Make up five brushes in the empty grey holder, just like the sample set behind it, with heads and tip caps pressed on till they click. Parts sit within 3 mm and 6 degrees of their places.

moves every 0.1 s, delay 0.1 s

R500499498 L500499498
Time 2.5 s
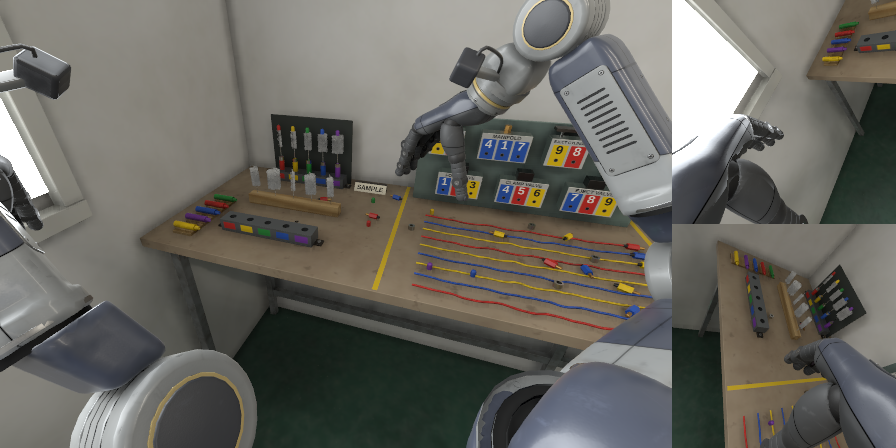C531 R535552366500600500442500581096t515488623i521606624m504606625r487607622l472604602e594554310 L415551319500600500558500419096t515512623i521394624m504394625r487393622l472396602e470560278 E465531

R500498498 L500498498
R500494499e500495501 L500494499e500495500
R499488499e500489501 L500489499e500489500
R499483498e500484500 L499484498e500485500
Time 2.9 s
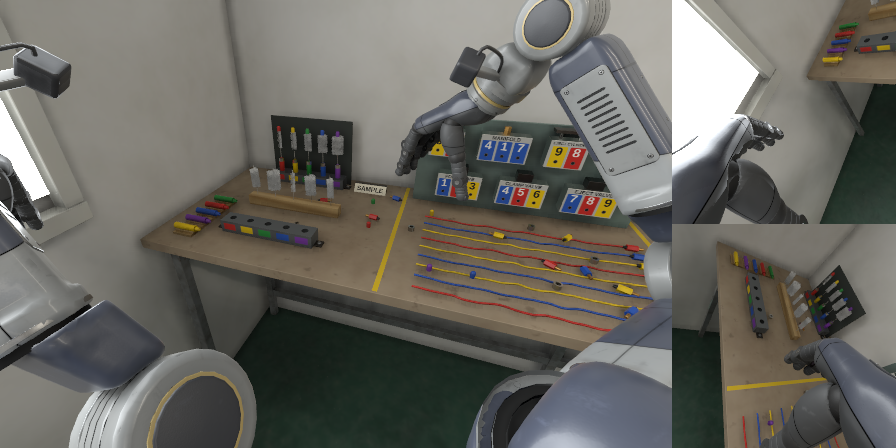C531 R535553366500600500442500581096t515488623i521606624m504606625r487607622l472604602e594555310 L415551319500600500558500419096t515512623i521394624m504394625r487393622l472396602e470561278 E465531

R500479498e499481500 L499480498e500481500
R500475498e498478501 L500475498e498477500
R500477498e498480502 L500477499e499479500
R500480498e499482501 L500480499e500481500
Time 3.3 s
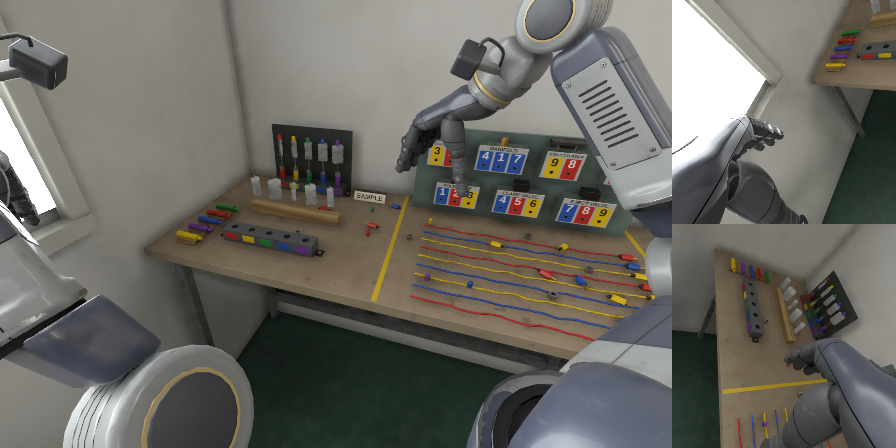C531 R535550366500600500442500581096t515488623i521606624m504606625r487607622l472604602e594554310 L415549319500600500558500419096t515512623i521394624m504394625r487393622l472396602e469560278 E465531

R500482499e500483501 L500482498e500483500
R500479499e500481501 L500480498e499481500
R499479498e500480501 L499480498e500481500
R499478498e500479500 L499478498e500479500
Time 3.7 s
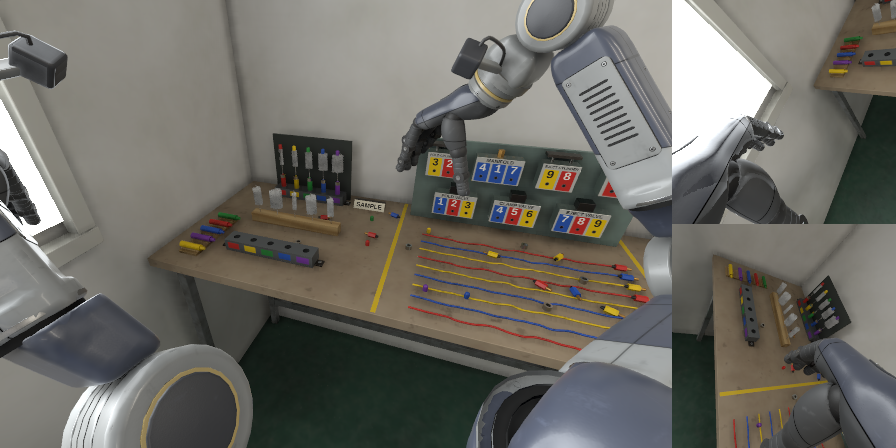C531 R535550366500600500442500581096t515488623i521606624m504606625r487607622l472604602e594554311 L415549319500600500558500419096t515512623i521394624m504394625r487393622l472396602e469560278 E465531

R500479498e500480500 L500479498e500480500
R500481498e500482500 L500481498e500481500
R500482499e500483501 L500482499e500483500
R500480499e500481501 L500480499e500481500
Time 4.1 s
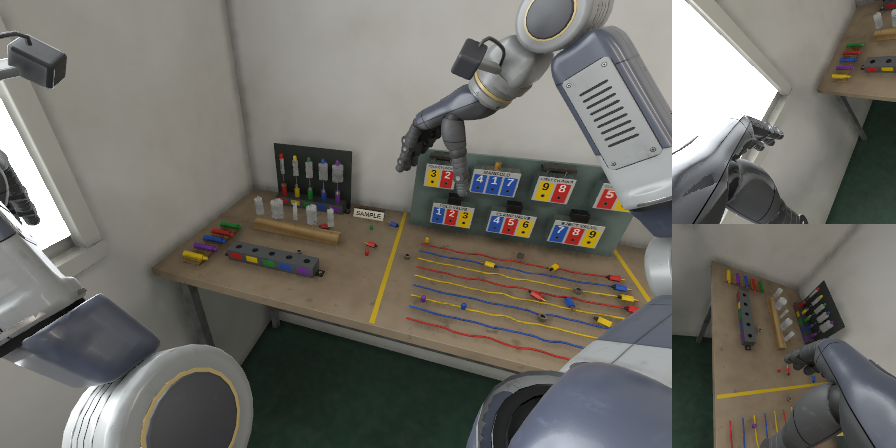C531 R535551366500600500442500581096t515488623i521606624m504606625r487607622l472604602e594554310 L415549319500600500558500419096t515512623i521394624m504394625r487393622l472396602e469560278 E465531

R499477498e499479501 L499478498e500479500
R499479498e500480501 L499480498e500480500
R500479498e500480500 L500480498e500480500
R500480498e500481500 L500480498e500481500
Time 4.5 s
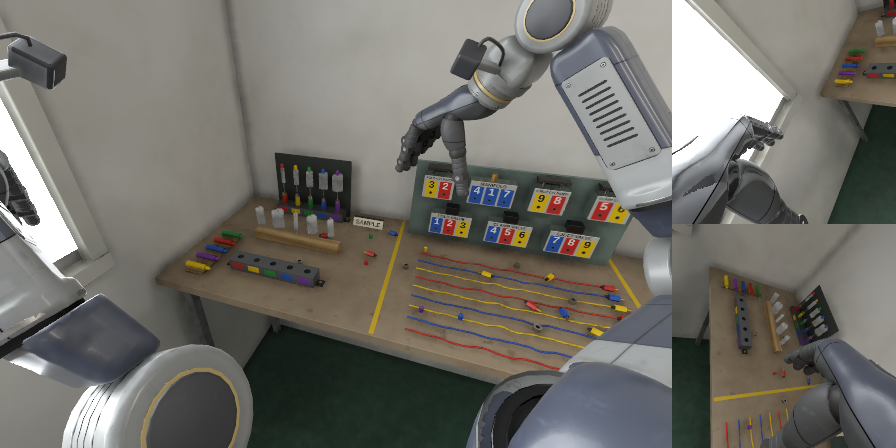C531 R535551366500600500442500581096t515488623i521606624m504606625r487607622l472604602e594554311 L415550319500600500558500419096t515512623i521394624m504394625r487393622l472396602e469560278 E465531

R500480498e500482501 L500480498e500481500
R500479498e500481501 L500479498e500480500
R499479498e500480501 L500479498e500480500
R499481498e501481500 L500482498e501482500
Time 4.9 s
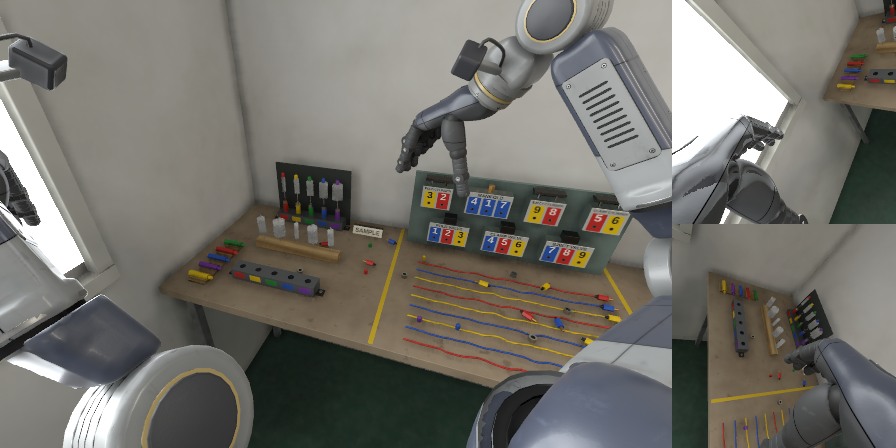C531 R535551366500600500442500581096t515488623i521606624m504606625r487607622l472604602e594555310 L415550319500600500558500419096t515512623i521394624m504394625r487393622l472396602e469560278 E465531

R500485499e501485499 L499486498e502485500
R500491499e501491500 L499491499e501491500
R500496498 L500496499
hold
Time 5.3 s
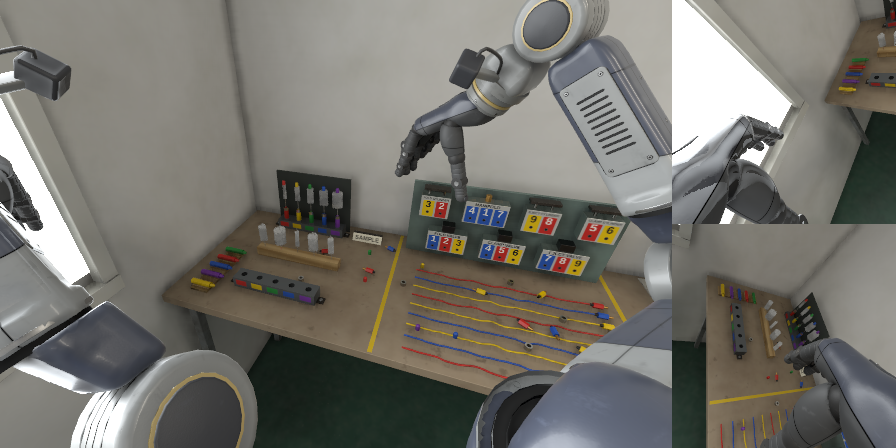C531 R535553366500600500442500581096t515488623i521606624m504606625r487607622l472604602e594555310 L415552319500600500558500419096t515512623i521394624m504394625r487393622l472396602e470561278 E465531

hold
hold
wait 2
Le491507503
Le481513506
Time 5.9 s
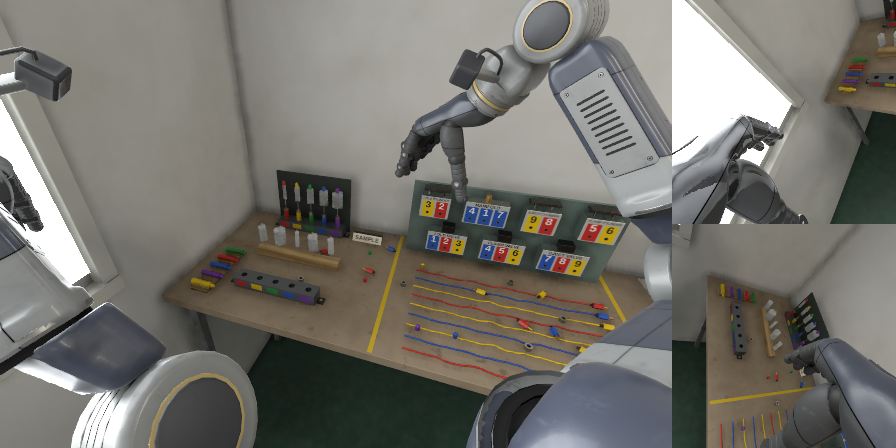C531 R535553366500600500442500581096t515488623i521606624m504606625r487607622l472604602e594555310 L415552319500600500558500419096t515512623i521394624m504394625r487393622l472396602e470561278 E465531

Le478514506
hold
hold
hold
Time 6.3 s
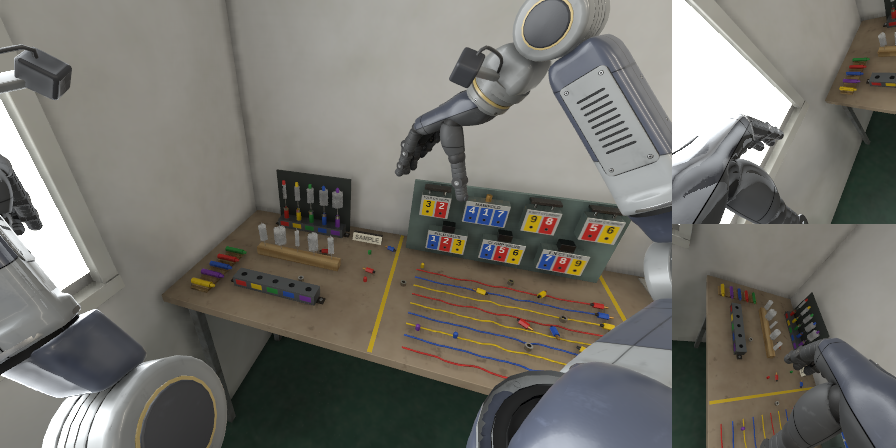C531 R535552366500600500442500581096t515488623i521606624m504606625r487607622l472604602e595554310 L415551319500600500559500419096t515512623i521394624m504394625r487393622l472396602e463565280 E465531

hold
hold
hold
Re497506506
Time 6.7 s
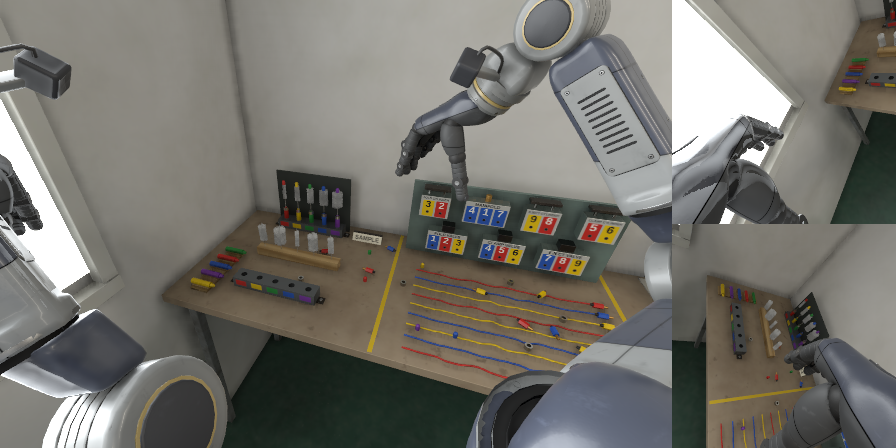C531 R535552366500600500442500581096t515488623i521606624m504606625r487607622l472604602e594554310 L415551319500600500558500419096t515512623i521394624m504394625r487393622l472396602e463565280 E465531

Re491515516
Re487520521
Re485519521
Re488512515
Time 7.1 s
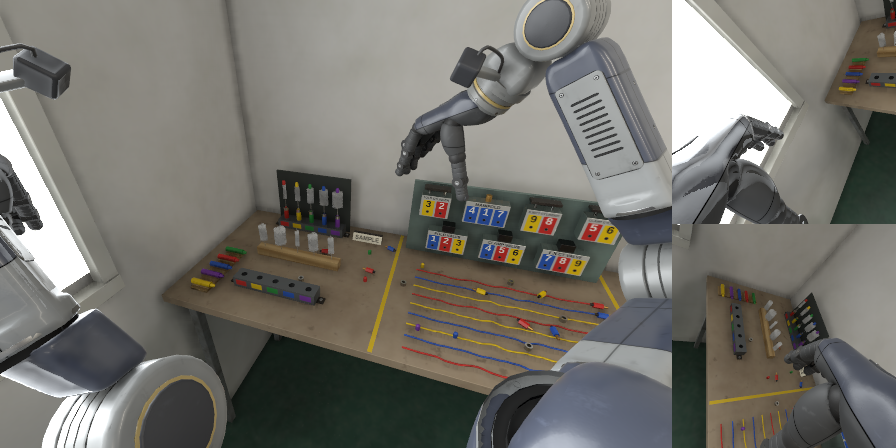C531 R535552366500600500442500581096t515488623i521606624m504606625r487607622l472604602e591560316 L415551319500600500558500419096t515512623i521394624m504394625r487393622l472396602e463565280 E465531

hold
hold
hold
B502500497
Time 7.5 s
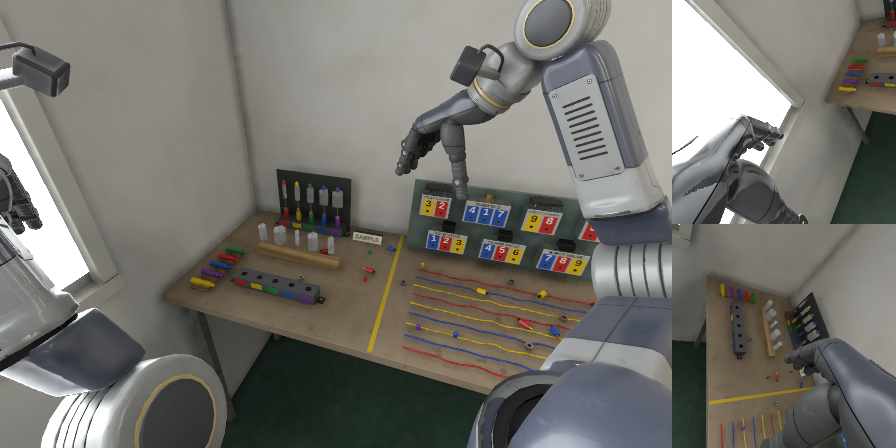C531 R535552366500600500442500581096t515488623i521606624m504606625r487607622l472604602e588562319 L415551319500600500558500419096t515512623i521394624m504394625r487393622l472396602e463565280 E465531

B507498489
B513497479
B519495469
B525494460
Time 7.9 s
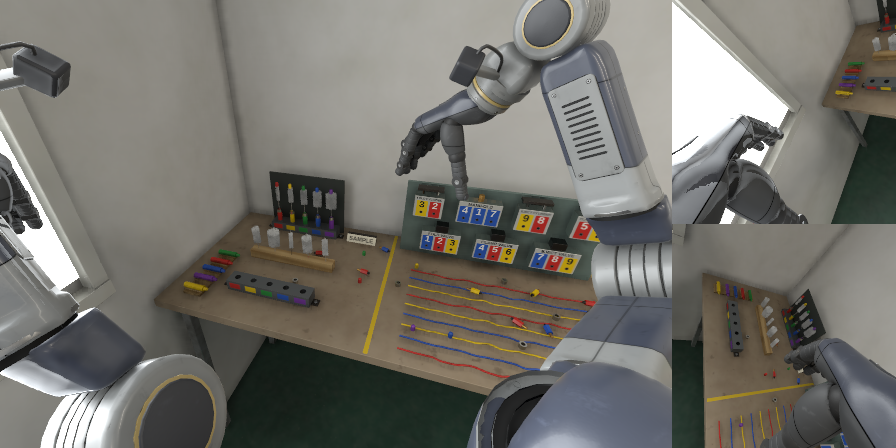C531 R535552366500600500442500581096t515488623i521606624m504606625r487607622l472604602e589562320 L415551320500600500558500419096t515512623i521394624m504394625r487393622l472396602e463565282 E465531

B530492452
B535491444
B539489437
B542488432
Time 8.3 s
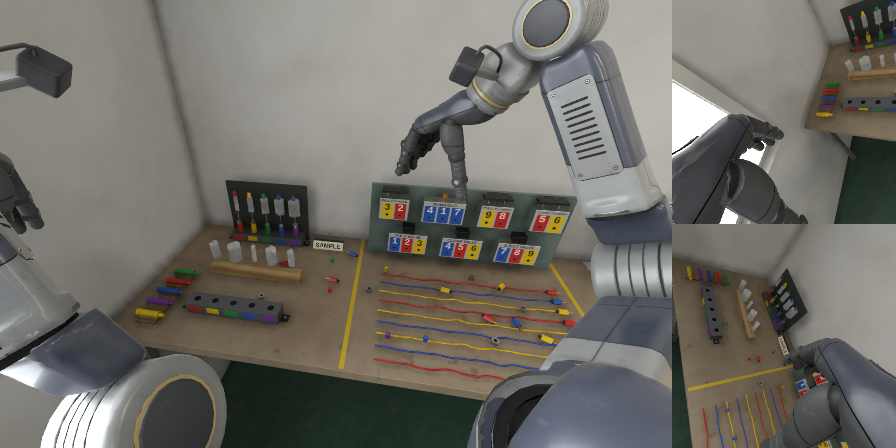C531 R535552366500600500442500581096t515488623i521606624m504606625r487607622l472604602e590562320 L415551320500600500558500419096t515512623i521394624m504394625r487393622l472396602e464565283 E465531

B544487428
B546487424
B547486421
B548486421
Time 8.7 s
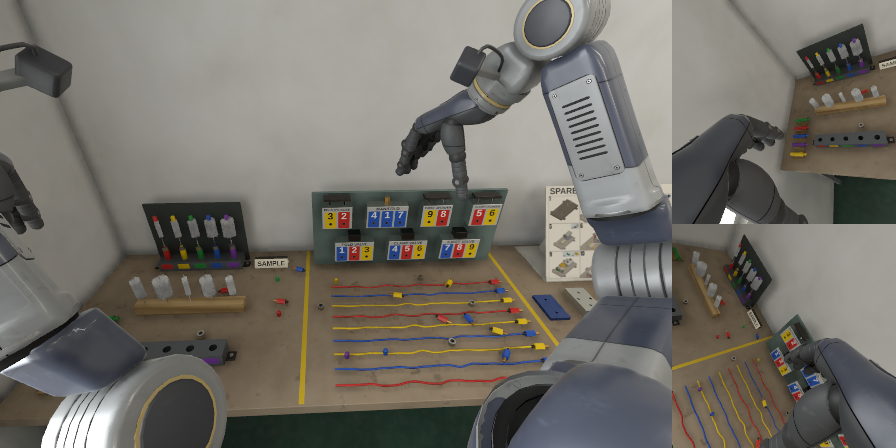C531 R535552366500600500442500581096t515488623i521606624m504606625r487607622l472604602e589562319 L415551320500600500558500419096t515512623i521394624m504394625r487393622l472396602e463565280 E465531

B548486422
B547487424
B544487427
B542488431
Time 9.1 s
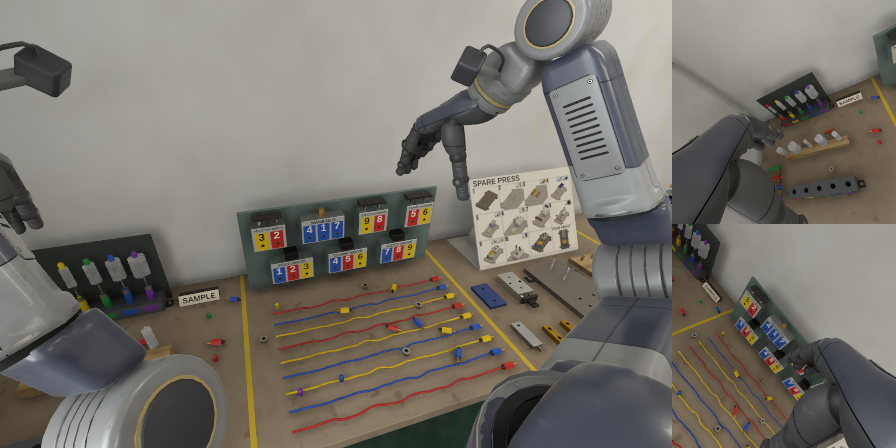C531 R535552366500600500442500581096t515488623i521606624m504606625r487607622l472604602e589562319 L415551319500600500558500419096t515512623i521394624m504394625r487393622l472396602e463565280 E465531

B539489436
B535491443
B530492451
B525493459
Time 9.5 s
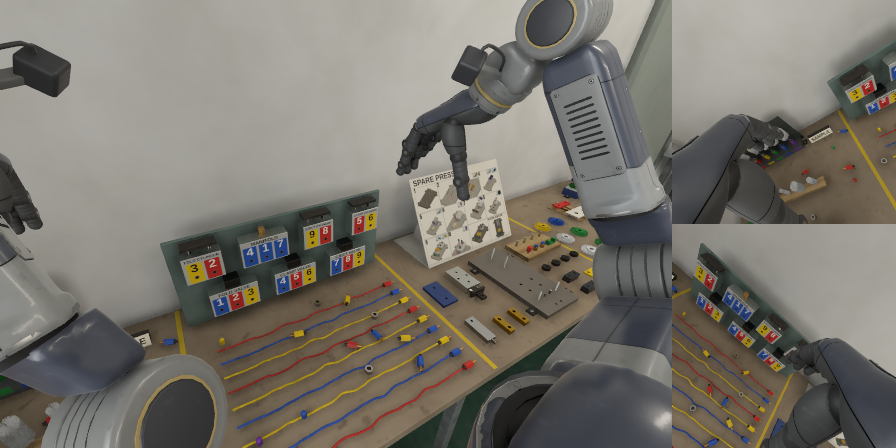C531 R535552365500600500442500581096t515488623i521606624m504606625r487607622l472604602e590562319 L415551319500600500558500419096t515512623i521394624m504394625r487393622l472396602e464565282 E465531

B520495468
B514497477
B508499487
hold
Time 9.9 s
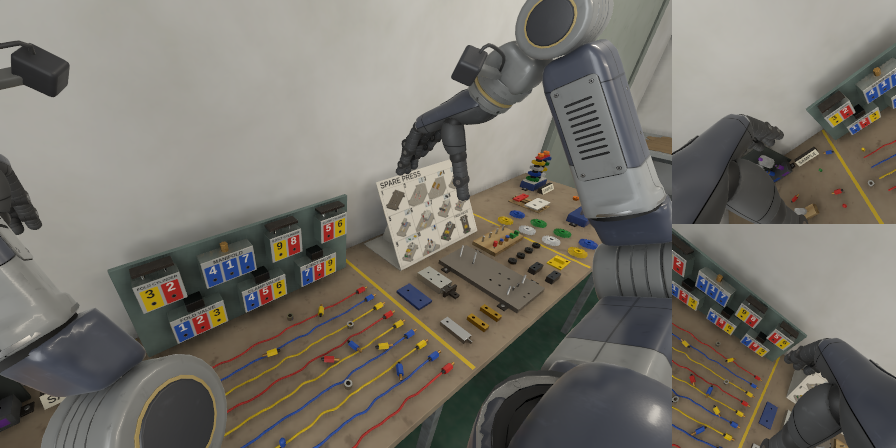C531 R535552365500600499442500581096t515488623i521606624m504606625r487607622l472604602e589562318 L415551319500600500558500419096t515512623i521394624m504394625r487393622l472396602e463564279 E465531

hold
hold
hold
hold
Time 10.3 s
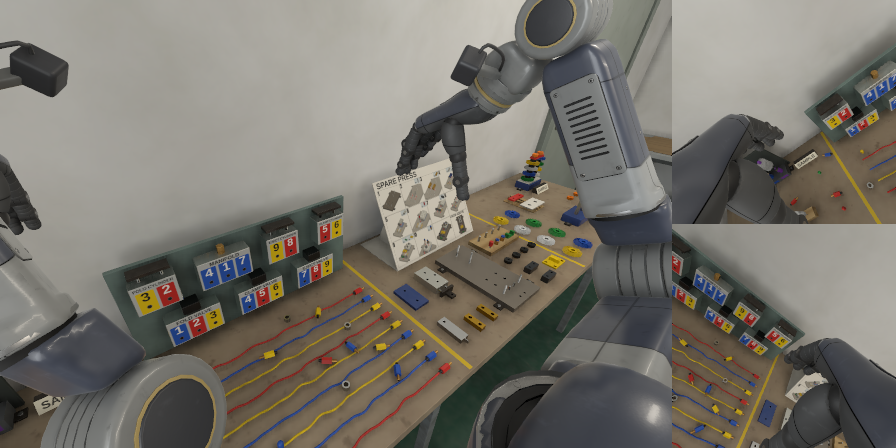C531 R535552365500600500442500581096t515488623i521606624m504606625r487607622l472604602e588562320 L415551319500600500558500419096t515512623i521394624m504394625r487393622l472396602e463565280 E465531

hold
hold
hold
hold
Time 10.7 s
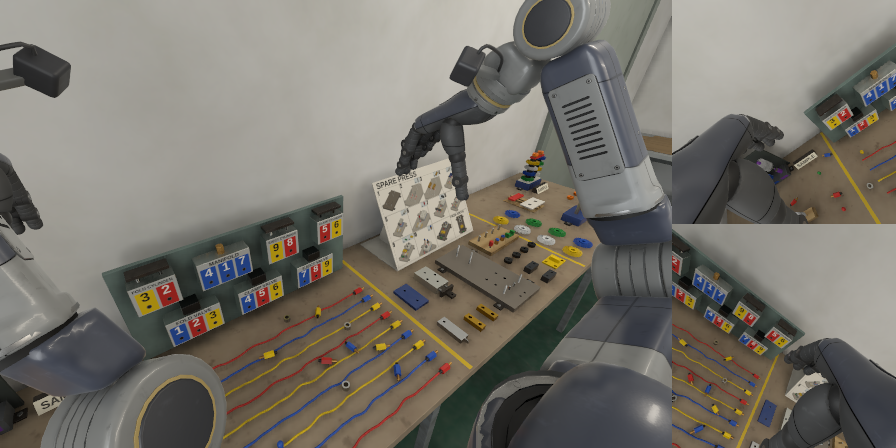C531 R535552366500600500442500581096t515488623i521606624m504606625r487607622l472604602e588562319 L415551319500600500558500419096t515512623i521394624m504394625r487393622l472396602e463565280 E465531

R500499498 E512505
E538516
E571530
E603543
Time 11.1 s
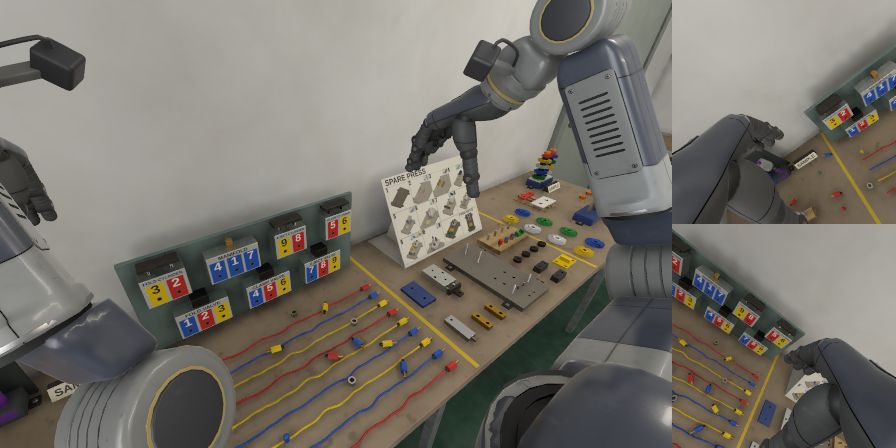C532 R542552364500600500446500584096t515488623i521606624m504606625r487607622l472604602e593562315 L420550324500600500554500416096t515512623i521394624m504394625r487393622l472396602e466564282 E468532

E627553
E638557
E636556
E620550
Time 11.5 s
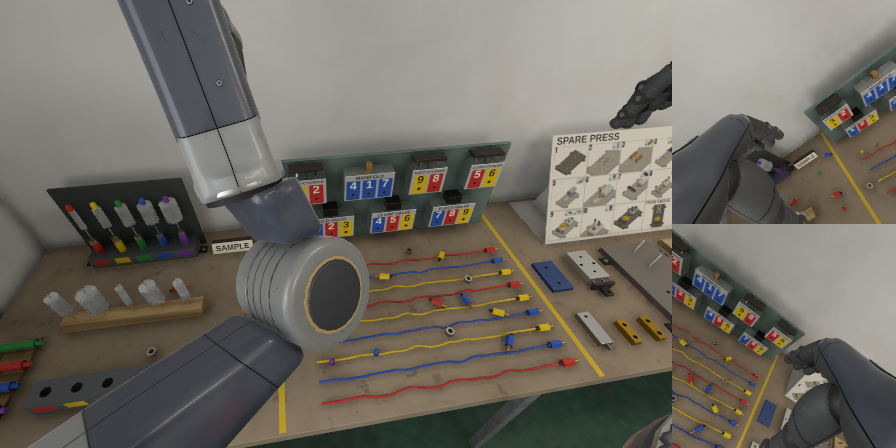C544 R602547328500600500493500600096t515488623i521606624m504606625r487607622l472604602e623557260 L476546351500600500507500400096t515512623i521394624m504394625r487393622l472396602e496560293 E496544

E592539
E557524
hold
hold
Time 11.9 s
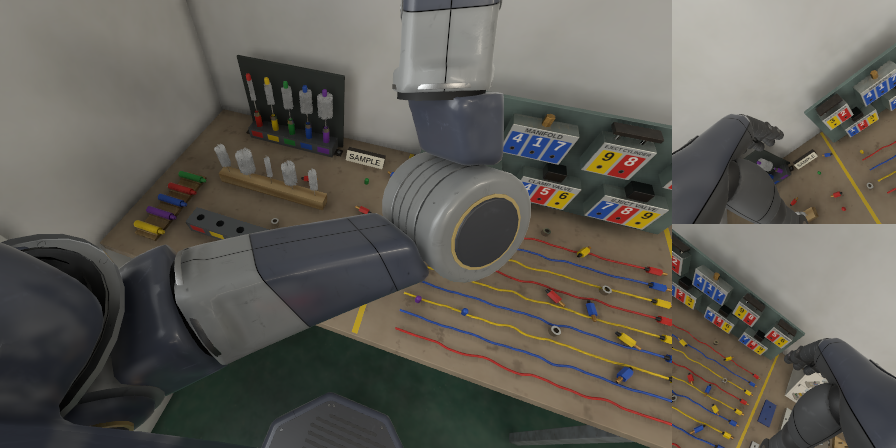C555 R635543276500600500537500593096t515488623i521606624m504606625r487607622l472604602e624554206 L531542351500600500463500407096t515512623i521394624m504394625r487393622l472396602e523556290 E522555

hold
hold
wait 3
L498500501
L496500504501499500500
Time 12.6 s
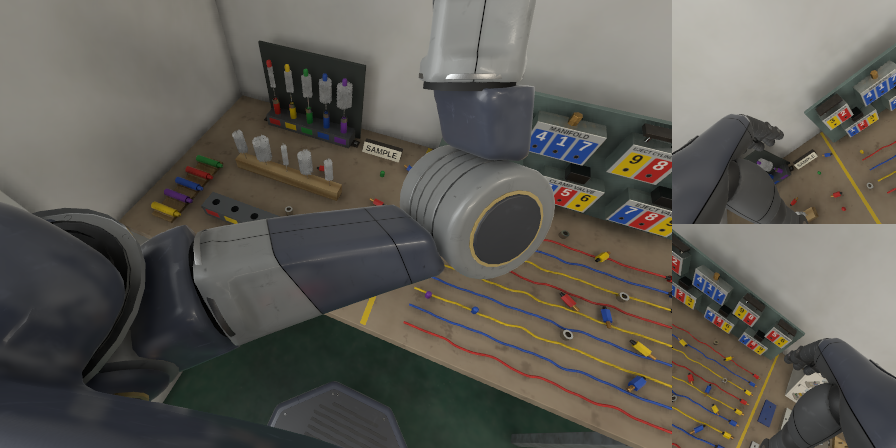C556 R636543271500600500540500592096t515488623i521606624m504606625r487607622l472604602e623554201 L535542350500600500460500408096t515512623i521394624m504394625r487393622l472396602e526556289 E524556

L492500509503498501500
L488501514504498502500e495507514
L484502519505497502500e492512520
L480502524506496502500e490512521
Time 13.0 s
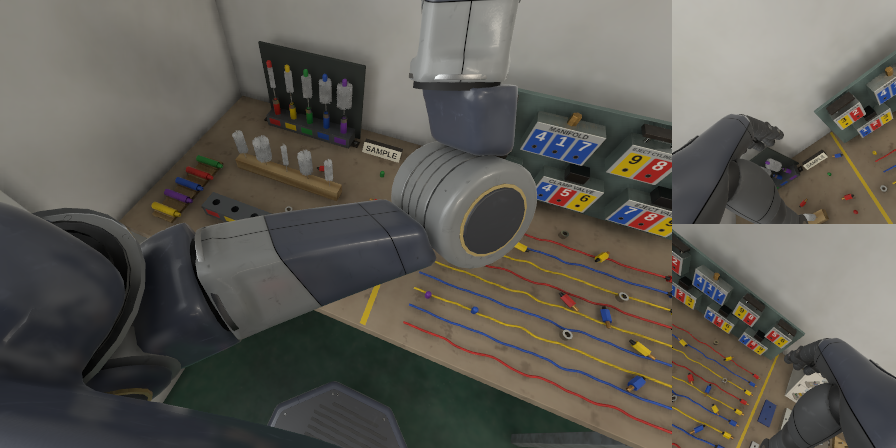C556 R636543271500600500540500592096t515488623i521606624m504606625r487607622l472604602e623554201 L532543356497600505462503407096t515512623i521394624m504394625r487393622l472396602e524558292 E524556

L476502528508496503500e487515525
L472503530509496504500e483518529
L467504532509495506500e479519531
L463505534509495507500e476518531
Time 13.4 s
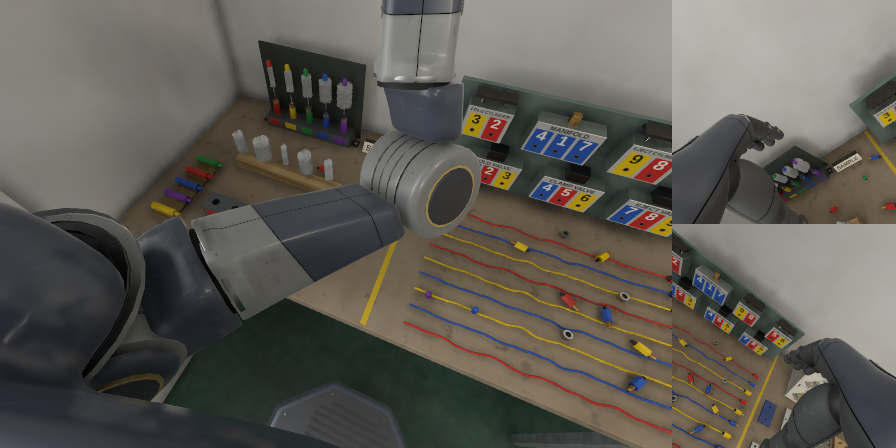C556 R636543271500600500540500592096t515488623i521606624m504606625r487607622l472604602e623553201 L521543369491598516468513406096t515512623i521394624m504394625r487393622l472396602e519564303 E524556

L459506535509495508500e471522531
L455508535509495509500e466524531
L452510534509496510500e462525529
L449513532508497511500e457526527
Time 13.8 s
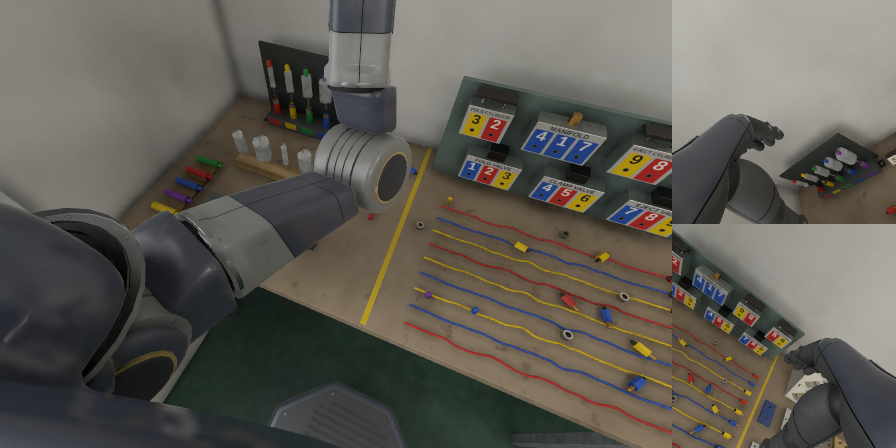C556 R636543270500600500540500592096t515488623i521606624m504606625r487607622l472604602e623554201 L502547385476593528473521406096t515512623i521394624m504394625r487393622l472396602e506573317 E524556

L447515530507497512500e452527524
L445518527506497512500e449527519
L443521524504498512500e447526514
L442525520502498512500e445527508
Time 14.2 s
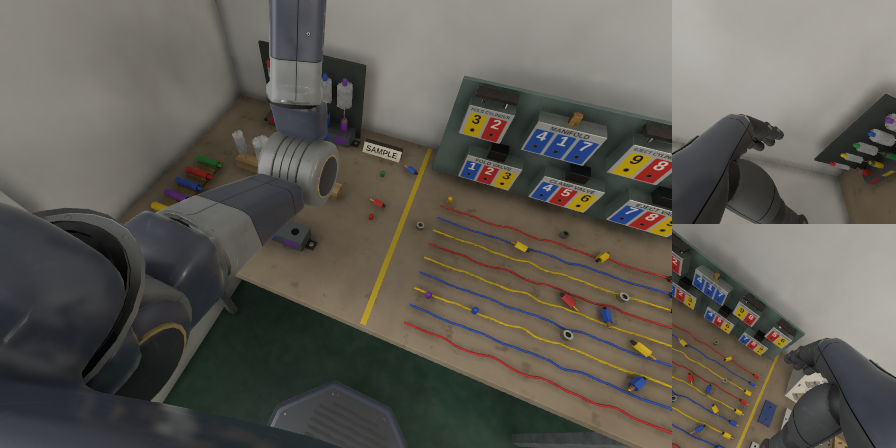C556 R636543270500600500540500592096t515488623i521606624m504606625r487607622l472604602e623554201 L478554398458584535472525407096t515512623i521394624m504394625r487393622l472396602e485585328 E524556

L443528516501499512500e445527502
L444532512499500511500e446526496
L444534507498501510500e447525490
L446537503497501508500e450524484
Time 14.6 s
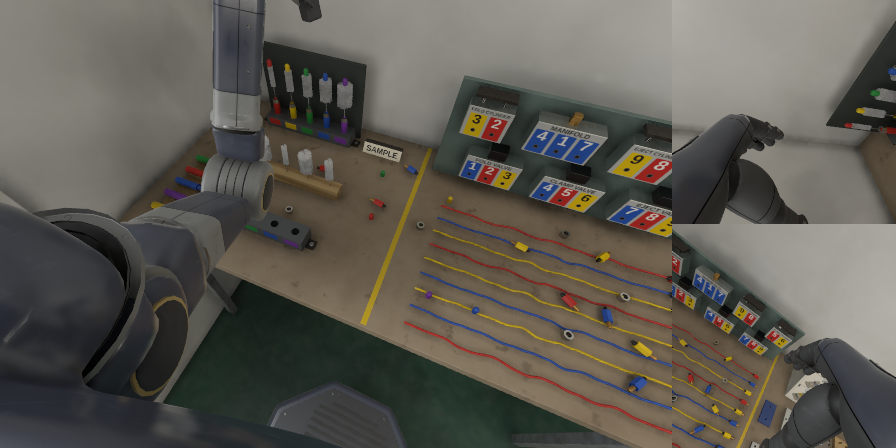C556 R636543270500600500540500592096t515488623i521606624m504606625r487607622l472604602e624554201 L453567405444575534469519407096t515512623i521394624m504394625r487393622l472396602e461596329 E524556

L450539499496501507500e455522480
L453539494495501505500e459520477
L457539491495502503500e464519475
L462539488495502502500e469518473
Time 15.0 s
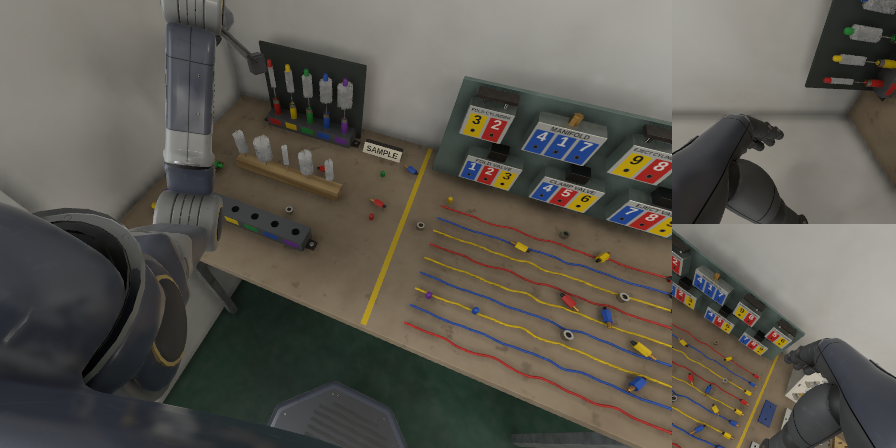C556 R636543270500600500540500592096t515488623i521606624m504606625r487607622l472604602e624554201 L431584404437571531466510407096t515512623i521394624m504394625r487393622l472396602e440607320 E524556

L466538486495502500500e473516472
L470535485495502499500e478514473
L475532484496501499500e483512474
L480529484496501498500e486511475
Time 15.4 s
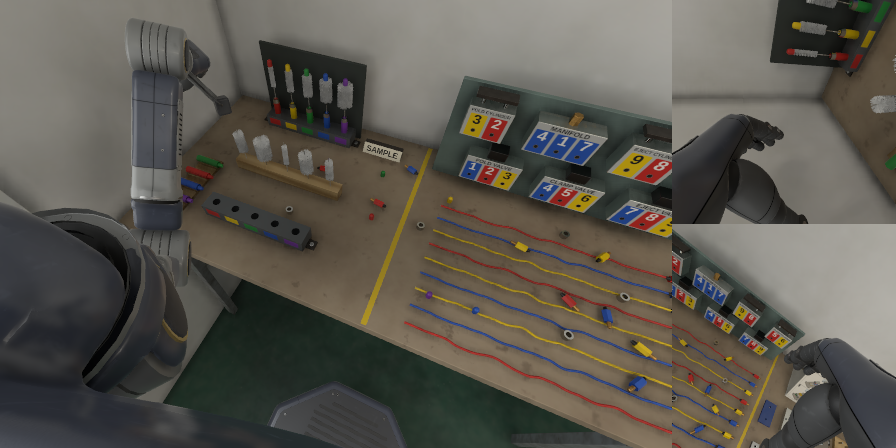C556 R636543271500600500540500592096t515488623i521606624m504606625r487607622l472604602e624554201 L417600398438573527463503407096t515512623i521394624m504394625r487393622l472396602e428614307 E524556

L484526484497501497500e489509478
L487522486497501497500e492508480
L489519488498501497500e495506484
L492515490499501498500e497506487
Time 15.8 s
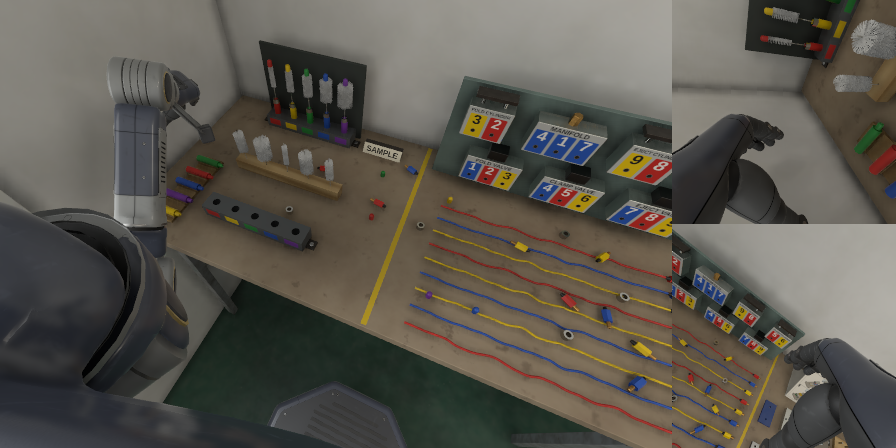C556 R637543271500600500540500592096t515488623i521606624m504606625r487607622l472604602e624554201 L411612391441577525461500408096t515512623i521394624m504394625r487393622l472396602e423619297 E524556

L495511492499500498500e498504490
L497507494e498502494
L498503496
hold
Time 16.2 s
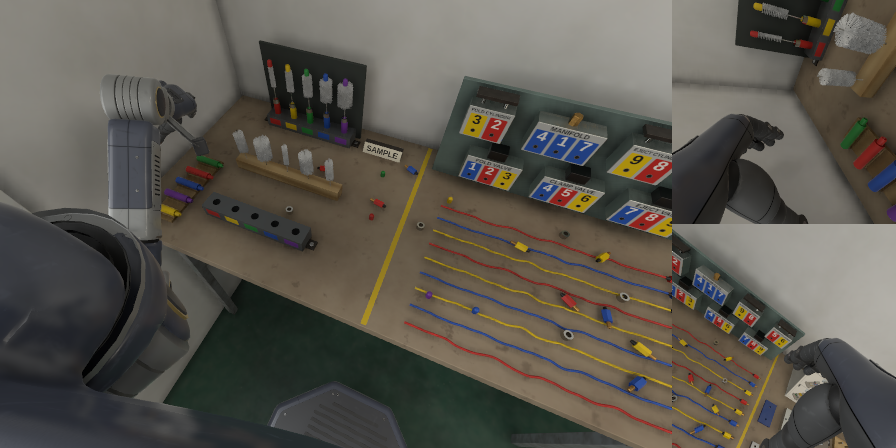C556 R637543271500600500540500592096t515488623i521606624m504606625r487607622l472604602e624553201 L409616388443579524461500408096t515512623i521394624m504394625r487393622l472396602e422620292 E524556

L499499499
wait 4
L499499499
hold
hold
hold
Li499500500m500510500r500504501
Li497500500m500534493r500524499l501512505
Li495500500m501555471r501558481l504543504
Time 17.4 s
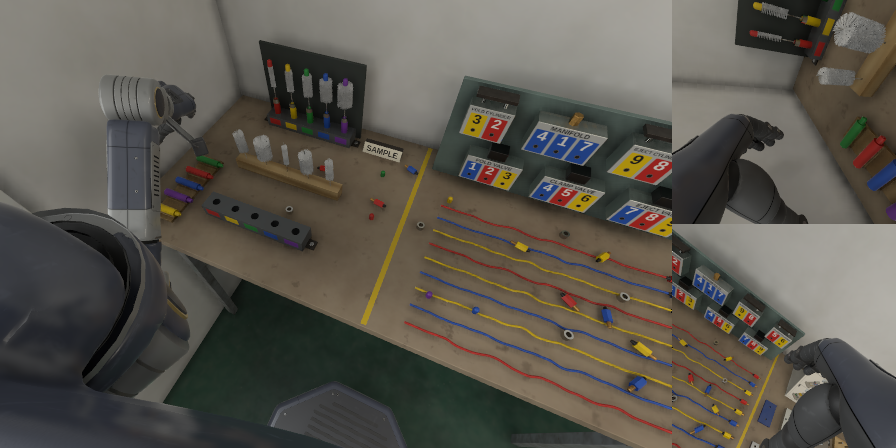C556 R637543271500600500540500592096t515488623i521606624m504606625r487607622l472604602e624554201 L409616388443579524461500408096t515512623i521394624m504394625r487393622l472396602e422621292 E524556

Li495500500m502550457r502561455l507563481
Lm502529460r503540449l506551455
Lm501509478l503524457
Lm500502492l500502476
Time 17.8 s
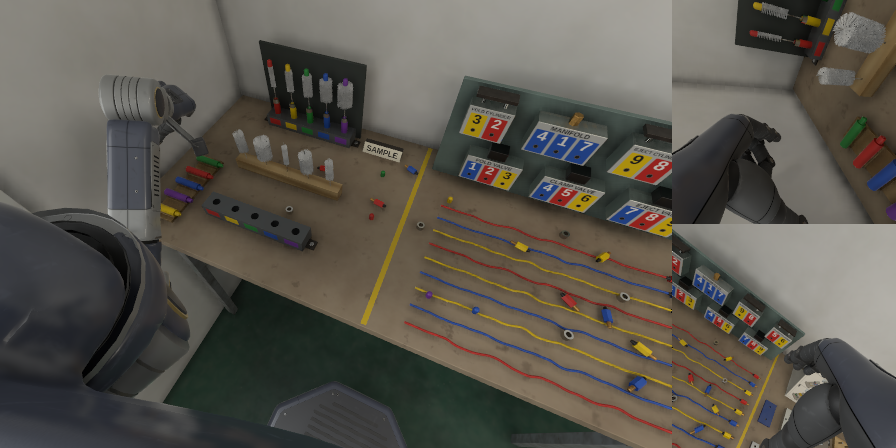C556 R637543271500600500540500592096t515488623i521606624m504606625r487607622l472604602e624554201 L409616388443579524461500408072t515512623i516395624m506454586r489459583l478459587e422621292 E524556

Lm500500495l500500494
L498503497t500495502i500511502r500500496l500500496
L495514490t500488502i500517502
L491527483500501499500t500488501i500516501
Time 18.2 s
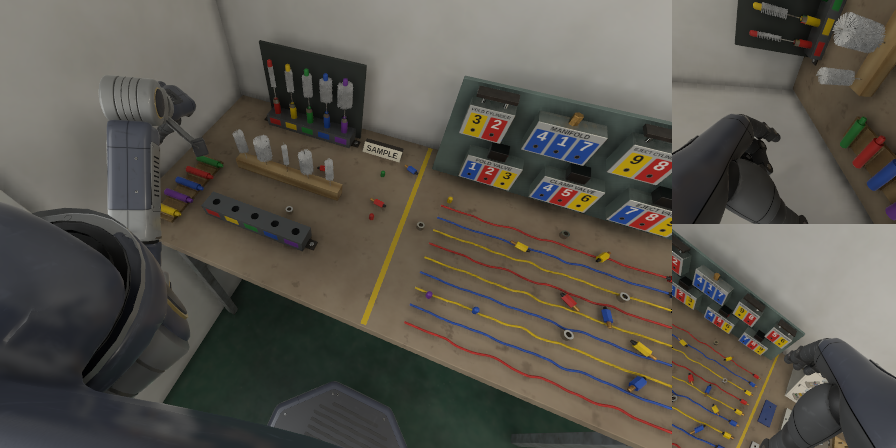C556 R637543271500600500540500592096t515488623i521606624m504606625r487607622l472604602e624554201 L409617388443579524461500408070t515512623i515397624m506456575r490460569l478462562e423621291 E524556

L490539478t500488500i500511500
L489547478t500493500i500511500
L490550480i500512500
L492548483t500498498i500511500
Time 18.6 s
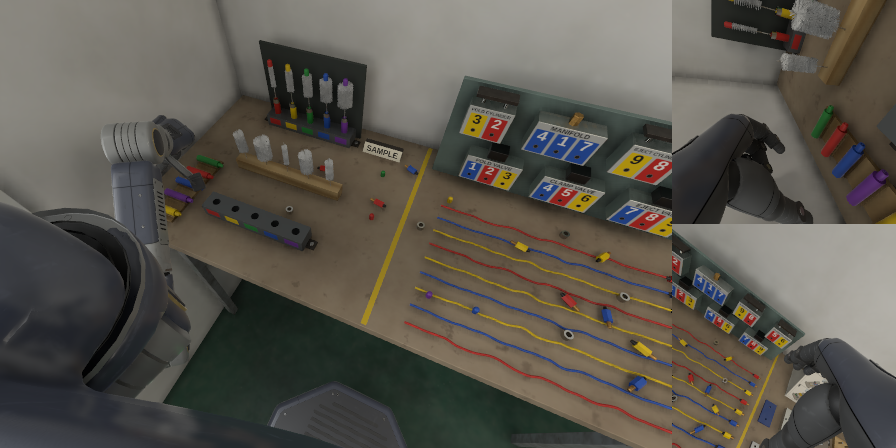C556 R637543271500600500540500592096t515488623i521606624m504606625r487607622l472604602e624554201 L405633380444579524461500408046t515496626i515415626m506456575r490460566l478461560e431629278 E524556

L494539487t500492499i500512500
L495527491t500490500i500505500
L497514495t500489500i500506500
Lt500489500
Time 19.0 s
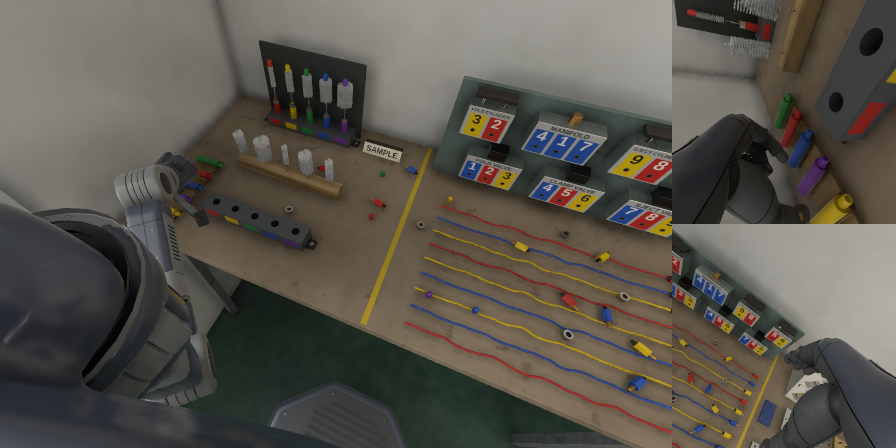C556 R637543271500600500540500592096t515488623i521606624m504606625r487607622l472604602e624553201 L402650374444579524461500408033t515490624i515429626m506456575r490460566l478461560e441633269 E524556

Lt500489500
Lt500499500i500504499
Lt501484496i502519494m500500498r500499498l501499498
Lt500496500i499500500m500500499r500499500l501500500
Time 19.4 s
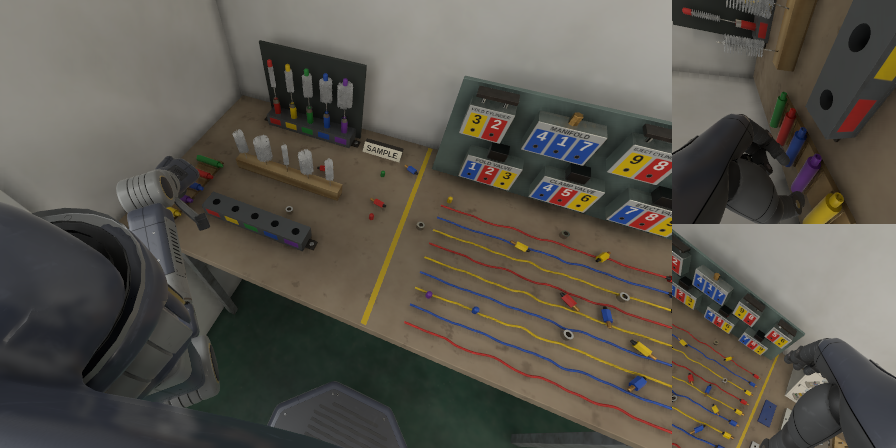C556 R637543271500600500540500592096t515488623i521606624m504606625r487607622l472604602e624554201 L402651374444579524461500408020t515479625i515432626m506456575r490460566l478461560e441633269 E524556

L500502500t501484496i502512496m500500499r500500499l501500499
L502509501t499503502i499489503m500500501r500500501l500500501
L503516501500499500500
L502517501t499507502
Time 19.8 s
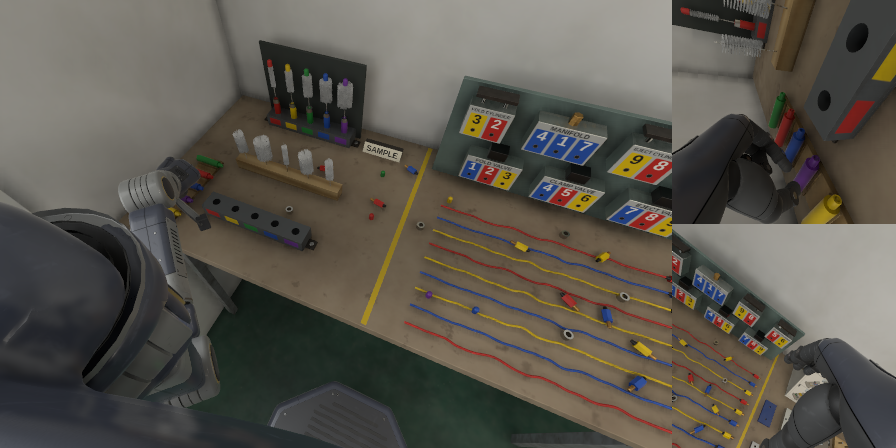C556 R637543271500600500540500592096t515488623i521606624m504606625r487607622l472604602e624554201 L402653374444579524461500408004t516468622i517442623m506456573r490460565l479461559e442633269 E524556

L501513500
L500507499
L499502499
hold
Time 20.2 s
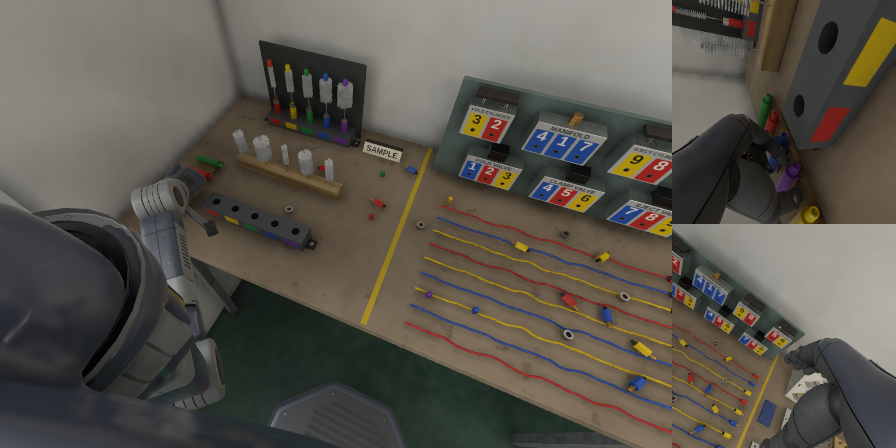C556 R637543271500600500540500592096t515488623i521606624m504606625r487607622l472604602e624554201 L403659374443579524461500408015t515474624i516432626m506456574r490460566l479461560e443633268 E524556

hold
Lt500494500i500505500
hold
Li500506500
Lt500495500i500506500
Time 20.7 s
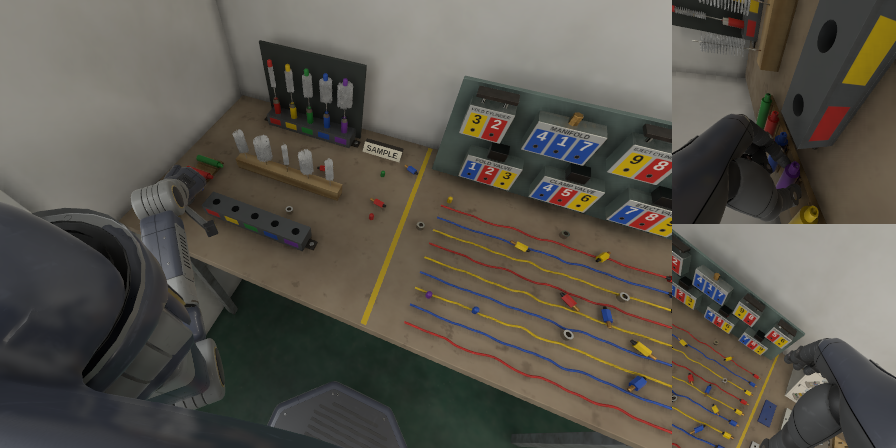C556 R637543271500600500540500592096t515488623i521606624m504606625r487607622l472604602e624554201 L403659374443579524461500408009t515470624i516436626m506456574r490460566l479461560e443633268 E524556

Lt500496500i500506500
Lt500499499i500503499
Lt501494498i501507497m500500499r500500499l500500499
Lt501488496i502512495m500500497r500500497l500500497
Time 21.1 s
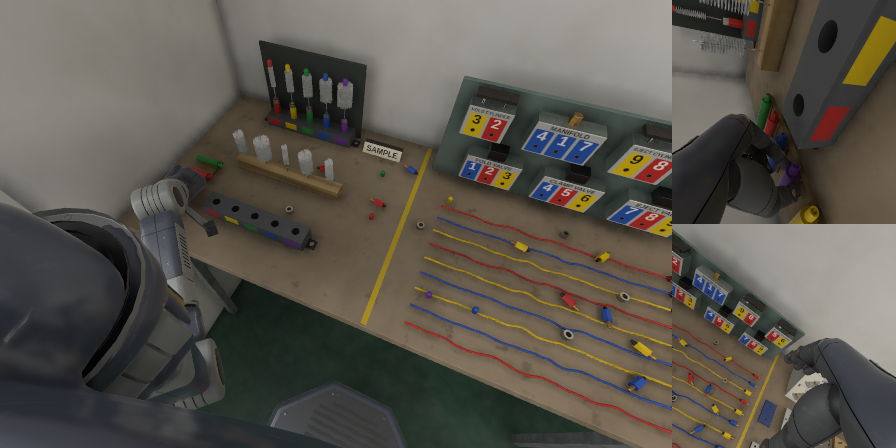C556 R637543271500600500540500592096t515488623i521606624m504606625r487607622l472604602e624554201 L403659374443579524461500408006t515469625i515439626m506456574r490460566l479461560e443633268 E524556

L500497499t501485495i502513495l501500497
L503487498499500499500m500500497r500500497
L510477495497501497500m500500497r500500497l501499498
L523472490495502492500m500500497l500500498
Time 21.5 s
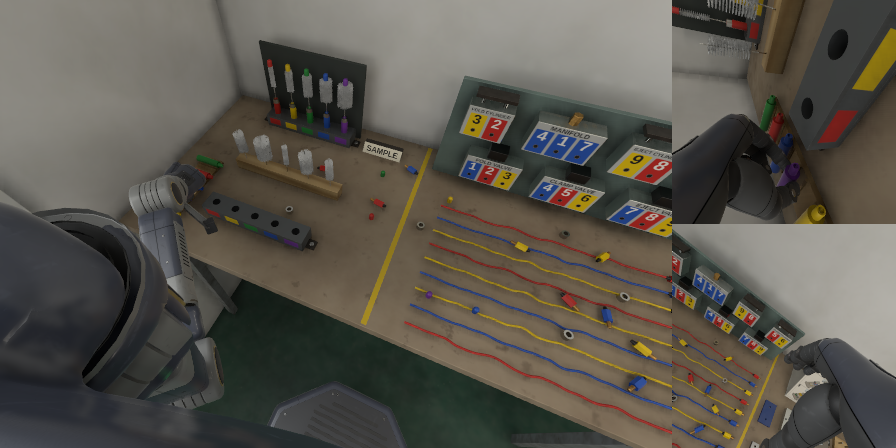C556 R637543271500600500540500592096t515488623i521606624m504606625r487607622l472604602e624554201 L405655374444580523461499408005t515467624i516440625m506456571r490460563l479461557e443633268 E524556

L535471485492503486500t502487496i502513496m500500497r500500497l500500498e488497507
L542473483489504482500m500500497r500500497l500500498e483495511
L545476481488505479500e483494515
L548481481487505477500m500500497r500499497l500499498
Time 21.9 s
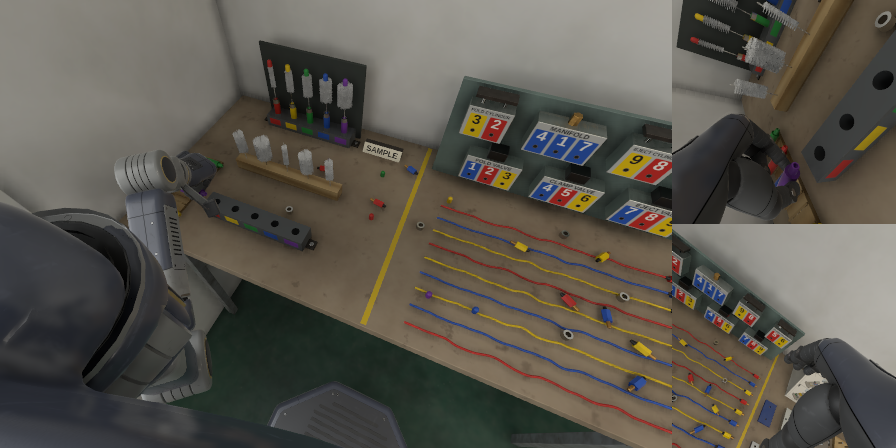C556 R637543271500600500540500592096t515488623i521606624m504606625r487607622l472604602e624554201 L421644367464592514456497410005t515467624i516440625m506456567r491460559l479460554e439632272 E524556

L549485480485505476500
L549489480485506476500
L549493480486506476500m500500497r499499499l500499498
L550496480486505476500
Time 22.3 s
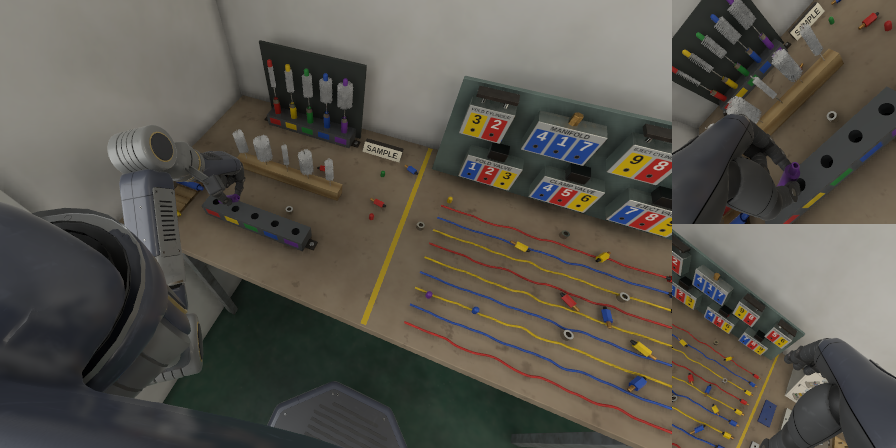C556 R637543271500600500540500592096t515488623i521606624m504606625r487607622l472604602e624554201 L444638358499600496447496415005t515467624i516440625m506456565r491459557l479459552e434630277 E524556

L551498480486505477500
L550501480487505479500m500499499r500498499
L546502481490504483500
L537502484493502487500
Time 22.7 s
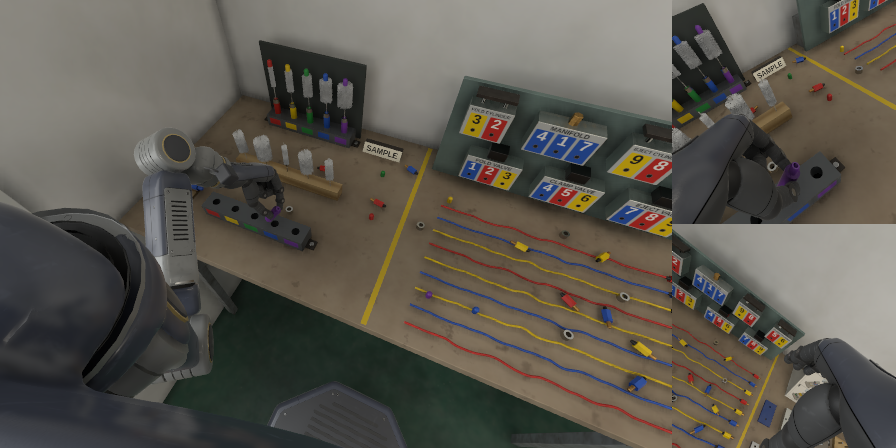C556 R637543271500600500540500592096t515488623i521606624m504606625r487607622l472604602e624554201 L468638349529593476440498420005t515467624i516440625m506455562r490457556l478459551e438631278 E524556

L526502488495501492500
L513501494498501496500
hold
hold
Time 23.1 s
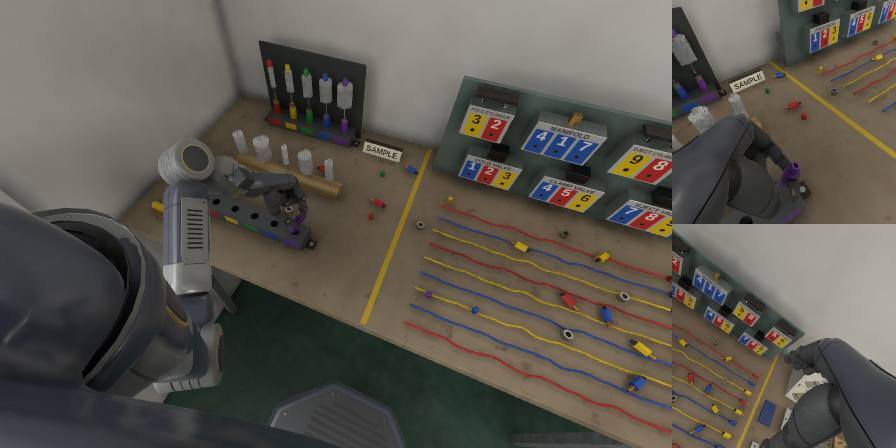C556 R636543271500600500540500592096t515488623i521606624m504606625r487607622l472604602e624554201 L478638345538588470438499421005t515467624i516440625m507455562r490457556l478459551e442633275 E524556

hold
hold
L499504500
L499507500501500501500
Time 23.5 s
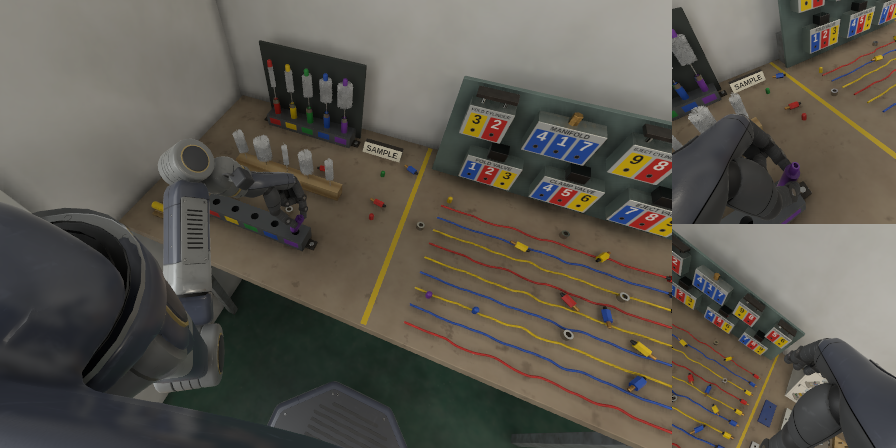C556 R637543271500600500540500592096t515488623i521606624m504606625r487607622l472604602e624554201 L478638345538588470438500421005t515467624i516440625m507455562r490457556l478459551e443633275 E524556

L499506499
L500503499
L501501498499500499500
L501501498498500498500
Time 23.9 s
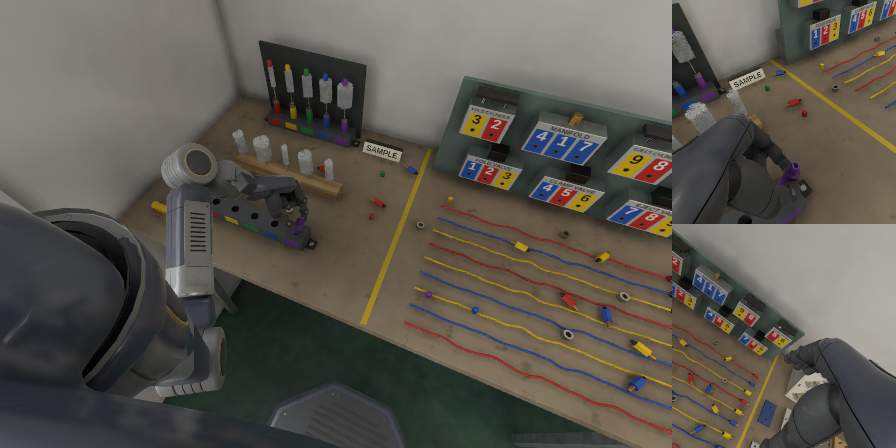C556 R637543271500600500540500592096t515488623i521606624m504606625r487607622l472604602e624554201 L478641345537588471438500421005t515467624i516440625m507455562r490457556l478459551e443633274 E524556

L497501501495500494500e493498503
L493501504492500489500
L490502506490500487500
L490503507490500487500
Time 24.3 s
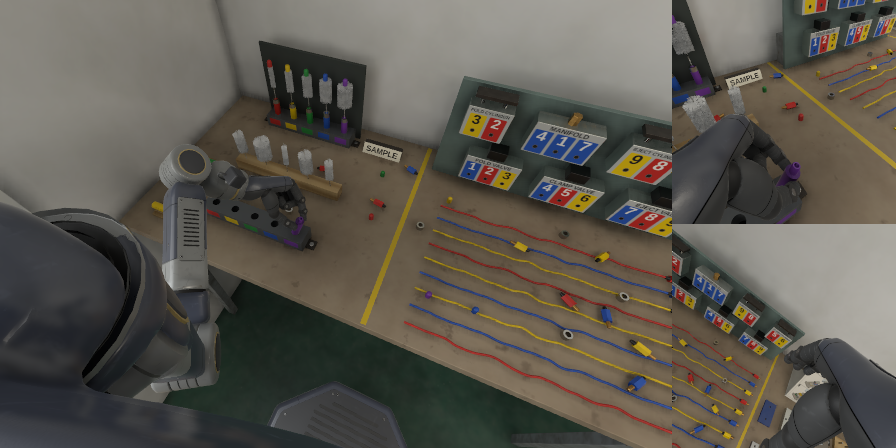C556 R637543271500600500540500592096t515488623i521606624m504606625r487607622l472604602e624554201 L477641346547580463438500421005t515467624i516440625m507455562r490457556l478459551e441632275 E524556

L490505507490500487500
L490506506490500487500
L494504503494500492500
hold
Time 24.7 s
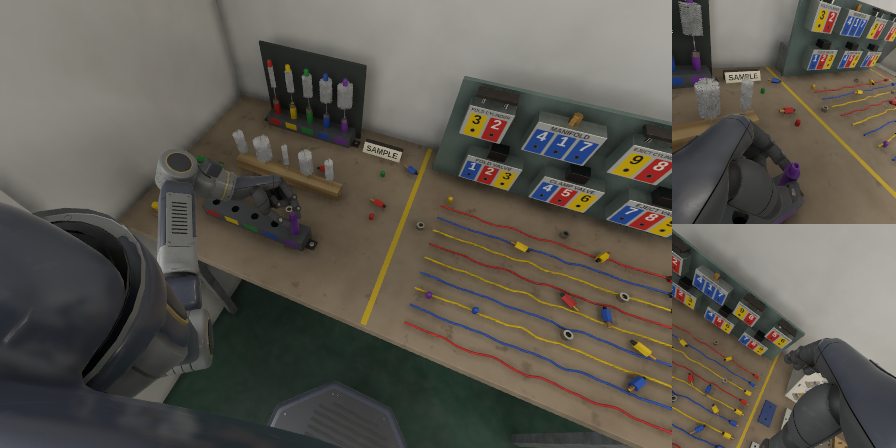C556 R637543271500600500540500592096t515488623i521606624m504606625r487607622l472604602e624554201 L474643348561563452438500421005t515467624i516440625m507455562r490457556l478459551e438631280 E524556

hold
hold
L499505499
L499510500
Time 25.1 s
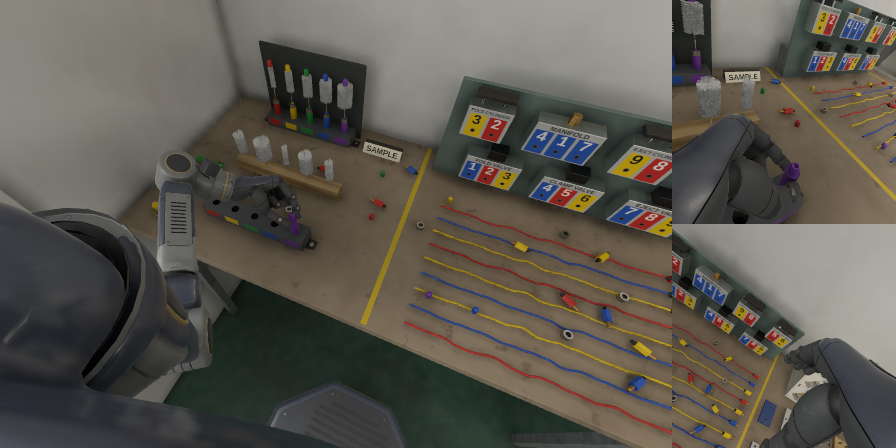C556 R637543271500600500540500592096t515488623i521606624m504606625r487607622l472604602e624554201 L474643348561563452438500421005t515467624i516440625m507455562r490457556l478459551e438630280 E524556

L499512500
L499511499
L499507499
hold
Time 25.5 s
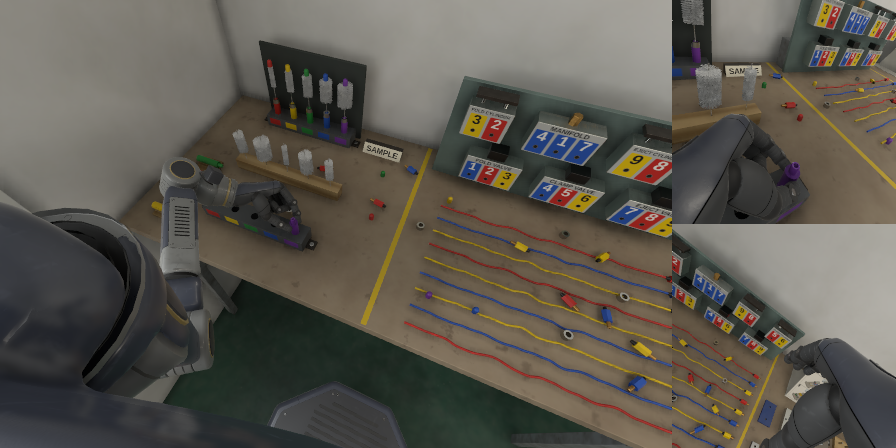C556 R637543271500600500540500592096t515488623i521606624m504606625r487607622l472604602e624554201 L474648348561563452438500422005t515467624i516440625m507455562r490457556l478459551e438631280 E524556

hold
L500499499
Lt501490497i502510497
Lt500497499i500503499
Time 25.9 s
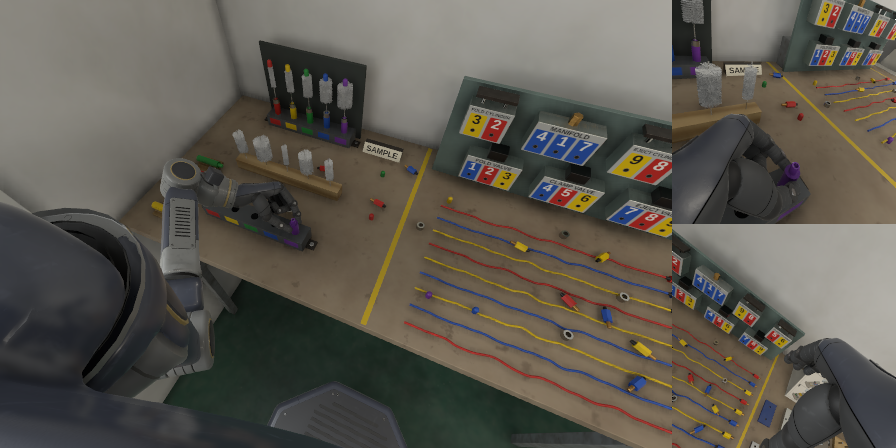C556 R637543271500600500540500592096t515488623i521606624m504606625r487607622l472604602e624554201 L474648348561563452438500421005t515467624i516440625m507455562r490457556l478459551e438631279 E524556

Lt500501500i500499500
Lt500502500i499498500
Lt500503500i500497500
Lt500504500i500496500
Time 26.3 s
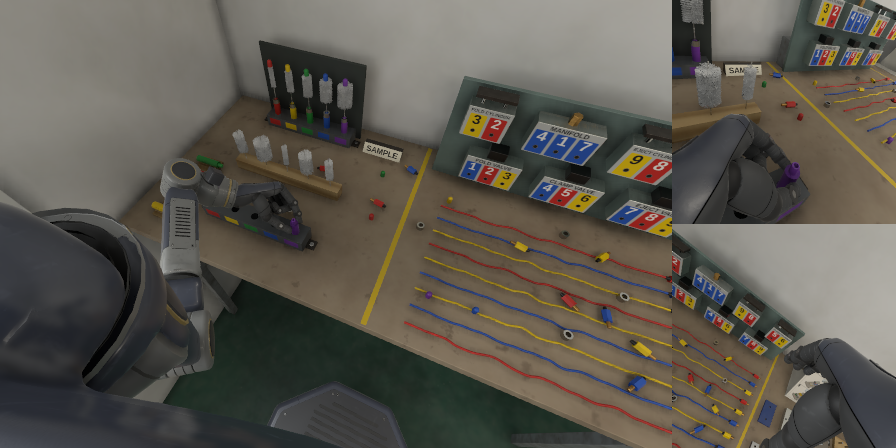C556 R637543271500600500540500592096t515488623i521606624m504606625r487607622l472604602e624554201 L474648348561563452438500421008t515469624i515438626m507455562r490457556l478459551e438631279 E524556

Lt500505500i500494500m500501505r500502504l500500503
Lt500503500m500502507r500501503l500501503
Lm500503506r500502507l501502506
Lm500501505r500501504l500501503
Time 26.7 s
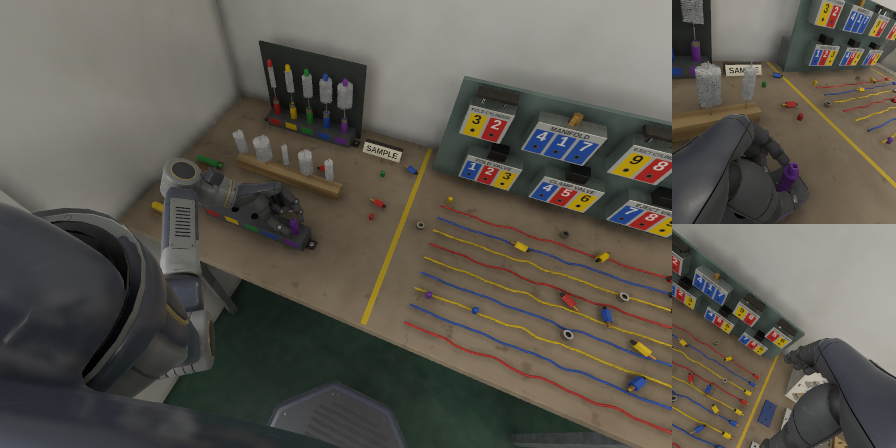C556 R637543271500600500540500592096t515488623i521606624m504606625r487607622l472604602e624554201 L474648348561563452438500421015t515474624i515432626m507456568r490458559l478459553e438631279 E524556

L498498500m500500505
L493491503501499502500m500499504r500500502l500500502
L485485507503499506500m500500502r500500502
L470486514508498513500m500499502
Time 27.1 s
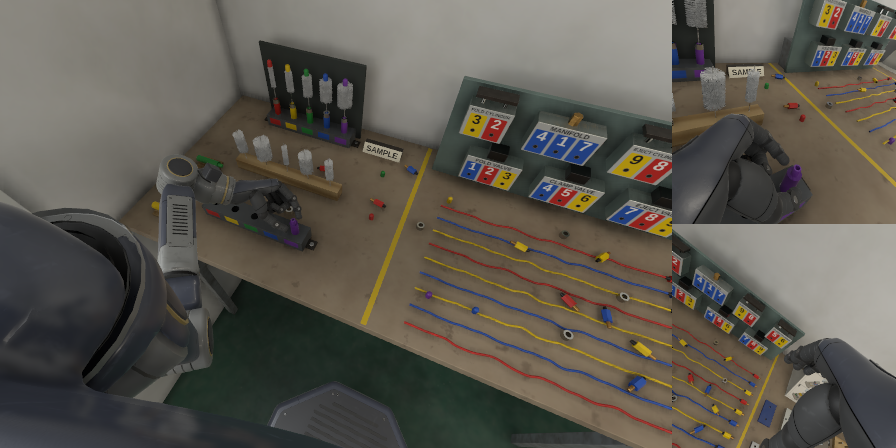C556 R637543271500600500540500592096t515488623i521606624m504606625r487607622l472604602e624554201 L472646349560565453439499421015t515474624i515431626m507457573r490459563l478460557e438631280 E524556

L458490521513497521500r500500502l500500502
L455493522515496525500e481492509
L458496521516496526500e484493504
L460498520516496526500r500501501l501501501
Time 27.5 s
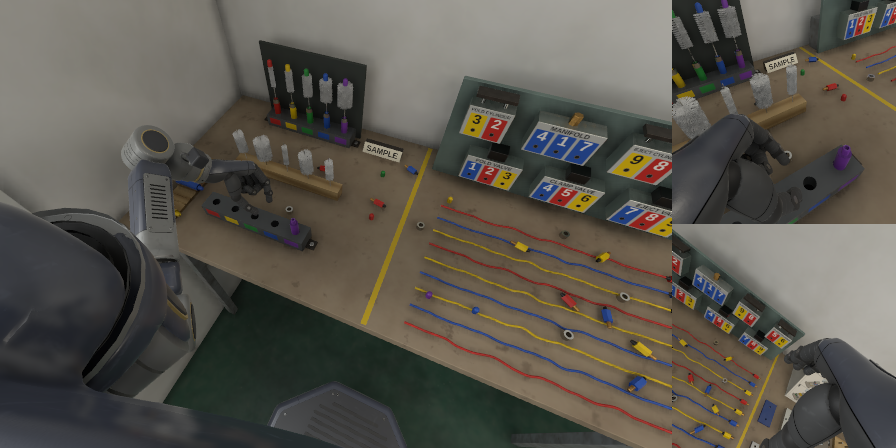C556 R637543271500600500540500592096t515488623i521606624m504606625r487607622l472604602e624554201 L454643359537588470444496417015t515474624i515431626m507456574r490459565l478460559e431627284 E524556

L462500518516496527500
L464502518516496527500
L465504518516496527500
L464507518516496527500
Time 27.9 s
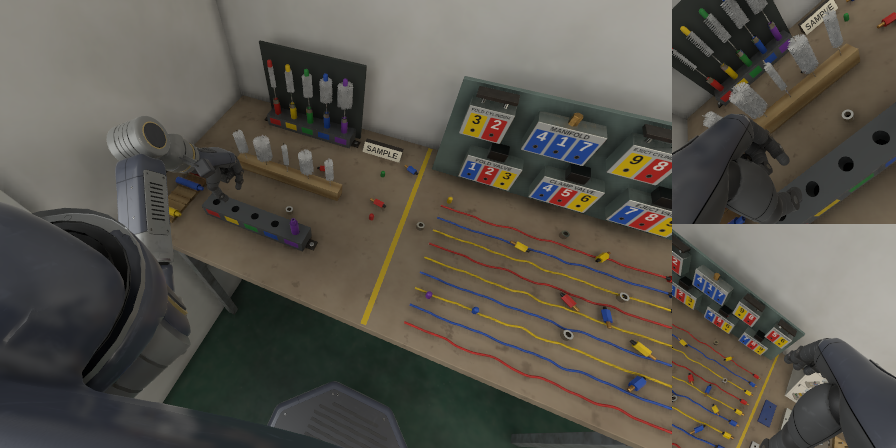C556 R637543271500600500540500592096t515488623i521606624m504606625r487607622l472604602e624554201 L436644368499600494451494413015t515474624i515431626m507456574r490460566l479461560e428627283 E524556

L462509519516496526500
L459512521516496526500
L458515522516496525500
L463515519513497520500e506504489
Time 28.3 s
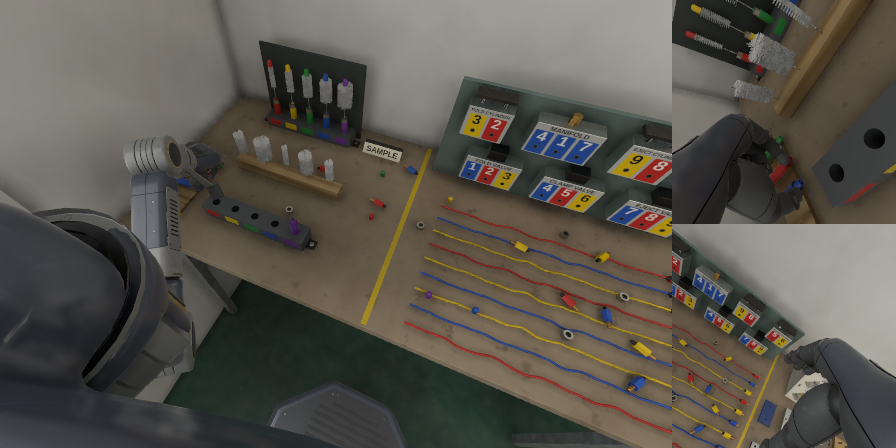C556 R637543271500600500540500592096t515488623i521606624m504606625r487607622l472604602e624554201 L417648378459590516458497409015t515474624i515431626m507456574r490460566l479461560e432629278 E524556

L472512514509498514500
L484507507505499508500
hold
L500501499
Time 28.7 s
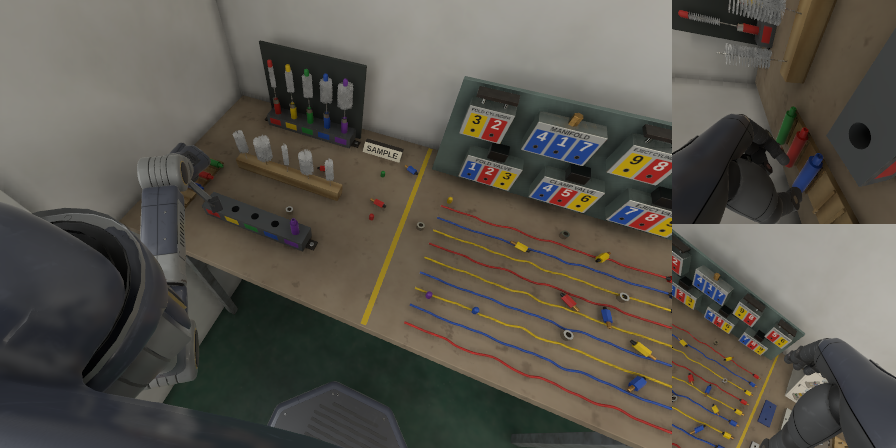C556 R637543271500600500540500592096t515488623i521606624m504606625r487607622l472604602e624554201 L406651384443579524461500408015t515474624i515431626m507456574r490460566l479461560e434630275 E524556

hold
hold
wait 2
L501509501
L503517502500499499500
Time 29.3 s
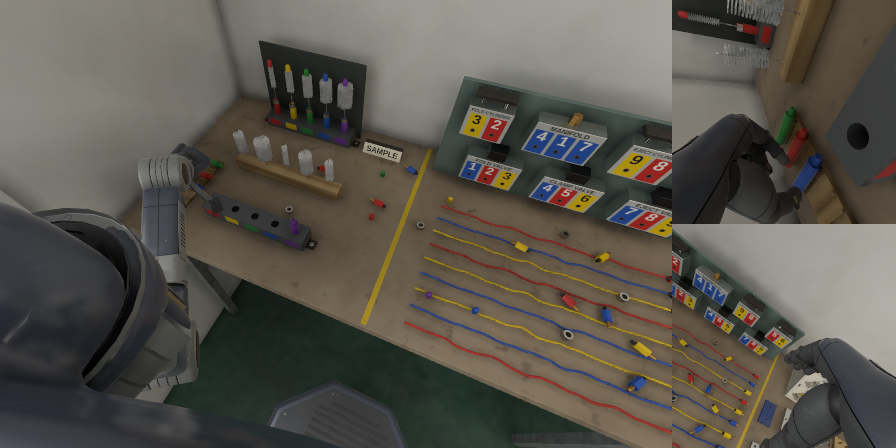C556 R637543271500600500540500592096t515488623i521606624m504606625r487607622l472604602e624554201 L406652384443579524461500408015t515474624i515431626m507456574r490460566l479461560e434630275 E524556

L503518501
L501514500
L500508499
hold
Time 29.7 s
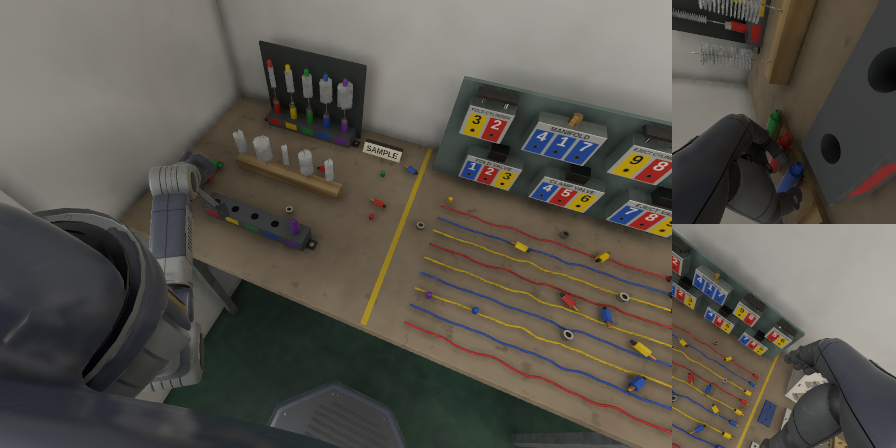C556 R637543271500600500540500592096t515488623i521606624m504606625r487607622l472604602e624554201 L407659385444579523462500408015t515474624i515431626m507456574r490460566l479461560e435631275 E524556

hold
Lt501498501i500504500
Lt500496501i500505500
Lt500496500i500506500
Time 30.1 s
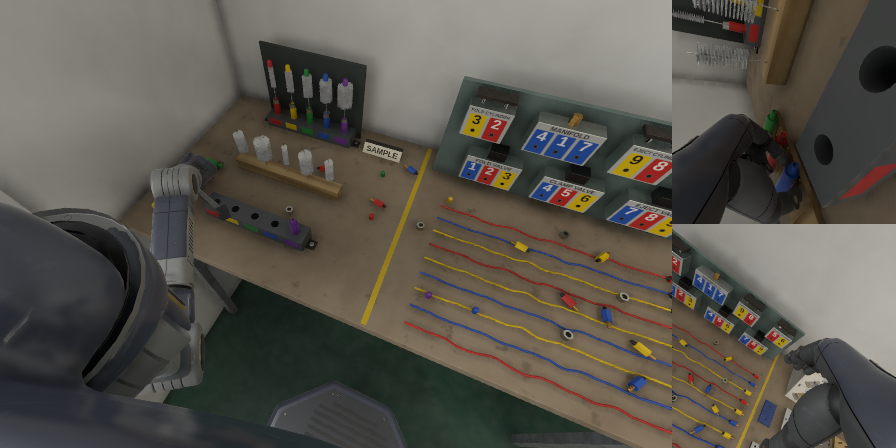C556 R637543271500600500540500592096t515488623i521606624m504606625r487607622l472604602e624554201 L407659385444579524462500408014t515473624i515432626m507456574r490460566l479461560e436631275 E524556

Lt500494500i500506500
Lt500494500i500506500
Li500506500
Lt501498499i501504499
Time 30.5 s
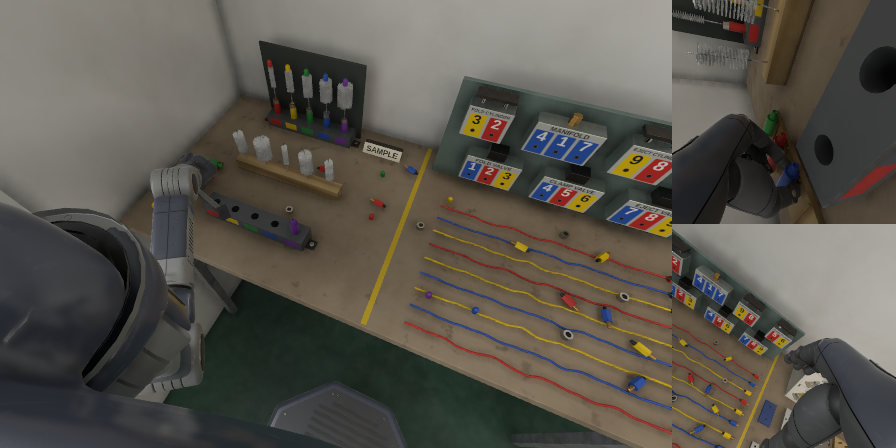C556 R637543271500600500540500592096t515488623i521606624m504606625r487607622l472604602e624554201 L407659385444579524462500408006t515468625i515438626m507456574r490460566l479461560e436631275 E524556

Lt501493497i501508497m500500498r500500498l500499498
L499499499t501492497i501509497m500500497r500500497l501500497
L502490498499501499500t501493498i501507498
L506479495498501497500i501506498m500500497r500500497l501500497
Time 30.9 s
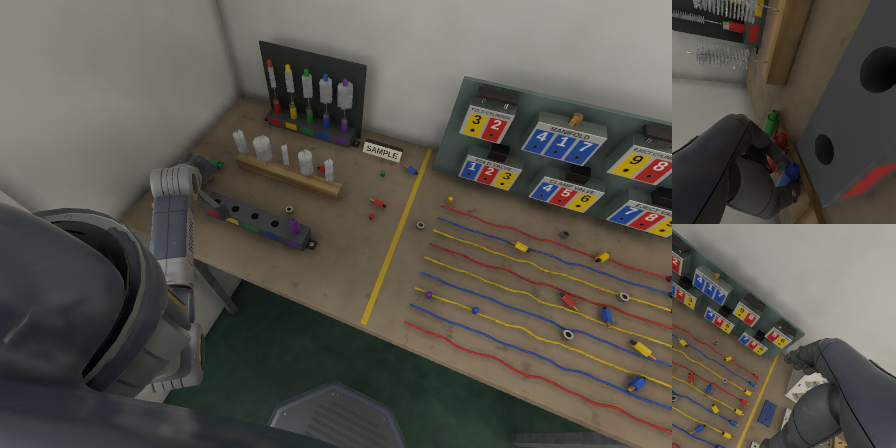C556 R637543271500600500540500592096t515488623i521606624m504606625r487607622l472604602e624554201 L408659384444579523461500408005t515468624i515440626m507456572r490460564l479461558e436631274 E524556

L517470488495502491500m500500497r500500497
L530466481491503484500m500500497l500500498
L538469476487505479500t501492498i501508498m500500497r500500497l500500498
L541474474485506475500t501491497i502509497m500500497l500500498e483491516
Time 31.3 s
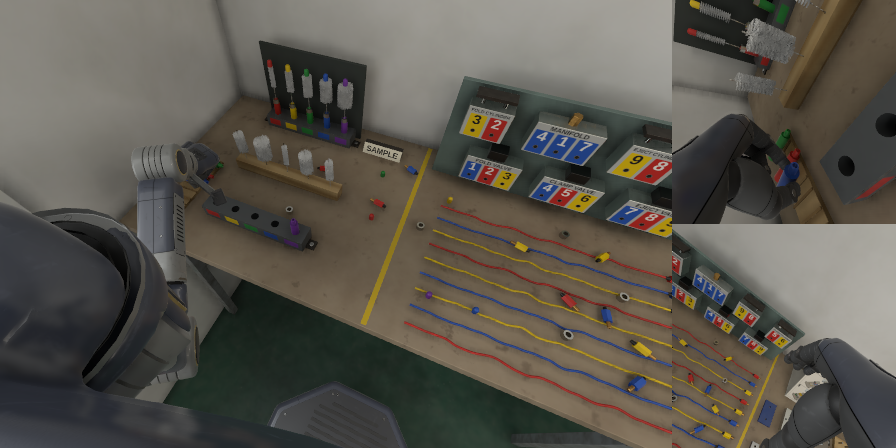C556 R637543271500600500540500592096t515488623i521606624m504606625r487607622l472604602e624554201 L416648380455588519459498409006t515468624i516440625m507456569r490460561l479461555e433630277 E524556

L541480474484506474500t501489497i502511497m500500497r500499497l500499498
L540485474484506474500t501488497i502512496m500500497l500499498
L542490474484506473500t501487496i501513495m500500497
L544494473484506473500t502486496i502514495m500500497r499499498l500499499
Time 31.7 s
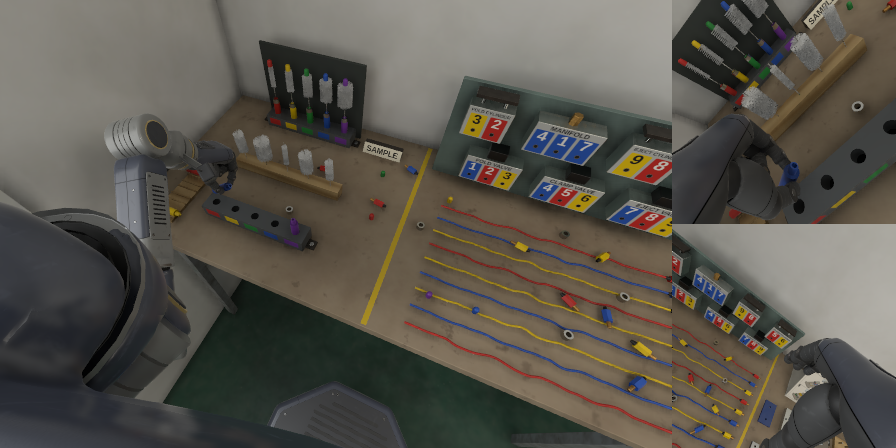C556 R637543271500600500540500592096t515488623i521606624m504606625r487607622l472604602e624554201 L438639366497600497448496415005t515468624i516440625m507456565r491459558l479460553e429627282 E524556

L545499472484506475500m500499498l500499499
L546502471485505476500
L539502475489504481500r500498499l500499499
L529502481492503488500
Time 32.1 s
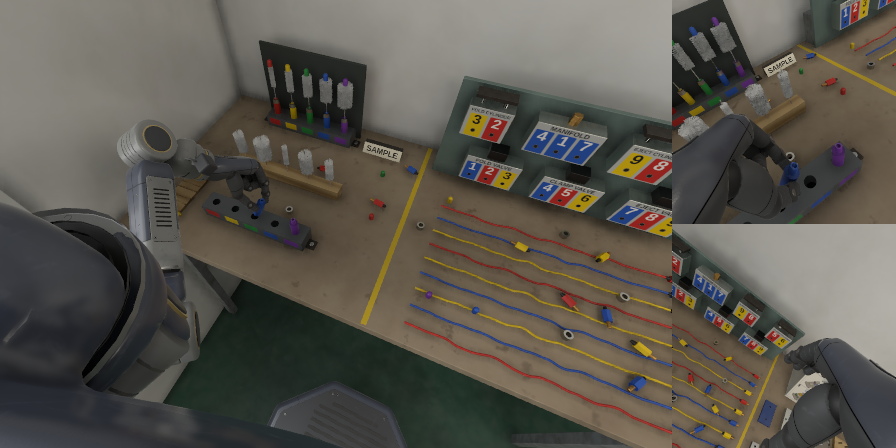C556 R637543271500600500540500592096t515488623i521606624m504606625r487607622l472604602e624554201 L459638354531591475440499420005t515468624i516440625m507455563r490459557l478459551e433629282 E524556

L516501490496502494500t501488496i501511496
L505500496t501492498i501507498
L499500499500500499500t501494498i501505498
Lm500501501r500500501l501500501
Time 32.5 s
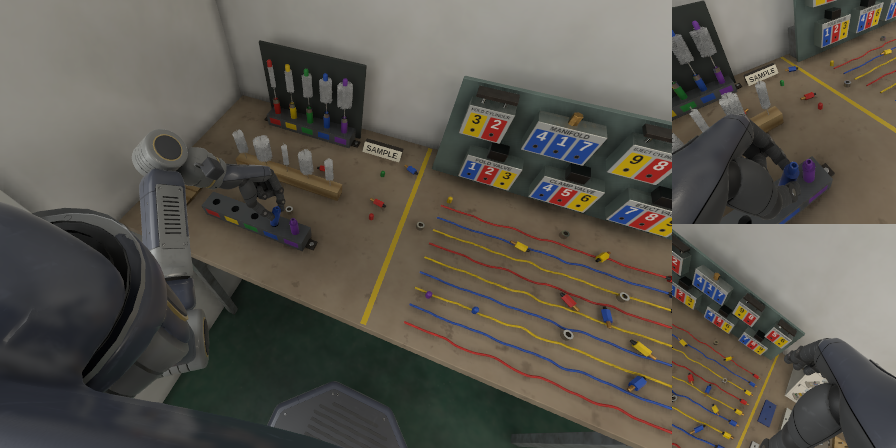C556 R637543271500600500540500592096t515488623i521606624m504606625r487607622l472604602e624554201 L466638350538587469438499422006t515468624i516440625m507455563r490457556l478458551e436630280 E524556

L499500500m500501502
hold
hold
L500503500503499504500
L500506500506499507500
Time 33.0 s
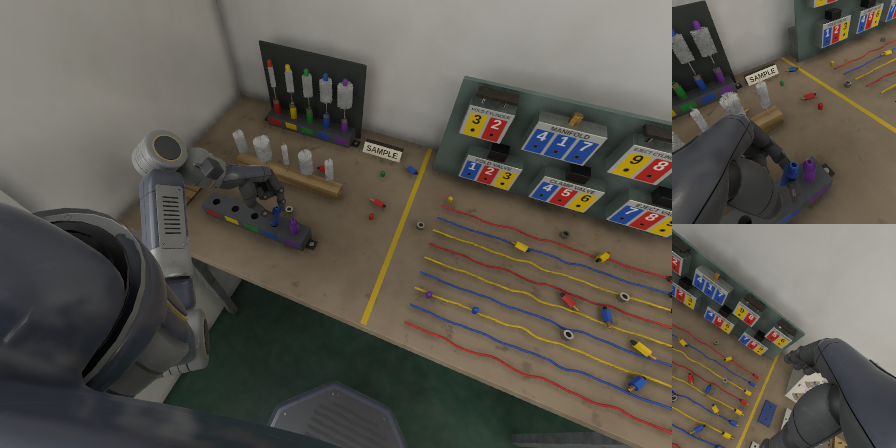C556 R637543271500600500540500592096t515488623i521606624m504606625r487607622l472604602e624554201 L466639350538587469438500422005t515468624i516439625m507456565r490457557l479458552e436630280 E524556

L501505499505500506500
L501503499
L501502499500500499500
L500501498498500498500
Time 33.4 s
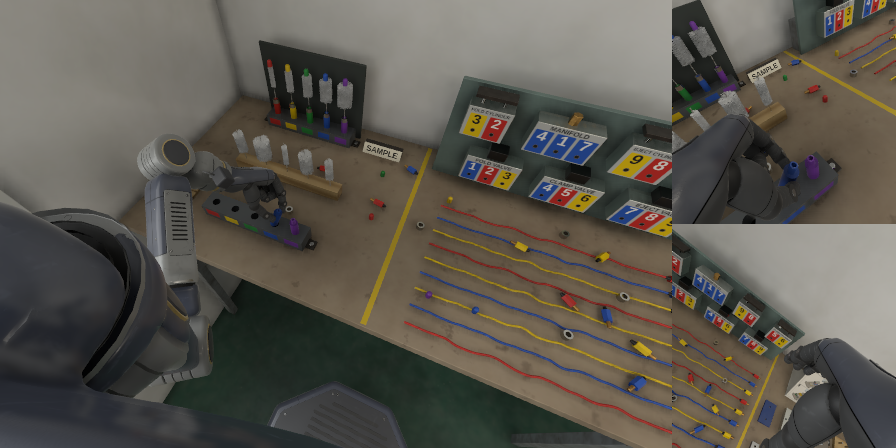C556 R637543271500600500540500592096t515488623i521606624m504606625r487607622l472604602e624554201 L466641350531592475438499421005t515468624i516439625m507456565r490457557l479458552e438631277 E524556

L497500501495500494500e493497504
L494500504492500490500
L491502506490499487500
L490503506490500486500
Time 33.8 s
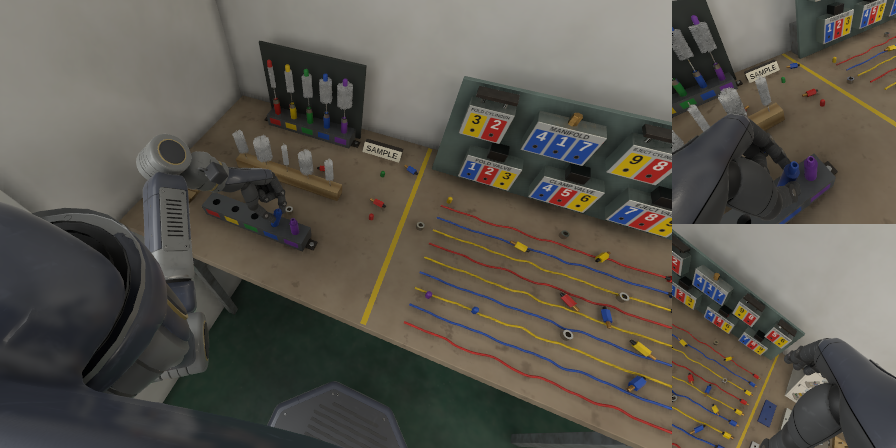C556 R637543271500600500540500592096t515488623i521606624m504606625r487607622l472604602e624554201 L465641351539586469439499421005t515468624i516439625m507456565r490457557l479458552e436630279 E524556

L490505506490500487500
L490506506490500488500
L493504504494500492500
L498501501498500497500
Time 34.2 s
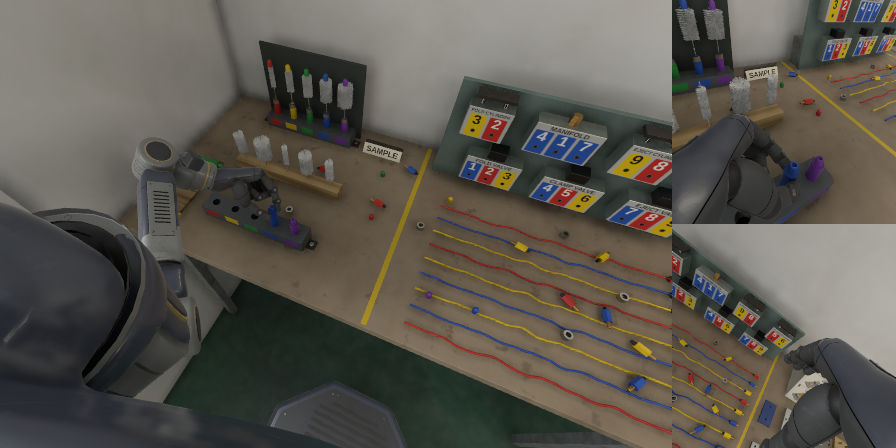C556 R637543271500600500540500592096t515488623i521606624m504606625r487607622l472604602e624554201 L462643353555571456439499421005t515468624i516439625m507456565r490457557l479458552e432628284 E524556

Lt501494499r500501501l500501501
hold
L499500499
L499504499
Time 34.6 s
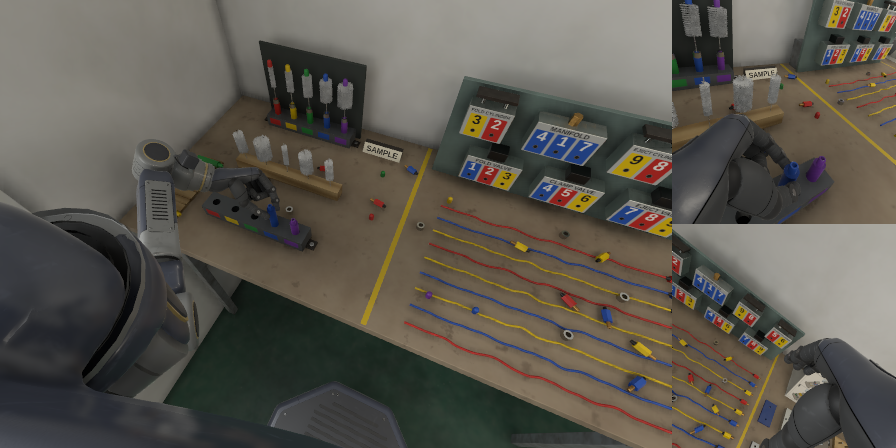C556 R637543271500600500540500592096t515488623i521606624m504606625r487607622l472604602e624554201 L462643353557568455438499421005t515468624i516439625m507456565r490458558l479459552e432627285 E524556

L499509499
L499512499
L499512499
L500507500
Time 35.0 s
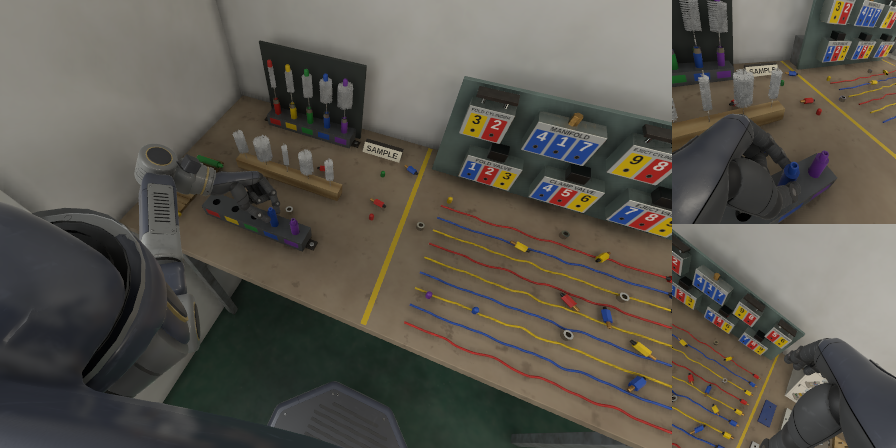C556 R637543271500600500540500592096t515488623i521606624m504606625r487607622l472604602e624554201 L462647353557568455439499421005t515468624i516439625m507456565r490458558l478459553e432628284 E524556

L500502500
hold
hold
Lt501497499i500503499
Lt500499500i500501500
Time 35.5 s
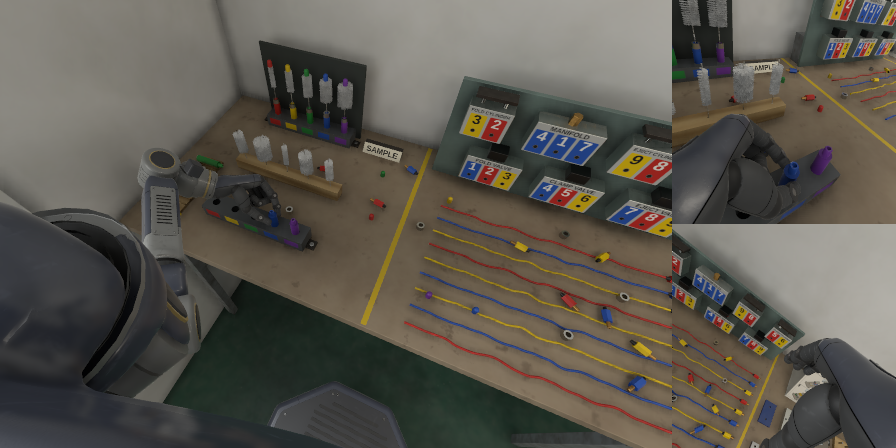C556 R637543271500600500540500592096t515488623i521606624m504606625r487607622l472604602e624554201 L462649354557569455439499421005t515468624i516439625m507456565r490458558l478459553e433628284 E524556

Lt500501500i500499500
Lt500503500i500497500
Lt500504500i500496500
Lt500505500i500495500m500500502r500501502l500501501
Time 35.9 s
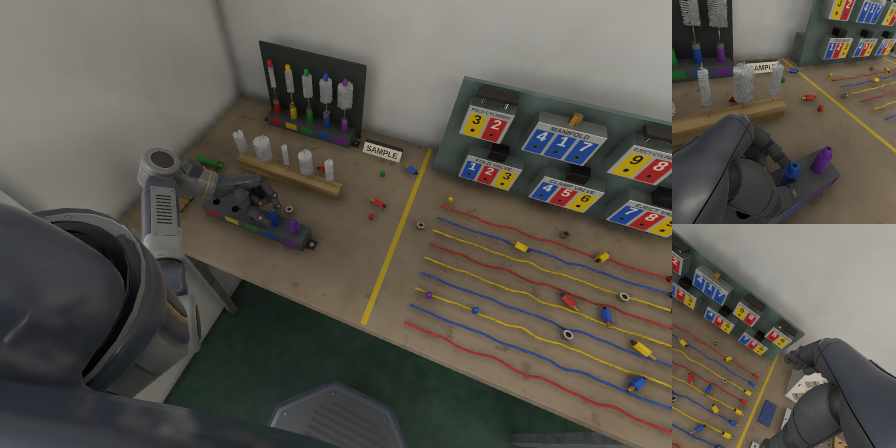C556 R637543271500600500540500592096t515488623i521606624m504606625r487607622l472604602e624554201 L462649354557569455439499421008t515469624i516437625m507456565r490458558l478459553e433628284 E524556

Lm500501505l500500503
Li499498500m499500506l500501503
Li499499500m499500506r500500502l500500503
Lm499500505l500500503
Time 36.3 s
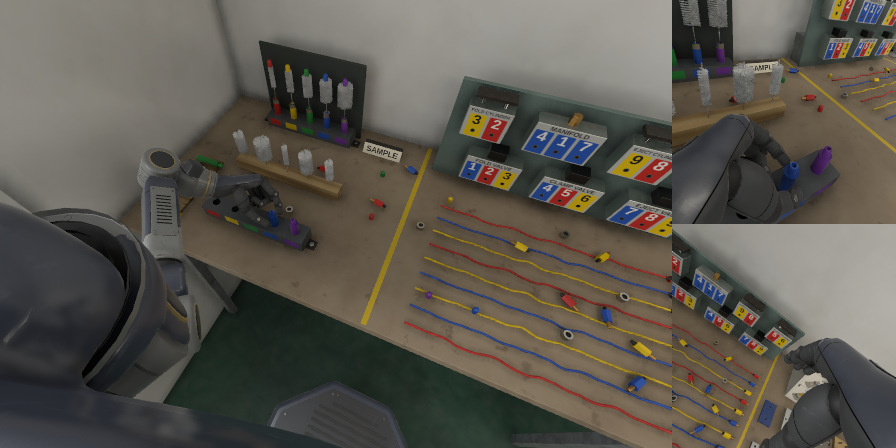C556 R637543271500600500540500592096t515488623i521606624m504606625r487607622l472604602e624554201 L462649354557569455439499421014t515474624i516433625m507456569r490459560l478460555e433628284 E524556

L498495500r500500502l500500502
L496485503501499502500m500500502r500500502
L489478511504498506500l501500501
L477478523508498512500r500500502e481487517
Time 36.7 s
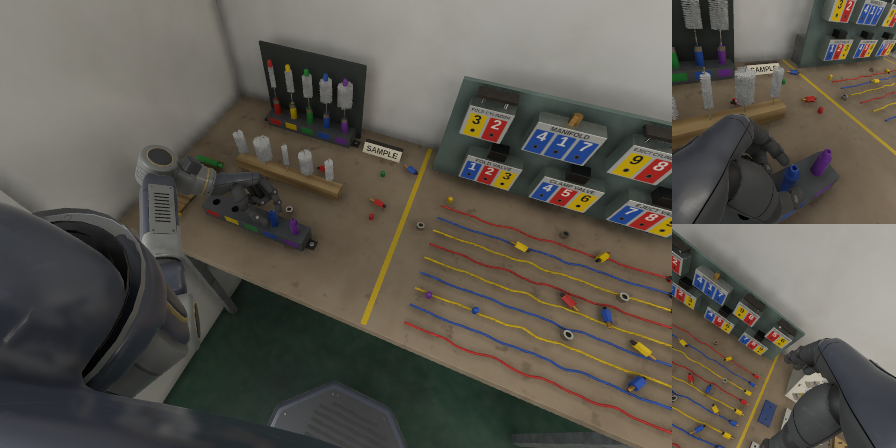C556 R637543271500600500540500592096t515488623i521606624m504606625r487607622l472604602e624554201 L461646354557569456439499421015t515474624i515432625m506457574r490459562l478460558e432628285 E524556

L469482532511497518500r500500502
L466485536513496522500l500501501
L467489536514495523500r500500502
L469492534515495524500
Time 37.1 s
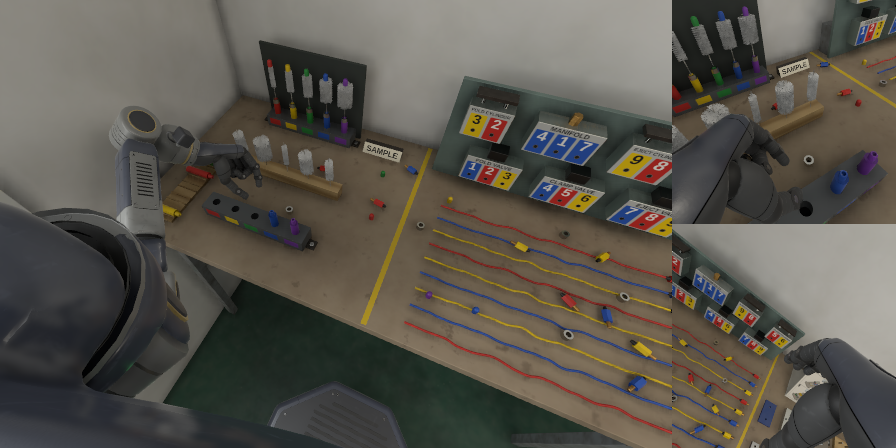C556 R637543271500600500540500592096t515488623i521606624m504606625r487607622l472604602e624554201 L448638368538587470443496418015t515474624i515432625m506456574r490459564l479460559e424621293 E524556

L470495532515496524500
L470498532515496524500
L470502533515495525500e495495503
L470507534515495525500e497497502
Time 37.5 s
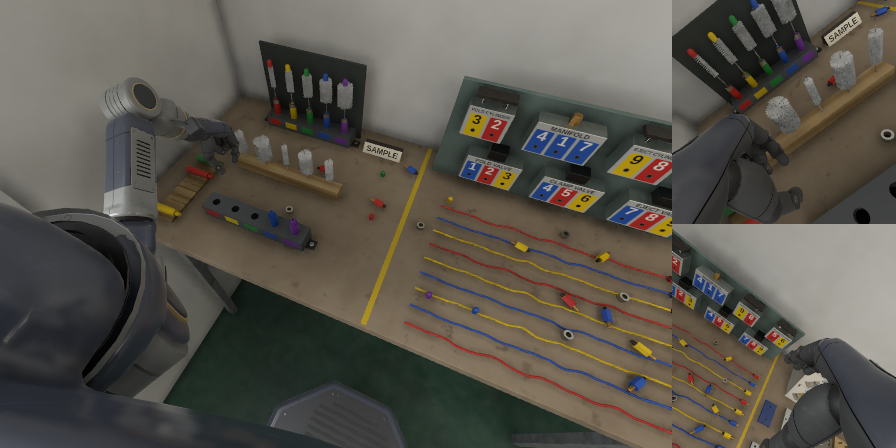C556 R637543271500600500540500592096t515488623i521606624m504606625r487607622l472604602e624554201 L433636384505600492451495413015t515474624i515432625m506456574r490459566l478461559e420617297 E524556

L470513533515495524500e501501500
L471523532514496522500
L477529526512497519500
L486531514509497514500
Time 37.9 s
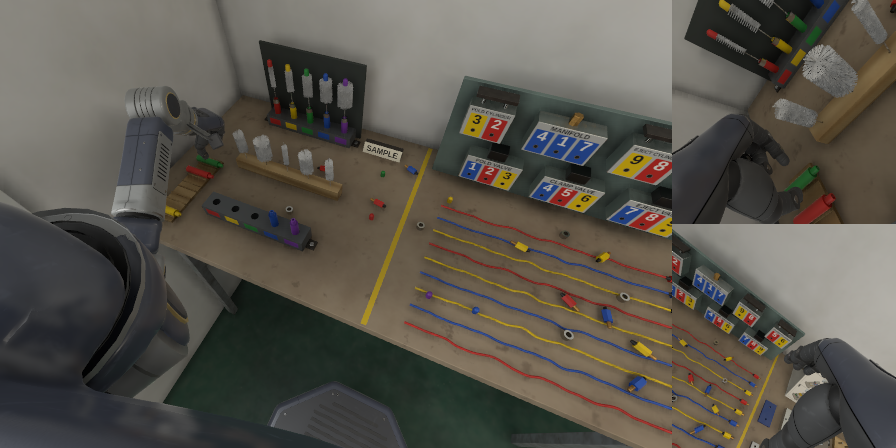C556 R637543271500600500540500592096t515488623i521606624m504606625r487607622l472604602e624554201 L418642400469594512459498409015t515474624i515432625m506456574r490459566l478461559e420616298 E524556

L495525505506498508500
L499513500503500504500
hold
hold
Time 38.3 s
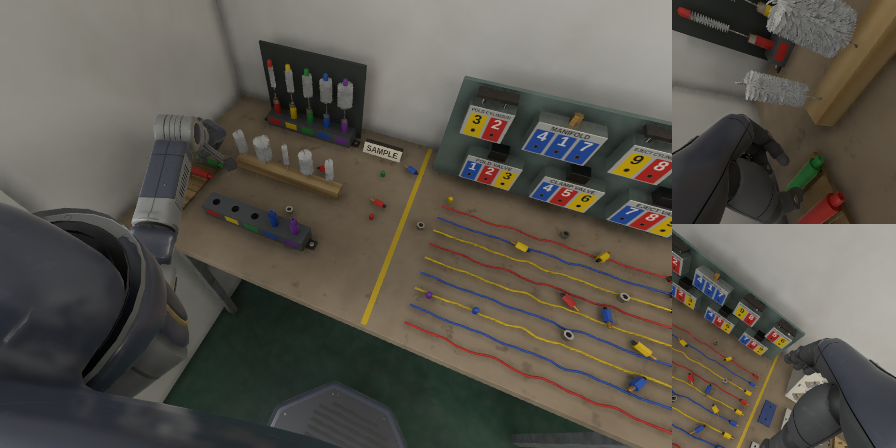C556 R636543271500600500540500592096t515488623i521606624m504606625r487607622l472604602e624554201 L414651404455587519461500408015t515474624i515432625m506456574r490459566l478461559e423619295 E524556

L500501499
hold
hold
hold
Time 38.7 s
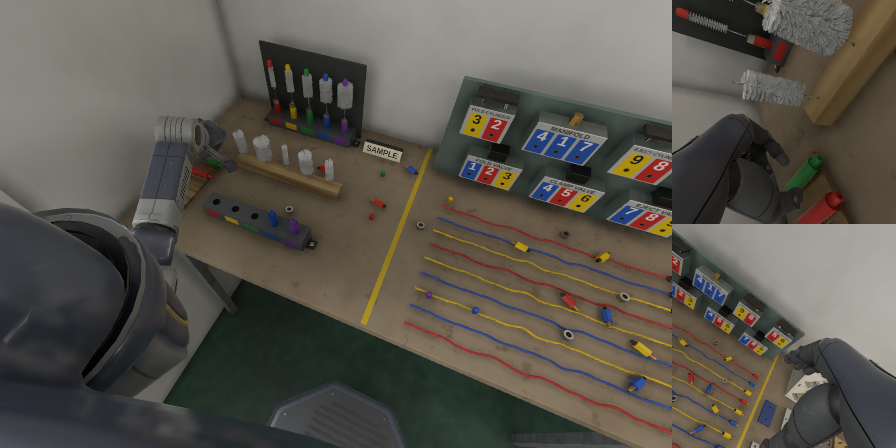C556 R637543271500600500540500592096t515488623i521606624m504606625r487607622l472604602e624554201 L414652404455587519461500408015t515474624i515432625m506456574r490459566l478461559e423619295 E524556

L502507500500499500500
L504515501
L504517501
L502514500500500499500
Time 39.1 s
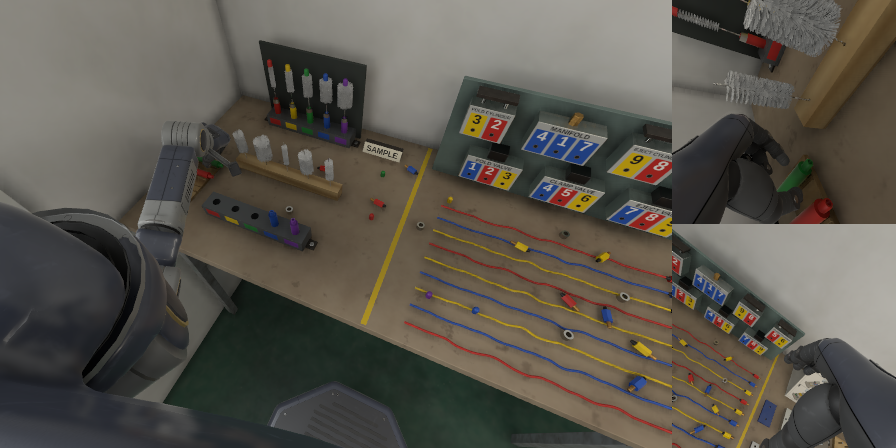C556 R637543271500600500540500592096t515488623i521606624m504606625r487607622l472604602e624554201 L415656405455587519462500408015t515474624i515432625m506456574r490459566l478461559e424620295 E524556

L500508499
L499502499500500500500
hold
hold
Lt500496500i500504500
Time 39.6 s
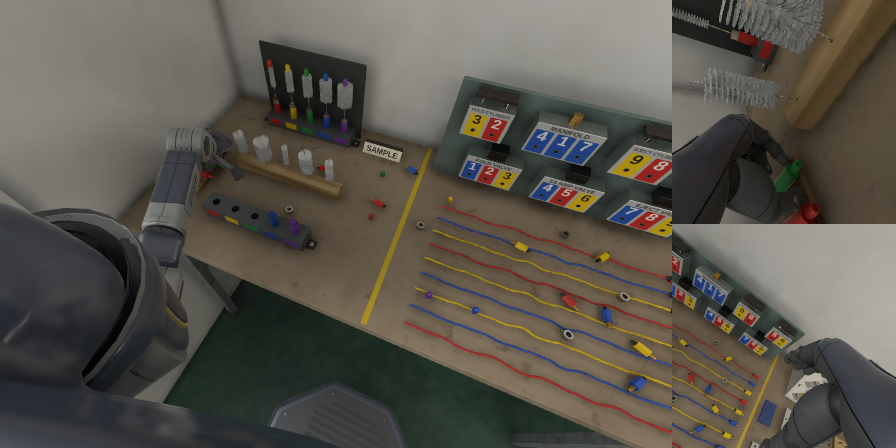C556 R636543271500600500540500592096t515488623i521606624m504606625r487607622l472604602e624554201 L416659405455588518462500408015t515474624i515432625m506456574r490459566l478461559e425621295 E524556

Lt500495500i500505500
hold
Lt500495500i500505500
Lt500496500i500505500
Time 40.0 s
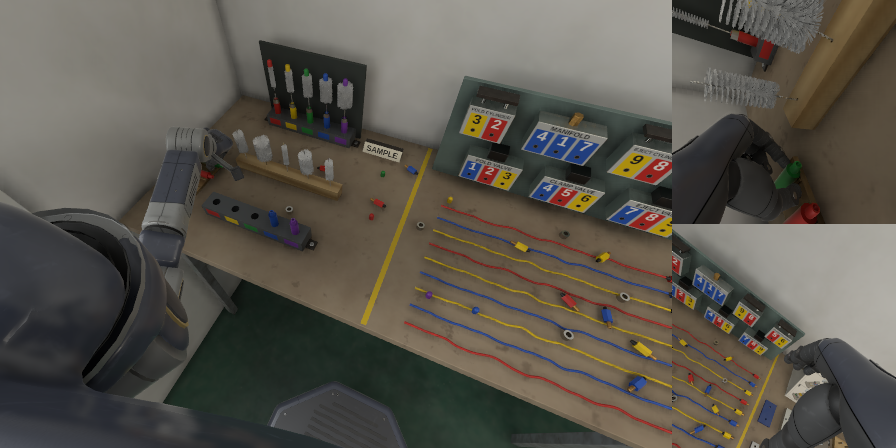C556 R637543271500600500540500592096t515488623i521606624m504606625r487607622l472604602e624554201 L416659405455588518462500408009t515470624i515436625m506456574r490459566l478461559e425621295 E524556

Lt500496500i500505500
Lt500498499i500503499
Lt501493497i502508497m500500498r500500499l501500499
Lt501487495i502513495m500500497r500500497l501500497
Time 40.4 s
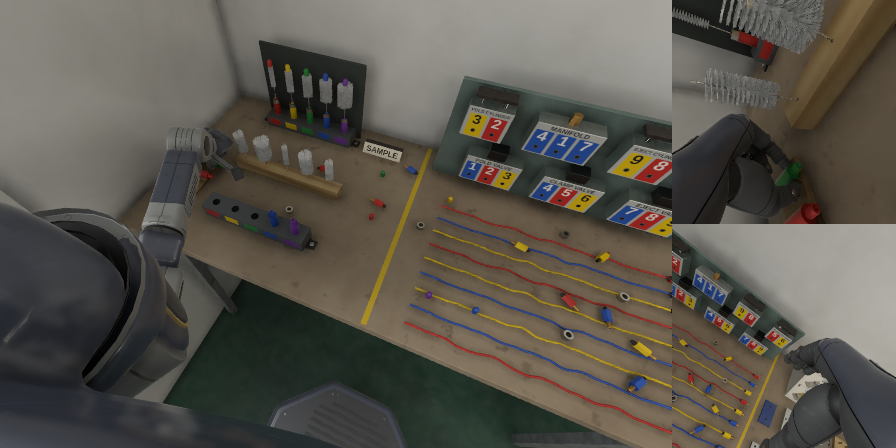C556 R636543271500600500540500592096t515488623i521606624m504606625r487607622l472604602e624554201 L416659405455588518462500408006t515468625i515439626m506456574r490459566l478461559e425621295 E524556

Lt501485495i502513495
L500497499t501486496m500500497r500500497
L500488495499500499500m500500497r500500497l501500498
L500476489497502496500m500500497l501499498
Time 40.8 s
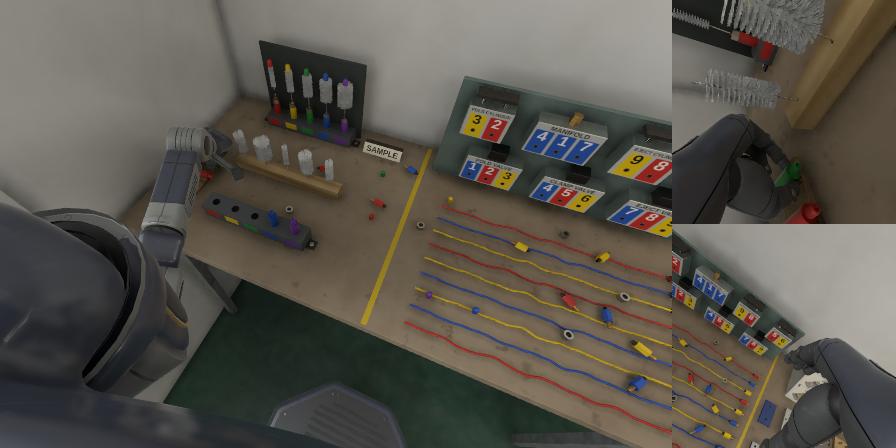C556 R636543271500600500540500592096t515488623i521606624m504606625r487607622l472604602e624554201 L416658404456588518462500408004t515467624i516440625m506456571r490459562l479461556e425621295 E524556

L502467475492505490500m500500497r500500497l500499498
L505464462487508484500m500500497r499500497l500500498e483493496
L508466455484510480500e481490498
L510470453482511477500t502487496m500500497r500499497l500499498
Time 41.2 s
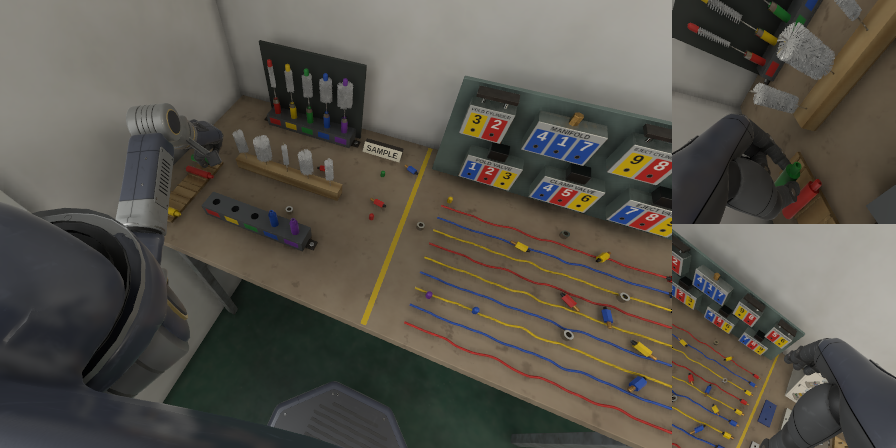C556 R636543271500600500540500592096t515488623i521606624m504606625r487607622l472604602e624554201 L418644392473596509453495412004t515467624i516440625m506456567r490460559l479460554e421619293 E524556

L514476454481512476500
L518483456481512476500
L524491457481512476500m500499498r499499499l500499499
L530497459481512476500
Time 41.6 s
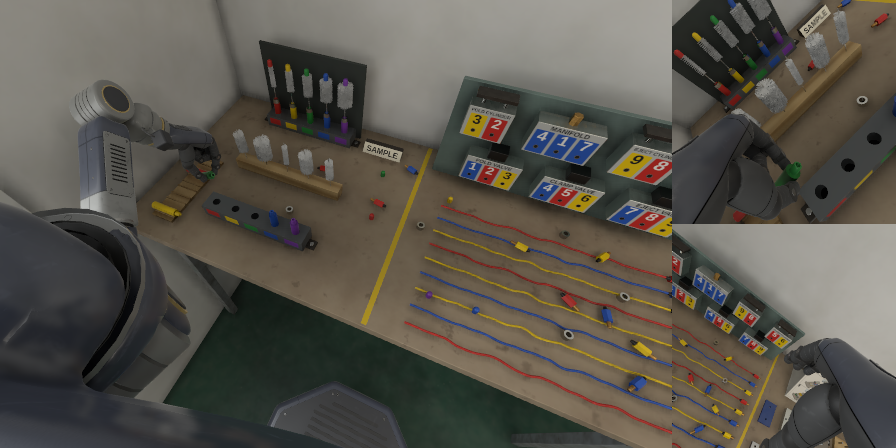C556 R637543271500600500540500592096t515488623i521606624m504606625r487607622l472604602e624554201 L427636371507598484436492423005t515467624i516440625m506456565r490459557l479459552e416616293 E524556

L538504464481511477500
L544509470482510478500e509506498
L543509481486509483500e505503499
L534507492491506489500e505502503
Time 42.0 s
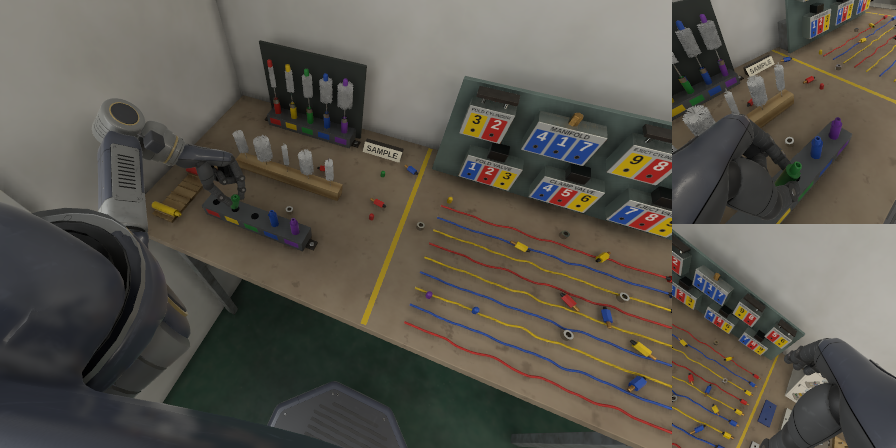C556 R637543271500600500540500592096t515488623i521606624m504606625r487607622l472604602e624554201 L445637356533584457423498437005t515467624i516440625m506455563r490458556l478458551e419618293 E524556

L519504497495502494500
hold
hold
hold
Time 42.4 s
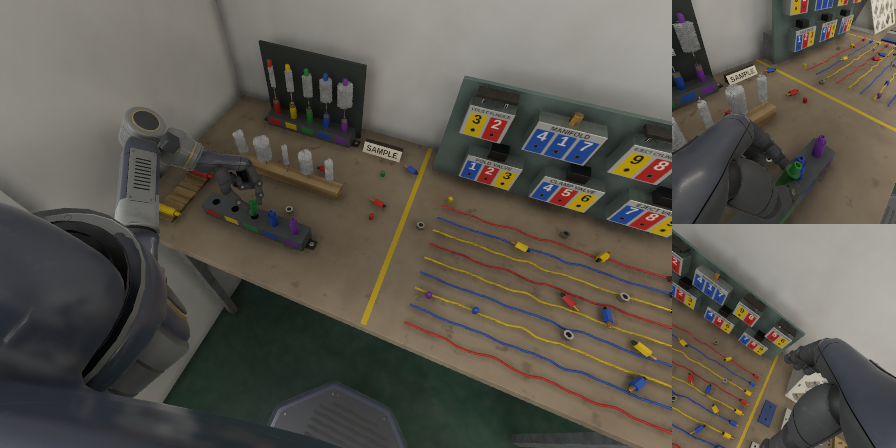C556 R637543271500600500540500592096t515488623i521606624m504606625r487607622l472604602e624554201 L453638355537578450420500440005t515467624i516440625m506455563r490458556l478458551e421619293 E524556

L499504499501500501500
L499507499502501501500
L500506499
L500503498
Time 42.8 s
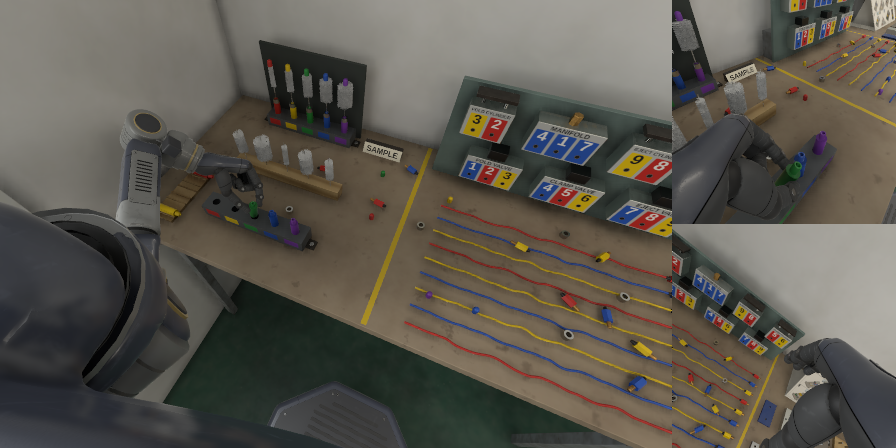C556 R637543271500600500540500592096t515488623i521606624m504606625r487607622l472604602e624553201 L452640355536580451420500440005t515467624i516440625m506455563r490458556l478458551e421619293 E524556

L501501498
L500500498498500499500
L498501501493500495500
L495501505489500492500
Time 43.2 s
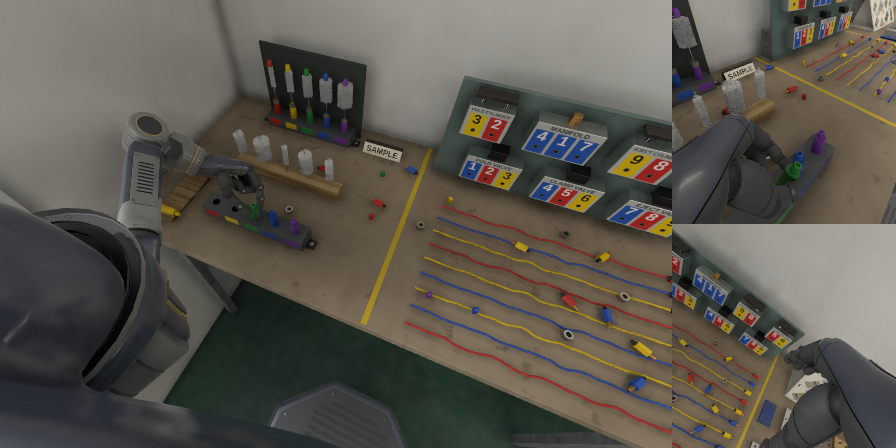C556 R637543271500600500540500592096t515488623i521606624m504606625r487607622l472604602e624554201 L453641354537578449420500440005t515467624i516440625m506455563r490458556l478458551e421620293 E524556

L494502508488500491500
L493503509487500490500
L493505508486500490500
L493506507488500491500
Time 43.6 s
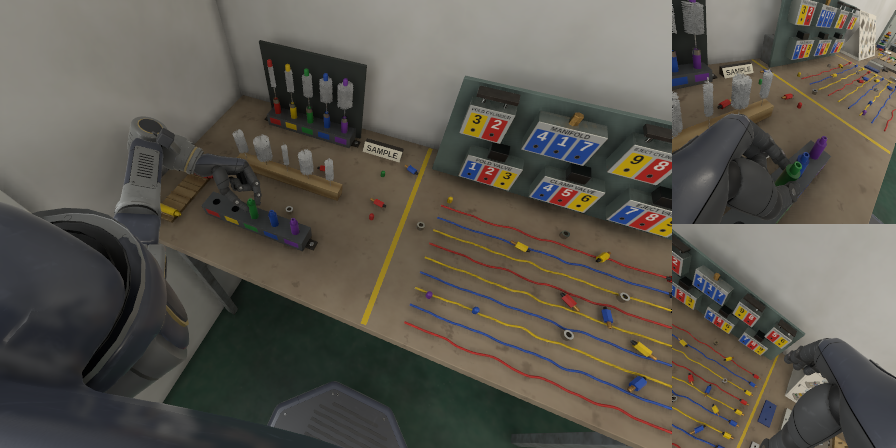C556 R637543271500600500540500592096t515488623i521606624m504606625r487607622l472604602e624554201 L451642357548560436420500440005t515467624i516440625m506455563r490458556l478458551e420614301 E524556

L496504504493500494500
hold
hold
hold
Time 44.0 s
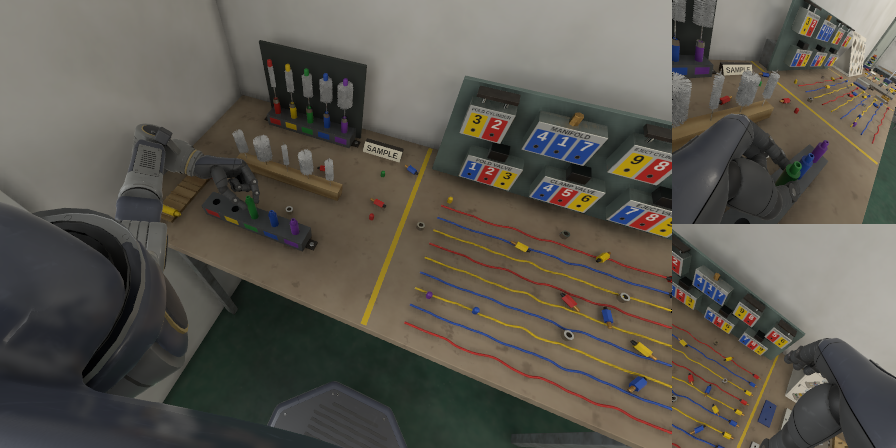C556 R636543271500600500540500592096t515488623i521606624m504606625r487607622l472604602e624554201 L449643359552550431420500440005t515467624i516440625m506455563r490458556l478458551e421609308 E524556

L499505499
L499510499
L500512499
L500511499
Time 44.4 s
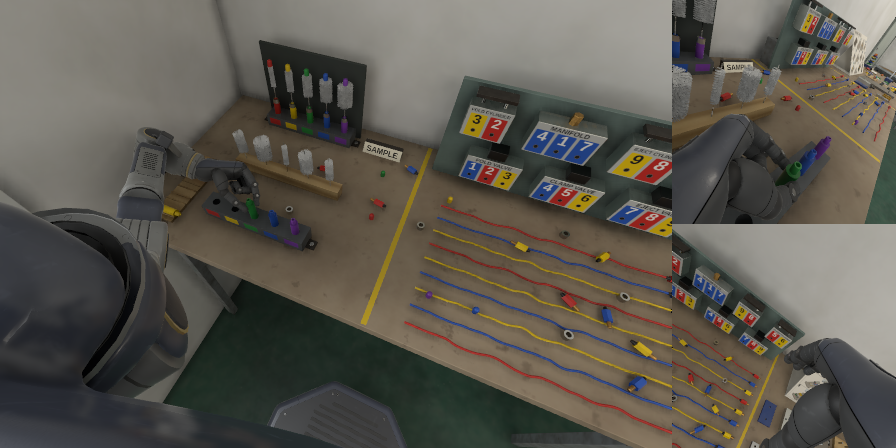C556 R637543271500600500540500592096t515488623i521606624m504606625r487607622l472604602e624554201 L449646359552550431420500440005t515467624i516440625m506455563r490458556l478458551e421609308 E524556

L500507499
hold
hold
L499499499
Lt501490497i501509497r500499499
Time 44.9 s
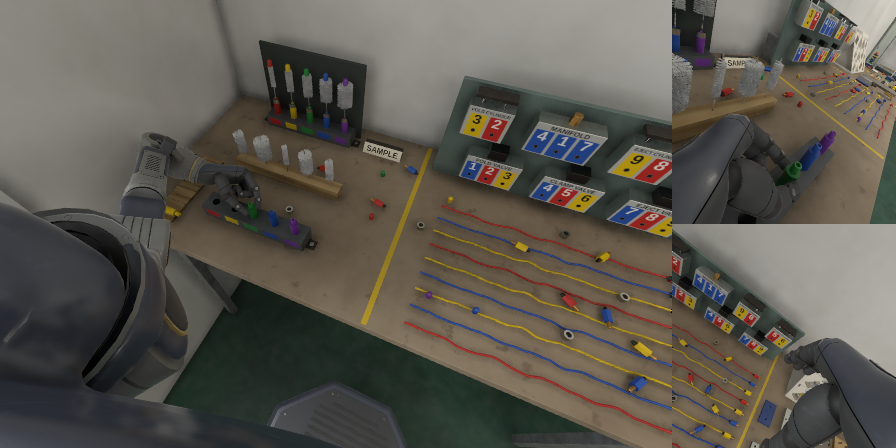C556 R636543271500600500540500592096t515488623i521606624m504606625r487607622l472604602e624554201 L449649359552550431420500440005t515467624i516440625m506455563r490458556l478458551e422608309 E524556

Lt500497499i500503499r500499500
Lt500501500i500499500r500501500
Lt500502500i500498500r500501500
Lt500503500i500497500
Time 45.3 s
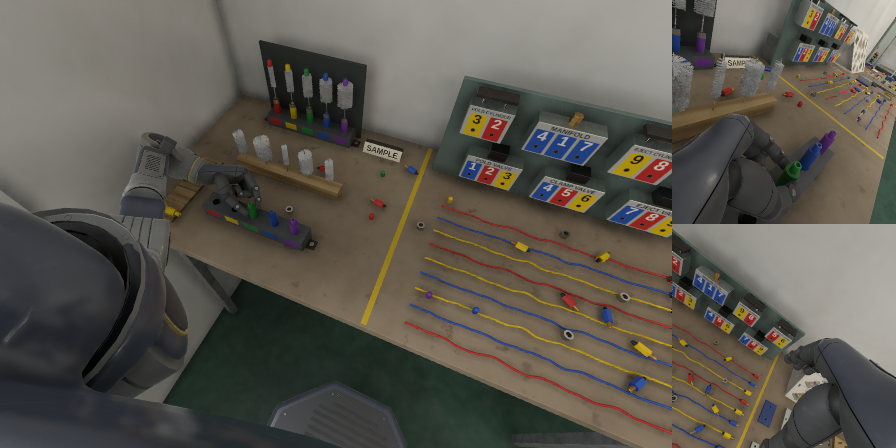C556 R636543271500600500540500592096t515488623i521606624m504606625r487607622l472604602e624554201 L449649359552550431420500440006t515468624i515438625m506455563r490458556l478458551e422608309 E524556

Lt500504500i500496500
Lt500504500m500500501r500500501
Li500497500m500499503r500501504l500500503
Lt500502500m500501506l500501503
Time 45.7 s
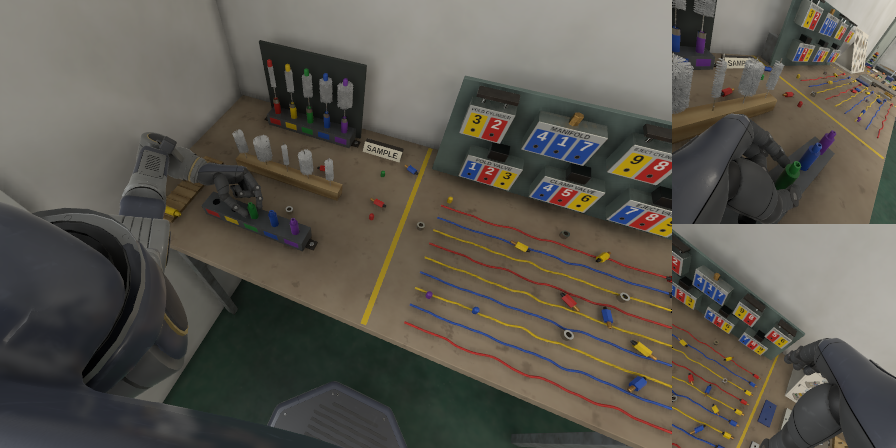C556 R636543271500600500540500592096t515488623i521606624m504606625r487607622l472604602e624554201 L449648359552550431420500440012t515472624i515434625m506455563r490459556l478458551e422608309 E524556

Lm500503506r500501507l501502506
L499498500i499499500m500502506
L497491504502499502500m500500505r500500504l500500503
L494484509505498506500t500501500r500500502l500500502
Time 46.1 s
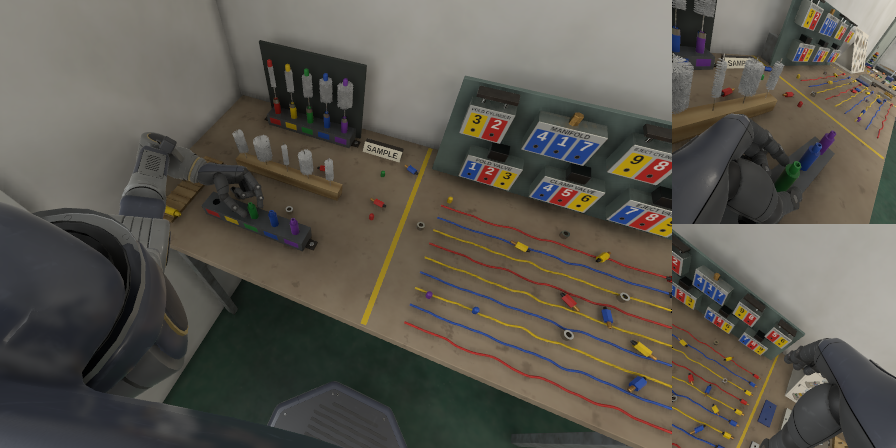C556 R636543271500600500540500592096t515488623i521606624m504606625r487607622l472604602e624554201 L449648359552550431420500440014t515474624i515432625m506457570r490460563l479460557e422608310 E524556

L486485517510496513500m500500502r500500502
L478489523514494519500m500500502
L474492520517494522500e484497489
L473495514518494522500l500501501
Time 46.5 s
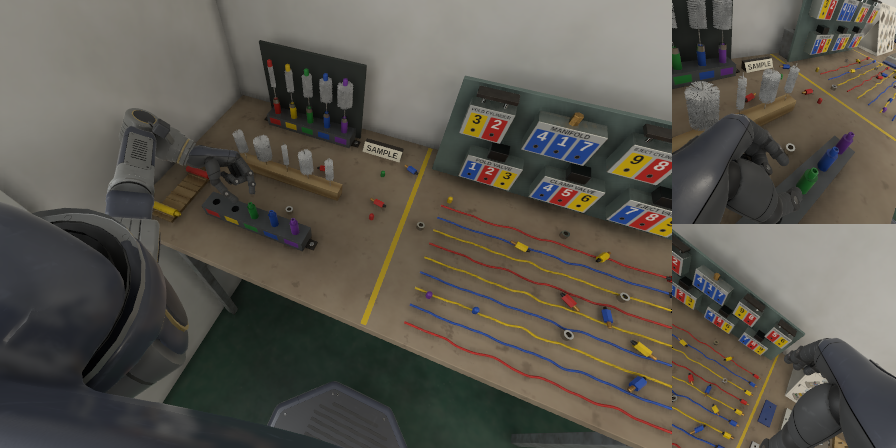C556 R636543271500600500540500592096t515488623i521606624m504606625r487607622l472604602e624553201 L443643367544568442424494435015t515474624i515432625m507457573r490460566l478460559e418607308 E524556

L473498508518494522500
L473500505518493523500
L473502501518493523500
L474503497518494523500
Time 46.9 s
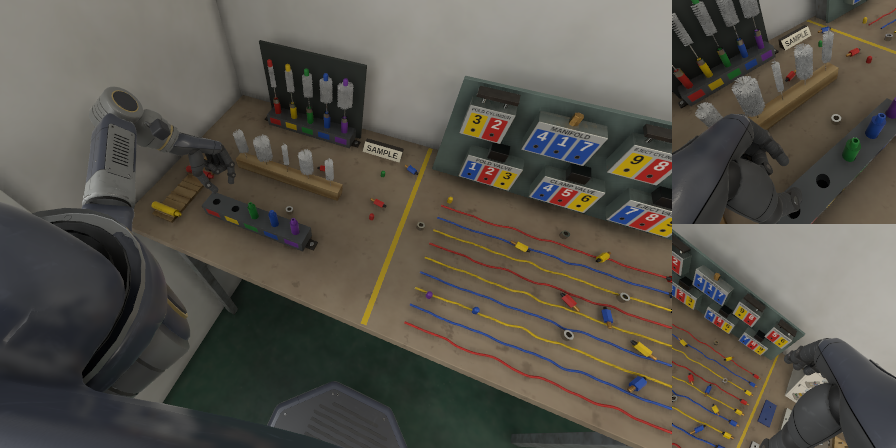C556 R637543271500600500540500592096t515488623i521606624m504606625r487607622l472604602e624554201 L430643373520592467434488426015t515474624i515432625m507457574r490460566l478461560e413610298 E524556

L474504494518494523500
L474505492519494522500
L474507489519494522500e516523461
L474508487518494523500e526524460
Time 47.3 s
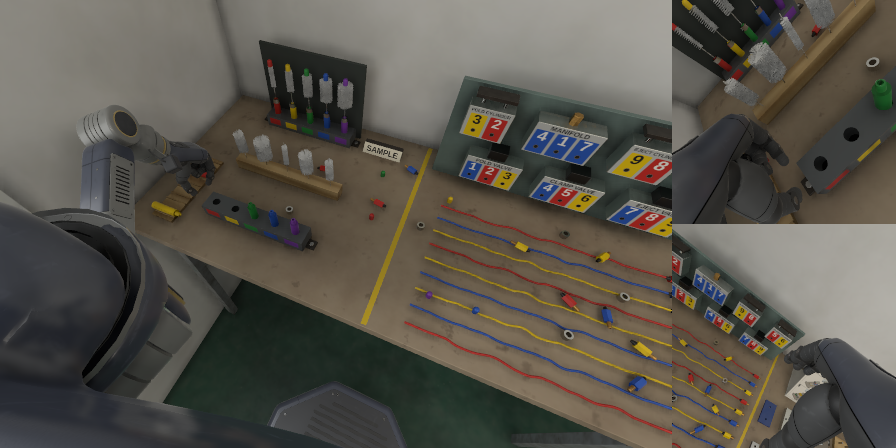C556 R637543271500600500540500592096t515488623i521606624m504606625r487607622l472604602e624554201 L417646372488599495446489416015t515474624i515432625m507457574r490460566l478461560e415619284 E524556

L473509486518494523500e546529464
L472510484517494522500e562528470
L474510483514494518500e560520477
L478509484510496513500e546510484
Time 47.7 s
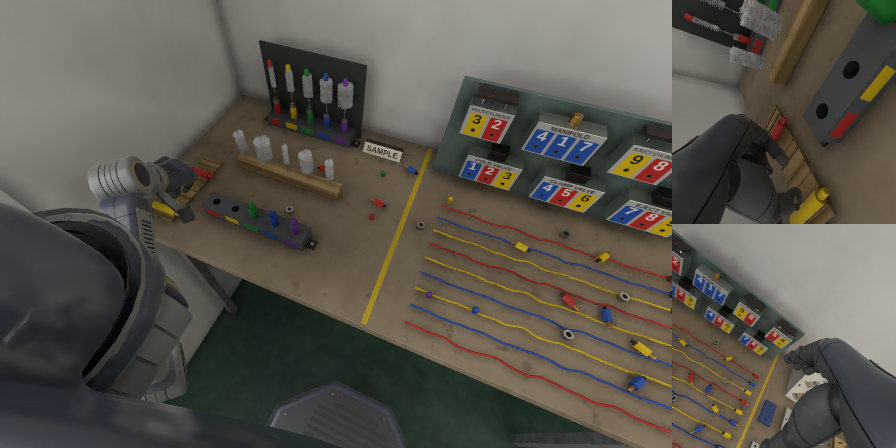C556 R637543271500600500540500592096t515488623i521606624m504606625r487607622l472604602e624554201 L404649367455587518457497410015t515474624i515432625m507457574r490460566l478461560e434631268 E524556

L487506490505498508500
hold
hold
hold
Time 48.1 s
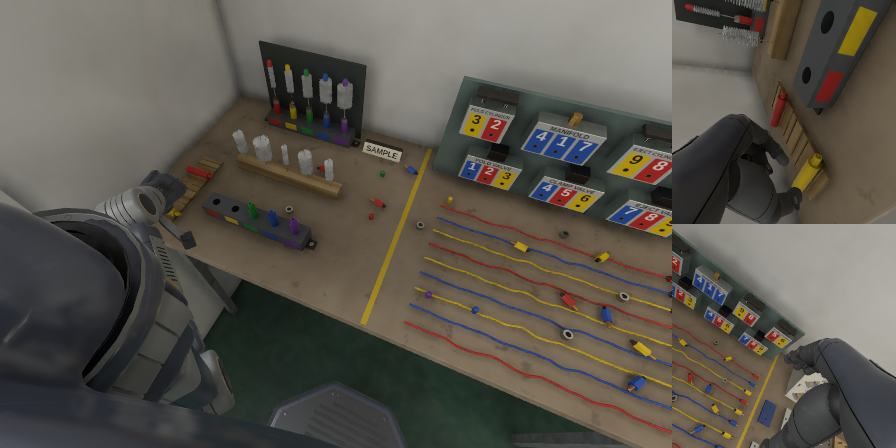C556 R637543271500600500540500592096t515488623i521606624m504606625r487607622l472604602e624554201 L397651363443578524461500408015t515474624i515432625m507457574r490460566l478461560e447634263 E524556

hold
hold
L501509501
L503517502500500499500
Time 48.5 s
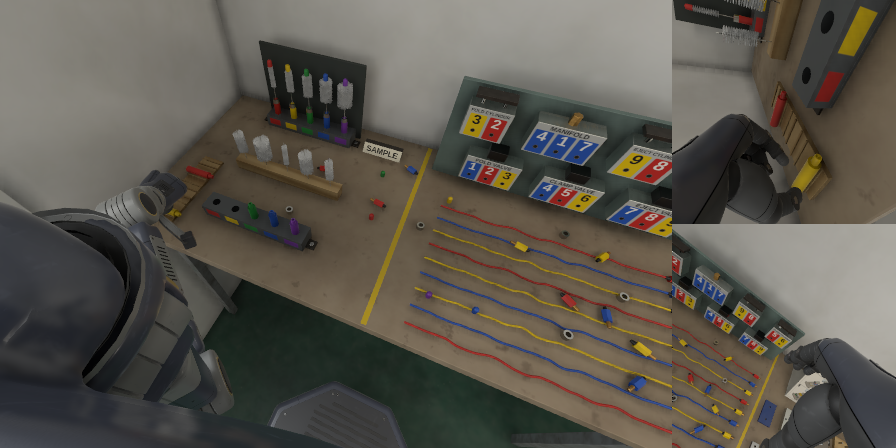C556 R637543271500600500540500592096t515488623i521606624m504606625r487607622l472604602e624554201 L398651363443579524461500408015t515474624i515432625m507457574r490460566l478461560e447634263 E524556

L502519501
L500515500
L500509500
hold
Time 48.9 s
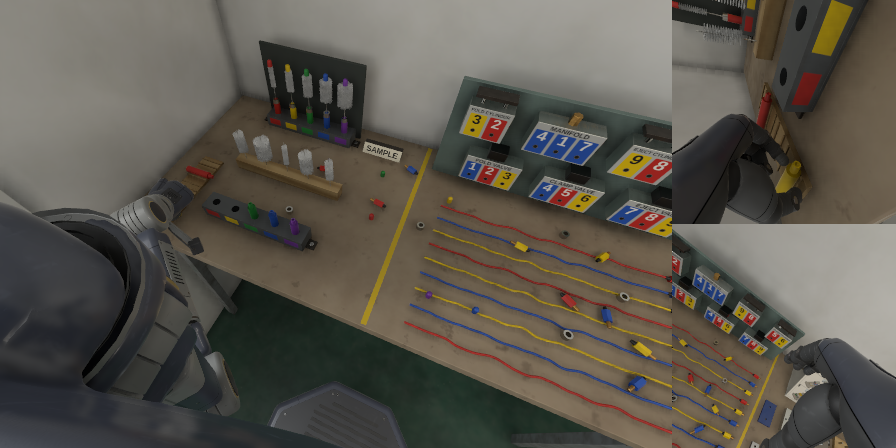C556 R637543271500600500540500592096t515488623i521606624m504606625r487607622l472604602e624554201 L399659364444579524461500408015t515474624i515432625m507457574r490460566l478461560e449634262 E524556

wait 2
Lt500497500i500504500
hold
Li500505500
Lt500497500i500505500
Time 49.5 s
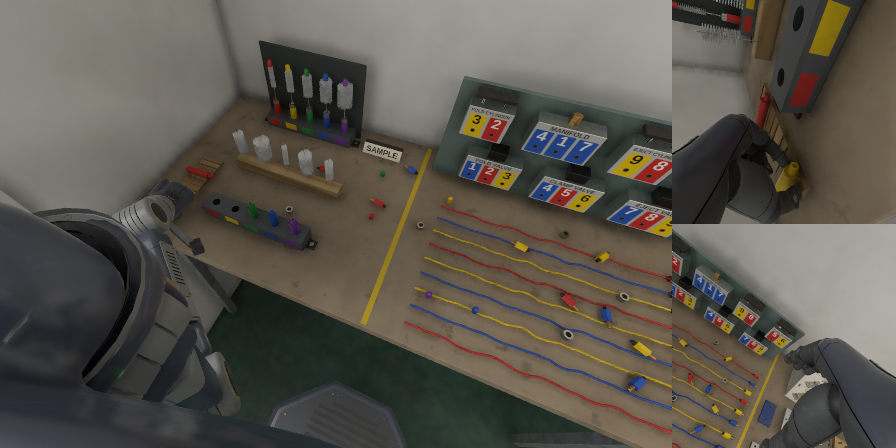C556 R637543271500600500540500592096t515488623i521606624m504606625r487607622l472604602e624554201 L399659364444579524461500408012t515472624i515435625m507457574r490460566l478461560e449634262 E524556

hold
Lt500497500i501505500
L499500499t500497501i500501500
hold
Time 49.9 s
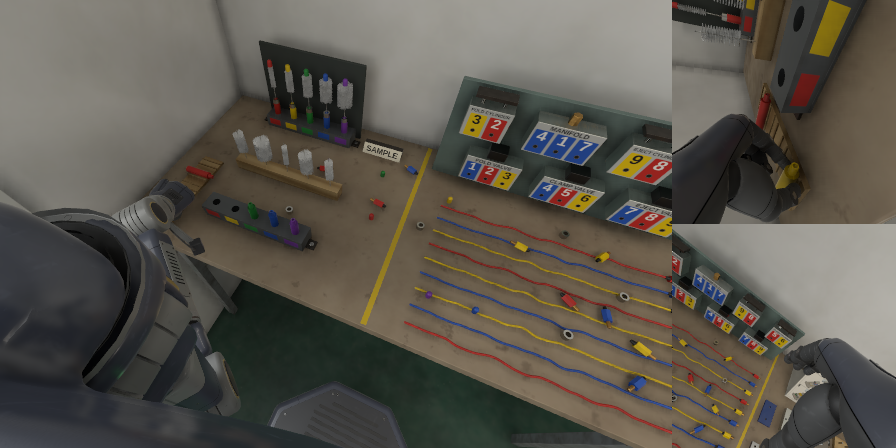C556 R637543271500600500540500592096t515488623i521606624m504606625r487607622l472604602e624554201 L399659364444579524461500408007t515469624i515438626m507456575r490460566l478461560e449634262 E524556

Lt500499500
Lt500497499i501507499m500500499r500500499
Lt501495498i502510497m500500497r500500497l501499498
hold
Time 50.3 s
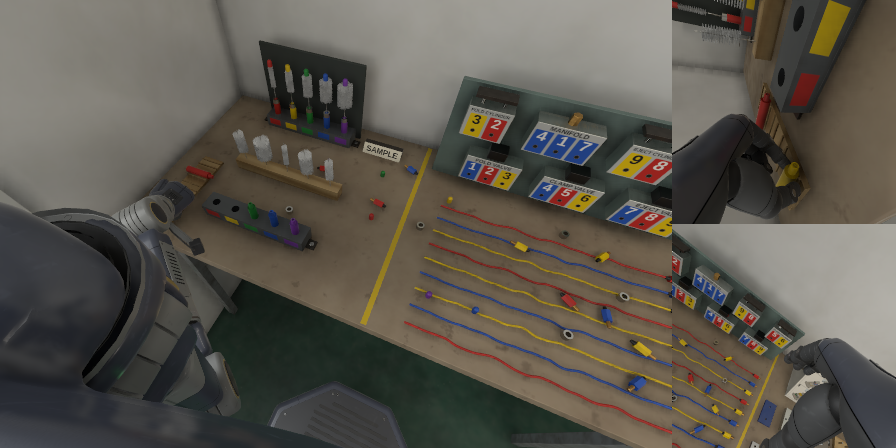C556 R637543271500600500540500592096t515488623i521606624m504606625r487607622l472604602e624554201 L399659364444579524461500408006t515468624i515438626m507456574r490460566l478461560e449634262 E524556

L500495499499500499500t501494498i502510497m500500497r500500497l501499497
L503485499499499498500t500491498i501510498m500500497r500500497l501500497
L510476500498498492500t500492498i500507498m500500497
L520473500496497483500t500493498m500500497r500500497l500500498e481497514
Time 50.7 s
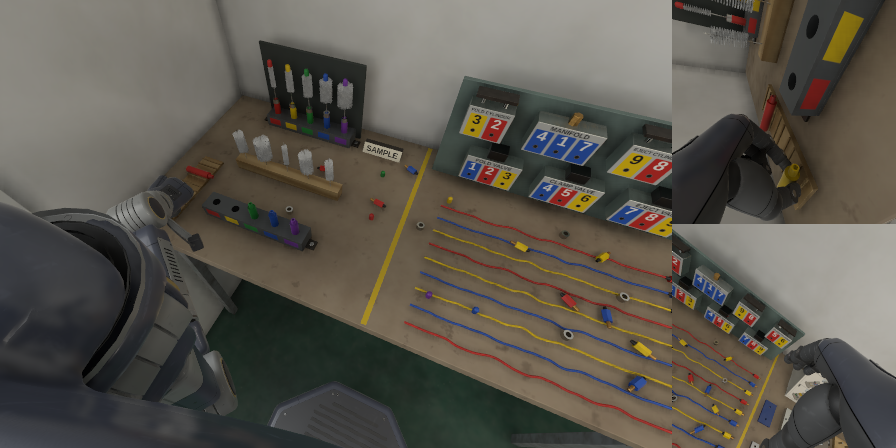C556 R637543271500600500540500592096t515488623i521606624m504606625r487607622l472604602e624554201 L400655364446581522462500408005t515469624i516441626m507456570r490460562l479460556e448634263 E524556

L525474499494496477500t501492498m500500497r500499497l500500498
L527477500492495474500t501493498i501507498m500500497
L526480500492494474500t501491498i501508498m500500497l500499498
L525483500492494473500t501490497i502510497m500500497r500499498
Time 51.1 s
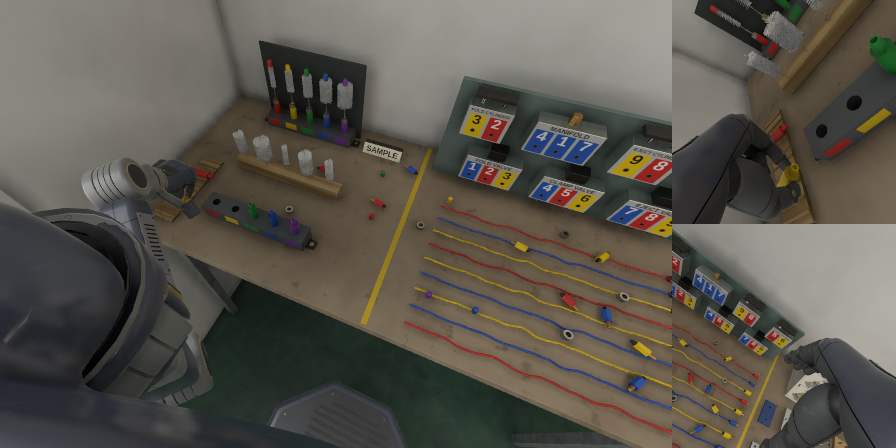C556 R637543271500600500540500592096t515488623i521606624m504606625r487607622l472604602e624554201 L413645363476596511469503405006t515469624i516440625m507456567r490459559l479460554e438632270 E524556

L525487499492495473500t500491498i501508498l500499498
L526489499493495473500t500493498i501507498m500499498
L529491499493494473500m500499500r500499499
L531494499492494474500r500499500
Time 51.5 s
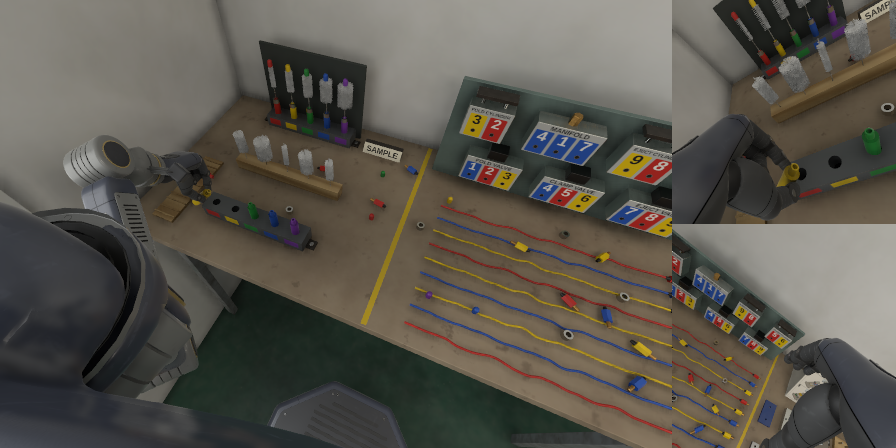C556 R637543271500600500540500592096t515488623i521606624m504606625r487607622l472604602e624554201 L426639363516599500479503402006t515468624i516440626m507455564r490458557l478459552e432630276 E524556

L531497499493496477500t501493498m500500501l500500501
L528501499495497482500
L519502498497497488500
L508501498
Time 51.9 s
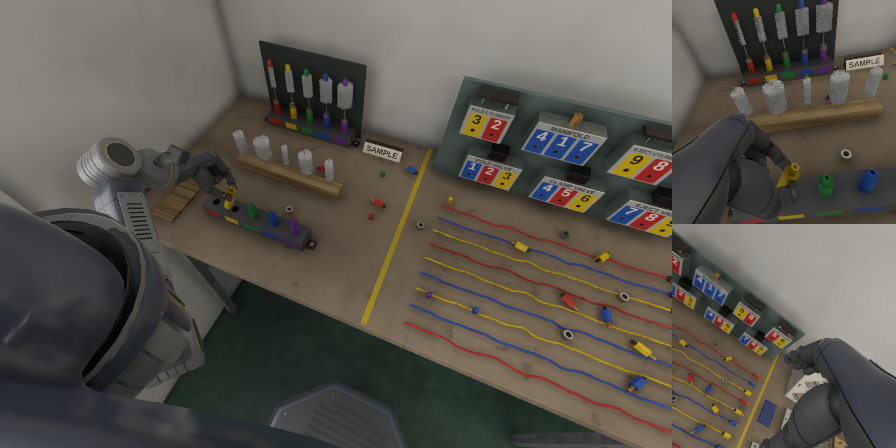C556 R637543271500600500540500592096t515488623i521606624m504606625r487607622l472604602e624554201 L441638363546588493485500401006t515468624i516440626m507455565r490458557l478459552e434630278 E524556

L501500499
hold
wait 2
L500503501501500501500
L500507502501500503500
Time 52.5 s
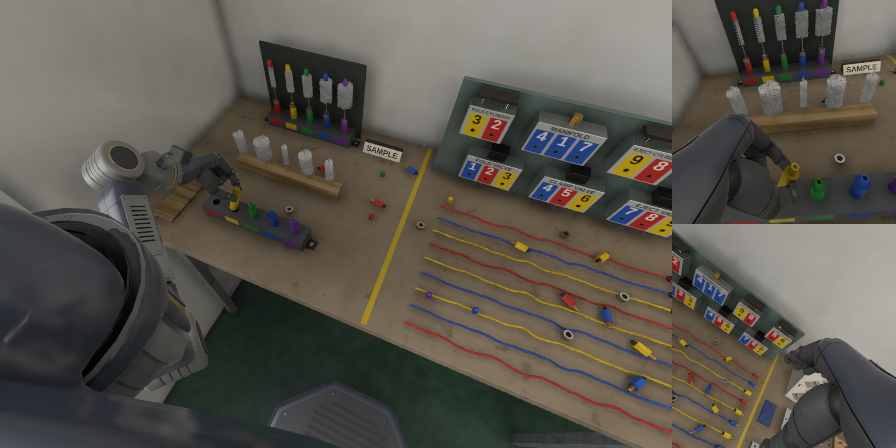C556 R637543271500600500540500592096t515488623i521606624m504606625r487607622l472604602e624554201 L442639362548587493486500401006t515468624i516440626m507455565r490458557l478459553e435631277 E524556

L500506501
L501503499
L502501499500500499500
L501500499500500497500
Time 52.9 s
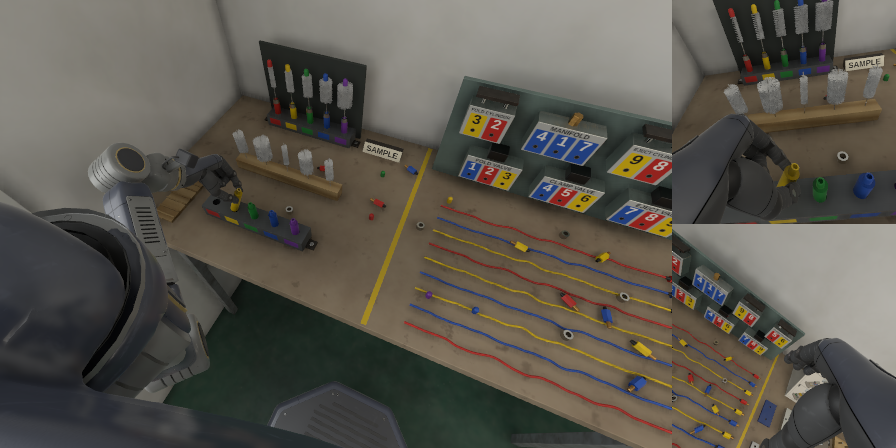C556 R637543271500600500540500592096t515488623i521606624m504606625r487607622l472604602e624554201 L442641363546589493486500401006t515468624i516440626m507455565r490458557l478459553e436631276 E524556

L496500500499500492500
L491501500498500487500e490497503
L489502501498500484500
L488503501498500483500
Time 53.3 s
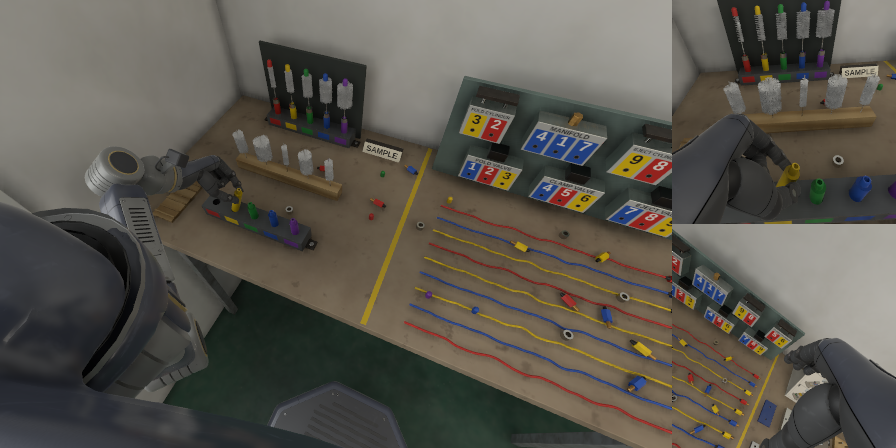C556 R637543271500600500540500592096t515488623i521606624m504606625r487607622l472604602e624554201 L441641363556583492486500401006t515468624i516440626m507455565r490458557l478459553e434630277 E524556

L488505501497500483500
L488506501497500484500
L493504500499500490500
hold
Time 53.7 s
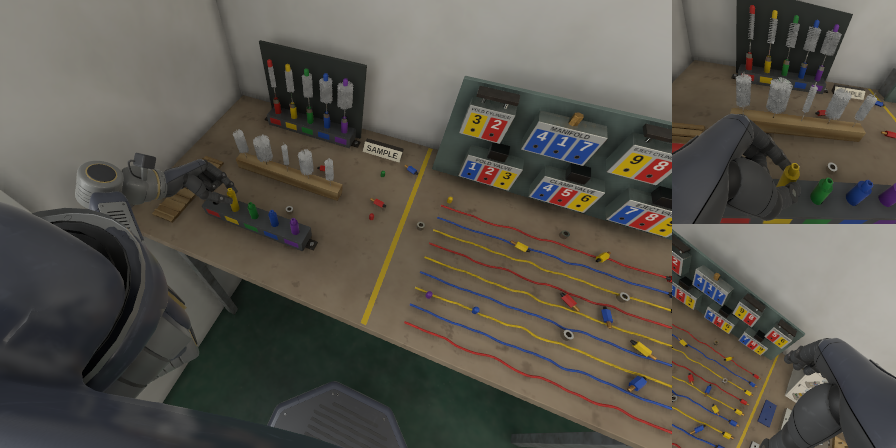C556 R637543271500600500540500592096t515488623i521606624m504606625r487607622l472604602e624554201 L438642364573568489486500401006t515468624i516440626m507455565r490458557l478459553e431629280 E524556

L499499499
hold
L499500499r500500501
L500505499
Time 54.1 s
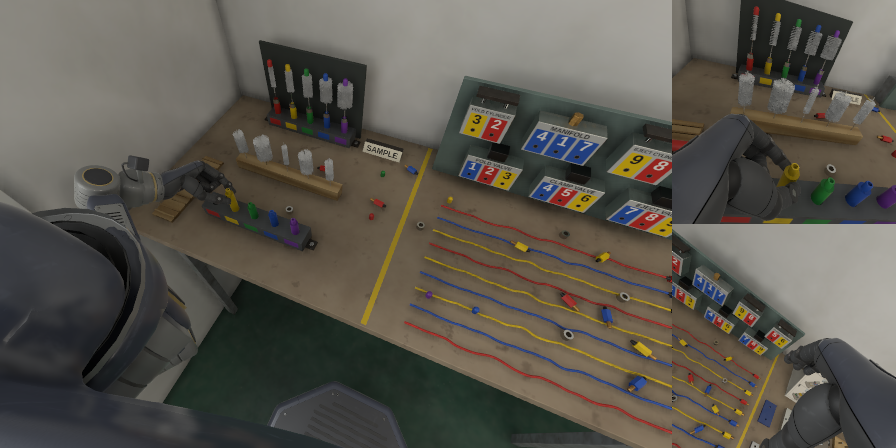C556 R637543271500600500540500592096t515488623i521606624m504606625r487607622l472604602e624554201 L437643364577563489486500401006t515468624i516440626m507455565r490458557l478459553e431628280 E524556

L500510499
L500512500
L499511500
L499507499
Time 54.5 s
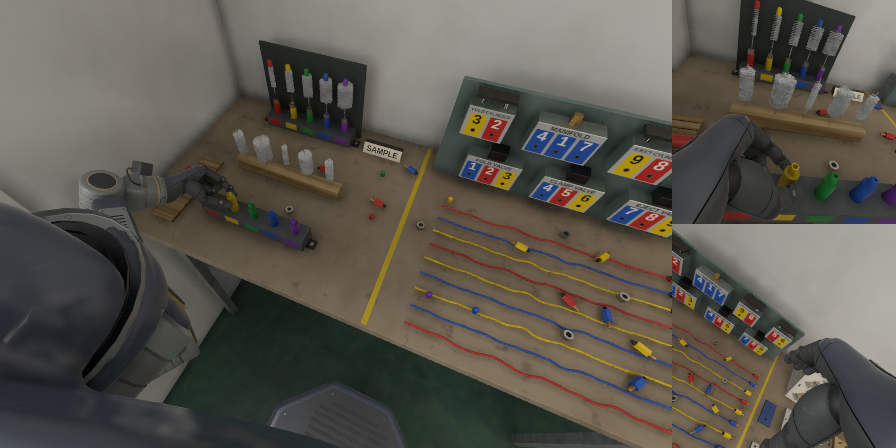C556 R637543271500600500540500592096t515488623i521606624m504606625r487607622l472604602e624554201 L437646364577563489486500401006t515468624i516440626m507455565r490458558l478459553e431629279 E524556

hold
hold
Lt501495499i501505499
Lt500498500i500502500
Lt500501500i500499500
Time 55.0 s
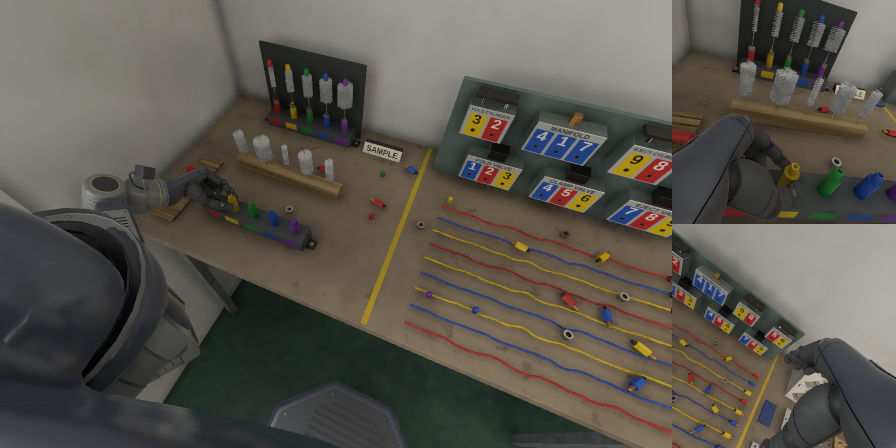C556 R637543271500600500540500592096t515488623i521606624m504606625r487607622l472604602e624554201 L437648364577563489486500401006t515468624i516440626m507455565r490458558l478459553e432629279 E524556

Lt500502500i500498500
Lt500503500i500497500
Lt500504500i499496500
Lt500505500i499493499m500500502r500502503l500500502
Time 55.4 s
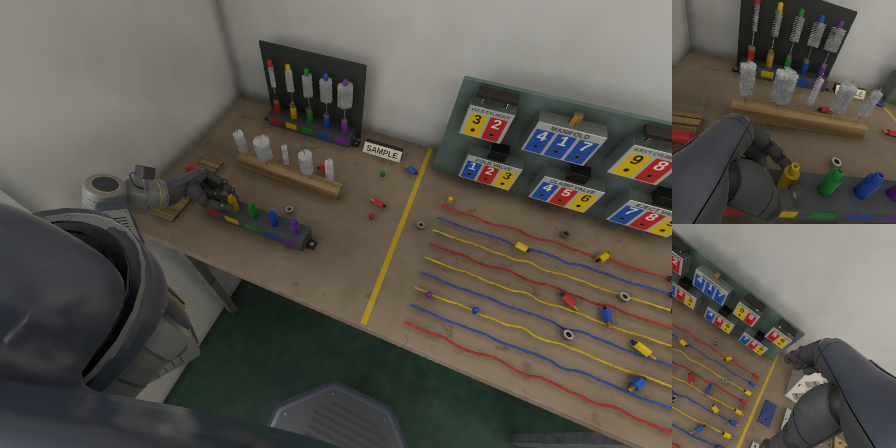C556 R637543271500600500540500592096t515488623i521606624m504606625r487607622l472604602e624554201 L437648364577563489486500401010t515471624i516437626m507455565r490458558l478459553e432629279 E524556

Lt500503500m500501507r500502504l500500503
Li500497500r500501503l500500503
Li500499500m499500504r500500502l500500503
L500497499500500501500m499500502r500500502
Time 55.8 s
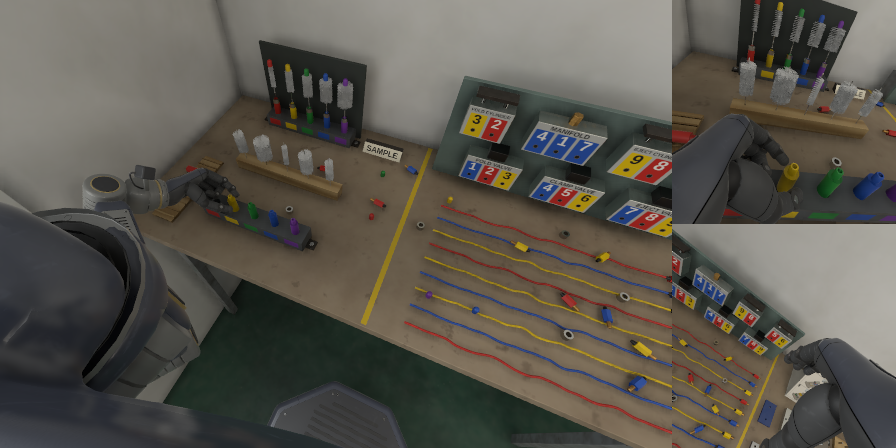C556 R637543271500600500540500592096t515488623i521606624m504606625r487607622l472604602e624554201 L437648364577563489486500401016t515475624i515431626m507456571r490459562l478459556e432629279 E524556

L499485500501501504500m499500502
L498472502502502508500m500500502r500500502l500500501
L493466509505503517500m500500502r500500503l501502502
L487468517508504525500
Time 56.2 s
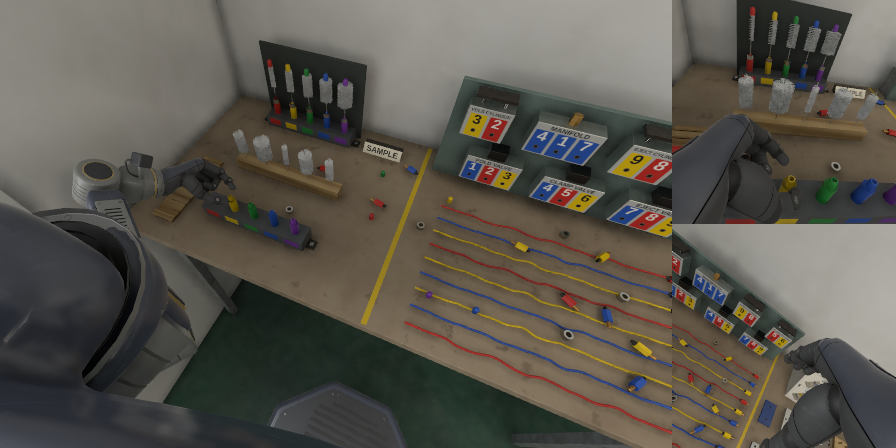C556 R637543271500600500540500592096t515488623i521606624m504606625r487607622l472604602e624554201 L436640365570571489484501401016t515475624i515431625m506456573r490459564l478459558e430628280 E524556

L483481522508505529500e480486516
L481494525508505530500e483487513
L481503524509505530500
L482509523509505530500
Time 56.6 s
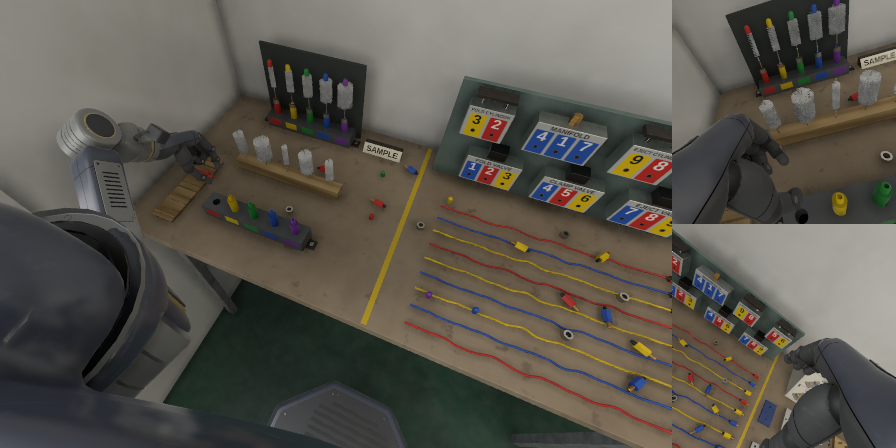C556 R637543271500600500540500592096t515488623i521606624m504606625r487607622l472604602e624554201 L427635375531595496475504403016t515475624i515431625m506456574r490460566l479461559e423623287 E524556

L483513522509505530500
L483516522509505530500
L483520522509505530500
L483524521509505529500
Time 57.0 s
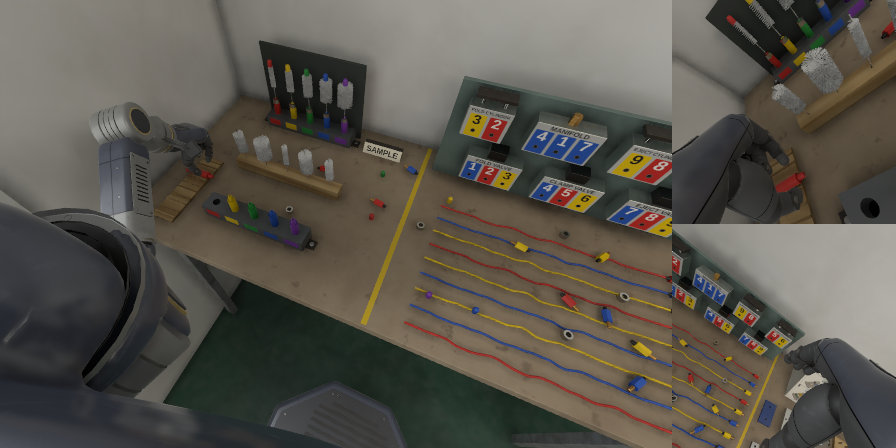C556 R637543271500600500540500592096t515488623i521606624m504606625r487607622l472604602e624554201 L417641386486599508466503406016t515475624i515431625m506456574r490460566l479461559e422622289 E524556

L486526517508504524500
L490524512506503518500
L494515506503501510500
hold
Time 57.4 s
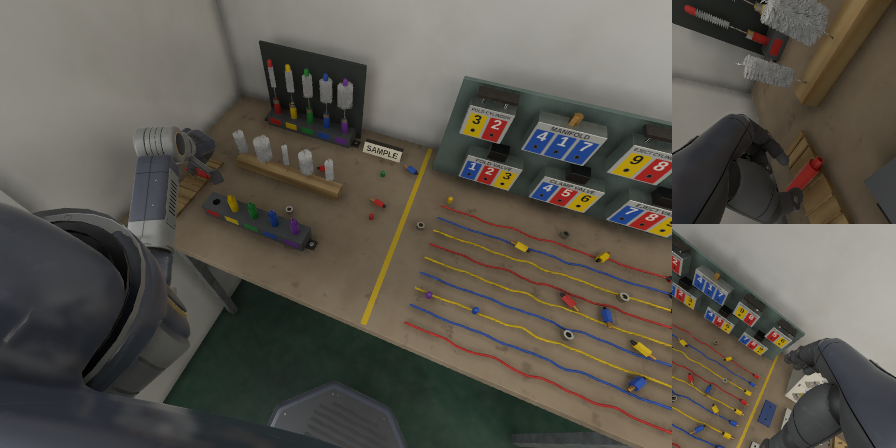C556 R637543271500600500540500592096t515488623i521606624m504606625r487607622l472604602e624554201 L411651394456588518460499408016t515475624i515431625m506456574r490460566l479461559e425624287 E524556

L499501499501500500500
hold
hold
hold
L502508500500499499500e499500500
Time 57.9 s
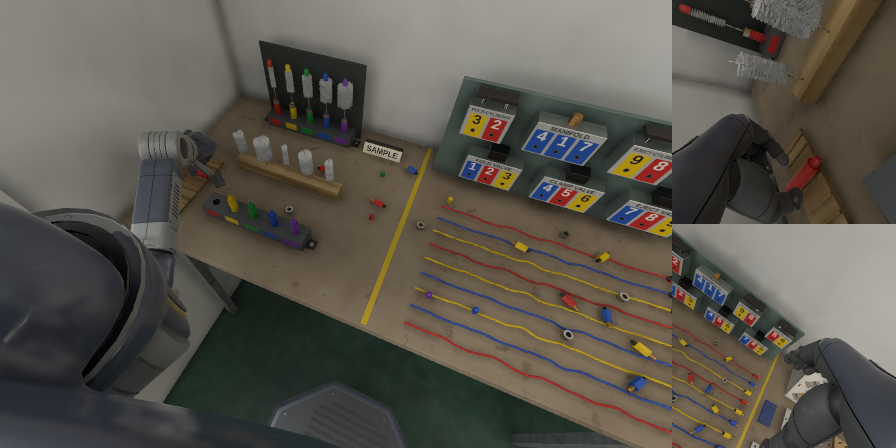C556 R637543271500600500540500592096t515488623i521606624m504606625r487607622l472604602e624554201 L410652394455587519461500408016t515475624i515431625m506456574r490460566l479461559e426624287 E524556

L504516501500498499500
L503517501
L501514500
L500507499
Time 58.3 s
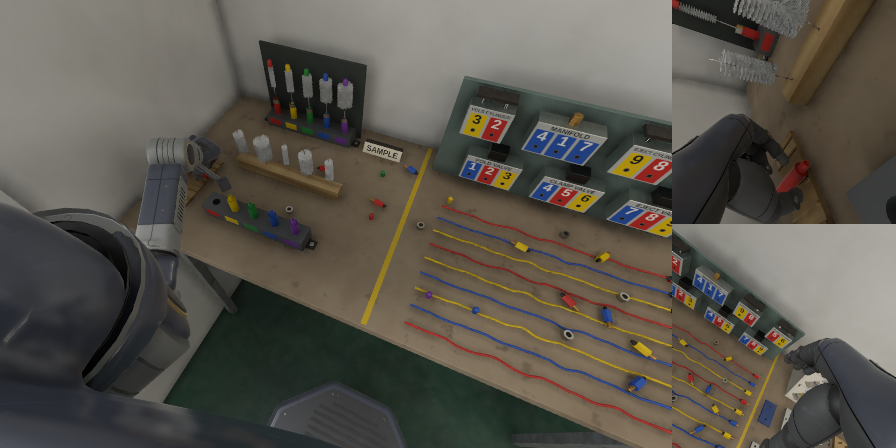C556 R637543271500600500540500592096t515488623i521606624m504606625r487607622l472604602e624554201 L411657394455588518462500407016t515475624i515431625m506456574r490460566l479461559e426625286 E524556

L500502499
hold
hold
Lt500495500i500505500
hold
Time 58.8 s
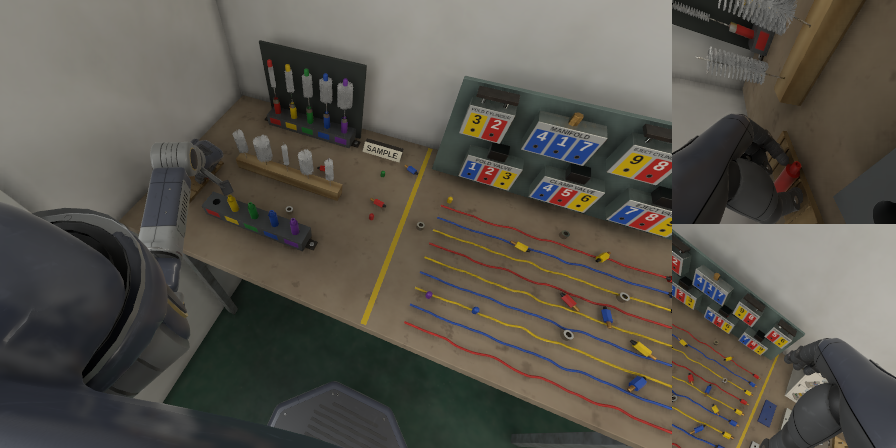C556 R637543271500600500540500592096t515488623i521606624m504606625r487607622l472604602e624554201 L412659394455588518462500407016t515475624i515431625m506456574r490460566l479461559e427625286 E524556

Lt500495500i500505500
Lt500496500i500505500
Lt500496500i500505500
Lt500496500i501506500
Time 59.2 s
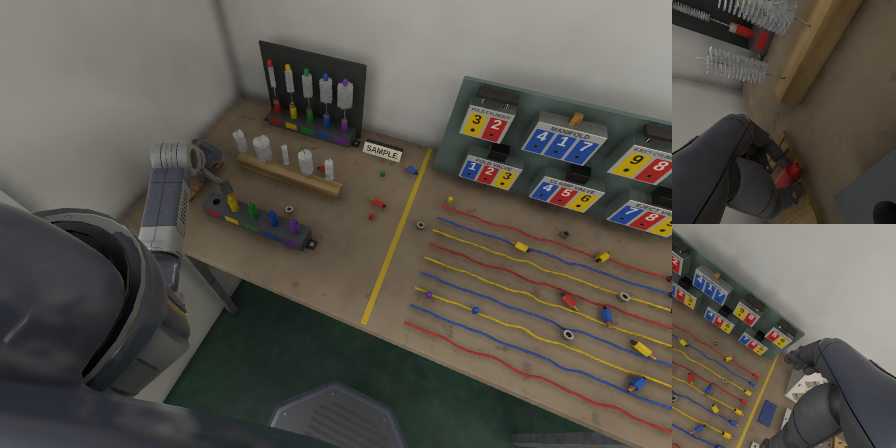C556 R637543271500600500540500592096t515488623i521606624m504606625r487607622l472604602e624554201 L412659394455588518462500407008t515470624i515436626m506456574r490460566l479461559e427625286 E524556

Lt500499500i500503500
Lt500495498i501506498r500500499
Lt501489497i502511496m500500497r500500497l500499498
Lt501487496i502512496l501500497
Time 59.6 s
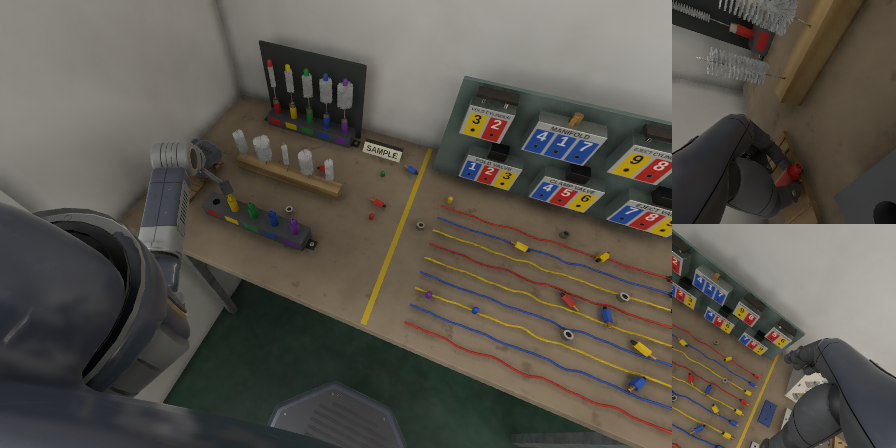C556 R637543271500600500540500592096t515488623i521606624m504606625r487607622l472604602e624554201 L412659394455588518462500407006t515469624i515439626m506456574r490460566l479461559e427625286 E524556

L500494498500499498500t501492498i501507498m500500497r500500497l501499497
L501484497500498496500t501494498i501505498m500500497r500500497l501499498
L503476493499496491500m500500497l500500498
L506475487497493482500m500500497r499500497l500500498
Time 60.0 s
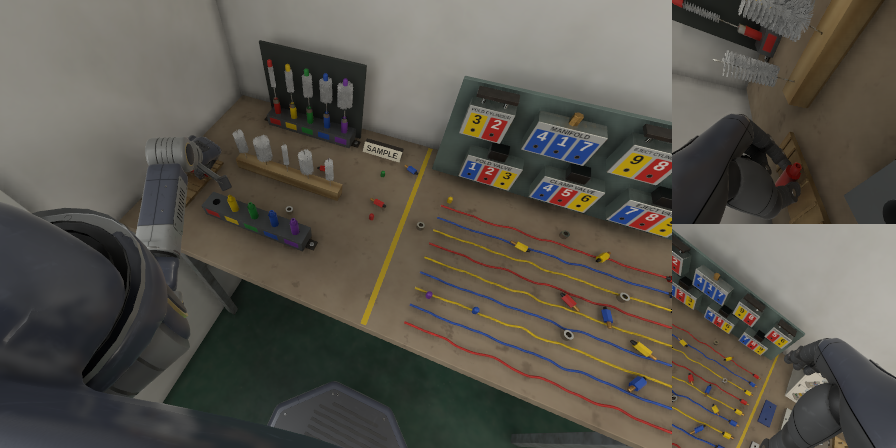C556 R637543271500600500540500592096t515488623i521606624m504606625r487607622l472604602e624554201 L412655393459590517464502407005t515468624i516440625m506456570r491460562l479460556e427625286 E524556

L507477483496491476500m500500497l500500498
L508480482496490474500t501493498i501507498m500500497r500499497l500499498
L508483483496490473500t501491498i501509498m500500497l500499498
L507485483496490472500t501490497i501510497m500500497r500499498
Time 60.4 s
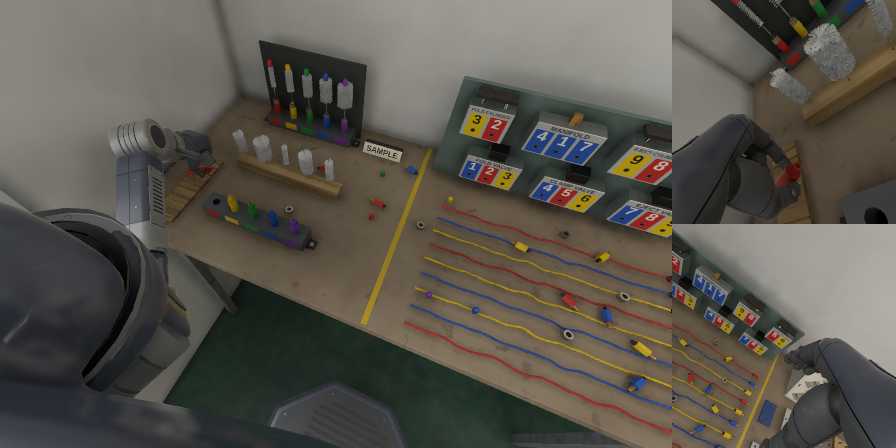C556 R637543271500600500540500592096t515488623i521606624m504606625r487607622l472604602e624554201 L417645386492599509479507402005t515468624i516439625m506456566r490459559l479460553e426624286 E524556

L507486483497490473500t501491498i501509498r500499498l500499498e499501495
L508488481496490473500t500494498i500506498l500499499
L509491479496489473500
L511493478496490473500i501506498m500500501r499499500l500500501
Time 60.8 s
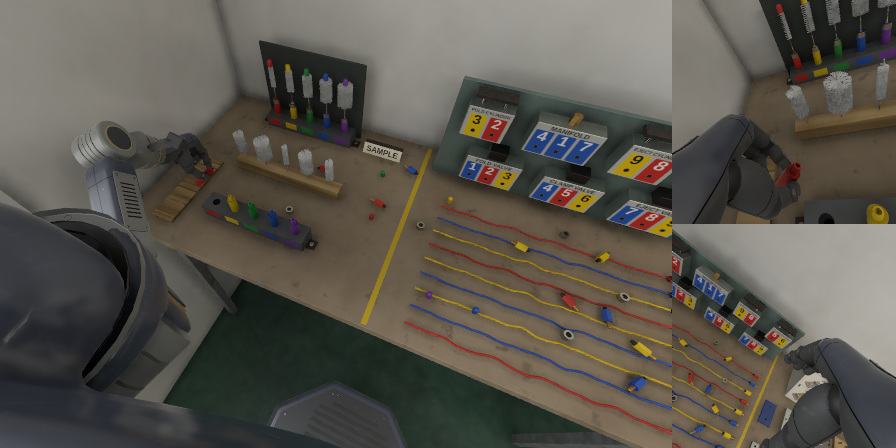C556 R637543271500600500540500592096t515488623i521606624m504606625r487607622l472604602e624554201 L423640378532595506498507400005t515468624i515440625m506456564r490458557l478458551e426625284 E524556

L511496478497491476500r499499501
L511500480497493482500
L508502486498496488500
hold
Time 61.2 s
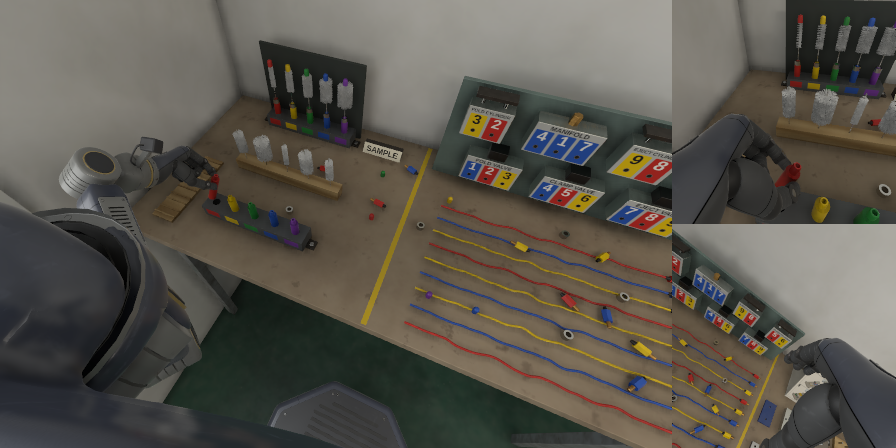C556 R637543271500600500540500592096t515488623i521606624m504606625r487607622l472604602e624554201 L429638370560580508512501401005t515468624i516440625m506456565r490457558l478459552e432629278 E524556

L500500498
L499500499
hold
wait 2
L500504500499500502500
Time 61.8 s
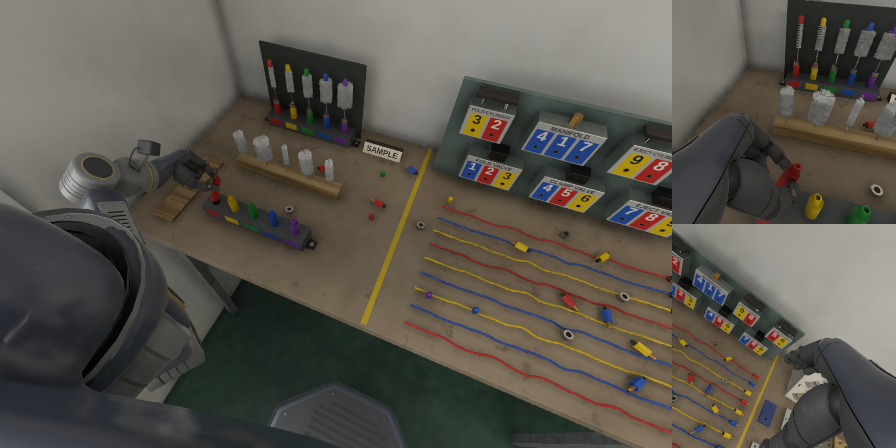C556 R637543271500600500540500592096t515488623i521606624m504606625r487607622l472604602e624554201 L429638369561579508512500401005t515468624i516440625m506456565r490457558l478459552e434630277 E524556

L500508500499500503500
L501507500
L502503500
hold
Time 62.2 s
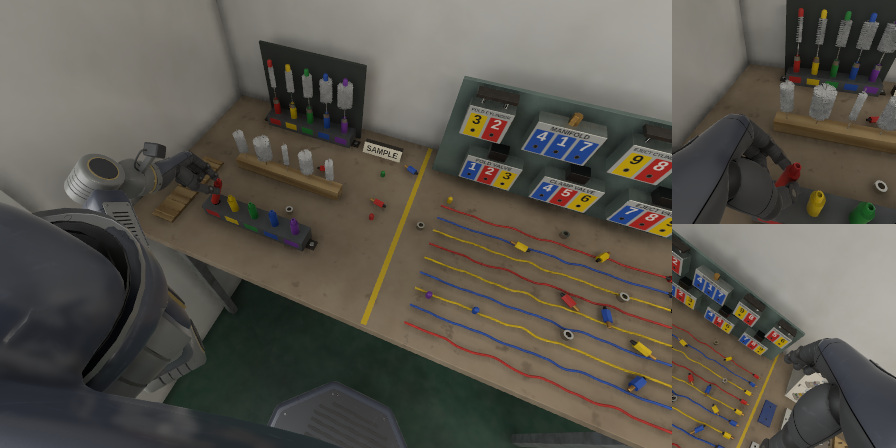C556 R637543271500600500540500592096t515488623i521606624m504606625r487607622l472604602e624554201 L429641369559580507512500401005t515468624i516440625m506456565r490457558l478459552e434630277 E524556

L501500499500500498500
L497500499501500492500
L492501498502500486500t502494499
L488502498502500484500
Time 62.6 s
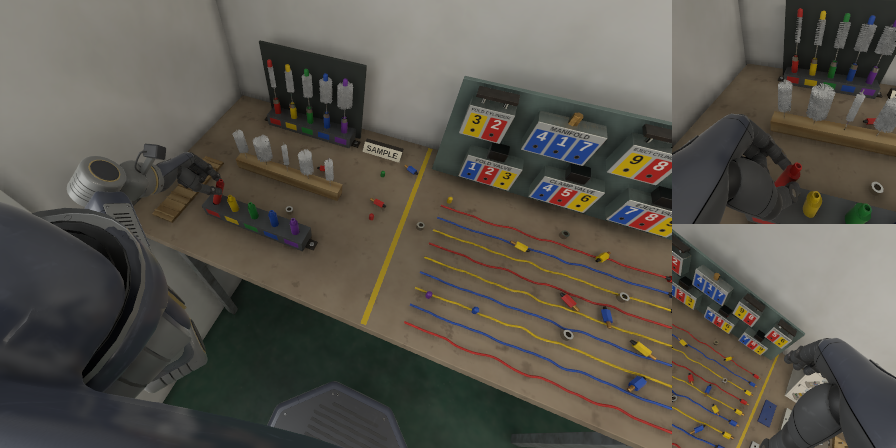C556 R637543271500600500540500592096t515488623i521606624m504606625r487607622l472604602e624554201 L430641369563577507512499401005t515468624i516440625m506456565r490457558l478459552e434630277 E524556

L488504498502500483500
L488506498502500483500
L488506498502500484500
L493504498501500490500
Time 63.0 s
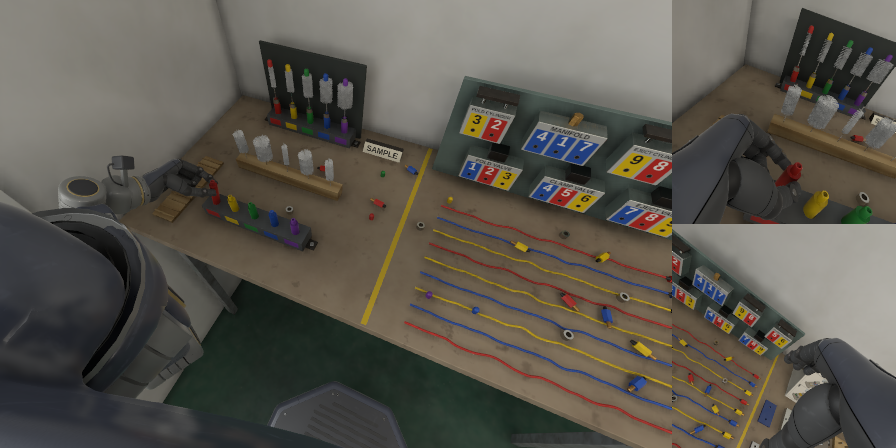C556 R637543271500600500540500592096t515488623i521606624m504606625r487607622l472604602e624554201 L426642369581558509512499401006t516468624i516440625m506456565r490457558l478459552e432629278 E524556

hold
Lt500494498
hold
hold
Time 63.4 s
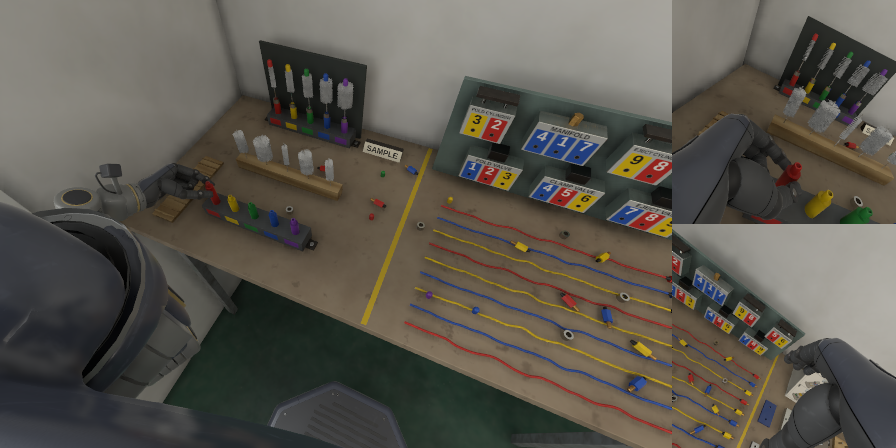C556 R637543271500600500540500592096t515488623i521606624m504606625r487607622l472604602e624554201 L424643368586551510512499401006t516468624i516440625m506456565r490457558l478459552e431629279 E524556

L499505499
L499510499
L500512499
L500511499
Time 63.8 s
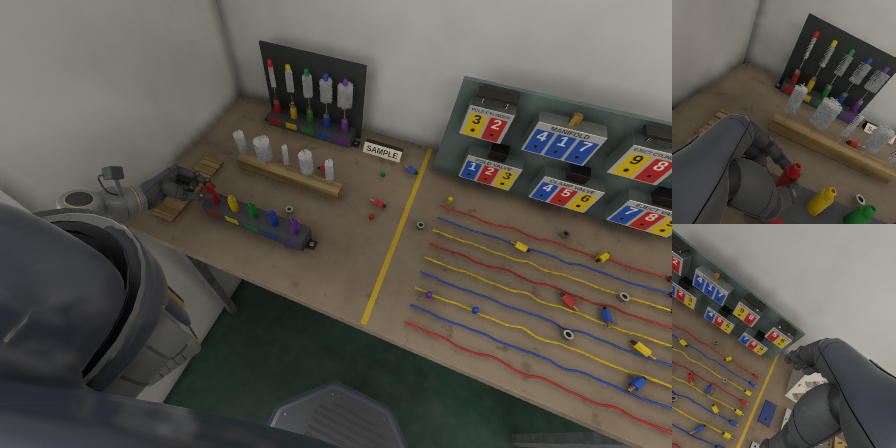C556 R637543271500600500540500592096t515488623i521606624m504606625r487607622l472604602e624554201 L424645368586551510512499401006t515468624i516440625m506456565r490457558l478459552e431629279 E524556

L500506499
hold
L499500500
hold
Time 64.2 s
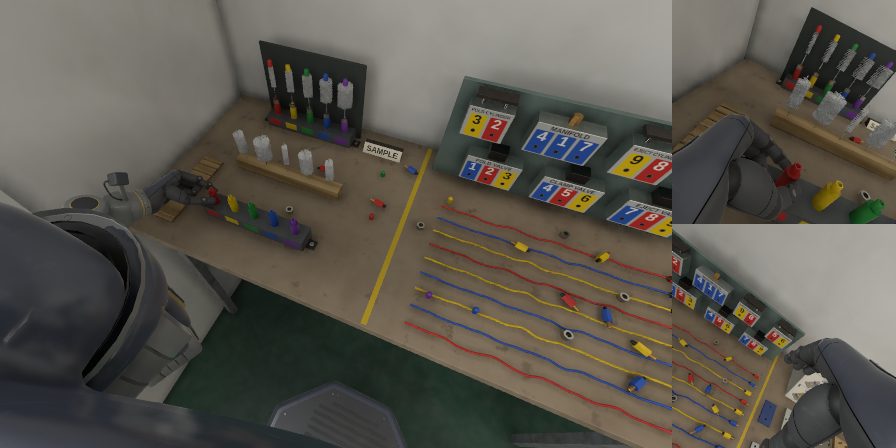C556 R637543271500600500540500592096t515488623i521606624m504606625r487607622l472604602e624554201 L424648368586551510512499401006t515468624i516440625m506456565r490457558l478459552e432629279 E524556

hold
hold
Rr500499500
Ri501500500m501500500r500480501l501492504
Ri502500500m502500500r501448487l503463506
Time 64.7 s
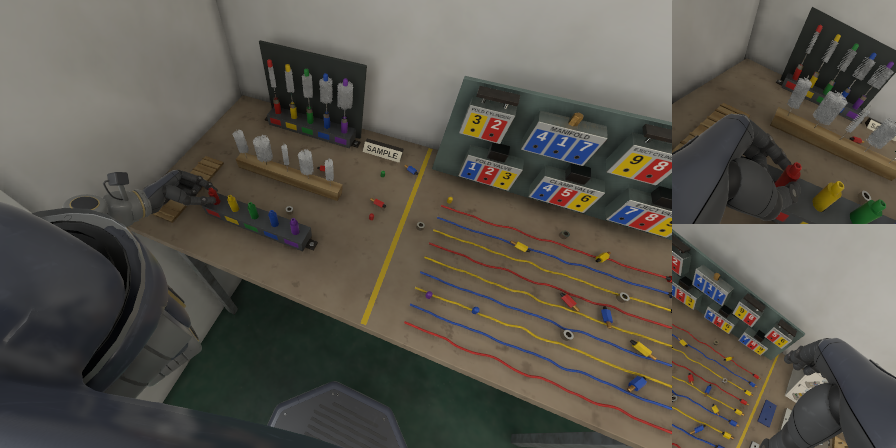C556 R637543271500600500540500592096t515488623i521606624m504606625r487606622l472604602e624554201 L424648369586551510512499401006t515468624i516440625m506456565r490457558l478459552e432629279 E524556

Rr502436457l507439486
Ri502500500r502456447l507444457
Rr502484459l505472452
Rr501498485l501496470
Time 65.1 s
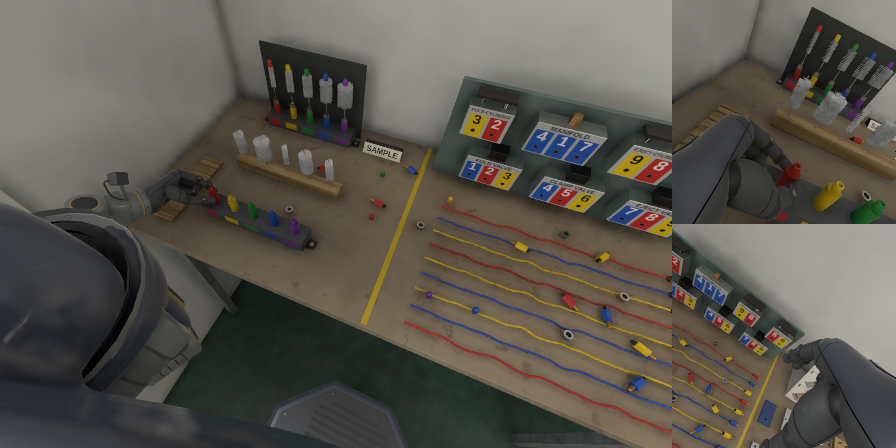C556 R637543271500600500540500592096t515488623i523605624m506606625r489540577l480539579e624554201 L424648369585551510512499401006t515468624i516440625m506456565r490457558l478459552e432629279 E524556

Rr500500498l500501493
R499502500t500504501i500493501m500496500r500500497l500500497 Lt501495499i500504499
R496514504t500512501i500485501m500488500l500500498e498505492 Lt500498500i500501500
R492529510500501500500t500511501i500486501e494506480 Lt500501500i500499500
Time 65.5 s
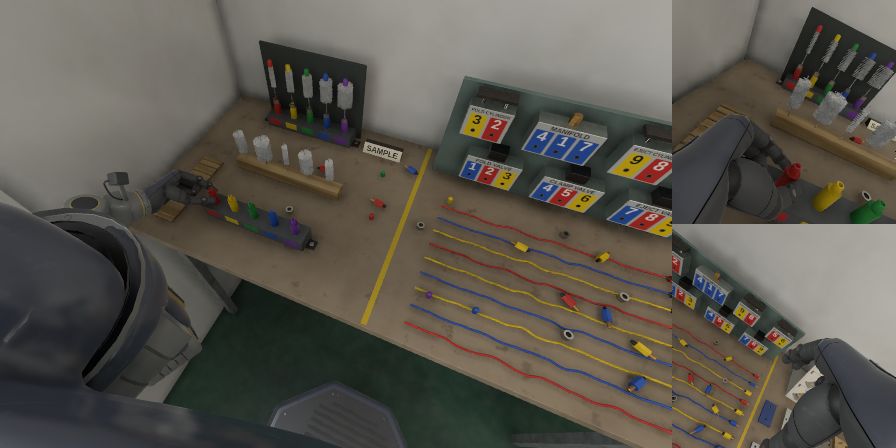C556 R636544271500600500540500592096t515490624i524601625m506604625r490540568l479539561e624554201 L424648369585551510512499401006t515468624i516439625m506456565r490457558l478459552e432629279 E524556

R490542517500502500500t500513500i500489500m500488500e495512483 Lt500502500i500498500
R490550523500503500500t500512500i500489500m500488500e499523496 Lt500504500i500497500e499499500
R491552528500503500500t500513500i500489500m500488500e502528506 L500500499t500504500i500496500
R493551531501503500500t500514500i500489500m501488500e502527511 Lt500504500i500495500m500501503r500502503l500500502
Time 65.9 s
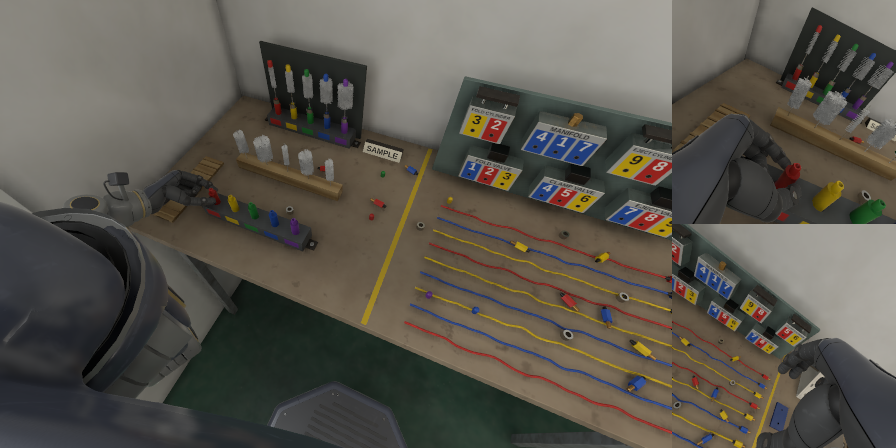C556 R633564280500600499543501590065t515506624i524585626m506588625r490540566l479539559e623560196 L424649369586551510512499401010t515471624i516437626m506456565r490457558l478459552e432629279 E524556

R495549532501503500500t500512500i500488500m501488500e502526514 Lm500502504r500501504l501502505
R496548533500504500500t500510500i500489500m500488500e503529522 Li499497500m500500507r500500504
R497548534500504500500t500509500i500494500m500489500 Lr500500504l500500503
R499547535501504499500t500502500i500496500m500495500 L500498500m500499504r500500502l500500502
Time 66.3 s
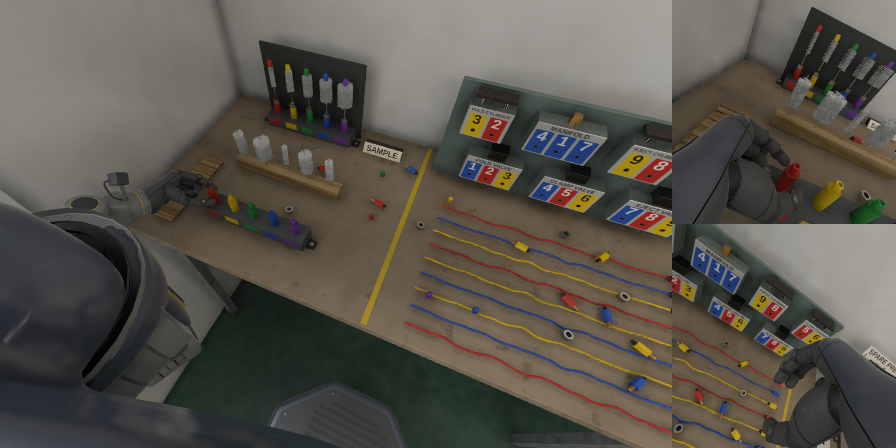C556 R630586295499600499548501588037t515520624i524571626m506573625r490540566l479539559e624571203 L424648368585551510512499401015t515474624i515432626m506457570r490458562l479460557e432629279 E524556

R500546536501504499500t500503500m500497500 L500489500501502502500m500500502r500500502
R500546536500504499500t500502499i500497499m500498499e498518526 L500479500502504505500m500500502r500500502l501501502
R501546536500504500500t501517496i499491498m499491497r500501498l500500498e497516527 L502473502505510510500
R503546537501504500500t500503499i500498499m500498499r500500499l501500500e496517528 L505473505507516515500r500501501
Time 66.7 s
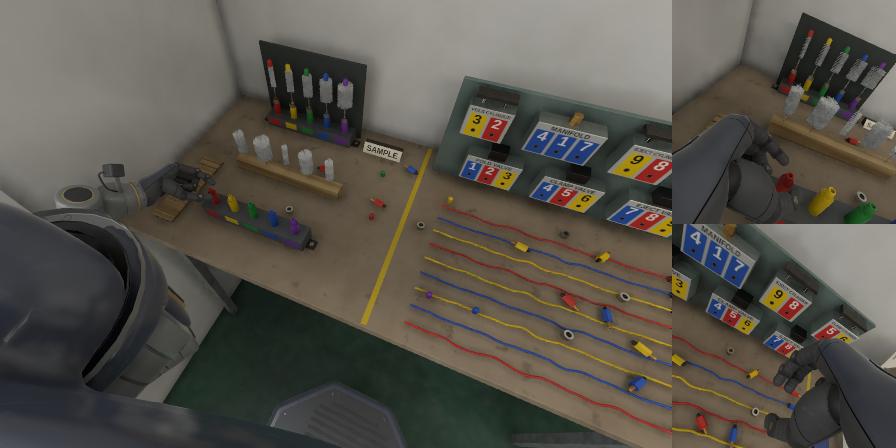C556 R630607311500600499553501585029t515524624i524567625m506568625r490540566l479539559e623582214 L424643369583556507507502400015t515474624i515431626m507457573r490459565l478461559e430629279 E524556

R504547537501504499500t501514497i499494499m500494498r500500498l500500499e494517530 L507475508508518518500r500501501e479487516
R504546537500504499500t499493502i500505501m500504502r500500501l500500501e493515532 L509477509509518519500
R504545537500504499500e491514533 L510479510509519519500
R505545537501503499500m500505502e489513535 L511481510509519519500
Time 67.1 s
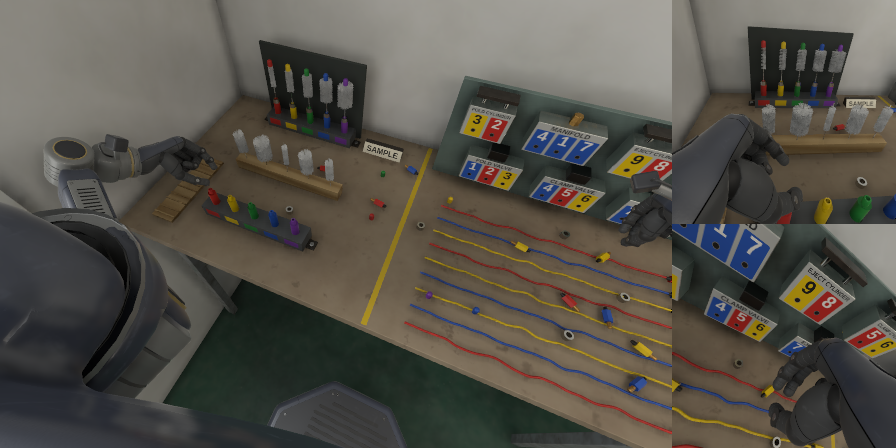C556 R631628328500600499557501582017t515532623i523564625m506565624r490540565l479539559e621589227 L427633372564576495478512403015t515474624i515431626m507457574r490460566l479461559e423623286 E524556

R507545537501503500500e487510536 L511482510509519519500
R507543536501503500500e486508537 L512483510509519519500
R506536529501503499500e486506533 L513484511509518519500
R505526521 L514485512508518519500
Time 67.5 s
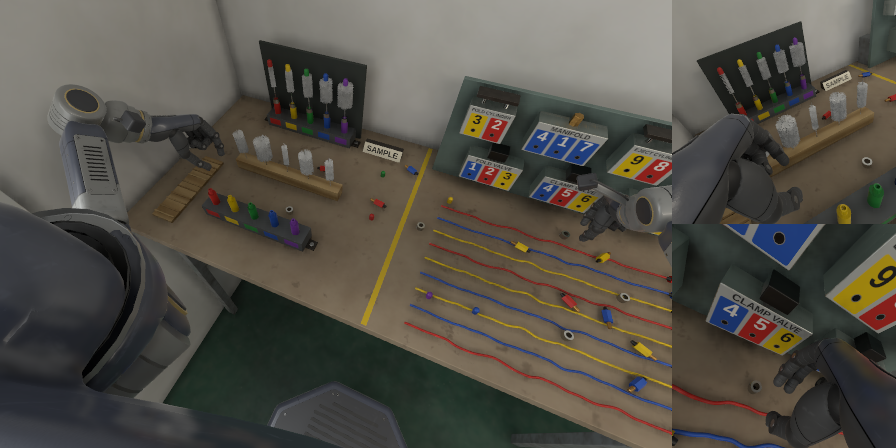C556 R633648344499600499560501580027t515526624i523568625m506568625r490540566l478539559e615593242 L431626377537593491447513416015t515474624i515431626m507457574r490460566l479461559e417616294 E524556

R504512511 L516486513508518519500
R502503502 L516488514508517518500
L514493512507515514500
L511499509505511510500
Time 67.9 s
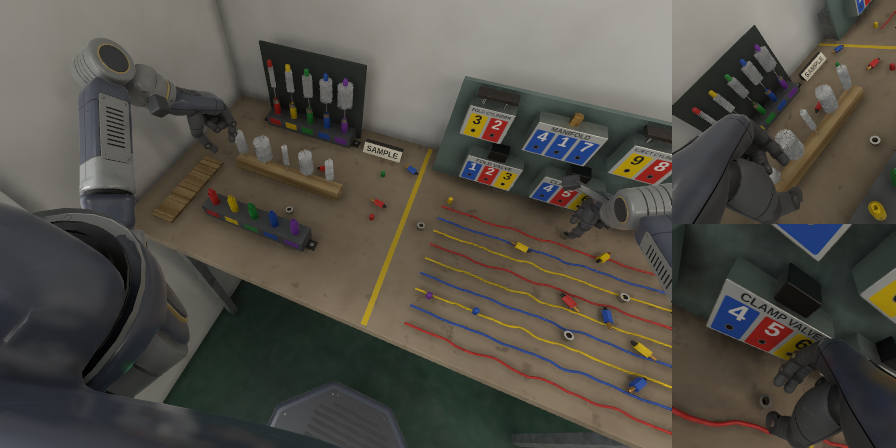C556 R634653349500600500561500579027t515526624i523568625m506568625r490540566l478539559e612595249 L437621384507600497424503435015t515474624i515431626m507457574r490460566l479461559e415608303 E524556

L506501505503505505500
hold
L500499499501500500500
hold
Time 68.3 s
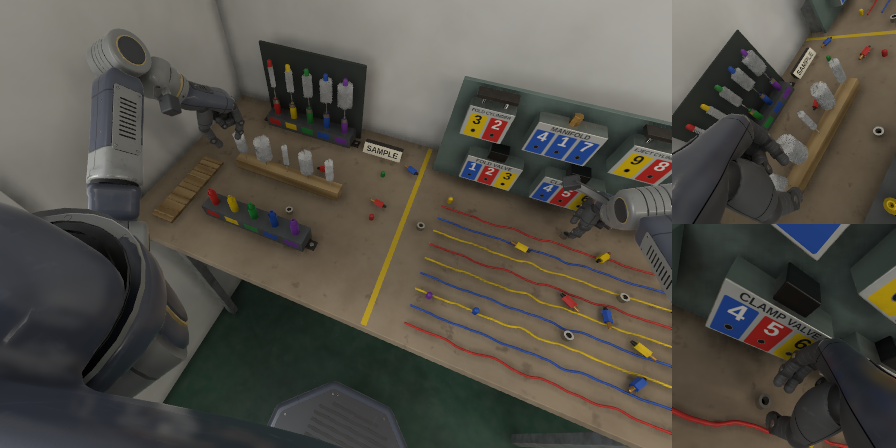C556 R634653349500600500561500579027t515526624i523568625m506568625r490540566l478539559e612595249 L439622386500600500419500441015t515474624i515431626m507456574r490460566l479461559e416606306 E524556

hold
hold
R501499498
L501500498
hold
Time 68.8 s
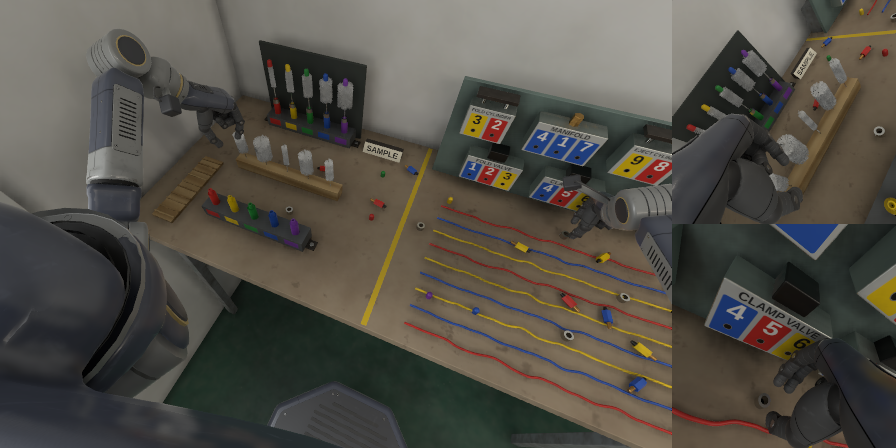C556 R634653348500600500562500579027t515526624i523568625m506568625r490540566l478539559e612595249 L439621386500600500419500441015t515474624i515431626m507456574r490460566l479461559e416606306 E524556

hold
L500499499
hold
R499504500
R498512503500500501500
R498517504
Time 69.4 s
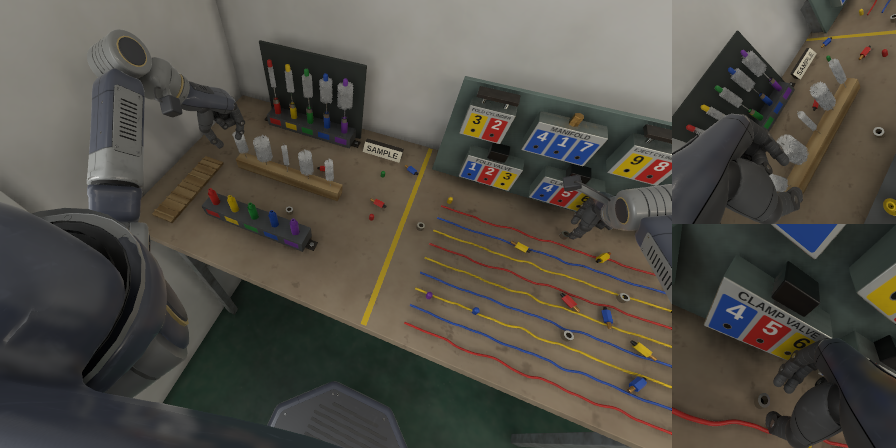C556 R634654349500600500562500579027t515526624i523568625m506568625r490540566l478539559e612595249 L439622386500600500419500441015t515474624i515431626m507456574r490460566l479461559e416607306 E524556

R499516502
R500512501
R500506501500500500500
Rm501503500
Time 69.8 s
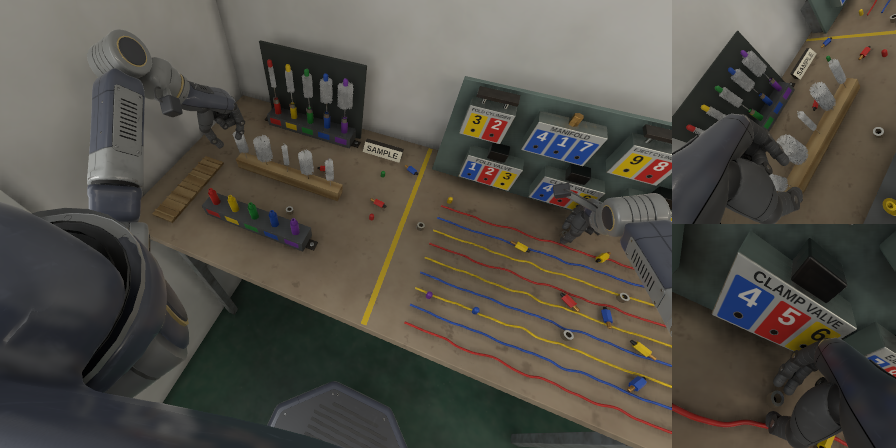C556 R634660350500600500562500579026t515526624i523568625m506566625r490540566l478539559e610597251 L439622386500600500419500441015t515474624i515431626m507457574r490460566l479461559e416607306 E524556

Rm501504500
Rm501505500
Rt500505500i500496500m500497501
hold
Ri500495500m500496500
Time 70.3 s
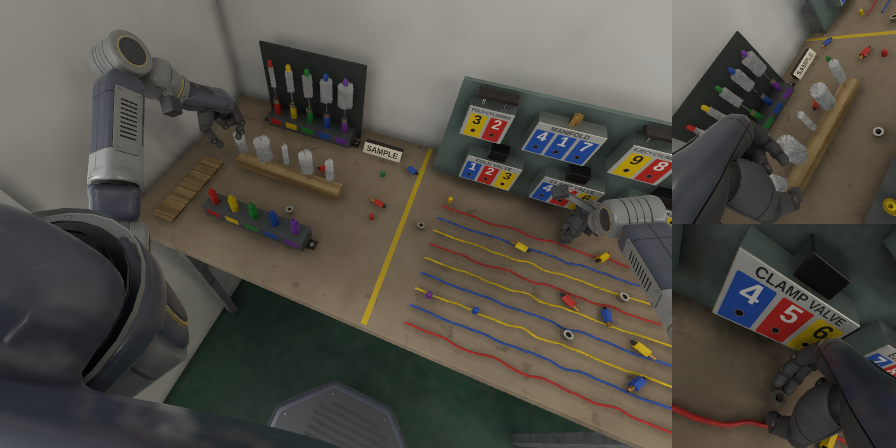C556 R634661350500600500562500578023t515527624i523566625m506565625r490540566l478539559e609598251 L439622386500600500419500441015t515474624i515431626m507456574r490460566l479461559e416607306 E524556

Rt500504500i500495500m500494500
Rt500504500i500495500m500495500
Rt500504500i500495500m500495500
Rt500499500i500495500m500499500
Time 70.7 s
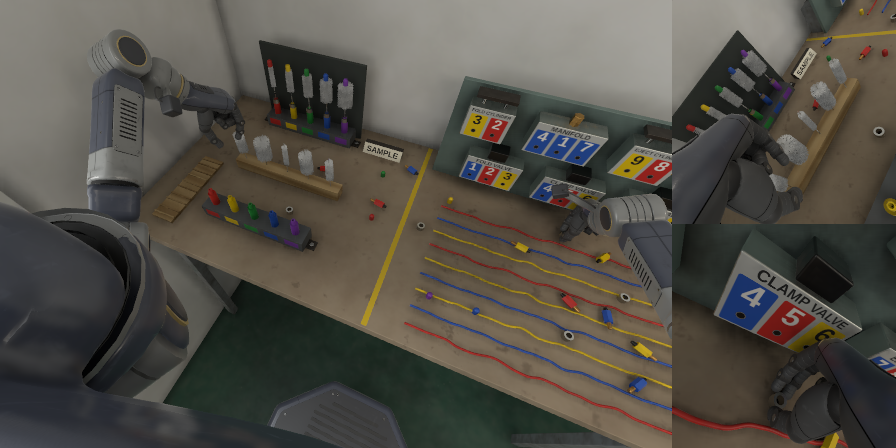C556 R634661350500600500562500579013t515532624i523560625m506560626r490540566l478539559e609597251 L439622386500600500419500441015t515474624i515431626m507457574r490460566l479461559e416607306 E524556

Ri500495500
Ri500495500m500500499
Rt500503499i500499499m500498499
Rt501509498i500499499m500496498r500500499l500500499
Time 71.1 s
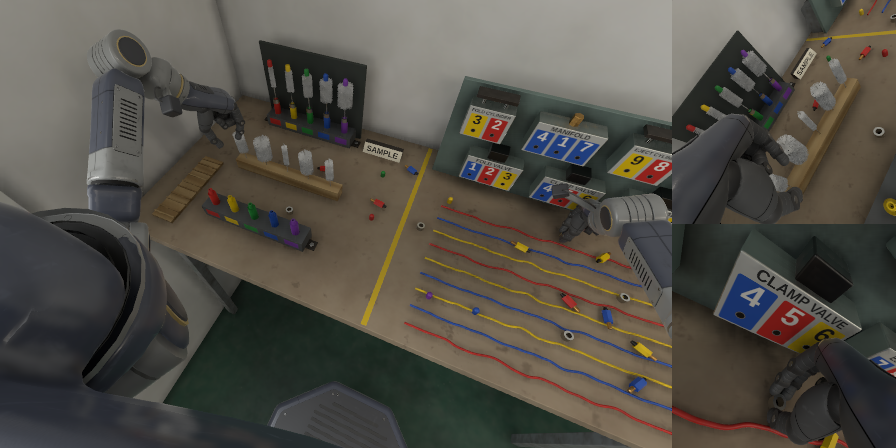C556 R634661350500600500562500579013t515530625i524555626m506559625r490540566l478539559e609597251 L439622386500600500419500441015t515474624i515431626m507457574r490460566l479461559e416607306 E524556

Rt501510498i500499499r500500497l501500497
R496494499500499500500i499497499m500496499
R490484498500498500500t501509498i499496498m500495498r500500497
R477479498501495499500t501509498i499494498m500494498r500500497l501500498e506496493
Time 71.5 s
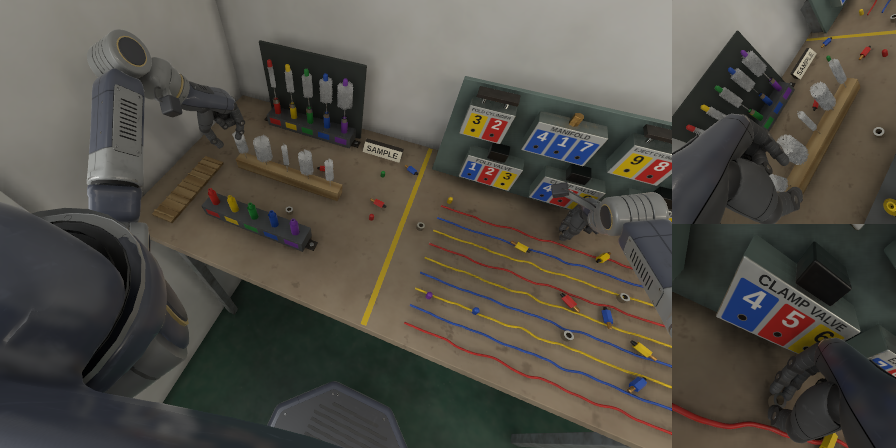C556 R632659350500600500561501579010t515533624i524557625m506558625r490540563l479539557e609597251 L439622386500600500419500441015t515474624i515431626m507457574r490460566l479461559e416607306 E524556

R458481498501490498500t501509497i499495498l500500498e504500491
R444485497501485497500r500500497l500500498e501504493
R439488497501483496500t501510497r500500497l500500498e500504496
R439489497501482496500t501512496i499495498m499494497l500501498e499502500
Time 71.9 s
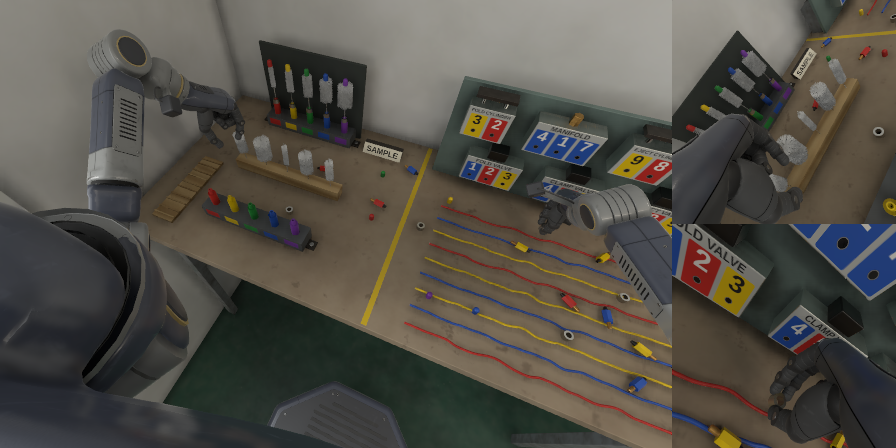C556 R613651349504600502546497589009t515532624i524556625m507558625r490540560l479539555e611597247 L439621386500600500419500441015t515474624i515431626m507456574r490460566l479461559e416607306 E524556

R439489497500480496500t501513496i499494498m499493497r500501497l500501498e498501503
R439490497501479496500t501512497i499495498m499494497l500501498e497500506
R438491496501478496500t501509498i499496499m500495498e497498510
R438491496501477496500r499501499l500501499e496497513
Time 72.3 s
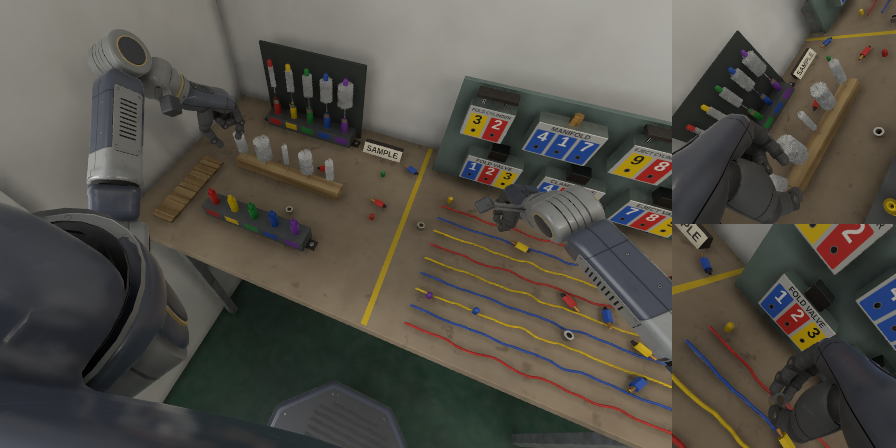C556 R586647349509599505517493598008t515533624i524556625m506557625r490541557l478541552e611598247 L439621386500600500419500441015t515474624i515431626m507456574r490460566l479461559e416607306 E524556

R439491497501477496500e494495517
R439491497501477495500i498495498r499501499l500501499e493493520
R439491497502476495500e491492523
R439491497502476496500e489492525
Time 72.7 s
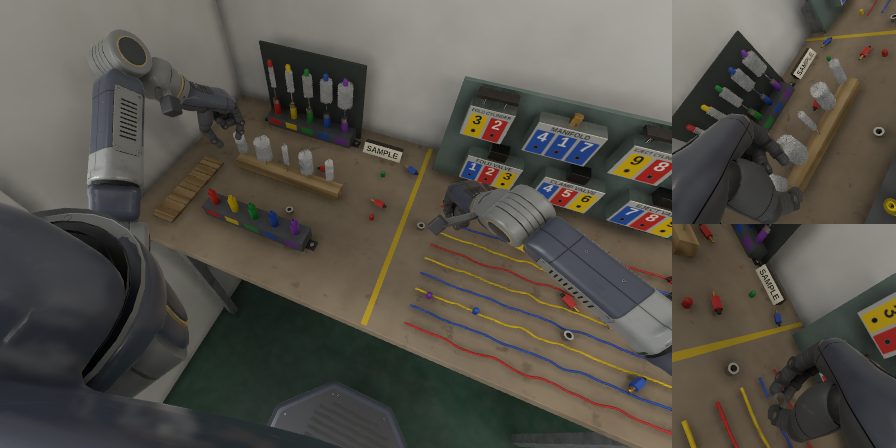C556 R559643348514598511481492598009t515533624i524556625m506557625r490542556l478542551e608596254 L439622386500600500419500441015t515474624i515431626m507456574r490460566l479461559e416607306 E524556

R439492496501477496500r500502499e486490528
R439492496501477495500e483489530
R440492496501477495500e480488531
R440493496501477496500e476487531
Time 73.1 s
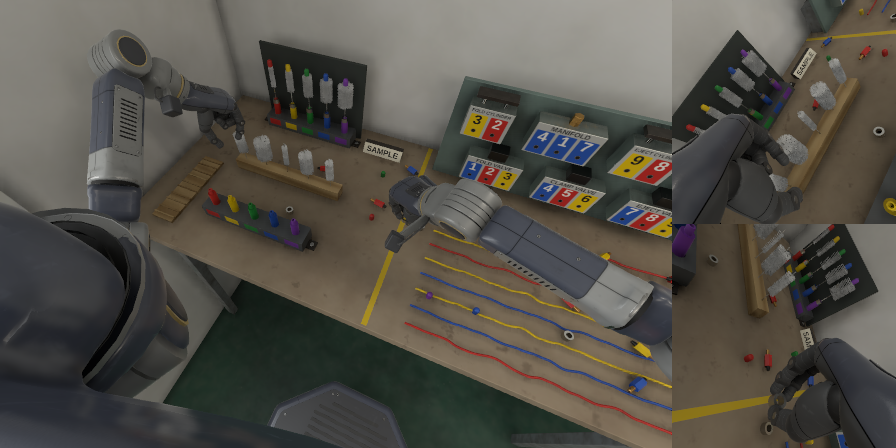C556 R535640347516597518451493587009t515533624i523556625m506557625r490543556l478542551e602592267 L439622386500600500419500441015t515474624i515431626m507456574r490460566l479461559e416607306 E524556

R439493497502478496500e471487531
R439493497502479496500e467488530
R440494496501481497500e464488528
R440495496501482497500t501511496m500494497e460489525
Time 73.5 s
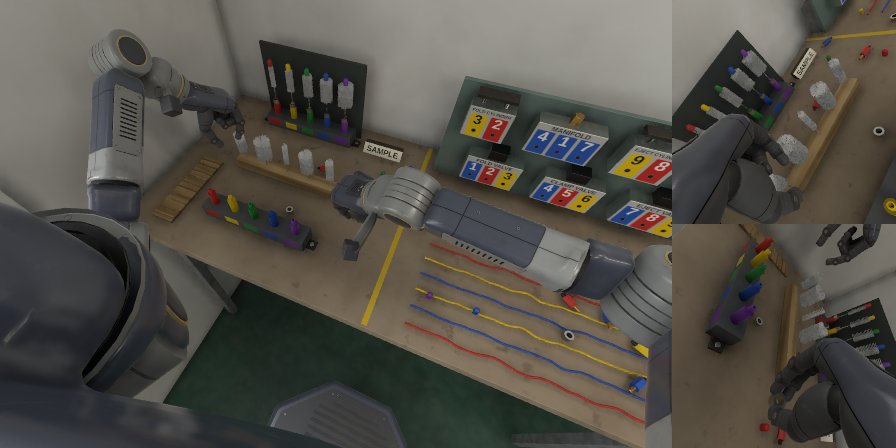C556 R504637346516595526422496562009t515533624i523556625m506557625r490543555l478542551e589586280 L439621386500600500419500441015t515474624i515431626m507456574r490460566l479461559e416607306 E524556

R440496496501483497500t501513496i499494498e456490522
R447498497501486498500t501514496i499493498m499493497e458493517
R458501497501490499500e465497511
R474502498501494499500
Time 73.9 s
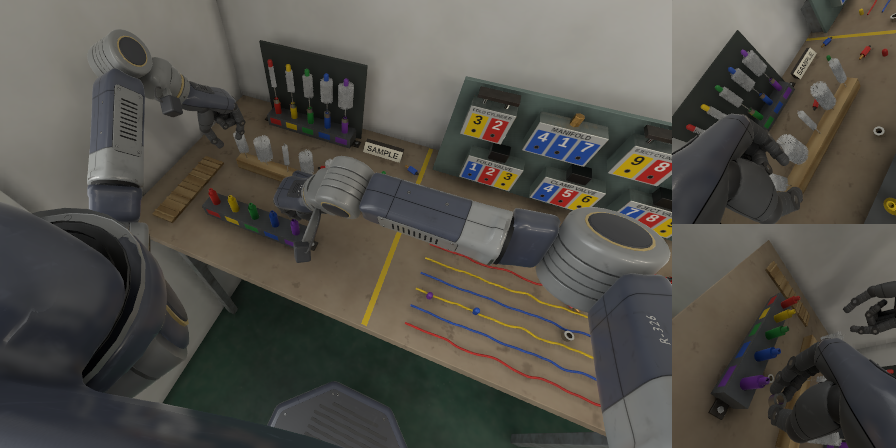C556 R480636345514594530409500542008t515533624i524556625m506557625r490543555l478542551e571581290 L439622386500600500419500441015t515474624i515431626m507456574r490460566l479461559e416607306 E524556

R490501498t501511497i499494498m500494497
Rt501508498i499495498m500495498
hold
Rt501509497
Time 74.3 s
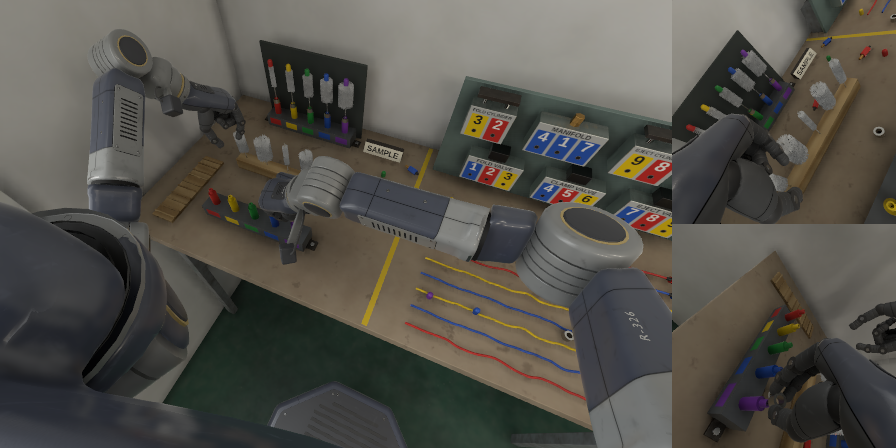C556 R475637344513594531408500539009t515533624i524556625m506557625r490543555l478542551e565581292 L439621386500600500419500441015t515474624i515431626m507456574r490460566l479461559e416607306 E524556

hold
hold
R500505498502500500500
R499509498504500500500
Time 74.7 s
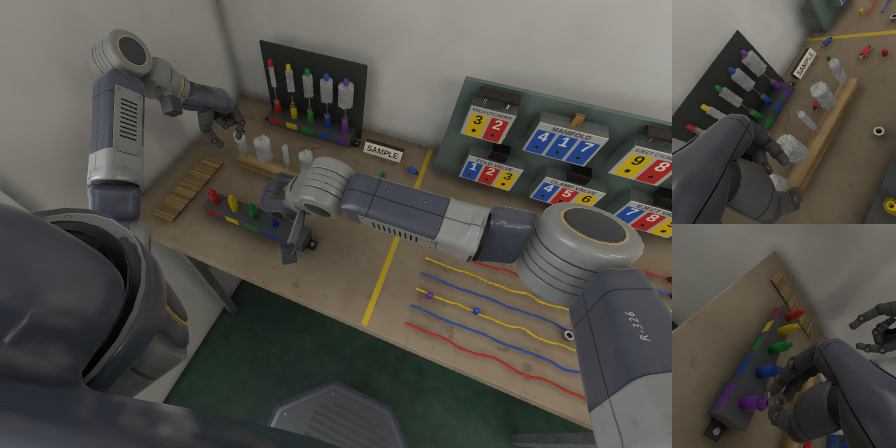C556 R475637345513594531408500539009t515533624i524556625m506557625r490543555l478542551e565581291 L439622386500600500419500441015t515474624i515431626m507457574r490460566l479461559e416607306 E524556

R500507499
R501503500
R501501500
R501500500
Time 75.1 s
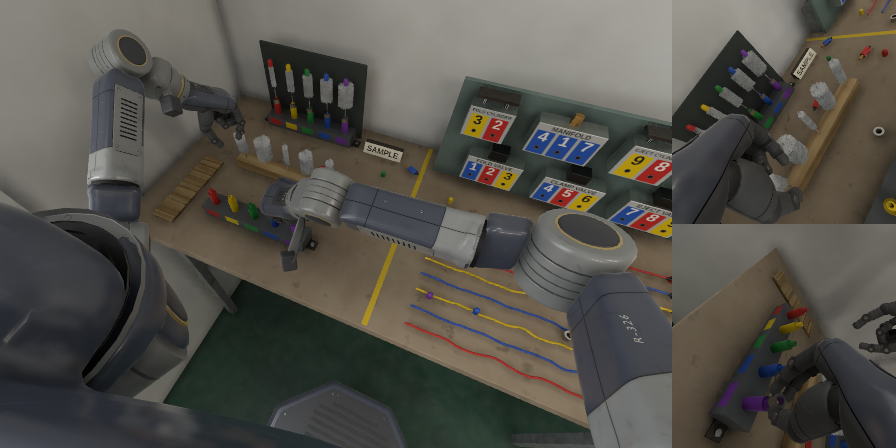C556 R475640345513593534408499539009t515533624i524556625m506557625r490543555l478542551e565583291 L439622386500600500419500441015t515474624i515431626m507456574r490460566l479461559e416607306 E524556

R501500500
R501500501
R501501501498500501500
R502501500495500502500
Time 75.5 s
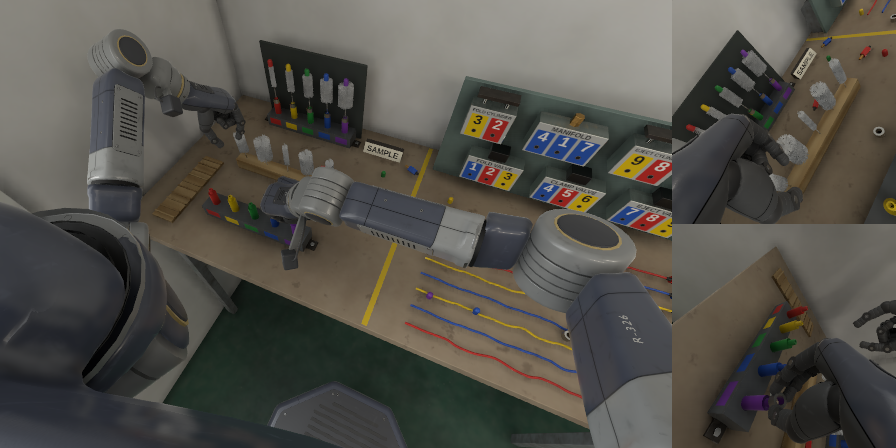C556 R475640346513593534408499539009t515533624i524556625m506557625r490543555l478542551e565583291 L439622386500600500419500441015t515474624i515431626m507456574r490460566l479461559e416607306 E524556

R502500500491500503500
R502500501489500504500
R501499500493500504500
R500499499
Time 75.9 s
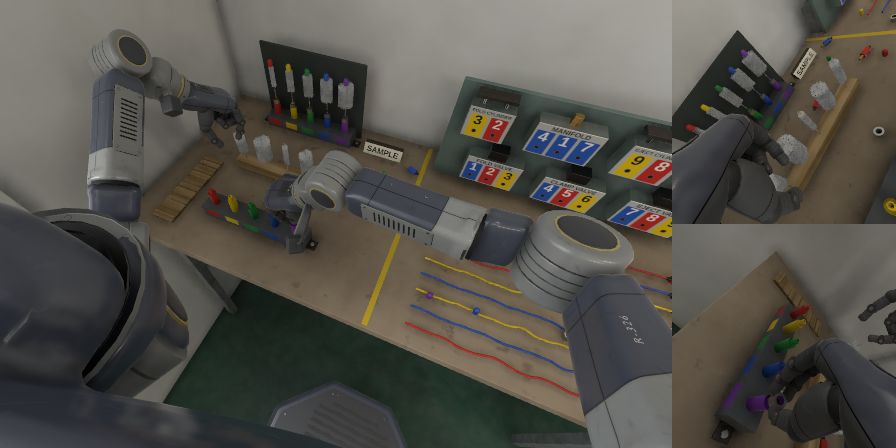C556 R475641346508597521408500539009t515533624i524556625m506557625r490543555l478542551e564584291 L439622386500600500419500441015t515474624i515431626m507456574r490460566l479461559e416607306 E524556

hold
hold
R501500500497500501500
R501501500493500503500e496499501
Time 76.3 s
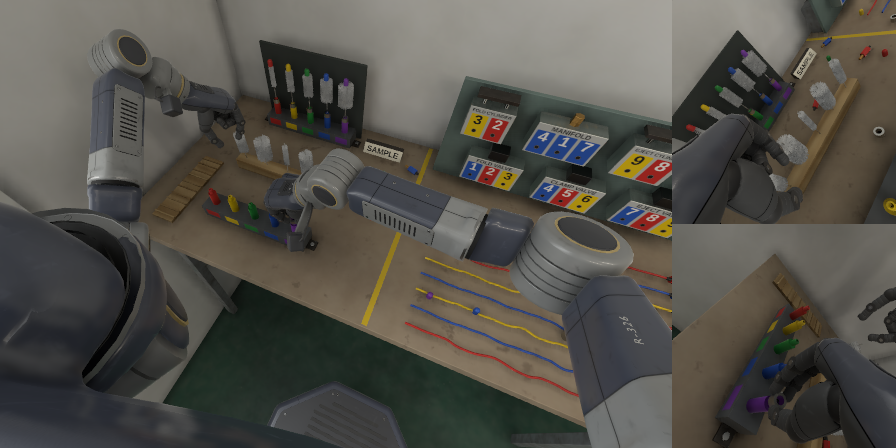C556 R475641346507598520408499539009t515533624i524556625m506557625r490543555l478542551e565584291 L439622386500600500419500441015t515474624i515431626m507456574r490460566l479461559e416607306 E524556

R501501500493500503500
R502501501494500503500
R502502500493500503500
R501502500492500503500
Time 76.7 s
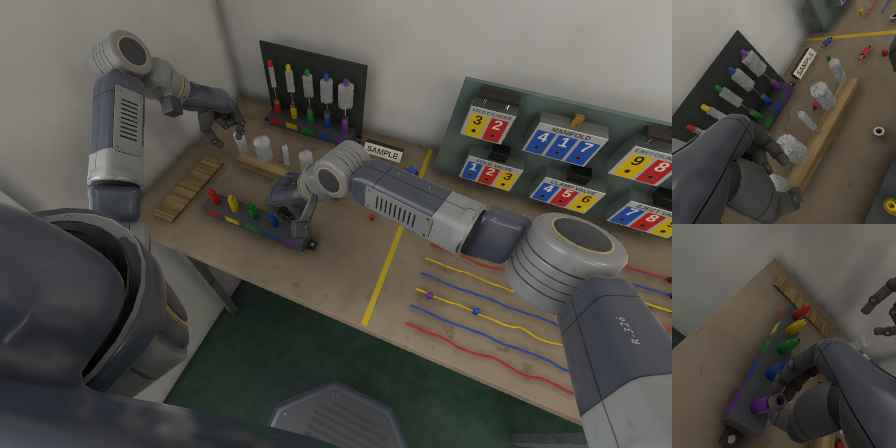C556 R475642346503600509408499539009t515533624i524556625m506557625r490543555l478542551e563585291 L439622386500600500419500441015t515474624i515431626m507456574r490460566l479461559e416607305 E524556

R500502499495500502500
hold
hold
hold
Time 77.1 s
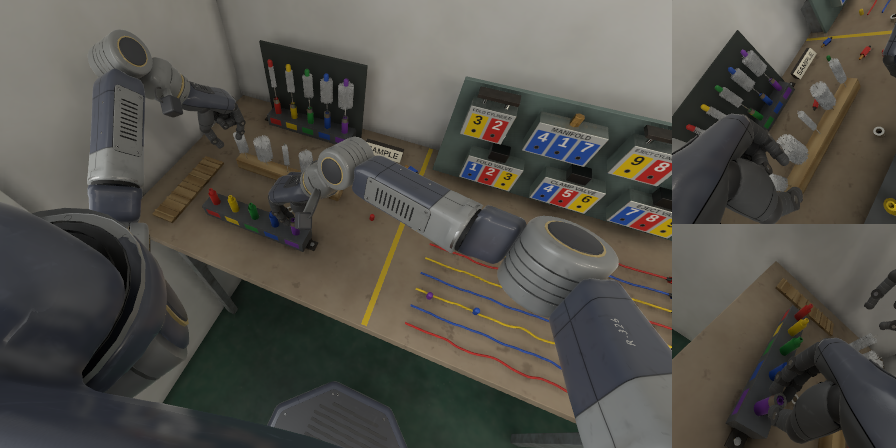C556 R475643346500600503408499539009t515533624i524556625m506557625r490543555l478542551e562586290 L439622386500600500419500441015t515474624i515431626m507456574r490460566l479461559e416607305 E524556

Rt500505499i499497499m500497499
R501499499t500499500i500499500m500499500
Rt500498500i500502500m500502500
Rt500498500i500503500m500503500
Rt500497500i500505500m500504500
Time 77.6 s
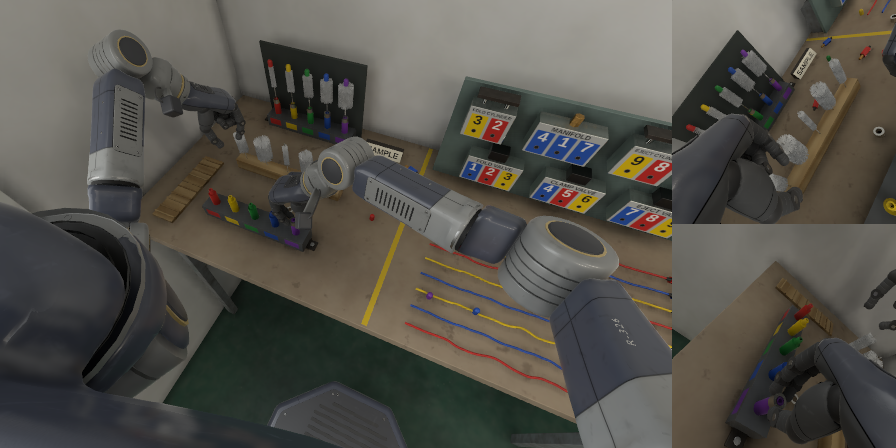C556 R475643347501600503408499539011t515531624i524556625m506557625r490543555l478542551e562586290 L439622386500600500419500441015t515474624i515431626m507456574r490460566l479461559e416607305 E524556

Rt500493500i500511500m500509500r500499502l500499501
Rt500495500i500509500m500508500r500496504l501498505
Rr500499505l500499504
Rm501503500r500497505l501498504
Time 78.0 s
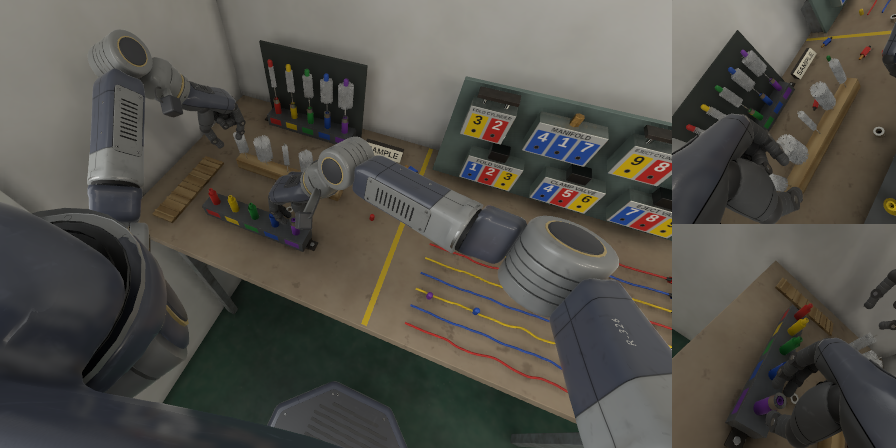C556 R475643347501600503408499539025t514525624i524566625m506566625r490542557l478541552e562586290 L439622386500600500419500441015t515474624i515431626m507456574r490460566l479461559e416607305 E524556

Rr500500506l501499504
R503493498l501499504
R507482497500501500500l500500503
R520478494500503501500r500500502l500500502
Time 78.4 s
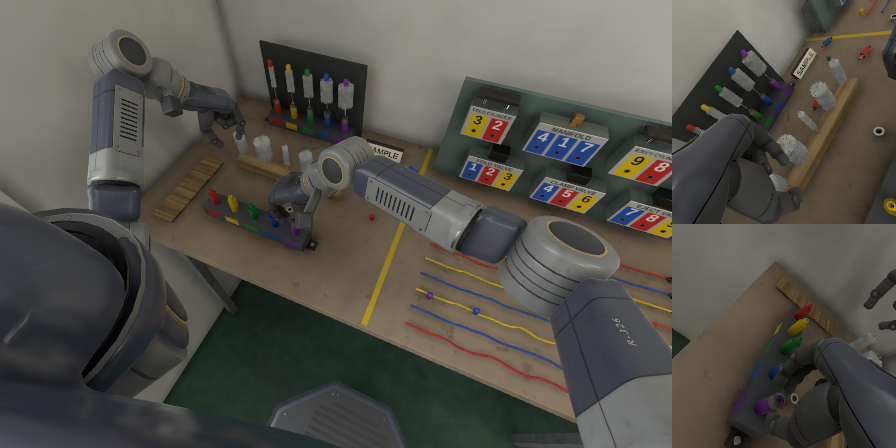C556 R476642346501600503408499539028t514525624i524568625m506568625r490540564l479539558e562586290 L439622386500600500419500441015t515474624i515431626m507456574r490460566l479461559e416607305 E524556

R540483490500505501500e541495492
R554490488500506500500
R559495487499508500500
R559499486499509500500e546505474
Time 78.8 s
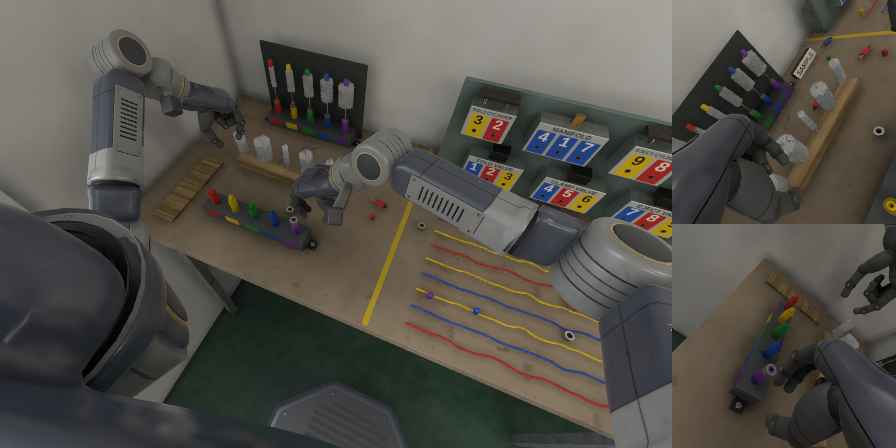C556 R491635343500600504411498545028t514525624i524568625m507569625r490540566l478539560e579584287 L439622386500600500419500441015t515474624i515431626m507456574r490460566l479461559e416607305 E524556

R558500486499509500500e544503471
R558501486499509500500e541504467
R559502487499510500500e537505464
R559503487499511500500e533504462
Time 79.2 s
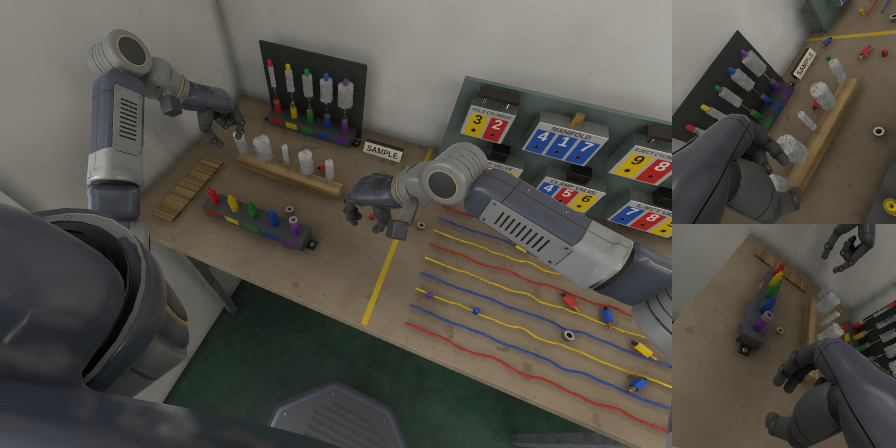C556 R517634338500600503418498558028t514525624i524568625m507569625r490540566l478539560e599586273 L439621386500600500419500441015t515474624i515431626m507456574r490460566l479461559e416607306 E524556

R559504487500511499500
R559504487500511499500
R558505486499511500500e521504459
R558505487499511500500e518501460
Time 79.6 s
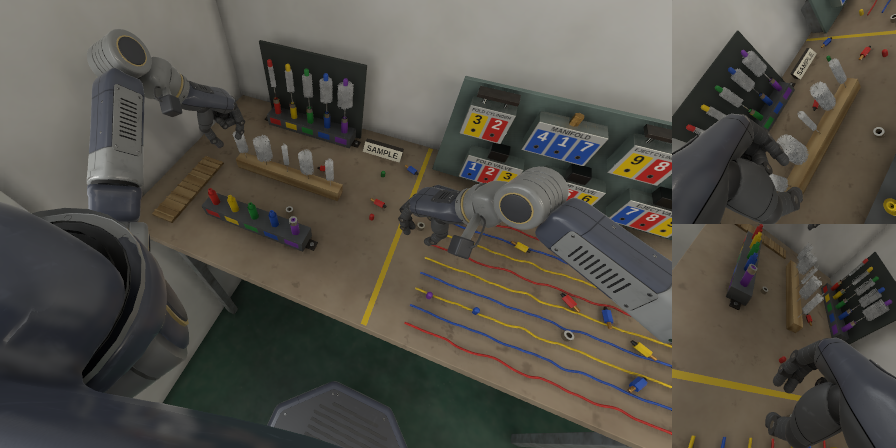C556 R543636333500600503429498571028t514525624i524568625m507569625r490540566l478539560e612589255 L439621386500600500419500441015t515474624i515431626m507456574r490460566l479461559e416607306 E524556

R558505487499512500500e514502461
R558506487499512500500e510503462
R558506487500511500500e507502464
R558506487500511500500e505501467
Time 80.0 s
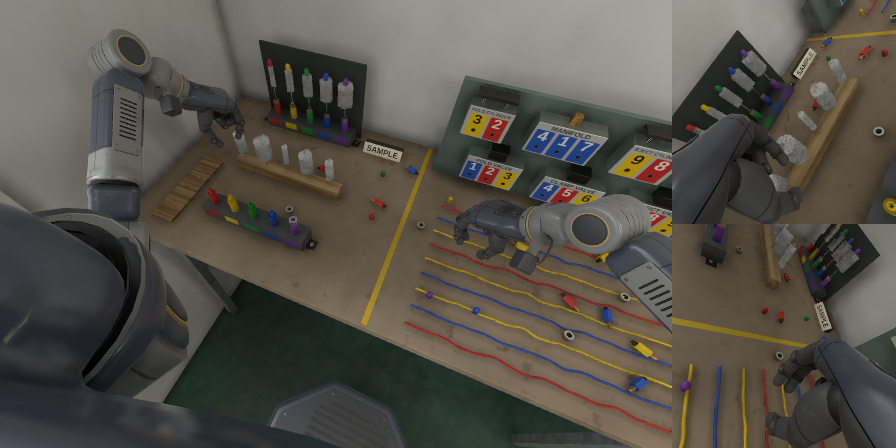C556 R568639328500600501443499582028t514525624i524568625m507569625r490540566l478539560e619590237 L439621386500600500419500441015t515474624i515431626m507456574r490460566l479461559e416607306 E524556

R559506487499512500500e503501471
R558507487499512500500e501502475
R558507487500511500500e499502478
R558508487500510500500e499502482
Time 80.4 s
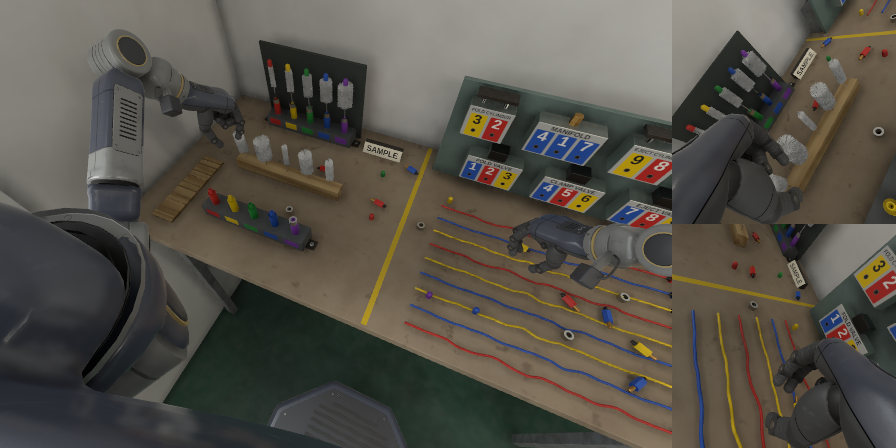C556 R594642322500600501459499591028t514525624i524568625m507569625r490540566l478539560e620591223 L439621386500600500419500441015t515474624i515431626m507456574r490460566l479461559e416607306 E524556

R558508487500510500500e499501487
R557508488500510500500e499501492
R557509488500509499500e499501496
R557510487499509499500e500501500
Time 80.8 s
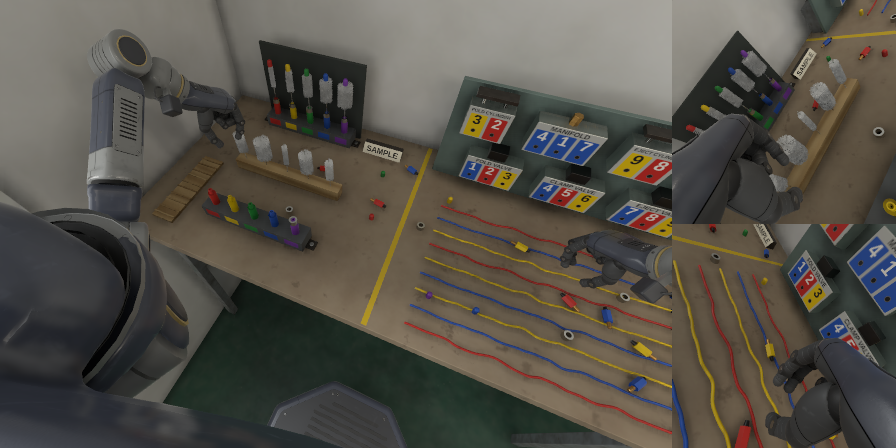C556 R620646317499600501473499596028t514525624i524568625m507569625r490540566l478539560e619592216 L439621386500600500419500441015t515474624i515431626m507456574r490460566l479461559e416607306 E524556

R556511487499508500500e500500505
R549511489500506500500e500501509
R538512491500505500500e500501510
R524509494
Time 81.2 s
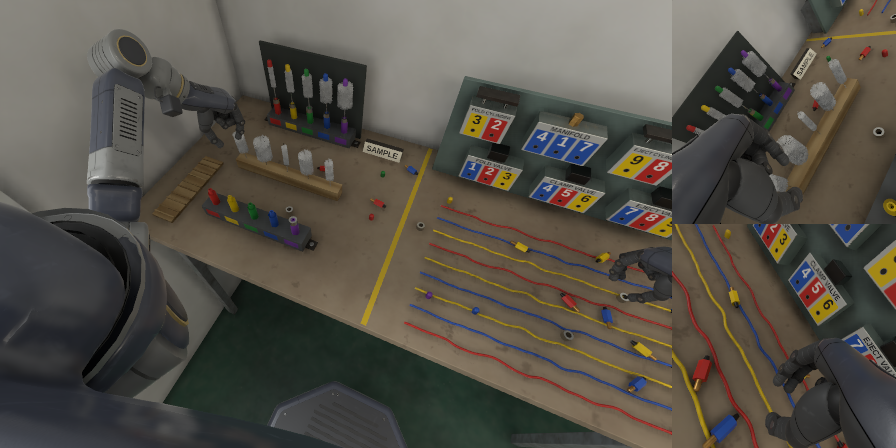C556 R644651312499600500485500599028t514525624i524568625m507569625r490540566l478539560e619592217 L439621386500600500419500441015t515474624i515431626m507456574r490460566l479461559e416607306 E524556

R510503498500501499500
R501500499
hold
hold
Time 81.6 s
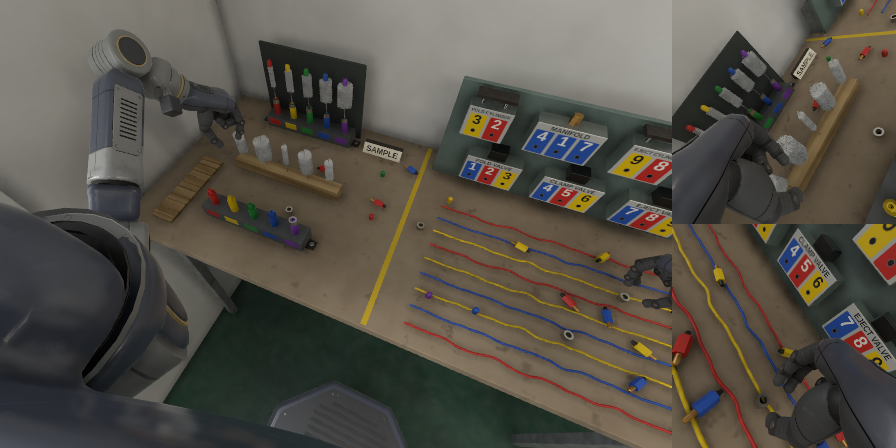C556 R651653311499600500487500599028t514525624i524568625m507569625r490540566l478539560e619592219 L439621386500600500419500441015t515474624i515431626m507456574r490460566l479461559e415607306 E524556

hold
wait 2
R499499500
hold
hold
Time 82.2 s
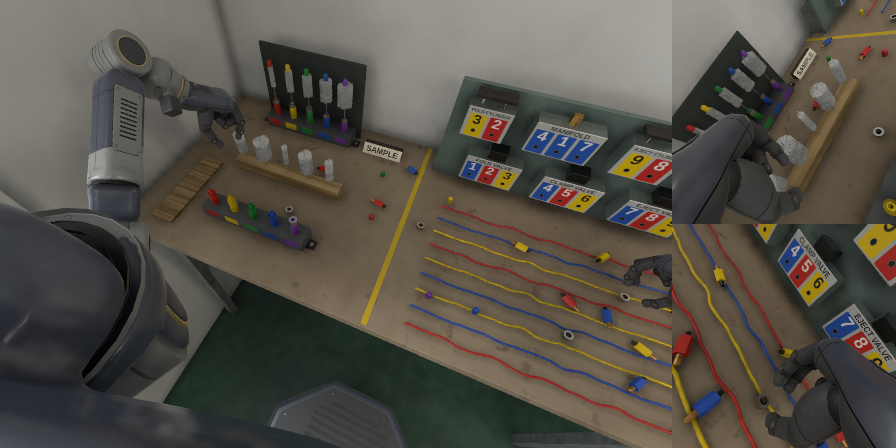C556 R651653311500600500487500599028t514525624i524568625m507569625r490540566l478539560e619592219 L439621386500600500419500441015t515474624i515431626m507456574r490460566l479461559e416607306 E524556

hold
R497507499501501500500
R494515499
R495518499
R498515499
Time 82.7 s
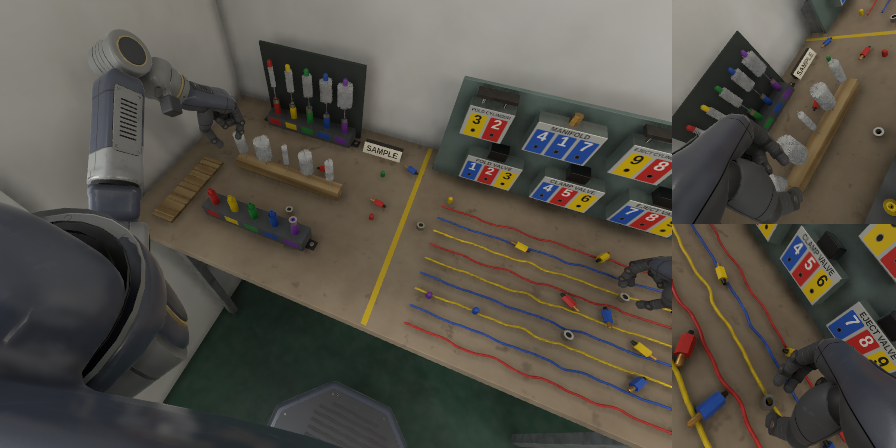C556 R650656311500600501488499599028t514525624i524568625m507569625r490540566l478539560e618594219 L439621386500600500419500441015t515474624i515431626m507456574r490460566l479461559e416607306 E524556

R499508500
hold
hold
hold
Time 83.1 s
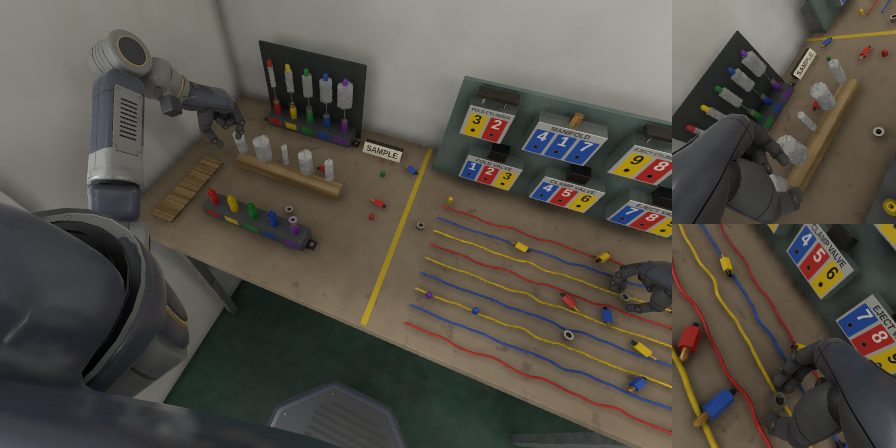C556 R649661311500600501488499599028t514525624i524568625m507569625r490540566l478539560e617596220 L439621386500600500419500441015t515474624i515431626m507456574r490460566l479461559e416607306 E524556

Rt501505500i500495500m500495500
hold
Rt500505500i500495500m500495500
Rt500504500i500495500m500495500
Rt500504500i500495500m500495500
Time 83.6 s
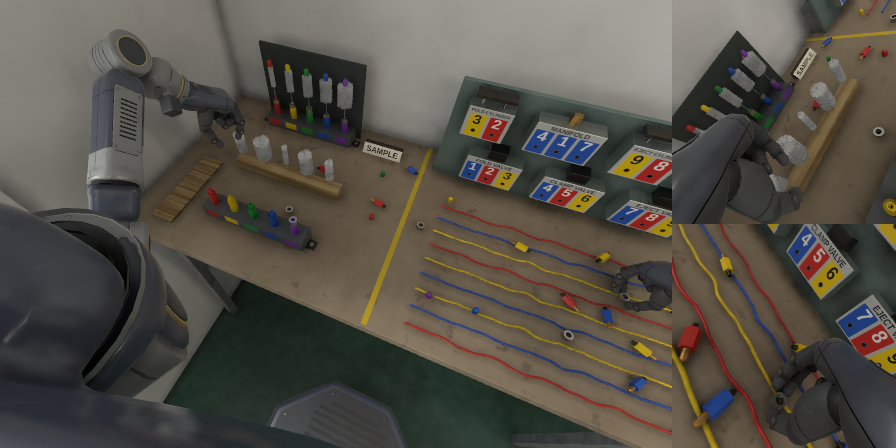C556 R649661311500600501488499599018t515530624i524563625m507563625r490540566l478539560e617596220 L439621386500600500419500441015t515474624i515431626m507456574r490460566l479461559e416607306 E524556

Rt500504500i500495500m500495500
Rt500504500i500495500m500495500
Rt500499500i500495500m500499500
Rt500504499i499498499m500498499
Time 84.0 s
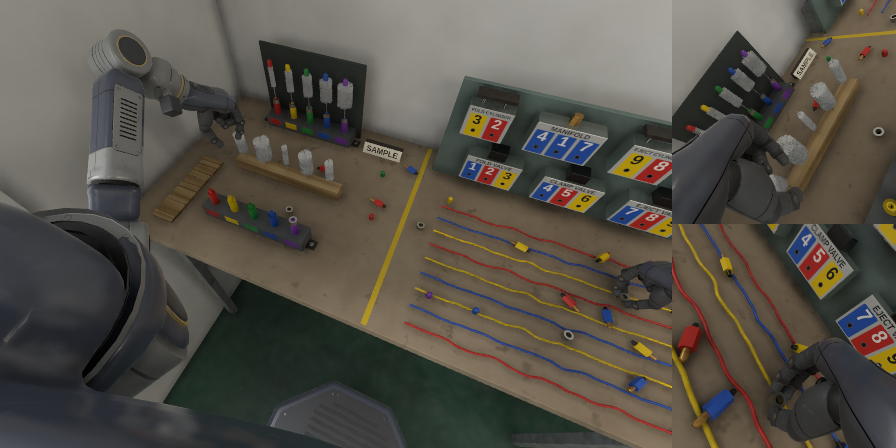C556 R649661311500600501488499599012t515532625i524558626m507559626r490540566l478539560e617596220 L439621386500600500419500441015t515474624i515431626m507456574r490460566l479461559e416607306 E524556

Rt501510497i499497498m499496498r500500498l501501498
Rt502515495i498497498m499495497r500500497
Rt502511497m500496498l501500497
R497493499t501510497i499494498m500495498r500500497l501500497
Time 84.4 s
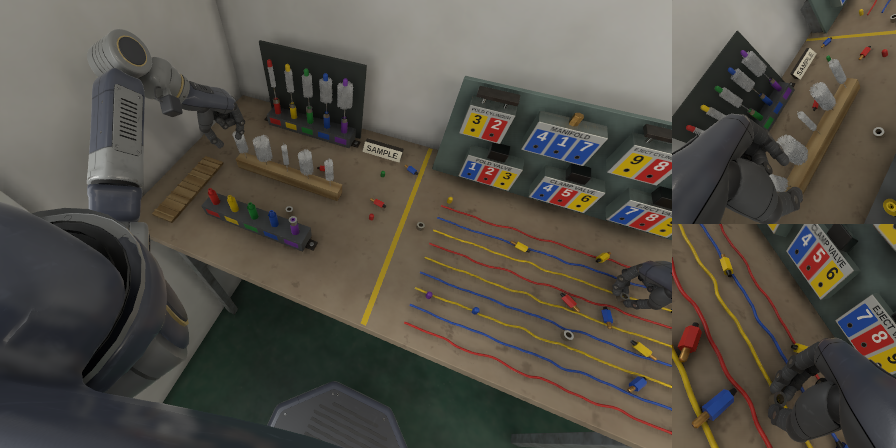C556 R649661311500600501488499599009t515534624i524558625m506558625r490540564l479540558e617596220 L439621386500600500419500441015t515474624i515431626m507456574r490460566l479461559e416607306 E524556

R494481500500500499500i499493498r500500497
R482475503500499499500l500500498e505489490
R463477507500498499500r500500497l500500498e504491488
R449481510501497498500t501510497l500500498e502495490
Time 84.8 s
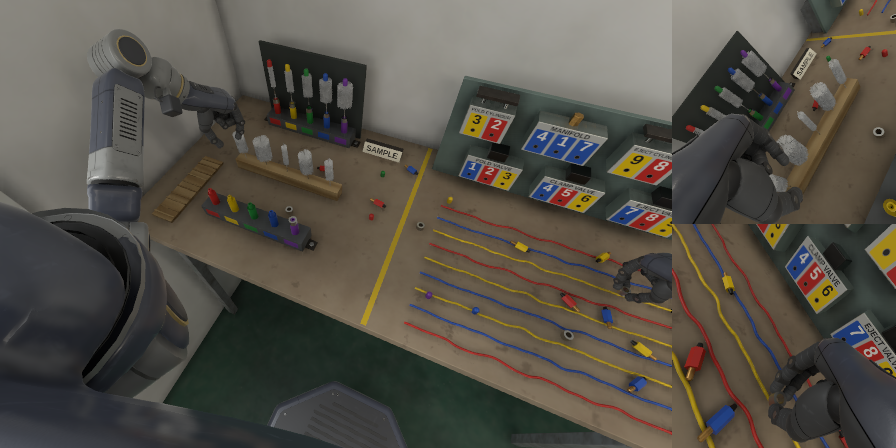C556 R643653313501600501487500599009t515534624i524558625m506558625r490540561l479540555e618594217 L439621386500600500419500441015t515474624i515431626m507456574r490460566l479461559e415607306 E524556

R444484511501496497500t501511497m500494498r500501497l500501498e501496494
R442487511501496498500t501513496i498493497m500494497l500501498e501497500
R441490512501496498500i498492497m500493497r500501498e501499506
R441491512501495498500r500501498l500501498e501500511
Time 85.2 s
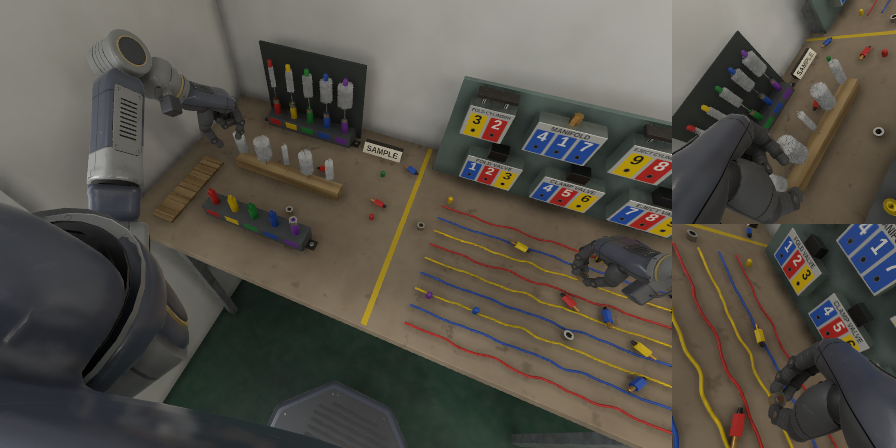C556 R619647318505600502482499598008t515534624i524557625m506558625r490541558l479540552e619592214 L439621386500600500419500441015t515474624i515431626m507456574r490460566l479461559e416607306 E524556

R442491512501495498500e501501516
R441492511501495498500e500503521
R441493511502495497500r499502499l500501500e498505525
R441493511502495497500e496505530
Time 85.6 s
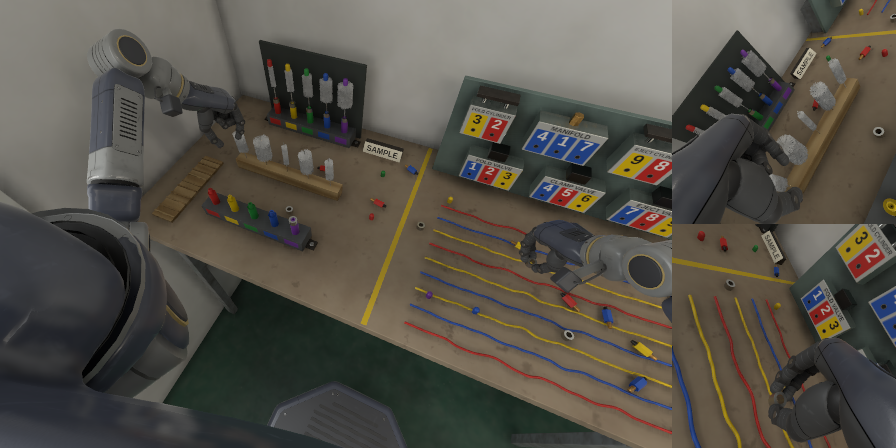C556 R593643323509600504474498597008t515534624i524557625m506558625r490542556l478541551e619592220 L439621386500600500419500441015t515474624i515431626m507456574r490460566l479461559e416607306 E524556

R442493512501495497500
R442494511501495497500
R442494511502495497500
R441495511502494497500e484504544
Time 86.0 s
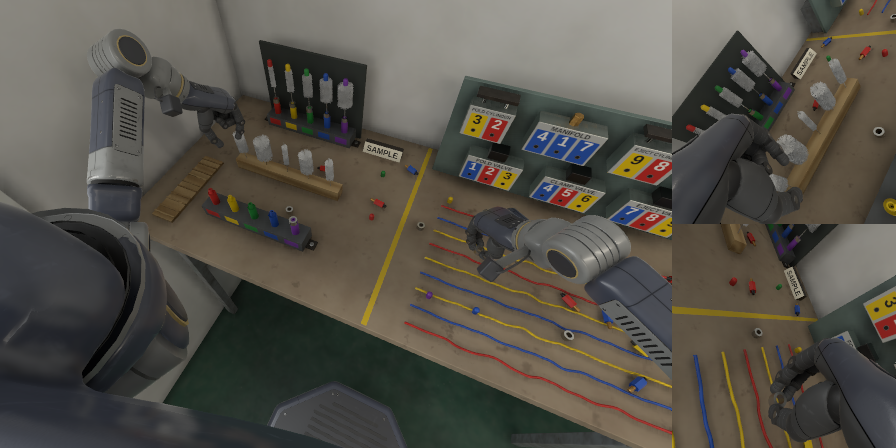C556 R567641329513599507466498594008t515534624i524557625m506558625r490543556l478542551e616595235 L439621386500600500419500441015t515474624i515431626m507456574r490460566l479461559e416607306 E524556

R441495511502494497500e480500548
R442495511502495496500
R442495511502495497500
R442496511501494497500e467497546
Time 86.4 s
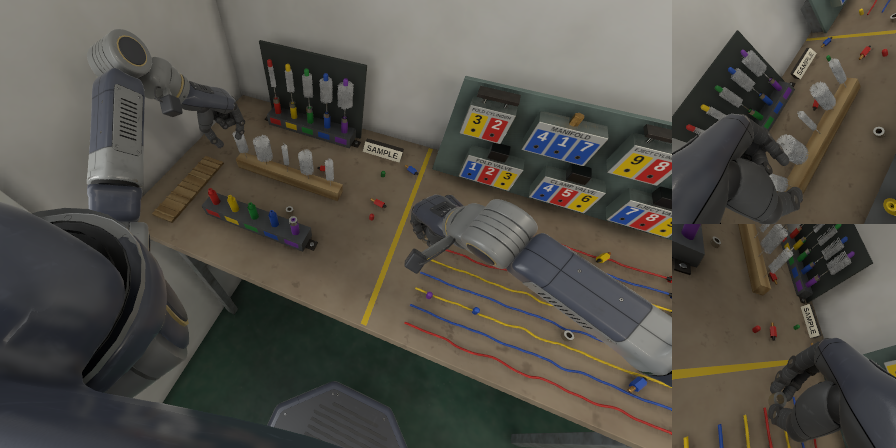C556 R541639334518598511458497591008t515534624i524557625m506558625r490543556l478542551e607597255 L439621386500600500419500441015t515474624i515431626m507456574r490460566l479461559e416607306 E524556

R442496511501494497500e463493545
R442496511502495497500e459493541
R441497510502495497500e455493537
R441497511502495497500e452491533
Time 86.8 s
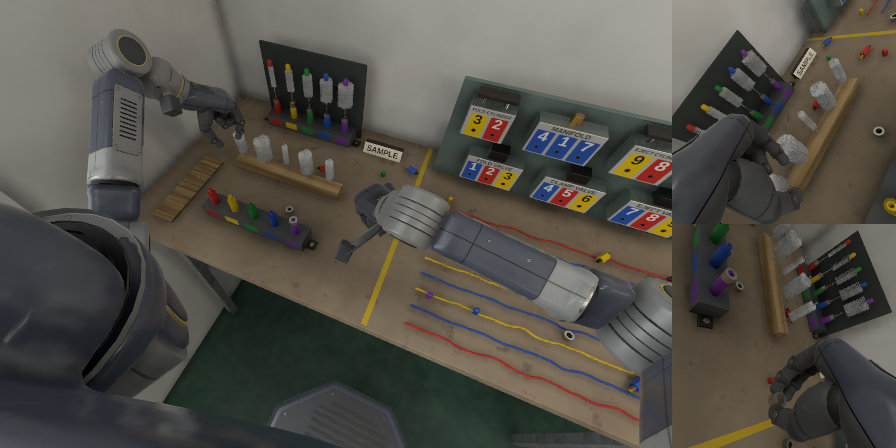C556 R515637339522597514451499587008t515534624i524557625m506558625r490543556l478542551e591594274 L439621386500600500419500441015t515474624i515431626m507456574r490460566l479461559e416607306 E524556

R442497511502495498500e450490528
R442497511502495498500e448489523
R442498510502495498500e445490518
R442499510502496498500e443489513
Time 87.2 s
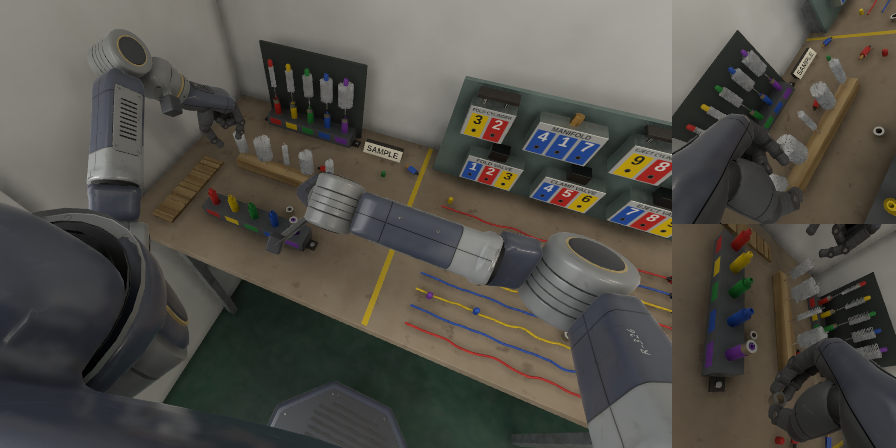C556 R489636345525595517445499584008t515534624i524557625m506558625r490543556l478542551e569590287 L439621386500600500419500441015t515474624i515431626m507456574r490460566l479461559e416607306 E524556

R443500510501496498500e441486509
R449502509501496499500
R460504508502497500500
R476504505501498500500
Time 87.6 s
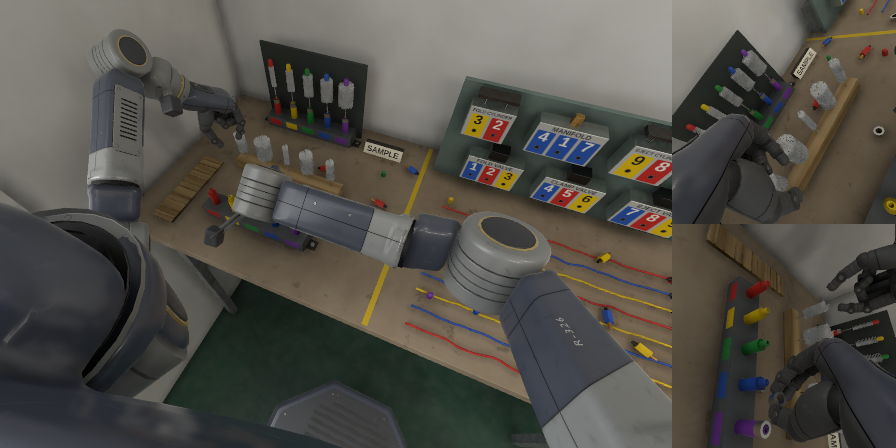C556 R466637350527594520441500580008t515534624i524557625m506558625r490543556l478542551e544585291 L439622386500600500419500441015t515474624i515431626m507456574r490460566l479461559e417607306 E524556

R491501501
hold
hold
hold
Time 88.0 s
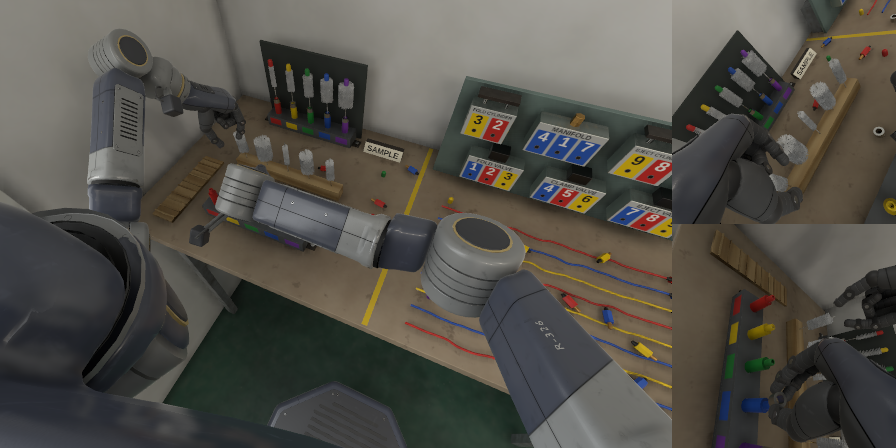C556 R461638351527594520440500580008t515534624i524557625m506558625r490543556l478542551e537584290 L439621386500600500419500441015t515474624i515431626m507456574r490460566l479461559e416607306 E524556

hold
hold
hold
hold
R502499499
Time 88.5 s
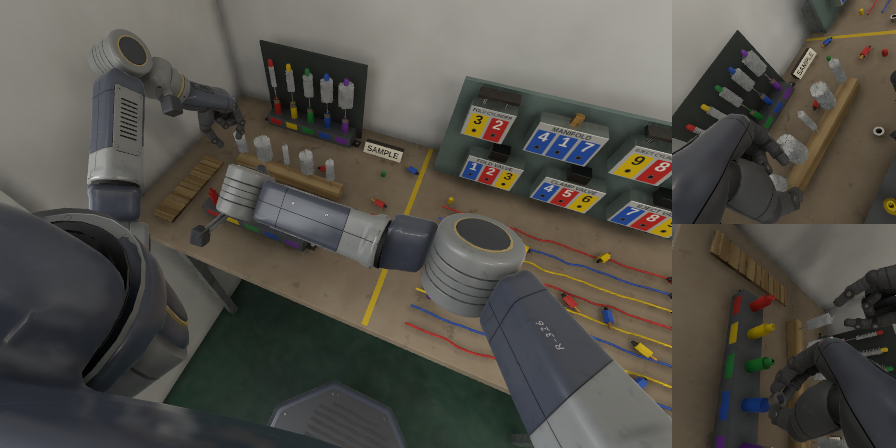C556 R461638351527594521440500580008t515534624i524557625m506558625r490543556l478542551e537584290 L439621386500600500419500441015t515474624i515431626m507456574r490460566l479461559e416607306 E524556

hold
R501499498
hold
hold
R501502498502500500500
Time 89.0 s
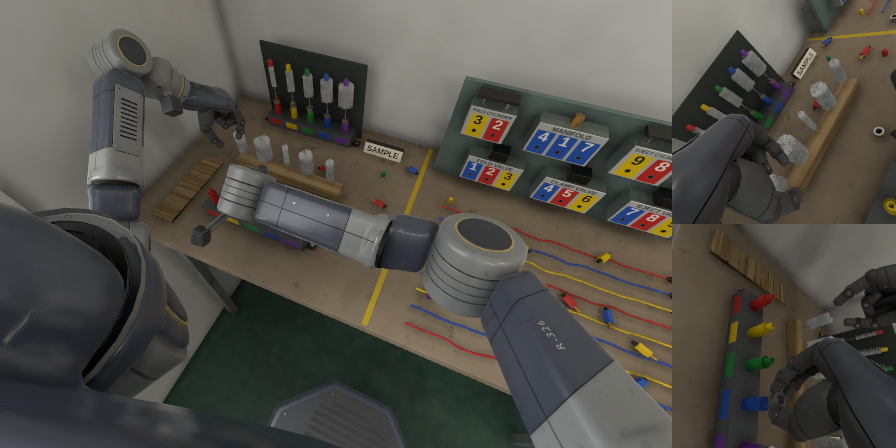C556 R462638351527594521440500580008t515534624i524557625m506558625r490543556l478542551e538584290 L439621386500600500419500441015t515474624i515431626m507456574r490460566l479461559e416607306 E524556

R501504498504500500500
R502503498
R502501499
R502501500
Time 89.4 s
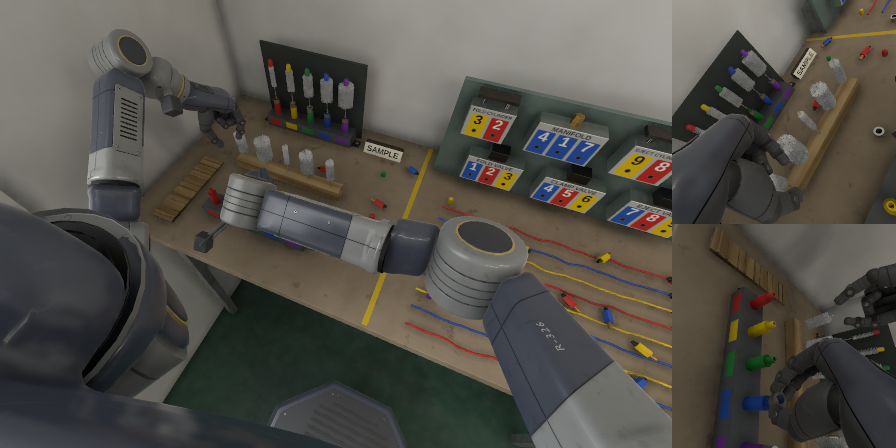C556 R462640351527593524440497580008t515534624i524557625m506558625r490543556l478542551e538585290 L439621386500600500419500441015t515474624i515431626m507456574r490460566l479461559e416607306 E524556

R502501500
R503500500
R503500499
R502500499498500502500
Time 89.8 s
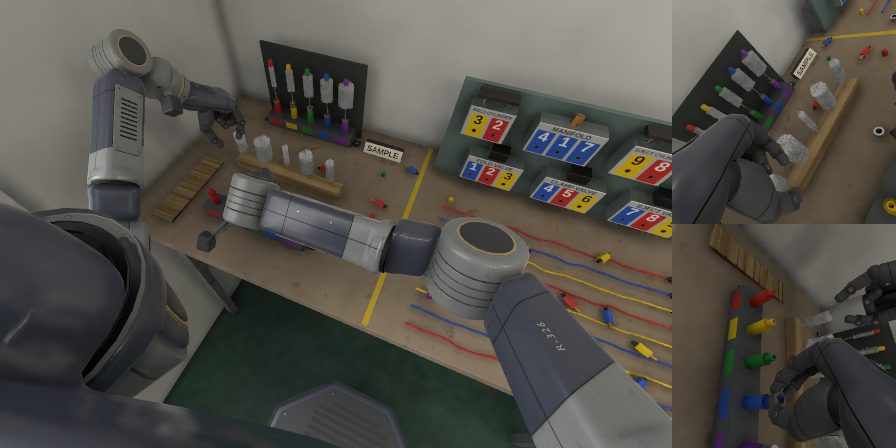C556 R463640351527593524440497580008t515534624i524557625m506558625r490543556l478542551e539586290 L439622386500600500419500441015t515474624i515431626m507456574r490460566l479461559e416607306 E524556

R502500500497500505500
R503500500495500508500
R503500500493500509500
R502500500495500507500
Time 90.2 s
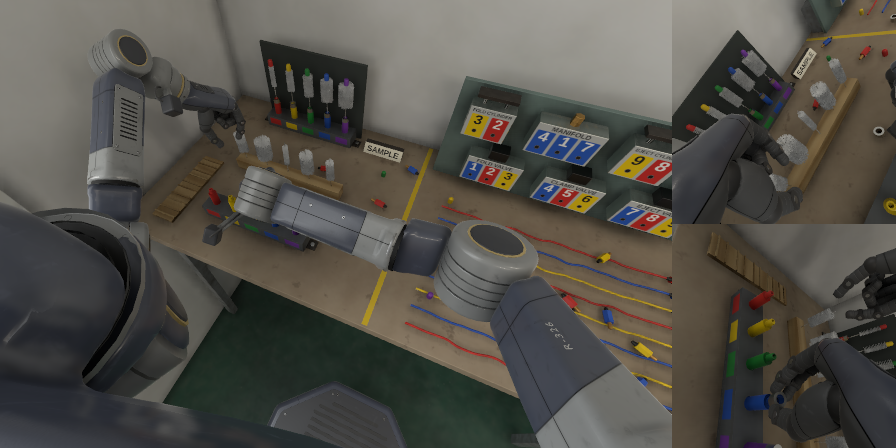C556 R463641351519597518440497580008t515534624i524557625m506558625r490543556l478542551e542587290 L439621386500600500419500441015t515474624i515431626m507456574r490460566l479461559e416607306 E524556

hold
hold
hold
R501500499498500503500
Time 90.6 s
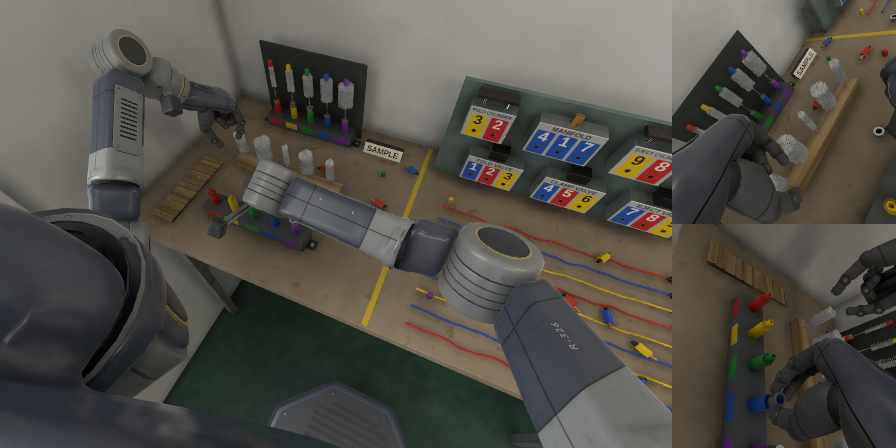C556 R463641351514598515440497580008t515534624i524557625m506558625r490543556l478542551e544588290 L439621386500600500419500441015t515474624i515431626m507456574r490460566l479461559e416607306 E524556

R502500500496500506500
R503501500496500506500
R503501499496500506500
R502502499495500507500
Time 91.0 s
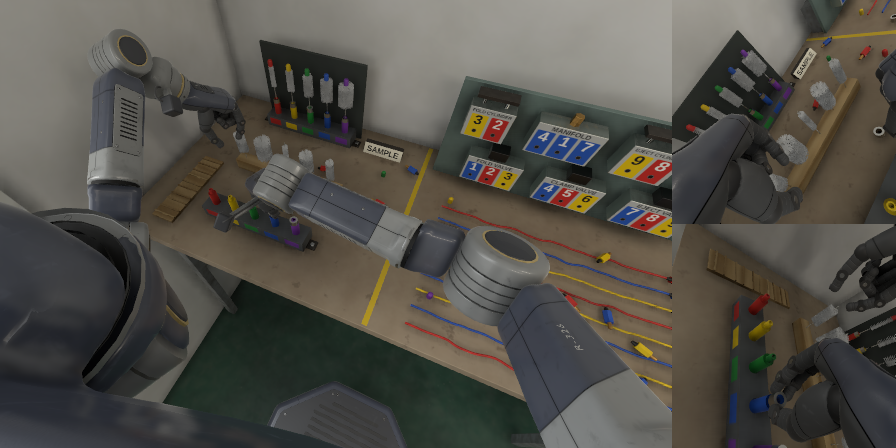C556 R463642352507599509440497580008t515534624i524557625m506558625r490543556l478542551e546589289 L439621386500600500419500441015t515474624i515431626m507456574r490460566l479461559e416607306 E524556

R502502500495500507500
R501502499
R500500499499500501500
hold
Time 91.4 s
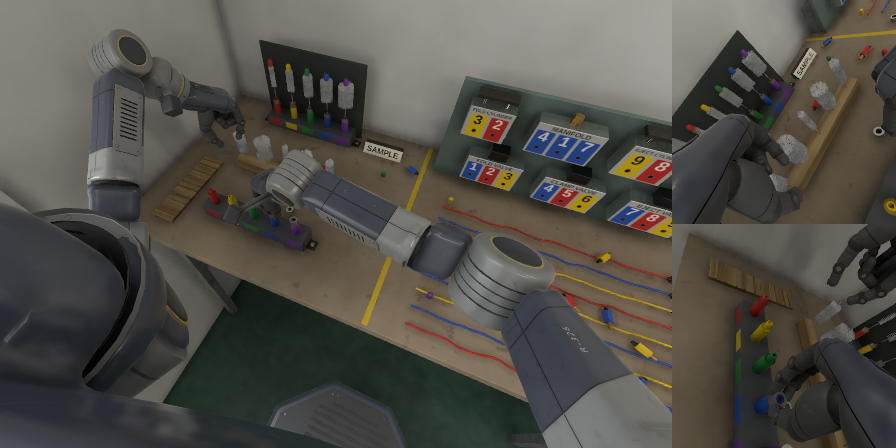C556 R463643352499600504440497580008t515534624i524557625m506558625r490543556l478542551e548592288 L439621386500600500419500441015t515474624i515431626m507456574r490460566l479461559e416607306 E524556

hold
R501499498
Lt500504501i500495501m499500504
Lt500516502i502483502m499495523
Lt500528501i504472500m497472544
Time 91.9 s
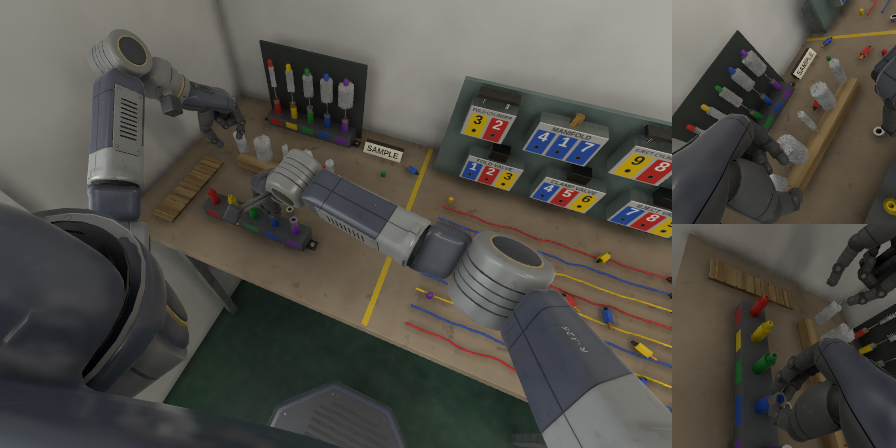C556 R464643352499600503440497580008t515534624i524557625m506558625r490543556l478542551e548591288 L439621386500600500419500441018t515476625i515429626m506457576r490460566l479461559e416607306 E524556

Lt500532498i507473498m496449545
Lt500524497i506479497m500444529
Li505488498m503463508
Lm504481500
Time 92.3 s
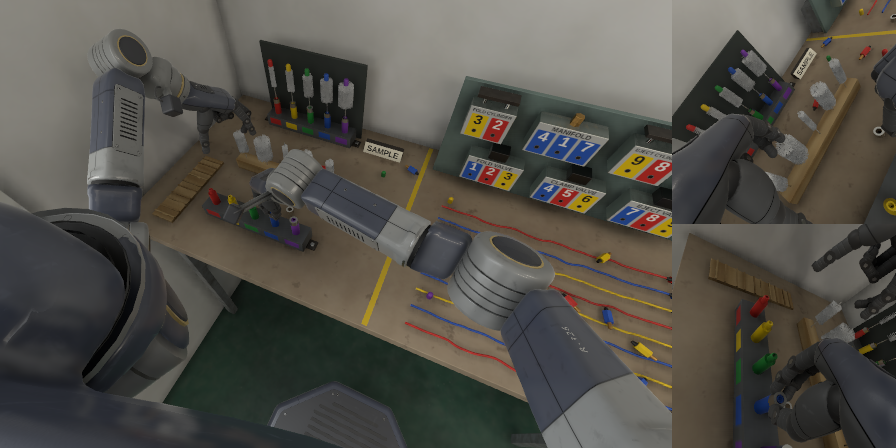C556 R464643352500600503440497580008t515534624i524557625m506558625r490543556l478542551e548591288 L439621386500600500419500441094t515509624i522397625m504405626r490460566l479461559e416607306 E524556

hold
Rt501510497i499495498m499495498 Lt500492501i501504501m501505500
Rt500503499i500498499m500498499 Lt500489501i500512501m500512500
Rt500499500i500501500m500501500 Lt500486501i500511500m500512500
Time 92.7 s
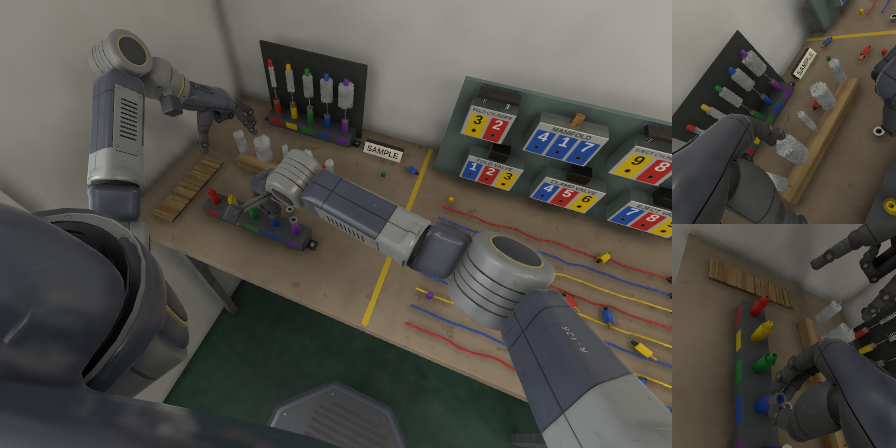C556 R464643352500600503440497580009t515534624i524558625m506558625r490543556l478542551e548591288 L439621386500600500419500441095t515508624i524399626m506398625r490460566l479461559e416607306 E524556

Rt500498500i500502500m501502500 Lt500488500m500512500
Rt500497500i500504500m500504500 Lt500488500i500507499m500512500
Rt500496500i500504500m500504500 Lt500487500i500512500m500512500
Rt500493500i500509500m500509500r500498504l501498503 Lt500487500i500513500m500512500
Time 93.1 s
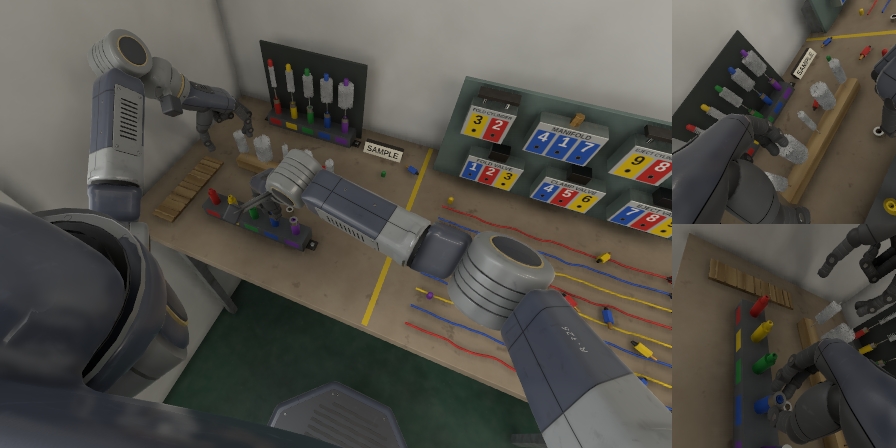C556 R464643352500600503440497580015t515531624i524560625m507561625r490543556l478542551e548591288 L439621386500600500419500441065t515492624i523410625m506414625r490460566l479461559e416607306 E524556

Rt500495500i500507500m500507500r500499503l500499503 Lt500489500i500512500m500512500
Rr500498507l500499504 Lt500491500i500512500m500512500
Rr500500504l500499502 Lt500492500i500511500m500505500
Rr500500504l501498504 Lt500498500i500505500m500505500
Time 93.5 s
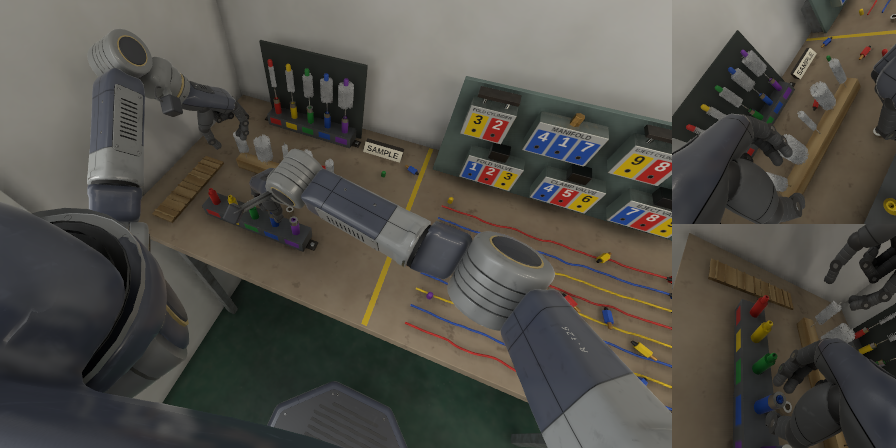C556 R464643352500600503440497580028t514526624i524568625m506568625r490541561l478541555e548591288 L439621386500600500419500441037t515479624i523427625m506428625r490460566l479461559e416607306 E524556

Rr500500502l501499504 Lt500497500i500503500
Rr500500502l501499504 Lt500499500m500502500
Rr500500502 Lt501493499i500504499m500503499r500500499l500500499
R502498498e501496502 Lt500498500i500501500m500501500r501500500l501500500
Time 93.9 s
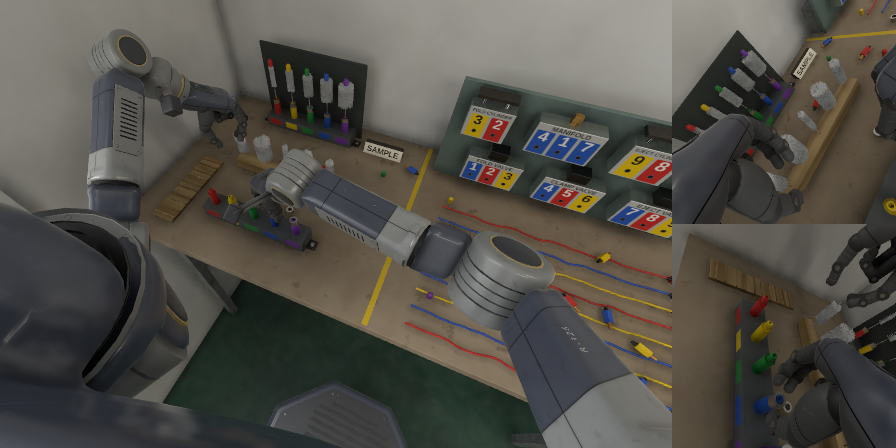C556 R464643352500600503440497580028t514525624i524568625m506569625r490541564l479539559e548591288 L439621386500600500419500441030t515476624i523431625m506431625r490460566l479461559e416607306 E524556

R507489497r500499501 Lr500500501l500500501
R514480495r500499501 Lr500500501l500500501
R530475490500502500500 Lm500499500
R544472486500504500500 L503499497
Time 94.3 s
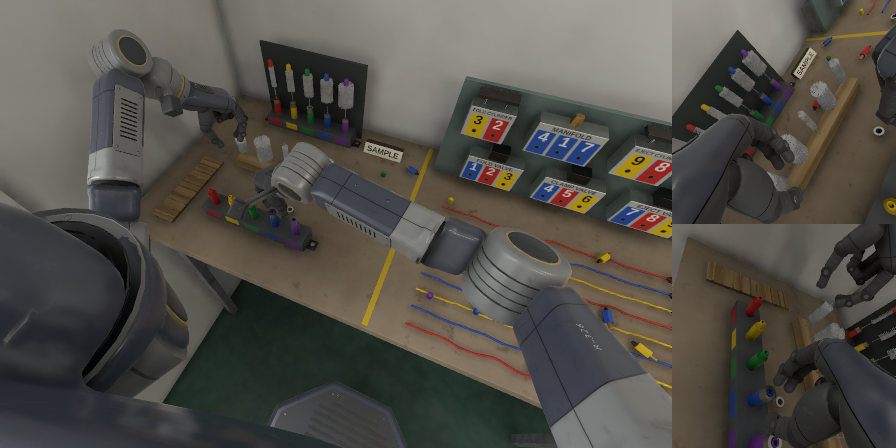C556 R468637350500600504441497580028t514525624i524568625m506569625r490540566l479539560e552590289 L439622386500600500419500441027t515474624i523432625m506432625r490460566l479461560e416607305 E524556

R551472484500504500500e547500493 L516500490500501500500
R553472483499504500500e546498491 L531501482500502500500
R554472483499505500500e543498488 L544502475500503501500
R553472483499506500500e540497486 L552503470500503501500
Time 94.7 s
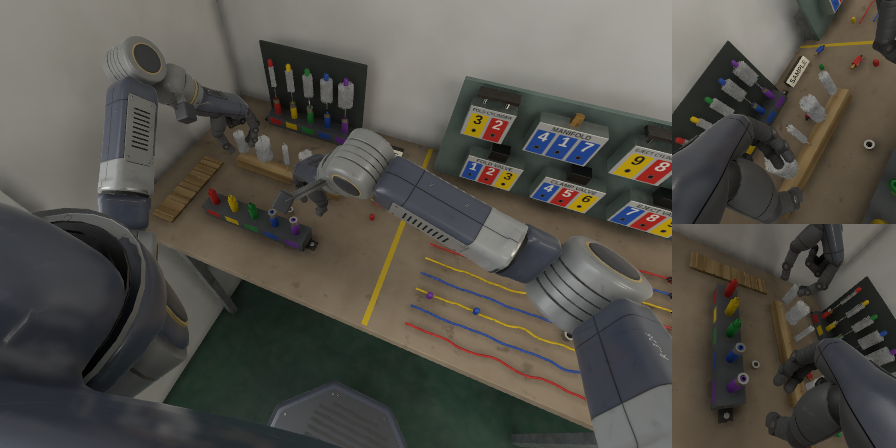C556 R490625344499600504446496584028t514525624i524568625m506569625r490540566l479539560e572590286 L448622381500600500418500442028t515474624i523432625m506431625r490460566l478461560e418610304 E524556

R553472483499506500500e538496484 L555504468500504500500
R553472484499506499500e536496482 L555505468500504499500
R553473484499506499500e534495480 L555506469500504500500
R554473484499506500500e533494478 L555506469500505500500
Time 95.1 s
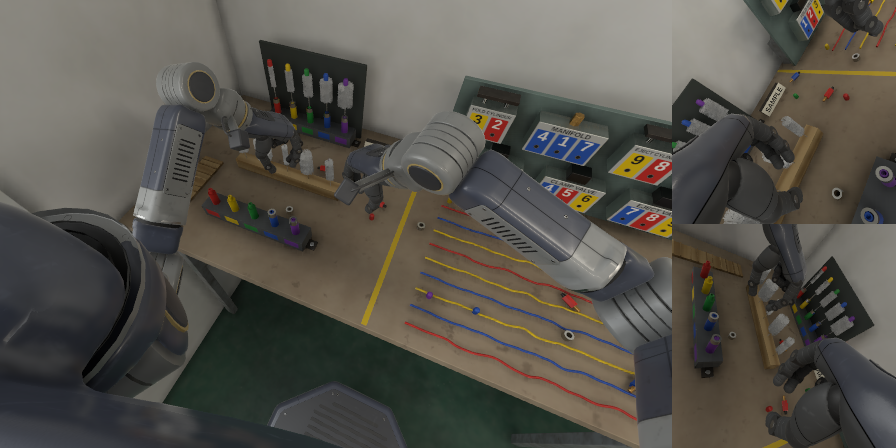C556 R513613338500600503455497589028t514525624i524568625m506569625r490540566l479539560e589590279 L472624368500600500415500447028t515474624i523432625m506431625r490460566l478461560e425618299 E524556

R554474483499506500500e532494476 L555507469500505500500
R554474483499506500500e529493475 L555507469499505500500
R555474483499506500500e527493473 L555507469499506499500
R555475484499506500500e525493472 L555508468500506499500
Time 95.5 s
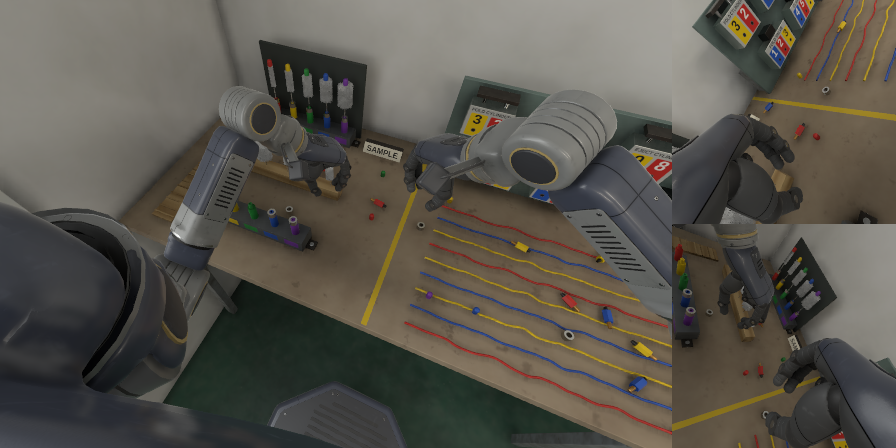C556 R537601331499600503463497593028t514525624i524568625m506569625r490540566l479539560e603587268 L497628354499600500411499454028t515474624i523432625m506431625r490460566l479461560e433622298 E524556

R554476484499506500500e523494471 L554508469501505500500
R554477483499506500500e520493471 L554508469500505500500
R555478483499506499500 L554509469500506499500
R555479483499506499500 L554510470500506499500
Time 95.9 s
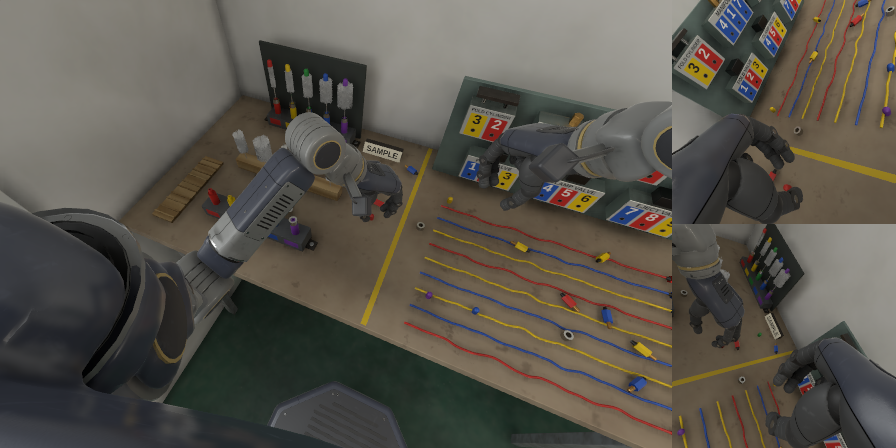C556 R561591324500600502472498596028t514525624i524568625m506569625r490540566l479539560e614585255 L521632341499600500408499462028t515474624i523432625m506431625r490460566l479461560e441624299 E524556

R555480483499506500500 L553510470500505500500e524495514
R555481483499506500500 L553510470500505500500e526492516
R555483483499505500500 L554510469500506499500e530492514
R555485483499505500500 L553511469501506499500e533491512
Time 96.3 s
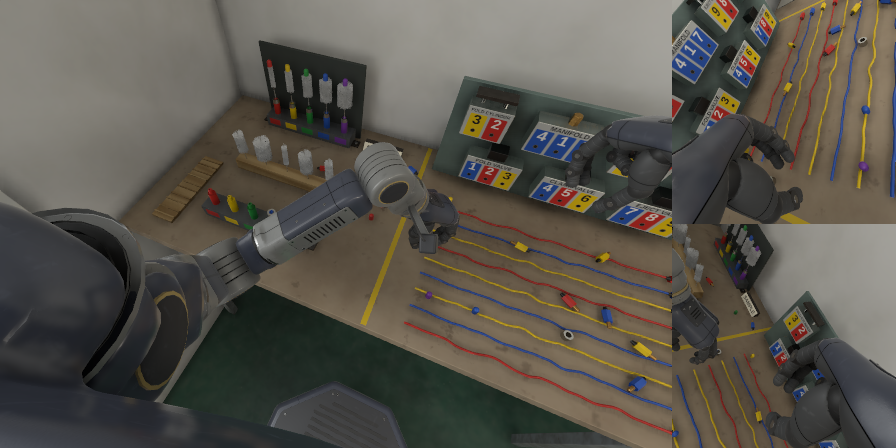C556 R586583317500600501481499598028t514525624i524568625m506569625r490540566l479539560e620583242 L545637328499600499405499470028t515474624i523432625m506431625r490460566l479461560e452622305 E524556

R556486483500505499500 L553511470501505499500
R554488484500504499500 L553511471500505499500
R544492487500503500500e504494484 L553512471500505499500
R532495490500502500500e503494488 L552512471500504499500
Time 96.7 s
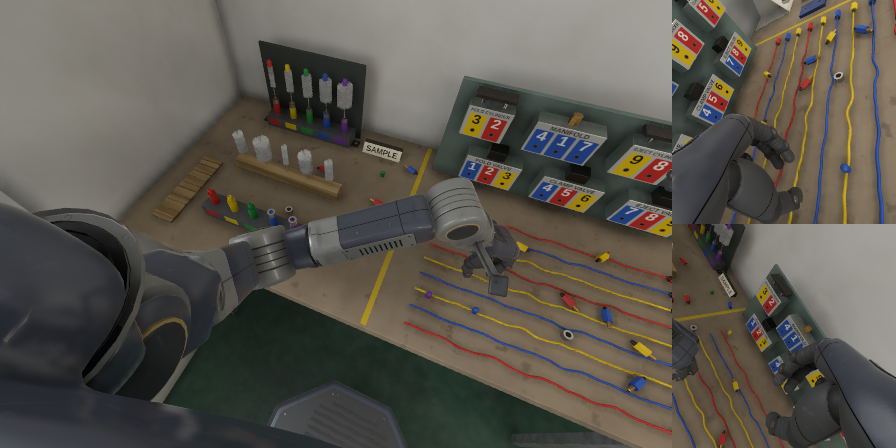C556 R610577310499600501487499599028t514525624i524568625m506569625r490540566l479539560e622581232 L569642315499600500402499478028t515474624i523432625m506431625r490460566l479461560e468617310 E524556

R517497494 L552513471500504499500
L552513471500504499500
L552513471500504499500
L550513473500503499500
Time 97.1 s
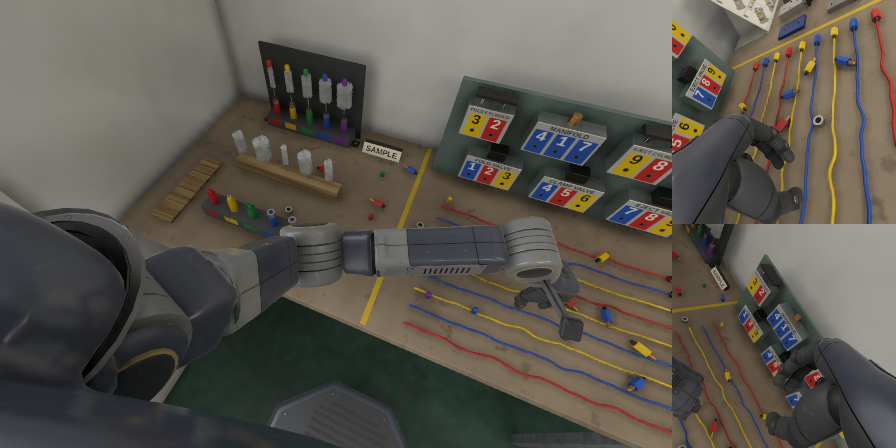C556 R617577308499600501488499599028t514525624i524568625m506569625r490540566l479539560e623580228 L593648302499600500401499484028t515474624i523432625m506431625r490460566l479461560e488610308 E524556

L542511477500502499500
L531508483500502499500
L515504492
L503500499
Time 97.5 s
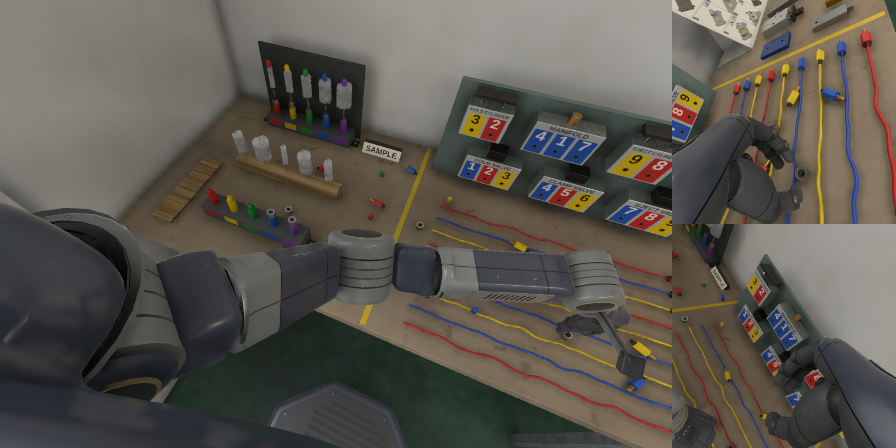C556 R617577308500600501488499599028t514525624i524568625m506569625r490540566l479539560e623580228 L610653293498600500401498488028t515474624i523432625m506431625r490460566l479461560e506602299 E524556

hold
L498499501
hold
hold
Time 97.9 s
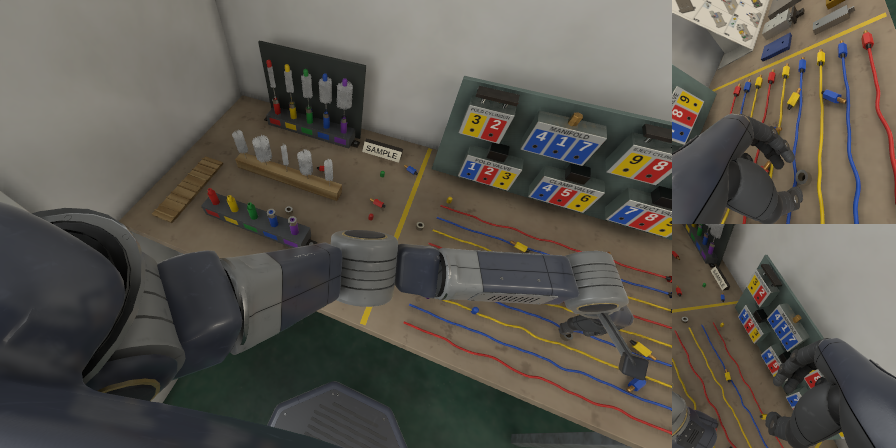C556 R617577308500600501488499599028t514525624i524568625m506569625r490540566l479539560e623580228 L611653293499600500401499488028t515474624i523432625m506431625r490460566l479461560e507601298 E524556

hold
hold
R497499500 L498499500
R496499500 L497499501
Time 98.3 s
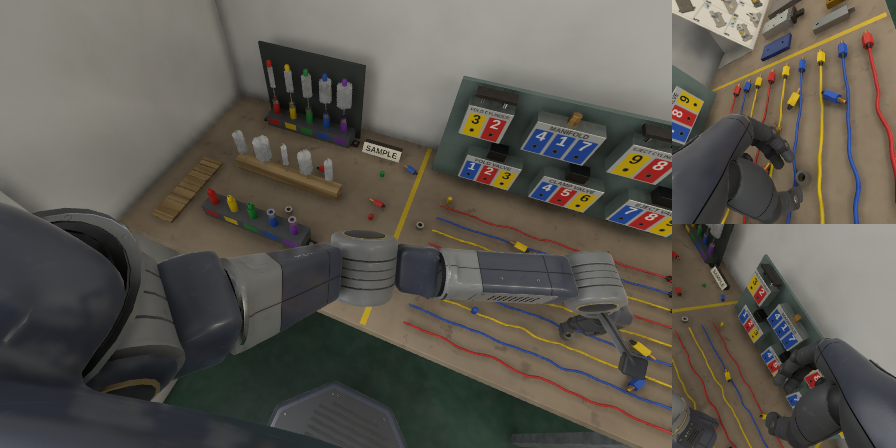C556 R617577308500600501488499599028t514525624i524568625m506569625r490540566l479539560e623580228 L610653293499600500401499488028t515474624i523432625m506431625r490460566l479461560e507601298 E524556

hold
hold
hold
L500508497500500499500
L502516496
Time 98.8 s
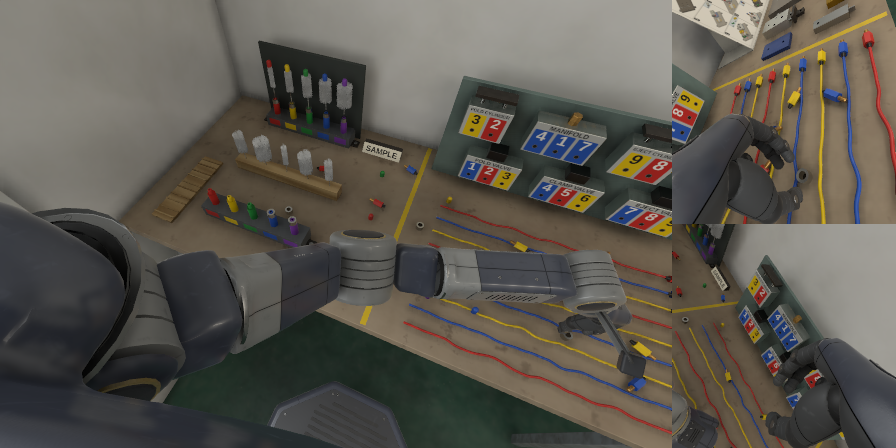C556 R616577308500600501488499599028t514525624i524568625m506569625r490540566l479539560e623580228 L610653293499600500401499488028t515474624i523432625m506431625r490460566l479461560e506601299 E524556

L502518497
L500514498e503499497
L499508498
hold
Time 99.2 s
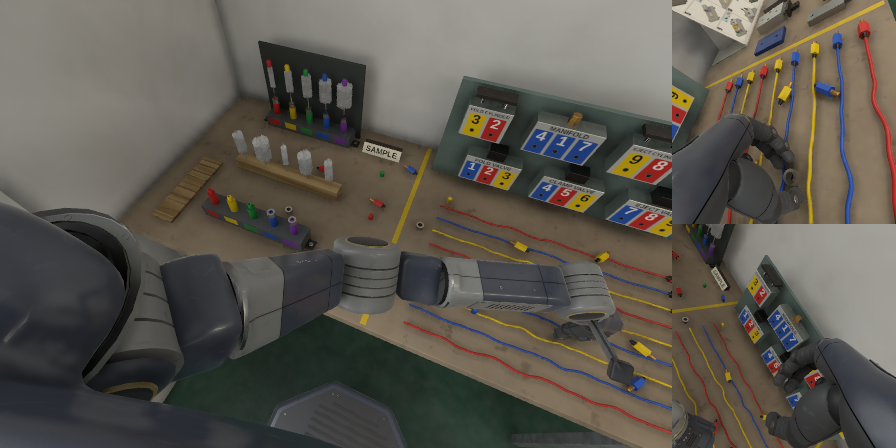C556 R616577308500600501488499599028t514525624i524568625m506569625r490540566l479539560e623580228 L611660292500600500401500488028t515474624i523432625m506431625r490460566l479461560e507602296 E524556

L498499500
hold
Lt500495500i500504500m500504500
Li500505500m500505500
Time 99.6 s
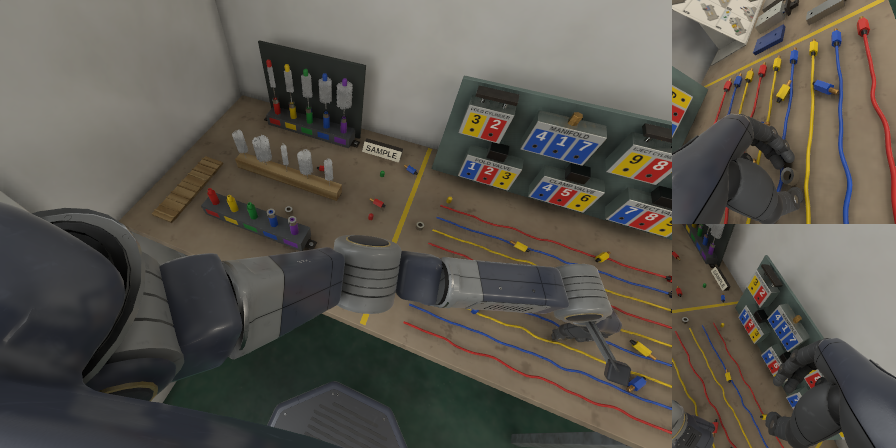C556 R616577308500600501488499599028t514525624i524568625m506569625r490540566l479539560e623580228 L611661292500600500401500488028t515474624i523432625m506431625r490460566l479461560e507602296 E524556

Lt500494500i500505500
Lt500495500i500505500m500505500
Lt500495500i500505500m500505500
Lt500495500i500505500m500505500
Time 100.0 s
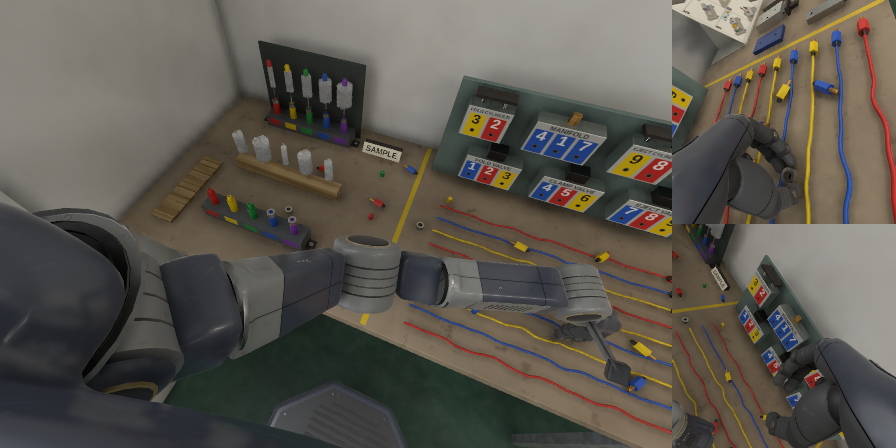C556 R616577308500600501488499599028t514525624i524568625m506569625r490540566l479539560e623580228 L611661292500600500401500488017t515469625i523437626m506437625r490460566l479461560e507602297 E524556

Lt500495500i500506500m500505500
Lt500496498i500502499m500501499
Lt501490497i499503498m500503498r500500498l500500498
Lt501485495i499505498m500505497r500500497l501500497
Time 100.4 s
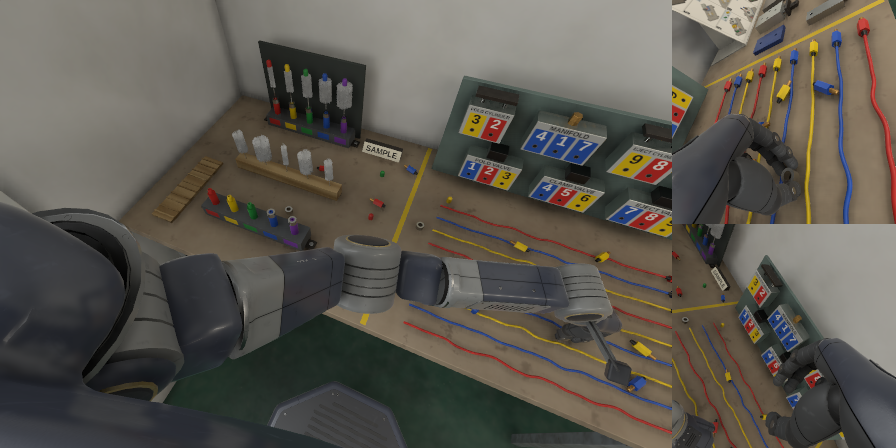C556 R616577308500600501488499599028t514525624i524568625m506569625r490540566l479539560e623580228 L611661292500600500401500488012t515468625i524442626m506440626r490460566l479461560e507602297 E524556

L498498500t501489497i499504499m500505498
L493490504500499500500i499505498r500500497l501499497
L486483510501497500500i499505498r500500497
L472482521501494501500l501500498
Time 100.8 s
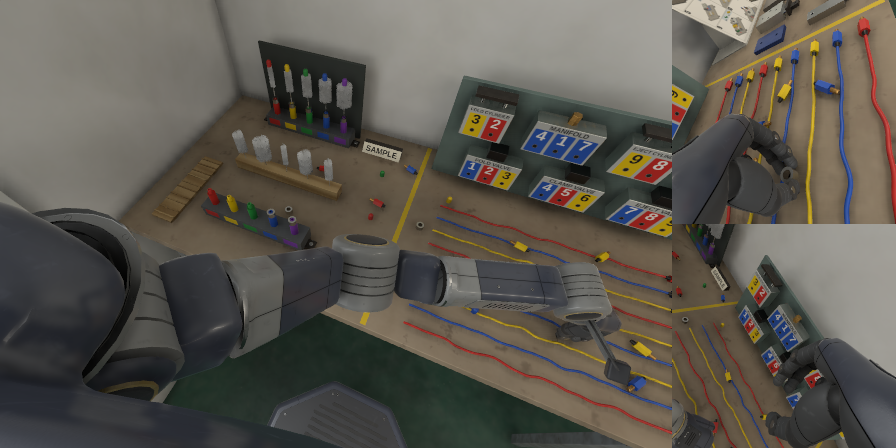C556 R616577308500600501488499599028t514525624i524568625m506569625r490540566l479539560e623580229 L610659293500600500401500487010t515466624i524441626m507440625r490460563l479461557e506602298 E524556

L459483531502492502500r500500497l500500498
L451485535502490502500t501488496i499505498m499506497l500500498
L449485535502489502500t501487495i499506498m499507497r500499497l500500498e461514517
L448486533503488503500t501486495r500499497l500499498e463512514
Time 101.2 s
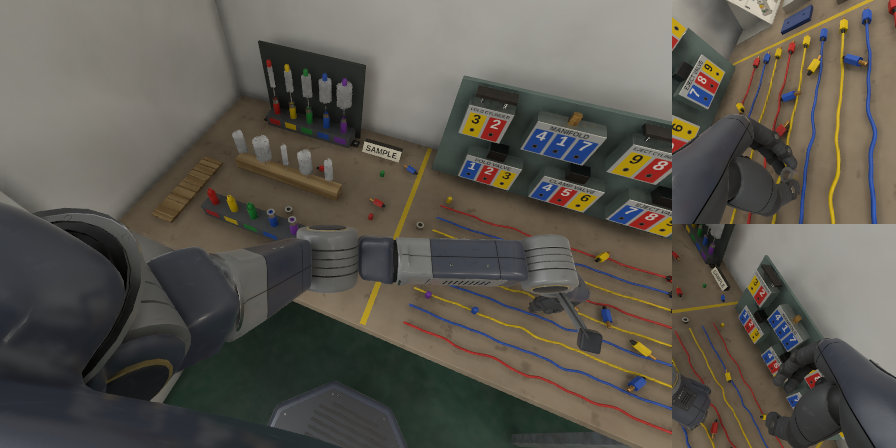C556 R616577308500600501488499599028t514525624i524568625m506569625r490540566l479539560e623580228 L594652305498600502403499476010t515466624i524441625m507440625r490460560l479460554e492609306 E524556

L448486532503487504500l500499498
L447487531503486504500t501487496
L446487530503486504500r500499499l500499499
L444488529503485504500
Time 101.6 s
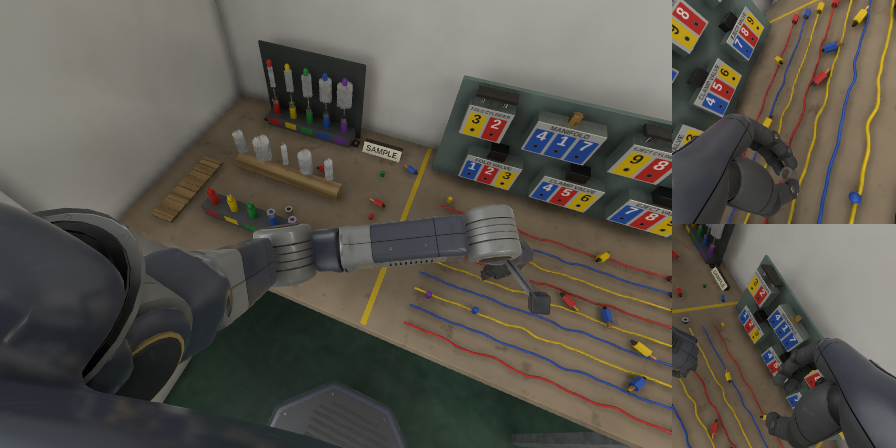C556 R616577308500600501488499599028t514525624i524568625m506569625r490540566l479539560e623580228 L572646319494600506410497457009t515465624i524442625m506440625r490459557l478459552e476615310 E524556

L444488528503485504500e469508498
L443489526503485504500r499499499e470507496
L443490525503484504500e472508493
L442491524503484504500e474509490
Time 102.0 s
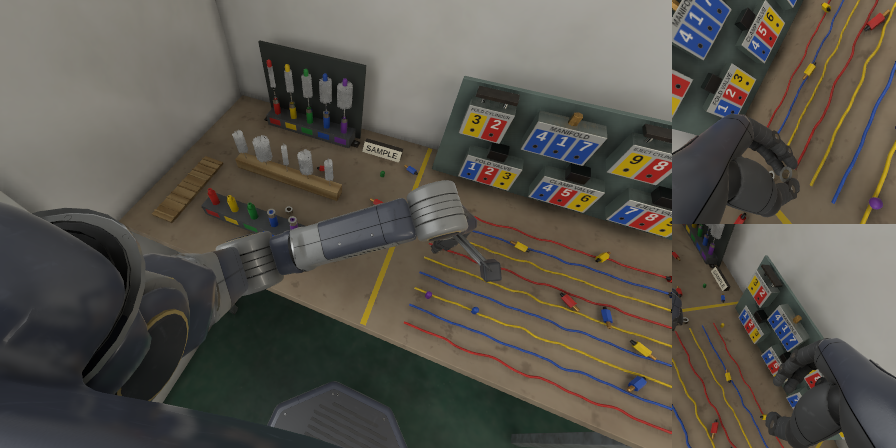C556 R616577308500600501488499599028t514525624i524568625m506569625r490540566l479539560e623580228 L547641332488599508422495438009t516465624i524442625m506440625r490458557l478458551e461620308 E524556

L442491523503484504500e475508488
L441492521503484504500e476507486
L440494520503485505500
L440495519503485504500
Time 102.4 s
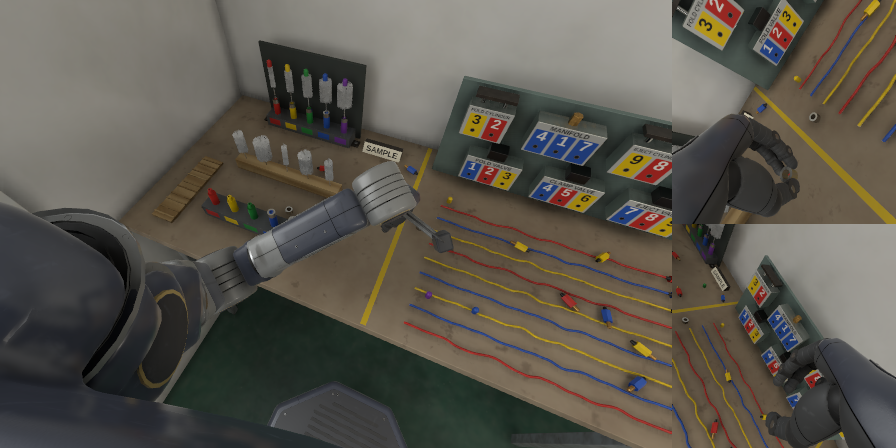C556 R616577308500600501488499599028t514525624i524568625m506569625r490540566l479539560e623580228 L522637342481598508440495420009t516465624i524442625m506440625r490458556l478458551e450624301 E524556

L439496518503485504500
L439498516503486504500e482507477
L439499515503486504500
L438500514503487504500
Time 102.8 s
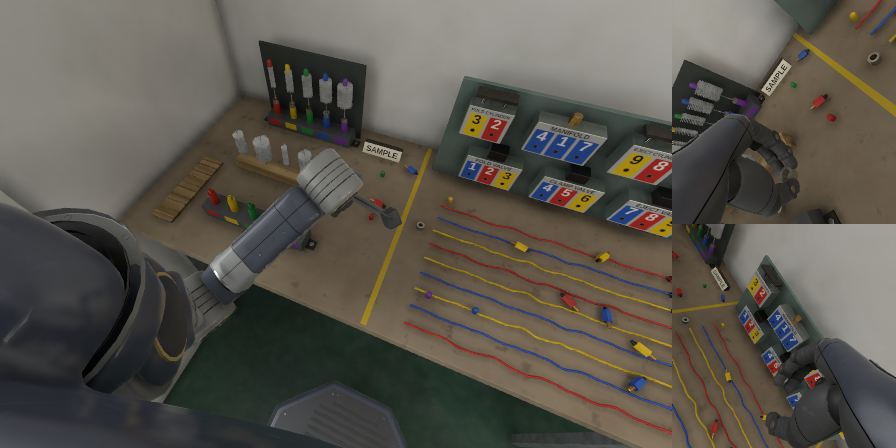C556 R616577308500600501488499599028t514525624i524568625m506569625r490540566l479539560e623580228 L496635350475596508459496409009t516465624i524442625m506440625r490458556l478458551e441628291 E524556

L438501512503488503500t500489496
L439503510502489503500t500488496m500508497
L441505508502490503500e501505473
L450505505502492502500e503504478
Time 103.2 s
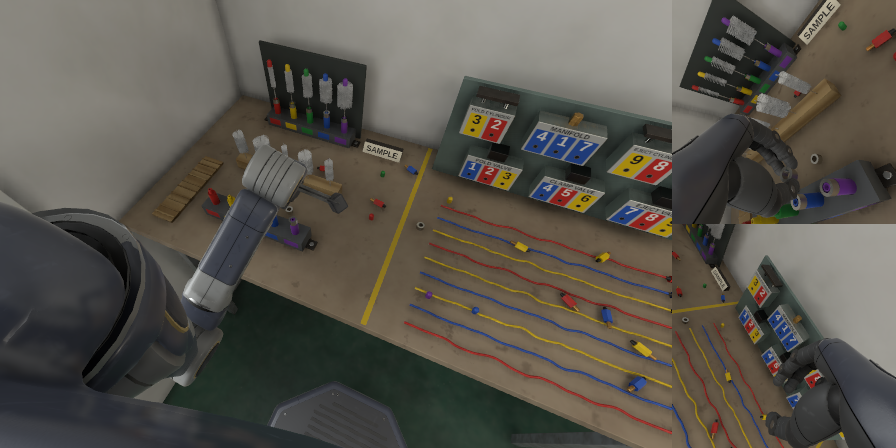C556 R616577308500600501488499599028t514525624i524568625m506569625r490540566l479539560e624580228 L468636355469595506478499403009t516465624i524442625m506440625r490458556l478458551e439631277 E524556

L462504503502495501500
L480502501501497501500t499490497m500507497
L494501500t499492498i499504499m500506497
hold
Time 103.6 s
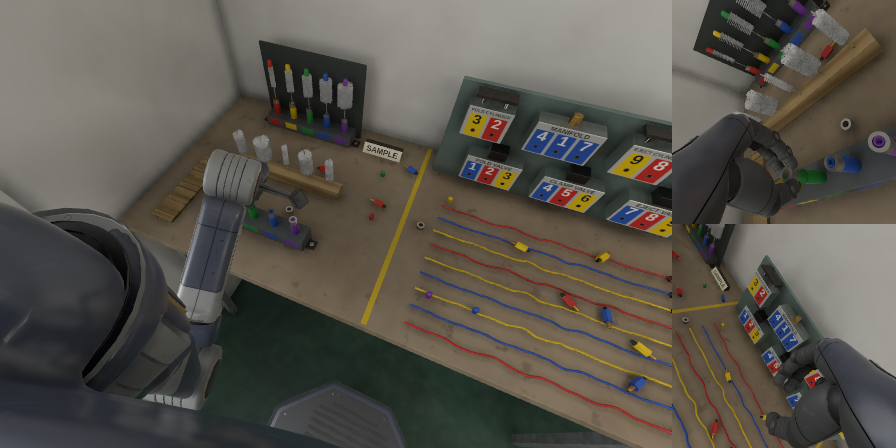C556 R617577308500600501488499599028t514525624i524568625m506569625r490540566l479539560e624580228 L452637357467594505486500401009t516465624i524442625m506440625r490458556l478458551e441633270 E524556

hold
Li499503499m500505498
hold
hold
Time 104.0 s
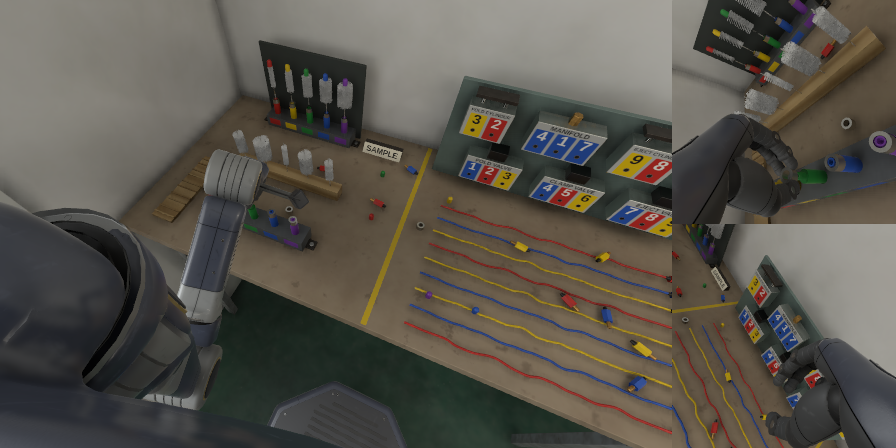C556 R616577308500600501488499599028t514525624i524568625m506569625r490540566l479539560e624580228 L452638357466594505486500401010t515466624i524442625m506440625r490458556l478458551e441633270 E524556

hold
hold
L500500499
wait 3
L500504500501501500500
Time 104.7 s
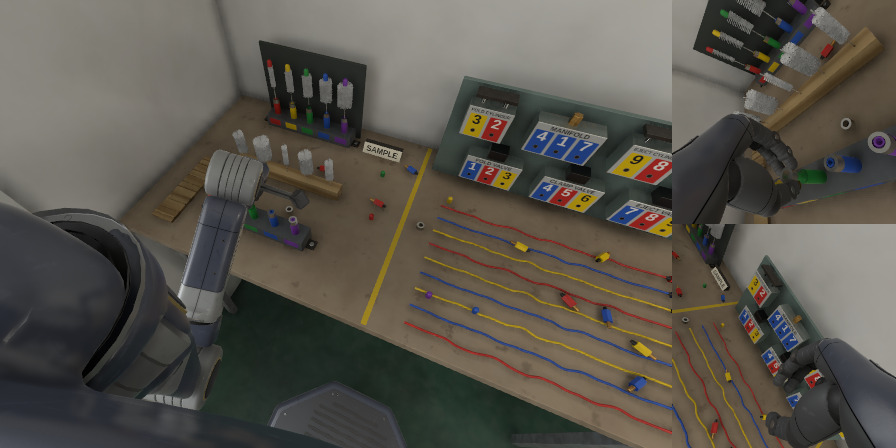C556 R616577308500600501488499599028t514525624i524568625m506569625r490540566l479539560e624580228 L452638357466594505486500401010t515466624i524442625m506440625r490458556l478458551e441633270 E524556

L501507501
L500505500501501500500
L498502500
L497501500
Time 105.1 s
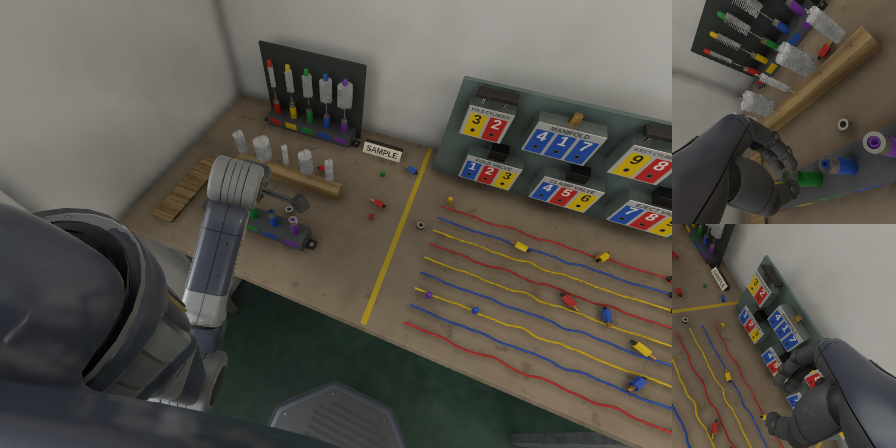C556 R616577308500600501488499599028t514525624i524568625m506569625r490540566l479539560e624580228 L452640357466594506485501401010t515466624i524442625m506440625r490458556l478458551e443633267 E524556

L497501499
L497501499
L497501500
L497501500499500497500
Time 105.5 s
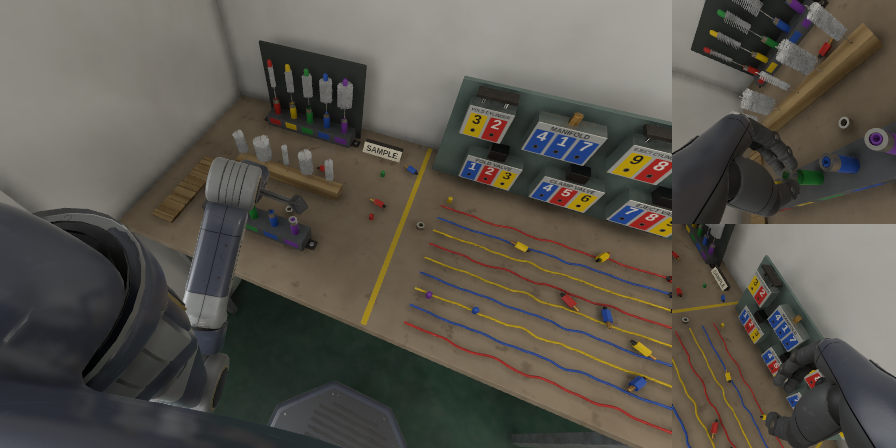C556 R616577308500600501488499599028t514525624i524568625m506569625r490540566l479539560e624580228 L451640357466594507485502401010t515466624i524442625m506440625r490458556l478458551e444634266 E524556

L497501499499500494500
L496501499499500491500
L497501500499500489500
L498500500499500492500
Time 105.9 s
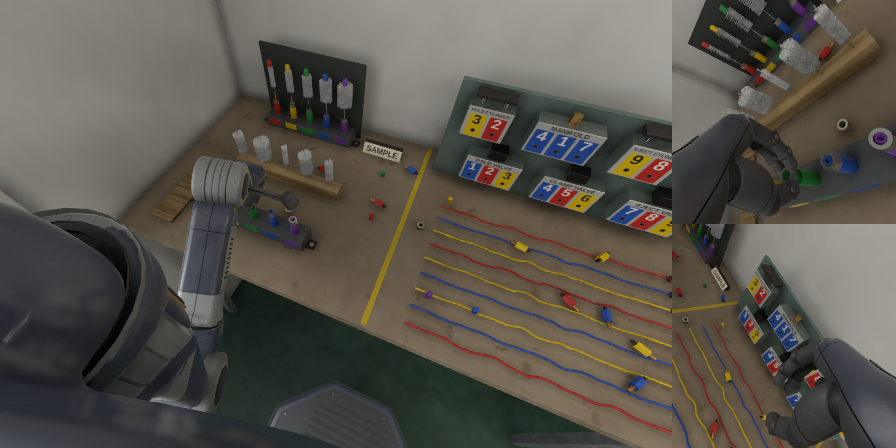C556 R616577308500600501488499599028t514525624i524568625m506569625r490540566l479539560e624580228 L451641357476597505485501401010t515466624i524442625m506440625r490458556l478458551e444634266 E524556

Lt501490497
hold
hold
L499500499499500496500
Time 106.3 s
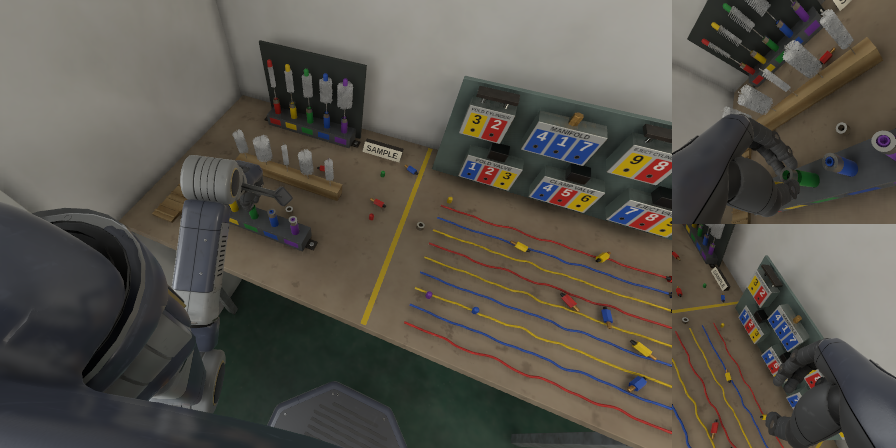C556 R616577308500600501488499599028t514525624i524568625m506569625r490540566l479539560e624580228 L451641357481598504485501401010t515466624i524442625m506440625r490458556l478458551e444634267 E524556

L498501499499500493500
L497502500499500492500
L497502500499500492500
L497502500499500492500
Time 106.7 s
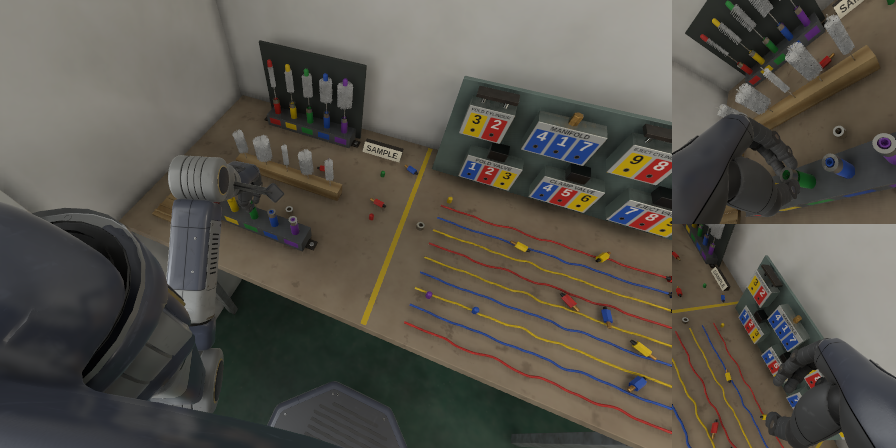C556 R617577308500600501488499599028t514525624i524568625m506569625r490540566l479539560e624580228 L451642357491600503485501401010t515466624i524442625m506440625r490458556l478458551e443633267 E524556

L498503499499500492500
L499502499499500495500
hold
hold
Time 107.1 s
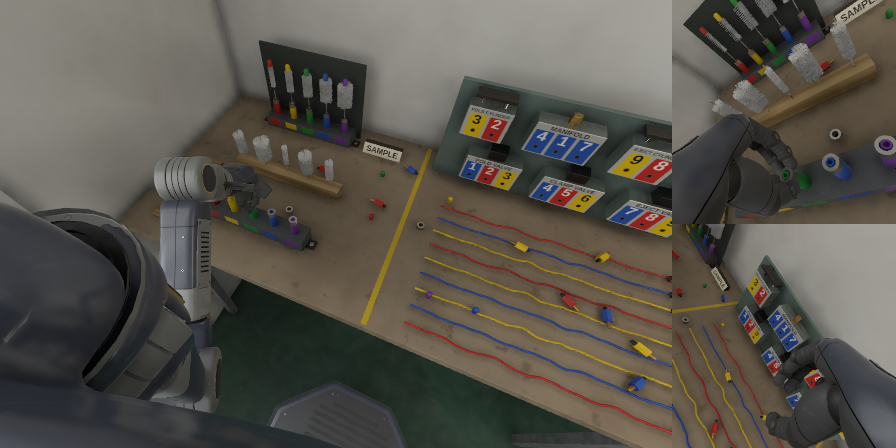C556 R617577308500600501488499599028t514525624i524568625m506569625r490540566l479539560e624580228 L450643357500600501486501401010t515466624i524442625m506440625r490458556l478458551e443633266 E524556

Lt500493498i499503499m500504498
Lt500498500i500501500m500501500
Lt500501500i500499500m500499500
Lt500502500i500498500m500498500
Lt500503500i500496500m500497500
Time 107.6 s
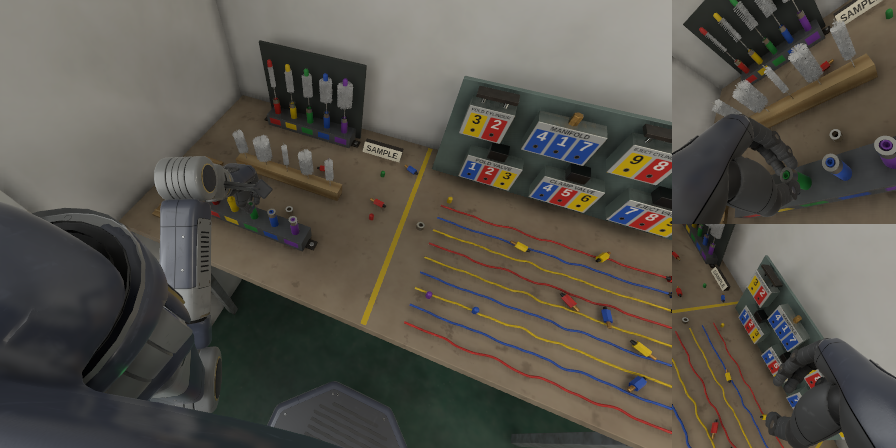C556 R617577308500600501488499599028t514525624i524568625m506569625r490540566l479539560e624580228 L451643357500600501486501401012t515467625i524441625m506439625r490458556l478458551e443633267 E524556

Lt500504500i500495500m500496500
Lt500507500i500493500m500493500r500500503l501502502
Li500494500m500495500r500501504l500501503
Lr500502507l501502506
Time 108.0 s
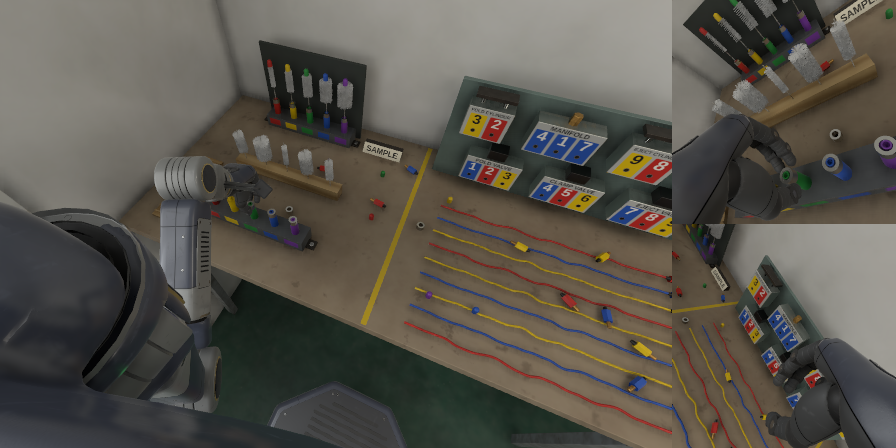C556 R617577308500600501488499599028t514525624i524568625m506569625r490540566l479539560e624580228 L451643357500600501486501401021t515471625i524436625m506435625r490458557l478459552e443633267 E524556

Lt500501500r500500504
L500498499r500500504l500500503
L505491499r500500502l500500502
L513484499500501500500r500500502l500500502
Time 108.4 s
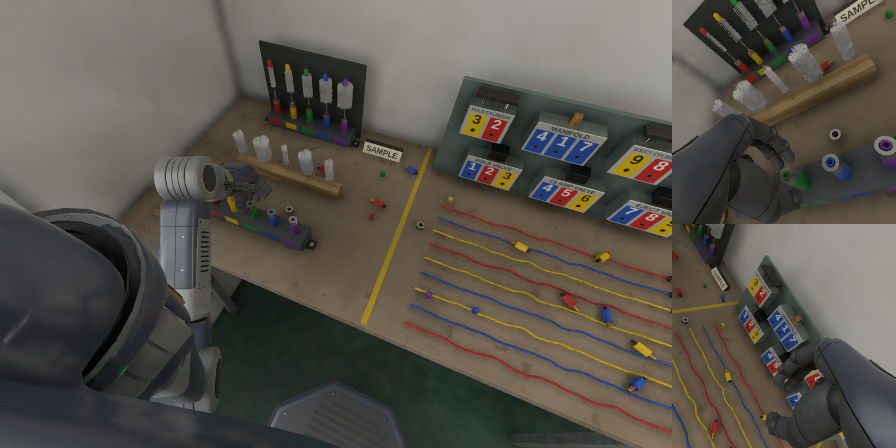C556 R617577308500600501488499599028t514525624i524568625m506569625r490540566l479539560e624580228 L451643357500600501486501401028t515475625i524432625m506432625r490459563l479461557e443633267 E524556

L530483499500504500500
L546487498500506500500r500501501e487495519
L555492498500507500500r500501501e489494522
L557496498500509499500e494494525
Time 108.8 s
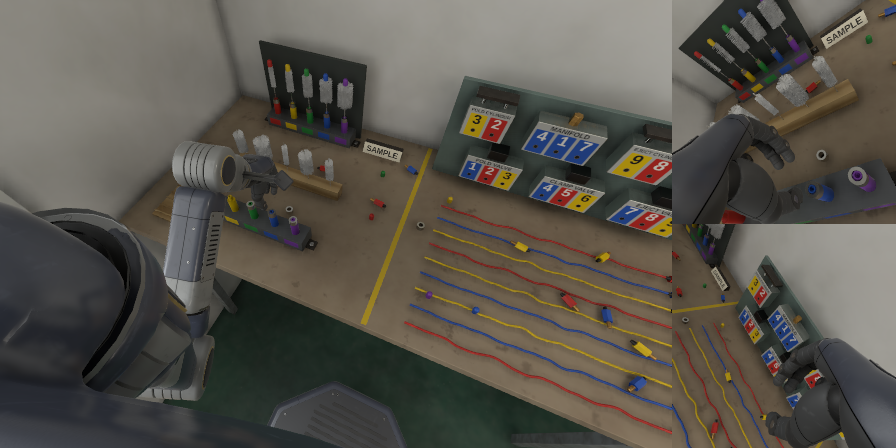C556 R617577308500600501488499599028t514525624i524568625m506569625r490540566l479539560e624580228 L464636357499600501480501402028t515475625i524432625m506432625r490459565l478461559e438632273 E524556

L557500498500510499500e498494527
L557504498500510500500e501493528
L557507498500510500500e505492529
L557509498500510499500e508492529
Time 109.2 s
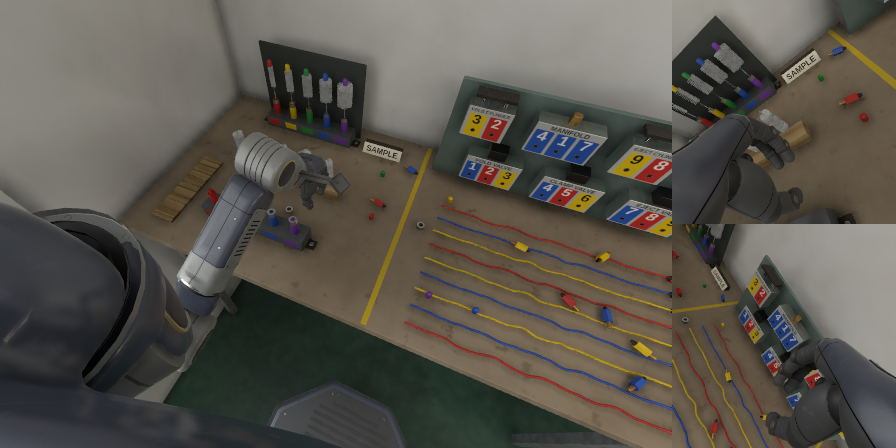C556 R616577308500600501488499599028t514525624i524568625m506569625r490540566l479539560e624580228 L489636357499600501467501406028t515475625i524432625m506432625r490460566l478461559e436629285 E524556

L556512498500510499500e511491528
L556514498500510499500
L555515498500510499500
L554516498500510499500
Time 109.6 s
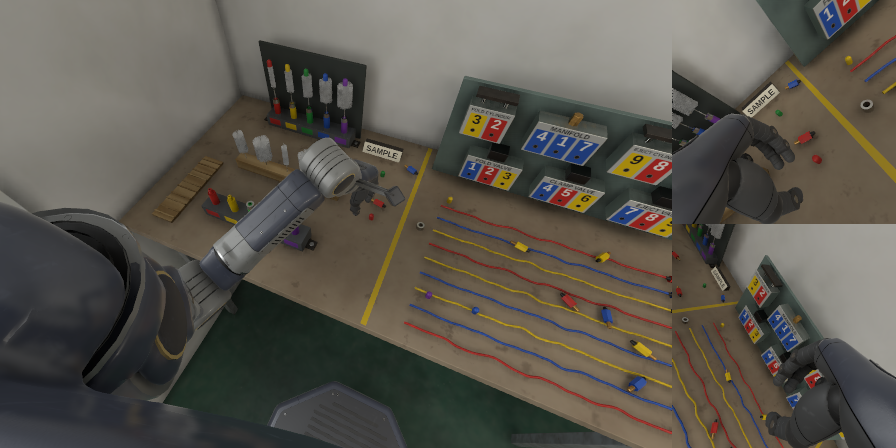C556 R616577308500600501488499599028t514525624i524568625m506569625r490540566l479539560e623580228 L515642356499600500452500412028t515475625i524432625m506432625r490460566l478461559e441625298 E524556

L553518499500509499500
L551518499500507499500
L542515499501505499500e523489517
L530511499501504499500
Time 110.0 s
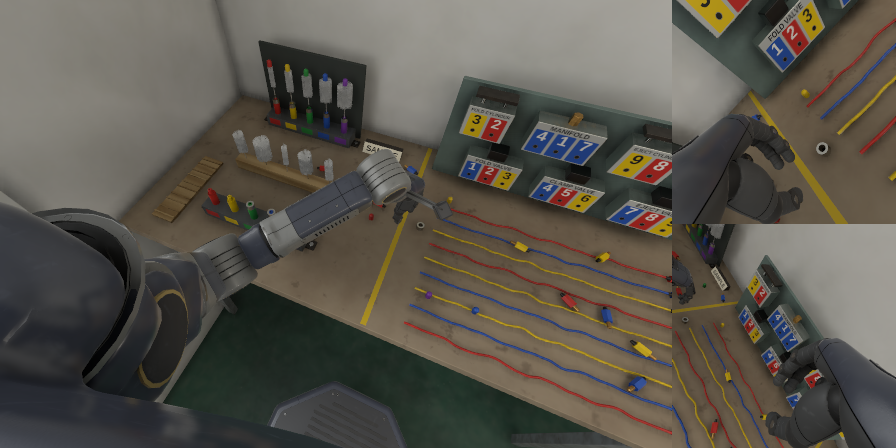C556 R616577308500600501488499599028t514525624i524568625m506569625r490540566l479539560e623580228 L536648356499600500442499419028t515475625i524432625m506432625r490460566l478461559e453620308 E524556

L514506500
L503502500
hold
hold
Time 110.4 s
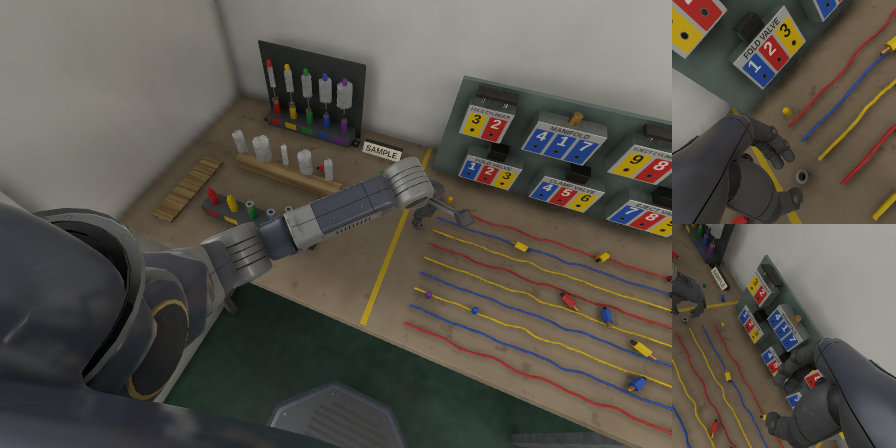C556 R616577308500600501488499599028t514525624i524568625m506569625r490540566l479539560e623580228 L547653356500600500438500421028t515475625i524432625m506432625r490460566l478461559e457618311 E524556

L498499500
hold
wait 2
L498499500
hold
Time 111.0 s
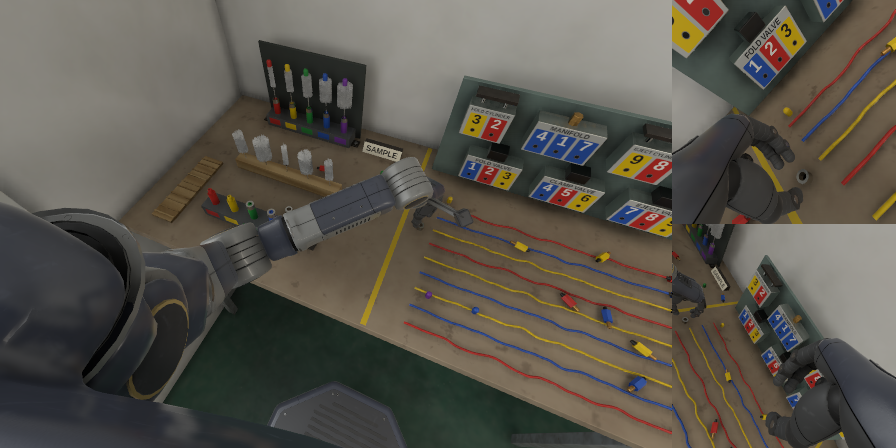C556 R616577308500600501488499599028t514525624i524568625m506569625r490540566l479539560e623580228 L547653356500600501438501421028t515475625i524432625m506432625r490460566l478461559e457618311 E524556

hold
hold
L501508500
L503517500
L503519499
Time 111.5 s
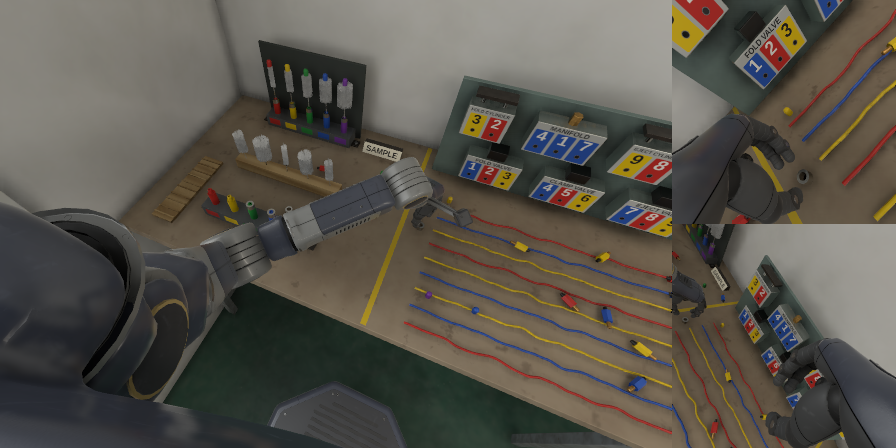C556 R616577308500600501488499599028t514525624i524568625m506569625r490540566l479539560e623580228 L548654356500600501438501421028t515475625i524432625m506432625r490460566l478461559e457618310 E524556

L501516499
L499509499499500500500
hold
hold
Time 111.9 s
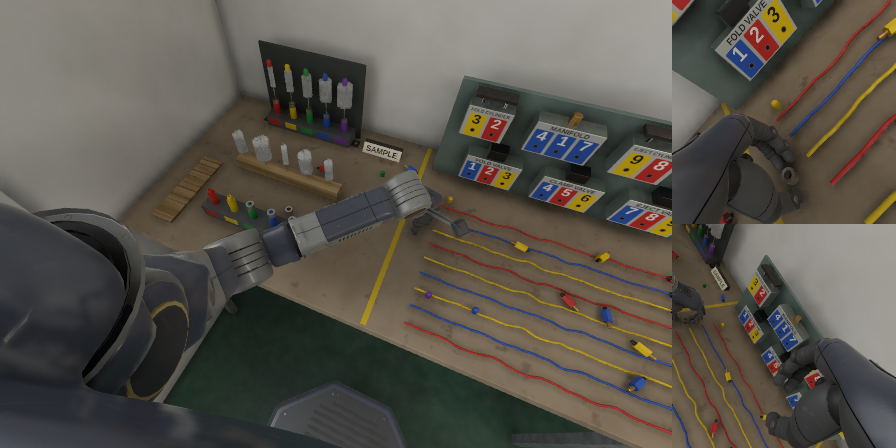C556 R616577308500600501488499599028t514525624i524568625m506569625r490540566l479539560e623580228 L548661356500600500438500421028t515475625i524432625m506432625r490460566l478461559e458619309 E524556

hold
Lt500494500i500505500m500505500
hold
Lt500494500i500505500m500505500
Lt500495500i500505500m500505500
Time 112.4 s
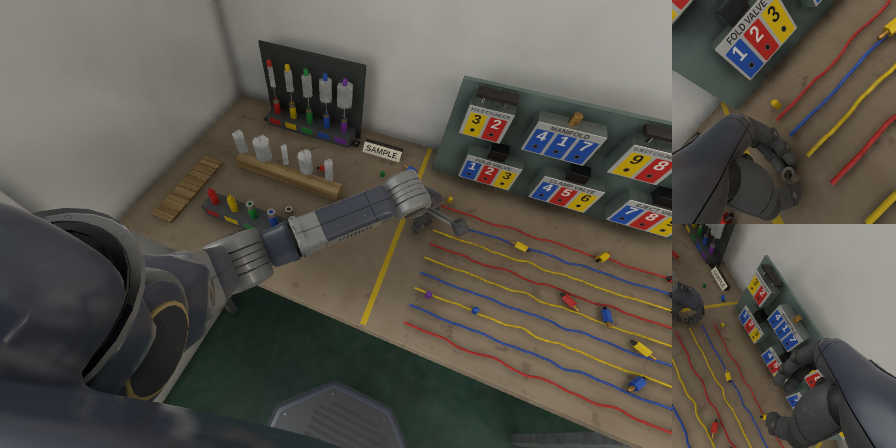C556 R616577308500600501488499599028t514525624i524568625m506569625r490540566l479539560e623580228 L548661356500600500438500421019t515470625i524436625m506436625r490460566l478461559e458619309 E524556

Lt500495500i500505500m500505500
Lt500495500i500505500m500505500
Lt500499500i500506500m500505500
Lt500495498i499502499m500501499
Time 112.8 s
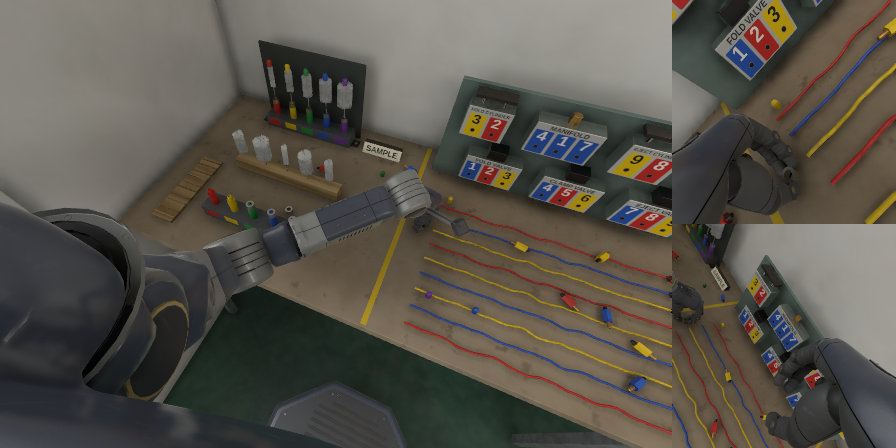C556 R616577308500600501488499599028t514525624i524568625m506569625r490540566l479539560e623580228 L548661356500600500438500421011t515466625i524440626m506440626r490460566l478461559e458619309 E524556

Lt501489496i499503498m500503498r500500498l501500499
Lt502483494i498504497m500504497r500500497l501500497
L496495500i499507498m500506497
L491486500501499500500t501487496r500500497
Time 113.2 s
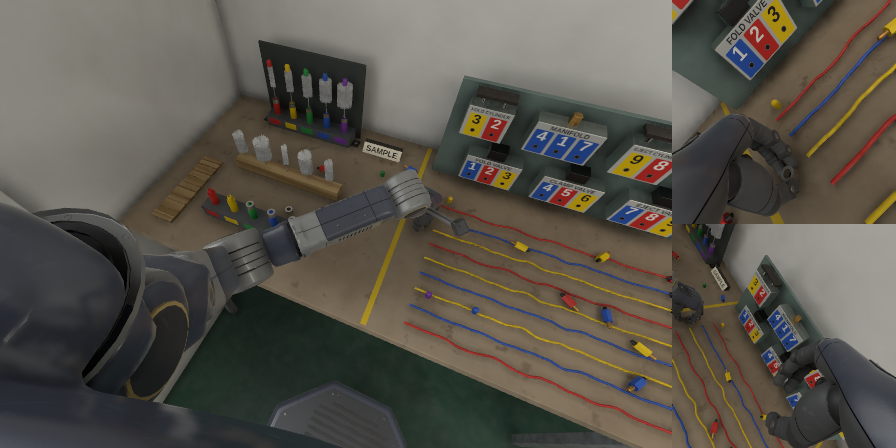C556 R616577308500600501488499599028t514525624i524568625m506569625r490540566l479539560e623580228 L548661356500600500438500421009t515464624i524440625m506440625r490460563l479461557e458619309 E524556

L478480501501497501500m499507497r500500497l501500498
L461479502501494503500i498508497l501499498e480504494
L449480503501491504500r500500497l500500498e476506490
L445481503501489505500l500500498e477506488
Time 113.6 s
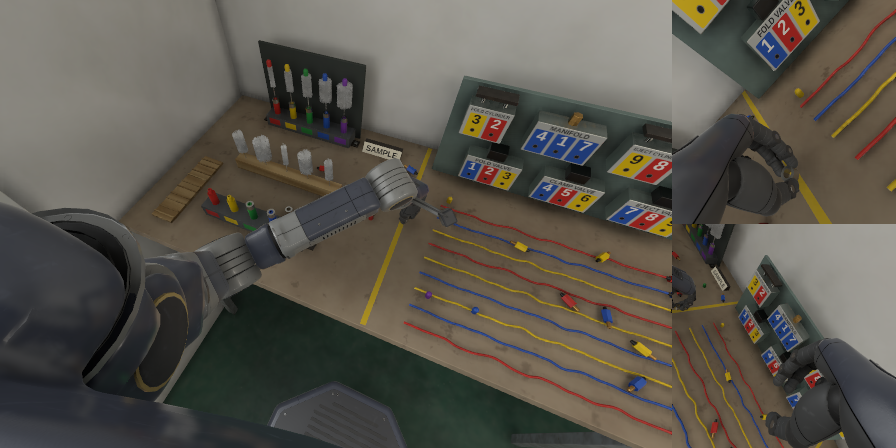C556 R616577308500600501488499599028t514525624i524568625m506569625r490540566l479539560e623580228 L536652357497600501444499417008t515464624i524441625m506441625r490460560l479460555e453620307 E524556

L444481503501489506500r500499497l500500498
L444481503501488506500
L444483503501487506500
L444484504501486507500r500499498l500499499e485503490
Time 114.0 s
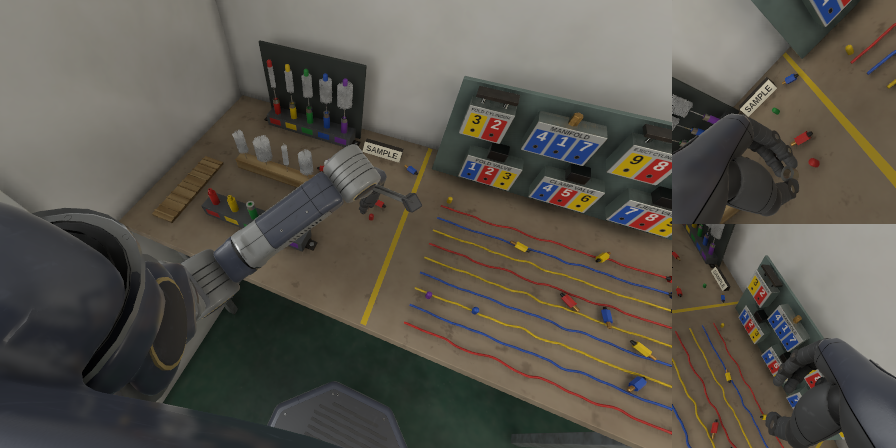C556 R616577308500600501488499599028t514525624i524568625m506569625r490540566l479539560e623580228 L512644358490599502460498409008t515464624i524441625m505441625r490459558l479460553e444624300 E524556

L443485504501486507500e485501492
L443486504502486507500e486501490
L442488504502486507500r499498499l500499499e487502489
L442490504501487507500e487502489
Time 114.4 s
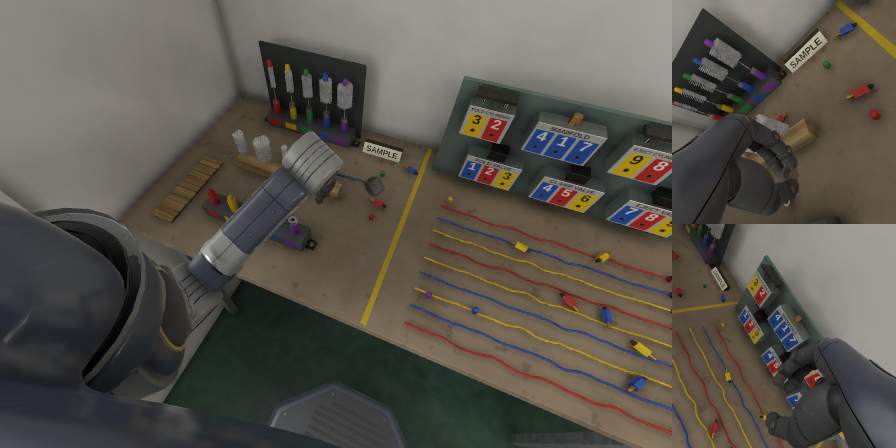C556 R616577308500600501488499599028t514525624i524568625m506569625r490540566l479539560e623580228 L487638360480598501480497402008t515464624i524441625m505441625r490458556l478459552e437625295 E524556

L442492504501487506500e488502487
L442495504501487506500e489502485
L442499504501488506500e490503483
L443502504501490505500e491504482
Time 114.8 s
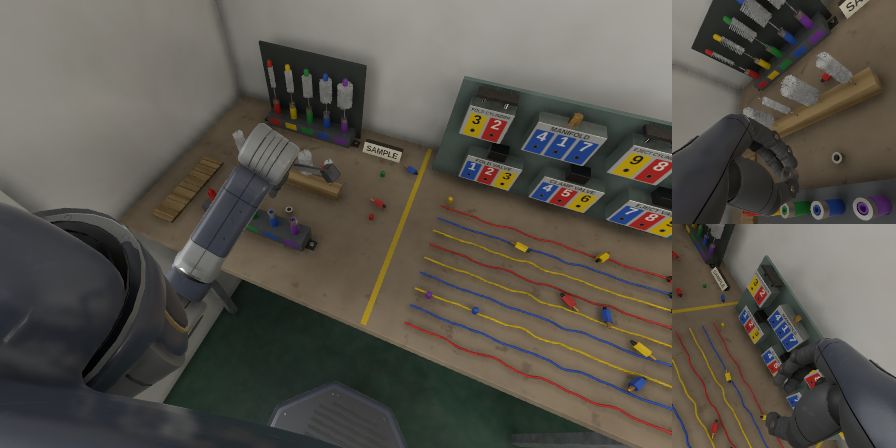C556 R616577308500600501488499599028t514525624i524568625m506569625r490540566l479539560e624580228 L461635362471596498500498400008t515464624i524441625m505441625r489457556l478458551e432626288 E524556

L449504503501492504500e493504483
L460506502501494503500e496503485
L475505501501496502500
L489502500
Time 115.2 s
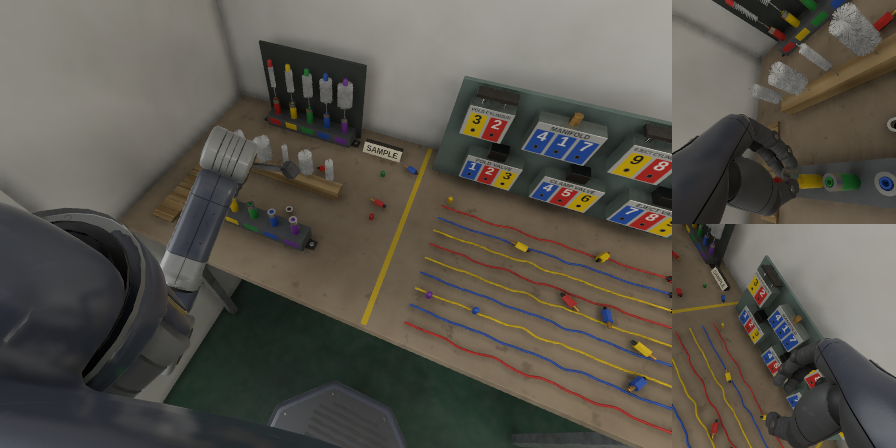C556 R617577308500600501488499599028t514525624i524568625m506569625r490540566l479539560e624580228 L441637363467594496511499401008t515464624i524441625m505441625r489457556l478458551e430628281 E524556

hold
hold
hold
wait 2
L501500499
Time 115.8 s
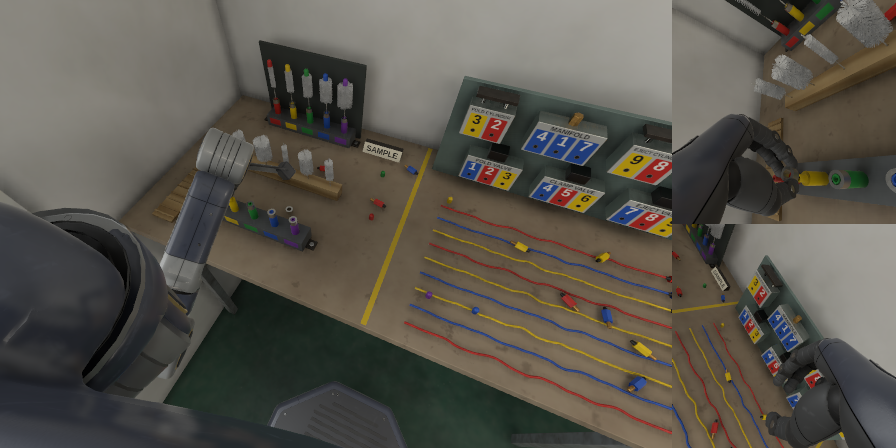C556 R616577308500600501488499599028t514525624i524568625m506569625r490540566l479539560e624580228 L440637363466594496512500401008t515464624i524441625m505441625r489457556l478458551e430628279 E524556

hold
hold
hold
L499504498502501500500
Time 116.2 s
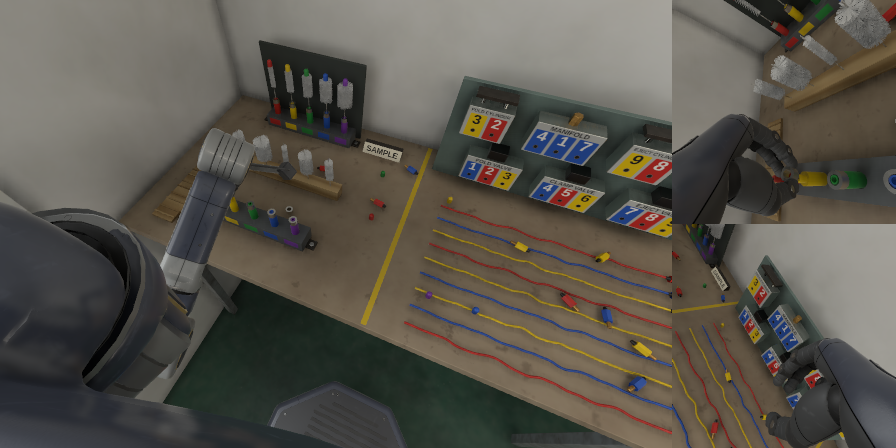C556 R616577308500600501488499599028t514525624i524568625m506569625r490540566l479539560e624580228 L440638363466594496512500401008t515464624i524441625m505441625r489457556l478458551e430628279 E524556

L499507497504502500500
L499505498
L498501499
L497501499
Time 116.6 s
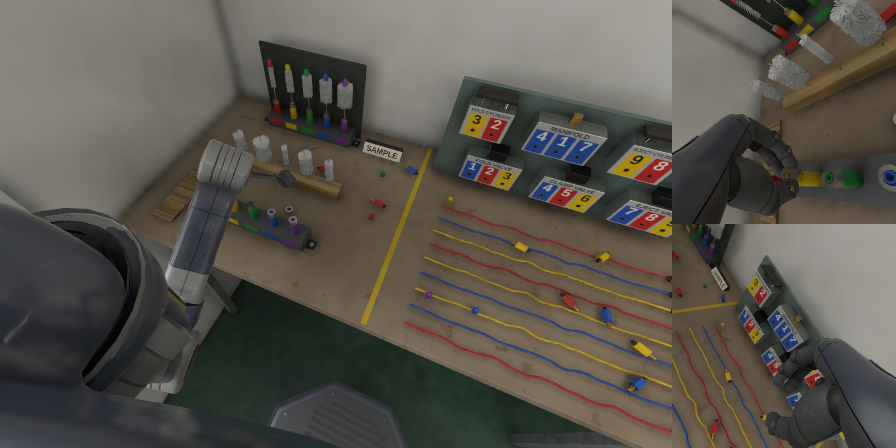C556 R616577308500600501488499599028t514525624i524568625m506569625r490540566l479539560e624580228 L440640363466594500510503401008t515464624i524441625m505441625r489457556l478458551e432630275 E524556

L497501499
L497501499
hold
L498500499501500497500
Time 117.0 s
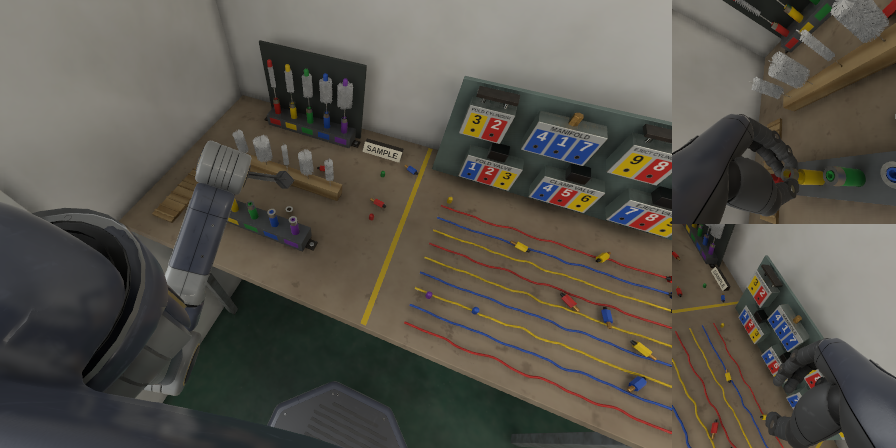C556 R617577308500600501488499599028t514525624i524568625m506569625r490540566l479539560e624580228 L439640363466594500510503401008t515464624i524441625m505441625r489457556l478458551e433630274 E524556

L497501499501500494500
L496501498501500490500
L497501498501500488500
L498500499501500492500
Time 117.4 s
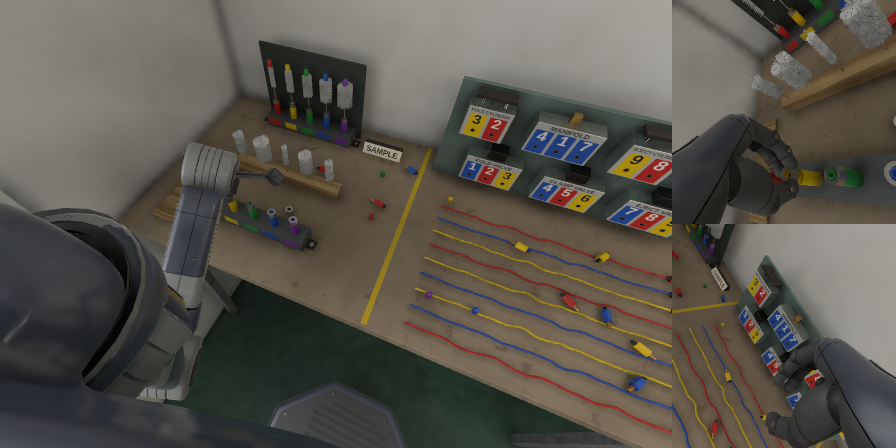C556 R616577308500600501488499599028t514525624i524568625m506569625r490540566l479539560e624580228 L438641363477597501511503401008t515464624i524441625m505441625r489457556l478458551e434631272 E524556

hold
hold
L499501499501500497500
L498502499501500493500
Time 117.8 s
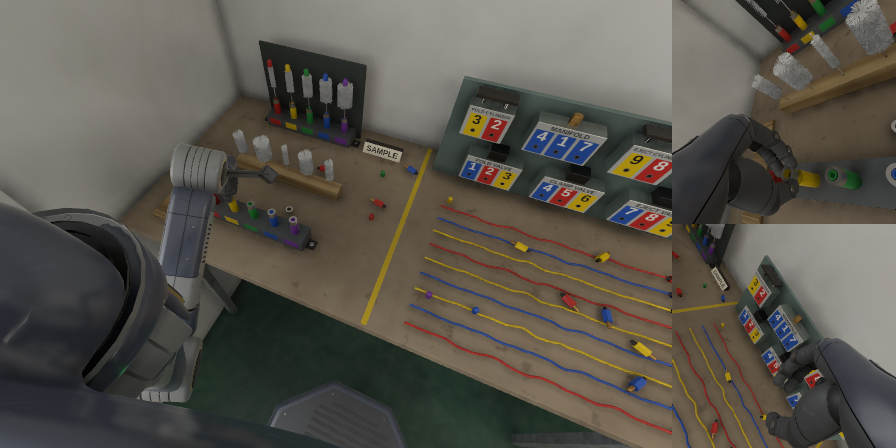C556 R617577308500600501488499599028t514525624i524568625m506569625r490540566l479539560e624580228 L438641363482598502511504401008t515464624i524441625m505441625r489457556l478458551e435631271 E524556

L497501499501500492500
L497502499501500492500
L498503499501500492500
L498503499501500492500
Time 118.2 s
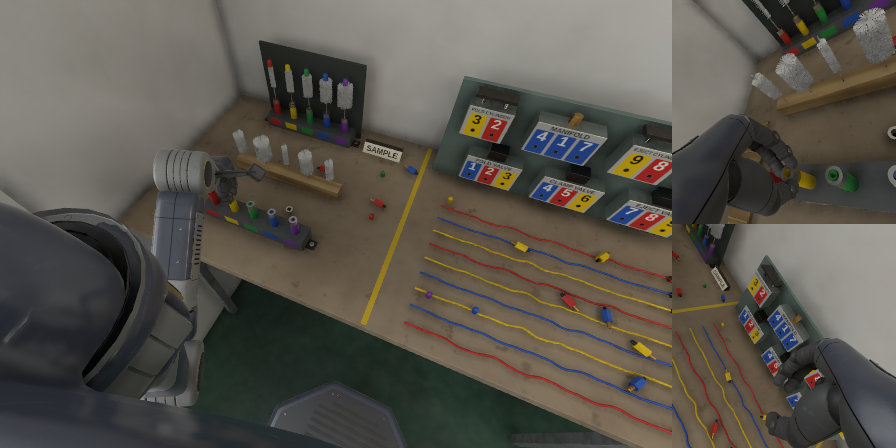C556 R617577308500600501488499599028t514525624i524568625m506569625r490540566l479539560e624580228 L438642363494600503511504401008t515464624i524441625m505441625r489457556l478458551e436632269 E524556

L498502499500500495500
L499500499500500498500
hold
hold
Lt500494498i499504499m500503499
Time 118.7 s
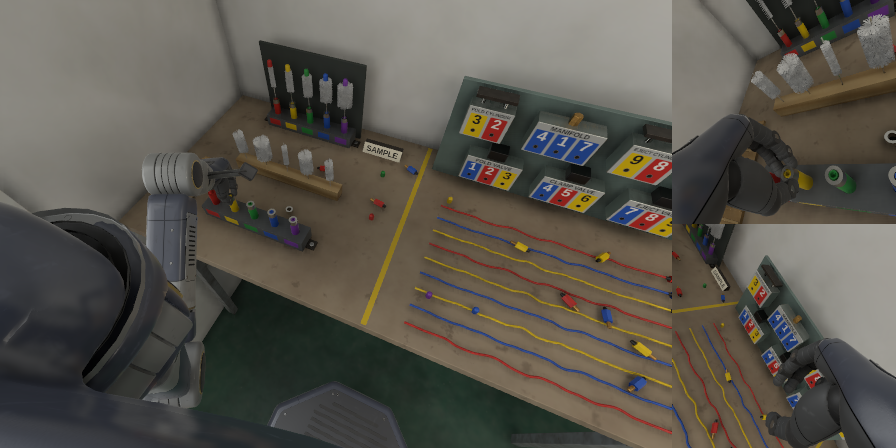C556 R617577308500600501488499599028t514525624i524568625m506569625r490540566l479539560e624580228 L438643363501600504511504401008t515464624i524441625m505441625r489457556l478458551e437632268 E524556

Lt501500500i500501500m500501500
Lt500502500i500498500m500498500
Lt500502500i500497500m500497500
Lt500503500i500496500m500496500
Lt500508500i500492500m500492500r500501502l500501501
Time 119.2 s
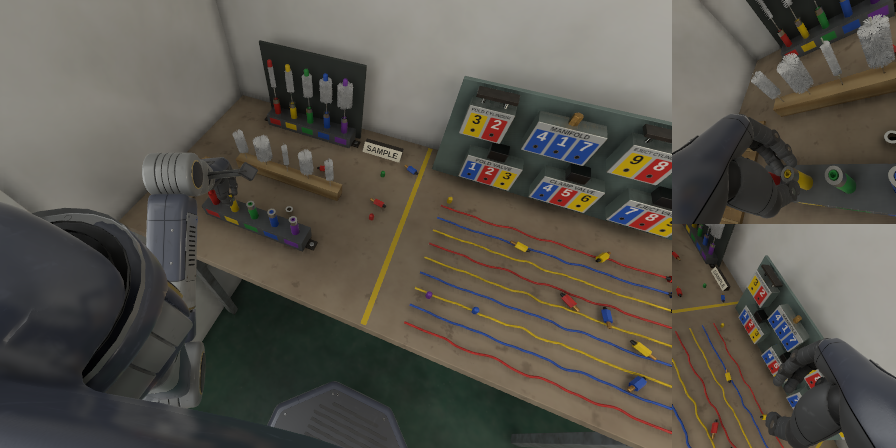C556 R617577308500600501488499599028t514525624i524568625m506569625r490540566l479539560e624580228 L438643363500600504512504401013t515467624i524439625m505439625r489457556l478458551e437632268 E524556

Lt500507500i500494500r501504504l500500503
Lm501495500r500501505l500501503
Lr500501503l501502506
Lr500500506
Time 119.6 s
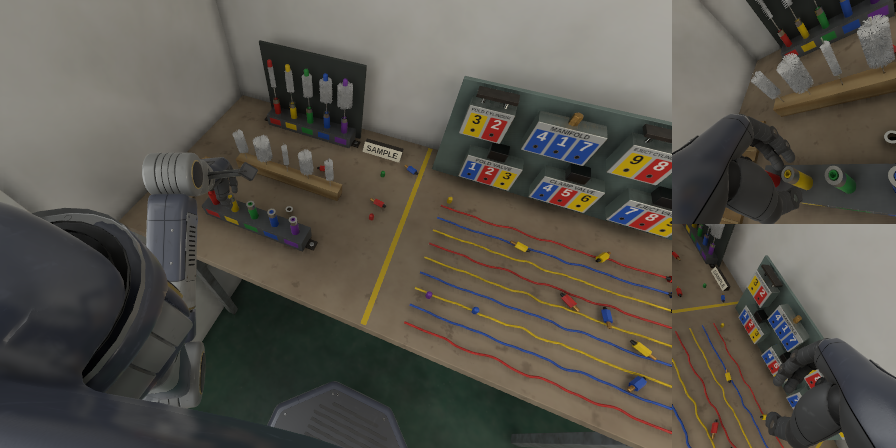C556 R617577308500600501488499599028t514525624i524568625m506569625r490540566l479539560e624580228 L438643363500600504511504401027t515474624i524432625m506432625r490459560l478459554e437632268 E524556

L502496500500499500500l501500503
L506488500r500500505l500500502
L516483501500497500500r500500502
L531483503499494500500e486493522
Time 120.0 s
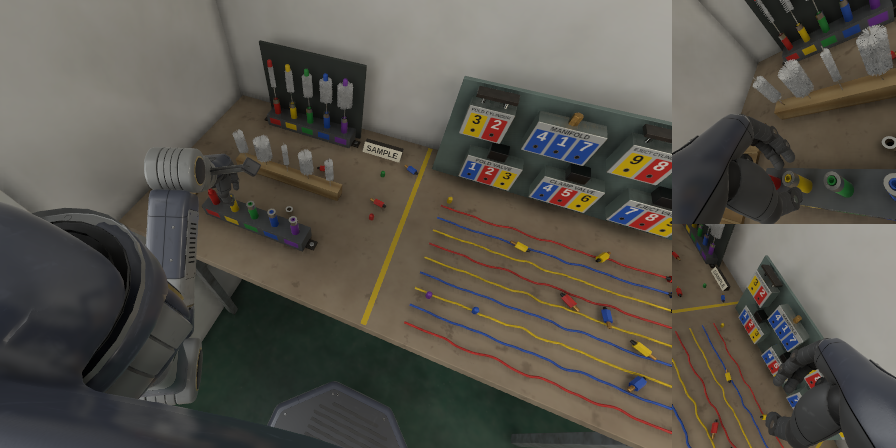C556 R617577308500600501488499599028t514525624i524568625m506569625r490540566l479539560e624580228 L440639363500600504513504401028t515474624i524432625m506432625r490460565l478460558e436632269 E524556

L543491505499492500500l501500501e490493527
L547502505499490500500e499495527
L542517504498489500500e507498519
L533531503499489500500e512502507
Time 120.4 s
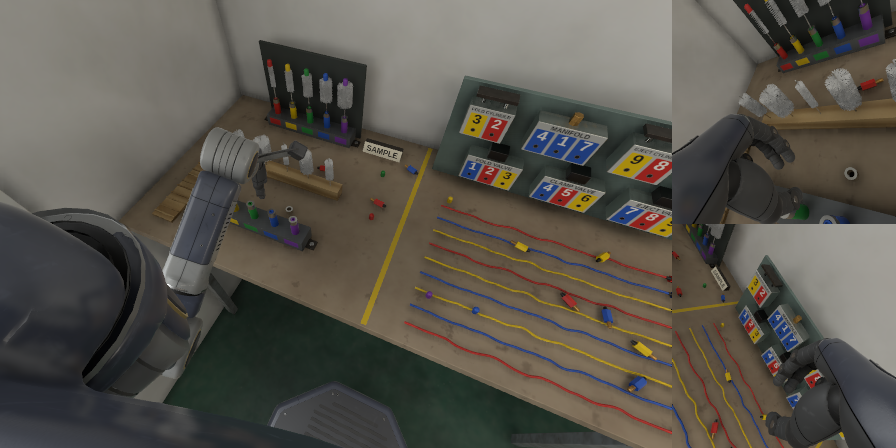C556 R617577308500600501488499599028t514525624i524568625m506569625r490540566l479539560e624580228 L459638365500600502526502403028t515474624i524432625m506432625r490460566l479460559e432629280 E524556

L523535502499491499500e513504498
L514530501499494499500e510503496
L507520500e505502496
hold
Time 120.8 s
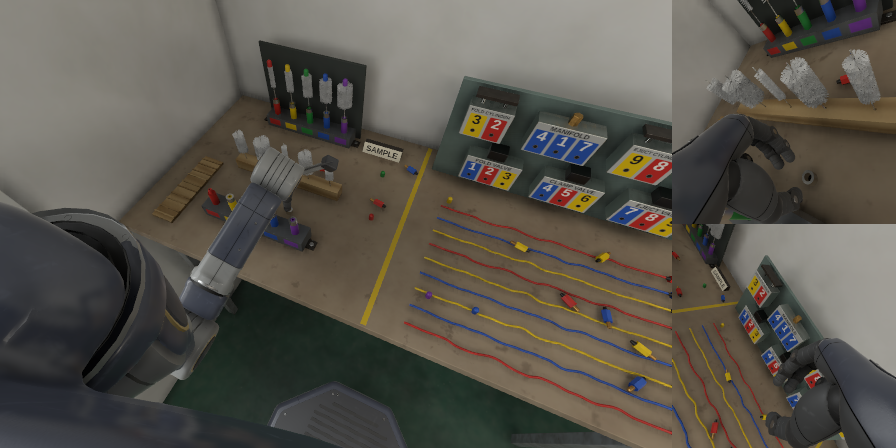C556 R616577308500600501488499599028t514525624i524568625m506569625r490540566l479539560e623580228 L467651366500600500537500407028t515474624i524432625m506432625r490460566l479460559e437630281 E524556

hold
L499499499
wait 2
L500509502
L501517504501499500500
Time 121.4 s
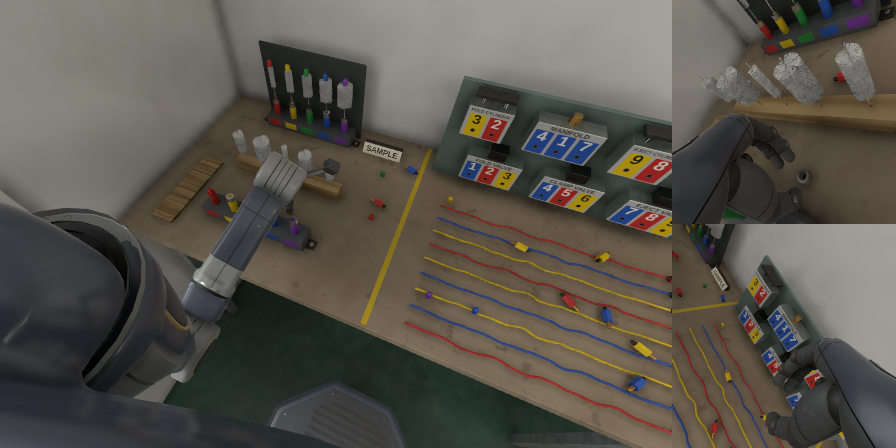C556 R616577308500600501488499599028t514525624i524568625m506569625r490540566l479539560e624580228 L468653366500600500537500407028t515474624i524432625m506432625r490460566l479460559e438631280 E524556

L501519502
L500515501500500500500
L499508500
hold
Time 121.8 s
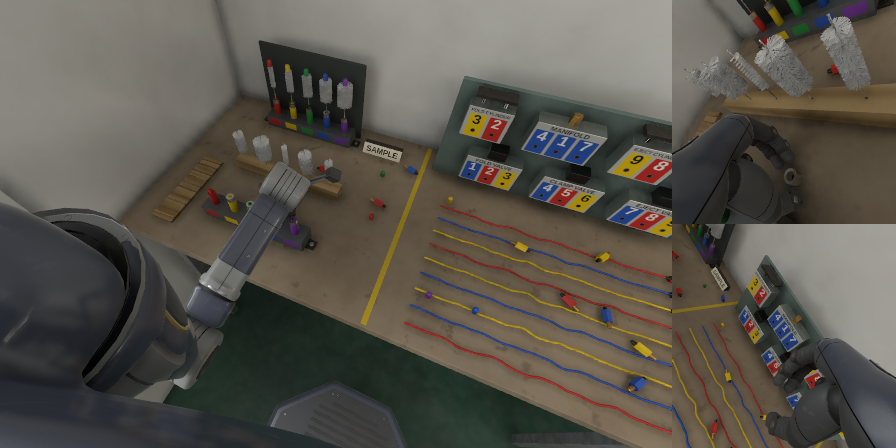C556 R616577308500600501488499599028t514525624i524568625m506569625r490540566l479539560e624580228 L469660368500600500538500407028t515474624i524432625m506432625r490460566l479460559e439631278 E524556

hold
hold
Lt500495500i500505500m500505500
hold
Li500506500m500505500
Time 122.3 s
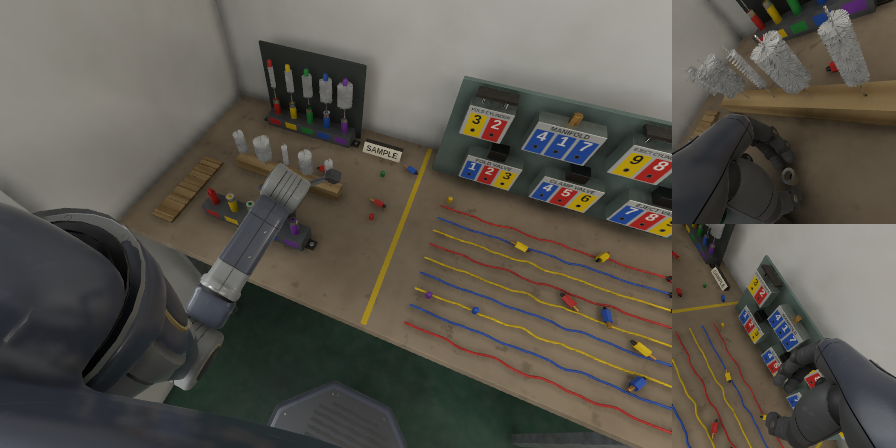C556 R616577308500600501488499599028t514525624i524568625m506569625r490540566l479539560e624580228 L469661368500600500538500407023t515472624i524434626m506434625r490460566l479460559e439631277 E524556

Lt500496500i500506500m500505500
Lt500496500i500506500m500505500
Lt500496500i500506500m500505500
Lt500496500i499506500m500505500
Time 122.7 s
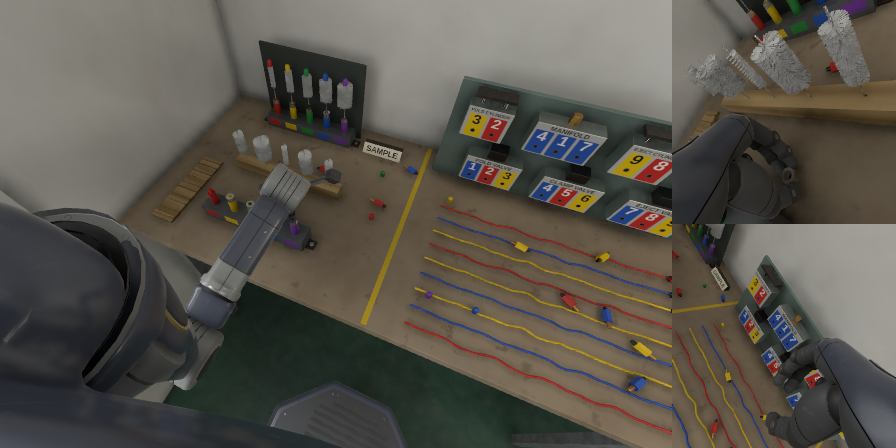C556 R616577308500600501488499599028t514525624i524568625m506569625r490540566l479539560e624580228 L469661368500600500538500407012t515468624i524441626m506440625r490460566l479460559e439631277 E524556

Lt500497499i499502499m500501499
Lt501491497i499503498m500503498r500500498l500500499
Lt502485495i499505497m499505497r500500497l500500497
L498493499i499507497
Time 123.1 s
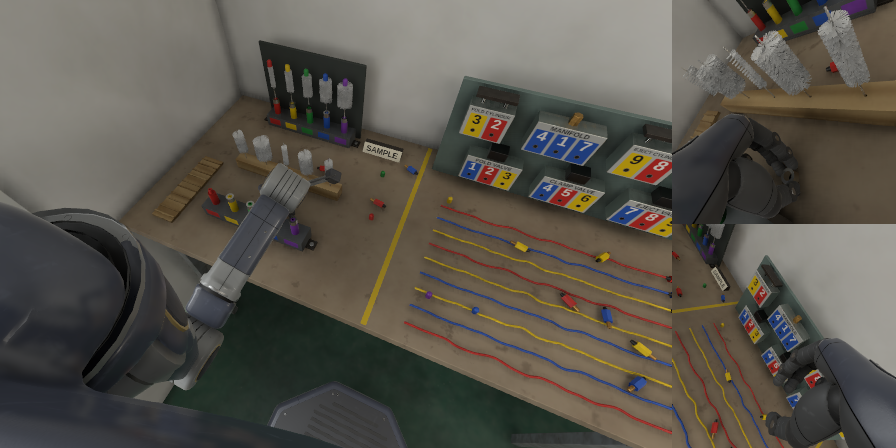C556 R616577308500600501488499599028t514525624i524568625m506569625r490540566l479539560e624580228 L469661368500600500538500407010t515467624i524442625m506441625r490460565l479460559e439631277 E524556

L494481499500500501500t501487496m500507498r500500497
L484468500499500504500m500507497r500500497l501499498
L473458501497500508500i498507498l501499498e481488527
L463456502495500510500r500500497l501499498
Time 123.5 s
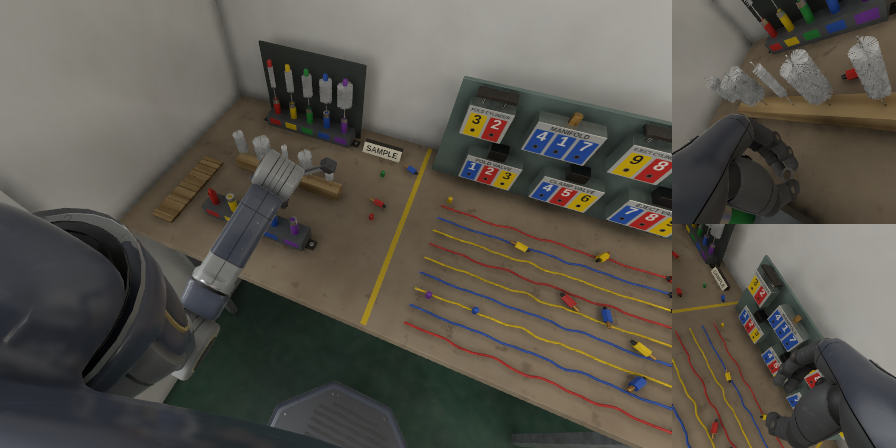C556 R616577308500600501488499599028t514525624i524568625m506569625r490540566l479539560e623580228 L464651368496600499538501407008t515465624i525443625m506441625r490460561l479460556e437630281 E524556

L455460502495500512500l500500498
L449470502495500513500r500499497l500500498
L445483502495500512500e479488506
L448496502496500510500r500499498l500499498e482493497
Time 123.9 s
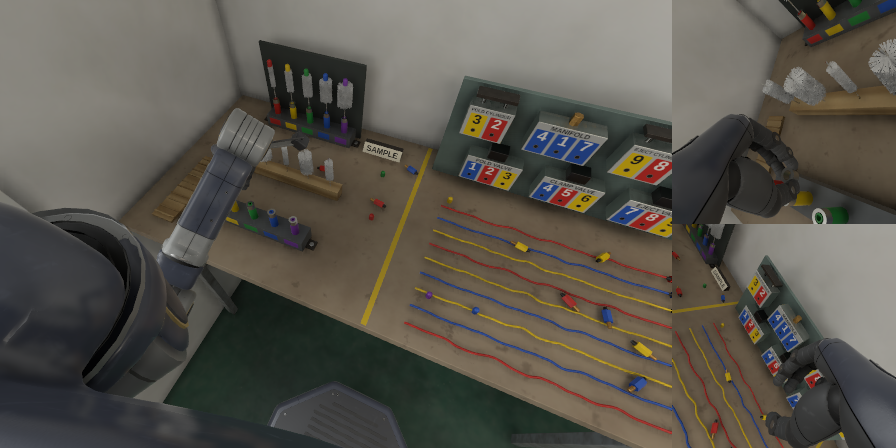C556 R616577308500600501488499599028t514525624i524568625m506569625r490540566l479539560e624580228 L443635368477597492538501407008t515466624i524443625m506442625r490459559l479459553e428624290 E524556

L459507501497500508500e489498491
L474509500
L489505500499500502500t500487496r499499499
L498501499500500501500
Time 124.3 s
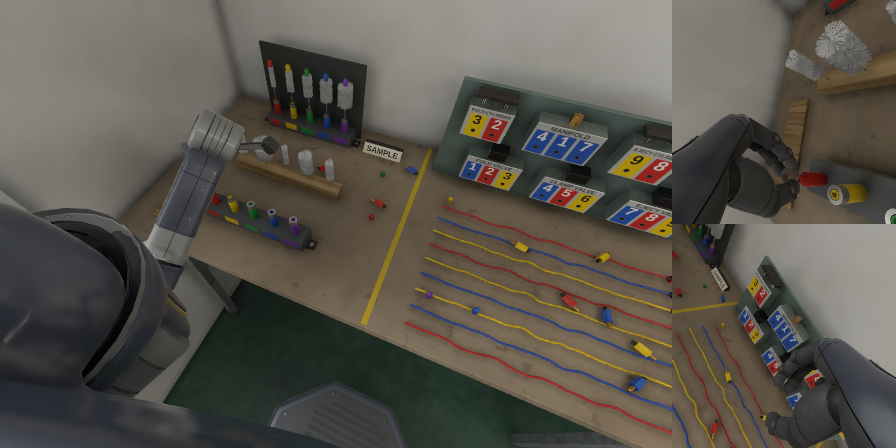C556 R617577308500600501488499599028t514525624i524568625m506569625r490540566l479539560e624580228 L427637369469594487538500407008t515466624i524443625m506442625r490459557l478459552e423623287 E524556

hold
Lr500499499l500500499
hold
hold
L500504500501501500500
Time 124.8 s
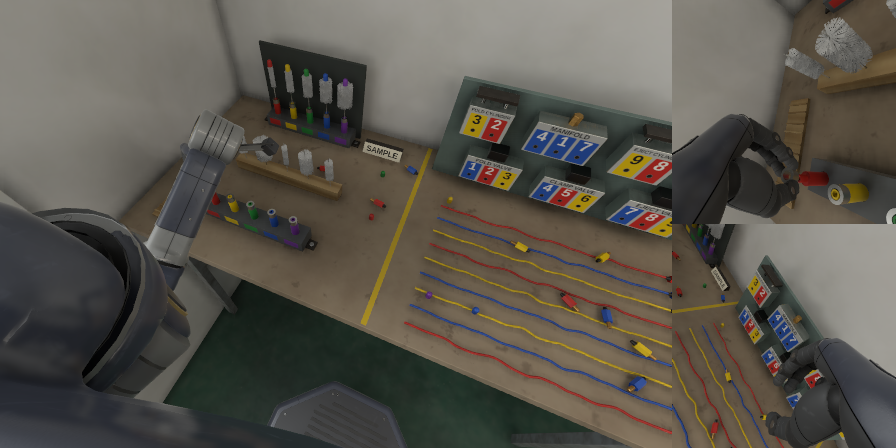C556 R616577308500600501488499599028t514525624i524568625m506569625r490540566l479539560e624580228 L427637369468594488537501407008t515466624i524443625m506442625r490458556l478458551e423623287 E524556

L501508500502501501500
L500506498
L499502498
L498501498
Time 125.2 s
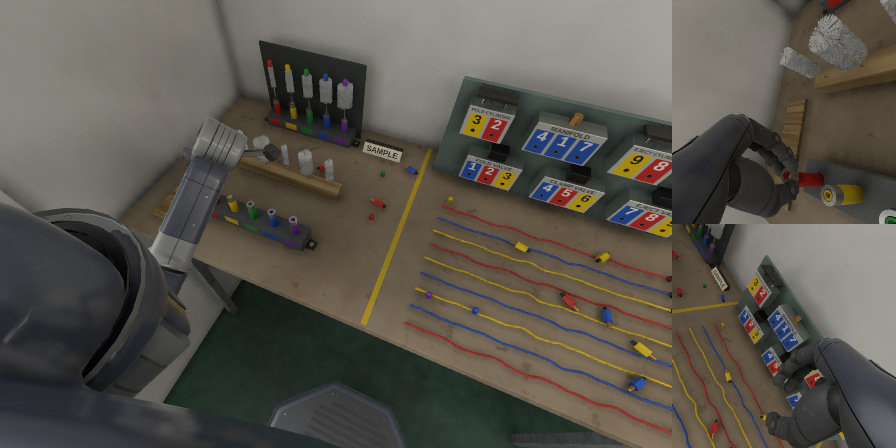C556 R616577308500600501488499599028t514525624i524568625m506569625r490540566l479539560e624580228 L427640369467594490537502407008t515466624i524443625m506442625r490457556l478458551e424624285 E524556

L498501498
L497500499
L497500499501501499500
L497500498501500497500
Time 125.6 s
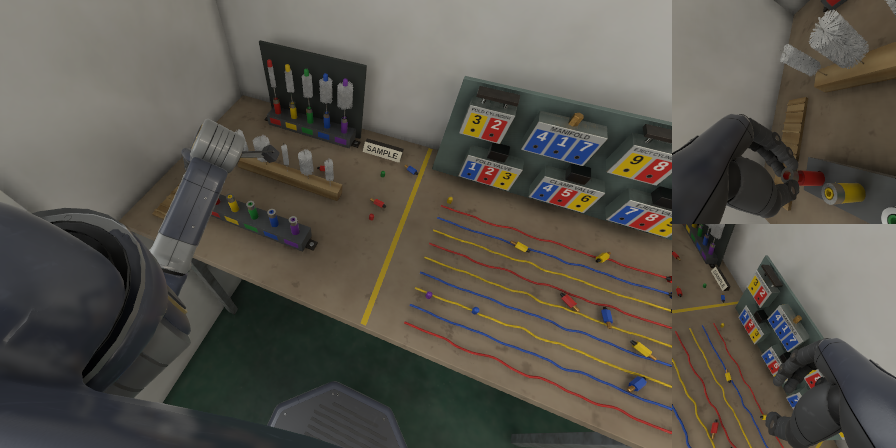C556 R616577308500600501488499599028t514525624i524568625m506569625r490540566l479539560e624580228 L427640369467594490536503407008t515466624i524443625m506442625r490457556l478458551e424625284 E524556

L498500498502500494500
L498501498504500491500
L497501498505500490500
L498500499503500493500
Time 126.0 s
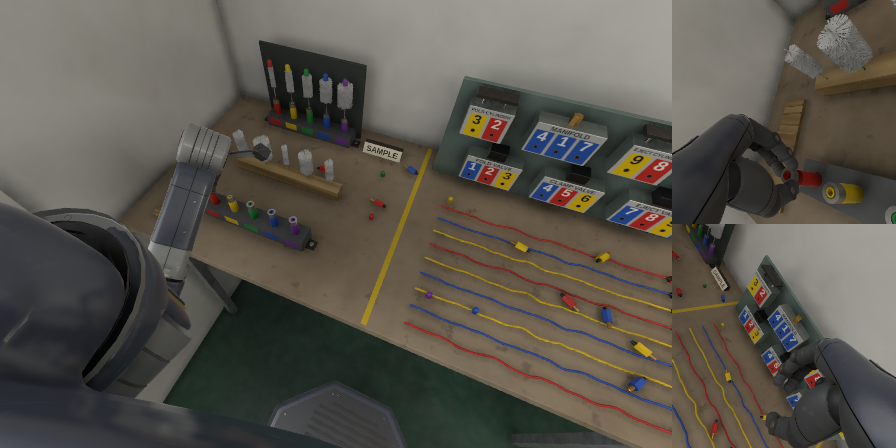C556 R616577308500600501488499599028t514525624i524568625m506569625r490540566l479539560e624580228 L426641368477597494537503407008t515466624i524443625m506442625r490457556l478458551e425626281 E524556

hold
hold
L499500499501500496500
L498501498503500493500
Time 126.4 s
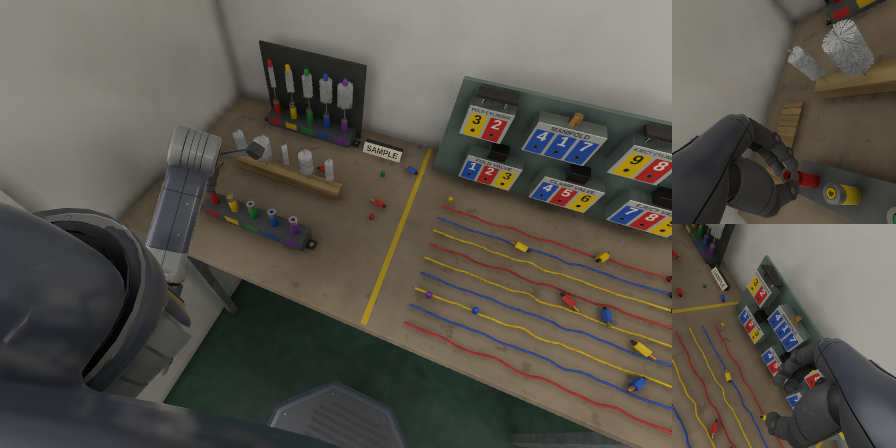C556 R617577308500600501488499599028t514525624i524568625m506569625r490540566l479539560e624580228 L426641368482598496537503407008t515466624i524443625m506442625r490457556l478458551e426627279 E524556

L497502498503500493500
L498502498503500493500
L498502499503500492500
L498503499503500492500
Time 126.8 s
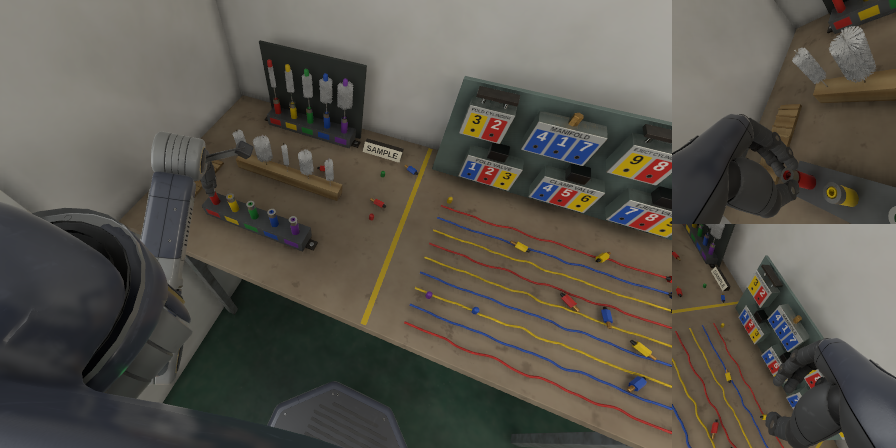C556 R617577308500600501488499599028t514525624i524568625m506569625r490540566l479539560e624580228 L426642368493600500537503407008t515466624i524443625m506442625r490457556l478458551e428628276 E524556

hold
L499500499501500499500
hold
hold
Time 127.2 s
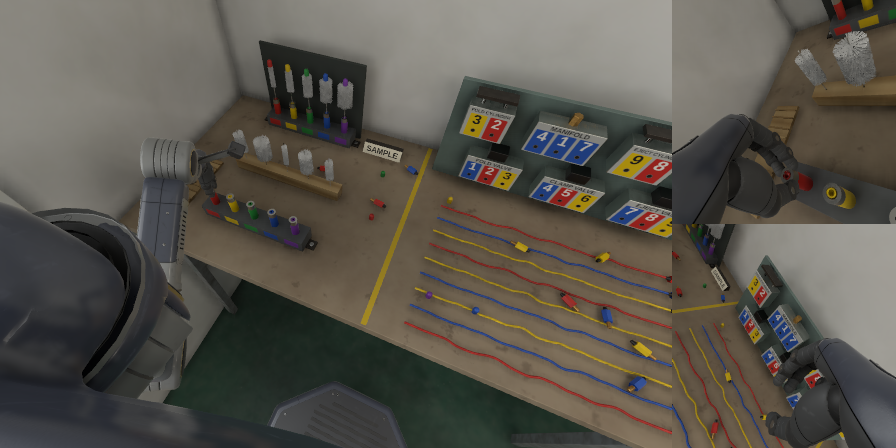C556 R617577308500600501488499599028t514525624i524568625m506569625r490540566l479539560e624580228 L426643368499600503537503407008t515466624i524443625m506442625r490457556l478458551e429629274 E524556

Lt500493498i499503499m500503499
Lt500499500i500501500m500501500
Lt500502500i500498500m500499500
Lt500503500i500497500m500497500
Lt500503500i500496500m500496500
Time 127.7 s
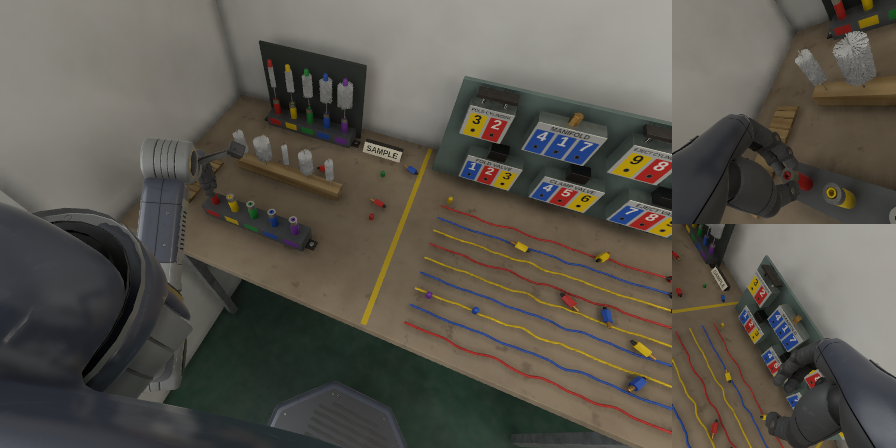C556 R617577308500600501488499599028t514525624i524568625m506569625r490540566l479539560e624580228 L426643368499600503537503407011t514467624i524442626m506441626r490457556l478458551e429629273 E524556

Lt500508500i500490500m500492500r500501502l500501501
Lt500506500r500503503l501502505
Lr500502506l500501504
Lr500501504l501502504
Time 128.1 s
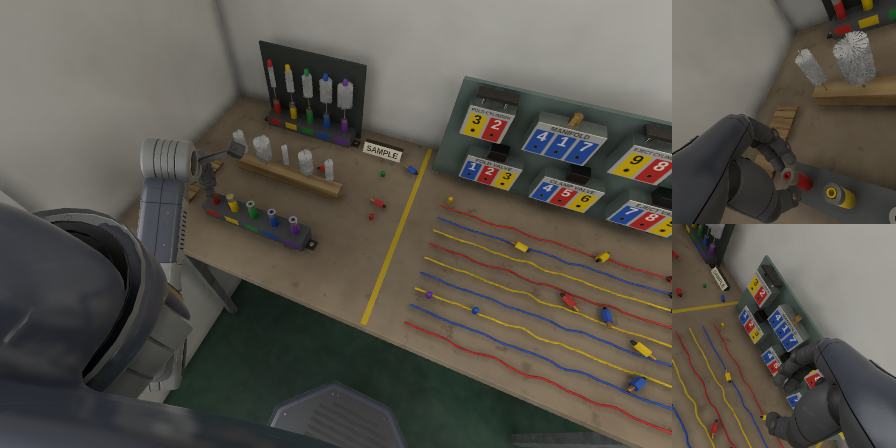C556 R617577308500600501488499599028t514525624i524568625m506569625r490540566l479539560e624580228 L426643368499600503537503407025t514474624i524434626m506434625r490459557l478460552e429629273 E524556

Lt501500500r500500503l501501505
L502494500r500500502
L507483502500502501500r500500502
L514478505500504502500r500500502e485490518
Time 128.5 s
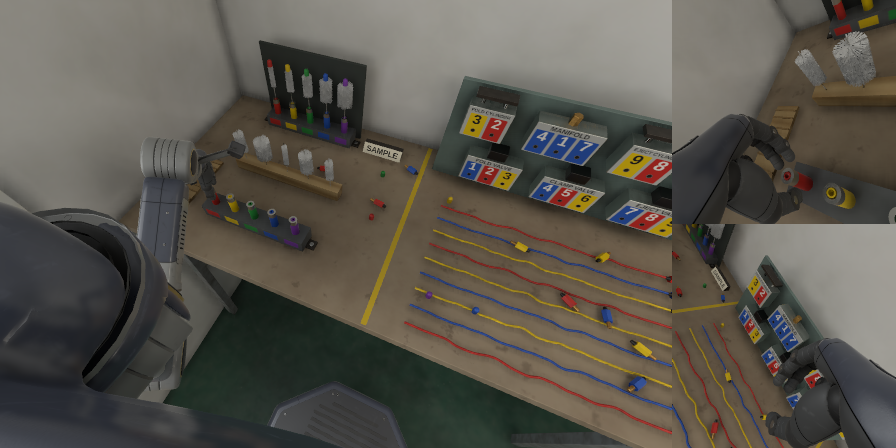C556 R617577308500600501488499599028t514525624i524568625m506569625r490540566l479539560e624580228 L426642368499600503537503407028t515475624i524431626m506432625r490460562l479461558e429629274 E524556

L522482507499505503500r500500502e486490521
L521489506499504503500r500500502e492492517
Lr500500502e497496509
L502499500500501501500
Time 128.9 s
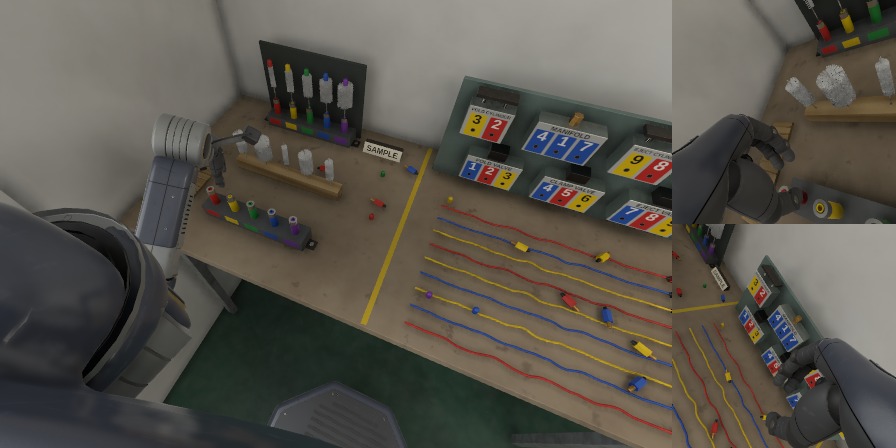C556 R617577308500600501488499599028t514525624i524568625m506569625r490540566l479539560e624580228 L434634371495600502531503405028t515475624i524431626m506432625r490460565l479461559e424625282 E524556

L499500499
hold
hold
hold
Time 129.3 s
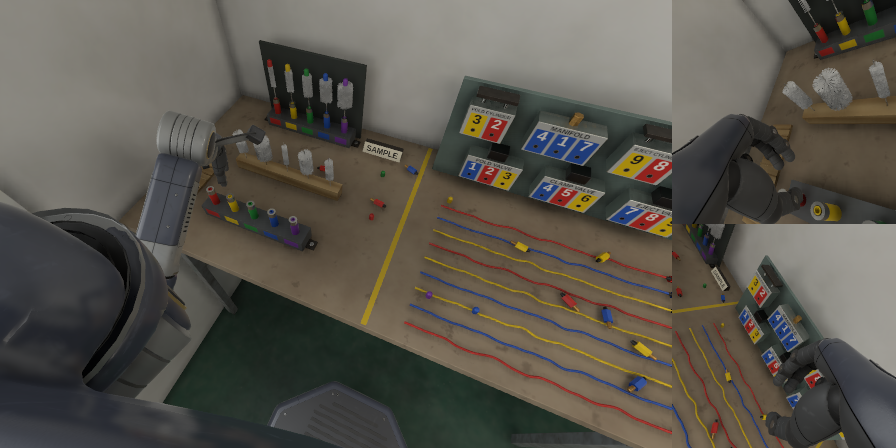C556 R617577308500600501488499599028t514525624i524568625m506569625r490540566l479539560e624580228 L434634371494600502530504405028t515475624i524431626m506432625r490460566l479461559e424625282 E524556

Lt500504501i499495501m500503498
Lt500515502i497483502m499516486
Lt500528501i495471501m499522470
Lt500532498i493469497m500520458
Lt500524497i494479496m501509464
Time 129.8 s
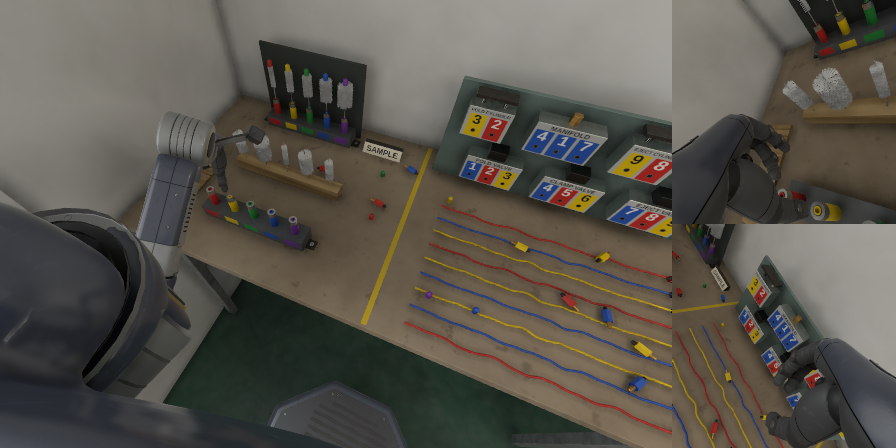C556 R617577308500600501488499599028t514525624i524568625m506569625r490540566l479539560e624580228 L434634371494600502530504405049t515494626i521408628m505451604r490460566l479461559e424625282 E524556

Lt500513497i496491497m501502479
Lm501500492
Lm500500497
L501498500t500492501i499504501
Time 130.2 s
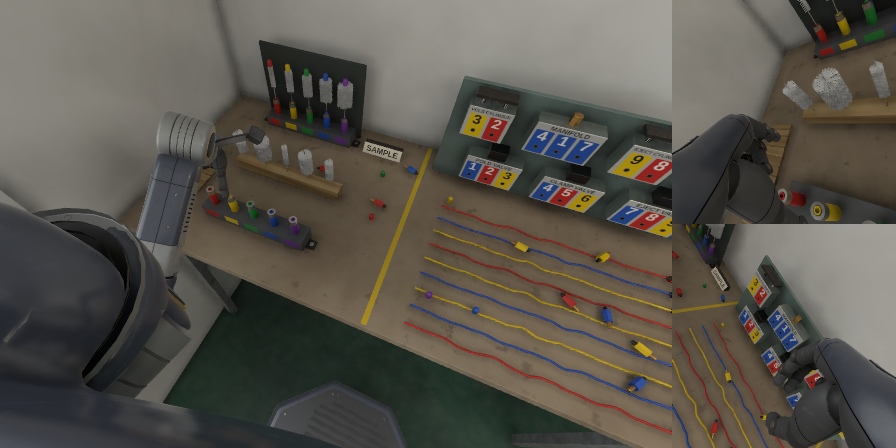C556 R617577308500600501488499599028t514525624i524568625m506569625r490540566l479539560e624580228 L434634371494600502530504405072t515512623i516394624m506456575r490460566l479461559e424625282 E524556

L511493503500503501500t500484502i499512502
L524486508499506504500t500484501
L537482512499510507500t500488500i500513500
L545482515498513509500t500490500i500510500
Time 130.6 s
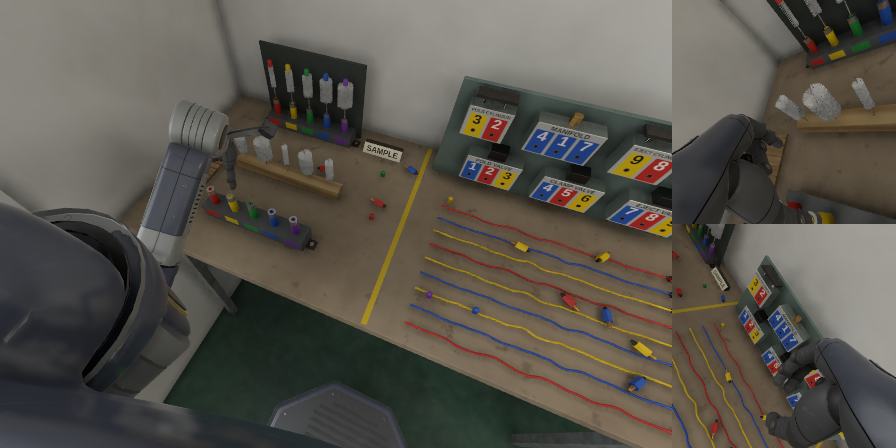C556 R617576308500600501488499599028t514525624i524568625m506569625r490540566l479539560e624580228 L442630374490599501524504403051t515497625i515406626m506456574r490460566l479461559e423623287 E524556

L550484517498515510500i500510500
L551487517498516510500t500493500i500510500e509476543
L551493516498516510500t500496500i500504500e514477539
L548498515499514509500i500504500e519480534
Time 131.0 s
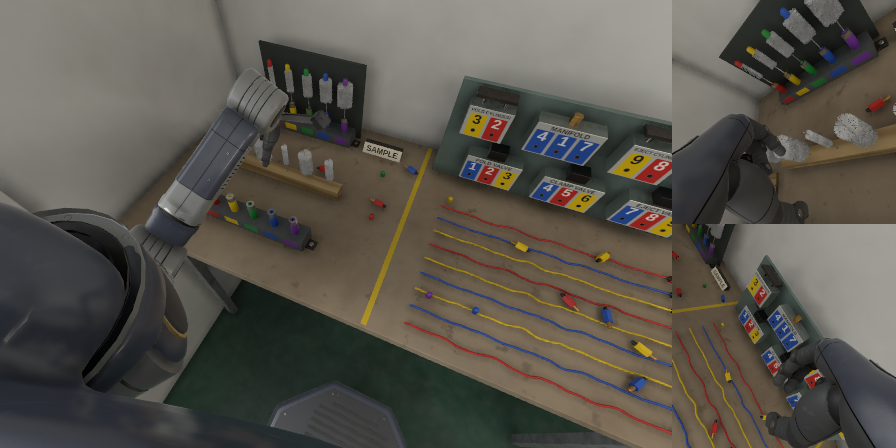C556 R616577308500600501488499599028t514525624i524568625m506569625r490540566l479539560e624580228 L463624382475597502500502400035t515488625i515419626m506456574r490460566l479461559e424613305 E524556

L540501513499510506500t500498500i500502500
L529503509499507504500i500504500
L514502504i500501500
Lt500496499i500505499
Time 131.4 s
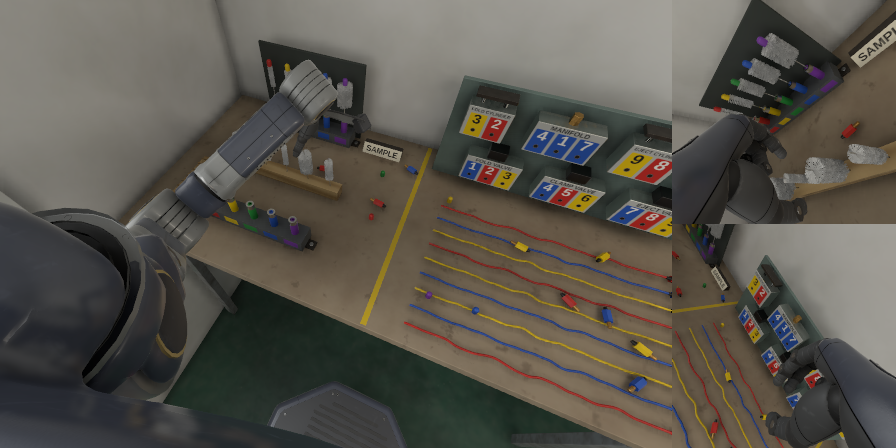C556 R616577308500600501488499599028t514525624i524568625m506569625r490540566l479539560e623580228 L479625387466594504486499401032t515486625i515422626m506456574r490460566l479461559e432606317 E524556

L499499499t500499500i500500499
Li500499500
hold
hold
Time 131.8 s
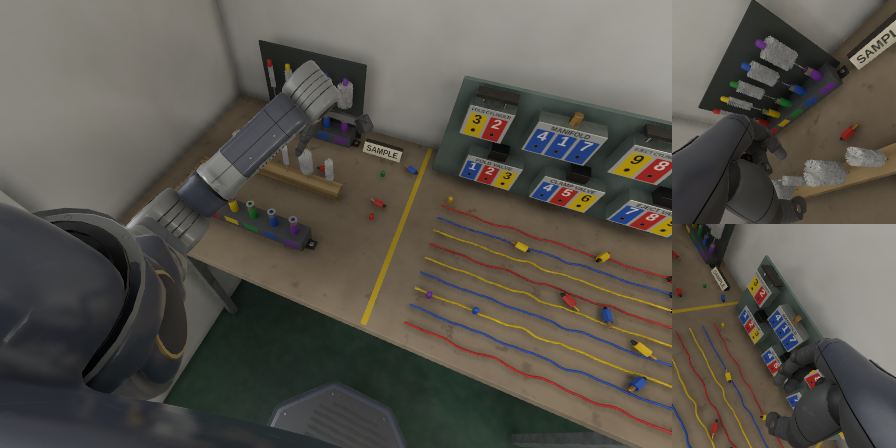C556 R616576308500600501488499599028t514525624i524568625m506569625r490540566l479539560e624580228 L479625388466594504486500401030t515484625i515422625m506456574r490460566l479461559e433606318 E524556

L501508500
L502516501500501500500
L502518501
L500516500
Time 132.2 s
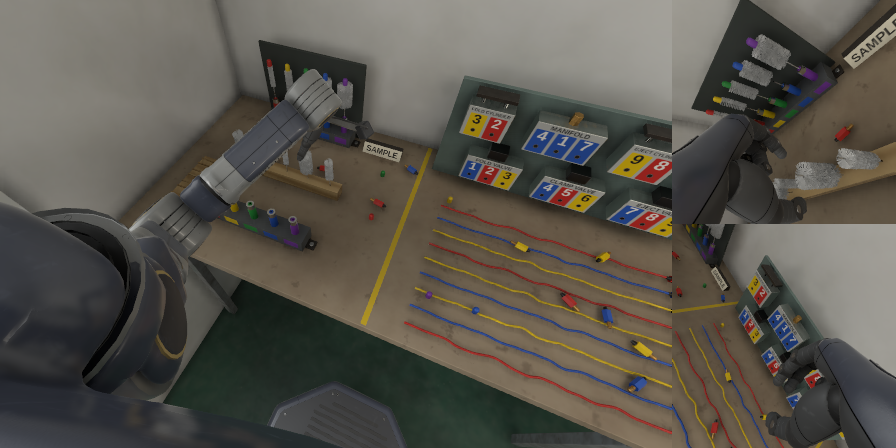C556 R616576308500600501488499599028t514525624i524568625m506569625r490540566l479539560e624580228 L480628388466594504486500401031t515484625i515421625m506456574r490460566l479461559e433608316 E524556

L500514499501500500500
L499513499
L499507499
hold
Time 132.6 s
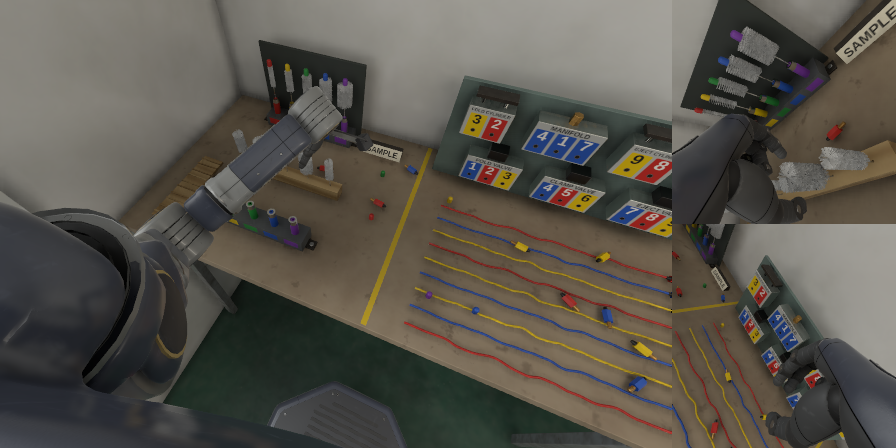C556 R616576308500600501488499599028t514525624i524568625m506569625r490540566l479539560e624580228 L480635388466594505485500401031t515484625i515421625m506456574r490460566l479461559e434611314 E524556

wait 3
Lt500495500i500505500
hold
Lt500495500i500505500
Lt500495500i500505500
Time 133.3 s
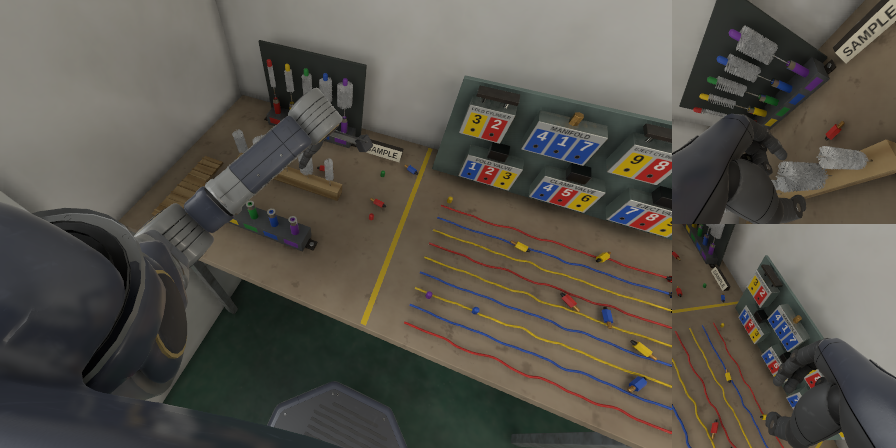C556 R616576308500600501488499599028t514525624i524568625m506569625r490540566l479539560e624580228 L480636388466594505485500401026t515481625i515424625m506456574r490460566l479461559e434611314 E524556

Lt500495500i500505500
Li500505500
Lt500495500i500506500
Lt500495500i500506500
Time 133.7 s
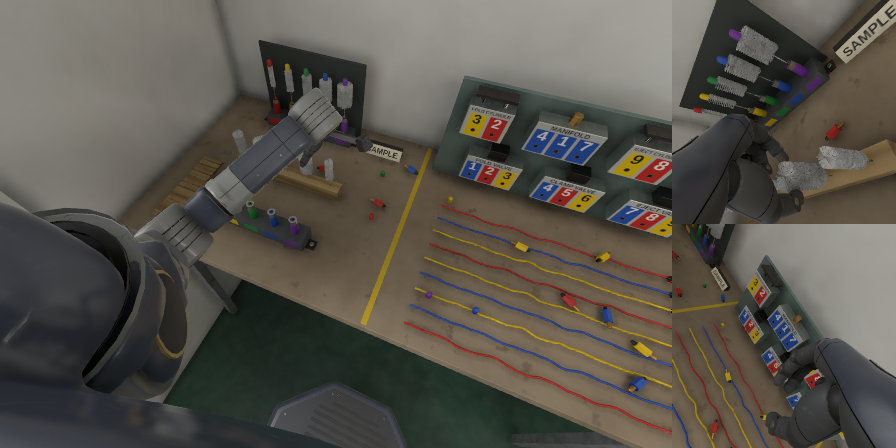C556 R616576308500600501488499599028t514525624i524568625m506569625r490540566l479539560e624580228 L480636388466594505485500401018t515476625i515429626m506456574r490460566l479461559e434611314 E524556

Lt500499500i500502500
Lt501490497i501510497m500500499r500500499l500500499
Lt502480494i503519494m500500497r500500497l500500498
Lt503473491i504525491l501500497
L499494499t502475491m500500497r500500497
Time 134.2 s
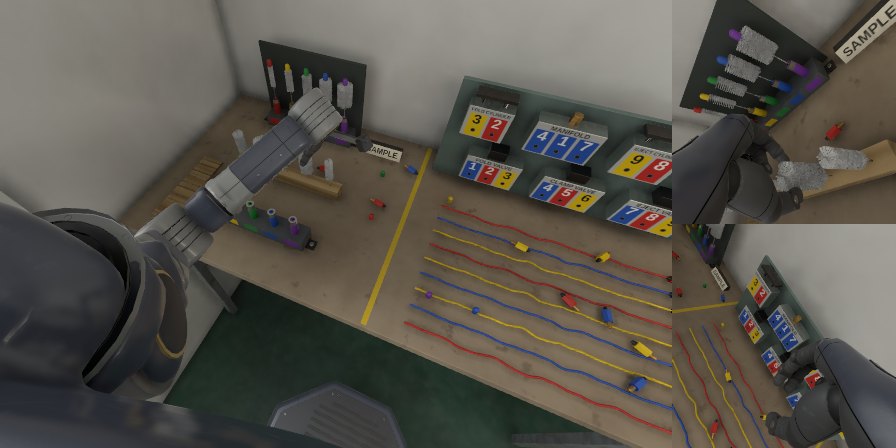C556 R616576308500600501488499599028t514525624i524568625m506569625r490540566l479539560e624580228 L480636388466594505485500401015t515474624i515432625m506456573r490460565l479461558e434611314 E524556

L499483499t502474492i503525491m500500497r500500497l501499497
L499474497500502500500t502475492m500500497e498488510
L497470493500504500500i503526491m500500497r500500497l500500498
L492468484500510500500m500500497r500500497l500500498
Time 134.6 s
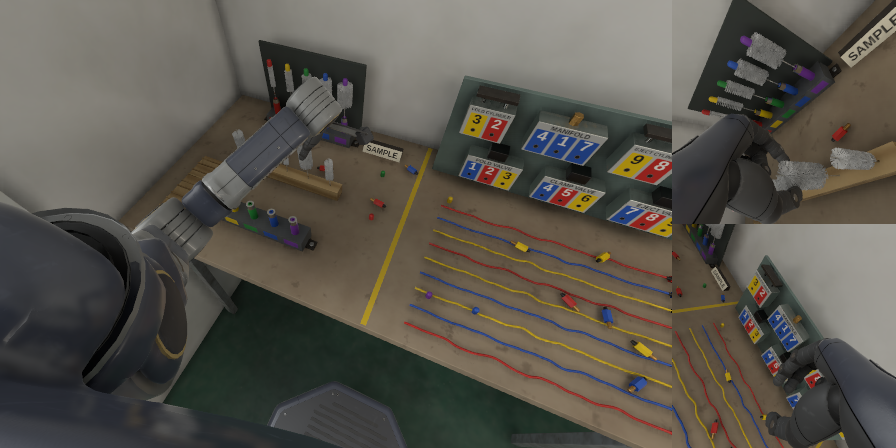C556 R616577308500600501488499599028t514525624i524568625m506569625r490540566l479539560e624580228 L480629388466594506484500401014t515473624i515433625m506456569r490460561l479460555e433608316 E524556

L486464473500519500500
L482465464499525500500m500500497r500499498l500499498
L479472458499528500500e468503476
L477482454499529500500e468507467
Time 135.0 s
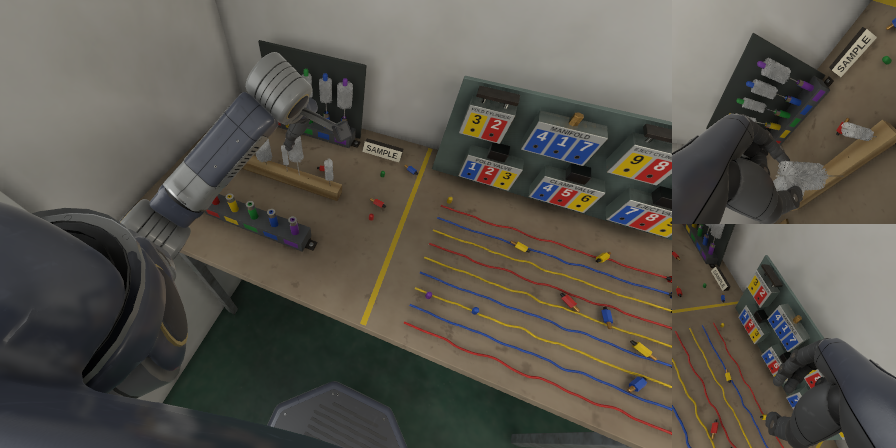C556 R616577308500600501488499599028t514525624i524568625m506569625r490540566l479539560e623580228 L475614377469594514460500408014t515473624i516433625m506456566r490460558l479460553e424608312 E524556

L476491452499529500500m500499498r499499499l500499499e473513458
L478497455499525499500e482516456
L482502463499518499500e491515462
L489503476499510500500r500499499l500499499e495510476
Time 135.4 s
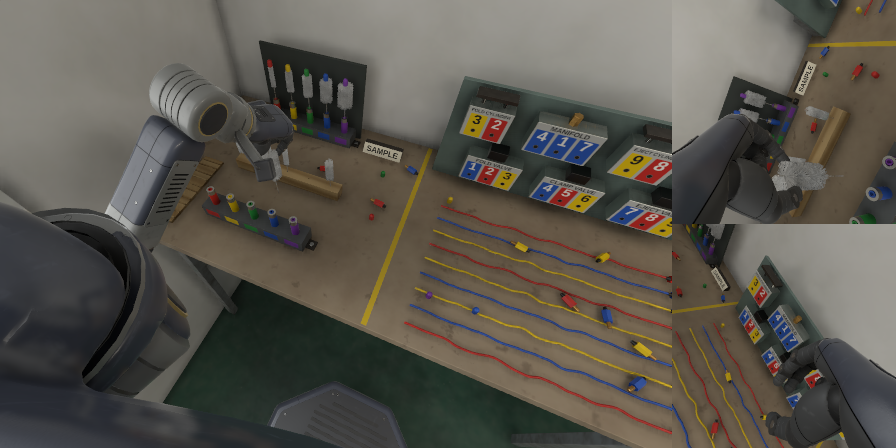C556 R617577308500600501488499599028t514525624i524568625m506569625r490540566l479539560e624580228 L466610358477594526426500433014t515473624i516433625m506455563r490459557l478459552e413613294 E524556

L495502490499504500500
hold
hold
L500500499
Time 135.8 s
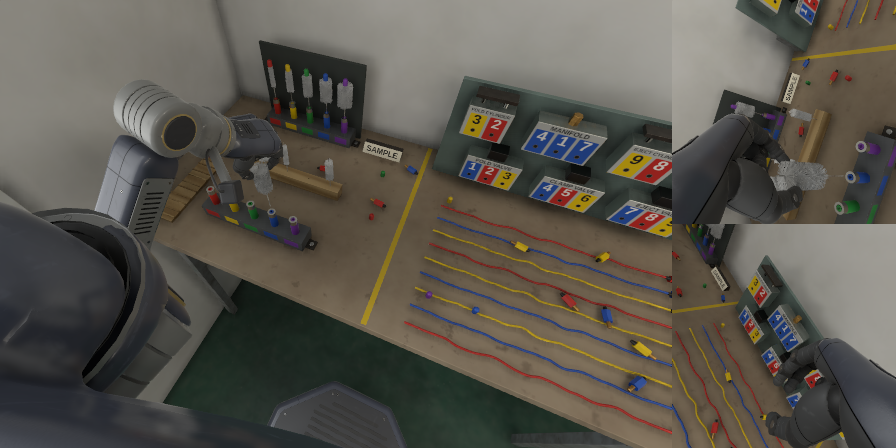C556 R617577308500600501488499599028t514525624i524568625m506569625r490540566l479539560e624580228 L463610352480594527420500440014t515473624i516433625m506455563r490458556l478458551e412615288 E524556

hold
hold
L499504498501500500500
L499508498502500501500
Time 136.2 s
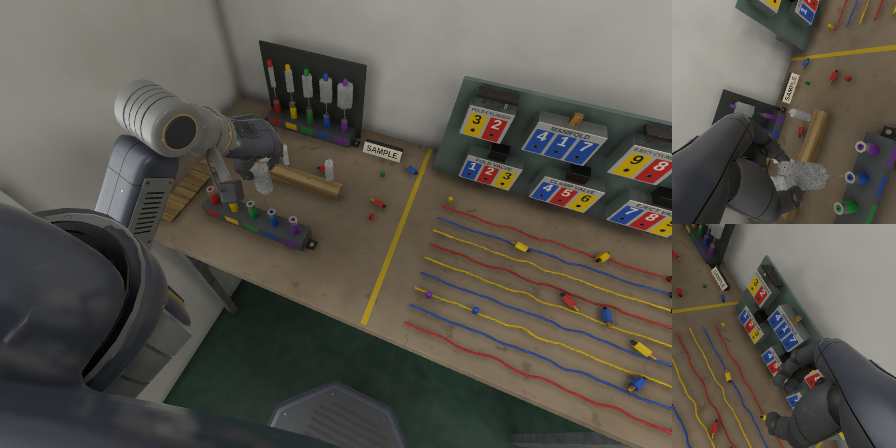C556 R617577308500600501488499599028t514525624i524568625m506569625r490540566l479539560e624580228 L463610352480594527420500440014t515473624i516433625m506455563r490458556l478458551e412615288 E524556

L500510499502500502500
L500509499502500501500
L500507498
L499505499
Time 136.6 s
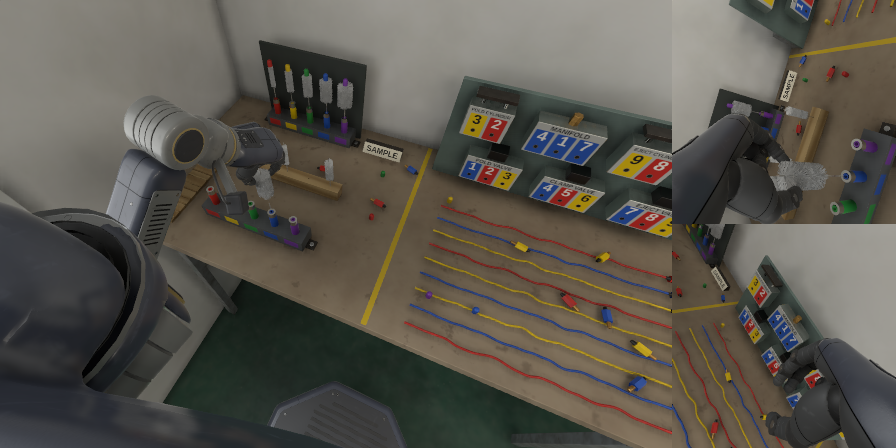C556 R617577308500600501488499599028t514525624i524568625m506569625r490540566l479539560e624580228 L463614352478593529420500440014t515473624i516433625m506455563r490458556l478458551e414619283 E524556

L499505499
L499505499
hold
hold
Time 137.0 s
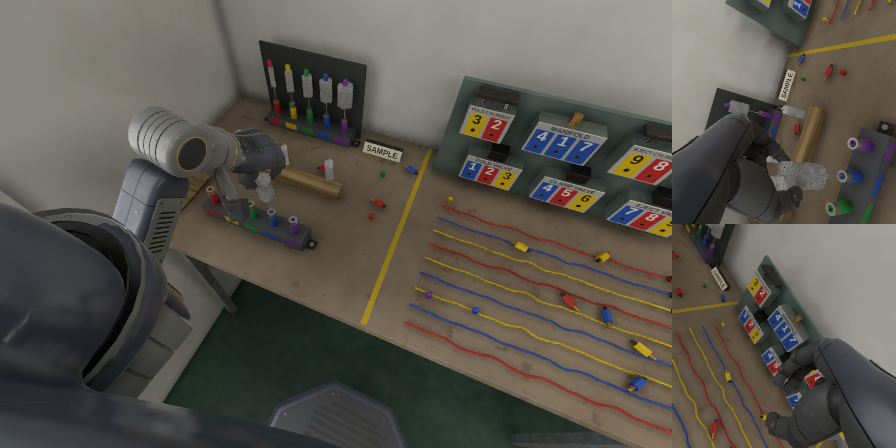C556 R617577308500600501488499599028t514525624i524568625m506569625r490540566l479539560e624580228 L463617352478593530420500440014t515473624i516433625m506455563r490458556l478458551e416621281 E524556

L500500499
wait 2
L499502499
L499504499
L499506499
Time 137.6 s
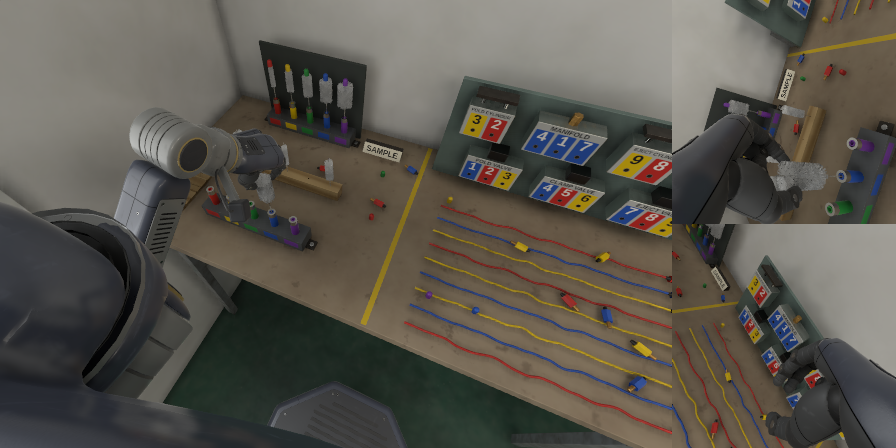C556 R617577308500600501488499599028t514525624i524568625m506569625r490540566l479539560e624580228 L463617352478593530420500440014t515473624i516433625m506455563r490458556l478458551e416621280 E524556

L499507500
L499506500
hold
hold
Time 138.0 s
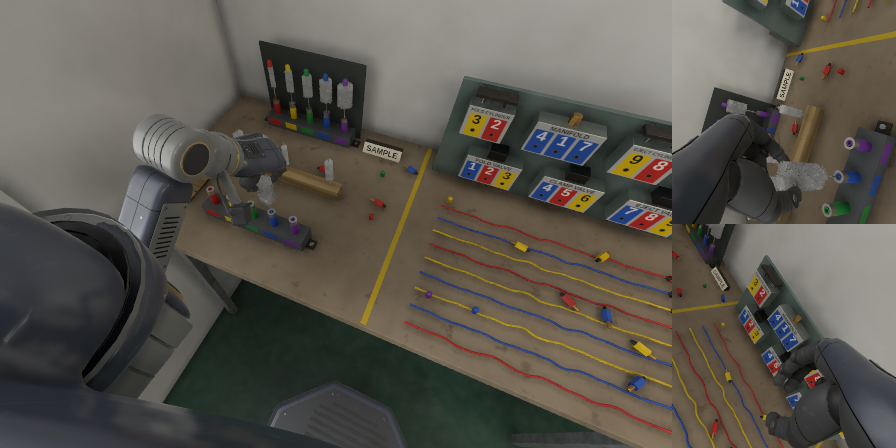C556 R617577309500600501488499599028t514525624i524568625m506569625r490540566l479539560e624580229 L463619352478593530420501440014t514473624i515433625m506455563r490458556l478458551e417622279 E524556

Lt503481494i502519494r500499500
Lt501493499i501507499
Lt500501500i500499500r500501500
Lt500502500i501498500r500501500
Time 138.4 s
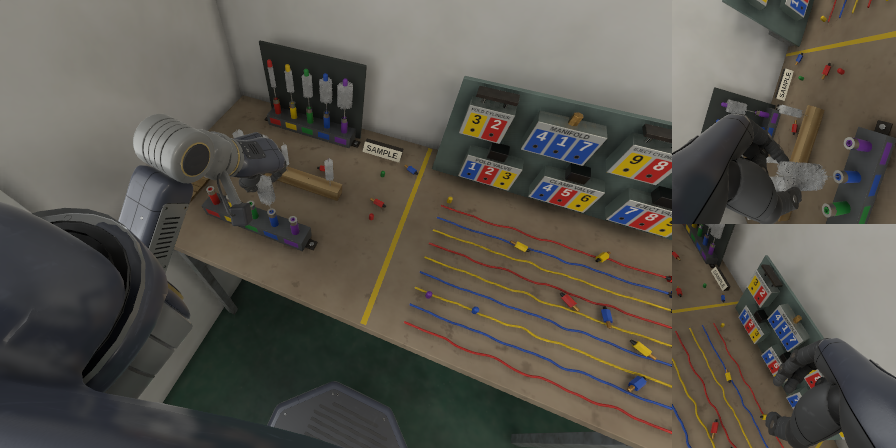C556 R617577309500600501488499599028t514525624i524568625m506569625r490540566l479539560e624580229 L463619352478593530420501440015t514474624i515432626m506455563r490457556l478458551e417622279 E524556

Lt500503500i500497500
Lt500504500i500496500
Lt501512500i500488500m500501505r500500503l500502504
Lt501512500m500500506r500501503l500501503
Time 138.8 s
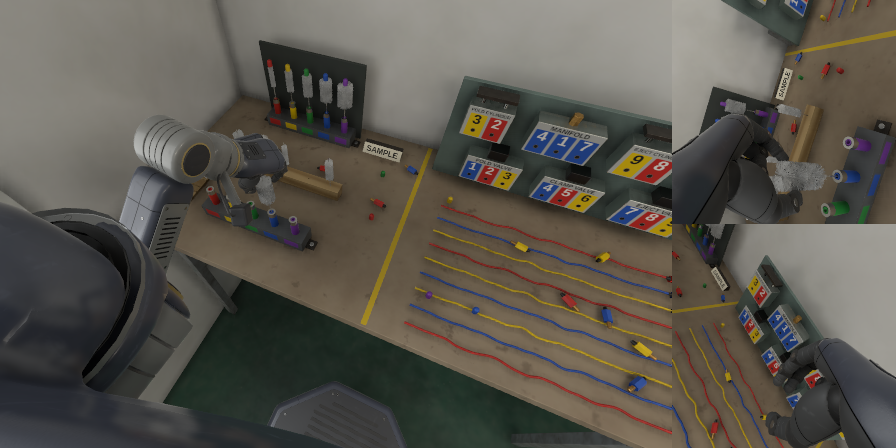C556 R617577308500600501488499599028t514525624i524568625m506569625r490540566l479539560e624580228 L463620352478593530420500440020t514477624i515429626m506455563r490458556l478458551e418623278 E524556

Lt501509500m500500506r500501507l501502506
Lm500500506
Lm500501505l500500503
Lm500501504r500500502l500500502
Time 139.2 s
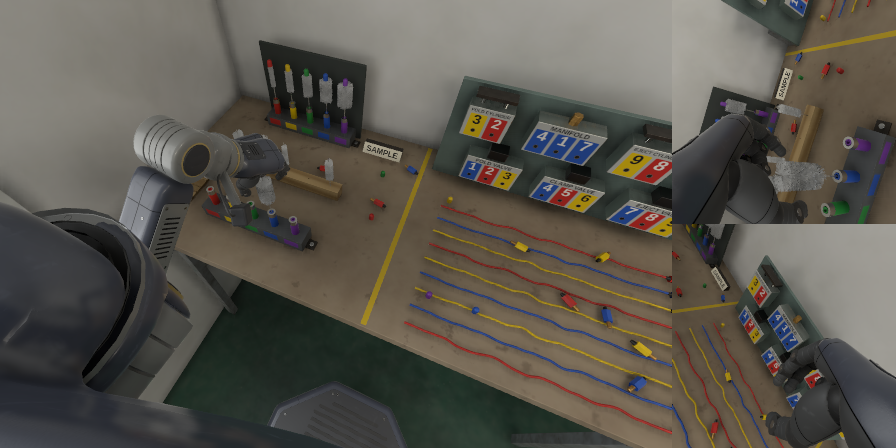C556 R617577308500600501488499599028t514525624i524568625m506569625r490540566l479539560e624580228 L463620352478593530420500440036t515488624i515418625m506456571r490460563l479460557e418623278 E524556

L499498500r500500502l500500502
L498490506m500500501r500500502l501501502
L495483515
L491488533r500500501
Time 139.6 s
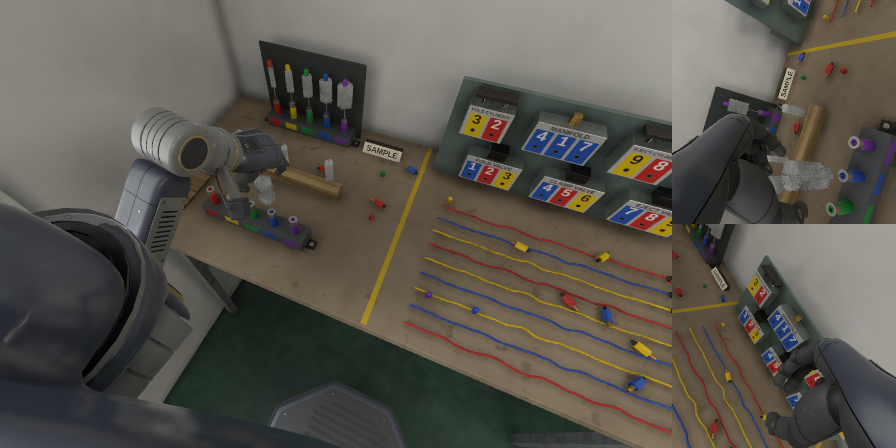C556 R617577308500600501488499599028t514525624i524568625m506569625r490540566l479539560e624580229 L462617354478593530420500440036t515489624i515418625m506457574r490460565l479461559e416621281 E524556

L487498550499500500500
L485506558
L484510559499500499500e496481527
L484513558e499481526
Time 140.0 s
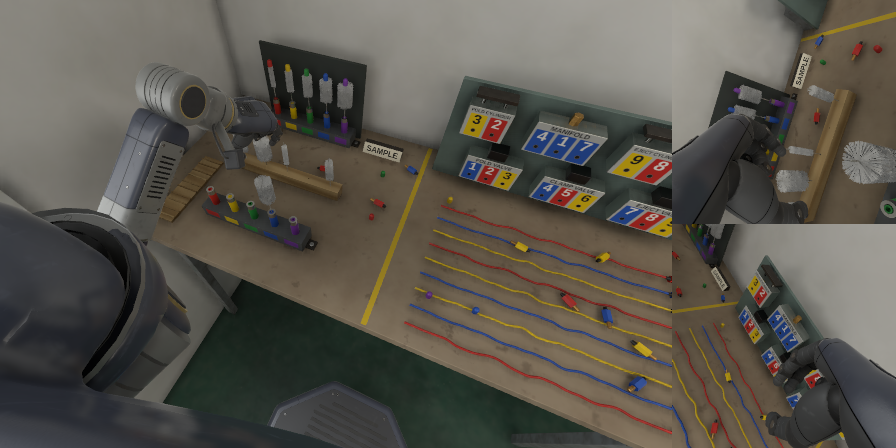C556 R617577308500600501488499599028t514525624i524568625m506569625r490540566l479539560e624580228 L457617376478594528420499440036t515489624i515418625m506457574r490460566l479461559e412613294 E524556

L485516555e504484525
L488519544
L491519530500500500500
L495512514
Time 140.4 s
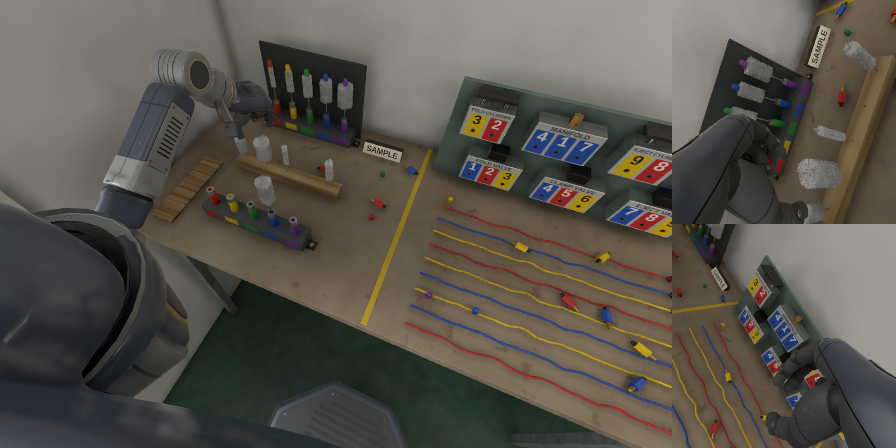C556 R616577308500600501488499599028t514525624i524568625m506569625r490540566l479539560e624580228 L451624397479594526420499440036t515489624i515418625m506457574r490460566l479461559e413606304 E524556

hold
L499500499
L500499499501500500500
L500500499
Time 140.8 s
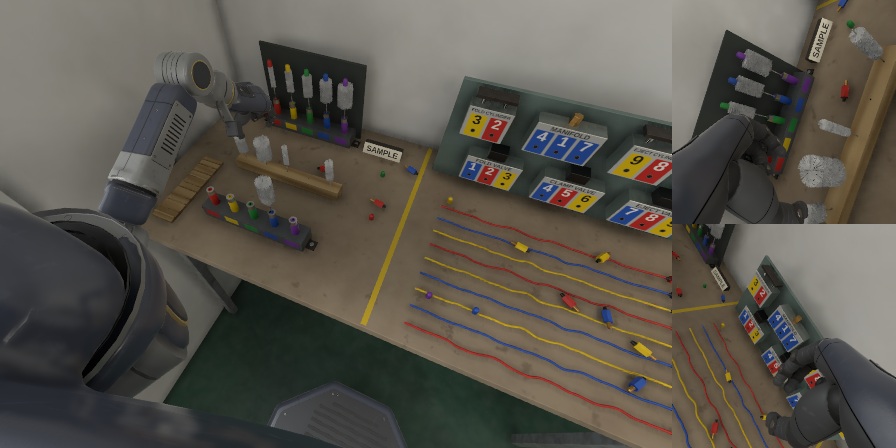C556 R616577308500600501488499599028t514525624i524568625m506569625r490540566l479539560e624580228 L450626400479594527420499440036t515489624i515418625m506457574r490460566l479461559e414605306 E524556

hold
L500501499
L503510498
L505519497
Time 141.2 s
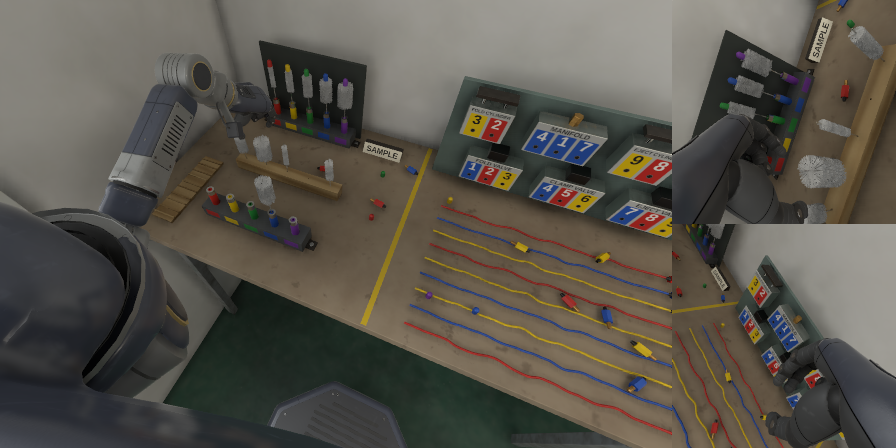C556 R616577308500600501488499599028t514525624i524568625m506569625r490540566l479539560e624580228 L451627400479594527420499440036t515489624i515418625m506457574r490460566l479461559e414605306 E524556

L504521497
L501518498501500500500
L499511499
hold
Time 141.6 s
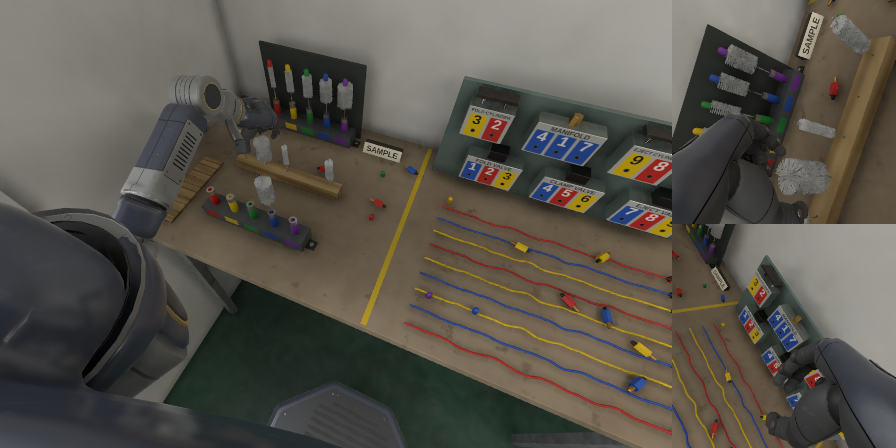C556 R616577308500600501488499599028t514525624i524568625m506569625r490540566l479539560e624580228 L452636399479594527420500440036t515489624i515418625m506457574r490460566l479461559e416610303 E524556

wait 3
L500499499t500496500i500504500
Lt500495500i500505500
Li500505500
Lt500496500i500505500
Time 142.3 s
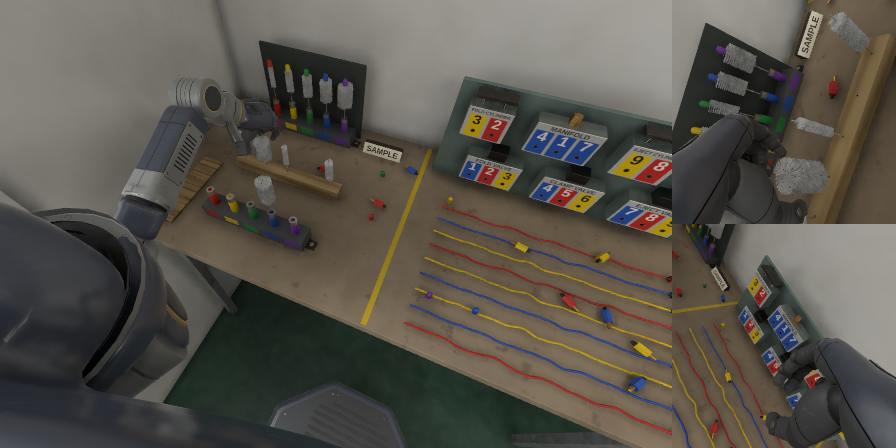C556 R616577308500600501488499599028t514525624i524568625m506569625r490540566l479539560e624580228 L452636399479594528420500440032t515486624i515421625m506457574r490460566l479461559e416610303 E524556

Lt500496500i500505500
Lt500496500i500505500
Lt500496500i500505500
Lt500496500i500505500
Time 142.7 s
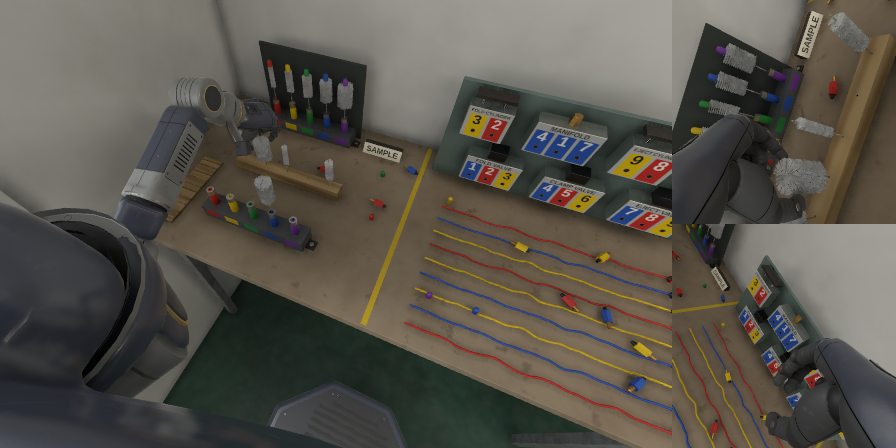C556 R616577308500600501488499599028t514525624i524568625m506569625r490540566l479539560e624580228 L452636399479594528420500440025t515481624i515427626m506457574r490460566l479461559e416610303 E524556

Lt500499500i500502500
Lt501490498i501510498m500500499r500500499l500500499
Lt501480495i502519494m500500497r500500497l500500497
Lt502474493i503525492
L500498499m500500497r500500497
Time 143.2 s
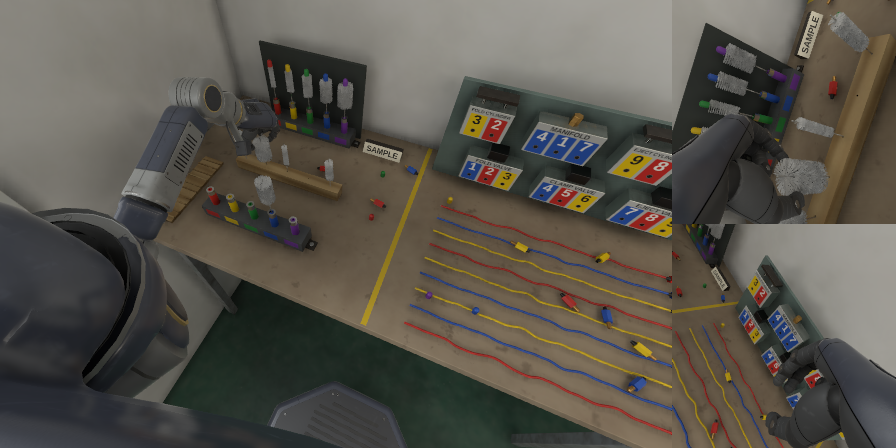C556 R616577308500600501488499599028t514525624i524568625m506569625r490540566l479539560e624580228 L452636399479594528420500440021t515479624i515430625m506456572r490460564l479461558e416610303 E524556

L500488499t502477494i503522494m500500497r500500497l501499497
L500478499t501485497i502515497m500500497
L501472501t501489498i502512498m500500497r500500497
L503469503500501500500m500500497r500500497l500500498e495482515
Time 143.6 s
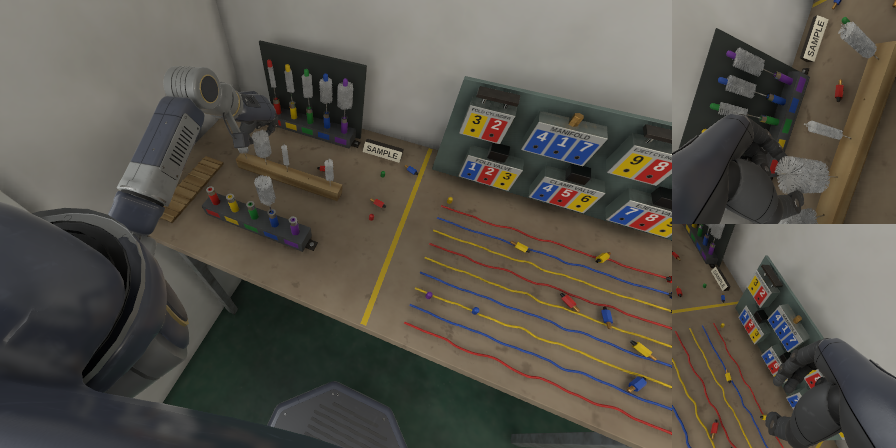C556 R616577308500600501488499599028t514525624i524568625m506569625r490540566l479539560e624580228 L452630399479594527420500440020t515478624i515430625m506456568r490460561l479460554e416608304 E524556

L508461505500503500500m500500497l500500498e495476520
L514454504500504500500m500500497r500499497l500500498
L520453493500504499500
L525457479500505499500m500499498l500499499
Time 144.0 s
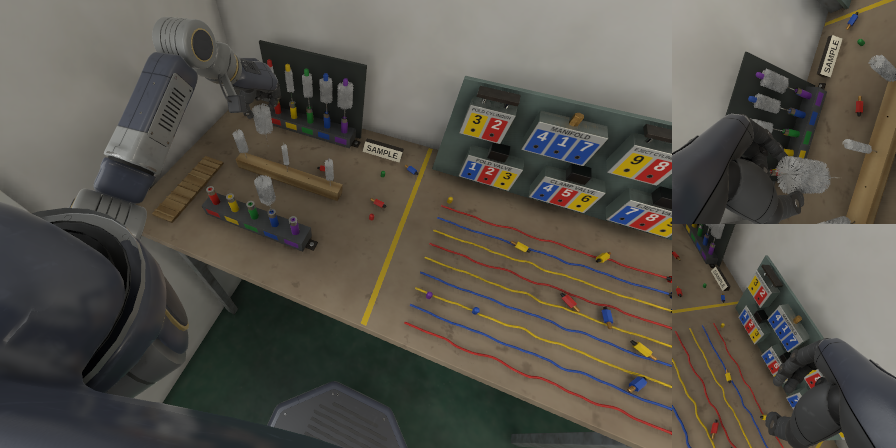C556 R617577308500600501488499599028t514525624i524568625m506569625r490540566l479539560e624580228 L456614402480594528418500443020t515478624i515430625m506456565r491460558l479460552e414599312 E524556

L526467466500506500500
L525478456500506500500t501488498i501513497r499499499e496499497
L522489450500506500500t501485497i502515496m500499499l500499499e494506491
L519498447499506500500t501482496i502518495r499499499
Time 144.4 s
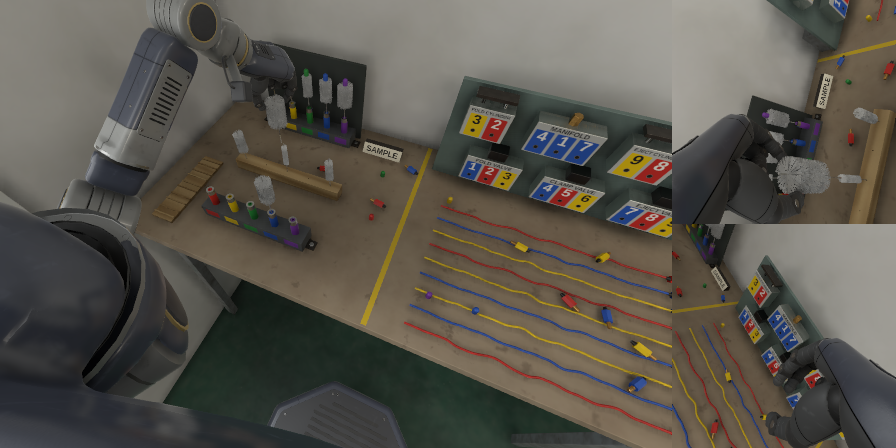C556 R616577308500600501488499599028t514525624i524568625m506569625r490540566l479539560e624580228 L468599386483594531413500451020t515478624i515430625m506455563r490458557l479459551e413596314 E524556

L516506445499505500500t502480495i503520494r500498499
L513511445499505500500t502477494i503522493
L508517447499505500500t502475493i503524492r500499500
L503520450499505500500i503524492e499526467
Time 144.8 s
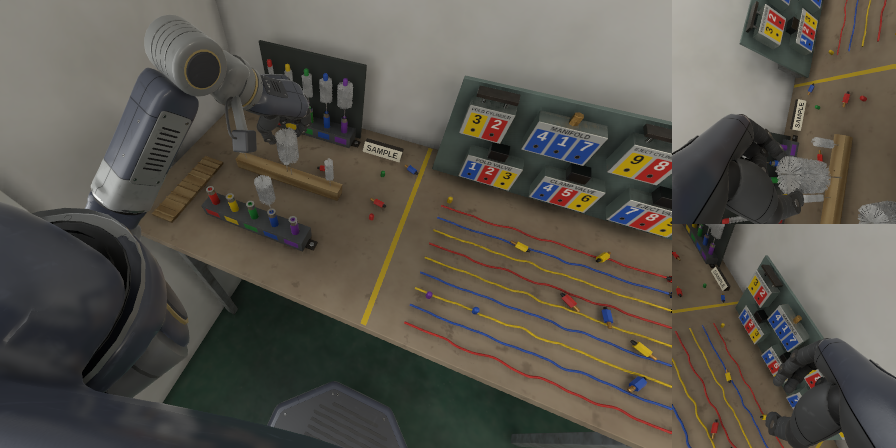C556 R616576308500600500488499599028t514525624i524568625m506569625r490540566l479539560e624580228 L475601365485594532410500457020t515478624i515431625m506455563r490457556l478458551e412603306 E524556

L499520460e498523467
L496517472500502499500
L497510485
L499503495499501500500t502478494i504521494
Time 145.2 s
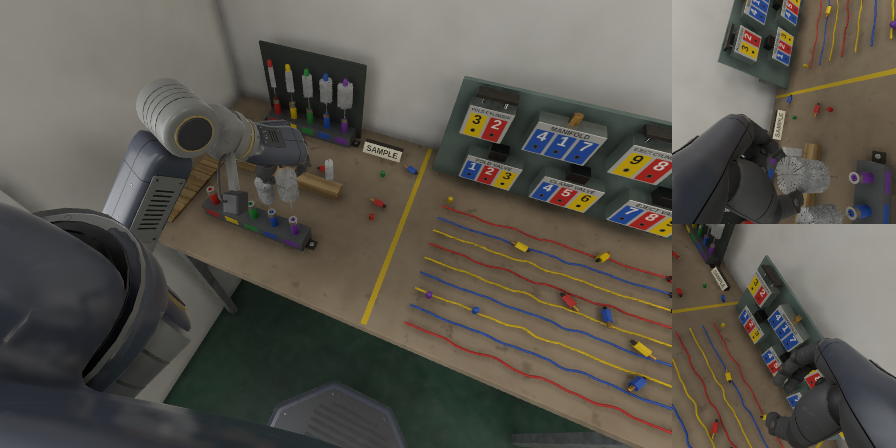C556 R617577308500600501488499599028t514525624i524568625m506569625r490540566l479539560e624580228 L475610347488594533407501462020t515478624i514431625m506455563r490457556l478458551e412614292 E524556

Lt501481495i503518495
Lt501489498i502511498
hold
hold
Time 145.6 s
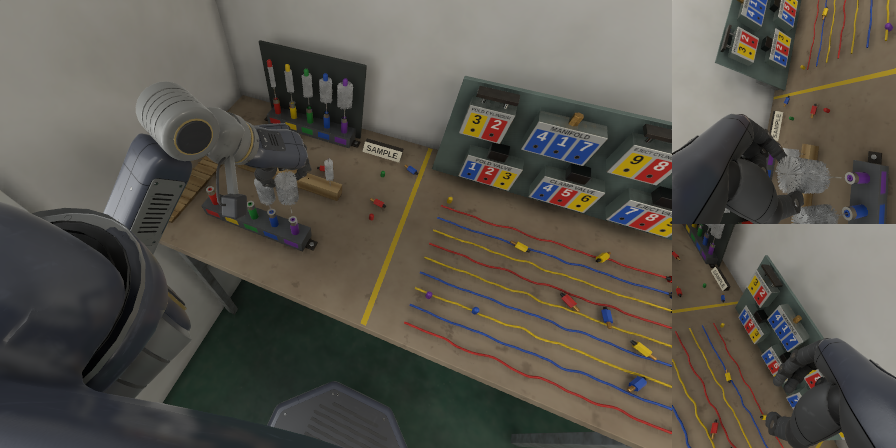C556 R617577308500600500488499599028t514525624i524568625m506569625r490540566l479539560e624580228 L475610347487594532407500463020t515478624i515430625m506455563r490457556l478458551e412614291 E524556

Lt501489498
hold
L499500500
hold
L499500499
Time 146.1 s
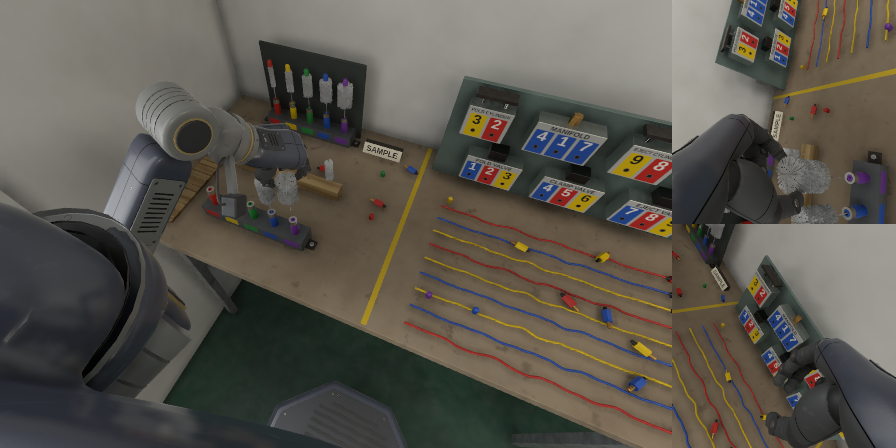C556 R617577308500600501488499599028t514525624i524568625m506569625r490540566l479539560e624580228 L475610347487594532407500463021t515478624i515430625m506455563r490457556l478458551e412614291 E524556

hold
hold
L499504500499500500500
L499508501498500499500
L499510502
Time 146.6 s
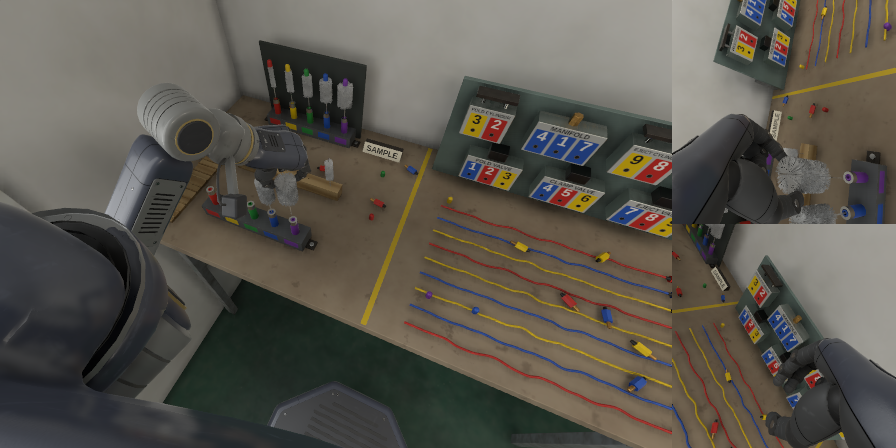C556 R617577308500600501488499599028t514525624i524568625m506569625r490540566l479539560e624580228 L475612347488594531407500463021t515478624i515430625m506455563r490457556l478458551e412615290 E524556

L499509501499500499500
L499507500499500499500
L499505500
L499505499
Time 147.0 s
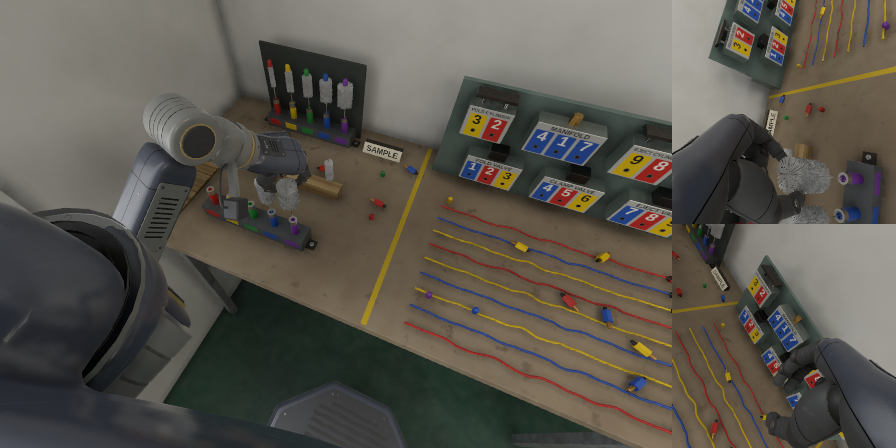C556 R617577308500600501488499599028t514525624i524568625m506569625r490540566l479539560e624580228 L475616348489595529407501463021t515478624i515430625m506455563r490457556l478458551e414617287 E524556

L499504499
L500502499
hold
hold
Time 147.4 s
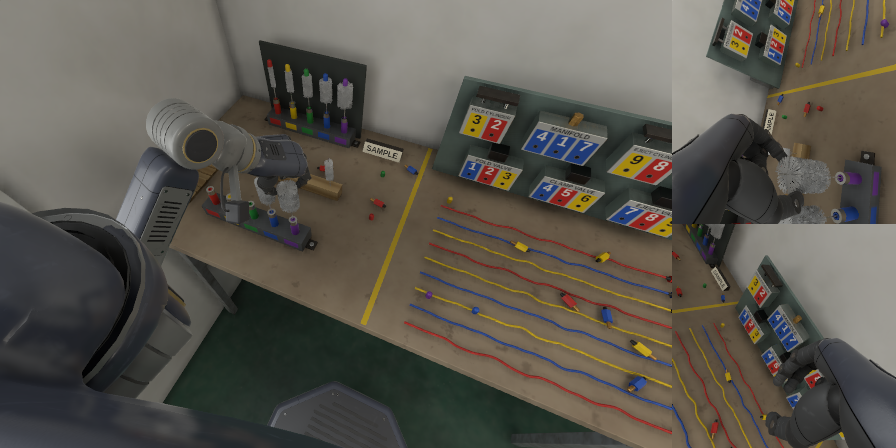C556 R617577308500600501488499599028t514525624i524568625m506569625r490540566l479539560e624580228 L475617348489595529407501463021t515478624i515430625m506455563r490457556l478458551e415618286 E524556

hold
L499502500
L499505500
L499507499t501488498i501512497
L499507499t502485497i502515496
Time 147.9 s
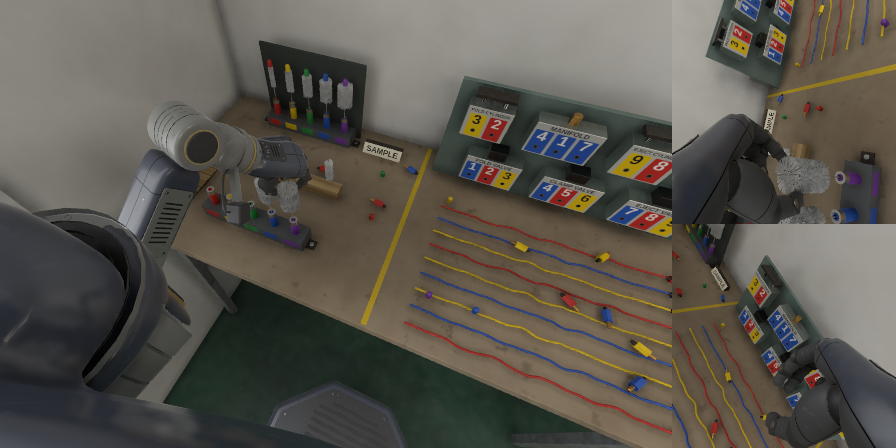C556 R617577308500600501488499599028t514525624i524568625m506569625r490540566l479539560e624580228 L475618348489595529407501463021t514478624i515430625m506455563r490457556l478458551e415619285 E524556

L499506499t503482496i502517495
Lt504480495i503519494
Lt504477494i504522494
Lt504474493i504523493
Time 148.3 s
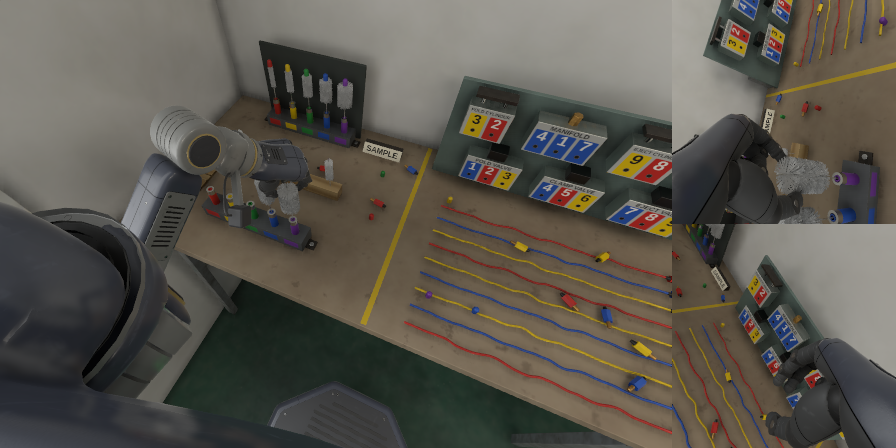C556 R617577309500600501488499599028t514525624i524568625m506569625r490540566l479539560e624580228 L475619348489595529407501463020t514478624i515431625m506455563r490457556l478458551e416620284 E524556

Lt503481495i503518495
Lt500494499i500506499
Lt499501500i499500500
Lt499502500i499498500
Lt500503500i500497500
Lt500504500i500496500
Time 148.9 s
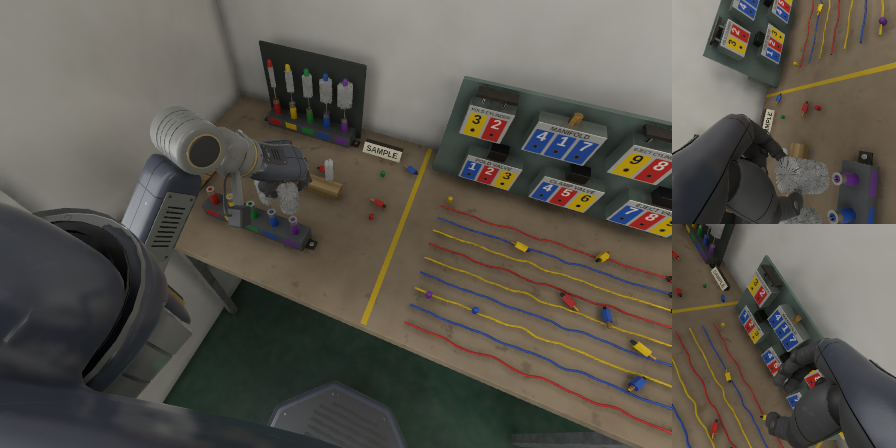C556 R617577308500600501488499599028t514525624i524568625m506569625r490540566l479539560e624580228 L475620348489595529407501463023t513480624i514430625m506455563r490457556l478458551e416620284 E524556

Lt501509500i500490500m500501505r500502503l500501504
Lt501507500i500491500m500502507l500501503
Lm500501508r500502507l501502506
Lm500501507r500500504l500501503
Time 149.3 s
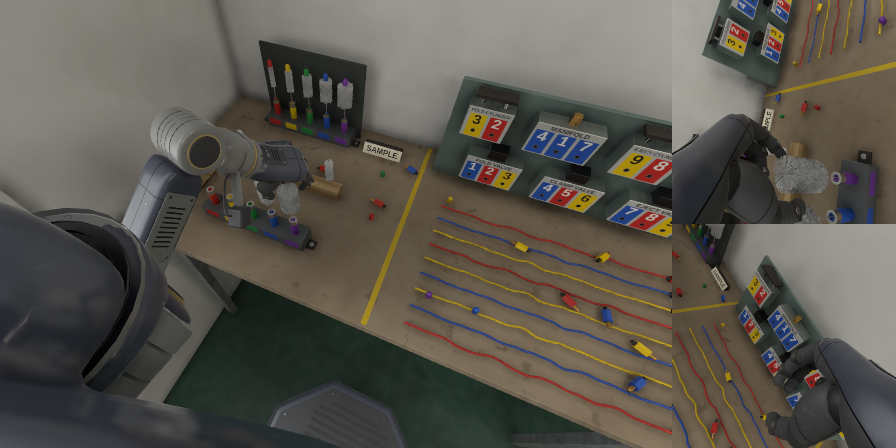C556 R617577308500600501488499599028t514525624i524568625m506569625r490540566l479539560e624580228 L475620348489595529407501463033t514487624i514421625m506456567r490458558l478459553e416620283 E524556

Li501499500r500501503
Lt501500500m500500503r500500502l500500502
L499498500r500500502
L498487502500499500500r500500502
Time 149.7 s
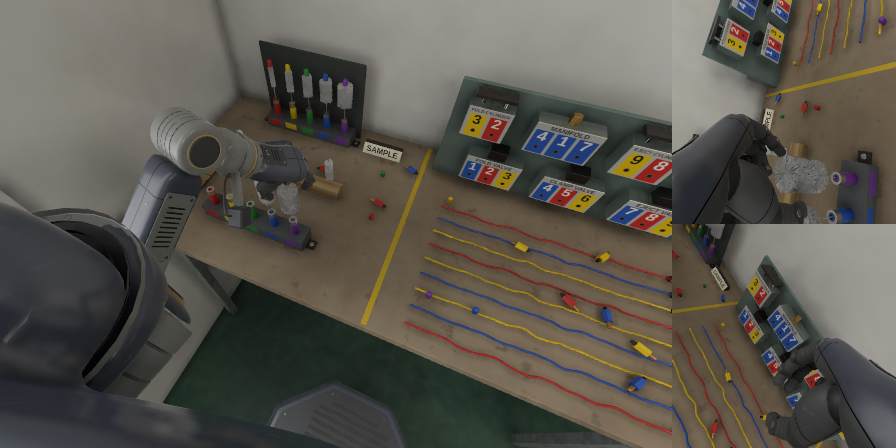C556 R617577308500600501488499599028t514525624i524568625m506569625r490540566l479539560e624580228 L475620348489595529407501463036t514488624i515418625m506457573r490459563l478460557e416620283 E524556

L495477506r500500502l501500502
L485478521500497500500
L474485537500496501500r500500502
L468494546501495501500e489483515
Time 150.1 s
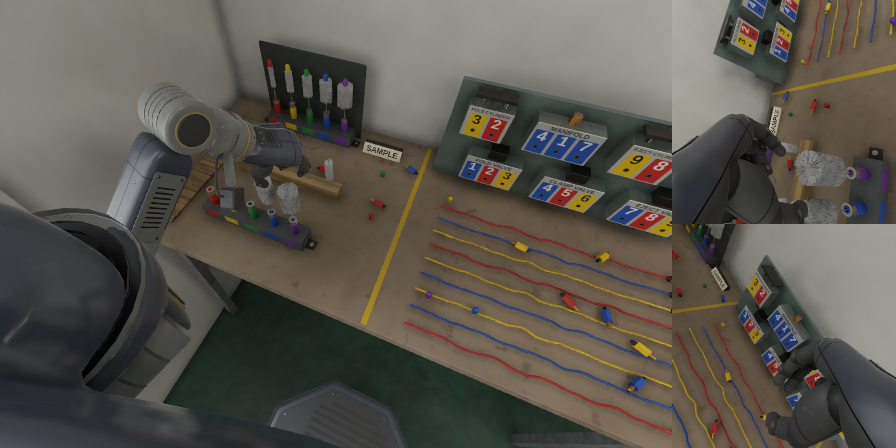C556 R616577308500600501488499599028t514525624i524568625m506569625r490540566l479539560e624580228 L472612352488595529408500461036t515488624i515418625m506456574r490459565l479461559e412614291 E524556

L467502548501494500500e492487510
L467507548501493500500e495490509
L467510548502493501500e498490511
L467512548502493501500e500491512
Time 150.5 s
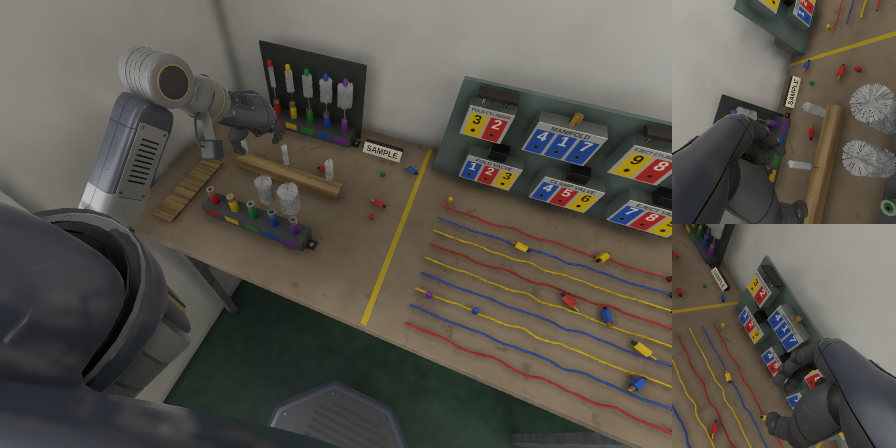C556 R617577308500600501488499599028t514525624i524568625m506569625r490540566l479539560e624580228 L458612373485595527412500453036t515488624i515418625m506456574r490459566l479460559e409608297 E524556

L468514547502493501500e501490514
L468517546501493501500
L470519543501494501500
L476519534502496501500
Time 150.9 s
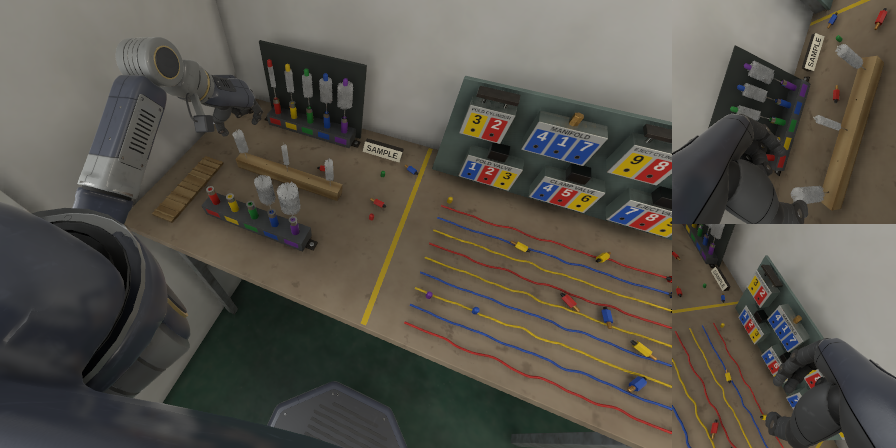C556 R616577308500600501488499599028t514525624i524568625m506569625r490540566l479539560e624580228 L443619394481595527417499444036t515488624i515418625m506456574r490459566l479460559e409603303 E524556

L484518523502497501500
L492511511
hold
hold
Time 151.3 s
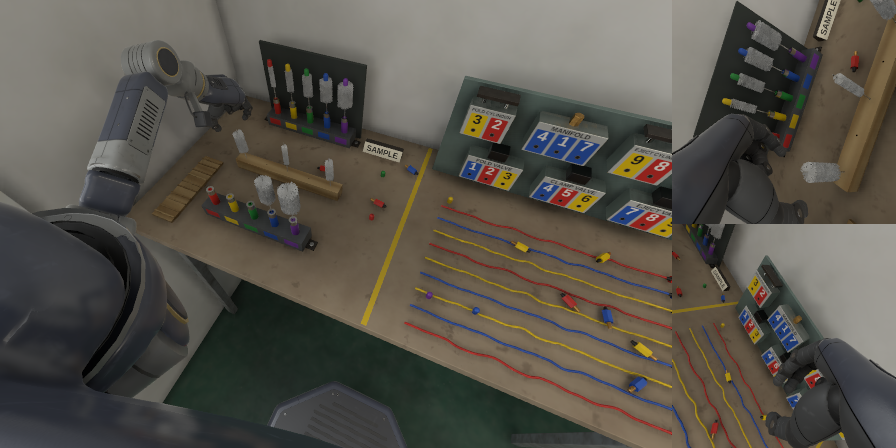C556 R616577308500600501488499599028t514525624i524568625m506569625r490540566l479539560e624580228 L436626405479594527420499440036t515488624i515418625m506456574r490459566l479460559e411601307 E524556

hold
hold
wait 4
L501499499
hold
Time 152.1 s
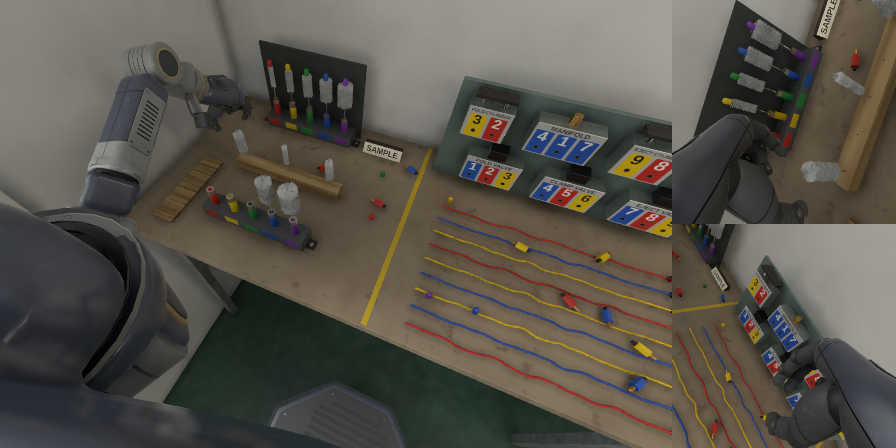C556 R616577308500600501488499599028t514525624i524568625m506569625r490540566l479539560e624580228 L436626406479594527420499440036t515488624i515418625m506456574r490459566l479460559e411601307 E524556

L500499499
hold
Lt500495500i500505500
hold
Lt500495500i500505500
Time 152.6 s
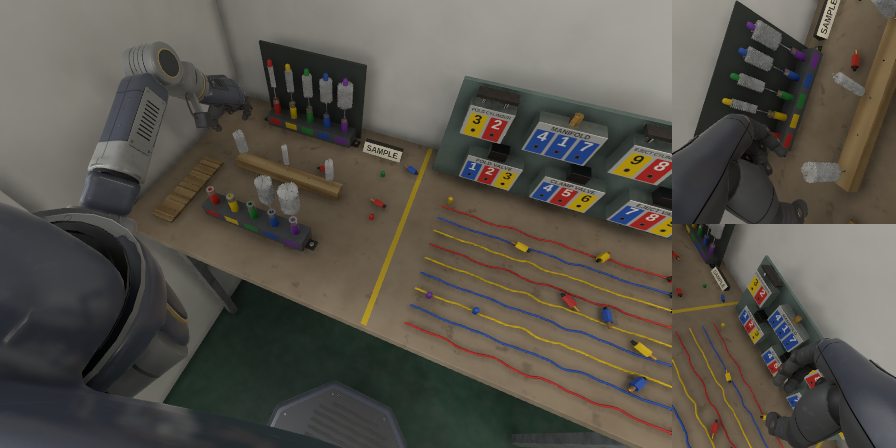C556 R616577308500600501488499599028t514525624i524568625m506569625r490540566l479539560e624580228 L436626406479594527420499440033t515486624i515420625m506456574r490459566l479460559e411601307 E524556

Lt500501500i500501500
Lt500494500i500506500r500500499
Lt500498500i500502500
Lt500493499i500507499
Lt500501500i500499500
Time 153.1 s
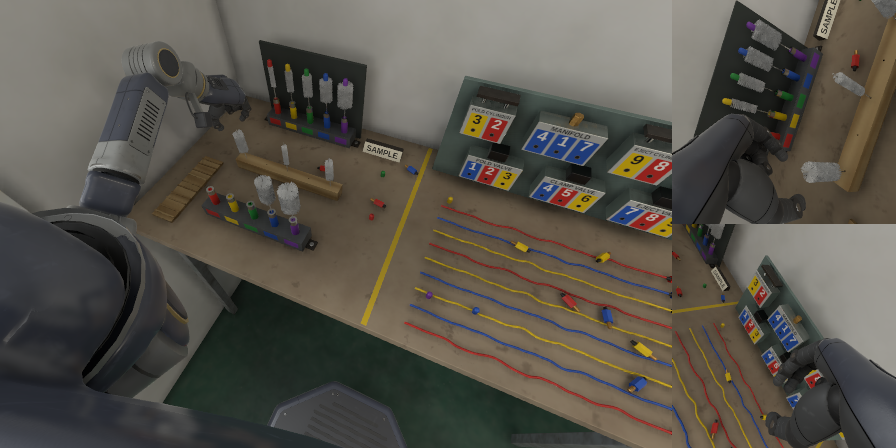C556 R616577308500600501488499599028t514525624i524568625m506569625r490540566l479539560e624580228 L436626406479594527420499440024t515481624i515426625m506456574r490459566l479460559e411601307 E524556

L501505499500500499500t500501500
L503515499
L504521499
L502521499
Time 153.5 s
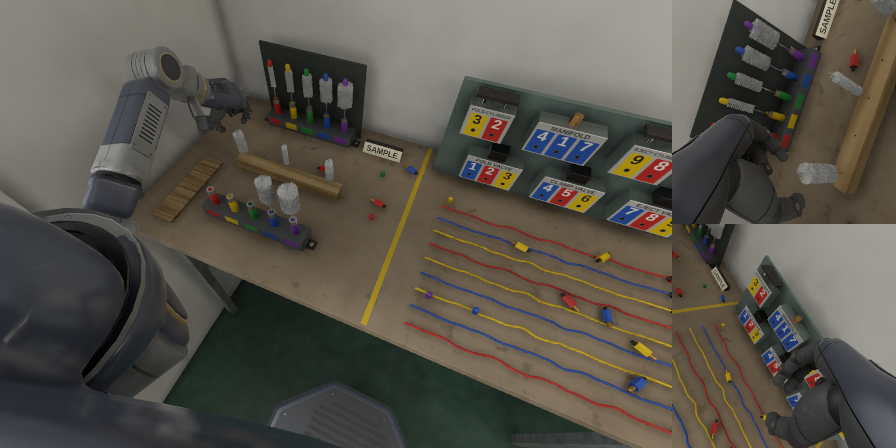C556 R616577308500600501488499599028t514525624i524568625m506569625r490540566l479539560e624580228 L436629406480594527420500440025t515481624i515426625m506456574r490459566l479460559e412603306 E524556

L500515499
L500507499
hold
hold
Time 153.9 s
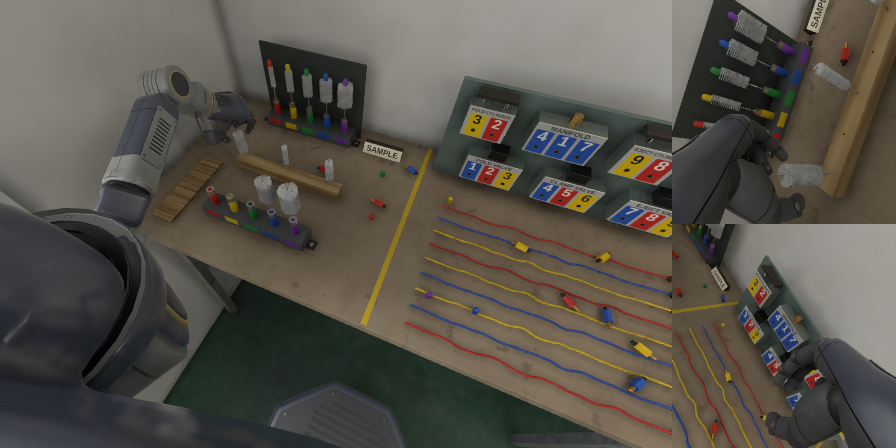C556 R616577308500600501488499599028t514525624i524568625m506569625r490540566l479539560e624580228 L437636406479594527420500440025t515481624i515426625m506456574r490459566l479460559e414606305 E524556

hold
Lt500496500i500504500
hold
Lt500496500i500504500
Lt500497500i500504500
Lt500497500i500504500
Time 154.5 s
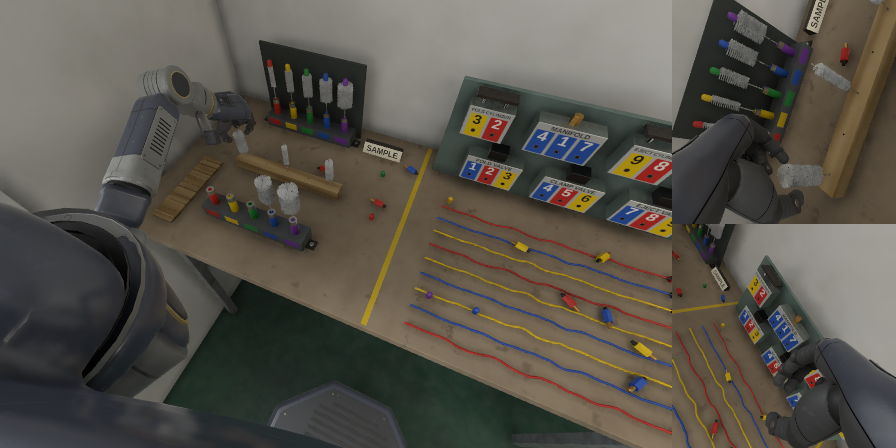C556 R616577308500600501488499599028t514525624i524568625m506569625r490540566l479539560e624580228 L437636406480594527420500440019t515477624i516429625m506456574r490459566l479460559e414606305 E524556

Lt500497500i500504500
Lt500497500i500504500
Lt500497500i500504500
Lt500497500i500505500
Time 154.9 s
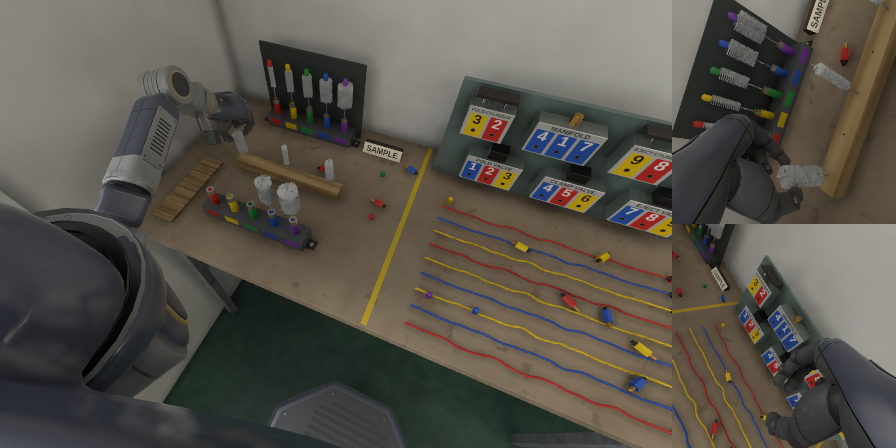C556 R616577308500600501488499599028t514525624i524568625m506569625r490540566l479539560e624580228 L437636406480594527420500440014t515474624i516434626m506456574r490459566l479460559e414606305 E524556

Lt499499500i499500500
Lt500493498i501508497m500500499l500500499
Lt501484496i502516495m500500497r500500497l500500497
Lt502478493i503522492
Lt502478493i503521492m500500497r500500497
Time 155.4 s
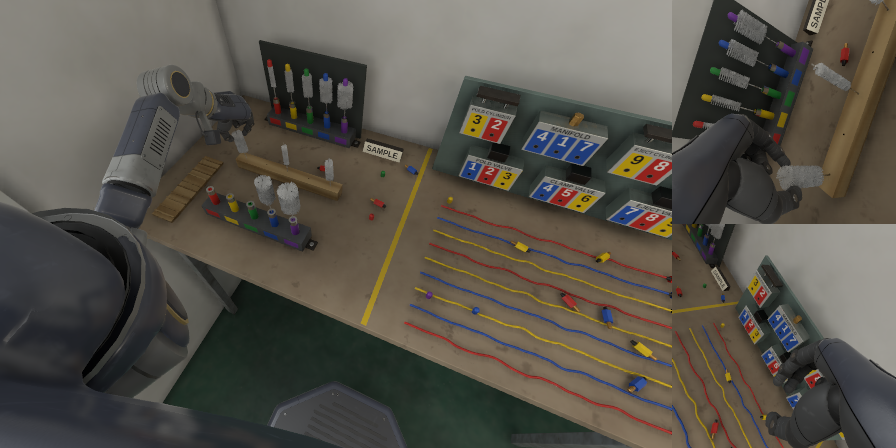C556 R616577308500600501488499599028t514525624i524568625m506569625r490540566l479539560e624580228 L437636406480594527420500440011t515472624i516436625m506456573r490459565l479460558e414606305 E524556

L500492499t502477492i504522492m500500497r500500497l501499498
L500481499m500500497l501499498e494490504
L501473494m500500497r500500497l501499498
L502472486t502478493m500500497r500500497l500500498
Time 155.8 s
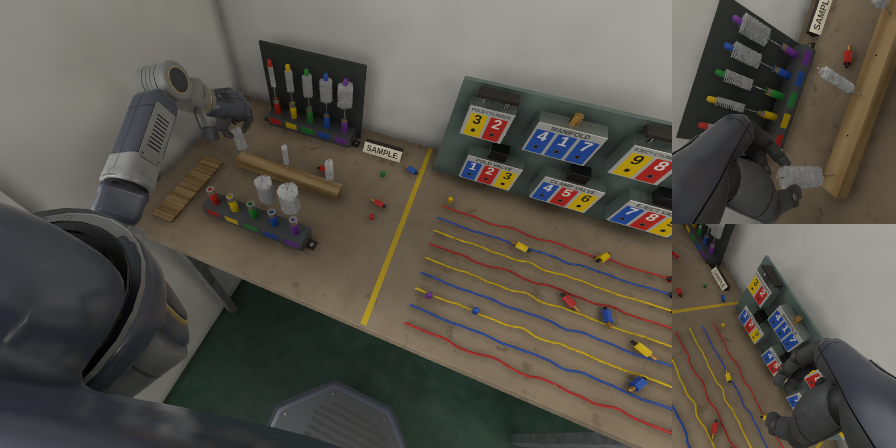C556 R616577308500600501488499599028t514525624i524568625m506569625r490540566l479539560e624580228 L437632406480594527420500440010t515471624i516437625m507456569r490459561l479460555e412604306 E524556

L506472474
L510471459m500500497r500499497l500500498
L513473448t503477492i503523491m500500497l500499498
R500499499500501500500 L515476443t503476492i503524491e493511476
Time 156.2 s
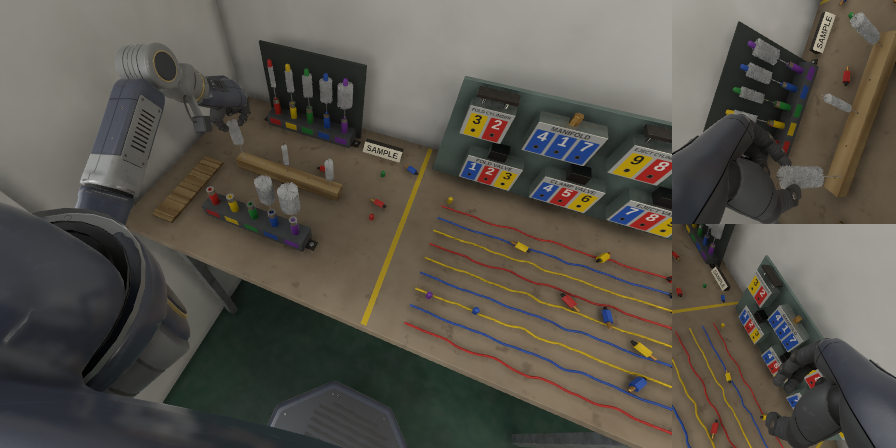C556 R616577308500600500488500599028t514525624i524568625m506569625r490540566l479539560e624580228 L440620395479594528420500440010t515471624i516437625m507456566r490459558l479460553e409604301 E524556

L516481442m500499498r499499499l500499499e495511476
L516487441499501499500e498513475
L514492446r499499499
L511497456
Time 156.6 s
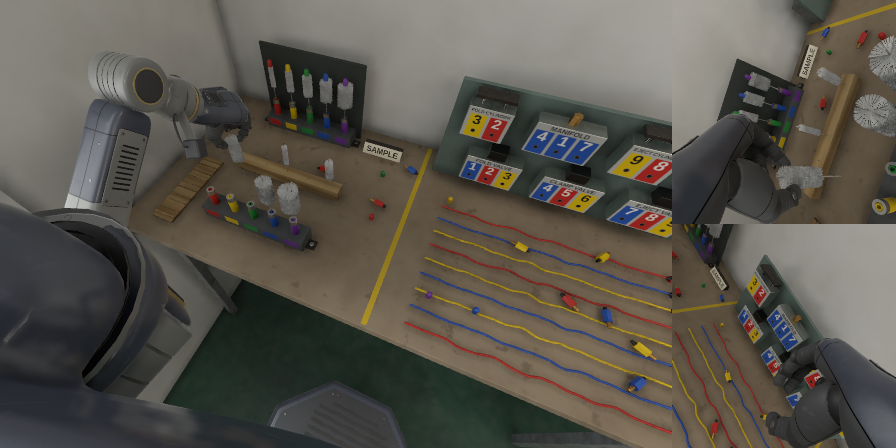C556 R617577308500600500489500599028t514525624i524568625m506569625r490540566l479539560e624579228 L447611370480594528420501440010t515471624i515437625m507455563r490458557l478458552e407610290 E524556

L507500472499500500500
L503500488
R499500499 L501500497
hold
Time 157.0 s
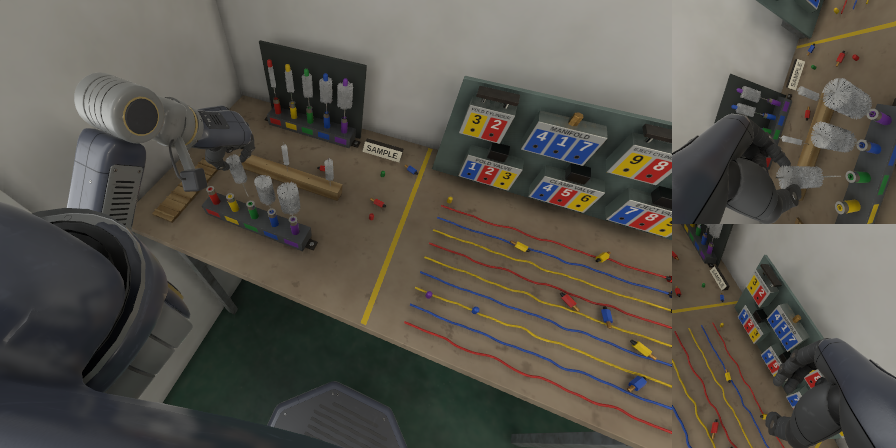C556 R617576309500600500489500599028t514525624i524568625m506569625r490540566l479539560e624579229 L450610357480594528420501440010t515471624i515437625m507455563r489458556l478458551e408614284 E524556

hold
hold
L500504499499500501500
L500509499
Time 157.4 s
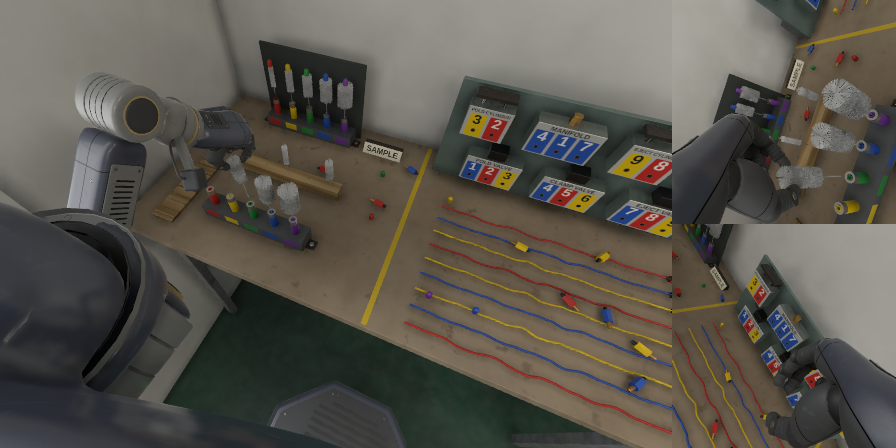C556 R616577308500600500489500599028t514525624i524568625m506569625r490540566l479539560e624580228 L450610357480594527420500440010t515471624i515437625m507455563r489458556l478458551e408614284 E524556

L501510499500500501500
L501509499500500502500
L500507499
L500506499
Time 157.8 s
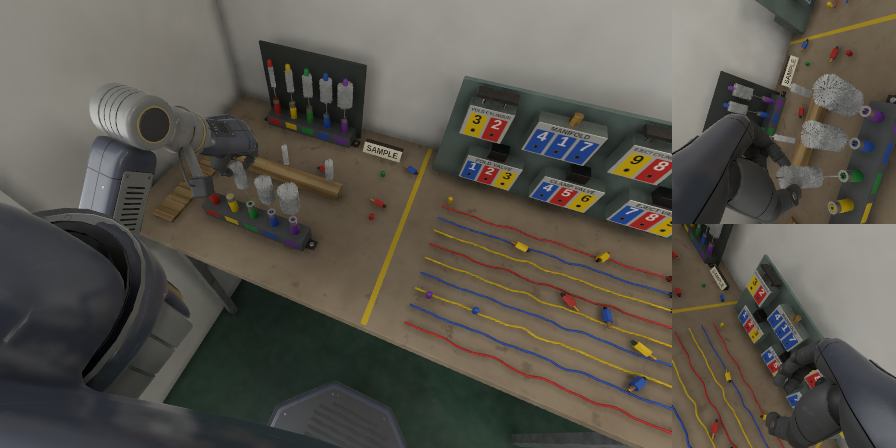C556 R616577308500600500489500599028t514525624i524568625m506569625r490540566l479539560e624580228 L451615357477594526420497440010t515471624i515437625m507455563r489458556l478458551e410616282 E524556

L499505499
L499504499
L500502499
hold
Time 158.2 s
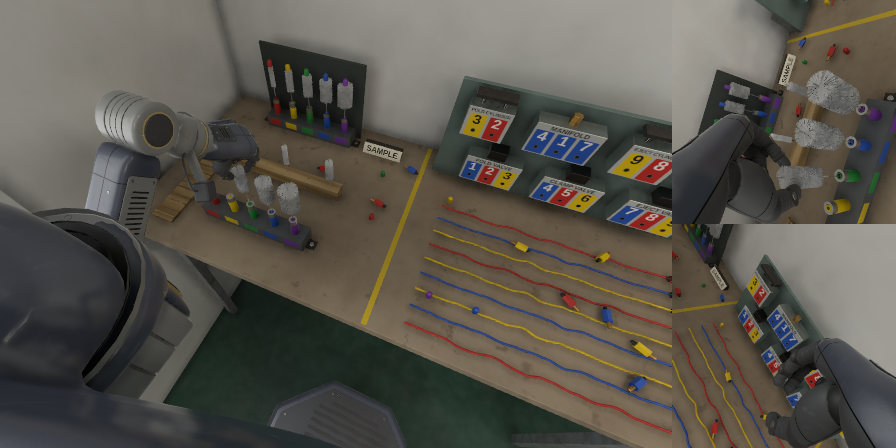C556 R616577308500600500489500599028t514525624i524568625m506569625r490540566l479539560e624580228 L451617357477594526420497440010t515471624i515437625m507455563r489458556l478458551e411617281 E524556

L500500499
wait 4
L498500500
hold
L499500499
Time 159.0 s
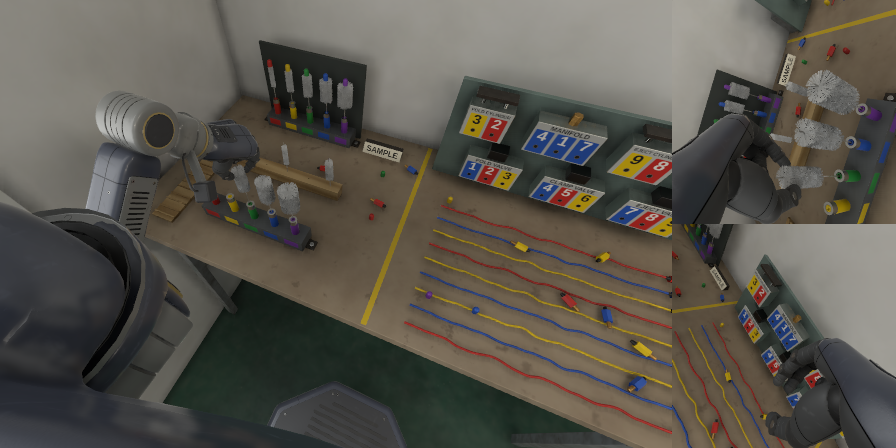C556 R616577308500600500489500599028t514525624i524568625m506569625r490540566l479539560e624580228 L451617357477594526420497440010t515471624i515437625m507455563r489458556l478458551e411618281 E524556

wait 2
L499503499
L499505499
L499506499
L499507500
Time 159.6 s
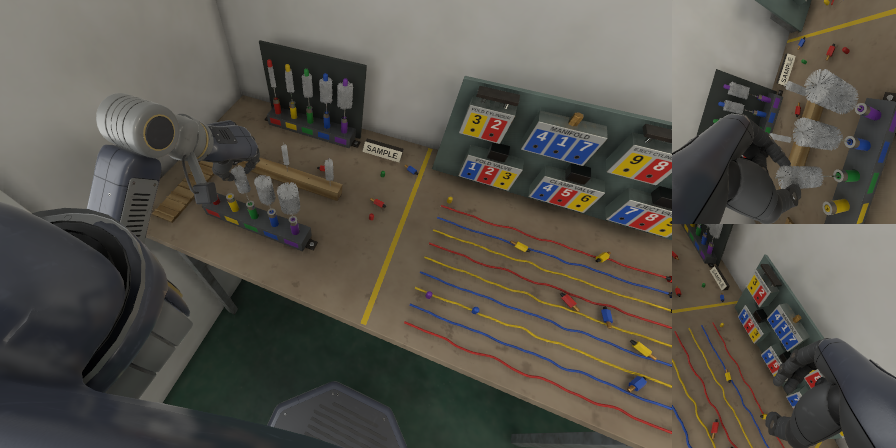C556 R616577308500600500489500599028t514525624i524568625m506569625r490540566l479539560e624580229 L451618357477594527420498440010t515471624i515437625m507455563r489458556l478458551e412618280 E524556

L499506500
hold
hold
Lt502488497i502513496
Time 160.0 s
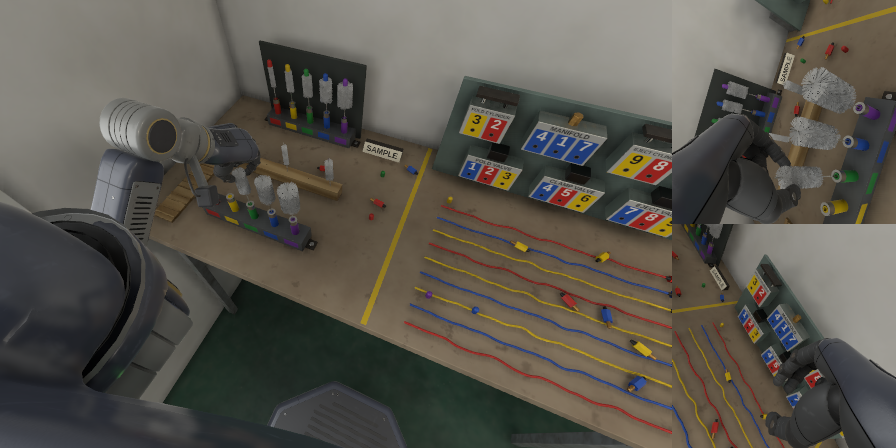C556 R616577309500600500489500599028t514525624i524568625m506569625r490540566l479539560e624580229 L451619357477594527420498440010t514471624i515437625m507455563r489458556l478458551e412619279 E524556

Lt500499500i500501500
Lt500501500i500499500
Lt500502500i500497500
Lt500503500i500496500
Lt501508500i500492500m500500502r500501502l500501501
Lt501508500i500491500m500501507r501503503l500500503
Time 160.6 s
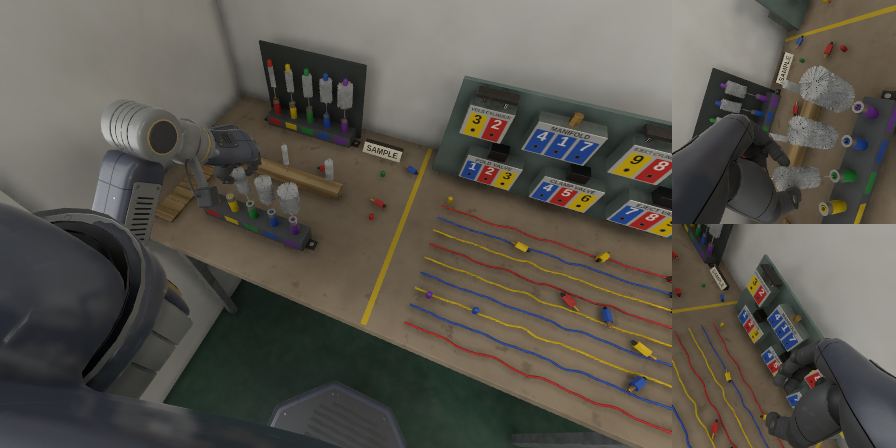C556 R616577308500600500489500599028t514525624i524568625m506569625r490540566l479539560e624580228 L451620357477594526420497440014t514474624i515434625m507455563r489458556l478458551e413619279 E524556

Lt501506500i500494500m500502508r500501506l501502505
Lm500501507r500501504l500501503
Lm500500505r500500503l501503504
L500493500r500500502l501501503
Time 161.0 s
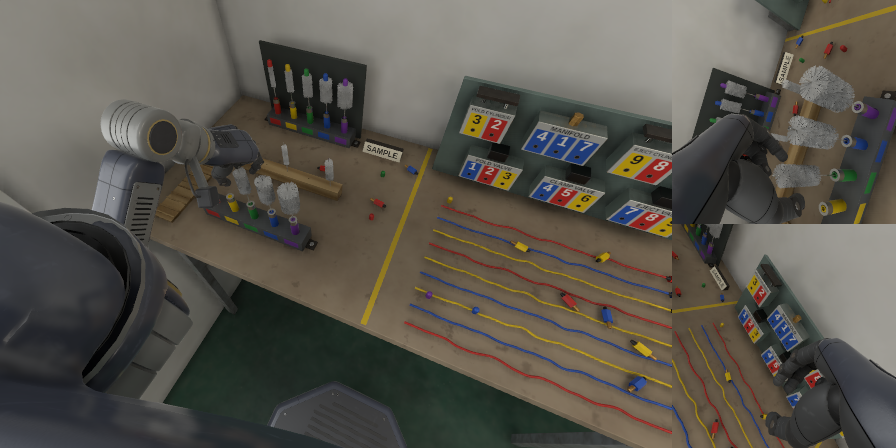C556 R616577308500600500489500599028t514525624i524568625m506569625r490540566l479539560e624580228 L451620357477594526420497440025t515481624i515426626m507457570r490460560l478460555e413619279 E524556

L502483501r500500502l501501503
L511478506r500500502
L525480514r500500502l500500501e494480536
L537490521500499499500r500500502e502482539
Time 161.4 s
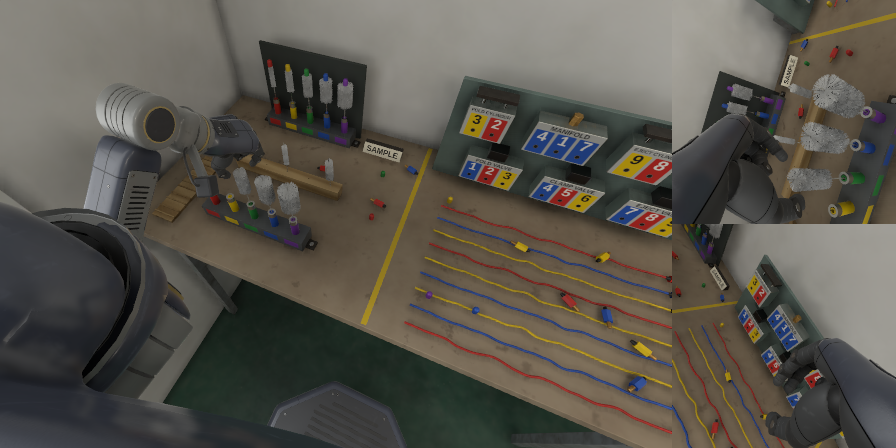C556 R616577308500600500489500599028t514525624i524568625m506569625r490540566l479539560e624580228 L453614359477594526420497440026t515482624i515425626m507456573r490460564l479461559e410615285 E524556

L544501525m500500501e511488537
L545509526501500499500
L544513525
L543517524501500499500
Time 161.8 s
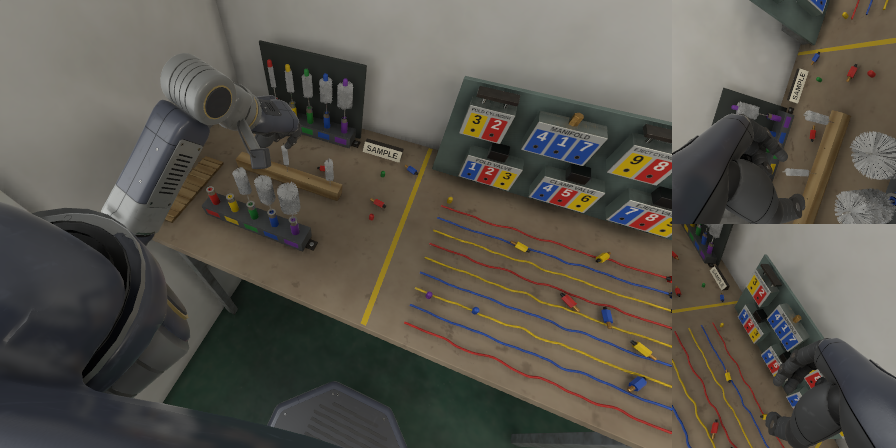C556 R616577308500600500489500599028t514525624i524568625m506569625r490540566l479539560e624580228 L471613369478594526420498440026t515482624i515425626m507456574r490460566l479461559e414609301 E524556

L542521523
L535522519501500499500
L524521513
L513516507
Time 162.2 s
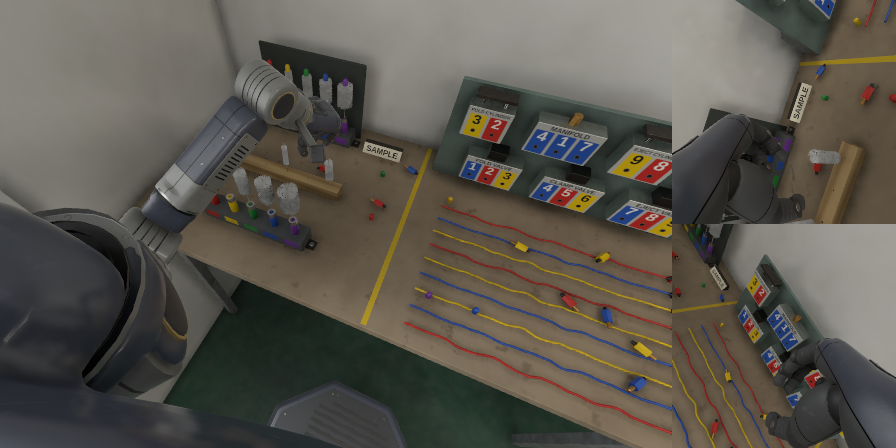C556 R616577308500600500489500599028t514525624i524568625m506569625r490540566l479539560e624580228 L489622380479594526420499440026t515482624i515425626m507456574r490460566l479461559e424609311 E524556

L504508502
hold
hold
hold
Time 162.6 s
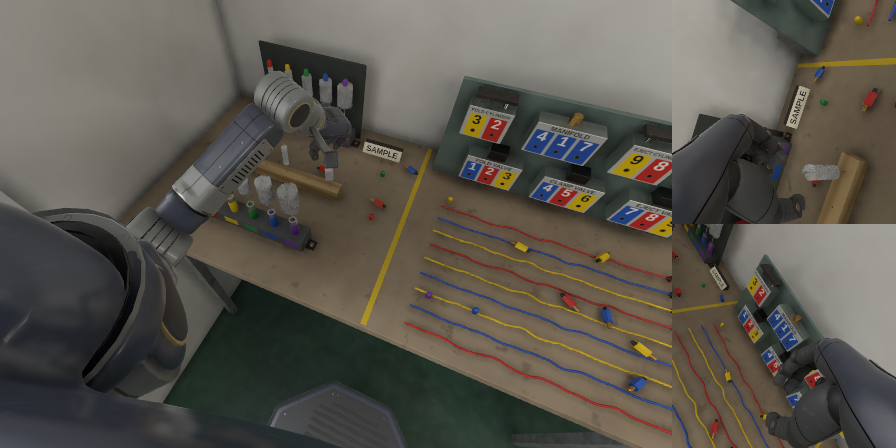C556 R616577308500600500489500599028t514525624i524568625m506569625r490540566l479539560e624580228 L493626382479594527420499440026t515482624i515425626m507456574r490460566l479461559e426610311 E524556

L502510499t500497500i500503500e499502497
L504520499501500499500t501494500i501507499m500500499
L503521499t500497500i500502500m499500500
L500517499t500493499i500507499m500500499
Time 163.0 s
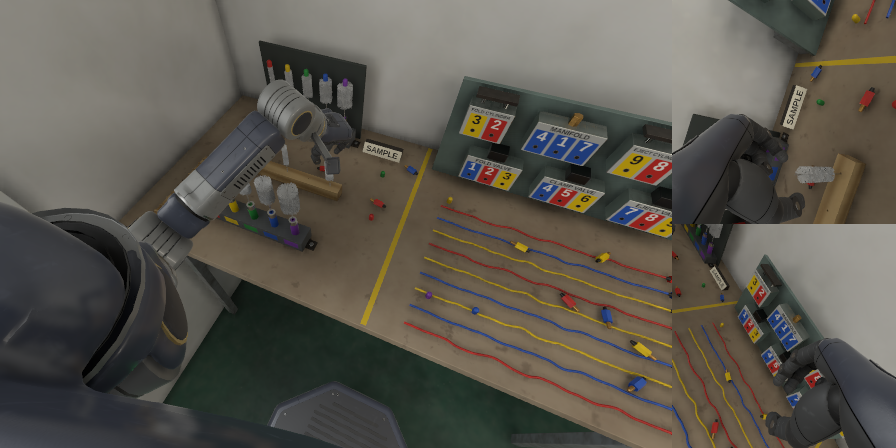C556 R616577308500600500489500599028t514525624i524568625m506569625r490540566l479539560e624580228 L494631382480594527420500440022t515479624i515428625m507456574r490460566l479461559e426612309 E524556

L499510499t499501500i499498500m500500501
L499503499
Lt500503501m500500501
hold
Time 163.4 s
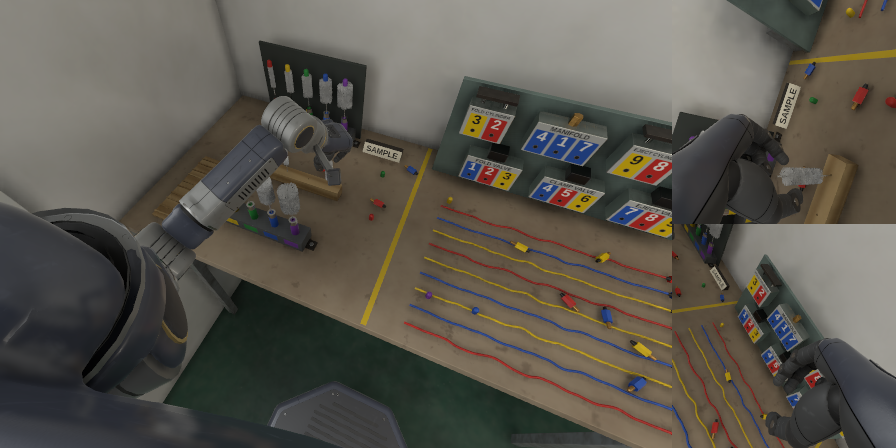C556 R616577308500600500489500599028t514525624i524568625m506569625r490540566l479539560e624580228 L494636382480594528420501440019t515477624i515430625m507457574r490460566l479461559e427614307 E524556

Lt500497500i500503500
Lt500494500i500504500
Lt500494500i500504500
Lt500495500i500504500
Lt500496500i500504500
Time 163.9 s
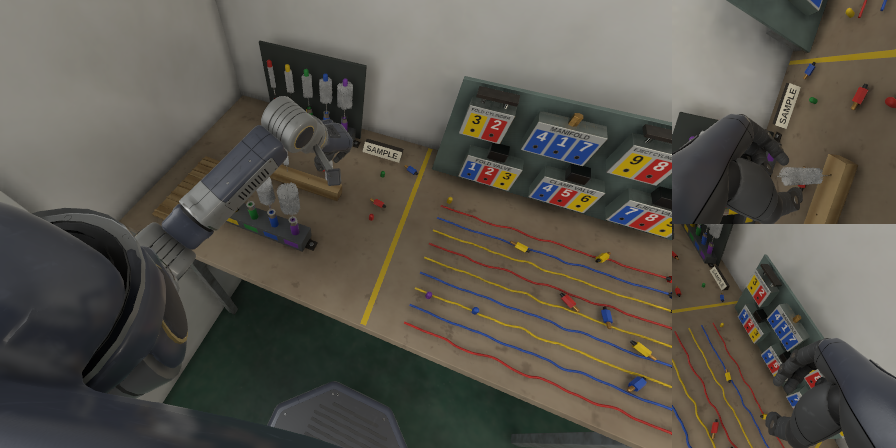C556 R616577308500600500489500599028t514525624i524568625m506569625r490540566l479539560e624580228 L494636382480594528420501440015t515474624i515431625m507457575r490460566l479461559e427614306 E524556

Lt500496500i500504500
Lt500496500i500504500
Lt500496500i500504500
Lt500498500i500502500
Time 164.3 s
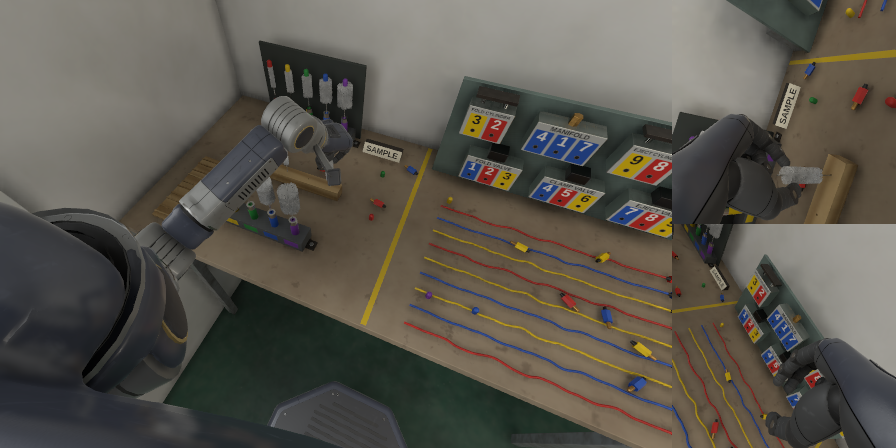C556 R616577308500600500489500599028t514525624i524568625m506569625r490540566l479539560e624580228 L494636382480594528420501440008t515469625i515436625m507457575r490460566l479461559e427614306 E524556

Lt501491497i502509497m500500499r500500499
Lt502482494i503518494m500500497r500500497l501499498
Lt502475490i504524490
L499498499m500500497r500500497l501500497
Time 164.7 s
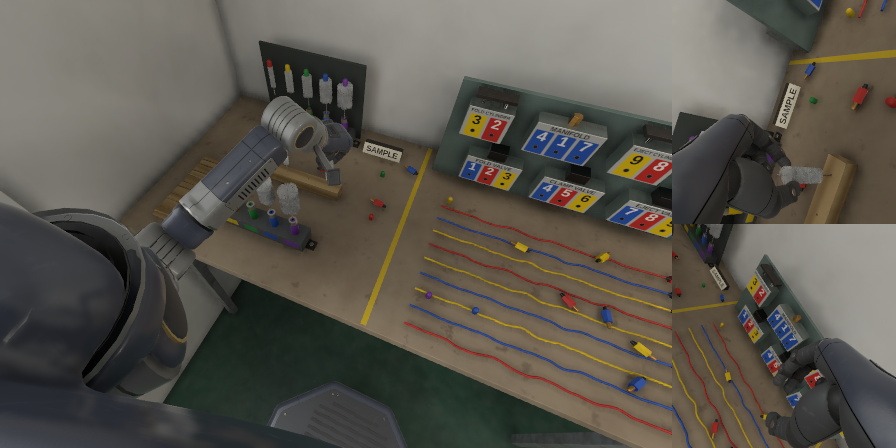C556 R616577308500600500489500599028t514525624i524568625m506569625r490540566l479539560e624580228 L494636382480594528420501440005t515467624i516438625m507456573r490460564l479461558e427614307 E524556

L499488499m500500497r500500497l500500498
L498477500t502483494i503517494m500500497l500500498
L493472504t502490497i502510497m500500497r500500497l500500498
L485471508500498500500m500500497l501499498
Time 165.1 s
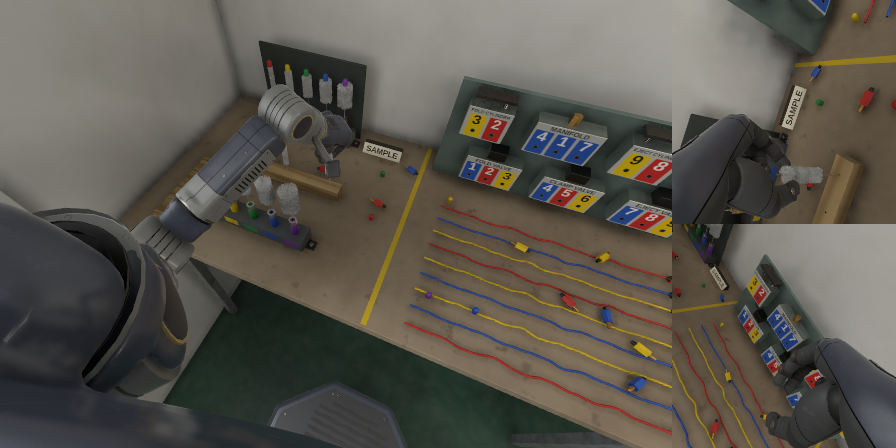C556 R616577308500600500489500599028t514525624i524568625m506569625r490540566l479539560e623580228 L493629382480594528420501440005t515467624i515438625m507456569r490460561l479460555e427612309 E524556

L469470510500496500500t501489497m500500497r500499497l500499498e486484508
L454470507500495500500m500500497l500499498
L445474498500493500500
L443480487500492500500m500500497r500499498l500499498
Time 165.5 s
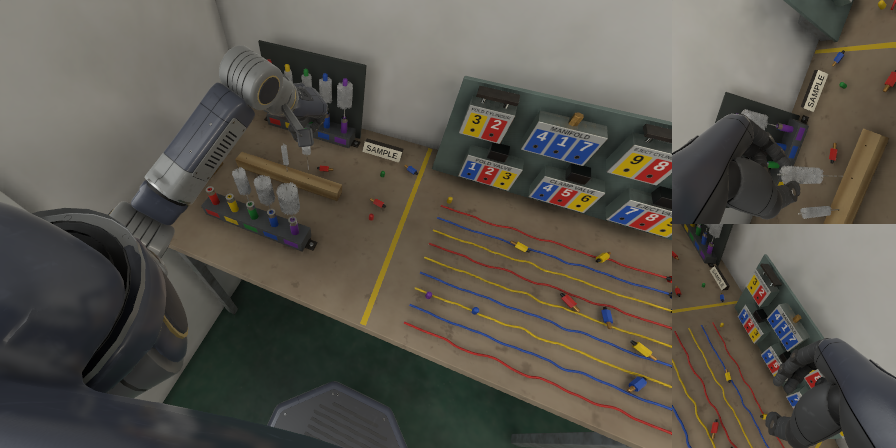C556 R616577308500600500489500599028t514525624i524568625m506569625r490540566l479539560e623580228 L478616385478594526424501435006t515467624i516438625m507456566r490459558l479459553e421606311 E524556

L444486478500492500500t502487496i501512497
L446490472499492500500t502485495i502514496m500499498r500499499e479507469
L448494467499493501500t502482494i502517494r499498499e481509465
L451497465500494501500t503480493i504519493e487511463
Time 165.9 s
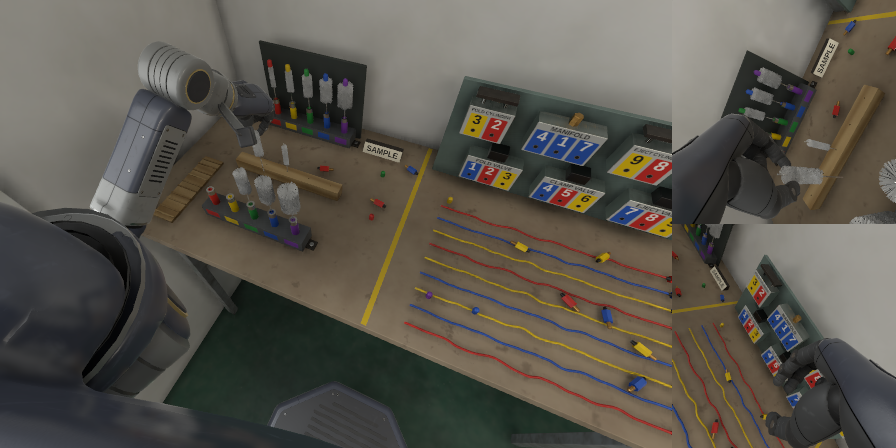C556 R616577308500600500489500599028t514525624i524568625m506569625r490540566l479539560e624580228 L453611375476594523433501426005t515467624i515438625m507456563r490458556l478458551e411608299 E524556

L461499469500495500500t503478492i504521492e493511467
L472500476499496500500t503475490i504523490
L485501487
Lt504476490
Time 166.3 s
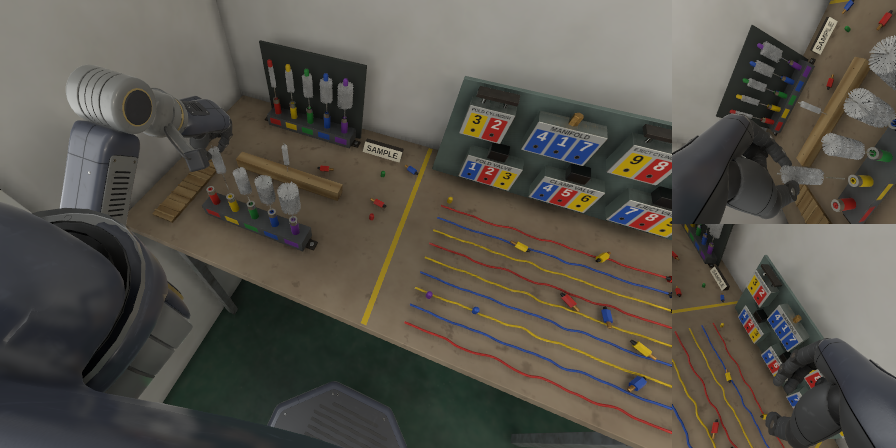C556 R617577308500600500489500599028t514525624i524568625m506569625r490540566l479539560e624580229 L438610363474594522438501422005t514467624i515438625m507455563r490457556l478458551e408613285 E524556

L500500499i504523491
hold
hold
hold
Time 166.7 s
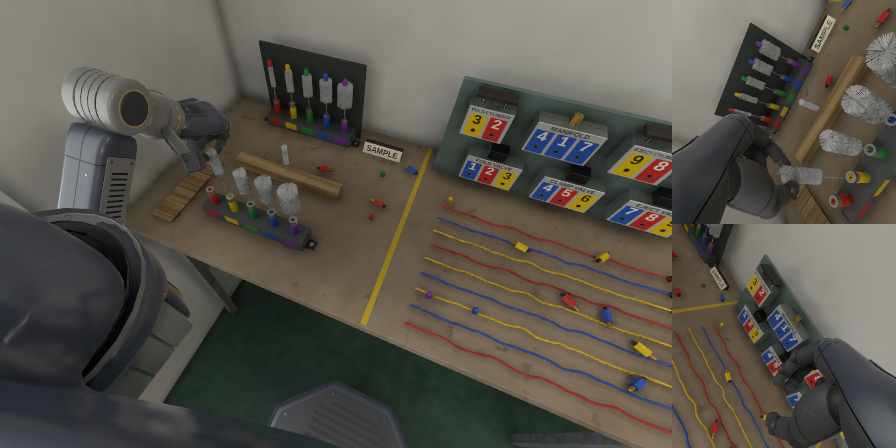C556 R616577308500600500489500599028t514525624i524568625m506569625r490540566l479539560e624580228 L438610363473594521438500422005t515466624i515438625m507455563r490457556l478458551e407613284 E524556

L499503498501500499500
L499508498502500499500
L500510498502499499500
L500509498502499499500
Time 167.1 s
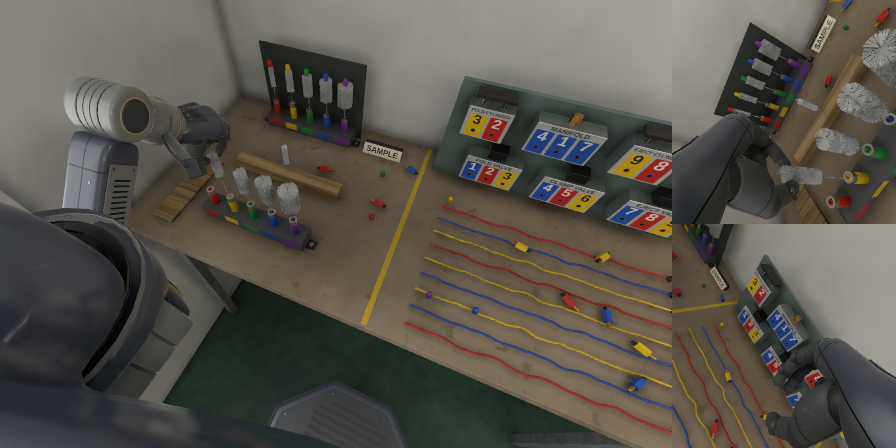C556 R616577308500600500489500599028t514525624i524568625m506569625r490540566l479539560e624580228 L438613363474594523438502422005t515466624i515438625m507455563r490457556l478458551e409615282 E524556

L499507498
L499505499
L499505499
L500504499
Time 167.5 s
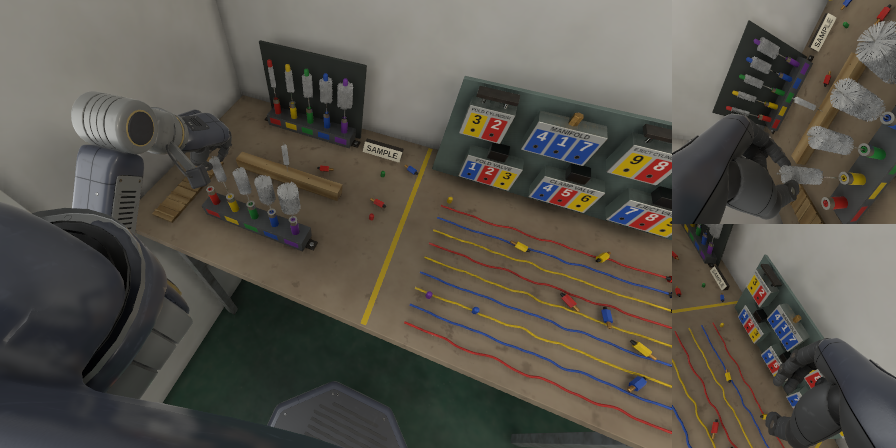C556 R616577308500600500489500599028t514525624i524568625m506569625r490540566l479539560e624580228 L438616363475594524439504421005t515466624i515438625m507455563r490457556l478458551e412618278 E524556

L500502499
hold
hold
L500502499
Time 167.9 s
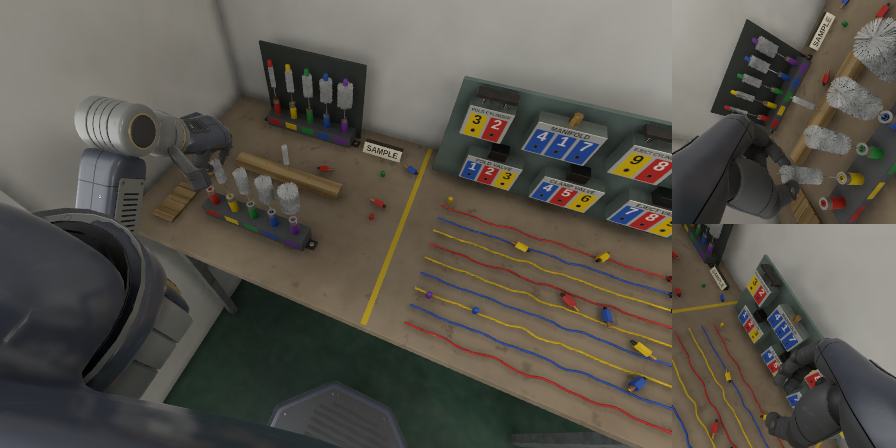C556 R616577308500600500489500599028t514525624i524568625m506569625r490540566l479539560e624580228 L438617363475594524439503421005t515466624i515438625m507455563r490457556l478458551e412619278 E524556

L500504499
L499506499
L499507499
L499506499500500500500t505477491i504524490
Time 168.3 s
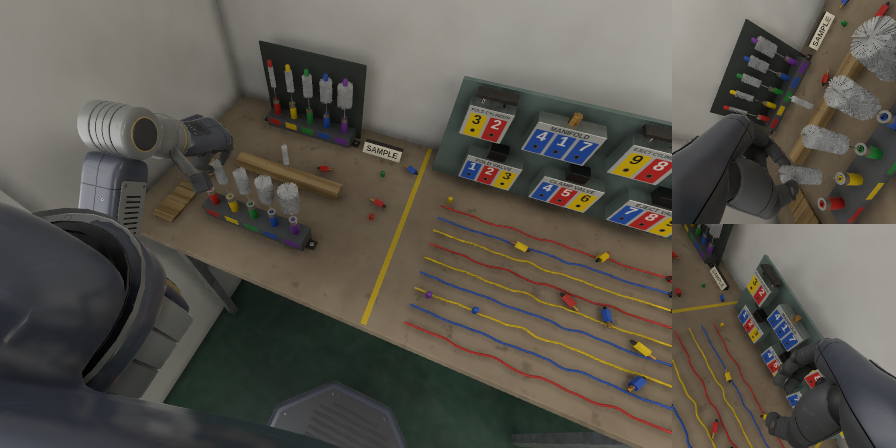C556 R616577309500600500489500599028t514525624i524568625m506569625r490540566l479539560e624580229 L438618363475594524439504421005t514466624i515438625m507455563r490457556l478458551e413620277 E524556

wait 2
Lt504482494i503518493
Lt501494498i501506498
Lt500501500i500499500
Lt500502500i500498500
L499502500t500503500i500497500
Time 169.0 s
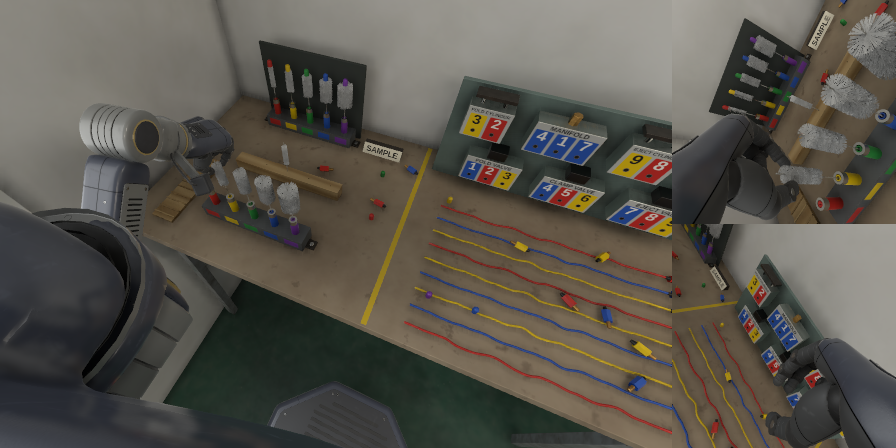C556 R616577309500600500489500599028t514525624i524568625m506569625r490540566l479539560e624580229 L438619363475594524439504421006t514467624i515437625m507455563r490457556l478458551e414621276 E524556

Lt500504500i500496500
Lt501510500i500492500m500501505r500502504l500501501
Li500495500m500502507r500501504l501502505
Lm500502508r500502507l500501504
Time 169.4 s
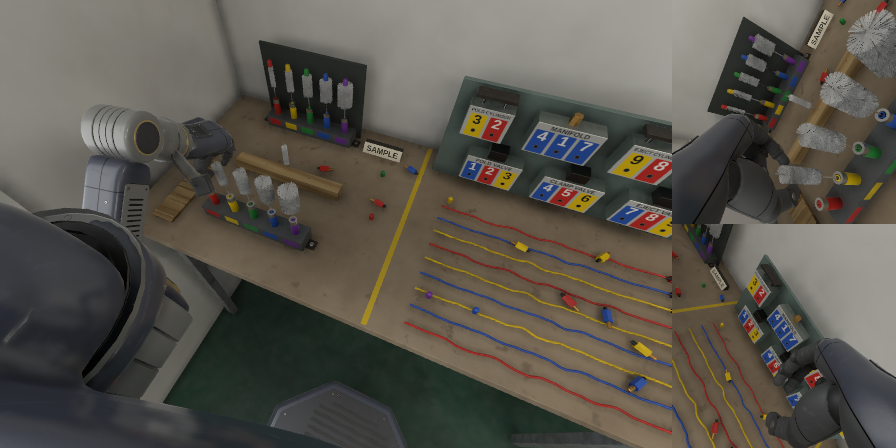C556 R616577308500600500489500599028t514525624i524568625m506569625r490540566l479539560e624580228 L438620363475594524439504421014t514472624i515432625m507456564r490458556l478459551e414621276 E524556

Lm499500506l500501503
L500497499m499499504r500500503l500500502
L501486500r500500502
L504476505m500500502r500500502l501500502
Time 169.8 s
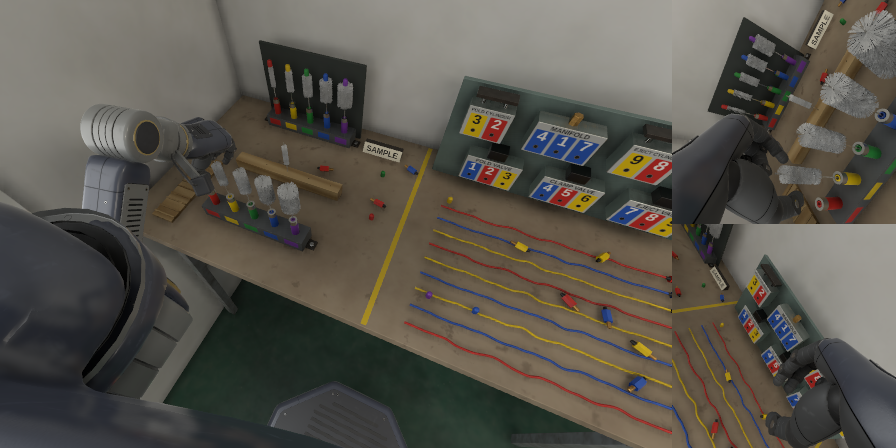C556 R616577308500600500489500599028t514525624i524568625m506569625r490540566l479539560e624580228 L438619363475594524439504421021t515478624i515428625m506457572r490459563l478460556e414621276 E524556

L516479520r500500502e486477535
L529490534499500500500m500500501r500500502l500500502e493476544
L536503542498500501500l500500502
L538513543
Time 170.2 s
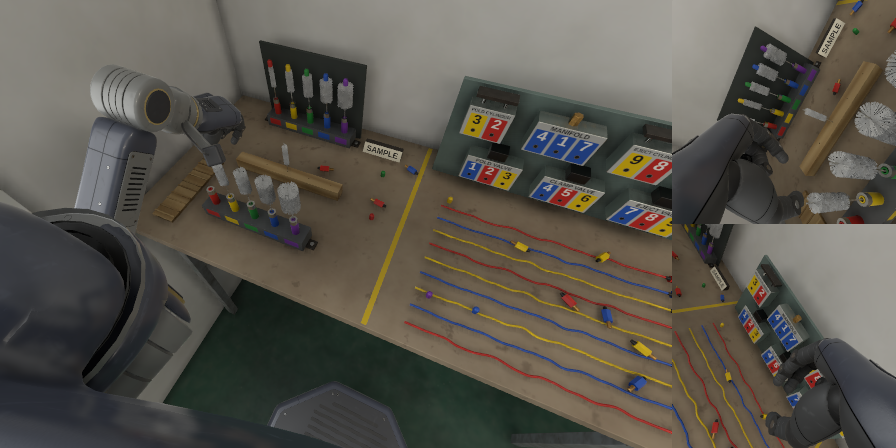C556 R617577309500600500489499599028t514525624i524568625m506569625r490540566l479539560e624580229 L443612369475594524439503421021t515479624i515428625m506457574r490459565l479460558e409612290 E524556

L536521542500500501500
L533525538500500501500
L525525529500501500500
L517523519500501500500
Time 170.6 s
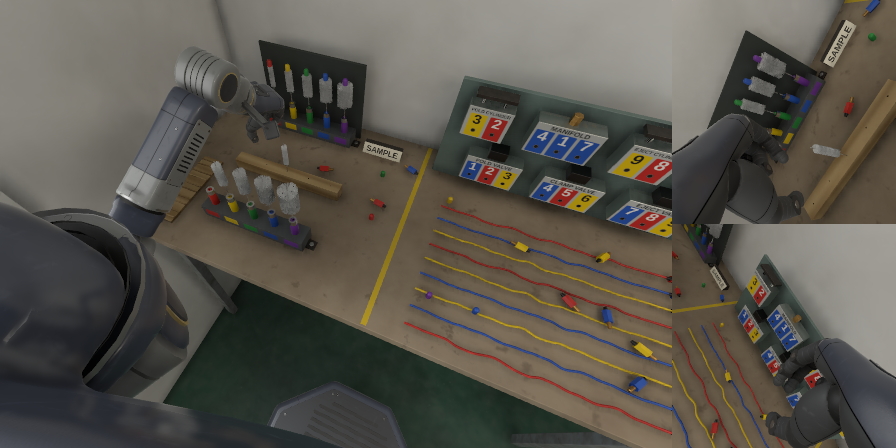C556 R616577308500600500489500599028t514525624i524568625m506569625r490540566l479539560e624580228 L460619390473594521439500421021t515479624i515428625m506457574r490459566l478460559e416608305 E524556

L507515508e505500504
L501505501
L499500499
hold
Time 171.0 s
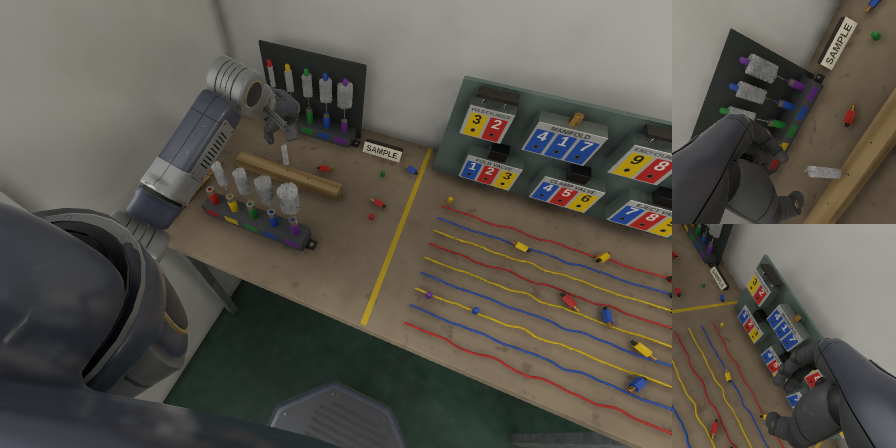C556 R616577308500600500489500599028t514525624i524568625m506569625r490540566l479539560e624580228 L465626395473594521438499421021t515479624i515428625m506457574r490459566l478460559e419608308 E524556

hold
L503510498t500497500i500503500
L505520497
L504522498t501489498i501511498m500500498r500500498l501500498
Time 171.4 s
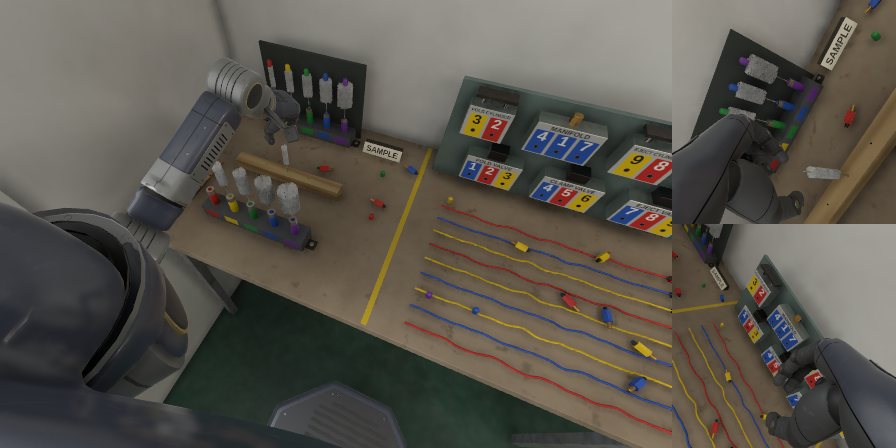C556 R616577308500600500489500599028t514525624i524568625m506569625r490540566l479539560e624580228 L466628395473594521438500422020t515478624i515429625m506457574r490459566l478460559e420609307 E524556

L501518499t500499500i500502500m500499500r500501500l501501500
L500511499t501491498i501510498m500500499r500500498l501500499
Lt499504501i499496501m500500501r500500501l500500501
Lm500500501l500500501
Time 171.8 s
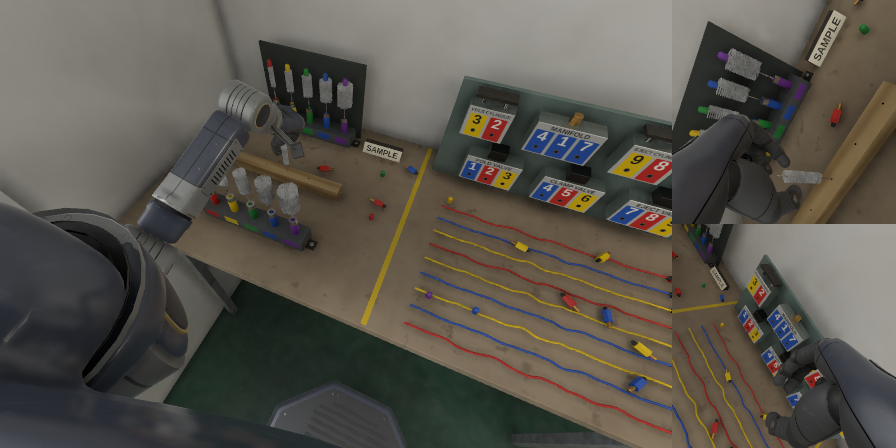C556 R616577308500600500489500599028t514525624i524568625m506569625r490540566l479539560e624580228 L467636395473594521438500422012t515472623i516435625m506456573r490460565l479461559e421612305 E524556

Lt499505502
hold
hold
hold
hold
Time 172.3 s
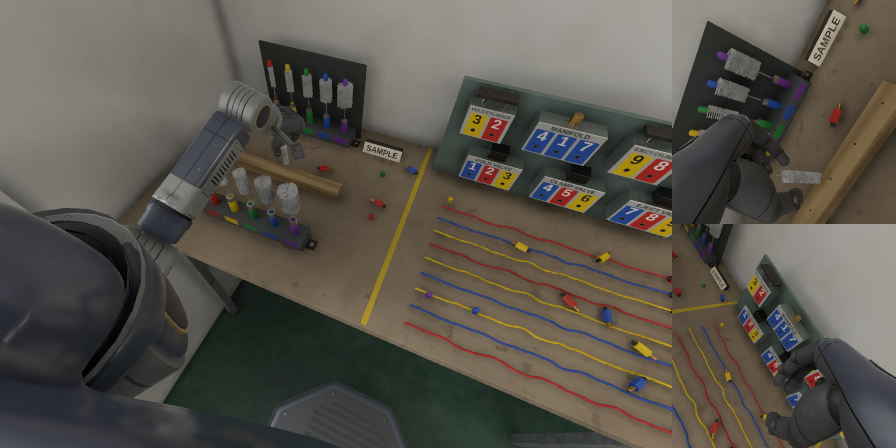C556 R616577308500600500489500599028t514525624i524568625m506569625r490540566l479539560e624580228 L467636395473594521438500422016t515475625i515432625m506456574r490460566l479461560e422612305 E524556

L499498499
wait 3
Lt500493500i500504500
L500500499
Li500504500
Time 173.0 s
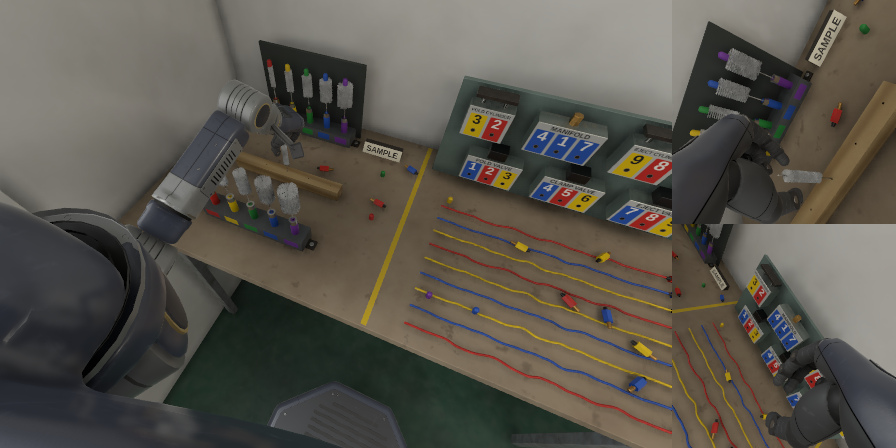C556 R616577308500600500489500599028t514525624i524568625m506569625r490540566l479539560e624580228 L467635395473594521438500422015t515474625i515432625m506456574r490460566l479461560e421612305 E524556

Lt500494500i500504500
Lt500495500i500504500
Lt500495500i500504500
Lt500494499i500505500
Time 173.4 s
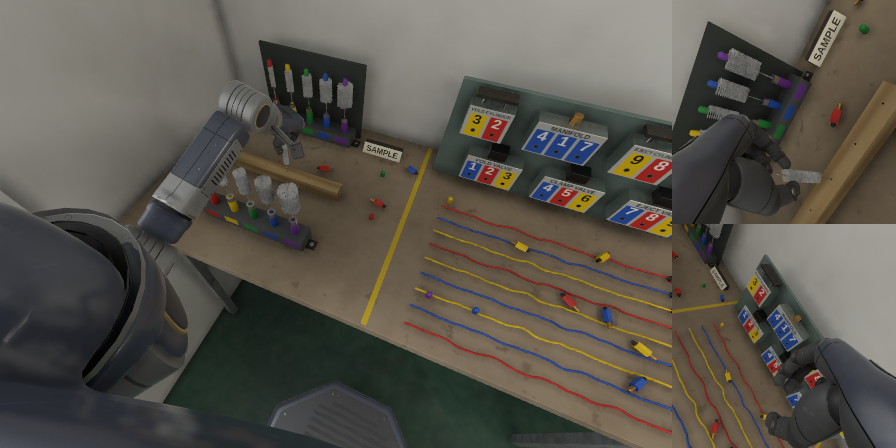C556 R616577308500600500489500599028t514525624i524568625m506569625r490540566l479539560e624580228 L467635395473594521438500422004t515466625i515437625m506456574r490460566l479461560e421612305 E524556

Lt500499499i500503500
Lt501490497i501509497m500500499r500500499l500500499
Lt502481493i503518493m500500497r500500497l500500497
Lt503473489i504524489l501500497
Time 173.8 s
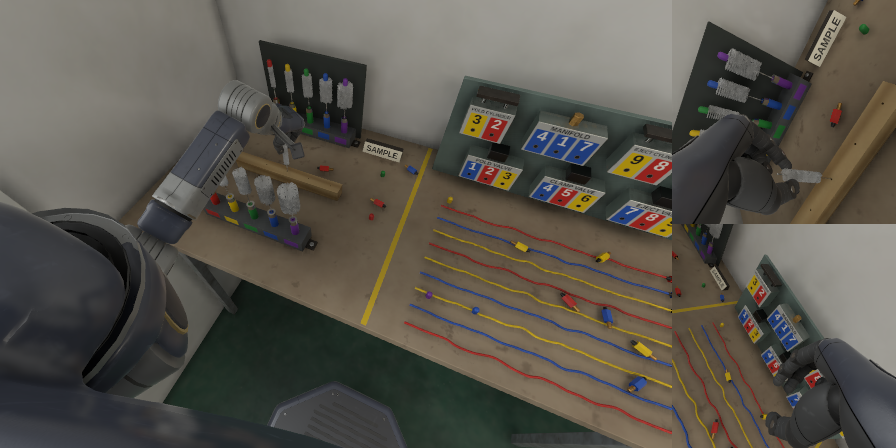C556 R616577308500600500489500599028t514525624i524568625m506569625r490540566l479539560e624580228 L467635395473594521438500422002t515465625i515440626m506456574r490460566l479461559e421612305 E524556

Lm500500497r500500497
L499493499i503524489m500500497r500500497l501499498
L499482499t505474489m500500497l501499498
L496473496t507474489m500500497r500500497l500500498
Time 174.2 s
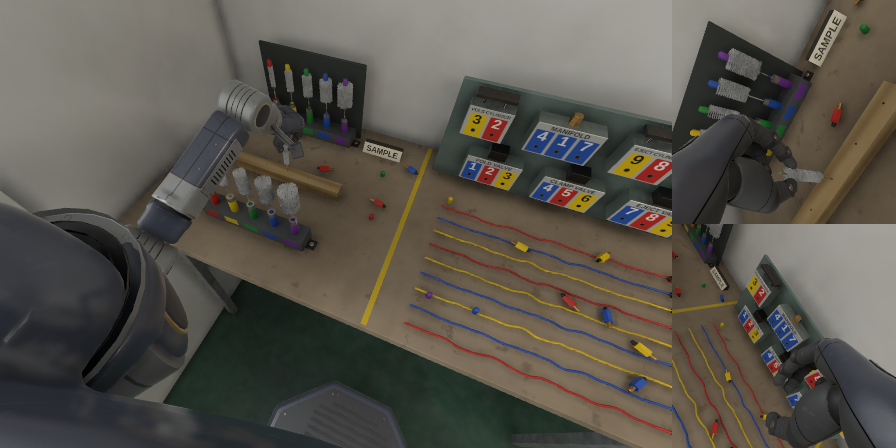C556 R616577308500600500489500599028t514525624i524568625m506569625r490540566l479539560e624580228 L467635395473594521438500422000t513463624i523442625m506456570r490460562l479461556e421612305 E524556

L490472492500499500500t508474489i500522490m500500497r500500497l500500498e491490504
L478472486e485492496
L465472477t508473488m500500497r500499497l500499498e480496486
L456473471
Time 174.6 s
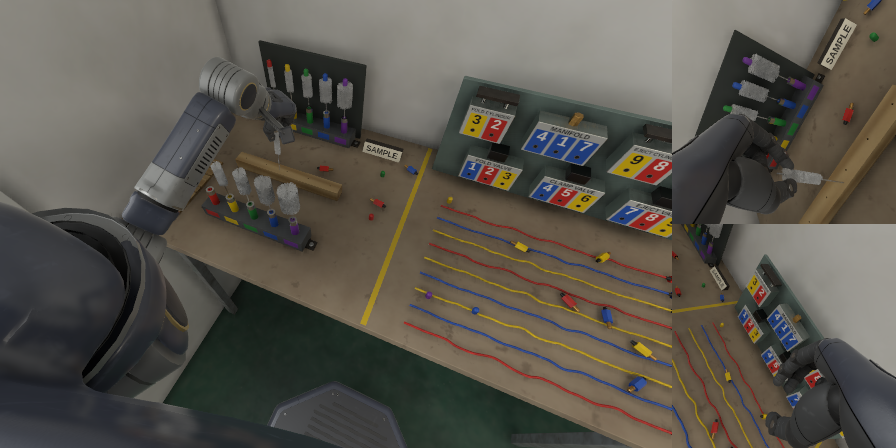C556 R616577308500600500489500599028t514525624i524568625m506569625r490540566l479539560e623580228 L462623391473594521439500421000t513463624i518442625m506456567r490460559l479460554e417608305 E524556

L452476469t509474489m500500497l500499498
L451481468
L450486467m500499498r500499499l500499499
L455492470e487503470
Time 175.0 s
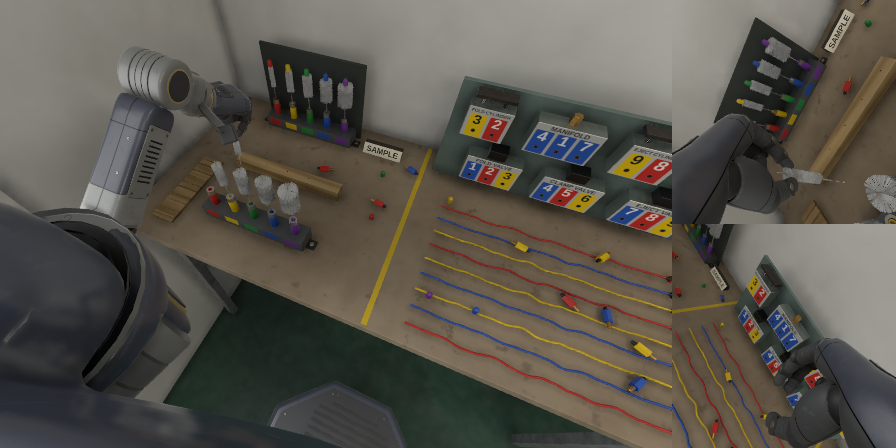C556 R616577308500600500489500599028t514525624i524568625m506569625r490540566l479539560e624580228 L442613378473594521439501421000t515463624i518441625m506456564r490459557l478459552e409609294 E524556

L464497476e491503475
L476500484r500499499e495503484
L490500493
hold
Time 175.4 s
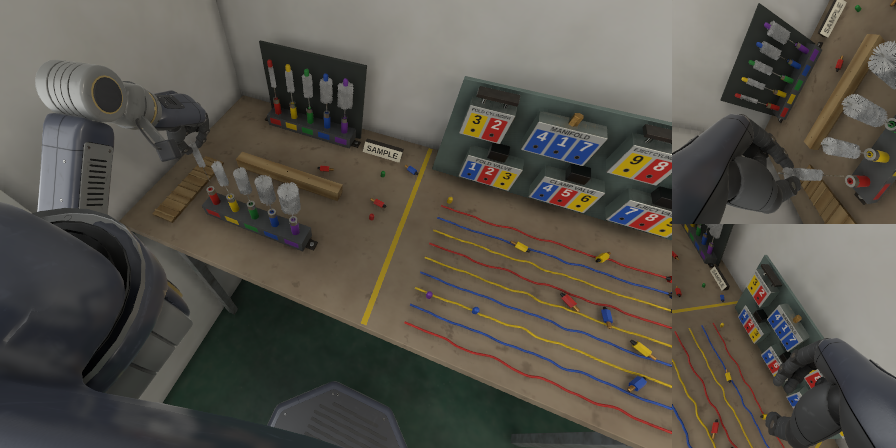C556 R617577308500600500489500599028t514525624i524568625m506569625r490540566l479539560e624580228 L426611368473594521439500421000t517463624i518441625m506455562r490458556l478458551e405611283 E524556

hold
hold
L498507499501500500500
L497513498502500500500
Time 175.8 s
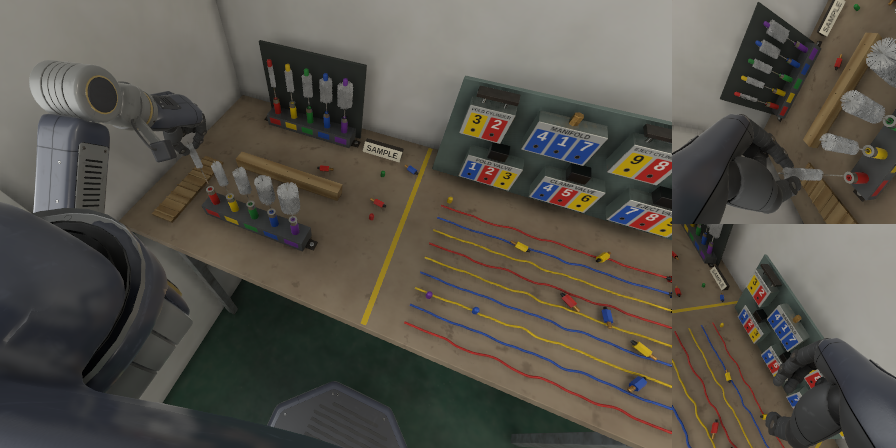C556 R616577308500600500489500599028t514525624i524568625m506569625r490540566l479539560e624579228 L426610368473594521439500421000t518463624i518441625m506455562r490457556l478458551e405611283 E524556

L497511498502500500500
L499507499
L500505500
L500504499
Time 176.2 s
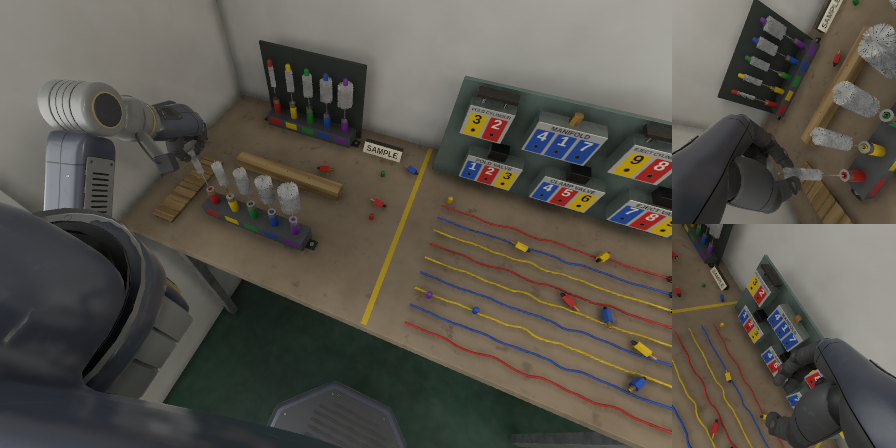C556 R616576308500600500489500599028t514525624i524568625m506569625r490540566l479539560e624580228 L425615368473594523439502421000t518463624i518441625m506455562r490457556l478458551e407615279 E524556

L499502499
hold
hold
hold
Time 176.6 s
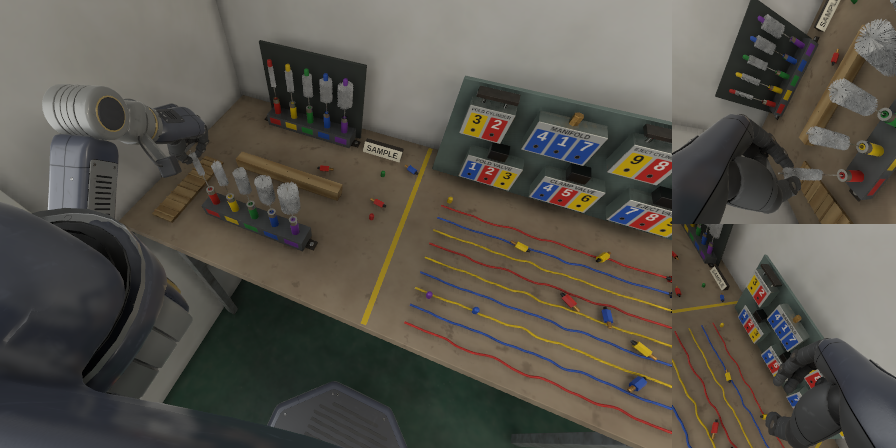C556 R616576308500600500489500599028t514525624i524568625m506569625r490540566l479539560e624580228 L425616368473594523439502421000t518463624i518441625m506455562r490457556l478458551e408615279 E524556

L500502499
L500504499
L500506499
L500507499
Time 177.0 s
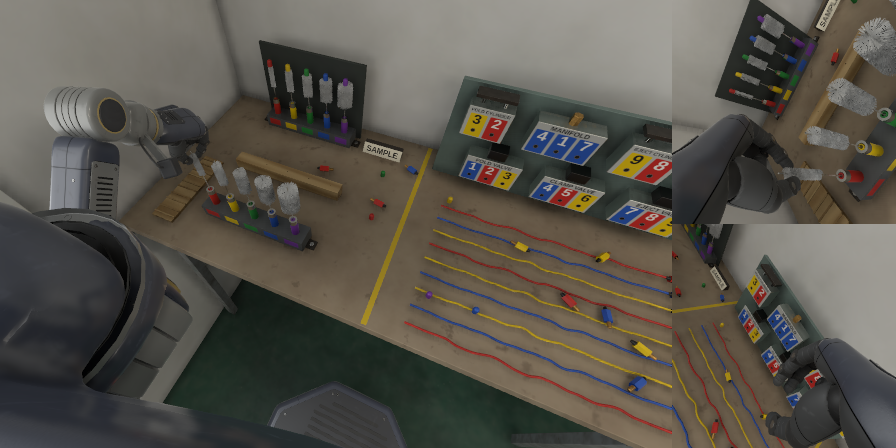C556 R616577308500600500489500599028t514525624i524568625m506569625r490540566l479539560e624580229 L425617368473593523439502421000t517463624i518441625m506455562r490457556l478458551e408616279 E524556

L499507499
hold
hold
hold
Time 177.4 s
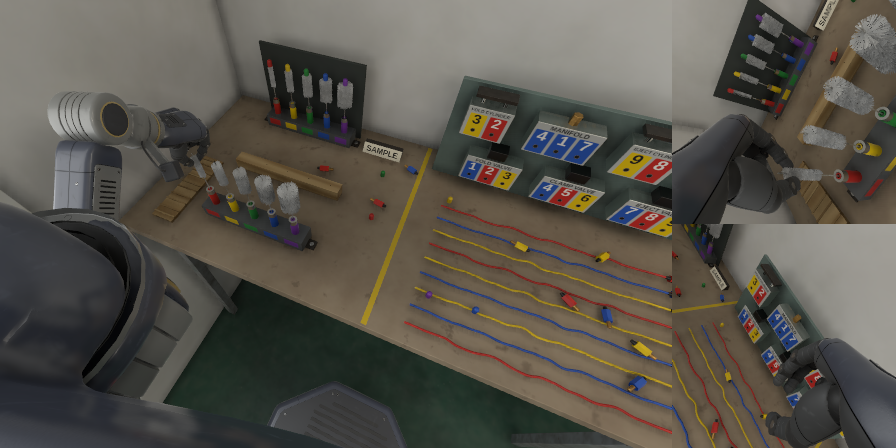C556 R616577309500600500489500599028t514525624i524568625m506569625r490540566l479539560e624580229 L425618368473593523439502421000t517463624i518441625m506455562r490457556l478458551e409617278 E524556

Lt503480493i501518493
Lt501493498i500506498
Lt500501500i500499500
Lt501502500i501498500
Lt501503500i501497500
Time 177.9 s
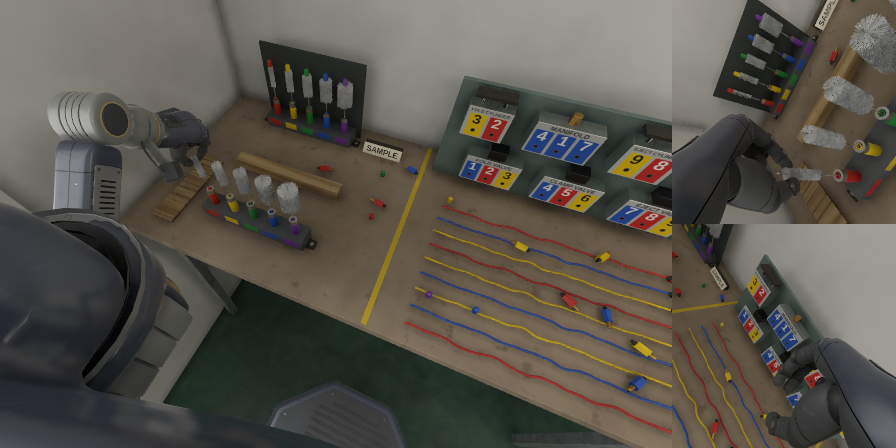C556 R616577309500600500489500599028t514525624i524568625m506569625r490540566l479539560e624580229 L425619368473593523439502421002t516464625i517439626m506455562r490457556l478458551e409617278 E524556

Lt501504500i501496500
Lt499511500i499491500m500501505r500500503l501502502
Lt498509500i498494500m500501506r500501504l501502505
Lm500499507r500502507l500501504
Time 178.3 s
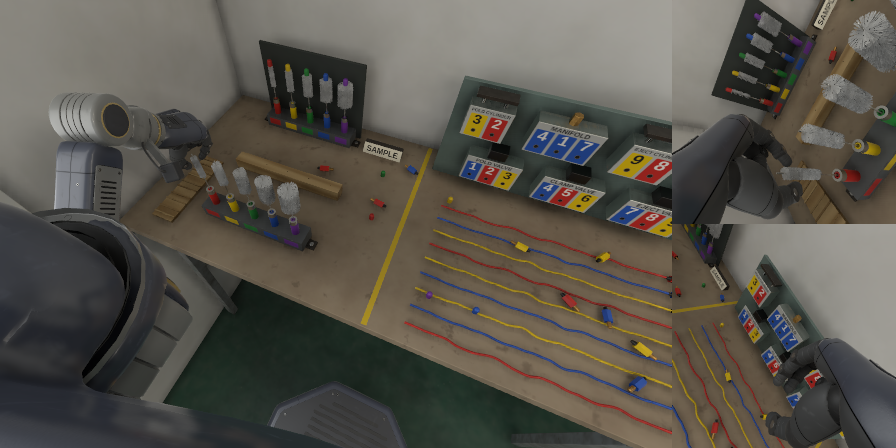C556 R616576308500600500489500599028t514525624i524568625m506569625r490540566l479539560e624579228 L425619368473594523439502421012t517472625i518433625m506456565r490458557l478459552e409617277 E524556

L500499499i498500500m500500506r500501504l500501503
L501497499m500500505r499500504l500500502
L506489496500501500500m500501504r500500502
L513480493500502500500m500500502r500500502l500500502
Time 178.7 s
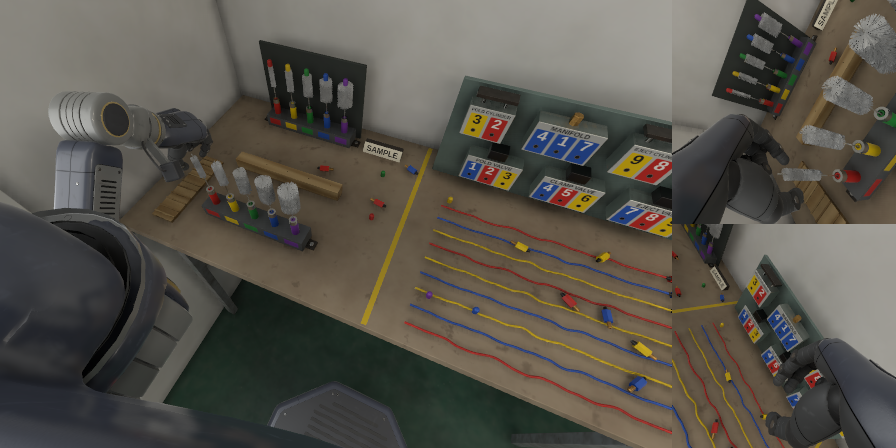C556 R616576308500600500489500599028t514525624i524568625m506569625r490540566l479539560e624580228 L425619368473594523439502421017t515475625i515431626m506456572r490459563l478461556e409617278 E524556

L528475486498504499500r500500502
L543475479497506499500m500500501r500500502l500500502e494488518
L551480476497507499500e497489519
L553486475496508498500r500501501l501500501e501492522
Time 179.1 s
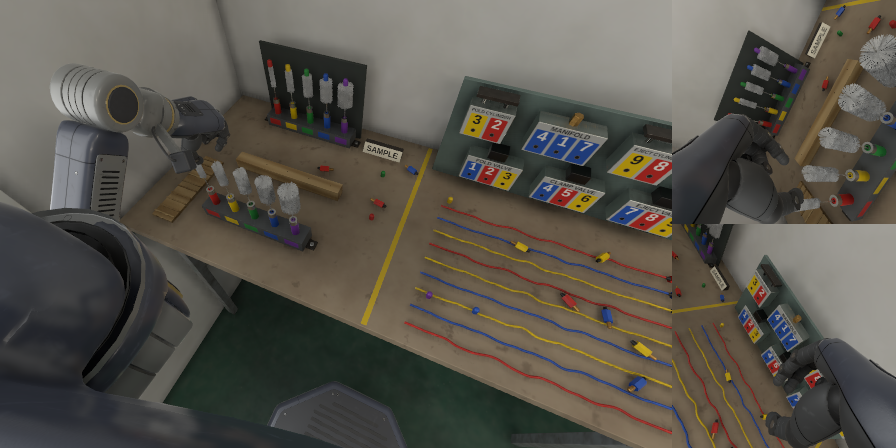C556 R616577308500600500489500599028t514525624i524568625m506569625r490540566l479539560e624580228 L440608361475594522433500426017t515476625i515431626m506456574r490459565l478461558e407613283 E524556

L554493474496509497500e506495523
L555499474496510497500e510498522
L555504474495511498500
L554509474495511498500
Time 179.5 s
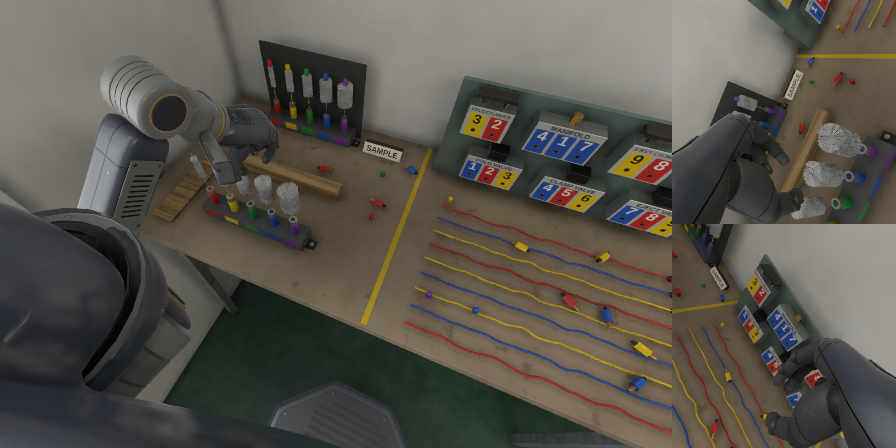C556 R616576308500600500489500599028t514525624i524568625m506569625r490540566l479539560e624580228 L465606350482596519423498436017t515476625i515431626m506457574r490460566l479461559e409610293 E524556

L553513474495511497500
L552517474495511497500
L551521475495511497500e521508509
L551523476495511497500
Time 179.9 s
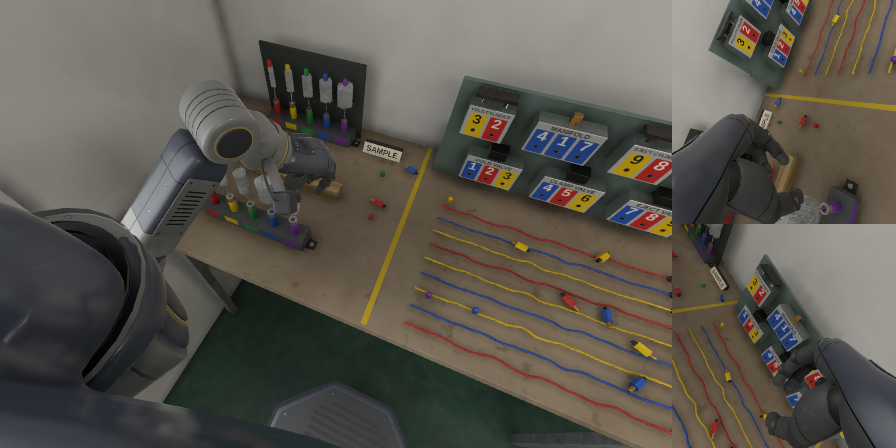C556 R616577308500600500489500599028t514525624i524568625m506569625r490540566l479539560e624579228 L489613339488598514413496450017t515476625i515431626m506457574r490460566l479461559e418613301 E524556

L549526477495511497500
L548528477496511497500
L547531478496511497500
L546533478496510497500e520510497
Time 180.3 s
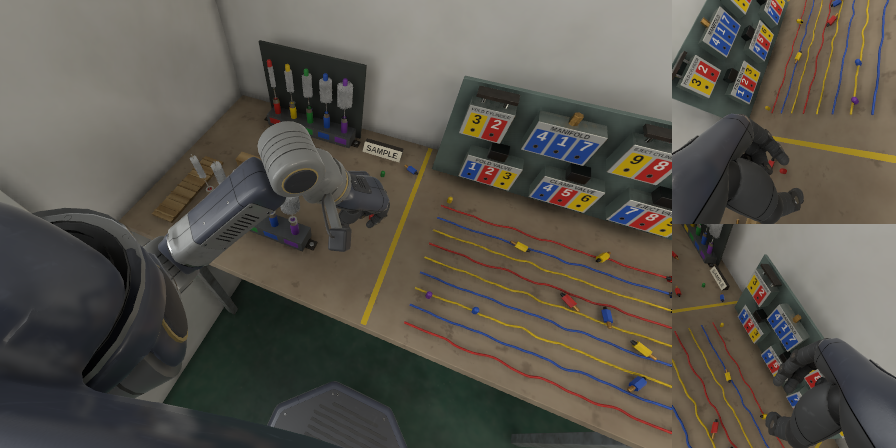C556 R616577308500600500489500599028t514525624i524568625m506569625r490540566l479539560e624580228 L512625328493599509406496466017t515476625i515431626m506457574r490460566l479461559e428617303 E524556

L545534479496509497500e519508498
L544535480496509497500e520508498
L543537480496509497500e521507498
L541537481497508497500e521506499
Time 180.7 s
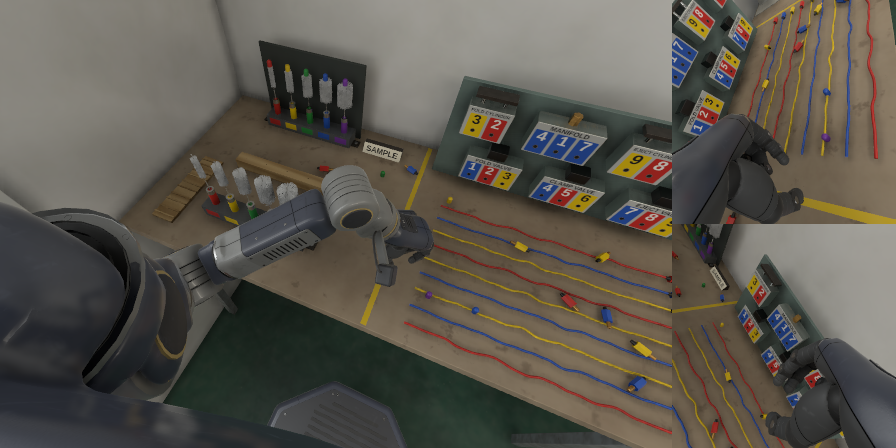C556 R616577308500600500489500599028t514525624i524568625m506569625r490540566l479539560e623580228 L532641319497600503402498480017t515476625i515431626m506457574r490460566l479461559e437621302 E524556

L533532485498505498500e518504499
L523524489499503498500e513503500
L512512495e507501500
L503503499500501499500e502501499
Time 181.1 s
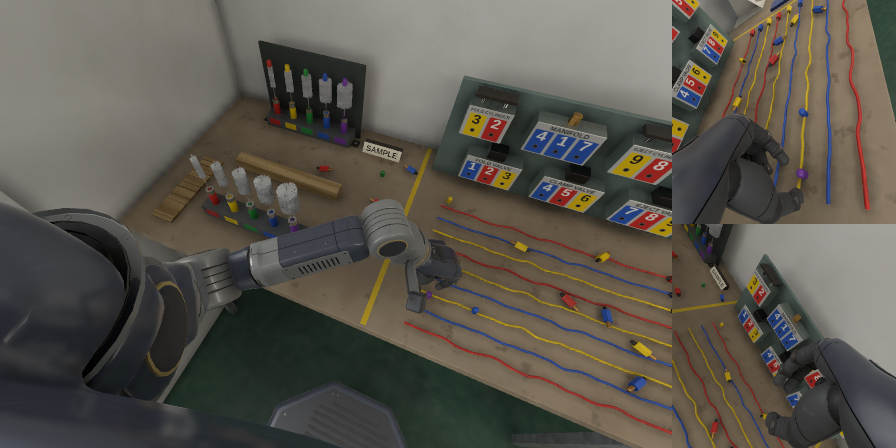C556 R616577308500600500489500599028t514525624i524568625m506569625r490540566l479539560e623579228 L545653313499600500401499488017t515476625i515431626m506457574r490460566l479461559e445623302 E524556

Le500500499
hold
hold
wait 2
L501508500500499499500t500499500i500501500
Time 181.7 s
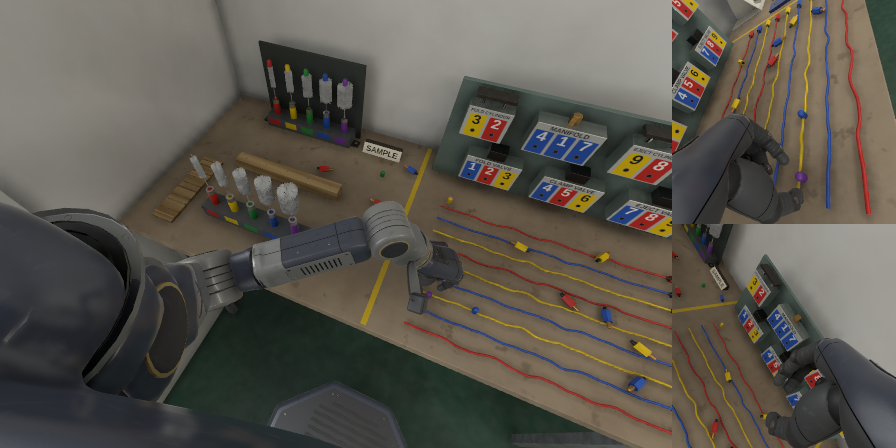C556 R616577308500600500489500599028t514525624i524568625m506569625r490540566l479539560e623580228 L546654313499600500401499489017t515476625i515431626m506457574r490460566l479461559e446623302 E524556

L502515499t500492498i501507498m500500499r500500499
L501516499t500497500i500503500m499500500r500499500
L500513499t500491498i501509498m500500499r500500499
L499508500t501484496i502515496m500500497r500500497l500500498
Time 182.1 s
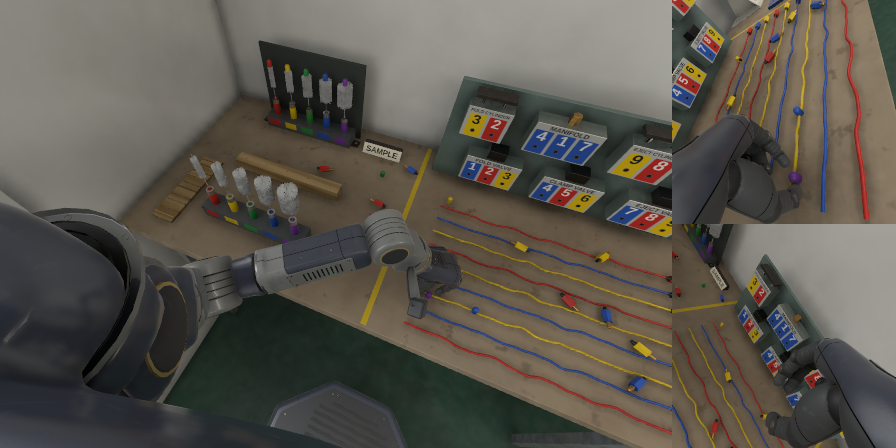C556 R616577308500600500489500599028t514525624i524568625m506569625r490540566l479539560e623580228 L547659313500600500401500488010t515471624i516435625m506457574r490460566l479461559e446625300 E524556

L499502500t499502500i499498500m500500501r500501500l500500501
Lr500500501
Lt499510502i498491502
Lt500500501i499500501
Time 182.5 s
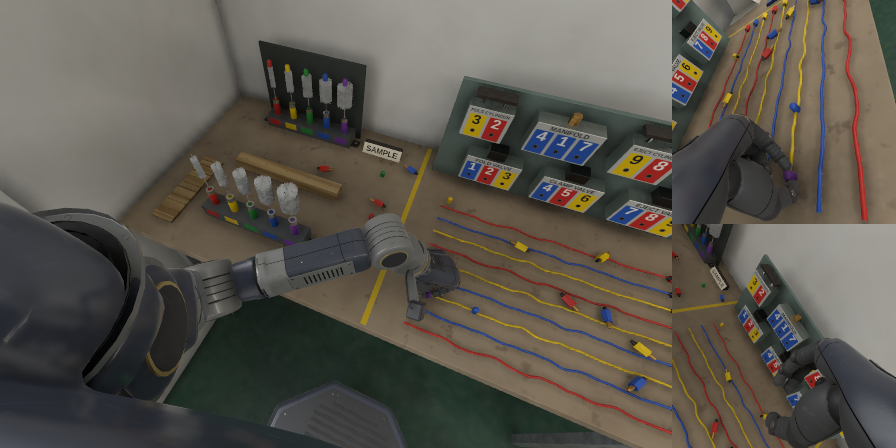C556 R616577308500600500489500599028t514525624i524568625m506569625r490540566l479539560e623580228 L547661313500600500401500488007t515469623i516437624m506457574r490460565l479461559e446625299 E524556

Lt500495501i500503501
Lt501493500i501505500
Lt501494500i501506500
Lt500494500i500506500
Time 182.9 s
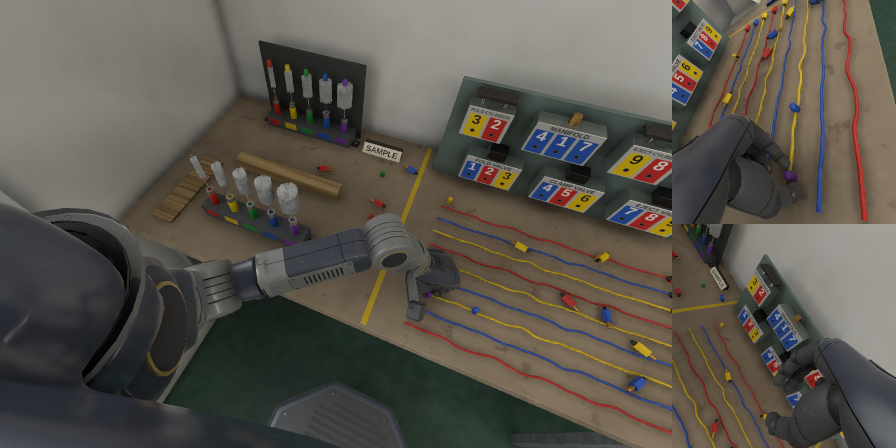C556 R616577308500600500489500599028t514525624i524568625m506569625r490540566l479539560e623580228 L547661313500600500401500488006t515468625i515437626m506457574r490460566l479461560e446625299 E524556

Lt500495500i500506500
Lt500499499i500502499
Lt501494497i501507497m500500499r500500499l500500499
Lt501489496i502512496m500500497r500500497l500500497
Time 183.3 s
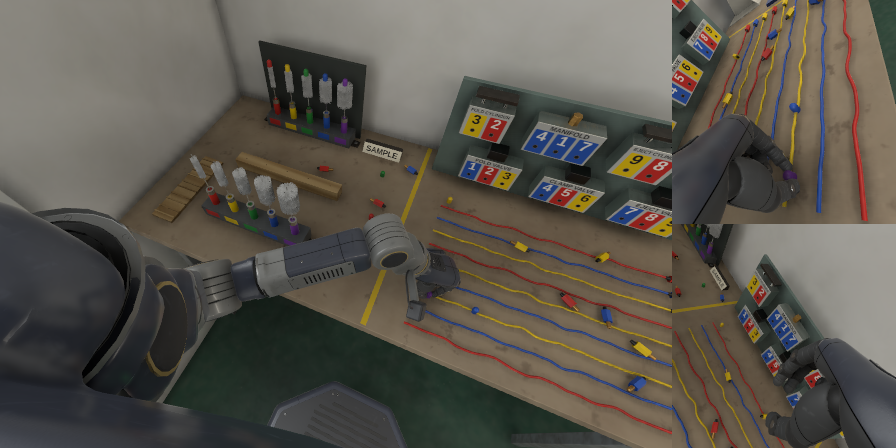C556 R616577308500600500489500599028t514525624i524568625m506569625r490540566l479539560e623580228 L547661313500600500401500488001t515465625i516441626m506457574r490460566l479461560e446625299 E524556

Lt501485495i502514495l501500497
L498498500m500500497r500500497
L496488501500499500500m500500497r500500497l501499498
L491477503500498500500t502486495m500500497l501500498
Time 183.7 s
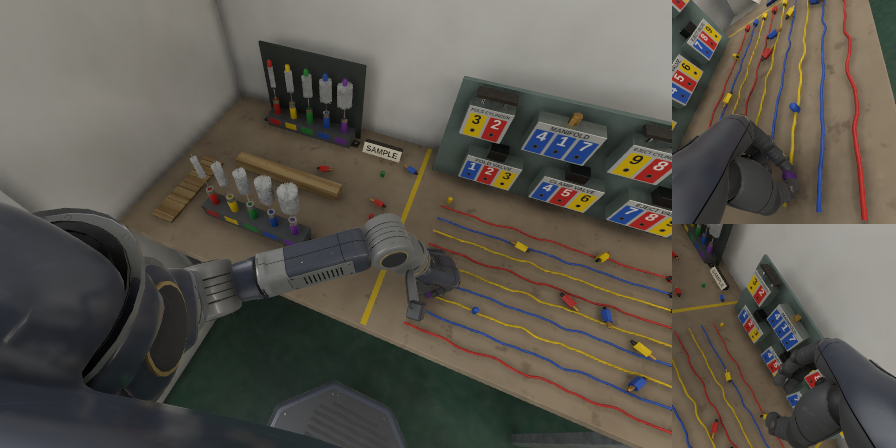C556 R616577308500600500489500599028t514525624i524568625m506569625r490540566l479539560e623580228 L547661313500600500401500488000t515464624i516443625m506456572r490460563l479461557e446625299 E524556

L481468508500496500500m500500497r500500497l500500498e490495506
L471463514500494500500m500500497r500500497l500500498e484495505
L464462516500493500500e482495502
L461462518500492500500m500500497r500499497l500499498e481495501
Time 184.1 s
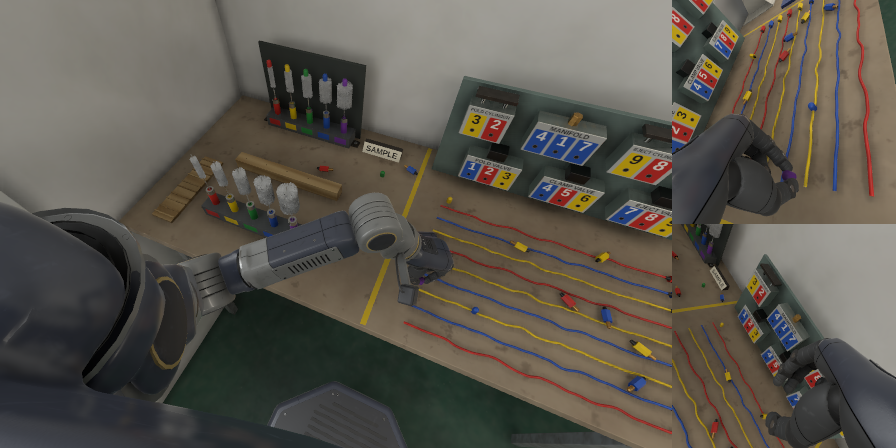C556 R616577308500600500489500599028t514525624i524568625m506569625r490540566l479539560e623580228 L541650316500600500401500483000t515464624i516443625m506456569r490460561l479460555e441624300 E524556

L459464519500491500500e481494501
L458466519500490500500m500500497l500499498
L456468520499490501500
L455470521499490501500m500499498r499499499
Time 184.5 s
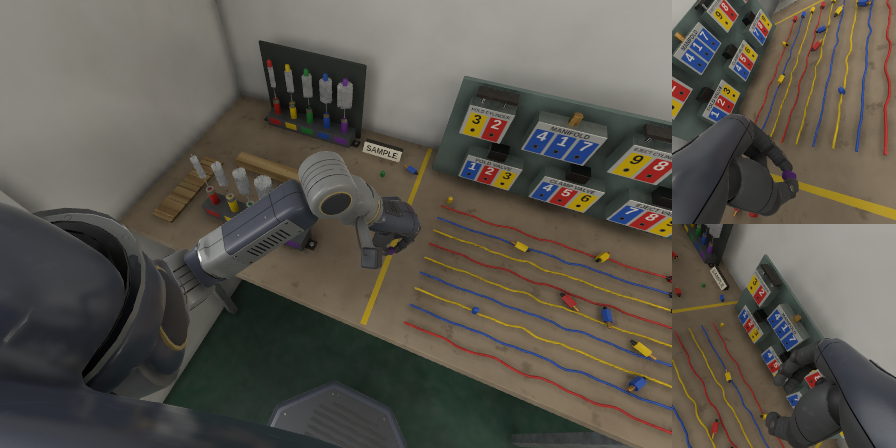C556 R616577308500600500489500599028t514525624i524568625m506569625r490540566l479539560e623580228 L524634324501600501404501471000t515464624i516442625m506456566r491459558l479459553e433622299 E524556

L454471522500489500500
L453473522500489500500
L453476522500490501500m500500499r500498499l500499499e478488501
L453478522500491501500e477486501
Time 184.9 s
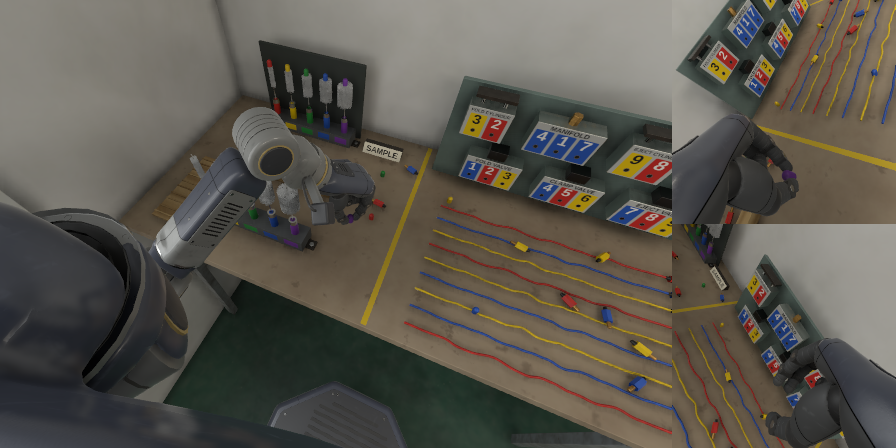C556 R616577308500600500489500599028t514525624i524568625m506569625r490540566l479539560e624580228 L502619334501600500411501454000t515464624i516442625m506455564r490458557l478459552e425618299 E524556

L452479522500492500500
L454482521500493500500
L462486518500494500500
L472490513500496500500
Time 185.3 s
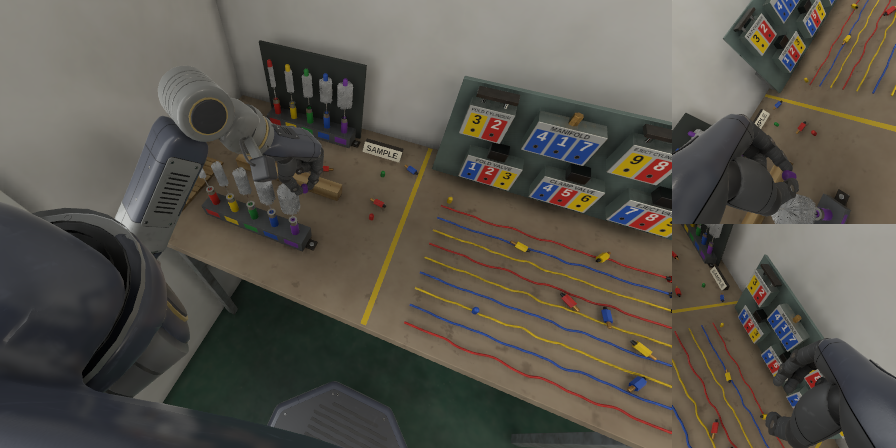C556 R616577308500600500489500599028t514525624i524568625m506569625r490540566l479539560e624580228 L482610344501600500418501443000t515464624i516442625m506455563r490457556l478458551e416614297 E524556

L485494506
hold
L500499500500500501500
hold
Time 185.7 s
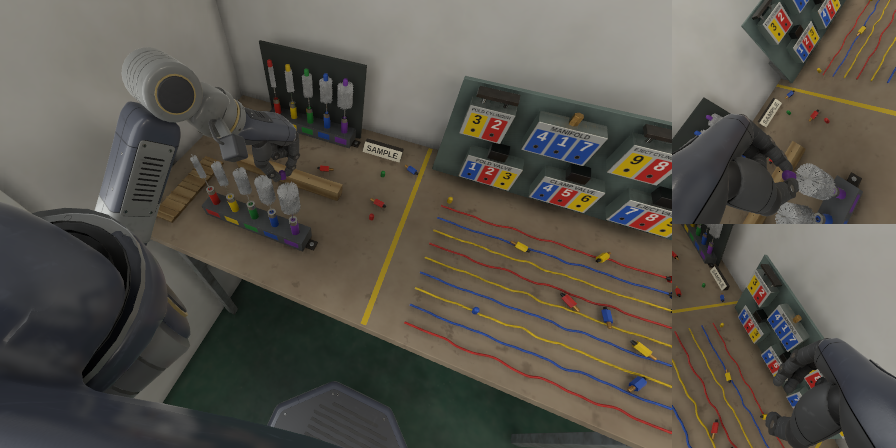C556 R616577308500600500489500599028t514525624i524568625m506569625r490540566l479539560e624580228 L474607348501600500420501440000t515464624i516442625m506455563r490457556l478458551e414612297 E524556

L500500499
hold
Lt503486495
hold
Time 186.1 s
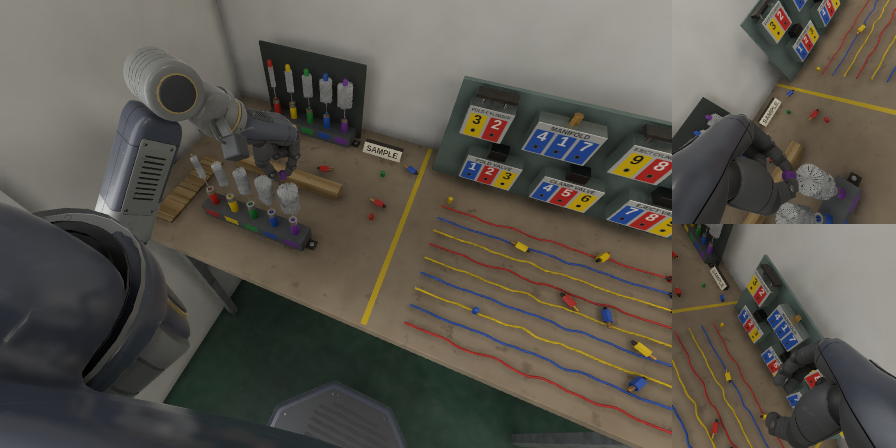C556 R616577308500600500489500599028t514525624i524568625m506569625r490540566l479539560e624580228 L474607348500600500420500440000t515464624i516442625m506455563r490457556l478458551e413612297 E524556

L500502498
L501506497499500500500
L502508497499500501500
L502509497499500501500
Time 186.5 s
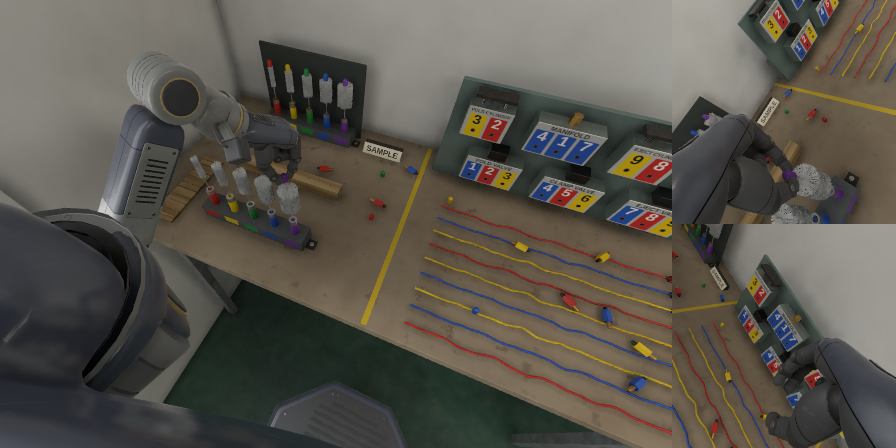C556 R616577308500600500489500599028t514525624i524568625m506569625r490540566l479539560e624580228 L475609347500600499420500440000t516464624i516442625m506455563r490457556l478458551e414612297 E524556

L502508497
L500506498
L499505499
L499506499
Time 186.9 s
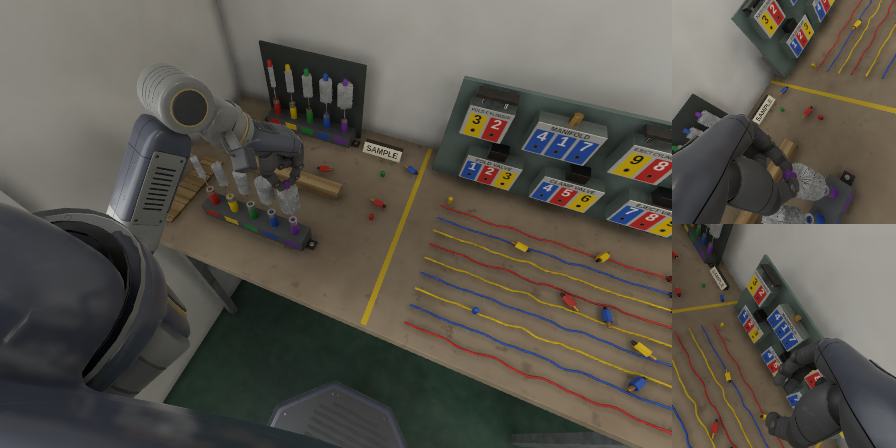C556 R616577308500600500489500599028t514525624i524568625m506569625r490540566l479539560e624580228 L475613346499600499420499440000t516464624i516442625m506455563r490457556l478458551e415614295 E524556

L500505499
hold
hold
hold
Lt501493498i501507498
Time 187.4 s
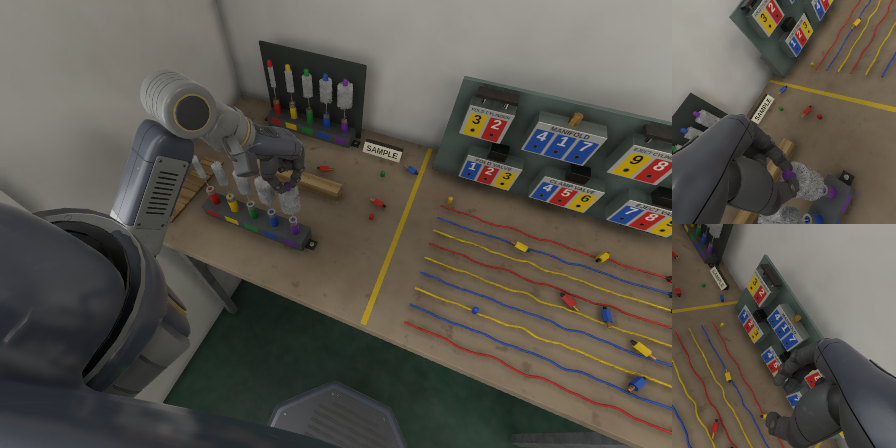C556 R616577308500600500489500599028t514525624i524568625m506569625r490540566l479539560e624580228 L475614347499600499420499440000t516464624i516442625m506455563r490457556l478458551e416616293 E524556

Lt499500500i500501500
Lt500501500i500498500
Lt500502500i500497500
Lt500503500i499496500
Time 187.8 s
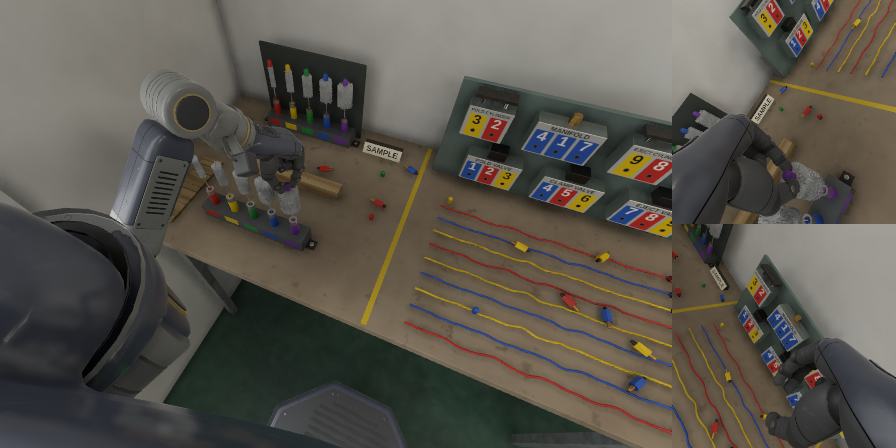C556 R616577308500600500489500599028t514525624i524568625m506569625r490540566l479539560e624580228 L475614347499600499420499440002t515465624i516442626m506455563r490457556l478458551e416616293 E524556

Lt500507500i499493500m500500502r500501502l500501501
Li499492500m500503504r500503504l501503503
Li499492500m500500505r500501505l500502504
Li500494500m500500504r500501503l501502506
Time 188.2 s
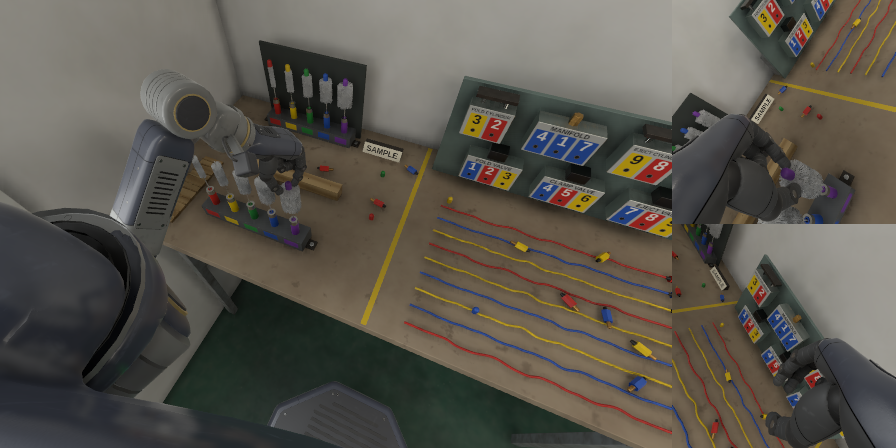C556 R616577308500600500489500599028t514525624i524568625m506569625r490540566l479539560e624580228 L475614347499600499420499440010t515471624i515436625m506456565r490458558l478459552e416616293 E524556

Li500496500m500501504r500499504
L502496498m500500506l501500504e497495505
L507489496r500499503l500500502
L519491491i500502500r500500502l500500502
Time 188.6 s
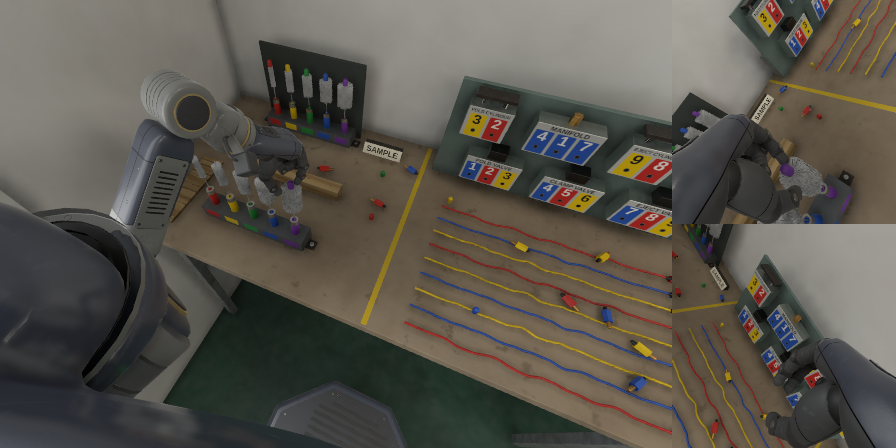C556 R616577308500600500489500599028t514525624i524568625m506569625r490540566l479539560e624580228 L476614346499600498420499440014t515473624i515430625m506457570r490458563l479461558e415615294 E524556

L534502483i500504500m500500502
L545512478r500501501
L549517476r500501501e521508508
L549518476e522507508
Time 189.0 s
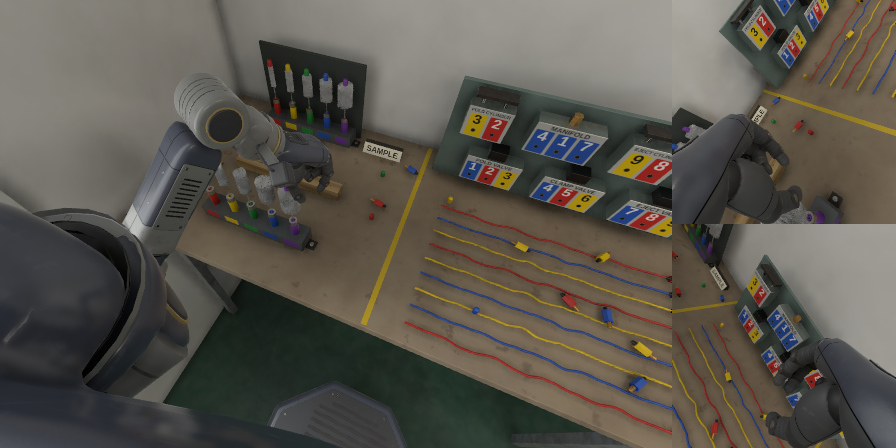C556 R616576308500600500489500599028t514525624i524568625m506569625r490540566l479539560e624580228 L490614340499600498420498440013t515473624i515433625m506457574r490459565l478461560e420615299 E524556

L548519477r500501501e525508508
L548520477e527508507
L548521477e528506507
L548522477e529505507
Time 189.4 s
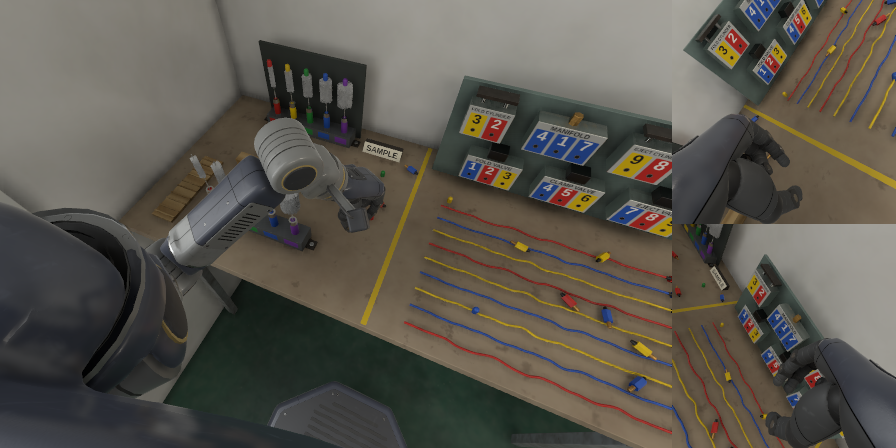C556 R616577308500600500489500599028t514525624i524568625m506569625r490540566l479539560e624580228 L512623330499600498420498440013t515473624i515433625m506457574r490460566l479461560e431619303 E524556

L548522477501499499500e531504508
L547522477e532503508
L546522478e533501507
L546523478e535499505
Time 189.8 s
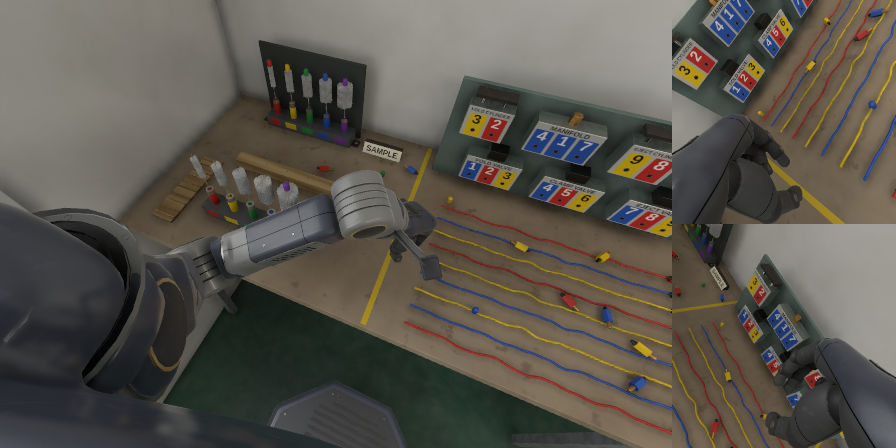C556 R616577308500600500489500599028t514525624i524568625m506569625r490540566l479539560e623579228 L533633320499600499420499439013t515473624i515433625m506457574r490460566l479461560e445620307 E524556

L546524478e536498504
L546524479501500499500e537497503
L545525480e537495501
L538524482
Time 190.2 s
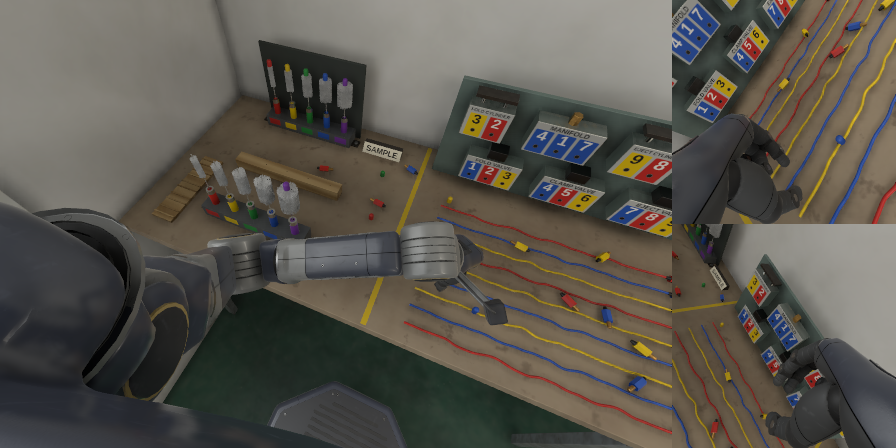C556 R616577308500600500489500599028t514525624i524568625m506569625r490540566l479539560e623579228 L554644311499600500420499440013t515473624i515433625m506457574r490460566l479461560e461619309 E524556

L528521487
L517514493
L506506498
hold
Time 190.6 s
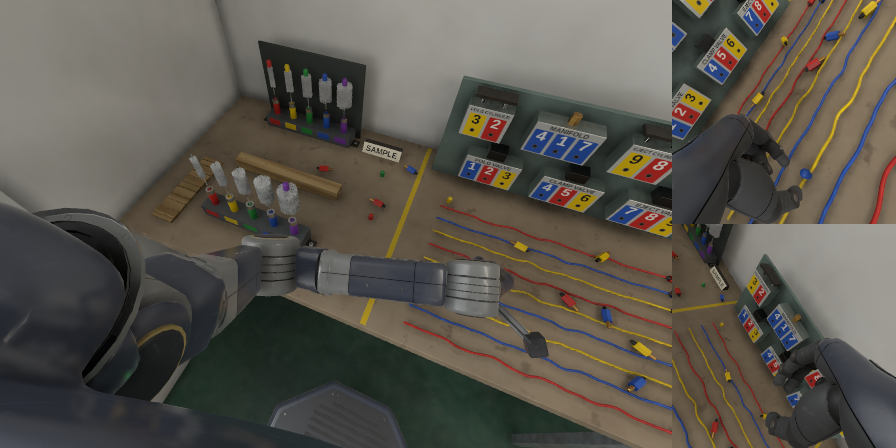C556 R616577308500600500489500599028t514525624i524568625m506569625r490540566l479539560e623580228 L568653305499600500420499440013t515473624i515433625m506457574r490460566l479461560e471618308 E524556

hold
hold
hold
hold
hold
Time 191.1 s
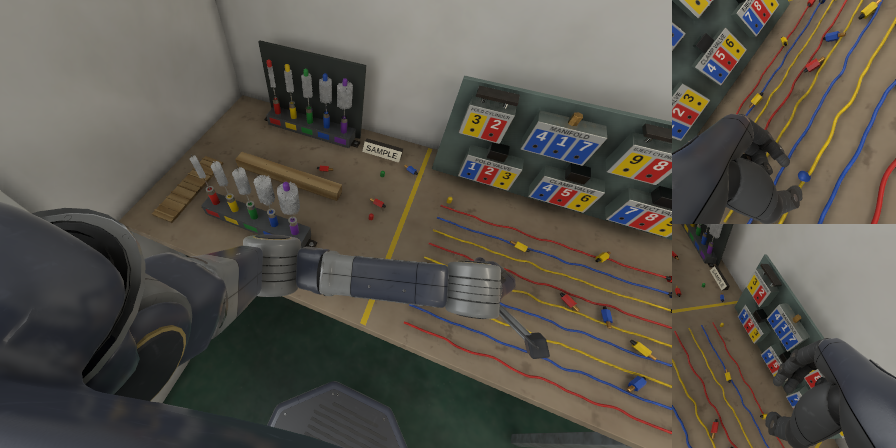C556 R616577308500600500489500599028t514525624i524568625m506569625r490540566l479539560e623580228 L568653305500600500420500439013t515473624i515433625m506457574r490460566l479461560e472618307 E524556

L498499500
hold
hold
hold
L501508499
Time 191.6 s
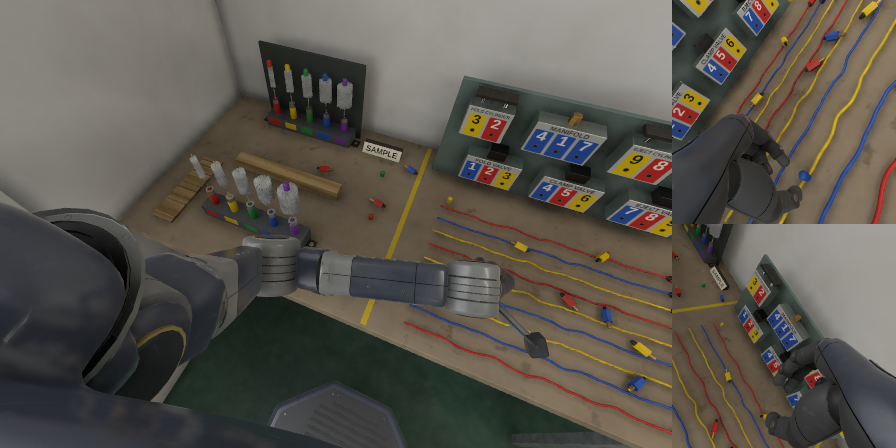C556 R616577308500600500489500599028t514525624i524568625m506569625r490540566l479539560e623580228 L568653305500600500420500439013t515473624i515433625m506457574r490460566l479461560e471618307 E524556

L503515498500501500500
L503517497
L501514498
L499507499
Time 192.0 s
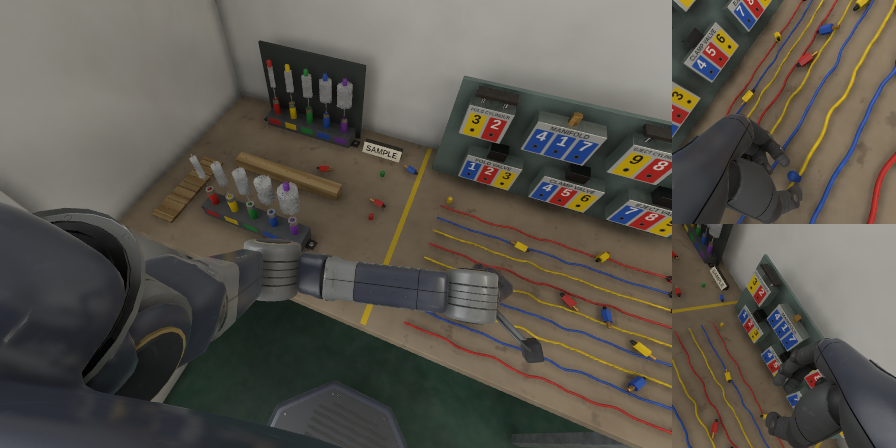C556 R616577308500600500489500599028t514525624i524568625m506569625r490540566l479539560e623580228 L569660304499600500420499440013t515473624i515433625m506457574r490460566l479461560e472619306 E524556

hold
L499499500
hold
Lt500497500i500503500
Lt500496500
Lt500496500i500503500
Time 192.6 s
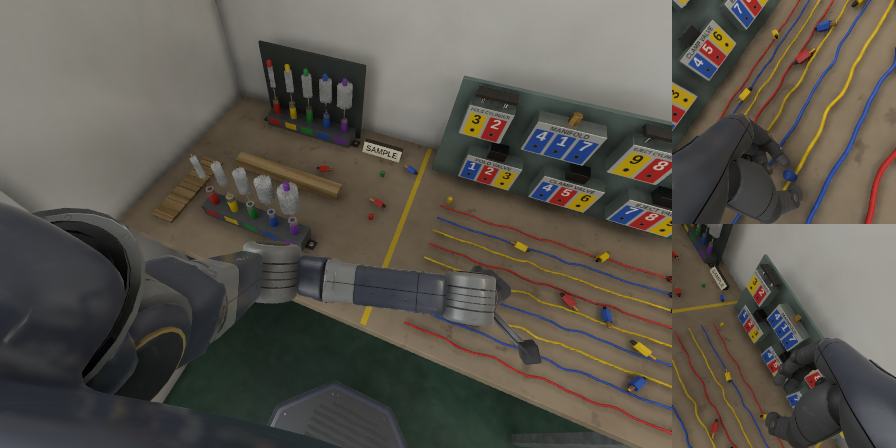C556 R616577308500600500489500599028t514525624i524568625m506569625r490540566l479539560e623580228 L569661304500600500420499440012t515472624i515434625m506457574r490460566l479461560e471620305 E524556

Lt500496500i500504500
Lt499496500
Li500504500
Lt499496500i500504500
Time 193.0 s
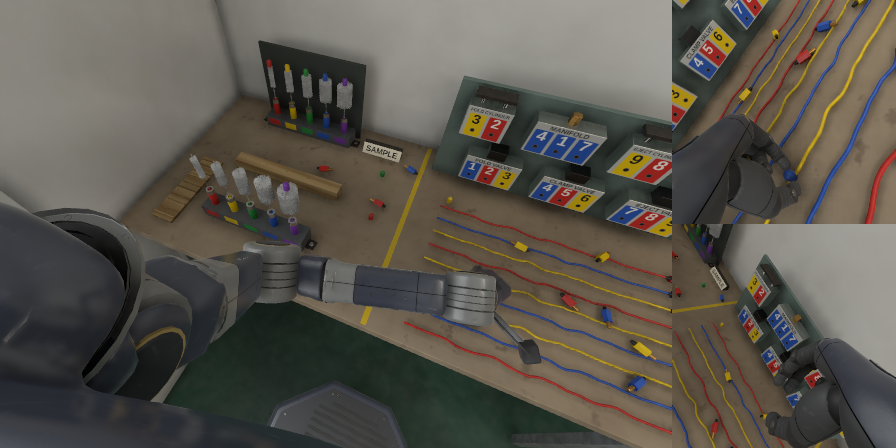C556 R616577308500600500489500599028t514525624i524568625m506569625r490540566l479539560e623580228 L569661304500600500420500440005t515467624i515438625m506457574r490460566l479461560e471620305 E524556

Lt500496500i500504500
Lt500498500
Lt501496498i501504498m500500499l500500499
Lt502491496i502509496m500500497r500500497l501500497
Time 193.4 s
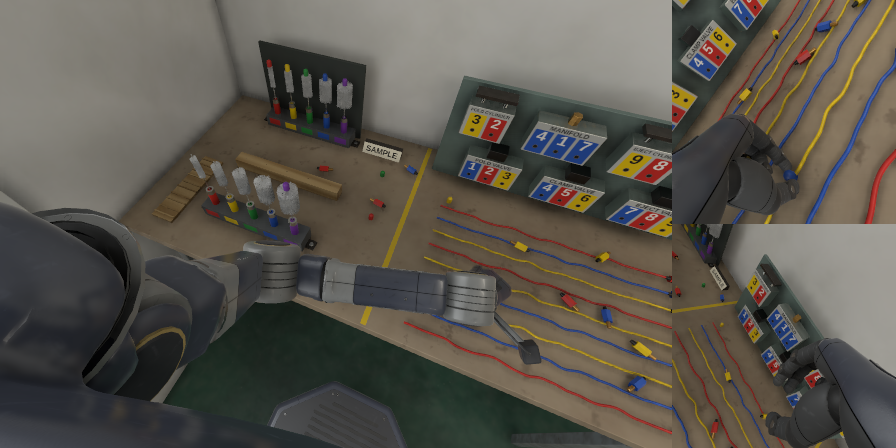C556 R616577308500600500489500599028t514525624i524568625m506569625r490540566l479539560e623580228 L569661304500600500420500440001t515465625i516441626m506457574r490460566l479461560e471620305 E524556

Lt502486495i502513495
L498498500m500500497r500500497
L494489504m500500497r500500497l501500497
L489479511500499500500t501488496m500500497r500500497e493496508
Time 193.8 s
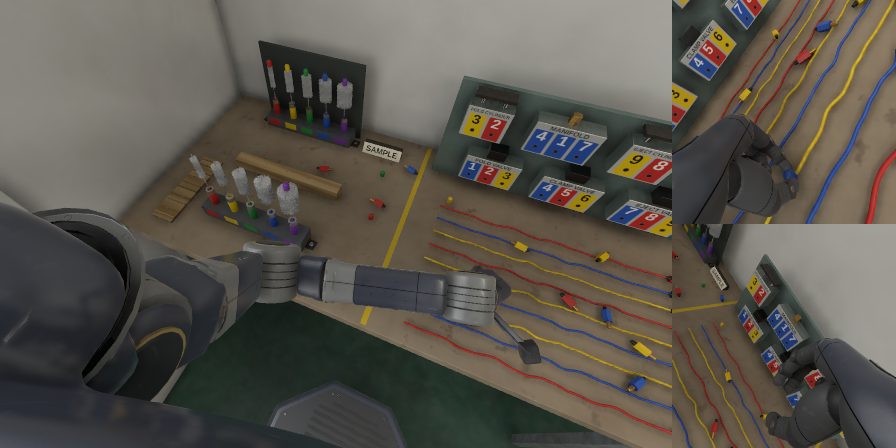C556 R616577308500600500489500599028t514525624i524568625m506569625r490540566l479539560e623580228 L569661304500600500420500440000t515464624i516442625m507457571r490460563l479461557e471620305 E524556

L478473523500498500500m500500497e483496511
L467471532500498500500m500500497r500500497l500500498e473498509
L461469536500497500500e470499508
L459467535500497500500m500500497r500499497l500499498e471498507
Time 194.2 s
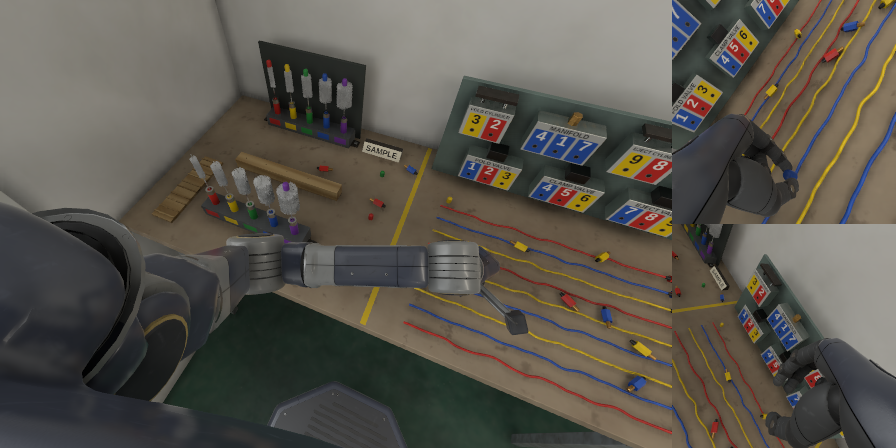C556 R616577308499600500489500599028t514525624i524568625m506569625r490540566l479539560e623580228 L560650314500600500421500438000t515464624i516442625m507456568r491460560l479461554e463619309 E524556

L458466533500497500500e472496506
L457467530500496500500m500500497l500499499e473494505
L455468528500496501500m500499498r499499499l500499499e474494505
L453468528500496501500e474493505
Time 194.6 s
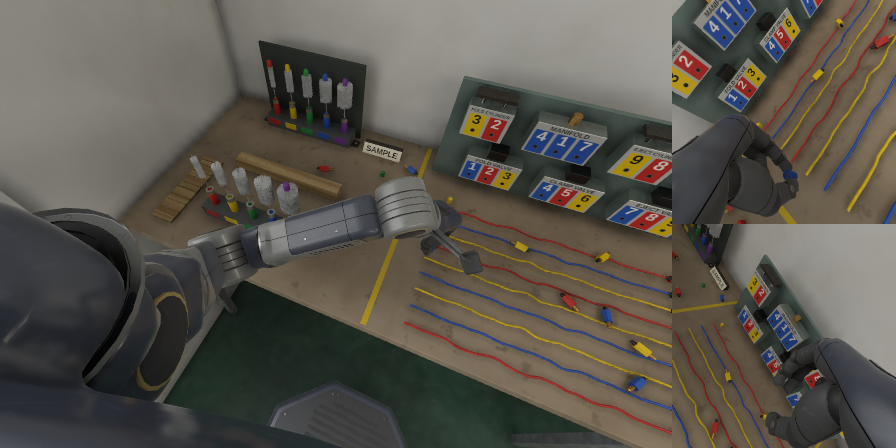C556 R616577308500600500489500599028t514525624i524568625m506569625r490540566l479539560e623580228 L545637327501600500424500435000t515464624i516442625m507456565r491459558l479460552e451618311 E524556

L452468526500496500500e474492503
L451469524500496500500m500499499r500499499l500499499e474492502
L449471522500496501500e474492500
L447473521500496501500e474492498
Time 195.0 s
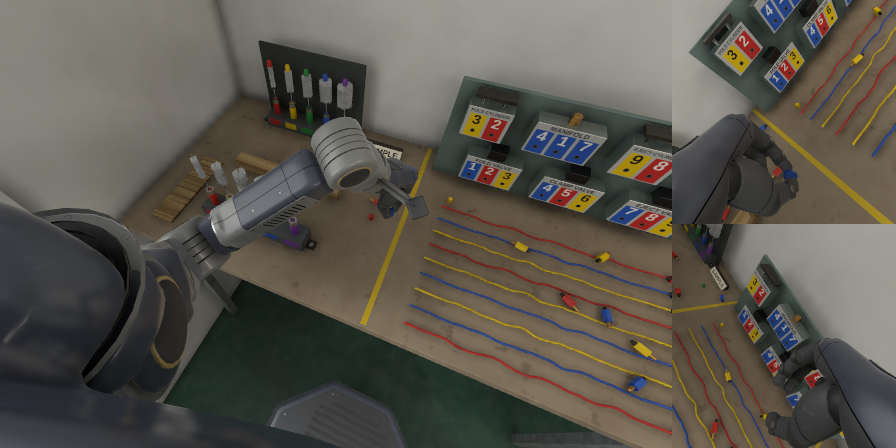C556 R616577308500600500489500599028t514525624i524568625m506569625r490540566l479539560e623580228 L521621340501600500429501430000t515464624i516442625m507455563r490459557l479459551e439615311 E524556

L446475519500496500500e473493495
L444478516500496500500e473494492
L442482514500496501500e473496488
L440486512499496501500e474498484
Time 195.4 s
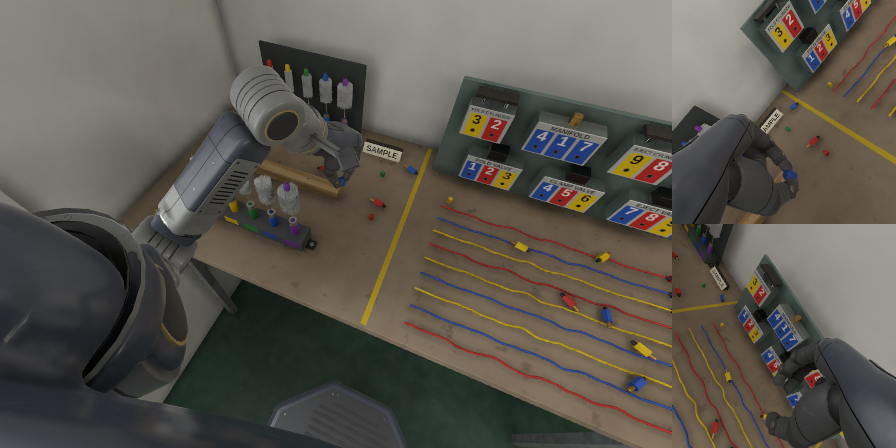C556 R616577308500600500489500599028t514525624i524568625m506569625r490540566l479539560e624580228 L497610349501600500433501425000t515464624i516442625m507454563r490458556l478458551e426612308 E524556

L439492509499497500500e476501478
L441497506500498500500e479504474
L451502502500498500500
L464504500500498501500
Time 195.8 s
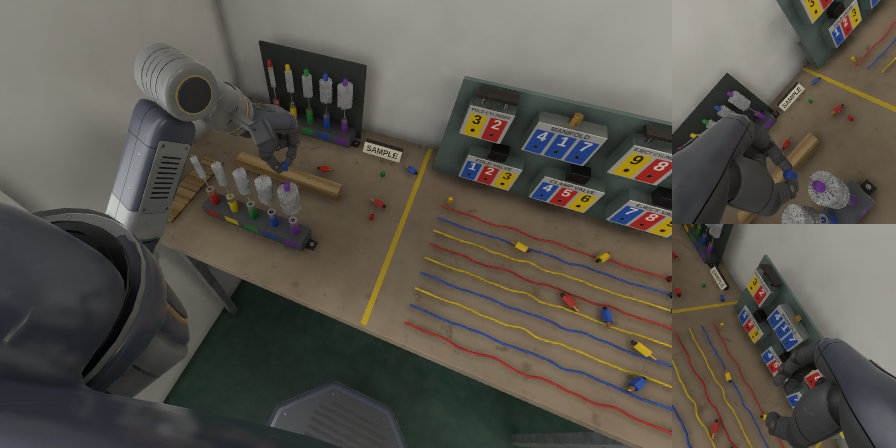C556 R616577308500600500489500599028t514525624i524568625m506569625r490540566l479539560e624580228 L471607353501600500437500422000t515464624i516442625m507454563r490458556l478458551e416613298 E524556

L480503499500499501500
hold
hold
hold
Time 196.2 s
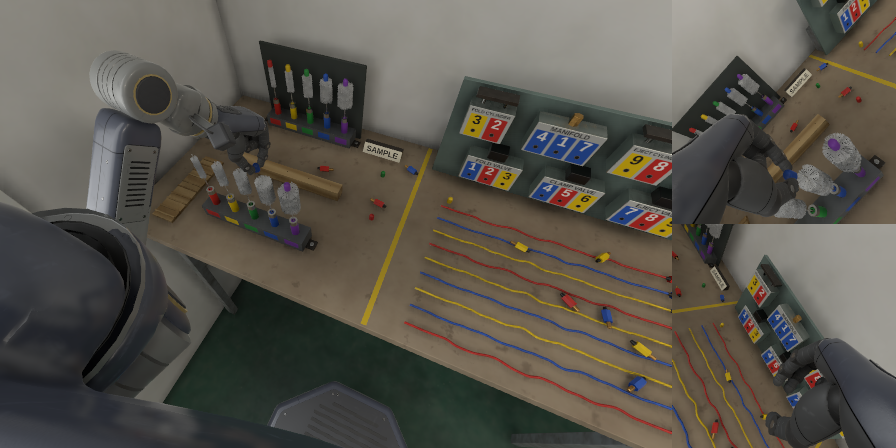C556 R616577308500600500489500599028t514525624i524568625m506569625r490540566l479539560e624580228 L461608353500600500438500421000t515464624i516442625m507454563r490458556l478458551e414615293 E524556

hold
hold
hold
L500500499
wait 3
L503506498
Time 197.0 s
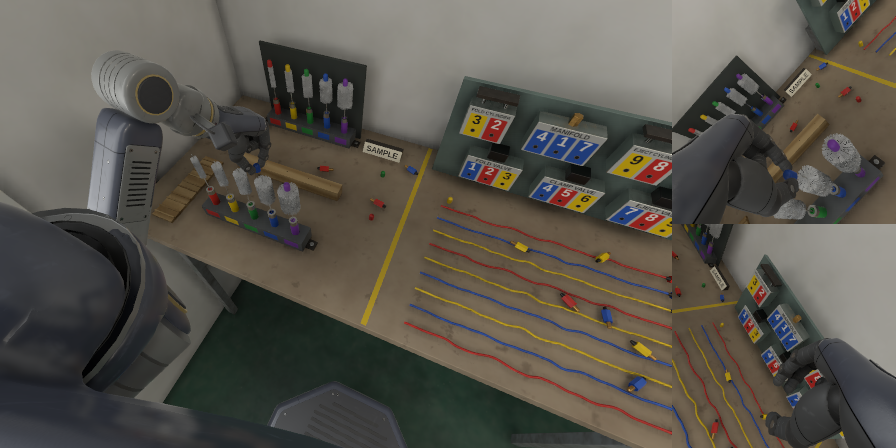C556 R616577308500600500489500599028t514525624i524568625m506569625r490540566l479539560e624580228 L461608353500600500438500421000t515464624i516442625m507454563r490458556l478458551e414615293 E524556

L505511497500500501500
L503510497
L501507498
L500506499
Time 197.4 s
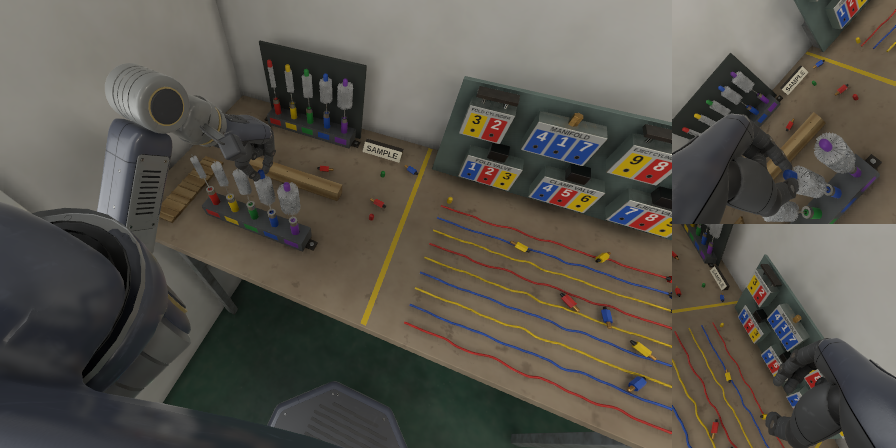C556 R616577308500600500489500599028t514525624i524568625m506569625r490540566l479539560e624580228 L463612352499600500438499421000t515464624i516442625m507454563r490458556l478458551e416617291 E524556

L499505499
L499503499
hold
hold
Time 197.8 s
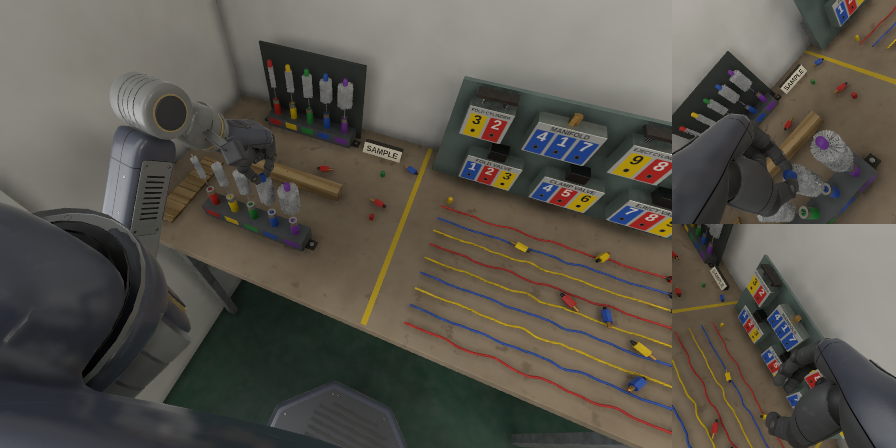C556 R616577308500600500489500599028t514525624i524568625m506569625r490540566l479539560e624580228 L463614352499600500438499421000t515464624i516442625m507454563r490458556l478458551e417618289 E524556

Lt501494498i501506498
Lt501500500i500501500
L499500499t500502500i500498500
Lt500502500i500497500
Lt500503500i500496500
Lt500505500i499495500m500500502r500501502l500501501
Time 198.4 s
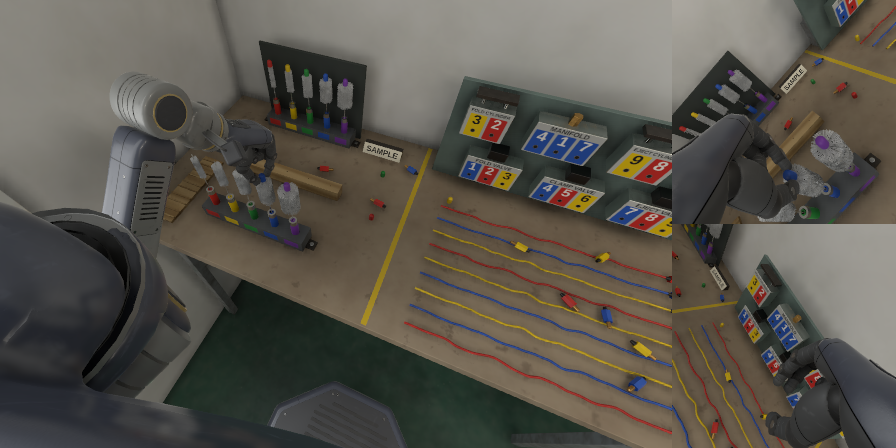C556 R616577308500600500489500599028t514525624i524568625m506569625r490540566l479539560e624580228 L463614352499600500438499421004t515466624i516440625m507454563r490458556l478458551e417618289 E524556

Lt500505500m500502507r500503503l501503503
Lt500504500i499497500m500501505r500501506l501502505
Lm499501507
Li500499500m499499504r500500504l500500502
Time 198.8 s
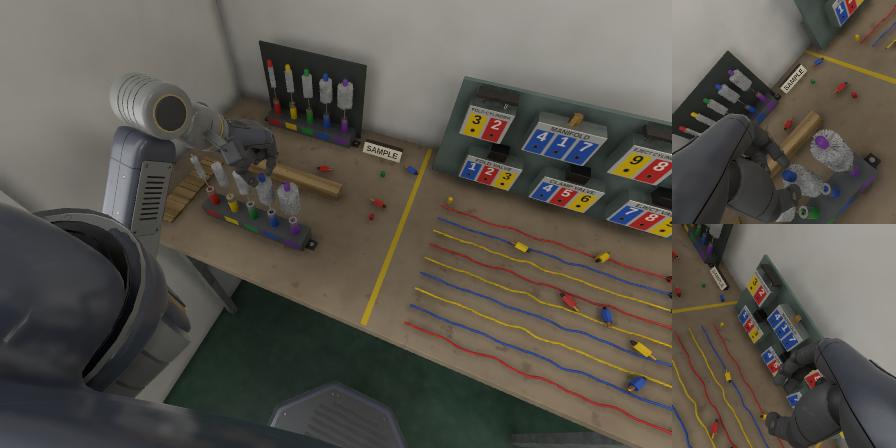C556 R616577308500600500489500599028t514525624i524568625m506569625r490540566l479539560e624580228 L463614352499600500438499421011t515471624i515435625m507456568r490460560l479461555e417618289 E524556

L502494501r500500502l500500503
L506484503501499500500t500501500m500500502r500500502
L517484511501497501500m500500502r500500502l500500503
L533492521501495503500r500500502e505482536
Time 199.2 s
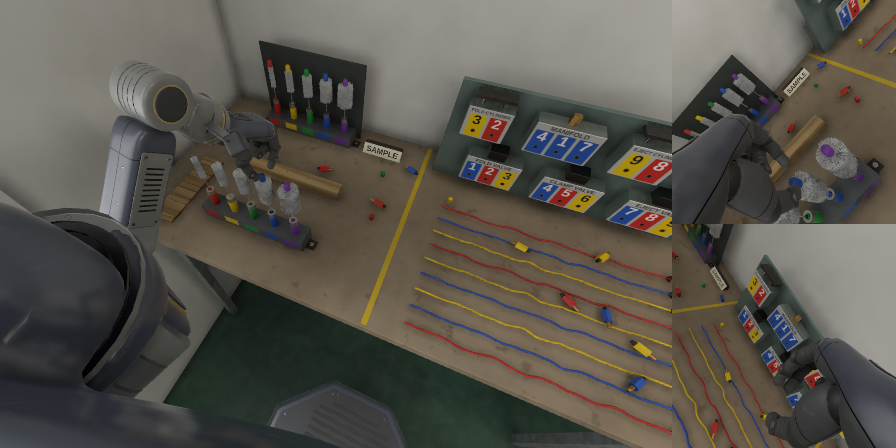C556 R616577308500600500489500599028t514525624i524568625m506569625r490540566l479539560e624580228 L465610354499600501439500420012t515472624i515433625m506456572r490460564l479461558e416616293 E524556

L544501529502493504500m500500502r500500502e513482540
L548506531502492504500
L548510531503491505500
L547514531503490505500
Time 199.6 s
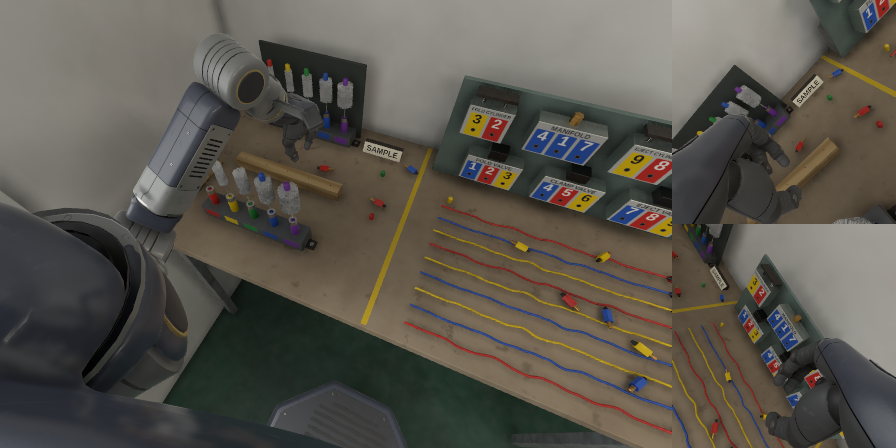C556 R616576308500600500489500599028t514525624i524568625m506569625r490540566l479539560e624579228 L484611367492600502448497415013t515472624i515434625m506456574r490460566l478461559e422608309 E524556

L546517530503490505500
L546520529504490505500
L545524529504490505500e540487521
L543527529504489505500e542486518
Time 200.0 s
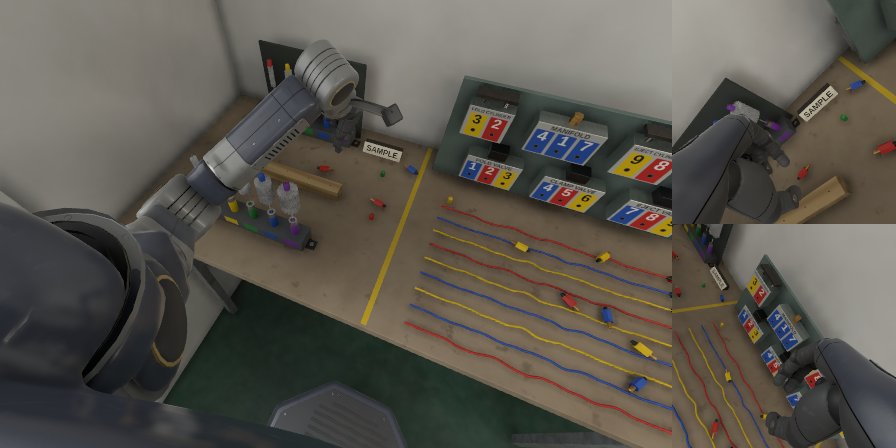C556 R616576308500600500489500599028t514525624i524568625m506569625r490540566l479539560e624579228 L504619380484599504462497408013t515472624i515434625m506456574r490460566l478461559e437603322 E524556

L541531527504490505500e545488513
L538536525503491505500
L532542522503491505500
L526547518503491504500
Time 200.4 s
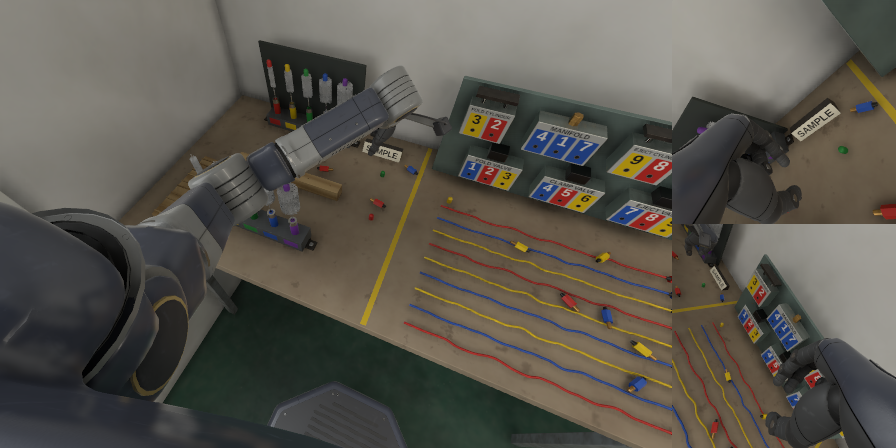C556 R616577308500600500489500599028t514525624i524568625m506569625r490540566l479539560e623580228 L522633393475597504476498403013t515472624i515434625m506456574r490460566l478461559e457597328 E524556

L518546512503493503500
L508539506502496502500
L501526502501498501500
L498512500
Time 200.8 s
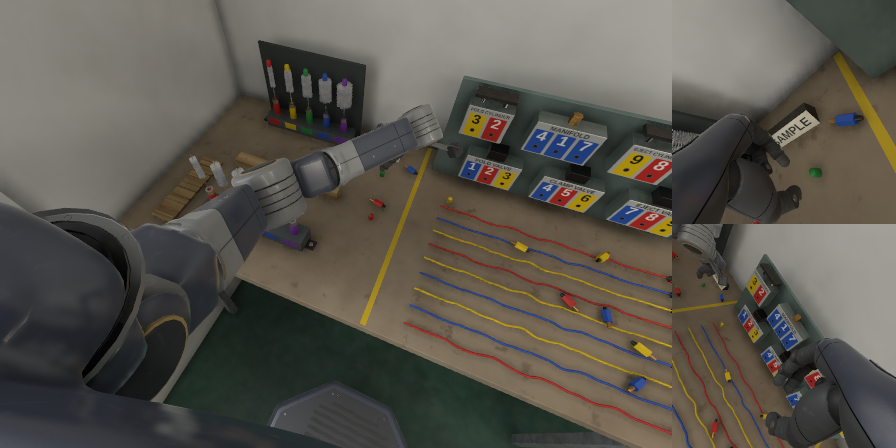C556 R616577308500600500489500599028t514525624i524568625m506569625r490540566l479539560e623580228 L528651397470595504485499401013t515472624i515434625m506456574r490460566l478461559e472597326 E524556

L498503499501499500500
hold
hold
hold
hold
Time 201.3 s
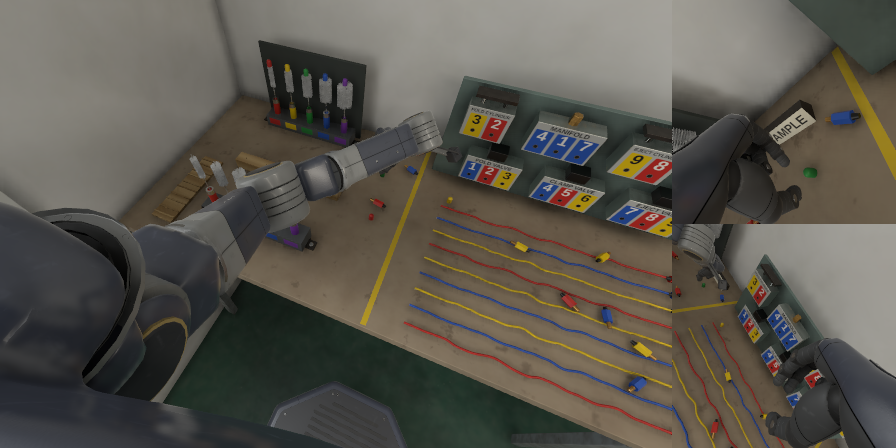C556 R616577308500600500489500599028t514525624i524568625m506569625r490540566l479539560e623580228 L528653397469595505487500401013t515472624i515434625m506456574r490460566l478461559e474597325 E524556

L498499500
hold
hold
L498499499
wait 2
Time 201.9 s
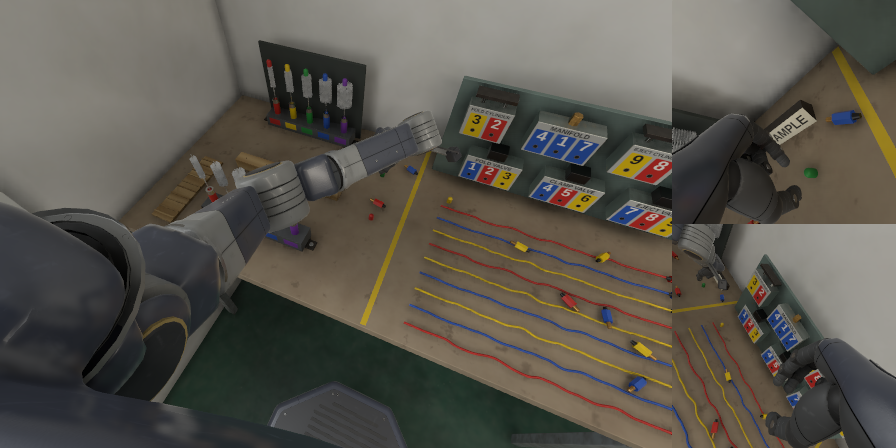C556 R616577308500600500489500599028t514525624i524568625m506569625r490540566l479539560e623580228 L528653398469595505486500401013t515472624i515434625m506456574r490460566l478461559e474597325 E524556

L501509500500501500500
L503517501
L502518501
L501515500
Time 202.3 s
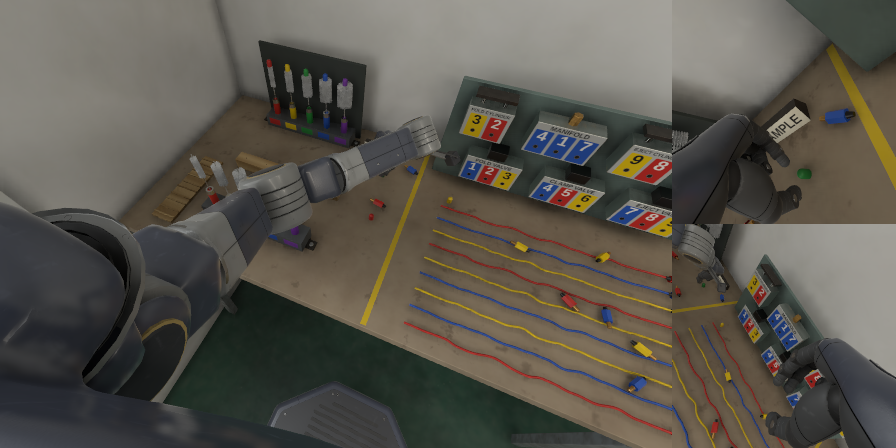C556 R616577308500600500489500599028t514525624i524568625m506569625r490540566l479539560e623580228 L529657398469595505486500401013t515472624i515434625m506456574r490460566l478461559e476598325 E524556

L499508499
hold
hold
hold
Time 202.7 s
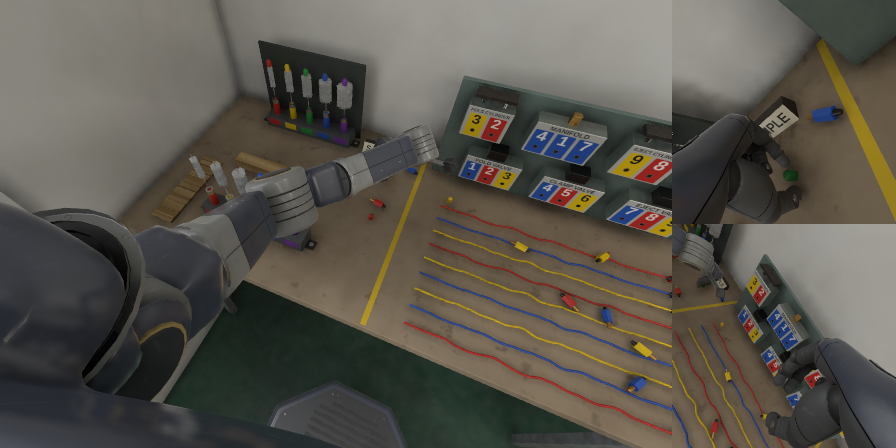C556 R616577308500600500489500599028t514525624i524568625m506569625r490540566l479539560e623580228 L529661398469595505486500401013t515472624i515434625m506456574r490460566l478461559e477598324 E524556

Lt500498500i500503500
Lt500497500i500504500
hold
Lt500497500i500504500
Li500504500
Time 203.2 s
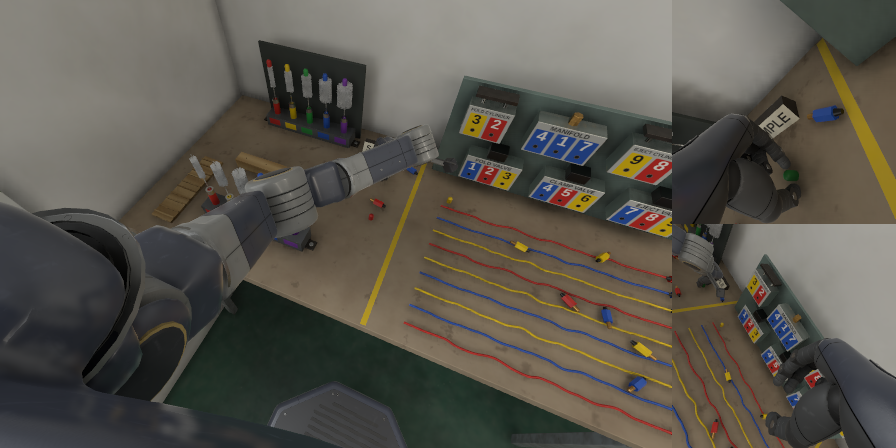C556 R616577308500600500489500599028t514525624i524568625m506569625r490540566l479539560e623580228 L529661398469595505486500401009t515470624i515437625m506456574r490460566l478461559e477598324 E524556

L499500499t500498500i500504500
Lt500497500i500504500
L499499499499500500500i501504500
Lt500497501i501505500
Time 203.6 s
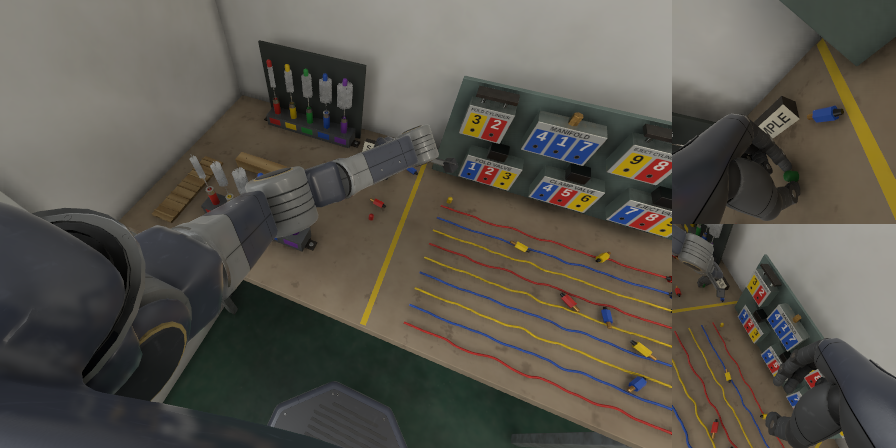C556 R616577308500600500489500599028t514525624i524568625m506569625r490540566l479539560e623580228 L529661398469595505486500401004t515468624i516441625m506456574r490460566l478461559e477598324 E524556

Lt500501500i500501499
L498500499t501495499i501506498m500500499r500500499
Lt501489496i501510496m500500497r500500497l501500497
L498498499t501490497i501508497
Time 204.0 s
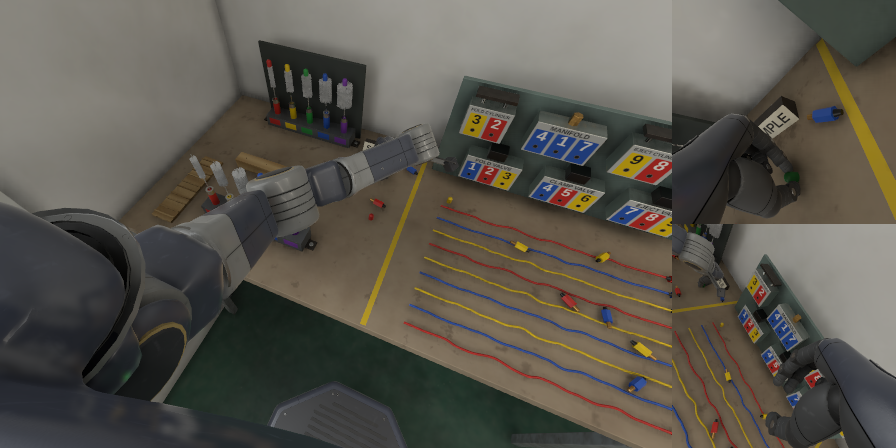C556 R616577308500600500489500599028t514525624i524568625m506569625r490540566l479539560e623580228 L530661398469595504486500401003t515467625i516442625m506456574r490460566l478461559e478598324 E524556

L498487499t501495499i501504499m500500497r500500497
L498473499500501499500m500500497r500500497l500500498e491493508
L496459499500503499500m500500497l500500498
L492450497500505500500t500494498i500506498m500500497r500500497l500500498
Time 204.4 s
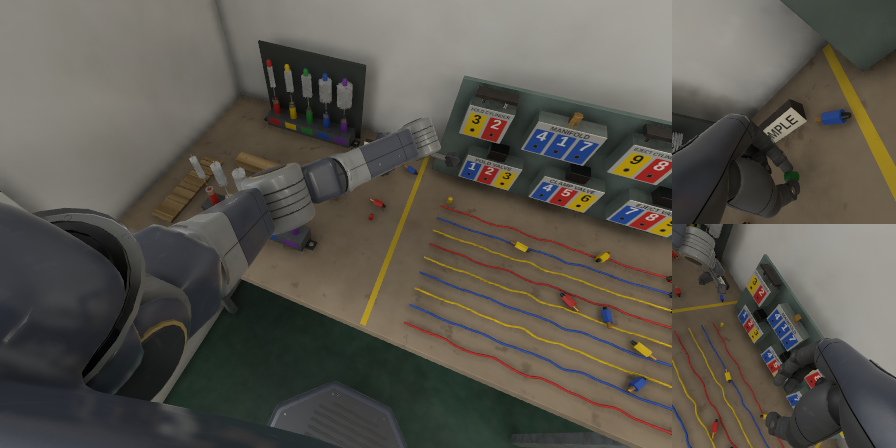C556 R616577308500600500489500599028t514525624i524568625m506569625r490540566l479539560e623580228 L529655398470595504485500401002t515466624i516443625m506456570r490460562l479461556e475597325 E524556

L488445494500506500500t500493498i501508498m500500497l500499498
L483445491500506500500t500491497i501509497m500500497r500499497l500499498
L477448489500506500500t501490497i502510497m500500497e472492508
L471451487499507500500t502488496i502511496m500500497l500499498e469492507
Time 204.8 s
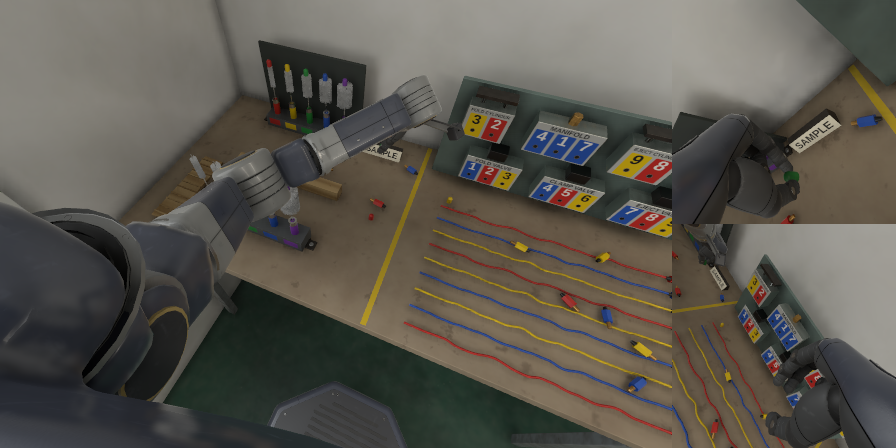C556 R616577308500600500489500599028t514525624i524568625m506569625r490540566l479539560e623580228 L526635396470595507478500403001t515466624i516443625m506456567r490460560l479460554e464595329 E524556

L465456484499508501500t502487496i502513495m500500497r499499498e466496503
L460462481500508501500m500499498e463499499
L456468478499508500500l500499499e460502495
L453474477499508500500r500498499e459505491
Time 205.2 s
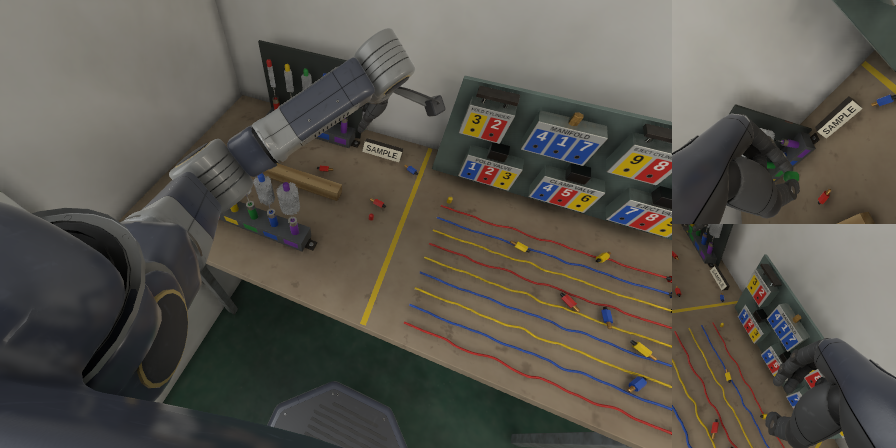C556 R616577308500600500489500599028t514525624i524568625m506569625r490540566l479539560e623580228 L511613389471595512465501406001t515465624i516444625m506455563r490459557l478459552e449593330 E524556

L450480476499508500500
L448485475499508500500
L448489474499508500500
L448494474499508500500
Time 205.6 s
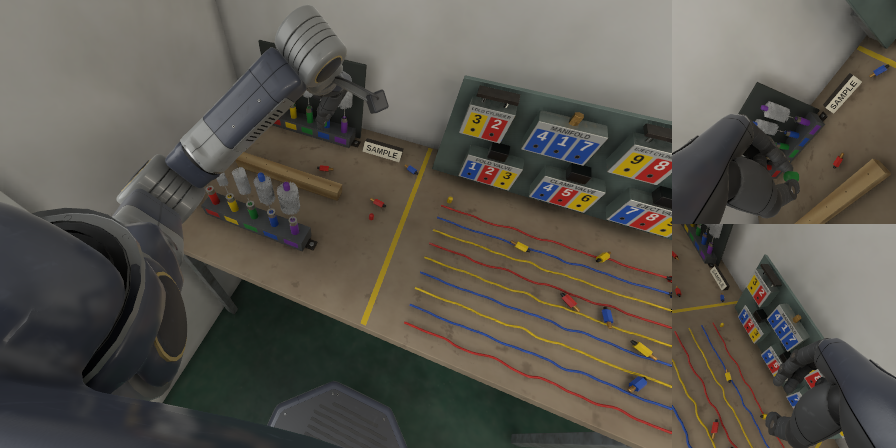C556 R616576308500600500489500599028t514525624i524568625m506569625r490540566l479539560e624579228 L492604380473595514455501411001t515465624i516444625m506455563r490457556l478458551e430597324 E524556

L447498474499507500500e463514465
L447502474499507500500e466515460
L448506475499506500500e473519456
L451509476499505500500e481521455
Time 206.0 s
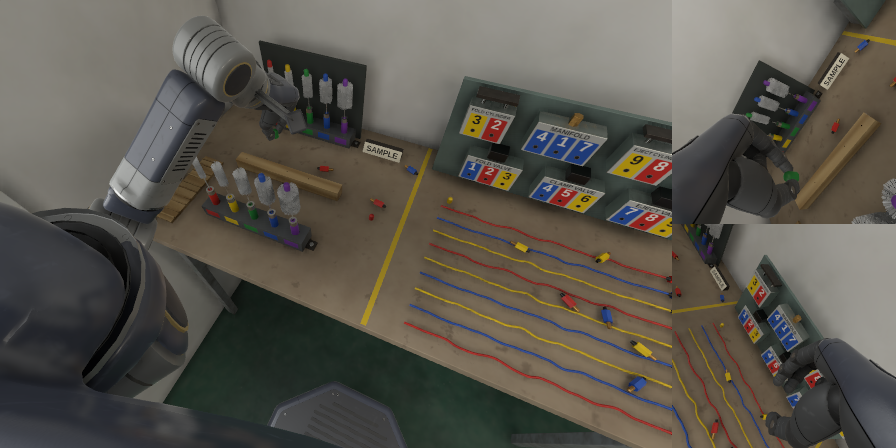C556 R616577308500600500489500599028t514525624i524568625m506569625r490540566l479539560e624580228 L467602368475595518444501417001t515465624i516444625m506455563r490457556l478458551e414604308 E524556

L461512480500504500500e489519460
L473513486500503500500e496515469
L486508493t502489496i502511496m500500499
Lt501493498i501506498
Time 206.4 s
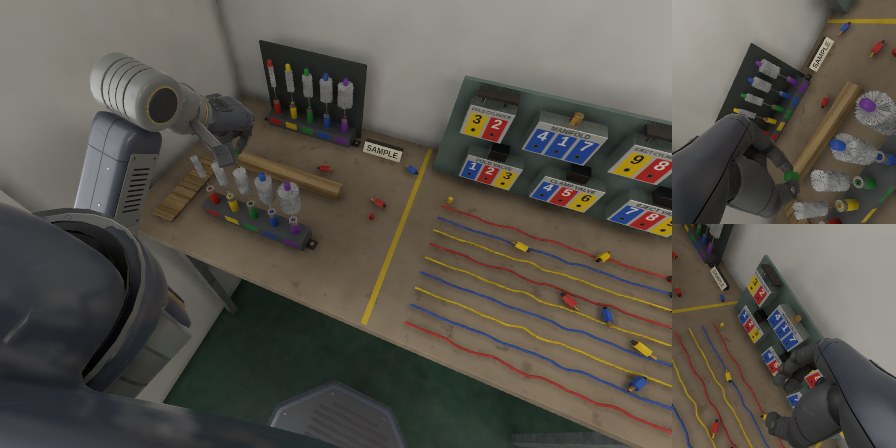C556 R617576308500600500489500599028t514525624i524568625m506569625r490540566l479539560e624579228 L450607359477595519439501421001t515465624i516444625m506455563r490457556l478458551e409612290 E524556

Lt501494499i501505499m500501500r500500501
Lm500501502r500501501l501501501
hold
Lt501495498r500501501
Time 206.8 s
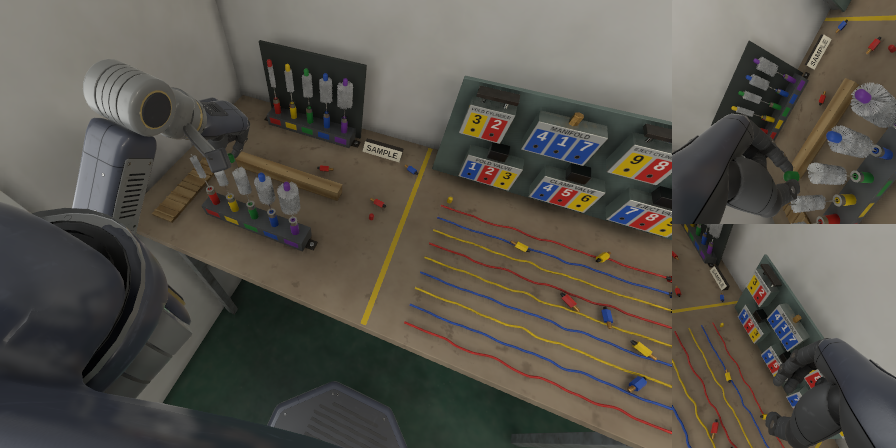C556 R616577308500600500489500599028t514525624i524568625m506569625r490540566l479539560e624580228 L449607359476595519438500421001t515465624i516443626m506456564r490457557l478459551e409613289 E524556

L500500499
L501503498499500500500
L503506498497501499500
L503507498497500498500
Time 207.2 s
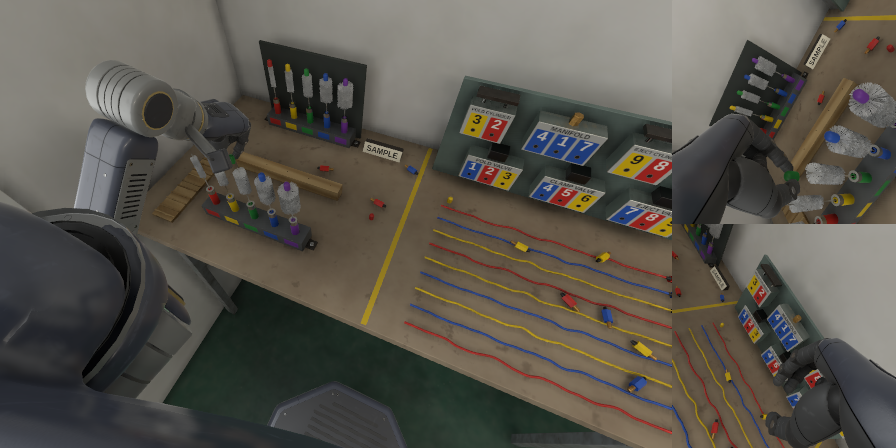C556 R616577308500600500489500599028t514525624i524568625m506569625r490540566l479539560e624580228 L449608358476596518438500421002t516466624i516443626m506456564r490458557l479459552e409613289 E524556

L503507498498500498500
L501507498
L500506498
L500505499
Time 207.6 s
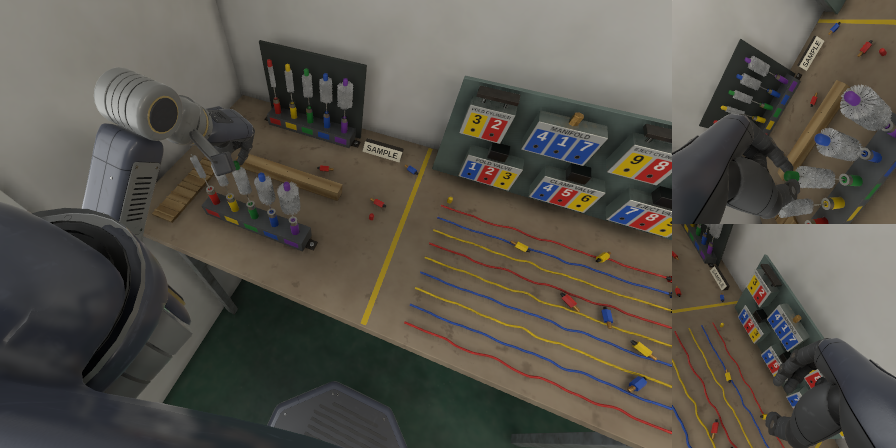C556 R616577308500600500489500599028t514525624i524568625m506569625r490540566l479539560e624580228 L450611358479596515438499422002t516466624i516443626m506456564r490458557l479459552e411615288 E524556

L500505499
L500504499
hold
hold
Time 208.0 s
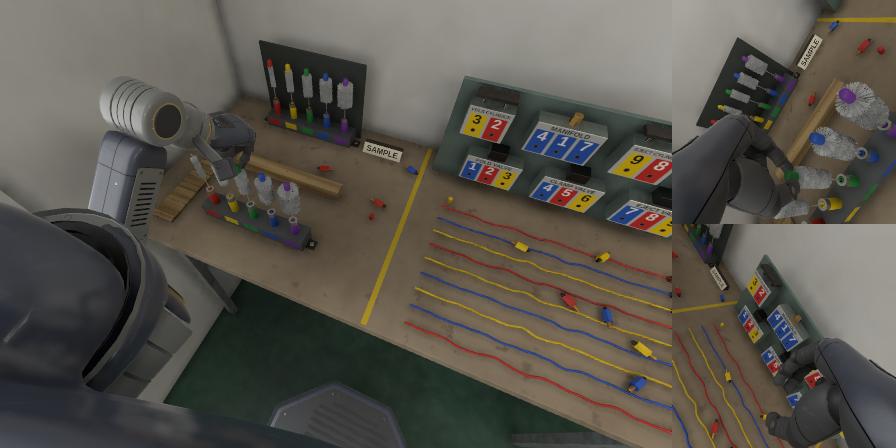C556 R616577308500600500489500599028t514525624i524568625m506569625r490540566l479539560e624580228 L451614358479596515438499421002t516466624i516443626m506456564r490458557l479459552e412616286 E524556

hold
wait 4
Lt500497500i500503499
Lt499500500i500501500
Lt500501500i500498500
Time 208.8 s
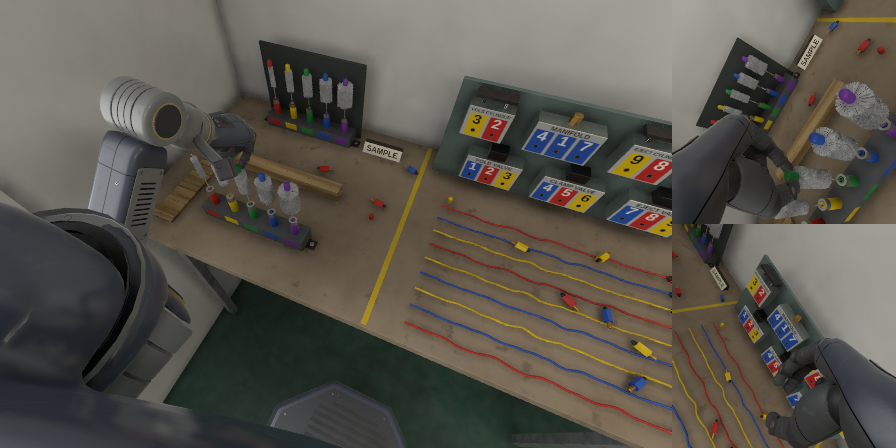C556 R616577308500600500489500599028t514525624i524568625m506569625r490540566l479539560e624580228 L451614358479596515438499422002t516466624i516443626m506456564r490458557l479459552e412616286 E524556

Lt500503500i500497500
Lt501504500i500496500
Lt500507500i499491500m500500502r500500502l500501502
Lt500504500i499493499m500499504r500502503l500501503
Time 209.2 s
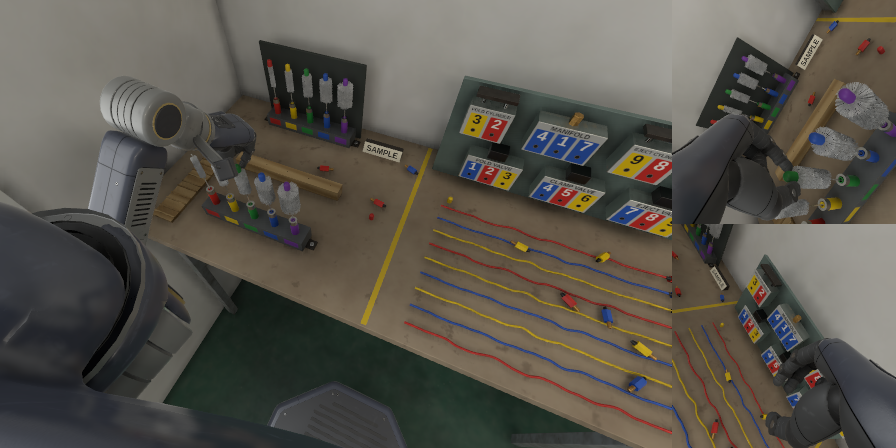C556 R616577308500600500489500599028t514525624i524568625m506569625r490540566l479539560e624580228 L451614358479596515438499422006t515469624i516440626m506455565r490458557l479459552e412616286 E524556

Lm500499504r500501506
Lm500501506r500501505l501502503
Lr500500504l501502503
L502493500m500501504
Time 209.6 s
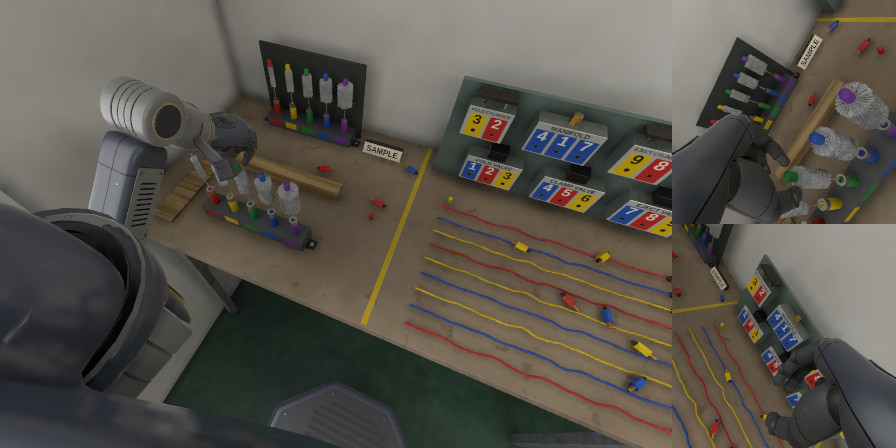C556 R616577308500600500489500599028t514525624i524568625m506569625r490540566l479539560e624580228 L451614358479596515438499422014t515473624i515433625m507455569r490460563l479460555e412616286 E524556

L507482500r500500502l500500502
L521479502499499499500i500501500m500500502
L541487505498498498500
L555497508499497497500l500499501e517487539
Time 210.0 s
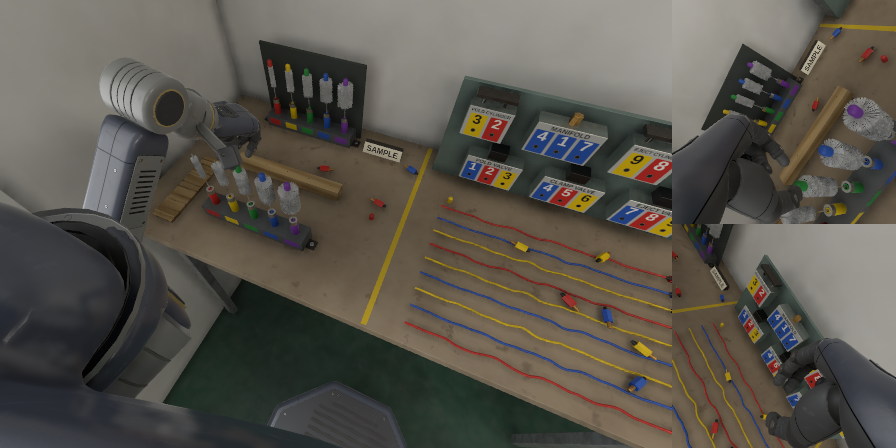C556 R616576308500600500489500599028t514525624i524568625m506569625r490540566l479539560e624580228 L455608359479597515438499421013t515473624i515433625m507456573r490460565l479462558e411612293 E524556

L560504509499497497500e523491535
L560508508499496497500l500499501e530494532
L559511507499496497500l500500501e533496528
L559513507499496496500e535496525
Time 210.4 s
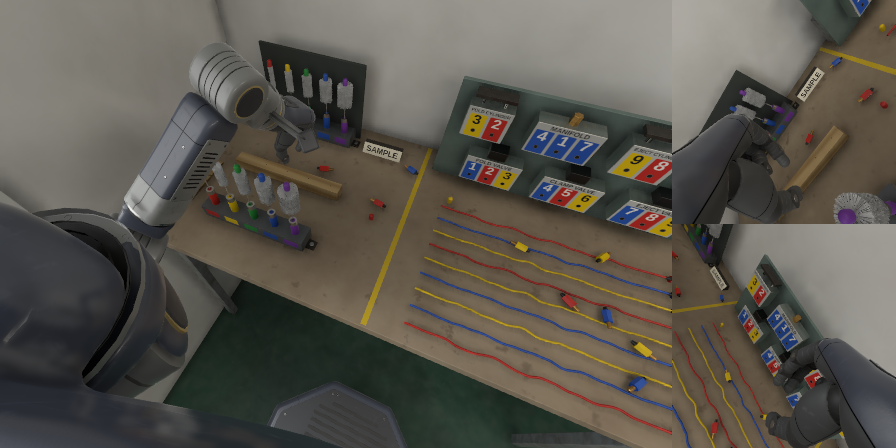C556 R616577308500600500489500599028t514525624i524568625m506569625r490540566l479539560e624580228 L481609363482598511443499418013t515473624i515434625m507457574r490460566l479461559e421608309 E524556

L559515508498496496500
L558516508498496496500
L557517508499496496500
L556519508499496496500
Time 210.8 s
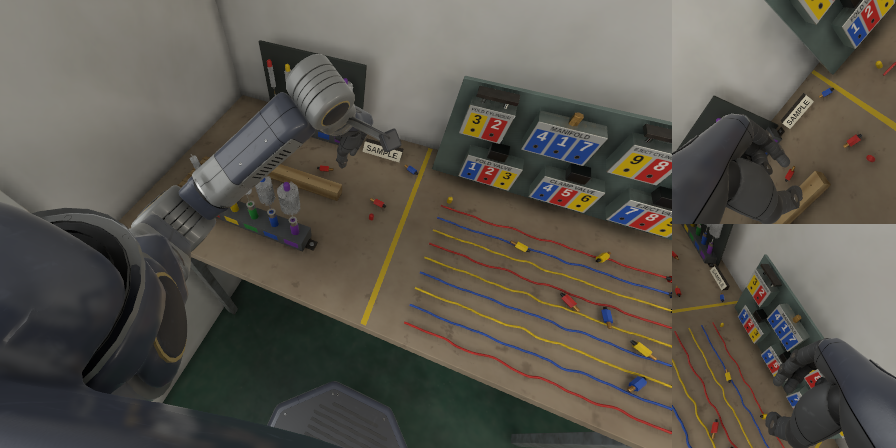C556 R616577308500600500489500599028t514525624i524568625m506569625r490540566l479539560e624580228 L507616366487599507448499415013t515473624i515434625m507457574r490460566l478461560e437606320 E524556

R499499499 L556521508499496495500e538494510
L556522508499496495500
L555523508499496496500
L553526508498496496500
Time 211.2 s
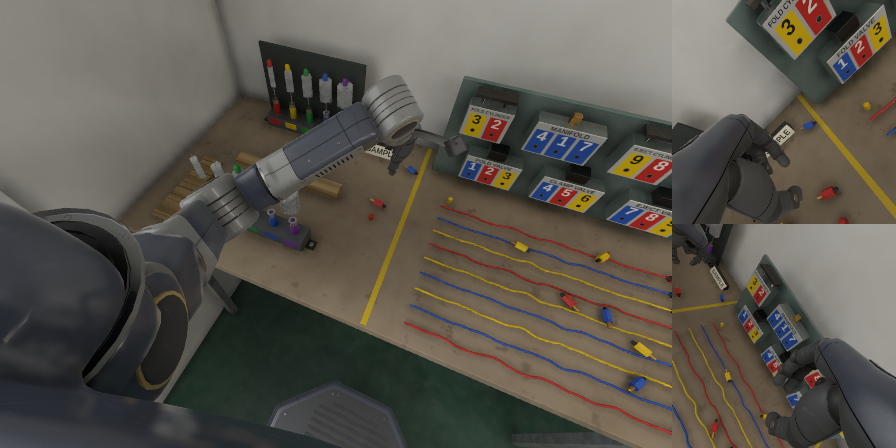C556 R616577308500600500489500599028t514525624i524568625m506569625r490540566l479539560e623580228 L533625370492600504453500412013t515473624i515434625m507457574r490460566l478461560e455603324 E524556

L552528508498497496500
L550531507499497496500
L546536507500497496500
L536537506500497496500e535492492
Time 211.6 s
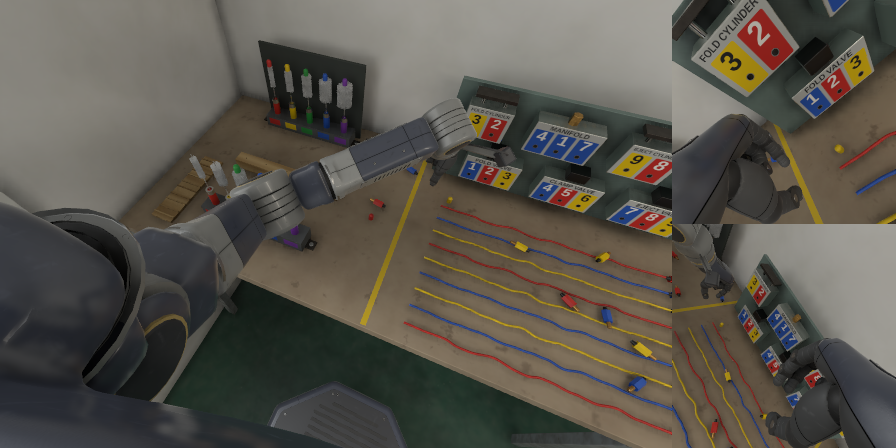C556 R616577308500600500489500599028t514525624i524568625m506569625r490540566l479539560e623580228 L557638373496600500458499409013t515473624i515434625m507457574r490460566l478461560e474600323 E524556

L522534504
L509524503500499498500
L501511501
hold
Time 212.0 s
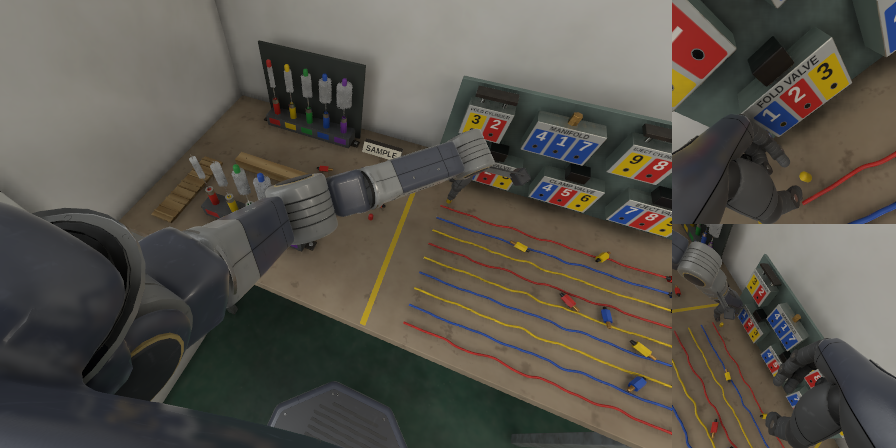C556 R616577308500600500489500599028t514525624i524568625m506569625r490540566l479539560e623580228 L569651375499600500460499408013t515473624i515434625m507457574r490460566l478461560e485598320 E524556

hold
hold
hold
hold
hold
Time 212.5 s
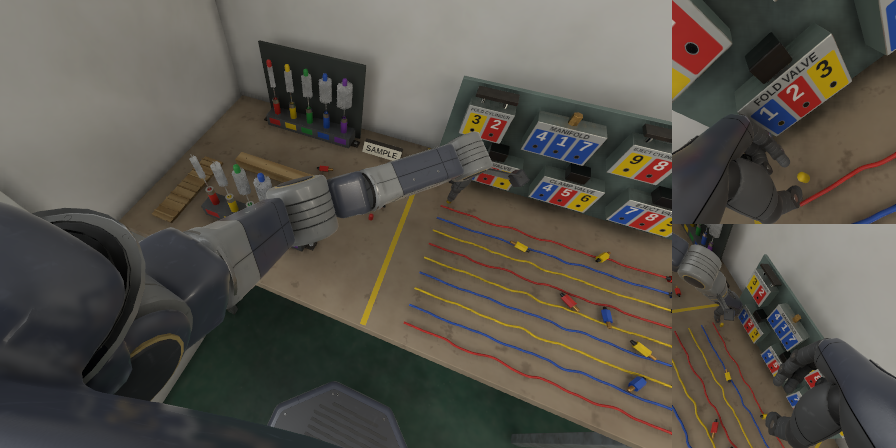C556 R616577308500600500489500599028t514525624i524568625m506569625r490540566l479539560e623580228 L569653375500600500461500408013t515473624i515434625m507457574r490460566l478461560e485598320 E524556

L497499500
hold
hold
hold
L501507500
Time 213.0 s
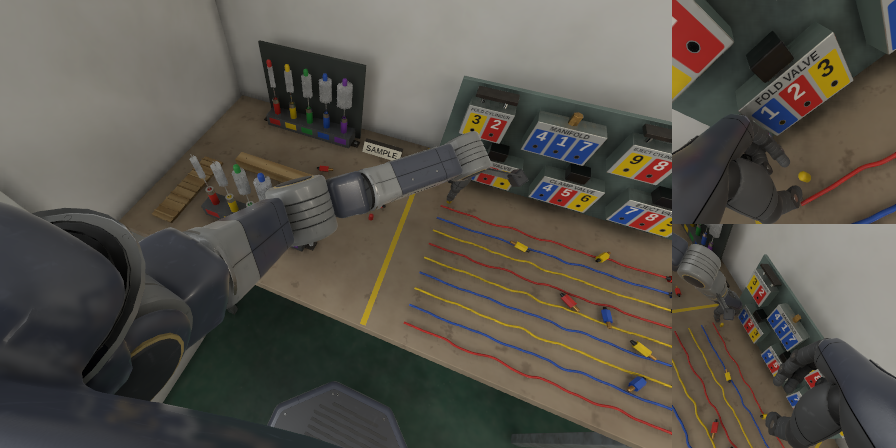C556 R616577308500600500489500599028t514525624i524568625m506569625r490540566l479539560e623580228 L569653376500600500461500408013t515473624i515434625m507457574r490460566l478461560e485599320 E524556

L503516501
L503518500
L500514499
L499507499
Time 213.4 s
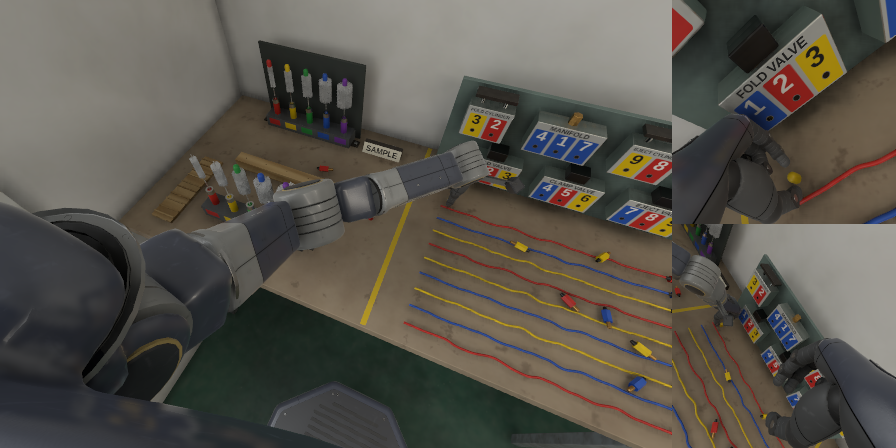C556 R616577308500600500489500599028t514525624i524568625m506569625r490540566l479539560e623580228 L570659376500600499461499408013t515473624i515434625m507457574r490460566l478461560e488599318 E524556

hold
hold
hold
Lt500496500i500504500
hold
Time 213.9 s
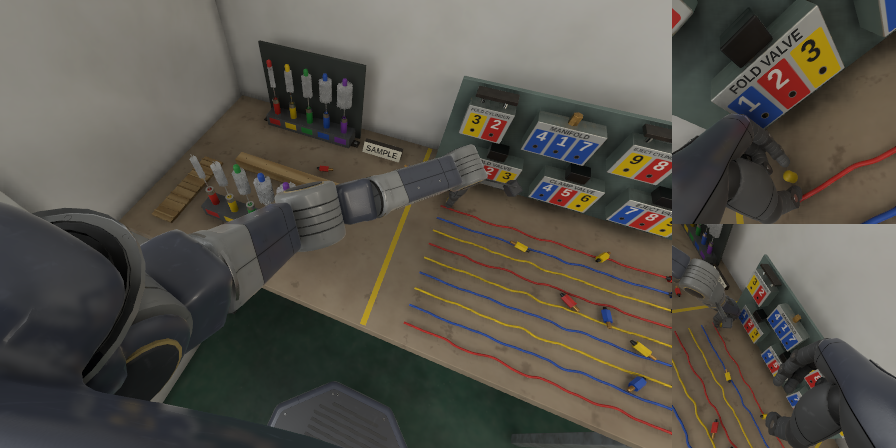C556 R616577308500600500489500599028t514525624i524568625m506569625r490540566l479539560e623580228 L570661376500600500461500408013t515473624i515434625m507457574r490460566l478461560e488599318 E524556

Lt500496500
Lt499496500i500504500
Li500504500
Lt499497500i500504500
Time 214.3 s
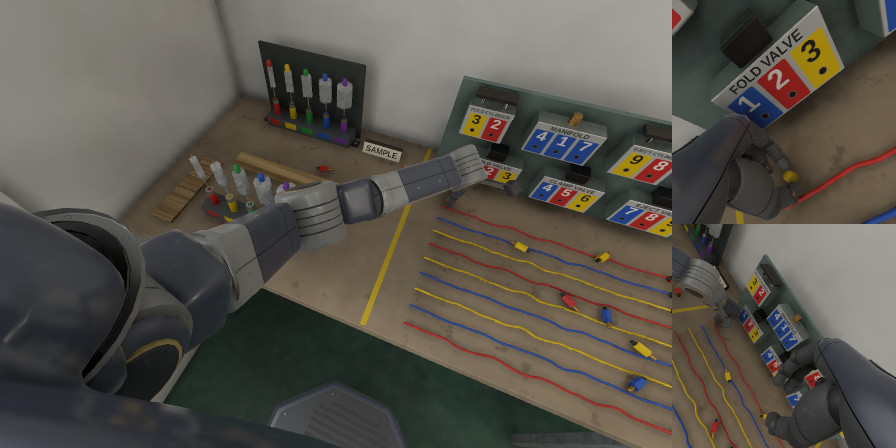C556 R616577308500600500489500599028t514525624i524568625m506569625r490540566l479539560e623580228 L570661376500600500461500408006t515468624i515438625m507457574r490460566l478461560e488599318 E524556

Lt500496500i500504500
Li500504500
L498500499t500499499i500502499
Lt501494498i501507498m500500499r500500499l500500499
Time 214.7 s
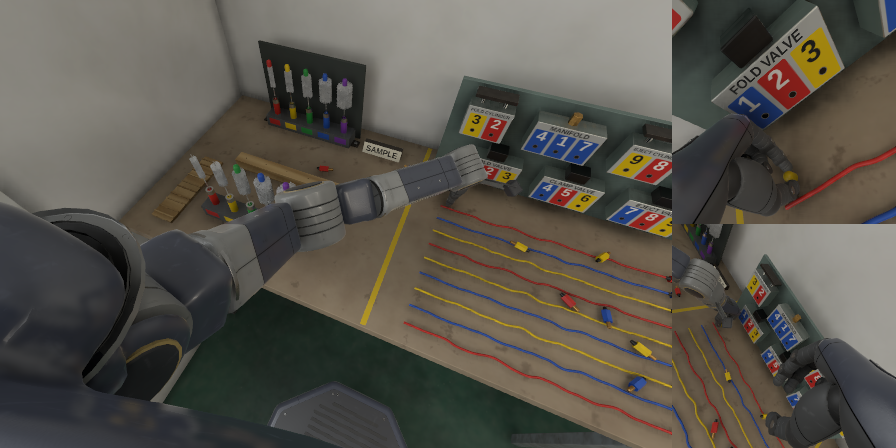C556 R616577308500600500489500599028t514525624i524568625m506569625r490540566l479539560e623580228 L570660376500600500461500408002t515466625i516441626m507456574r490460566l478461560e488599318 E524556

Lt501488496i502512495m500500497r500500497l501500497
Lt502486495i502513495
L497493500m500500497r500500497
L494481501500499500500t502486496m500500497r500500497l501499497
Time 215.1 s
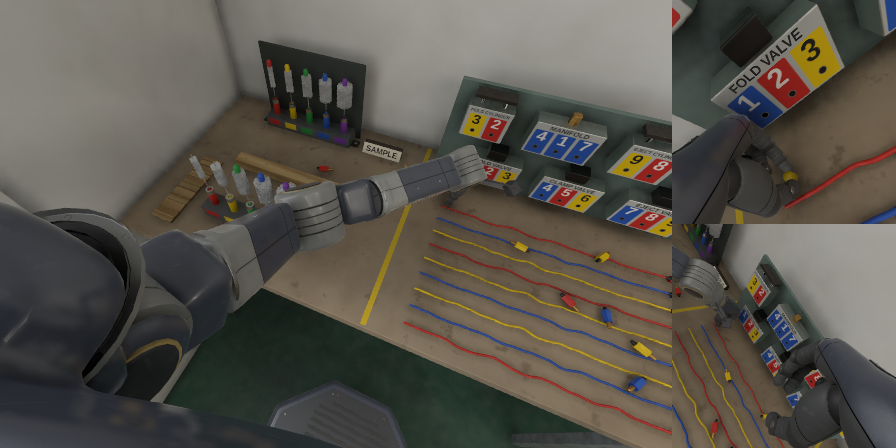C556 R616577308500600500489500599028t514525624i524568625m506569625r490540566l479539560e623580228 L570661376500600500461500408000t515465624i516443625m507456571r490460563l479461557e488599318 E524556

L485469504m500500497
L474461507500498500500m500500497r500500497
L465458508500498500500m500500497r500500497l500500498e469499514
L460458508500498500500e467498514
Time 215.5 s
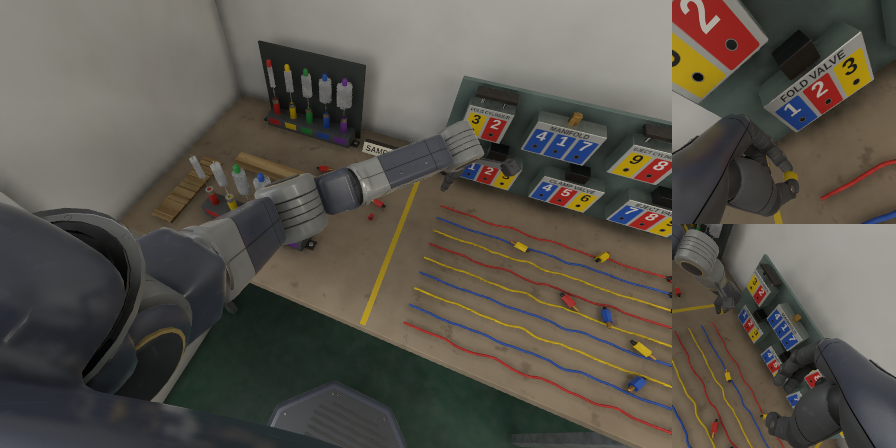C556 R616577308500600500489500599028t514525624i524568625m506569625r490540566l479539560e623580228 L562646378500600500463500407000t515465624i516443625m507456568r490460560l479460554e481600321 E524556

L456460507500497500500m500500497r500499497l500500498
L454463506499497500500
L451467504499497500500m500500497l500499499
L448471503499497500500
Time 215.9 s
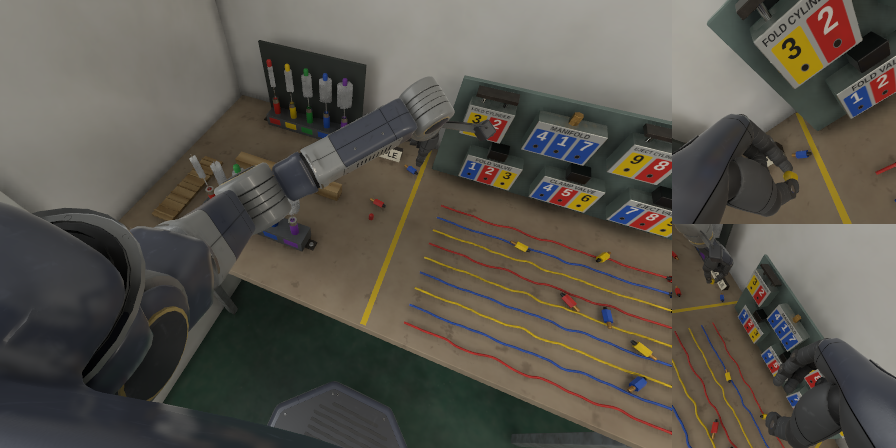C556 R616576308500600500489500599028t514525624i524568625m506569625r490540566l479539560e623579228 L543629382501600500467501406000t515465624i516443625m507456565r491459557l479460552e466600326 E524556

L446474501499497501500m500499498r499499499l500499499e465502500
L444478499500497501500e464502498
L443482498500497500500e465505493
L442485496499497500500e466507490
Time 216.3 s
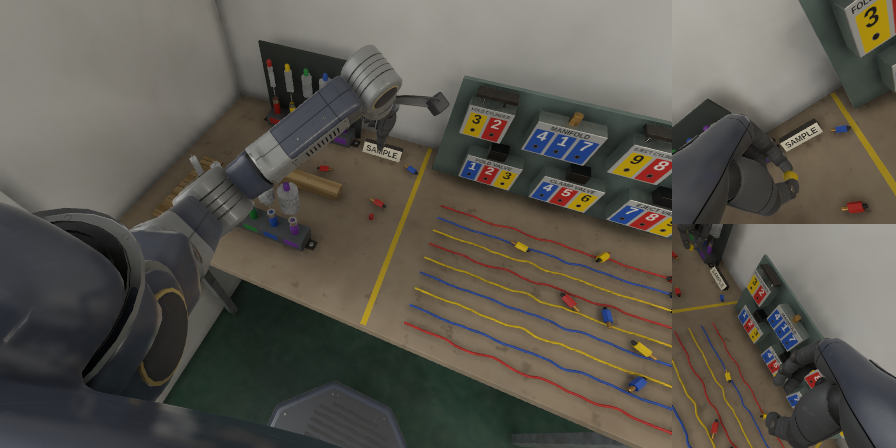C556 R616577308500600500489500599028t514525624i524568625m506569625r490540566l479539560e623580228 L519619382500600501471501404001t515464624i516443625m507455563r490458556l479459551e450602325 E524556

L442487494499496500500e467507487
L442490492499496500500e468508484
L442492491499497501500
L442494489499497501500
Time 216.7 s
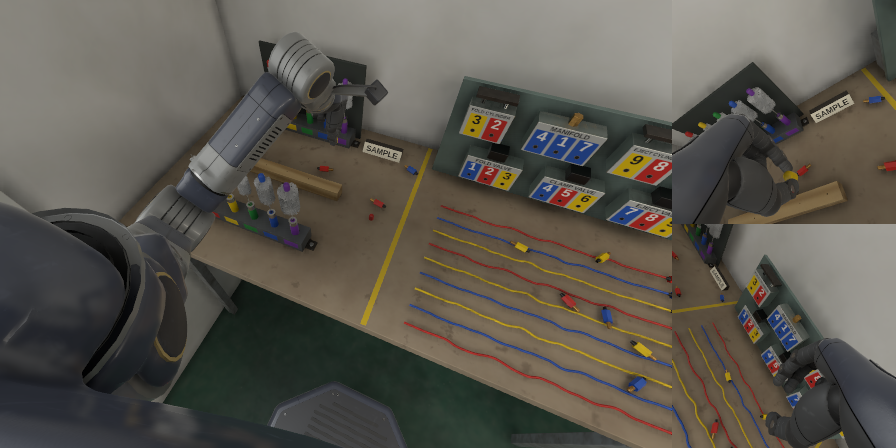C556 R616577308500600500489500599028t514525624i524568625m506569625r490540566l479539560e624580228 L494614379501600500477500403001t515464624i516443625m507455563r490458556l478459551e435606319 E524556

L442494488500497500500
L443495486500497500500
L443495485500497500500e476507474
L443495483499497500500e477505474
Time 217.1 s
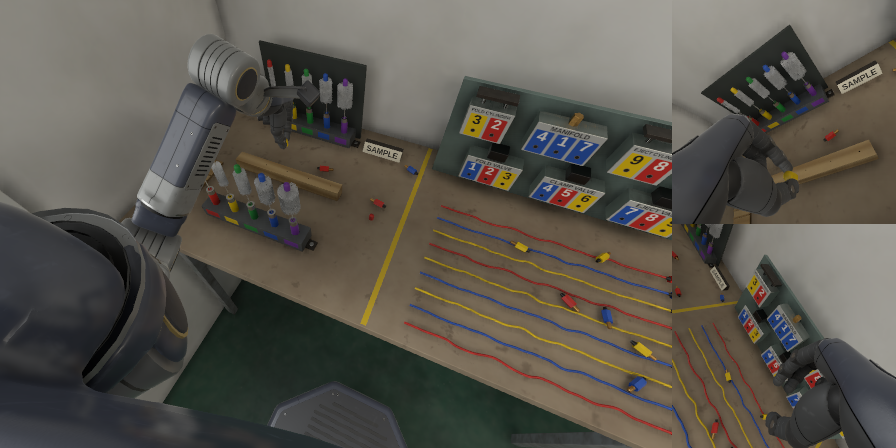C556 R616577308500600500489500599028t514525624i524568625m506569625r490540566l479539560e624580228 L469611374501600500481500402001t515464624i516443625m507455563r490458556l478459551e423611308 E524556

L444494482499497501500e480506474
L446494481500498501500e484505475
L453494482500498500500e487503478
L462494484
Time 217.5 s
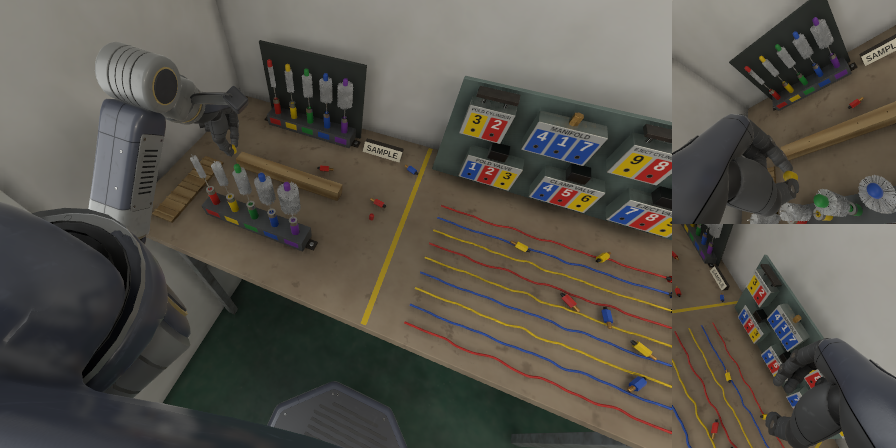C556 R616577308500600500489500599028t514525624i524568625m506569625r490540566l479539560e624580228 L445609366500600500485500401001t515464624i516443625m507455563r490458556l478459551e415614295 E524556

L476496490
L490498496
hold
hold
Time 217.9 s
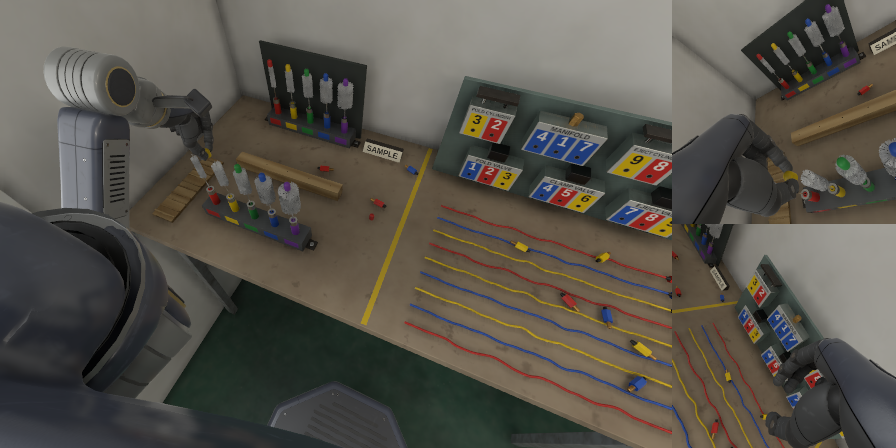C556 R617577309500600500489500599028t514525624i524568625m506569625r490540566l479539560e624580228 L436608362501600500486500401001t515464624i516443625m507455563r490458556l478459551e412614290 E524556

hold
hold
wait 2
L501500498
hold
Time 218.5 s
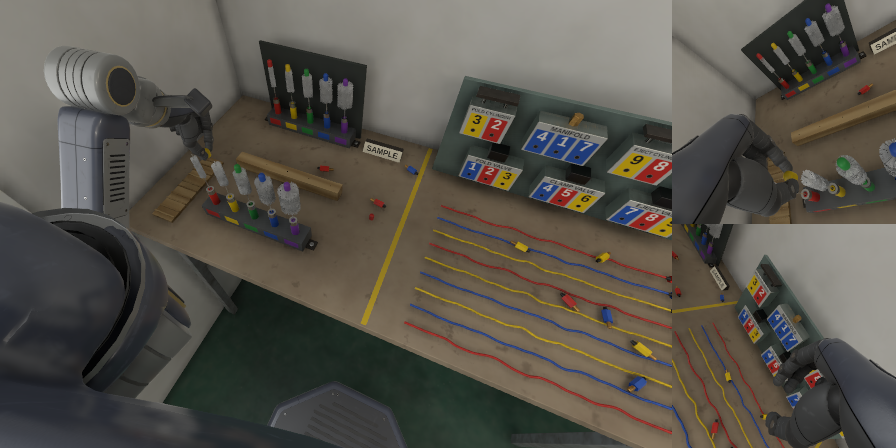C556 R617577308500600500489500599028t514525624i524568625m506569625r490540566l479539560e624580228 L436608362500600500486500401001t515464624i516443625m507455563r490458556l478459551e412614290 E524556

hold
hold
L502506501
L504512502
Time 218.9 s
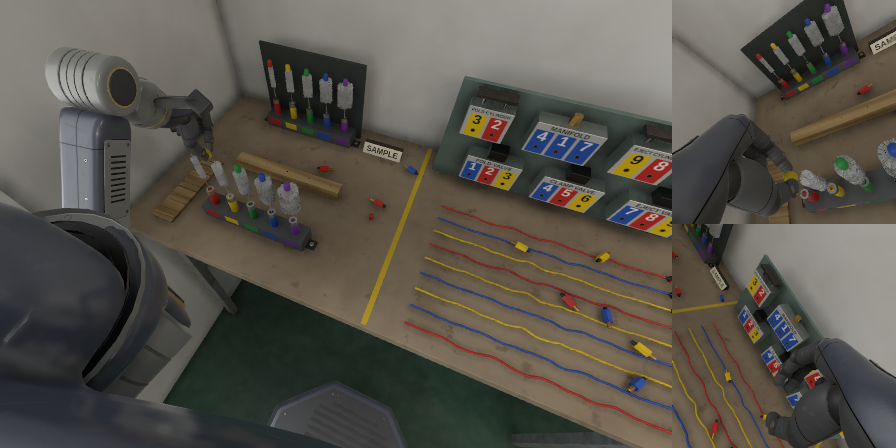C556 R616577308500600500489500599028t514525624i524568625m506569625r490540566l479539560e624580228 L437608362500600500486500401001t515464624i516443625m507455563r490458556l478459551e412614290 E524556

L503511501
L500507500500499501500
L499506499
L500506499
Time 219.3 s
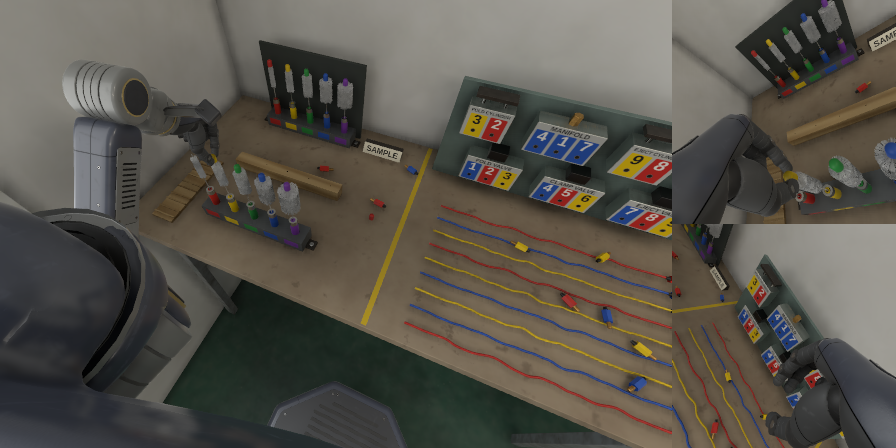C556 R616577308500600500489500599028t514525624i524568625m506569625r490540566l479539560e624580228 L438612363500600500486500401001t515464624i516443625m507455563r490458556l478459551e414617288 E524556

hold
L500501499
hold
hold
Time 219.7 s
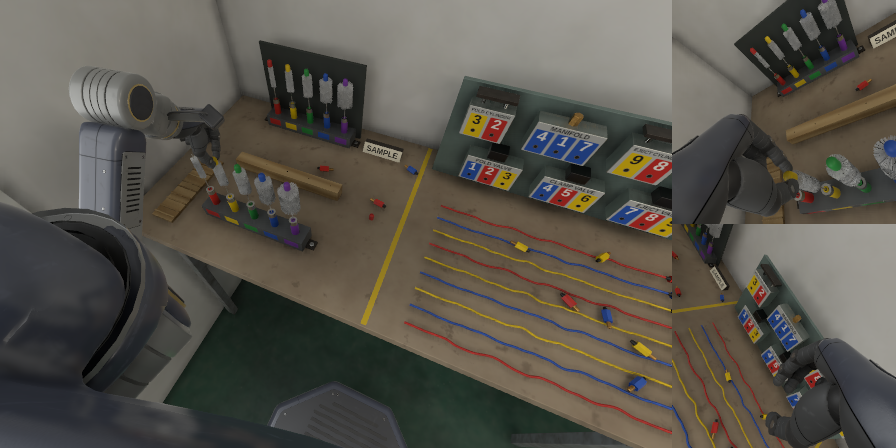C556 R616577308500600500489500599028t514525624i524568625m506569625r490540566l479539560e624580228 L438614363499600500487500401001t515464624i516443625m507455563r490458556l478459551e415618287 E524556

Lt501490497i501509497r500499500l500499500
Lt500497499i500503499l500499500
Lt500501500i500499500r500501500l500501500
Lt500502500i500498500r500501500l500501500
Lt500503500i499497500
L499500499t500504500i499496500
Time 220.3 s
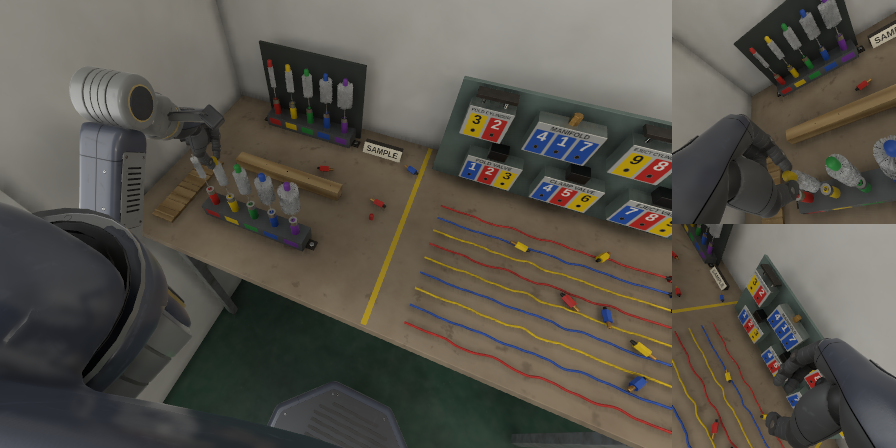C556 R617577308500600500489500599028t514525624i524568625m506569625r490540566l479539560e624580228 L438614363500600500487500401004t514466624i516441625m507455563r490459556l478459551e415618287 E524556

Lt500506500i499494500m500501505r500501502l500500503
Lm500501504r500501506l501501503
Lm499501508r500501505l501501506
Lm499500504
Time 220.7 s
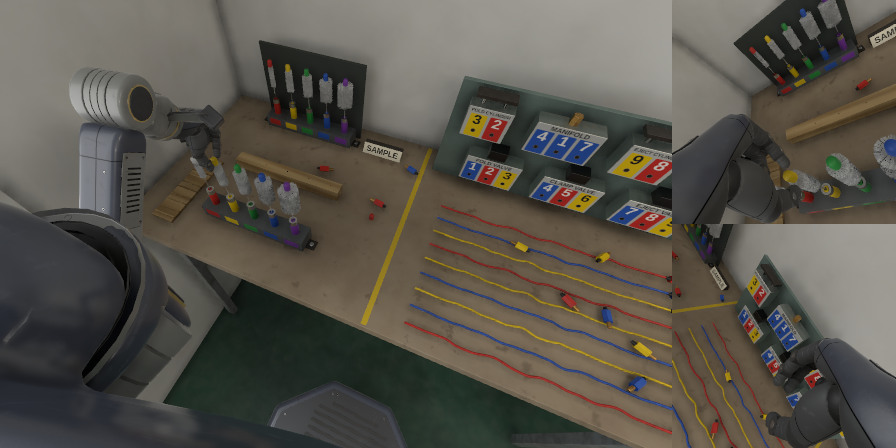C556 R616577308500600500489500599028t514525624i524568625m506569625r490540566l479539560e624580228 L438614363500600500487500401012t514472624i515435625m507456567r490460560l478460554e415618287 E524556

L501498500i500499500m499499504r500500502
L506491502m500500502r500500502l500500502
L513483505m500500502r500500502
L530482512m500500502r500500502
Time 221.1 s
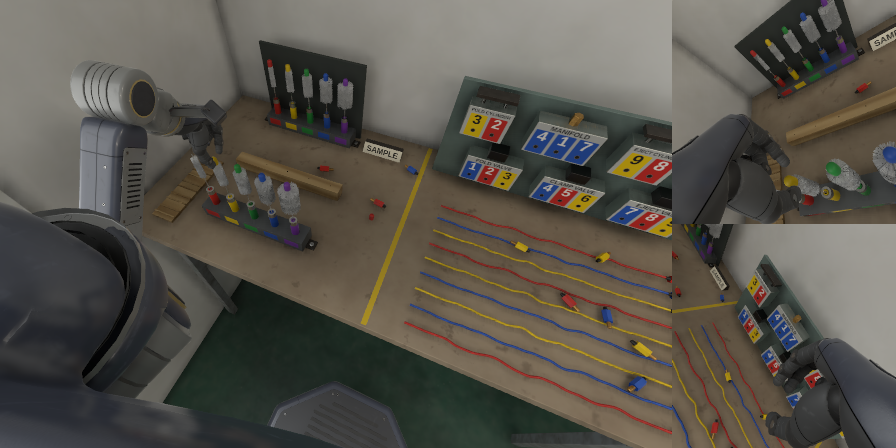C556 R617577308500600500489500599028t514525624i524568625m506569625r490540566l479539560e624580228 L440611364500600500487500401013t514473624i515433625m506456571r490460563l478460558e415617289 E524556

L546487517m500500502r500500502l500500501e506483536
L555494518m500500502r500500502e513485536
L558499515m500500502e519489532
L558506510l501501501e524494526
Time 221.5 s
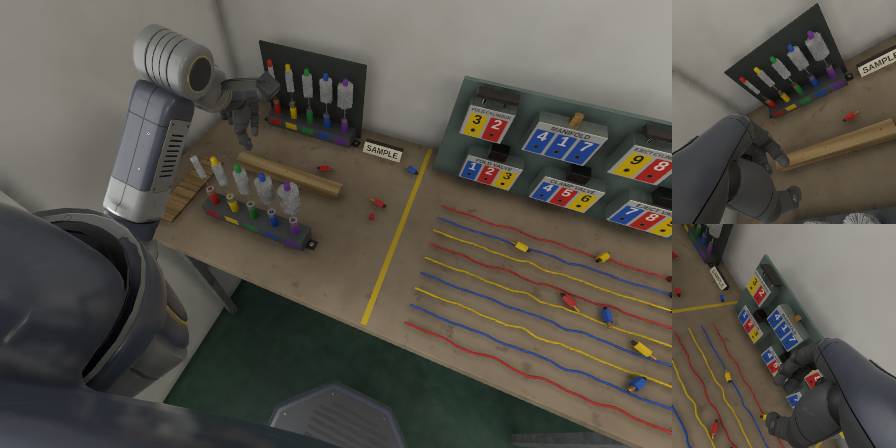C556 R616577308500600500489500599028t514525624i524568625m506569625r490540566l479539560e624580228 L460607371499600499487499401013t514473624i515433625m506457573r490460565l478460559e417610303 E524556

L557513506e526499520
L555521502501501499500e527504513
L553527498e526508507
L549533494e525511501
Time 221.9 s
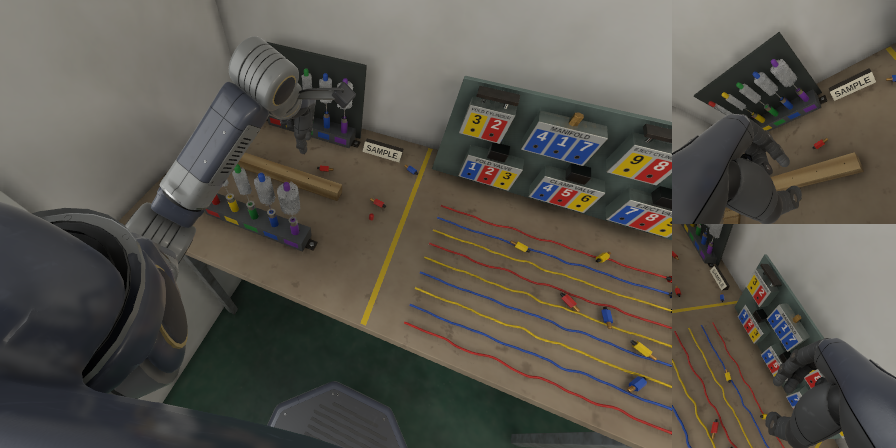C556 R616577308500600500489500599028t514525624i524568625m506569625r490540566l479539560e624580228 L485614374500600500486500401013t514473624i515433625m506457574r490460566l479461560e428609313 E524556

L545537490e523513496
L541541487e520514492
L538544485
L534546482
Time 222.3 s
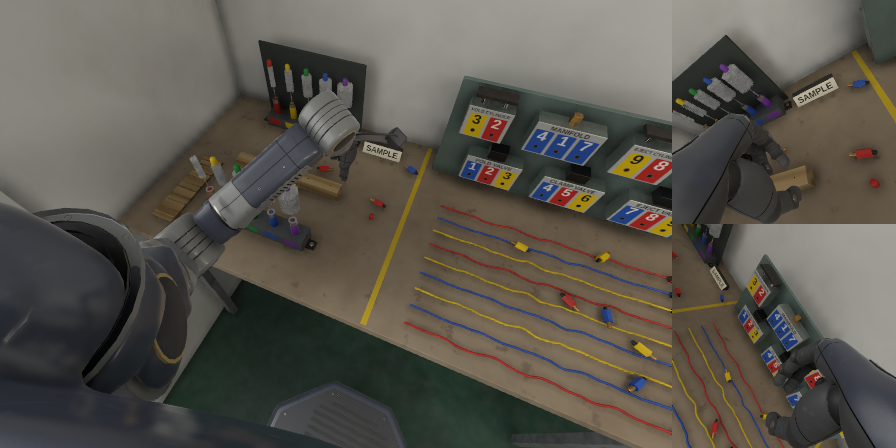C556 R616577308500600500489500599028t514525624i524568625m506569625r490540566l479539560e623580228 L505632370500600500486500401013t514473624i515433625m506457574r490460566l479461560e438614312 E524556

L529545481
L521538483
L514529486e505507491
L507516492
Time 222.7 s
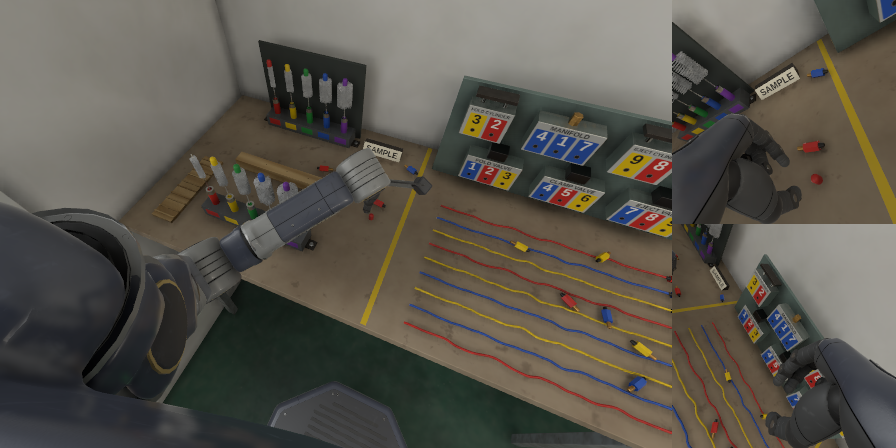C556 R616577308500600500489500599028t514525624i524568625m506569625r490540566l479539560e623580228 L517650363500600500486500401013t514473624i515433625m506457574r490460566l479461560e444621305 E524556

hold
hold
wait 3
L498499500
hold
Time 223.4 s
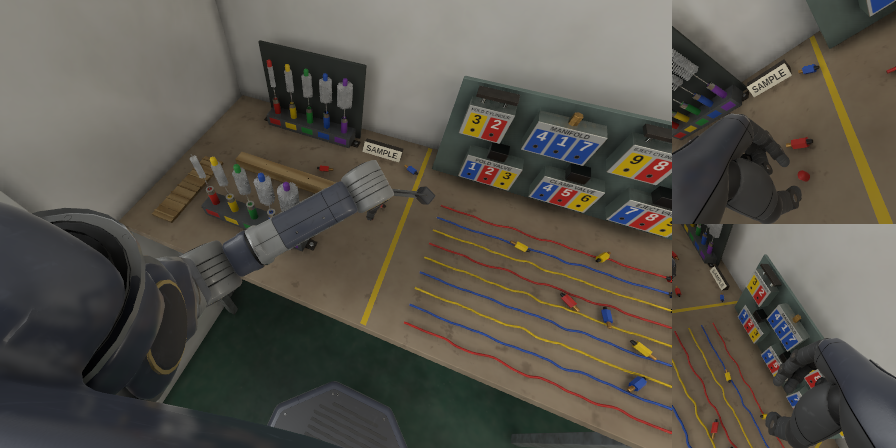C556 R616577308500600500489500599028t514525624i524568625m506569625r490540566l479539560e623580228 L519653361500600500486500401013t514473624i515433625m506457574r490460566l479461560e445622304 E524556

L499499500
hold
hold
L501508501
L503517503
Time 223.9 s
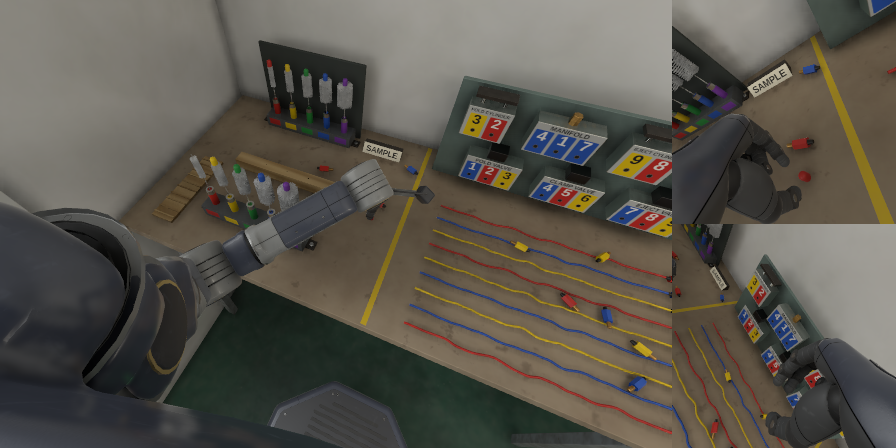C556 R616577308500600500489500599028t514525624i524568625m506569625r490540566l479539560e623580228 L519653362500600500486500401013t514473624i515433625m506457574r490460566l479461560e445622304 E524556

L502519502
L500516500
L500509499
hold
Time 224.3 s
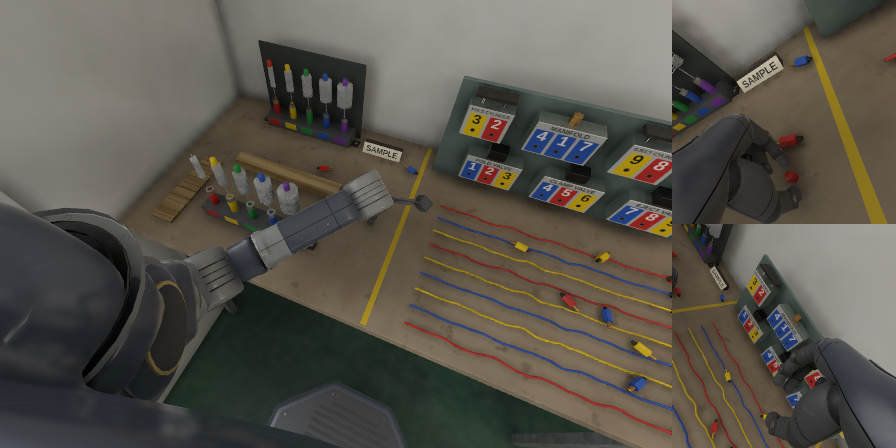C556 R616577308500600500489500599028t514525624i524568625m506569625r490540566l479539560e623580228 L520661363500600500486500401013t514473624i515433625m506457574r490460566l479461560e445623302 E524556

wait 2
Lt500496500i500504500
hold
Lt500496500i500505500
Lt500496500i500505500
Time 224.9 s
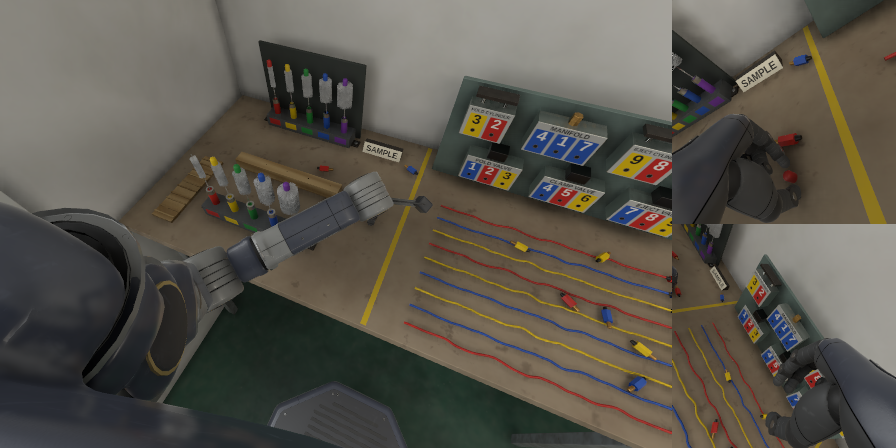C556 R616577308500600500489500599028t514525624i524568625m506569625r490540566l479539560e623580228 L520661363500600500486500401009t514470624i515436625m506456574r490460566l479461560e445623302 E524556

Li501505500
Lt501496500i501505500
Lt501496500i501505500
Lt501500500i500502500
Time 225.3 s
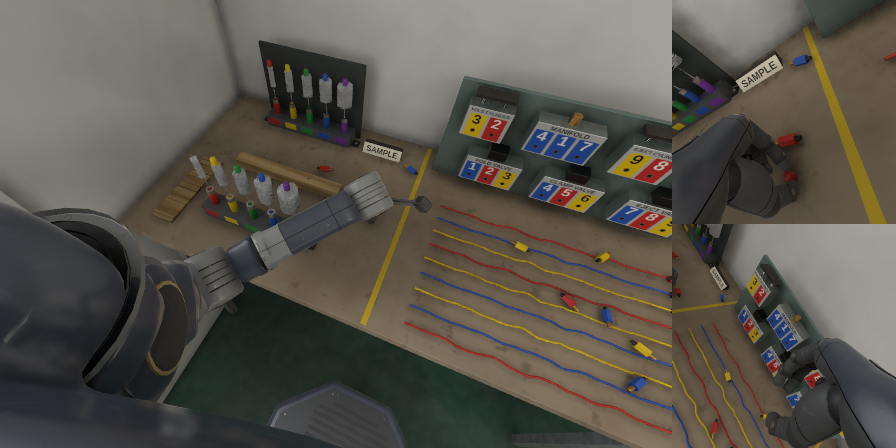C556 R616577308500600500489500599028t514525624i524568625m506569625r490540566l479539560e623580228 L520661363500600500486500401003t515467624i516441626m506456574r490460566l479461560e445623302 E524556

Lt500496499i500505498m500500499l500500499
Lt501490497i502510496m500500497r500500497l500500497
Lt501486495i502513495l501500497
Lt501486495m500500497r500500497
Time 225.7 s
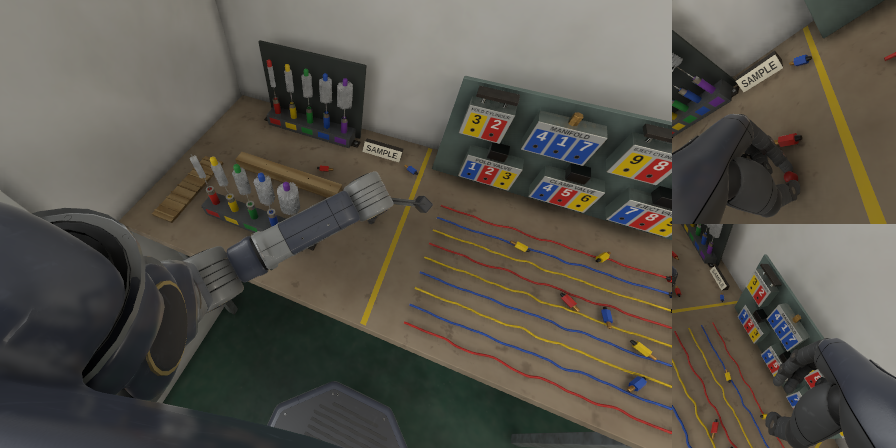C556 R616577308500600500489500599028t514525624i524568625m506569625r490540566l479539560e623580228 L520661363500600500486500401002t515466624i516443625m506456573r490460565l479461559e445623302 E524556

L496494499t501486495i502513495m500500497r500500497l501499497
L492483500m500500497r500500497
L482472501m500500497
L470465502m500500497r500500497l500500498e483496501
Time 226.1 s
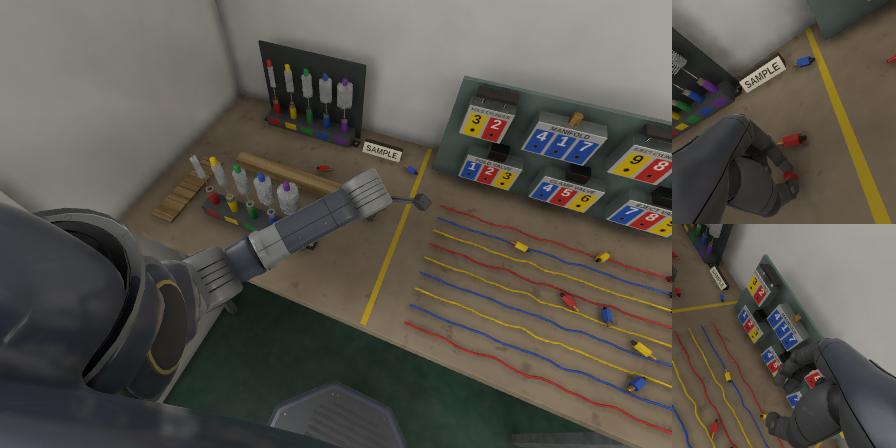C556 R616577308500600500489500599028t514525624i524568625m506569625r490540566l479539560e623580228 L518657363500600500486500401000t515465624i516443625m506456569r490460561l479460555e445623302 E524556

L461461502
L457460502499500500500m500500497r500499497l500500498
L455461502
L454462503m500500497l500499498
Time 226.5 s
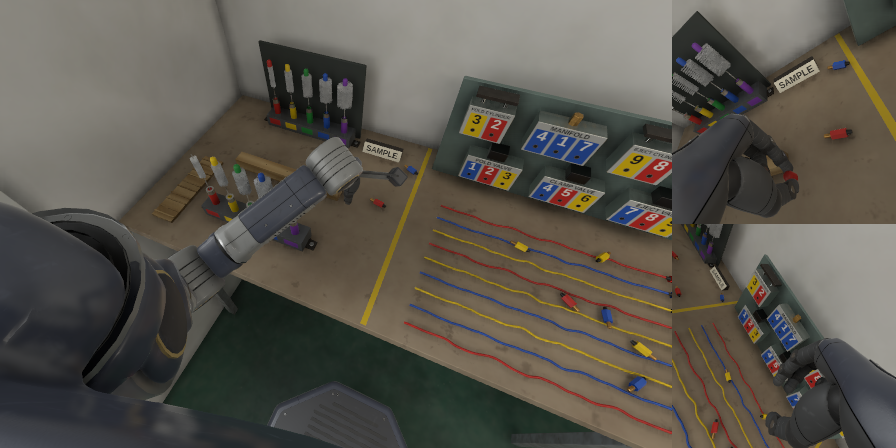C556 R616577308500600500489500599028t514525624i524568625m506569625r490540566l479539560e624580228 L503641364500600500486500401000t515465624i516443625m506456566r490460558l479460553e437622301 E524556

L454464503e478490502
L453465503m500499498r499499499e476488502
L451466503e478489501
L450468503r499499499l500499499e478489500
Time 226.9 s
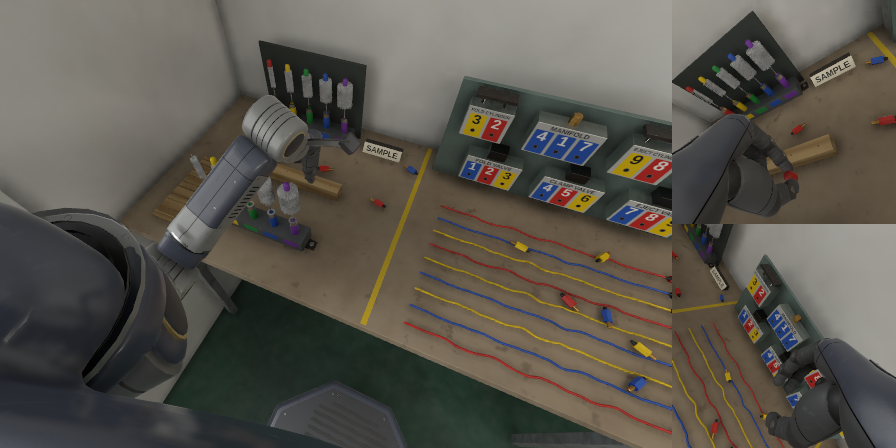C556 R616577308500600500489500599028t514525624i524568625m506569625r490540566l479539560e623580228 L483625365500600500486500401000t515465624i516443625m506456564r490459557l479459551e427618300 E524556

L449471503e478488498
L448473503e478488496
L446477503r500498499e478489494
L444482503e479490491
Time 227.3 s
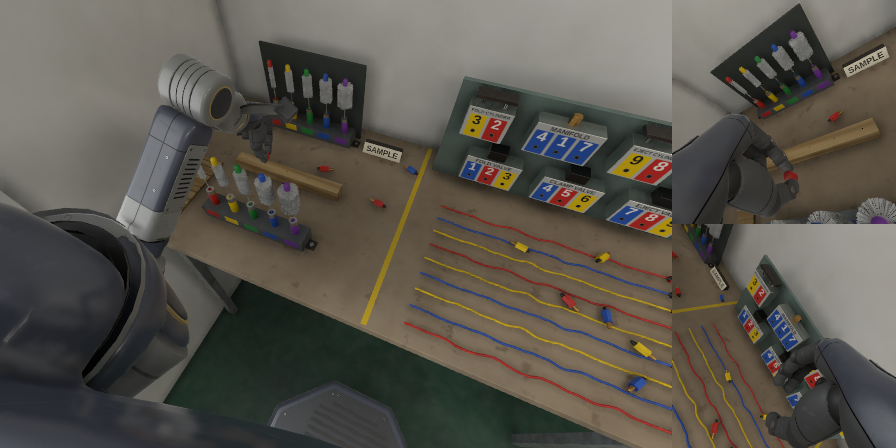C556 R616577308500600500489500599028t514525624i524568625m506569625r490540566l479539560e624580228 L460612367500600500486500401001t515465624i516443625m506455563r490458556l478458551e417614299 E524556

L443488503e481493488
L443494503e484495486
L450499503
L460504502
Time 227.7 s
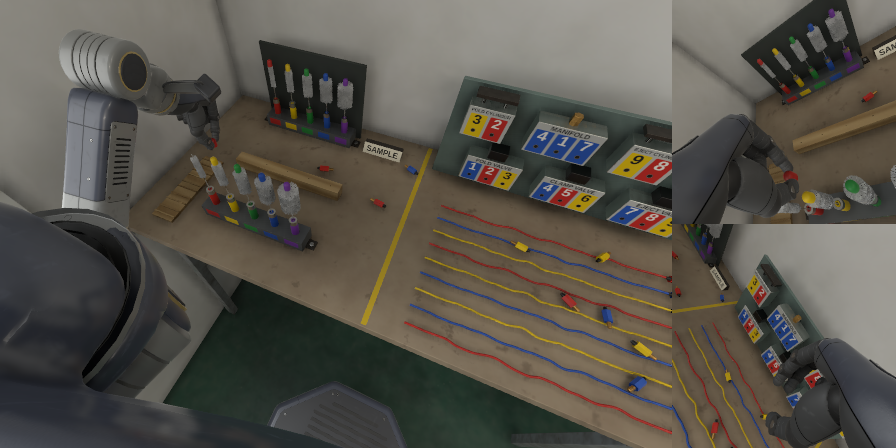C556 R616577308500600500489500599028t514525624i524568625m506569625r490540566l479539560e624580228 L435606368500600499486499401001t515465624i516443625m506455563r490457555l478458550e409610294 E524556

L475505501
L490503500
L498500499
hold
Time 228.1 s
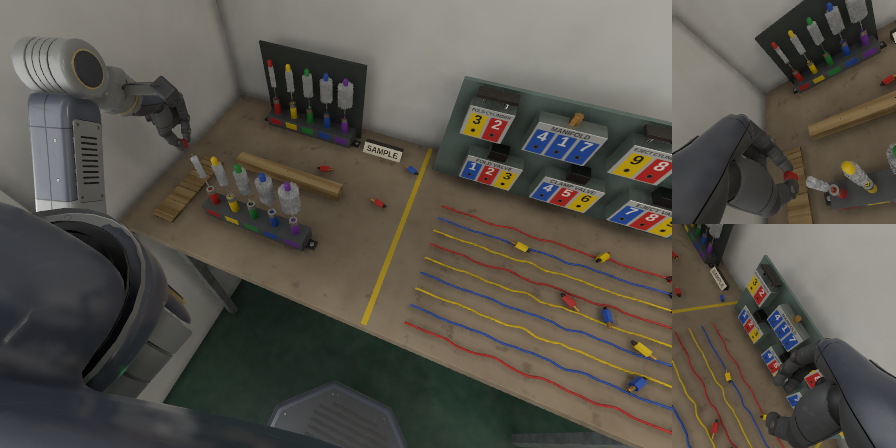C556 R617577308500600500489500599028t514525624i524568625m506569625r490540566l479539560e624580228 L424608369501600499486499401001t515465624i516443625m506455563r490457555l478458550e407610290 E524556

hold
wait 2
L501500499
L502500498
hold
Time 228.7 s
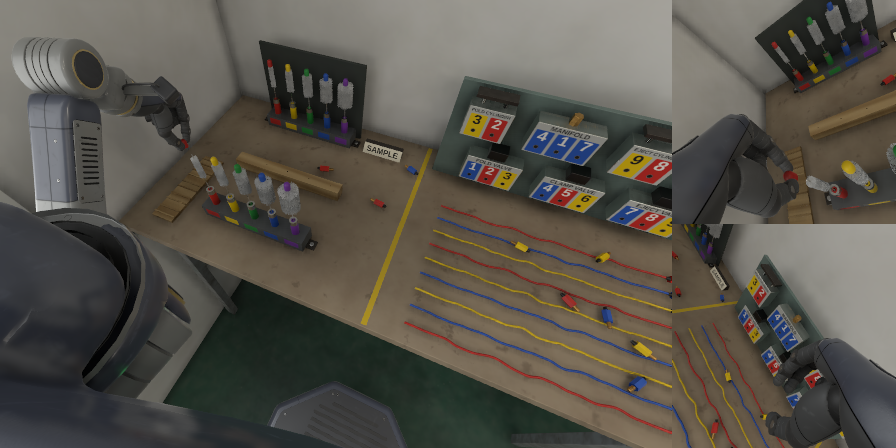C556 R617577308500600500489500599028t514525624i524568625m506569625r490540566l479539560e624580228 L424608369500600499486500401001t515465624i516443625m506455563r490457555l478458550e407610290 E524556

hold
hold
L502505497501501499500
L504511496501501498500
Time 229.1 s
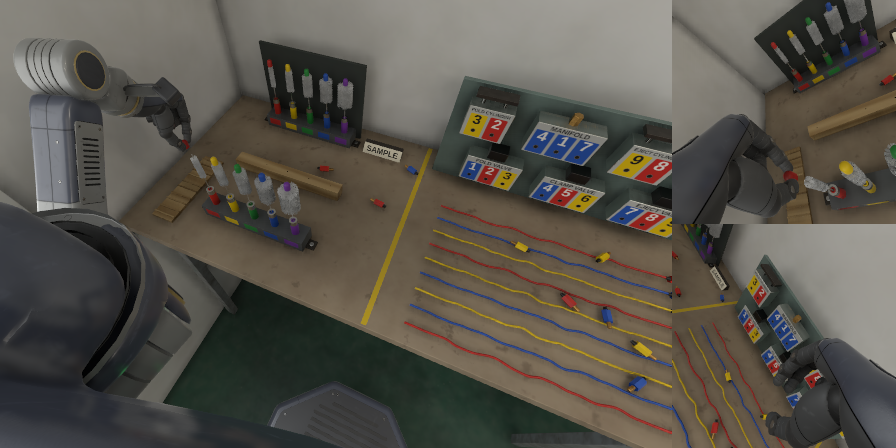C556 R617577308500600500489500599028t514525624i524568625m506569625r490540566l479539560e624580228 L424608369500600499486500401001t515465624i516443625m506455563r490457555l478458550e407611290 E524556

L502511497501500498500
L500507498
L500506499
L500505499
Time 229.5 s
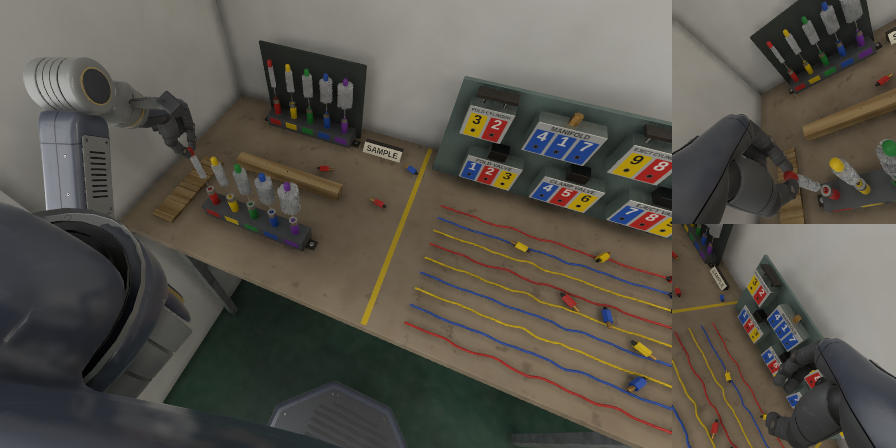C556 R617577308500600500489500599028t514525624i524568625m506569625r490540566l479539560e624580228 L425612368502600501485501401001t515465624i516443625m506455563r490457555l478458550e410614287 E524556

L500503499
hold
hold
Lt501493498i501507498
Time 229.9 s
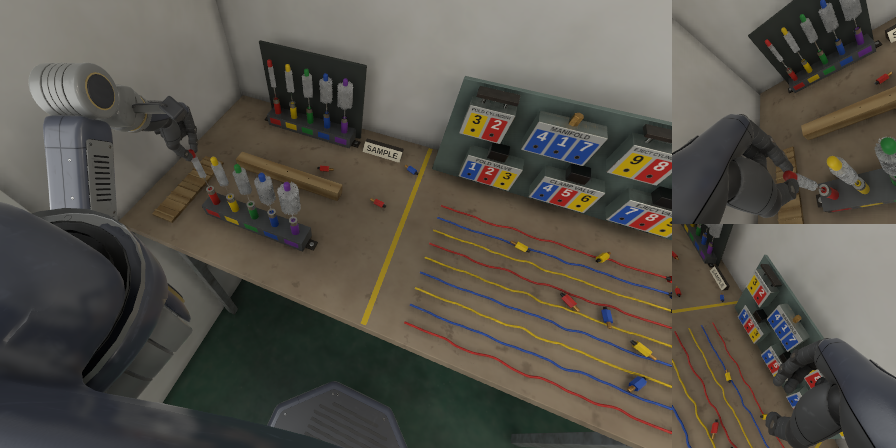C556 R617577308500600500489500599028t514525624i524568625m506569625r490540566l479539560e624580228 L425614368502600501485501401001t515465624i516443625m506455563r490457555l478458550e411615286 E524556

Lt500501500i500501500
Lt500502500i500498500
Lt500503500i500497500
Lt500503500i500496500
Lt500505500i499493500m500500502r500501502l500501501
Lm500499504r500502506l500501503
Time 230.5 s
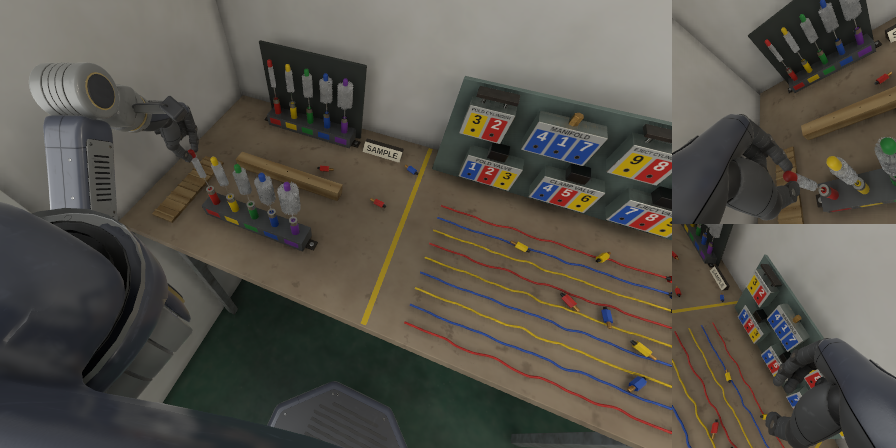C556 R617577308500600500489500599028t514525624i524568625m506569625r490540566l479539560e624580228 L425614368502600501485501401006t515468624i516440625m506455563r490457555l478458550e411615286 E524556

Lm500501504r500501504l501502506
Lm500502507r500503504l501501504
Lm500501506r500501505
L499494499m500499504r500501505l500500502
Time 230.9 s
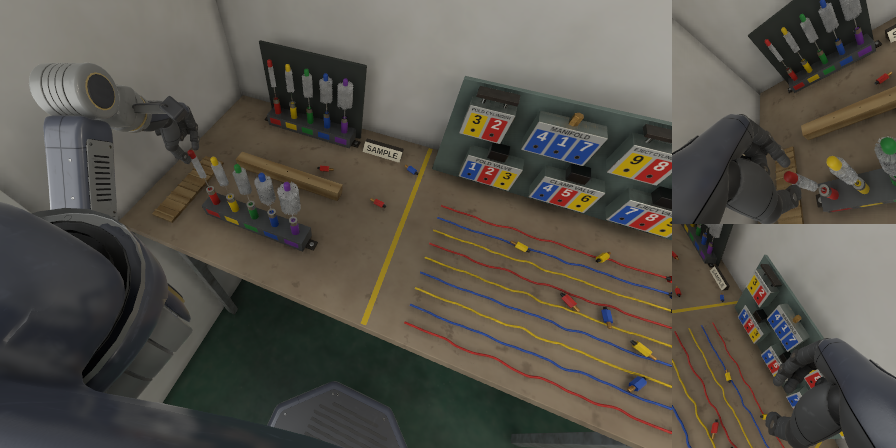C556 R617577308500600500489500599028t514525624i524568625m506569625r490540566l479539560e624580228 L425614368502600501485501401012t515472624i516434625m507456568r490459560l479460555e411615286 E524556

L500484499m500500502
L500477499m500500502r500500502
L500474499l500500502e487483512
L500479499m500500502r500500501
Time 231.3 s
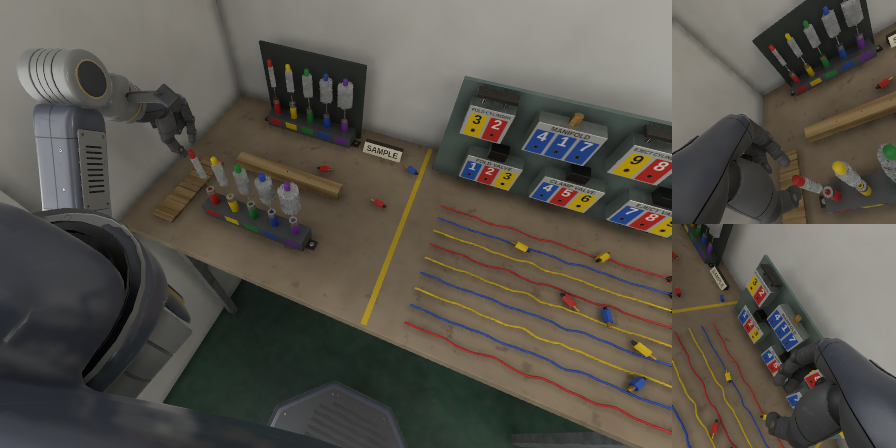C556 R617577308500600500489500599028t514525624i524568625m506569625r490540566l479539560e624580228 L425608368502600501485501401012t515472624i516434625m507456572r490460565l478460557e409612289 E524556

L500490498
Ll501500501
hold
hold
L499499499e505502503
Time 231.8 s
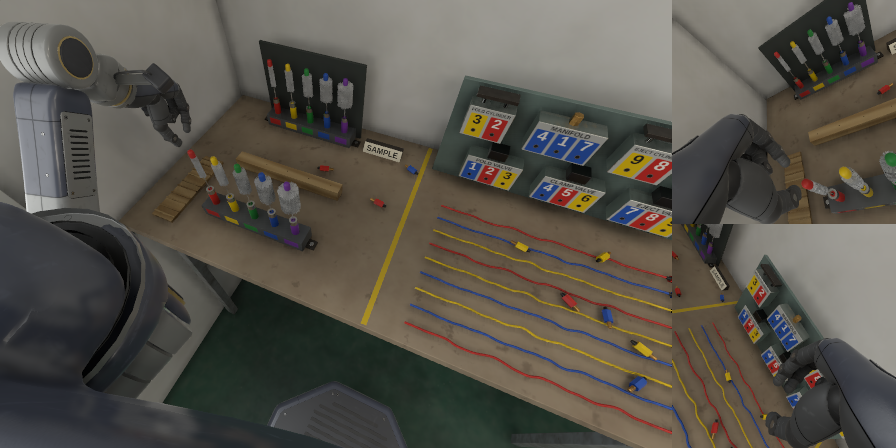C556 R617576308500600500489500599028t514525624i524568625m506569625r490540566l479539560e624579228 L425602368502600501485501401012t515472624i516434625m507456574r490460566l479461559e406608291 E524556

Le513507508
Le519511512
Le521511513
Le521509512
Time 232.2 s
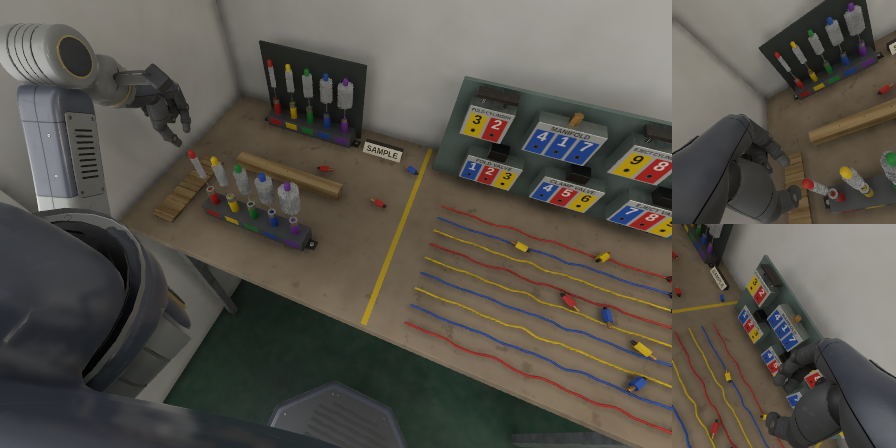C556 R617577308500600500489500599028t514525624i524568625m506569625r490540566l479539560e624580228 L425602368503600501485501401012t515472624i516434625m507456574r490460566l479461559e411611294 E524556

L500500499e517506510
Le509503505
hold
hold
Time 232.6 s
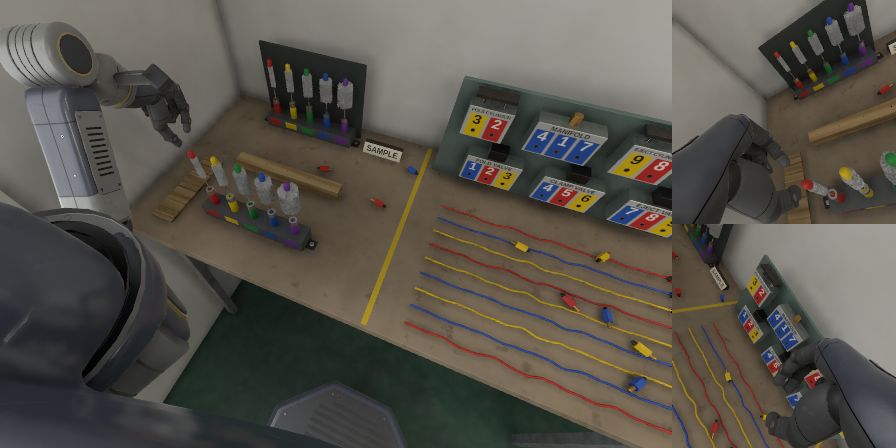C556 R616577308500600500489500599028t514525624i524568625m506569625r490540566l479539560e624580228 L425603368503600501485501401012t515472624i516434625m507456574r490460566l479461559e417614298 E524556

L516495497503499500500
L534490495507498499500
L550490493511498498500
L558493491514497497500
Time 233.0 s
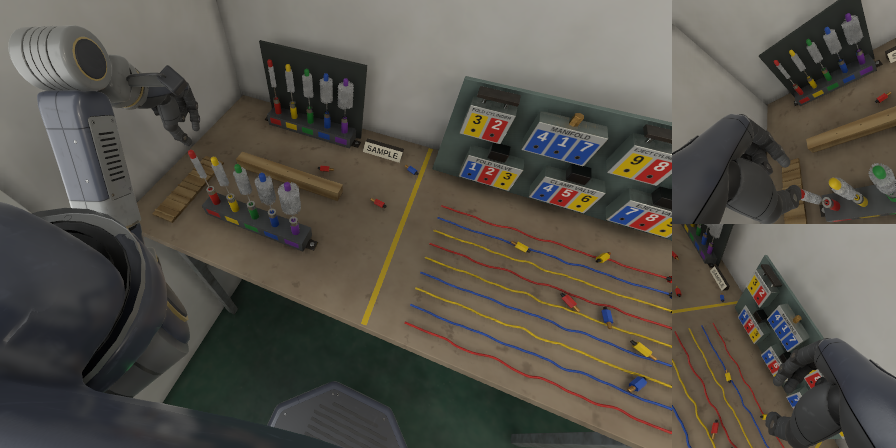C556 R617577308500600500489500599028t514525624i524568625m506569625r490540566l479539560e624580228 L433601367503600506487506401012t515472624i516434625m507456574r490460566l479461559e421616298 E524556

L561497491516496497500
L562501491517496496500
L561506491516496496500e532523472
L558510491515496497500
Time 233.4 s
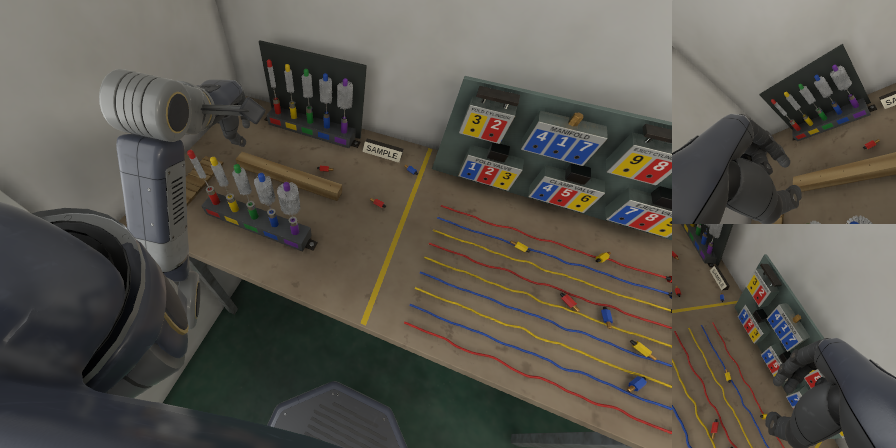C556 R616577308500600500489500599028t514525624i524568625m506569625r490540566l479539560e624580228 L459599365506595529493530405012t515472624i516434625m507456574r490460566l479461559e434625292 E524556

L547510492512497498500
L534509494508499498500
L518506498
hold
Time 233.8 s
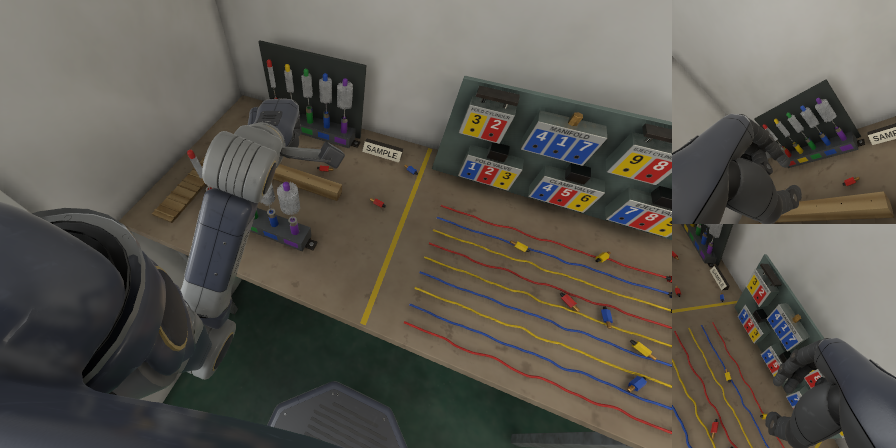C556 R616577308500600500489500599028t514525624i524568625m506569625r490540566l479539560e623580228 L481603363508588546498546411012t515472624i516434625m507456574r490460566l479461559e445632280 E524556

hold
hold
L498500499
hold
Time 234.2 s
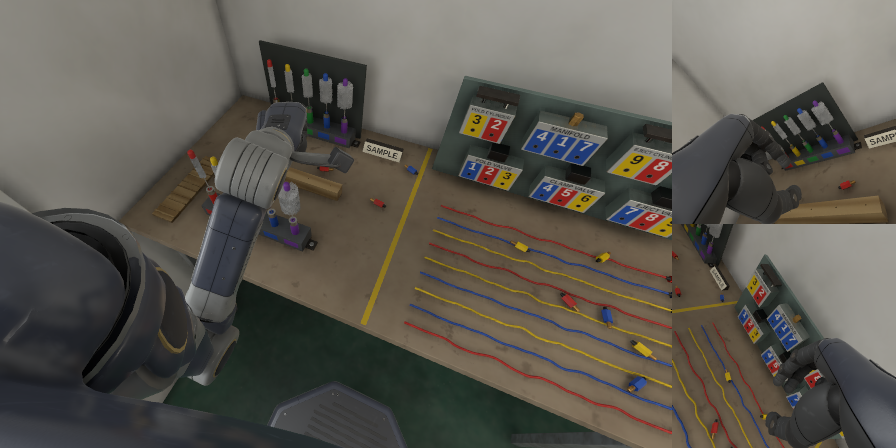C556 R616577308500600500489500599028t514525624i524568625m506569625r490540566l479539560e624580228 L483604363508588547498547412012t515472624i516434625m507456574r490460566l479461559e445632279 E524556

Lt505499501i499496500m500500501
Lt528486497i499477500m499498517r500501505l500500501
Lt547467485i501451492m497473544r498491534l499500516
Lt547450469i506435478m496421545r494449554l492480540
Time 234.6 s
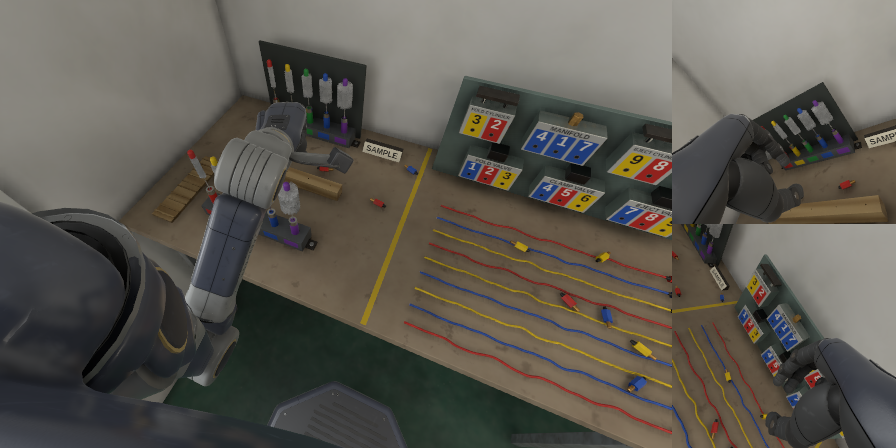C556 R616577308500600500489500599028t514525624i524568625m506569625r490540566l479539560e624580228 L482604363508588546498547412013t522470625i515428626m507457578r490460567l479461559e445632279 E524556

Lt522442457i511446473m499394510r492404532l483438538
Lt497452462i509470480r492404499l480422514
Lt486470476i507489490r498440477l484438490
Lt489487491i503496495m501489490l496473486
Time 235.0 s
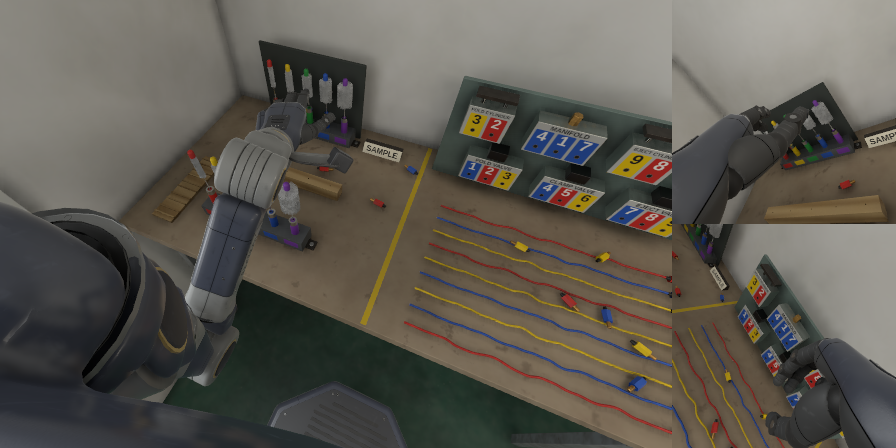C556 R616577308500600500489500599028t514525624i524568625m506569625r490540566l479539560e624580228 L482604363508588546498547412035t568409583i524360602m504357612r482376614l463409604e445632279 E524556

Lt494496498r501495494l501492493
L499506499l502495495
L499518500l501496495
L499527500
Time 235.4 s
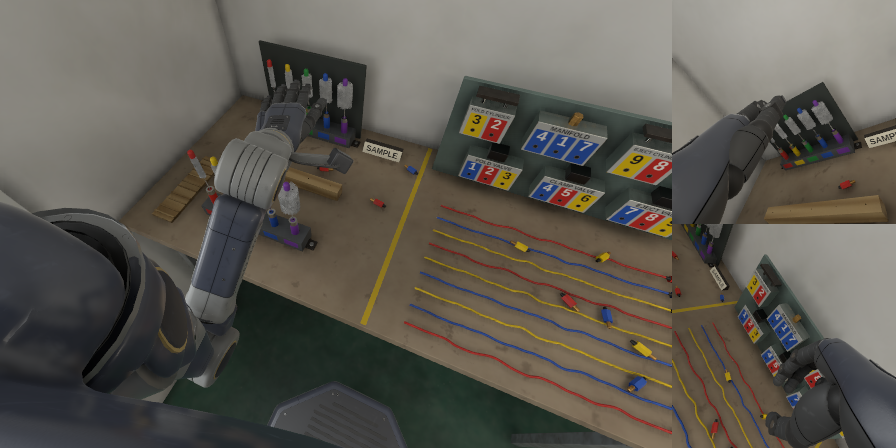C556 R616577308500600500489500599028t514525624i524568625m506569625r490540566l479539560e624580228 L482605363509588546498547412030t556396574i527357597m505346602r482356598l460380588e446633277 E524556

L499530499
L499531498
L498531499501499500500
L498530500
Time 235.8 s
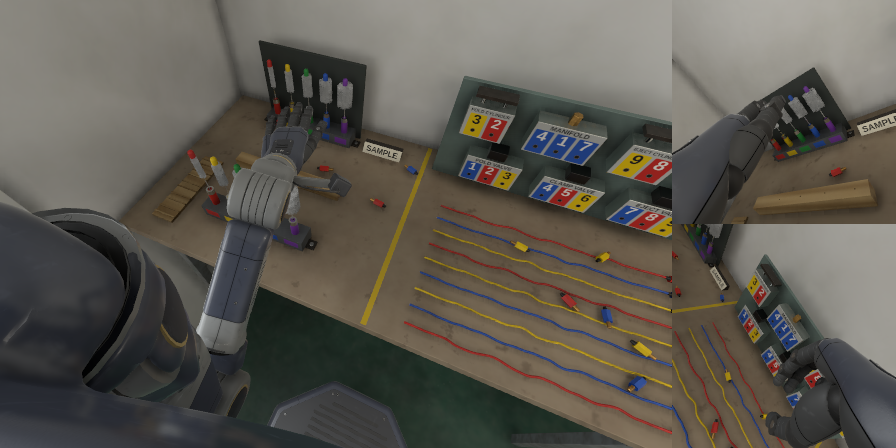C556 R616577308500600500489500599028t514525624i524568625m506569625r490540566l479539560e624580228 L482618363509588546498547412030t555396574i527357597m505346602r482356598l460377585e453634260 E524556

L499527499
L499521499
L498514500
L499508500
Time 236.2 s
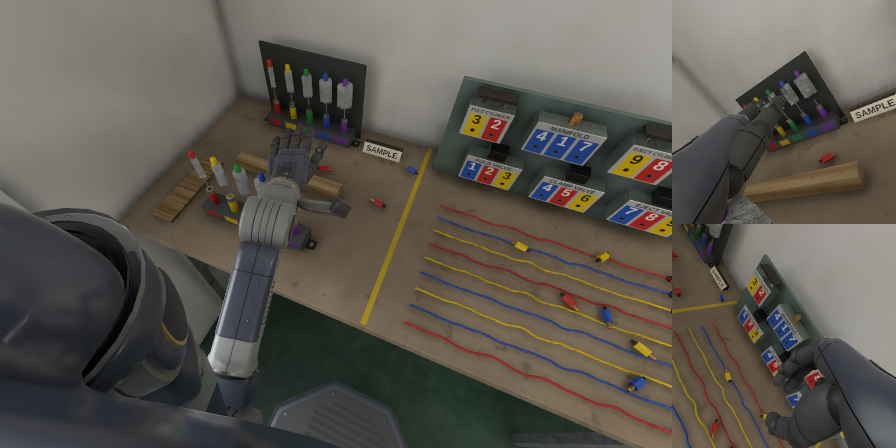C556 R616577309500600500489500599028t514525624i524568625m506569625r490540566l479539560e623580229 L482630363508588547499547412030t555396574i527357597m505346602r482356598l460377585e459633248 E524556

L499505499
L499506499
L498508501
L498510501
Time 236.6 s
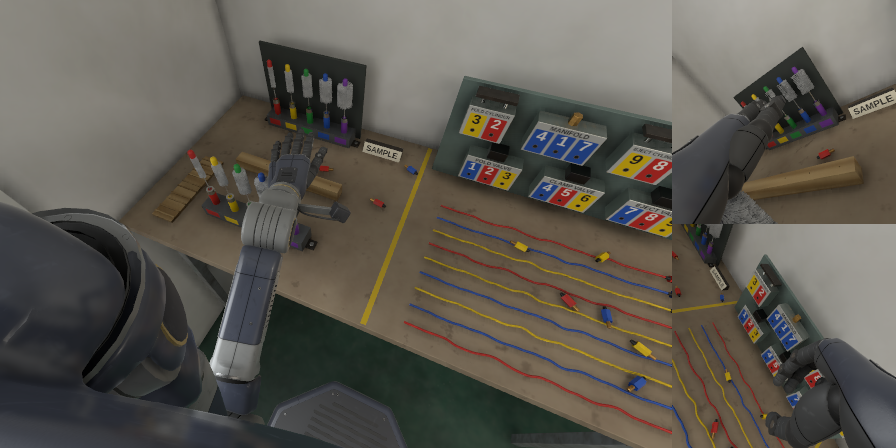C556 R616577309500600500489499599028t514525624i524568625m506569625r490540566l479539560e623580229 L482632363508588547499547412030t555396574i527357597m505346602r482356598l460377585e460632247 E524556

L498512501500500499500
L499513501
hold
hold
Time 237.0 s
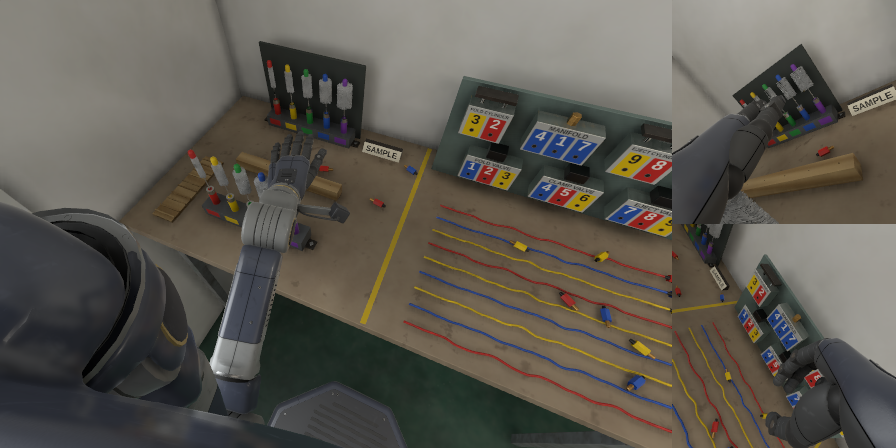C556 R616577309500600501489499599028t514525624i524568625m506569625r490540566l479539560e623580230 L481633363507588546499546411030t555396574i527357597m505346602r482356598l460377585e460633248 E524556

hold
L499514505
L499517506
L498520506
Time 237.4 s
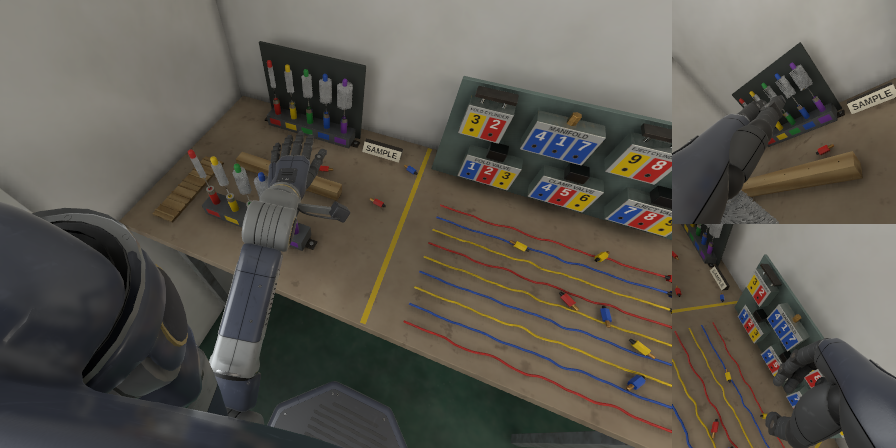C556 R616577309500600501489499599028t514525624i524568625m506569625r490540566l479539560e623580230 L481633364507589545498546411030t555396574i527357597m505346602r482356598l460377585e459633249 E524556

L499518505e510496488
L500520503
L501521503
L501522503
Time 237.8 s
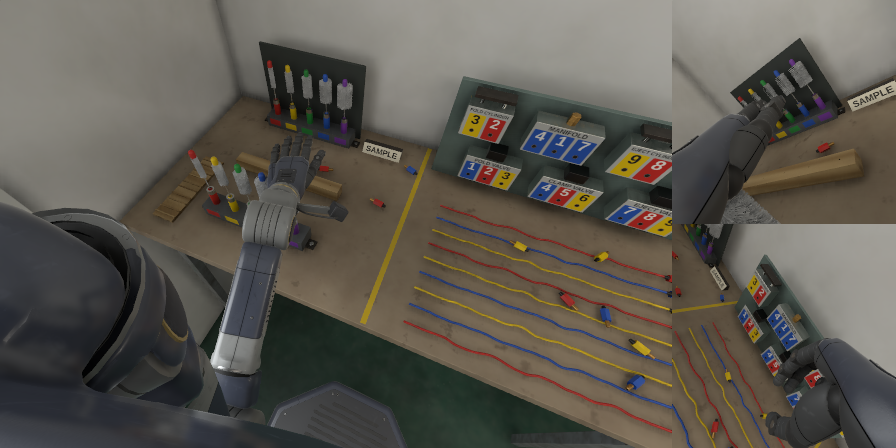C556 R616577309500600501489499599028t514525624i524568625m506569625r490540566l479539560e623580230 L481635365506589545498545411030t555396574i527356597m505346602r482356598l460377585e460633250 E524556

hold
hold
hold
L502517500
L503511498
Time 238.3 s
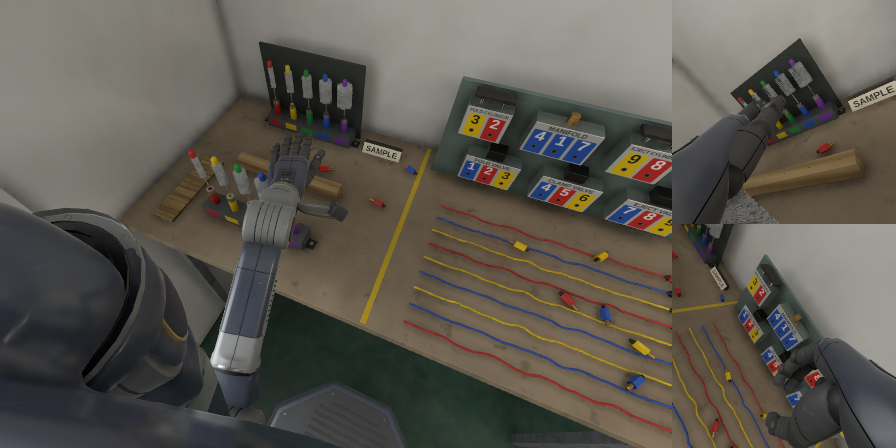C556 R616577309500600501489499599028t514525624i524568625m506569625r490540566l479539560e623580230 L480635365506589545498546411030t555396574i527356597m505346602r482356598l460377585e460633250 E524556

L503505498
L502499500
L501493500
L500488500
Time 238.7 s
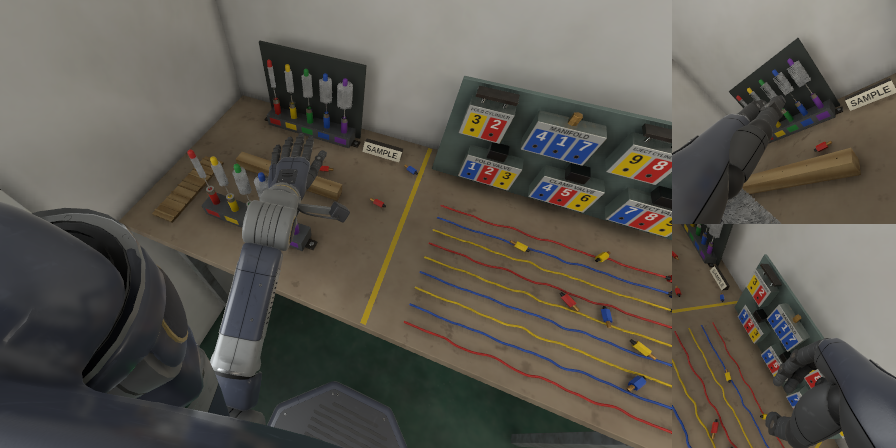C556 R616577309500600500489500599028t514525624i524568625m506569625r490540566l479539560e623580229 L481634363507590544499544410030t555396574i527356597m505346602r482356598l460377585e460633248 E524556

L495483501
L489481504
L480487508
L473495511
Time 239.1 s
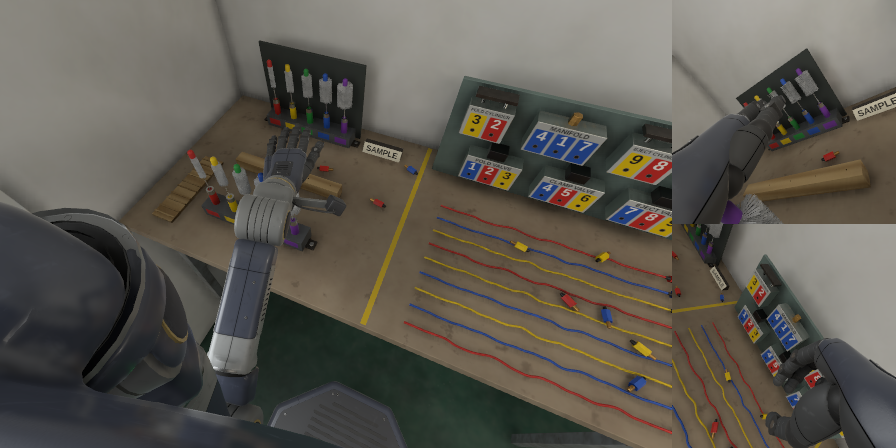C556 R616577309500600500489500599028t514525624i524568625m506569625r490540566l479539560e623580229 L480628364508588547499547412030t555396574i527356597m505346602r482356598l460377585e459633251 E524556

L475504510
L482510507
L491511502
L497509500
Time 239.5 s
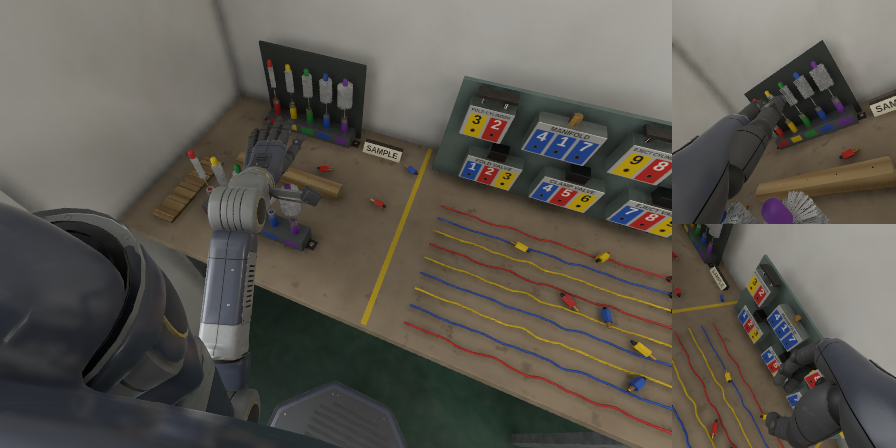C556 R616577308500600500489500599028t514525624i524568625m506569625r490540566l479539560e624580228 L470629368508588547499547412030t555396574i527356597m505346602r482356598l460377585e458634253 E524556

L499507499
L499506500
L499508500
L499511500
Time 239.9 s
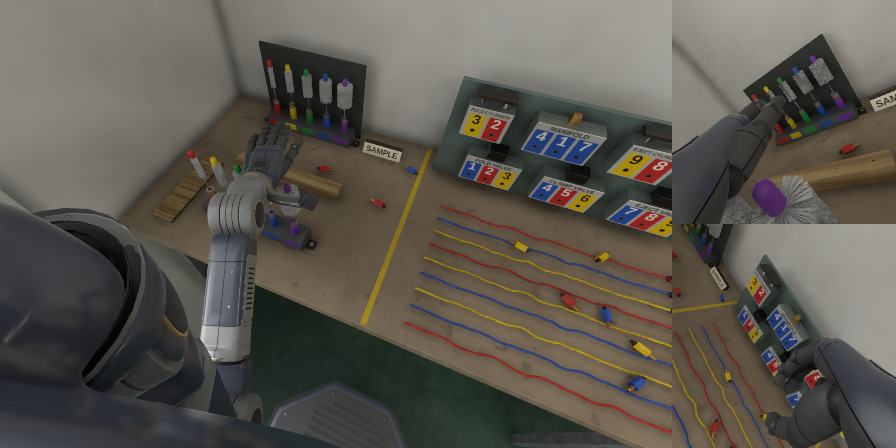C556 R616577309500600500489500599028t514525624i524568625m506569625r490540566l479539560e623580229 L469632369508588547499547412030t555396574i527356597m505346602r482356598l460377585e459633252 E524556

L499513500
L499517501
L499519502
L500518503
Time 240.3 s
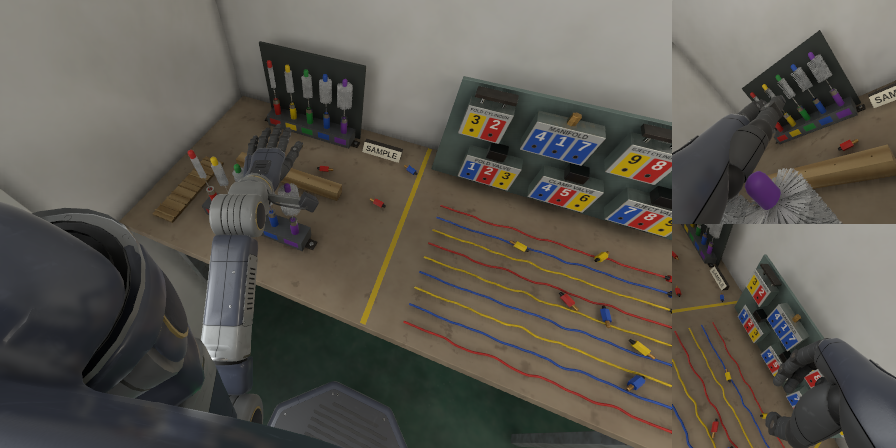C556 R616577309500600501489499599028t514525624i524568625m506569625r490540566l479539560e623580229 L469634369507589546499546411030t555396574i527356597m505346602r482356598l460377585e459633252 E524556

L500520502
L501522501
hold
L502521503
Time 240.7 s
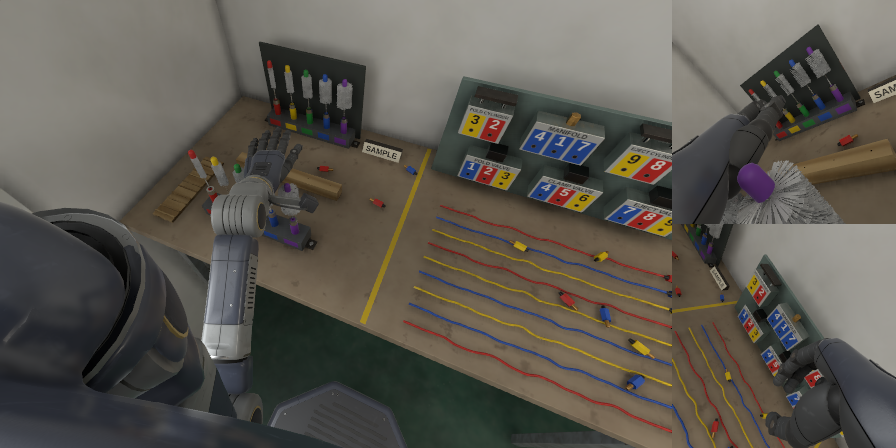C556 R616577309500600501489499599028t514525624i524568625m506569625r490540566l479539560e623580230 L468635369506589545499545411030t555396574i527356597m505346602r482356597l460377585e459634253 E524556

hold
hold
L504515503
L504510502
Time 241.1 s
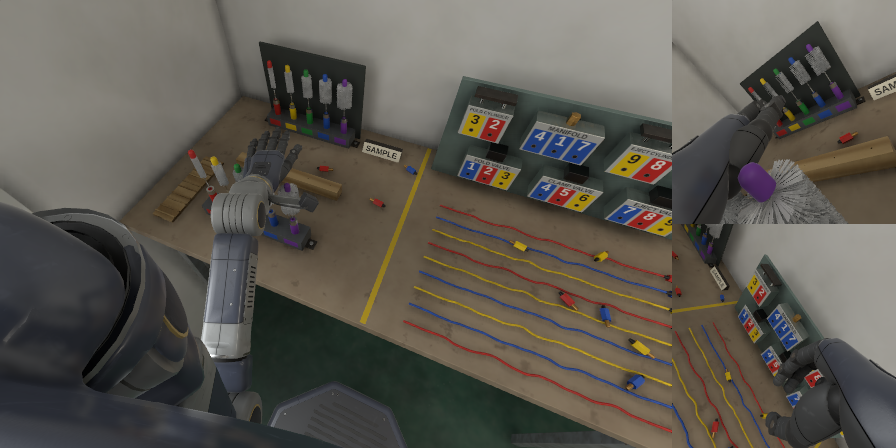C556 R616577309500600501489499599028t514525624i524568625m506569625r490540566l479539560e623580230 L468635369505590544499544410030t555396574i527356597m505346602r482356597l460377585e459634253 E524556

L503504502
L502498501
L501493500
L499488499
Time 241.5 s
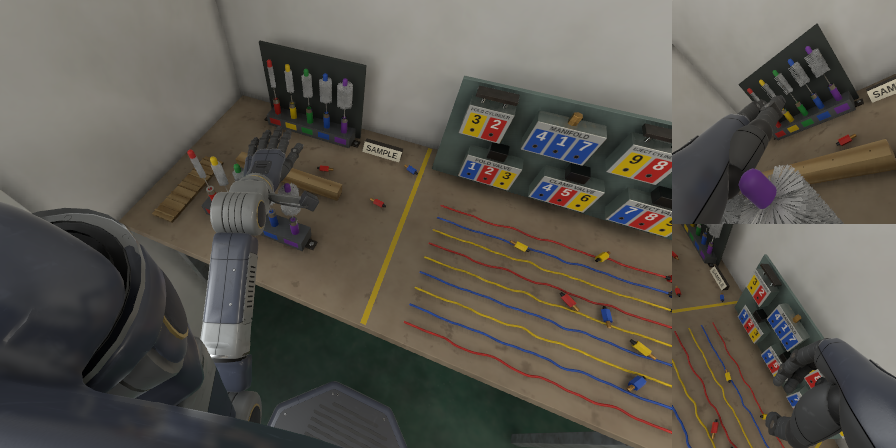C556 R616577309500600500489500599028t514525624i524568625m506569625r490540566l479539560e623579229 L469634368507589544499544410030t555396574i527356597m505346602r482356597l460377585e459634252 E524556

L495483500
L489481504
L480487509
L472495512
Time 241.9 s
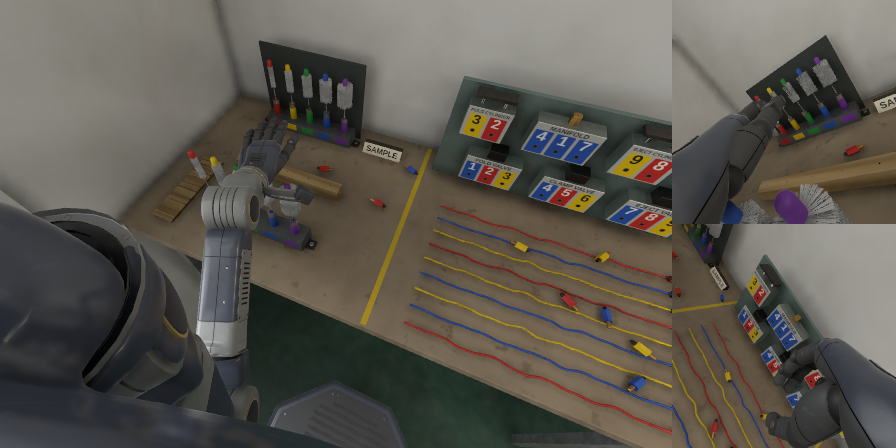C556 R616577308500600500489500599028t514525624i524568625m506569625r490540566l479539560e623580229 L467628369508588547499547412030t555396574i527356597m505346602r482356597l460377585e457634255 E524556

L475505510
L482512506
L491511503
L497508500
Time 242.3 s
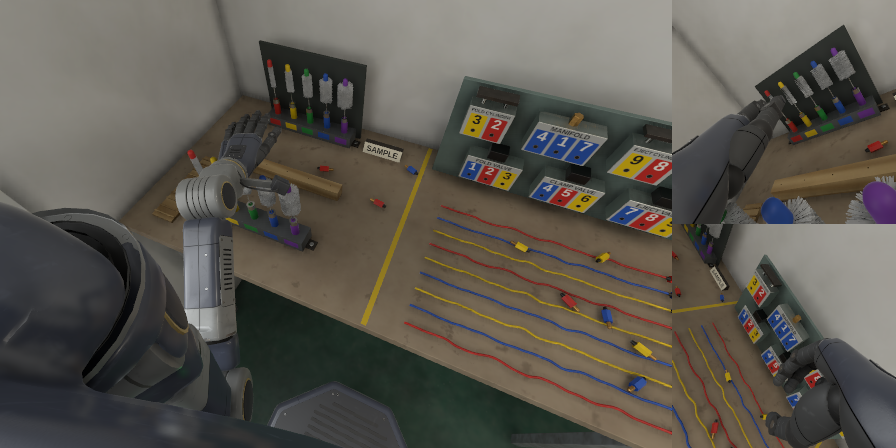C556 R617577308500600500489500599028t514525624i524568625m506569625r490540566l479539560e624580228 L458629373508588547499547412030t555396574i527356597m505346602r482356597l460377585e456634259 E524556

L499507499
L499506500
L500507500
L500510499
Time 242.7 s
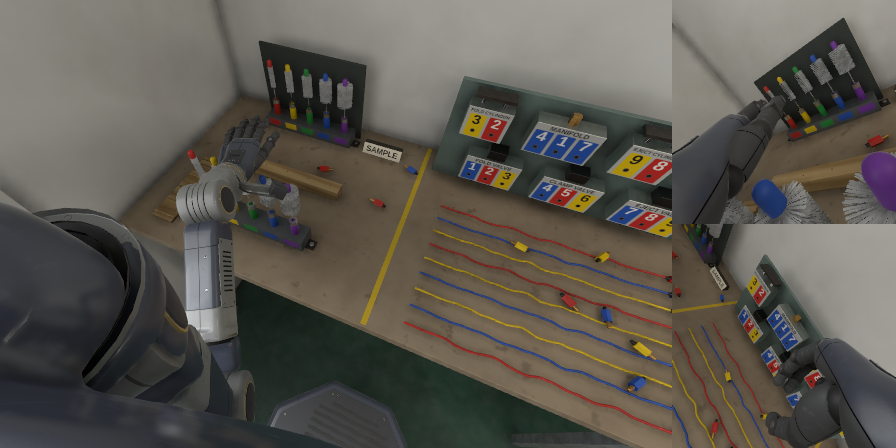C556 R616577309500600500489500599028t514525624i524568625m506569625r490540566l479539560e623580229 L457632374508588547499547412030t555396574i527356597m505346602r482356597l460377585e456634258 E524556

L500514500
L500517501
L501518502
L501518502
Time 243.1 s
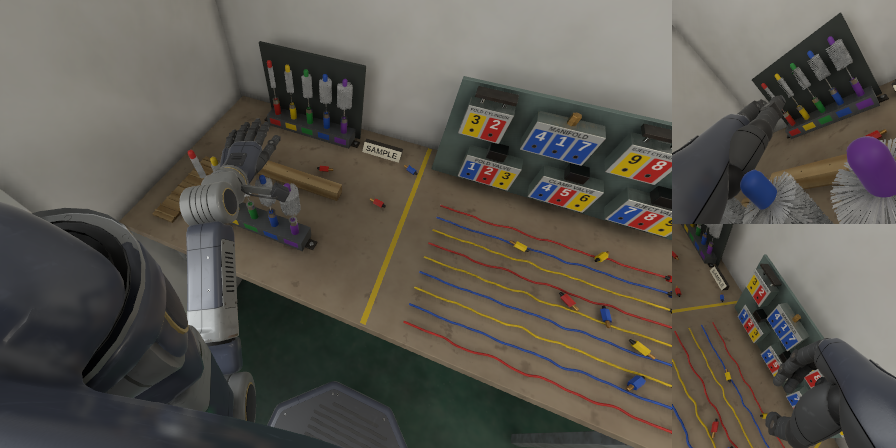C556 R616577309500600501489499599028t514525624i524568625m506569625r490540566l479539560e623580229 L457634374507588546499547412030t555396574i527356597m505346602r482356598l460377585e457634258 E524556

L501521502
L501523502
L502522503
hold
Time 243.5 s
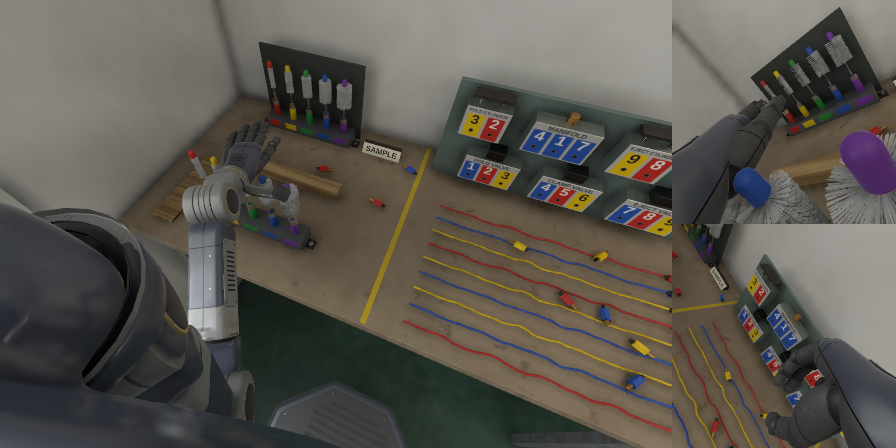C556 R616577309499600501489499599028t514525624i524568625m506569625r490540566l479539560e623580230 L456635375505589545499545411030t555396574i527356597m505346602r482356597l460377585e456634260 E524556

hold
hold
L503516501
L503510500
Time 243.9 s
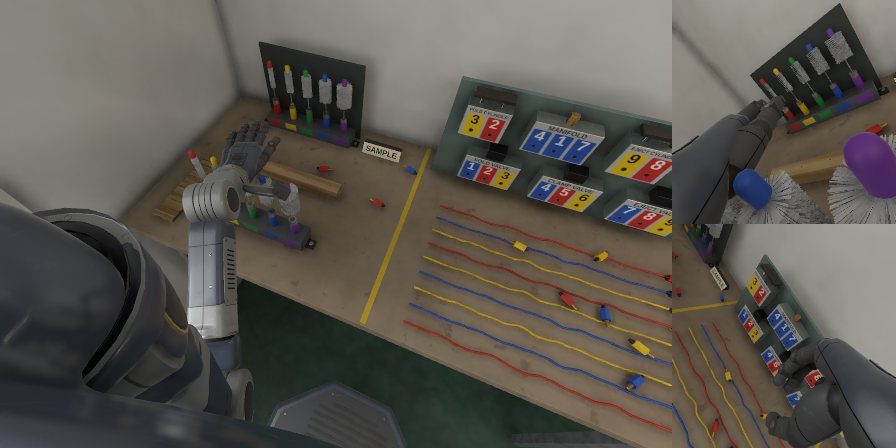C556 R616577309500600501489499599028t514525624i524568625m506569625r490540566l479539560e623580230 L456635375505590544499544410030t555396574i527356597m505346602r482356597l460377585e455635260 E524556

L502505500
L501499500
L501494500
L500488499
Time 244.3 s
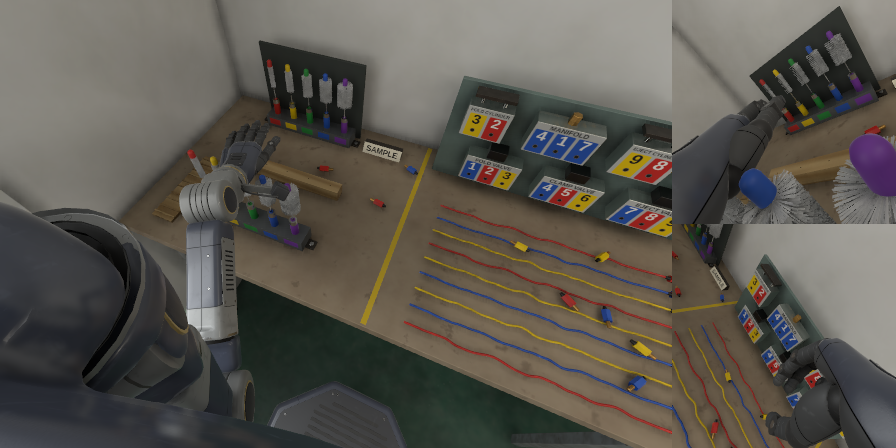C556 R616577309500600500489500599028t514525624i524568625m506569625r490540566l479539560e624580229 L456634374507589544499544410030t555396574i527356597m505346602r482356597l460377585e456634258 E524556

L496483500
L490481503
L480487508
L472495511
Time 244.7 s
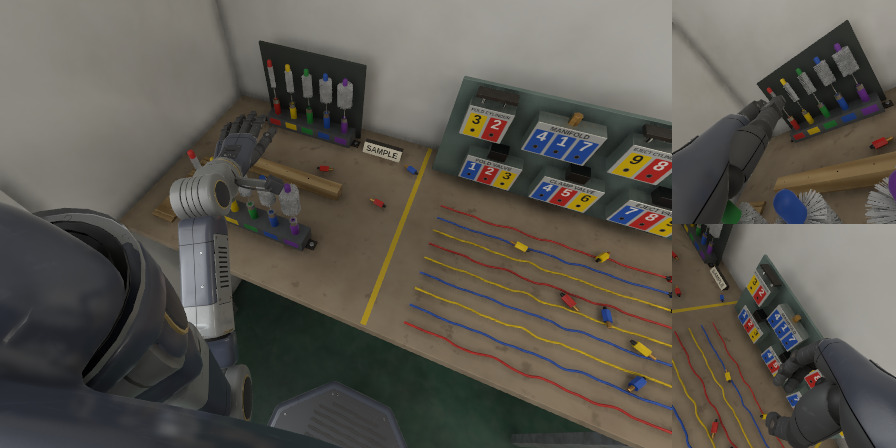C556 R616577308500600500489500599028t514525624i524568625m506569625r490540566l479539560e623580229 L455628374508588547499547412030t555396574i527356597m505346602r482356597l460377585e454635261 E524556

L475505510
L483511506
L491511502
L497508500
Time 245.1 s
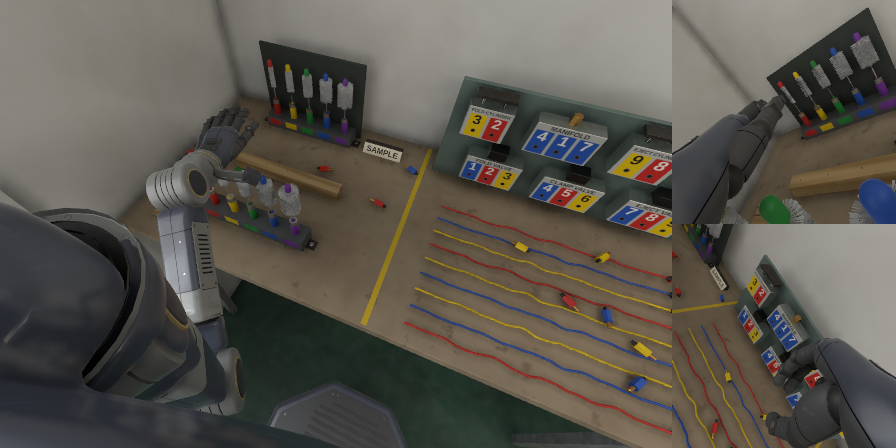C556 R617577308500600500489500599028t514525624i524568625m506569625r490540566l479539560e624580228 L445629378509588547499547412030t555396574i527356597m505346602r482356597l460377585e452634265 E524556

L500506499
L500506500
L500508500
L500511501
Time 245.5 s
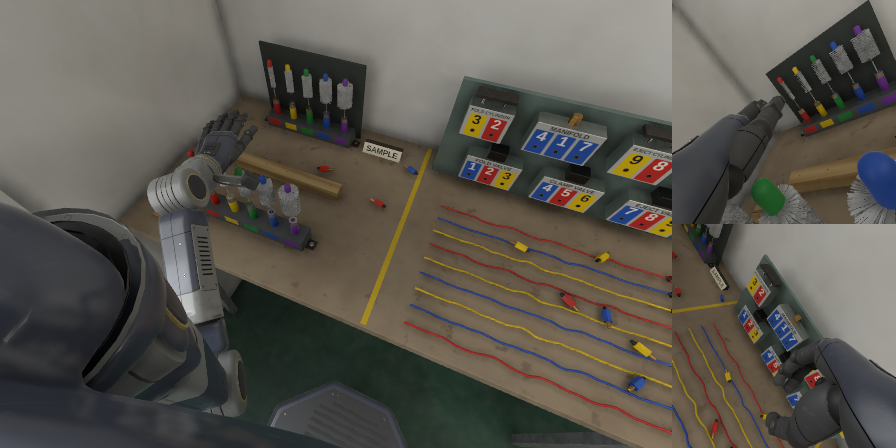C556 R616577308500600500489500599028t514525624i524568625m506569625r490540566l479539560e624580229 L445632379508588547499547412030t555396574i527356597m505346602r482356597l460377585e452635264 E524556

L500514501
L500516501
L501519502
L501518502
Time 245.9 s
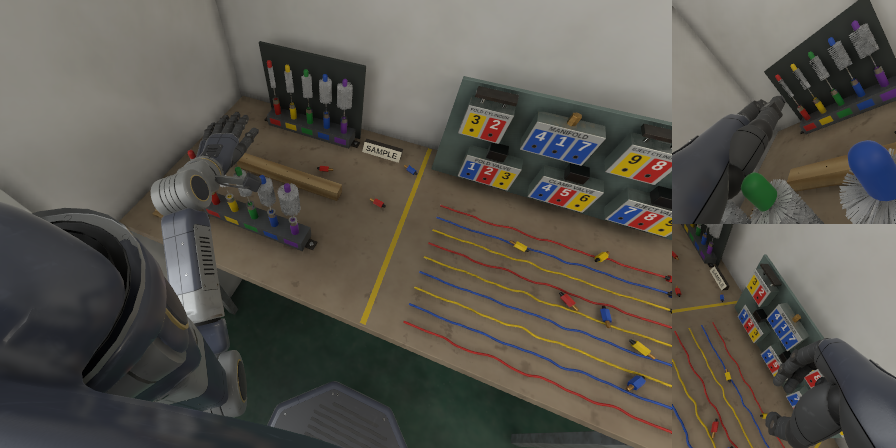C556 R616577309500600501489499599028t514525624i524568625m506569625r490540566l479539560e623580229 L444634379507588546499546411030t555396574i527356597m505346602r482356597l460377585e452635265 E524556

L501520501
L501522502
L502522502
hold
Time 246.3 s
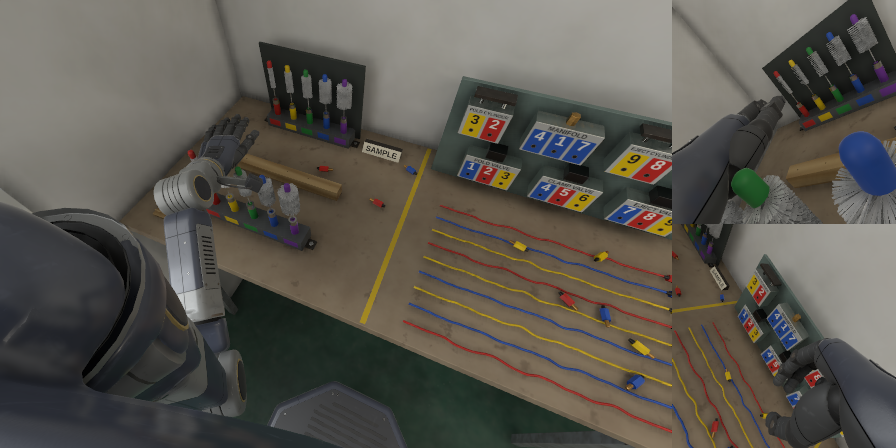C556 R616577309499600501489499599028t514525624i524568625m506569625r490540566l479539560e623580230 L444635380505589545499545411030t555396574i527356597m505346602r482356597l460377585e451635266 E524556

hold
hold
L502516501
L501510500
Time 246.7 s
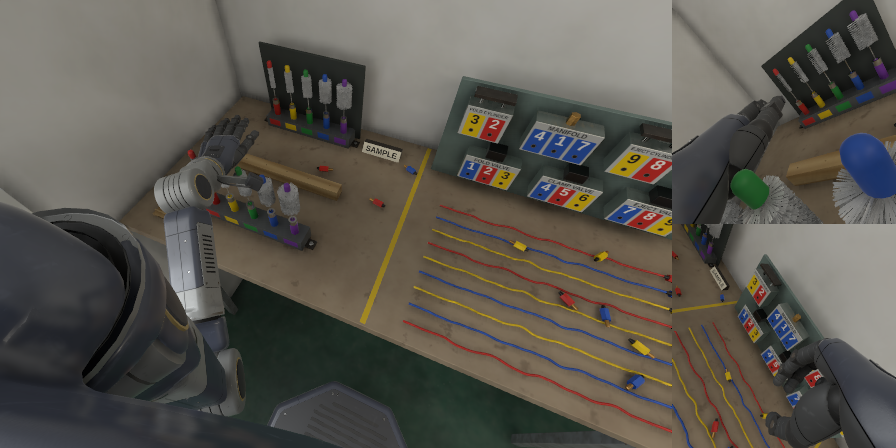C556 R616577309500600501489499599028t514525624i524568625m506569625r490540566l479539560e623580230 L443635380505590544499544410030t555396574i527356597m505346602r482356597l460377585e451635266 E524556

L501504501
L501499500
L501493499
L499488499e496500499
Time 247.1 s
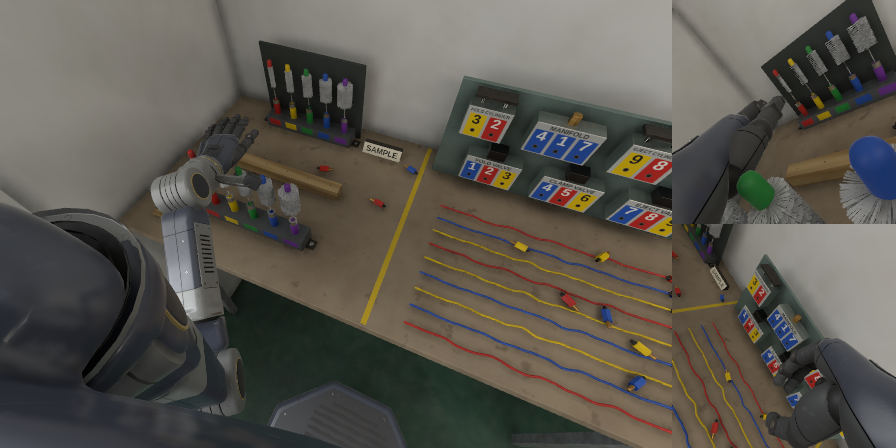C556 R616577309500600500489500599028t514525624i524568625m506569625r490540566l479539560e624580229 L444634379507589544499544410030t555396574i527356597m505346602r482356597l460377585e452634265 E524556

L495483500
L489481503
L480487507
L472496510
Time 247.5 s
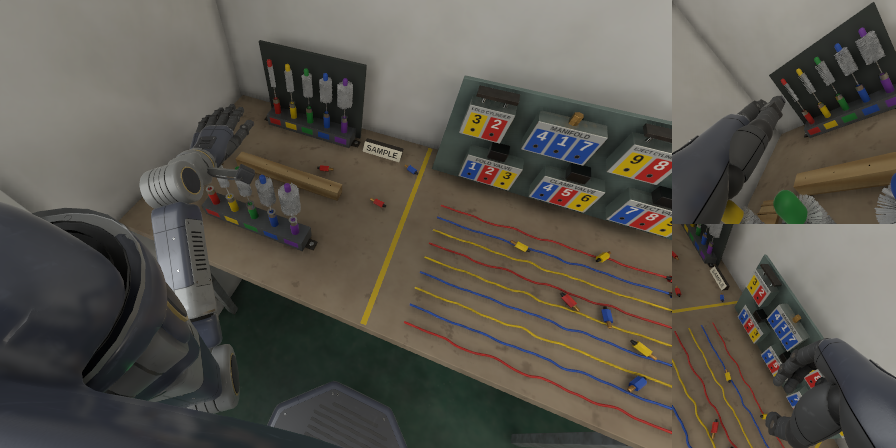C556 R616576308500600500489500599028t514525624i524568625m506569625r490540566l479539560e624579229 L442628380508588547499547412030t555396574i527356597m505346602r482356597l460377585e448634267 E524556

L475505509
L483511506
L491510502
L497508500
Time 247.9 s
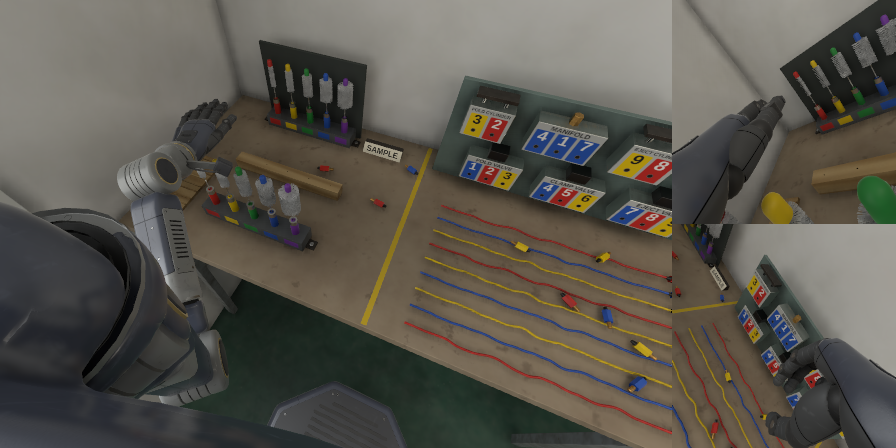C556 R617576308500600500489500599028t514525624i524568625m506569625r490540566l479539560e624579228 L433629383509588547499547412030t555396574i527356597m505346602r482356597l460377585e444633271 E524556

L500507499
L500506499
L500508500
L501511502
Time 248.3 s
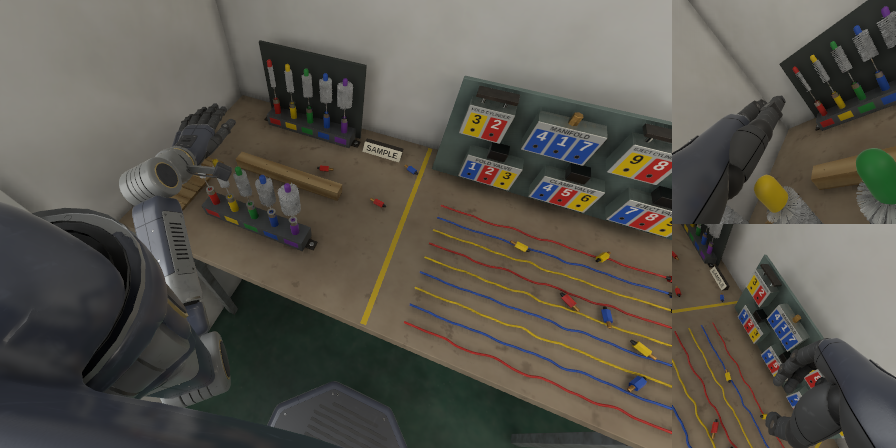C556 R616576308500600500489500599028t514525624i524568625m506569625r490540566l479539560e624579229 L432632384508588547499547412030t555396574i527356597m505346602r482356597l460377585e445634271 E524556

L501514502
L500517502
L500520502
L501522502
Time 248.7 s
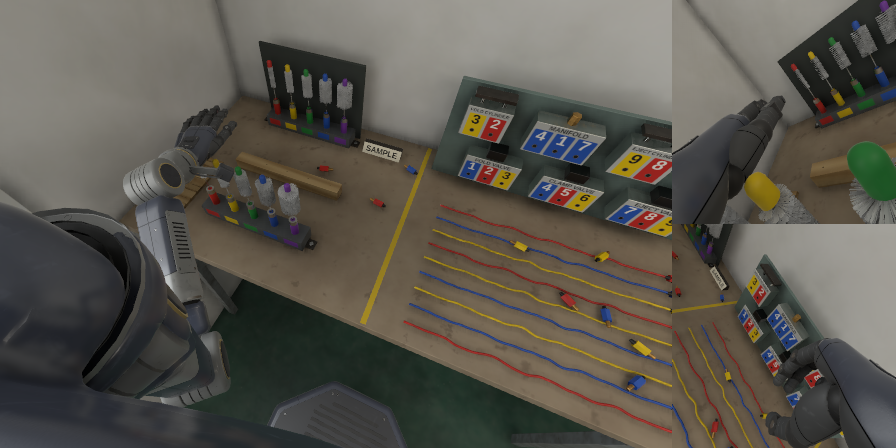C556 R616577309499600501489499599028t514525624i524568625m506569625r490540566l479539560e623580229 L432633385507588546499547412030t555396574i527356597m505346602r482356597l460377585e444634272 E524556

L501520501
L501522501
L502522502
hold
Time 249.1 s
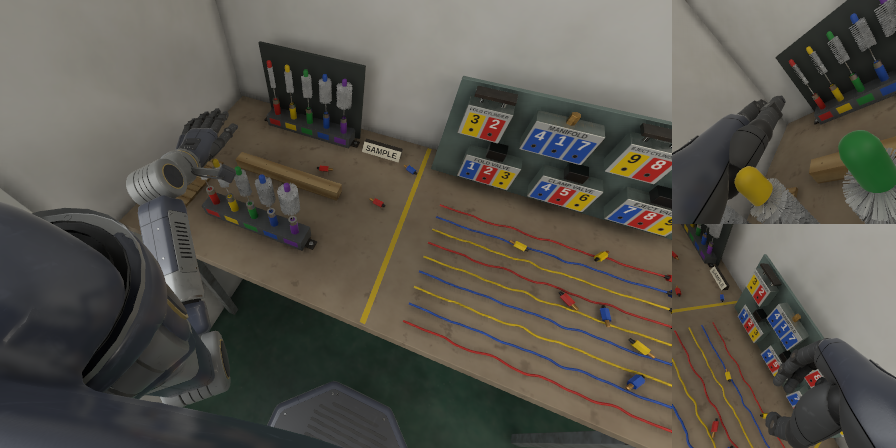C556 R616577309499600501489499599028t514525624i524568625m506569625r490540566l479539560e623580230 L431635385505589545499545411030t555396574i527356597m505346602r482356597l460377585e444634272 E524556

hold
hold
L503516501
L503510500
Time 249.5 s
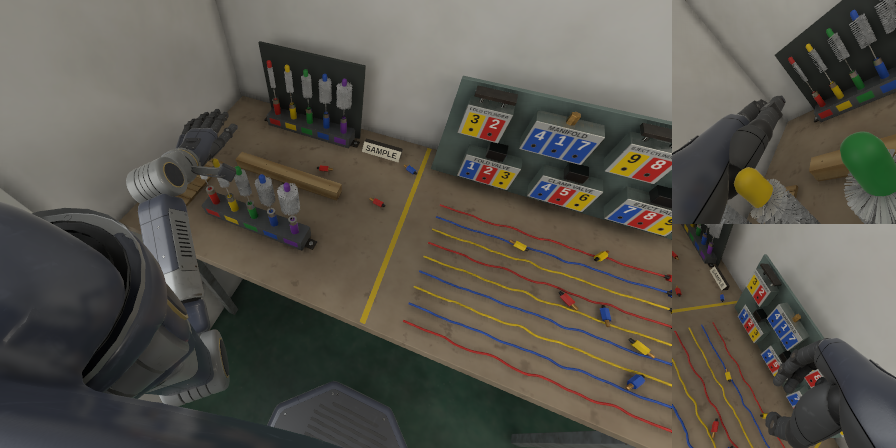C556 R616577309499600501489499599028t514525624i524568625m506569625r490540566l479539560e623580230 L431635385504590544499544410030t555396574i527356597m505346602r482356597l460377585e444633273 E524556

L502504500
L501499500
L501494499
L501488498
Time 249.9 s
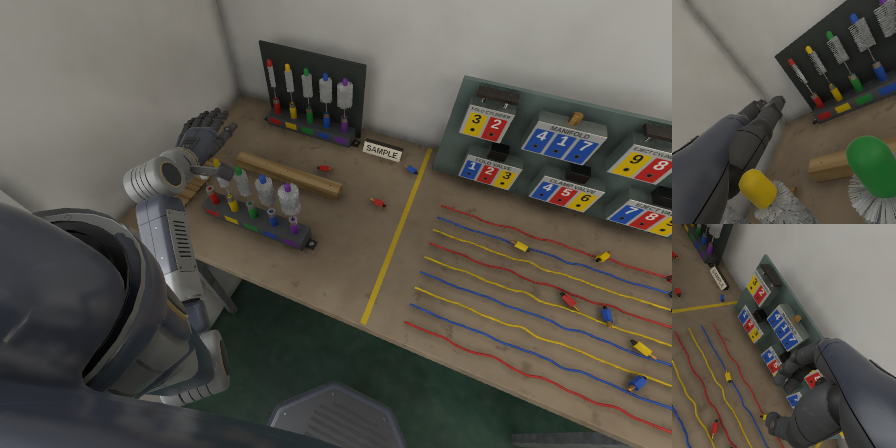C556 R616576309500600500489500599028t514525624i524568625m506569625r490540566l479539560e624579229 L432634384507589544499544410030t555396574i527356597m505346602r482356597l460377585e445633271 E524556

L500479498
L499470499
L499462500
L500458500
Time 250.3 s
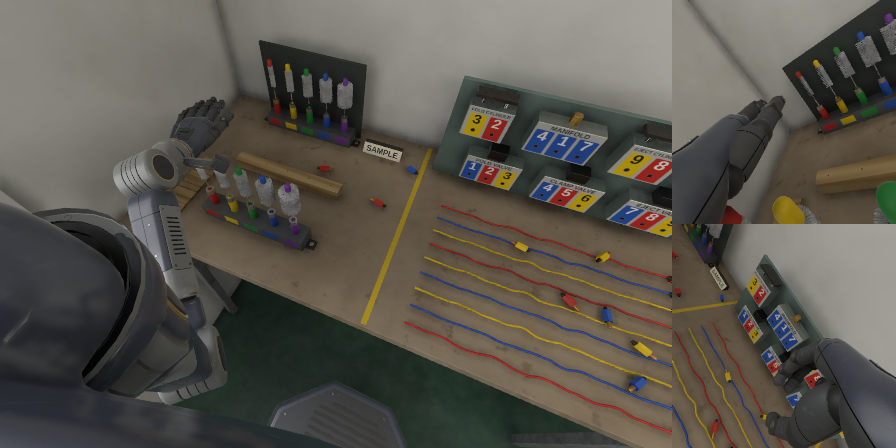C556 R616576308500600500489500599028t514525624i524568625m506569625r490540566l479539560e624579228 L432626384508588547499547412030t555396574i527356597m505346602r482356597l460377585e443633273 E524556

L500463499e480491518
L499472499
L499485498
hold
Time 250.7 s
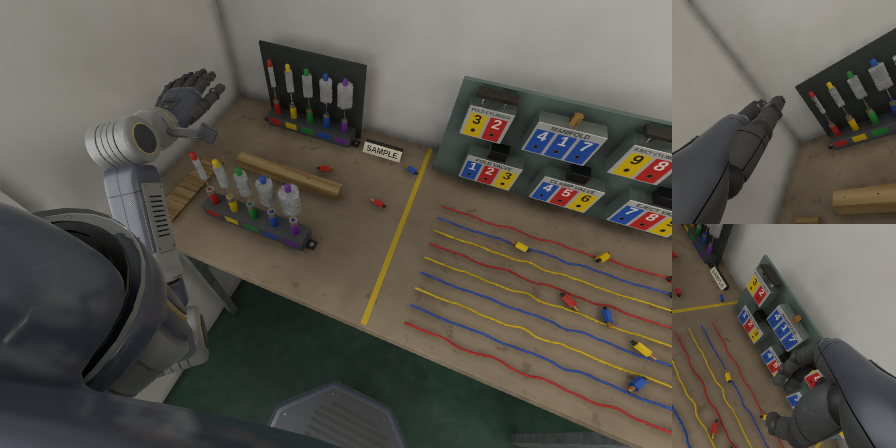C556 R616576308500600500489500599028t514525624i524568625m506569625r490540566l479539560e624579228 L432611384508588547499547412030t555396574i527356597m505346602r482356597l460377585e435630281 E524556

hold
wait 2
L499500500
hold
L499500499
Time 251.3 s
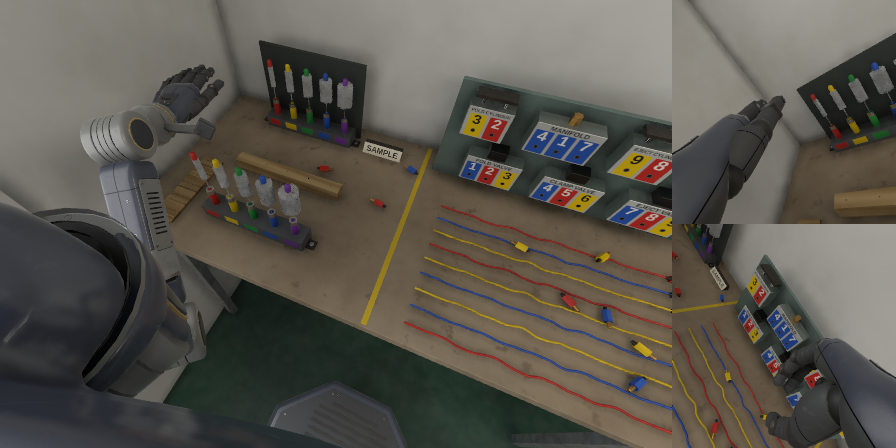C556 R616577308500600500489500599028t514525624i524568625m506569625r490540566l479539560e624580228 L432609384508588547499547412030t555396574i527356597m505346602r482356597l460377585e435629281 E524556

L499500499
hold
hold
hold
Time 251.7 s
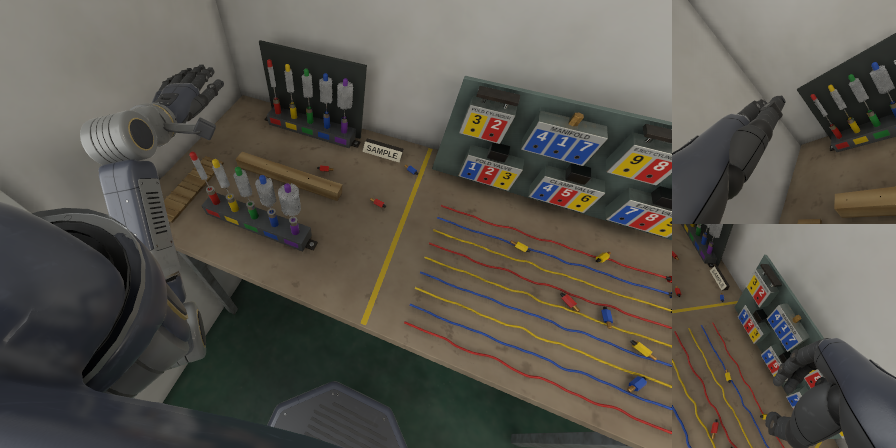C556 R616577308500600500489500599028t514525624i524568625m506569625r490540566l479539560e624580228 L432609384508588547499547412030t555396574i527356597m505346602r482356597l460377585e435629281 E524556

hold
hold
hold
hold
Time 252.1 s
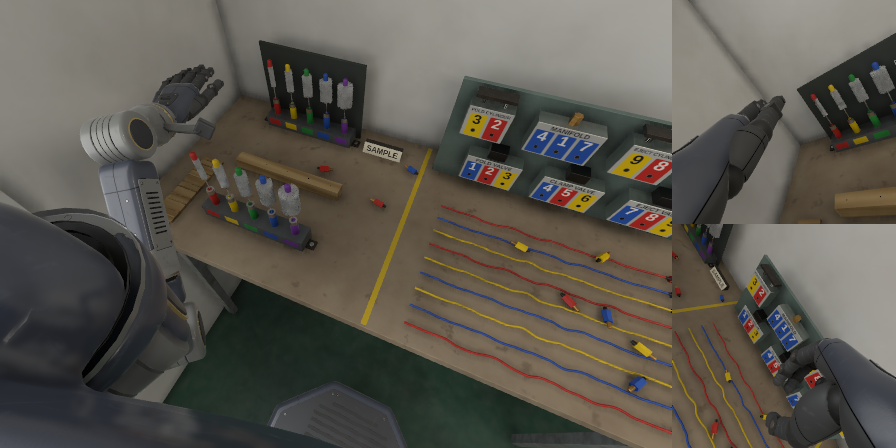C556 R616577308500600500489500599028t514525624i524568625m506569625r490540566l479539560e624580228 L432609384508588547499547412030t555396574i527356597m505346602r482356597l460377585e435629281 E524556

done
